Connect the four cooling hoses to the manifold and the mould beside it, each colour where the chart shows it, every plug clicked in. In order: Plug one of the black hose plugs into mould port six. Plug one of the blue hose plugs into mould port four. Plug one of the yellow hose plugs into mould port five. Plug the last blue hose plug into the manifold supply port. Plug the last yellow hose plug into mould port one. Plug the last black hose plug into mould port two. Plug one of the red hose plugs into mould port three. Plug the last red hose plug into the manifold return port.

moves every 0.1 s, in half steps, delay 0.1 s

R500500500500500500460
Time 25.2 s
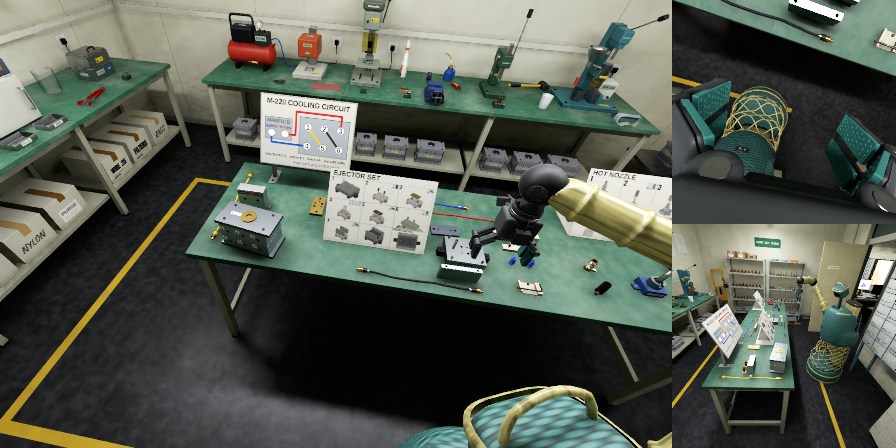C546 R610654375500600500599500483112e697609293

R495504503500498500460
R489512509502494500460
R478522515502488500460
R471530520502482500469
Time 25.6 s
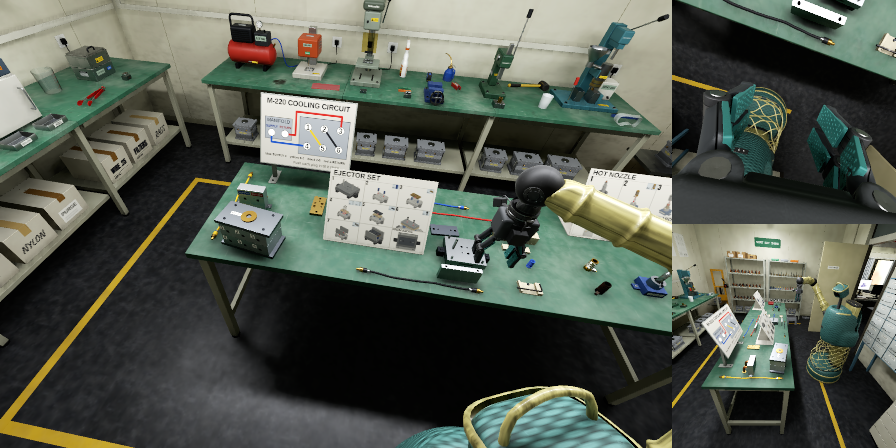C546 R608656376500600500599500486061e696609294

R462540527504476501500
R453548532504470501500e483516550
R446556539506466501500e481522562
R441564544506464501500e477524565
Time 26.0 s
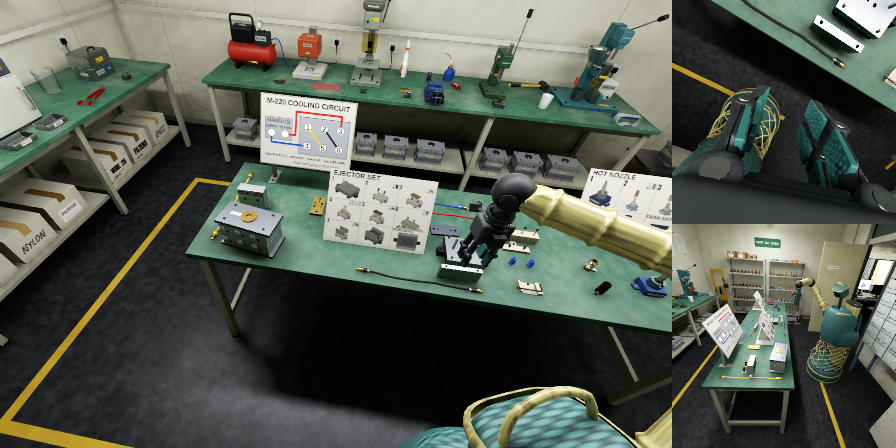C546 R599665383500600503600500507045e693611303

R439566544506462501500e473526567
R439568544506460503500
R441568546504460503500
R441568546504462503500e468536568
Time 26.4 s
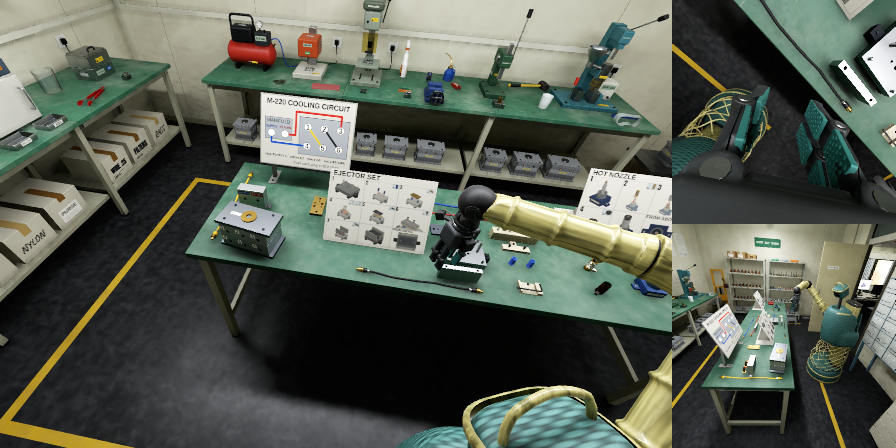C546 R586680393497600506593501536045e687617318

R439568546506462503500e470540569
R441568546506460503500e469542566
R441566546506460503500e465544564
R439568546506462503500e463548564
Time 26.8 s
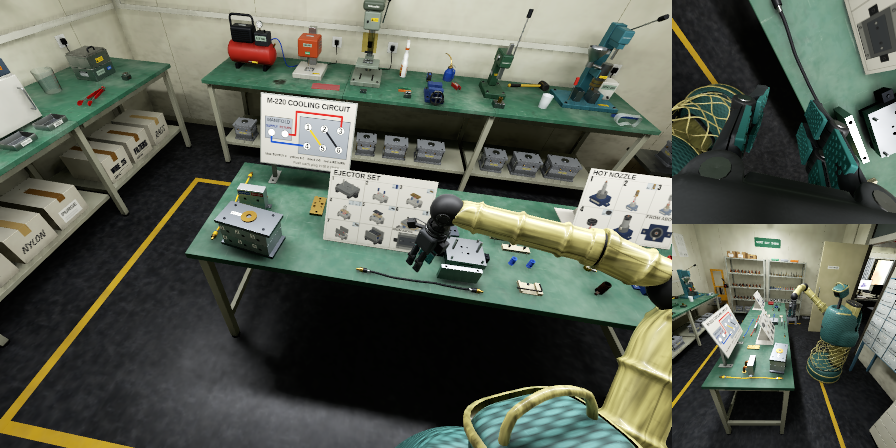C546 R573695403494600507579501562045e679625333

R441568546504462503500e463550562
R441568546503460505500e461554559
R441570546503460505500e462558557
R443568545503462505500e460560555
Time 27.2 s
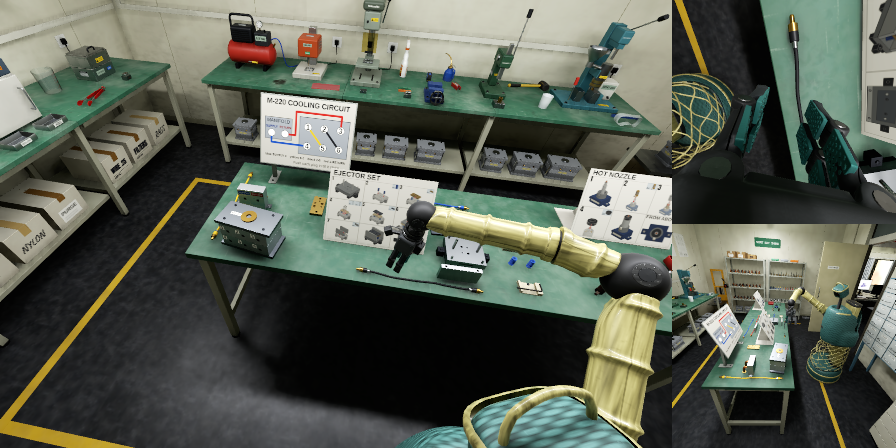C546 R560710413489599507557501582045e670637347

R446564541503464505500e463556549
R452558538503468505500e466554544
R461546531504472503500e471546534
R468538524504478503500
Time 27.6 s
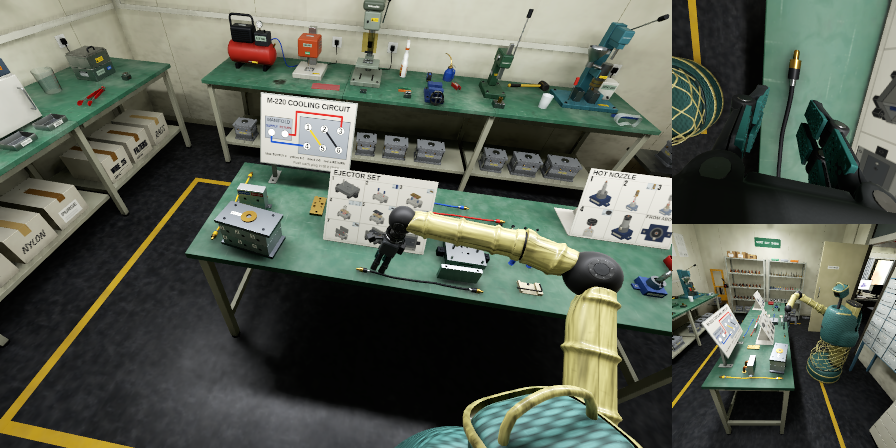C546 R548724422485599505533501594045e661649358

R477526517502484502500
R484518512500490502500
R491508507502494502500
R498504502502498500500
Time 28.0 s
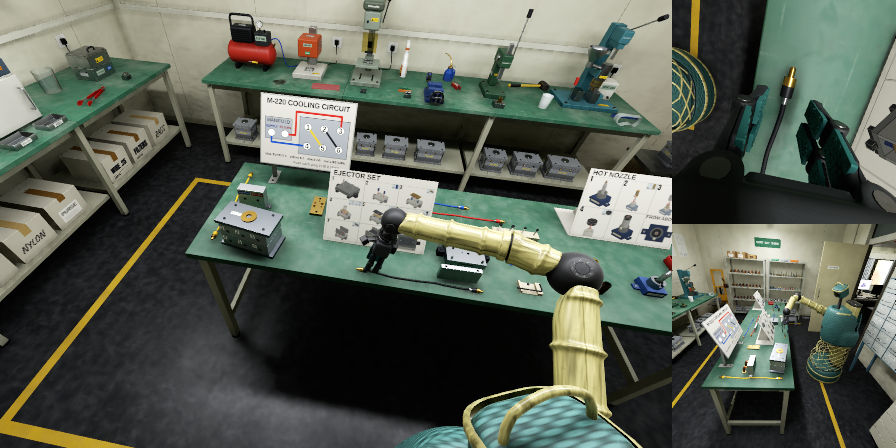C546 R544729425483599503522501597045e657656363

R500500500
hold
R500500500500500500486
R498510500
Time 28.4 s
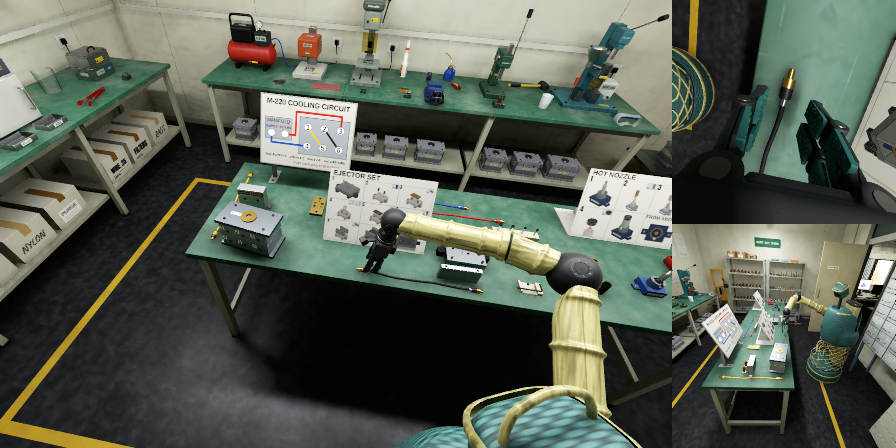C546 R543730425483599504522500598045e656656363

R492524501
R490536503500498500500e492522511
R492542503e494526511
R494542501e495522509
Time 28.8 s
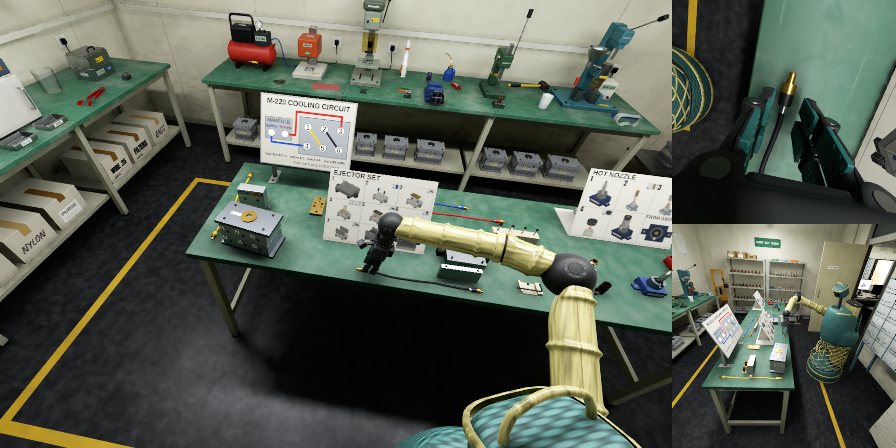C546 R542736426483599504521500598031e655658364

R496536499
R498524500
R500518500500500500490
R500518500500500500490
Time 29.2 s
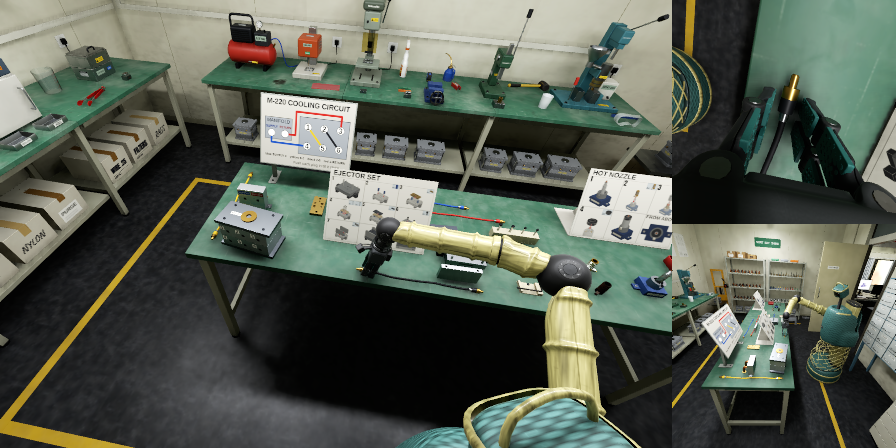C546 R541740426483599504521500598031e654661366

R500518500500500500490
R501518504502500502490
R501516504502500502490
R501516504502500502491
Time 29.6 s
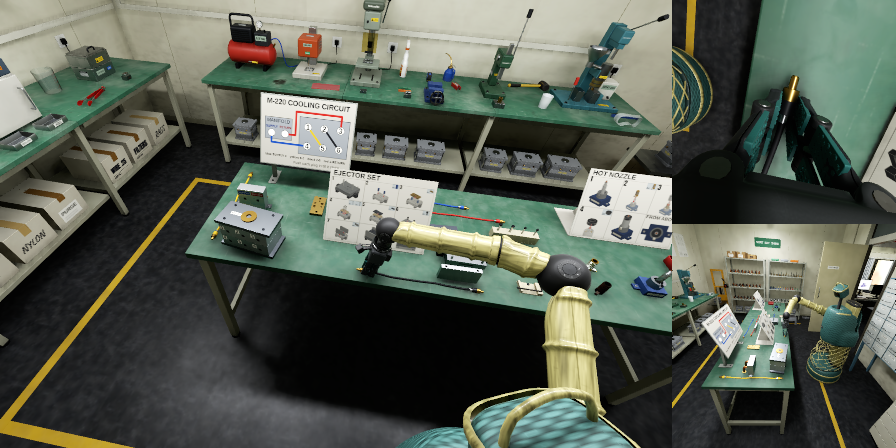C546 R541740425483599503521500598017e654661366

R501516504502500500491
R501516504502500500491
hold
hold
hold
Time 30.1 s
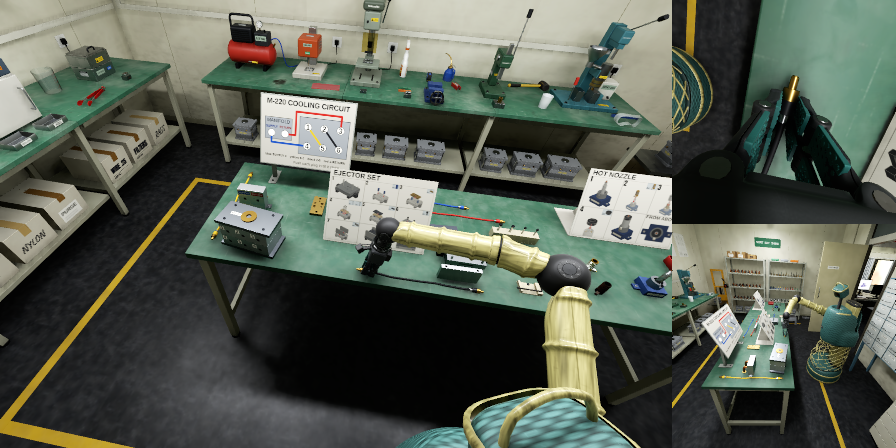C546 R541740425484599503521500598017e654661366

hold
R504500503
R504480503502504502500
R506450501500508502500e510478489
R506422497500510500500e508466485
R512408498500514500500e509456479
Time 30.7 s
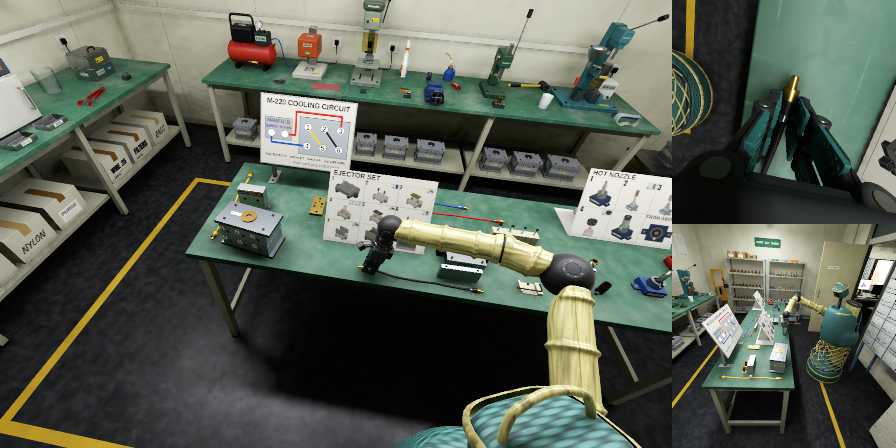C546 R542735426483598504524500597017e655658364

R521404497500518500500e512448471
R535404497500526500500e519444466
R547408496500534498500e526444461
R555412496498540500500e530444458
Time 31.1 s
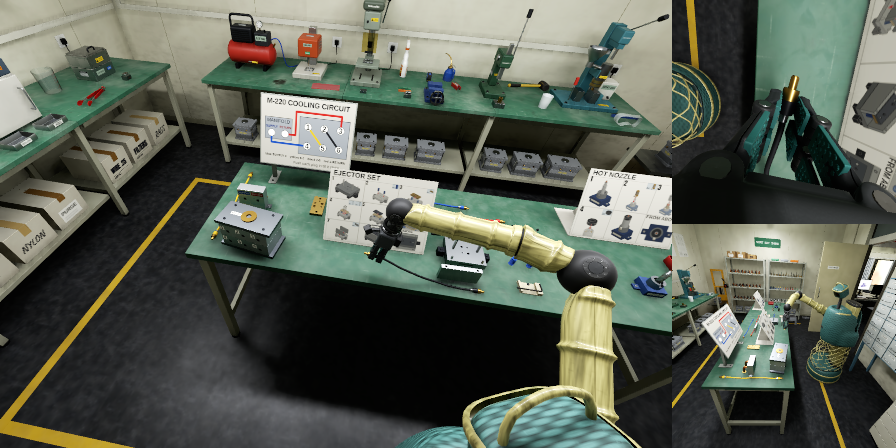C546 R547715425484598507538500592017e658647358

R559416494498542500500e530446456
R559418496500542500500e527446453
R559418496500542498500e523448453
R557416494498540498500e520452454
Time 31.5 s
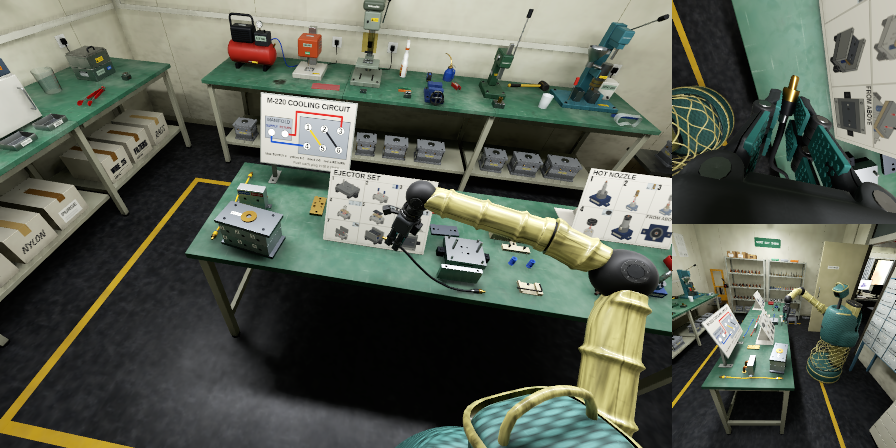C546 R560696424487598511565500576017e666635348

R557418494498540500500e518454456
R551426495500536500500e514460459
R545434496500532500500e509466465
R536448499498526498500e504474472
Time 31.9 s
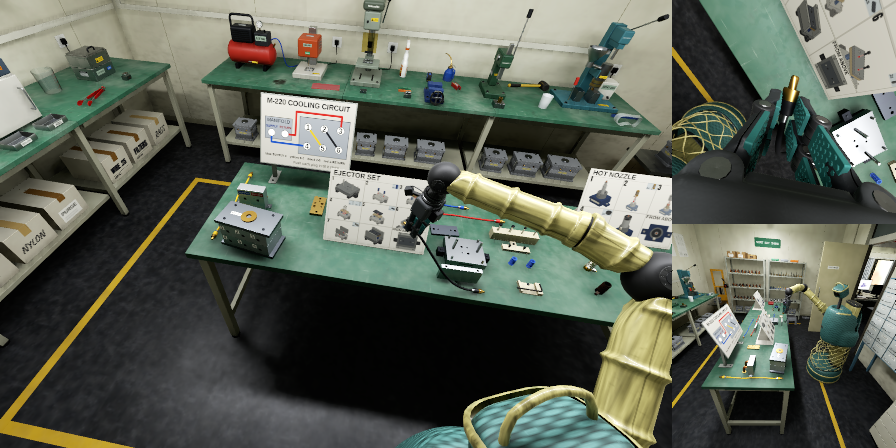C546 R572678423491599514585500553017e670625338

R529460498498520498500e503480480
R520472499500514500500
R512482500500510500500
R506492501
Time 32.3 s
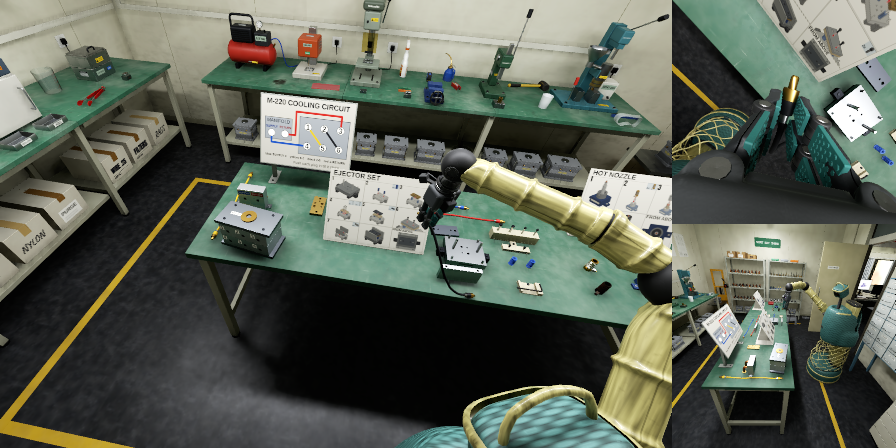C546 R579669423493599515592500539017e671620333

hold
hold
hold
hold
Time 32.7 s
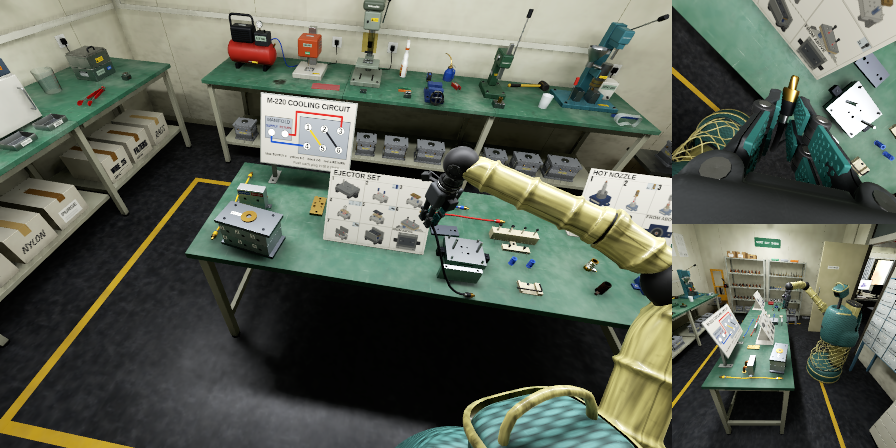C546 R580668423494599515593500536017e671620332

hold
hold
R500496498
R498488500e500490498
R498478500e500478500
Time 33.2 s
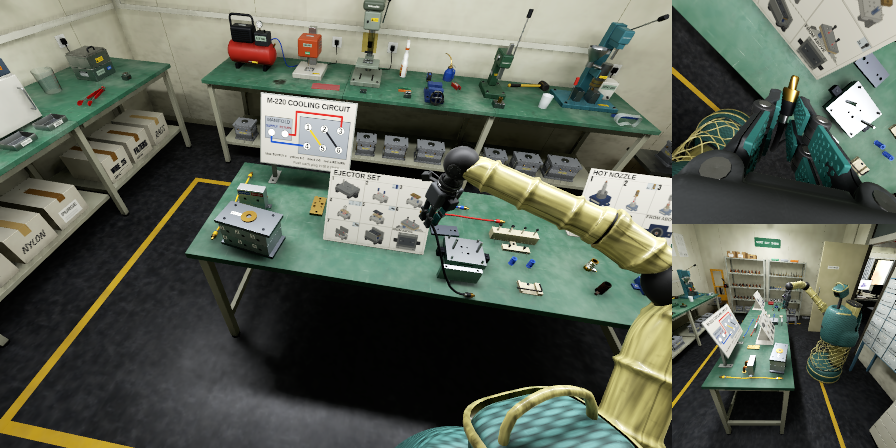C546 R580667423494599515593500537017e671620332

R498468500e500468500
R500460498e500462500
R500452498e498456498
R500450500e496454497
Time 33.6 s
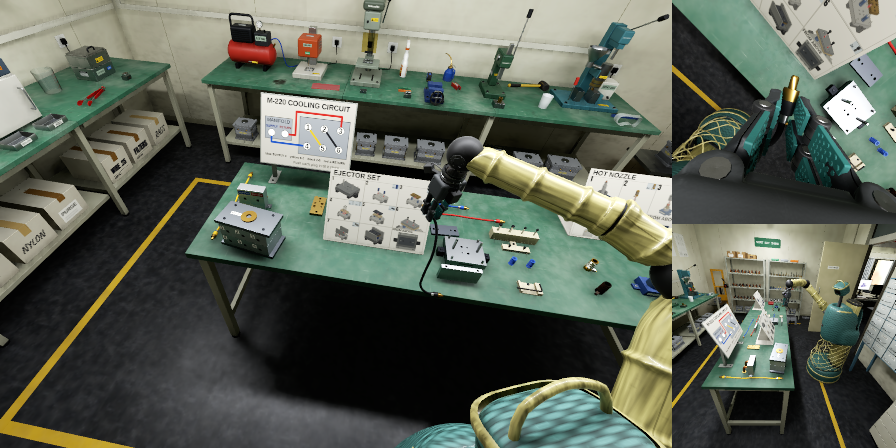C546 R580659423494599515593500537017e671613332

R498454500e498458500
R498460500e500460500
R500462500e500460500
R500458500e500460500
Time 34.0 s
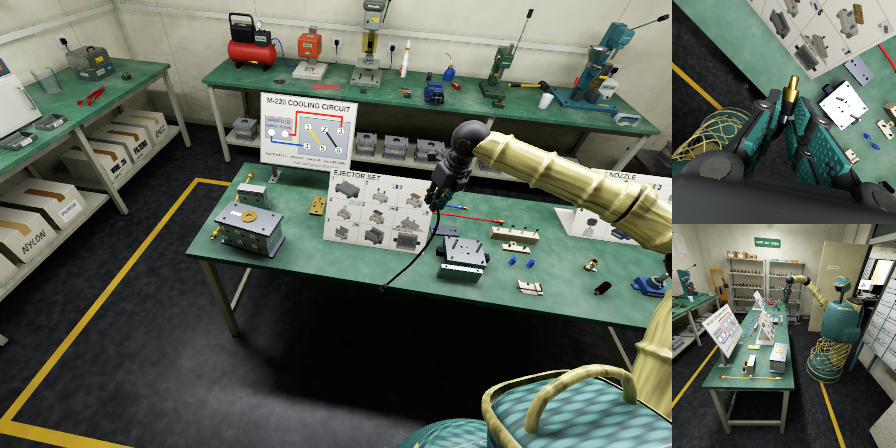C546 R580649423494599515593500537017e671603332

R500460500e500460500
R500460500e500460500
R498458500e500460500
R498458498e500460500
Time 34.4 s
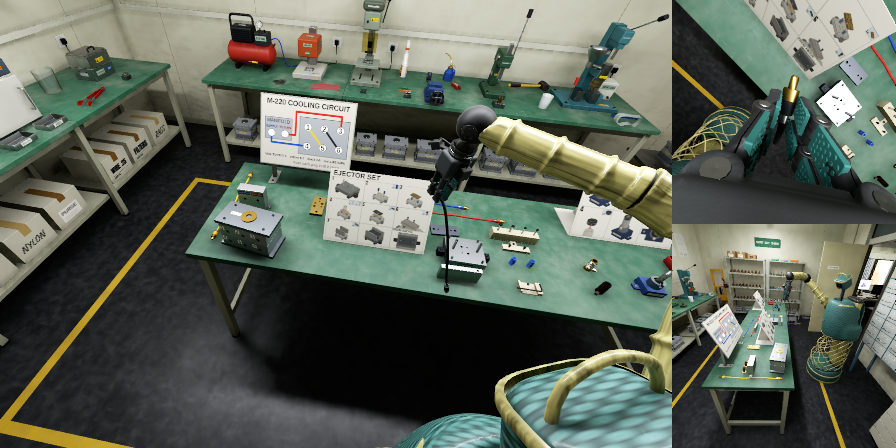C546 R580640423494599515593500537017e671594332

R498462498e500460500
R500462500e500460500
R500458500e500460500
R500460500e500462500
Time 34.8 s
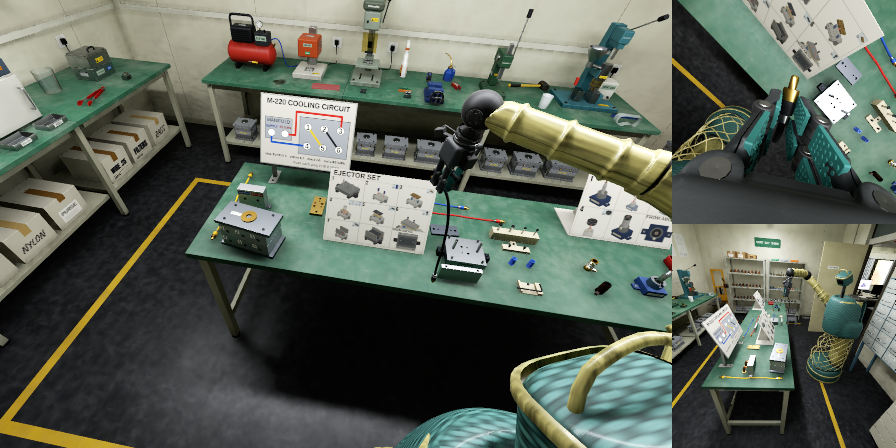C546 R580631423494599515593500537017e671585332

R500462500e500462500
R500462500e500460500
R498460500e500460500
R498464498e502462502
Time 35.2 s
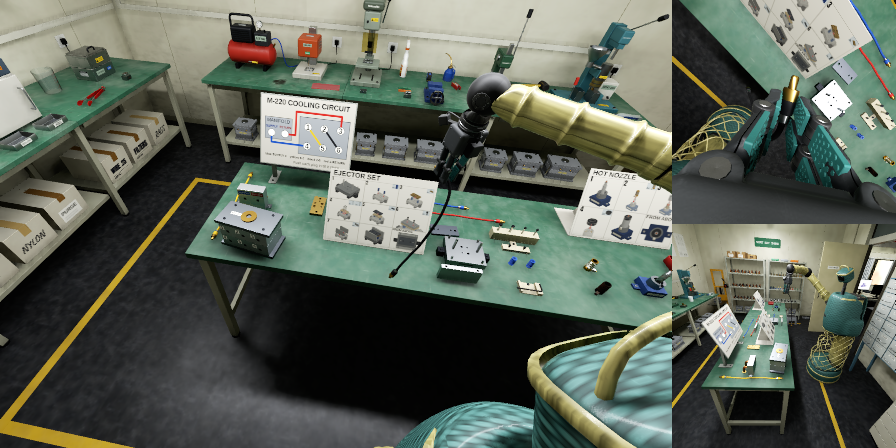C546 R580623423494599515593500537017e671577332

R500472500e504466503
R500484500e502478502
hold
hold
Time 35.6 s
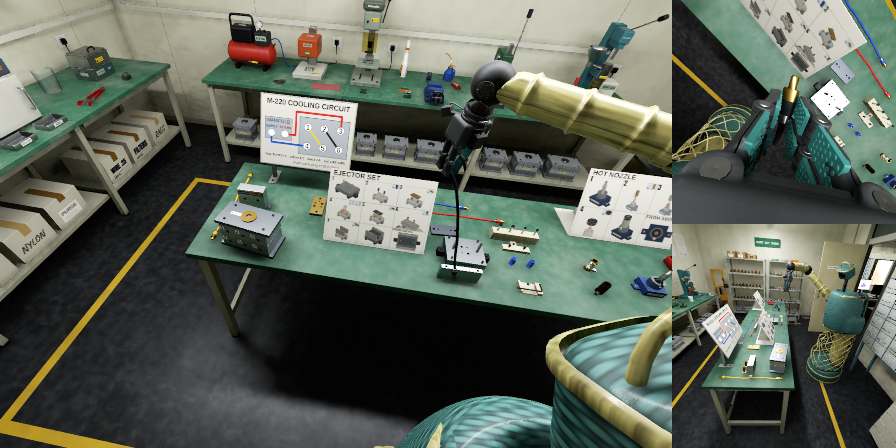C546 R580618423494599515593500537017e671570332

R500496500
hold
hold
hold
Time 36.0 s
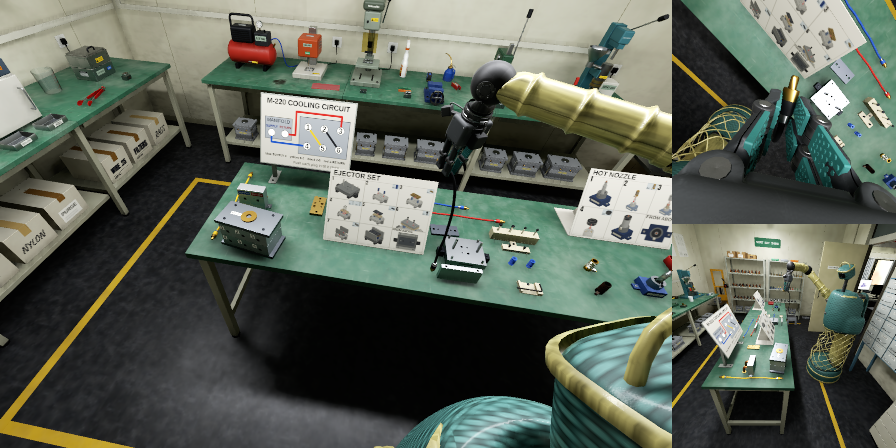C546 R580618423494599515593500537017e671570332

hold
hold
B501500503
B505500511
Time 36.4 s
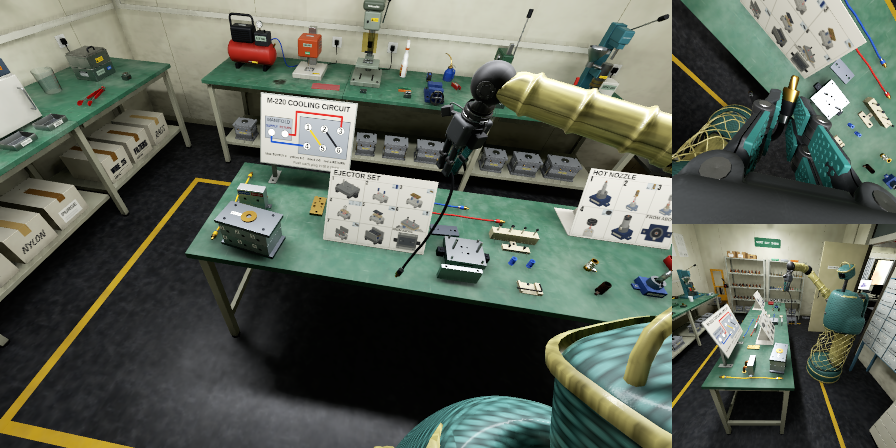C546 R580618423494599515593500537017e671570332

B511500523
R495502505 B517500535
B522501546
B526501555
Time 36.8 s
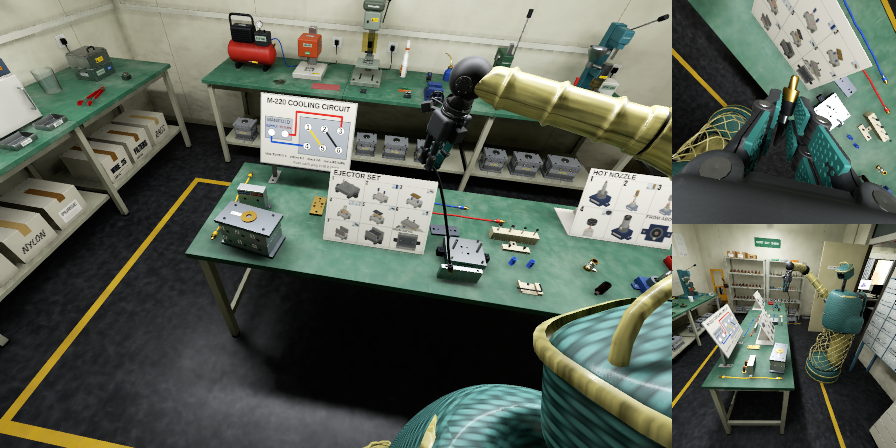C546 R566618429493599515590500544017e666570343

R494500499 B529502562
B532502569
B535502571
B536503574
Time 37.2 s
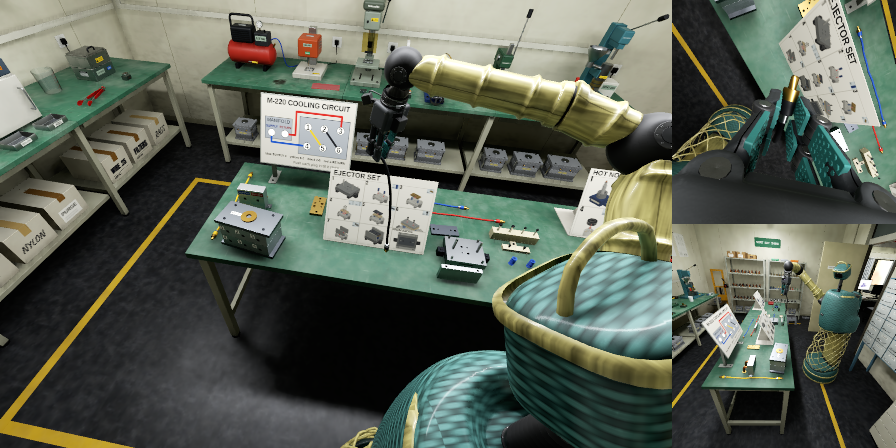C546 R529618439490599513579500561017e645570373

B536503576
R496498497 B536503573
B534502569
B531502564
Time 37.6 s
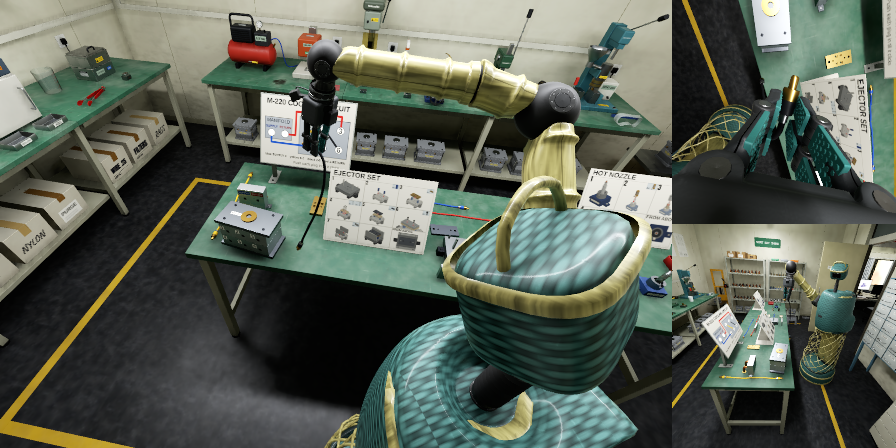C546 R484618441488599510563500578017e613570404

B527502558
B523502549
R502498498 B519501538
B514501527
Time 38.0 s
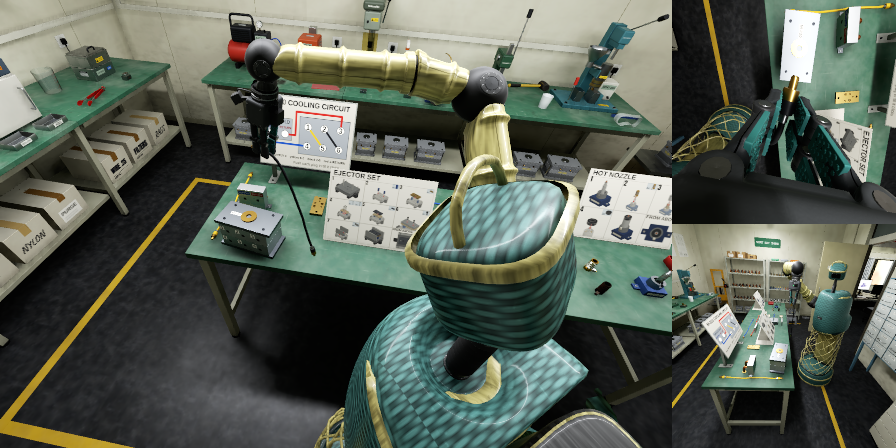C546 R452618436486599508549500587017e583570422

B507501516
R506496499
R505496497
hold
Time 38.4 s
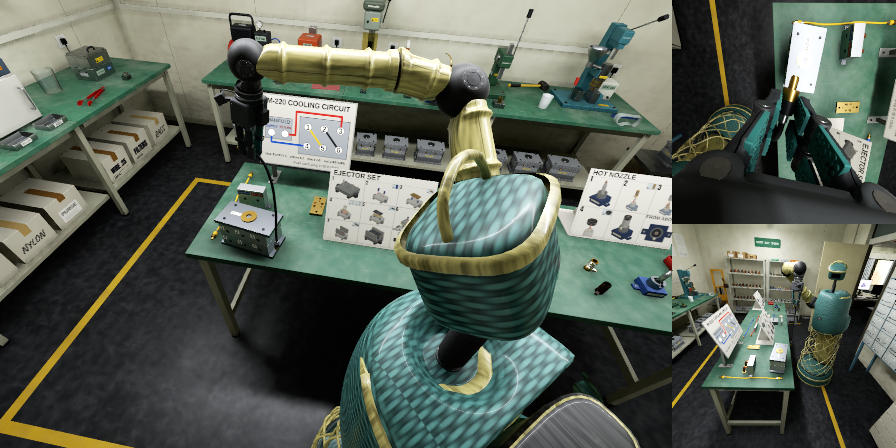C546 R446618435486599507546500589017e575570427

hold
hold
hold
hold
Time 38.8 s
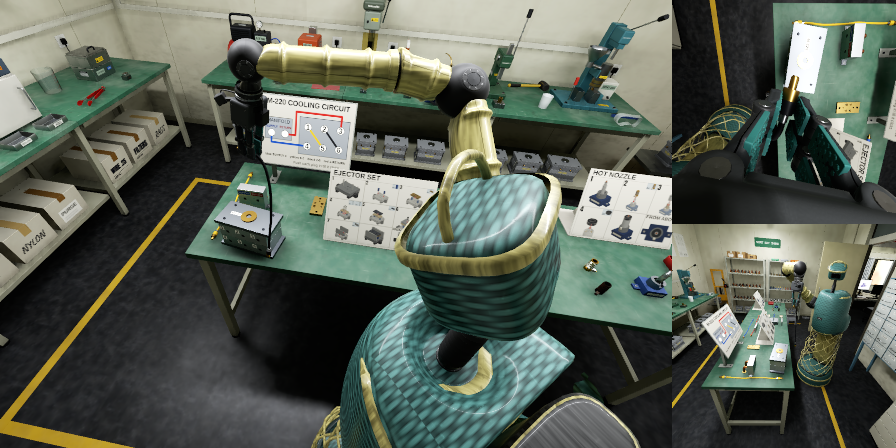C546 R446618434486599507545500589017e575570427

hold
hold
hold
hold
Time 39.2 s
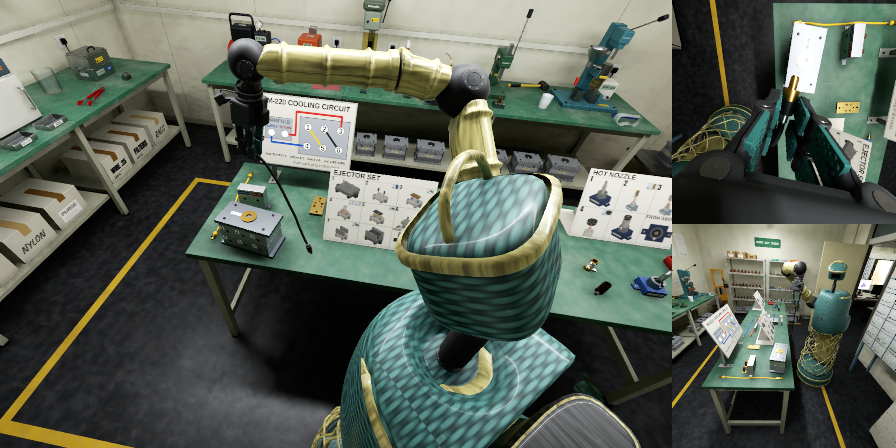C546 R446618434486599507545500589017e575570427

hold
hold
hold
hold
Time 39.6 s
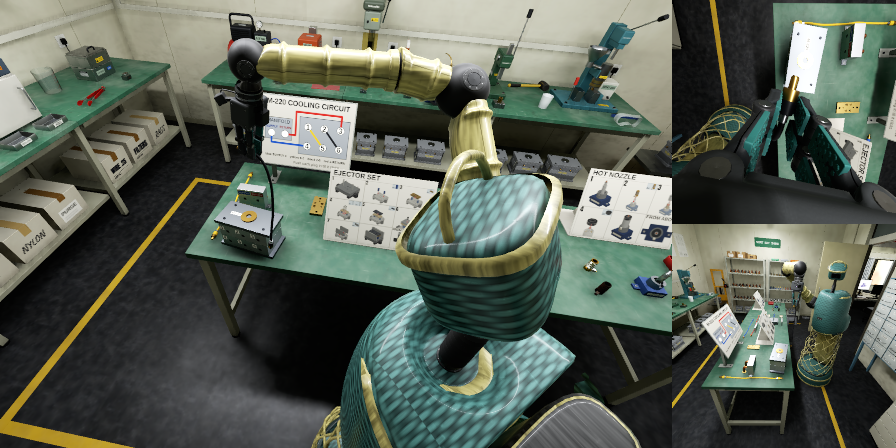C546 R446618434486599507545500589017e575570427

hold
hold
hold
hold
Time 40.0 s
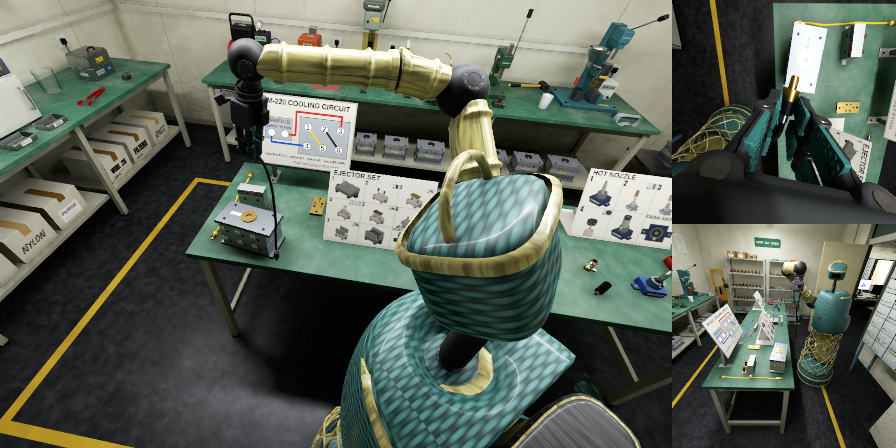C546 R446618434486599507545500589017e575570427

hold
hold
hold
hold
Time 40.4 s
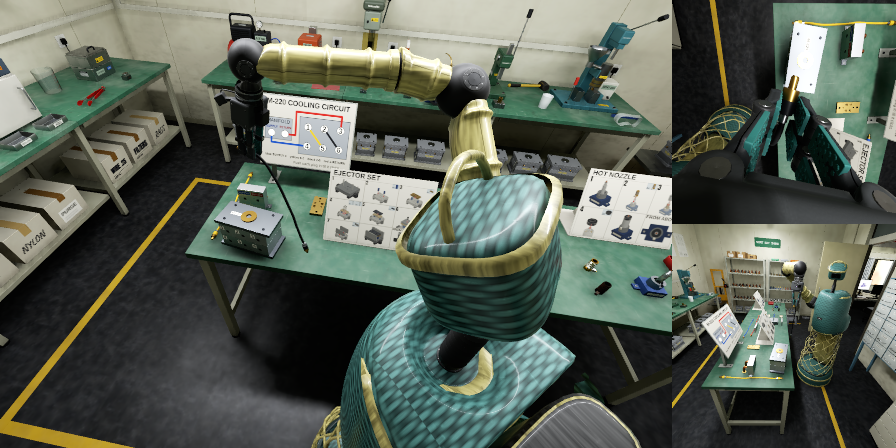C546 R446618434486599507545500589017e575570427

hold
hold
hold
hold
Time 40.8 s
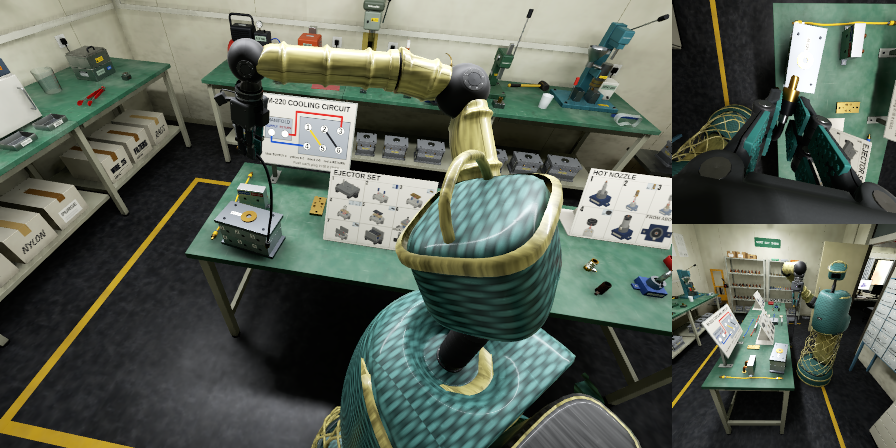C546 R446618434486599507545500589017e575570427

hold
hold
hold
hold
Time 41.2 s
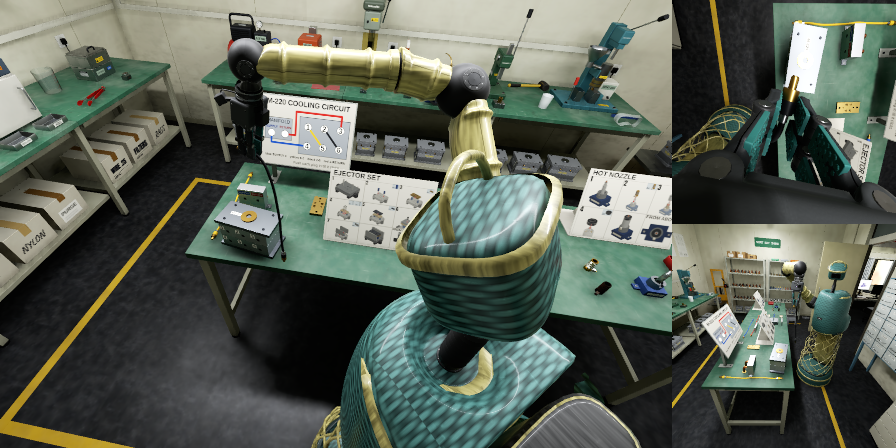C546 R446618434486599507545500589017e575570427

hold
hold
hold
hold
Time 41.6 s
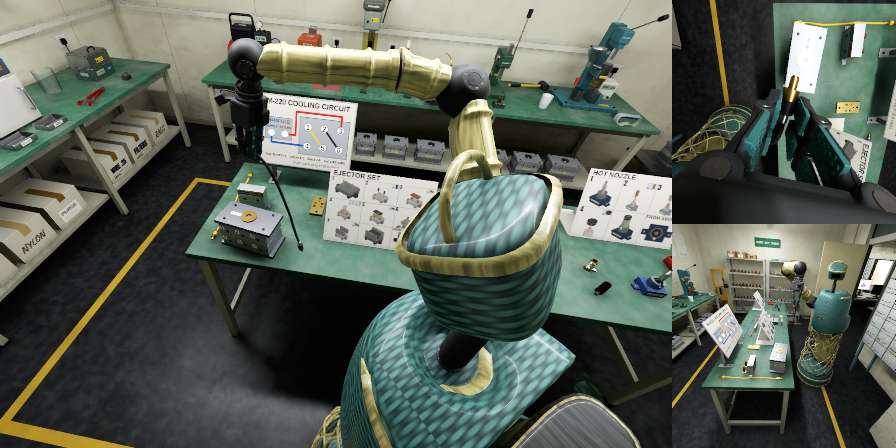C546 R446618434486599507545500589017e575570427

hold
hold
hold
hold
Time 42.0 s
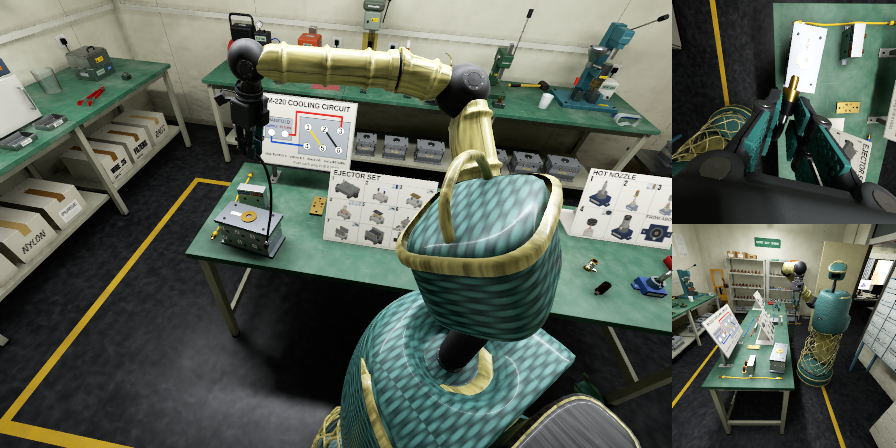C546 R446618434486599507545500589017e575570427

hold
hold
hold
hold
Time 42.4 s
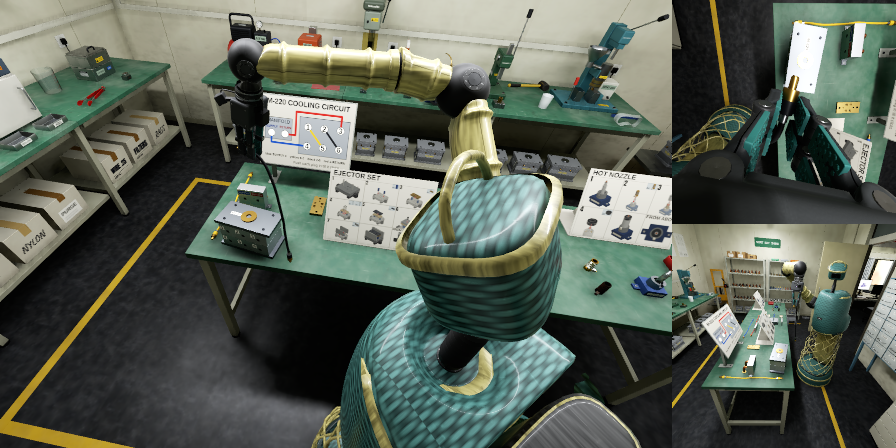C546 R446618434486599507545500589017e575570427

hold
hold
hold
hold
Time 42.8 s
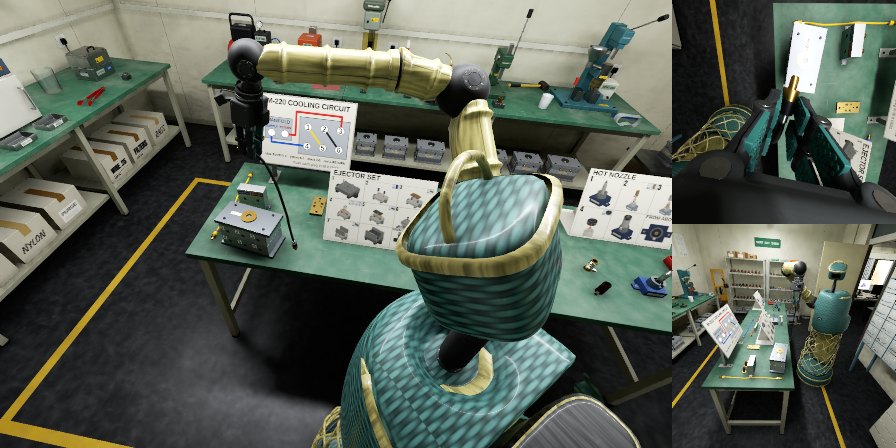C546 R446618434486599507545500589017e575570427

hold
hold
hold
hold
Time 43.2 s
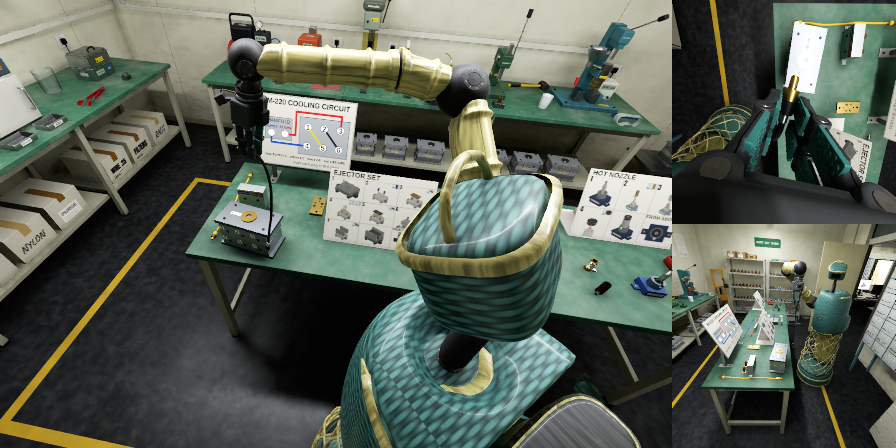C546 R446618434486599507545500589017e575570427

hold
hold
hold
hold
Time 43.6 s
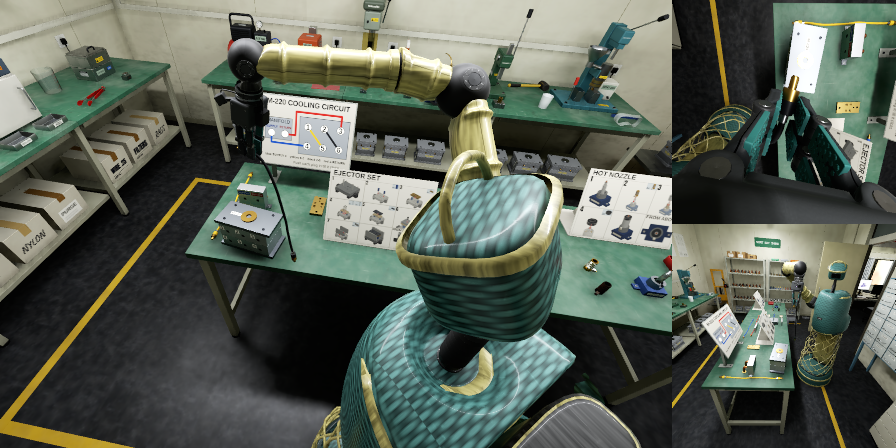C546 R446618434486599507545500589017e575570427

hold
hold
hold
hold
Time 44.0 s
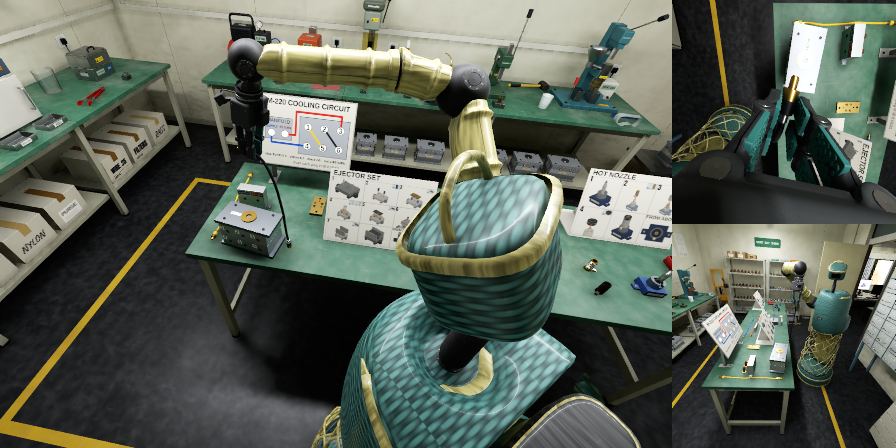C546 R446618434486599507545500589017e575570427

hold
hold
hold
hold
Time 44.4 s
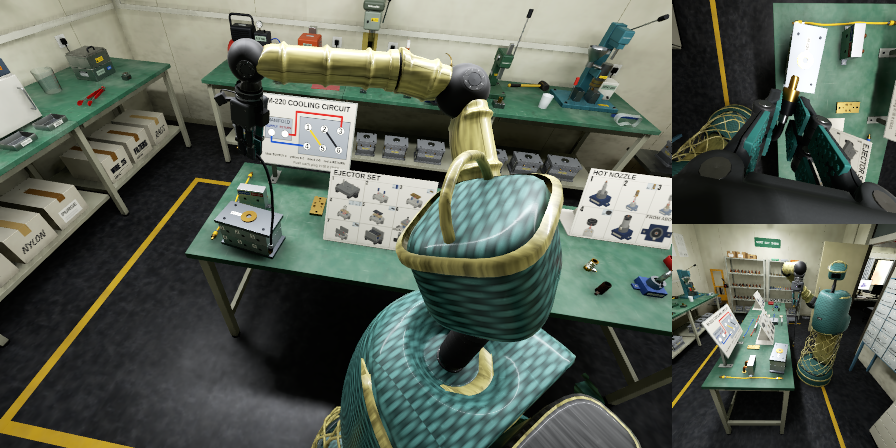C546 R446618434486599507545500589017e575570427

hold
hold
hold
hold
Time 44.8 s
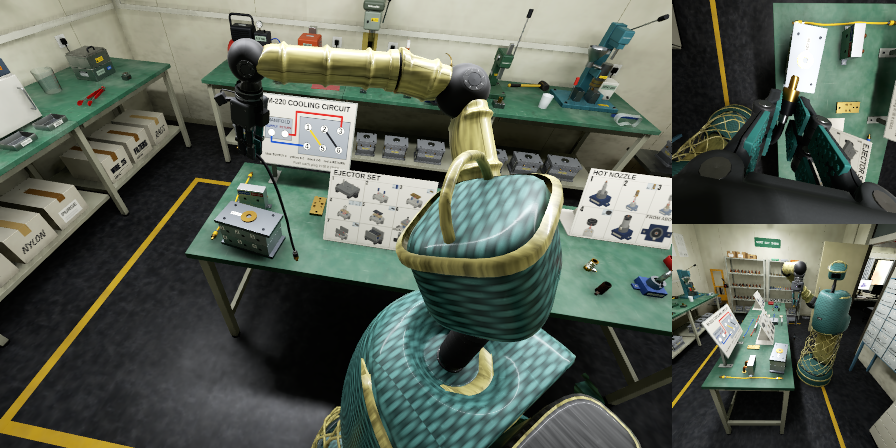C546 R446618434486599507545500589017e575570427

hold
hold
hold
hold
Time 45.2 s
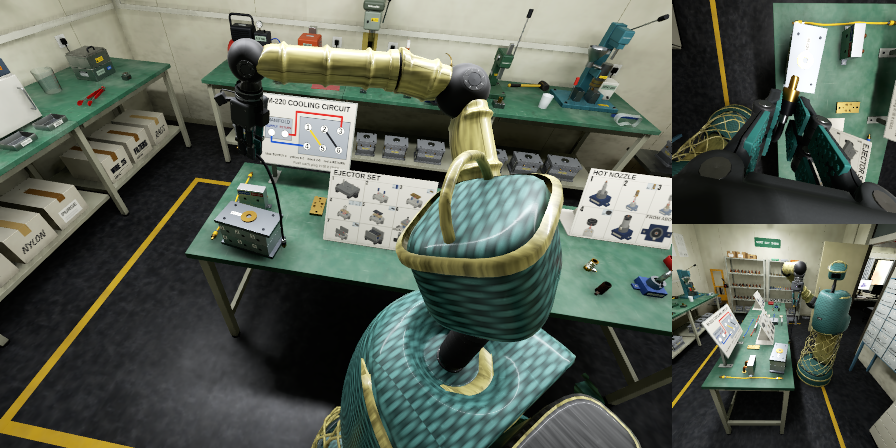C546 R446618434486599507545500589017e575570427

hold
hold
hold
hold
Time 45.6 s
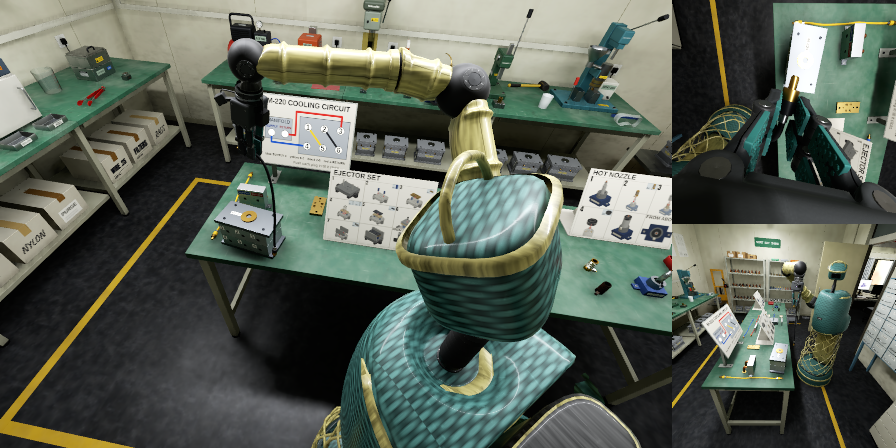C546 R446618434486599507545500589017e575570427

hold
hold
hold
hold
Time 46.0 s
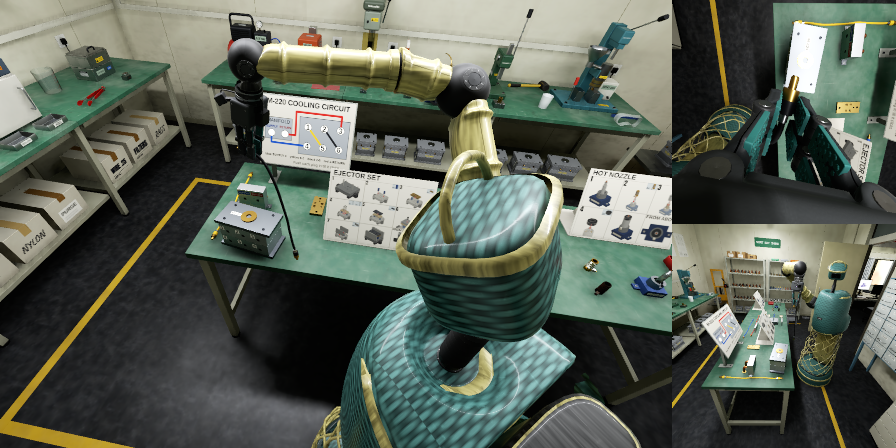C546 R446618434486599507545500589017e575570427

hold
hold
hold
hold
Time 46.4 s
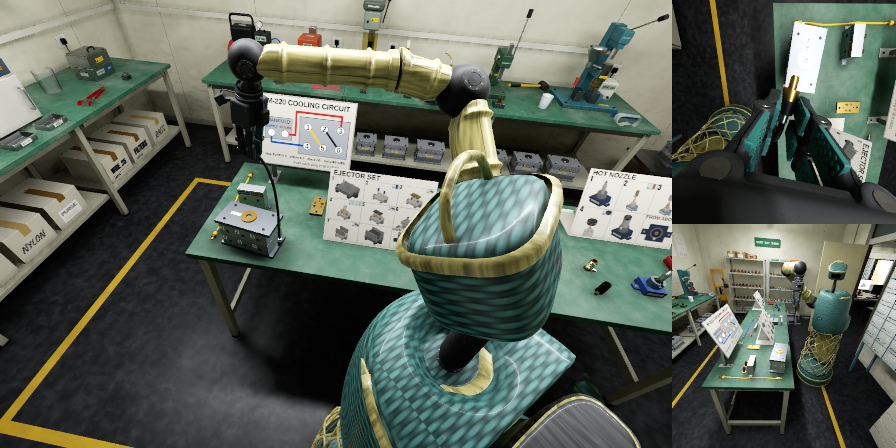C546 R446618434486599507545500589017e575570427

hold
hold
hold
hold
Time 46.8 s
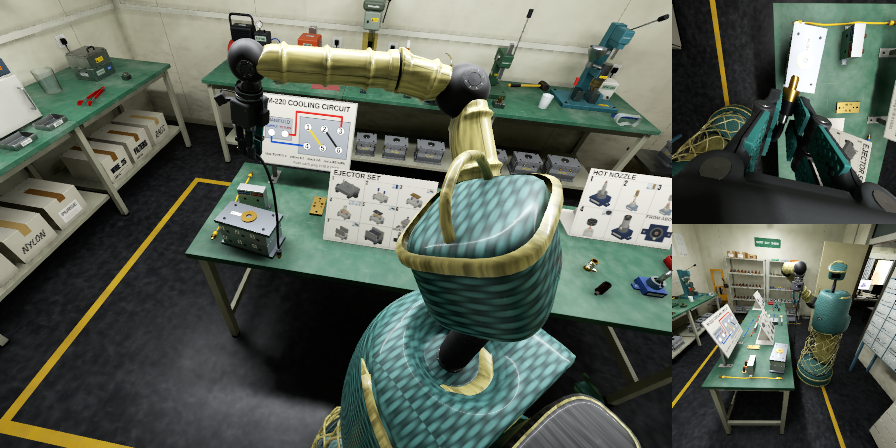C546 R446618434486599507545500589017e575570427

hold
hold
hold
hold
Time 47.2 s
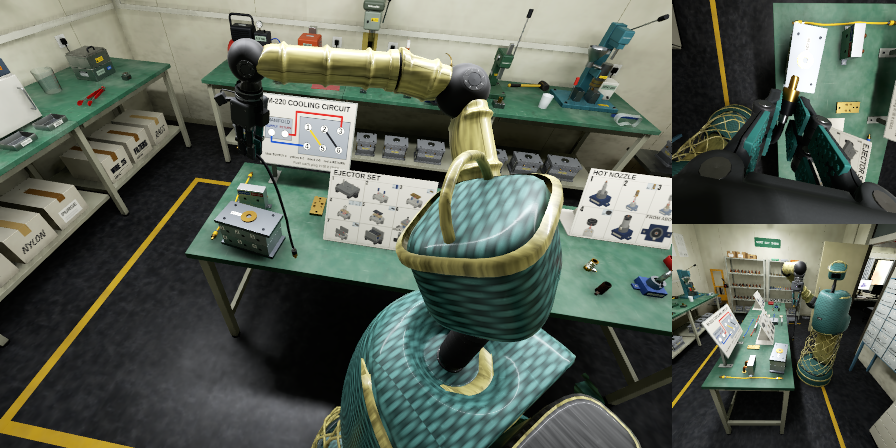C546 R446618434486599507545500589017e575570427

hold
hold
hold
hold
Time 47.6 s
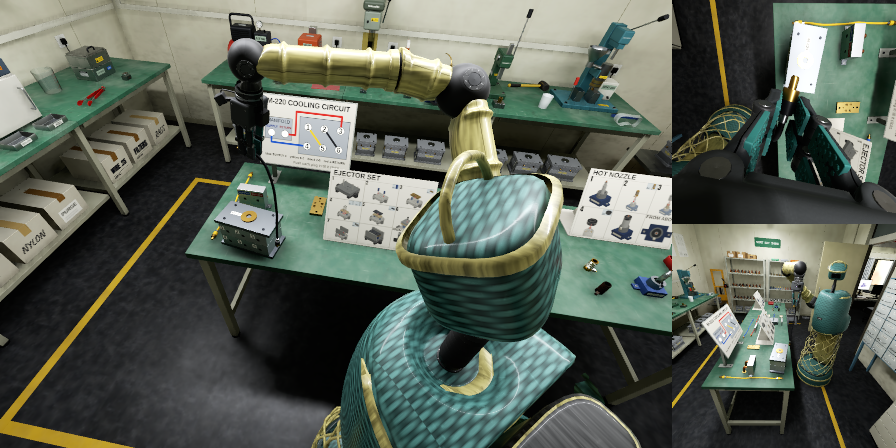C546 R446618434486599507545500589017e575570427

hold
hold
hold
R494510497500504500500
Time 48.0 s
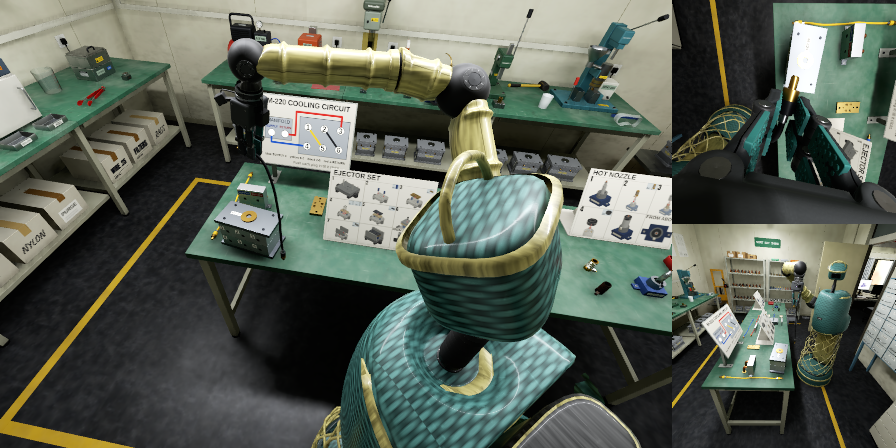C546 R446618434486599507545500589017e575570427

R486522496500510500500
R479536493500518500500
R473548490500522500500
R465562489500528500500e462504495
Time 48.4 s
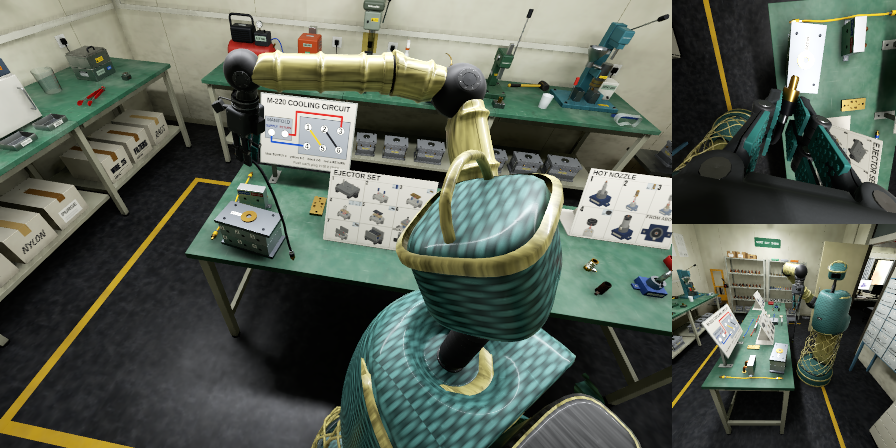C546 R443624433486599508554500584017e572569426

R459574488500534500500e452508493
R459586488500538500500e449508491
R463596491500540500500e447510491
R469598494500540502500e449512491
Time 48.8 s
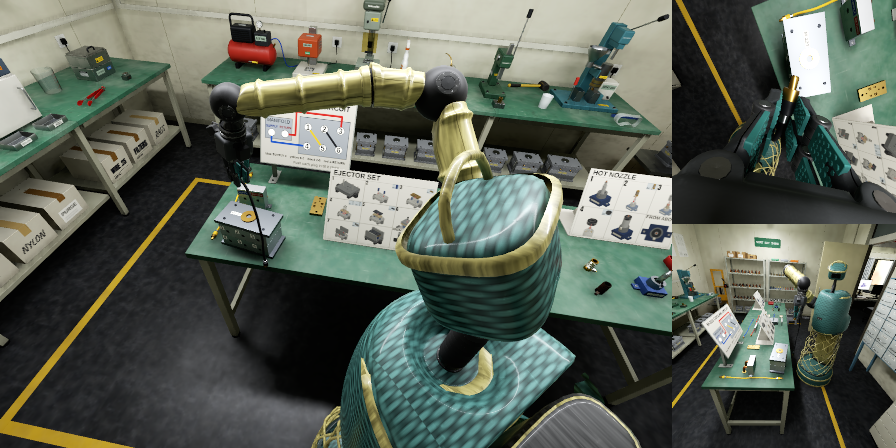C546 R434642431490599512575500567017e562571424

R476600499500540502500e452516493
R480602501502540500500e452518495
R483602504502538500500e450520495
R486604502500538500500e450524495
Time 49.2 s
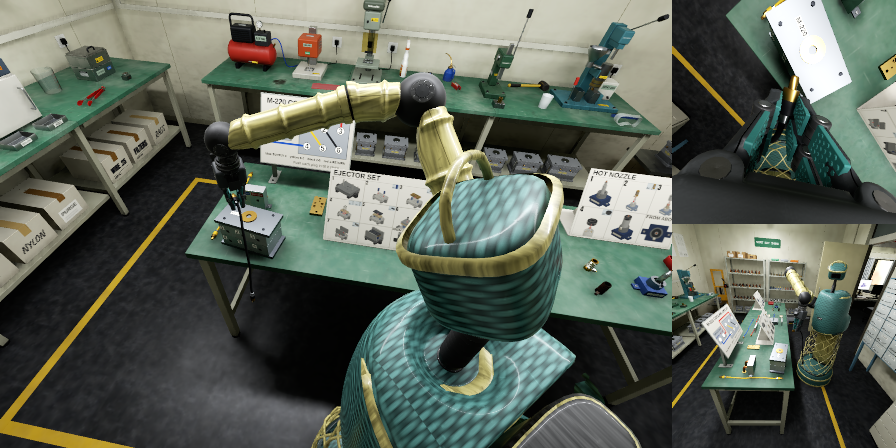C546 R429665431494599515591500541017e550574422

R486604500500538502500e448526495
R488604498500538502500e448526493
R493602493500538500500e449528491
R498602486500536500500e451528491
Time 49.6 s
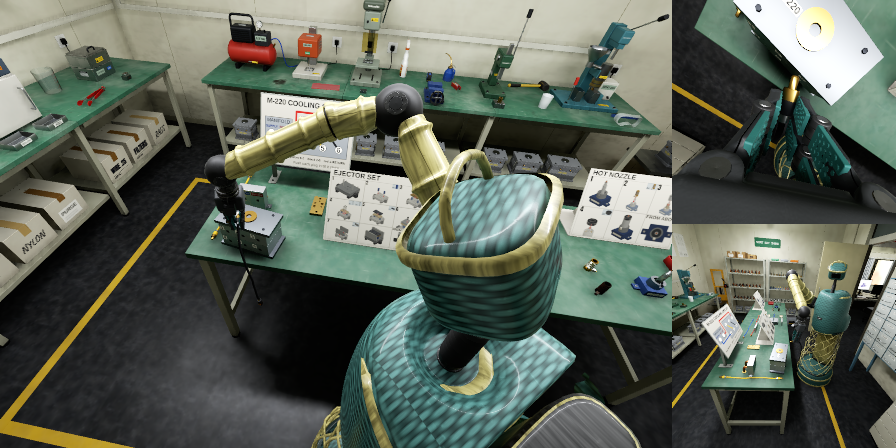C546 R426688431498599516599500512017e538580421

R502602482500536500500e453528489
R509600477500536500500e455526488
R512598473500534502500e456526486
R509584477500530502500e461522487
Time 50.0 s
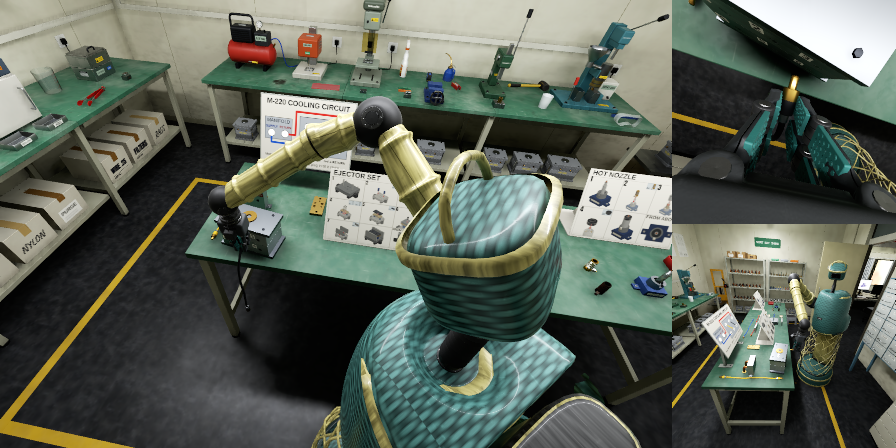C546 R427711427503599516599500484017e527587419

R513574482500524500500e467524491
R517564496500516500500e480524501
R518554513500508500500e492524511
R518540519e498520514
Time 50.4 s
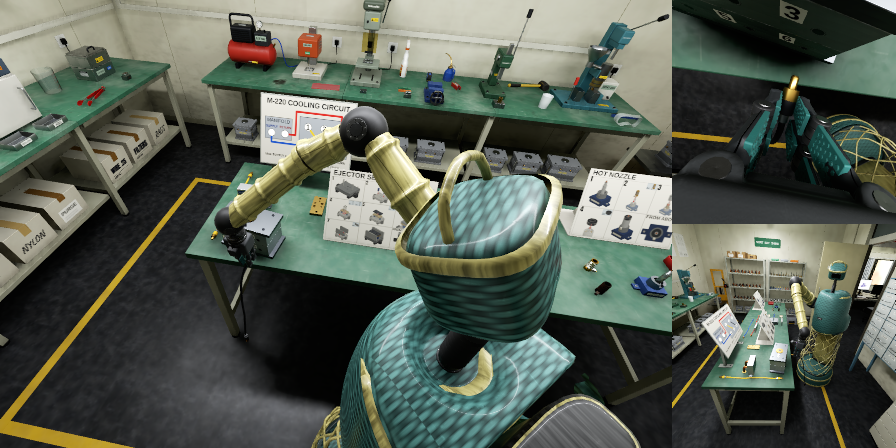C546 R430727424505599515595500468017e520592417

R514528516e501514510
R507512507e501506504
Re500502500
hold
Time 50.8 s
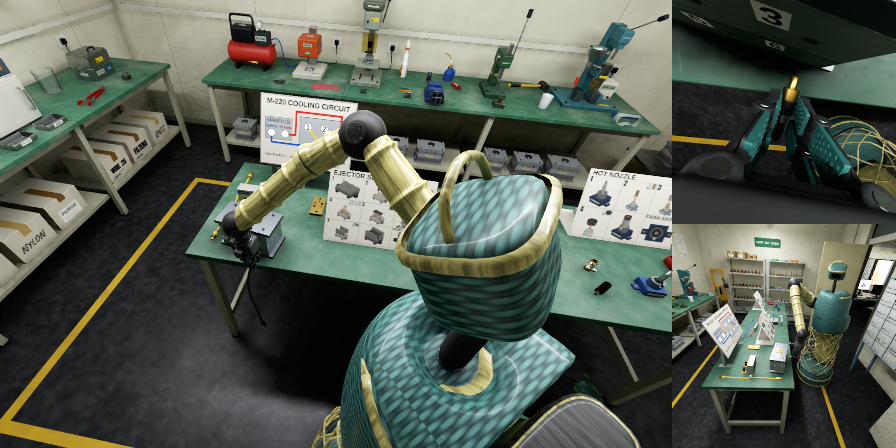C546 R433733427505599515595500468017e520595419

hold
hold
hold
hold
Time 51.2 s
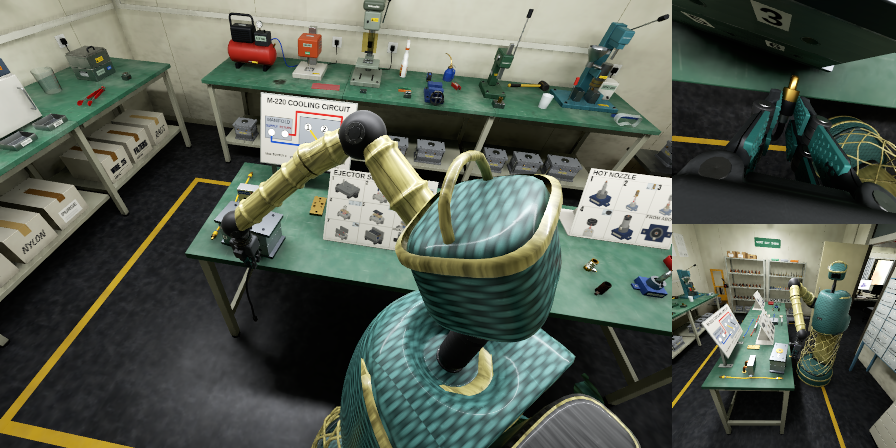C546 R433733427505599515595500468017e520595419

hold
hold
hold
hold
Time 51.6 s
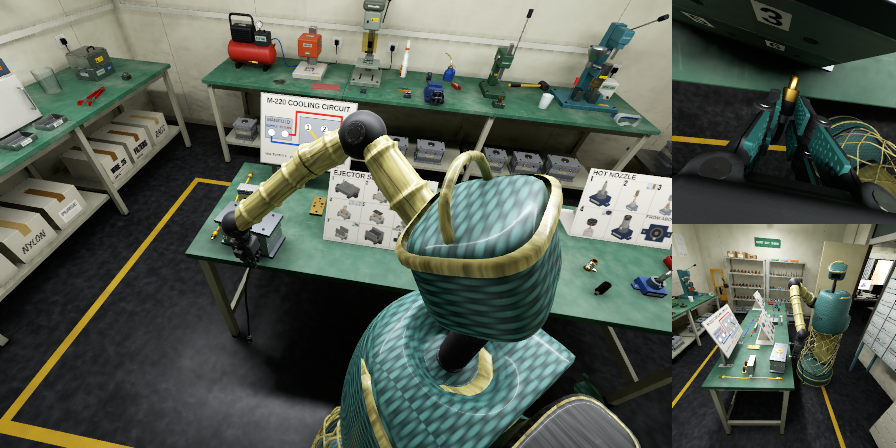C546 R433732427505599515595500468017e520595419

hold
hold
hold
hold
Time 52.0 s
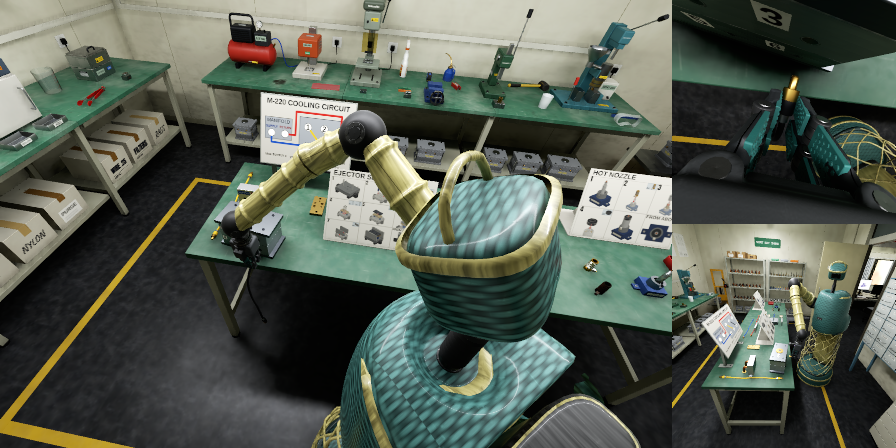C546 R433732427505599515595500468017e520595419

hold
hold
hold
hold
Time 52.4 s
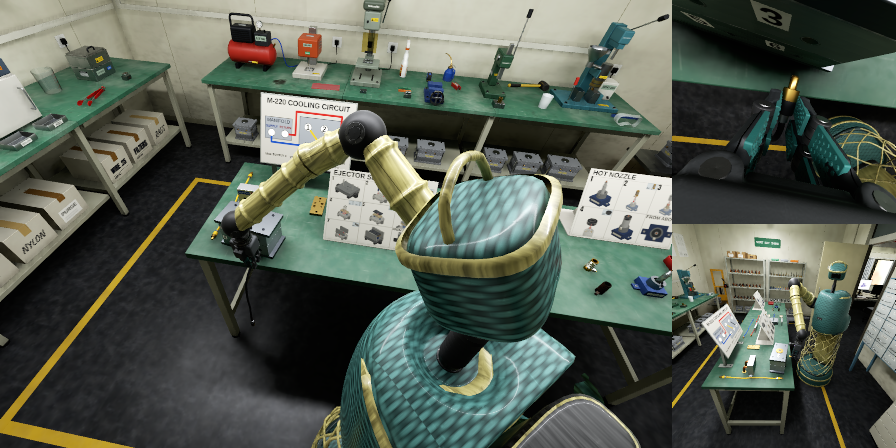C546 R433732427505599515595500468017e520595419

hold
hold
hold
hold
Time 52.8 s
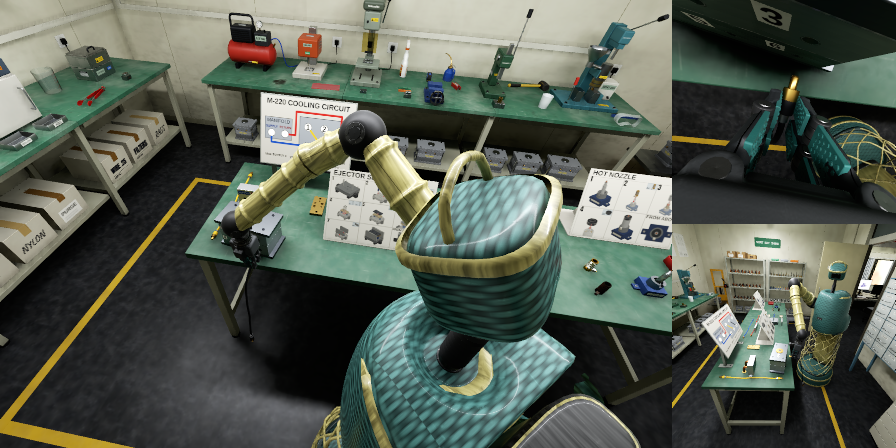C546 R433732427505599515595500468017e520595419

hold
hold
hold
hold
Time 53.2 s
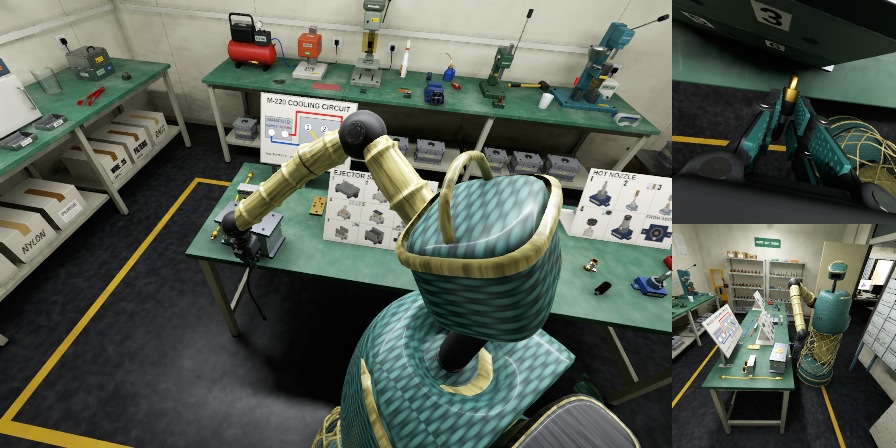C546 R433732427505599515595500468017e520595419

hold
hold
hold
hold
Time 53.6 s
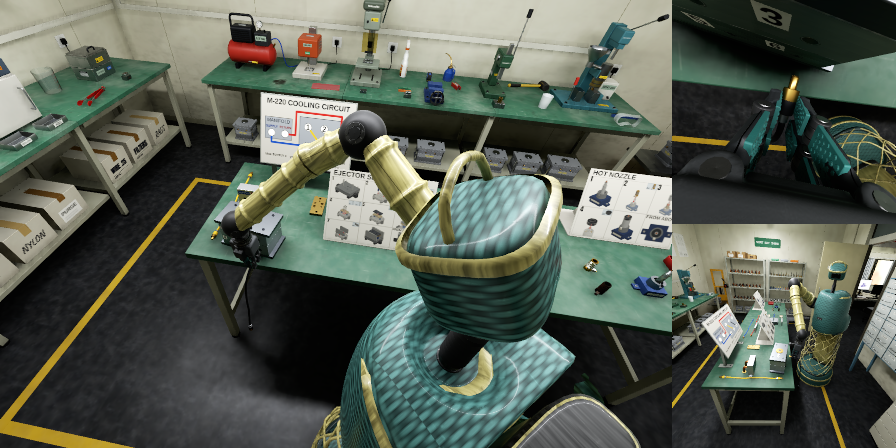C546 R433732427505599515595500468017e520595419

hold
hold
hold
hold
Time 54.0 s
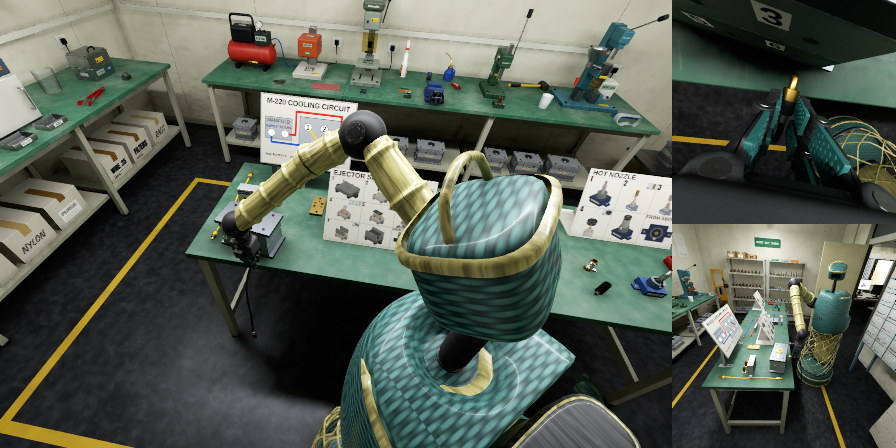C546 R433732427505599515595500468017e520595419

hold
hold
hold
hold
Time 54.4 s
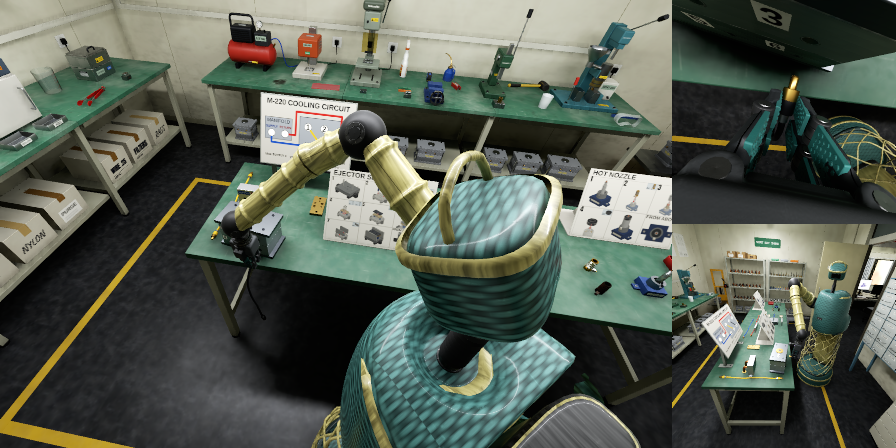C546 R433732427505599515595500468017e520595419

hold
hold
hold
hold
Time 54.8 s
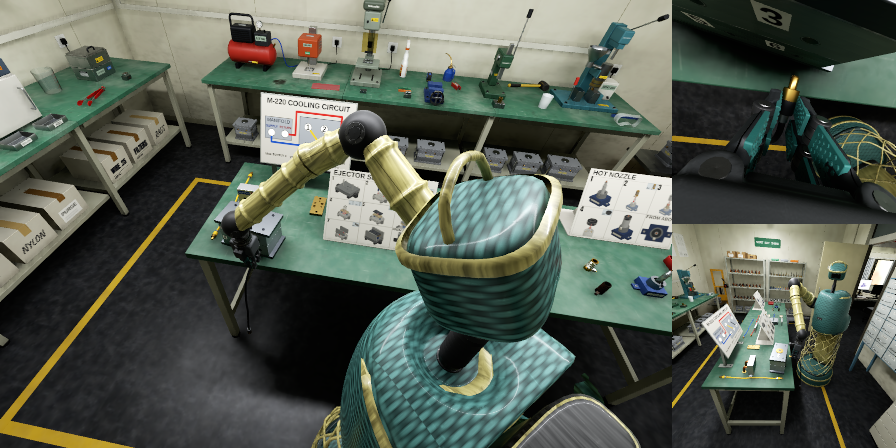C546 R433732427505599515595500468017e520595419

hold
hold
hold
hold
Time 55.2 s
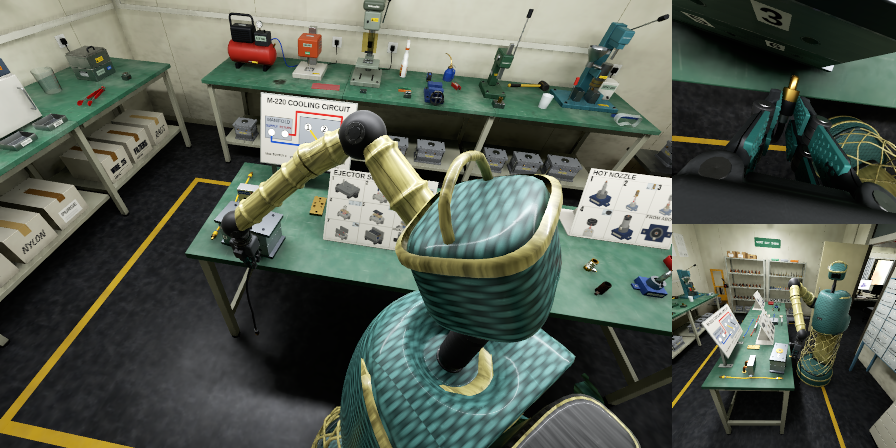C546 R433732427505599515595500468017e520595419

hold
hold
hold
hold
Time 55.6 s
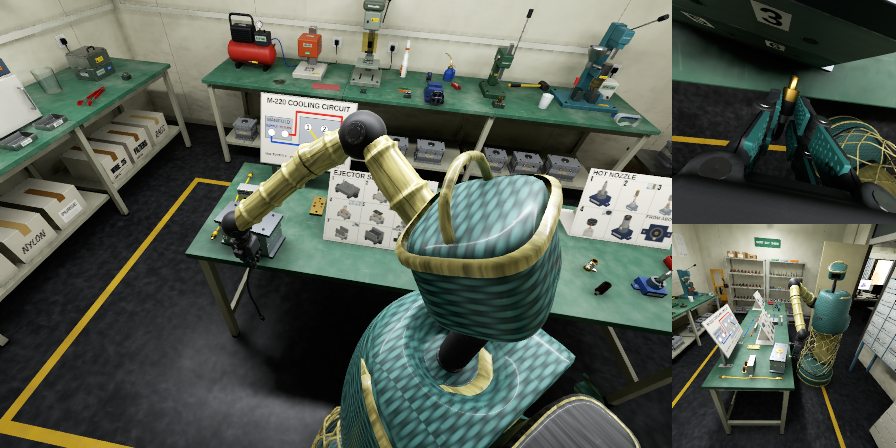C546 R433732427505599515595500468017e520595419

hold
hold
hold
hold
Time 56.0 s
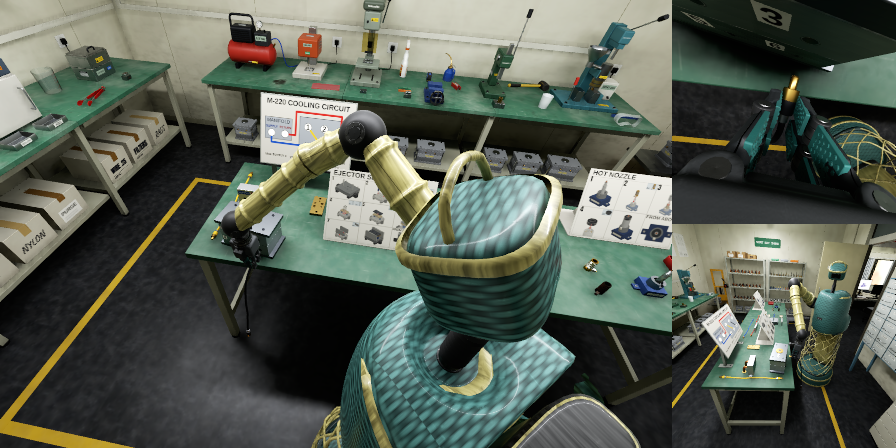C546 R433732427505599515595500468017e520595419

hold
hold
hold
hold
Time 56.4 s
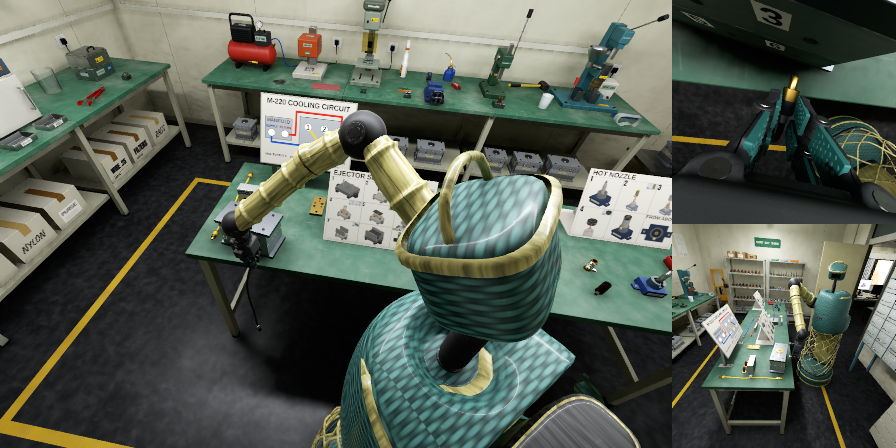C546 R433732427505599515595500468017e520595419

hold
hold
hold
hold
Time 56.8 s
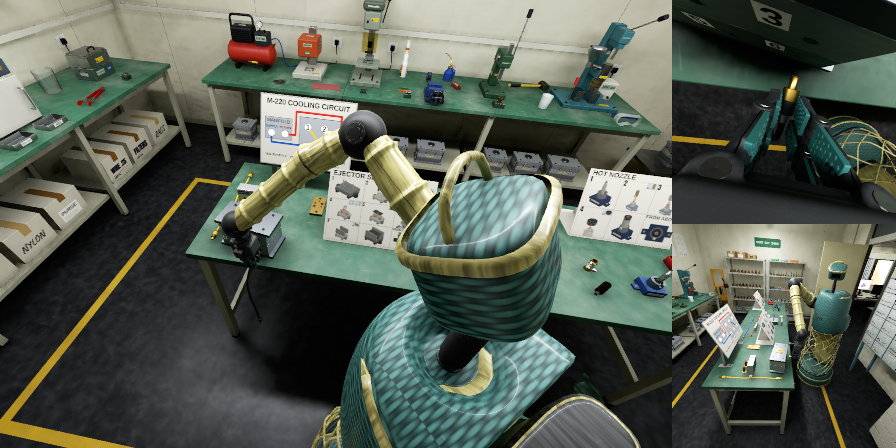C546 R433732427505599515595500468017e520595419

hold
hold
hold
hold
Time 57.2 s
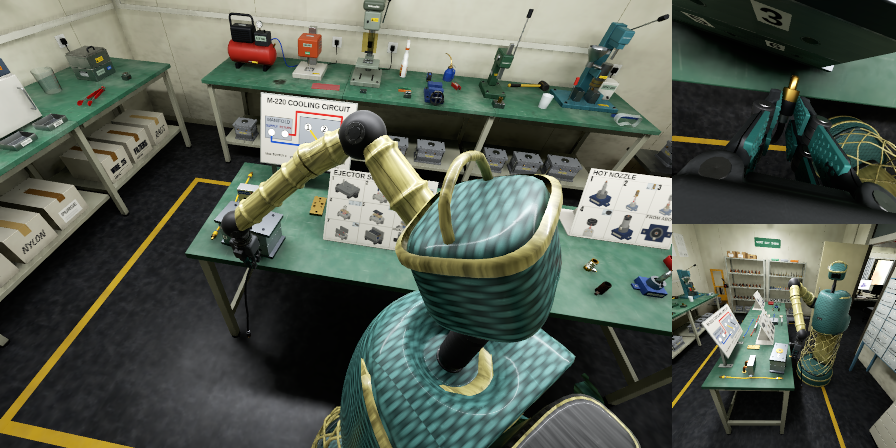C546 R433732427505599515595500468017e520595419

hold
hold
hold
hold
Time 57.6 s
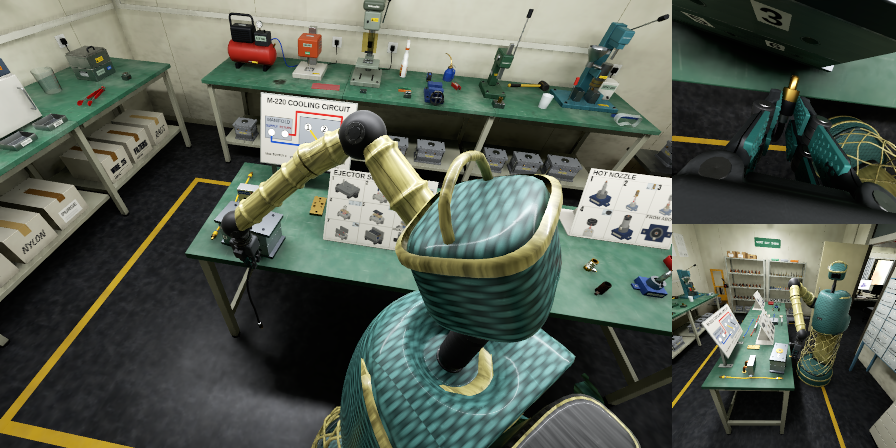C546 R433732427505599515595500468017e520595419

hold
hold
hold
hold
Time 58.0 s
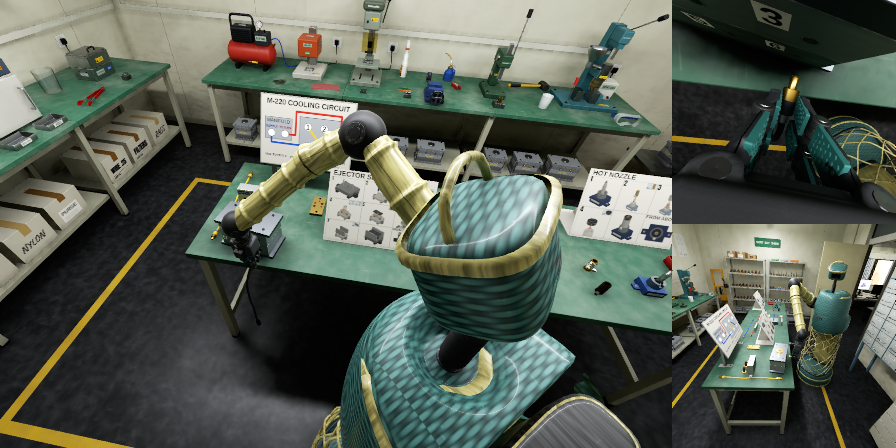C546 R433732427505599515595500468017e520595419

hold
hold
hold
hold
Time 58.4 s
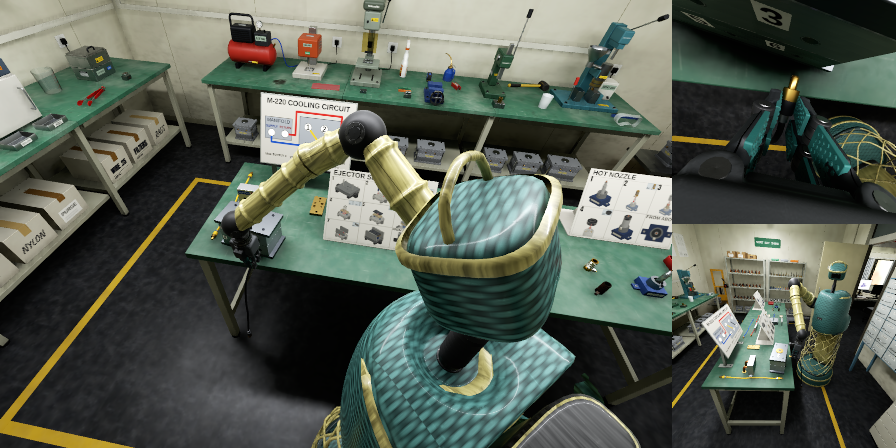C546 R433732427505599515595500468017e520595419

hold
hold
hold
hold
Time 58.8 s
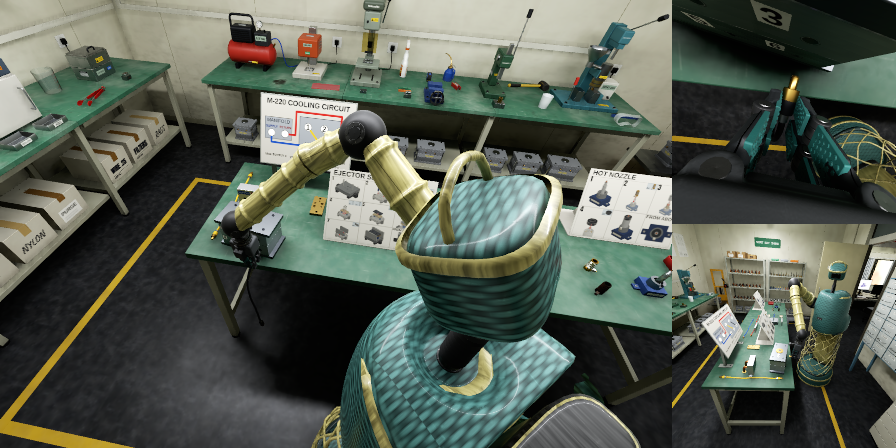C546 R433732427505599515595500468017e520595419

hold
hold
hold
hold
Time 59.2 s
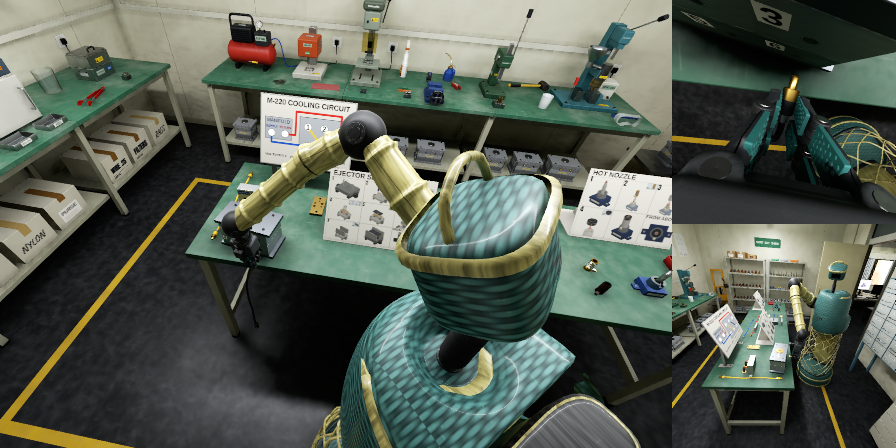C546 R433732427505599515595500468017e520595419

hold
hold
hold
hold
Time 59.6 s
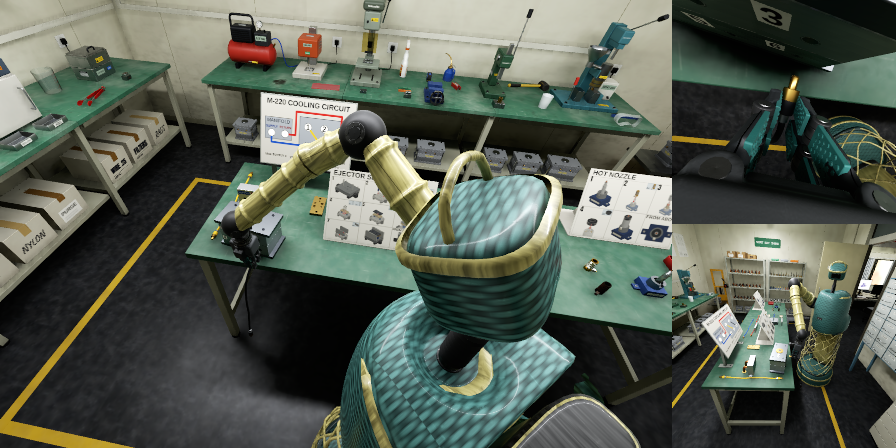C546 R433732427505599515595500468017e520595419

hold
hold
hold
hold
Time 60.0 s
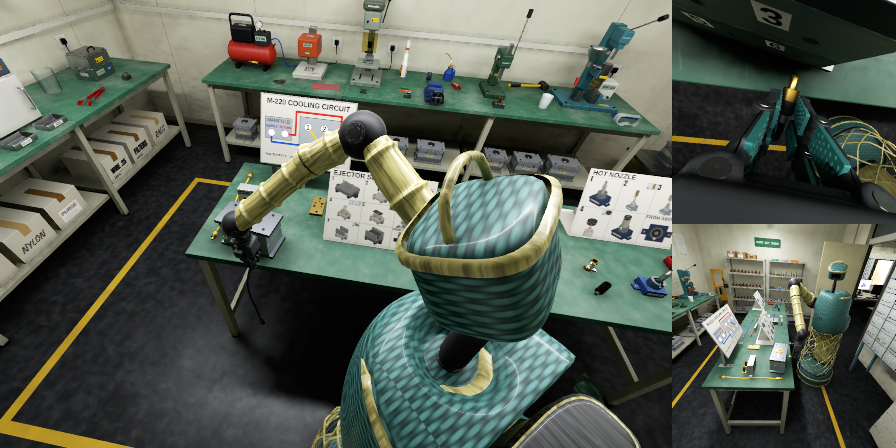C546 R433732427505599515595500468017e520595419

hold
hold
hold
hold
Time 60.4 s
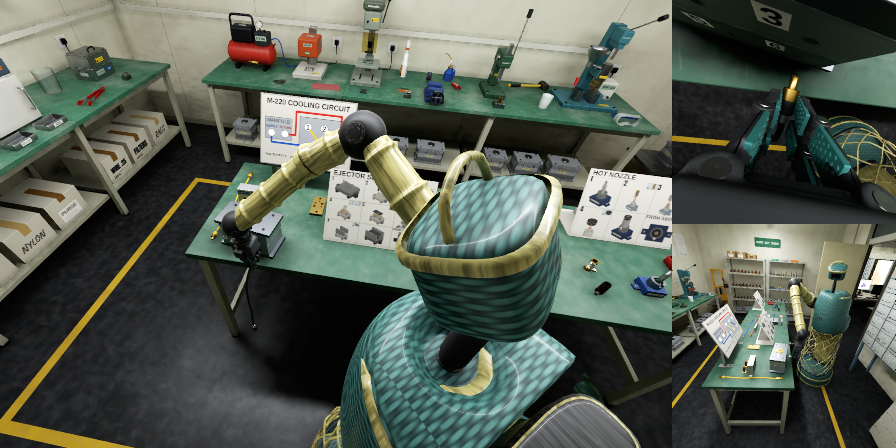C546 R433732427505599515595500468017e520595419

hold
hold
R497498510
R496498518
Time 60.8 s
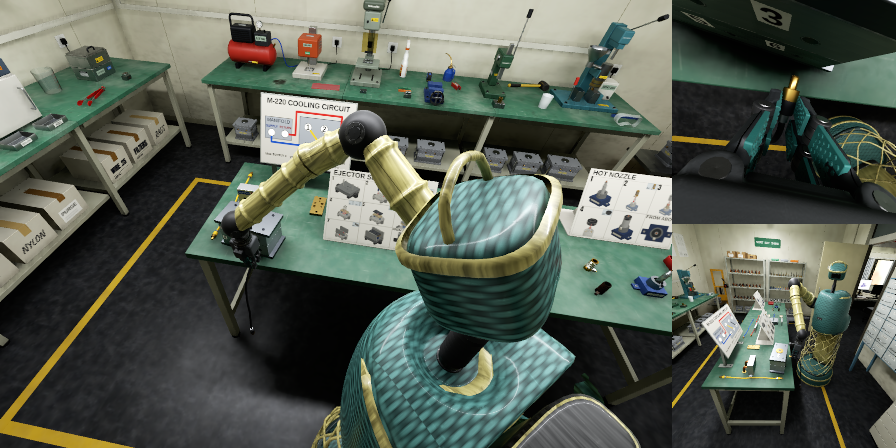C546 R433732427505599515595500468017e520595419

R500500518
R504500515
R504502513
R504504513
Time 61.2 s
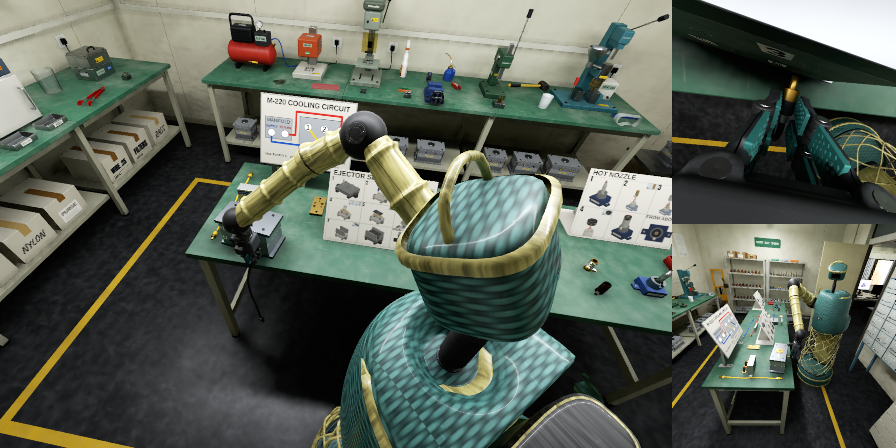C546 R433732431505599515595500468017e521596420

R506502513
R506498513
R503500510
R501500508
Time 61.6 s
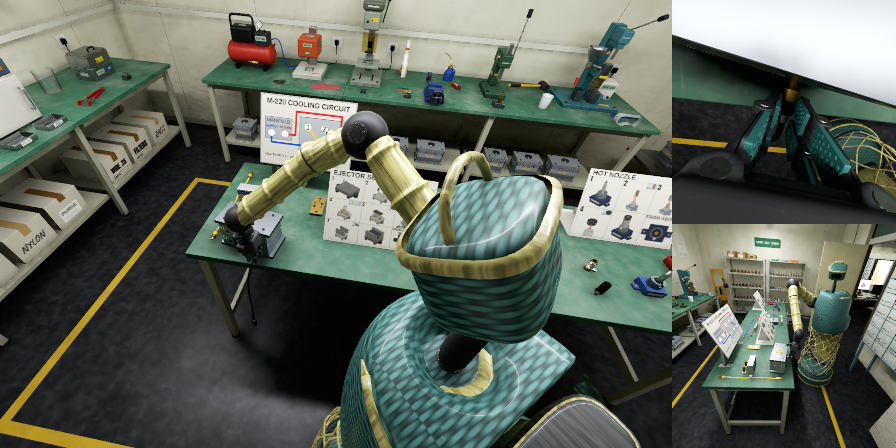C546 R434733433505599515595500468017e522597421

hold
hold
hold
hold
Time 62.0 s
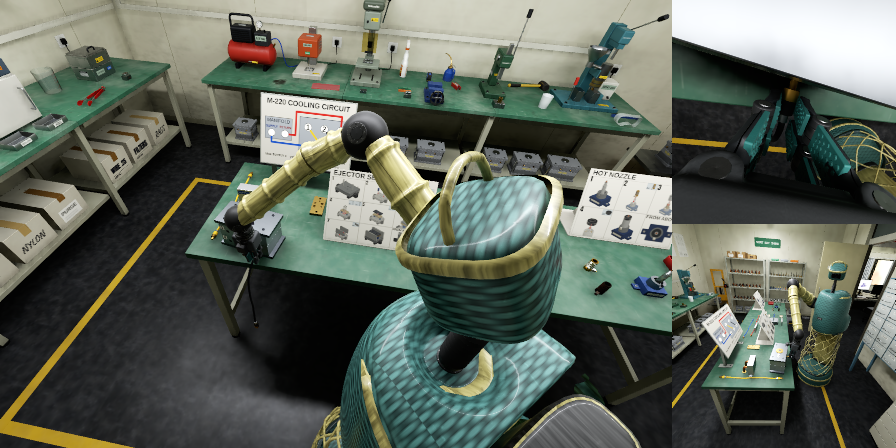C546 R434733433505599515595500468017e522597422

R506500517e509504509
R508500527e512504514
R510500528e511502512
R510500532e507502507
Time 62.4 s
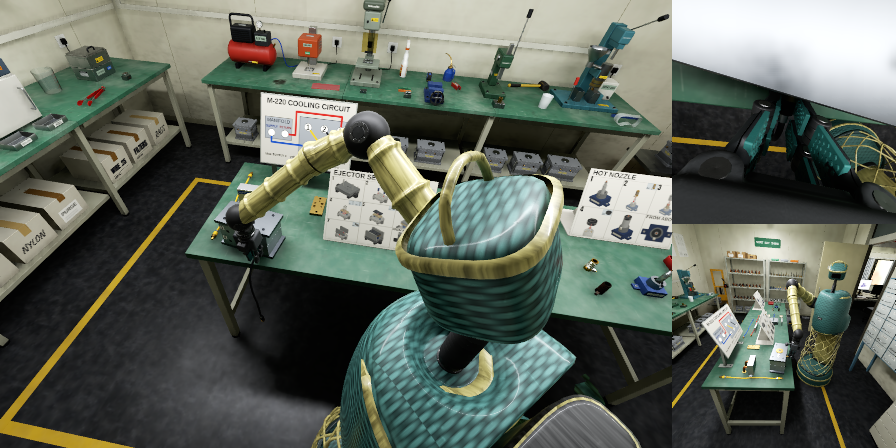C546 R434733434505599514595500468017e523598423

hold
R510502530
hold
hold
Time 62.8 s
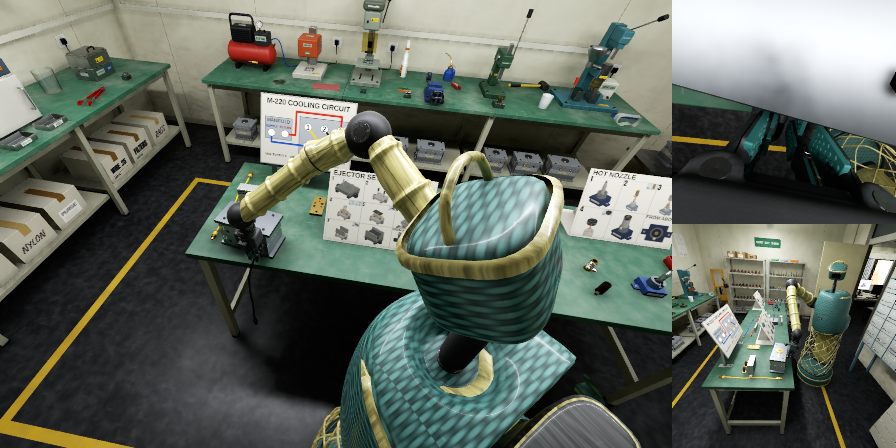C546 R434733435504599513595500468017e524598424

R509502523506502499500
hold
R509502523
R507502521
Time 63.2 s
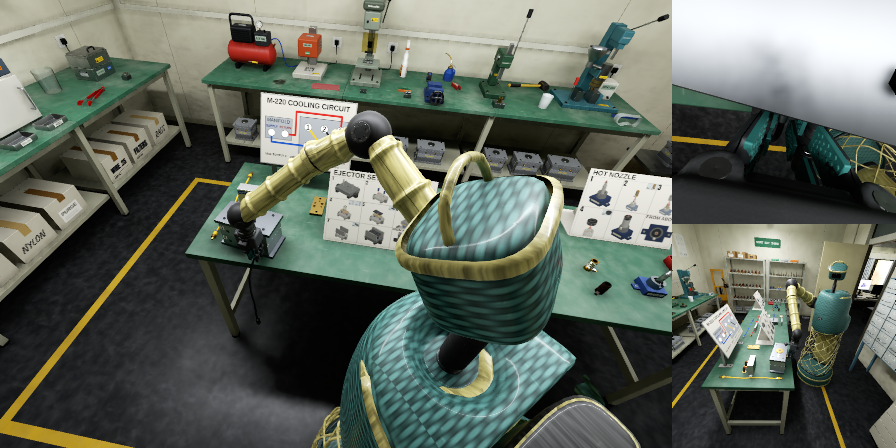C546 R434733435504599513595500468017e524598424

hold
R505502519
R501502504
R499502494
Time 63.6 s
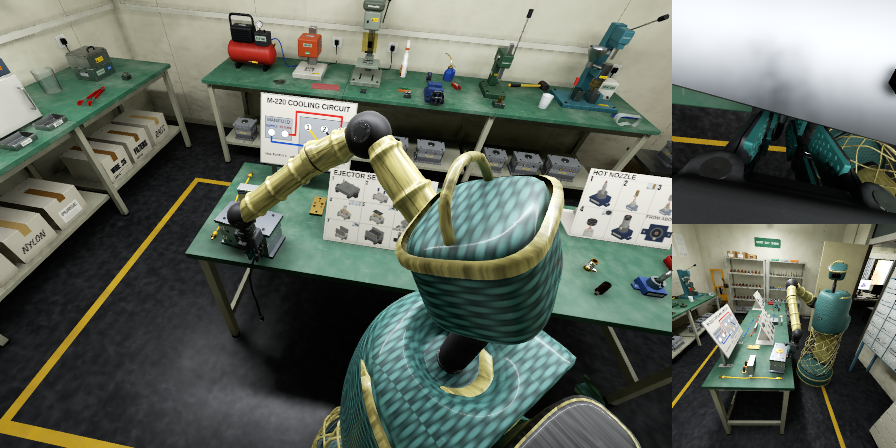C546 R434733435504599514595500468017e524598424

R499502494
hold
R499500494
hold
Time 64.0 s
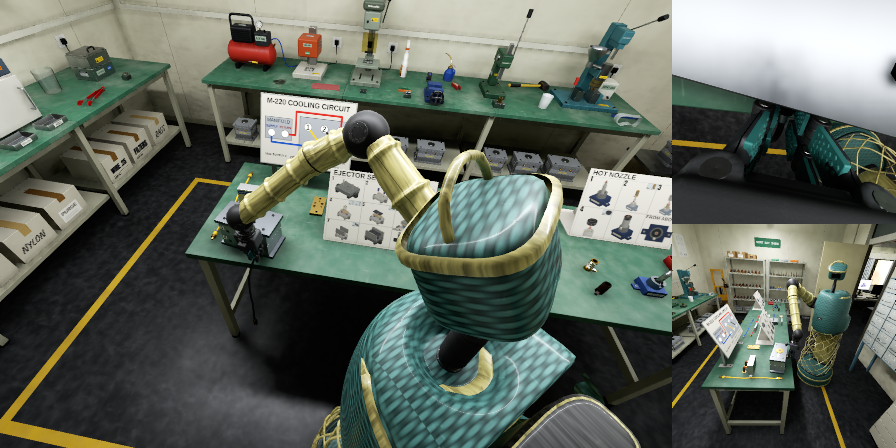C546 R434733435505599516595501467017e523597422

hold
hold
hold
hold
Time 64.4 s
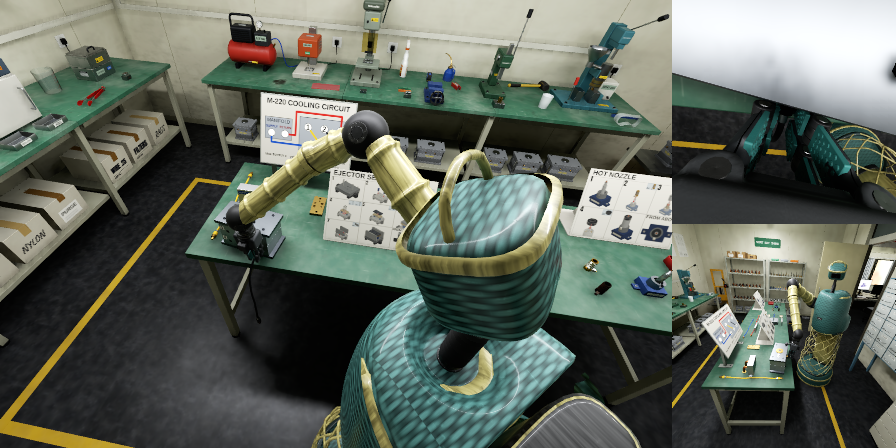C546 R434733435505599516594500467017e522597422

hold
R499500494
hold
hold
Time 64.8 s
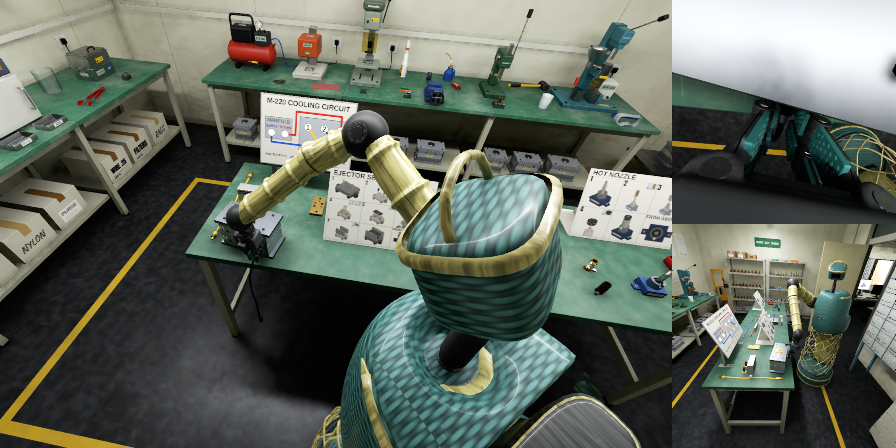C546 R434733435505599516594500467017e522597422

hold
hold
hold
hold
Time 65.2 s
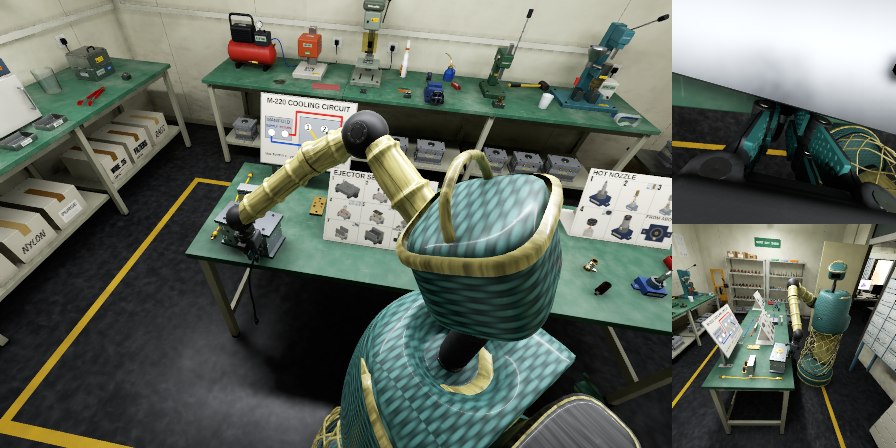C546 R434733435505599516594500467017e522597422

hold
hold
hold
hold
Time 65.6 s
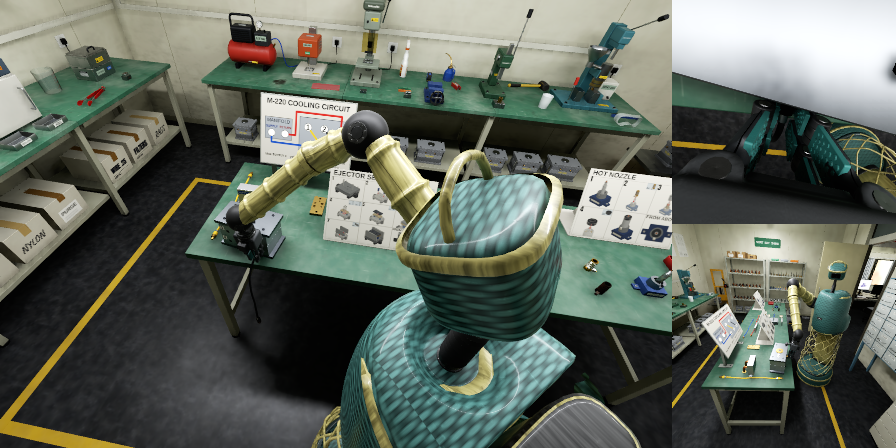C546 R434733435505599516595500467017e522597422

hold
hold
R500498500500500500500 B500500500
hold
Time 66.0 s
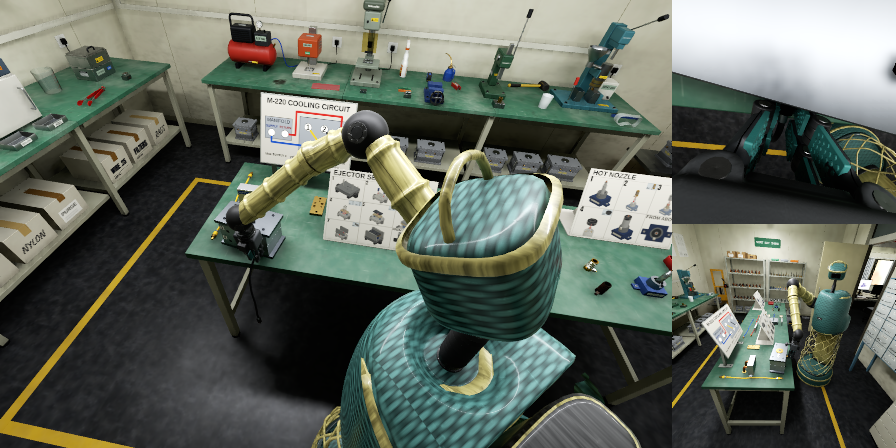C546 R434733435505599516595500467017e522597422

hold
hold
R498500498500500500515
hold
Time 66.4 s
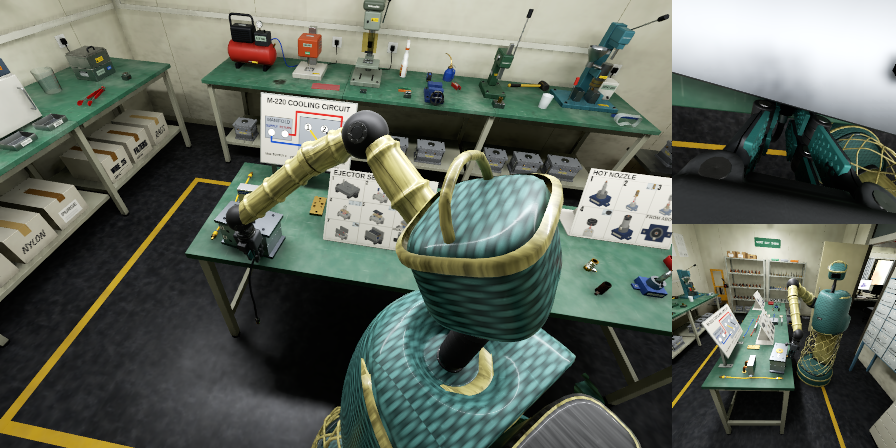C546 R434733435505599516595500467017e522596422

hold
hold
R501492496
R497476490498500500500
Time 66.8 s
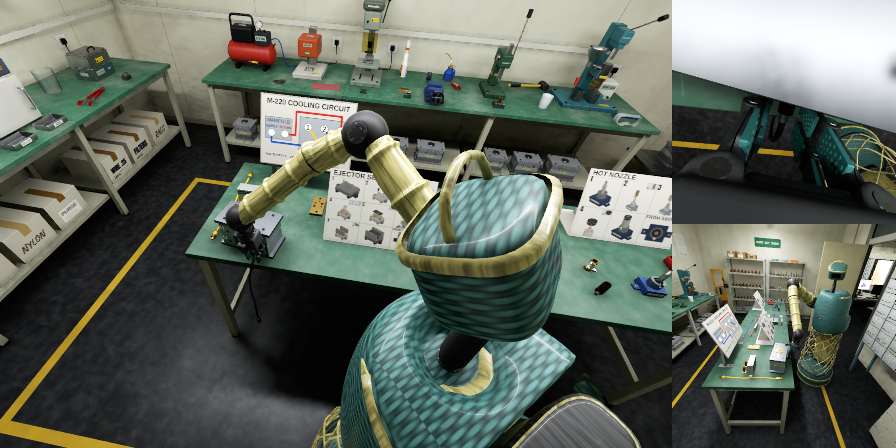C546 R434733435505599516595500467032e522597422

R496458483
R499440478498498500500e519466491
R506424473498496498500e529458492
R521414469497494494500e538450491
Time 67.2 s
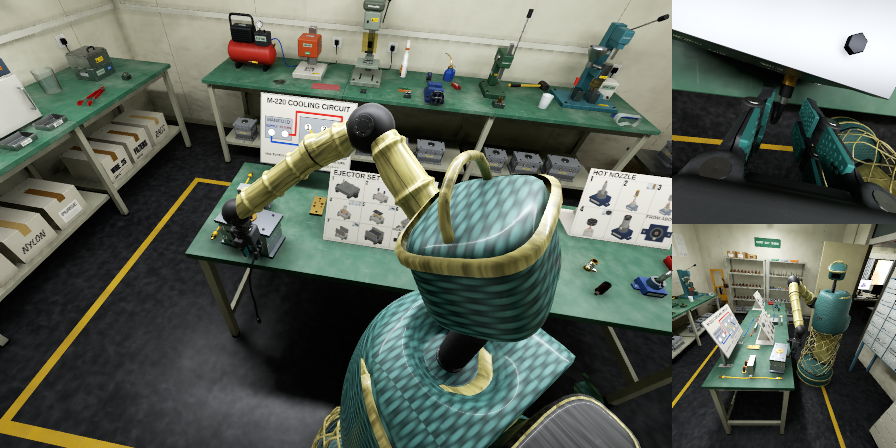C546 R434722431505599515595500468032e524591420

R534410476497490494513e549446495
R545412496497484494500e564448501
R554416520499480496500e576452508
R559422540502478498500e583460514
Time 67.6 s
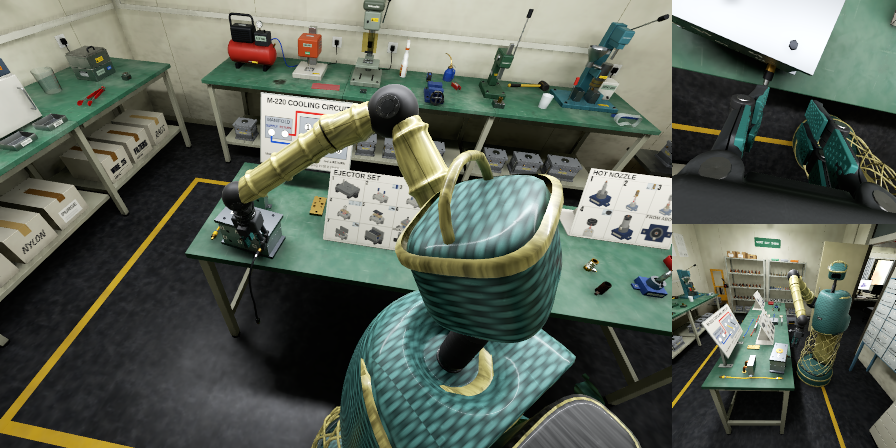C546 R442703428508599514597495478045e535579418

R559430553504478499500e586468518
R558440561504478501500
R557446569504478503500
R559450573504476503500e589490525
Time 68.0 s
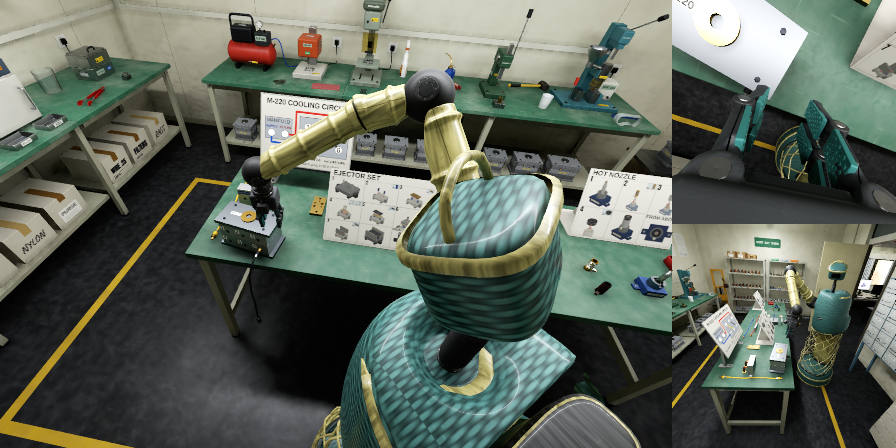C546 R455688440504598518600497495045e554572422

R558454575504476503500e591500527
R558458577503478505500e591504525
R558460575503478505500e589508525
R558460575503476505500e589512525
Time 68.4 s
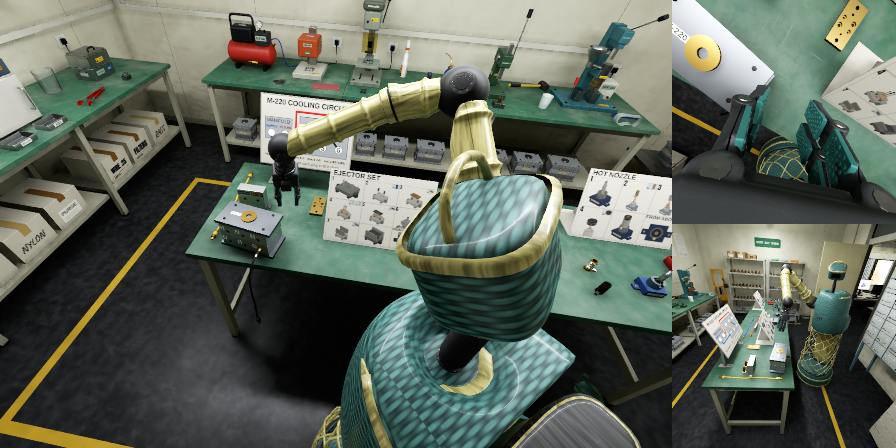C546 R468678457497598521599500513045e575571428

R558464577501476504500e587520524
R560468579501478504500e584526524
R559470581502478502500e582530521
R560472579500476502500e576534521
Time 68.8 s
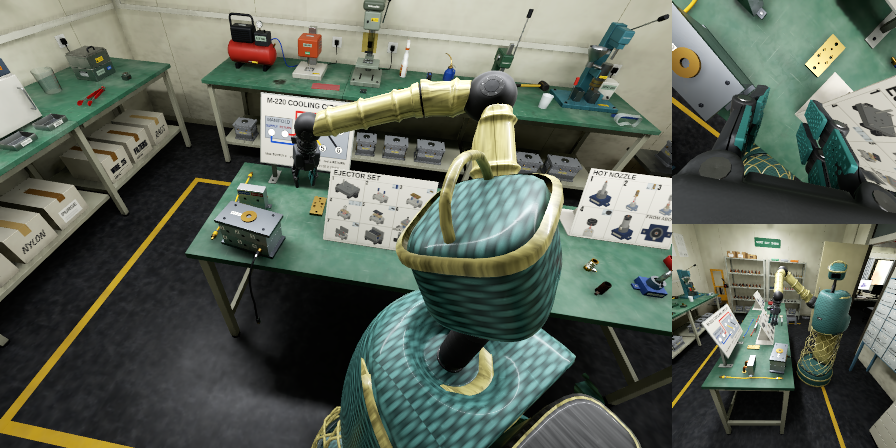C546 R481670475490597520595504531045e595575433

R562476577498474502500e574536520
R566480578498474502500e568538520
R566488578498476502500e562542519
R566494576498474500500e554544518
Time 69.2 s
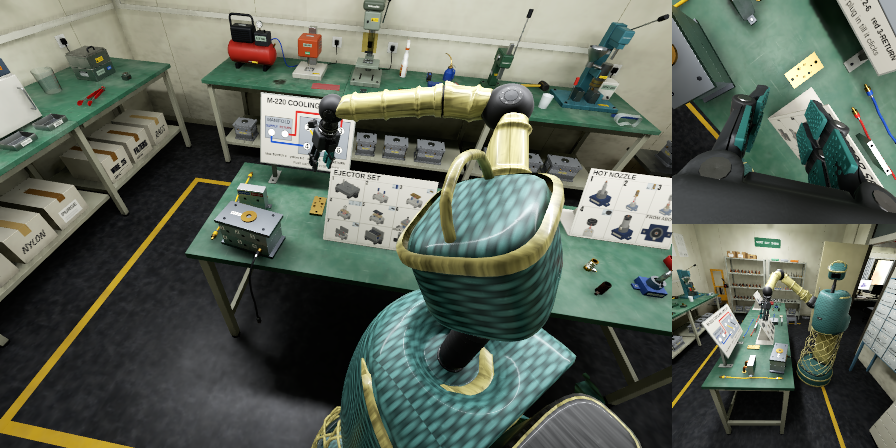C546 R495665492484597516587506549045e612583438

R568502576498472498500e546544517
R570512574498472498500e538546517
R569522570496472497500e534546517
R568536564497472495500e526546518
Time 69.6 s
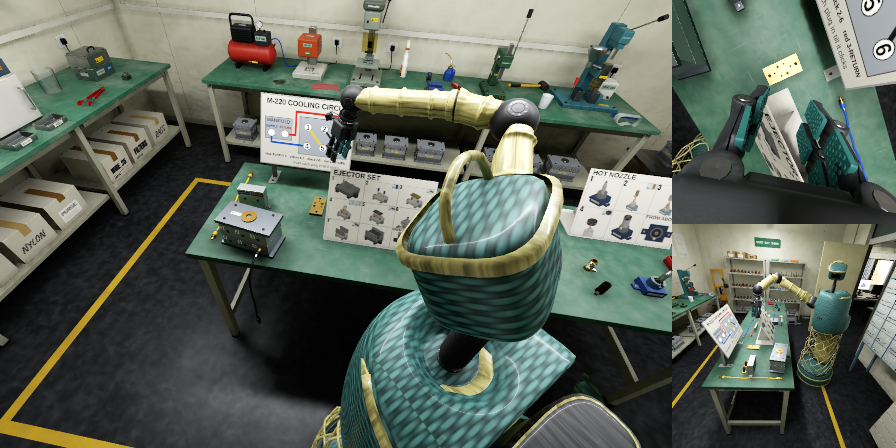C546 R510666509482598510574507566045e623594442

R566548562499472494500e520544517
R561558557499472494500e516546516
R558568550501474494500e512546518
R552576546501476496500e512546516
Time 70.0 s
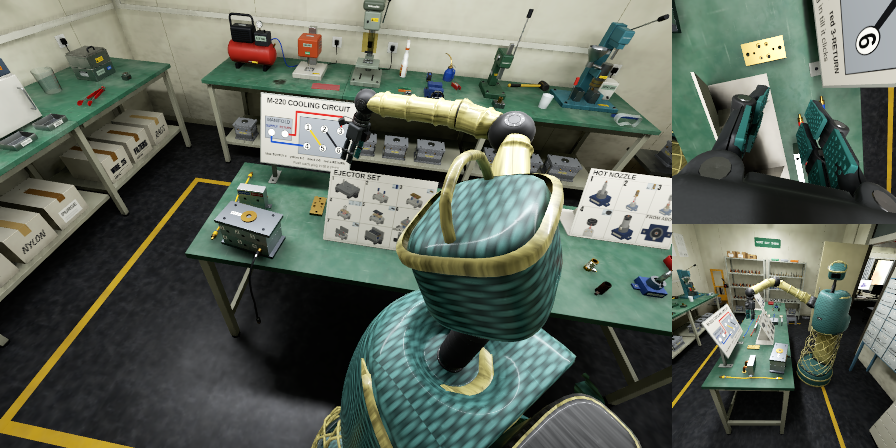C546 R525677523484599504559506581045e627604446

R547580543501476496500e508546515
R541586536501478496500e504548517
R538588534502478498500e506548515
R538590534502480498500e502548514
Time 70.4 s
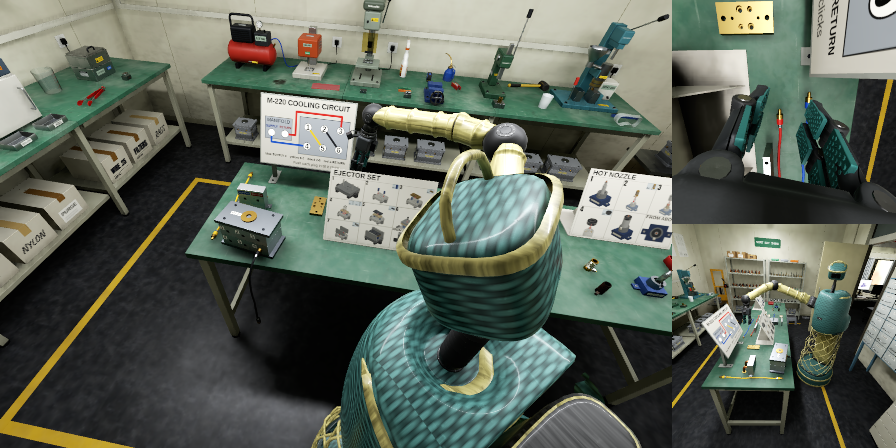C546 R535696532486599501543505590045e629615450

R536590531502480498500e500548514
R534588531502480498500e496546514
R532582529502482498500e494546513
R529570524500484498500
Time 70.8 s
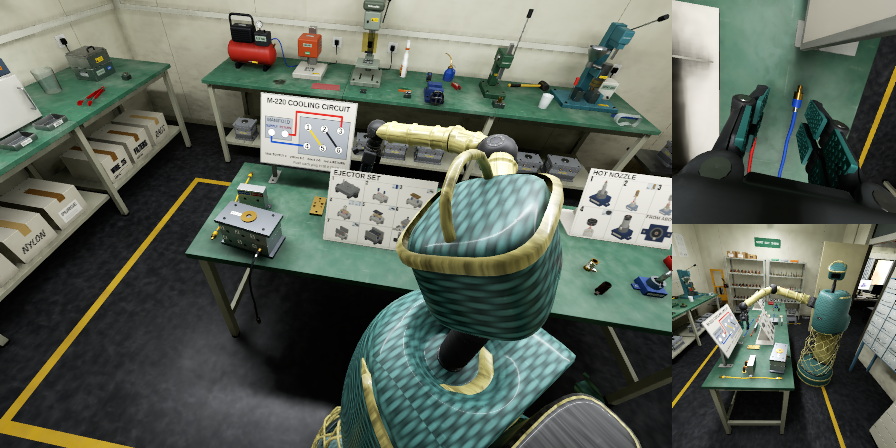C546 R543716540487599500529504596045e629626453

R522552519502488500500
R512534512502492500500
R507520505502494498500
R502508502
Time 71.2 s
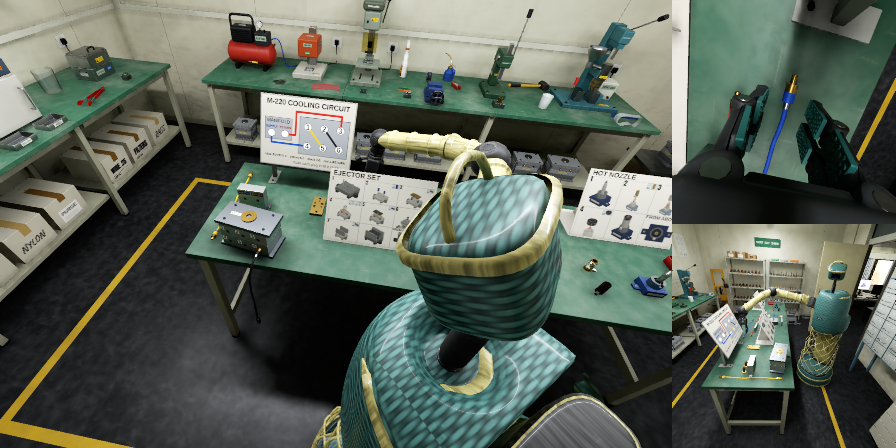C546 R547727544487599499520504598045e627633455

R500500500500500500500
hold
hold
hold
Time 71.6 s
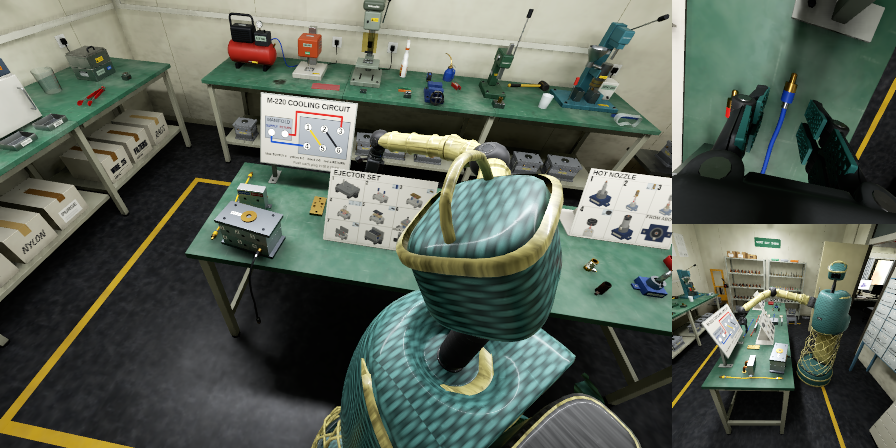C546 R548728544487599499520503598045e627633455

hold
R498498498
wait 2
R498514500500500500487
R500532502
R499544504
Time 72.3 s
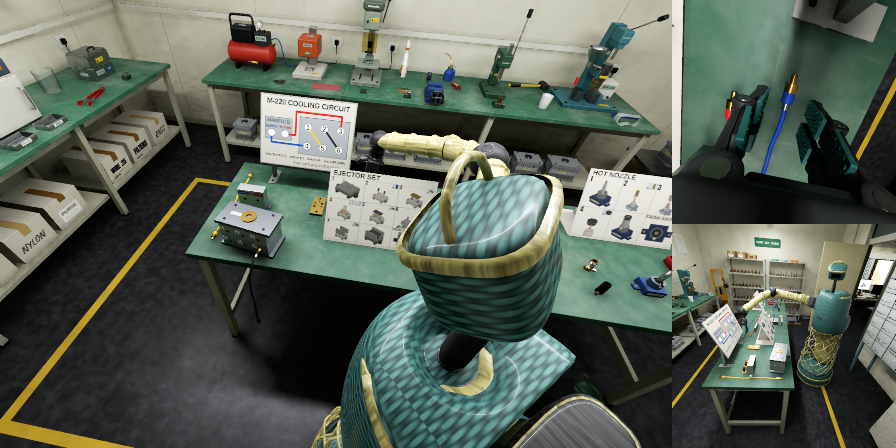C546 R547730544487599499520504598038e627634455

R499542504e495526505
R500538500
R500532500
R500518498
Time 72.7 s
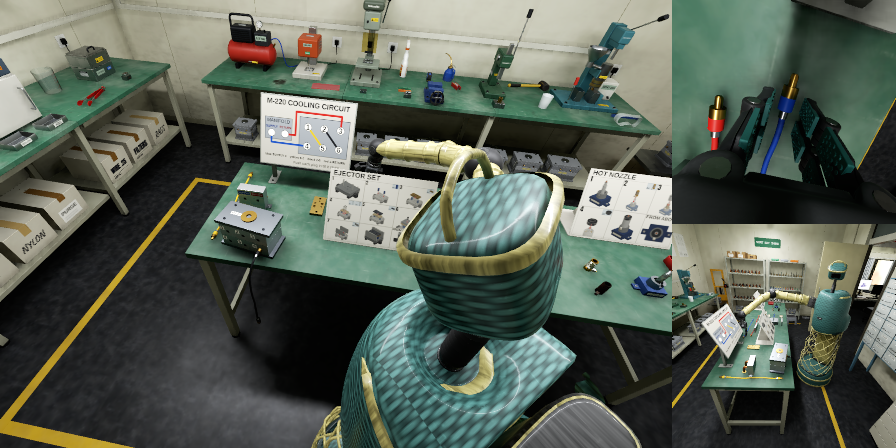C546 R547739545487599499520504598032e625639457

hold
R500504498500498500468
hold
hold
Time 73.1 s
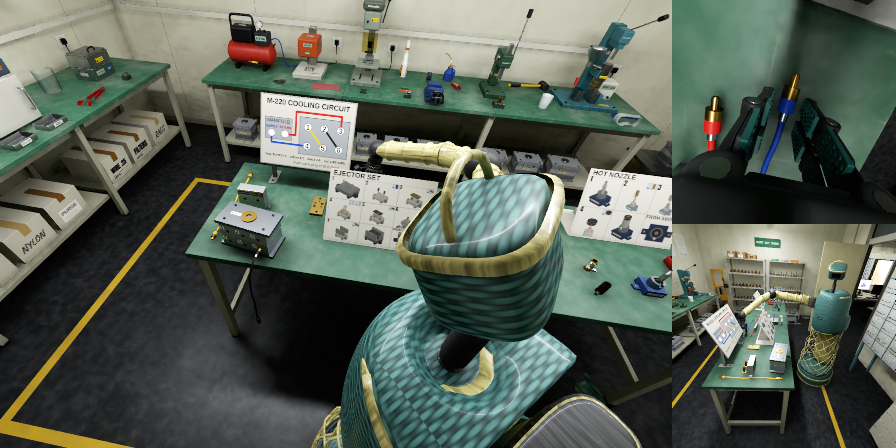C546 R547740545487599499519503598032e624639457

hold
R500504500
hold
hold
hold
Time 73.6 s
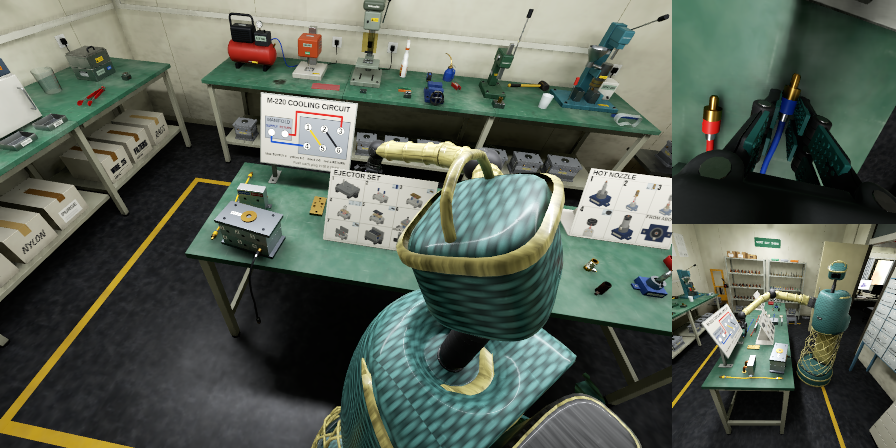C546 R548740545487599499519503598017e624640457

hold
hold
R500486502500502500500
R501466508
R504436517500504500500
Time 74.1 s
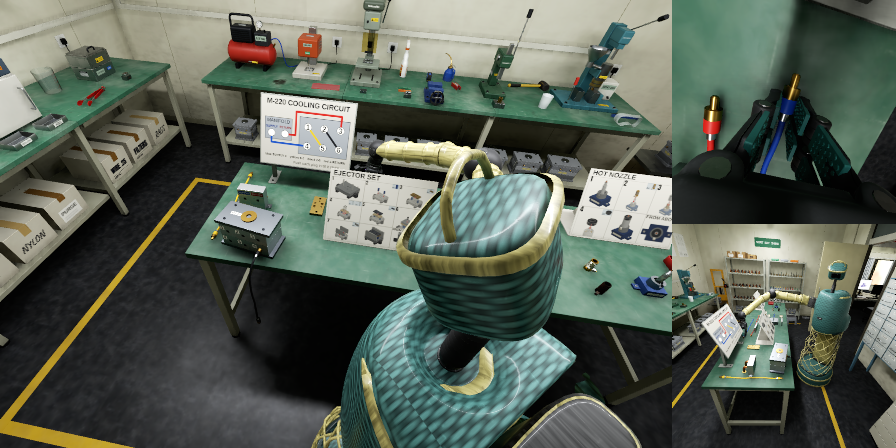C546 R548740545487599499520503598017e624639457

R503416523502506498500e496472497
R504398529502506498500e495466495
R506388531502508498500e491460495
R506378531502510498500e489458494
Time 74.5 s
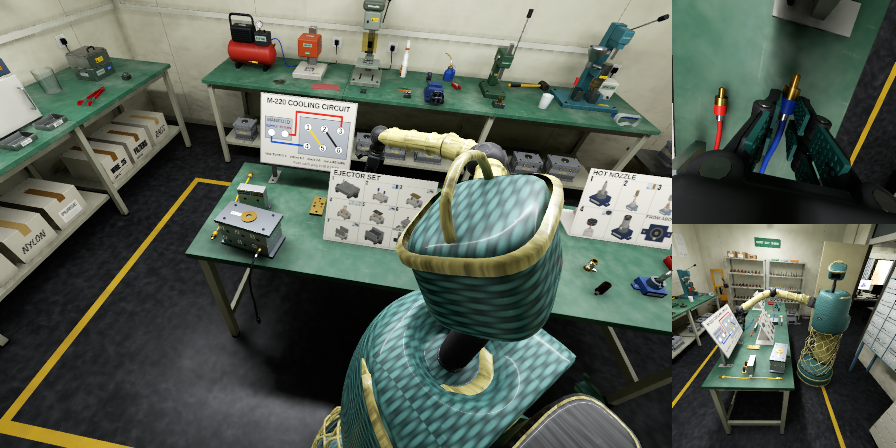C546 R549723550488599501523502597017e624633456

R508378527500512498500
R509378525500518498500
R511378522502524498500
R512376512502530498500e492450487
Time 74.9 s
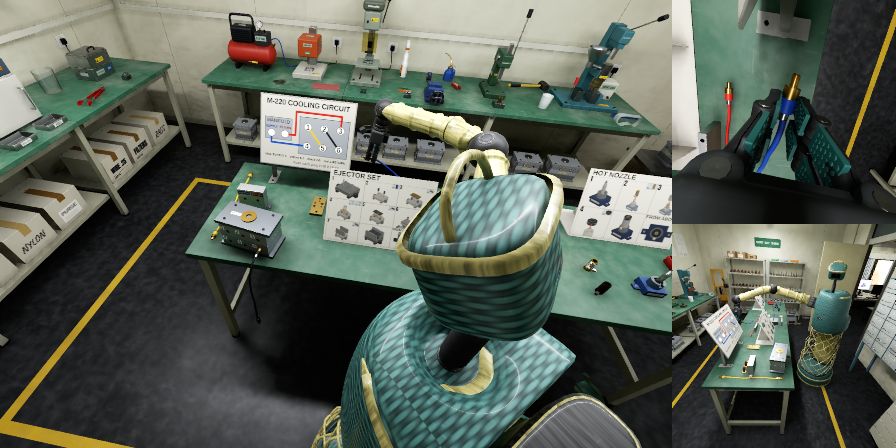C546 R551696557489599503533501594017e621623454

R514376504500538498500e494452485
R516378498500544500500e496446483
R517378496500546500500e492444483
R517376494500548500500e486446484
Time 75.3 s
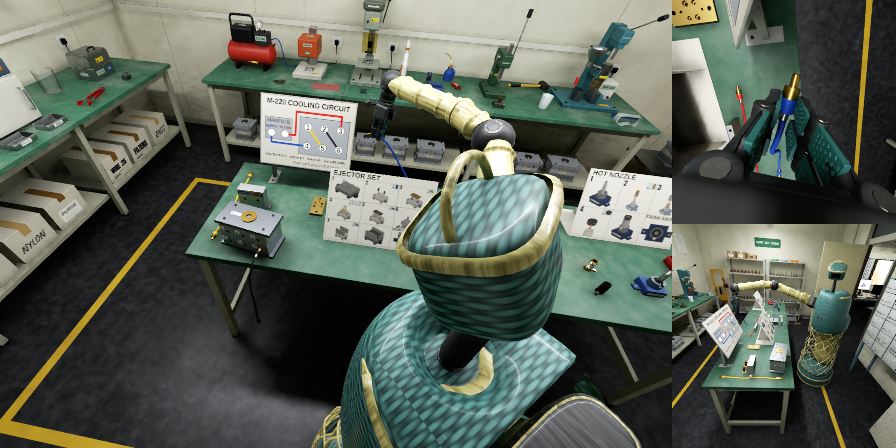C546 R554669559490599507558500581017e620611451

R515378494498548498500e478452483
R515378494498552498500
R511384491500556500500
R506396485500560500500
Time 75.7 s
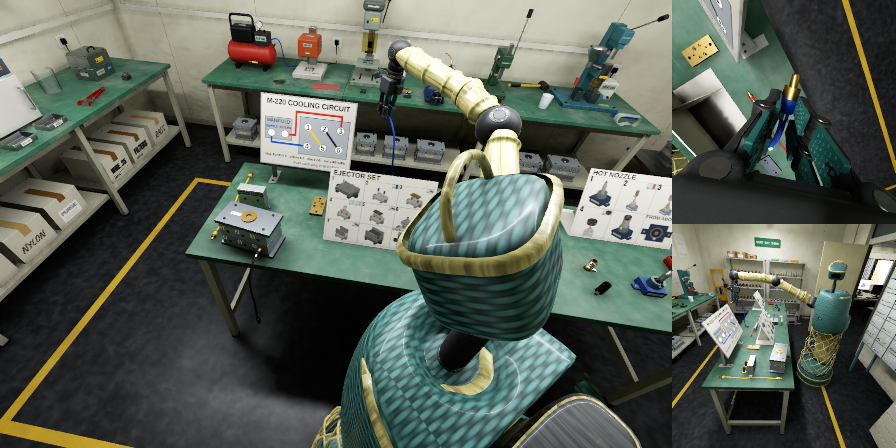C546 R558642558494599509584500554017e616600447

R497414479500564500500
R489438478500564498500e478468485
R483456477500564498500
R481474475500564500500
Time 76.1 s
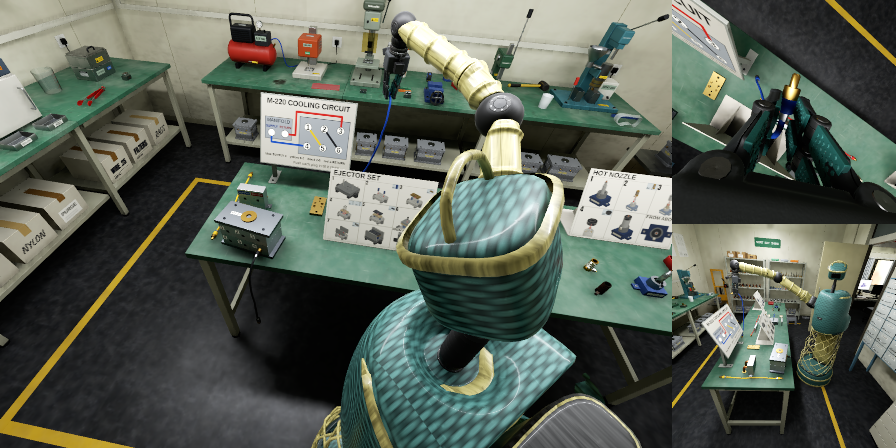C546 R558623555499599511600500509017e611590442

R476484470500564502500
R474488470498564500500
R472486470498564500500e484484488
R472490470500562500500
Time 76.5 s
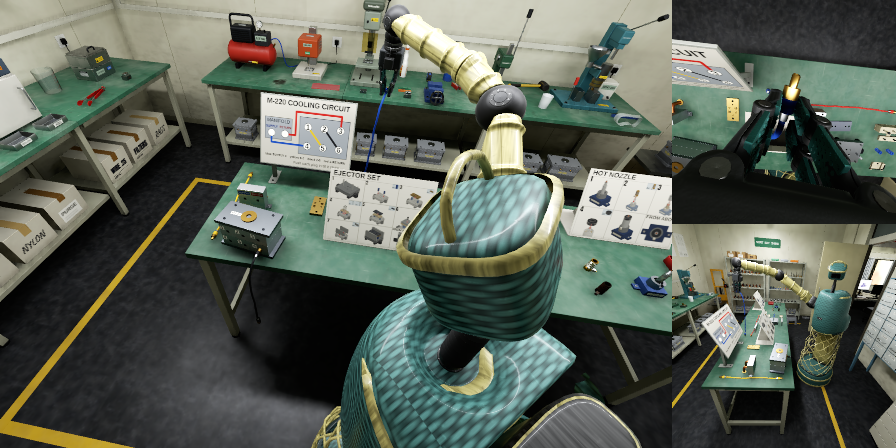C546 R554618549504599510592500460017e607584439

R476490470500562502500
R474486470500564502500
R472488470500564500500
R472490470498564500500e479486491
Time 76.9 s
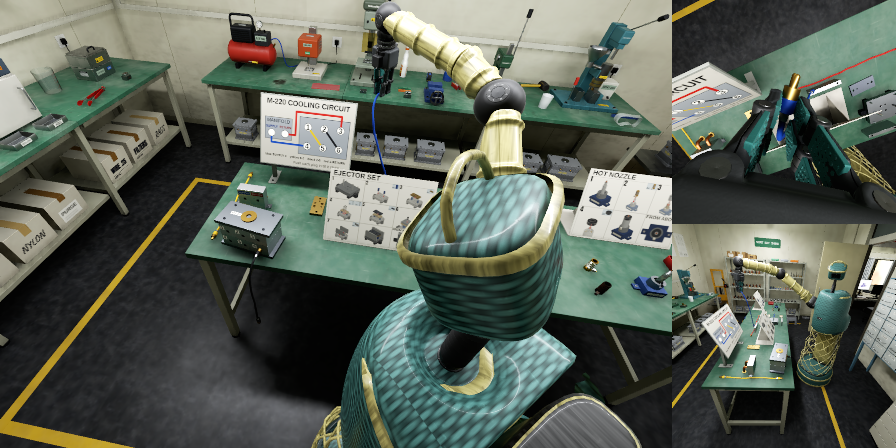C546 R548616543508599507562501421017e604580436

R472486470498562500500e479490491
R466484467500554500500
R453478463500544500500
R430466454500526500500
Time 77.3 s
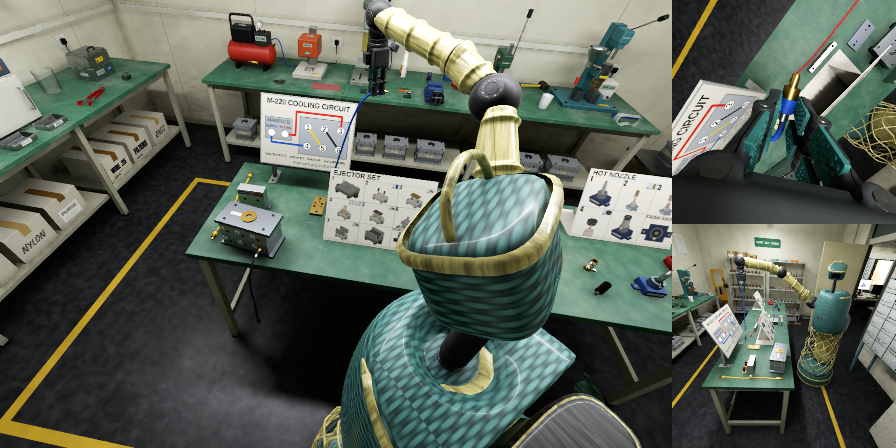C546 R541614536511599502520500402017e599576434

R410458447500510502500e454478482
R403452444500492500500e450480481
R401450446500478500500e444484482
R398450448500468500500e440486482
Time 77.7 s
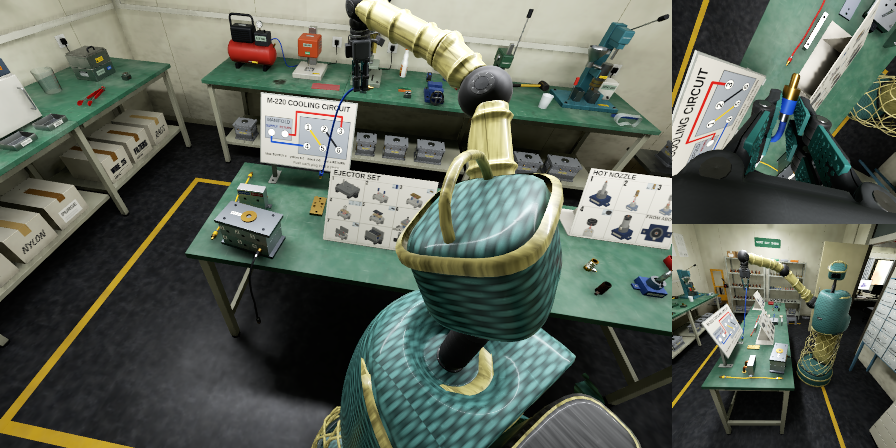C546 R523605525511599501511500401017e588571430

R402452448500466500500e438488481
R416450448500468502500e450486479
R437446443500472502500e467480475
R469438431500480500500e498466467
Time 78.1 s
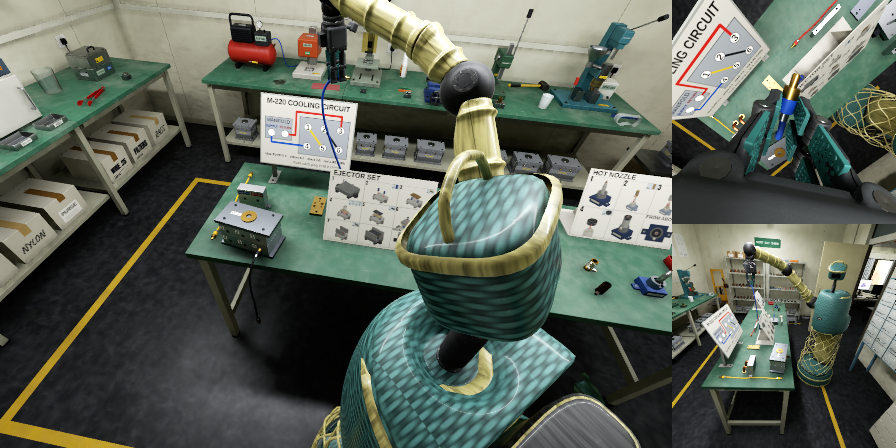C546 R502594514510599504535500406017e576568425

R495430423500486500500
R510434425498490502500
R515446437498494502500
R511464461
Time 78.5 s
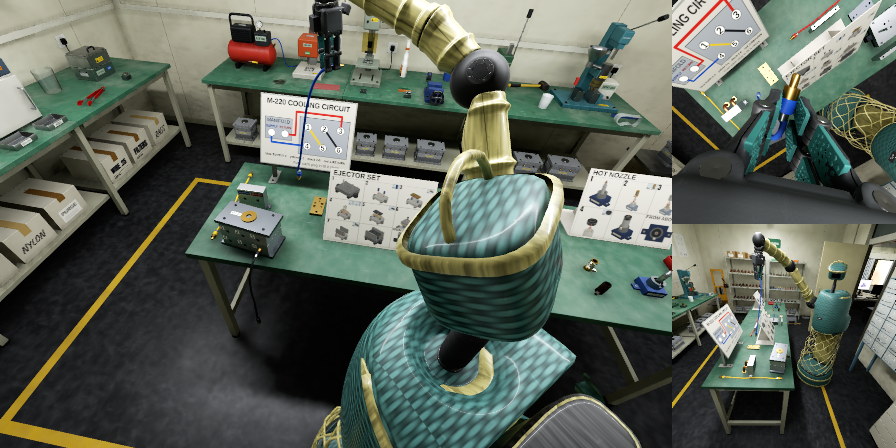C546 R499580498510599506546501411017e579559417

R507478477498498500500
R504490488
hold
hold
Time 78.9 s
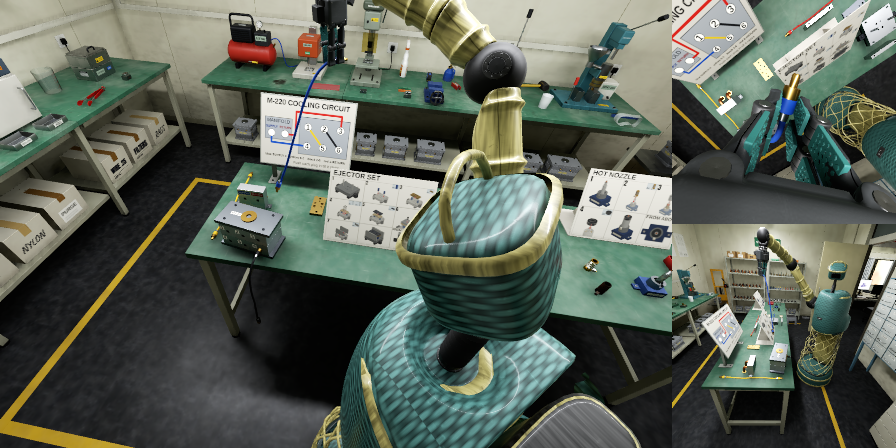C546 R501575491509599505548500412017e582555413

hold
hold
hold
hold
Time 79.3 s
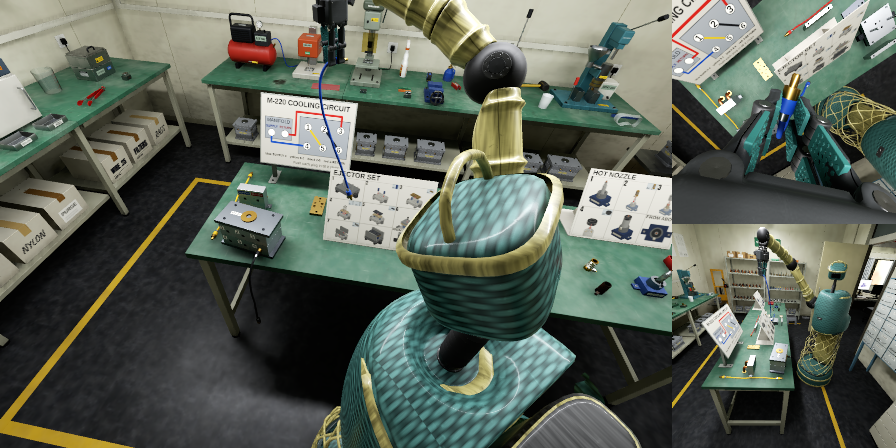C546 R501575491509599505548500412017e582555413

R500500498
hold
hold
hold
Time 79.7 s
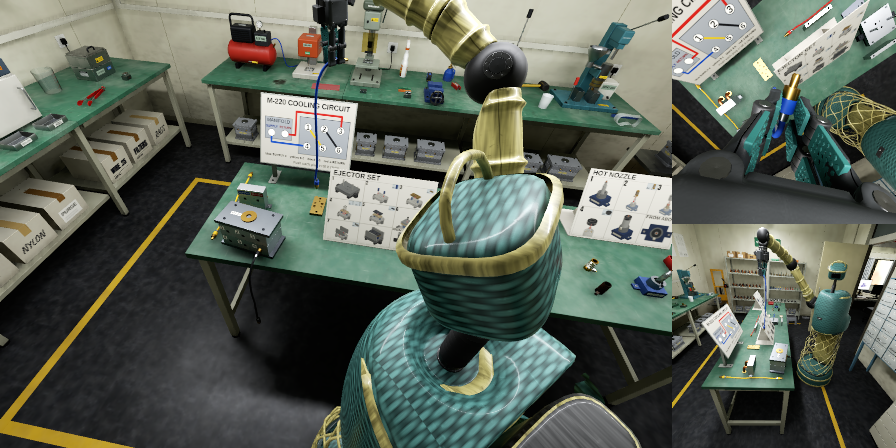C546 R501575491509599505548500412017e582555413

hold
hold
hold
B501500504
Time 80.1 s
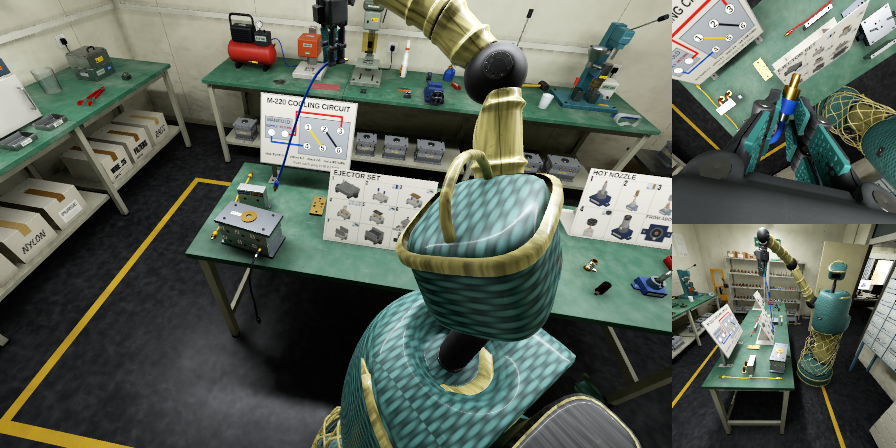C546 R501575491509599505548500412017e582555413

B504500513
B507500525
R492502501 B511500537
R492500499 B514501548
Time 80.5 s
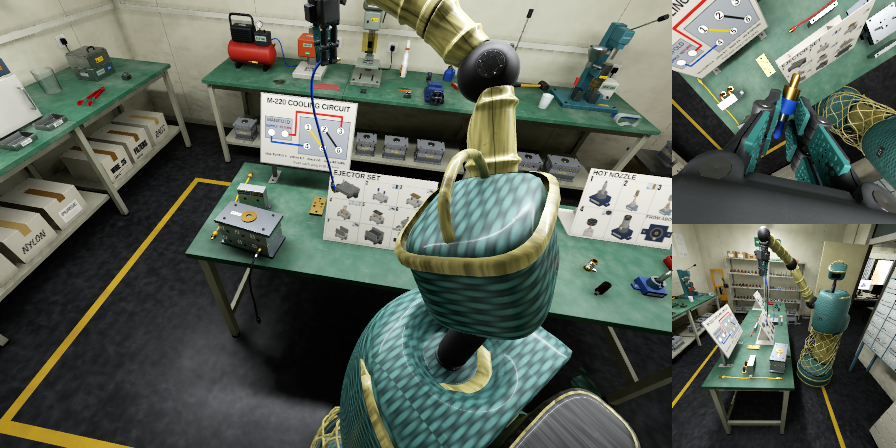C546 R493575490509599505551500414017e577555416

B517501557
R494500497 B519501563
B521501569
R496500497 B522502574
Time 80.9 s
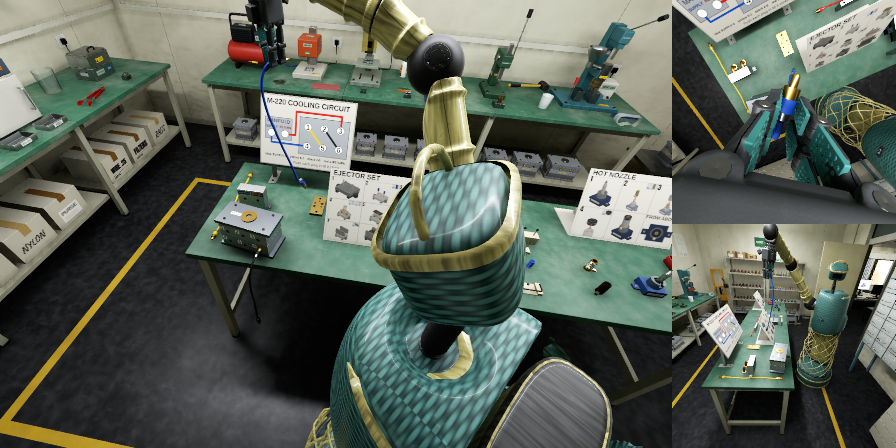C546 R454575482508599507565500424017e549555423

B522502576
B521502572
B521501568
B519501563
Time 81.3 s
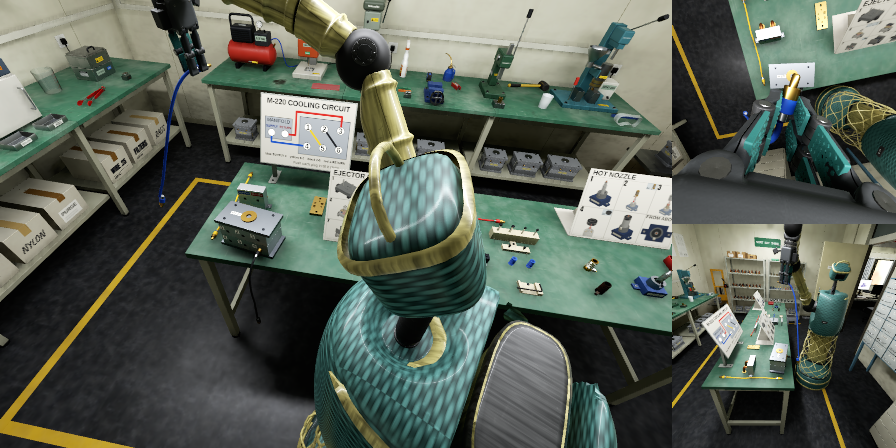C546 R405575461507599509581500441017e512555425

B517501558
B514501549
R502498498 B511501538
R506496501 B508501525
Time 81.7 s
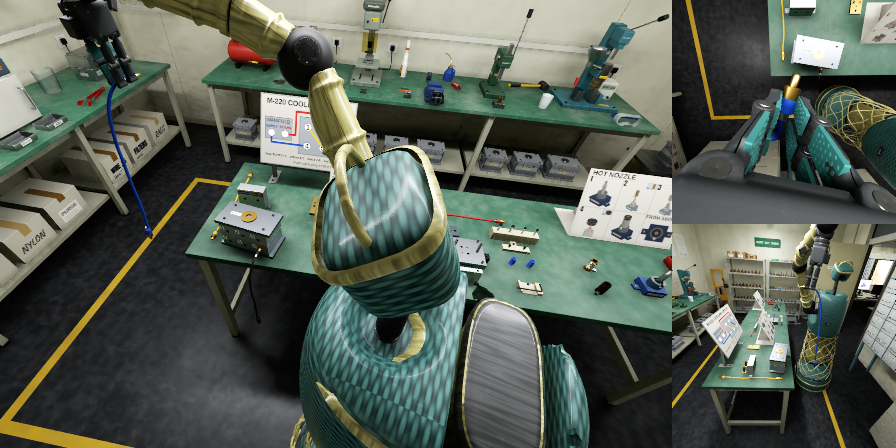C546 R373575438505599510590500456017e484555421

R508496503 B504500513
R505498505
hold
hold
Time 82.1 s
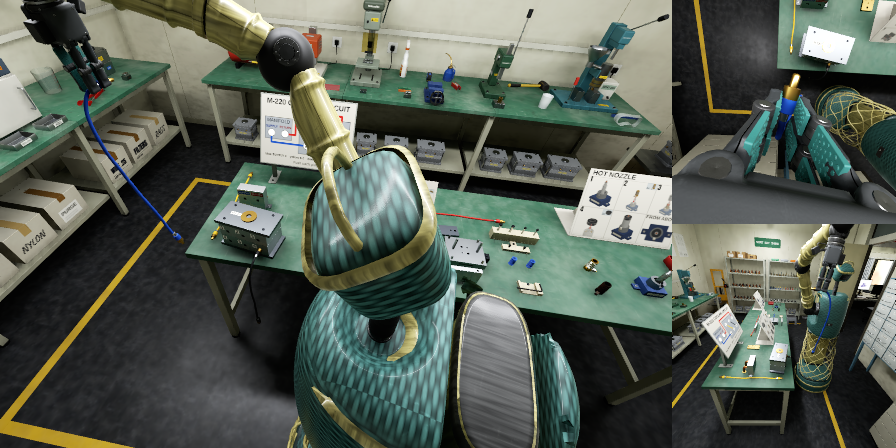C546 R365575431504599510592500461017e477555420

hold
hold
hold
hold
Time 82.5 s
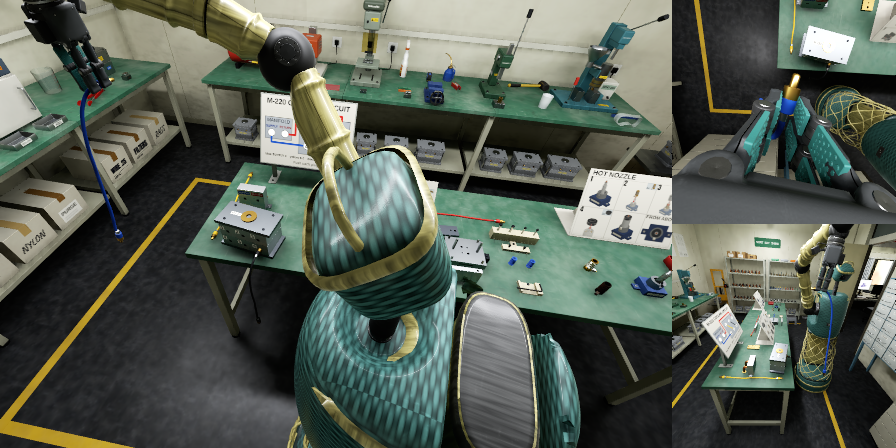C546 R365575431504599510592500461017e477555420

hold
hold
hold
hold
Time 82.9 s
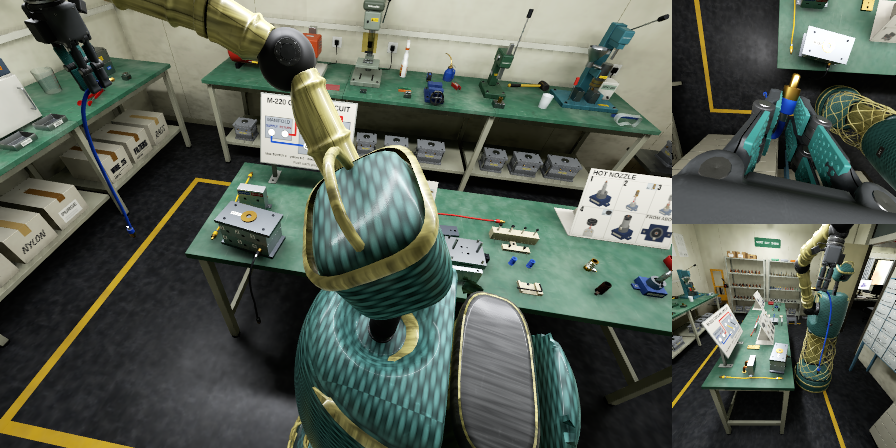C546 R365575431504599510592500461017e477555420

hold
hold
hold
hold
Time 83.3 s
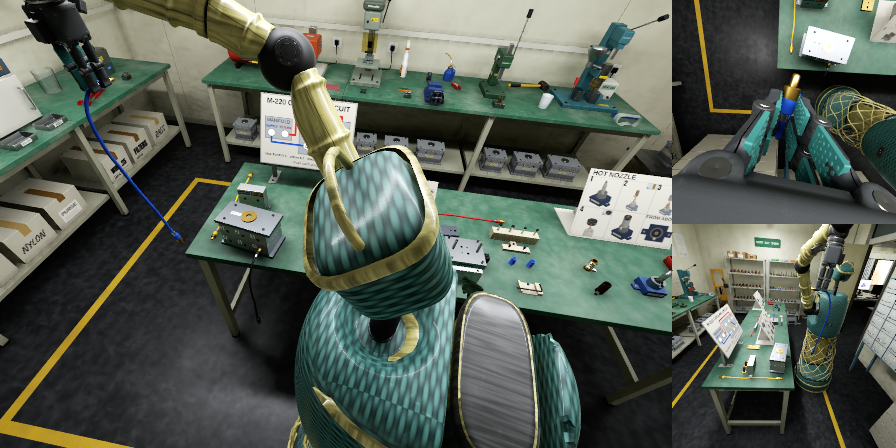C546 R365575431504599510592500461017e477555420

hold
hold
hold
hold
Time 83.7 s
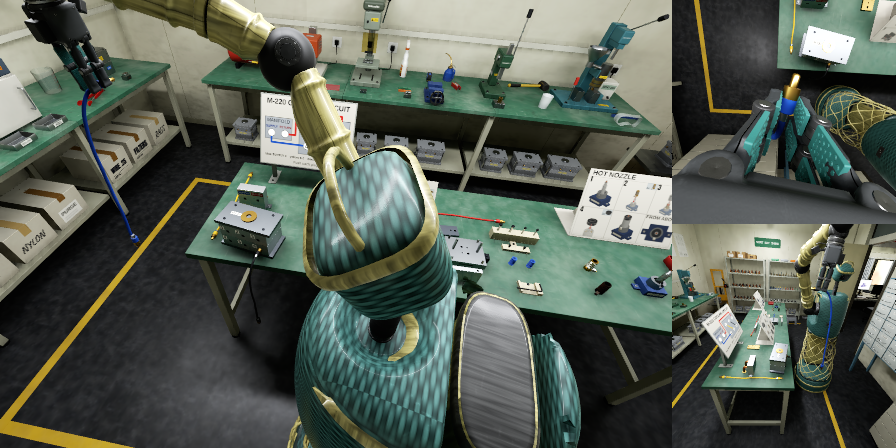C546 R365575431504599510592500461017e477555420

hold
hold
hold
hold
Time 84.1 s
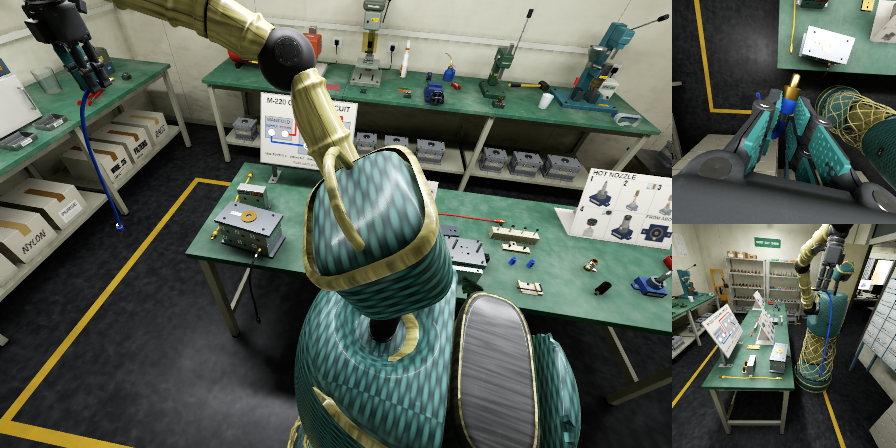C546 R365575431504599510592500461017e477555420

hold
hold
hold
hold
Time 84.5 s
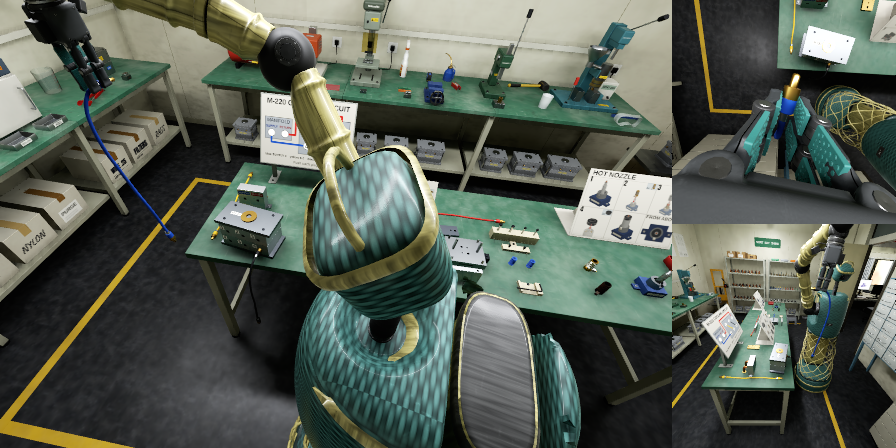C546 R365575431504599510592500461017e477555420

hold
hold
hold
hold
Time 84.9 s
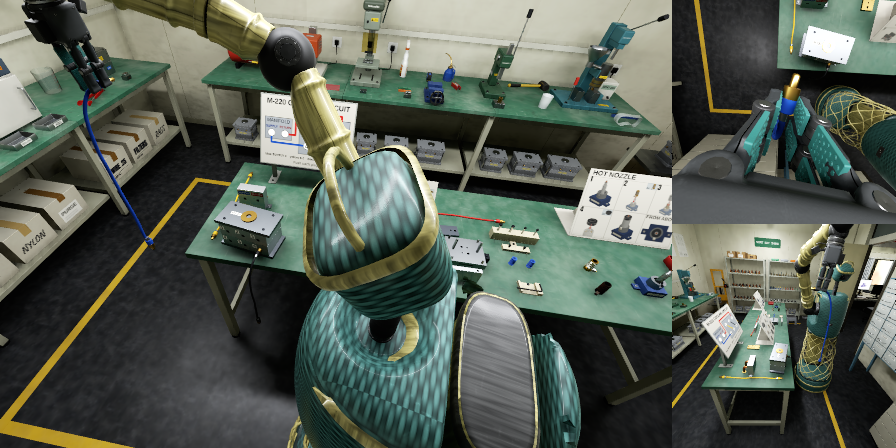C546 R365575431504599510592500461017e477555420

hold
hold
hold
hold
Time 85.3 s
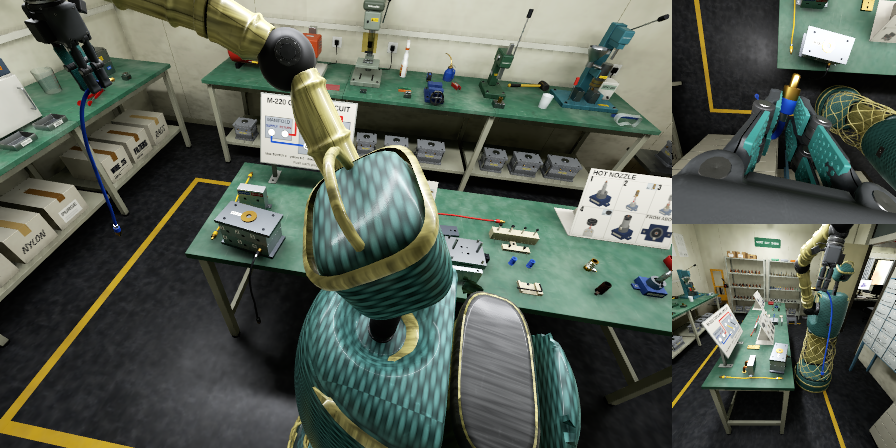C546 R365575431504599510592500461017e477555420

hold
hold
hold
hold
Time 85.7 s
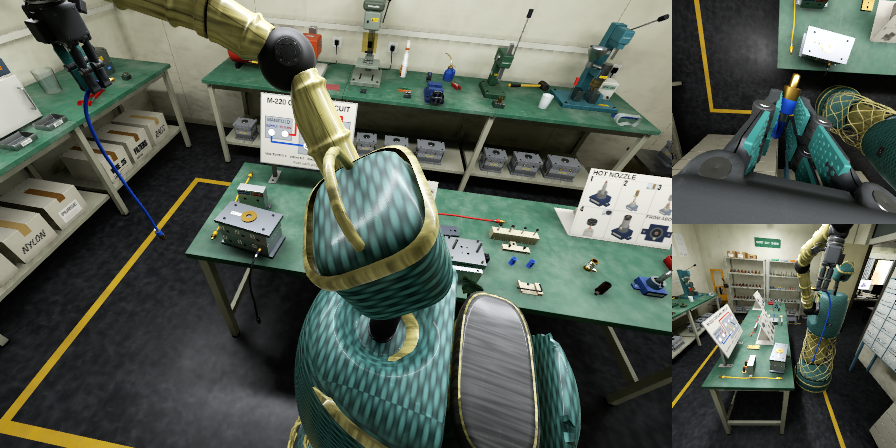C546 R365575431504599510592500461017e477555420

hold
hold
hold
hold
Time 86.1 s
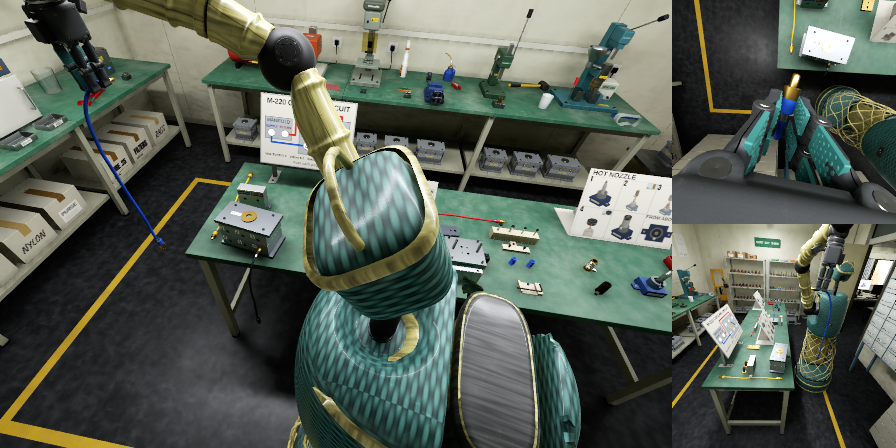C546 R365575431504599510592500461017e477555420

hold
hold
hold
hold
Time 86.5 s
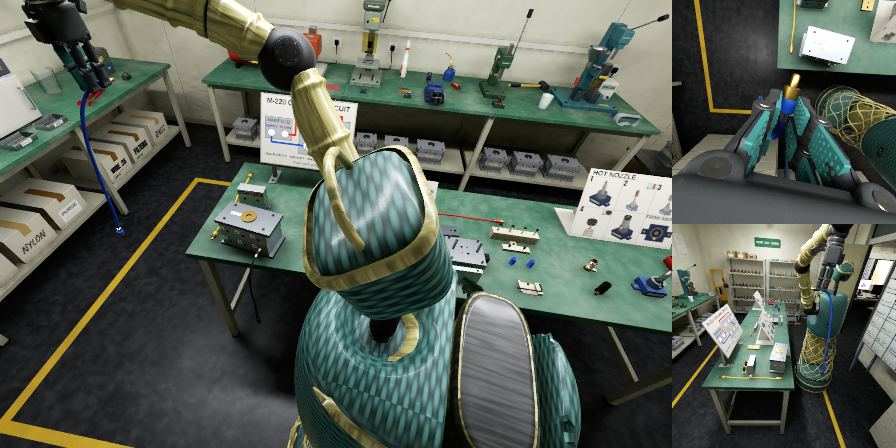C546 R365575431504599510592500461017e477555420

R500502498
R504516499
R510534499
R516558500
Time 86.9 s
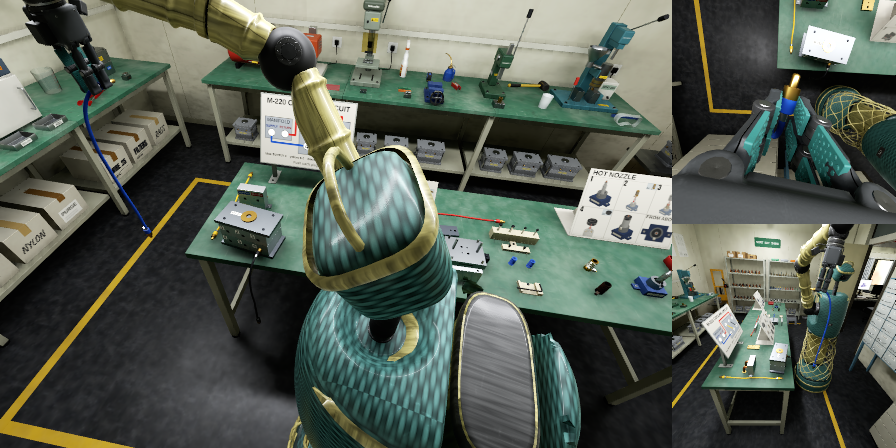C546 R365577431504599510592500461017e478555421

R520576501500498500500e539502540
R524588501e542508546
R524596499e540510546
R526598500498498500500e537512541
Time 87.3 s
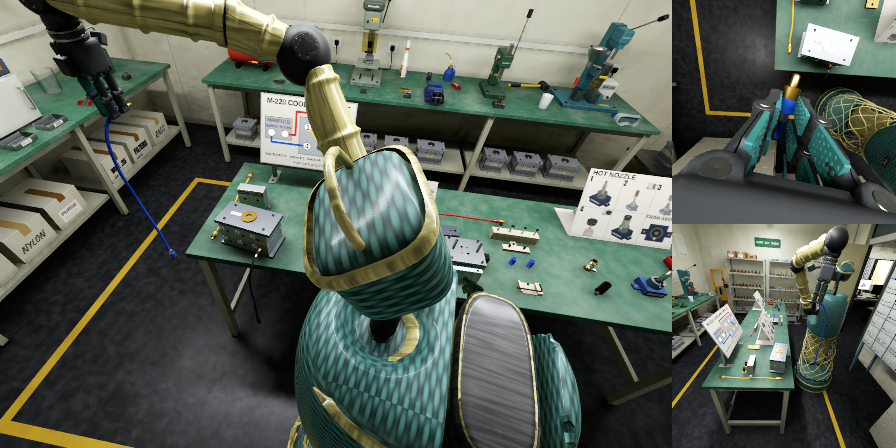C546 R370593432504599511592500462017e486555428

R526598500e533512539
R526600500e529514538
R526598500500498500500e523516536
R526598502e522518533
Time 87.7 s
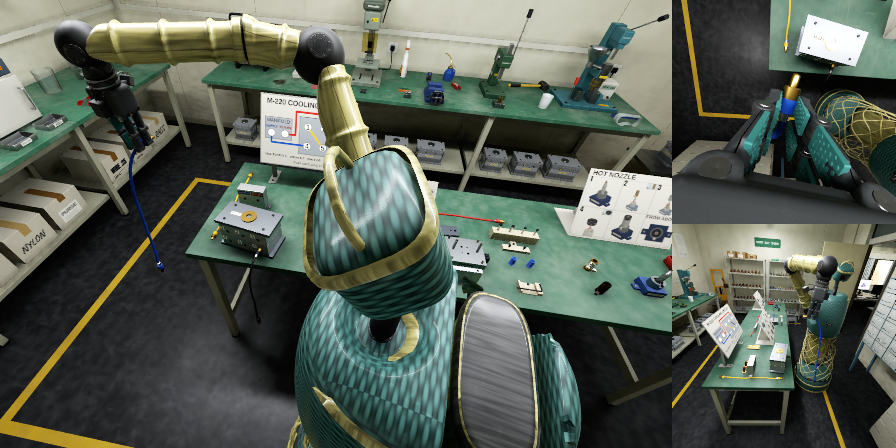C546 R376616432504599510593500462017e493558437

R526598502e518520533
R524598499498498500500e514520530
R524598499e510522530
R524600499500498500500e506522527
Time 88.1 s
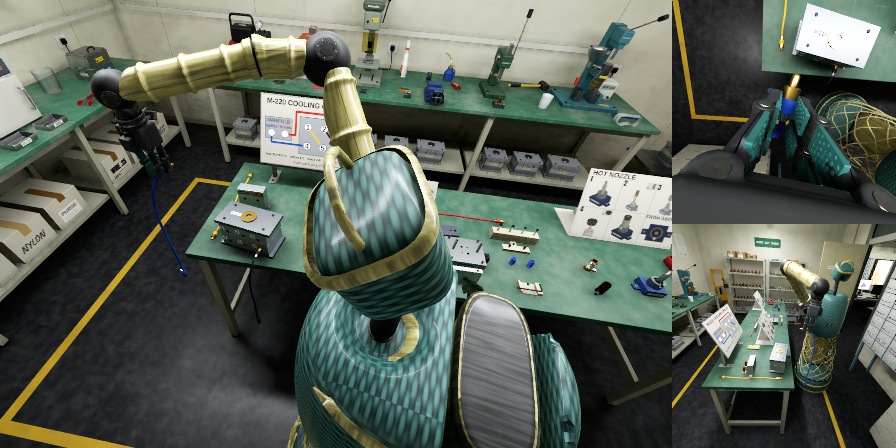C546 R382638432504599510593500464017e497562444

R524600499e502522527
R524600499e499524524
R522600499e495524522
R520600501500498500500e491526521
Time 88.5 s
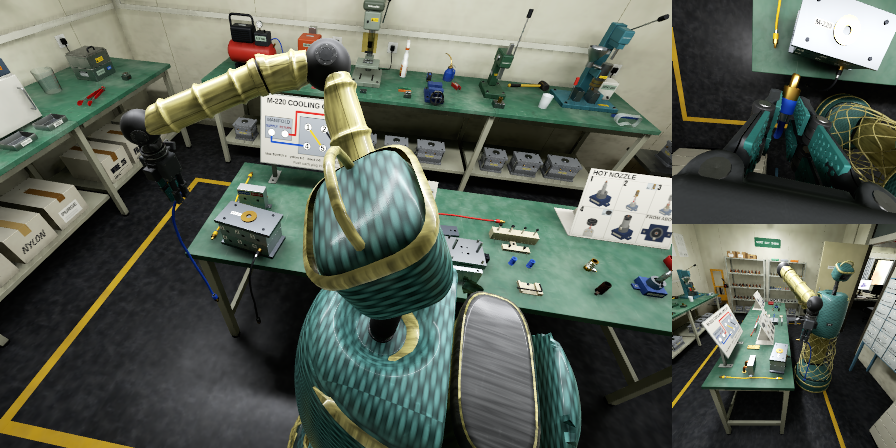C546 R387661432504599510594500465017e497567450

R520600501e487526520
R518600499e483528518
R518600499500498502500e480528515
R518600499e476530515
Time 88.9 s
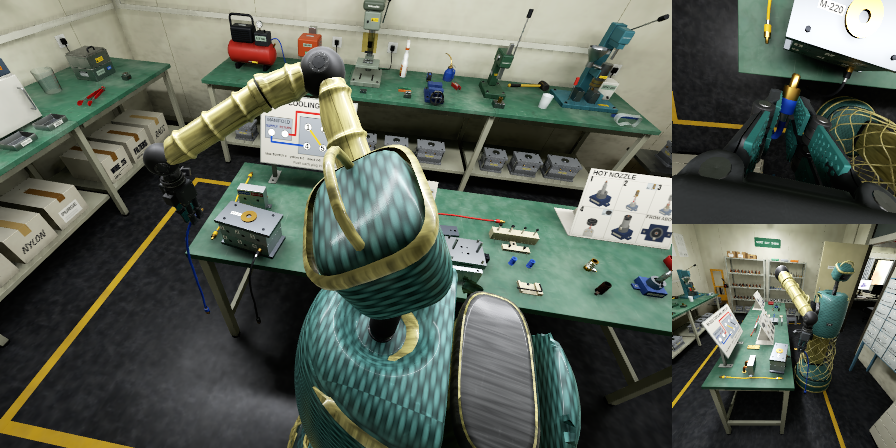C546 R392684432504599510594500465017e494573454

R518600499500498500500e472532512
R516602498e468534510
R516602498e466534509
R518596500e466534509
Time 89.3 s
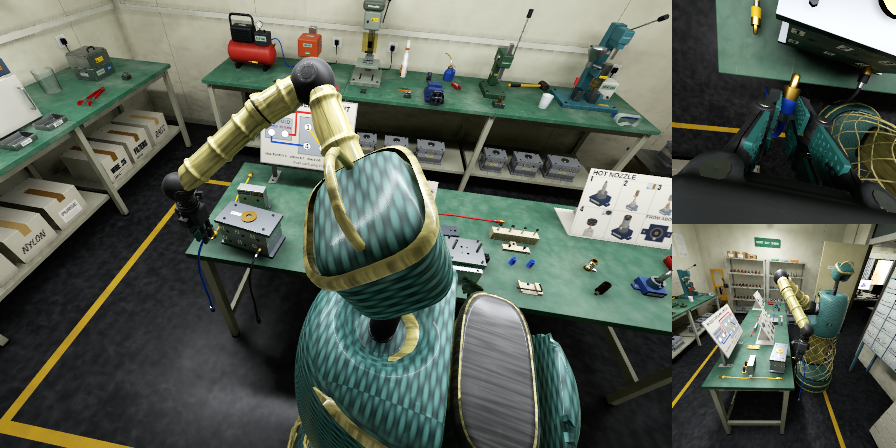C546 R395706432504599510594500467017e487580457

R518588502500498502500e471534508
R519574511e480530511
R520556517e492526513
R518538519500500500500e498518512
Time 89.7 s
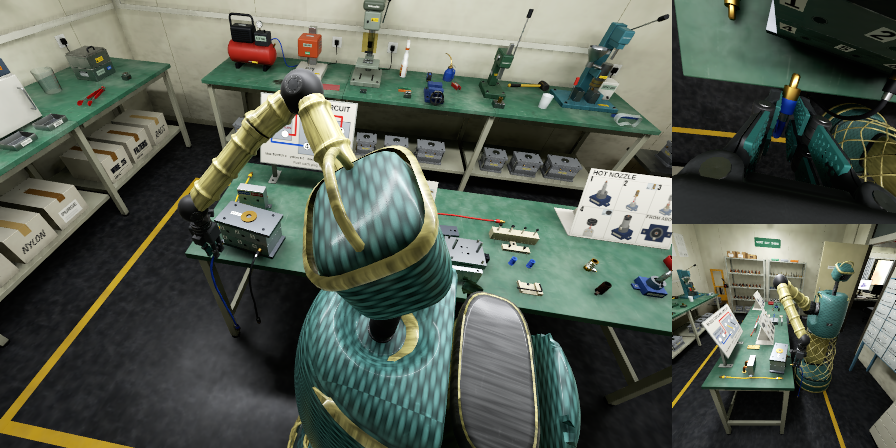C546 R399726433504599510595500467017e481588459

R514524514e501514508
R507512507
hold
hold
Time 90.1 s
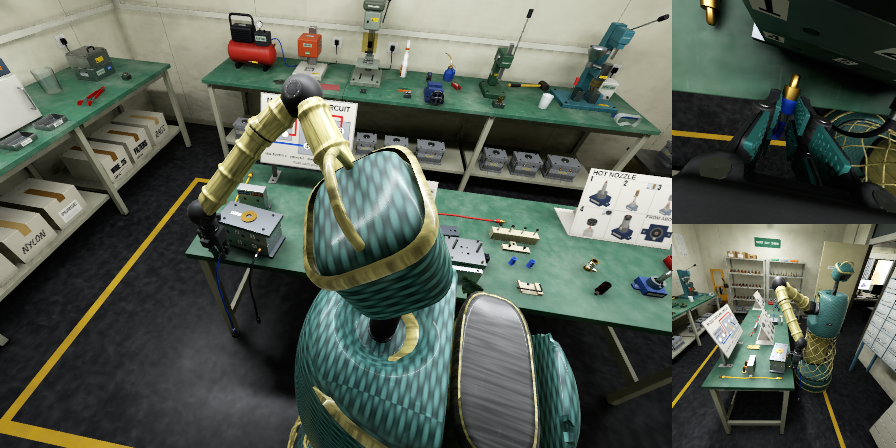C546 R402733437503599510595500467017e481591461

hold
hold
hold
hold
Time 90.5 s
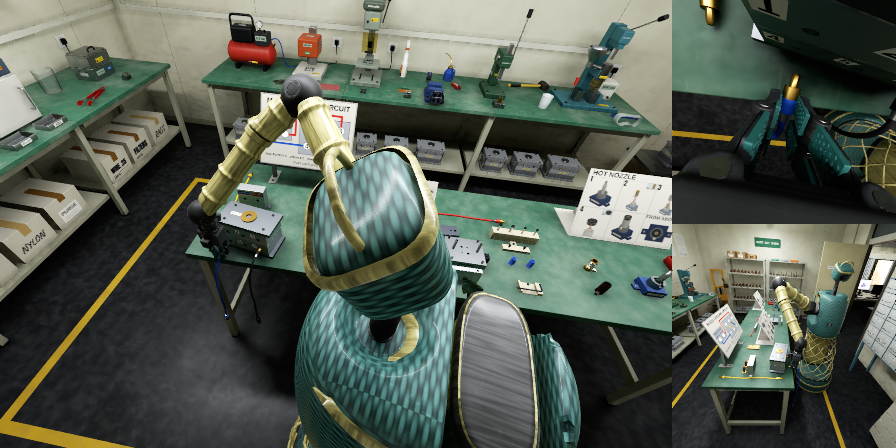C546 R402733437504599510595500467017e481591461

hold
hold
hold
hold
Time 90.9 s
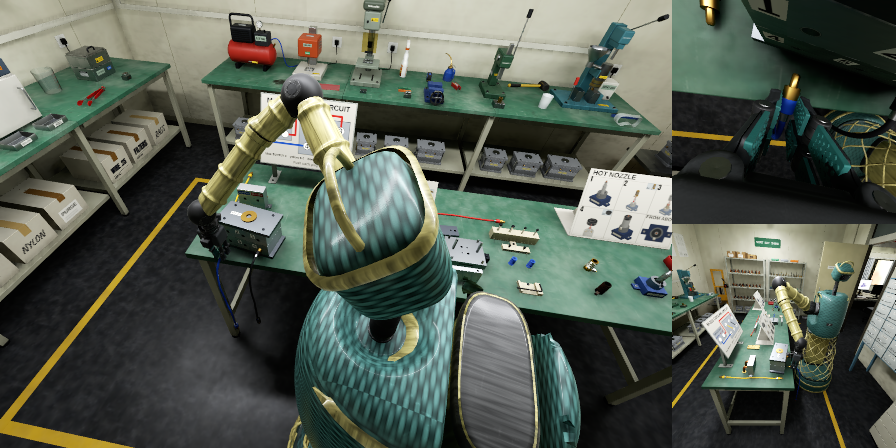C546 R402733437504599510595500467017e481591460

hold
hold
hold
hold
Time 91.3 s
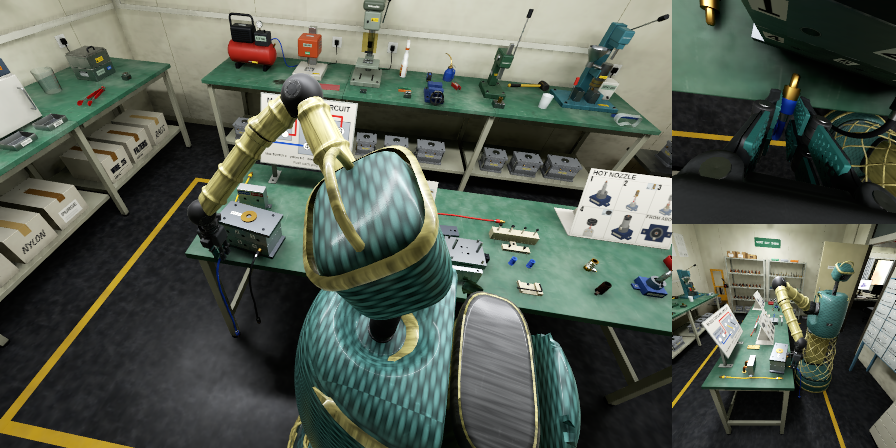C546 R402733437504599510595500467017e481591461

hold
hold
hold
hold
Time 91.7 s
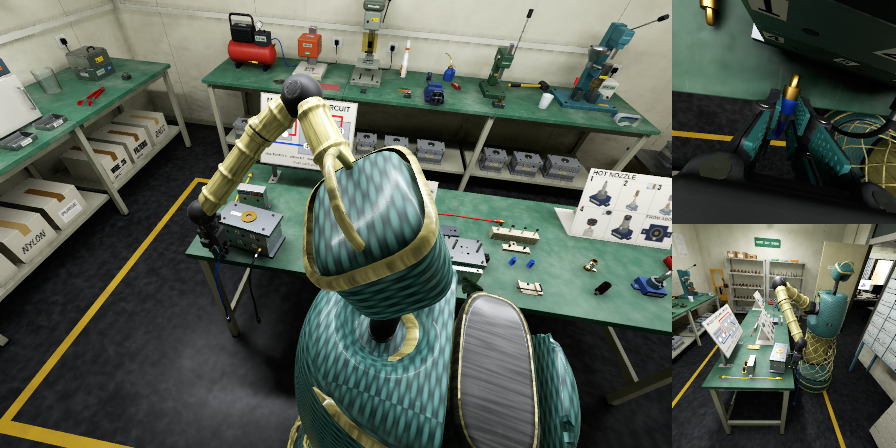C546 R402733437504599510595500467017e481591461

hold
hold
R497494510
R496492518
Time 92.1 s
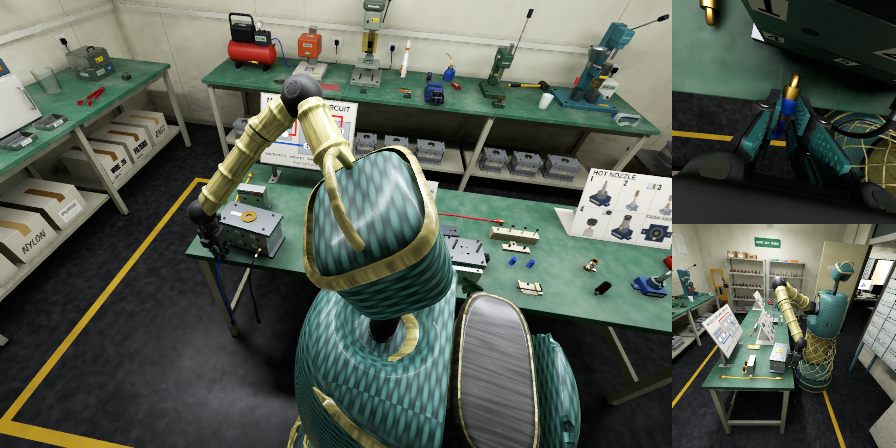C546 R402733437504599510595500467017e481591461

R499494520
R503498519
R506502515
R504504513e507506509
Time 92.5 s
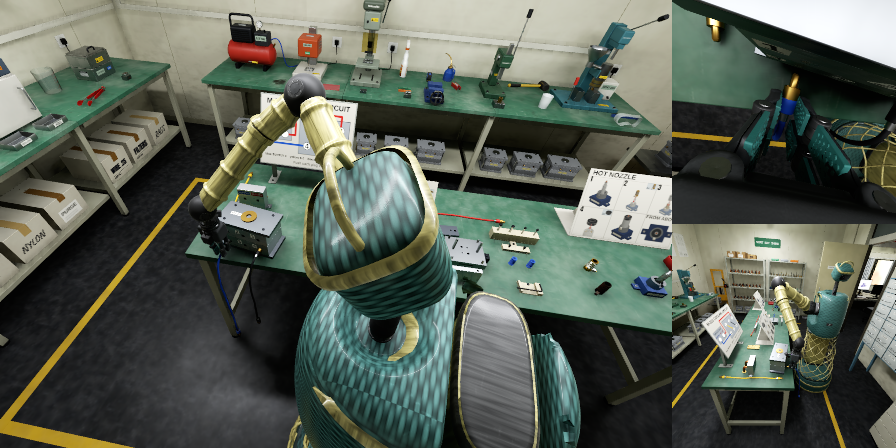C546 R402732441504599510595500467017e483591462

R504502513e509506509
R504500513e509504507
R505500509e505504505
Re502502502
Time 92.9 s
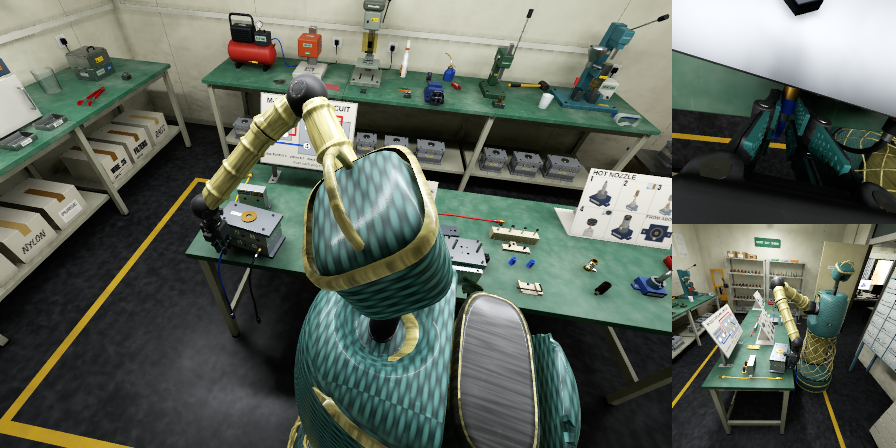C546 R403732443503599510595500468017e484592464

hold
hold
hold
hold
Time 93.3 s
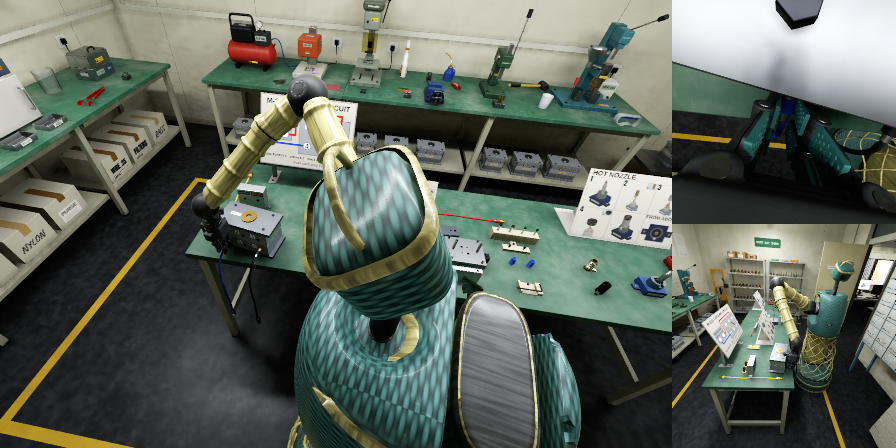C546 R403732444503599510595500468017e485592464

hold
R507500511
R509500521
R511500526
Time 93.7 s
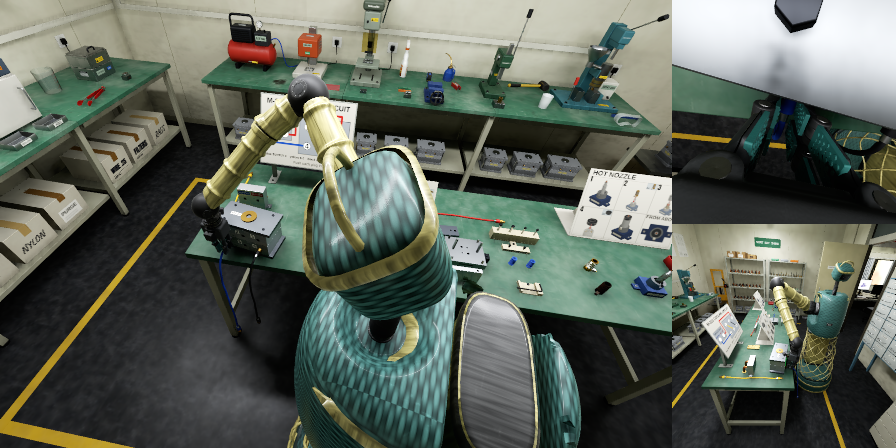C546 R403732444503599510595500468017e485592464

R510502528
R509502521
hold
R509502521
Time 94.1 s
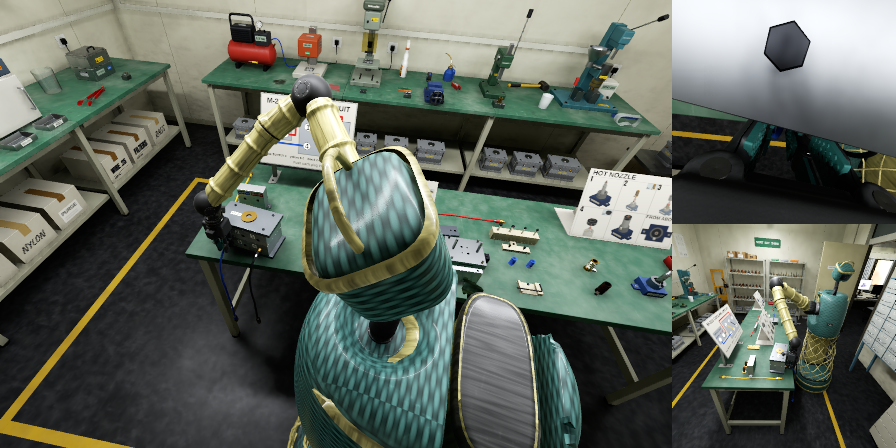C546 R404732446503600508595500468017e487593466

hold
hold
hold
hold
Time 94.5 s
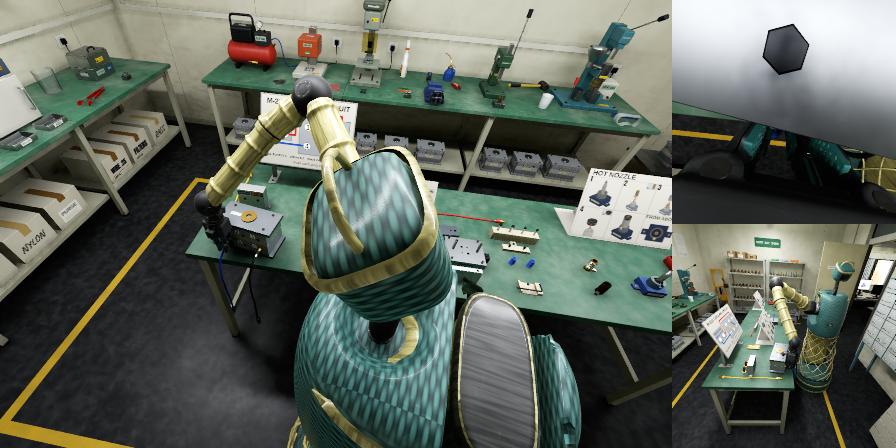C546 R404732446502600508595500468017e488593466

R509502519
hold
R508502515e495498495
R504502503e487496490
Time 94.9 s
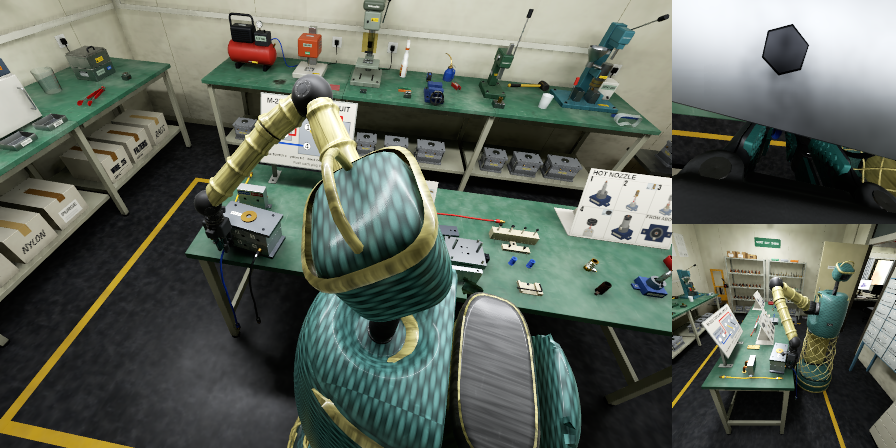C546 R404732446502600508595500468017e488593466

R501502494e484492488
hold
R501500494
hold
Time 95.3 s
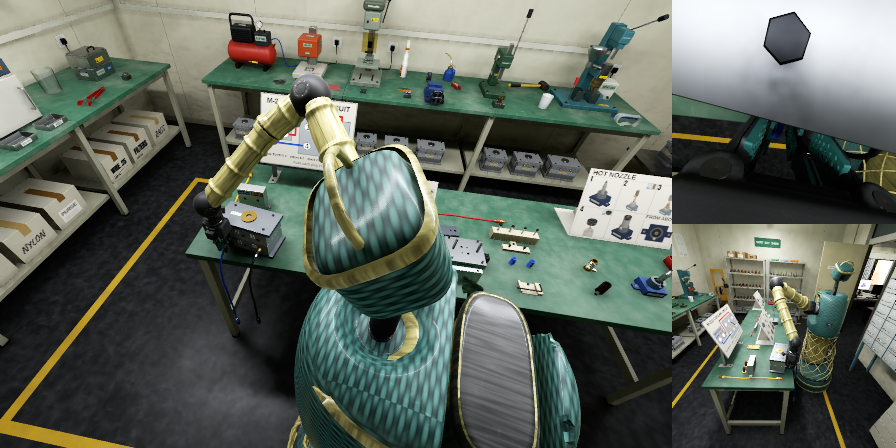C546 R404732446503599510595501468017e486592465

R501500494
hold
hold
hold
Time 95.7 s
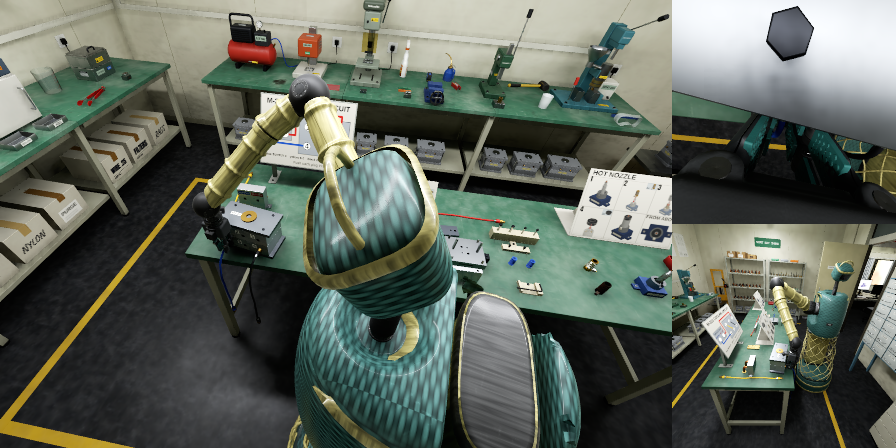C546 R404732446503599511595500468017e485592464

hold
R501500494
hold
R501500494
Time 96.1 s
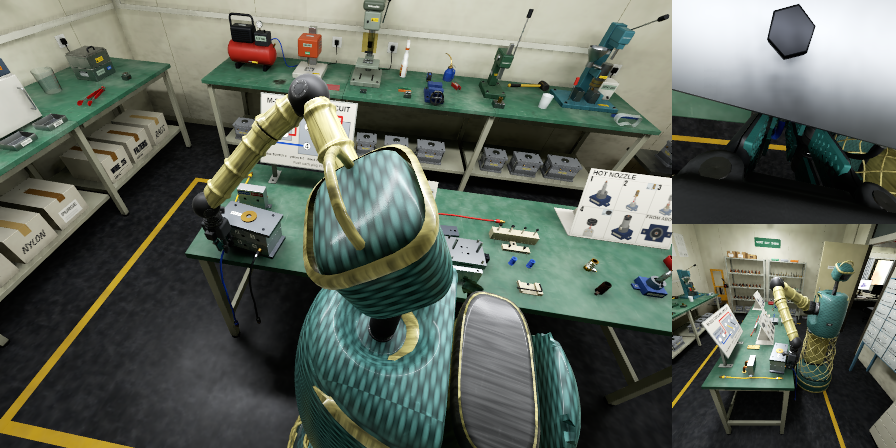C546 R404733446504599511595500468017e485592464

hold
hold
hold
hold
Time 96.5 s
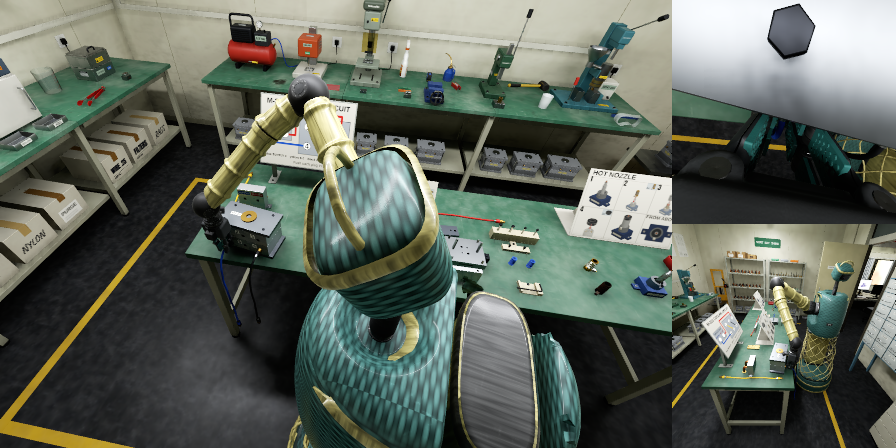C546 R404733446504599511595500468017e485592464

hold
hold
hold
hold
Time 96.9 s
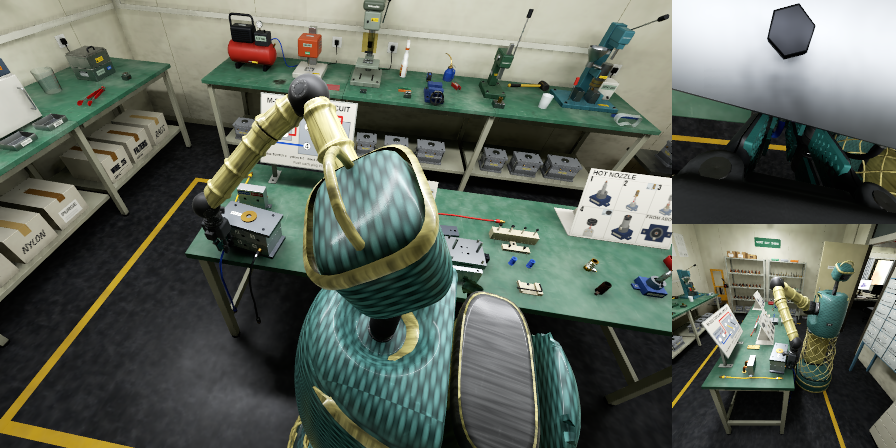C546 R404733446504599511595500468017e485592464

hold
hold
hold
hold
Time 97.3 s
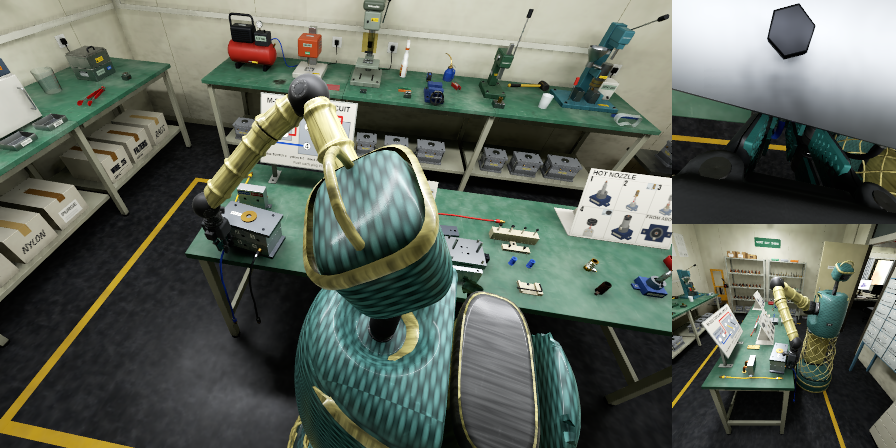C546 R404733446504599511595500468017e485592464

hold
hold
hold
hold
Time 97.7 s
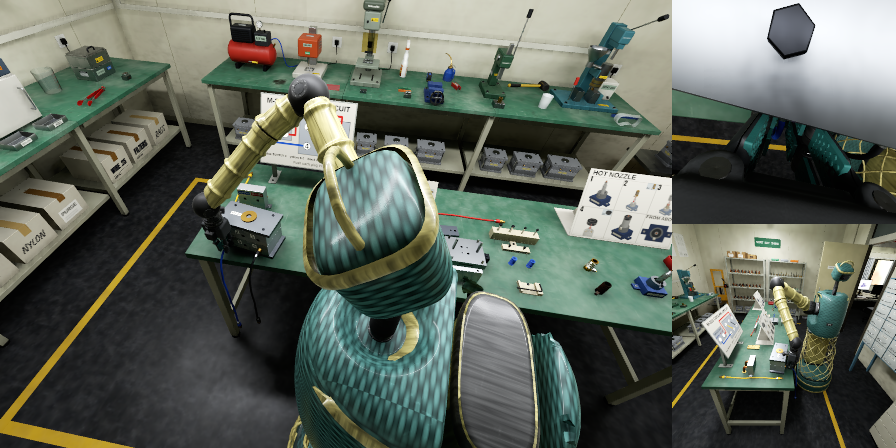C546 R404733446504599511595500468017e485592464

hold
hold
hold
hold
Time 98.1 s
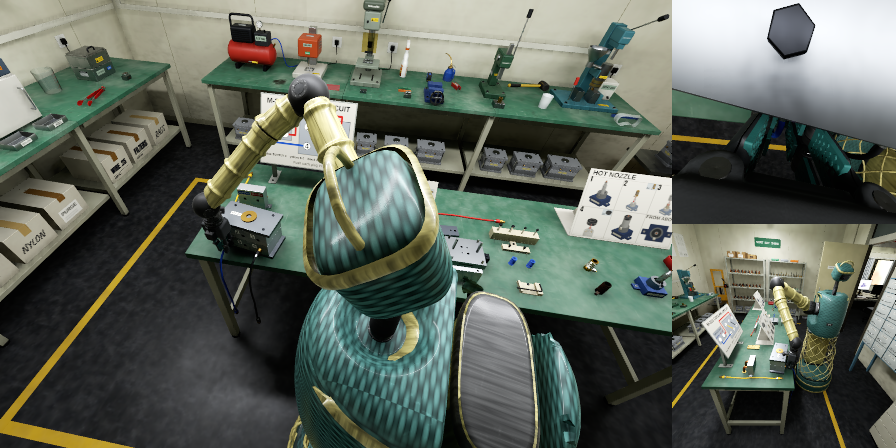C546 R404733446504599511595500468017e485592464

hold
hold
hold
hold
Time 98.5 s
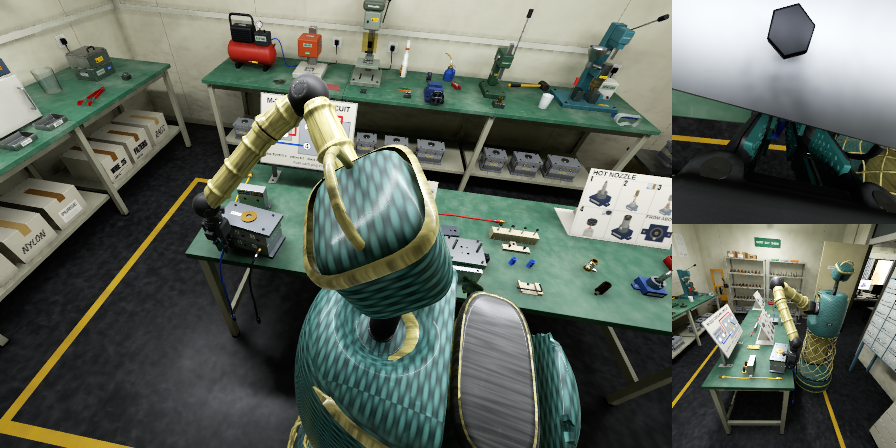C546 R404733446504599511595500468017e485592464

hold
hold
hold
hold
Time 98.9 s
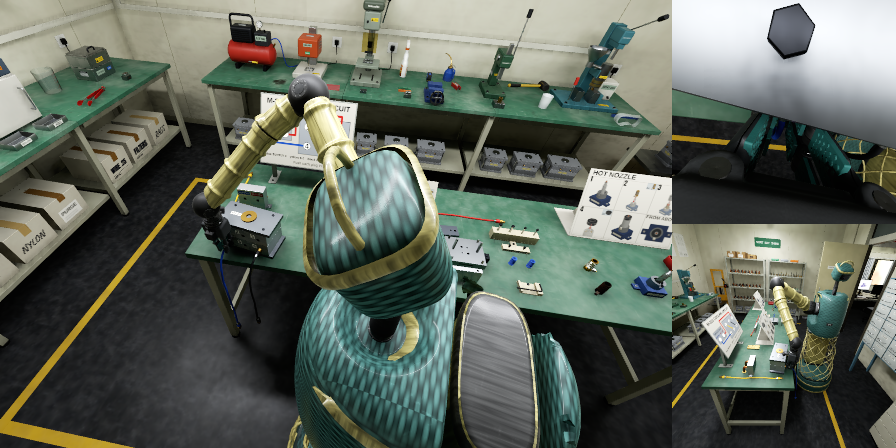C546 R404733446504599511595500468017e485592464

hold
hold
hold
hold
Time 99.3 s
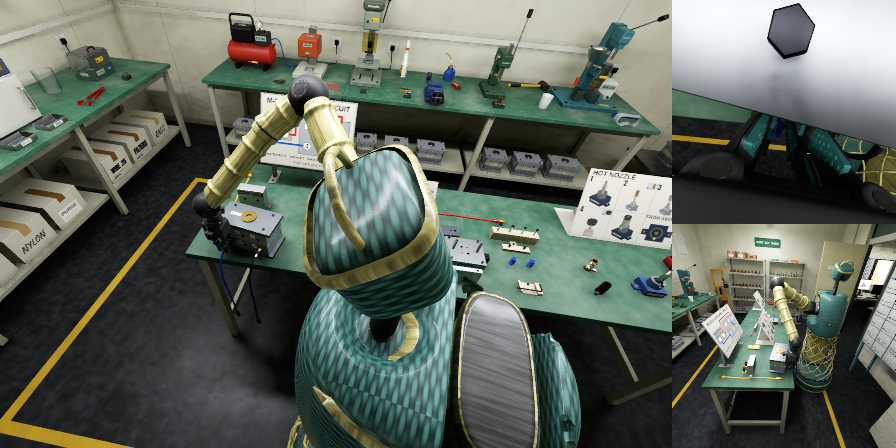C546 R404733446504599511595500468017e485592464

hold
hold
hold
hold
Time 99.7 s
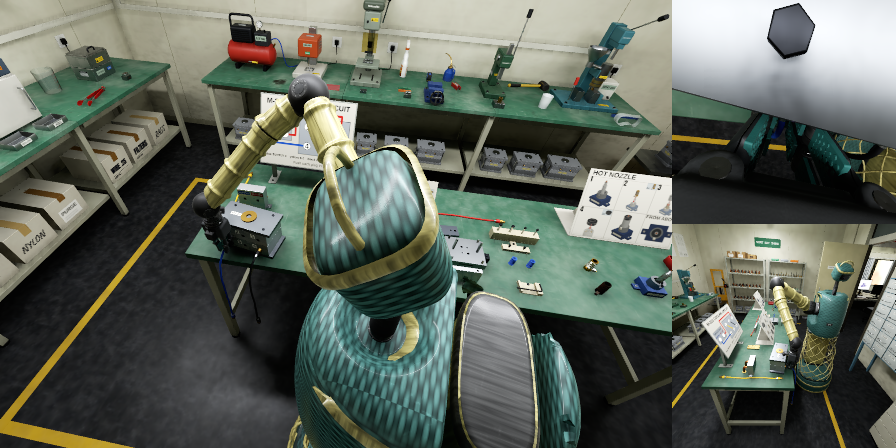C546 R404733446504599511595500468017e485592464

hold
hold
hold
hold
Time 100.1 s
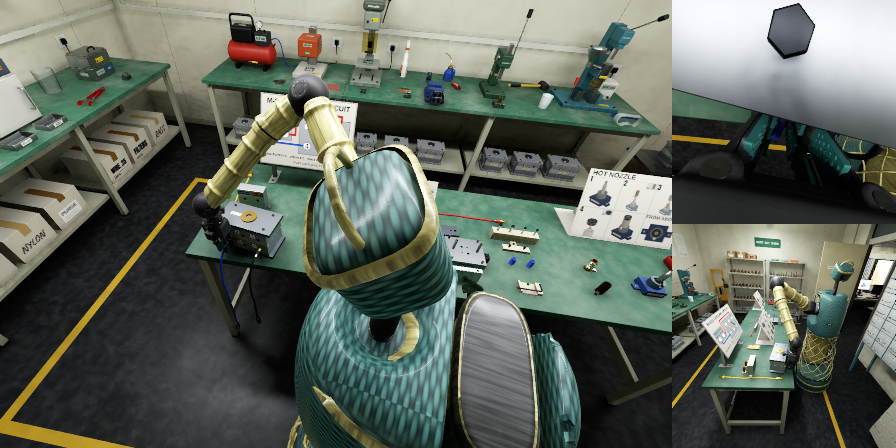C546 R404733446504599511595500468017e485592464

hold
hold
hold
hold
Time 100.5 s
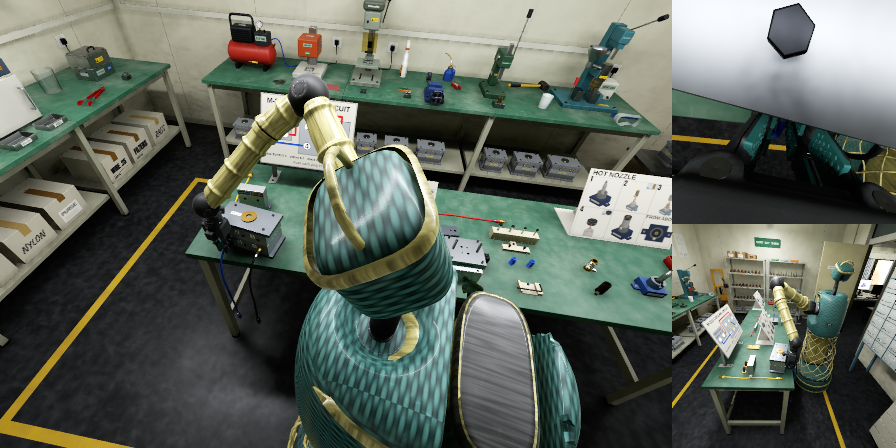C546 R404733446504599511595500468017e485592464

hold
R500498498500500500500
hold
hold
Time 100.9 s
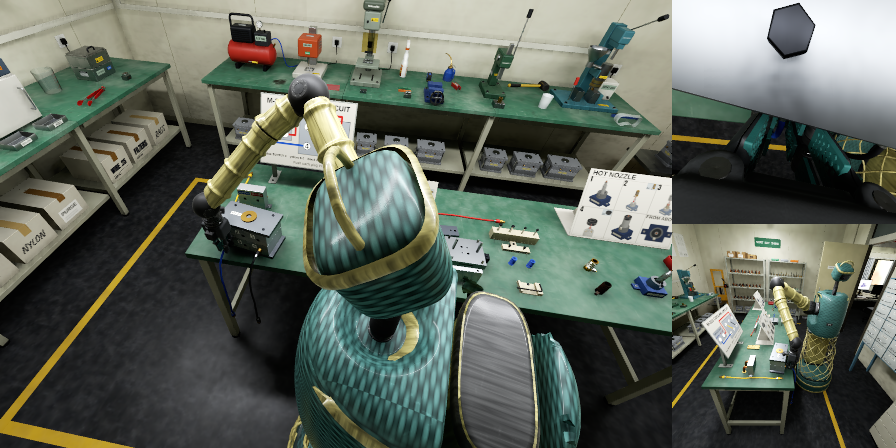C546 R404733446504599511595500468017e485592464

hold
R500498498500500500515
hold
hold
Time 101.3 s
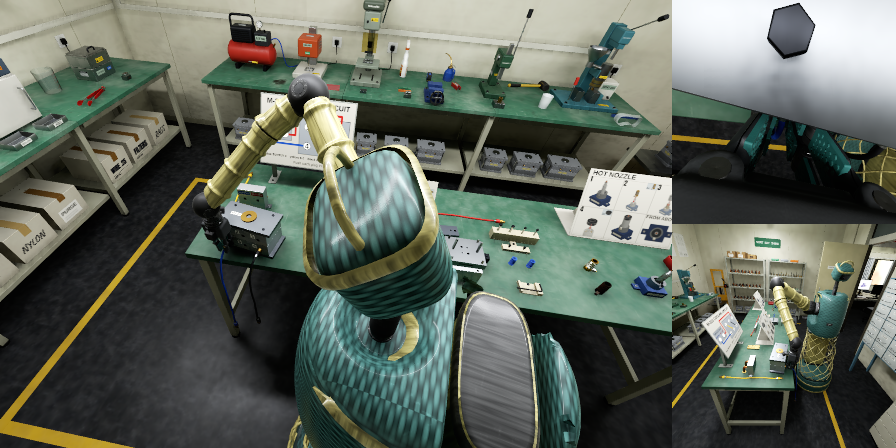C546 R404733446503599511595500468021e485592464

hold
hold
R499486494
R498468488
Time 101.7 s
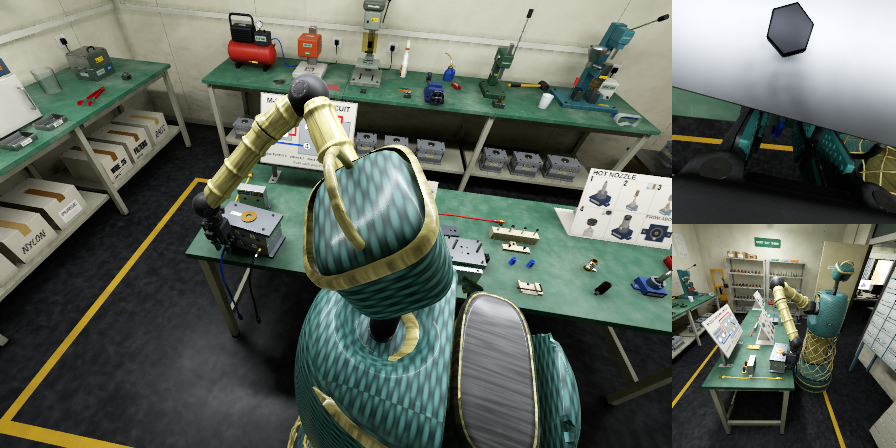C546 R404732446504599511595500468032e485592464

R494444483e519476495
R491424481500500498513e525470491
R488412482501502496500e523462483
R486406486503502494500e515460478
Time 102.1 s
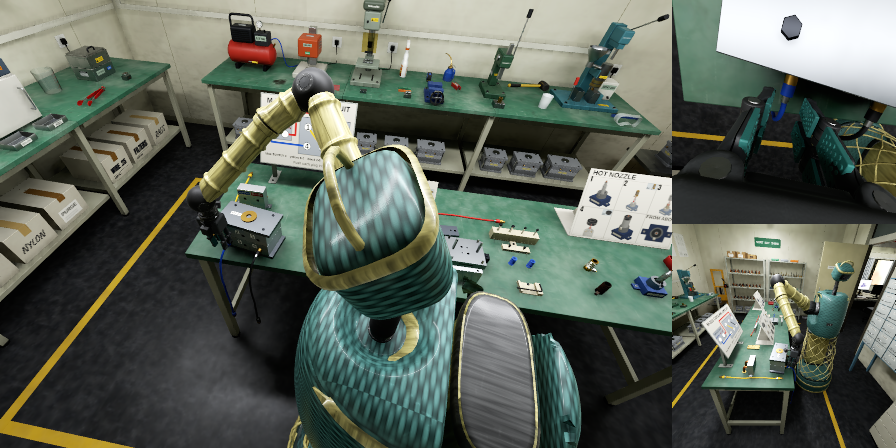C546 R402721442504599511595500468035e489587462

R485408504505500495500e519464482
R490420531505500495500e525476493
R495440562e531492508
R498458587e534506519
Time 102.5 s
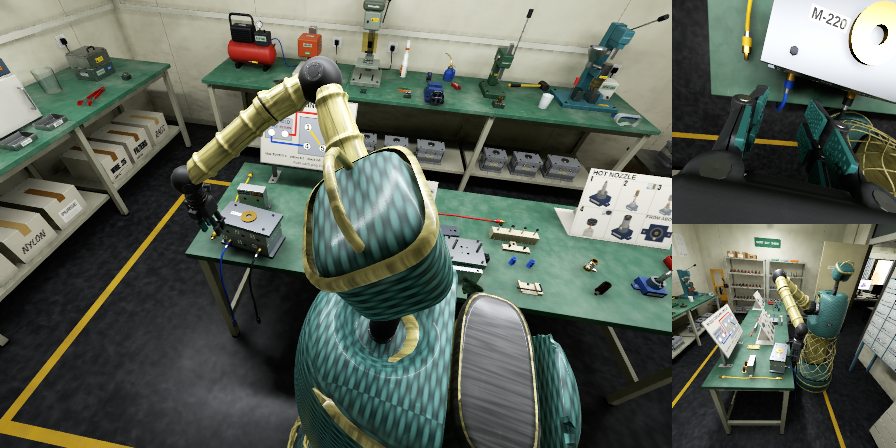C546 R400701444507599514594498467045e494579459

R500476599500498498500e533518527
R500488603500496500500e528526530
R499498607500496502500e524530530
R499504607500496502500e520534529
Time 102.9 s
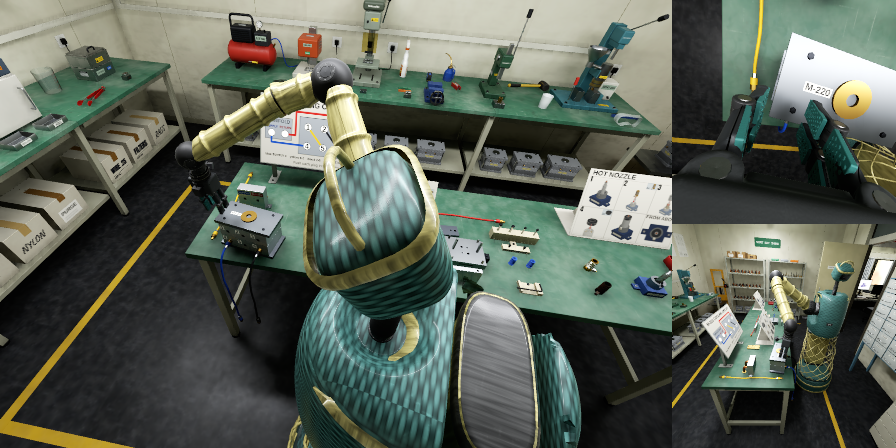C546 R399695465508599513595497468045e501582465

R500508605498494500500e514538530
R500510605498494500500e510540528
R498514605498494502500e505540525
R498516603498494502500e499542524
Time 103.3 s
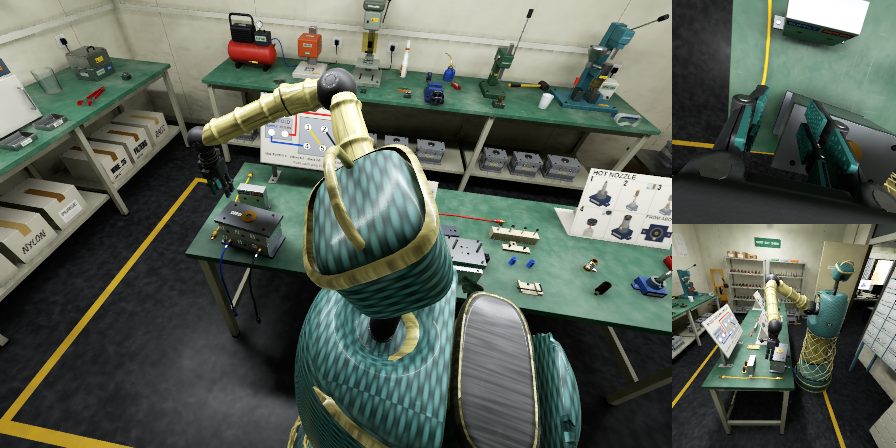C546 R399696489507599511596497472045e505591471

R496518602498494502500e495542522
R496522602500492502500e487544518
R496524600500492502500e484544516
R498528601500494502500e478548515
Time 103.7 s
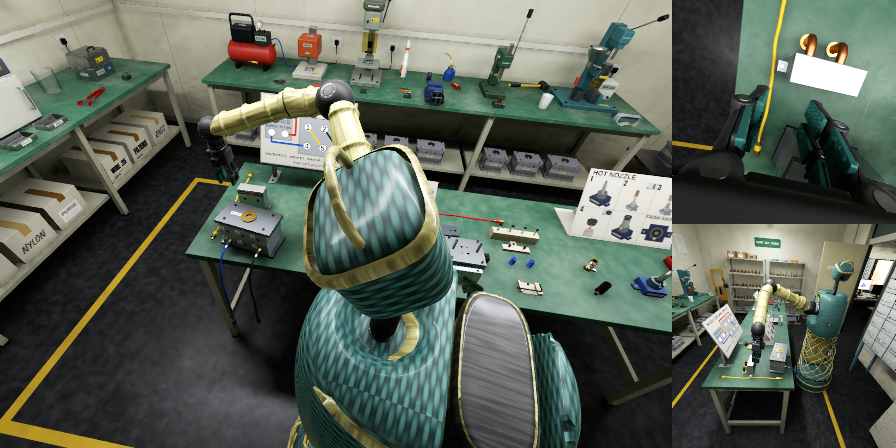C546 R398700512505599509597497477045e504601476

R498532601502494500500e472552514
R499536597502494500500
R501542595504494501500
R503548591508494501500
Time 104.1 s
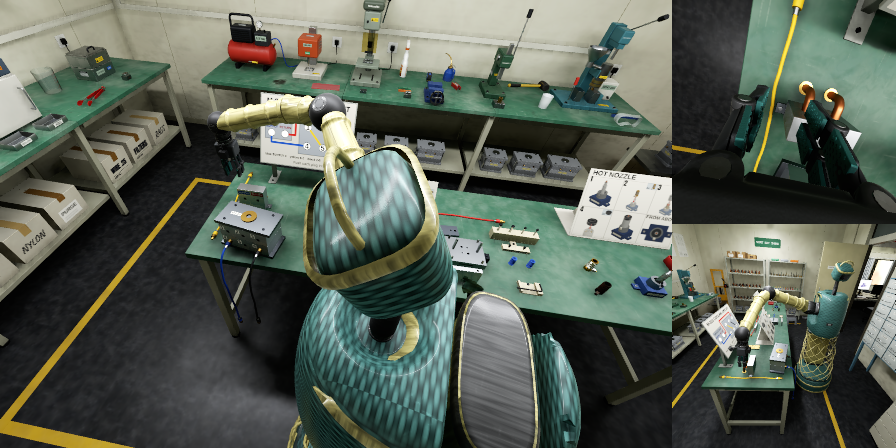C546 R398708534505600507598497482045e498612479

R508554588510496503500e474558511
R510558586510496503500e477562509
R511554578510496501500e475558505
R507546564510498501500
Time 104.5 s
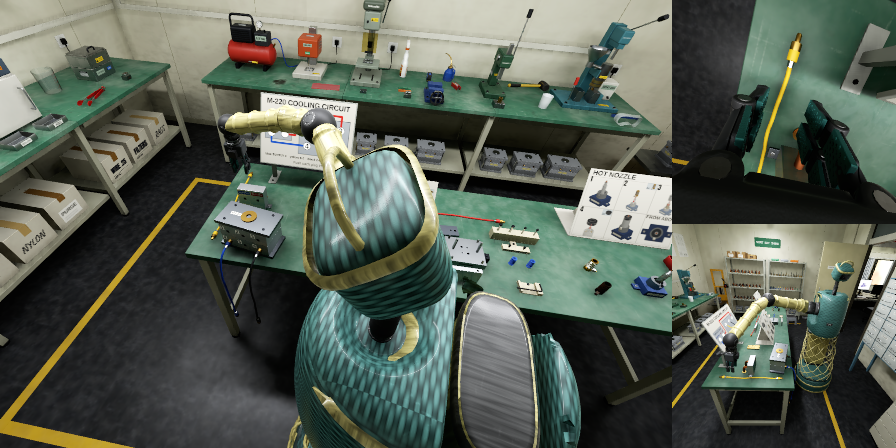C546 R400719555503599512599499485045e491625481

R506532545508498501500
R502518527
R500508512504500501500
hold
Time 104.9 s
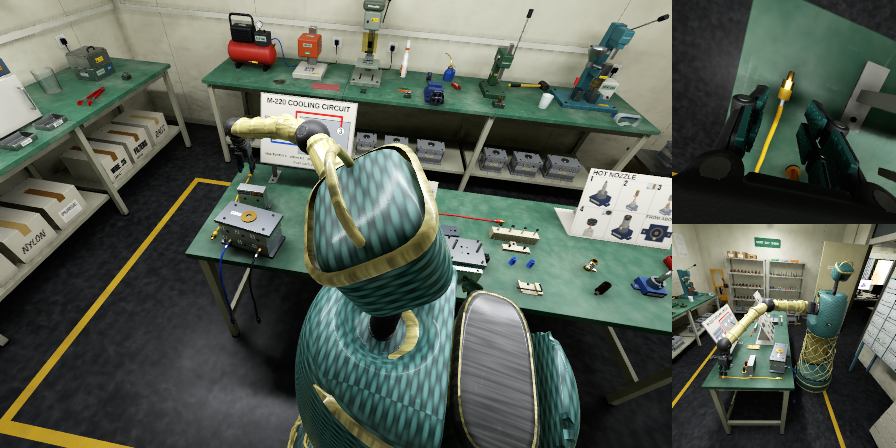C546 R401727566503599516599499487045e486634481

hold
hold
hold
R500502500
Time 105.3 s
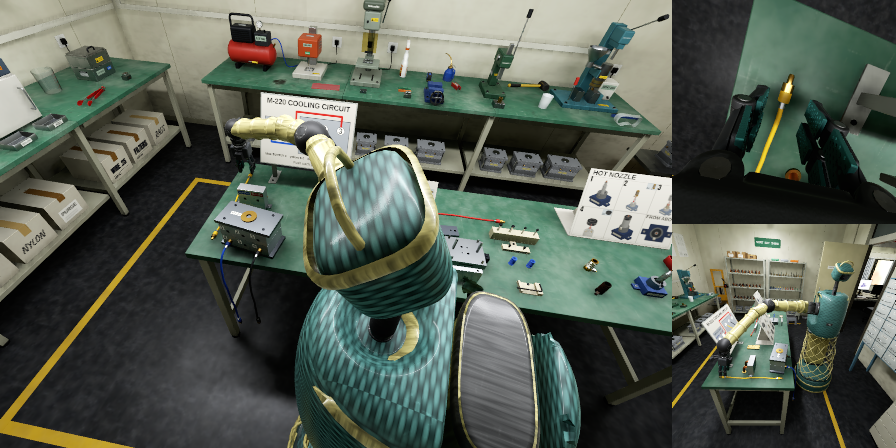C546 R401727567503598517599500487045e486634481

hold
hold
hold
hold
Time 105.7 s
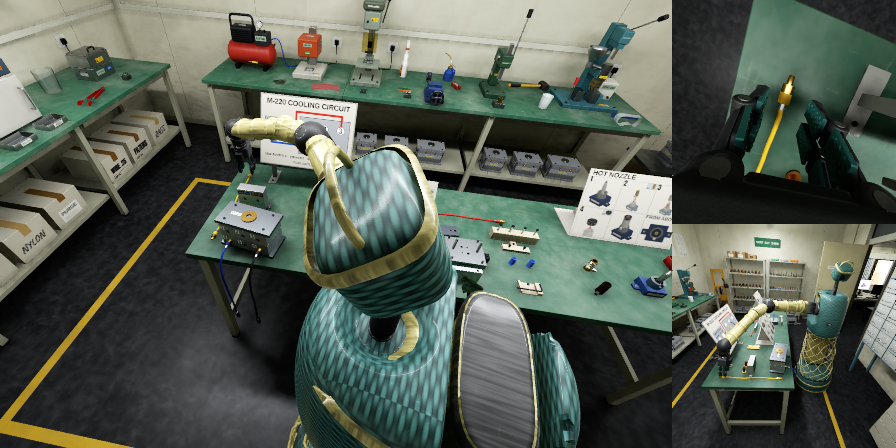C546 R401728567503598517599500487045e486635481

hold
hold
hold
hold
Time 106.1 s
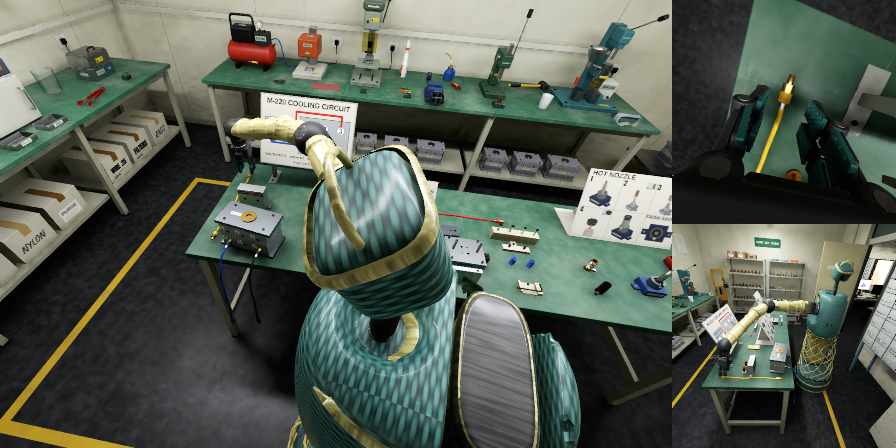C546 R401728567503598517599500487045e486635481

hold
hold
hold
hold
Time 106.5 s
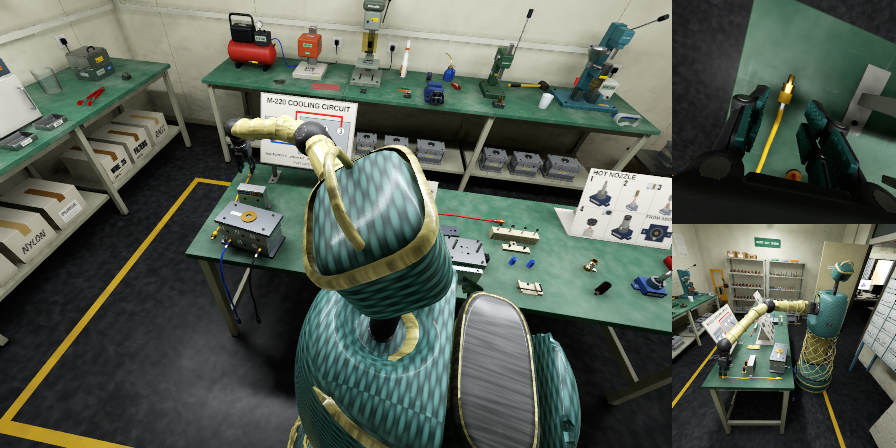C546 R401728567503598517599500487045e486635481

hold
hold
hold
hold
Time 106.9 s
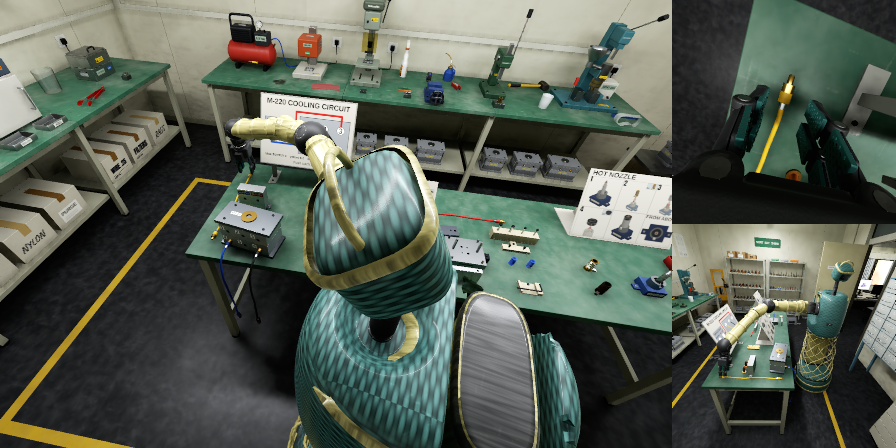C546 R401728567503598517599500487045e486635481

hold
hold
hold
hold
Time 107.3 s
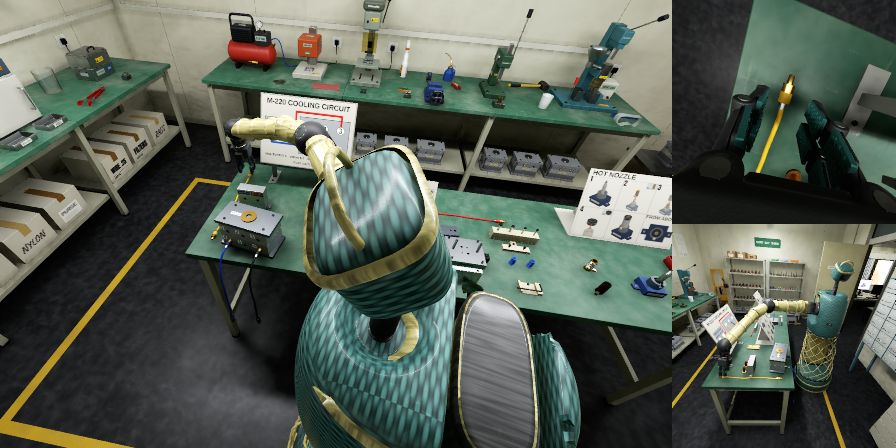C546 R401728567503598517599500487045e486635481

hold
hold
hold
hold
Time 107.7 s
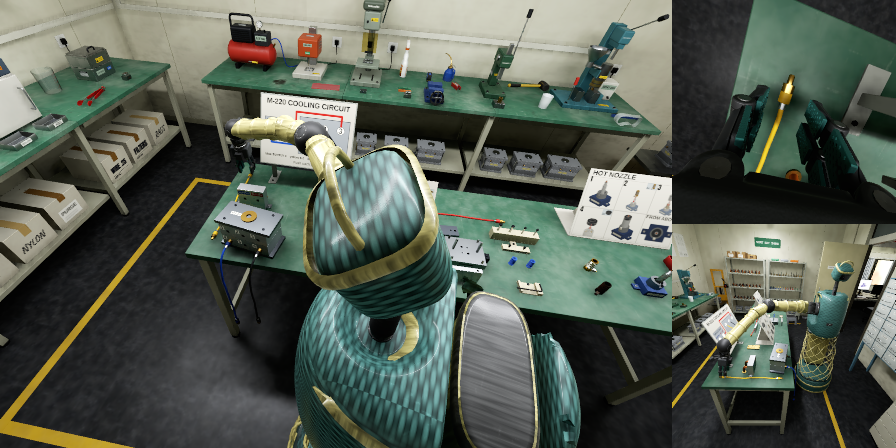C546 R401728567503598517599500487045e486635481

hold
hold
hold
hold
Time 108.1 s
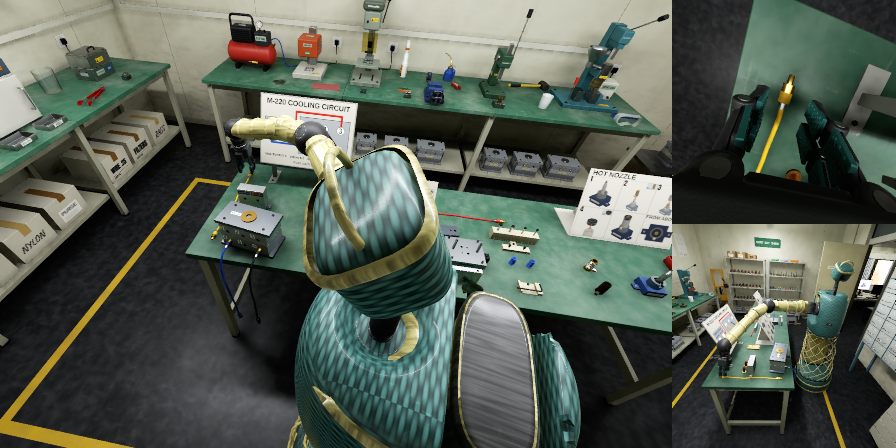C546 R401728567503598517599500487045e486635481

hold
hold
hold
hold
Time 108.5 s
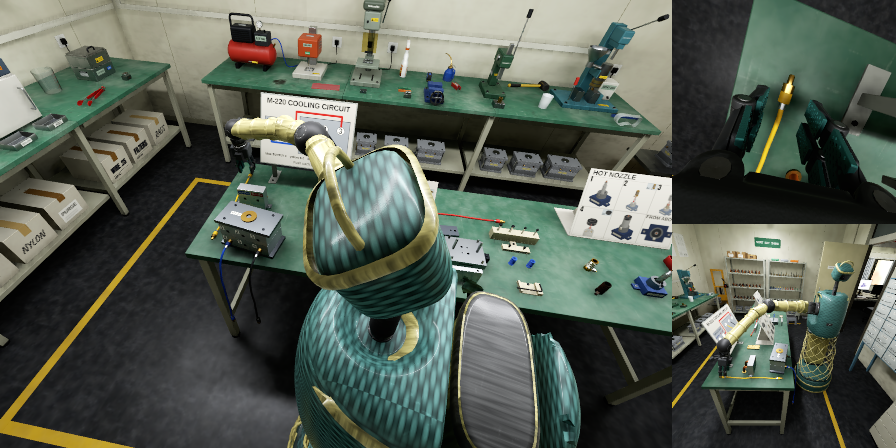C546 R401728567503598517599500487045e486635481

hold
hold
hold
hold
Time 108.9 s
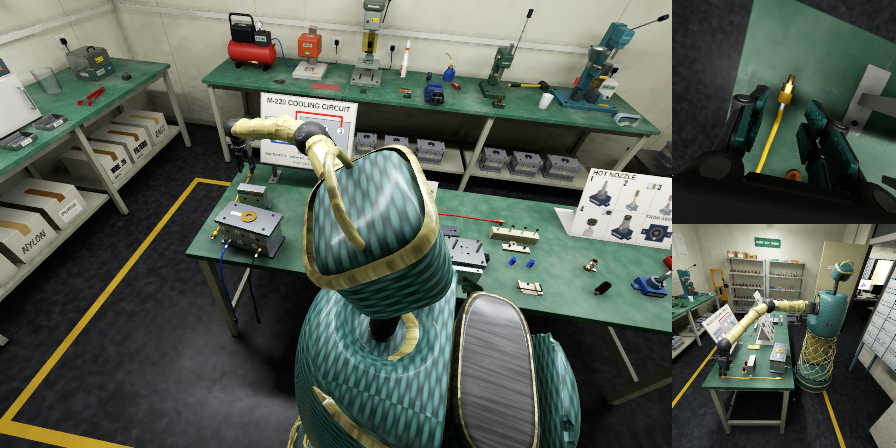C546 R401728567503598517599500487045e486635481

hold
hold
hold
hold
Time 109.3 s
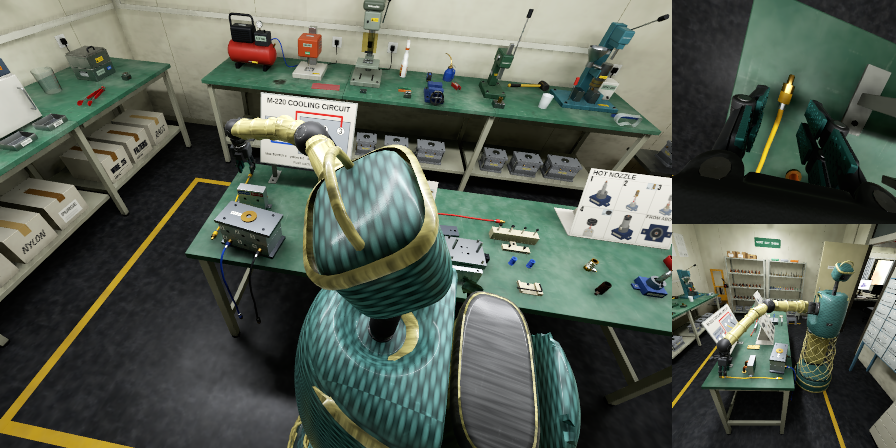C546 R401728567503598517599500487045e486635481

hold
hold
hold
hold
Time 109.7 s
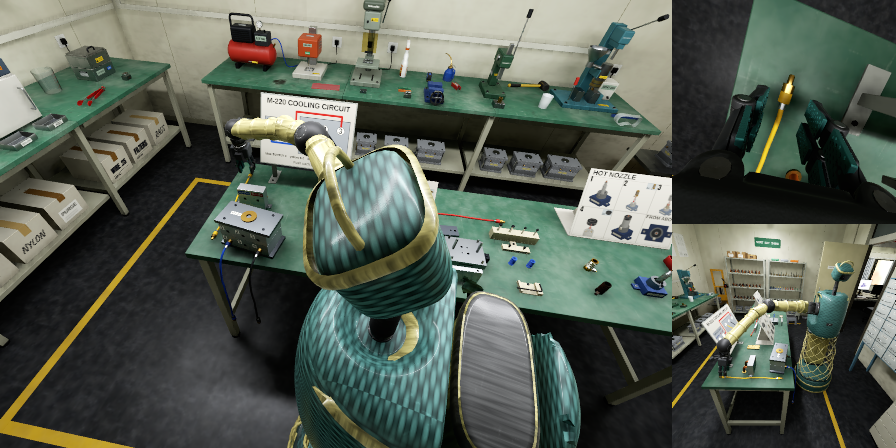C546 R401728567503598517599500487045e486635481

hold
hold
hold
hold
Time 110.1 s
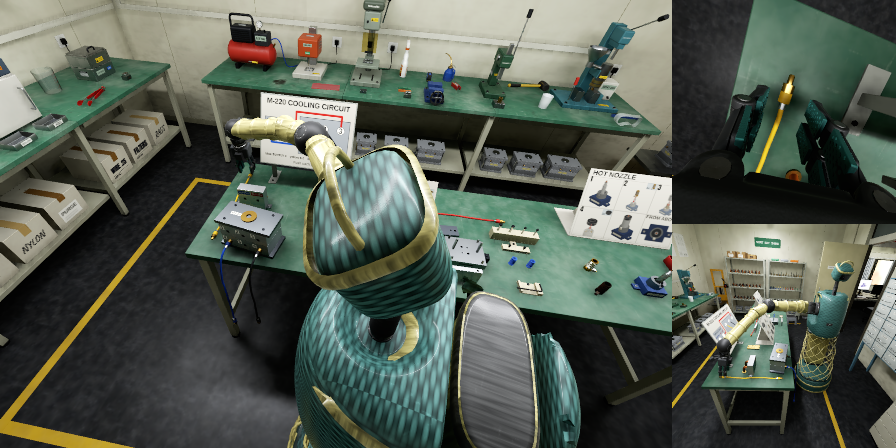C546 R401728567503598517599500487045e486635481

hold
hold
hold
hold
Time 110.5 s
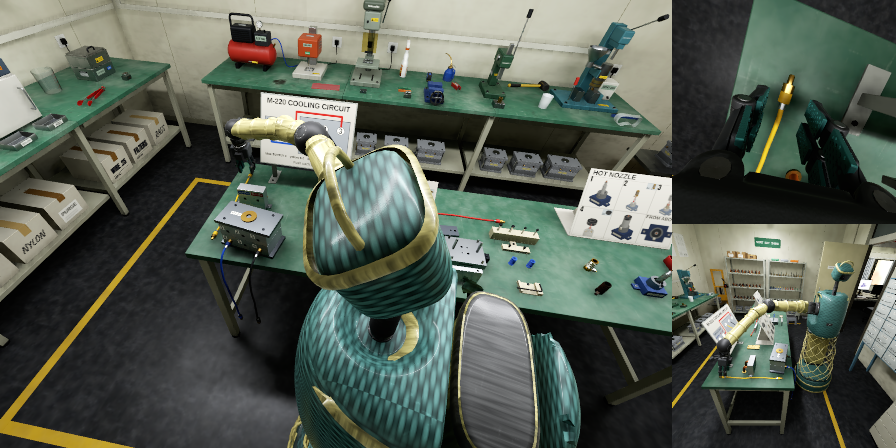C546 R401728567503598517599500487045e486635481

hold
hold
hold
hold
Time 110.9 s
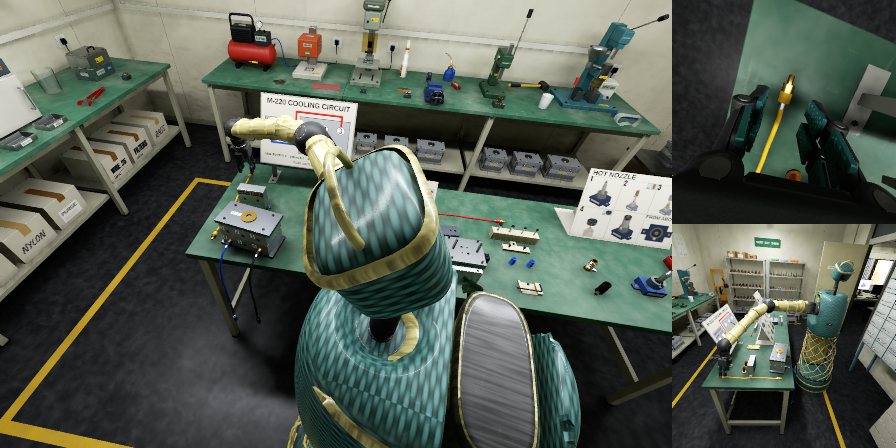C546 R401728567503598517599500487045e486635481

R498514498500502500487
R498530498500504500500
R498542498500506500500
R497542495
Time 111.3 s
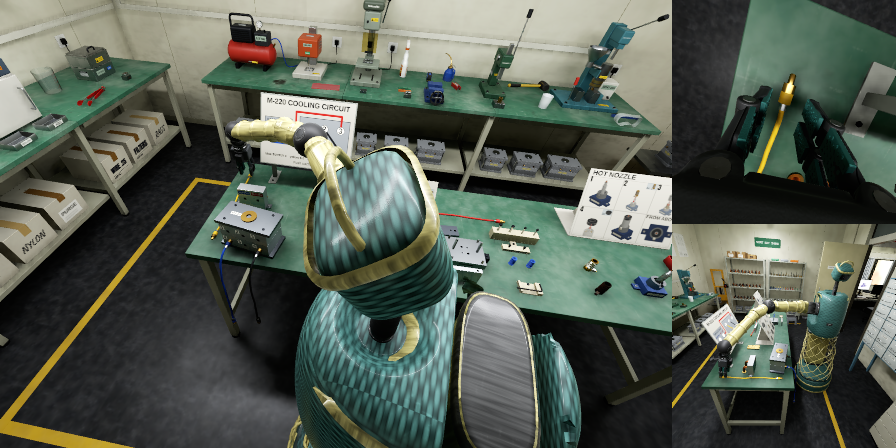C546 R401732567503598517599500485031e485637481

R499538496500502500500
R498530498
R500518498
hold
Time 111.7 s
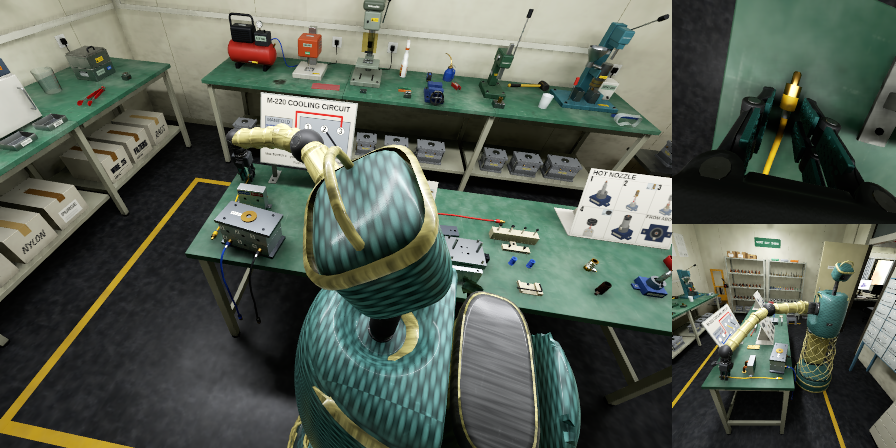C546 R401740566503599517599500483032e482642480

R500506498502500500468
hold
hold
hold
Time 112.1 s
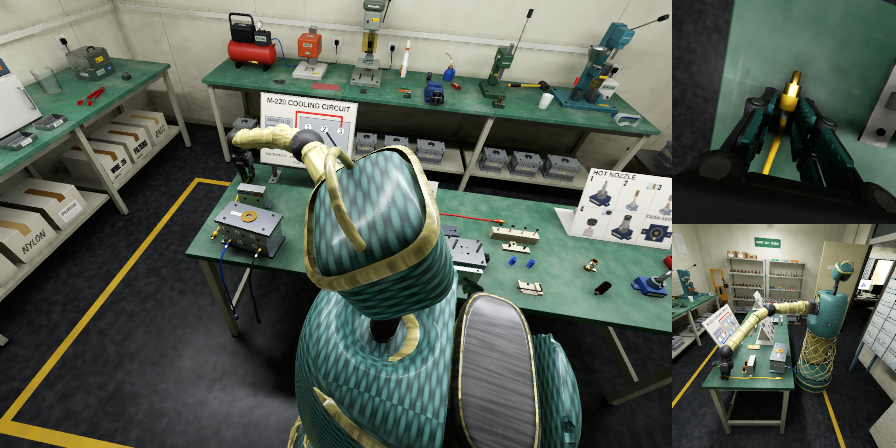C546 R401740566503598517599500483017e482642480

hold
R500504500
hold
hold
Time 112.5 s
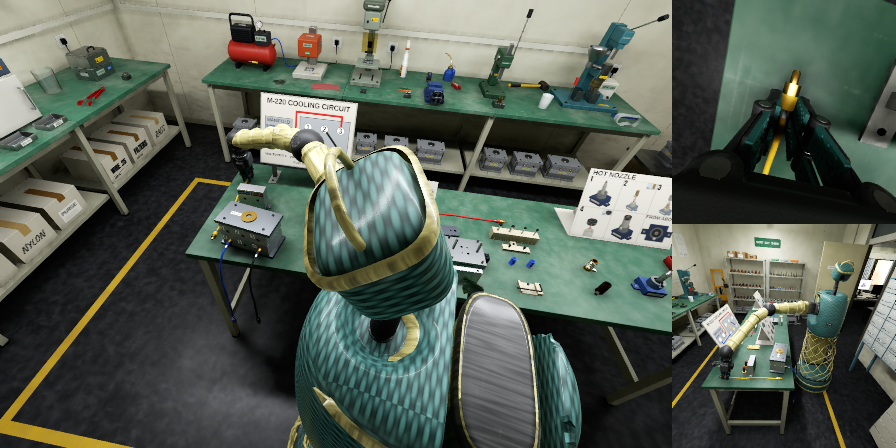C546 R401740566503598518598500483016e482641480

hold
hold
hold
hold
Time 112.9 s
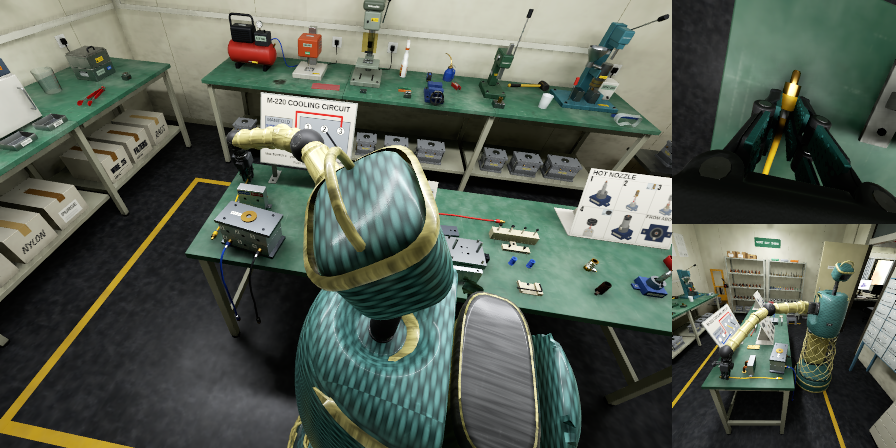C546 R401740566503598518598500483016e482641480

hold
hold
hold
hold
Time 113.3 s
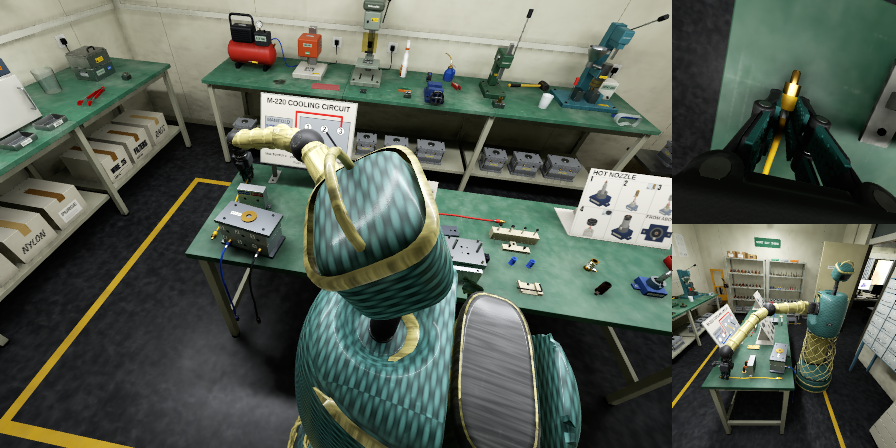C546 R401740566503598518598500483016e482641480

hold
hold
hold
hold
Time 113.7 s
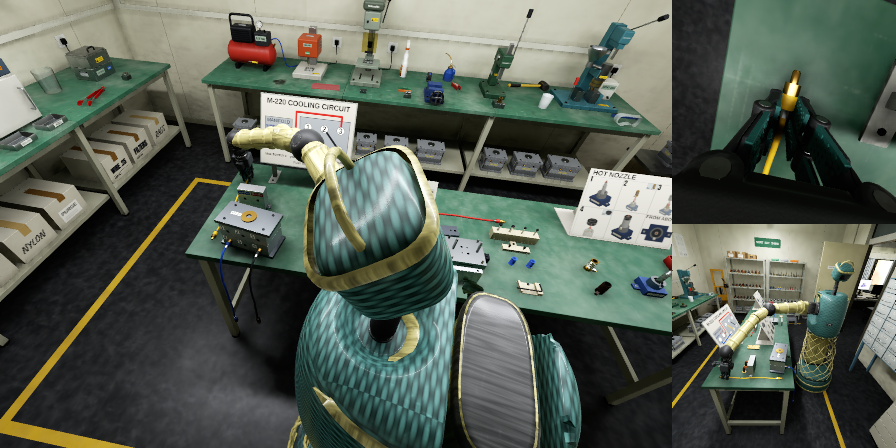C546 R401740566503598518598500483016e482641480

hold
hold
hold
hold
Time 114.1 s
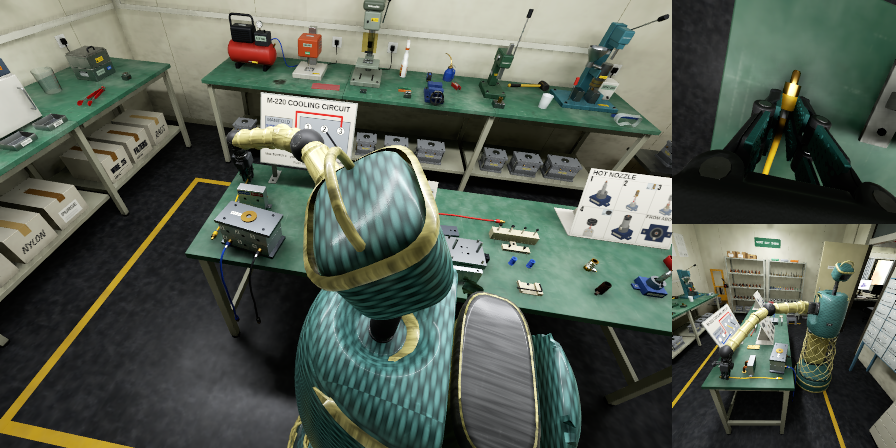C546 R401740566503598518598500483016e482641480

hold
hold
hold
hold
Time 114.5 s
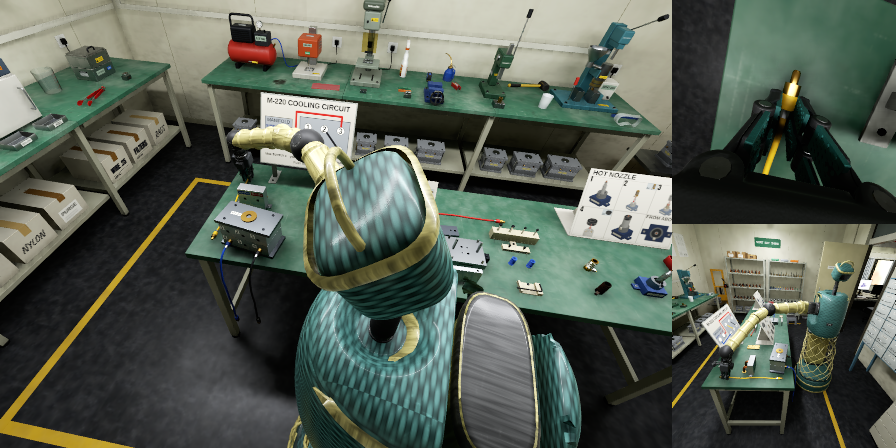C546 R401740566503598518598500483016e482641480

hold
hold
hold
hold
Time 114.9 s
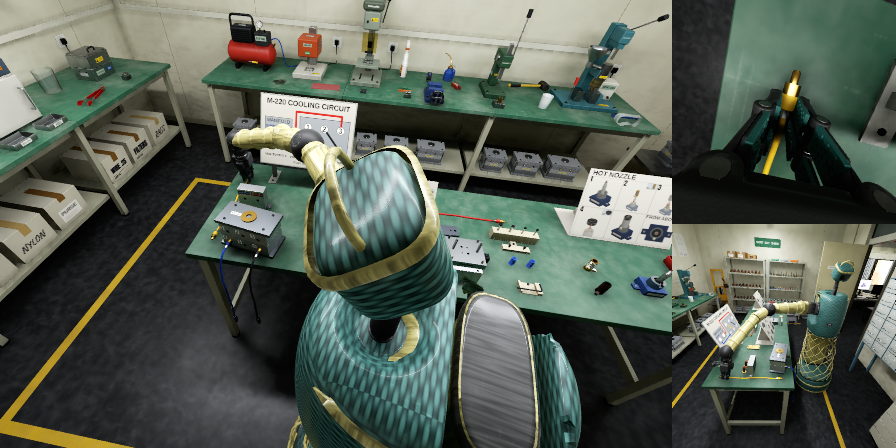C546 R401740566503598518598500483016e482641480

R499488496498502500500
R497468490e514480502
R497438481500502500500e520456503
R496414473500504500500e524442499
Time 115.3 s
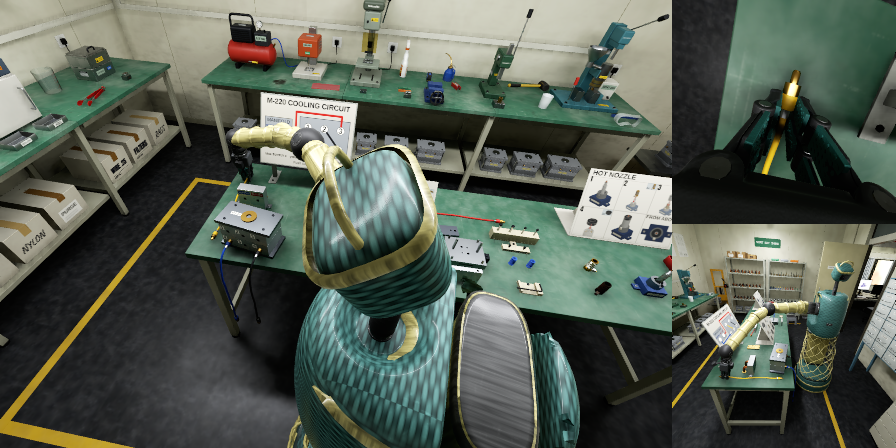C546 R400738566503598517598500482016e484639481

R493392465500506500500
R493382461
R494374457498504500500
R498374453498506500500e530430490
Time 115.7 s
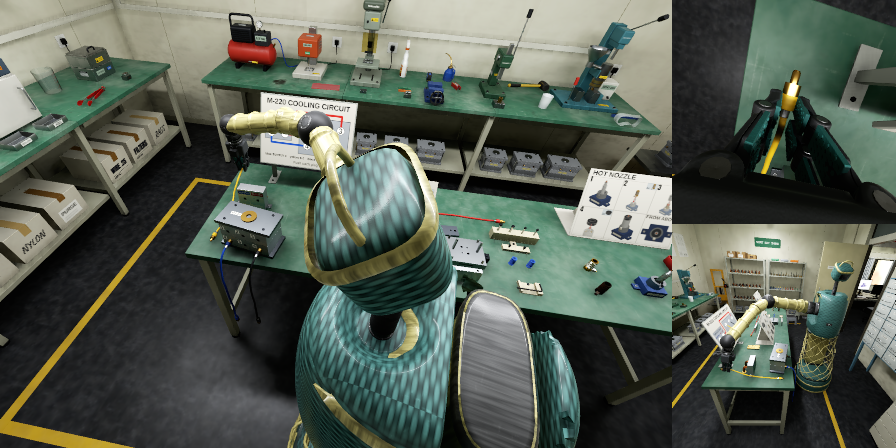C546 R399716559503598517598501479016e490623480

R500374454e534434491
R502378454e532438488
R502378454498502498500e529438482
R503380450498504498500e525438479
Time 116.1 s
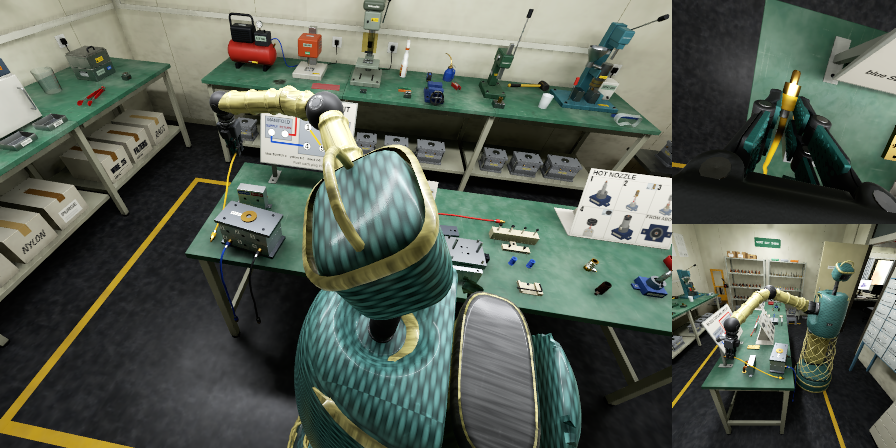C546 R399688549503598517597501477016e498607477

R496382439e522438475
R488386428e516442474
R477396418500498500500
R470408411
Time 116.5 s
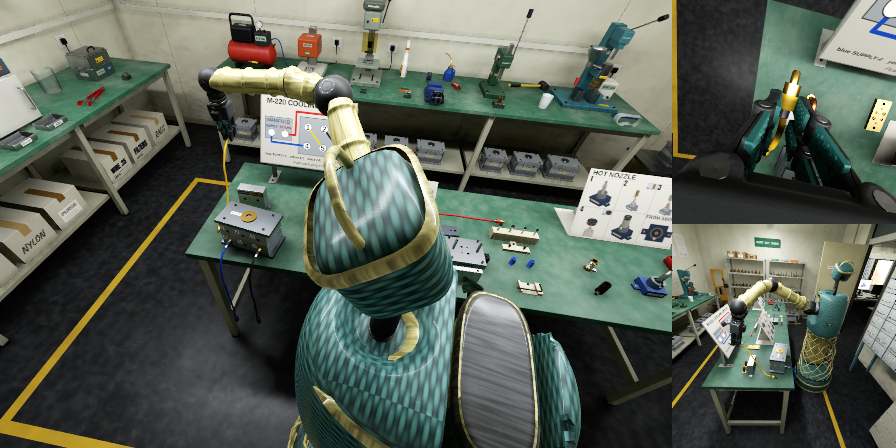C546 R398663536504598517597500475016e503594472

R463422402498496498500e489452464
R457432391498494500500e485458466
R457444385498496500500e487458464
R466452382498496500500e491458466
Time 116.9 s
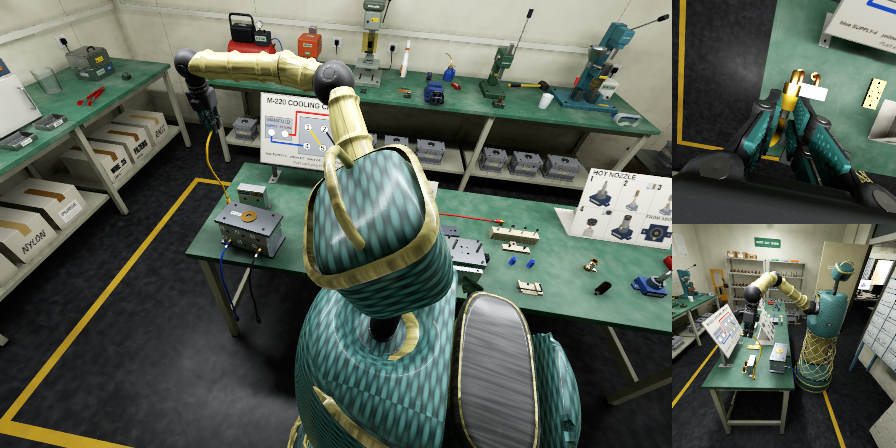C546 R390646515504598517598500478016e502583465

R475462375498496500500e498460467
R481470372498496500500e502462468
R488478369498494500500e506464471
R494486368e508464471
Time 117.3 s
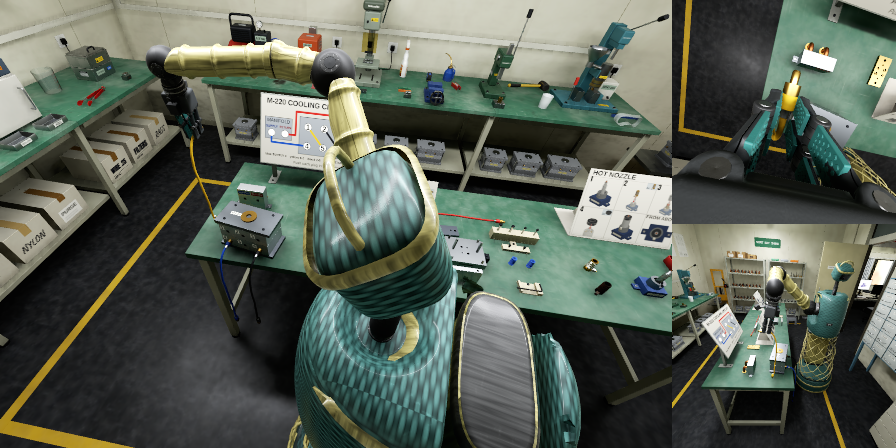C546 R385637488503598517598500481016e501573457

R502494369498496500500e510468471
R508498370e512468471
R516508369498498500500e514470474
R524514370498498500500e515472476
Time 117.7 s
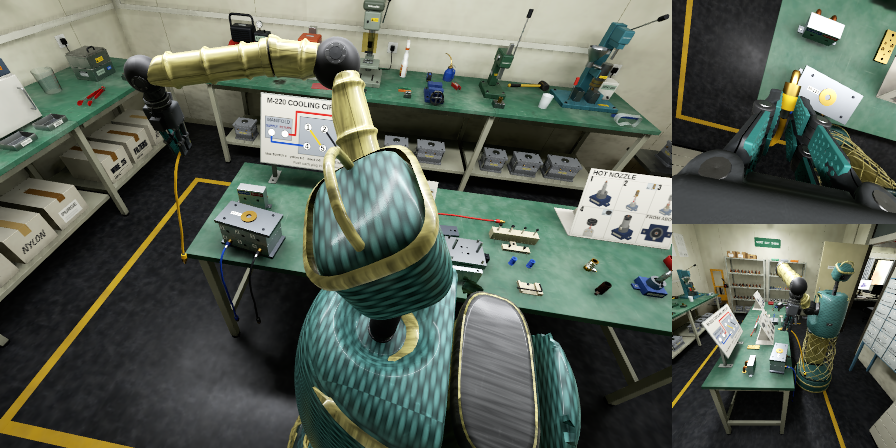C546 R385635459503598517599500484016e503565450

R534522373498498500500e517474476
R539528378e517474478
R544540389496498499500e513480482
R544556403e508486487
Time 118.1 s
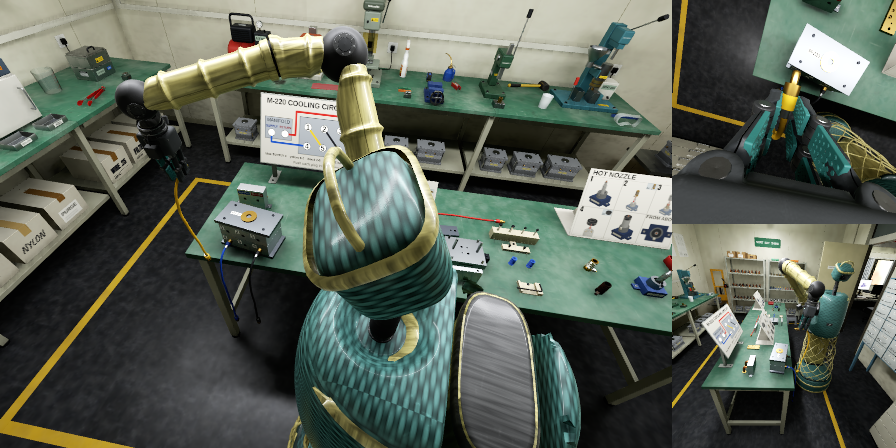C546 R392640432502598518599500485016e507559444

R538574433e500500498
R532592462498498500500e492512511
R525610497e487524524
R521620521498498500500e481532532
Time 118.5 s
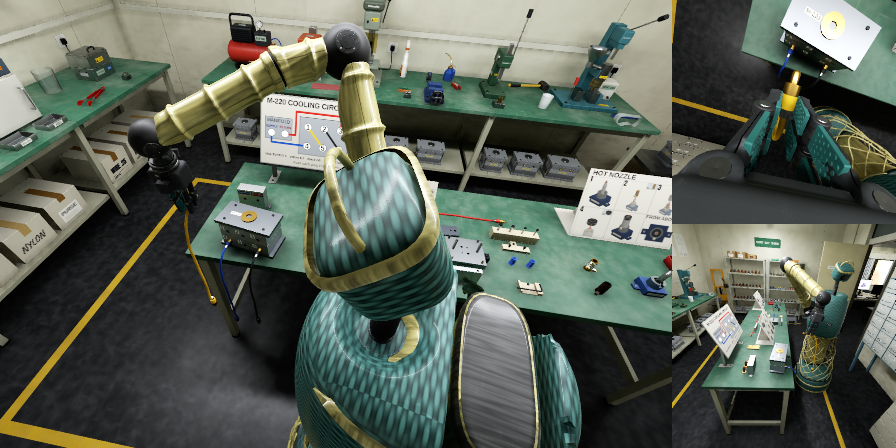C546 R401656416502598517599500487016e507558443

R518624531e477536533
R518624531500502502500e472536528
R521626525500508502500e466536524
R524626519500510500500e457536516
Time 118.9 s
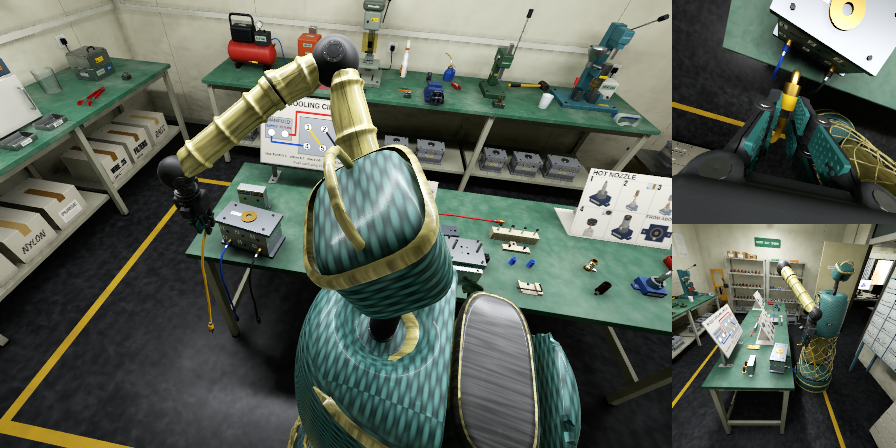C546 R406683422502599516599500487016e501565450

R524624515500514500500e450534509
R525622510500516500500e447536507
R523608507500516502500e449534505
R521594507500514502500e453532504
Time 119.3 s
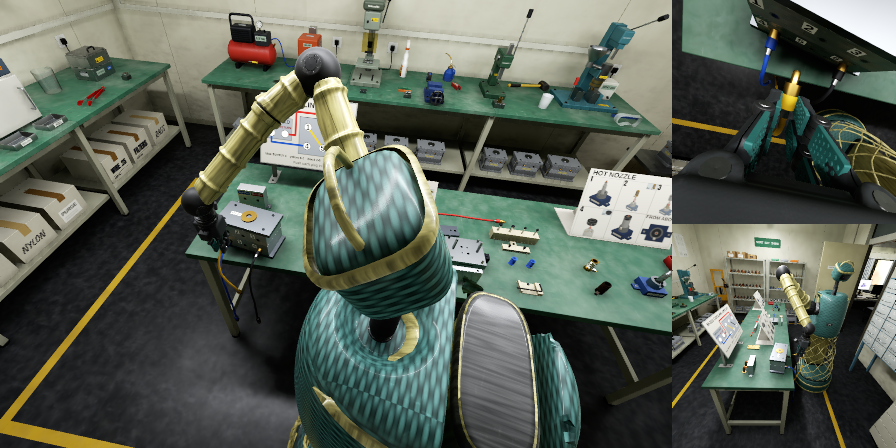C546 R411711426504599516597499476016e490573452

R522574513500510500500e469530508
R524558519500506500500e484526512
R519538521500504502500e496518512
R514524516e501512510
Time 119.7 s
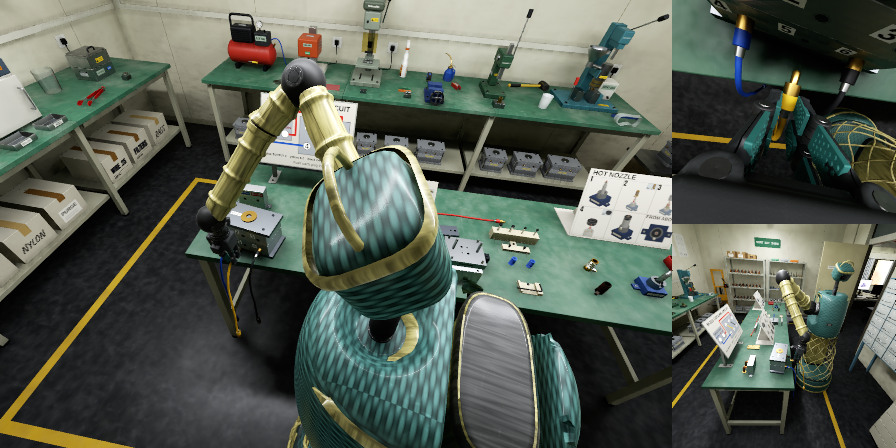C546 R416729429505599515595500469016e483580454

R507512507
R502502502
hold
hold
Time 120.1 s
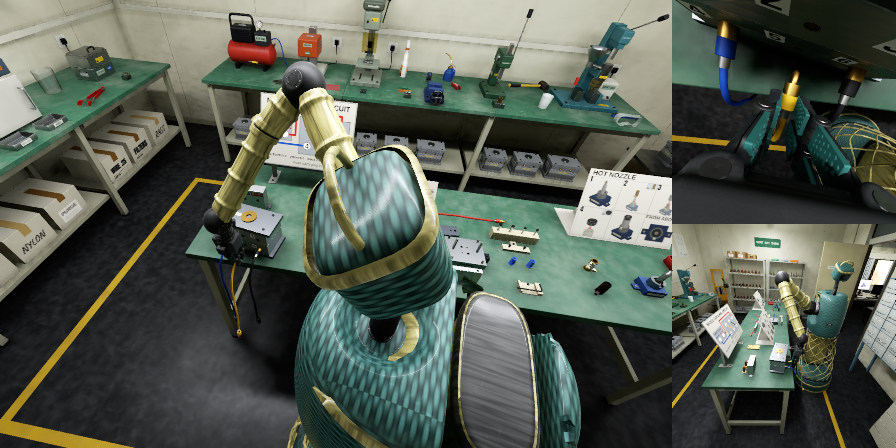C546 R418733431505599515595500468016e483582455

hold
hold
hold
hold
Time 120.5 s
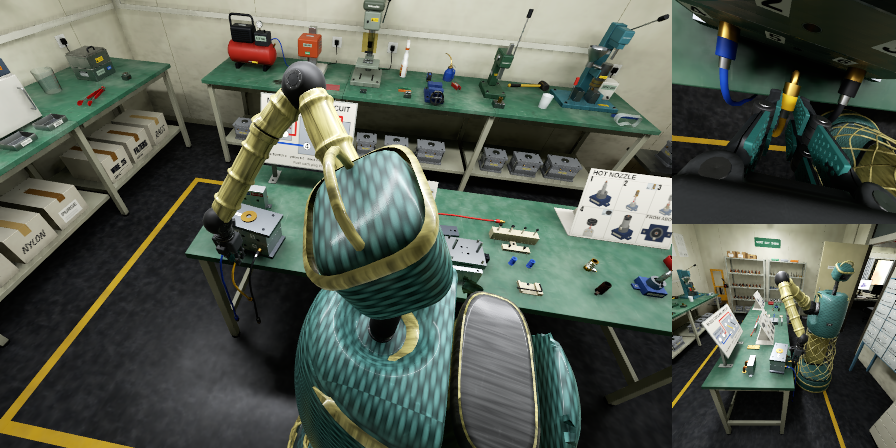C546 R418733431505599515595500468016e483582455

hold
hold
hold
hold
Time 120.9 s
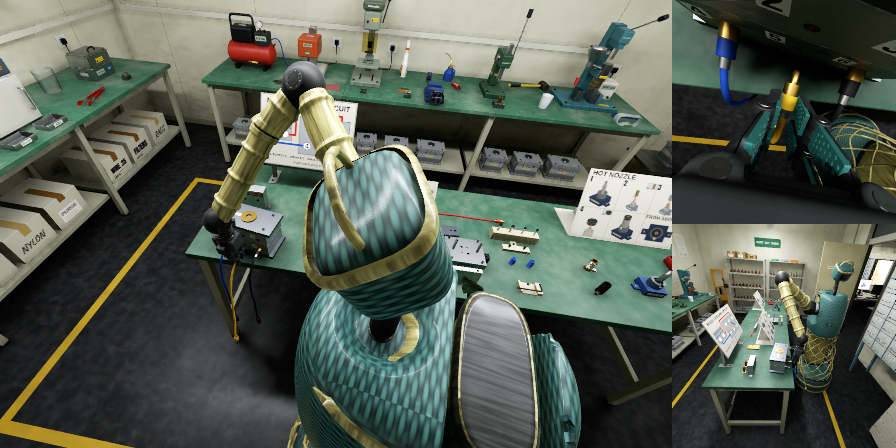C546 R418733431505599515595500468016e483582455

hold
hold
hold
hold
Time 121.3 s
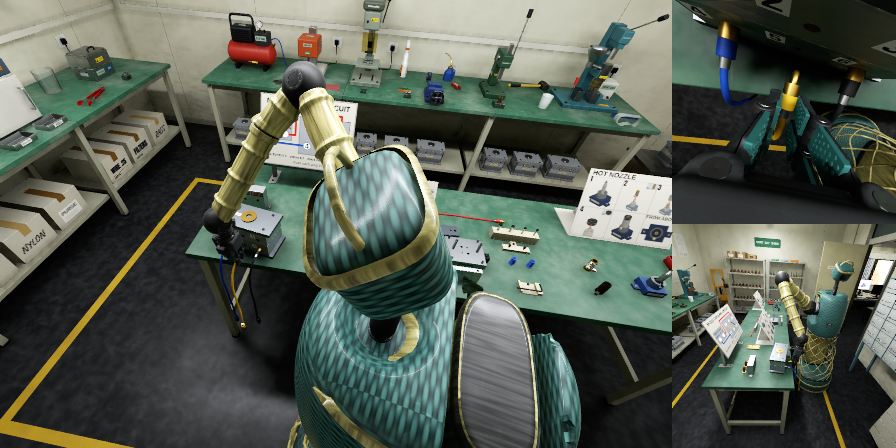C546 R418733431505599515595500468016e483582455

hold
hold
hold
hold
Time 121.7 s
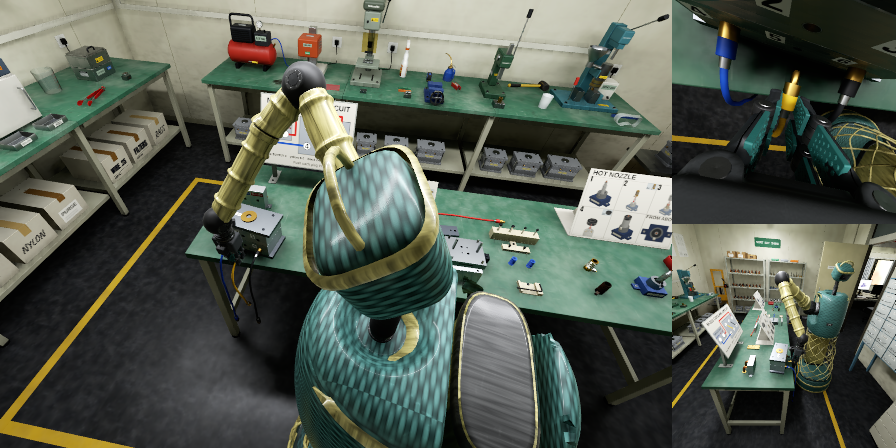C546 R418733431505599515595500468016e483582455

hold
hold
hold
R499496508
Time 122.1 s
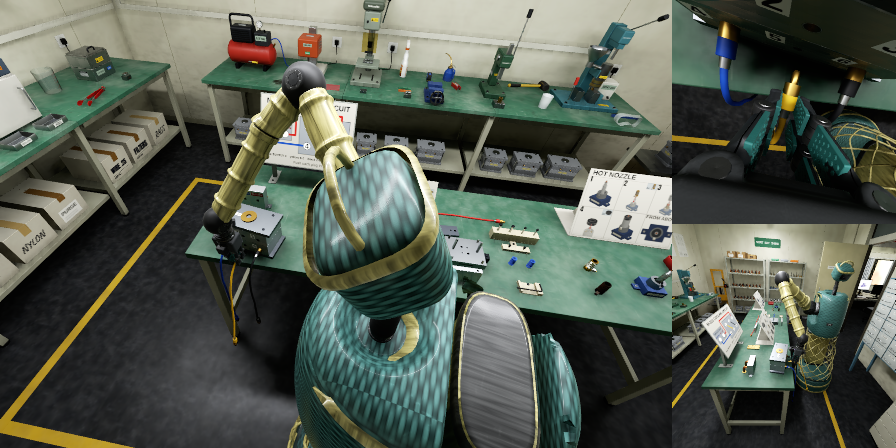C546 R418733431505599515595500468016e483582455

R496494518
R499496520
R504500517
R504502515
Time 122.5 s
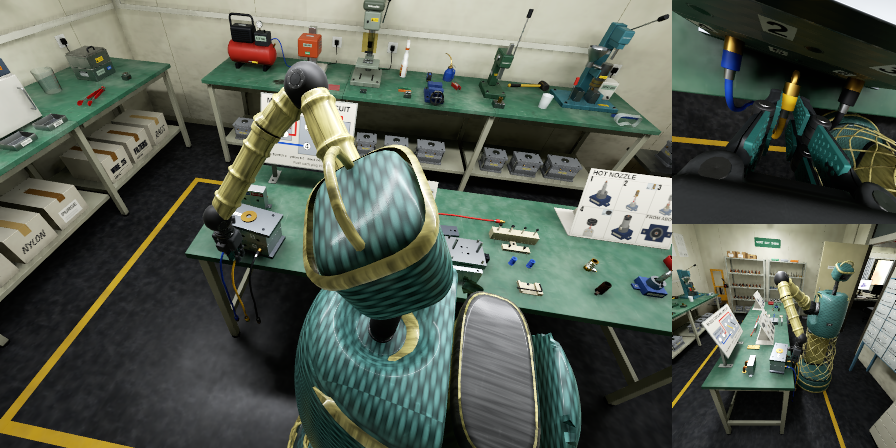C546 R417732434505599515595500468016e484582456

R504504513
R506502513e509506509
R506502515e509506509
R505504511e507506507
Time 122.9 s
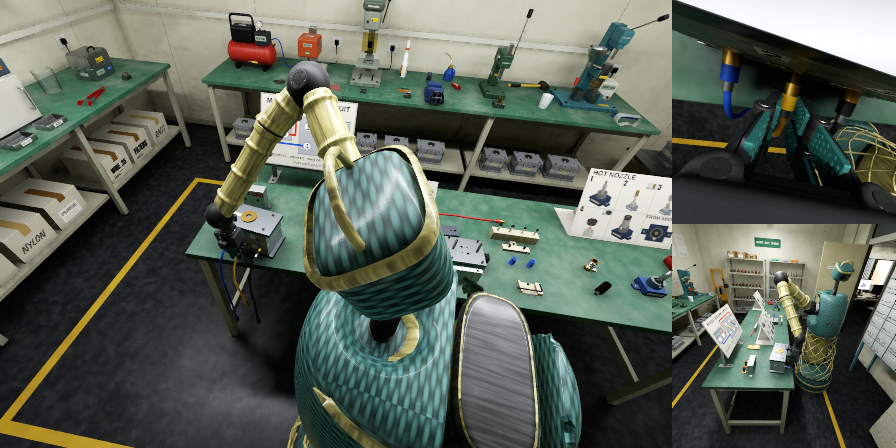C546 R418732437505599516595501468016e486582457

R503504506e503504505
Re501504504
hold
hold
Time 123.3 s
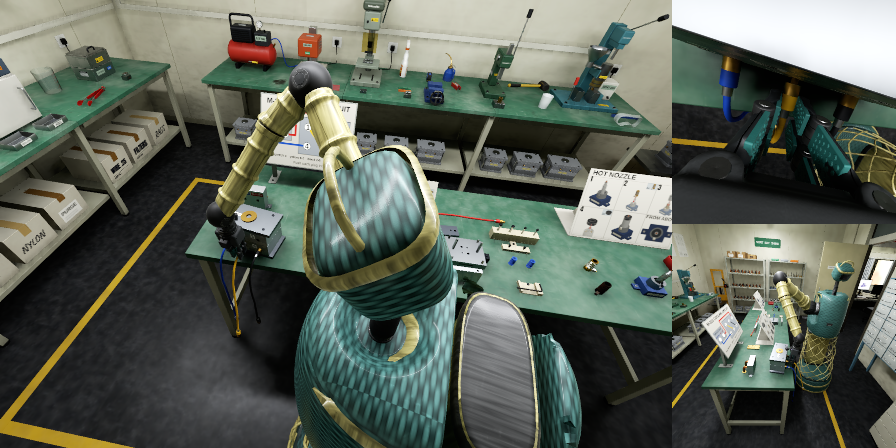C546 R418732438505599515595501468016e487582458

hold
hold
R506502515
R511502524
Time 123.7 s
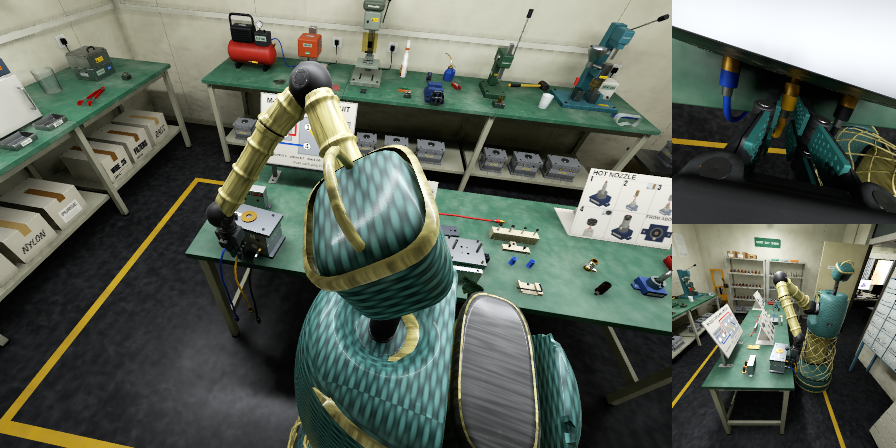C546 R418732438505599515595501468016e487582458

R512502528
R511504526502502498500
R509504523505502497500
R511504524e502502500
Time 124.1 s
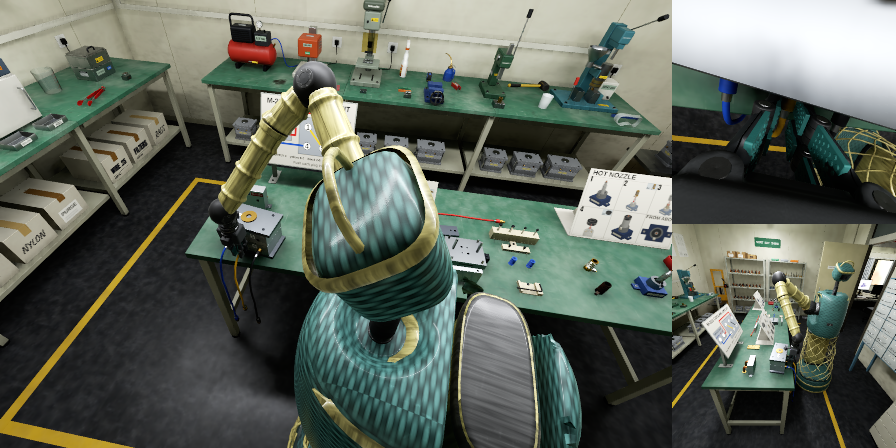C546 R419732440504599513595501468016e490583460

R511504524
R511504524
hold
hold
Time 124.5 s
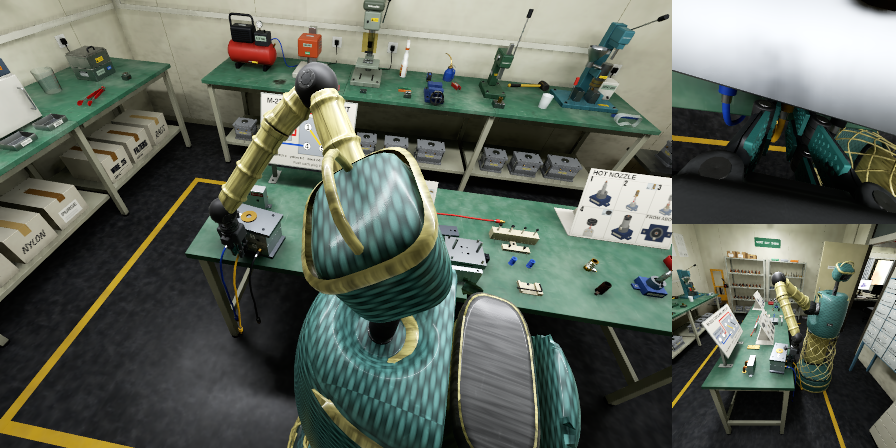C546 R419732440504599513595501468016e491584461

hold
hold
R509506521
hold
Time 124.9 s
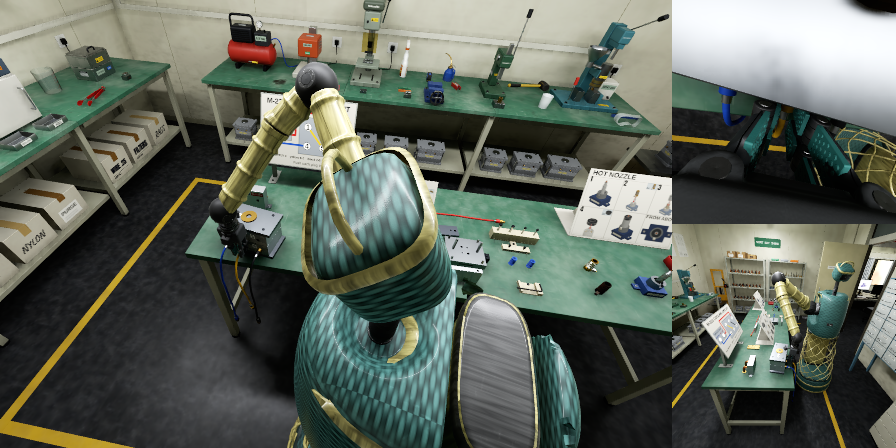C546 R419732440504599513595501468016e491584461

R506506513
R502506500
R501504496
R503504496
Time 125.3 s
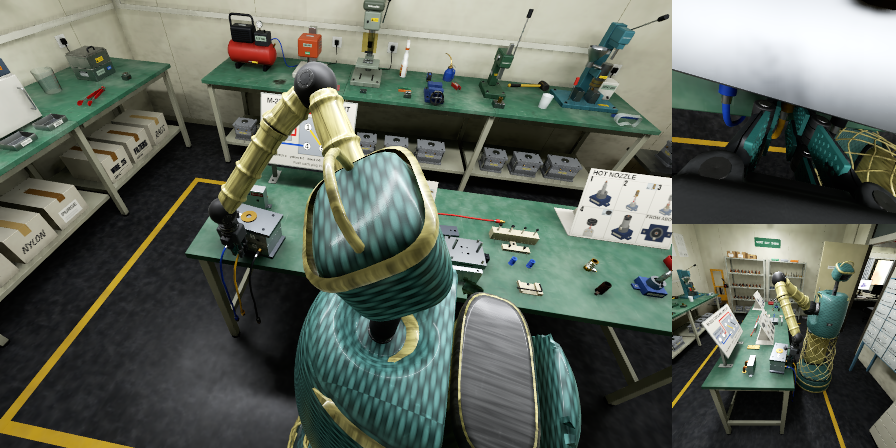C546 R419732440504599514595501468016e489583460

R501504496
hold
hold
R501502494
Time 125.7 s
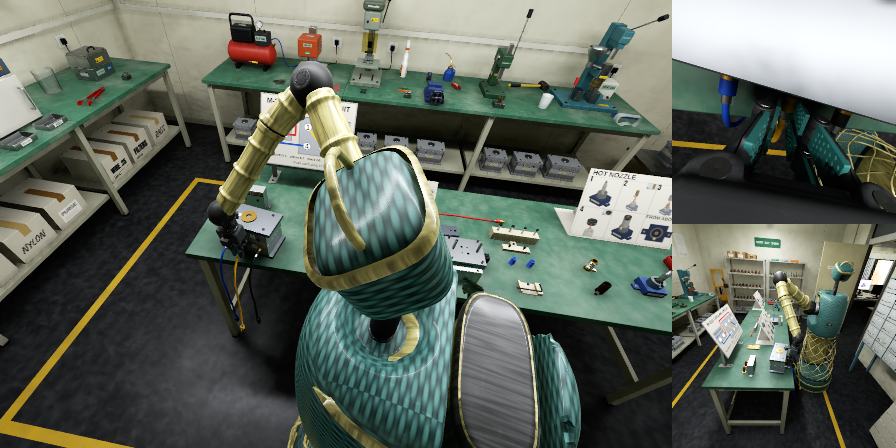C546 R419732440505599516595500468016e487582458

hold
R501502494
hold
R501502496
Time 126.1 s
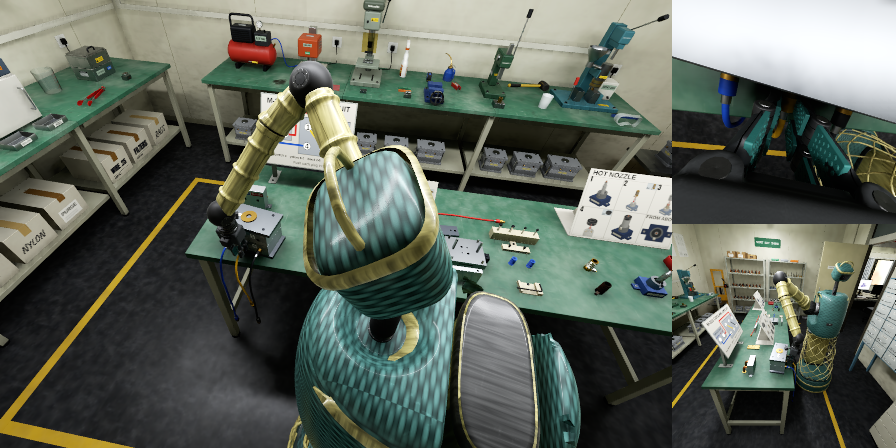C546 R419732440505598516595500468016e487582458

hold
hold
hold
hold
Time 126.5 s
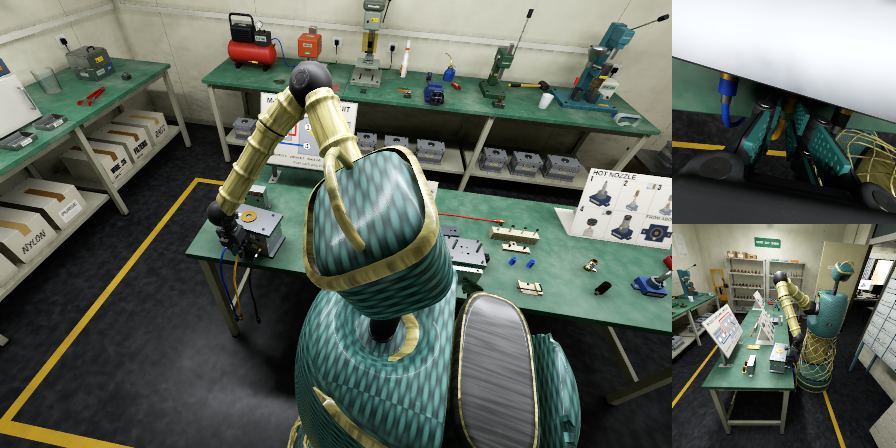C546 R419732440505598517595500468016e487582458

hold
hold
hold
hold
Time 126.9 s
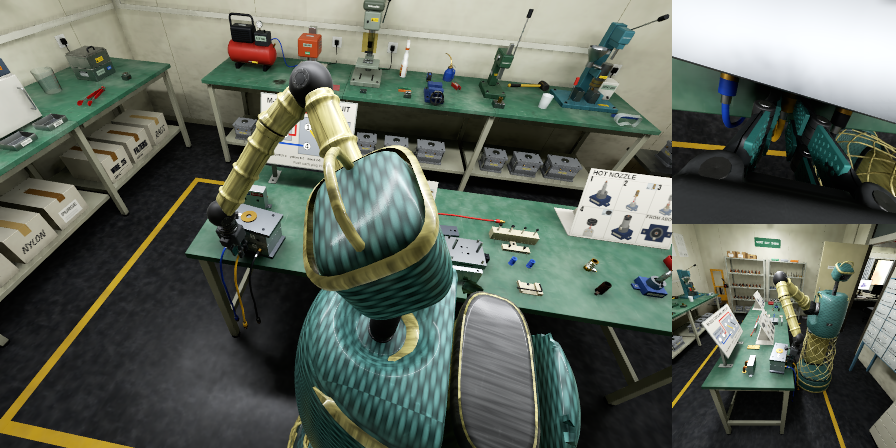C546 R419732440505598516595500468016e487582458

hold
hold
hold
hold
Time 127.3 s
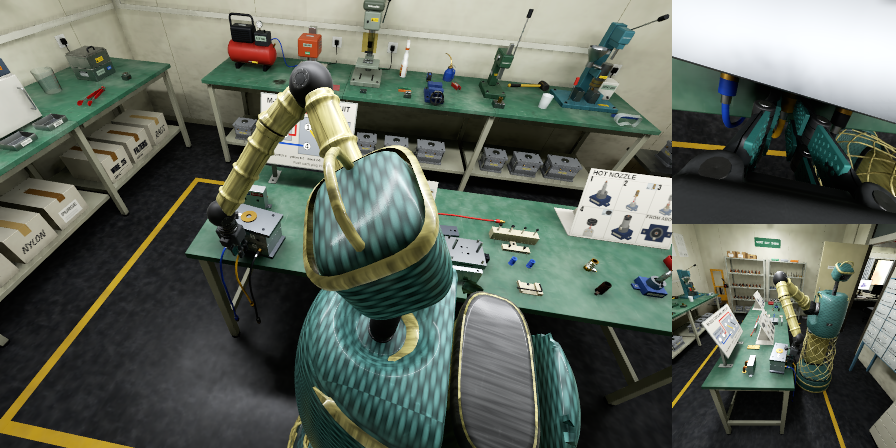C546 R419732440505598516595500468016e487582458

hold
hold
hold
hold
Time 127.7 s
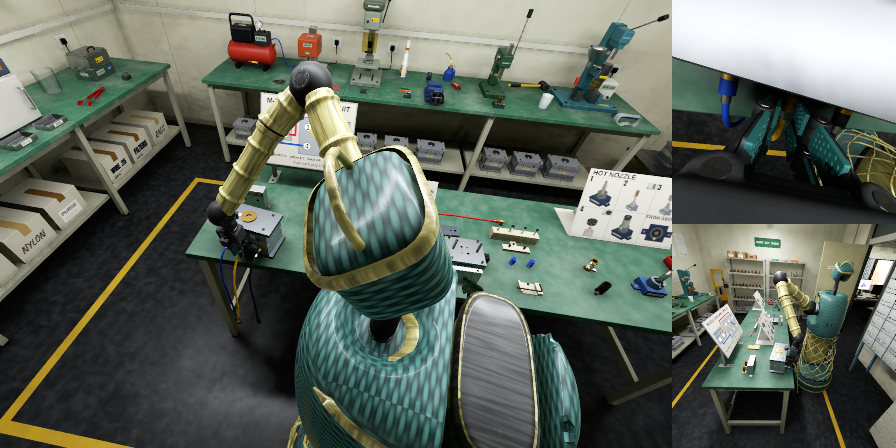C546 R419732440505598516595500468016e487582458

hold
hold
hold
hold
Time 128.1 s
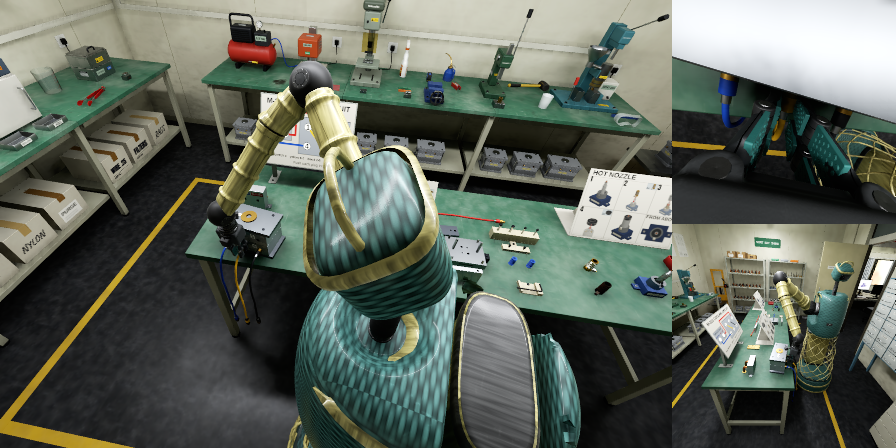C546 R419732440505598516595500468016e487582458

hold
hold
hold
hold
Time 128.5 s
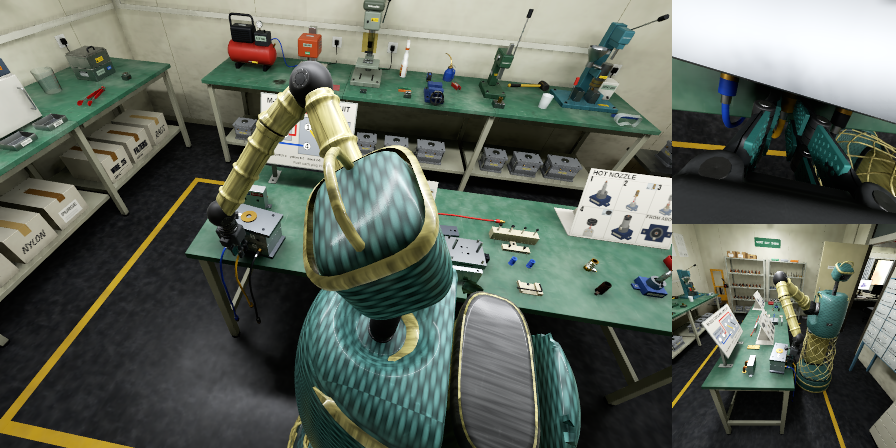C546 R419732440505598516595500468016e487582458

hold
hold
hold
hold
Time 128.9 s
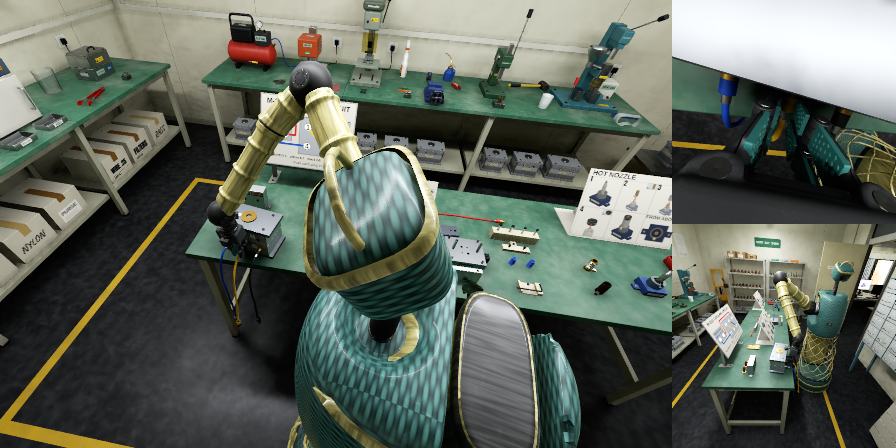C546 R419732440505598516595500468016e487582458

hold
hold
hold
hold
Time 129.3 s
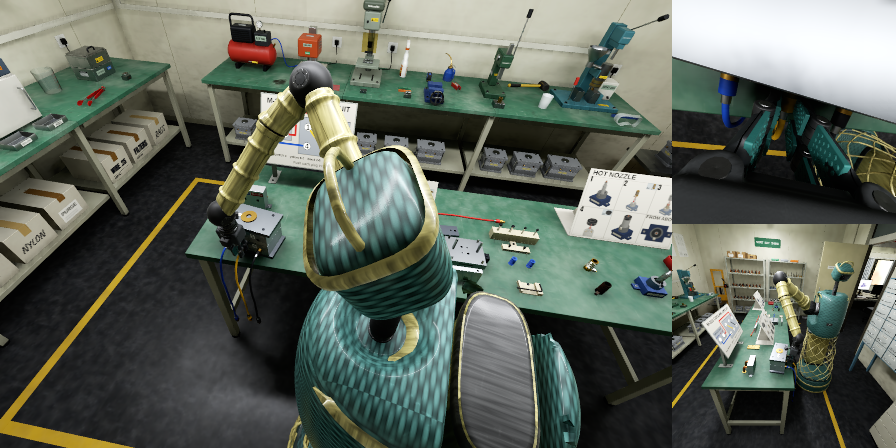C546 R419732440505598516595500468016e487582458

hold
hold
hold
hold
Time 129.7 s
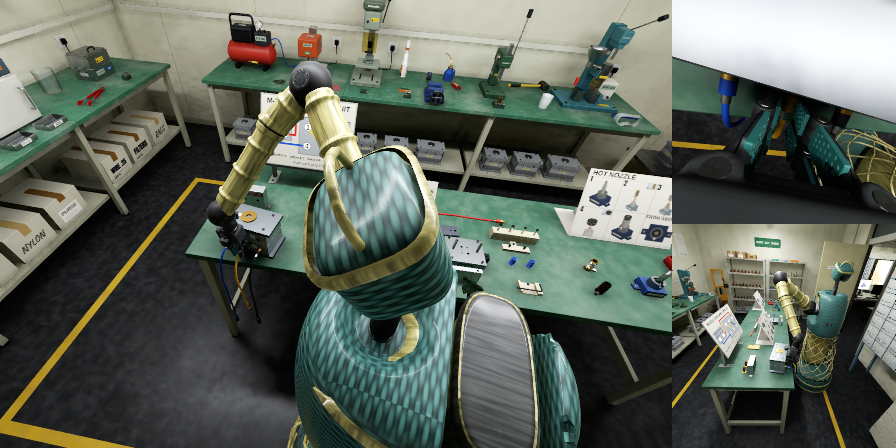C546 R419732440505598516595500468016e487582458

hold
hold
hold
hold
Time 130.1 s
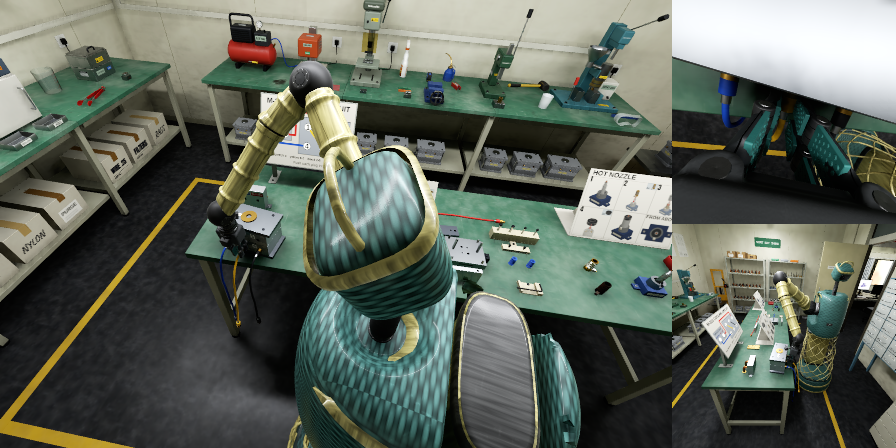C546 R419732440505598516595500468016e487582458

hold
hold
hold
hold
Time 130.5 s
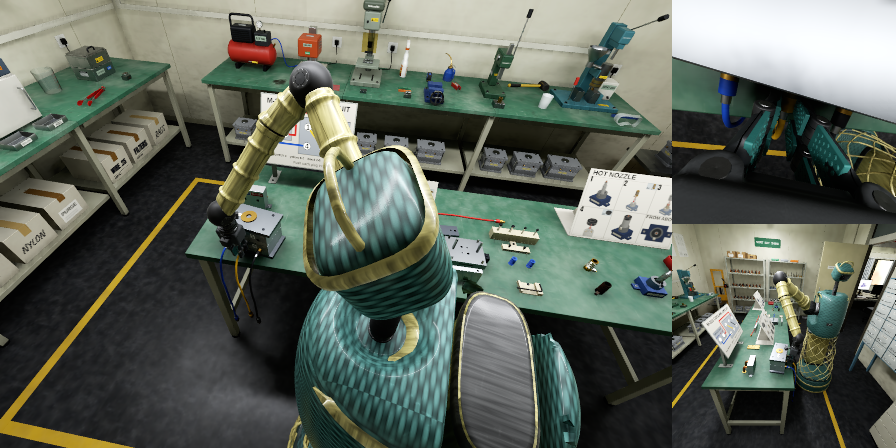C546 R419732440505598516595500468016e487582458

hold
hold
hold
hold
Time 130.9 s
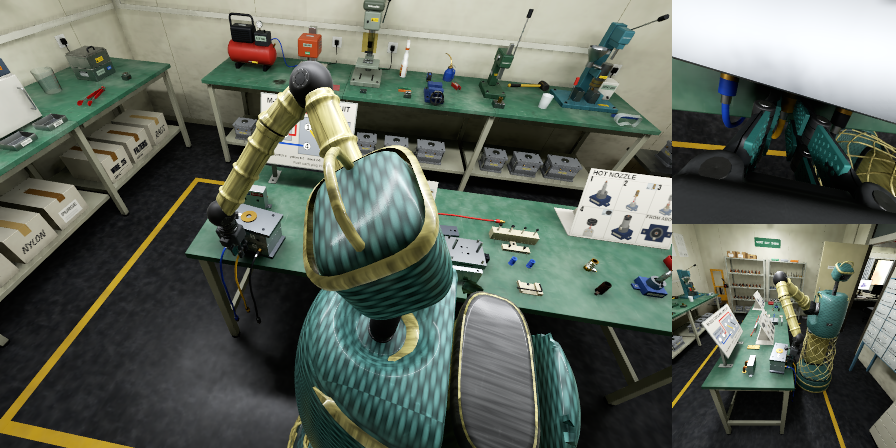C546 R419732440505598516595500468016e487582458

hold
hold
hold
hold
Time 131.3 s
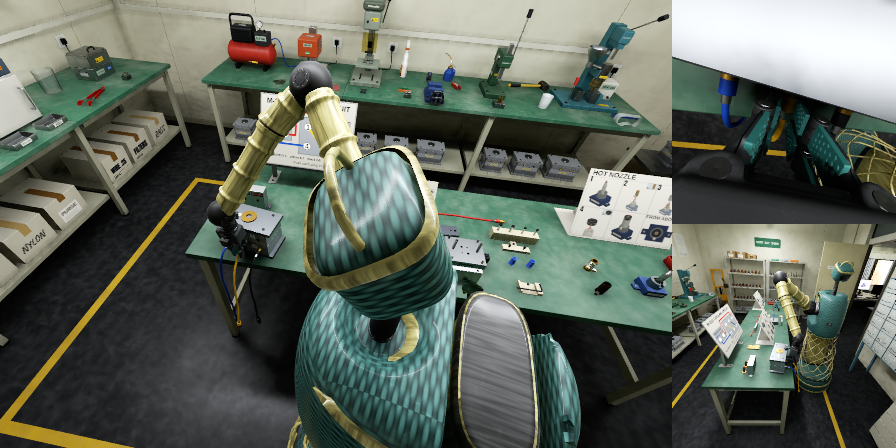C546 R419732440505598516595500468016e487582458

hold
hold
hold
hold
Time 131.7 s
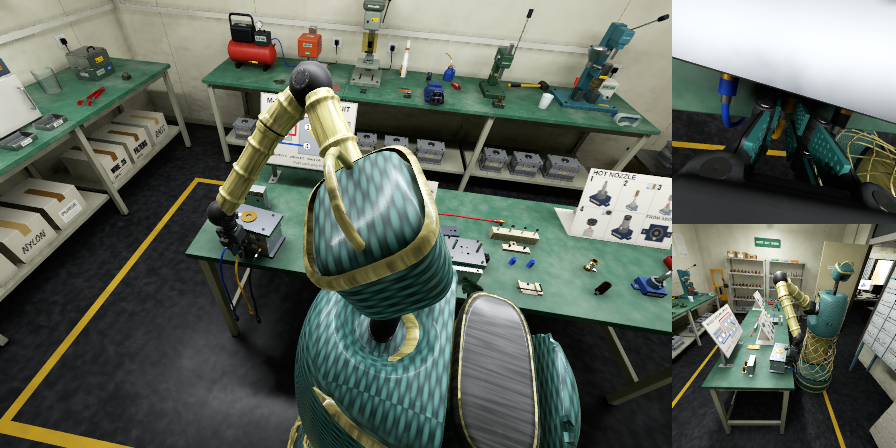C546 R419732440505599516595500468016e487582458

hold
hold
hold
hold
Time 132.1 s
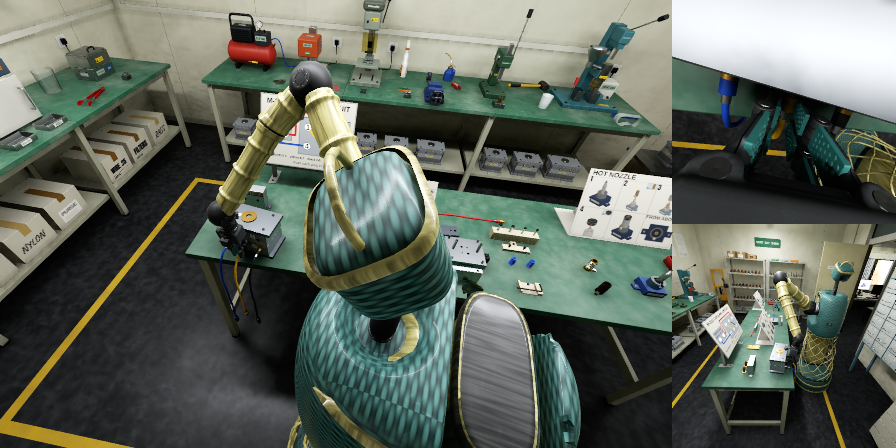C546 R419732440505599516595500468016e487582458

hold
hold
hold
hold
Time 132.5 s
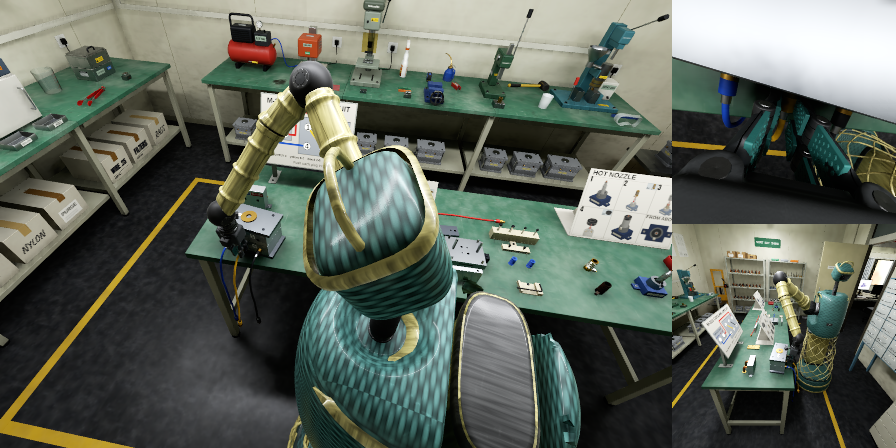C546 R419732440505599516595500468016e487582458

hold
hold
hold
hold
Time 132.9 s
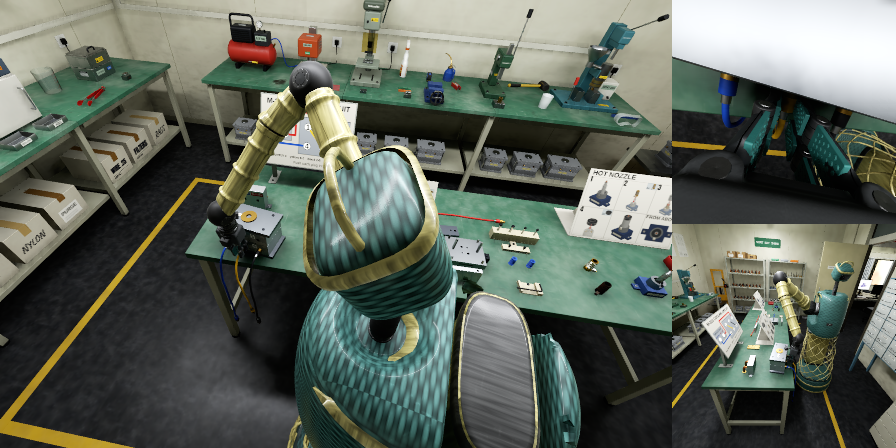C546 R419732440505599516595500468016e487582458

hold
hold
hold
hold
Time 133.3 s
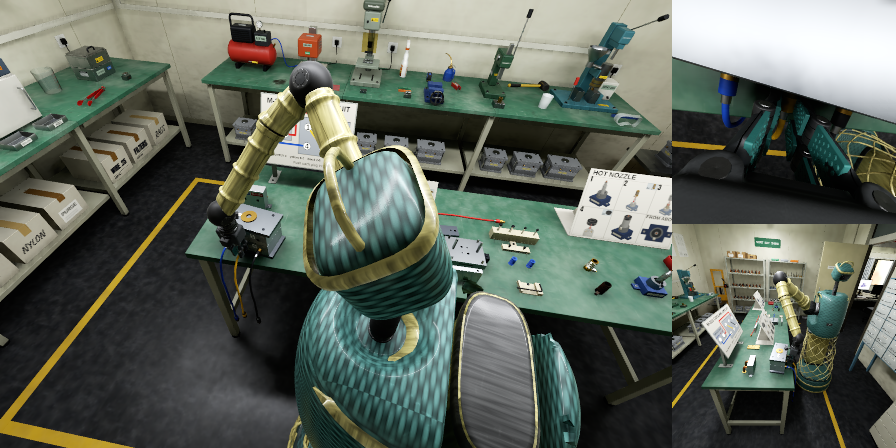C546 R419732440505599516595500468016e487582458

hold
hold
hold
hold
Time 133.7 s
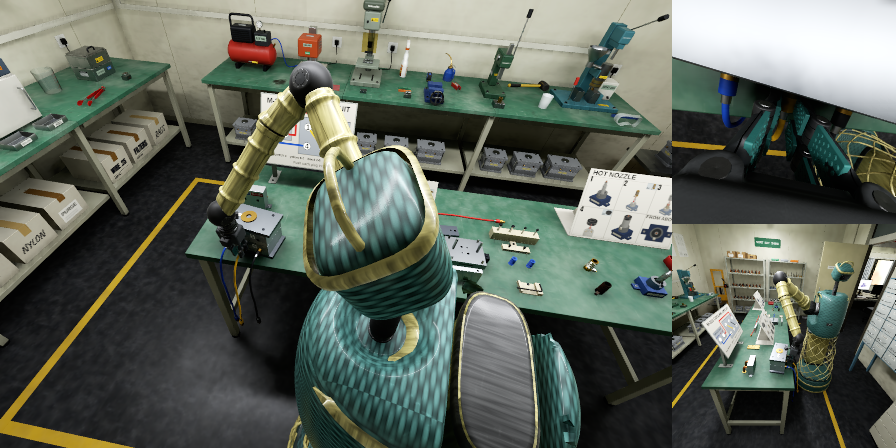C546 R419732440505599516595500468016e487582458

hold
hold
hold
hold
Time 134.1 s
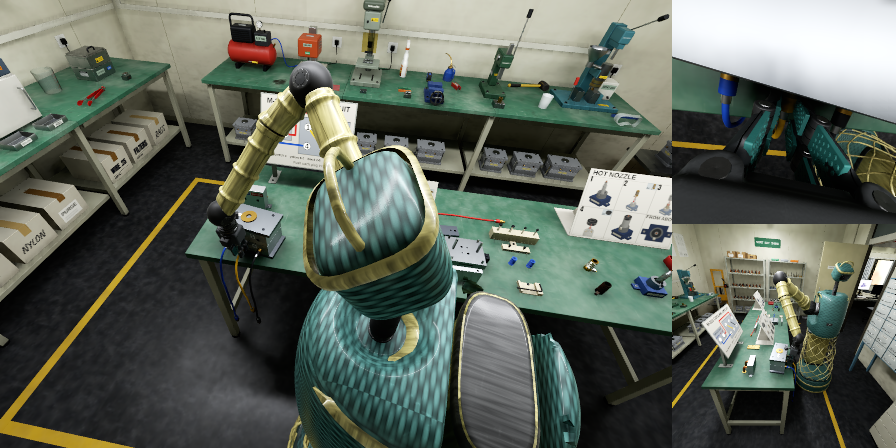C546 R419732440505599516595500468016e487582458

hold
hold
hold
hold
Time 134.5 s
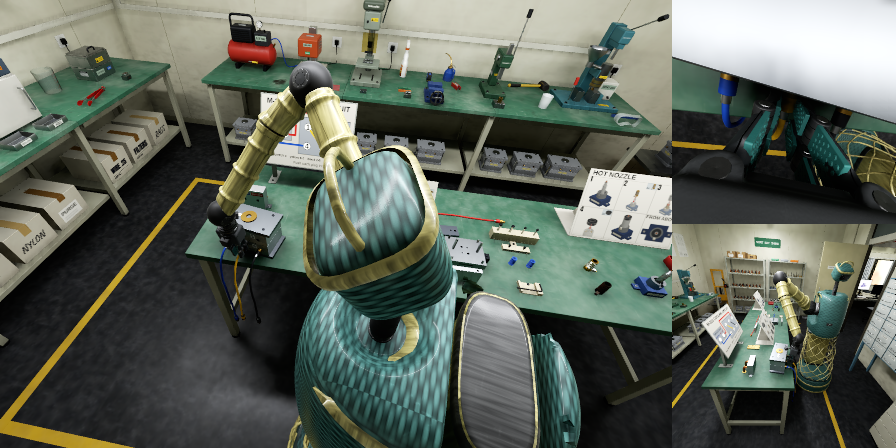C546 R419732440505599516595500468016e487582458

hold
hold
hold
hold
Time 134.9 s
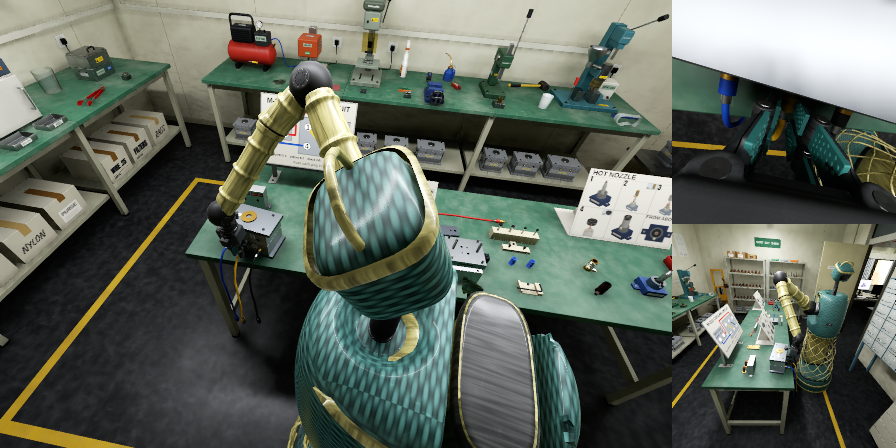C546 R419732440505599516595500468016e487582458

hold
hold
hold
hold
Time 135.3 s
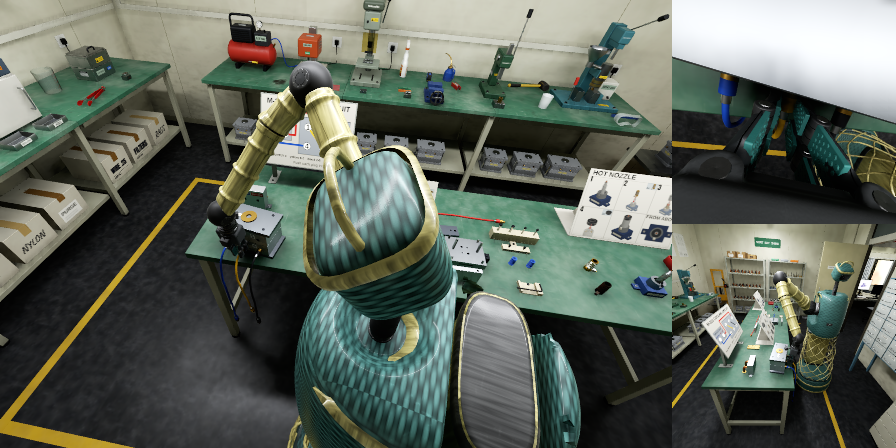C546 R419732440505599516595500468016e487582458

hold
hold
hold
hold
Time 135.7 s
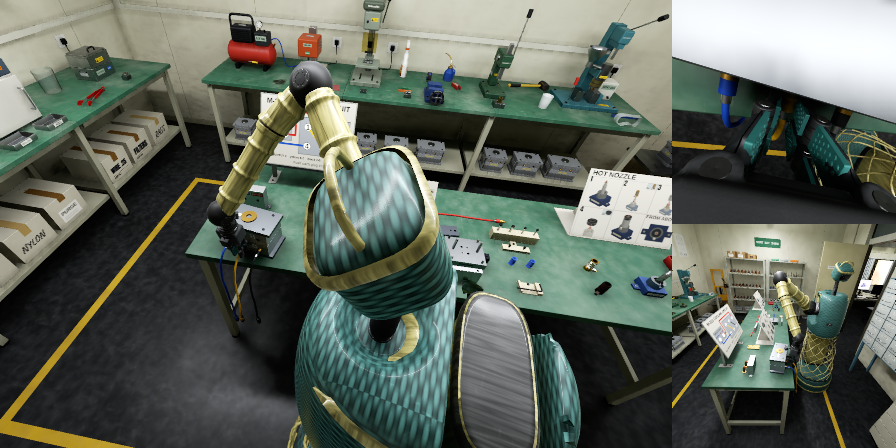C546 R419732440505599516595500468016e487582458

hold
hold
hold
hold
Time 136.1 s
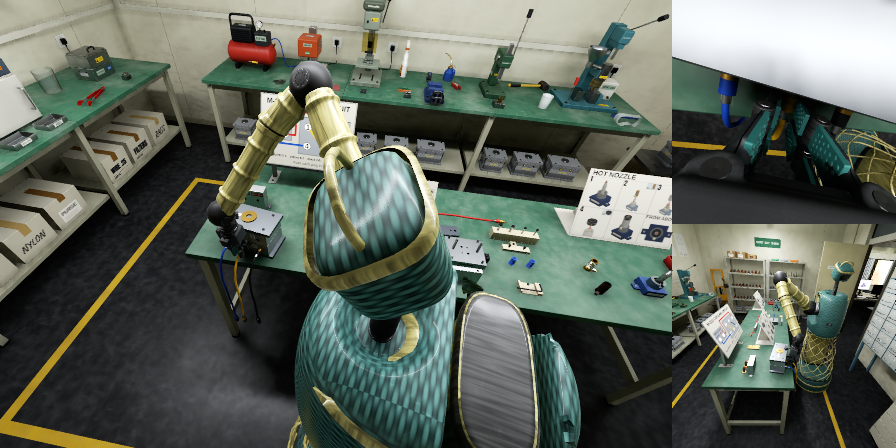C546 R419732440505599516595500468016e487582458

hold
hold
hold
hold
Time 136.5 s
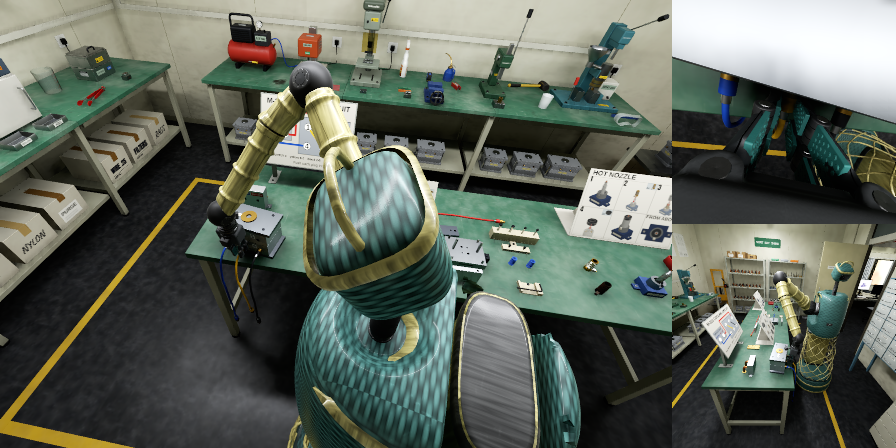C546 R419732440505599516595500468016e487582458

hold
hold
hold
hold
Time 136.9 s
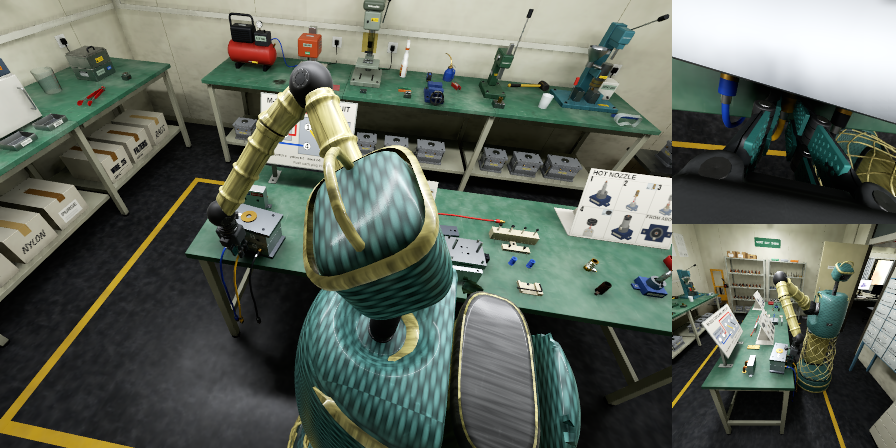C546 R419732440505599516595500468016e487582458

hold
hold
hold
hold
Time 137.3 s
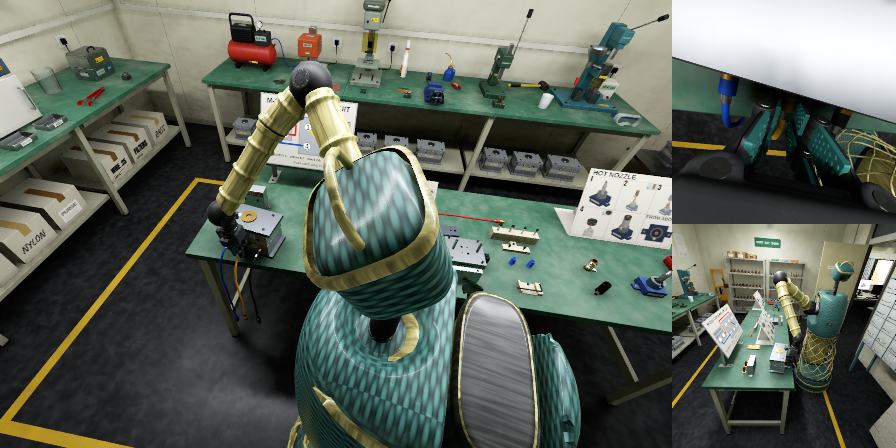C546 R419732440505599516595500468016e487582458

hold
hold
hold
hold
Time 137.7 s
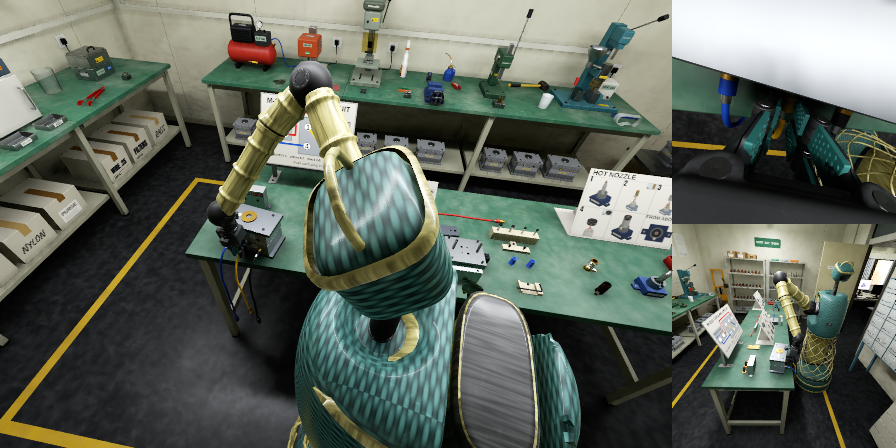C546 R419732440505599516595500468016e487582458

hold
hold
hold
hold
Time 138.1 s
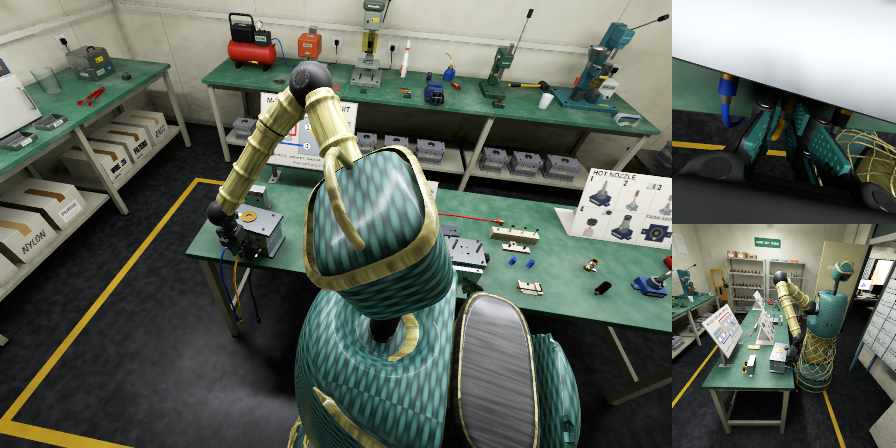C546 R419732440505599516595500468016e487582458

hold
hold
hold
hold
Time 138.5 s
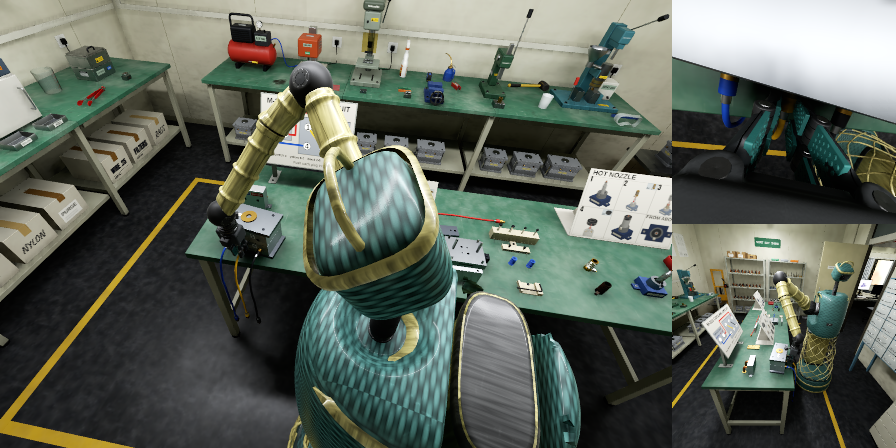C546 R419732440505599516595500468016e487582458

hold
R500498498500500500500
hold
hold
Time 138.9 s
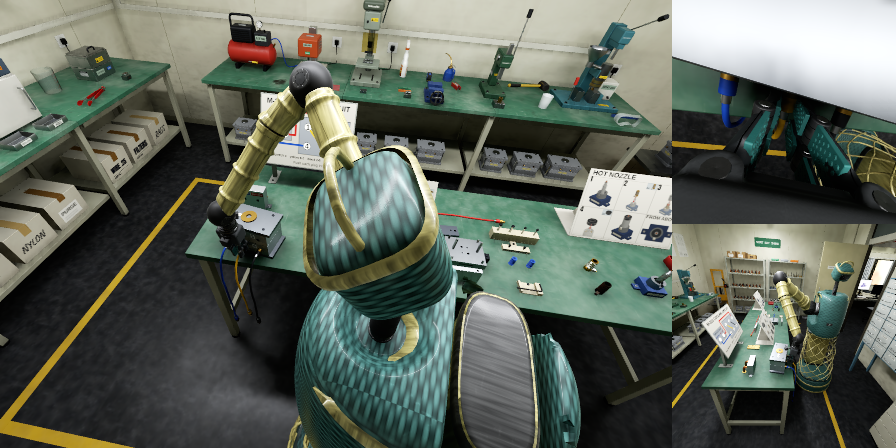C546 R419732440505599516595500468016e487582458

hold
hold
R500500498500500500515
hold
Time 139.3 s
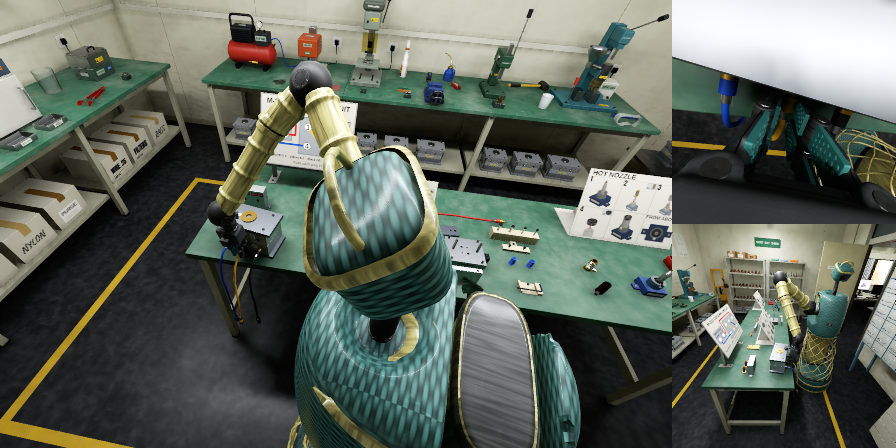C546 R419732440505599516595500468016e487582458

hold
hold
R498492498
R497478492498500500500
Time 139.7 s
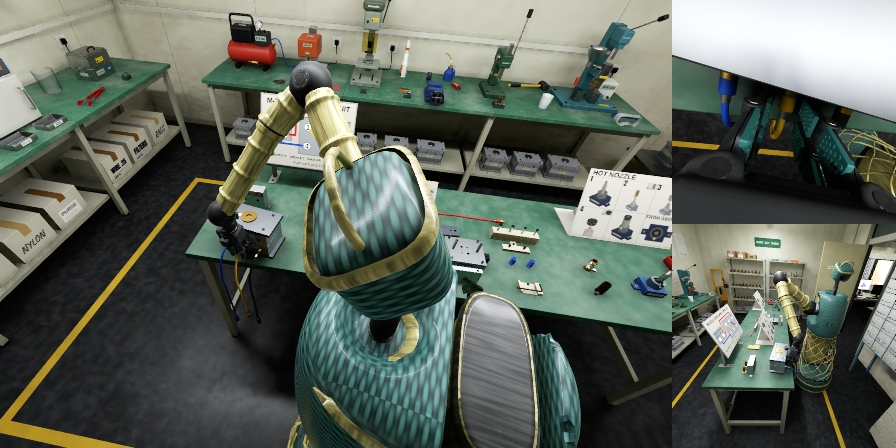C546 R419732440505599516595500468031e487582458

R496462483
R495450479498498500500e523482497
R493456475497494495500e520490503
R492480473493490491500
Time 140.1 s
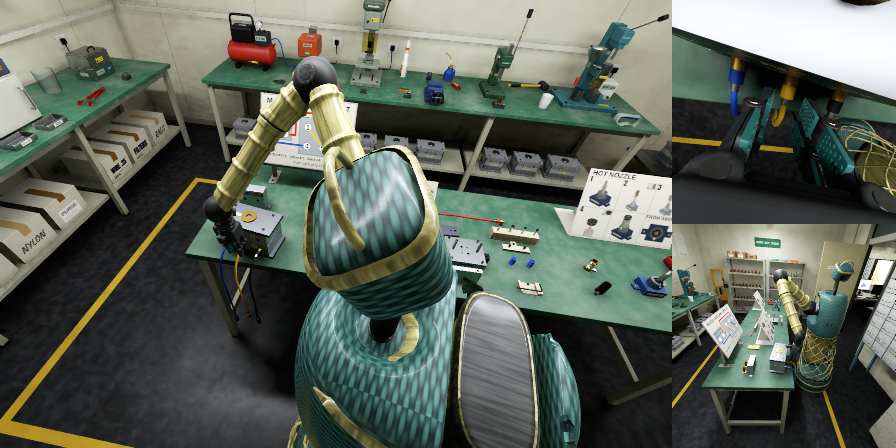C546 R418725437505599515595500469031e491579457

R490500468490484486500
R487506462486478484500
R486510454483472479500e464540511
R483516447481466475500e450550509
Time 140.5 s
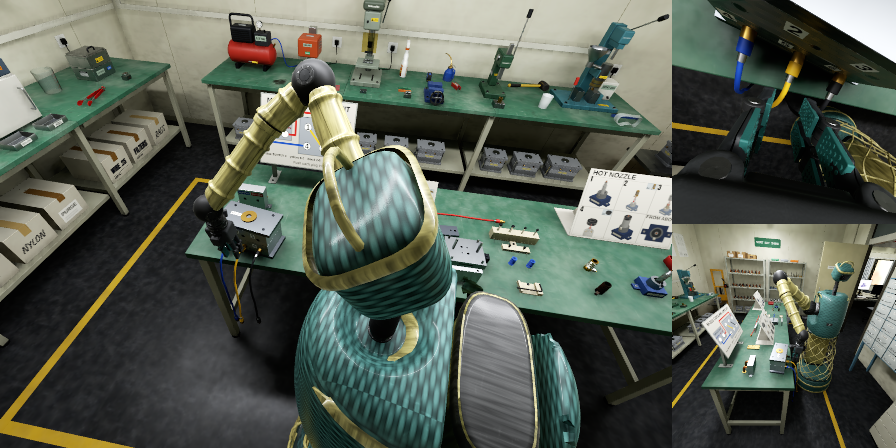C546 R416722430513599509597489481031e488581458

R479522447480462471500e437556503
R479530447476458468500e422564495
R479538449476456466525e413570488
R480542457478456467500e412572480
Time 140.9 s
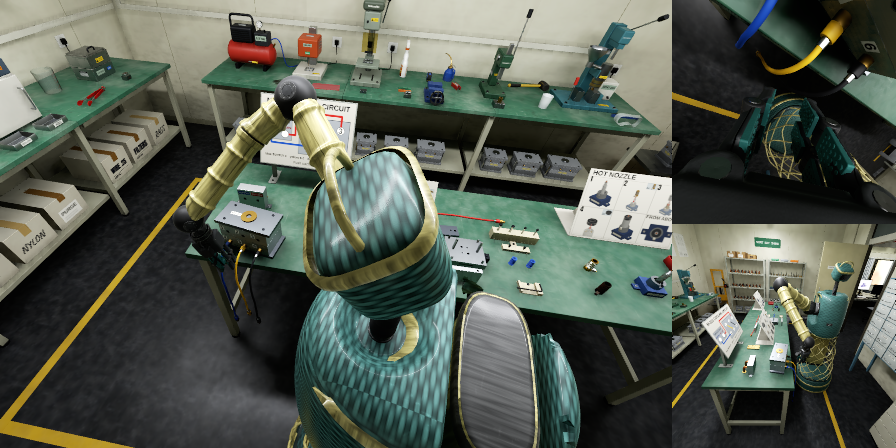C546 R412727418533594500594467513031e474593458

R481546461478454467500e411574472
R480552467480452467500e412576466
R482556471480452469500e413580460
R483562475480452469500e418582454
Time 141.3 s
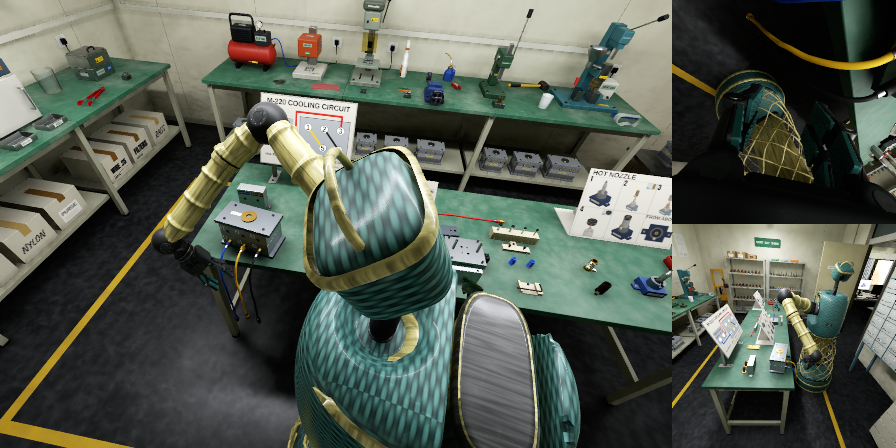C546 R407737409556583502571450549056e454610452

R485566480482450469500e420584449
R484570482484450470500e425586443
R484572486484448471500e430584438
R486576488484448471500e438584437
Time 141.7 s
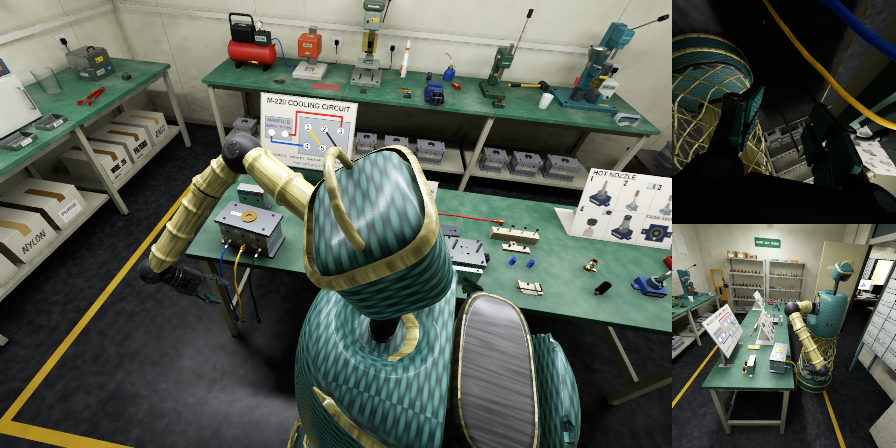C546 R404752405572568515534447578056e436629441

R487578492486448472500e444586436
R486584496486446472500e451586433
R486588498486446472500e455588429
R488590500488446470500
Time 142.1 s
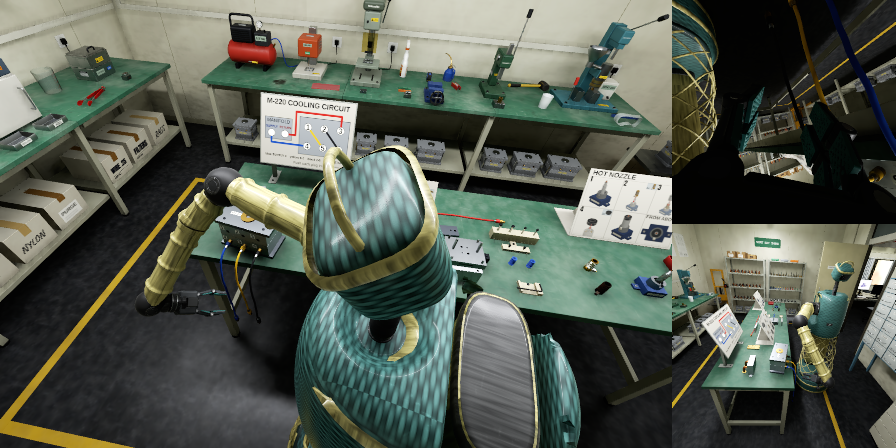C546 R400769403575554537489455589056e424649426

R490592503488448470500e469590429
R489596505490448470500e477594430
R489600507494446471500e482596425
R489602507496446471500e488596424
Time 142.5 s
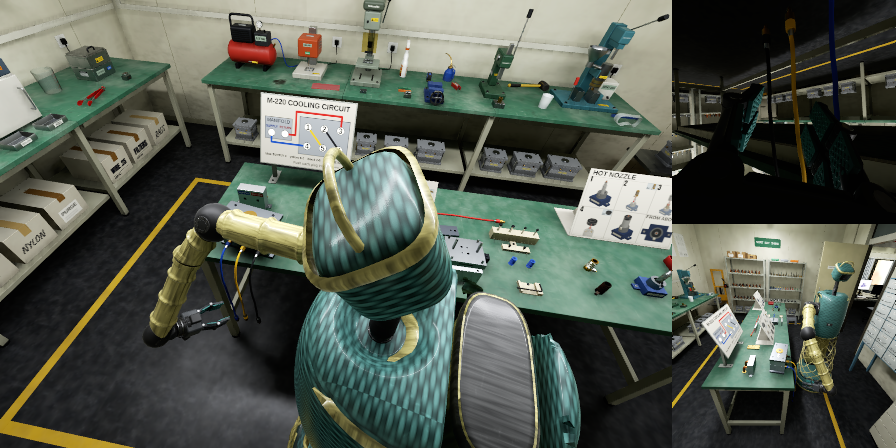C546 R398790403568541561446472579056e417670410

R489598507500450472500e495592421
R491592509504452474500e501590423
R491584507507454479500e508586430
R491574507508460483500e512576439
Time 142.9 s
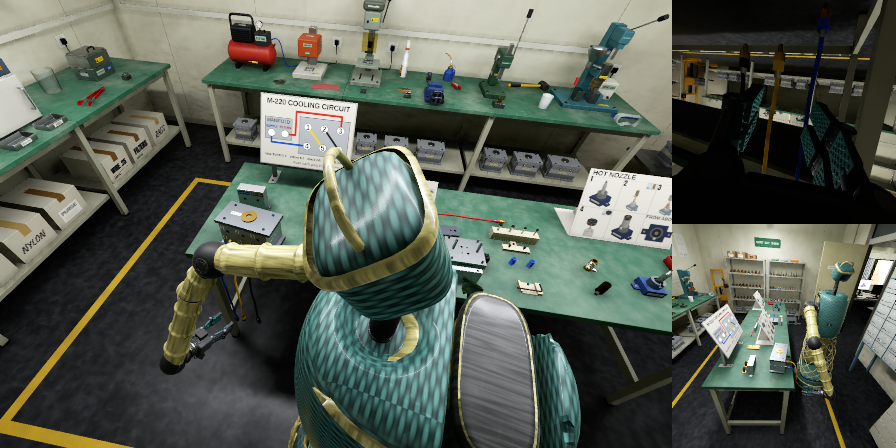C546 R396812404549528583416489553056e416692393

R493564507508466485500e515568448
R493554507510470489500e516560456
R493546505509472493500e517552464
R494540503509476495500
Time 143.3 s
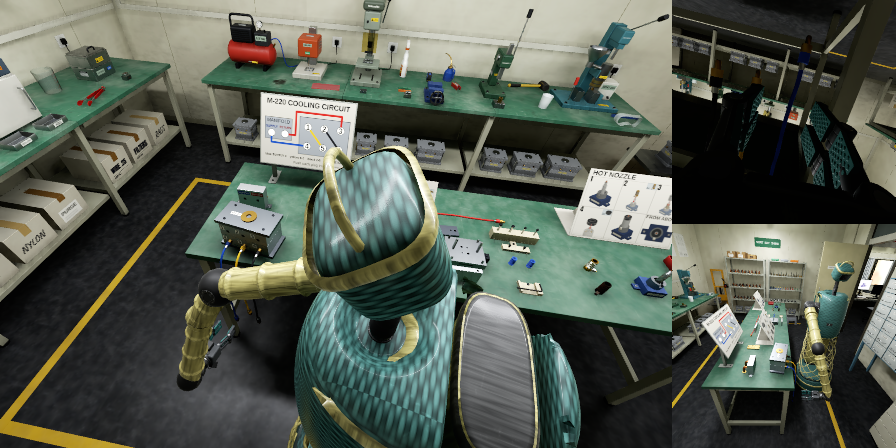C546 R394827405529517594405498530056e419708381

R495532505508480497500
R495526503506484499500
R497518504504488499500
R498512502502492498500
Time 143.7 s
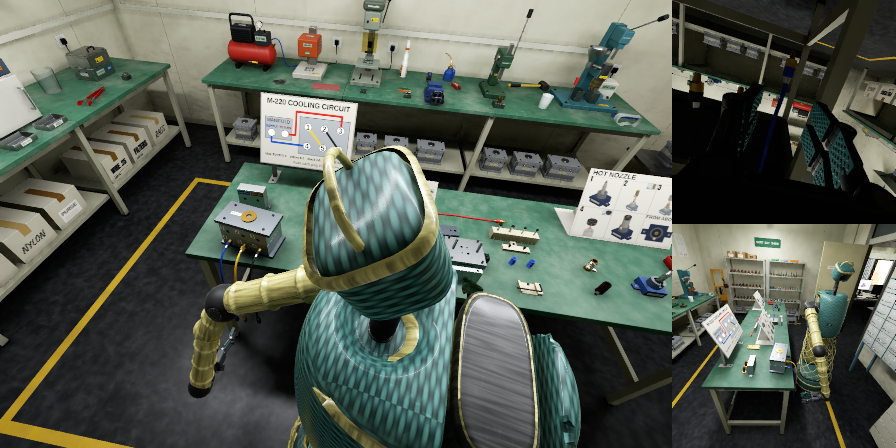C546 R393834405515510598401500515056e423717374

R500508500502496500500
hold
hold
hold
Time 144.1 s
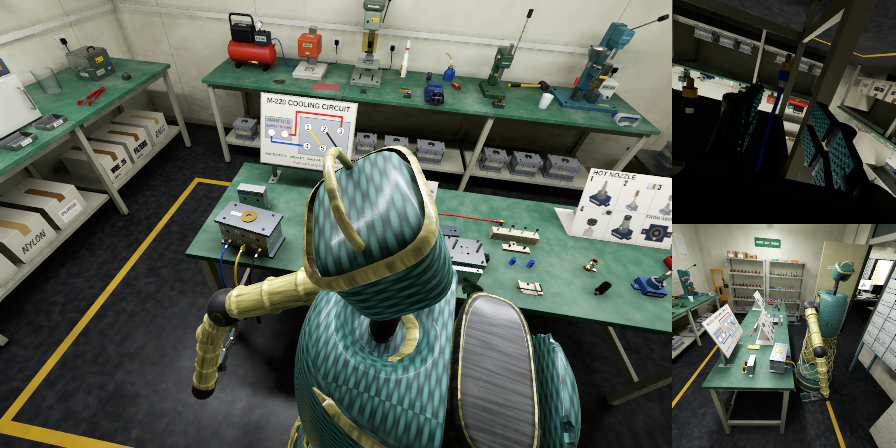C546 R393836406512508599401500512056e424720373

hold
hold
hold
hold
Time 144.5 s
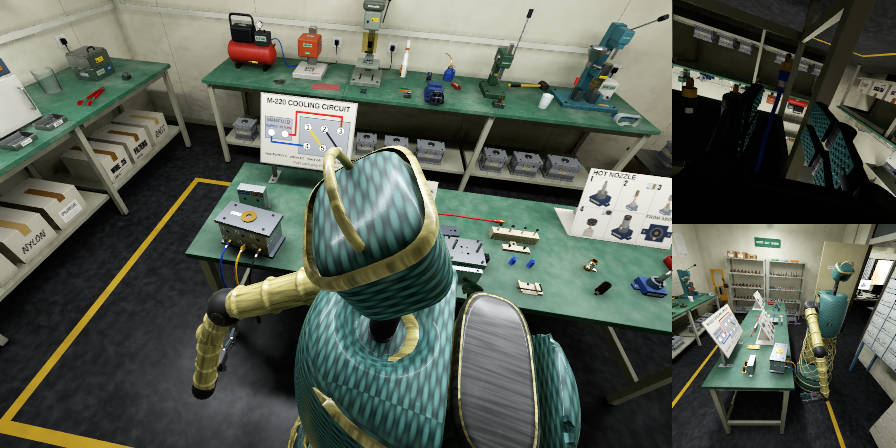C546 R393836406512508599401500512056e424720373

hold
hold
hold
hold
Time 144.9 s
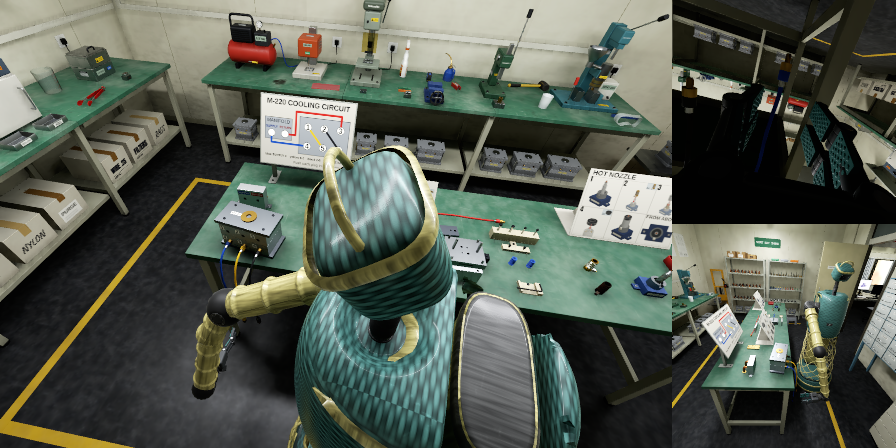C546 R393836406512509599401500512056e424720373

hold
hold
hold
hold
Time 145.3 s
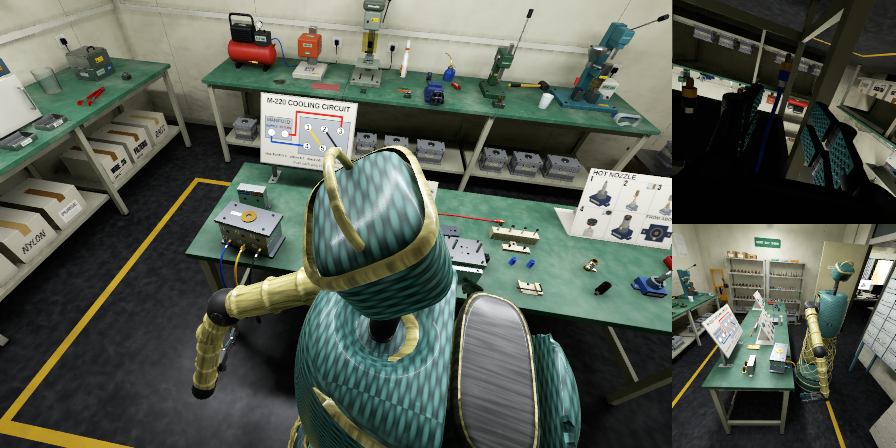C546 R393836406512509599401500512056e424720373

hold
hold
hold
R502504516
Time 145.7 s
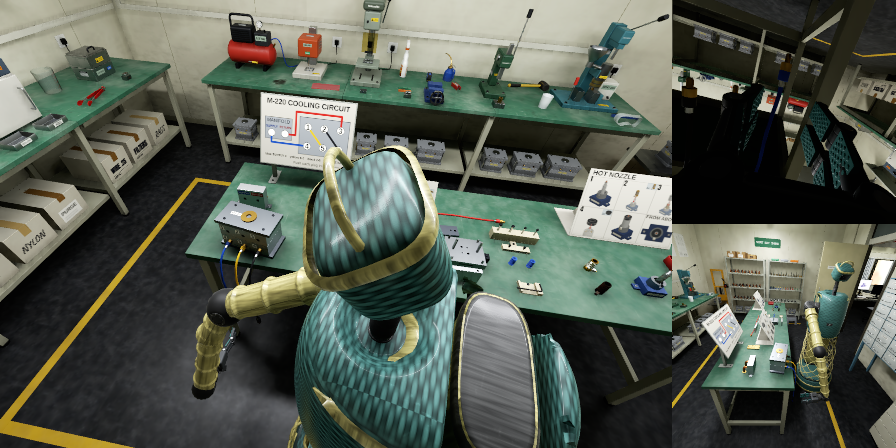C546 R393836406512509599401500512056e424720373

R507506533
R512510546
R513512552e507504533
R514512557
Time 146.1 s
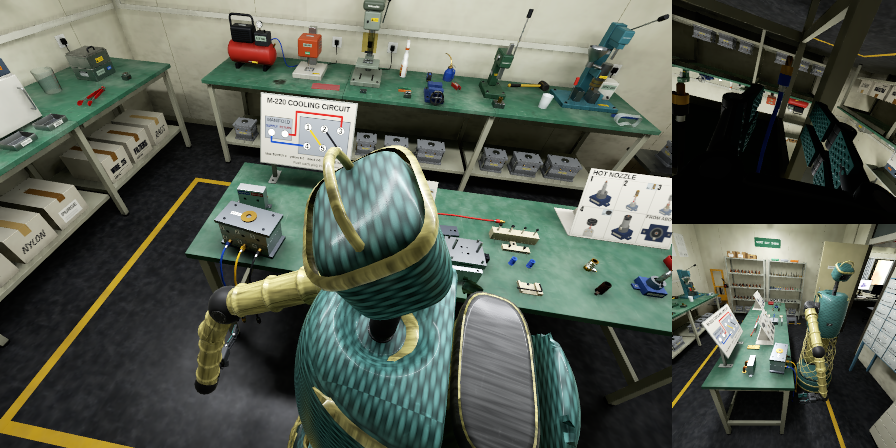C546 R394838412512508599401500512056e425720376

R513510552
R510508542
R506506527
R504504513
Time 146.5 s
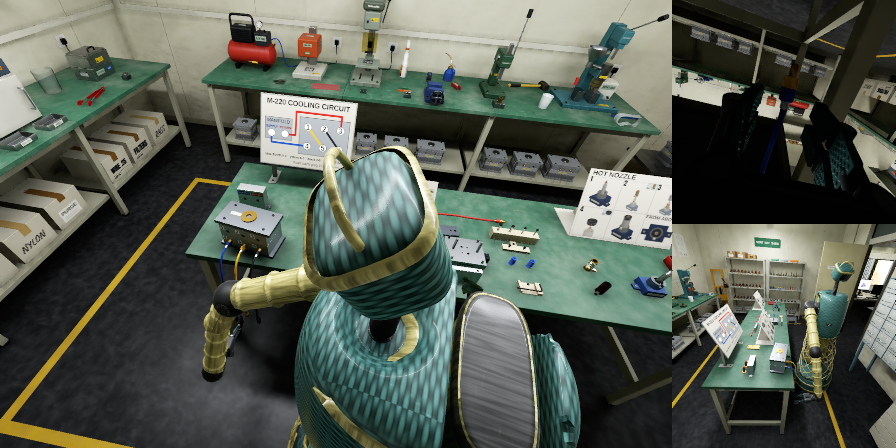C546 R397840423512508599401500512056e426721382

R501500504
hold
hold
hold
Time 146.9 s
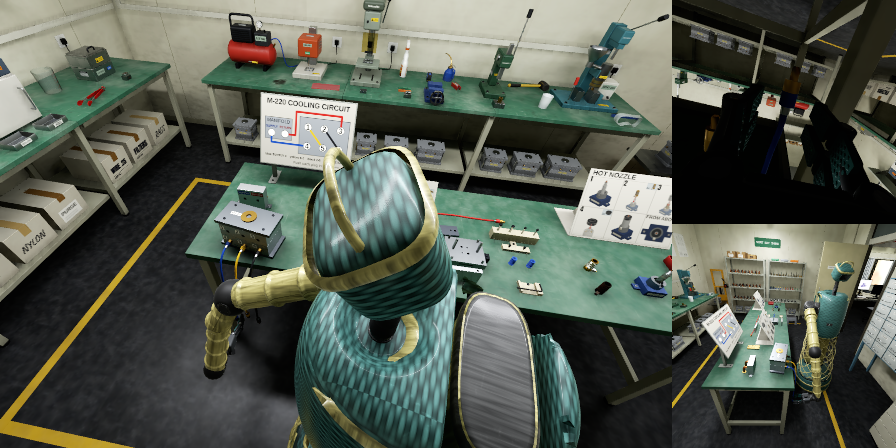C546 R397841425512508599401500512056e427722383

hold
hold
hold
hold
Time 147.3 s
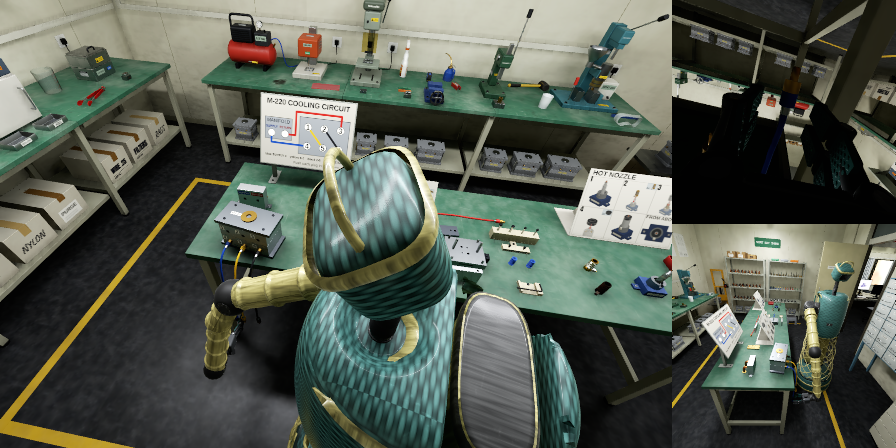C546 R397841425512509599401500512056e427722383

hold
hold
hold
hold
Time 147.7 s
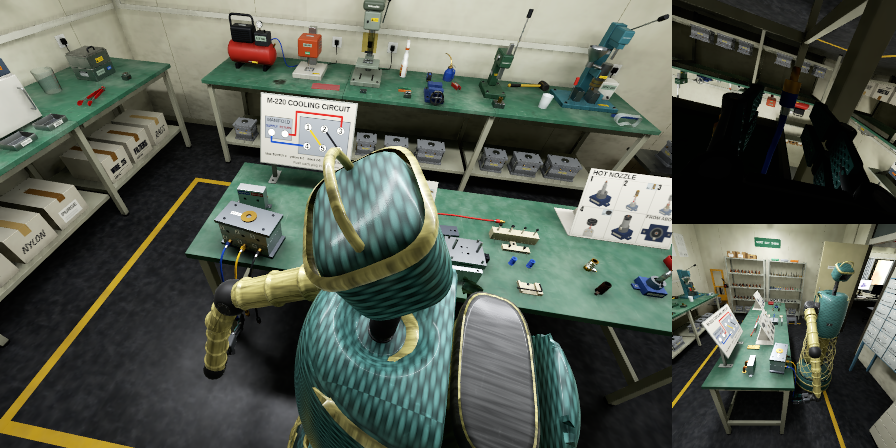C546 R397841425512509599401500512056e427722383

hold
hold
R503502506500500500480
R504506513500500500460
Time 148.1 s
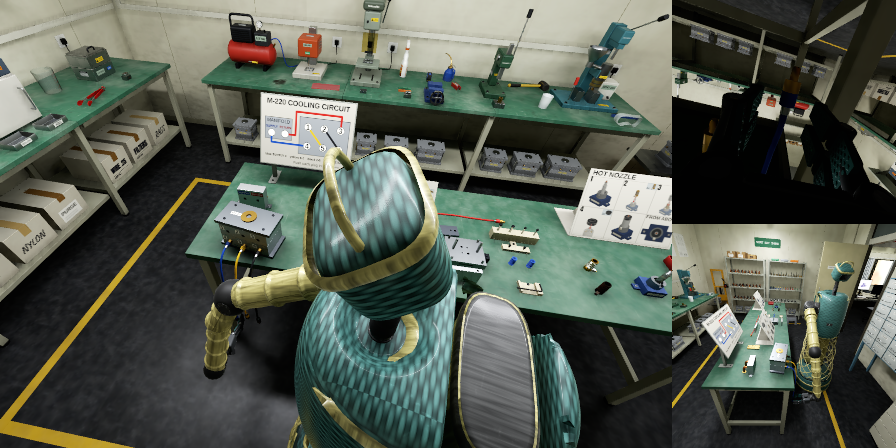C546 R397841425512509599401500512056e427722383

R503504510500500500460
R500500502500500500467
hold
R500500500
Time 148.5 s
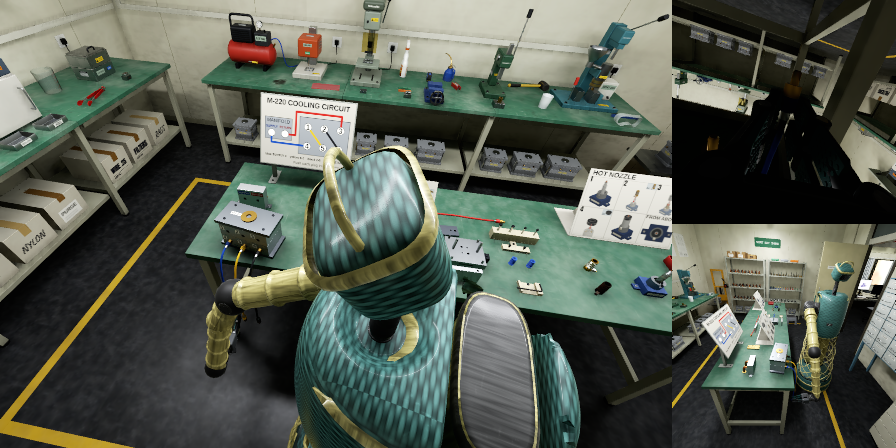C546 R398841427512509599401500512016e427722383

hold
hold
hold
hold
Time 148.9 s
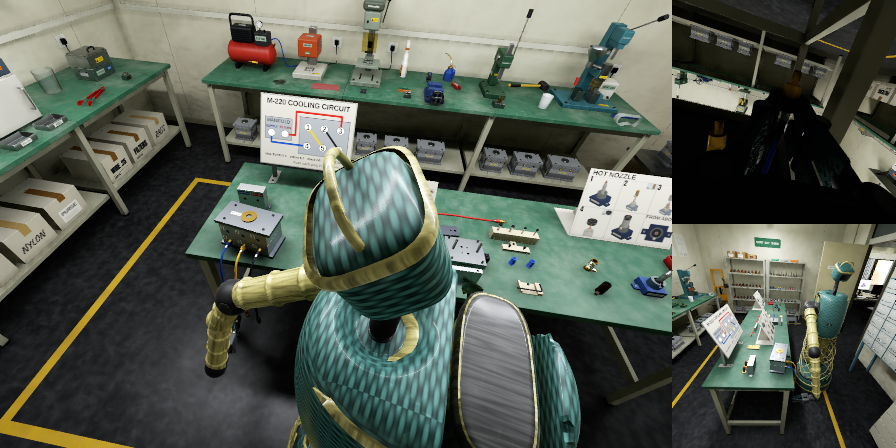C546 R398841427512509599401500512016e427722383

hold
hold
hold
hold
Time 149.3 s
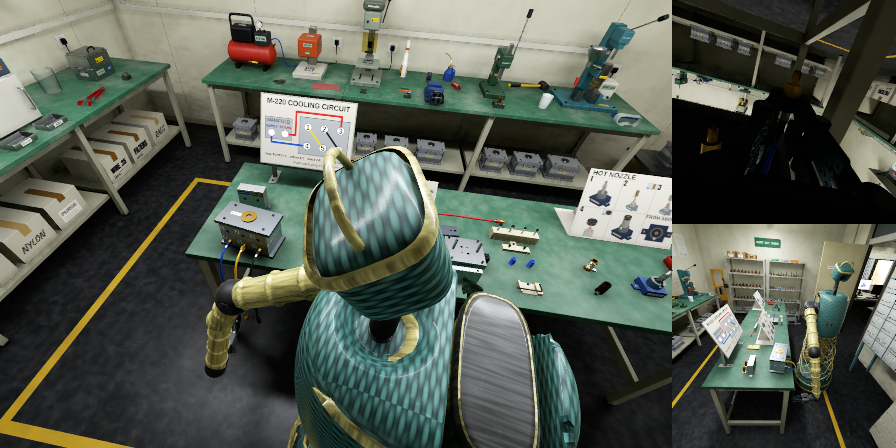C546 R398841427512509599401500512016e427722383

hold
hold
hold
hold
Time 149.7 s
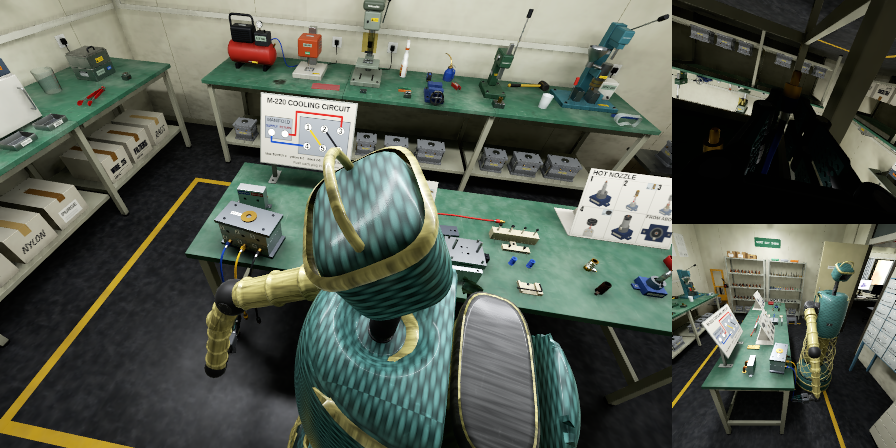C546 R398841427512509599401500512016e427722383

hold
hold
hold
hold
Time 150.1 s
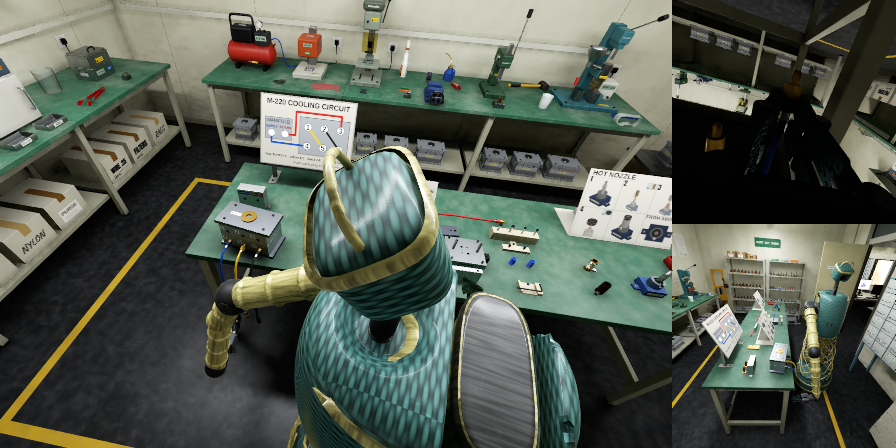C546 R398841427512509599401500512016e427722383

hold
hold
hold
hold
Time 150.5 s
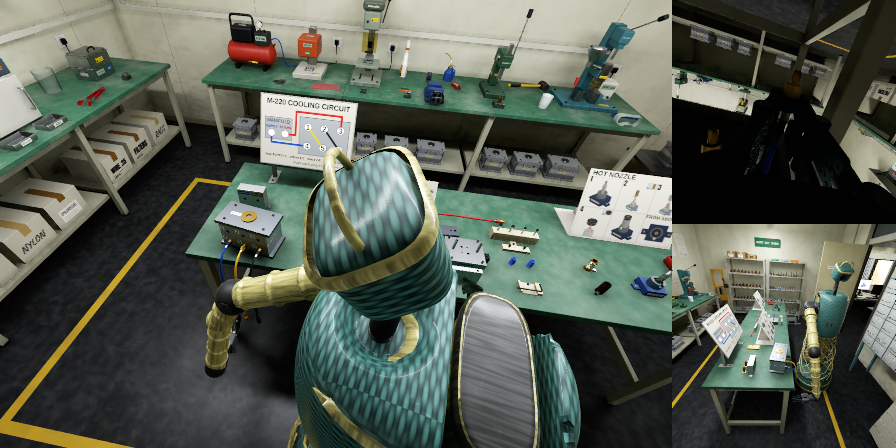C546 R398841427512509599401500512016e427722383

R500498500
R498490500498504500500
R494480499496510499500
R488466498494518501500e487468522
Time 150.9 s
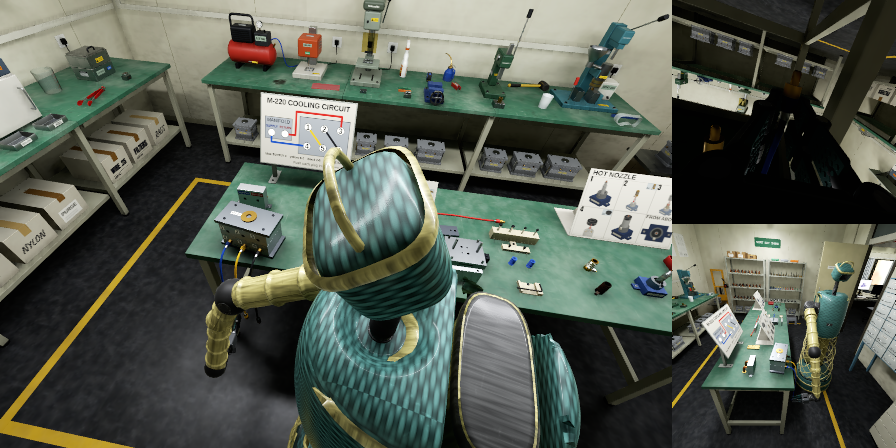C546 R398841427513509599401500513016e427721384

R484454498494524503500e484458528
R482440498492530503500e479446533
R478428497489536505500e478436539
R477416495487542506500e480426546
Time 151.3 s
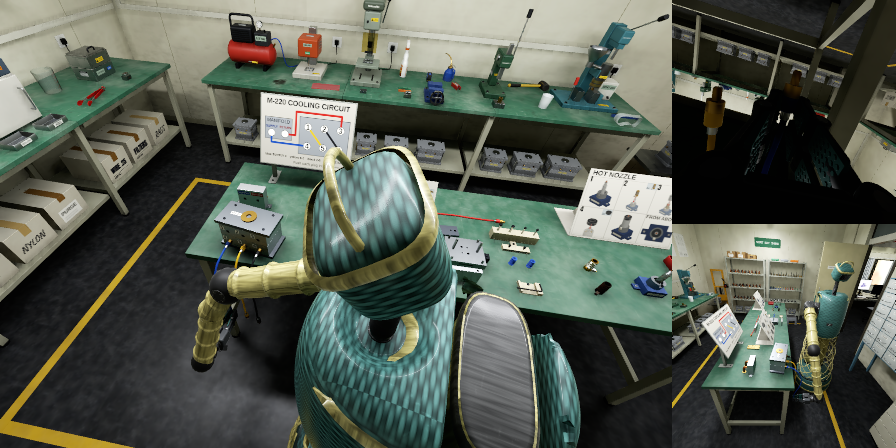C546 R395831426529515595404500529016e423712389

R477408493485548508500e483420550
R479400491484550510500e488416559
R481396489486550512500e489408553
R484396488488550514500e488404543
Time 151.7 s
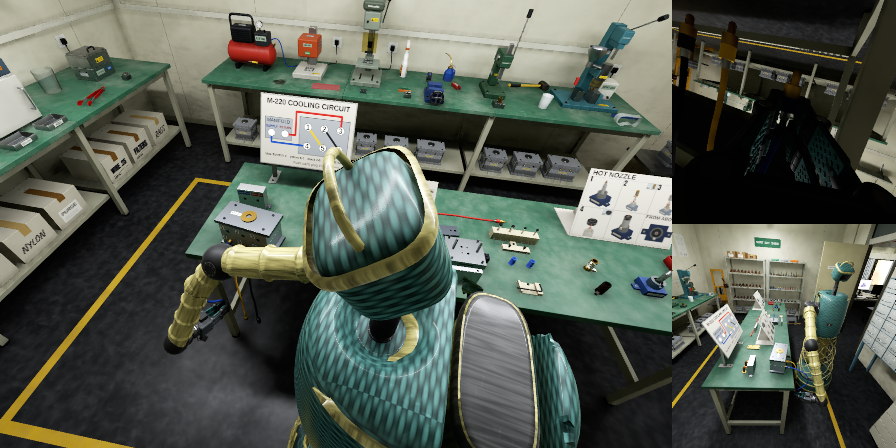C546 R390811424557527578419499559016e419694401

R486396486488550516500e497404552
R488394486489550519500e510408570
R489394488491552519500
R491394489493550519500
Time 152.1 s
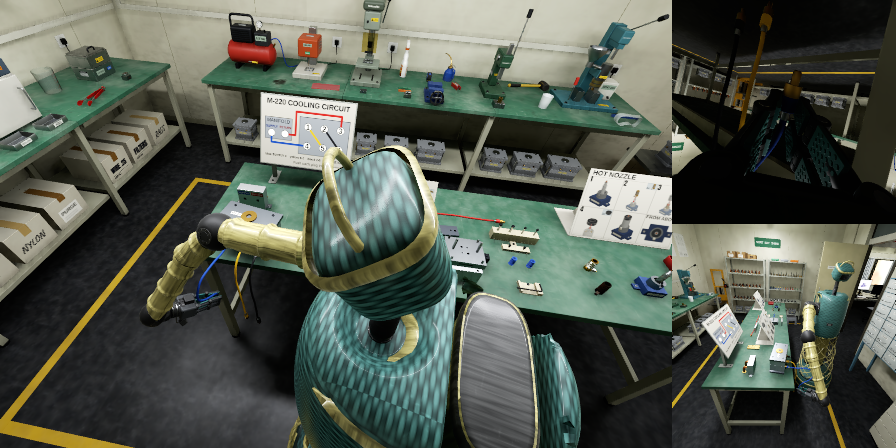C546 R386788421576542550446497584016e418672413

R491394491495550522500
R493394495499550524500e542410578
R492392501501550524500e550412580
R491394509505552525500e556410574
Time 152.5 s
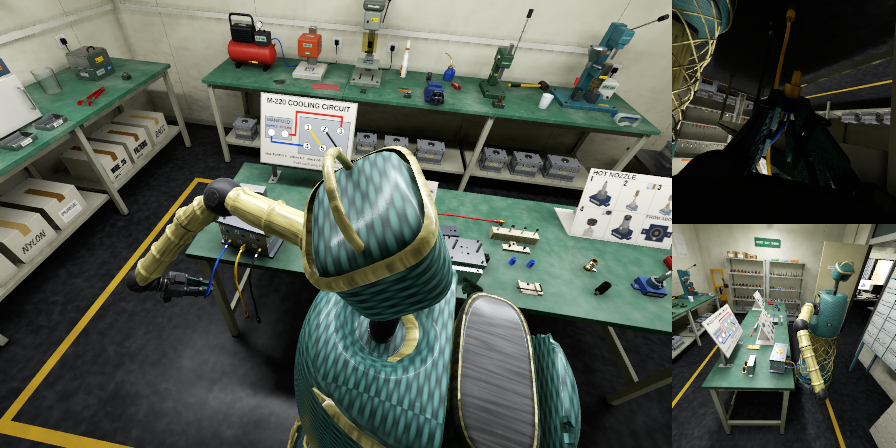C546 R384765419580556520481494598016e425652429

R490396515507552523500e561410567
R489398525511552524500e568412564
R487404539513552526500e570416560
R486412555515552526500e575422557
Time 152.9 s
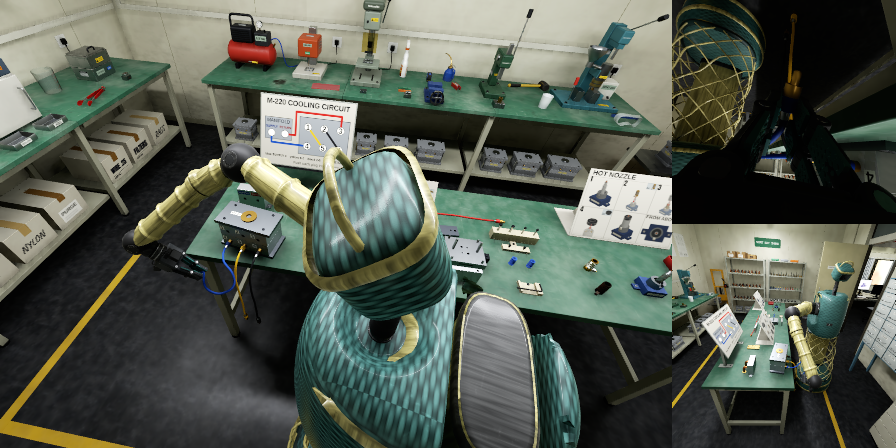C546 R382743422570571494520488597016e438632444

R486422569519552525500e574432551
R487436579519552523500e570446546
R488448589519550521500e567456542
R492464600521548521500e564462537
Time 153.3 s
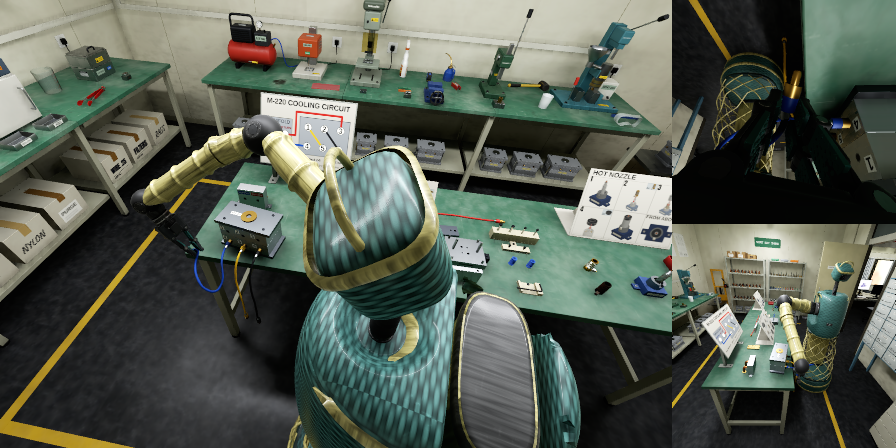C546 R379726437550584480559484579016e454616455

R496476602523544521500e562468533
R502486603523544521500e560474533
R506494604523544521500e559474528
R514502603525544522500e557476526
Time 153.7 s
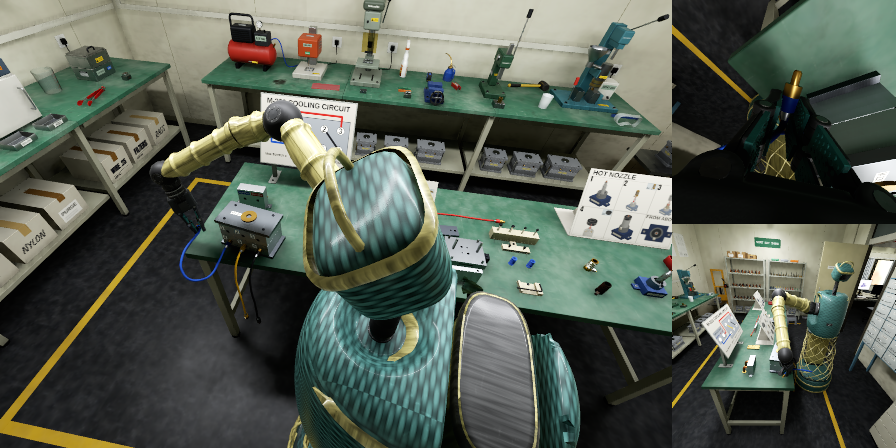C546 R378720460528594481585485550016e468610463

R522508602528544520500e558474522
R527510597526540518500e548474515
R526510590526538516500e535474507
R524510578525534511500e524478501
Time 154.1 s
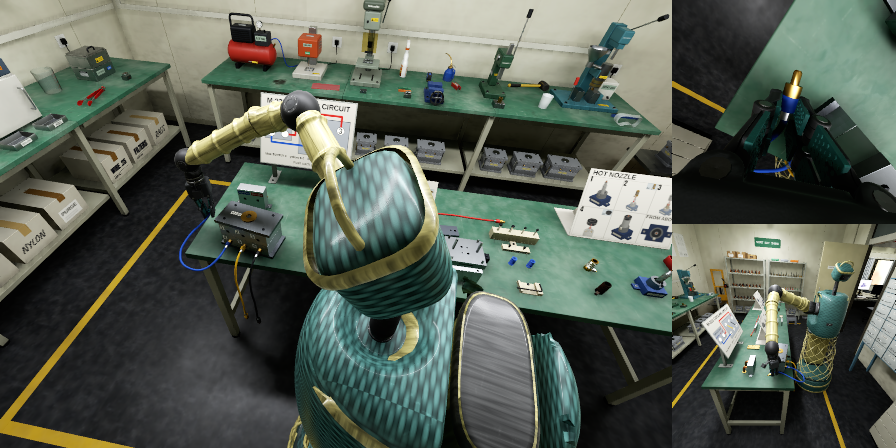C546 R382721482509599493598493517016e480604468

R523508566523528509500e514480498
R534516545518524504500
R549522527512520502500
R557526510506514501500
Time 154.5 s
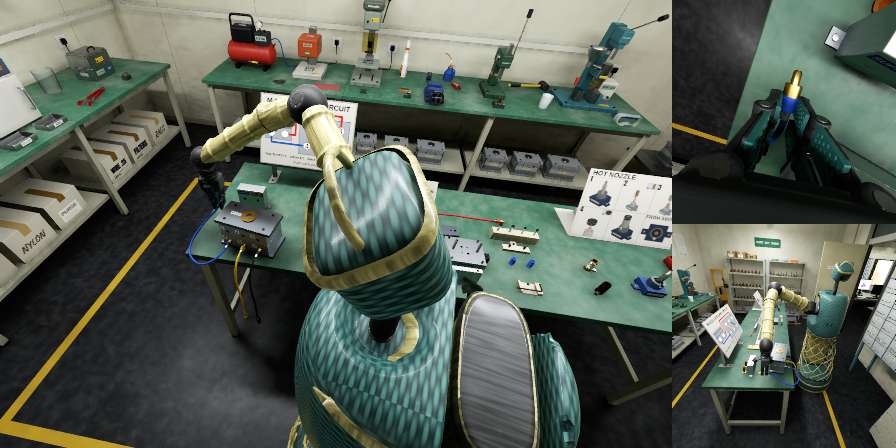C546 R388724497501600507600499492016e485600468

R561526500502510500500e533490511
R557520494500506500500e535490511
R551514493500504500500e531488506
R539506493e526490504
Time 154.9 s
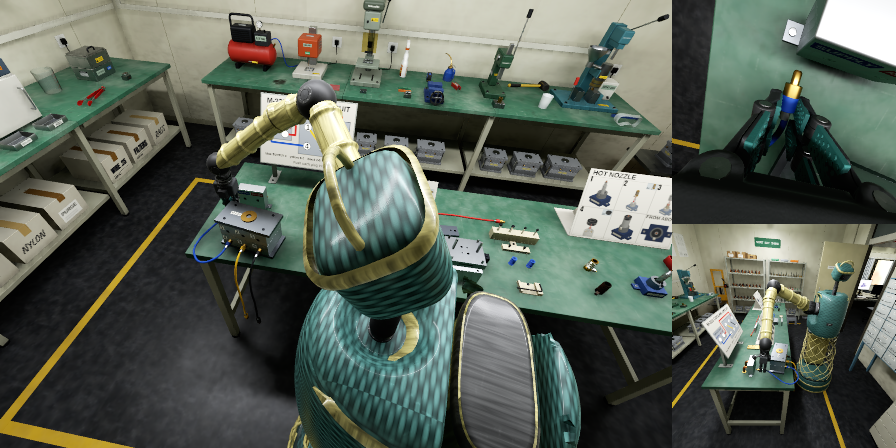C546 R401730498501600510599500484016e491597470

R529502494e520492503
R517500496e510496501
Re502500502
hold
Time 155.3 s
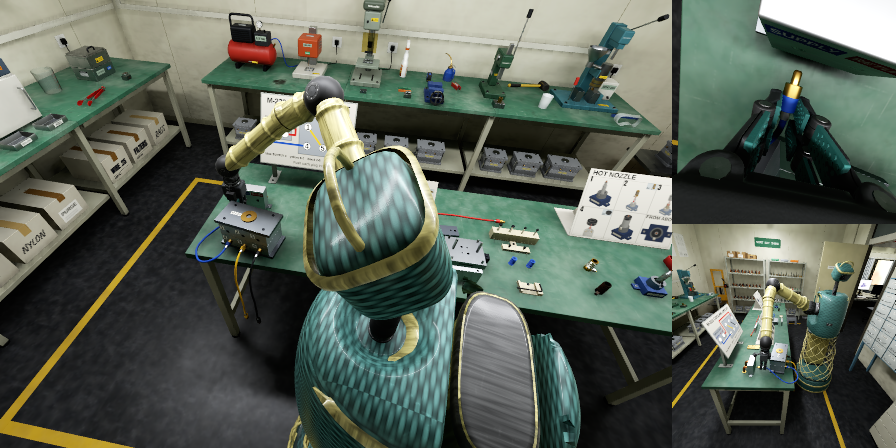C546 R407731498501600510599501483016e496595471

hold
R495496507
R492496515
R494498515
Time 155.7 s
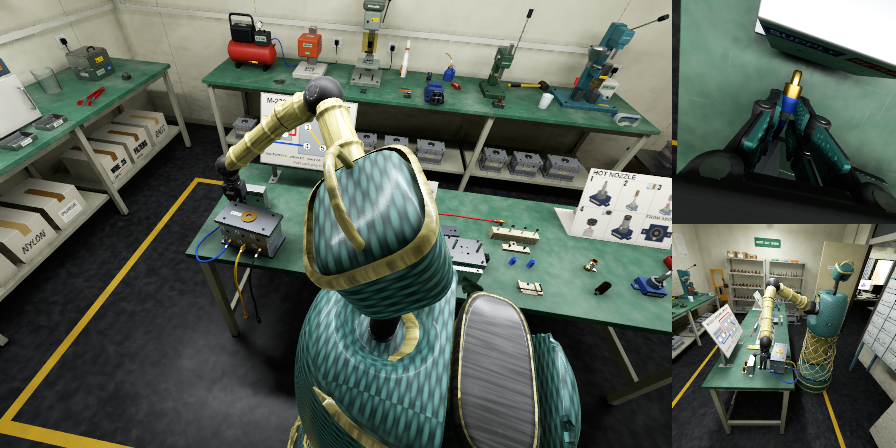C546 R407731498501600510599500483016e496596471

R498500512
R502500512
R502502512
R502502512
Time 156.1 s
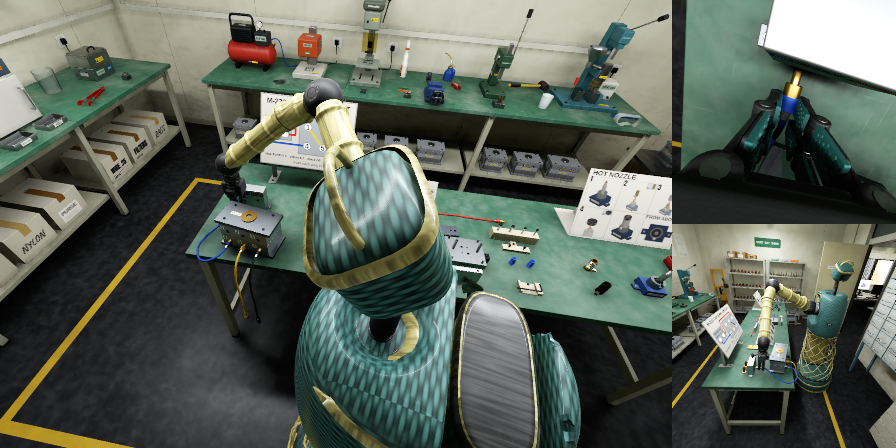C546 R406731502501600509599500483016e496597472

R502498512
hold
R501500506
R501500506
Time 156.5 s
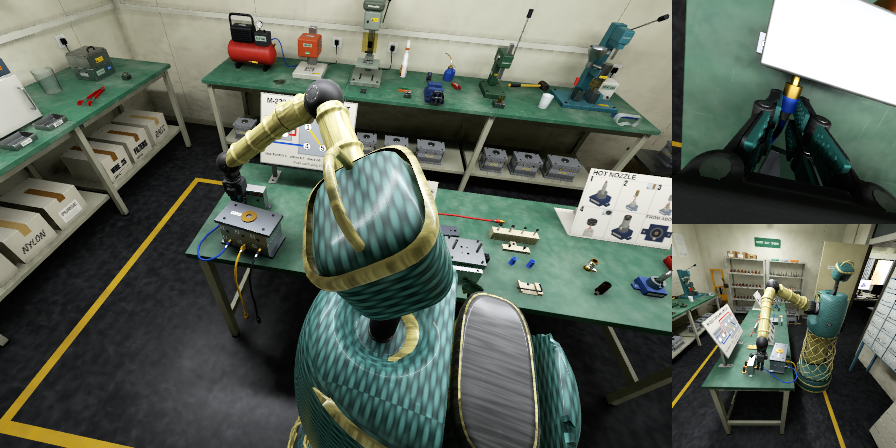C546 R407731503501600509599500483016e496598472

hold
hold
R504500517
R506500527e507510507
R506500527e507510507
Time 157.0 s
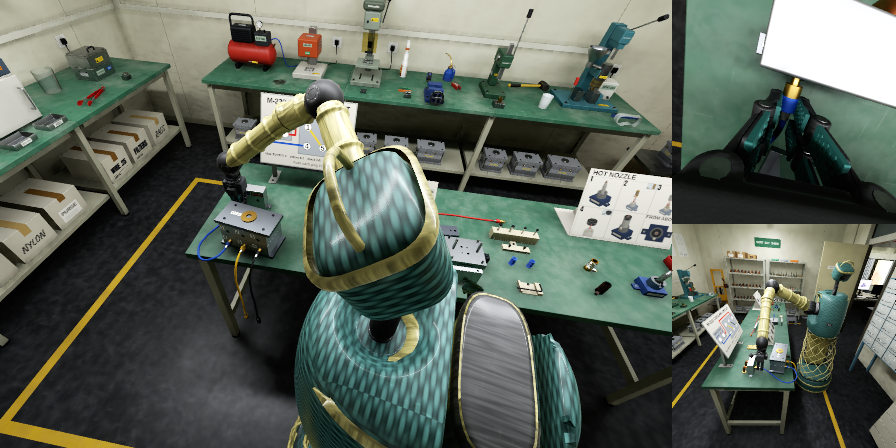C546 R407731504501600509599500483016e496598473

R506500531e503508505
hold
R506502529
hold
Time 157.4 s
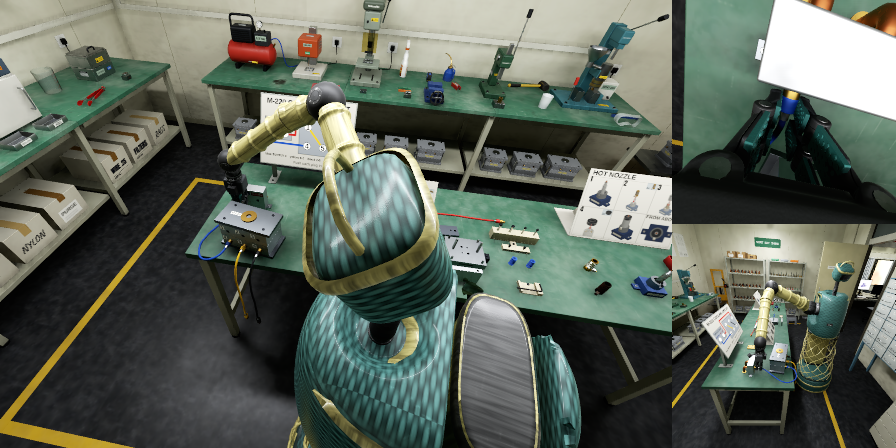C546 R407731506501600507599500483016e498601474

hold
R503502508
R501502496
R499502494
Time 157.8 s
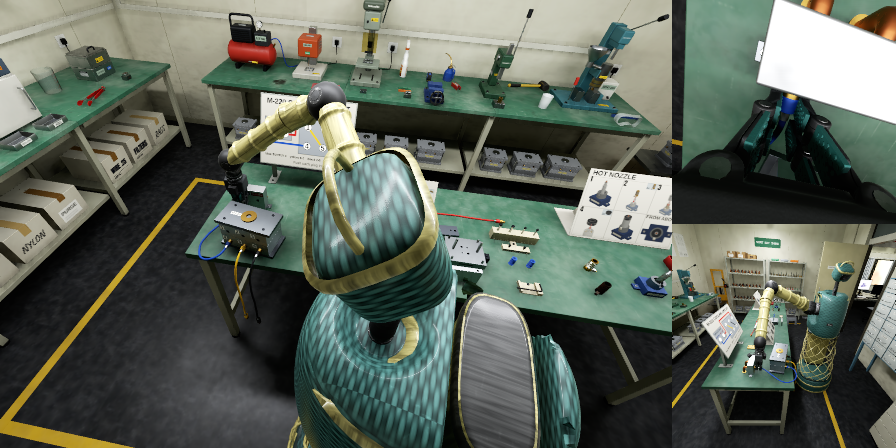C546 R407731506501600508599500483016e498600474

hold
hold
R500498498500500500500 B500500500
hold
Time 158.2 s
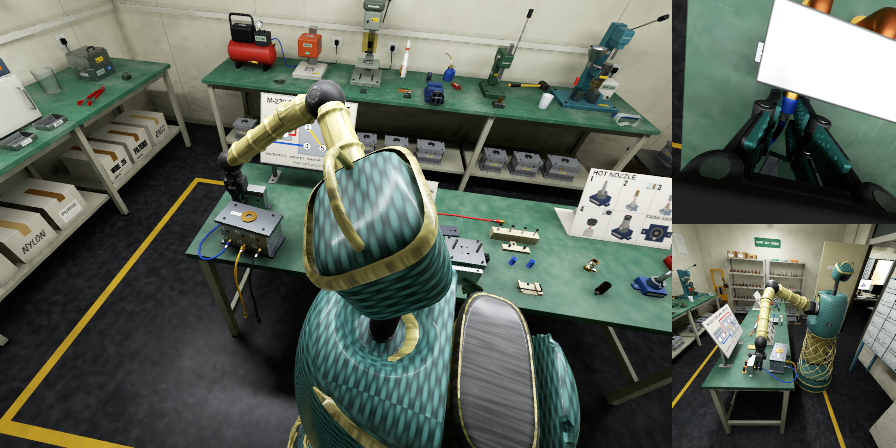C546 R407731506501600509599501483016e497599473

hold
hold
R500498498500500500515
hold
hold
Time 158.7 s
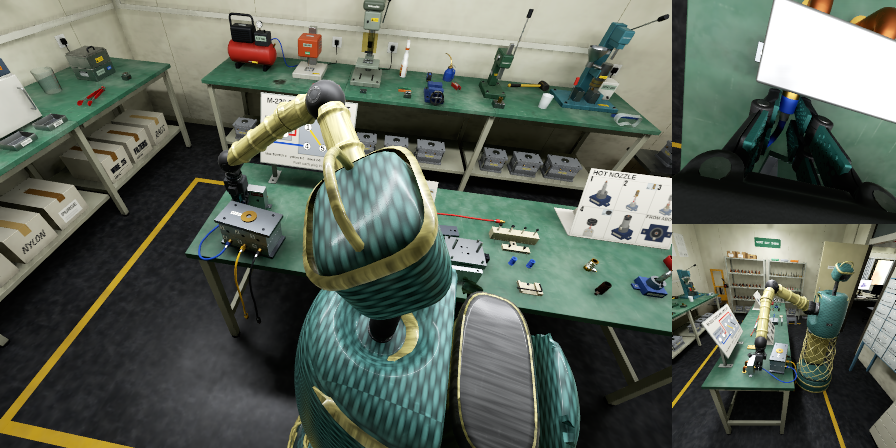C546 R407731506501600509599501484028e497599473

hold
R500492498
R501478494500500498500
R499456490
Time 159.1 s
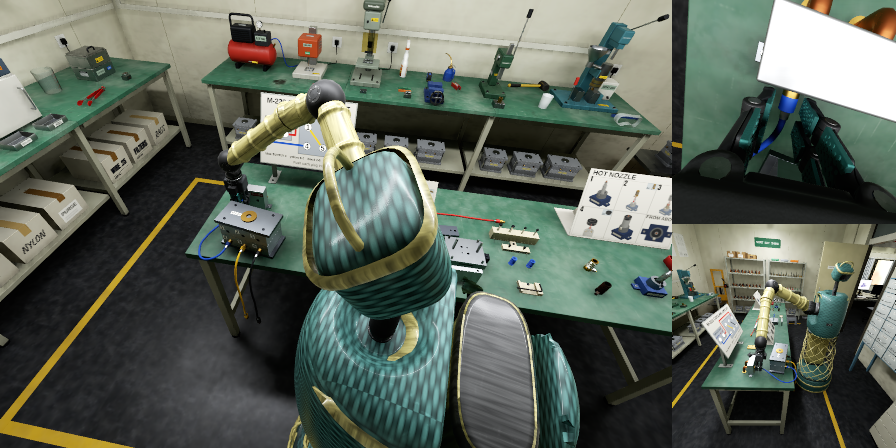C546 R407730506501600509599500483031e497598473

R498432488e520466489
R498418484498498500500e528464490
R498416473496492497500e530468490
R497420463493486495500e525474491
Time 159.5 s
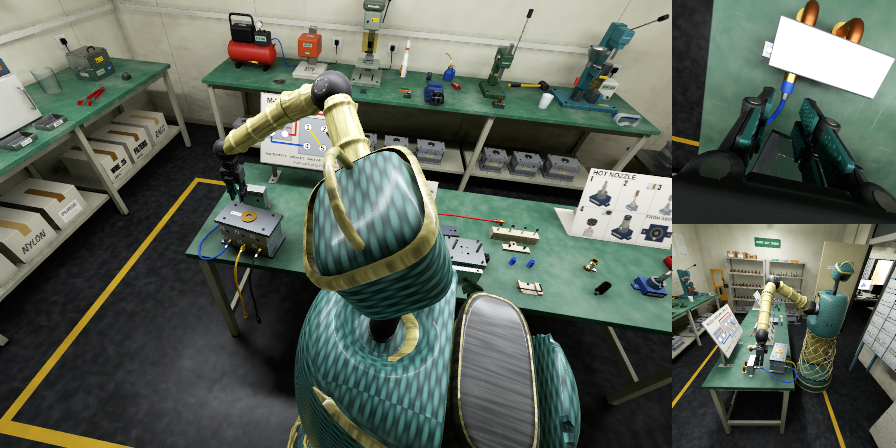C546 R407715503501600509599500485031e501592470

R494430453487478490500e517482494
R494436439484470488500e507488495
R494442425482462483500e495490491
R494448412483458479500e480490487
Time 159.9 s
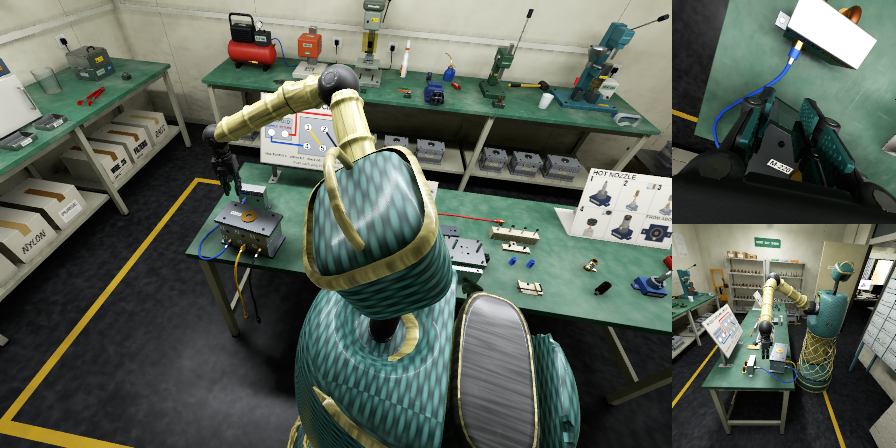C546 R406700491508600500600492505031e506587469

R491460404483458477500e464488481
R492476398485456476525e451490475
R493492394487454474500e439494471
R494506394488456472500e429498470
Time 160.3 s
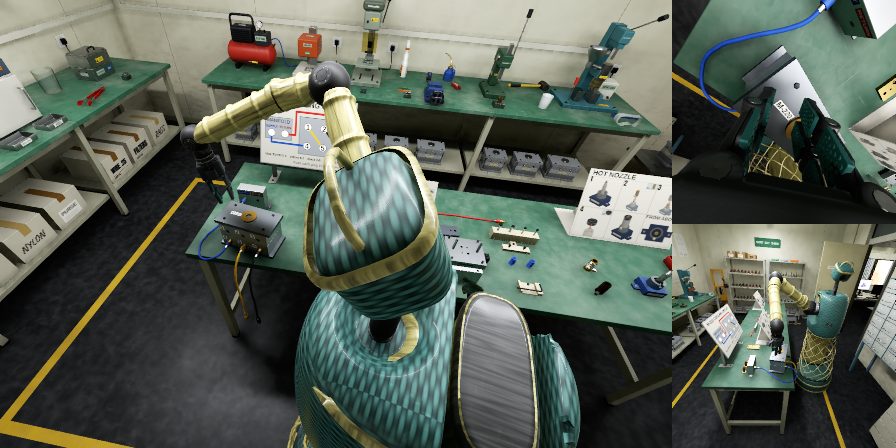C546 R405692470526596495590478538036e499584464

R494518396488456472500e424502467
R494530400489456474500e418510464
R493540402491456475500e416516462
R495546408491458475500e413522460
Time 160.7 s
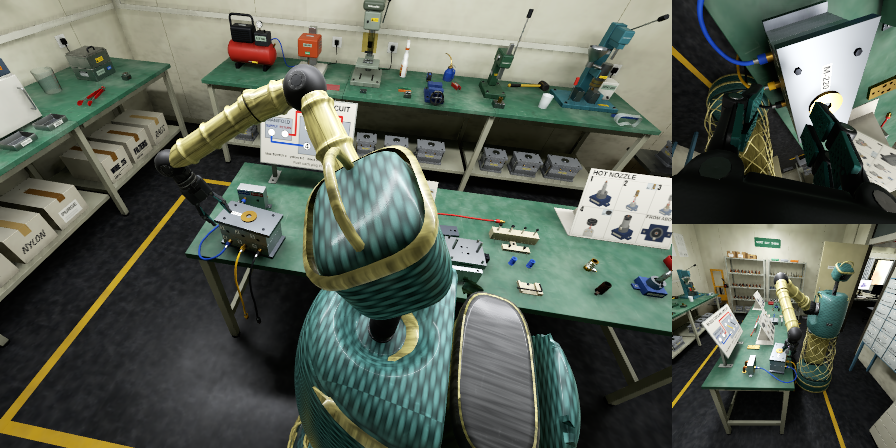C546 R404697448546589500566466567056e483584457

R496556413491458475500e411528457
R495562419491458475500e411536455
R494568425491458475500e411544455
R496574429491460475500e412552453
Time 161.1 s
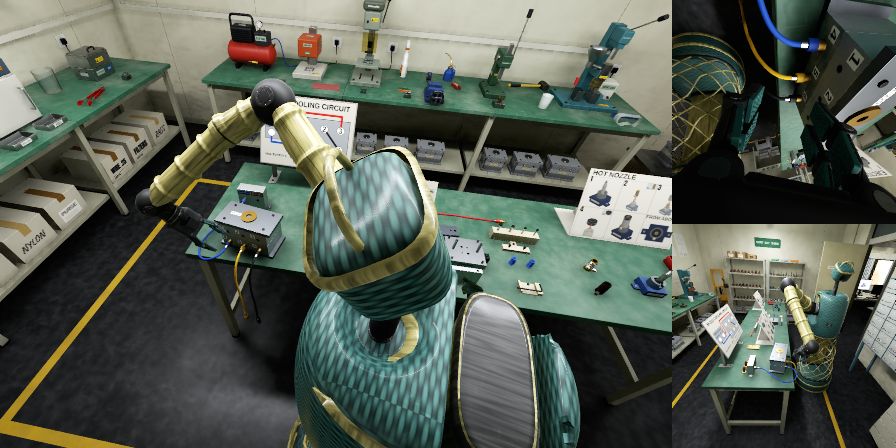C546 R403710429561578513532461586056e463590447

R497580437491460477500e416558454
R498584445491460475500e418566452
R499586451491462475500e420574451
R498592455491462475500e424582449
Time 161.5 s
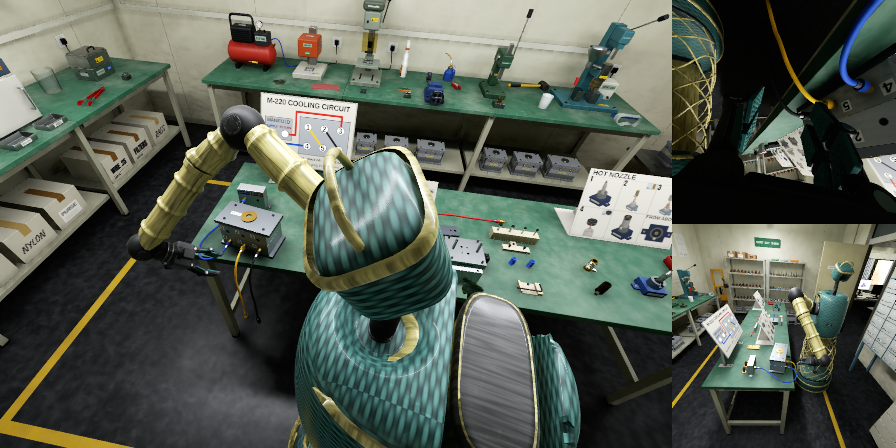C546 R402728416569567528497464593056e444603436

R497596463492464473500e429588448
R498598471494466473500e434594448
R499600478494466473500e442598450
R500600484495468475500e451596449
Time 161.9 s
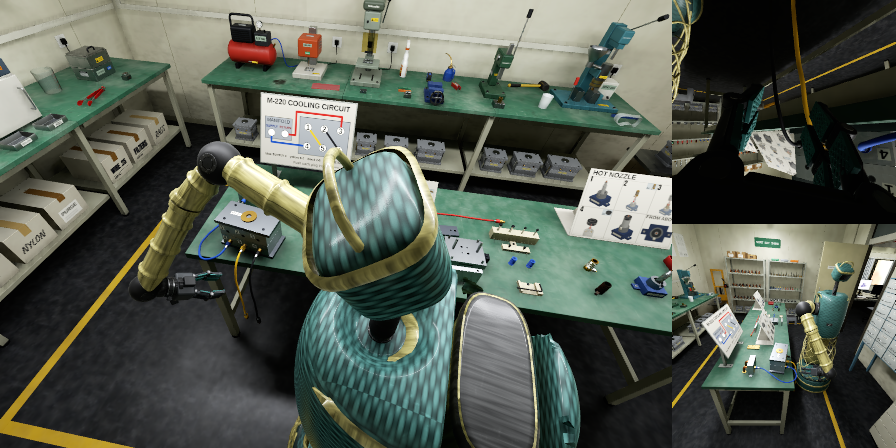C546 R401749408572554544465474590056e428623425

R499600490497472475500e455600445
R499600492497472475500e463604448
R501602496499474478500e471604449
R500602500501476480500
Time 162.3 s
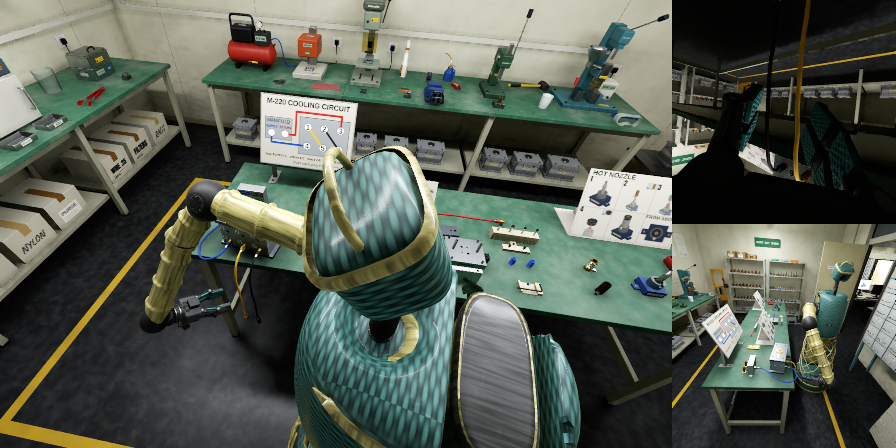C546 R401772406570540558442486580056e418646413

R500602502500478482500e485606451
R498600502500478486500e492602456
R499600504502480488500e498598455
R499592504501482490500e502594458
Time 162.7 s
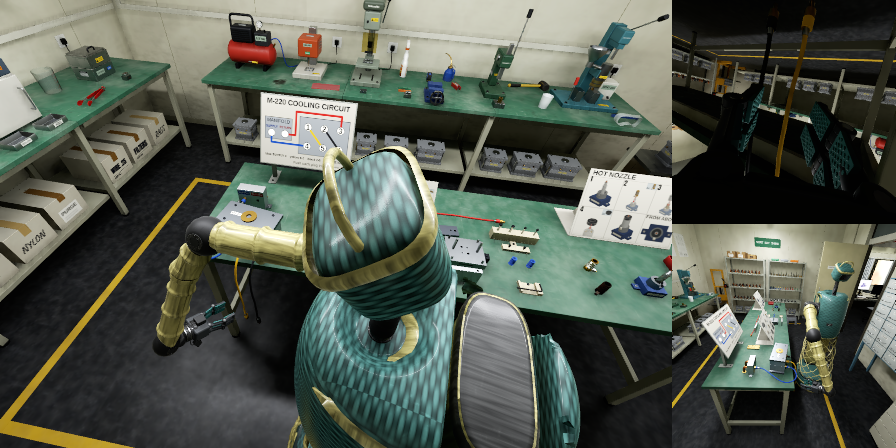C546 R401795406565531570428495569056e414670402

R499582504501484492500e507582465
R497570504501486494500
R497556504503488496500
R500542502502490498500
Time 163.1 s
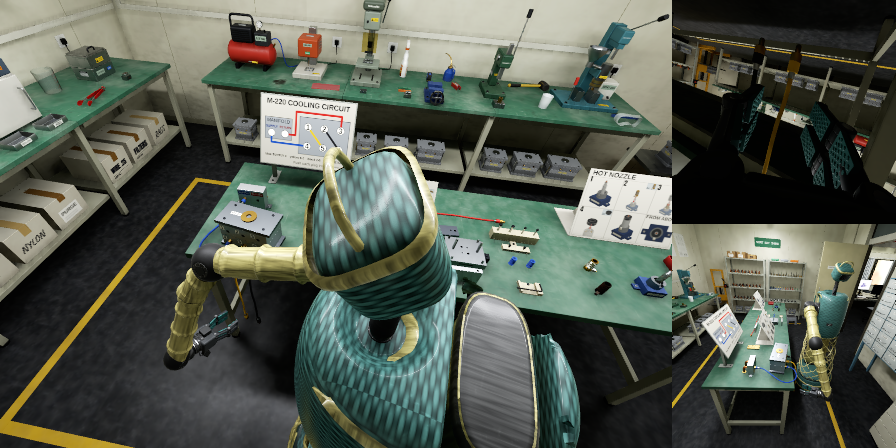C546 R401812406559525577421500561056e415689393

R500528502
R500516502500496500500
R500508502
R500502500
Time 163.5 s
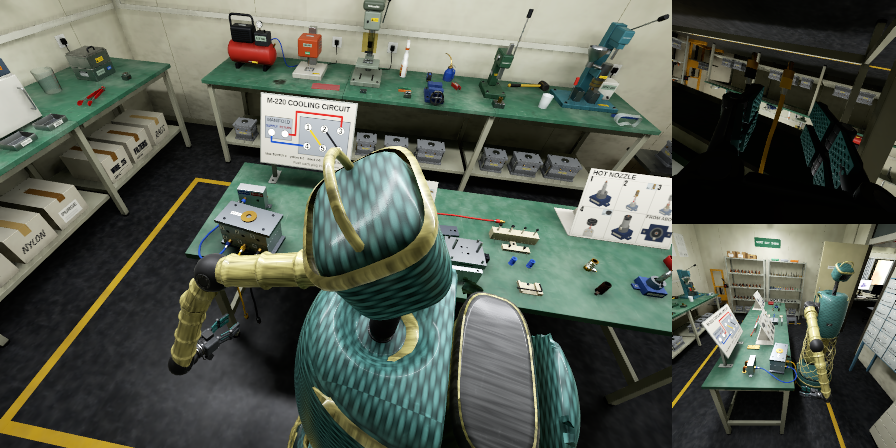C546 R401818407556524579418500558056e416696389

hold
hold
R509502511
R519506525e505502523
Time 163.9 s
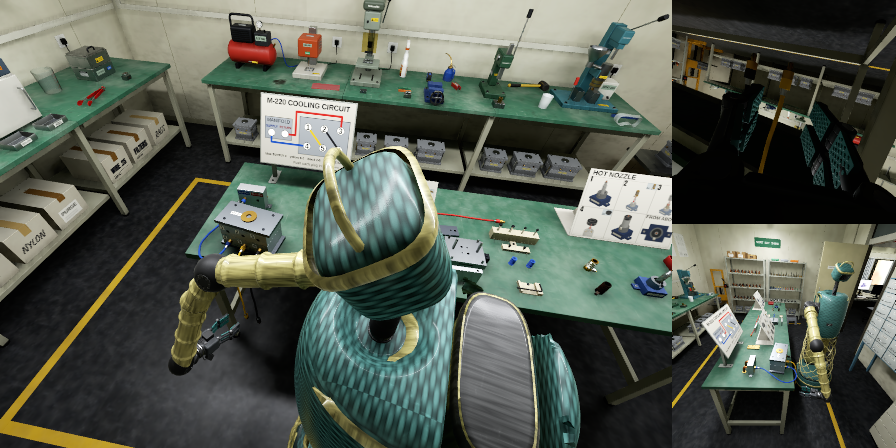C546 R401818407556524579418500558056e416697388

R527510536e508502531
R533514541e508500529
R533512541e506500527
R531510541e508500529
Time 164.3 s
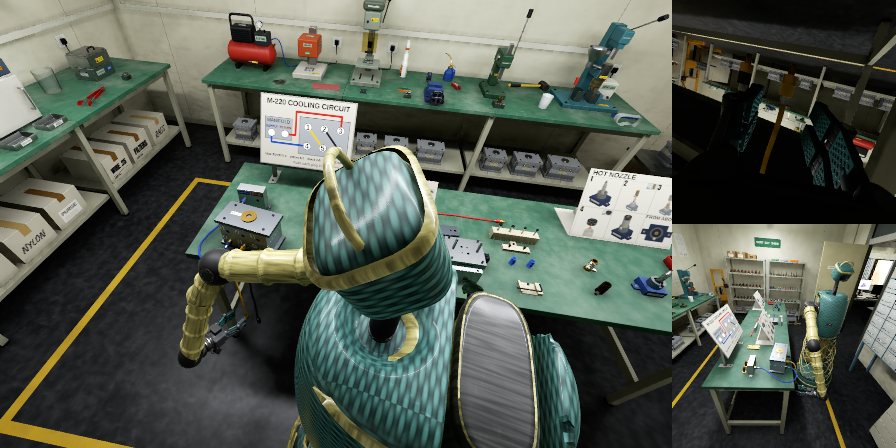C546 R407820415556524579418500558056e418697394

R524508532
R517506521
R509504509
hold
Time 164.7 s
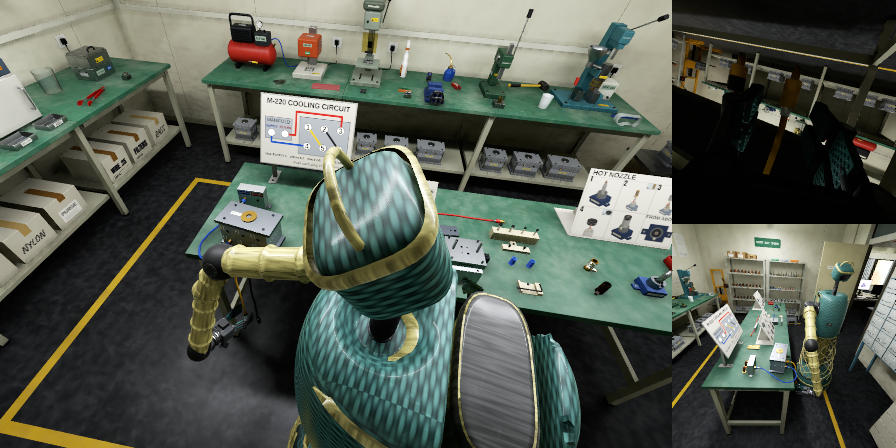C546 R412822421556524579418500558056e419697399

hold
hold
R500498500500500500480
R500498502500500500460
R500500502500500500460
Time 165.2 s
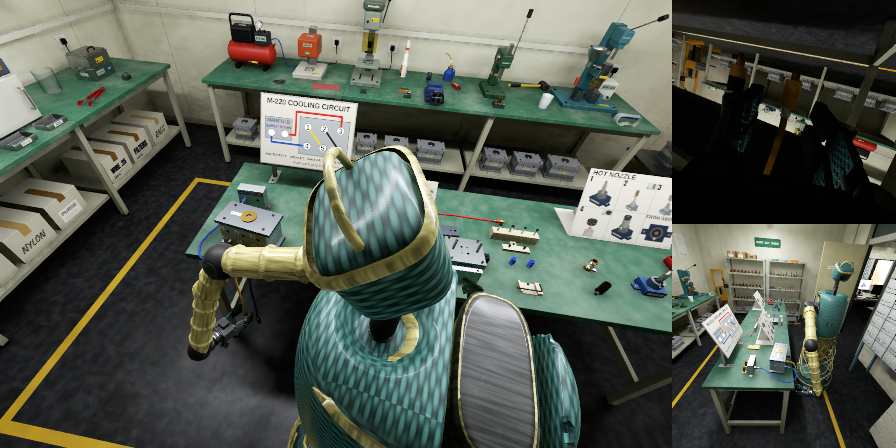C546 R412822421556524579418500558056e419697399

R500500500500500500460
hold
hold
hold
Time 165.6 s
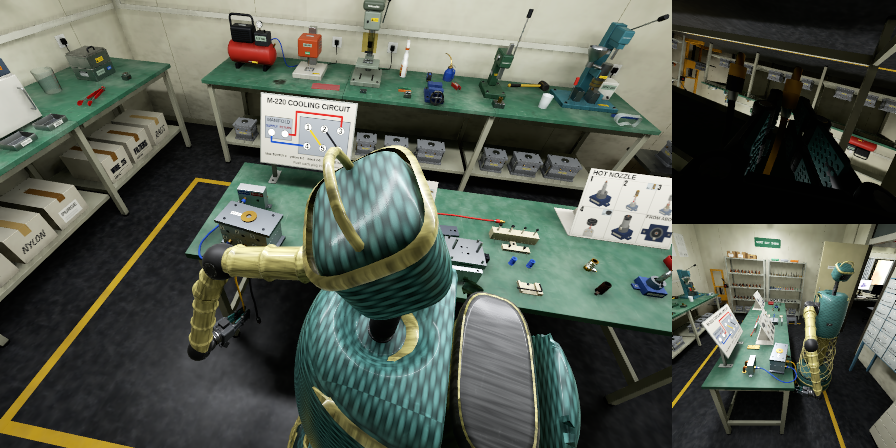C546 R412822422556524579418500558016e419697399

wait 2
R498494498500502500500
R497490495500506500500
R495484495502510502500
R495478493501514504500
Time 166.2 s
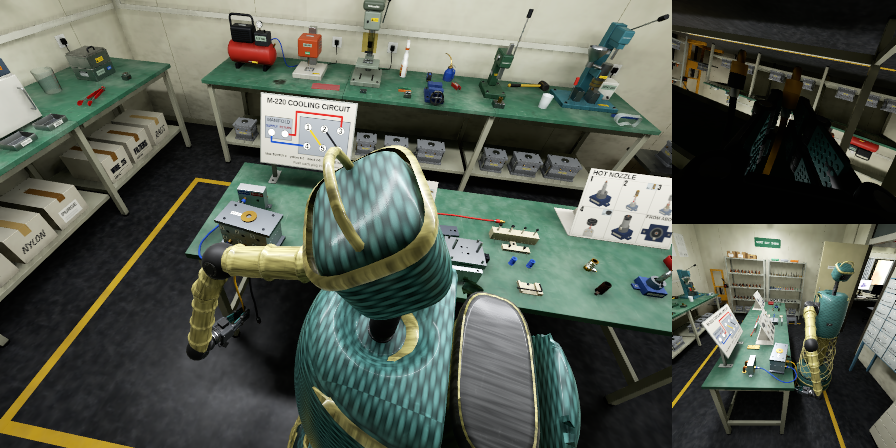C546 R412821421558524578420500559016e419696399

R491470491501518504500
R489464488504522503500
R488458486503526505500e501476522
R488450484503528506500e502468531
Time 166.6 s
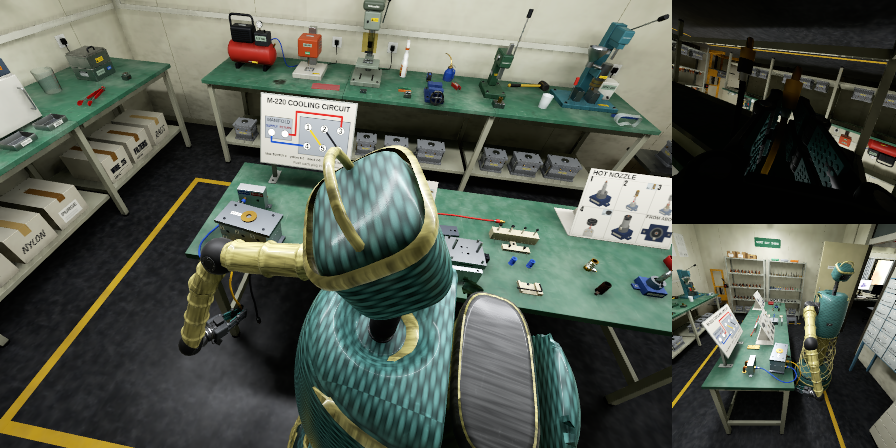C546 R410815419567525570428497569016e418692402

R486440482503532508500e501458535
R487430478504538513500e494438525
R489420476508544517500e491416521
R490410472509548519500e499408536
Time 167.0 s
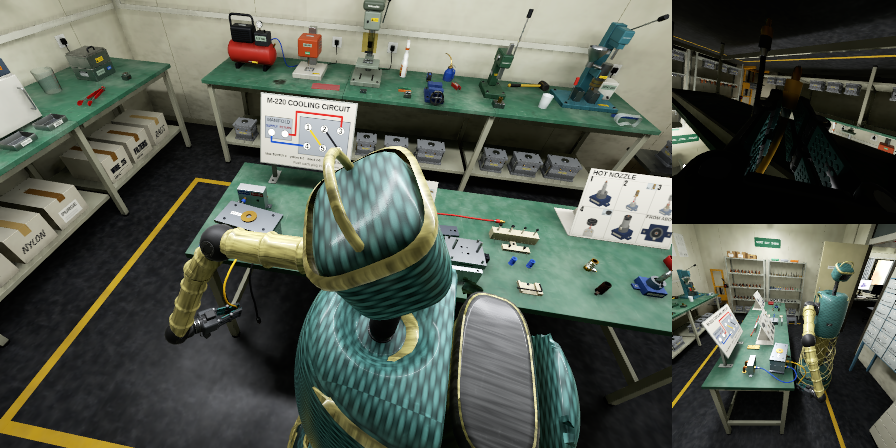C546 R407802415580529553447490584016e418682408

R494402471513550524500e510400556
R498400473517552527500
R499400478520554527500
R499404480522552527500e532388557
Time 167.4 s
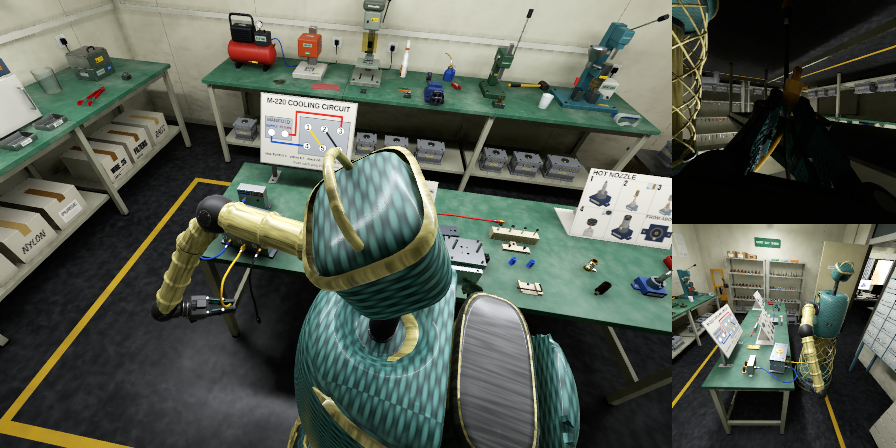C546 R406782409588541526484474595016e420659418

R500408484526552528500e541384554
R502412488529550526500e544388546
R501416494529550526500
R500420500528550528500
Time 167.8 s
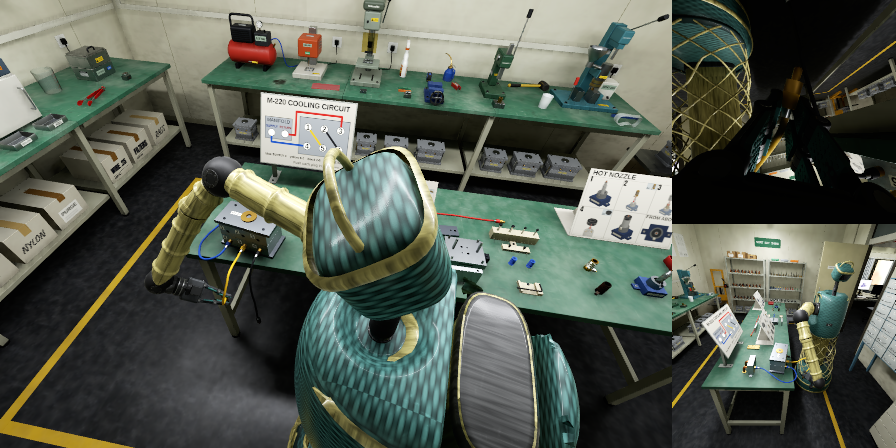C546 R406761405583556503526457586016e428634429

R501426506528548528500
R499428510530546528500e560390518
R496432514532546531500e561392511
R494436517532544531500e559394498
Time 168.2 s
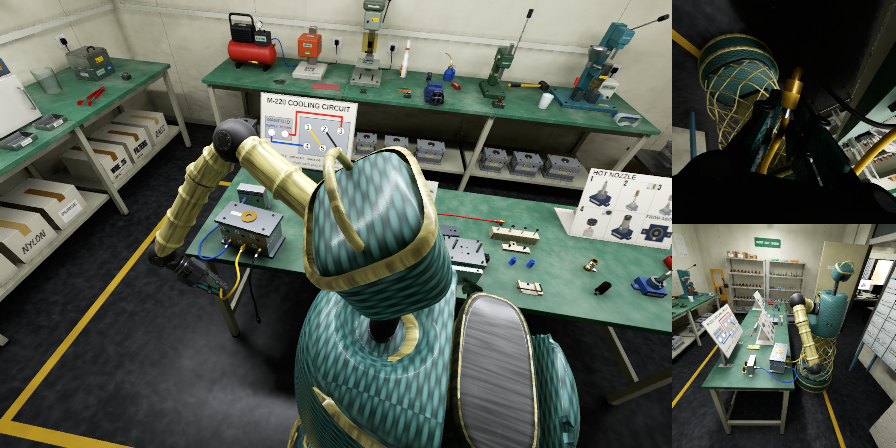C546 R406745406567574490564450559016e440609435

R492442525532542531500
R492444531532540533500
R489448535534540533500
R487450539534538533500
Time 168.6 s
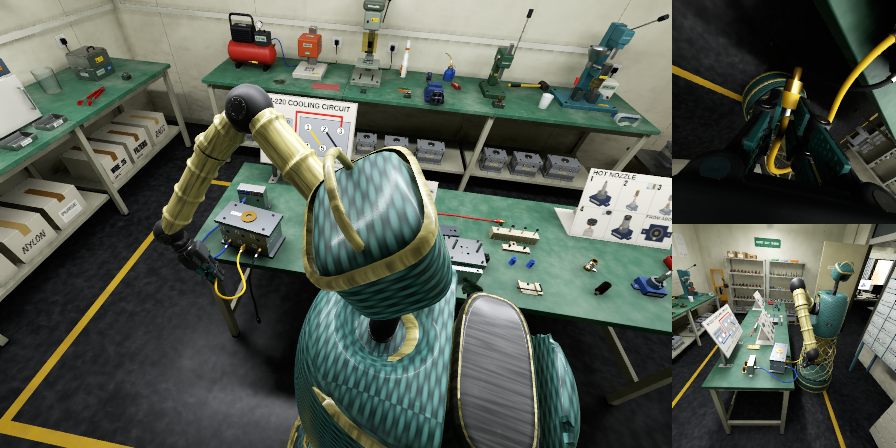C546 R404732412543590492589460522016e452585432

R484456540534536531500e529420433
R482460542532534529500e517432424
R484468540529528524500
R487472535526524520500
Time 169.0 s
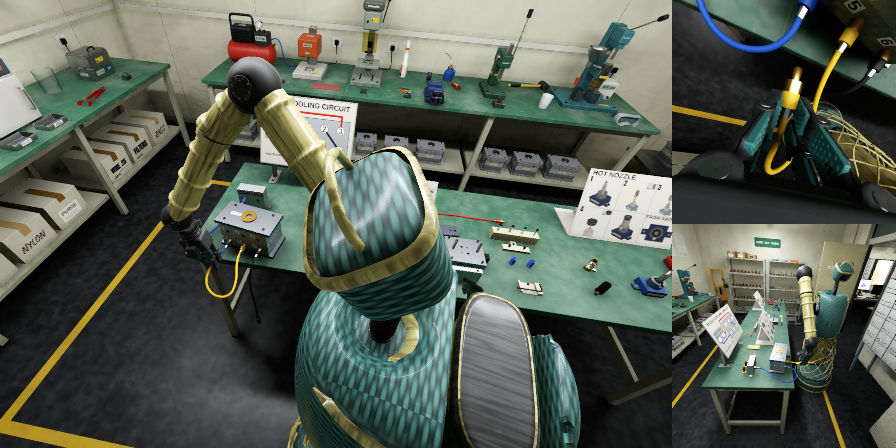C546 R401722421520598507597481487016e459568418

R490478529522520515500
R494484525519514511500
R506500531513508506500
R515514536508504503500
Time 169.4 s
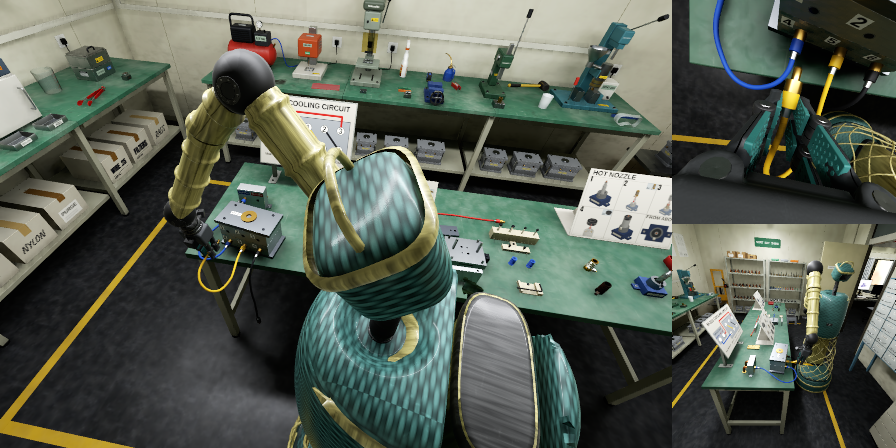C546 R399718428509597521595497470016e458561401

R518518533502502502500
R517514527e501506518
R509508511e500504512
Re500502502
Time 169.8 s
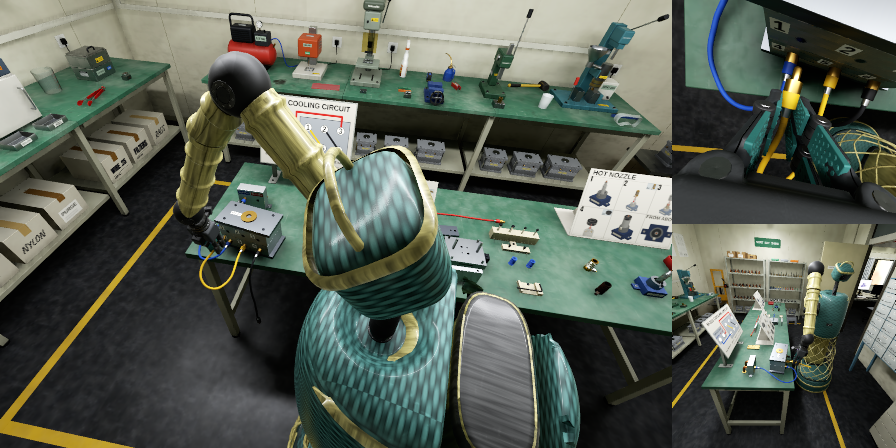C546 R402721435508597523595500467016e456562402

R500500498
hold
R502498502
R499496510
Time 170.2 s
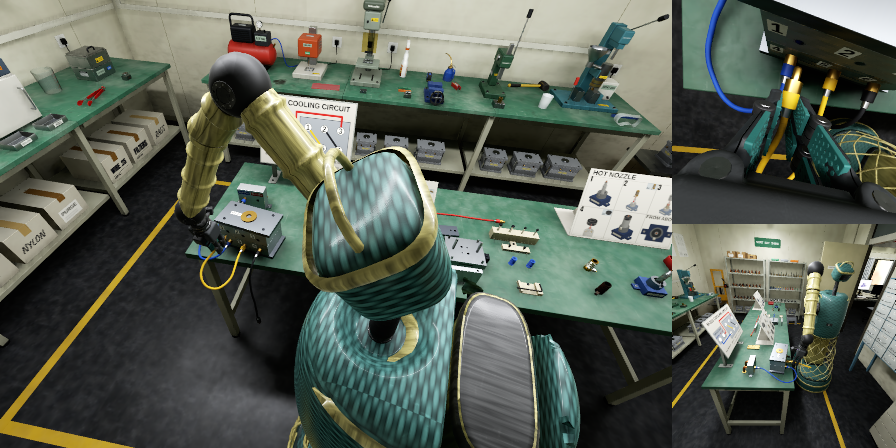C546 R402721435508597524595500468016e456562402

R496494516
R497496520
R503500521
R506504517
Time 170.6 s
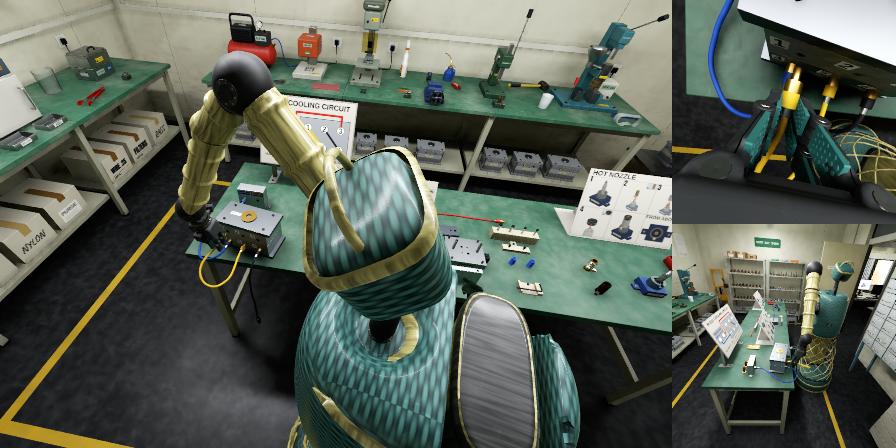C546 R402720438508597524595500468016e457562404

R504504513
R505502511
R506500513
hold
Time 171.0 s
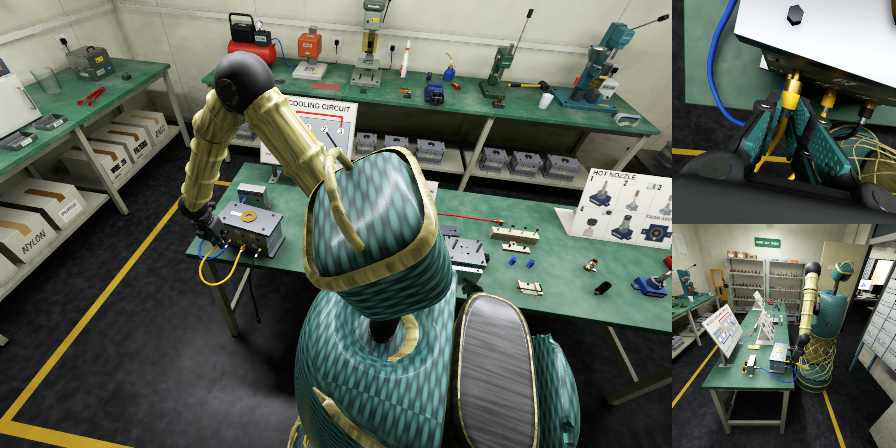C546 R402721442508597524595500468016e458563406

hold
hold
hold
R506500513e505502511
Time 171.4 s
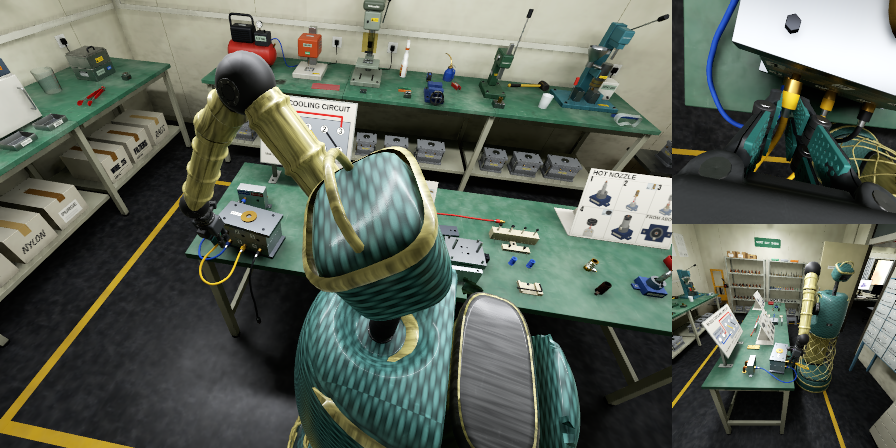C546 R403721442508597524595500468016e458563407

R509500523e508502517
R510500528e506502517
R512502530e503502510
Re500502502
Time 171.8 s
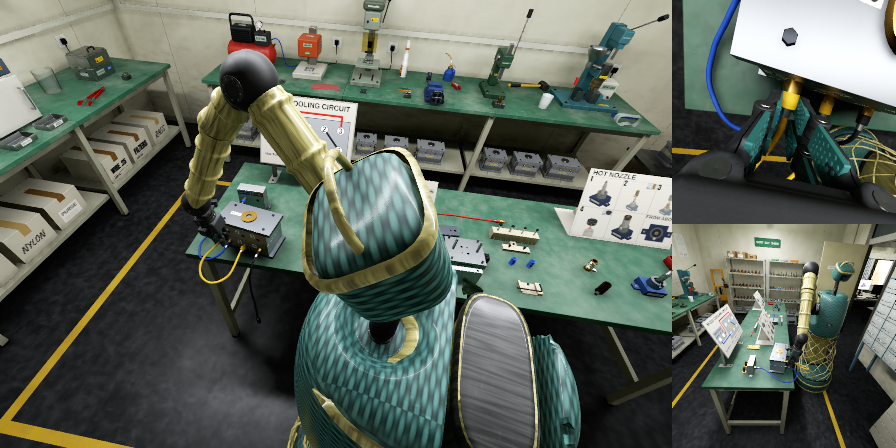C546 R403721444508597522595500468016e459563410

R511502524
hold
hold
R507502509
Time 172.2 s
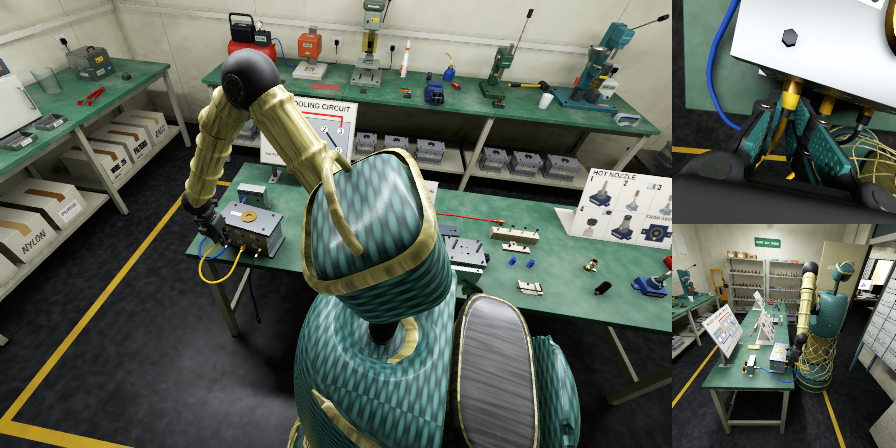C546 R403721444507597522595500468016e460563411

R503502496
R501502494
R501502494
R501502494502502498500
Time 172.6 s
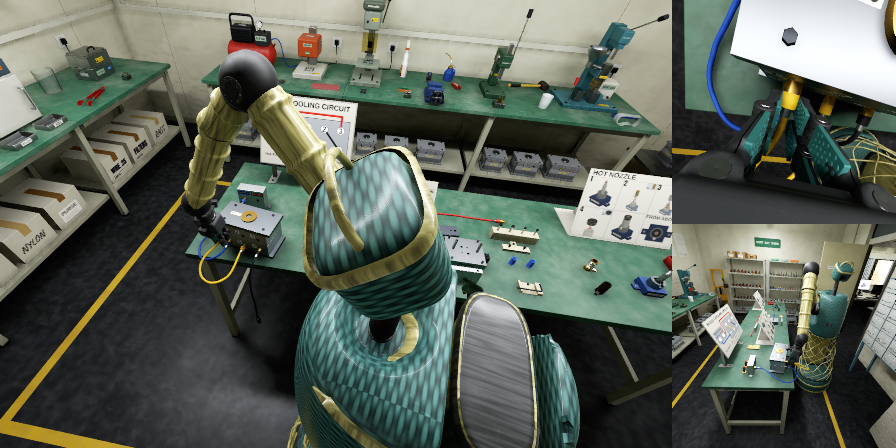C546 R403721444507597523595500468016e459563408

R501500494
hold
R500498498500500500500 B500500500
hold
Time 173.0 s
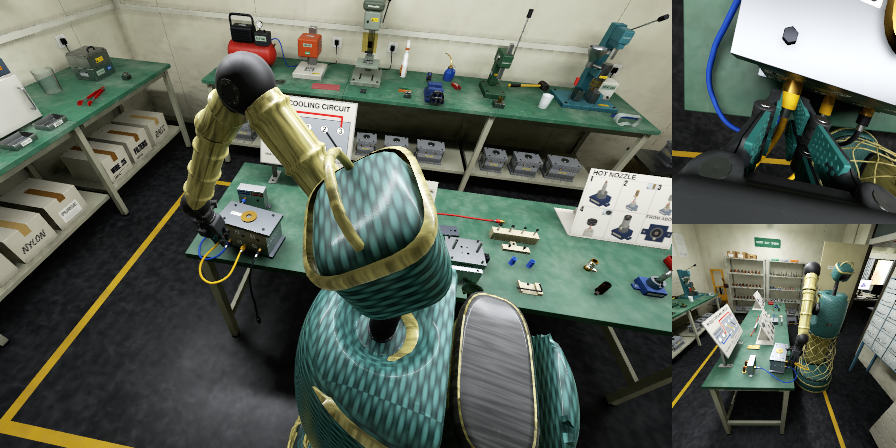C546 R403721444508597524595500468016e458563406

hold
hold
R500498498500500500515
hold
hold
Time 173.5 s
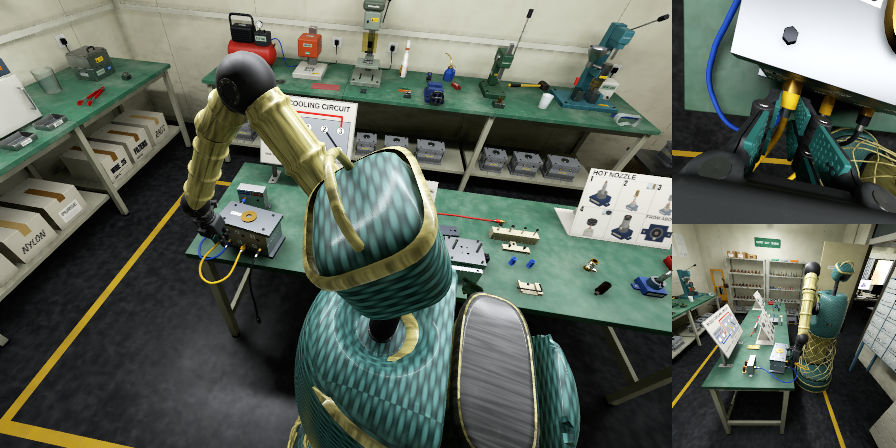C546 R403721444508597524595500468026e458563407

hold
hold
R499488492
R496470483
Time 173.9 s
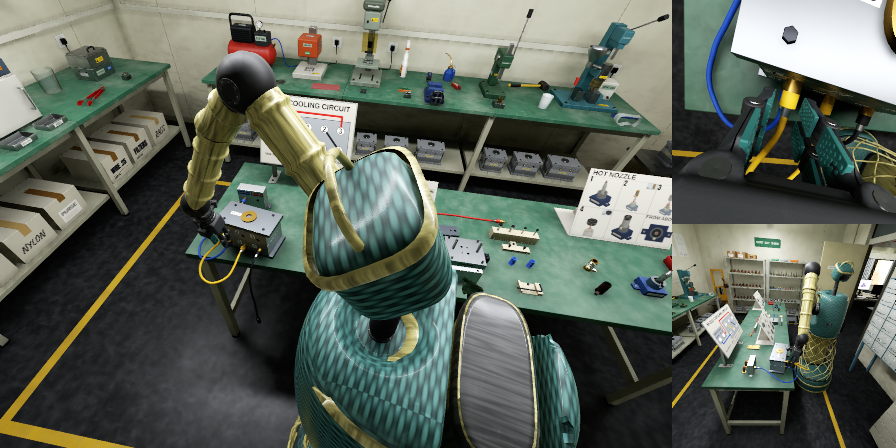C546 R403721444508597524595500468031e458563407

R495454475498500500500
R494446471498496498500
R496456467497488495500e534476505
R501474464493482493500e529488520
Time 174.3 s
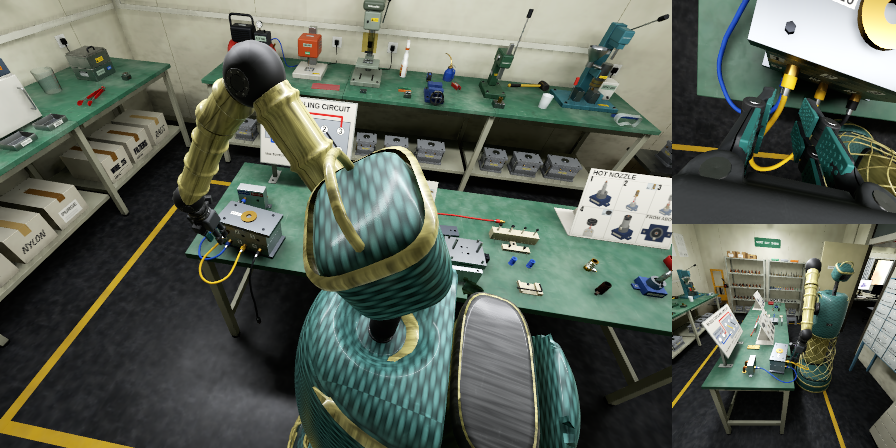C546 R402711438508597524596499470031e463557404

R504486456489476490500e523494523
R505488446488470486500e519498525
R511494433486464482500e514504528
R516504426485460480525e504512533
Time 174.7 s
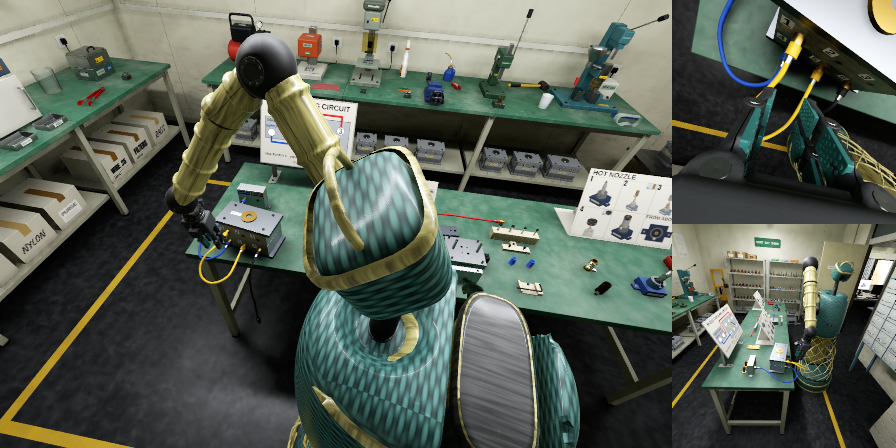C546 R403707427513598518599489491031e469555408

R523520420481456475500e487524535
R528536417480452469500e469538532
R529554419480452467500e451554530
R529566425480454469500e440564526
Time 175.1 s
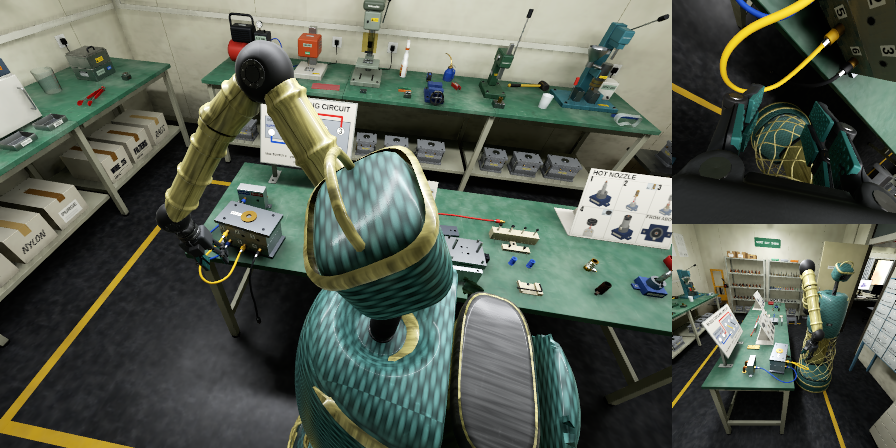C546 R409713410527595512591470528056e466560414

R527576435480454469500e432574523
R528582443480456469500e425586518
R525590451480456469500e423594514
R522594459478456469500e422602507
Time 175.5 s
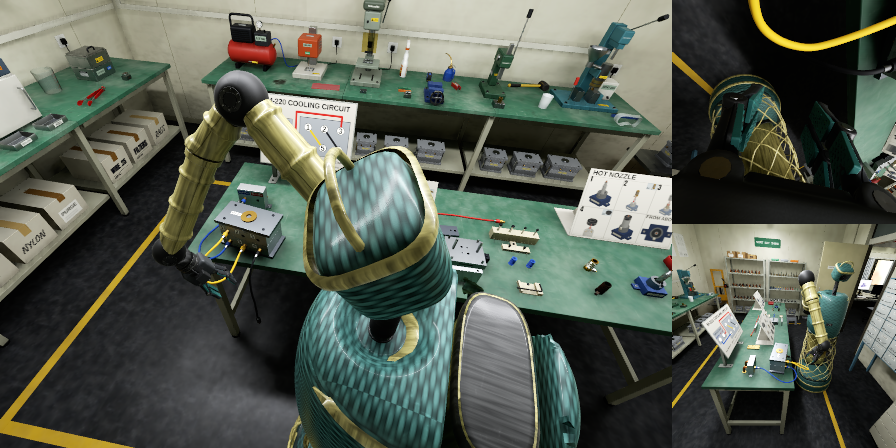C546 R415730396546588511566458562056e451576418

R519594468478458469500e426608506
R518596474480458471500e431614503
R515600480480458471500e434620495
R510600485478458469500e439624489
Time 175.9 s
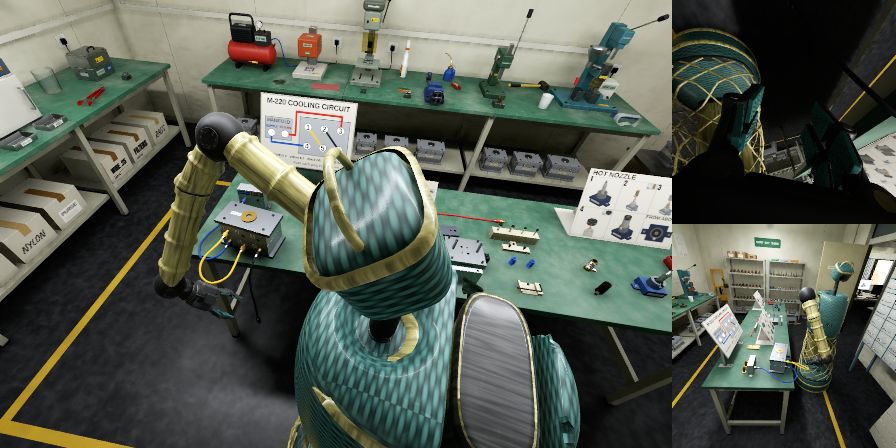C546 R419751389561577516531458585056e434600419

R507602493478456467500e444628484
R504602501480458467500e449628475
R501602504482458467500e454634467
R499600510484458468500e463630463
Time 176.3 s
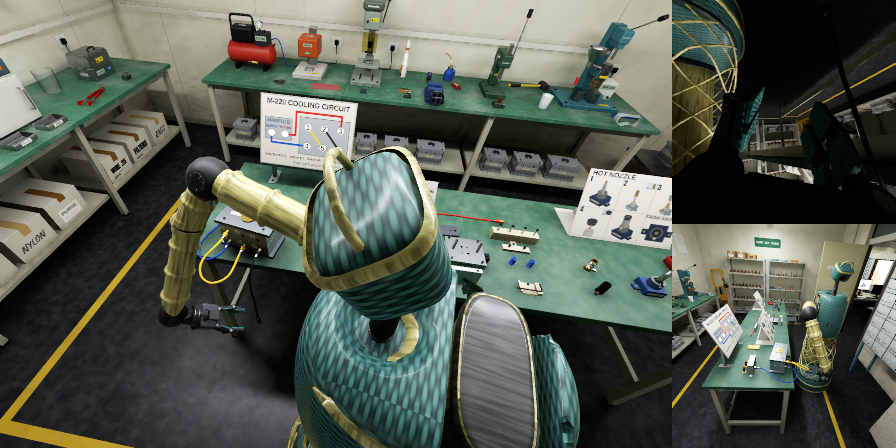C546 R420774388573563526492470595056e422629415

R496598518487458466500e468632453
R491596523491458464500
R488588527494460469500
R490578529498462473500e490602444
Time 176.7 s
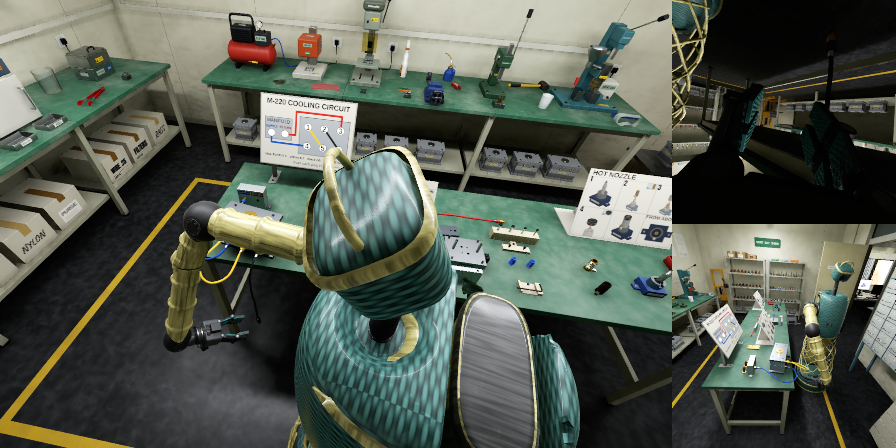C546 R419796392577545545456487589056e414659405

R490566529501466478500e497586451
R490558529502470482500e500576456
R489546525504474486500
R491540521504478488500
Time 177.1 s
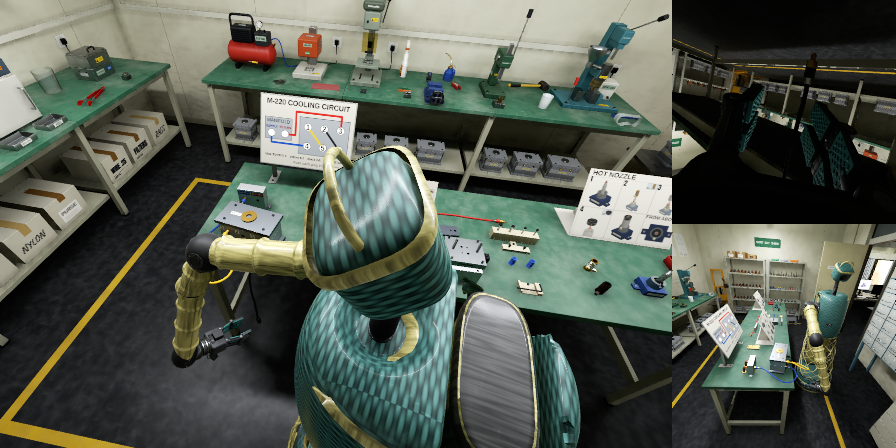C546 R417810398571532562435497576056e413680394

R492532517505482491500
R492524515505486495500
R494516511503488496500
R497510508502492498500
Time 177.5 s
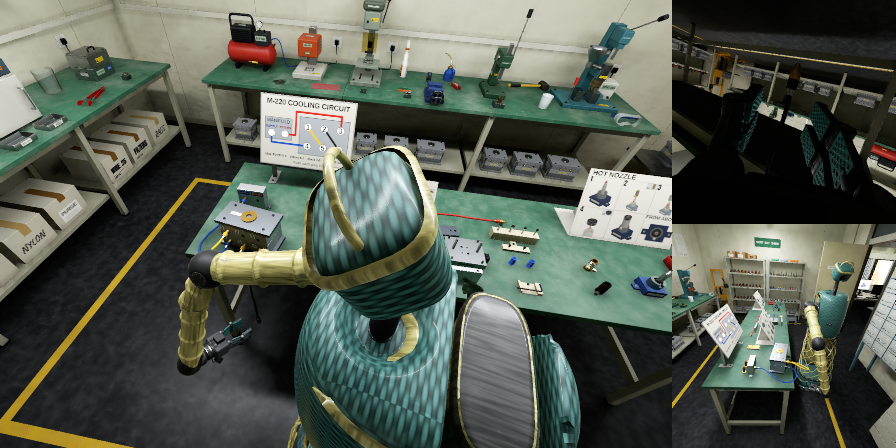C546 R415817401565525571426500568056e414690387

R497506504
hold
R500500500
hold
hold
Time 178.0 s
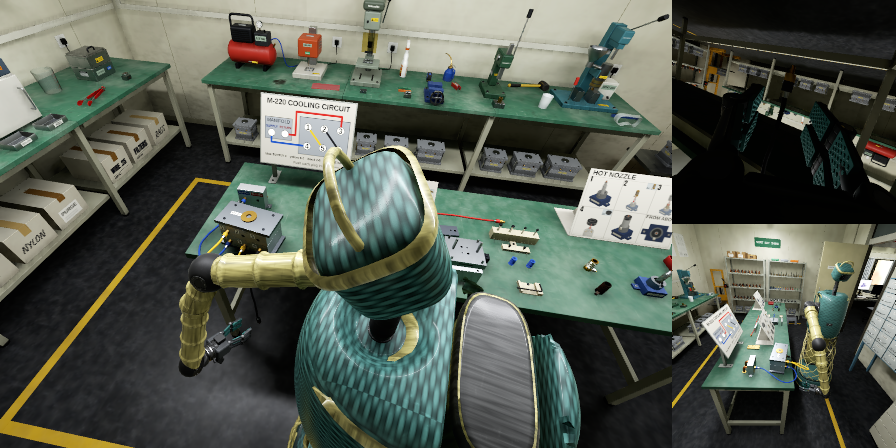C546 R415818402564524573425500566056e415692386

R509502509
R519506523
R530510534e506502529
R537514541e507504533
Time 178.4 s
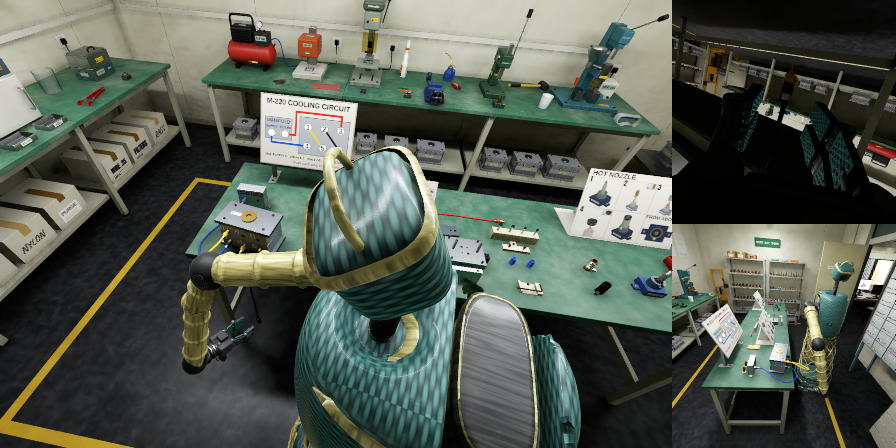C546 R418819406564524573425500566056e415692387

R538514544e508504531
R536512543e508504529
R531510537
R523508525
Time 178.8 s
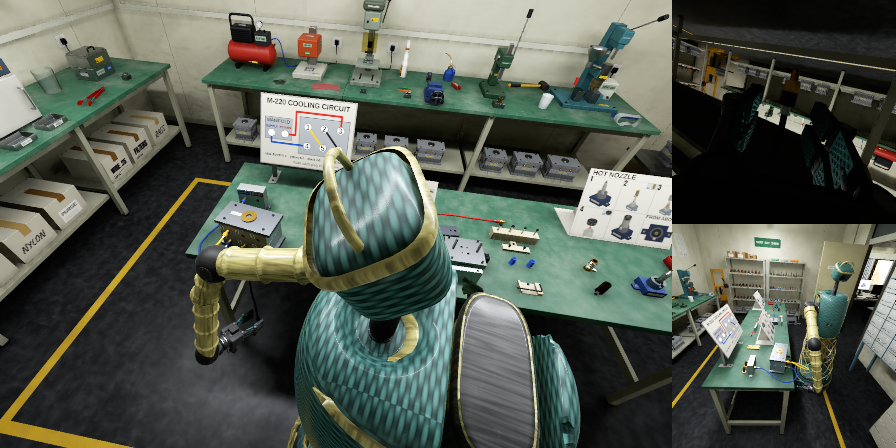C546 R426822415564524573425500566056e417693394

R510504514
hold
hold
R497494495500500500480
R495492491500500500460
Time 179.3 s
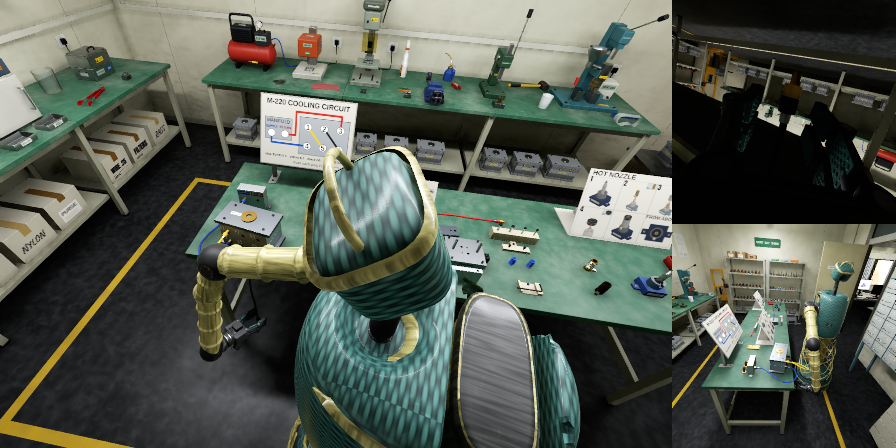C546 R428823418564524573425500566056e417693396

R497494494500500500460
R500498498500500500460
R500500500500500500480
hold
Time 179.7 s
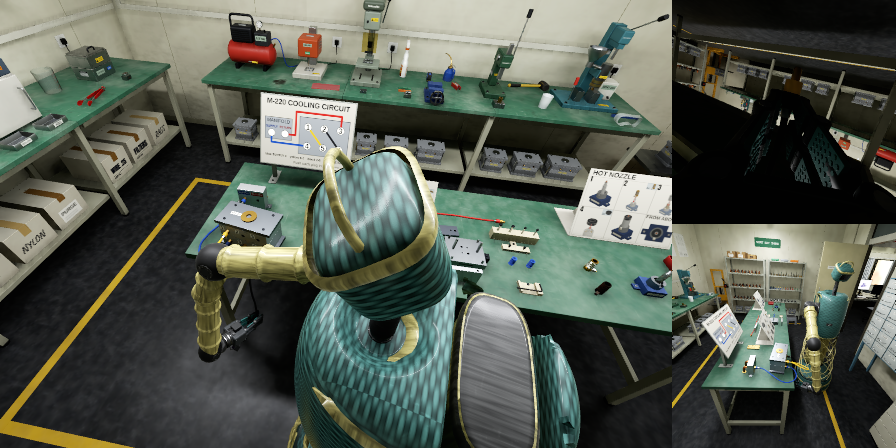C546 R428822417564525573425500566016e417692396

hold
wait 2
R500494498500502500500
R499490494500504502500
R499486490499506504500
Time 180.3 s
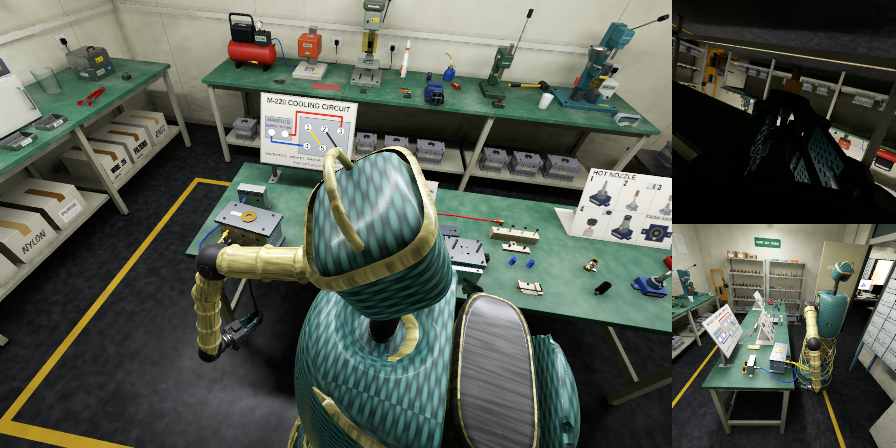C546 R428822417564524573425500566016e417692396

R498482488499510506500
R498476484501514508500
R499472480501516508500e499472522
R497466477503518510500
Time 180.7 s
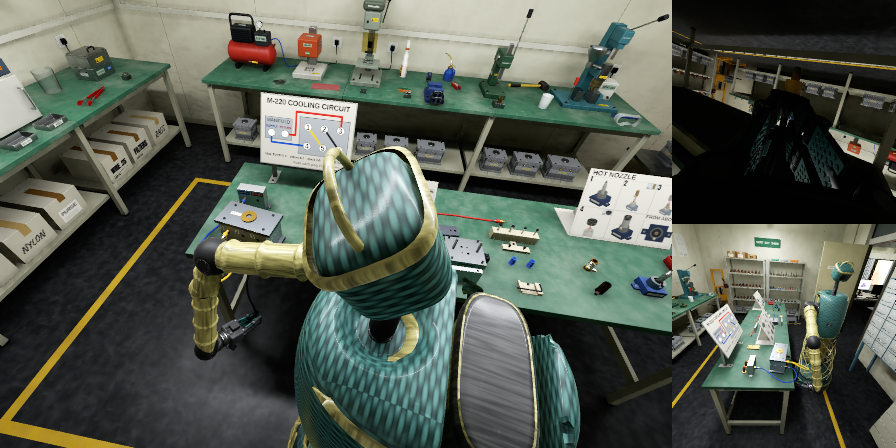C546 R427818414568528568430496571016e416687397

R498460473502522512500
R497452465504526517500
R496442459507530521500
R494430455511534526500e500418530
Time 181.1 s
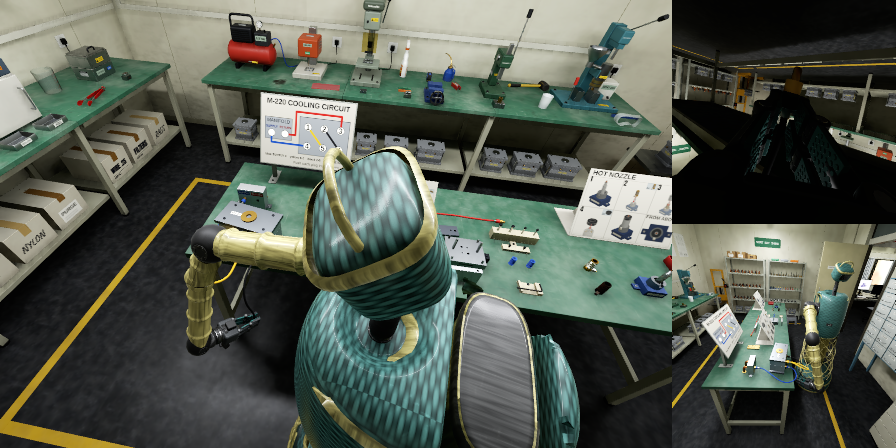C546 R427809407575534557443488581016e415677402

R495420449512540528500e505408537
R495414449516544529500
R493412451520546529500e511396526
R492410454522548529500e517392527
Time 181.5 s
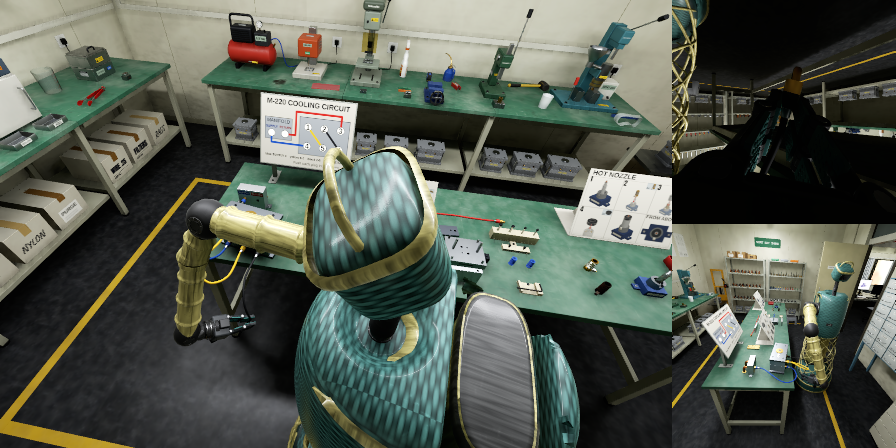C546 R426792397580546539472470591016e416656408

R494408459524548530500e523386525
R496410469524550530500e530388528
R495412477524550530500e537388527
R494414485524550530500e543386524
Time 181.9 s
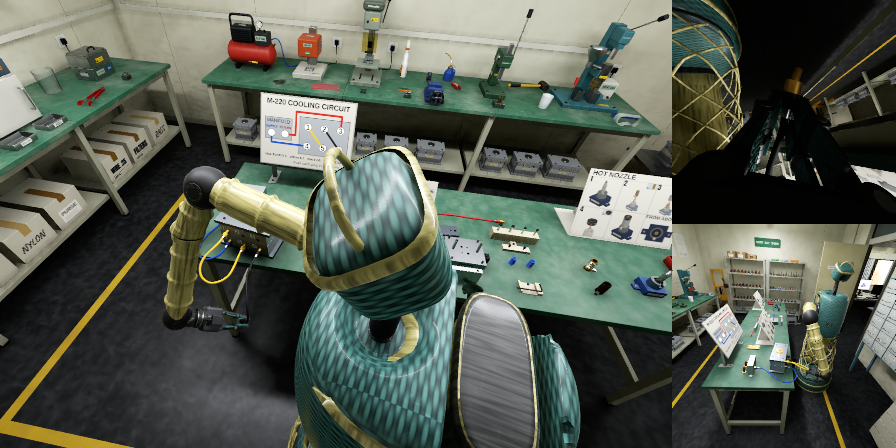C546 R425773388578559520514452587016e420631414

R495416493524550528500e548386519
R495420503522550527500e554388518
R494420515522550529500e563386515
R492424525524548532500e567388509
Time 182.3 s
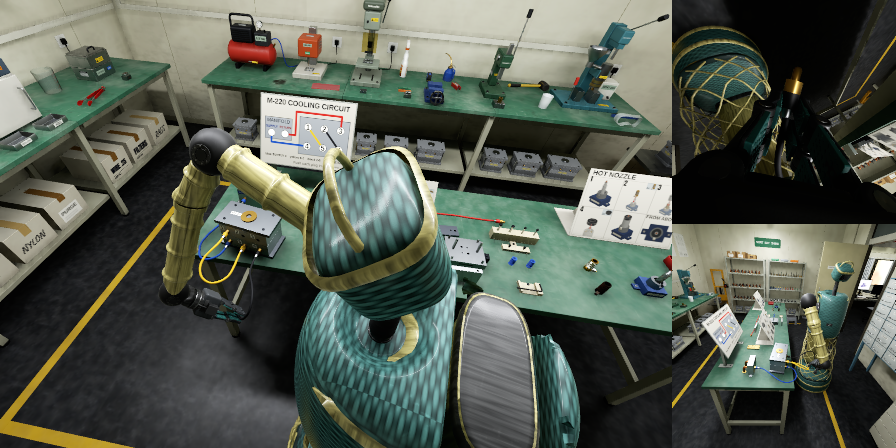C546 R423754386568573505555445564016e431606418

R491426533524546534500e571390500
R490430541524544534500e572392490
R489434551526544534500e572398478
R488438561528542534500e568404463
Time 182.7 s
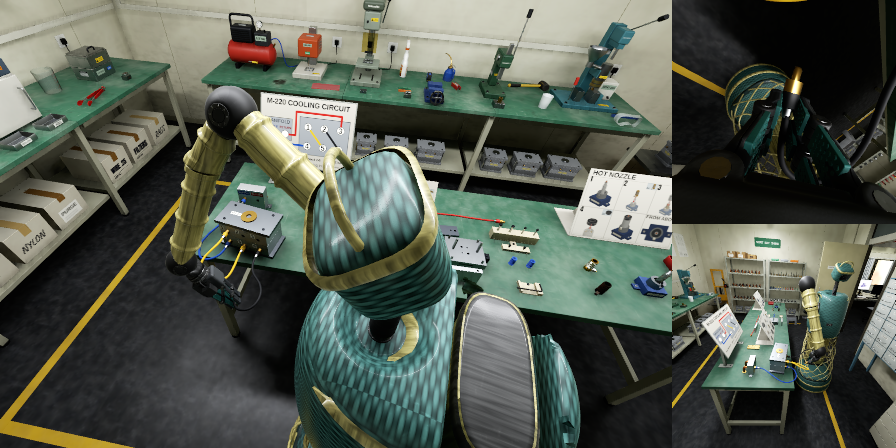C546 R421738393547588498585455529016e446581418

R485442567528540534500
R482446570528536532500
R480454568526532528500
R480462560525528524500
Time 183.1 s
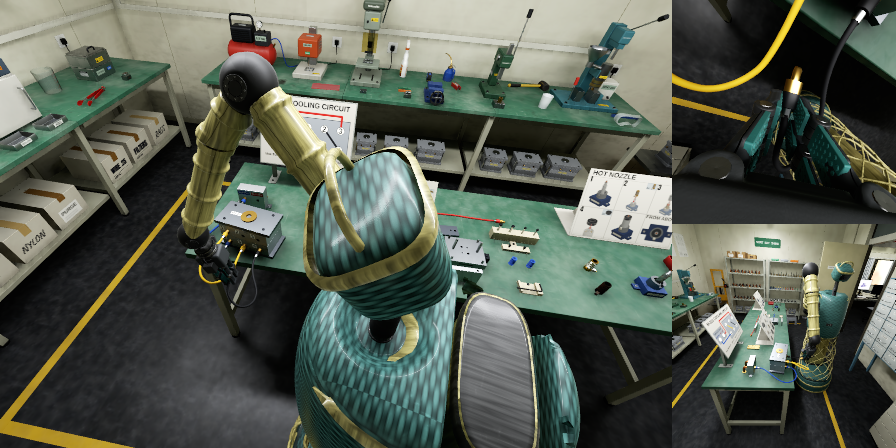C546 R418726408523597506597477493016e459562408

R483470552524524517500
R488476545520518513500
R493484537517514510500e494490453
R505500539511508508500e491500479
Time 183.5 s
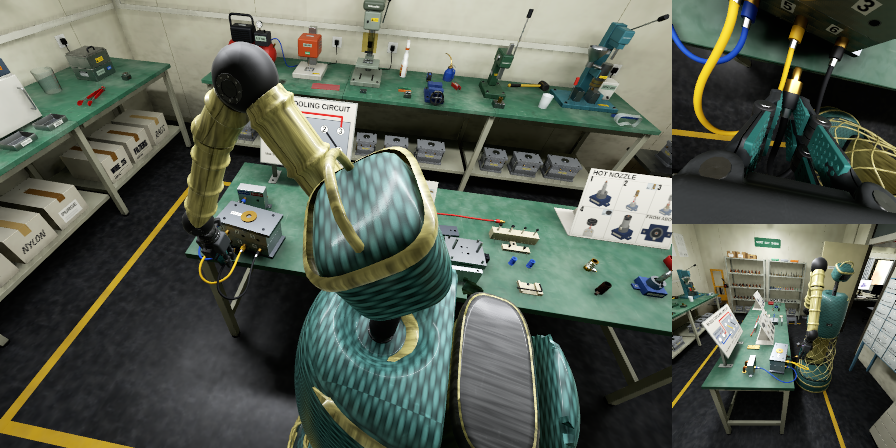C546 R414719420511598519596495472016e461555393

R514514542505504505500
R517518535
R515514522
R509506511
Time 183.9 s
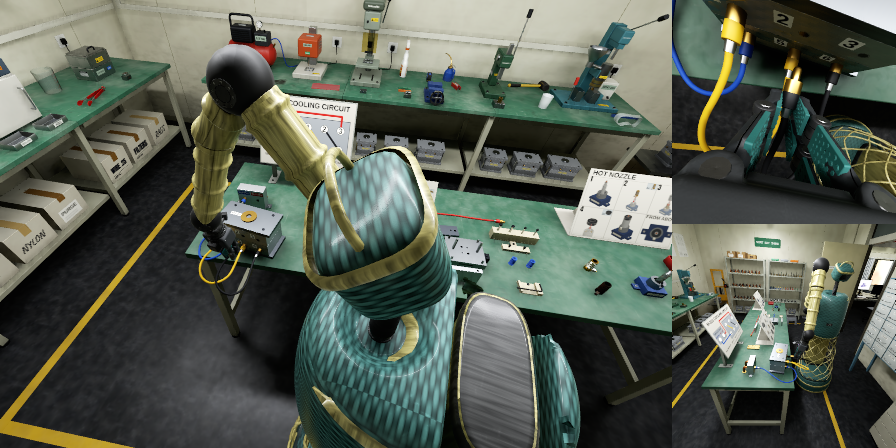C546 R416720428508597524595500468016e459556392

hold
R500500498
hold
R500500500
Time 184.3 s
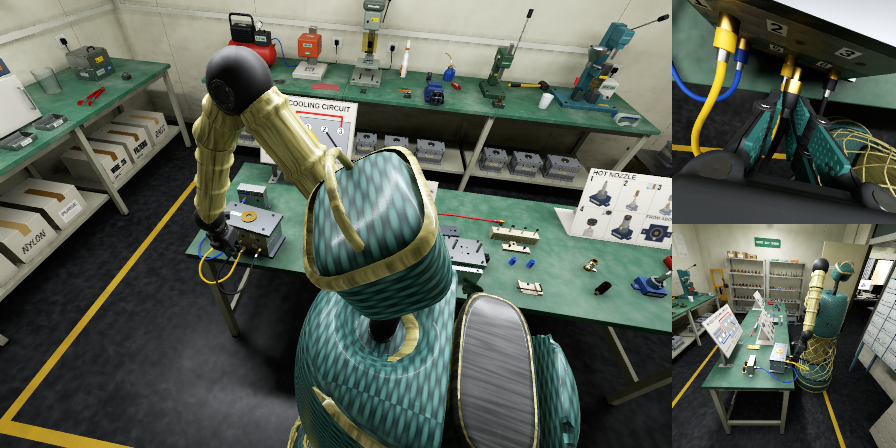C546 R418721430508597524595500468016e459557392

R499496510
R496494518
R499496520
R503498519
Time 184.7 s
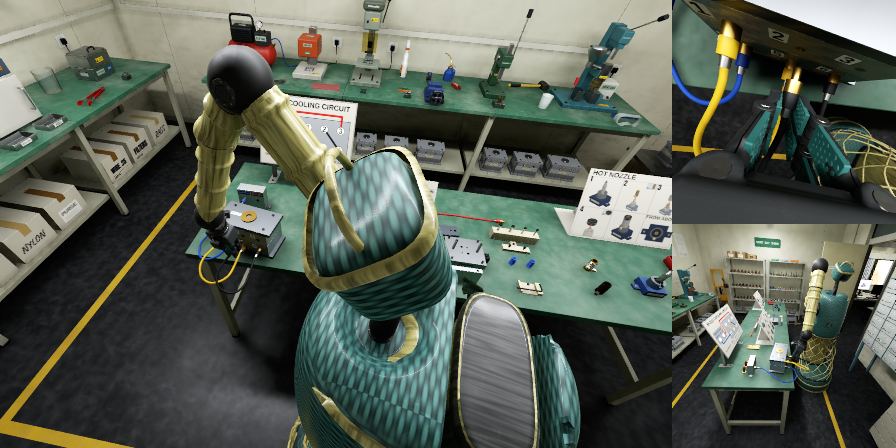C546 R417721432508597524595500468016e459557394

R504502517
R504504513
R504502513
R506500513
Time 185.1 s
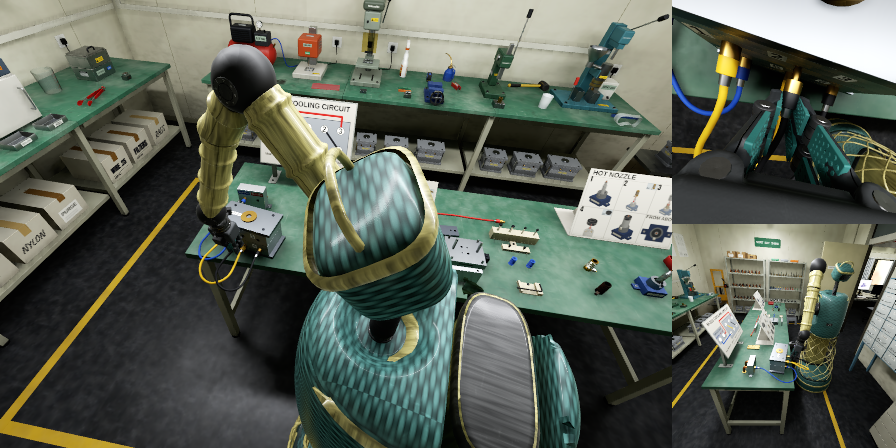C546 R418721436508597524595500468016e460557396

R507502511
hold
hold
hold
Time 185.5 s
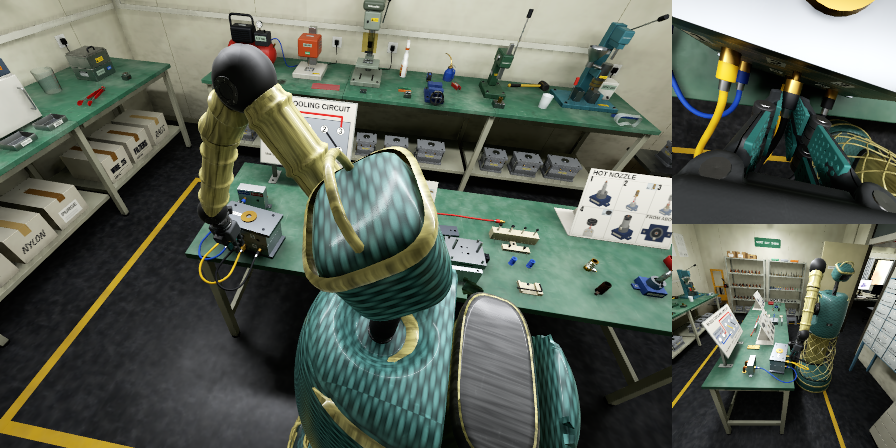C546 R418721437508597524595500468016e460557397

R506502515
R511502526
R512502528
R512502530
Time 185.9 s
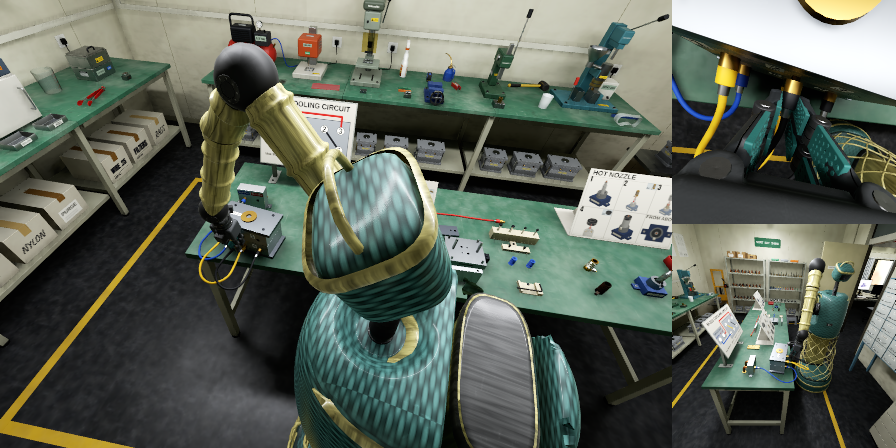C546 R418721438507597523595500468016e461557399

R512502530
R511502524
hold
hold
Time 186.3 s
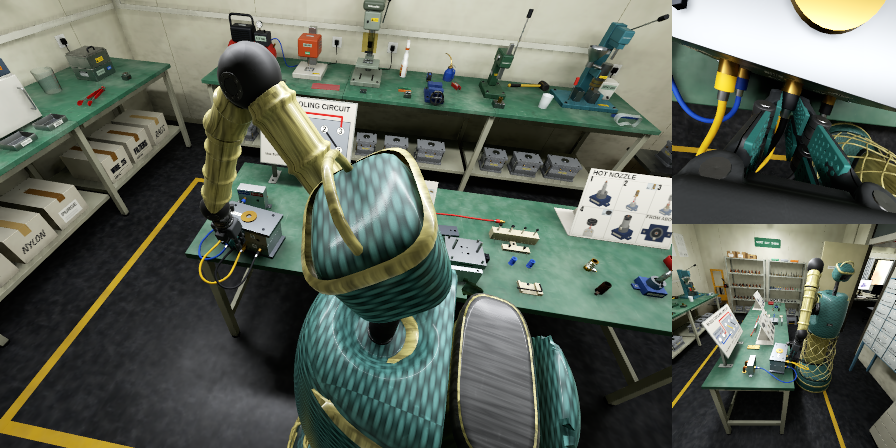C546 R419721439507597522595500468016e462557401

R507502509e490502486
R503502496e487502478
R501502494e487502478
R503502494e490504486
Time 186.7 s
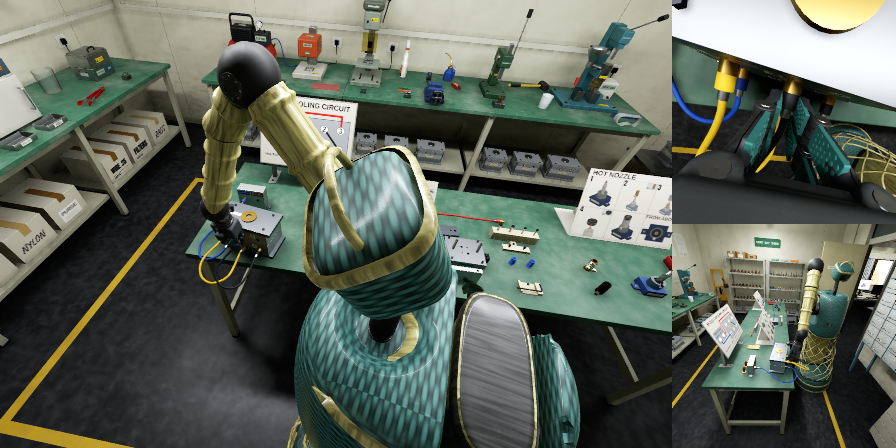C546 R419721439507597523595500468016e462557400

R503502494e495502493
R501502494e497502495
Re498502498
hold
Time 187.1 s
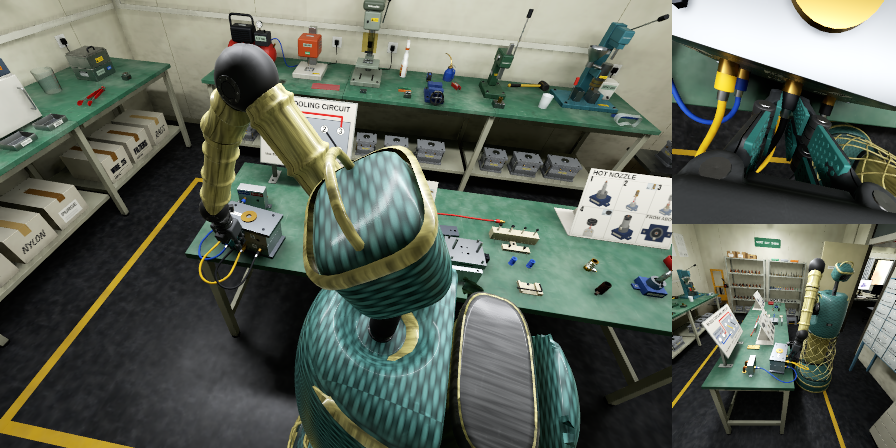C546 R419721439508597524595500468016e461557398

R500498498500500500500 B500500500
hold
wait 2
R498498498500500500515
hold
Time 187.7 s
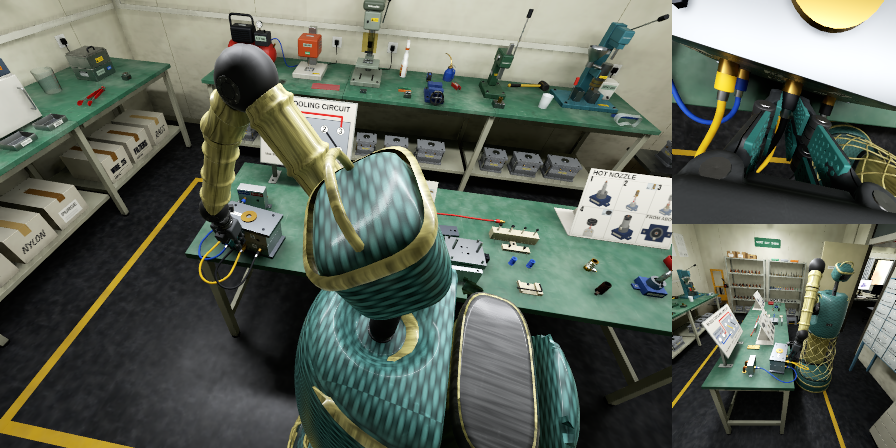C546 R419721439508597524595500468016e461557398

hold
hold
hold
R501490494
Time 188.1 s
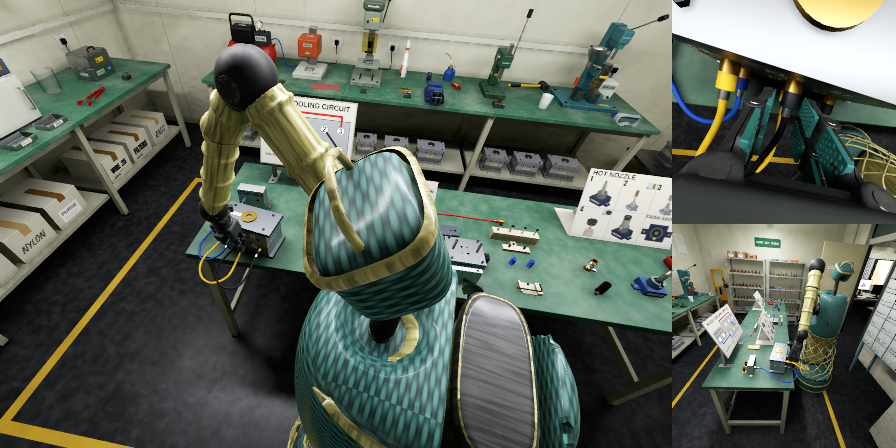C546 R418721439508597524595500468031e461557398

R498476486
R497454481
R495438481
R493426495e558462504
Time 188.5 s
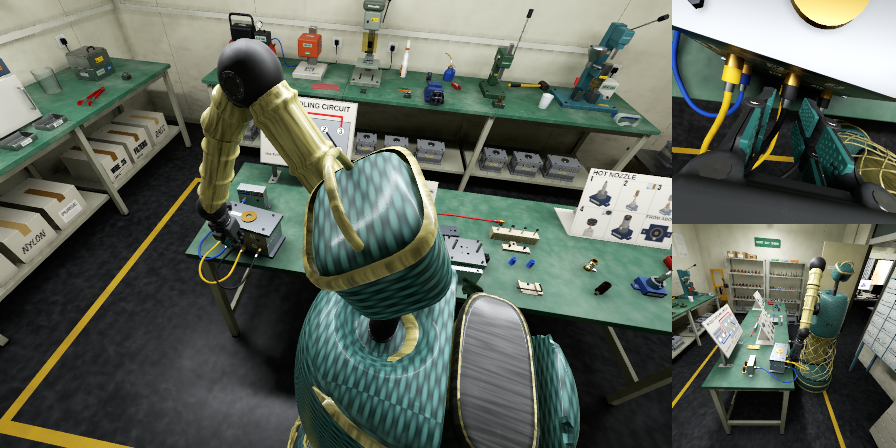C546 R418715436508597524595500468031e464554396

R492418515e568464520
R494414529e570466522
R496412532e568470518
R494410529e565474515
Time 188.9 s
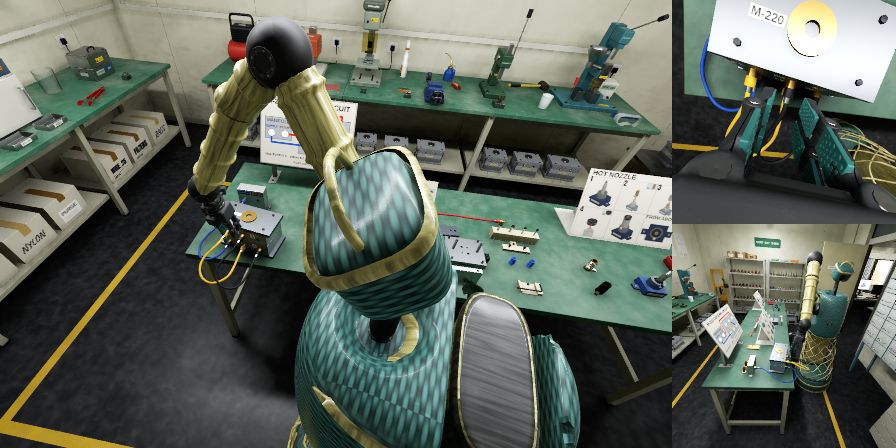C546 R417698439508597524595500468031e479545398

R494410529e561478512
R493410533e557480512
R494414531e551484509
R494422527e542488506
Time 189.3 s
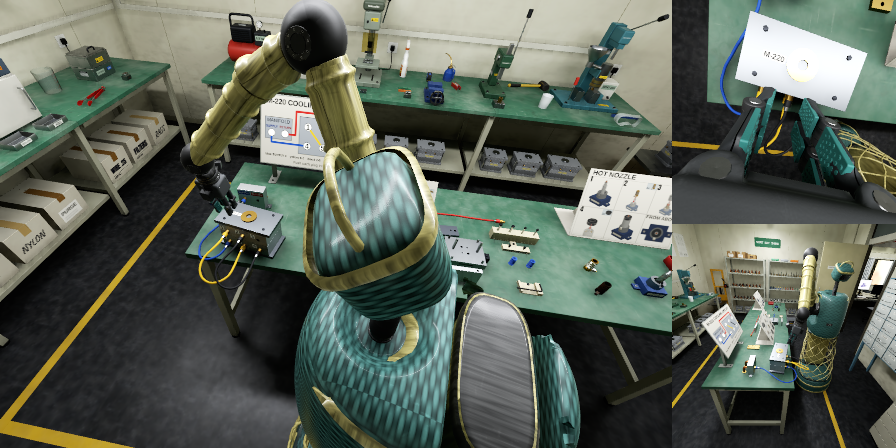C546 R415678446508597524595500468031e493540401

R495434523e532490504
R496454516e520494503
R499470510e512496500
R499484506e504500499
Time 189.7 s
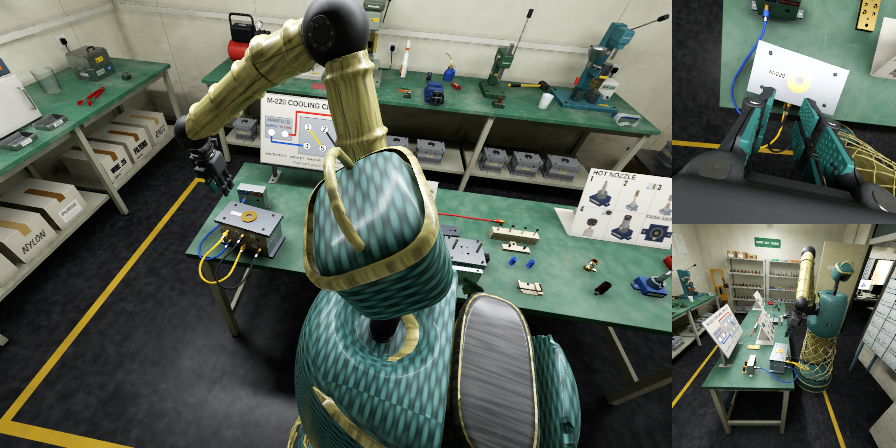C546 R414663451508597524595500468031e501537402

hold
hold
hold
hold
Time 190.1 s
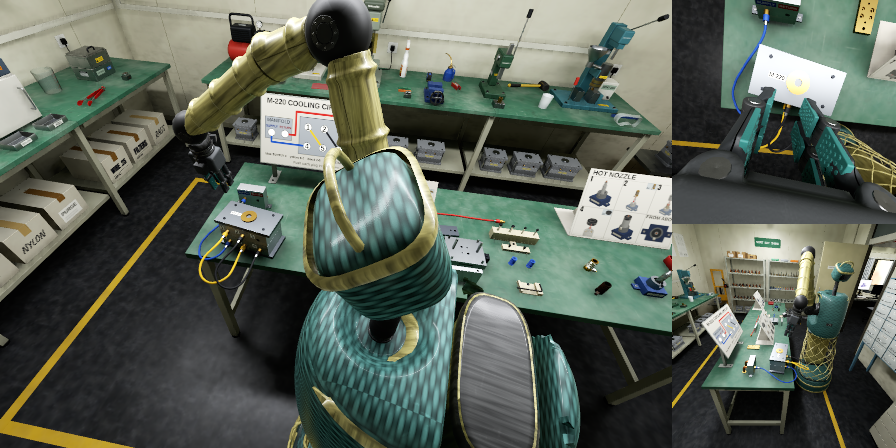C546 R414661452508597524595500468031e502537402

hold
B500500495
B500500484
B500500471
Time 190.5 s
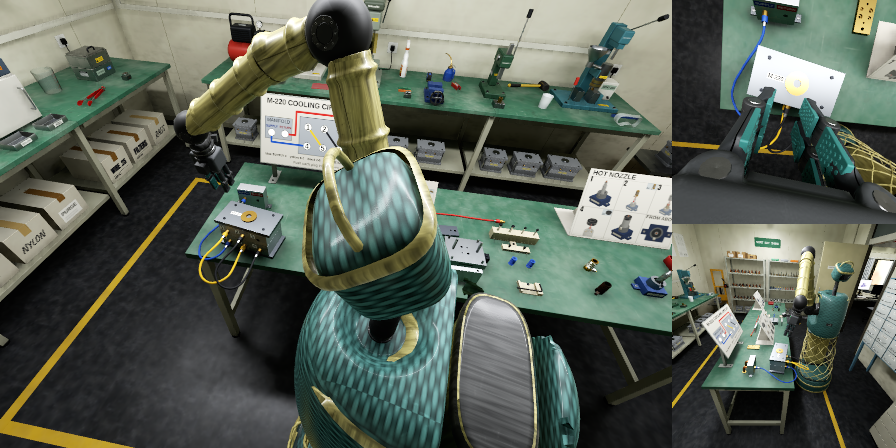C546 R415661453508597524594500467031e502537402

R504500503 B500500459
B500500448
R504498501500502500500 B500500439
B500500433
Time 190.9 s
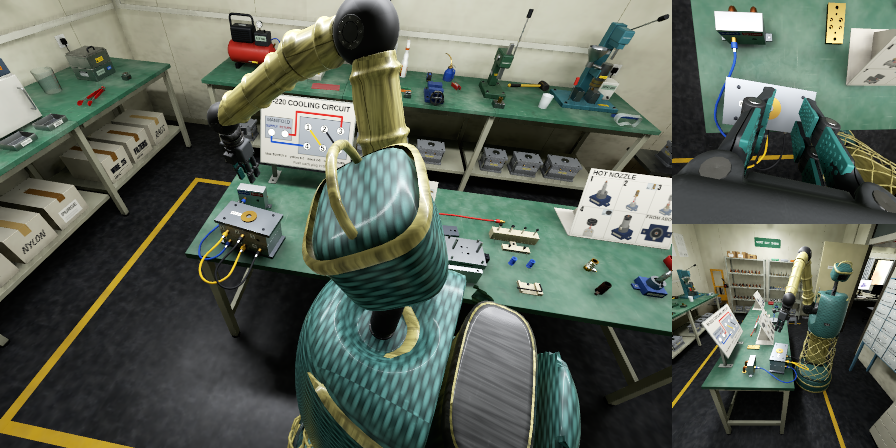C546 R437661468512597523589500454031e514537405

B500500429
B500500426
R500500500 B500500426
B500500428
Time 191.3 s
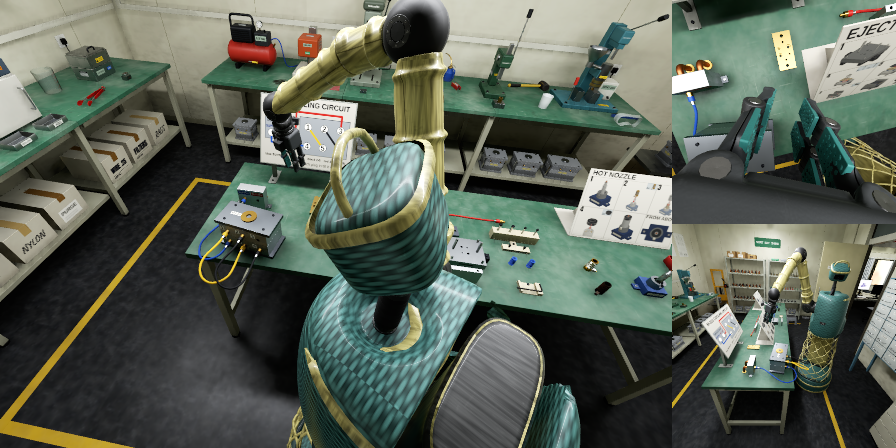C546 R476661486517597519576500435031e536537407

B500500434
B500500440
B500500450
R496500497 B500500461
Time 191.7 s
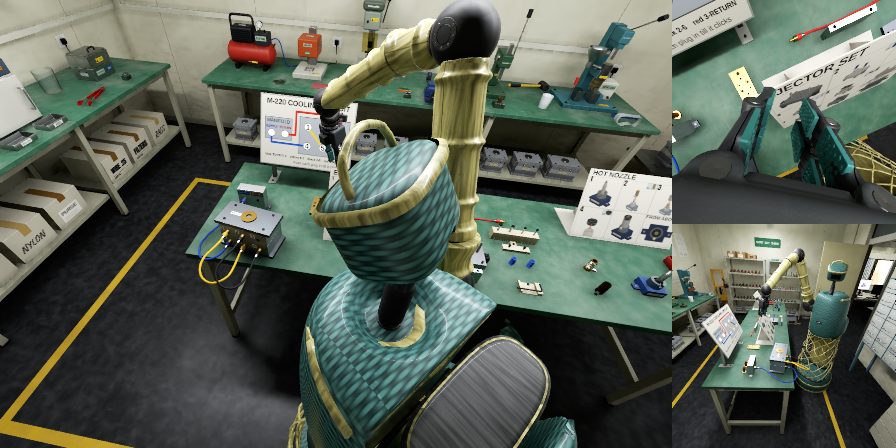C546 R513661494520597516562500421031e558537405

B500500472
R496498499 B500500486
R494498499
hold
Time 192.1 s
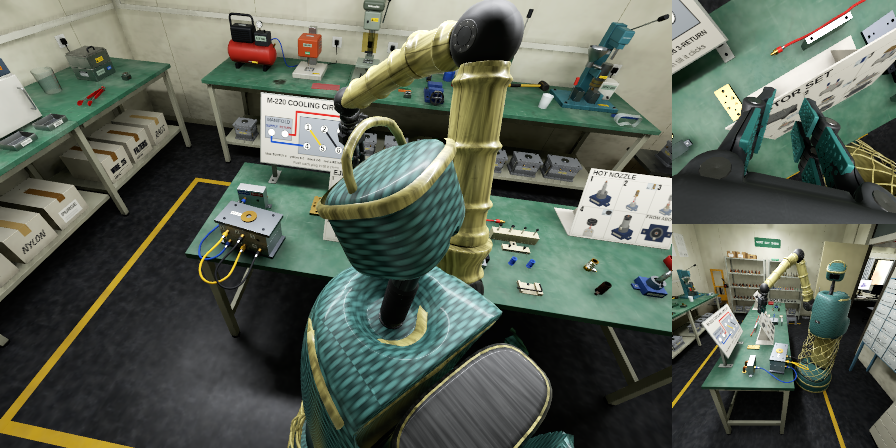C546 R526661495521597514556500417031e566537402

R498500500
R502500500500498500500
hold
hold
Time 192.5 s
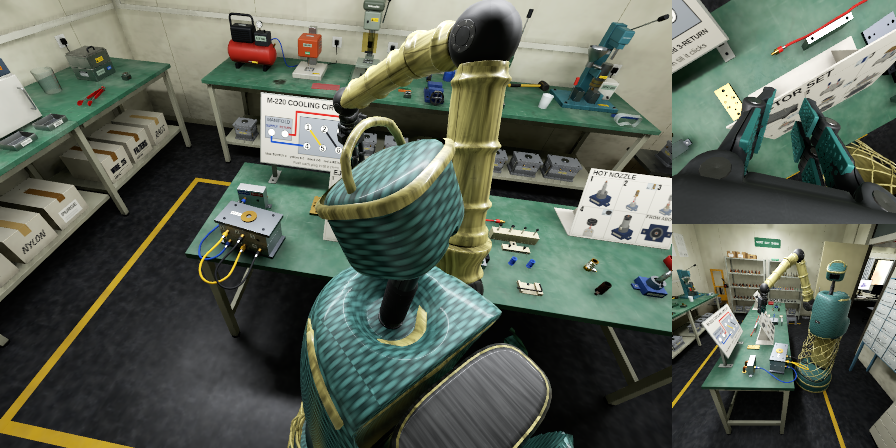C546 R525661495521597515557500418031e566537402

hold
R499502508498496500514
R500506516496490497500
R500510528493484495500
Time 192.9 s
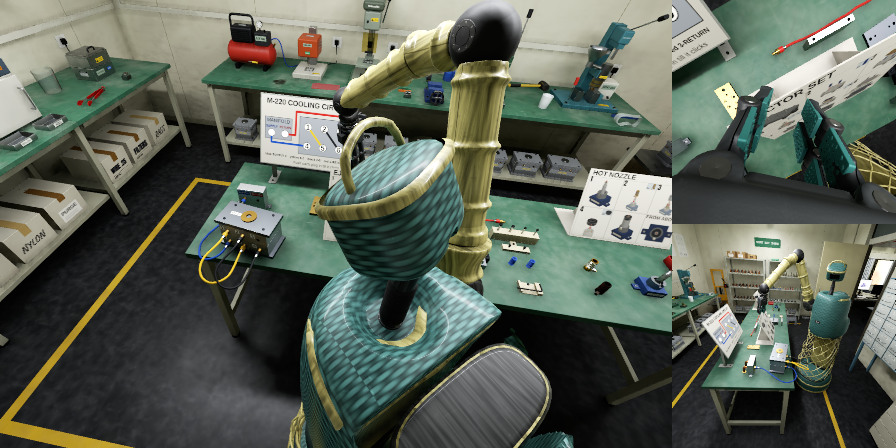C546 R525662496521597514559499419045e566538403

R499512536491480495500
R498516546491474493500
R500522555489468492500e511536564
R504530559487460492500e520542571
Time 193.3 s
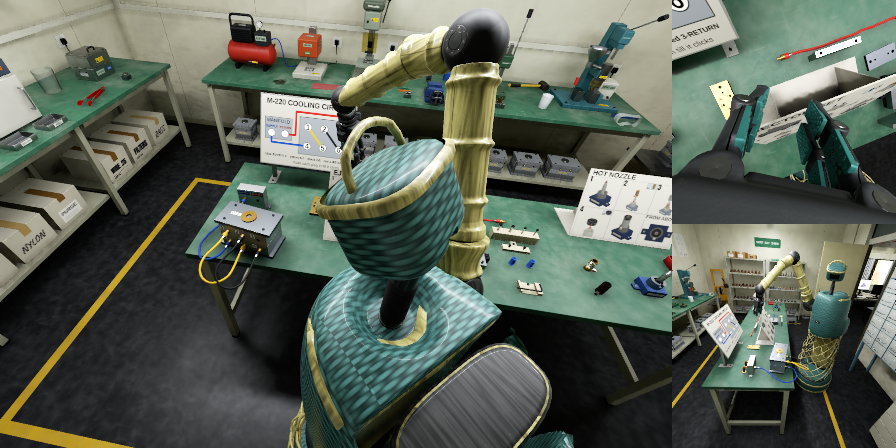C546 R525665505523597511572490431045e567542413

R510536562489450492500e525544568
R516542557491444495500e538544560
R522548547492440497500e553542554
R527552536494438501500e568542548
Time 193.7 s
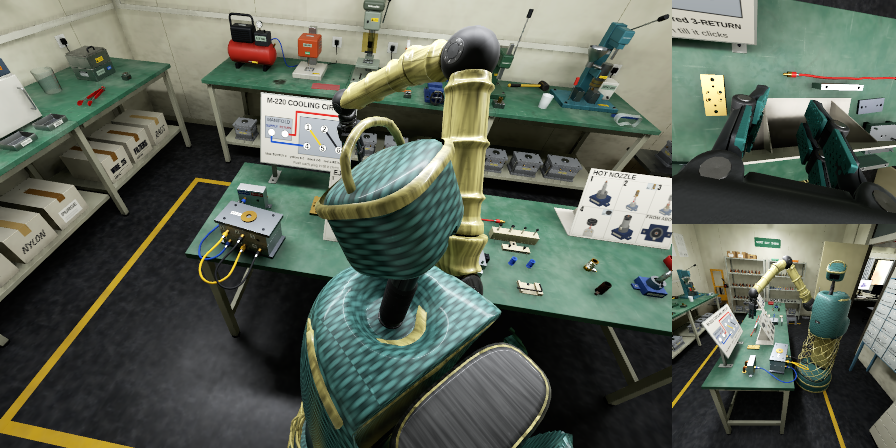C546 R527674518524596511592482465045e573552428

R532556529493438505500e583544542
R535558521493440507500e592548539
R538560515491440509500
R541562512491438509500
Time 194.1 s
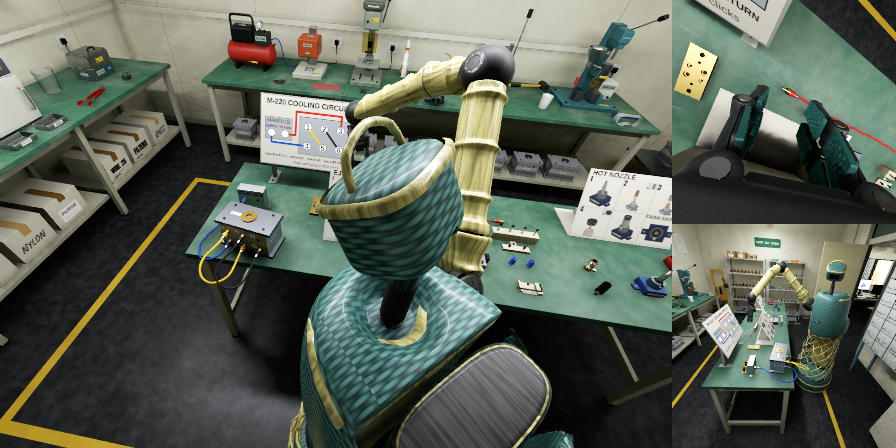C546 R535686524514598514598485512045e590563438

R541564510489440509500
R539566507489440507500e592580533
R539568507489438507500e586584532
R537568507489440505500e573582528
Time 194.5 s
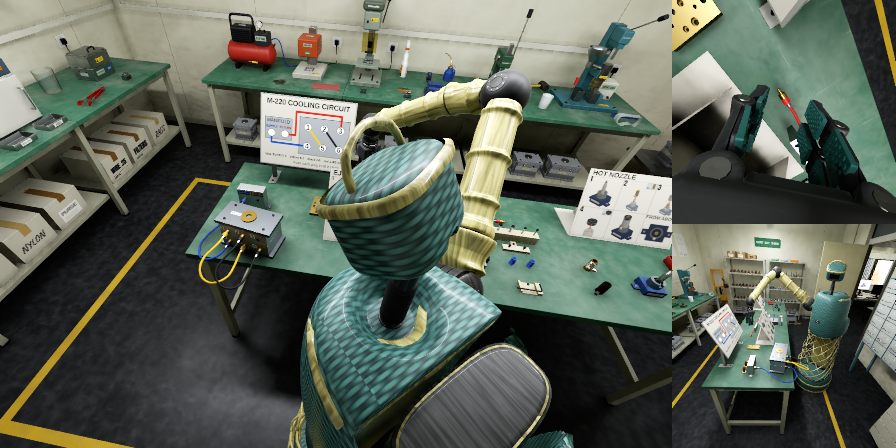C546 R543701527502600509582493557045e611578446

R534568505489440505500
R529566498489442505500
R525560493489448505500
R519552491489454505500
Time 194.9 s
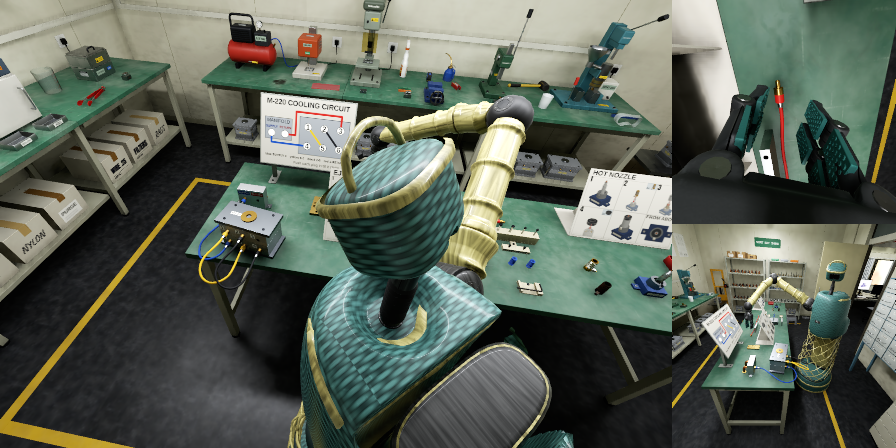C546 R551716527496600499549503587045e625596452

R516544488491460505500e524550513
R512534488492470503500e519540509
R510528489494476501500
R505518493496482501500
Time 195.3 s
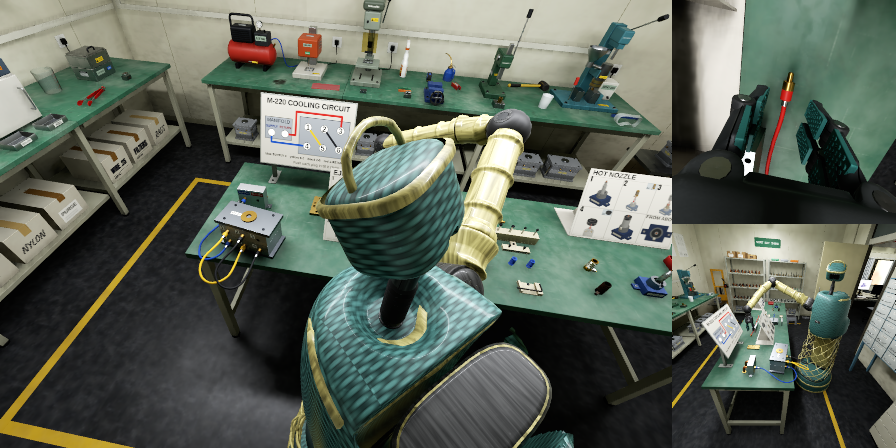C546 R555725525494599491523510597045e630607455

R503512496498488500500
R502504498498496500500
R500500498
hold
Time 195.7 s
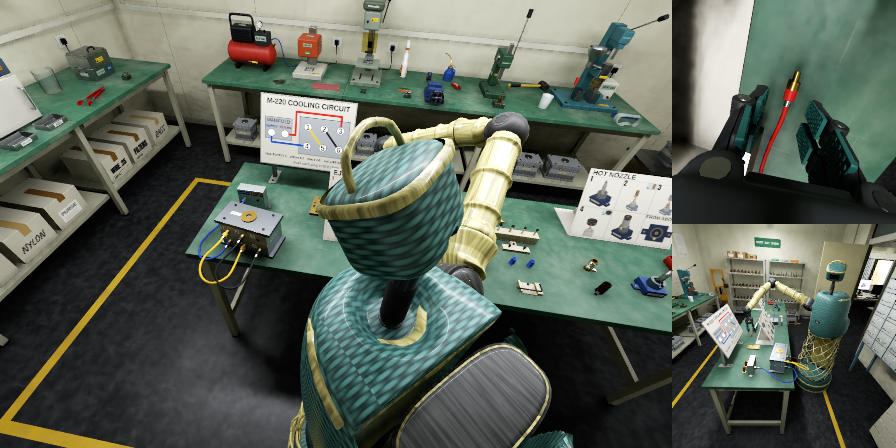C546 R555728525495599488516512598045e630609456

hold
R500514500500500500486
R502532500
R502544498500502500500
R502544498
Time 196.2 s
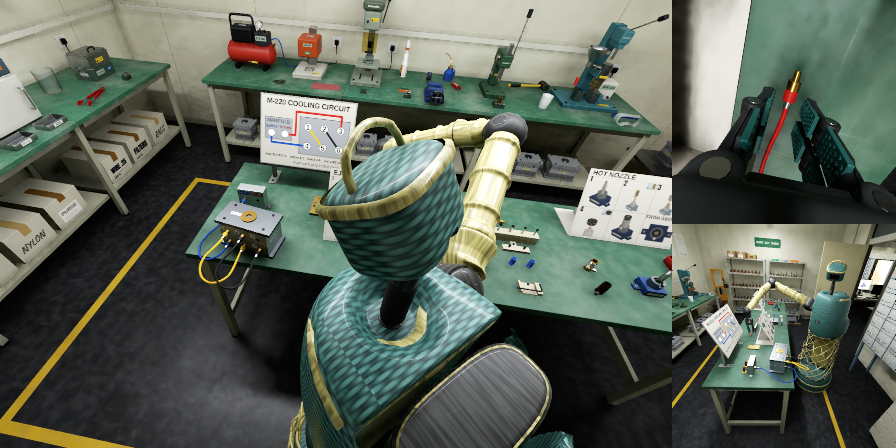C546 R556731525495599488516513598031e630611457

R500538498e494518511
R498530498e497518510
R498518498
hold
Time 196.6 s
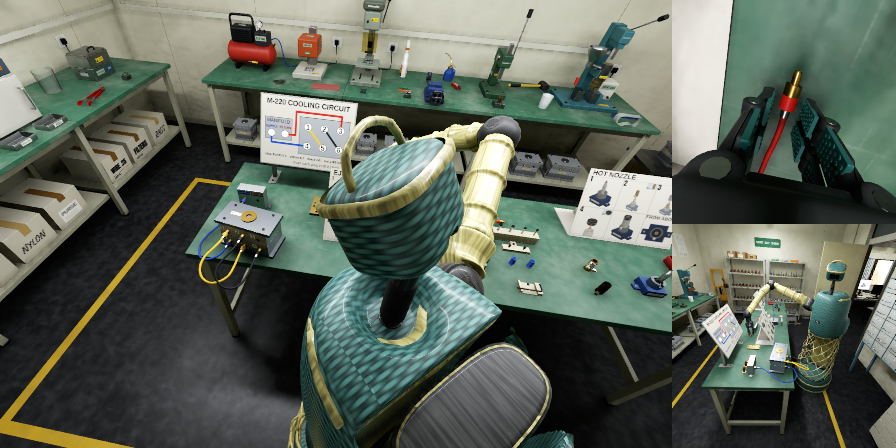C546 R556740524495599488517513598031e628615460

R500506498500500500469
hold
hold
R498504498500500502500
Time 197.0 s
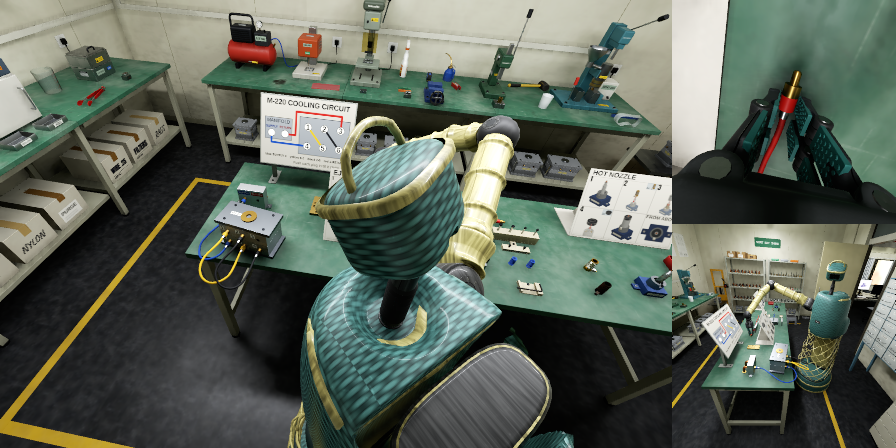C546 R556740525495599489517512598017e627614460

hold
hold
hold
hold
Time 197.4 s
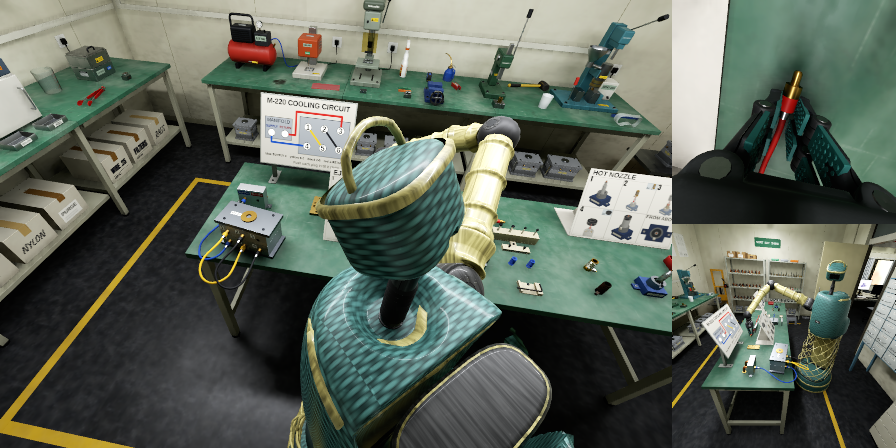C546 R556740525495599489517512598016e628614460

hold
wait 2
R499486504
R500466512500498500500
R501438520500496500500
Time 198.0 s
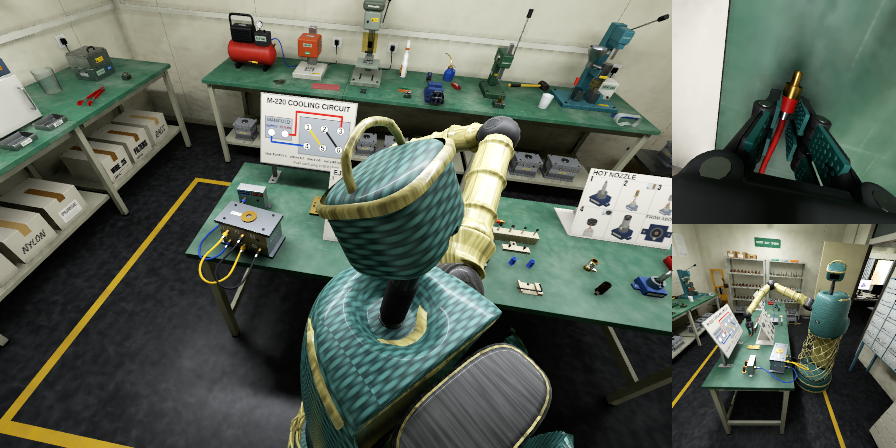C546 R556740525495599489517512598016e628614460

R500416526500496500500e508478487
R501398535502496498500e506472485
R505390537500496498500e500468486
R505384539500496498500e494466487
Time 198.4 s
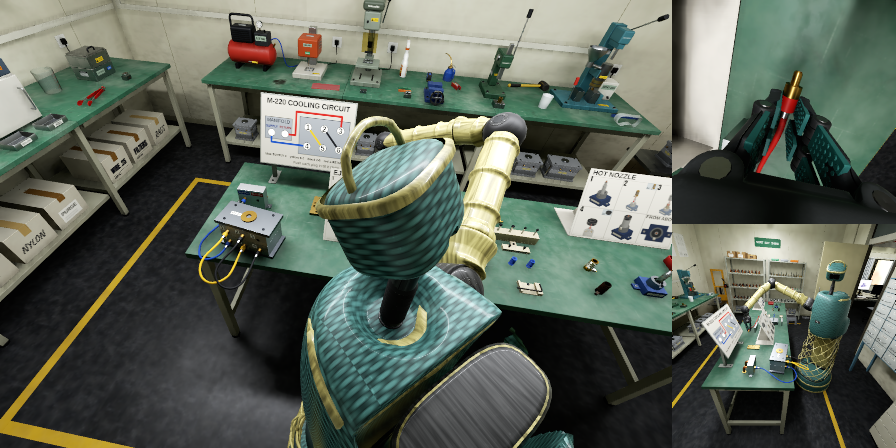C546 R557723531495599489514511598016e630609457

R503382539e489466488
R501382536502500498500e487464490
R504382533500506498500e486462488
R504382529500514498500e486464488
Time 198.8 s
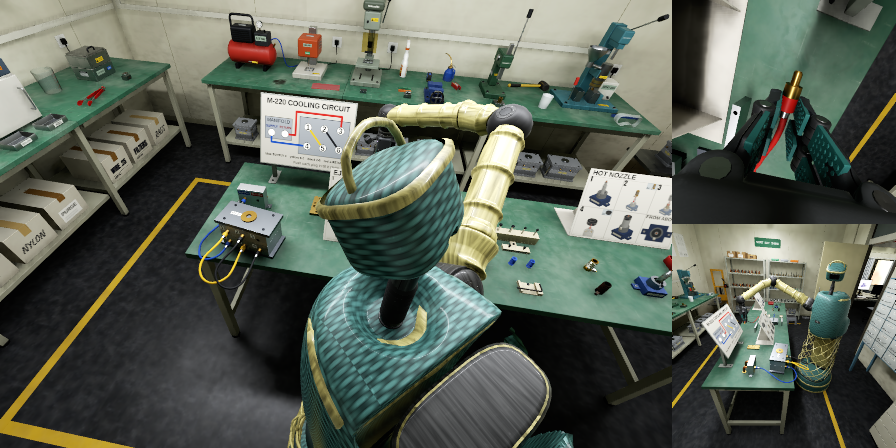C546 R558697540496599490513511599016e628602454

R505380525502520498500
R504380515502532498500
R505378507500542500500
R506378503500552500500e489452474
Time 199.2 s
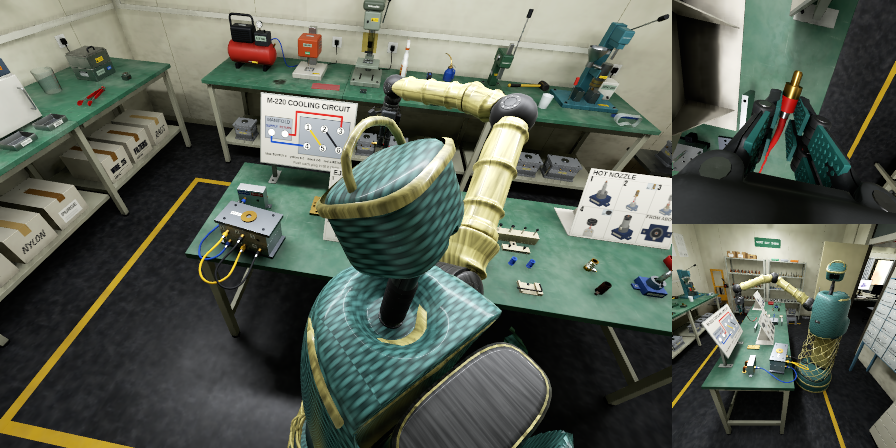C546 R559671546495600492529510595016e625592450

R506380501500558498500e488452472
R506380499500560498500
R506376497500562498500
R505376495500562498500
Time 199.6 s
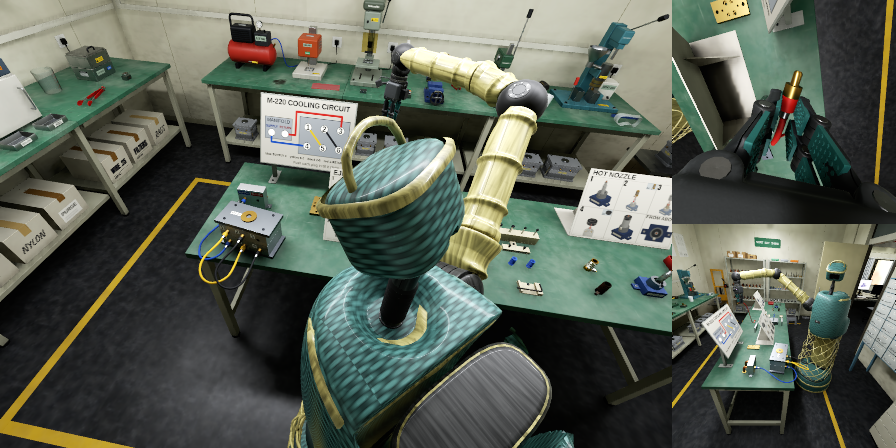C546 R561644546492600495566509574016e623581443

R505378497500562500500e470452472
R504386499500562500500e469458476
R502396500500562502500e465460477
R498406500499564504500e465464479
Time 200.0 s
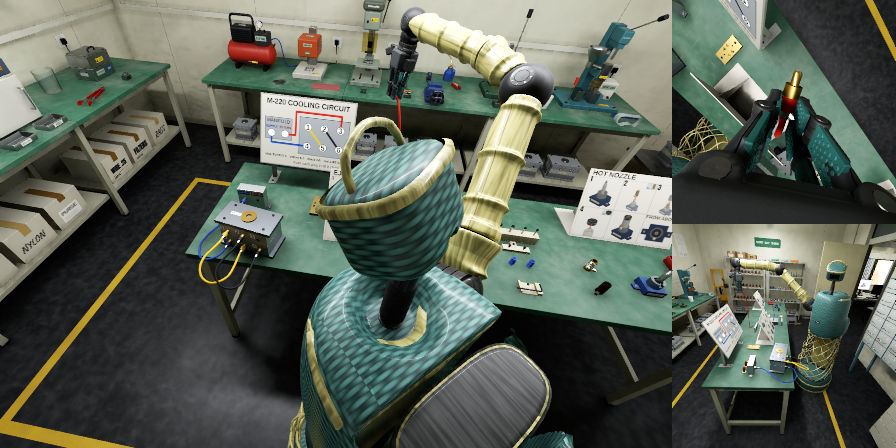C546 R562617546491600499593509535016e616570437

R494418497499564506500e468468481
R490434499501562508500e474470480
R488448500501558508500e480476481
R492470501501536504500
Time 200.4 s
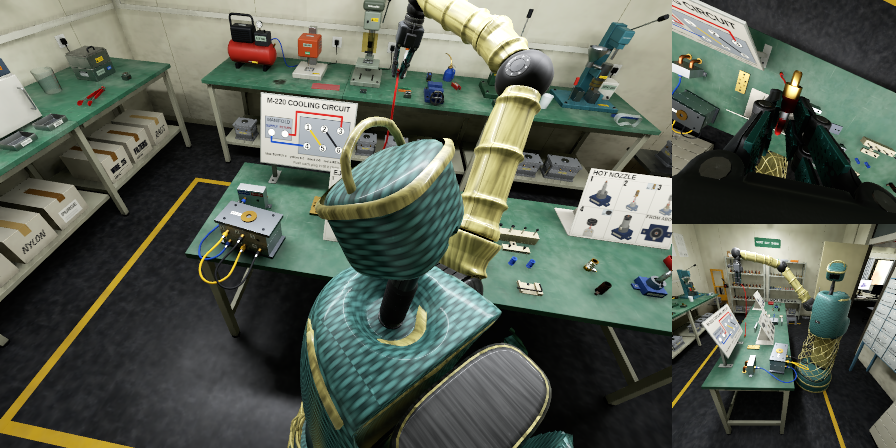C546 R561599546487599504598514487016e609562432

hold
hold
hold
hold
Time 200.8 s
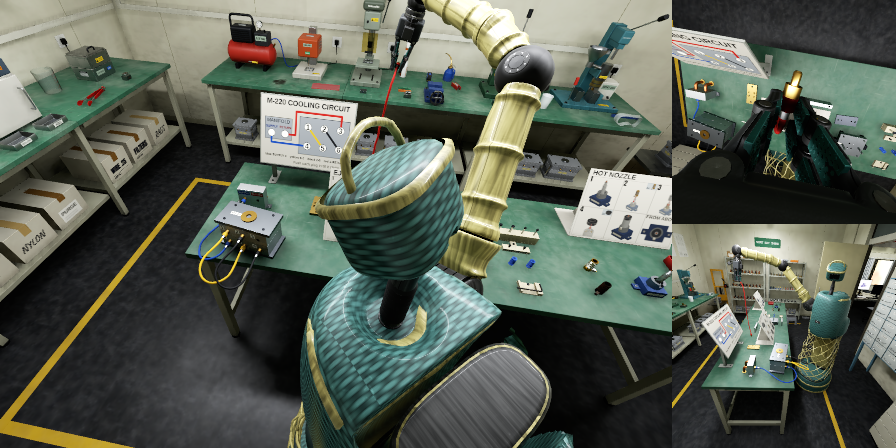C546 R560595546486599507595515472016e608560430

hold
hold
R482482496501526506500
R463464493503554510500
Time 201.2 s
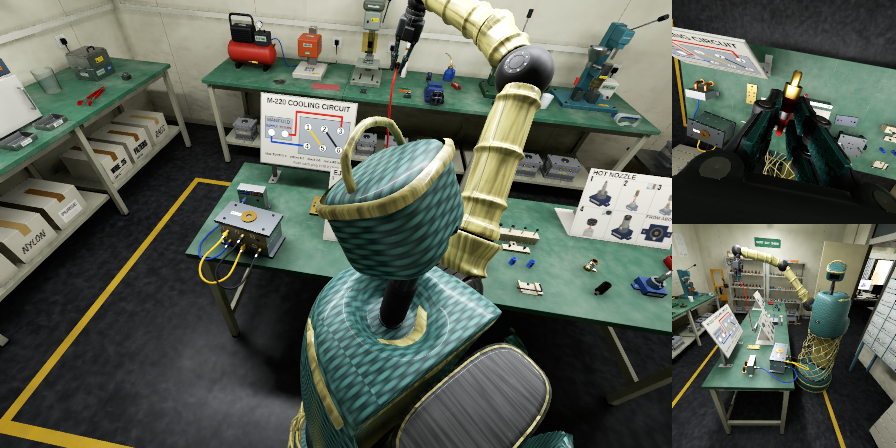C546 R560595546486599507595515472016e608561430

R434456483505558509500
R407456475505552507500
R389462468505542505500e438460467
R383470468504530503500e435468475
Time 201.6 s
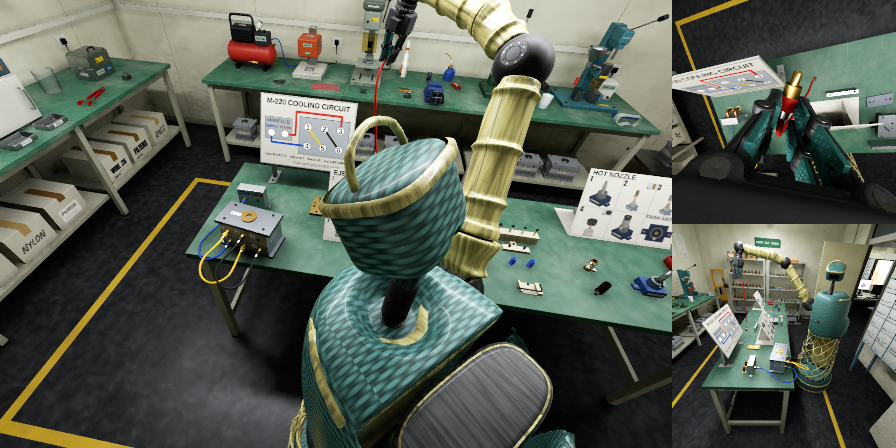C546 R547588544484597516575522437016e599552424

R387476468502522502500e430474480
R388480466500516502500e428478482
R384480460500512502500e430480480
R386480450500508500500e433482477
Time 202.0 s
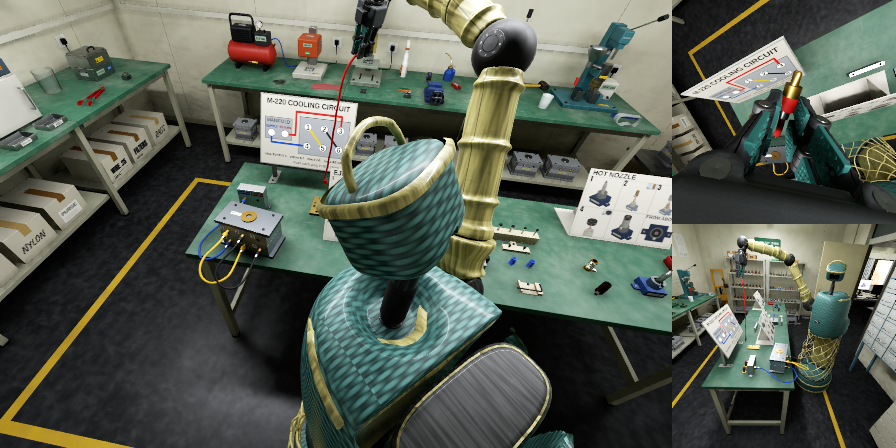C546 R522582537487597520561524425016e583546418

R394482437498502498500e443482472
R403484430496496499500
R417486418496488499500
R426490405494482497500
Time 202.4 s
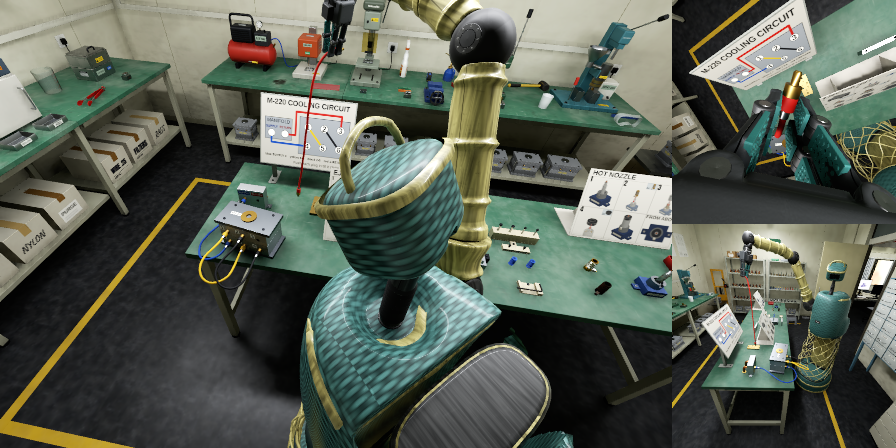C546 R498579523488597520559523423016e570542412

R442490391495474495500e502480456
R455494385493470495500e518480456
R468498382491466495500e524480455
R472504381493466493500e524482455
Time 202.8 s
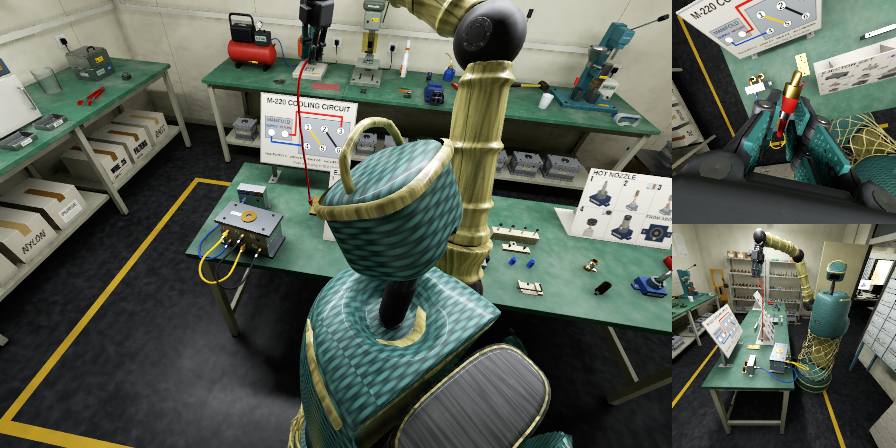C546 R484577500489598514573518434016e569537401

R470512381493470493500e522484455
R470520383493474493500e518484456
R472530385493478493500e526490471
R473540389495482493500e540502502
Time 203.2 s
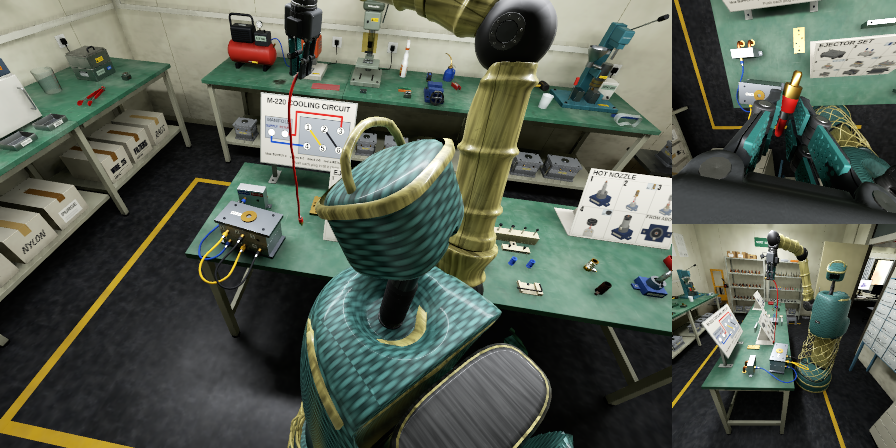C546 R478580474492599508587511452016e573532391

R472548393495486493500e542508518
R472554397495490495500e530508518
R469562401495492495500e516506512
R469570405497494495500e513514536
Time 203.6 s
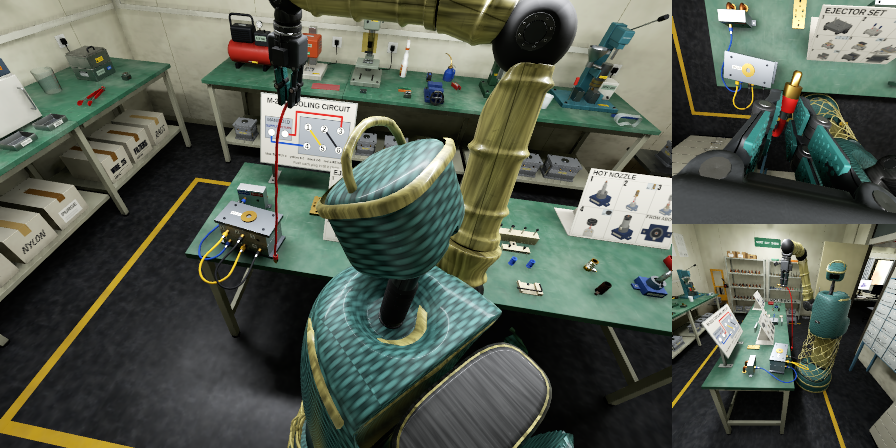C546 R472591450496600505592505461016e580533391

R470580413497496495500e516530575
R470590427496496497500e510544602
R470600441496498499500e498554615
R469606449496500499500e480542586
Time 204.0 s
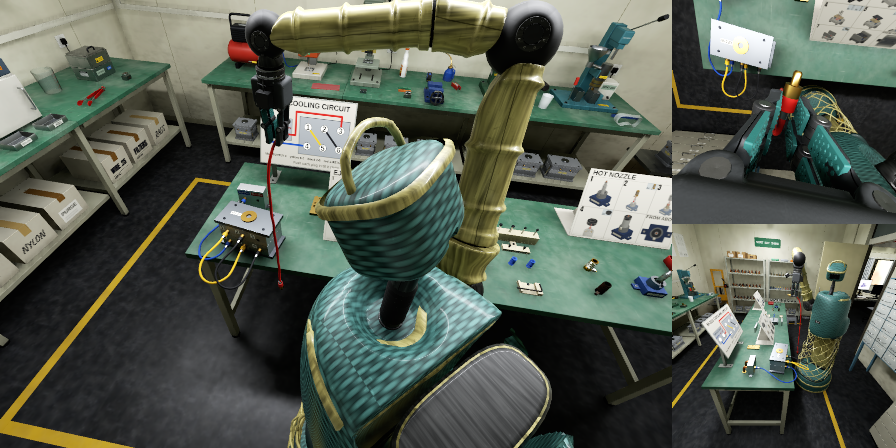C546 R465608431500600504593501465016e582538404

R471610462e463522545
R472614470498502500500e454510524
R473616478e447510519
R472618486500502502500e441514518
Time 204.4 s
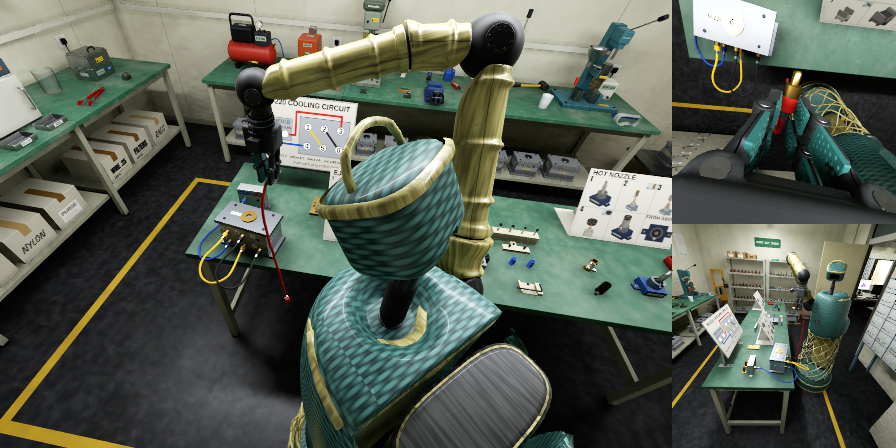C546 R459633421501600502593500464016e574544416

R471618490e434516521
R469616492e426520522
R465616493e420524521
R464618497e414528520
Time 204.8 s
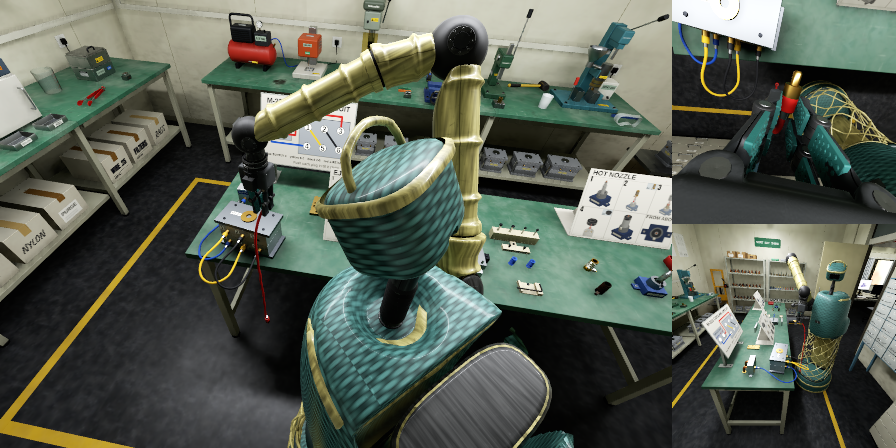C546 R452659419501600502593500463016e559547420

R462618499500498502500e411532518
R460616500500496502500e402530505
R459614504500496500500e400536504
R459610504502496500500e406546511
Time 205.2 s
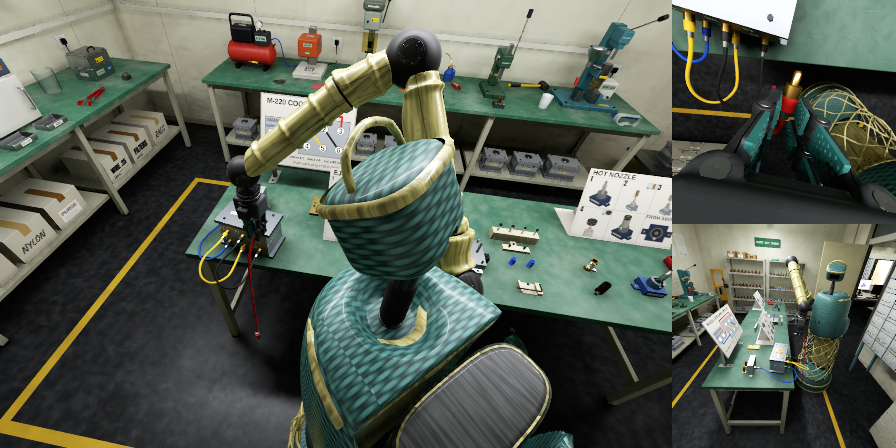C546 R444685418501600502593499464016e539554423

R463604507502496502500e415550514
R468594512500496502500e427548514
R477574519e447544517
R484558528e465538519
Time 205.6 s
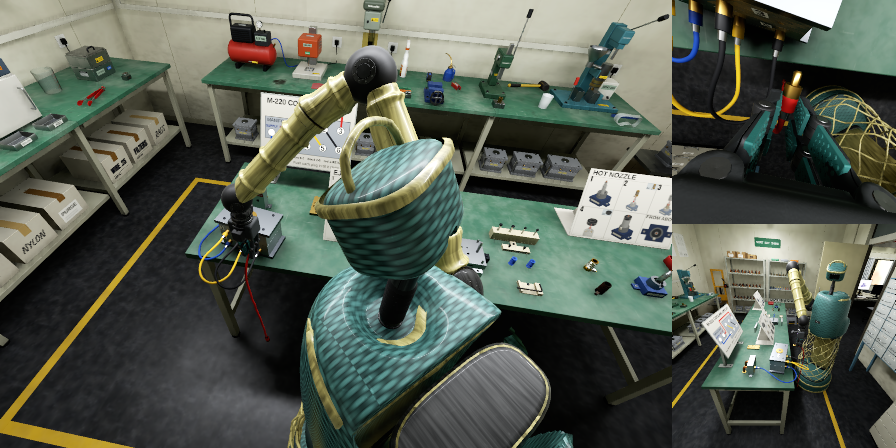C546 R436708419501600502594499467016e519564426

R490540529e479528517
R497526524e488520512
R496512512e495510505
Re498502502
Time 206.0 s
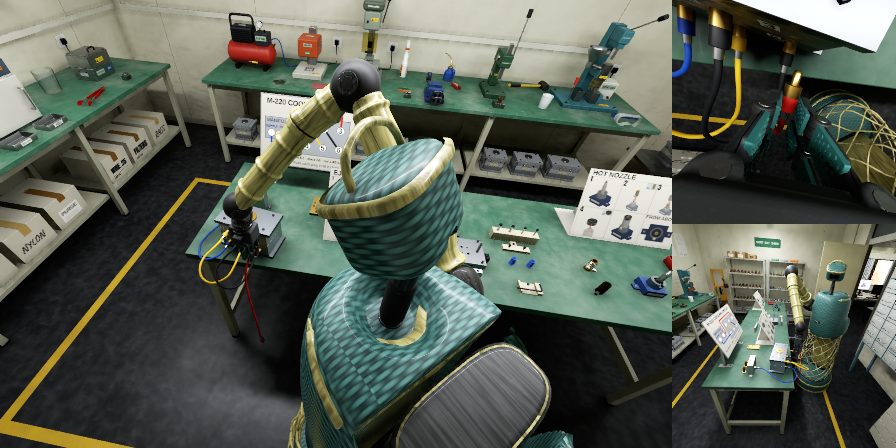C546 R434718425501600502594499467016e514571430

R500498500
hold
hold
hold
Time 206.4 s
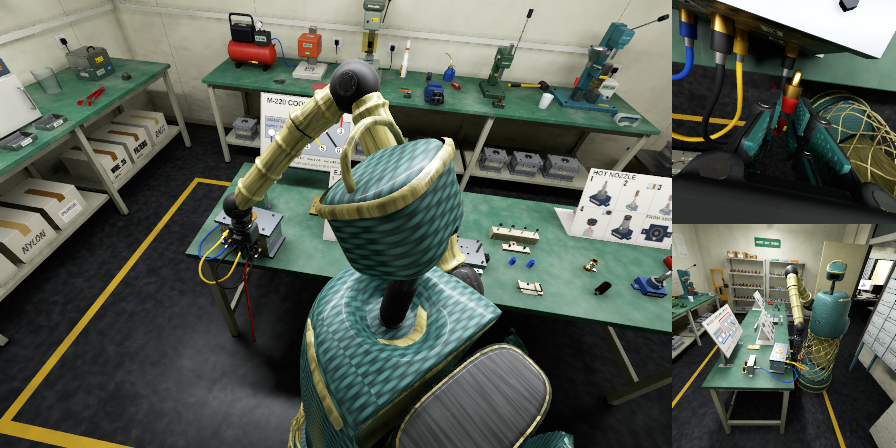C546 R433719425501600502594500467016e514572430

hold
hold
hold
hold
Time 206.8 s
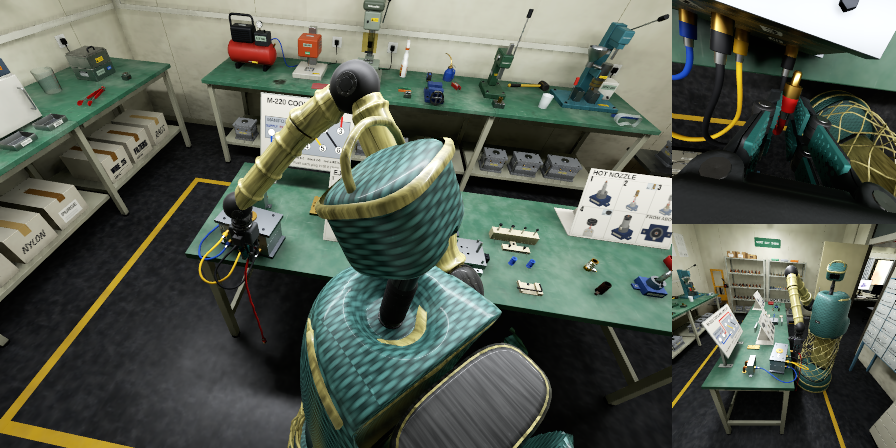C546 R433719425501600502594500467016e514572430

hold
hold
hold
R495500509
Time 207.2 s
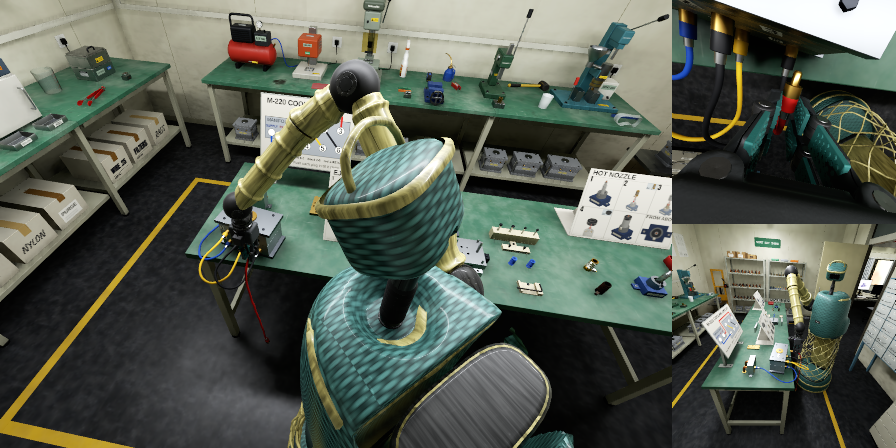C546 R433719425501600502594500467016e514572430

R491500519
R497500524
R503500523
R506502517
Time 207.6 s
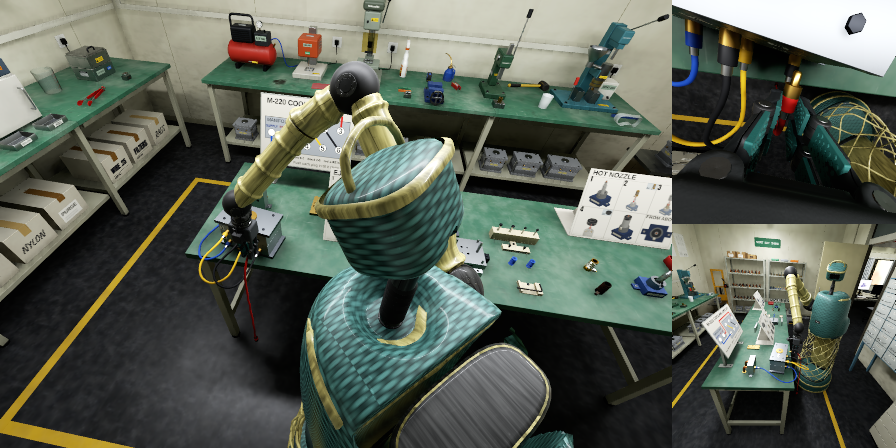C546 R432719428501600502594499467016e514573432

R506504515
R504502515
R504498513
R505498509
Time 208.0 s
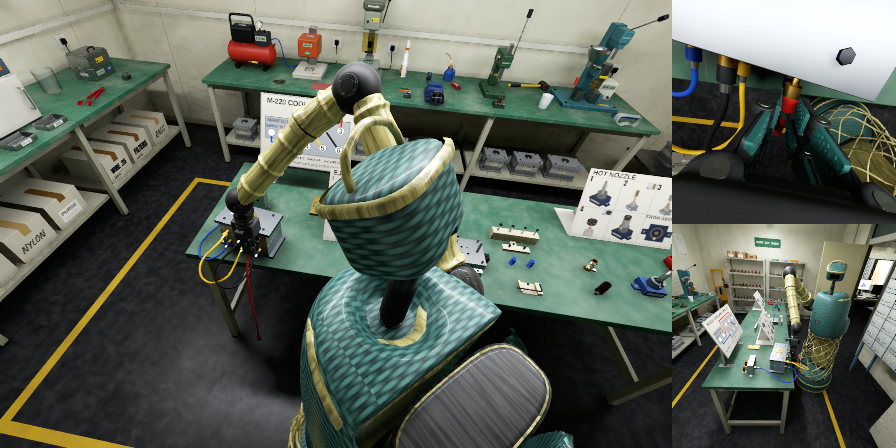C546 R433719432501600502595500467016e515574433

R503500506502500500500e504502503
hold
R503500506
hold
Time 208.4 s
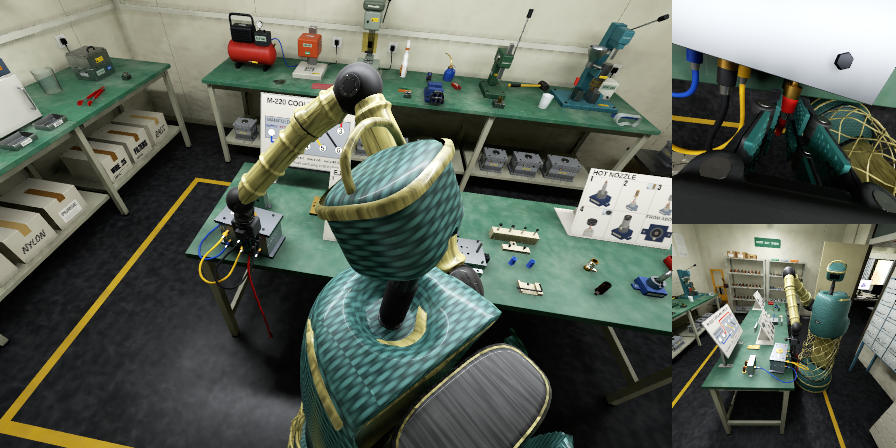C546 R433719432500600502595500468016e516574434

hold
hold
R506498517
R511498526
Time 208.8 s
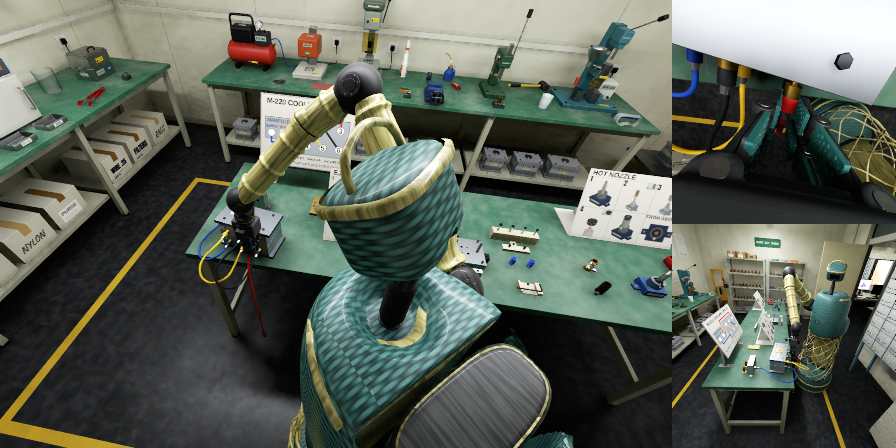C546 R433719432500600502595500468016e516574435

R510500528
R512500530
R512500530
hold
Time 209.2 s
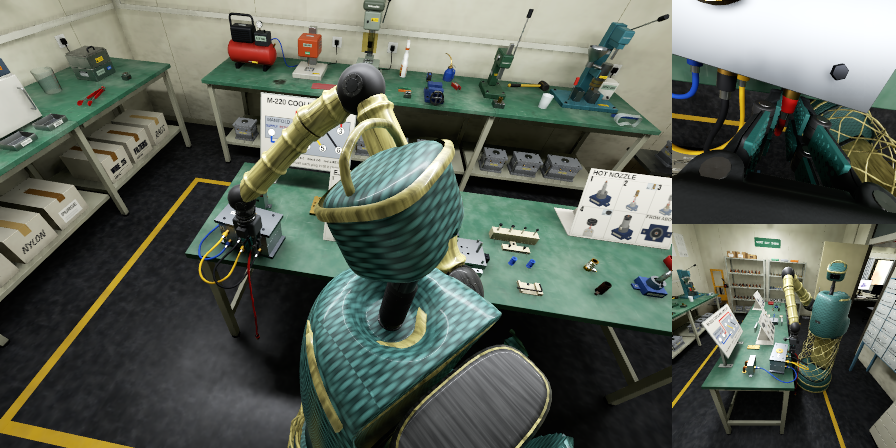C546 R434719434500600500595500468016e518575437

R510500528
hold
hold
hold
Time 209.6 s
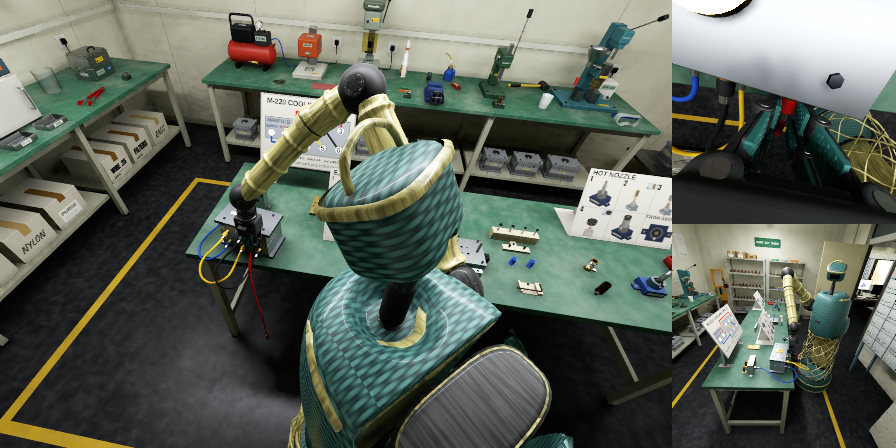C546 R434719435500600500595500468016e519576437

R509500521
R507500519
hold
R506500513
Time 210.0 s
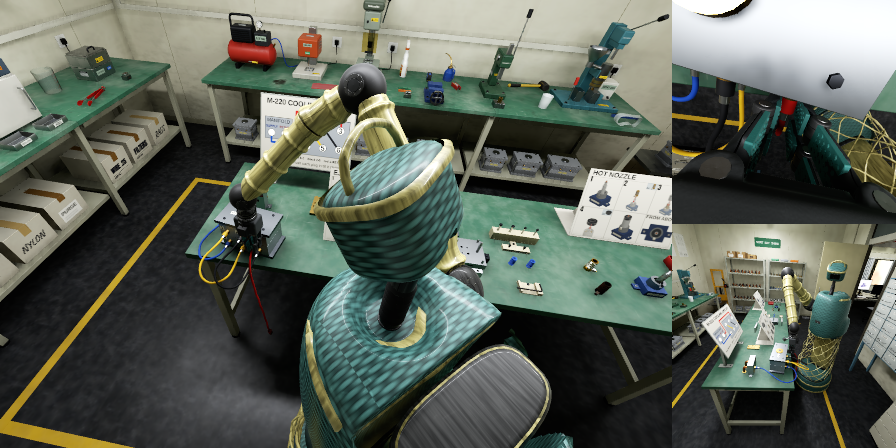C546 R434719435500600500595500468016e519575437

R500500500
R499500492
R499500492
hold
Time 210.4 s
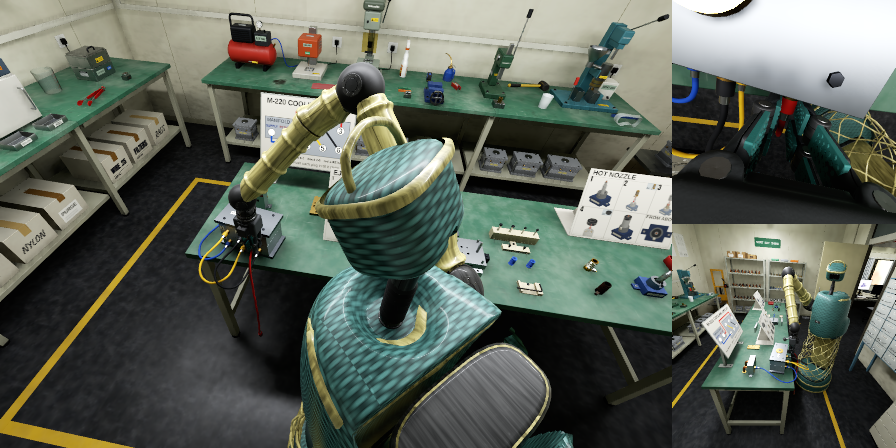C546 R434719435500600502595500468016e517574435

R499498492
hold
hold
hold
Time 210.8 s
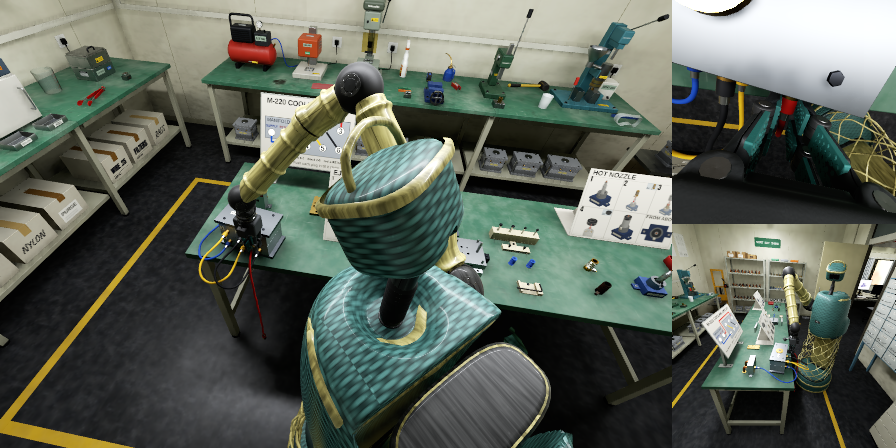C546 R434719435500600502595500467016e517574434

hold
R499498492
hold
hold
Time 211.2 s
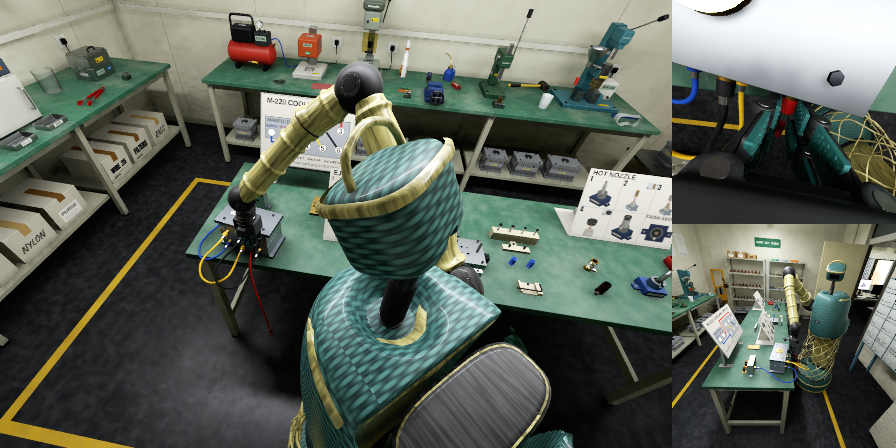C546 R434719435501600503595500467016e516574434

hold
hold
hold
hold
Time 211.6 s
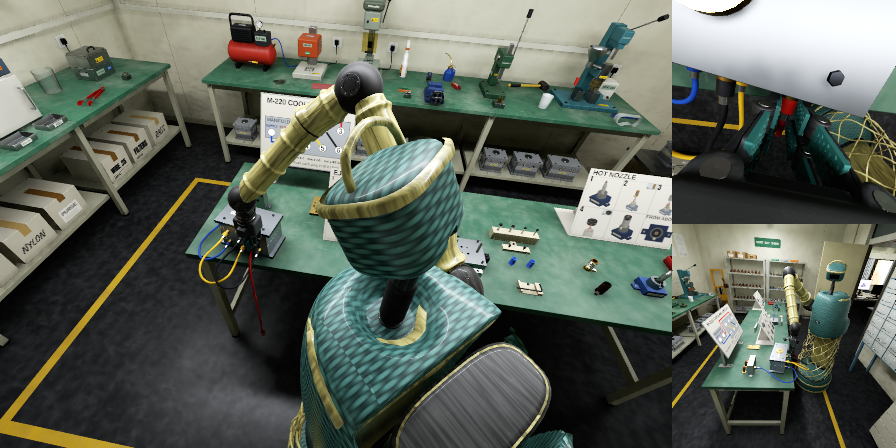C546 R434719435501600503595500467016e516574434

hold
hold
hold
hold
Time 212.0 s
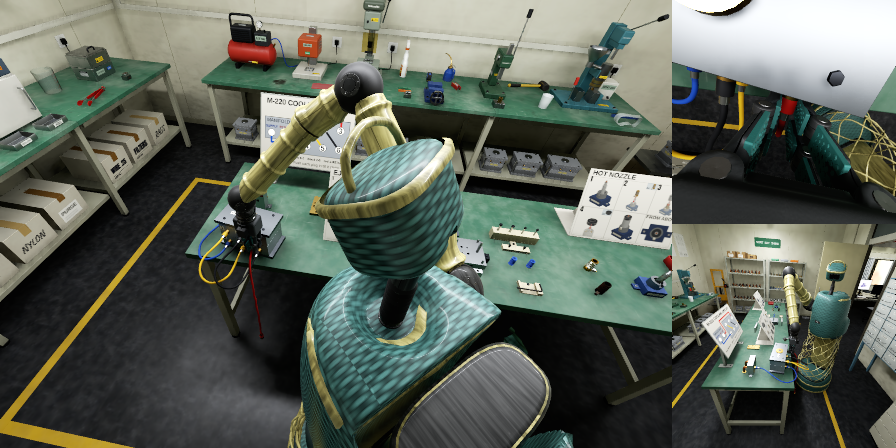C546 R434719435501600503595500467016e516574434

hold
hold
hold
hold
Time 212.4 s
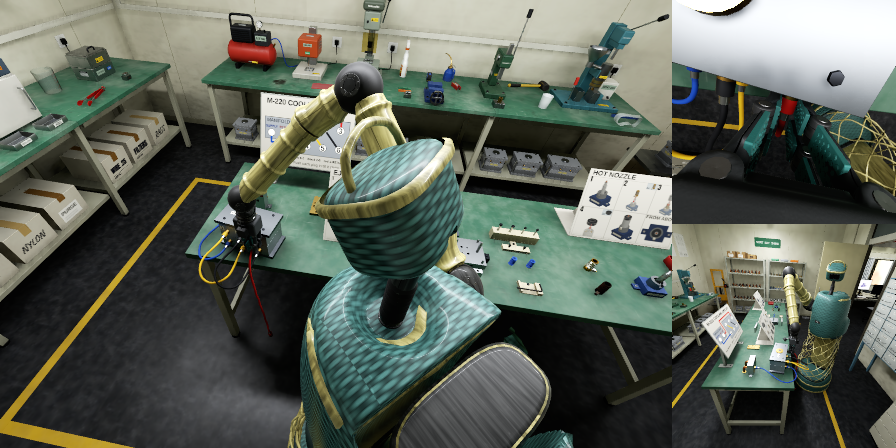C546 R434719435501600503595500467016e516574434

hold
hold
hold
hold
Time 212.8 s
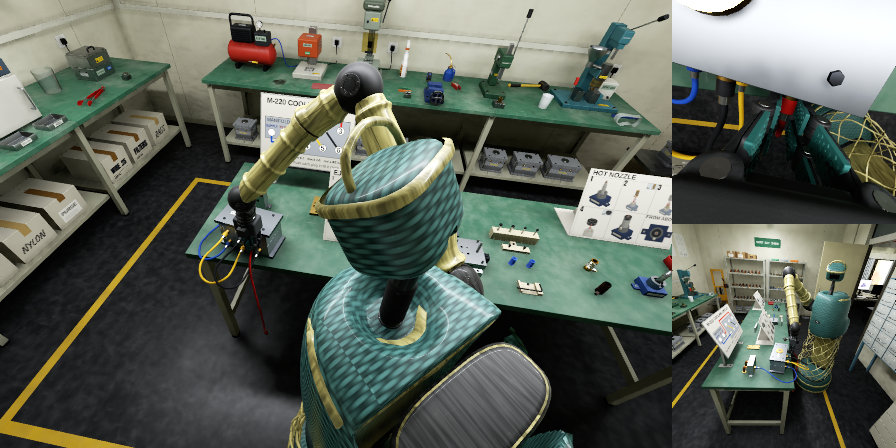C546 R434719435501600503595500467016e516574434

hold
hold
hold
hold
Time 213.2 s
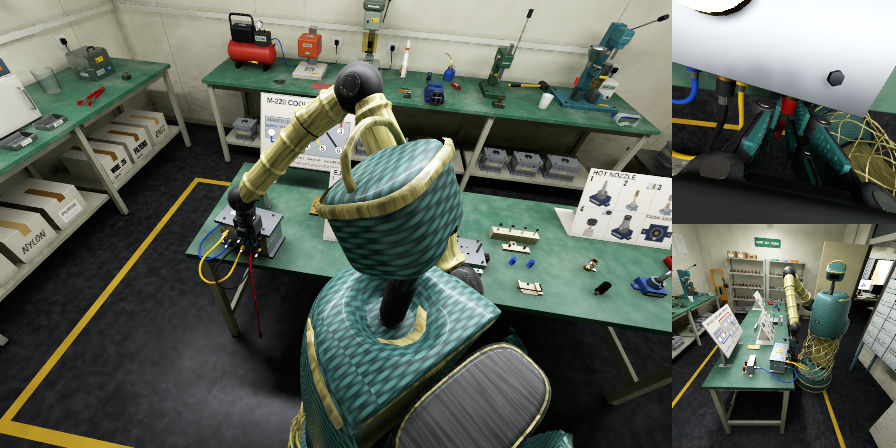C546 R434719435501600503595500467016e516574434

hold
hold
hold
hold
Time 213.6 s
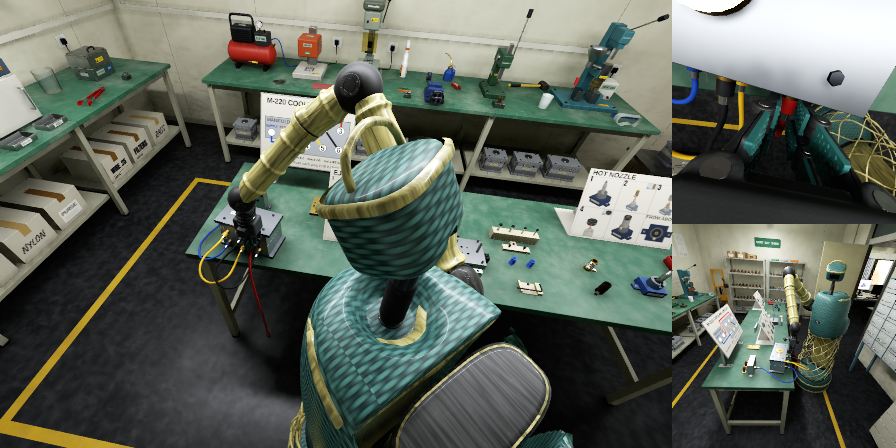C546 R434719435501600503595500467016e516574434

hold
hold
hold
hold
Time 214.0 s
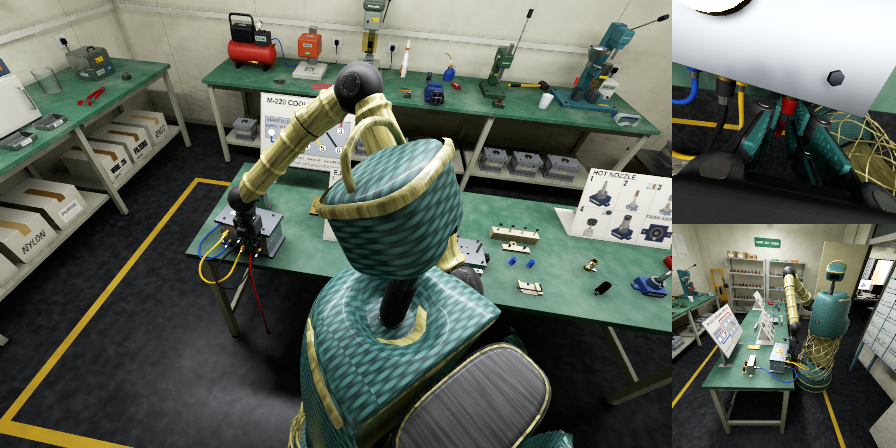C546 R434719435501600503595500467016e516574434

hold
hold
hold
hold
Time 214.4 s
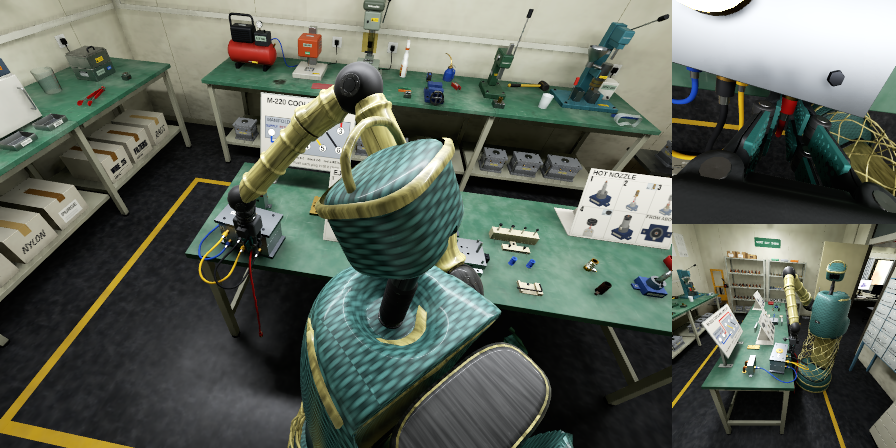C546 R434719435501600503595500467016e516574434

hold
hold
hold
hold
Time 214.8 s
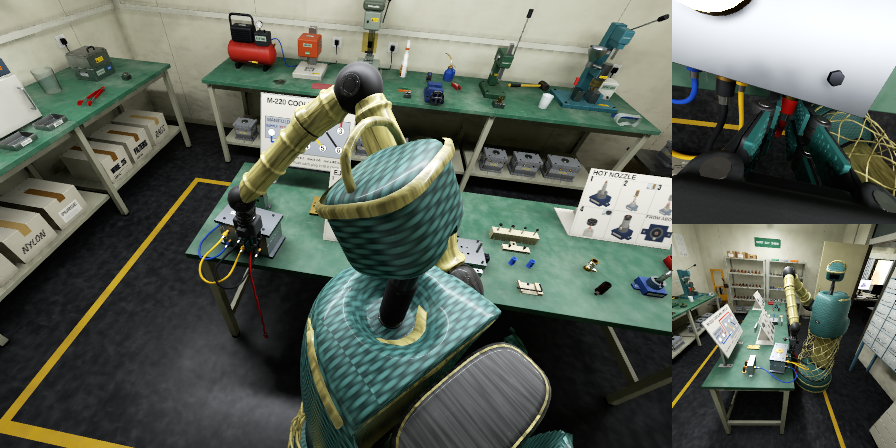C546 R434719435501600503595500467016e516574434

hold
hold
hold
hold
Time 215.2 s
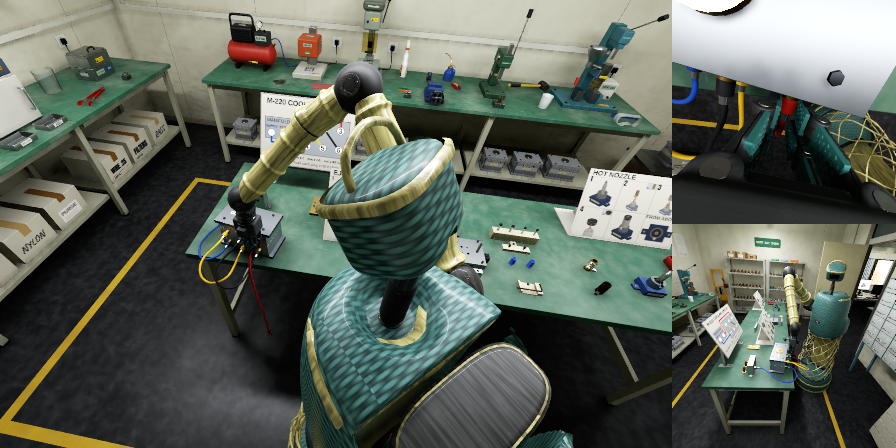C546 R434719435501600503595500467016e516574434

hold
hold
hold
hold
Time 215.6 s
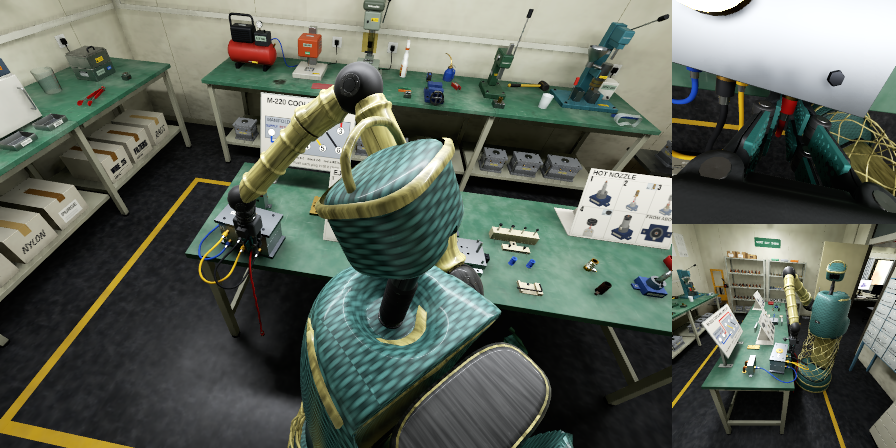C546 R434719435501600503595500468016e516574434

hold
hold
hold
hold
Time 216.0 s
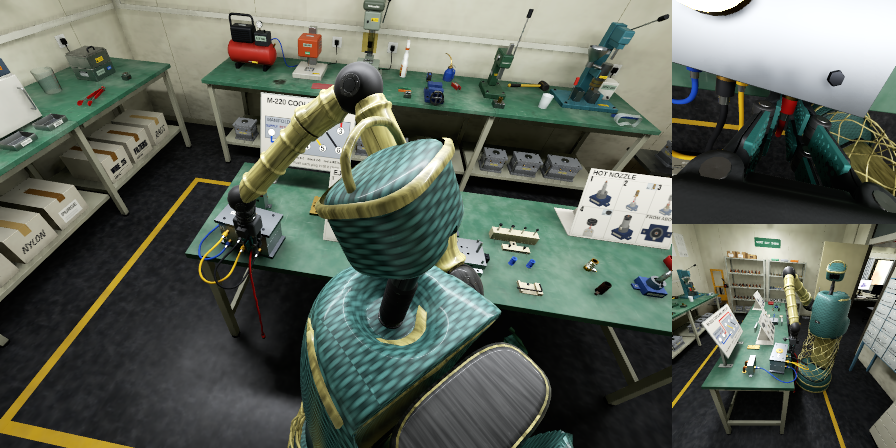C546 R434719435501600503595500468016e516574434

hold
hold
hold
hold
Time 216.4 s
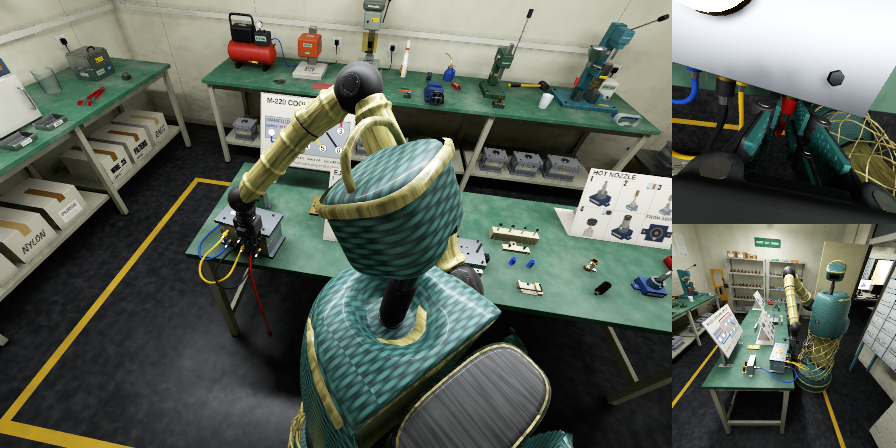C546 R434719435501600503595500468016e516574434

hold
hold
hold
hold
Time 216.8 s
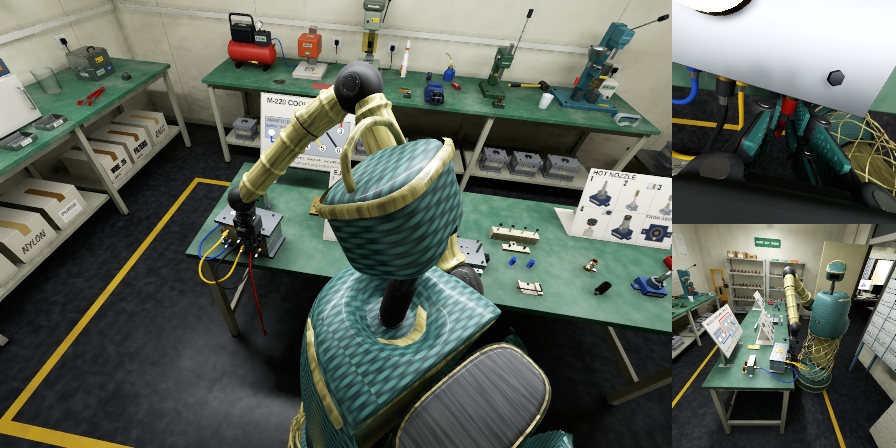C546 R434719435501600503595500468016e516574434

hold
hold
hold
hold
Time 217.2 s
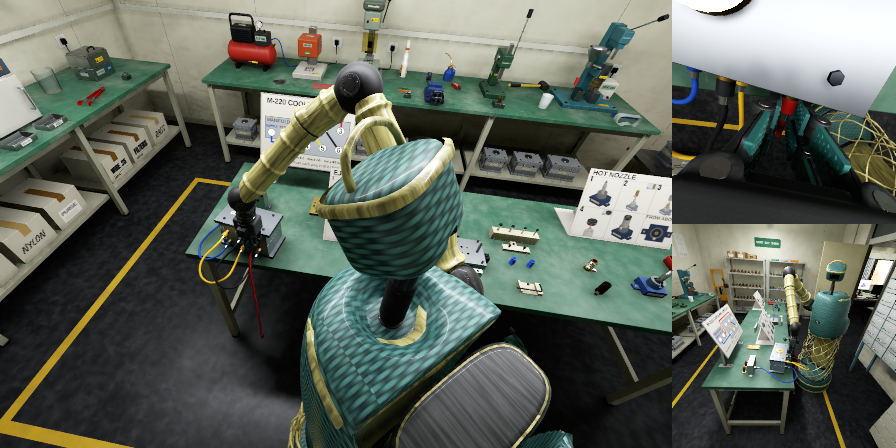C546 R434719435501600503595500468016e516574434

hold
hold
hold
hold
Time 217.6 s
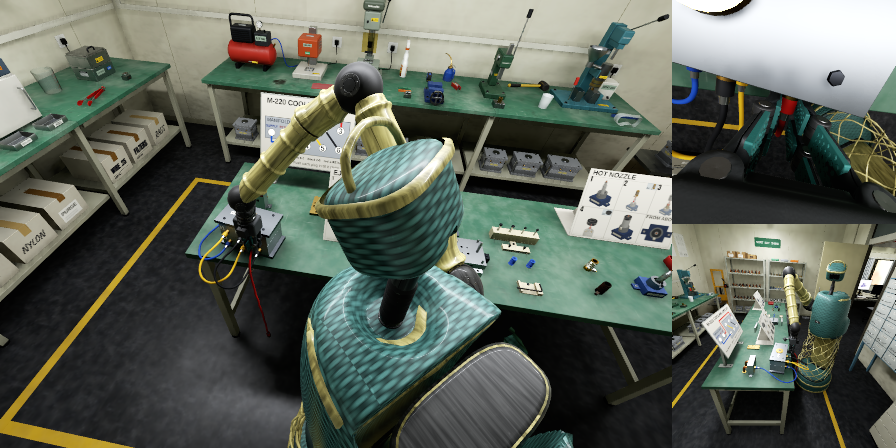C546 R434719435501600503595500468016e516574434

hold
hold
hold
hold
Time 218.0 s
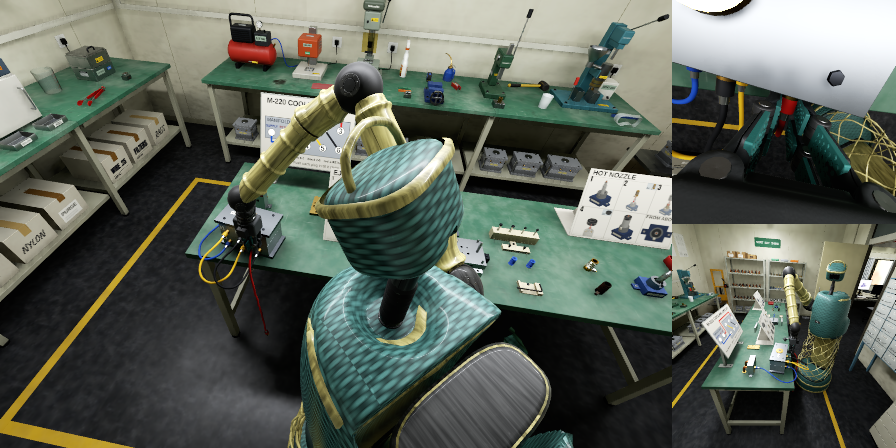C546 R434719435501600503595500468016e516574434

hold
hold
hold
hold
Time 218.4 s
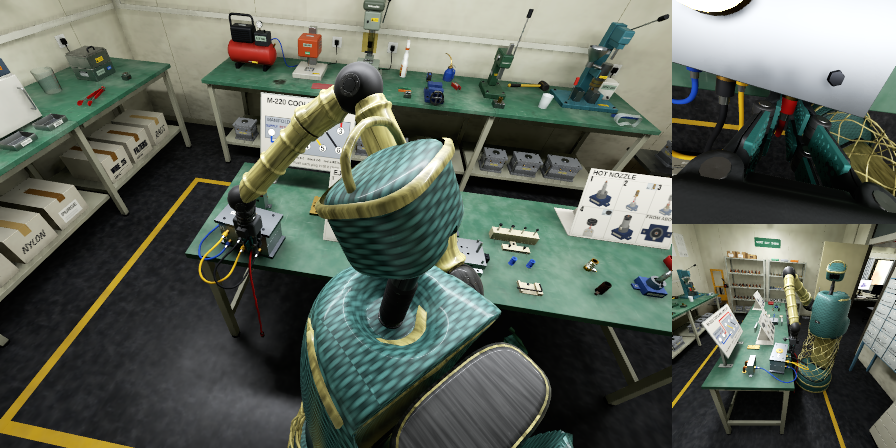C546 R434719435501600503595500468016e516574434

hold
hold
hold
hold
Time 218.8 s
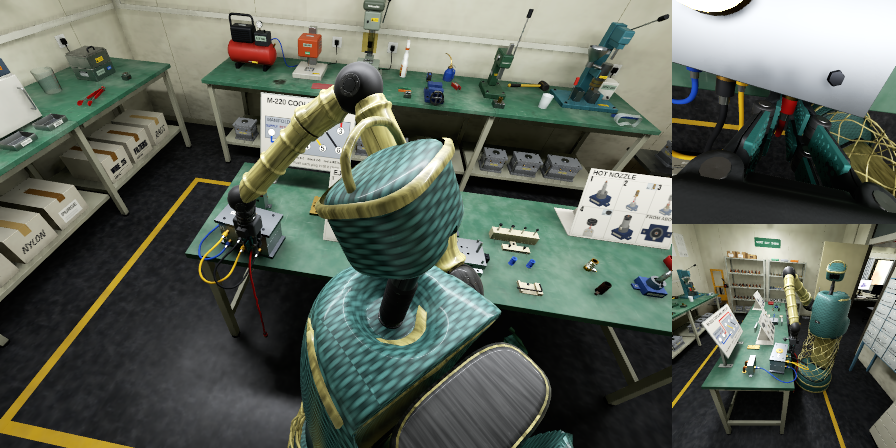C546 R434719435501600503595500468016e516574434

hold
hold
hold
hold
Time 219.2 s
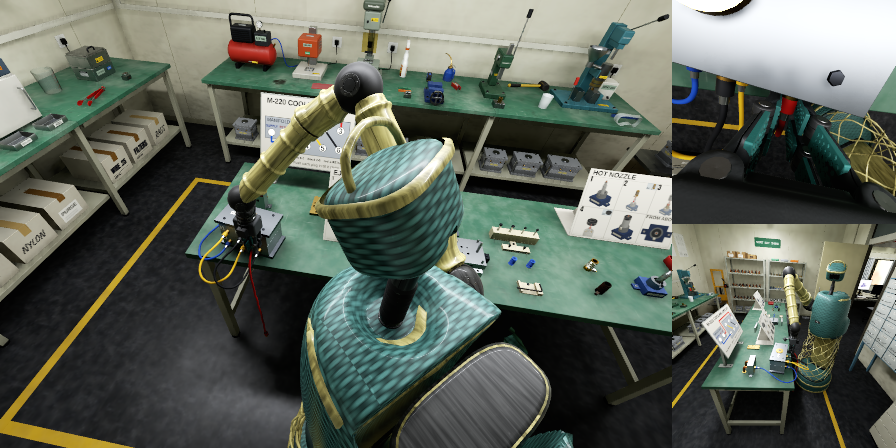C546 R434719435501600503595500468016e516574434

hold
hold
hold
hold
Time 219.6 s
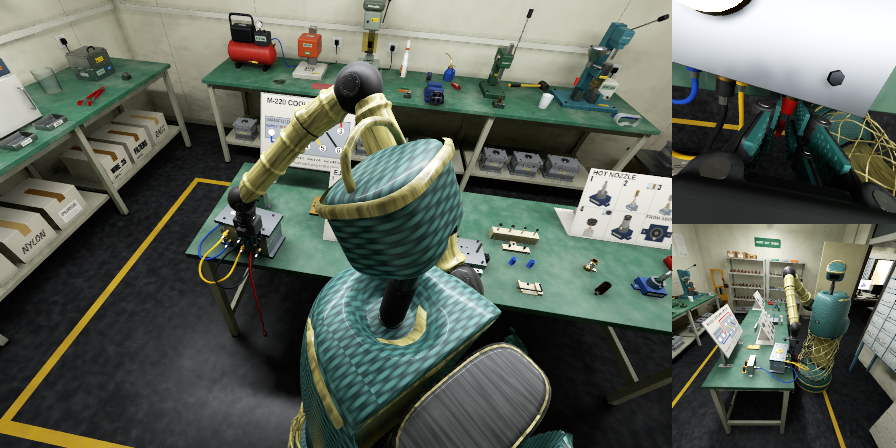C546 R434719435501600503595500468016e516574434

hold
R500498498500500500500
hold
hold
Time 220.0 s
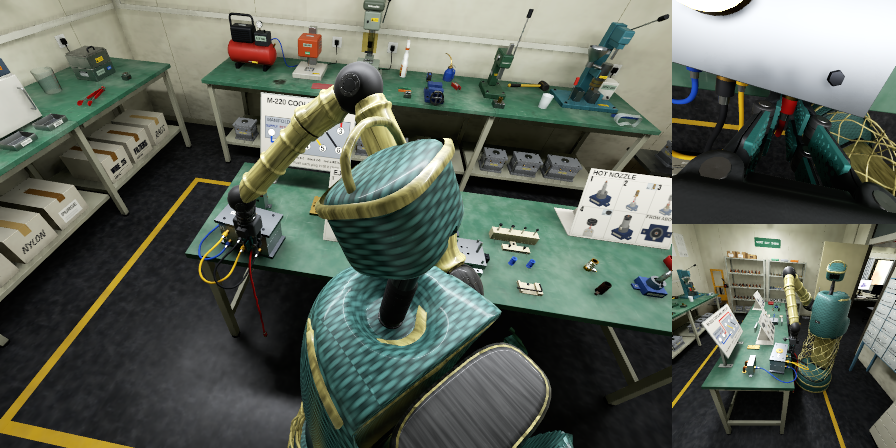C546 R434719435501600503595500468016e516574434

hold
R500498498500500500515
hold
hold
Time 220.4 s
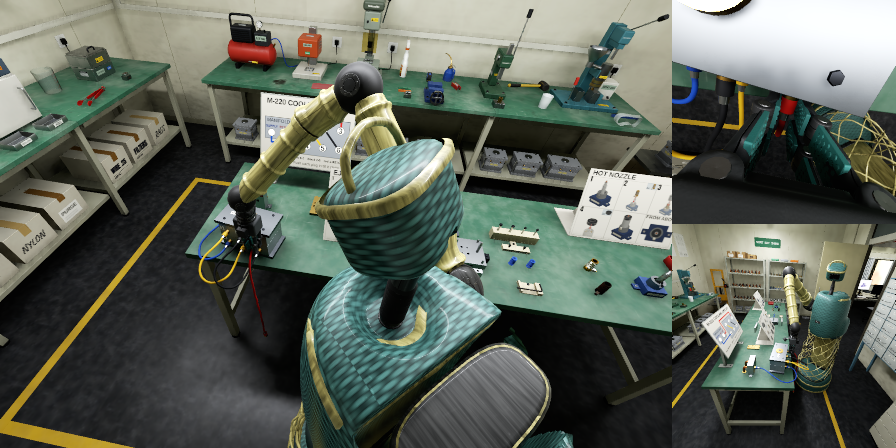C546 R434719435501600503595500468024e516574434

hold
hold
R497486494
R496470487498500500500
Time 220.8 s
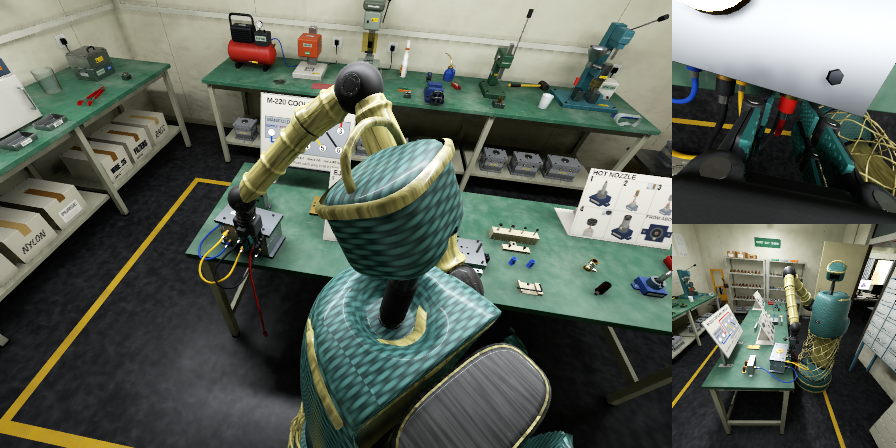C546 R434719434501600503595500467031e516574434

R496452483
R495442481e524474487
R490444470e517474482
R485456462e505478478
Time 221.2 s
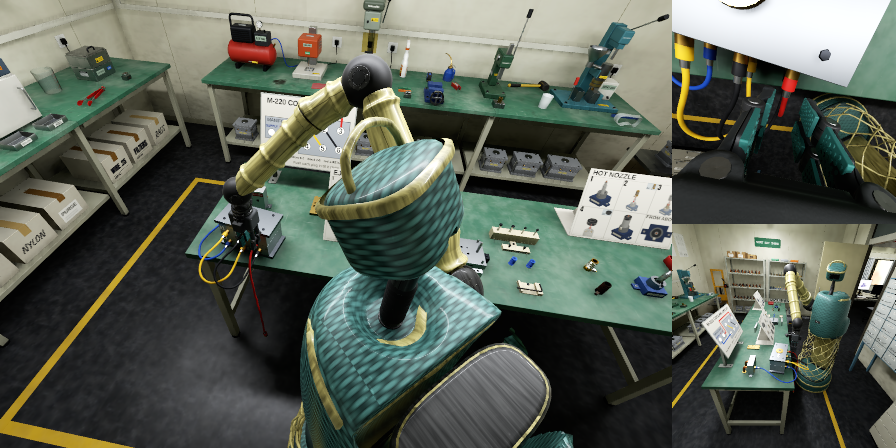C546 R433708431501600502595500467031e520569431

R487470466e499484480
R491482475e498490488
R496492487e499496496
hold
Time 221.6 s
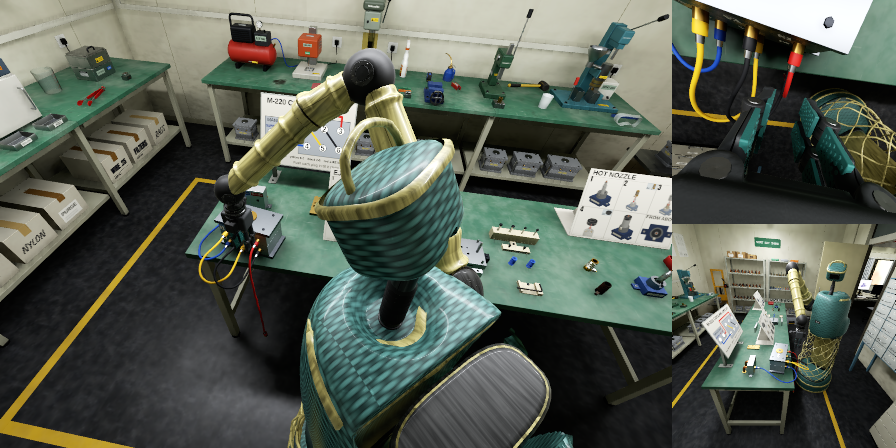C546 R431702424501600502595500468031e521565427

hold
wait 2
B500500502
B500500511
B500500523
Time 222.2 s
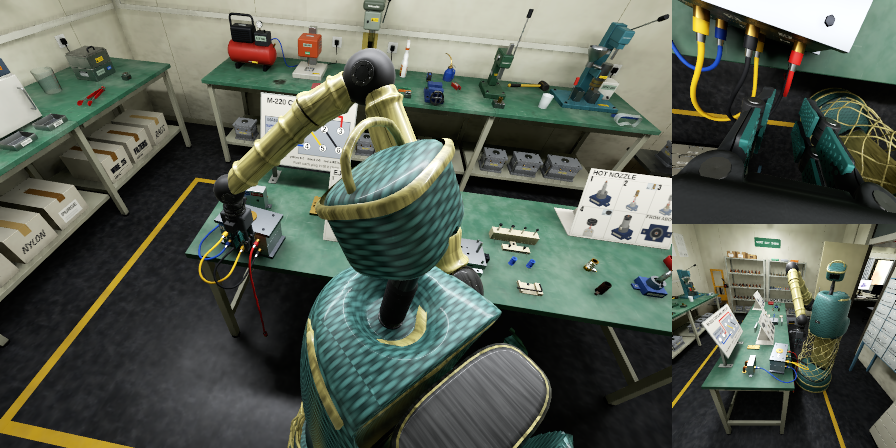C546 R430702424501600502595500468031e520565427

R498500498 B500500535
B500500547
R498500498 B500500556
R496500497 B500500563
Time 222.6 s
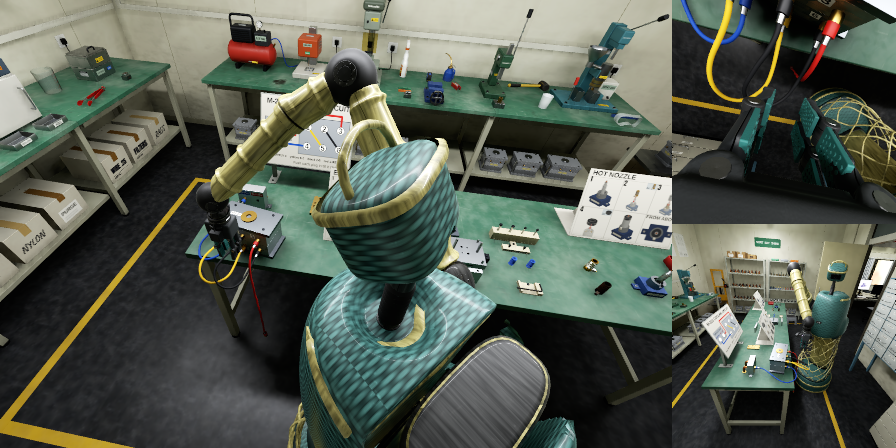C546 R419702412500600502597500478031e508565425

B500500569
B500500574
B500500575
B500500573
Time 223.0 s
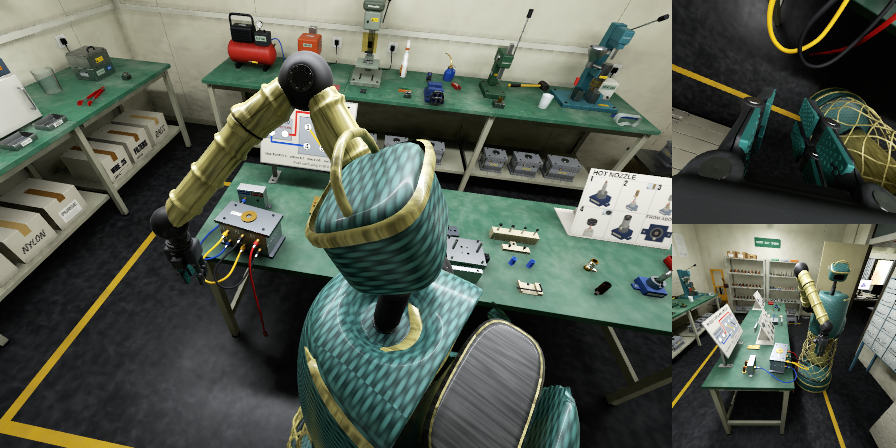C546 R399702385500600502600500499031e483565416

B500500570
B500500564
B500500556
B500500547
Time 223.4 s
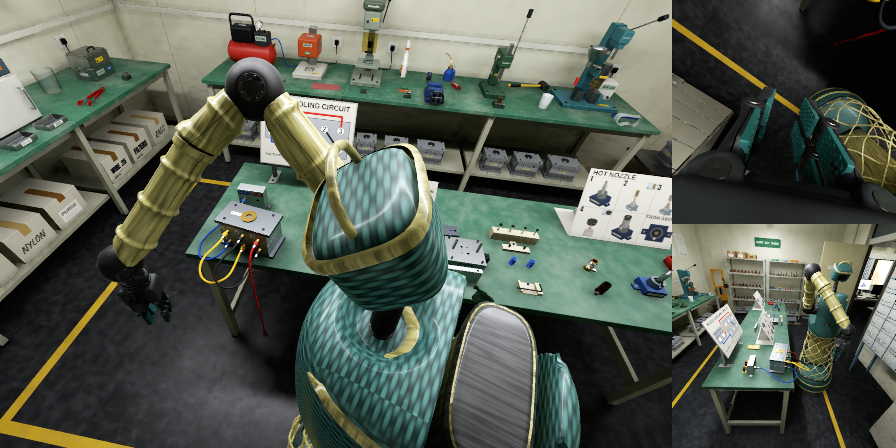C546 R385702354500600502598500520031e460565403

B500500536
R502498502 B500500525
B500500512
R501500504
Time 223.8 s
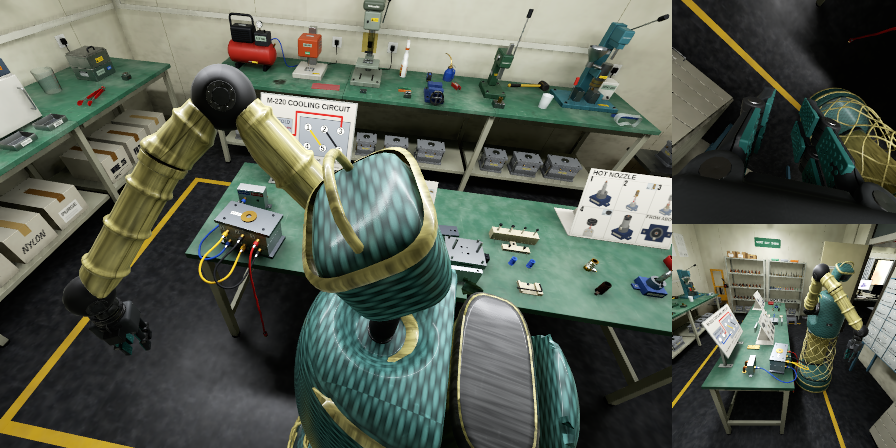C546 R380702336500600502595500531031e450565393

hold
hold
hold
R504510503498496498500
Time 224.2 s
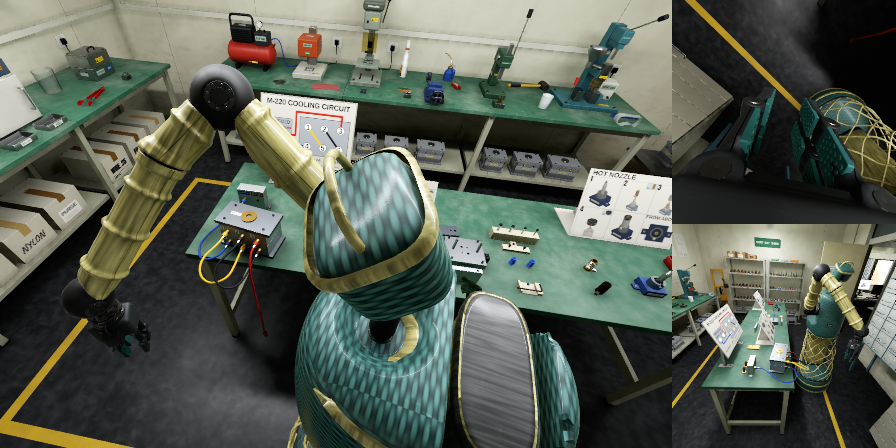C546 R380702336500600502595500532031e449565393

R507520509495492495500
R508534515491488493500
R512544518489484490500
R517556521486478486500e471570577
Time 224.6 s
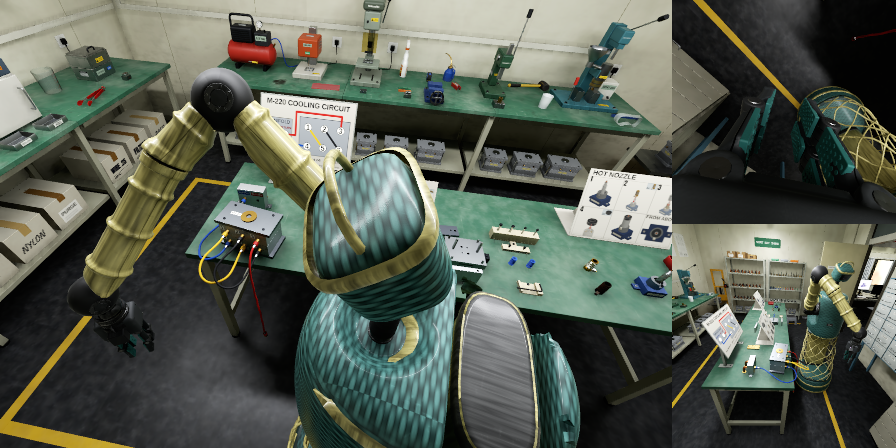C546 R381706338503600498593498537031e447569399

R518566527484472482525e468588588
R522580533483468479500e464604588
R525590536481464477500e464616584
R527592536481462475500e466622570
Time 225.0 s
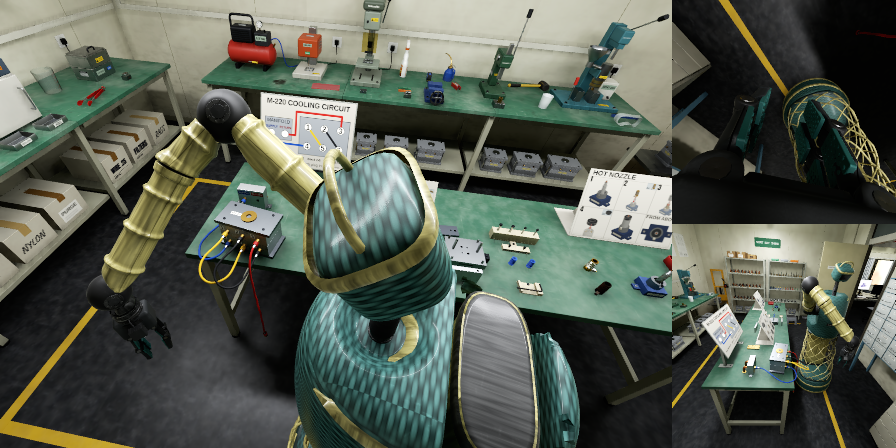C546 R385721344517598489583492556052e440587416

R527592536482460473500e468622554
R527592536483460475500e470614538
R527592536487460476500e469610522
R527592536489458476500e469606508
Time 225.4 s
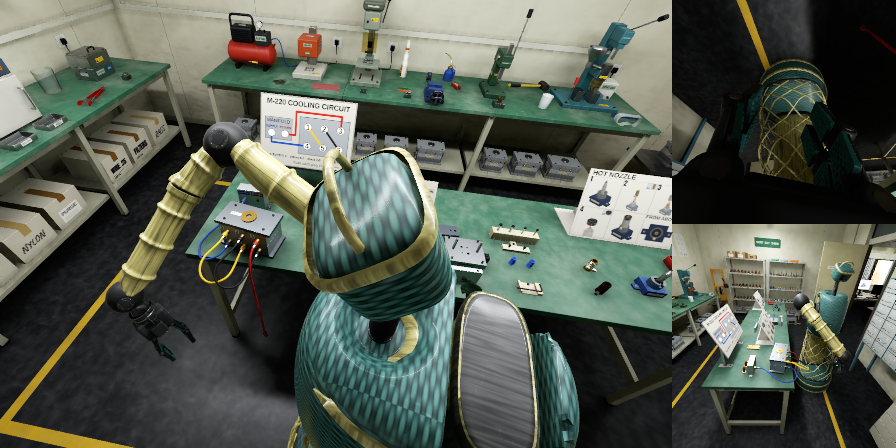C546 R391741352540590484560488579056e433614429

R527592536489458476500e469600494
R527592538491456477500e468592481
R527592538493456477500e467592473
R527590536495456477500e470588468
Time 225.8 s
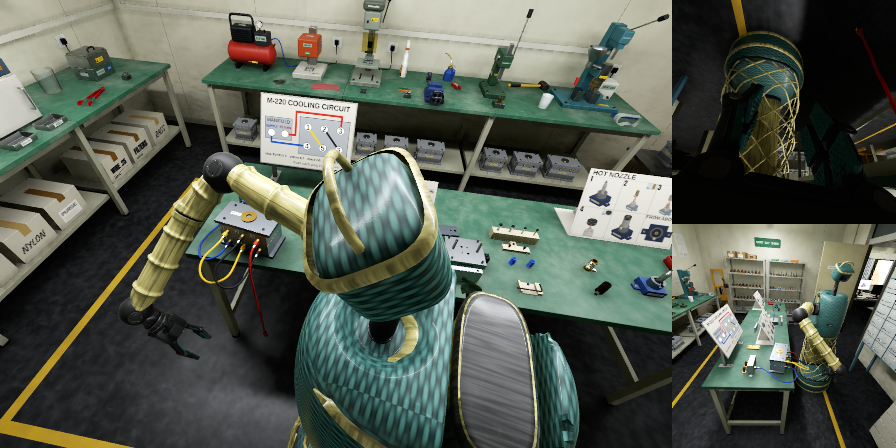C546 R397762360560580493528487595056e426637429

R529590538495456477500e471584460
R529592538497456477500e470584453
R527590538499458478500e475580448
R525590536501456478500e476582440
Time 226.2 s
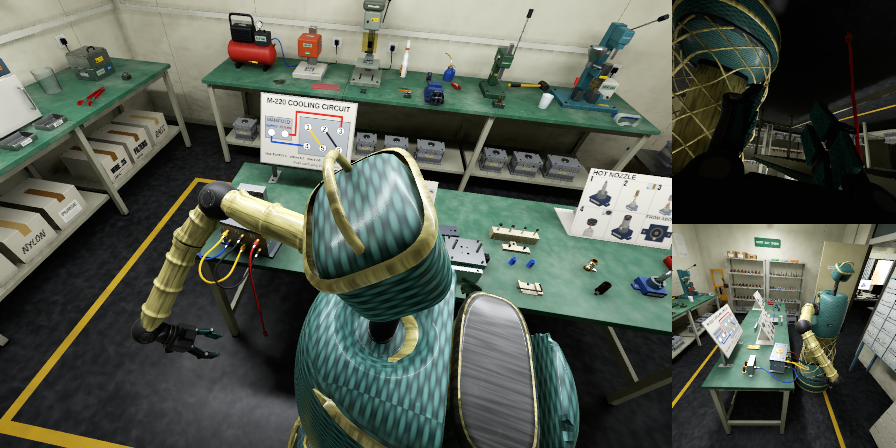C546 R403782369573567512493490599056e420656421

R525592536503456478500e480590439
R525590538505456478500e485586435
R525590538507456479500e489586432
R525590536509456479500e492590424
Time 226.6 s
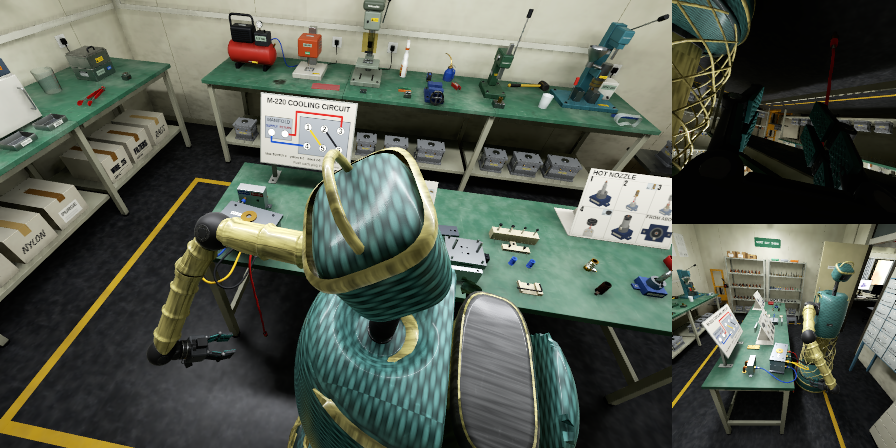C546 R409803377577553537460494592056e416676408

R524592534511458479500e501594423
R522592533513458480500e509598420
R524592534517458480500e517604418
R522586531519460482500e525604421
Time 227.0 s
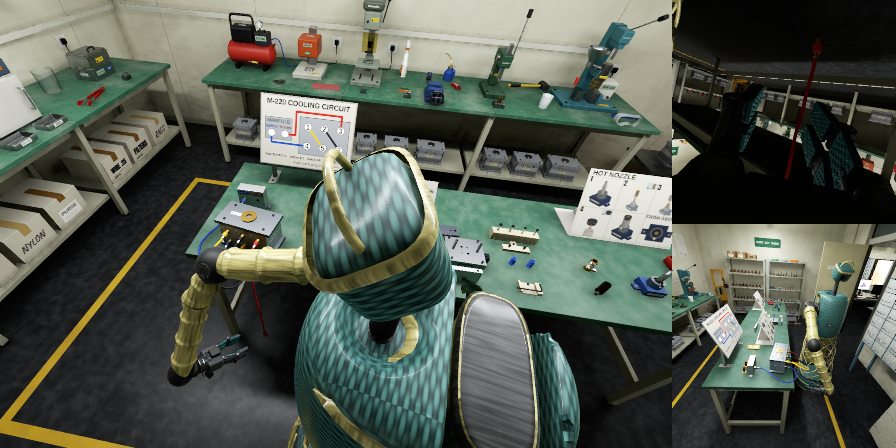C546 R415823385569536563433498575056e417698392

R518580527518462484500e532600428
R515570522518466486500e537592435
R511560520516472490500e540582445
R508548515513476494500e538566457
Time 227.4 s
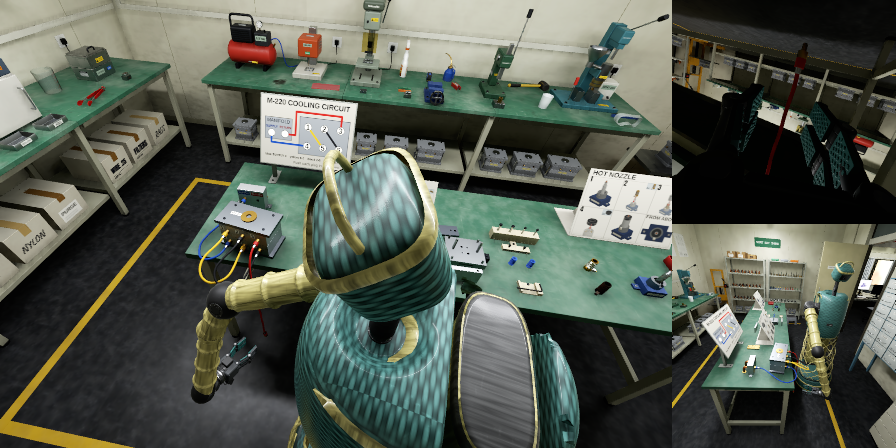C546 R420841392553517583416500554056e424721376

R506538513511480495500
R505526509508486499500
R501516506504492501500
R498506502502496500500
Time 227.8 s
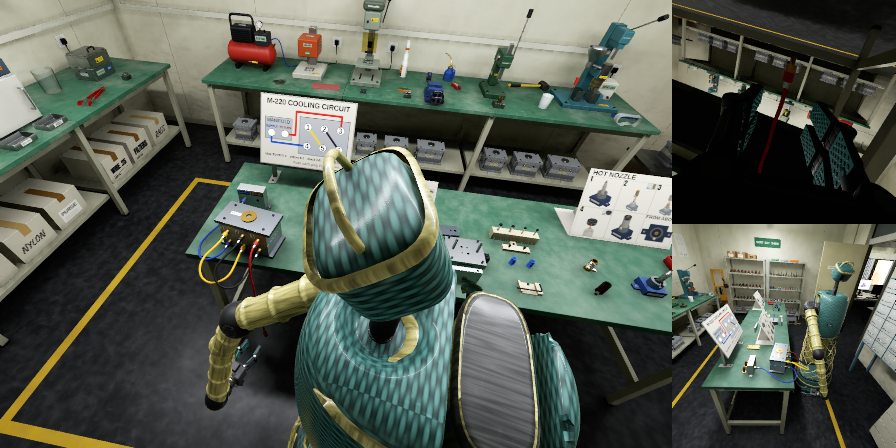C546 R422850395542508590409500542056e432733369

R500502502
R500500500
hold
hold
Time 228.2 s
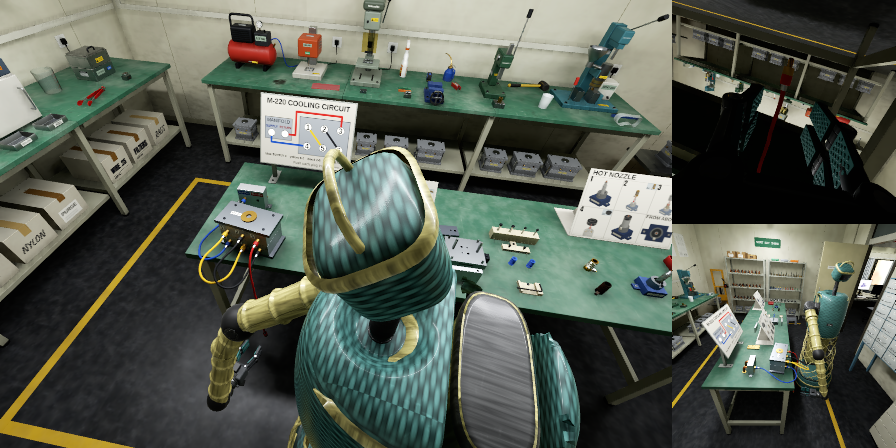C546 R422851395541507591409500541056e433734368

hold
R506502513
R514504528
R520506543
R523508550
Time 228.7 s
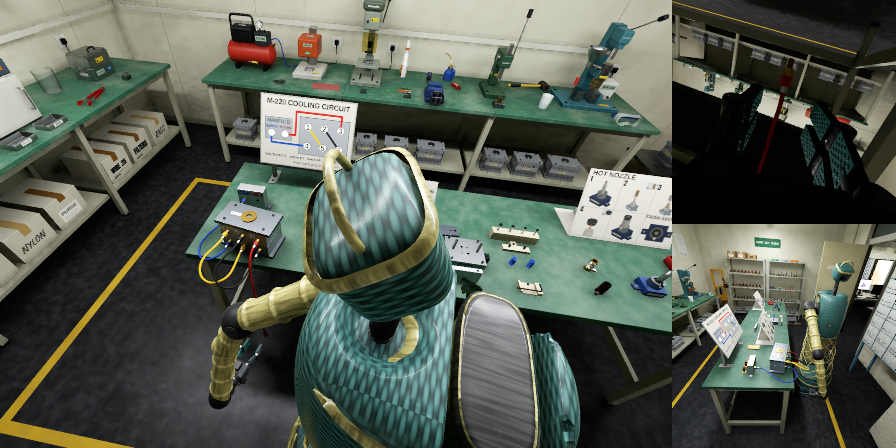C546 R423851398541507591409500541056e433734370

R523506552e501498536
R522506547e501498535
R517504537e502498527
R513502524
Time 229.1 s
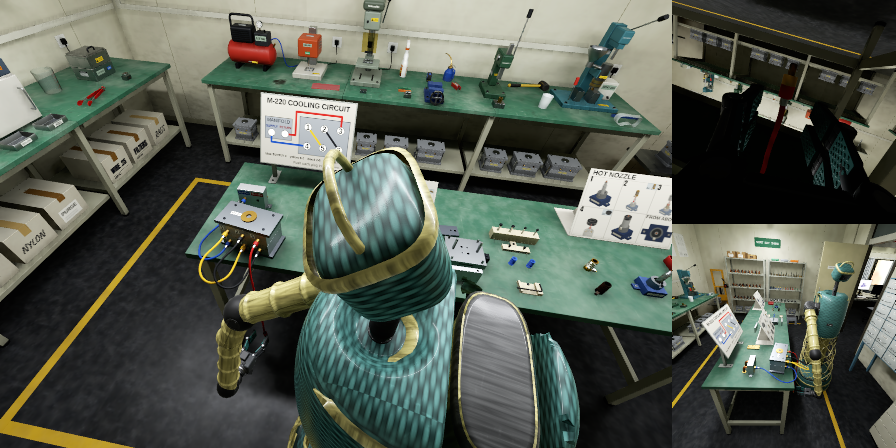C546 R428853409541507591409500541056e433734377

R506500513
hold
hold
hold
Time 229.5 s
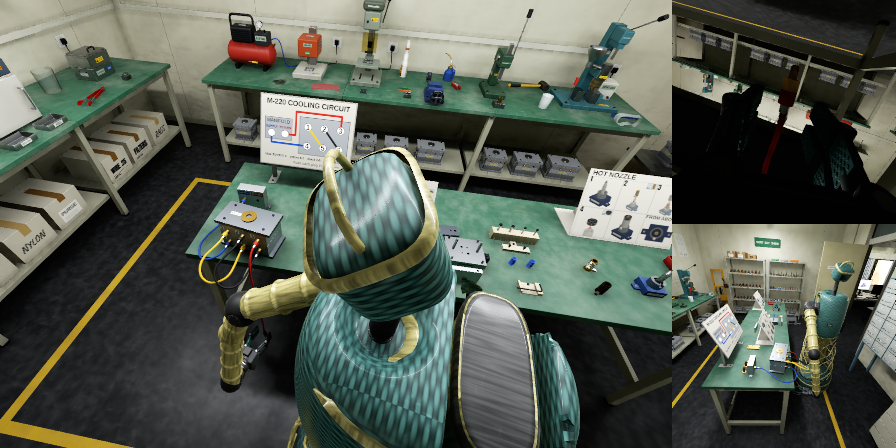C546 R430853412541507591409500541056e433733379

R503504505500500500479
R507506507500500500460
R505504505500500500460
R502500502500500500464
hold
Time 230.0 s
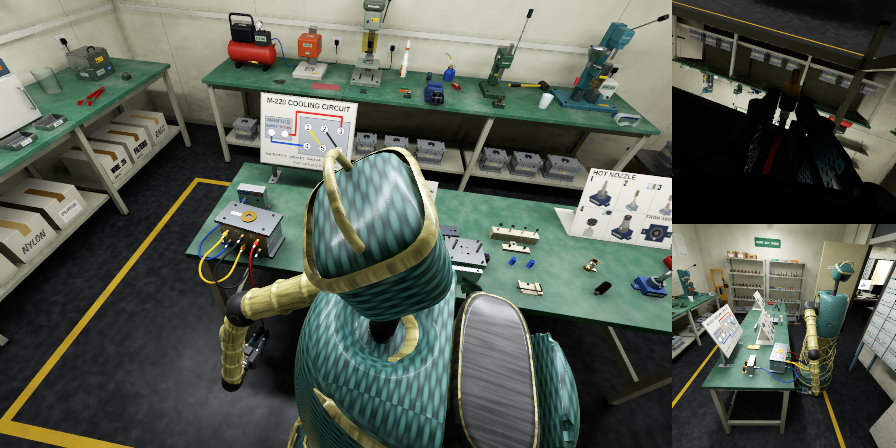C546 R431854413541507591409500541017e434734380

hold
hold
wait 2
R488494488
R473488474500502500500
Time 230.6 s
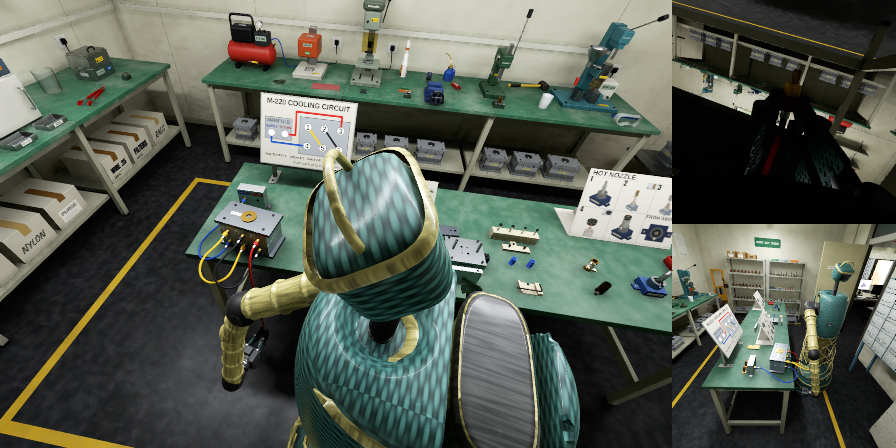C546 R431854413541507591409500541016e434734380

R457480460498506502500
R445472448498508502500
R430462436496510501500e484482471
R427452431496512501500e482474473
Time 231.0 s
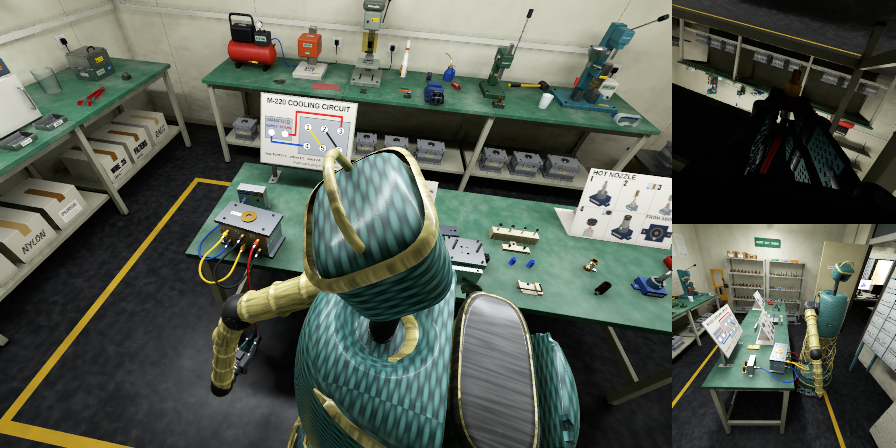C546 R422850405544508589410500544016e431732375

R434430438491518505500e461444493
R448414450489524509500e449412519
R460398466484528510500e445386549
R473388476484532512500e450368568
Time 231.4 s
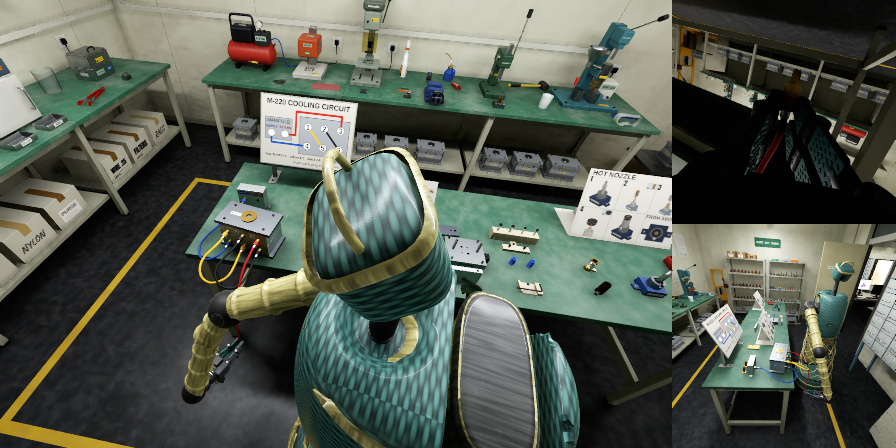C546 R407835391554516582417499555016e423719373

R477382477484532516500e457370575
R479382477484532516500e469374575
R477382479486534516500e482378572
R479382479488536516500e494386574
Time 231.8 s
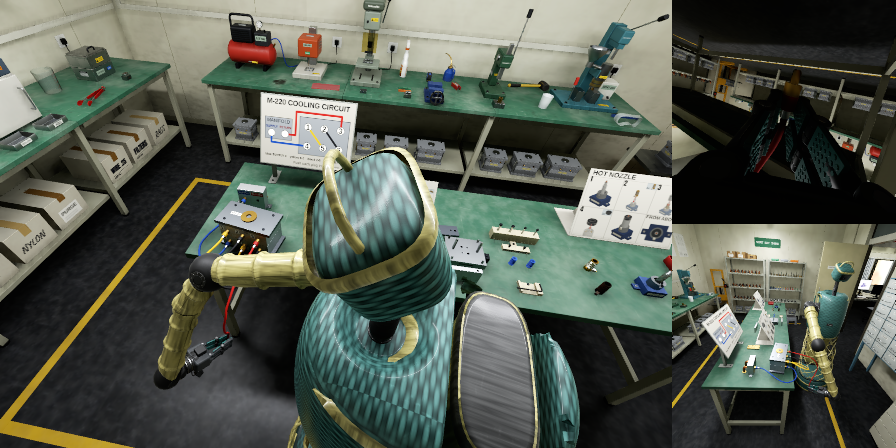C546 R402810386568533566431499572016e414690389

R480382481488536516500e503388577
R480380485487536518500e513386581
R481380489489538519500e521390580
R482378496491540519500e531396583
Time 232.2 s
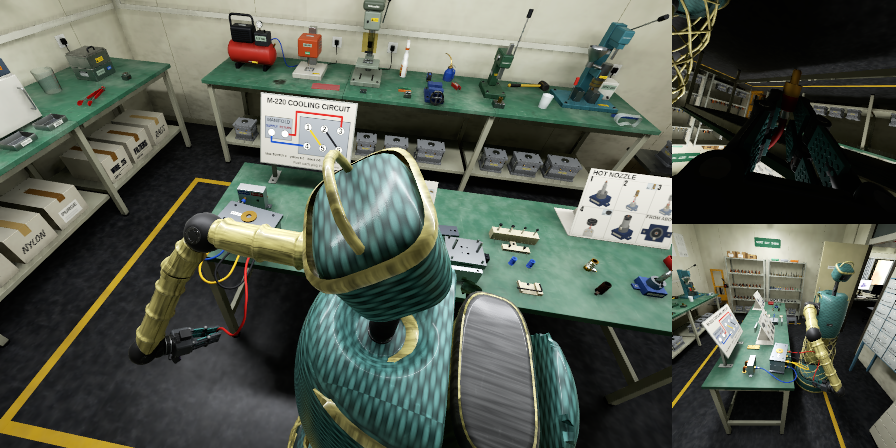C546 R397784381576548543451498587016e414664405

R486378502493544519500e541400586
R487378508495546520500e552398588
R488378516495548520500e561400587
R491380523497550520500e571402587
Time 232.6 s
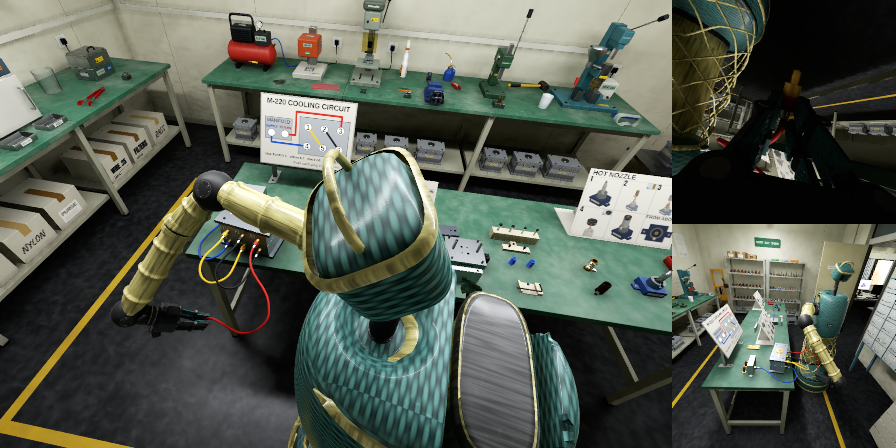C546 R393757381576562517481498598016e422641423

R492380525499550520500e579408584
R492380529501550520500e586410579
R495384536505552519500e593414573
R496388546507554521500e600416568
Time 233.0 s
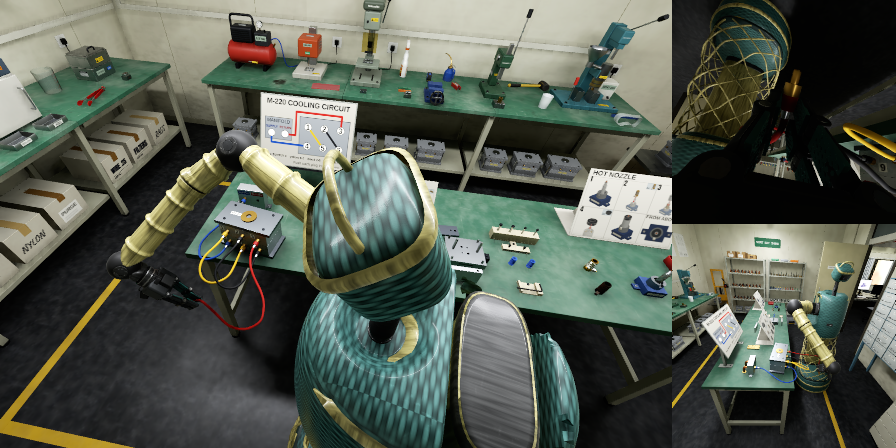C546 R391731386566574489518498598016e439619441

R498396560509554521500e608422565
R499406577511554522500e613428560
R504422589515554520500e614436552
R506434600518552517500e609446543
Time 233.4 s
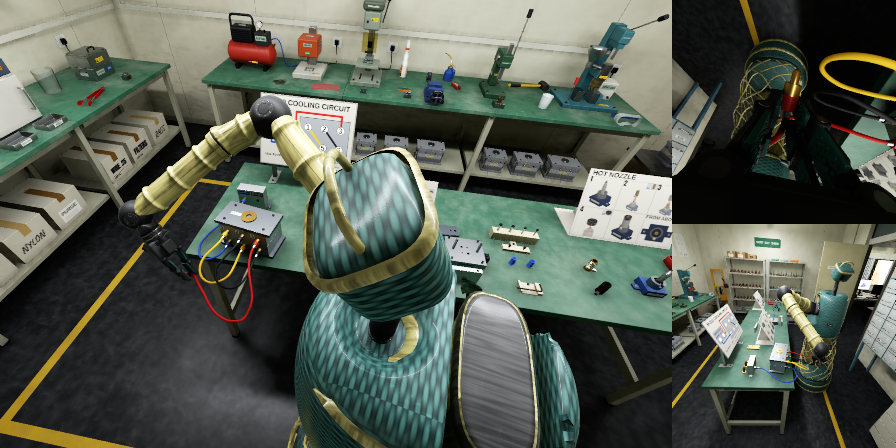C546 R390708399544585472557498582016e463601455

R507442606516550512500e602458538
R509450610515550510500
R511458613511548508500
R510460615507546507500e581488527
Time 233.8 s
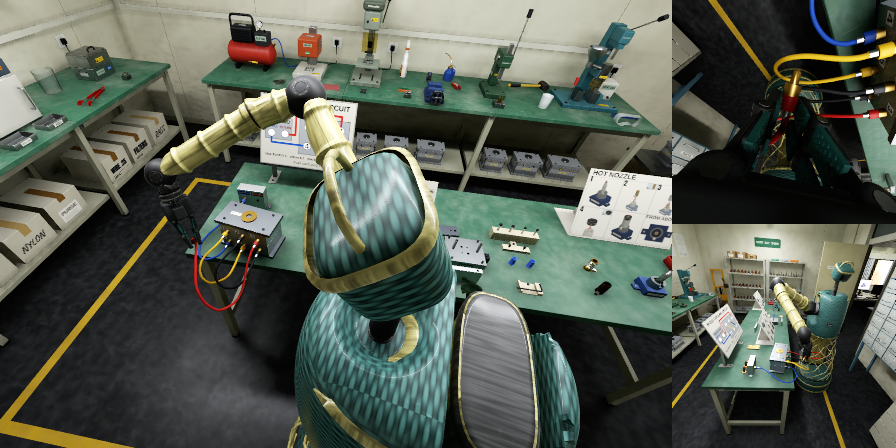C546 R391695423522593469585497553016e486592464

R510464615505544505500e575500529
R512468617502544502500e567504527
R512474619502544502500e561506525
R514480617504544503500e556506520
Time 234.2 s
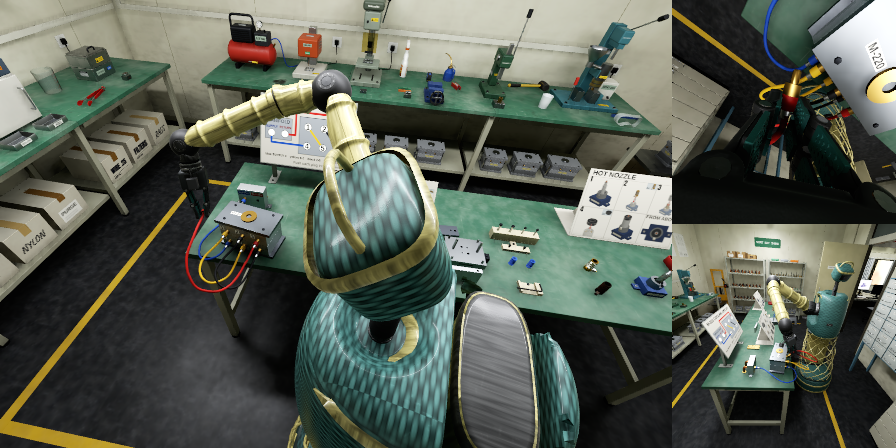C546 R394687449507594467598500520016e502591470

R520498616508542501500e548506515
R527516613516540500500e537498507
R532540605523534497500e522490499
R535554594527528494500e505486493
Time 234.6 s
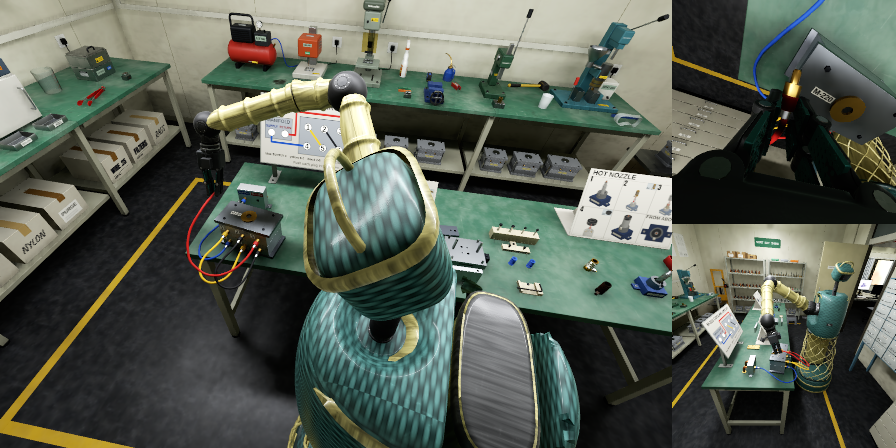C546 R398687475495596472599501487016e513592474

R534558577528522490500e489486488
R531556565526518489500e480486487
R525548550521514491500e476486487
R521536537517512492500e475490489
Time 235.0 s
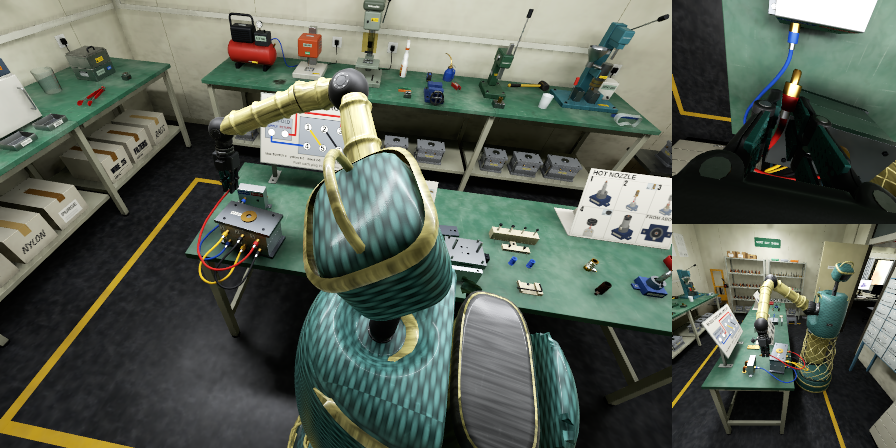C546 R405699494498600491595499469016e513590473

R515526524513508494500e481494491
R508516515509504495500
hold
R498500498
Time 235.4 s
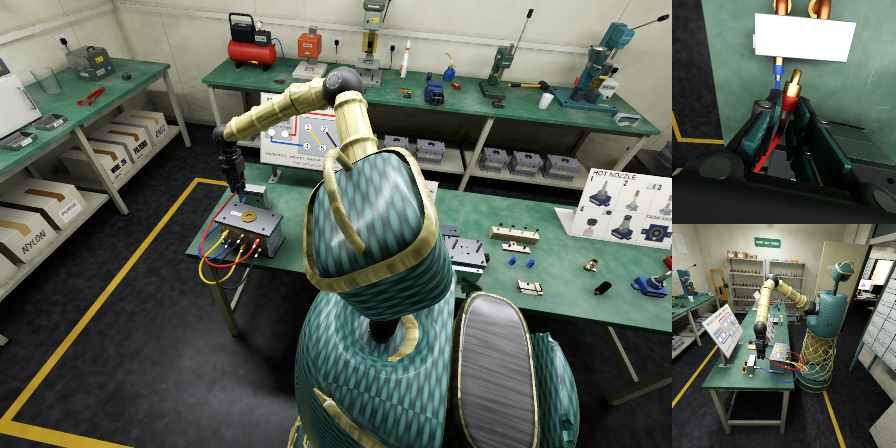C546 R409705501502600500593498462016e509589471

hold
hold
hold
R502500500
R504504499
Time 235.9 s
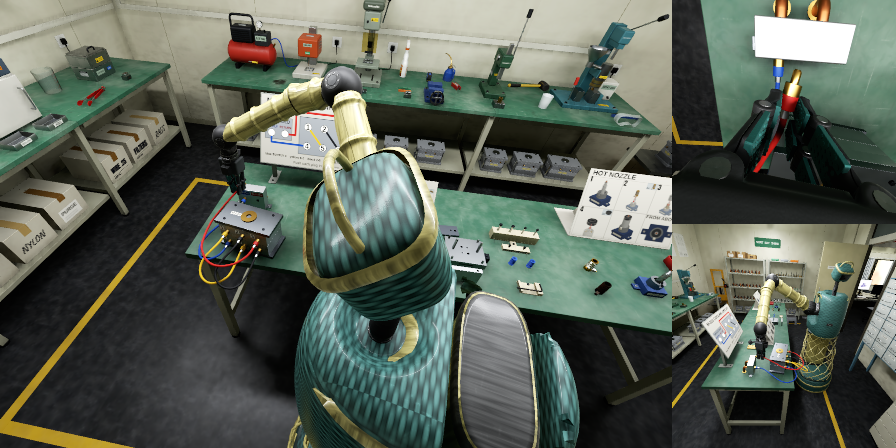C546 R409706501502600501593498462016e508589471

R509514493502498500500
R514528488506494499500
R518542484508492499500
R523550481508490499500e498504502
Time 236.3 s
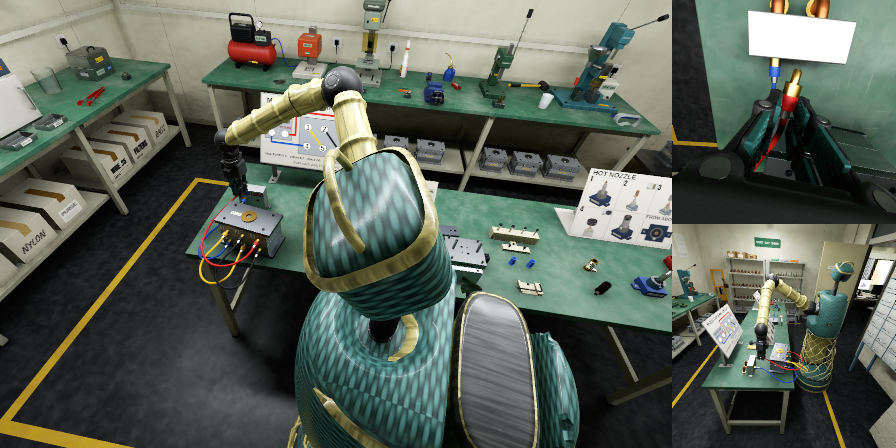C546 R411709500502600503593499464016e508588470

R525554481508490499500
R528552486506488499500
R526544489504488501500
R523538491502488500500e509512511
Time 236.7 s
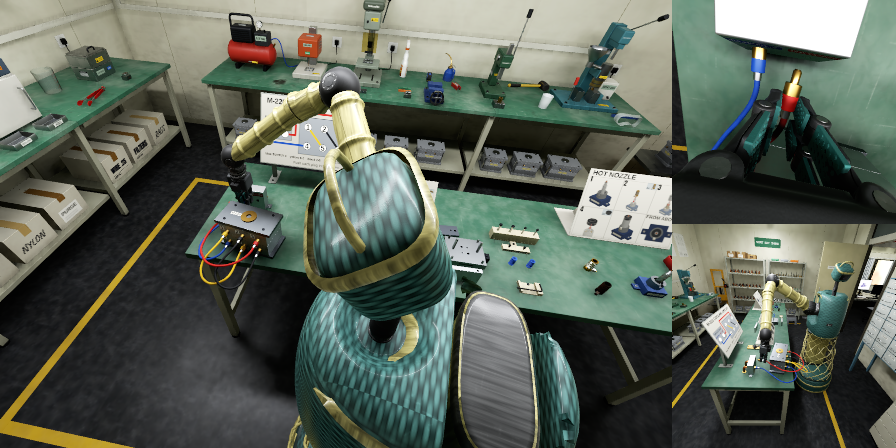C546 R416721496503600509596500472016e507589470

R523532495500486500500
R520528499500488500500
R514520498500492500500
R508510497500494500500
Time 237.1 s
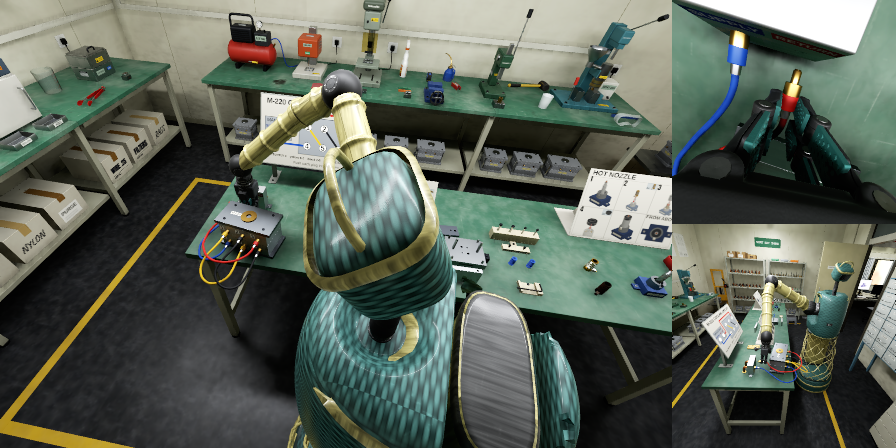C546 R421729496501600509598500481016e509591473

R505502497
hold
hold
hold
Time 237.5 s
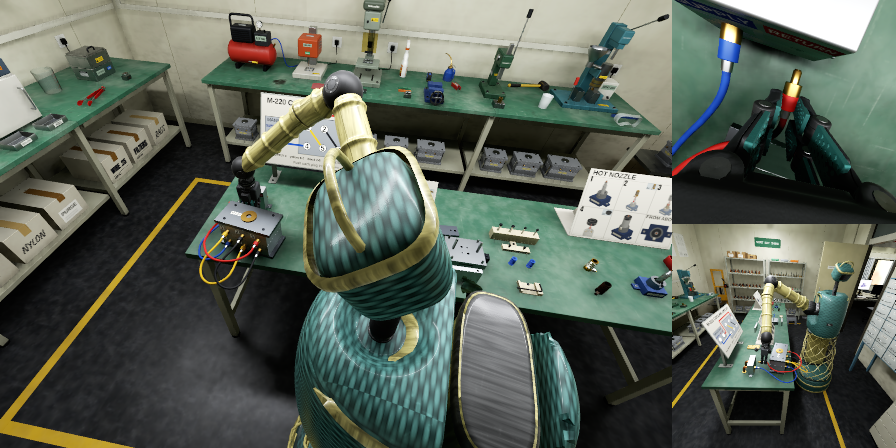C546 R422731495501600509599501483016e509592473

hold
hold
R498498498
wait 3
R495494507
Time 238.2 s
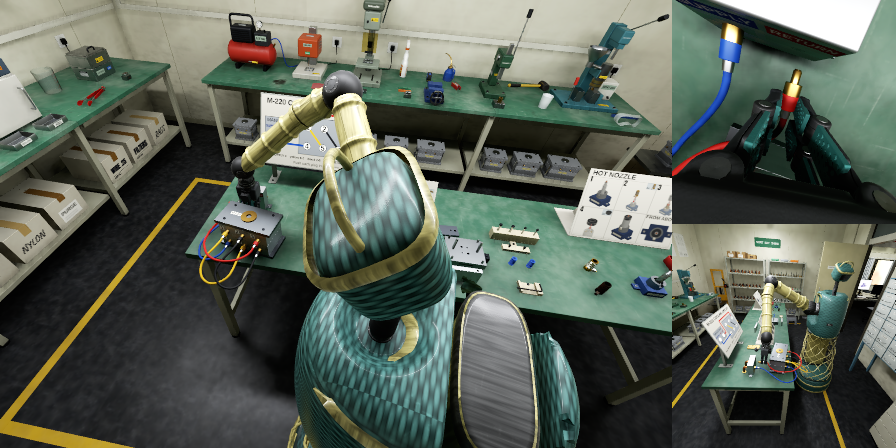C546 R422730495501600509599500483016e509592473

R492492515
R496494516
R500498512
R503502510
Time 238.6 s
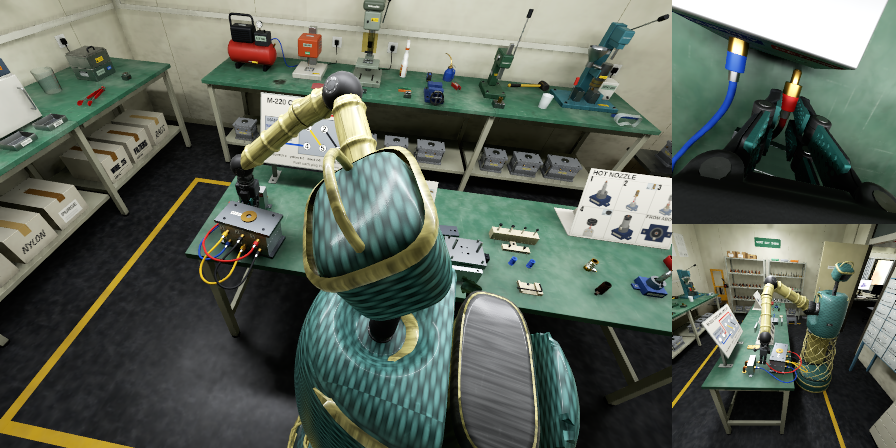C546 R421730498501600509599500483016e509593473

R502504512
R502502512e503510506
R502498512e505508505
R503498510e504506503
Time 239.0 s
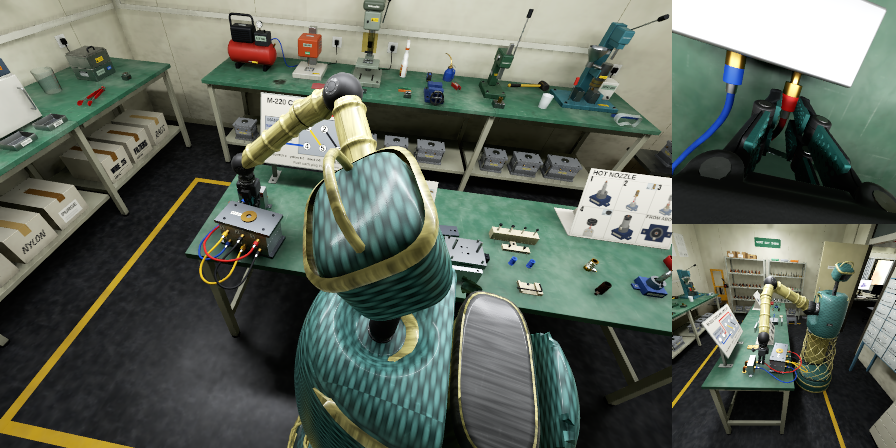C546 R421730500501600509599500483016e510594474

Re500502500
hold
hold
R500500512
R502498516
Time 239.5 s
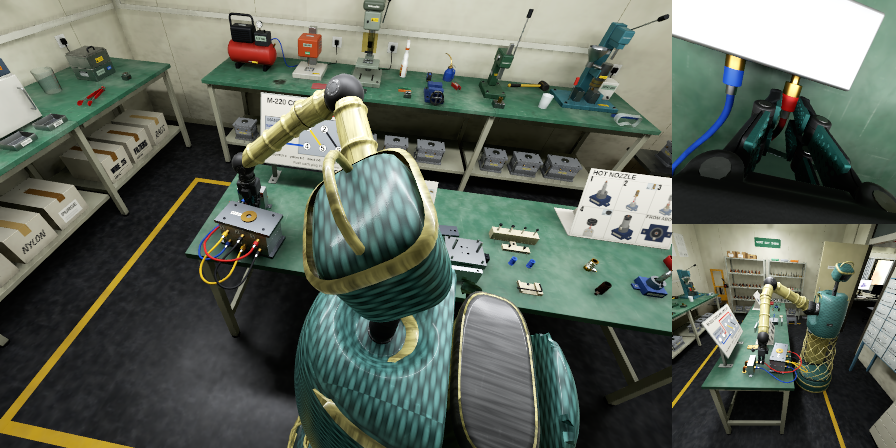C546 R421730501501600508599500483016e510595475

hold
hold
R501500510504500499500
hold
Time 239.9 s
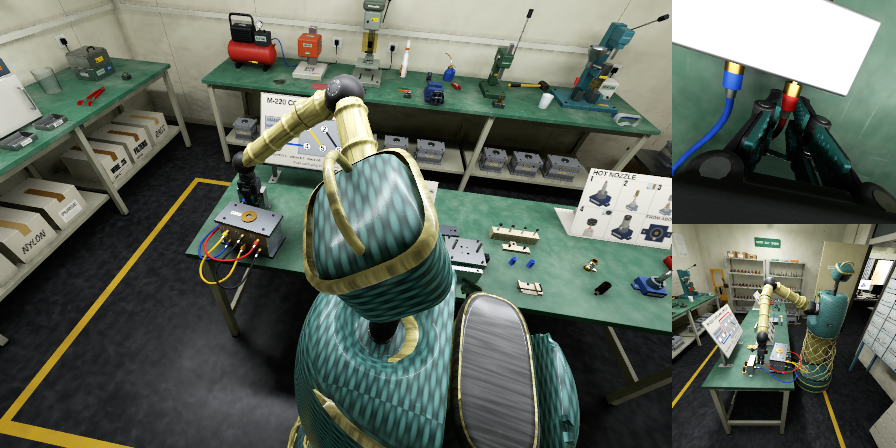C546 R422730502501600508599500483016e511595475

hold
R504500517
R505502523
R504502527
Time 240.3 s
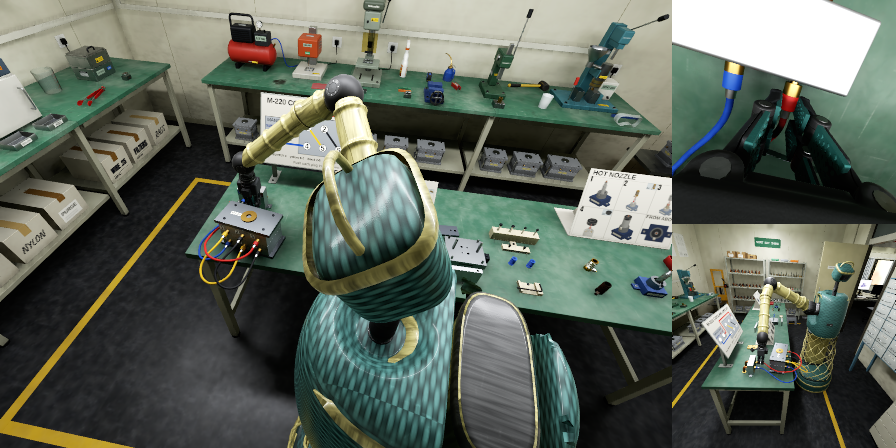C546 R422730502501600508599500483016e510595475

R506502531
R506502531
R504502529
Re500502502
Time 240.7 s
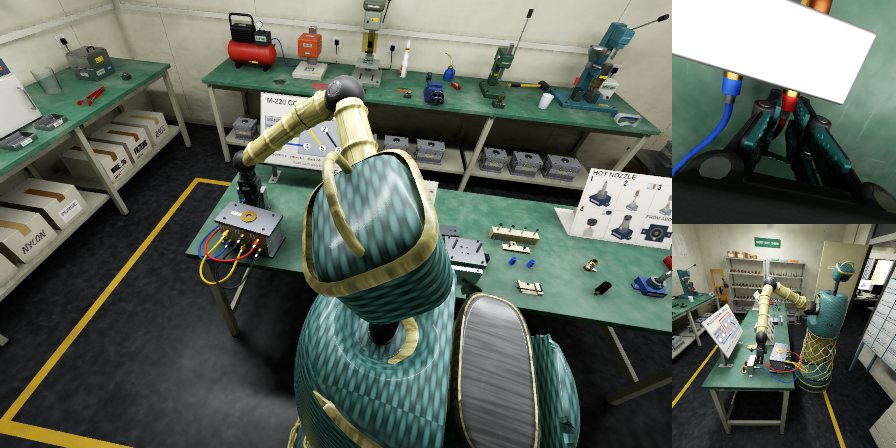C546 R422730503501600507599500483016e511596476

hold
hold
hold
R501502508
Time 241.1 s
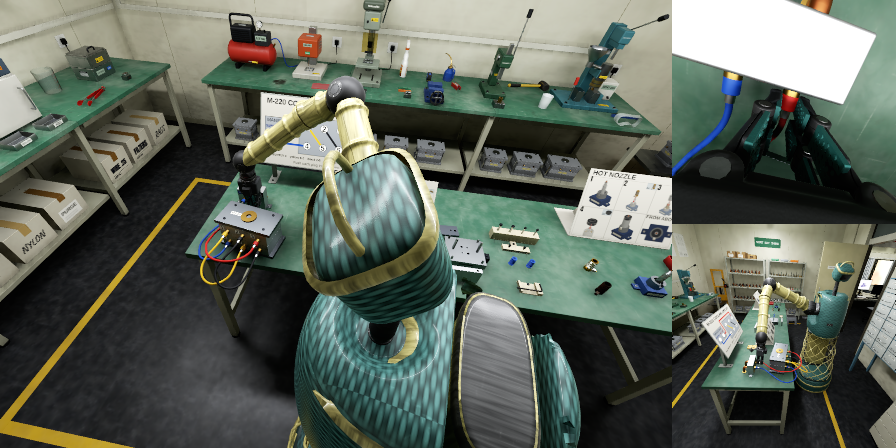C546 R422730503501600507599500483016e512597476

R499502496
R499502494
R499500494
R499500494
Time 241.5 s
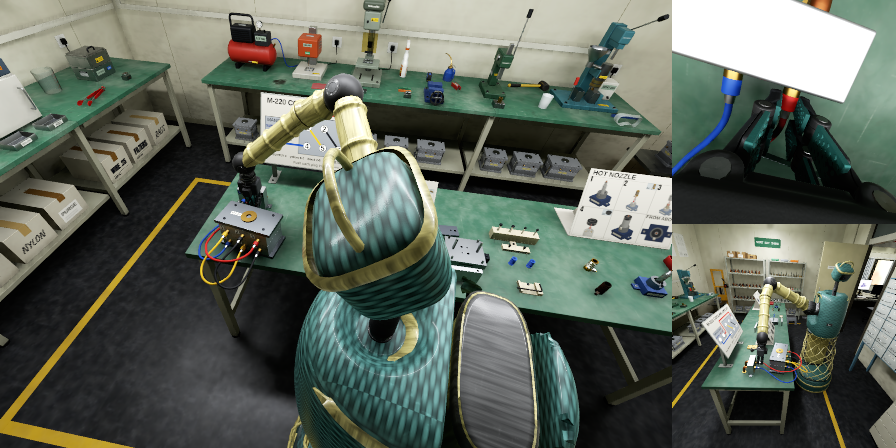C546 R422730503501599510599500483016e510595475

hold
R500498498500500500500 B500500500
hold
hold
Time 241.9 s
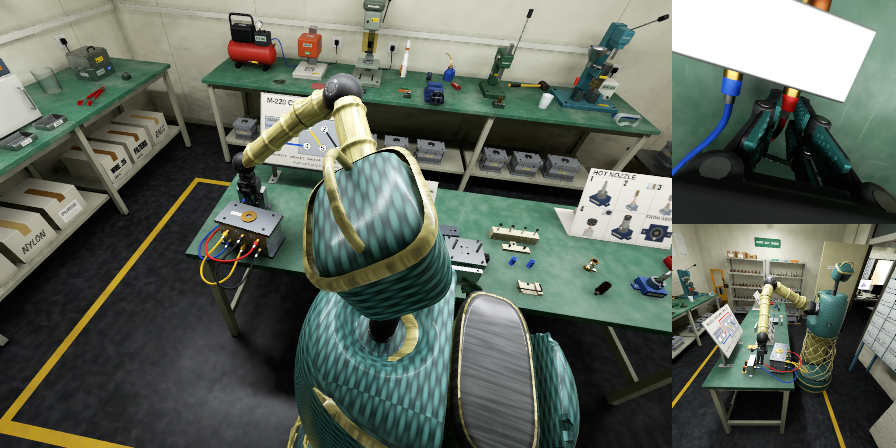C546 R422730503502599510599500483016e509594474

hold
R500498498500500500515
hold
hold
hold
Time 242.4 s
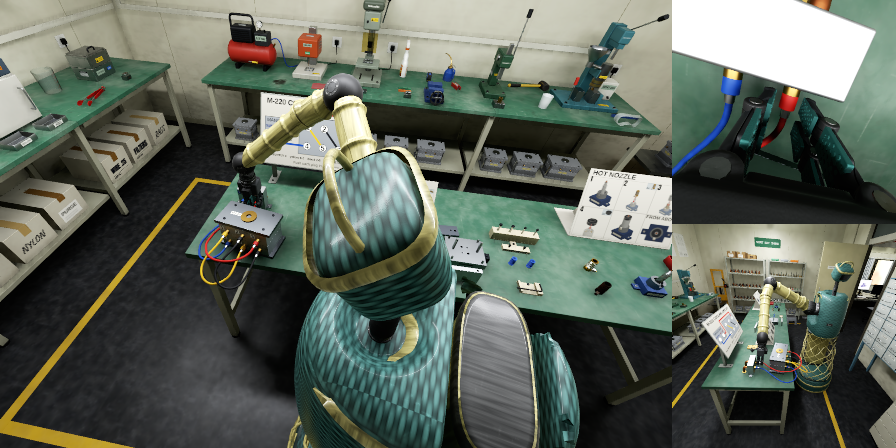C546 R422730503502599510599500483031e510595474

hold
R499486496
R497468490
R498444488e523476491
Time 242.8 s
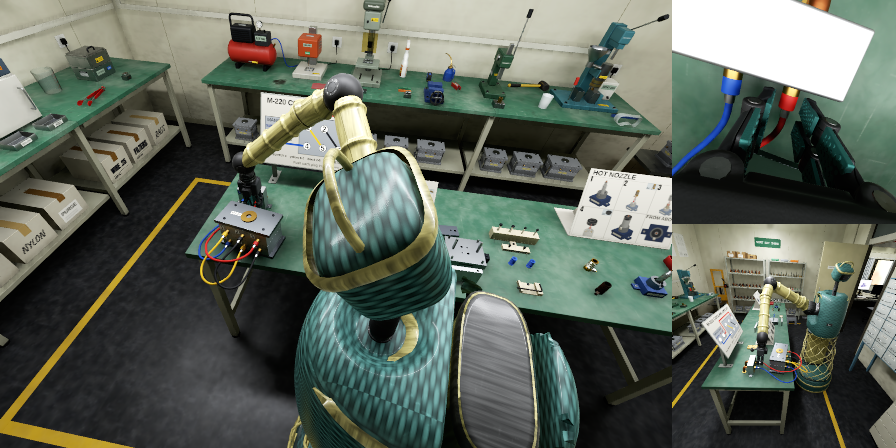C546 R422729503502599510599500483031e510594474

R498424488
R498410488498500500500
R498404486e537462483
R498402484e537462481
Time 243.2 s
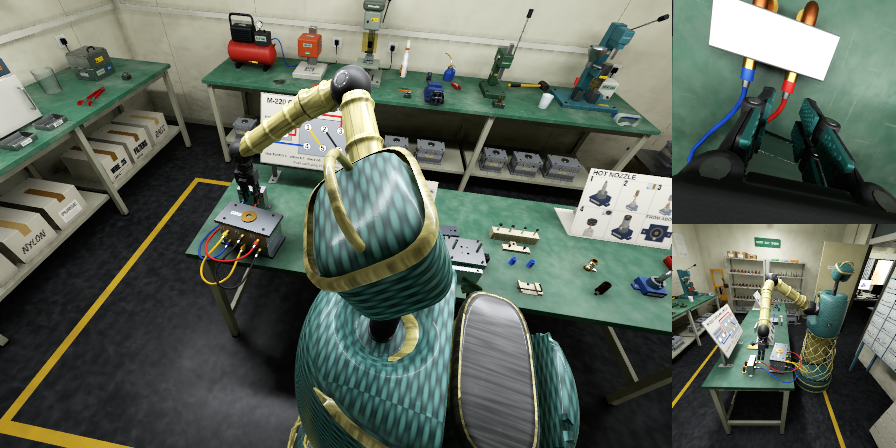C546 R421714500501600510599500483031e516587471

R499400482e531460478
R499398480e530460476
R497400479e528462476
R499410482e523468477
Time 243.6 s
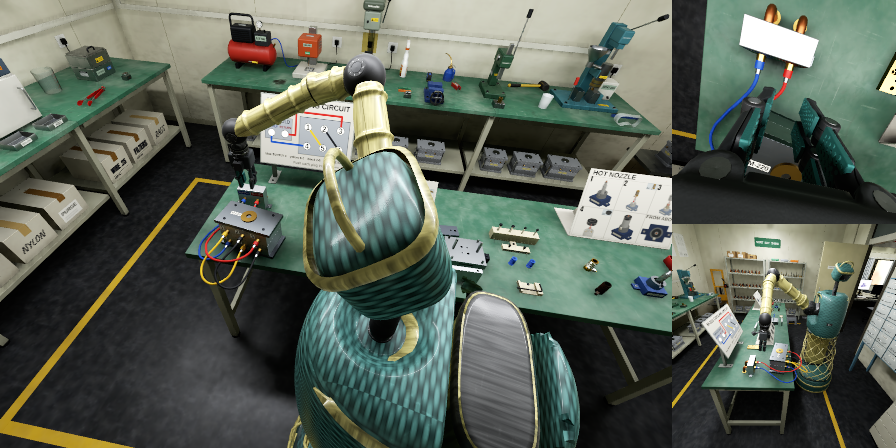C546 R421692497501600509599500483031e524578466

R498422484e519474478
R498444488e512482484
R499462494e507488491
R501482496
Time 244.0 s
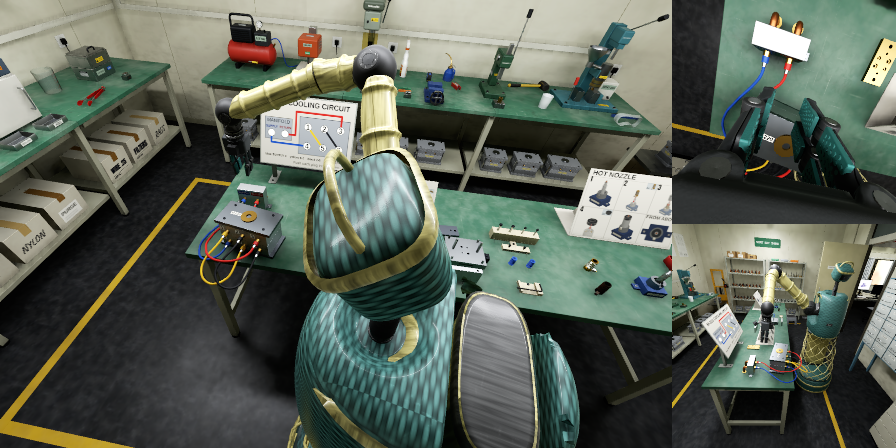C546 R420675493501600510599500483031e528572462

R500494498
hold
hold
hold
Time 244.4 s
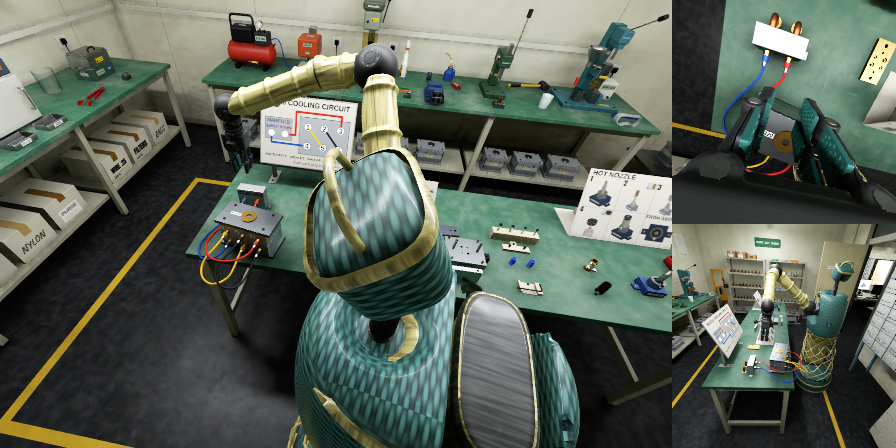C546 R421672493502600509599500483031e529571461

hold
hold
R500500500
hold
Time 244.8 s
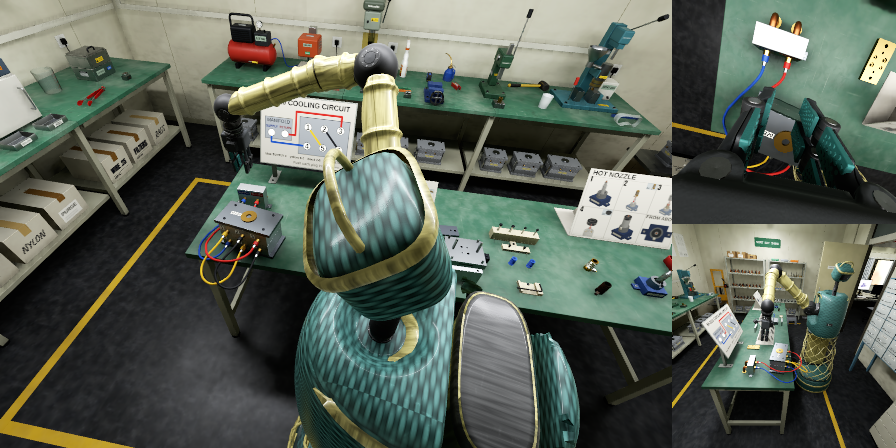C546 R421672493502600509599500483031e529571461

hold
hold
hold
hold
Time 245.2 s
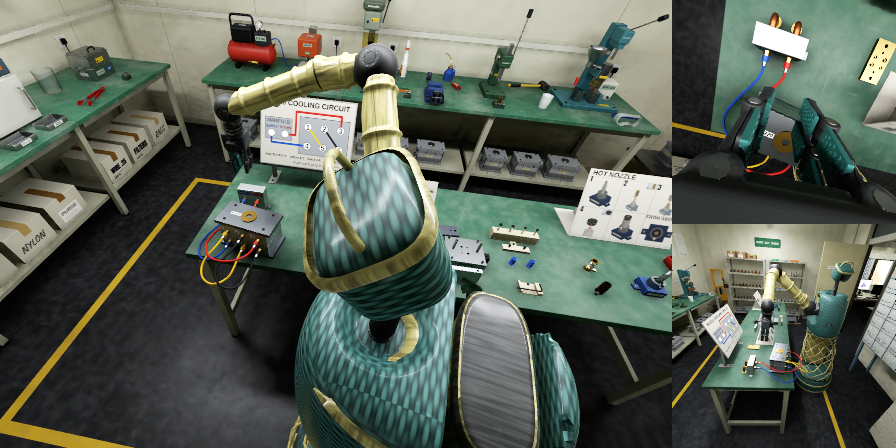C546 R421672493502600509599500483031e529571461

done
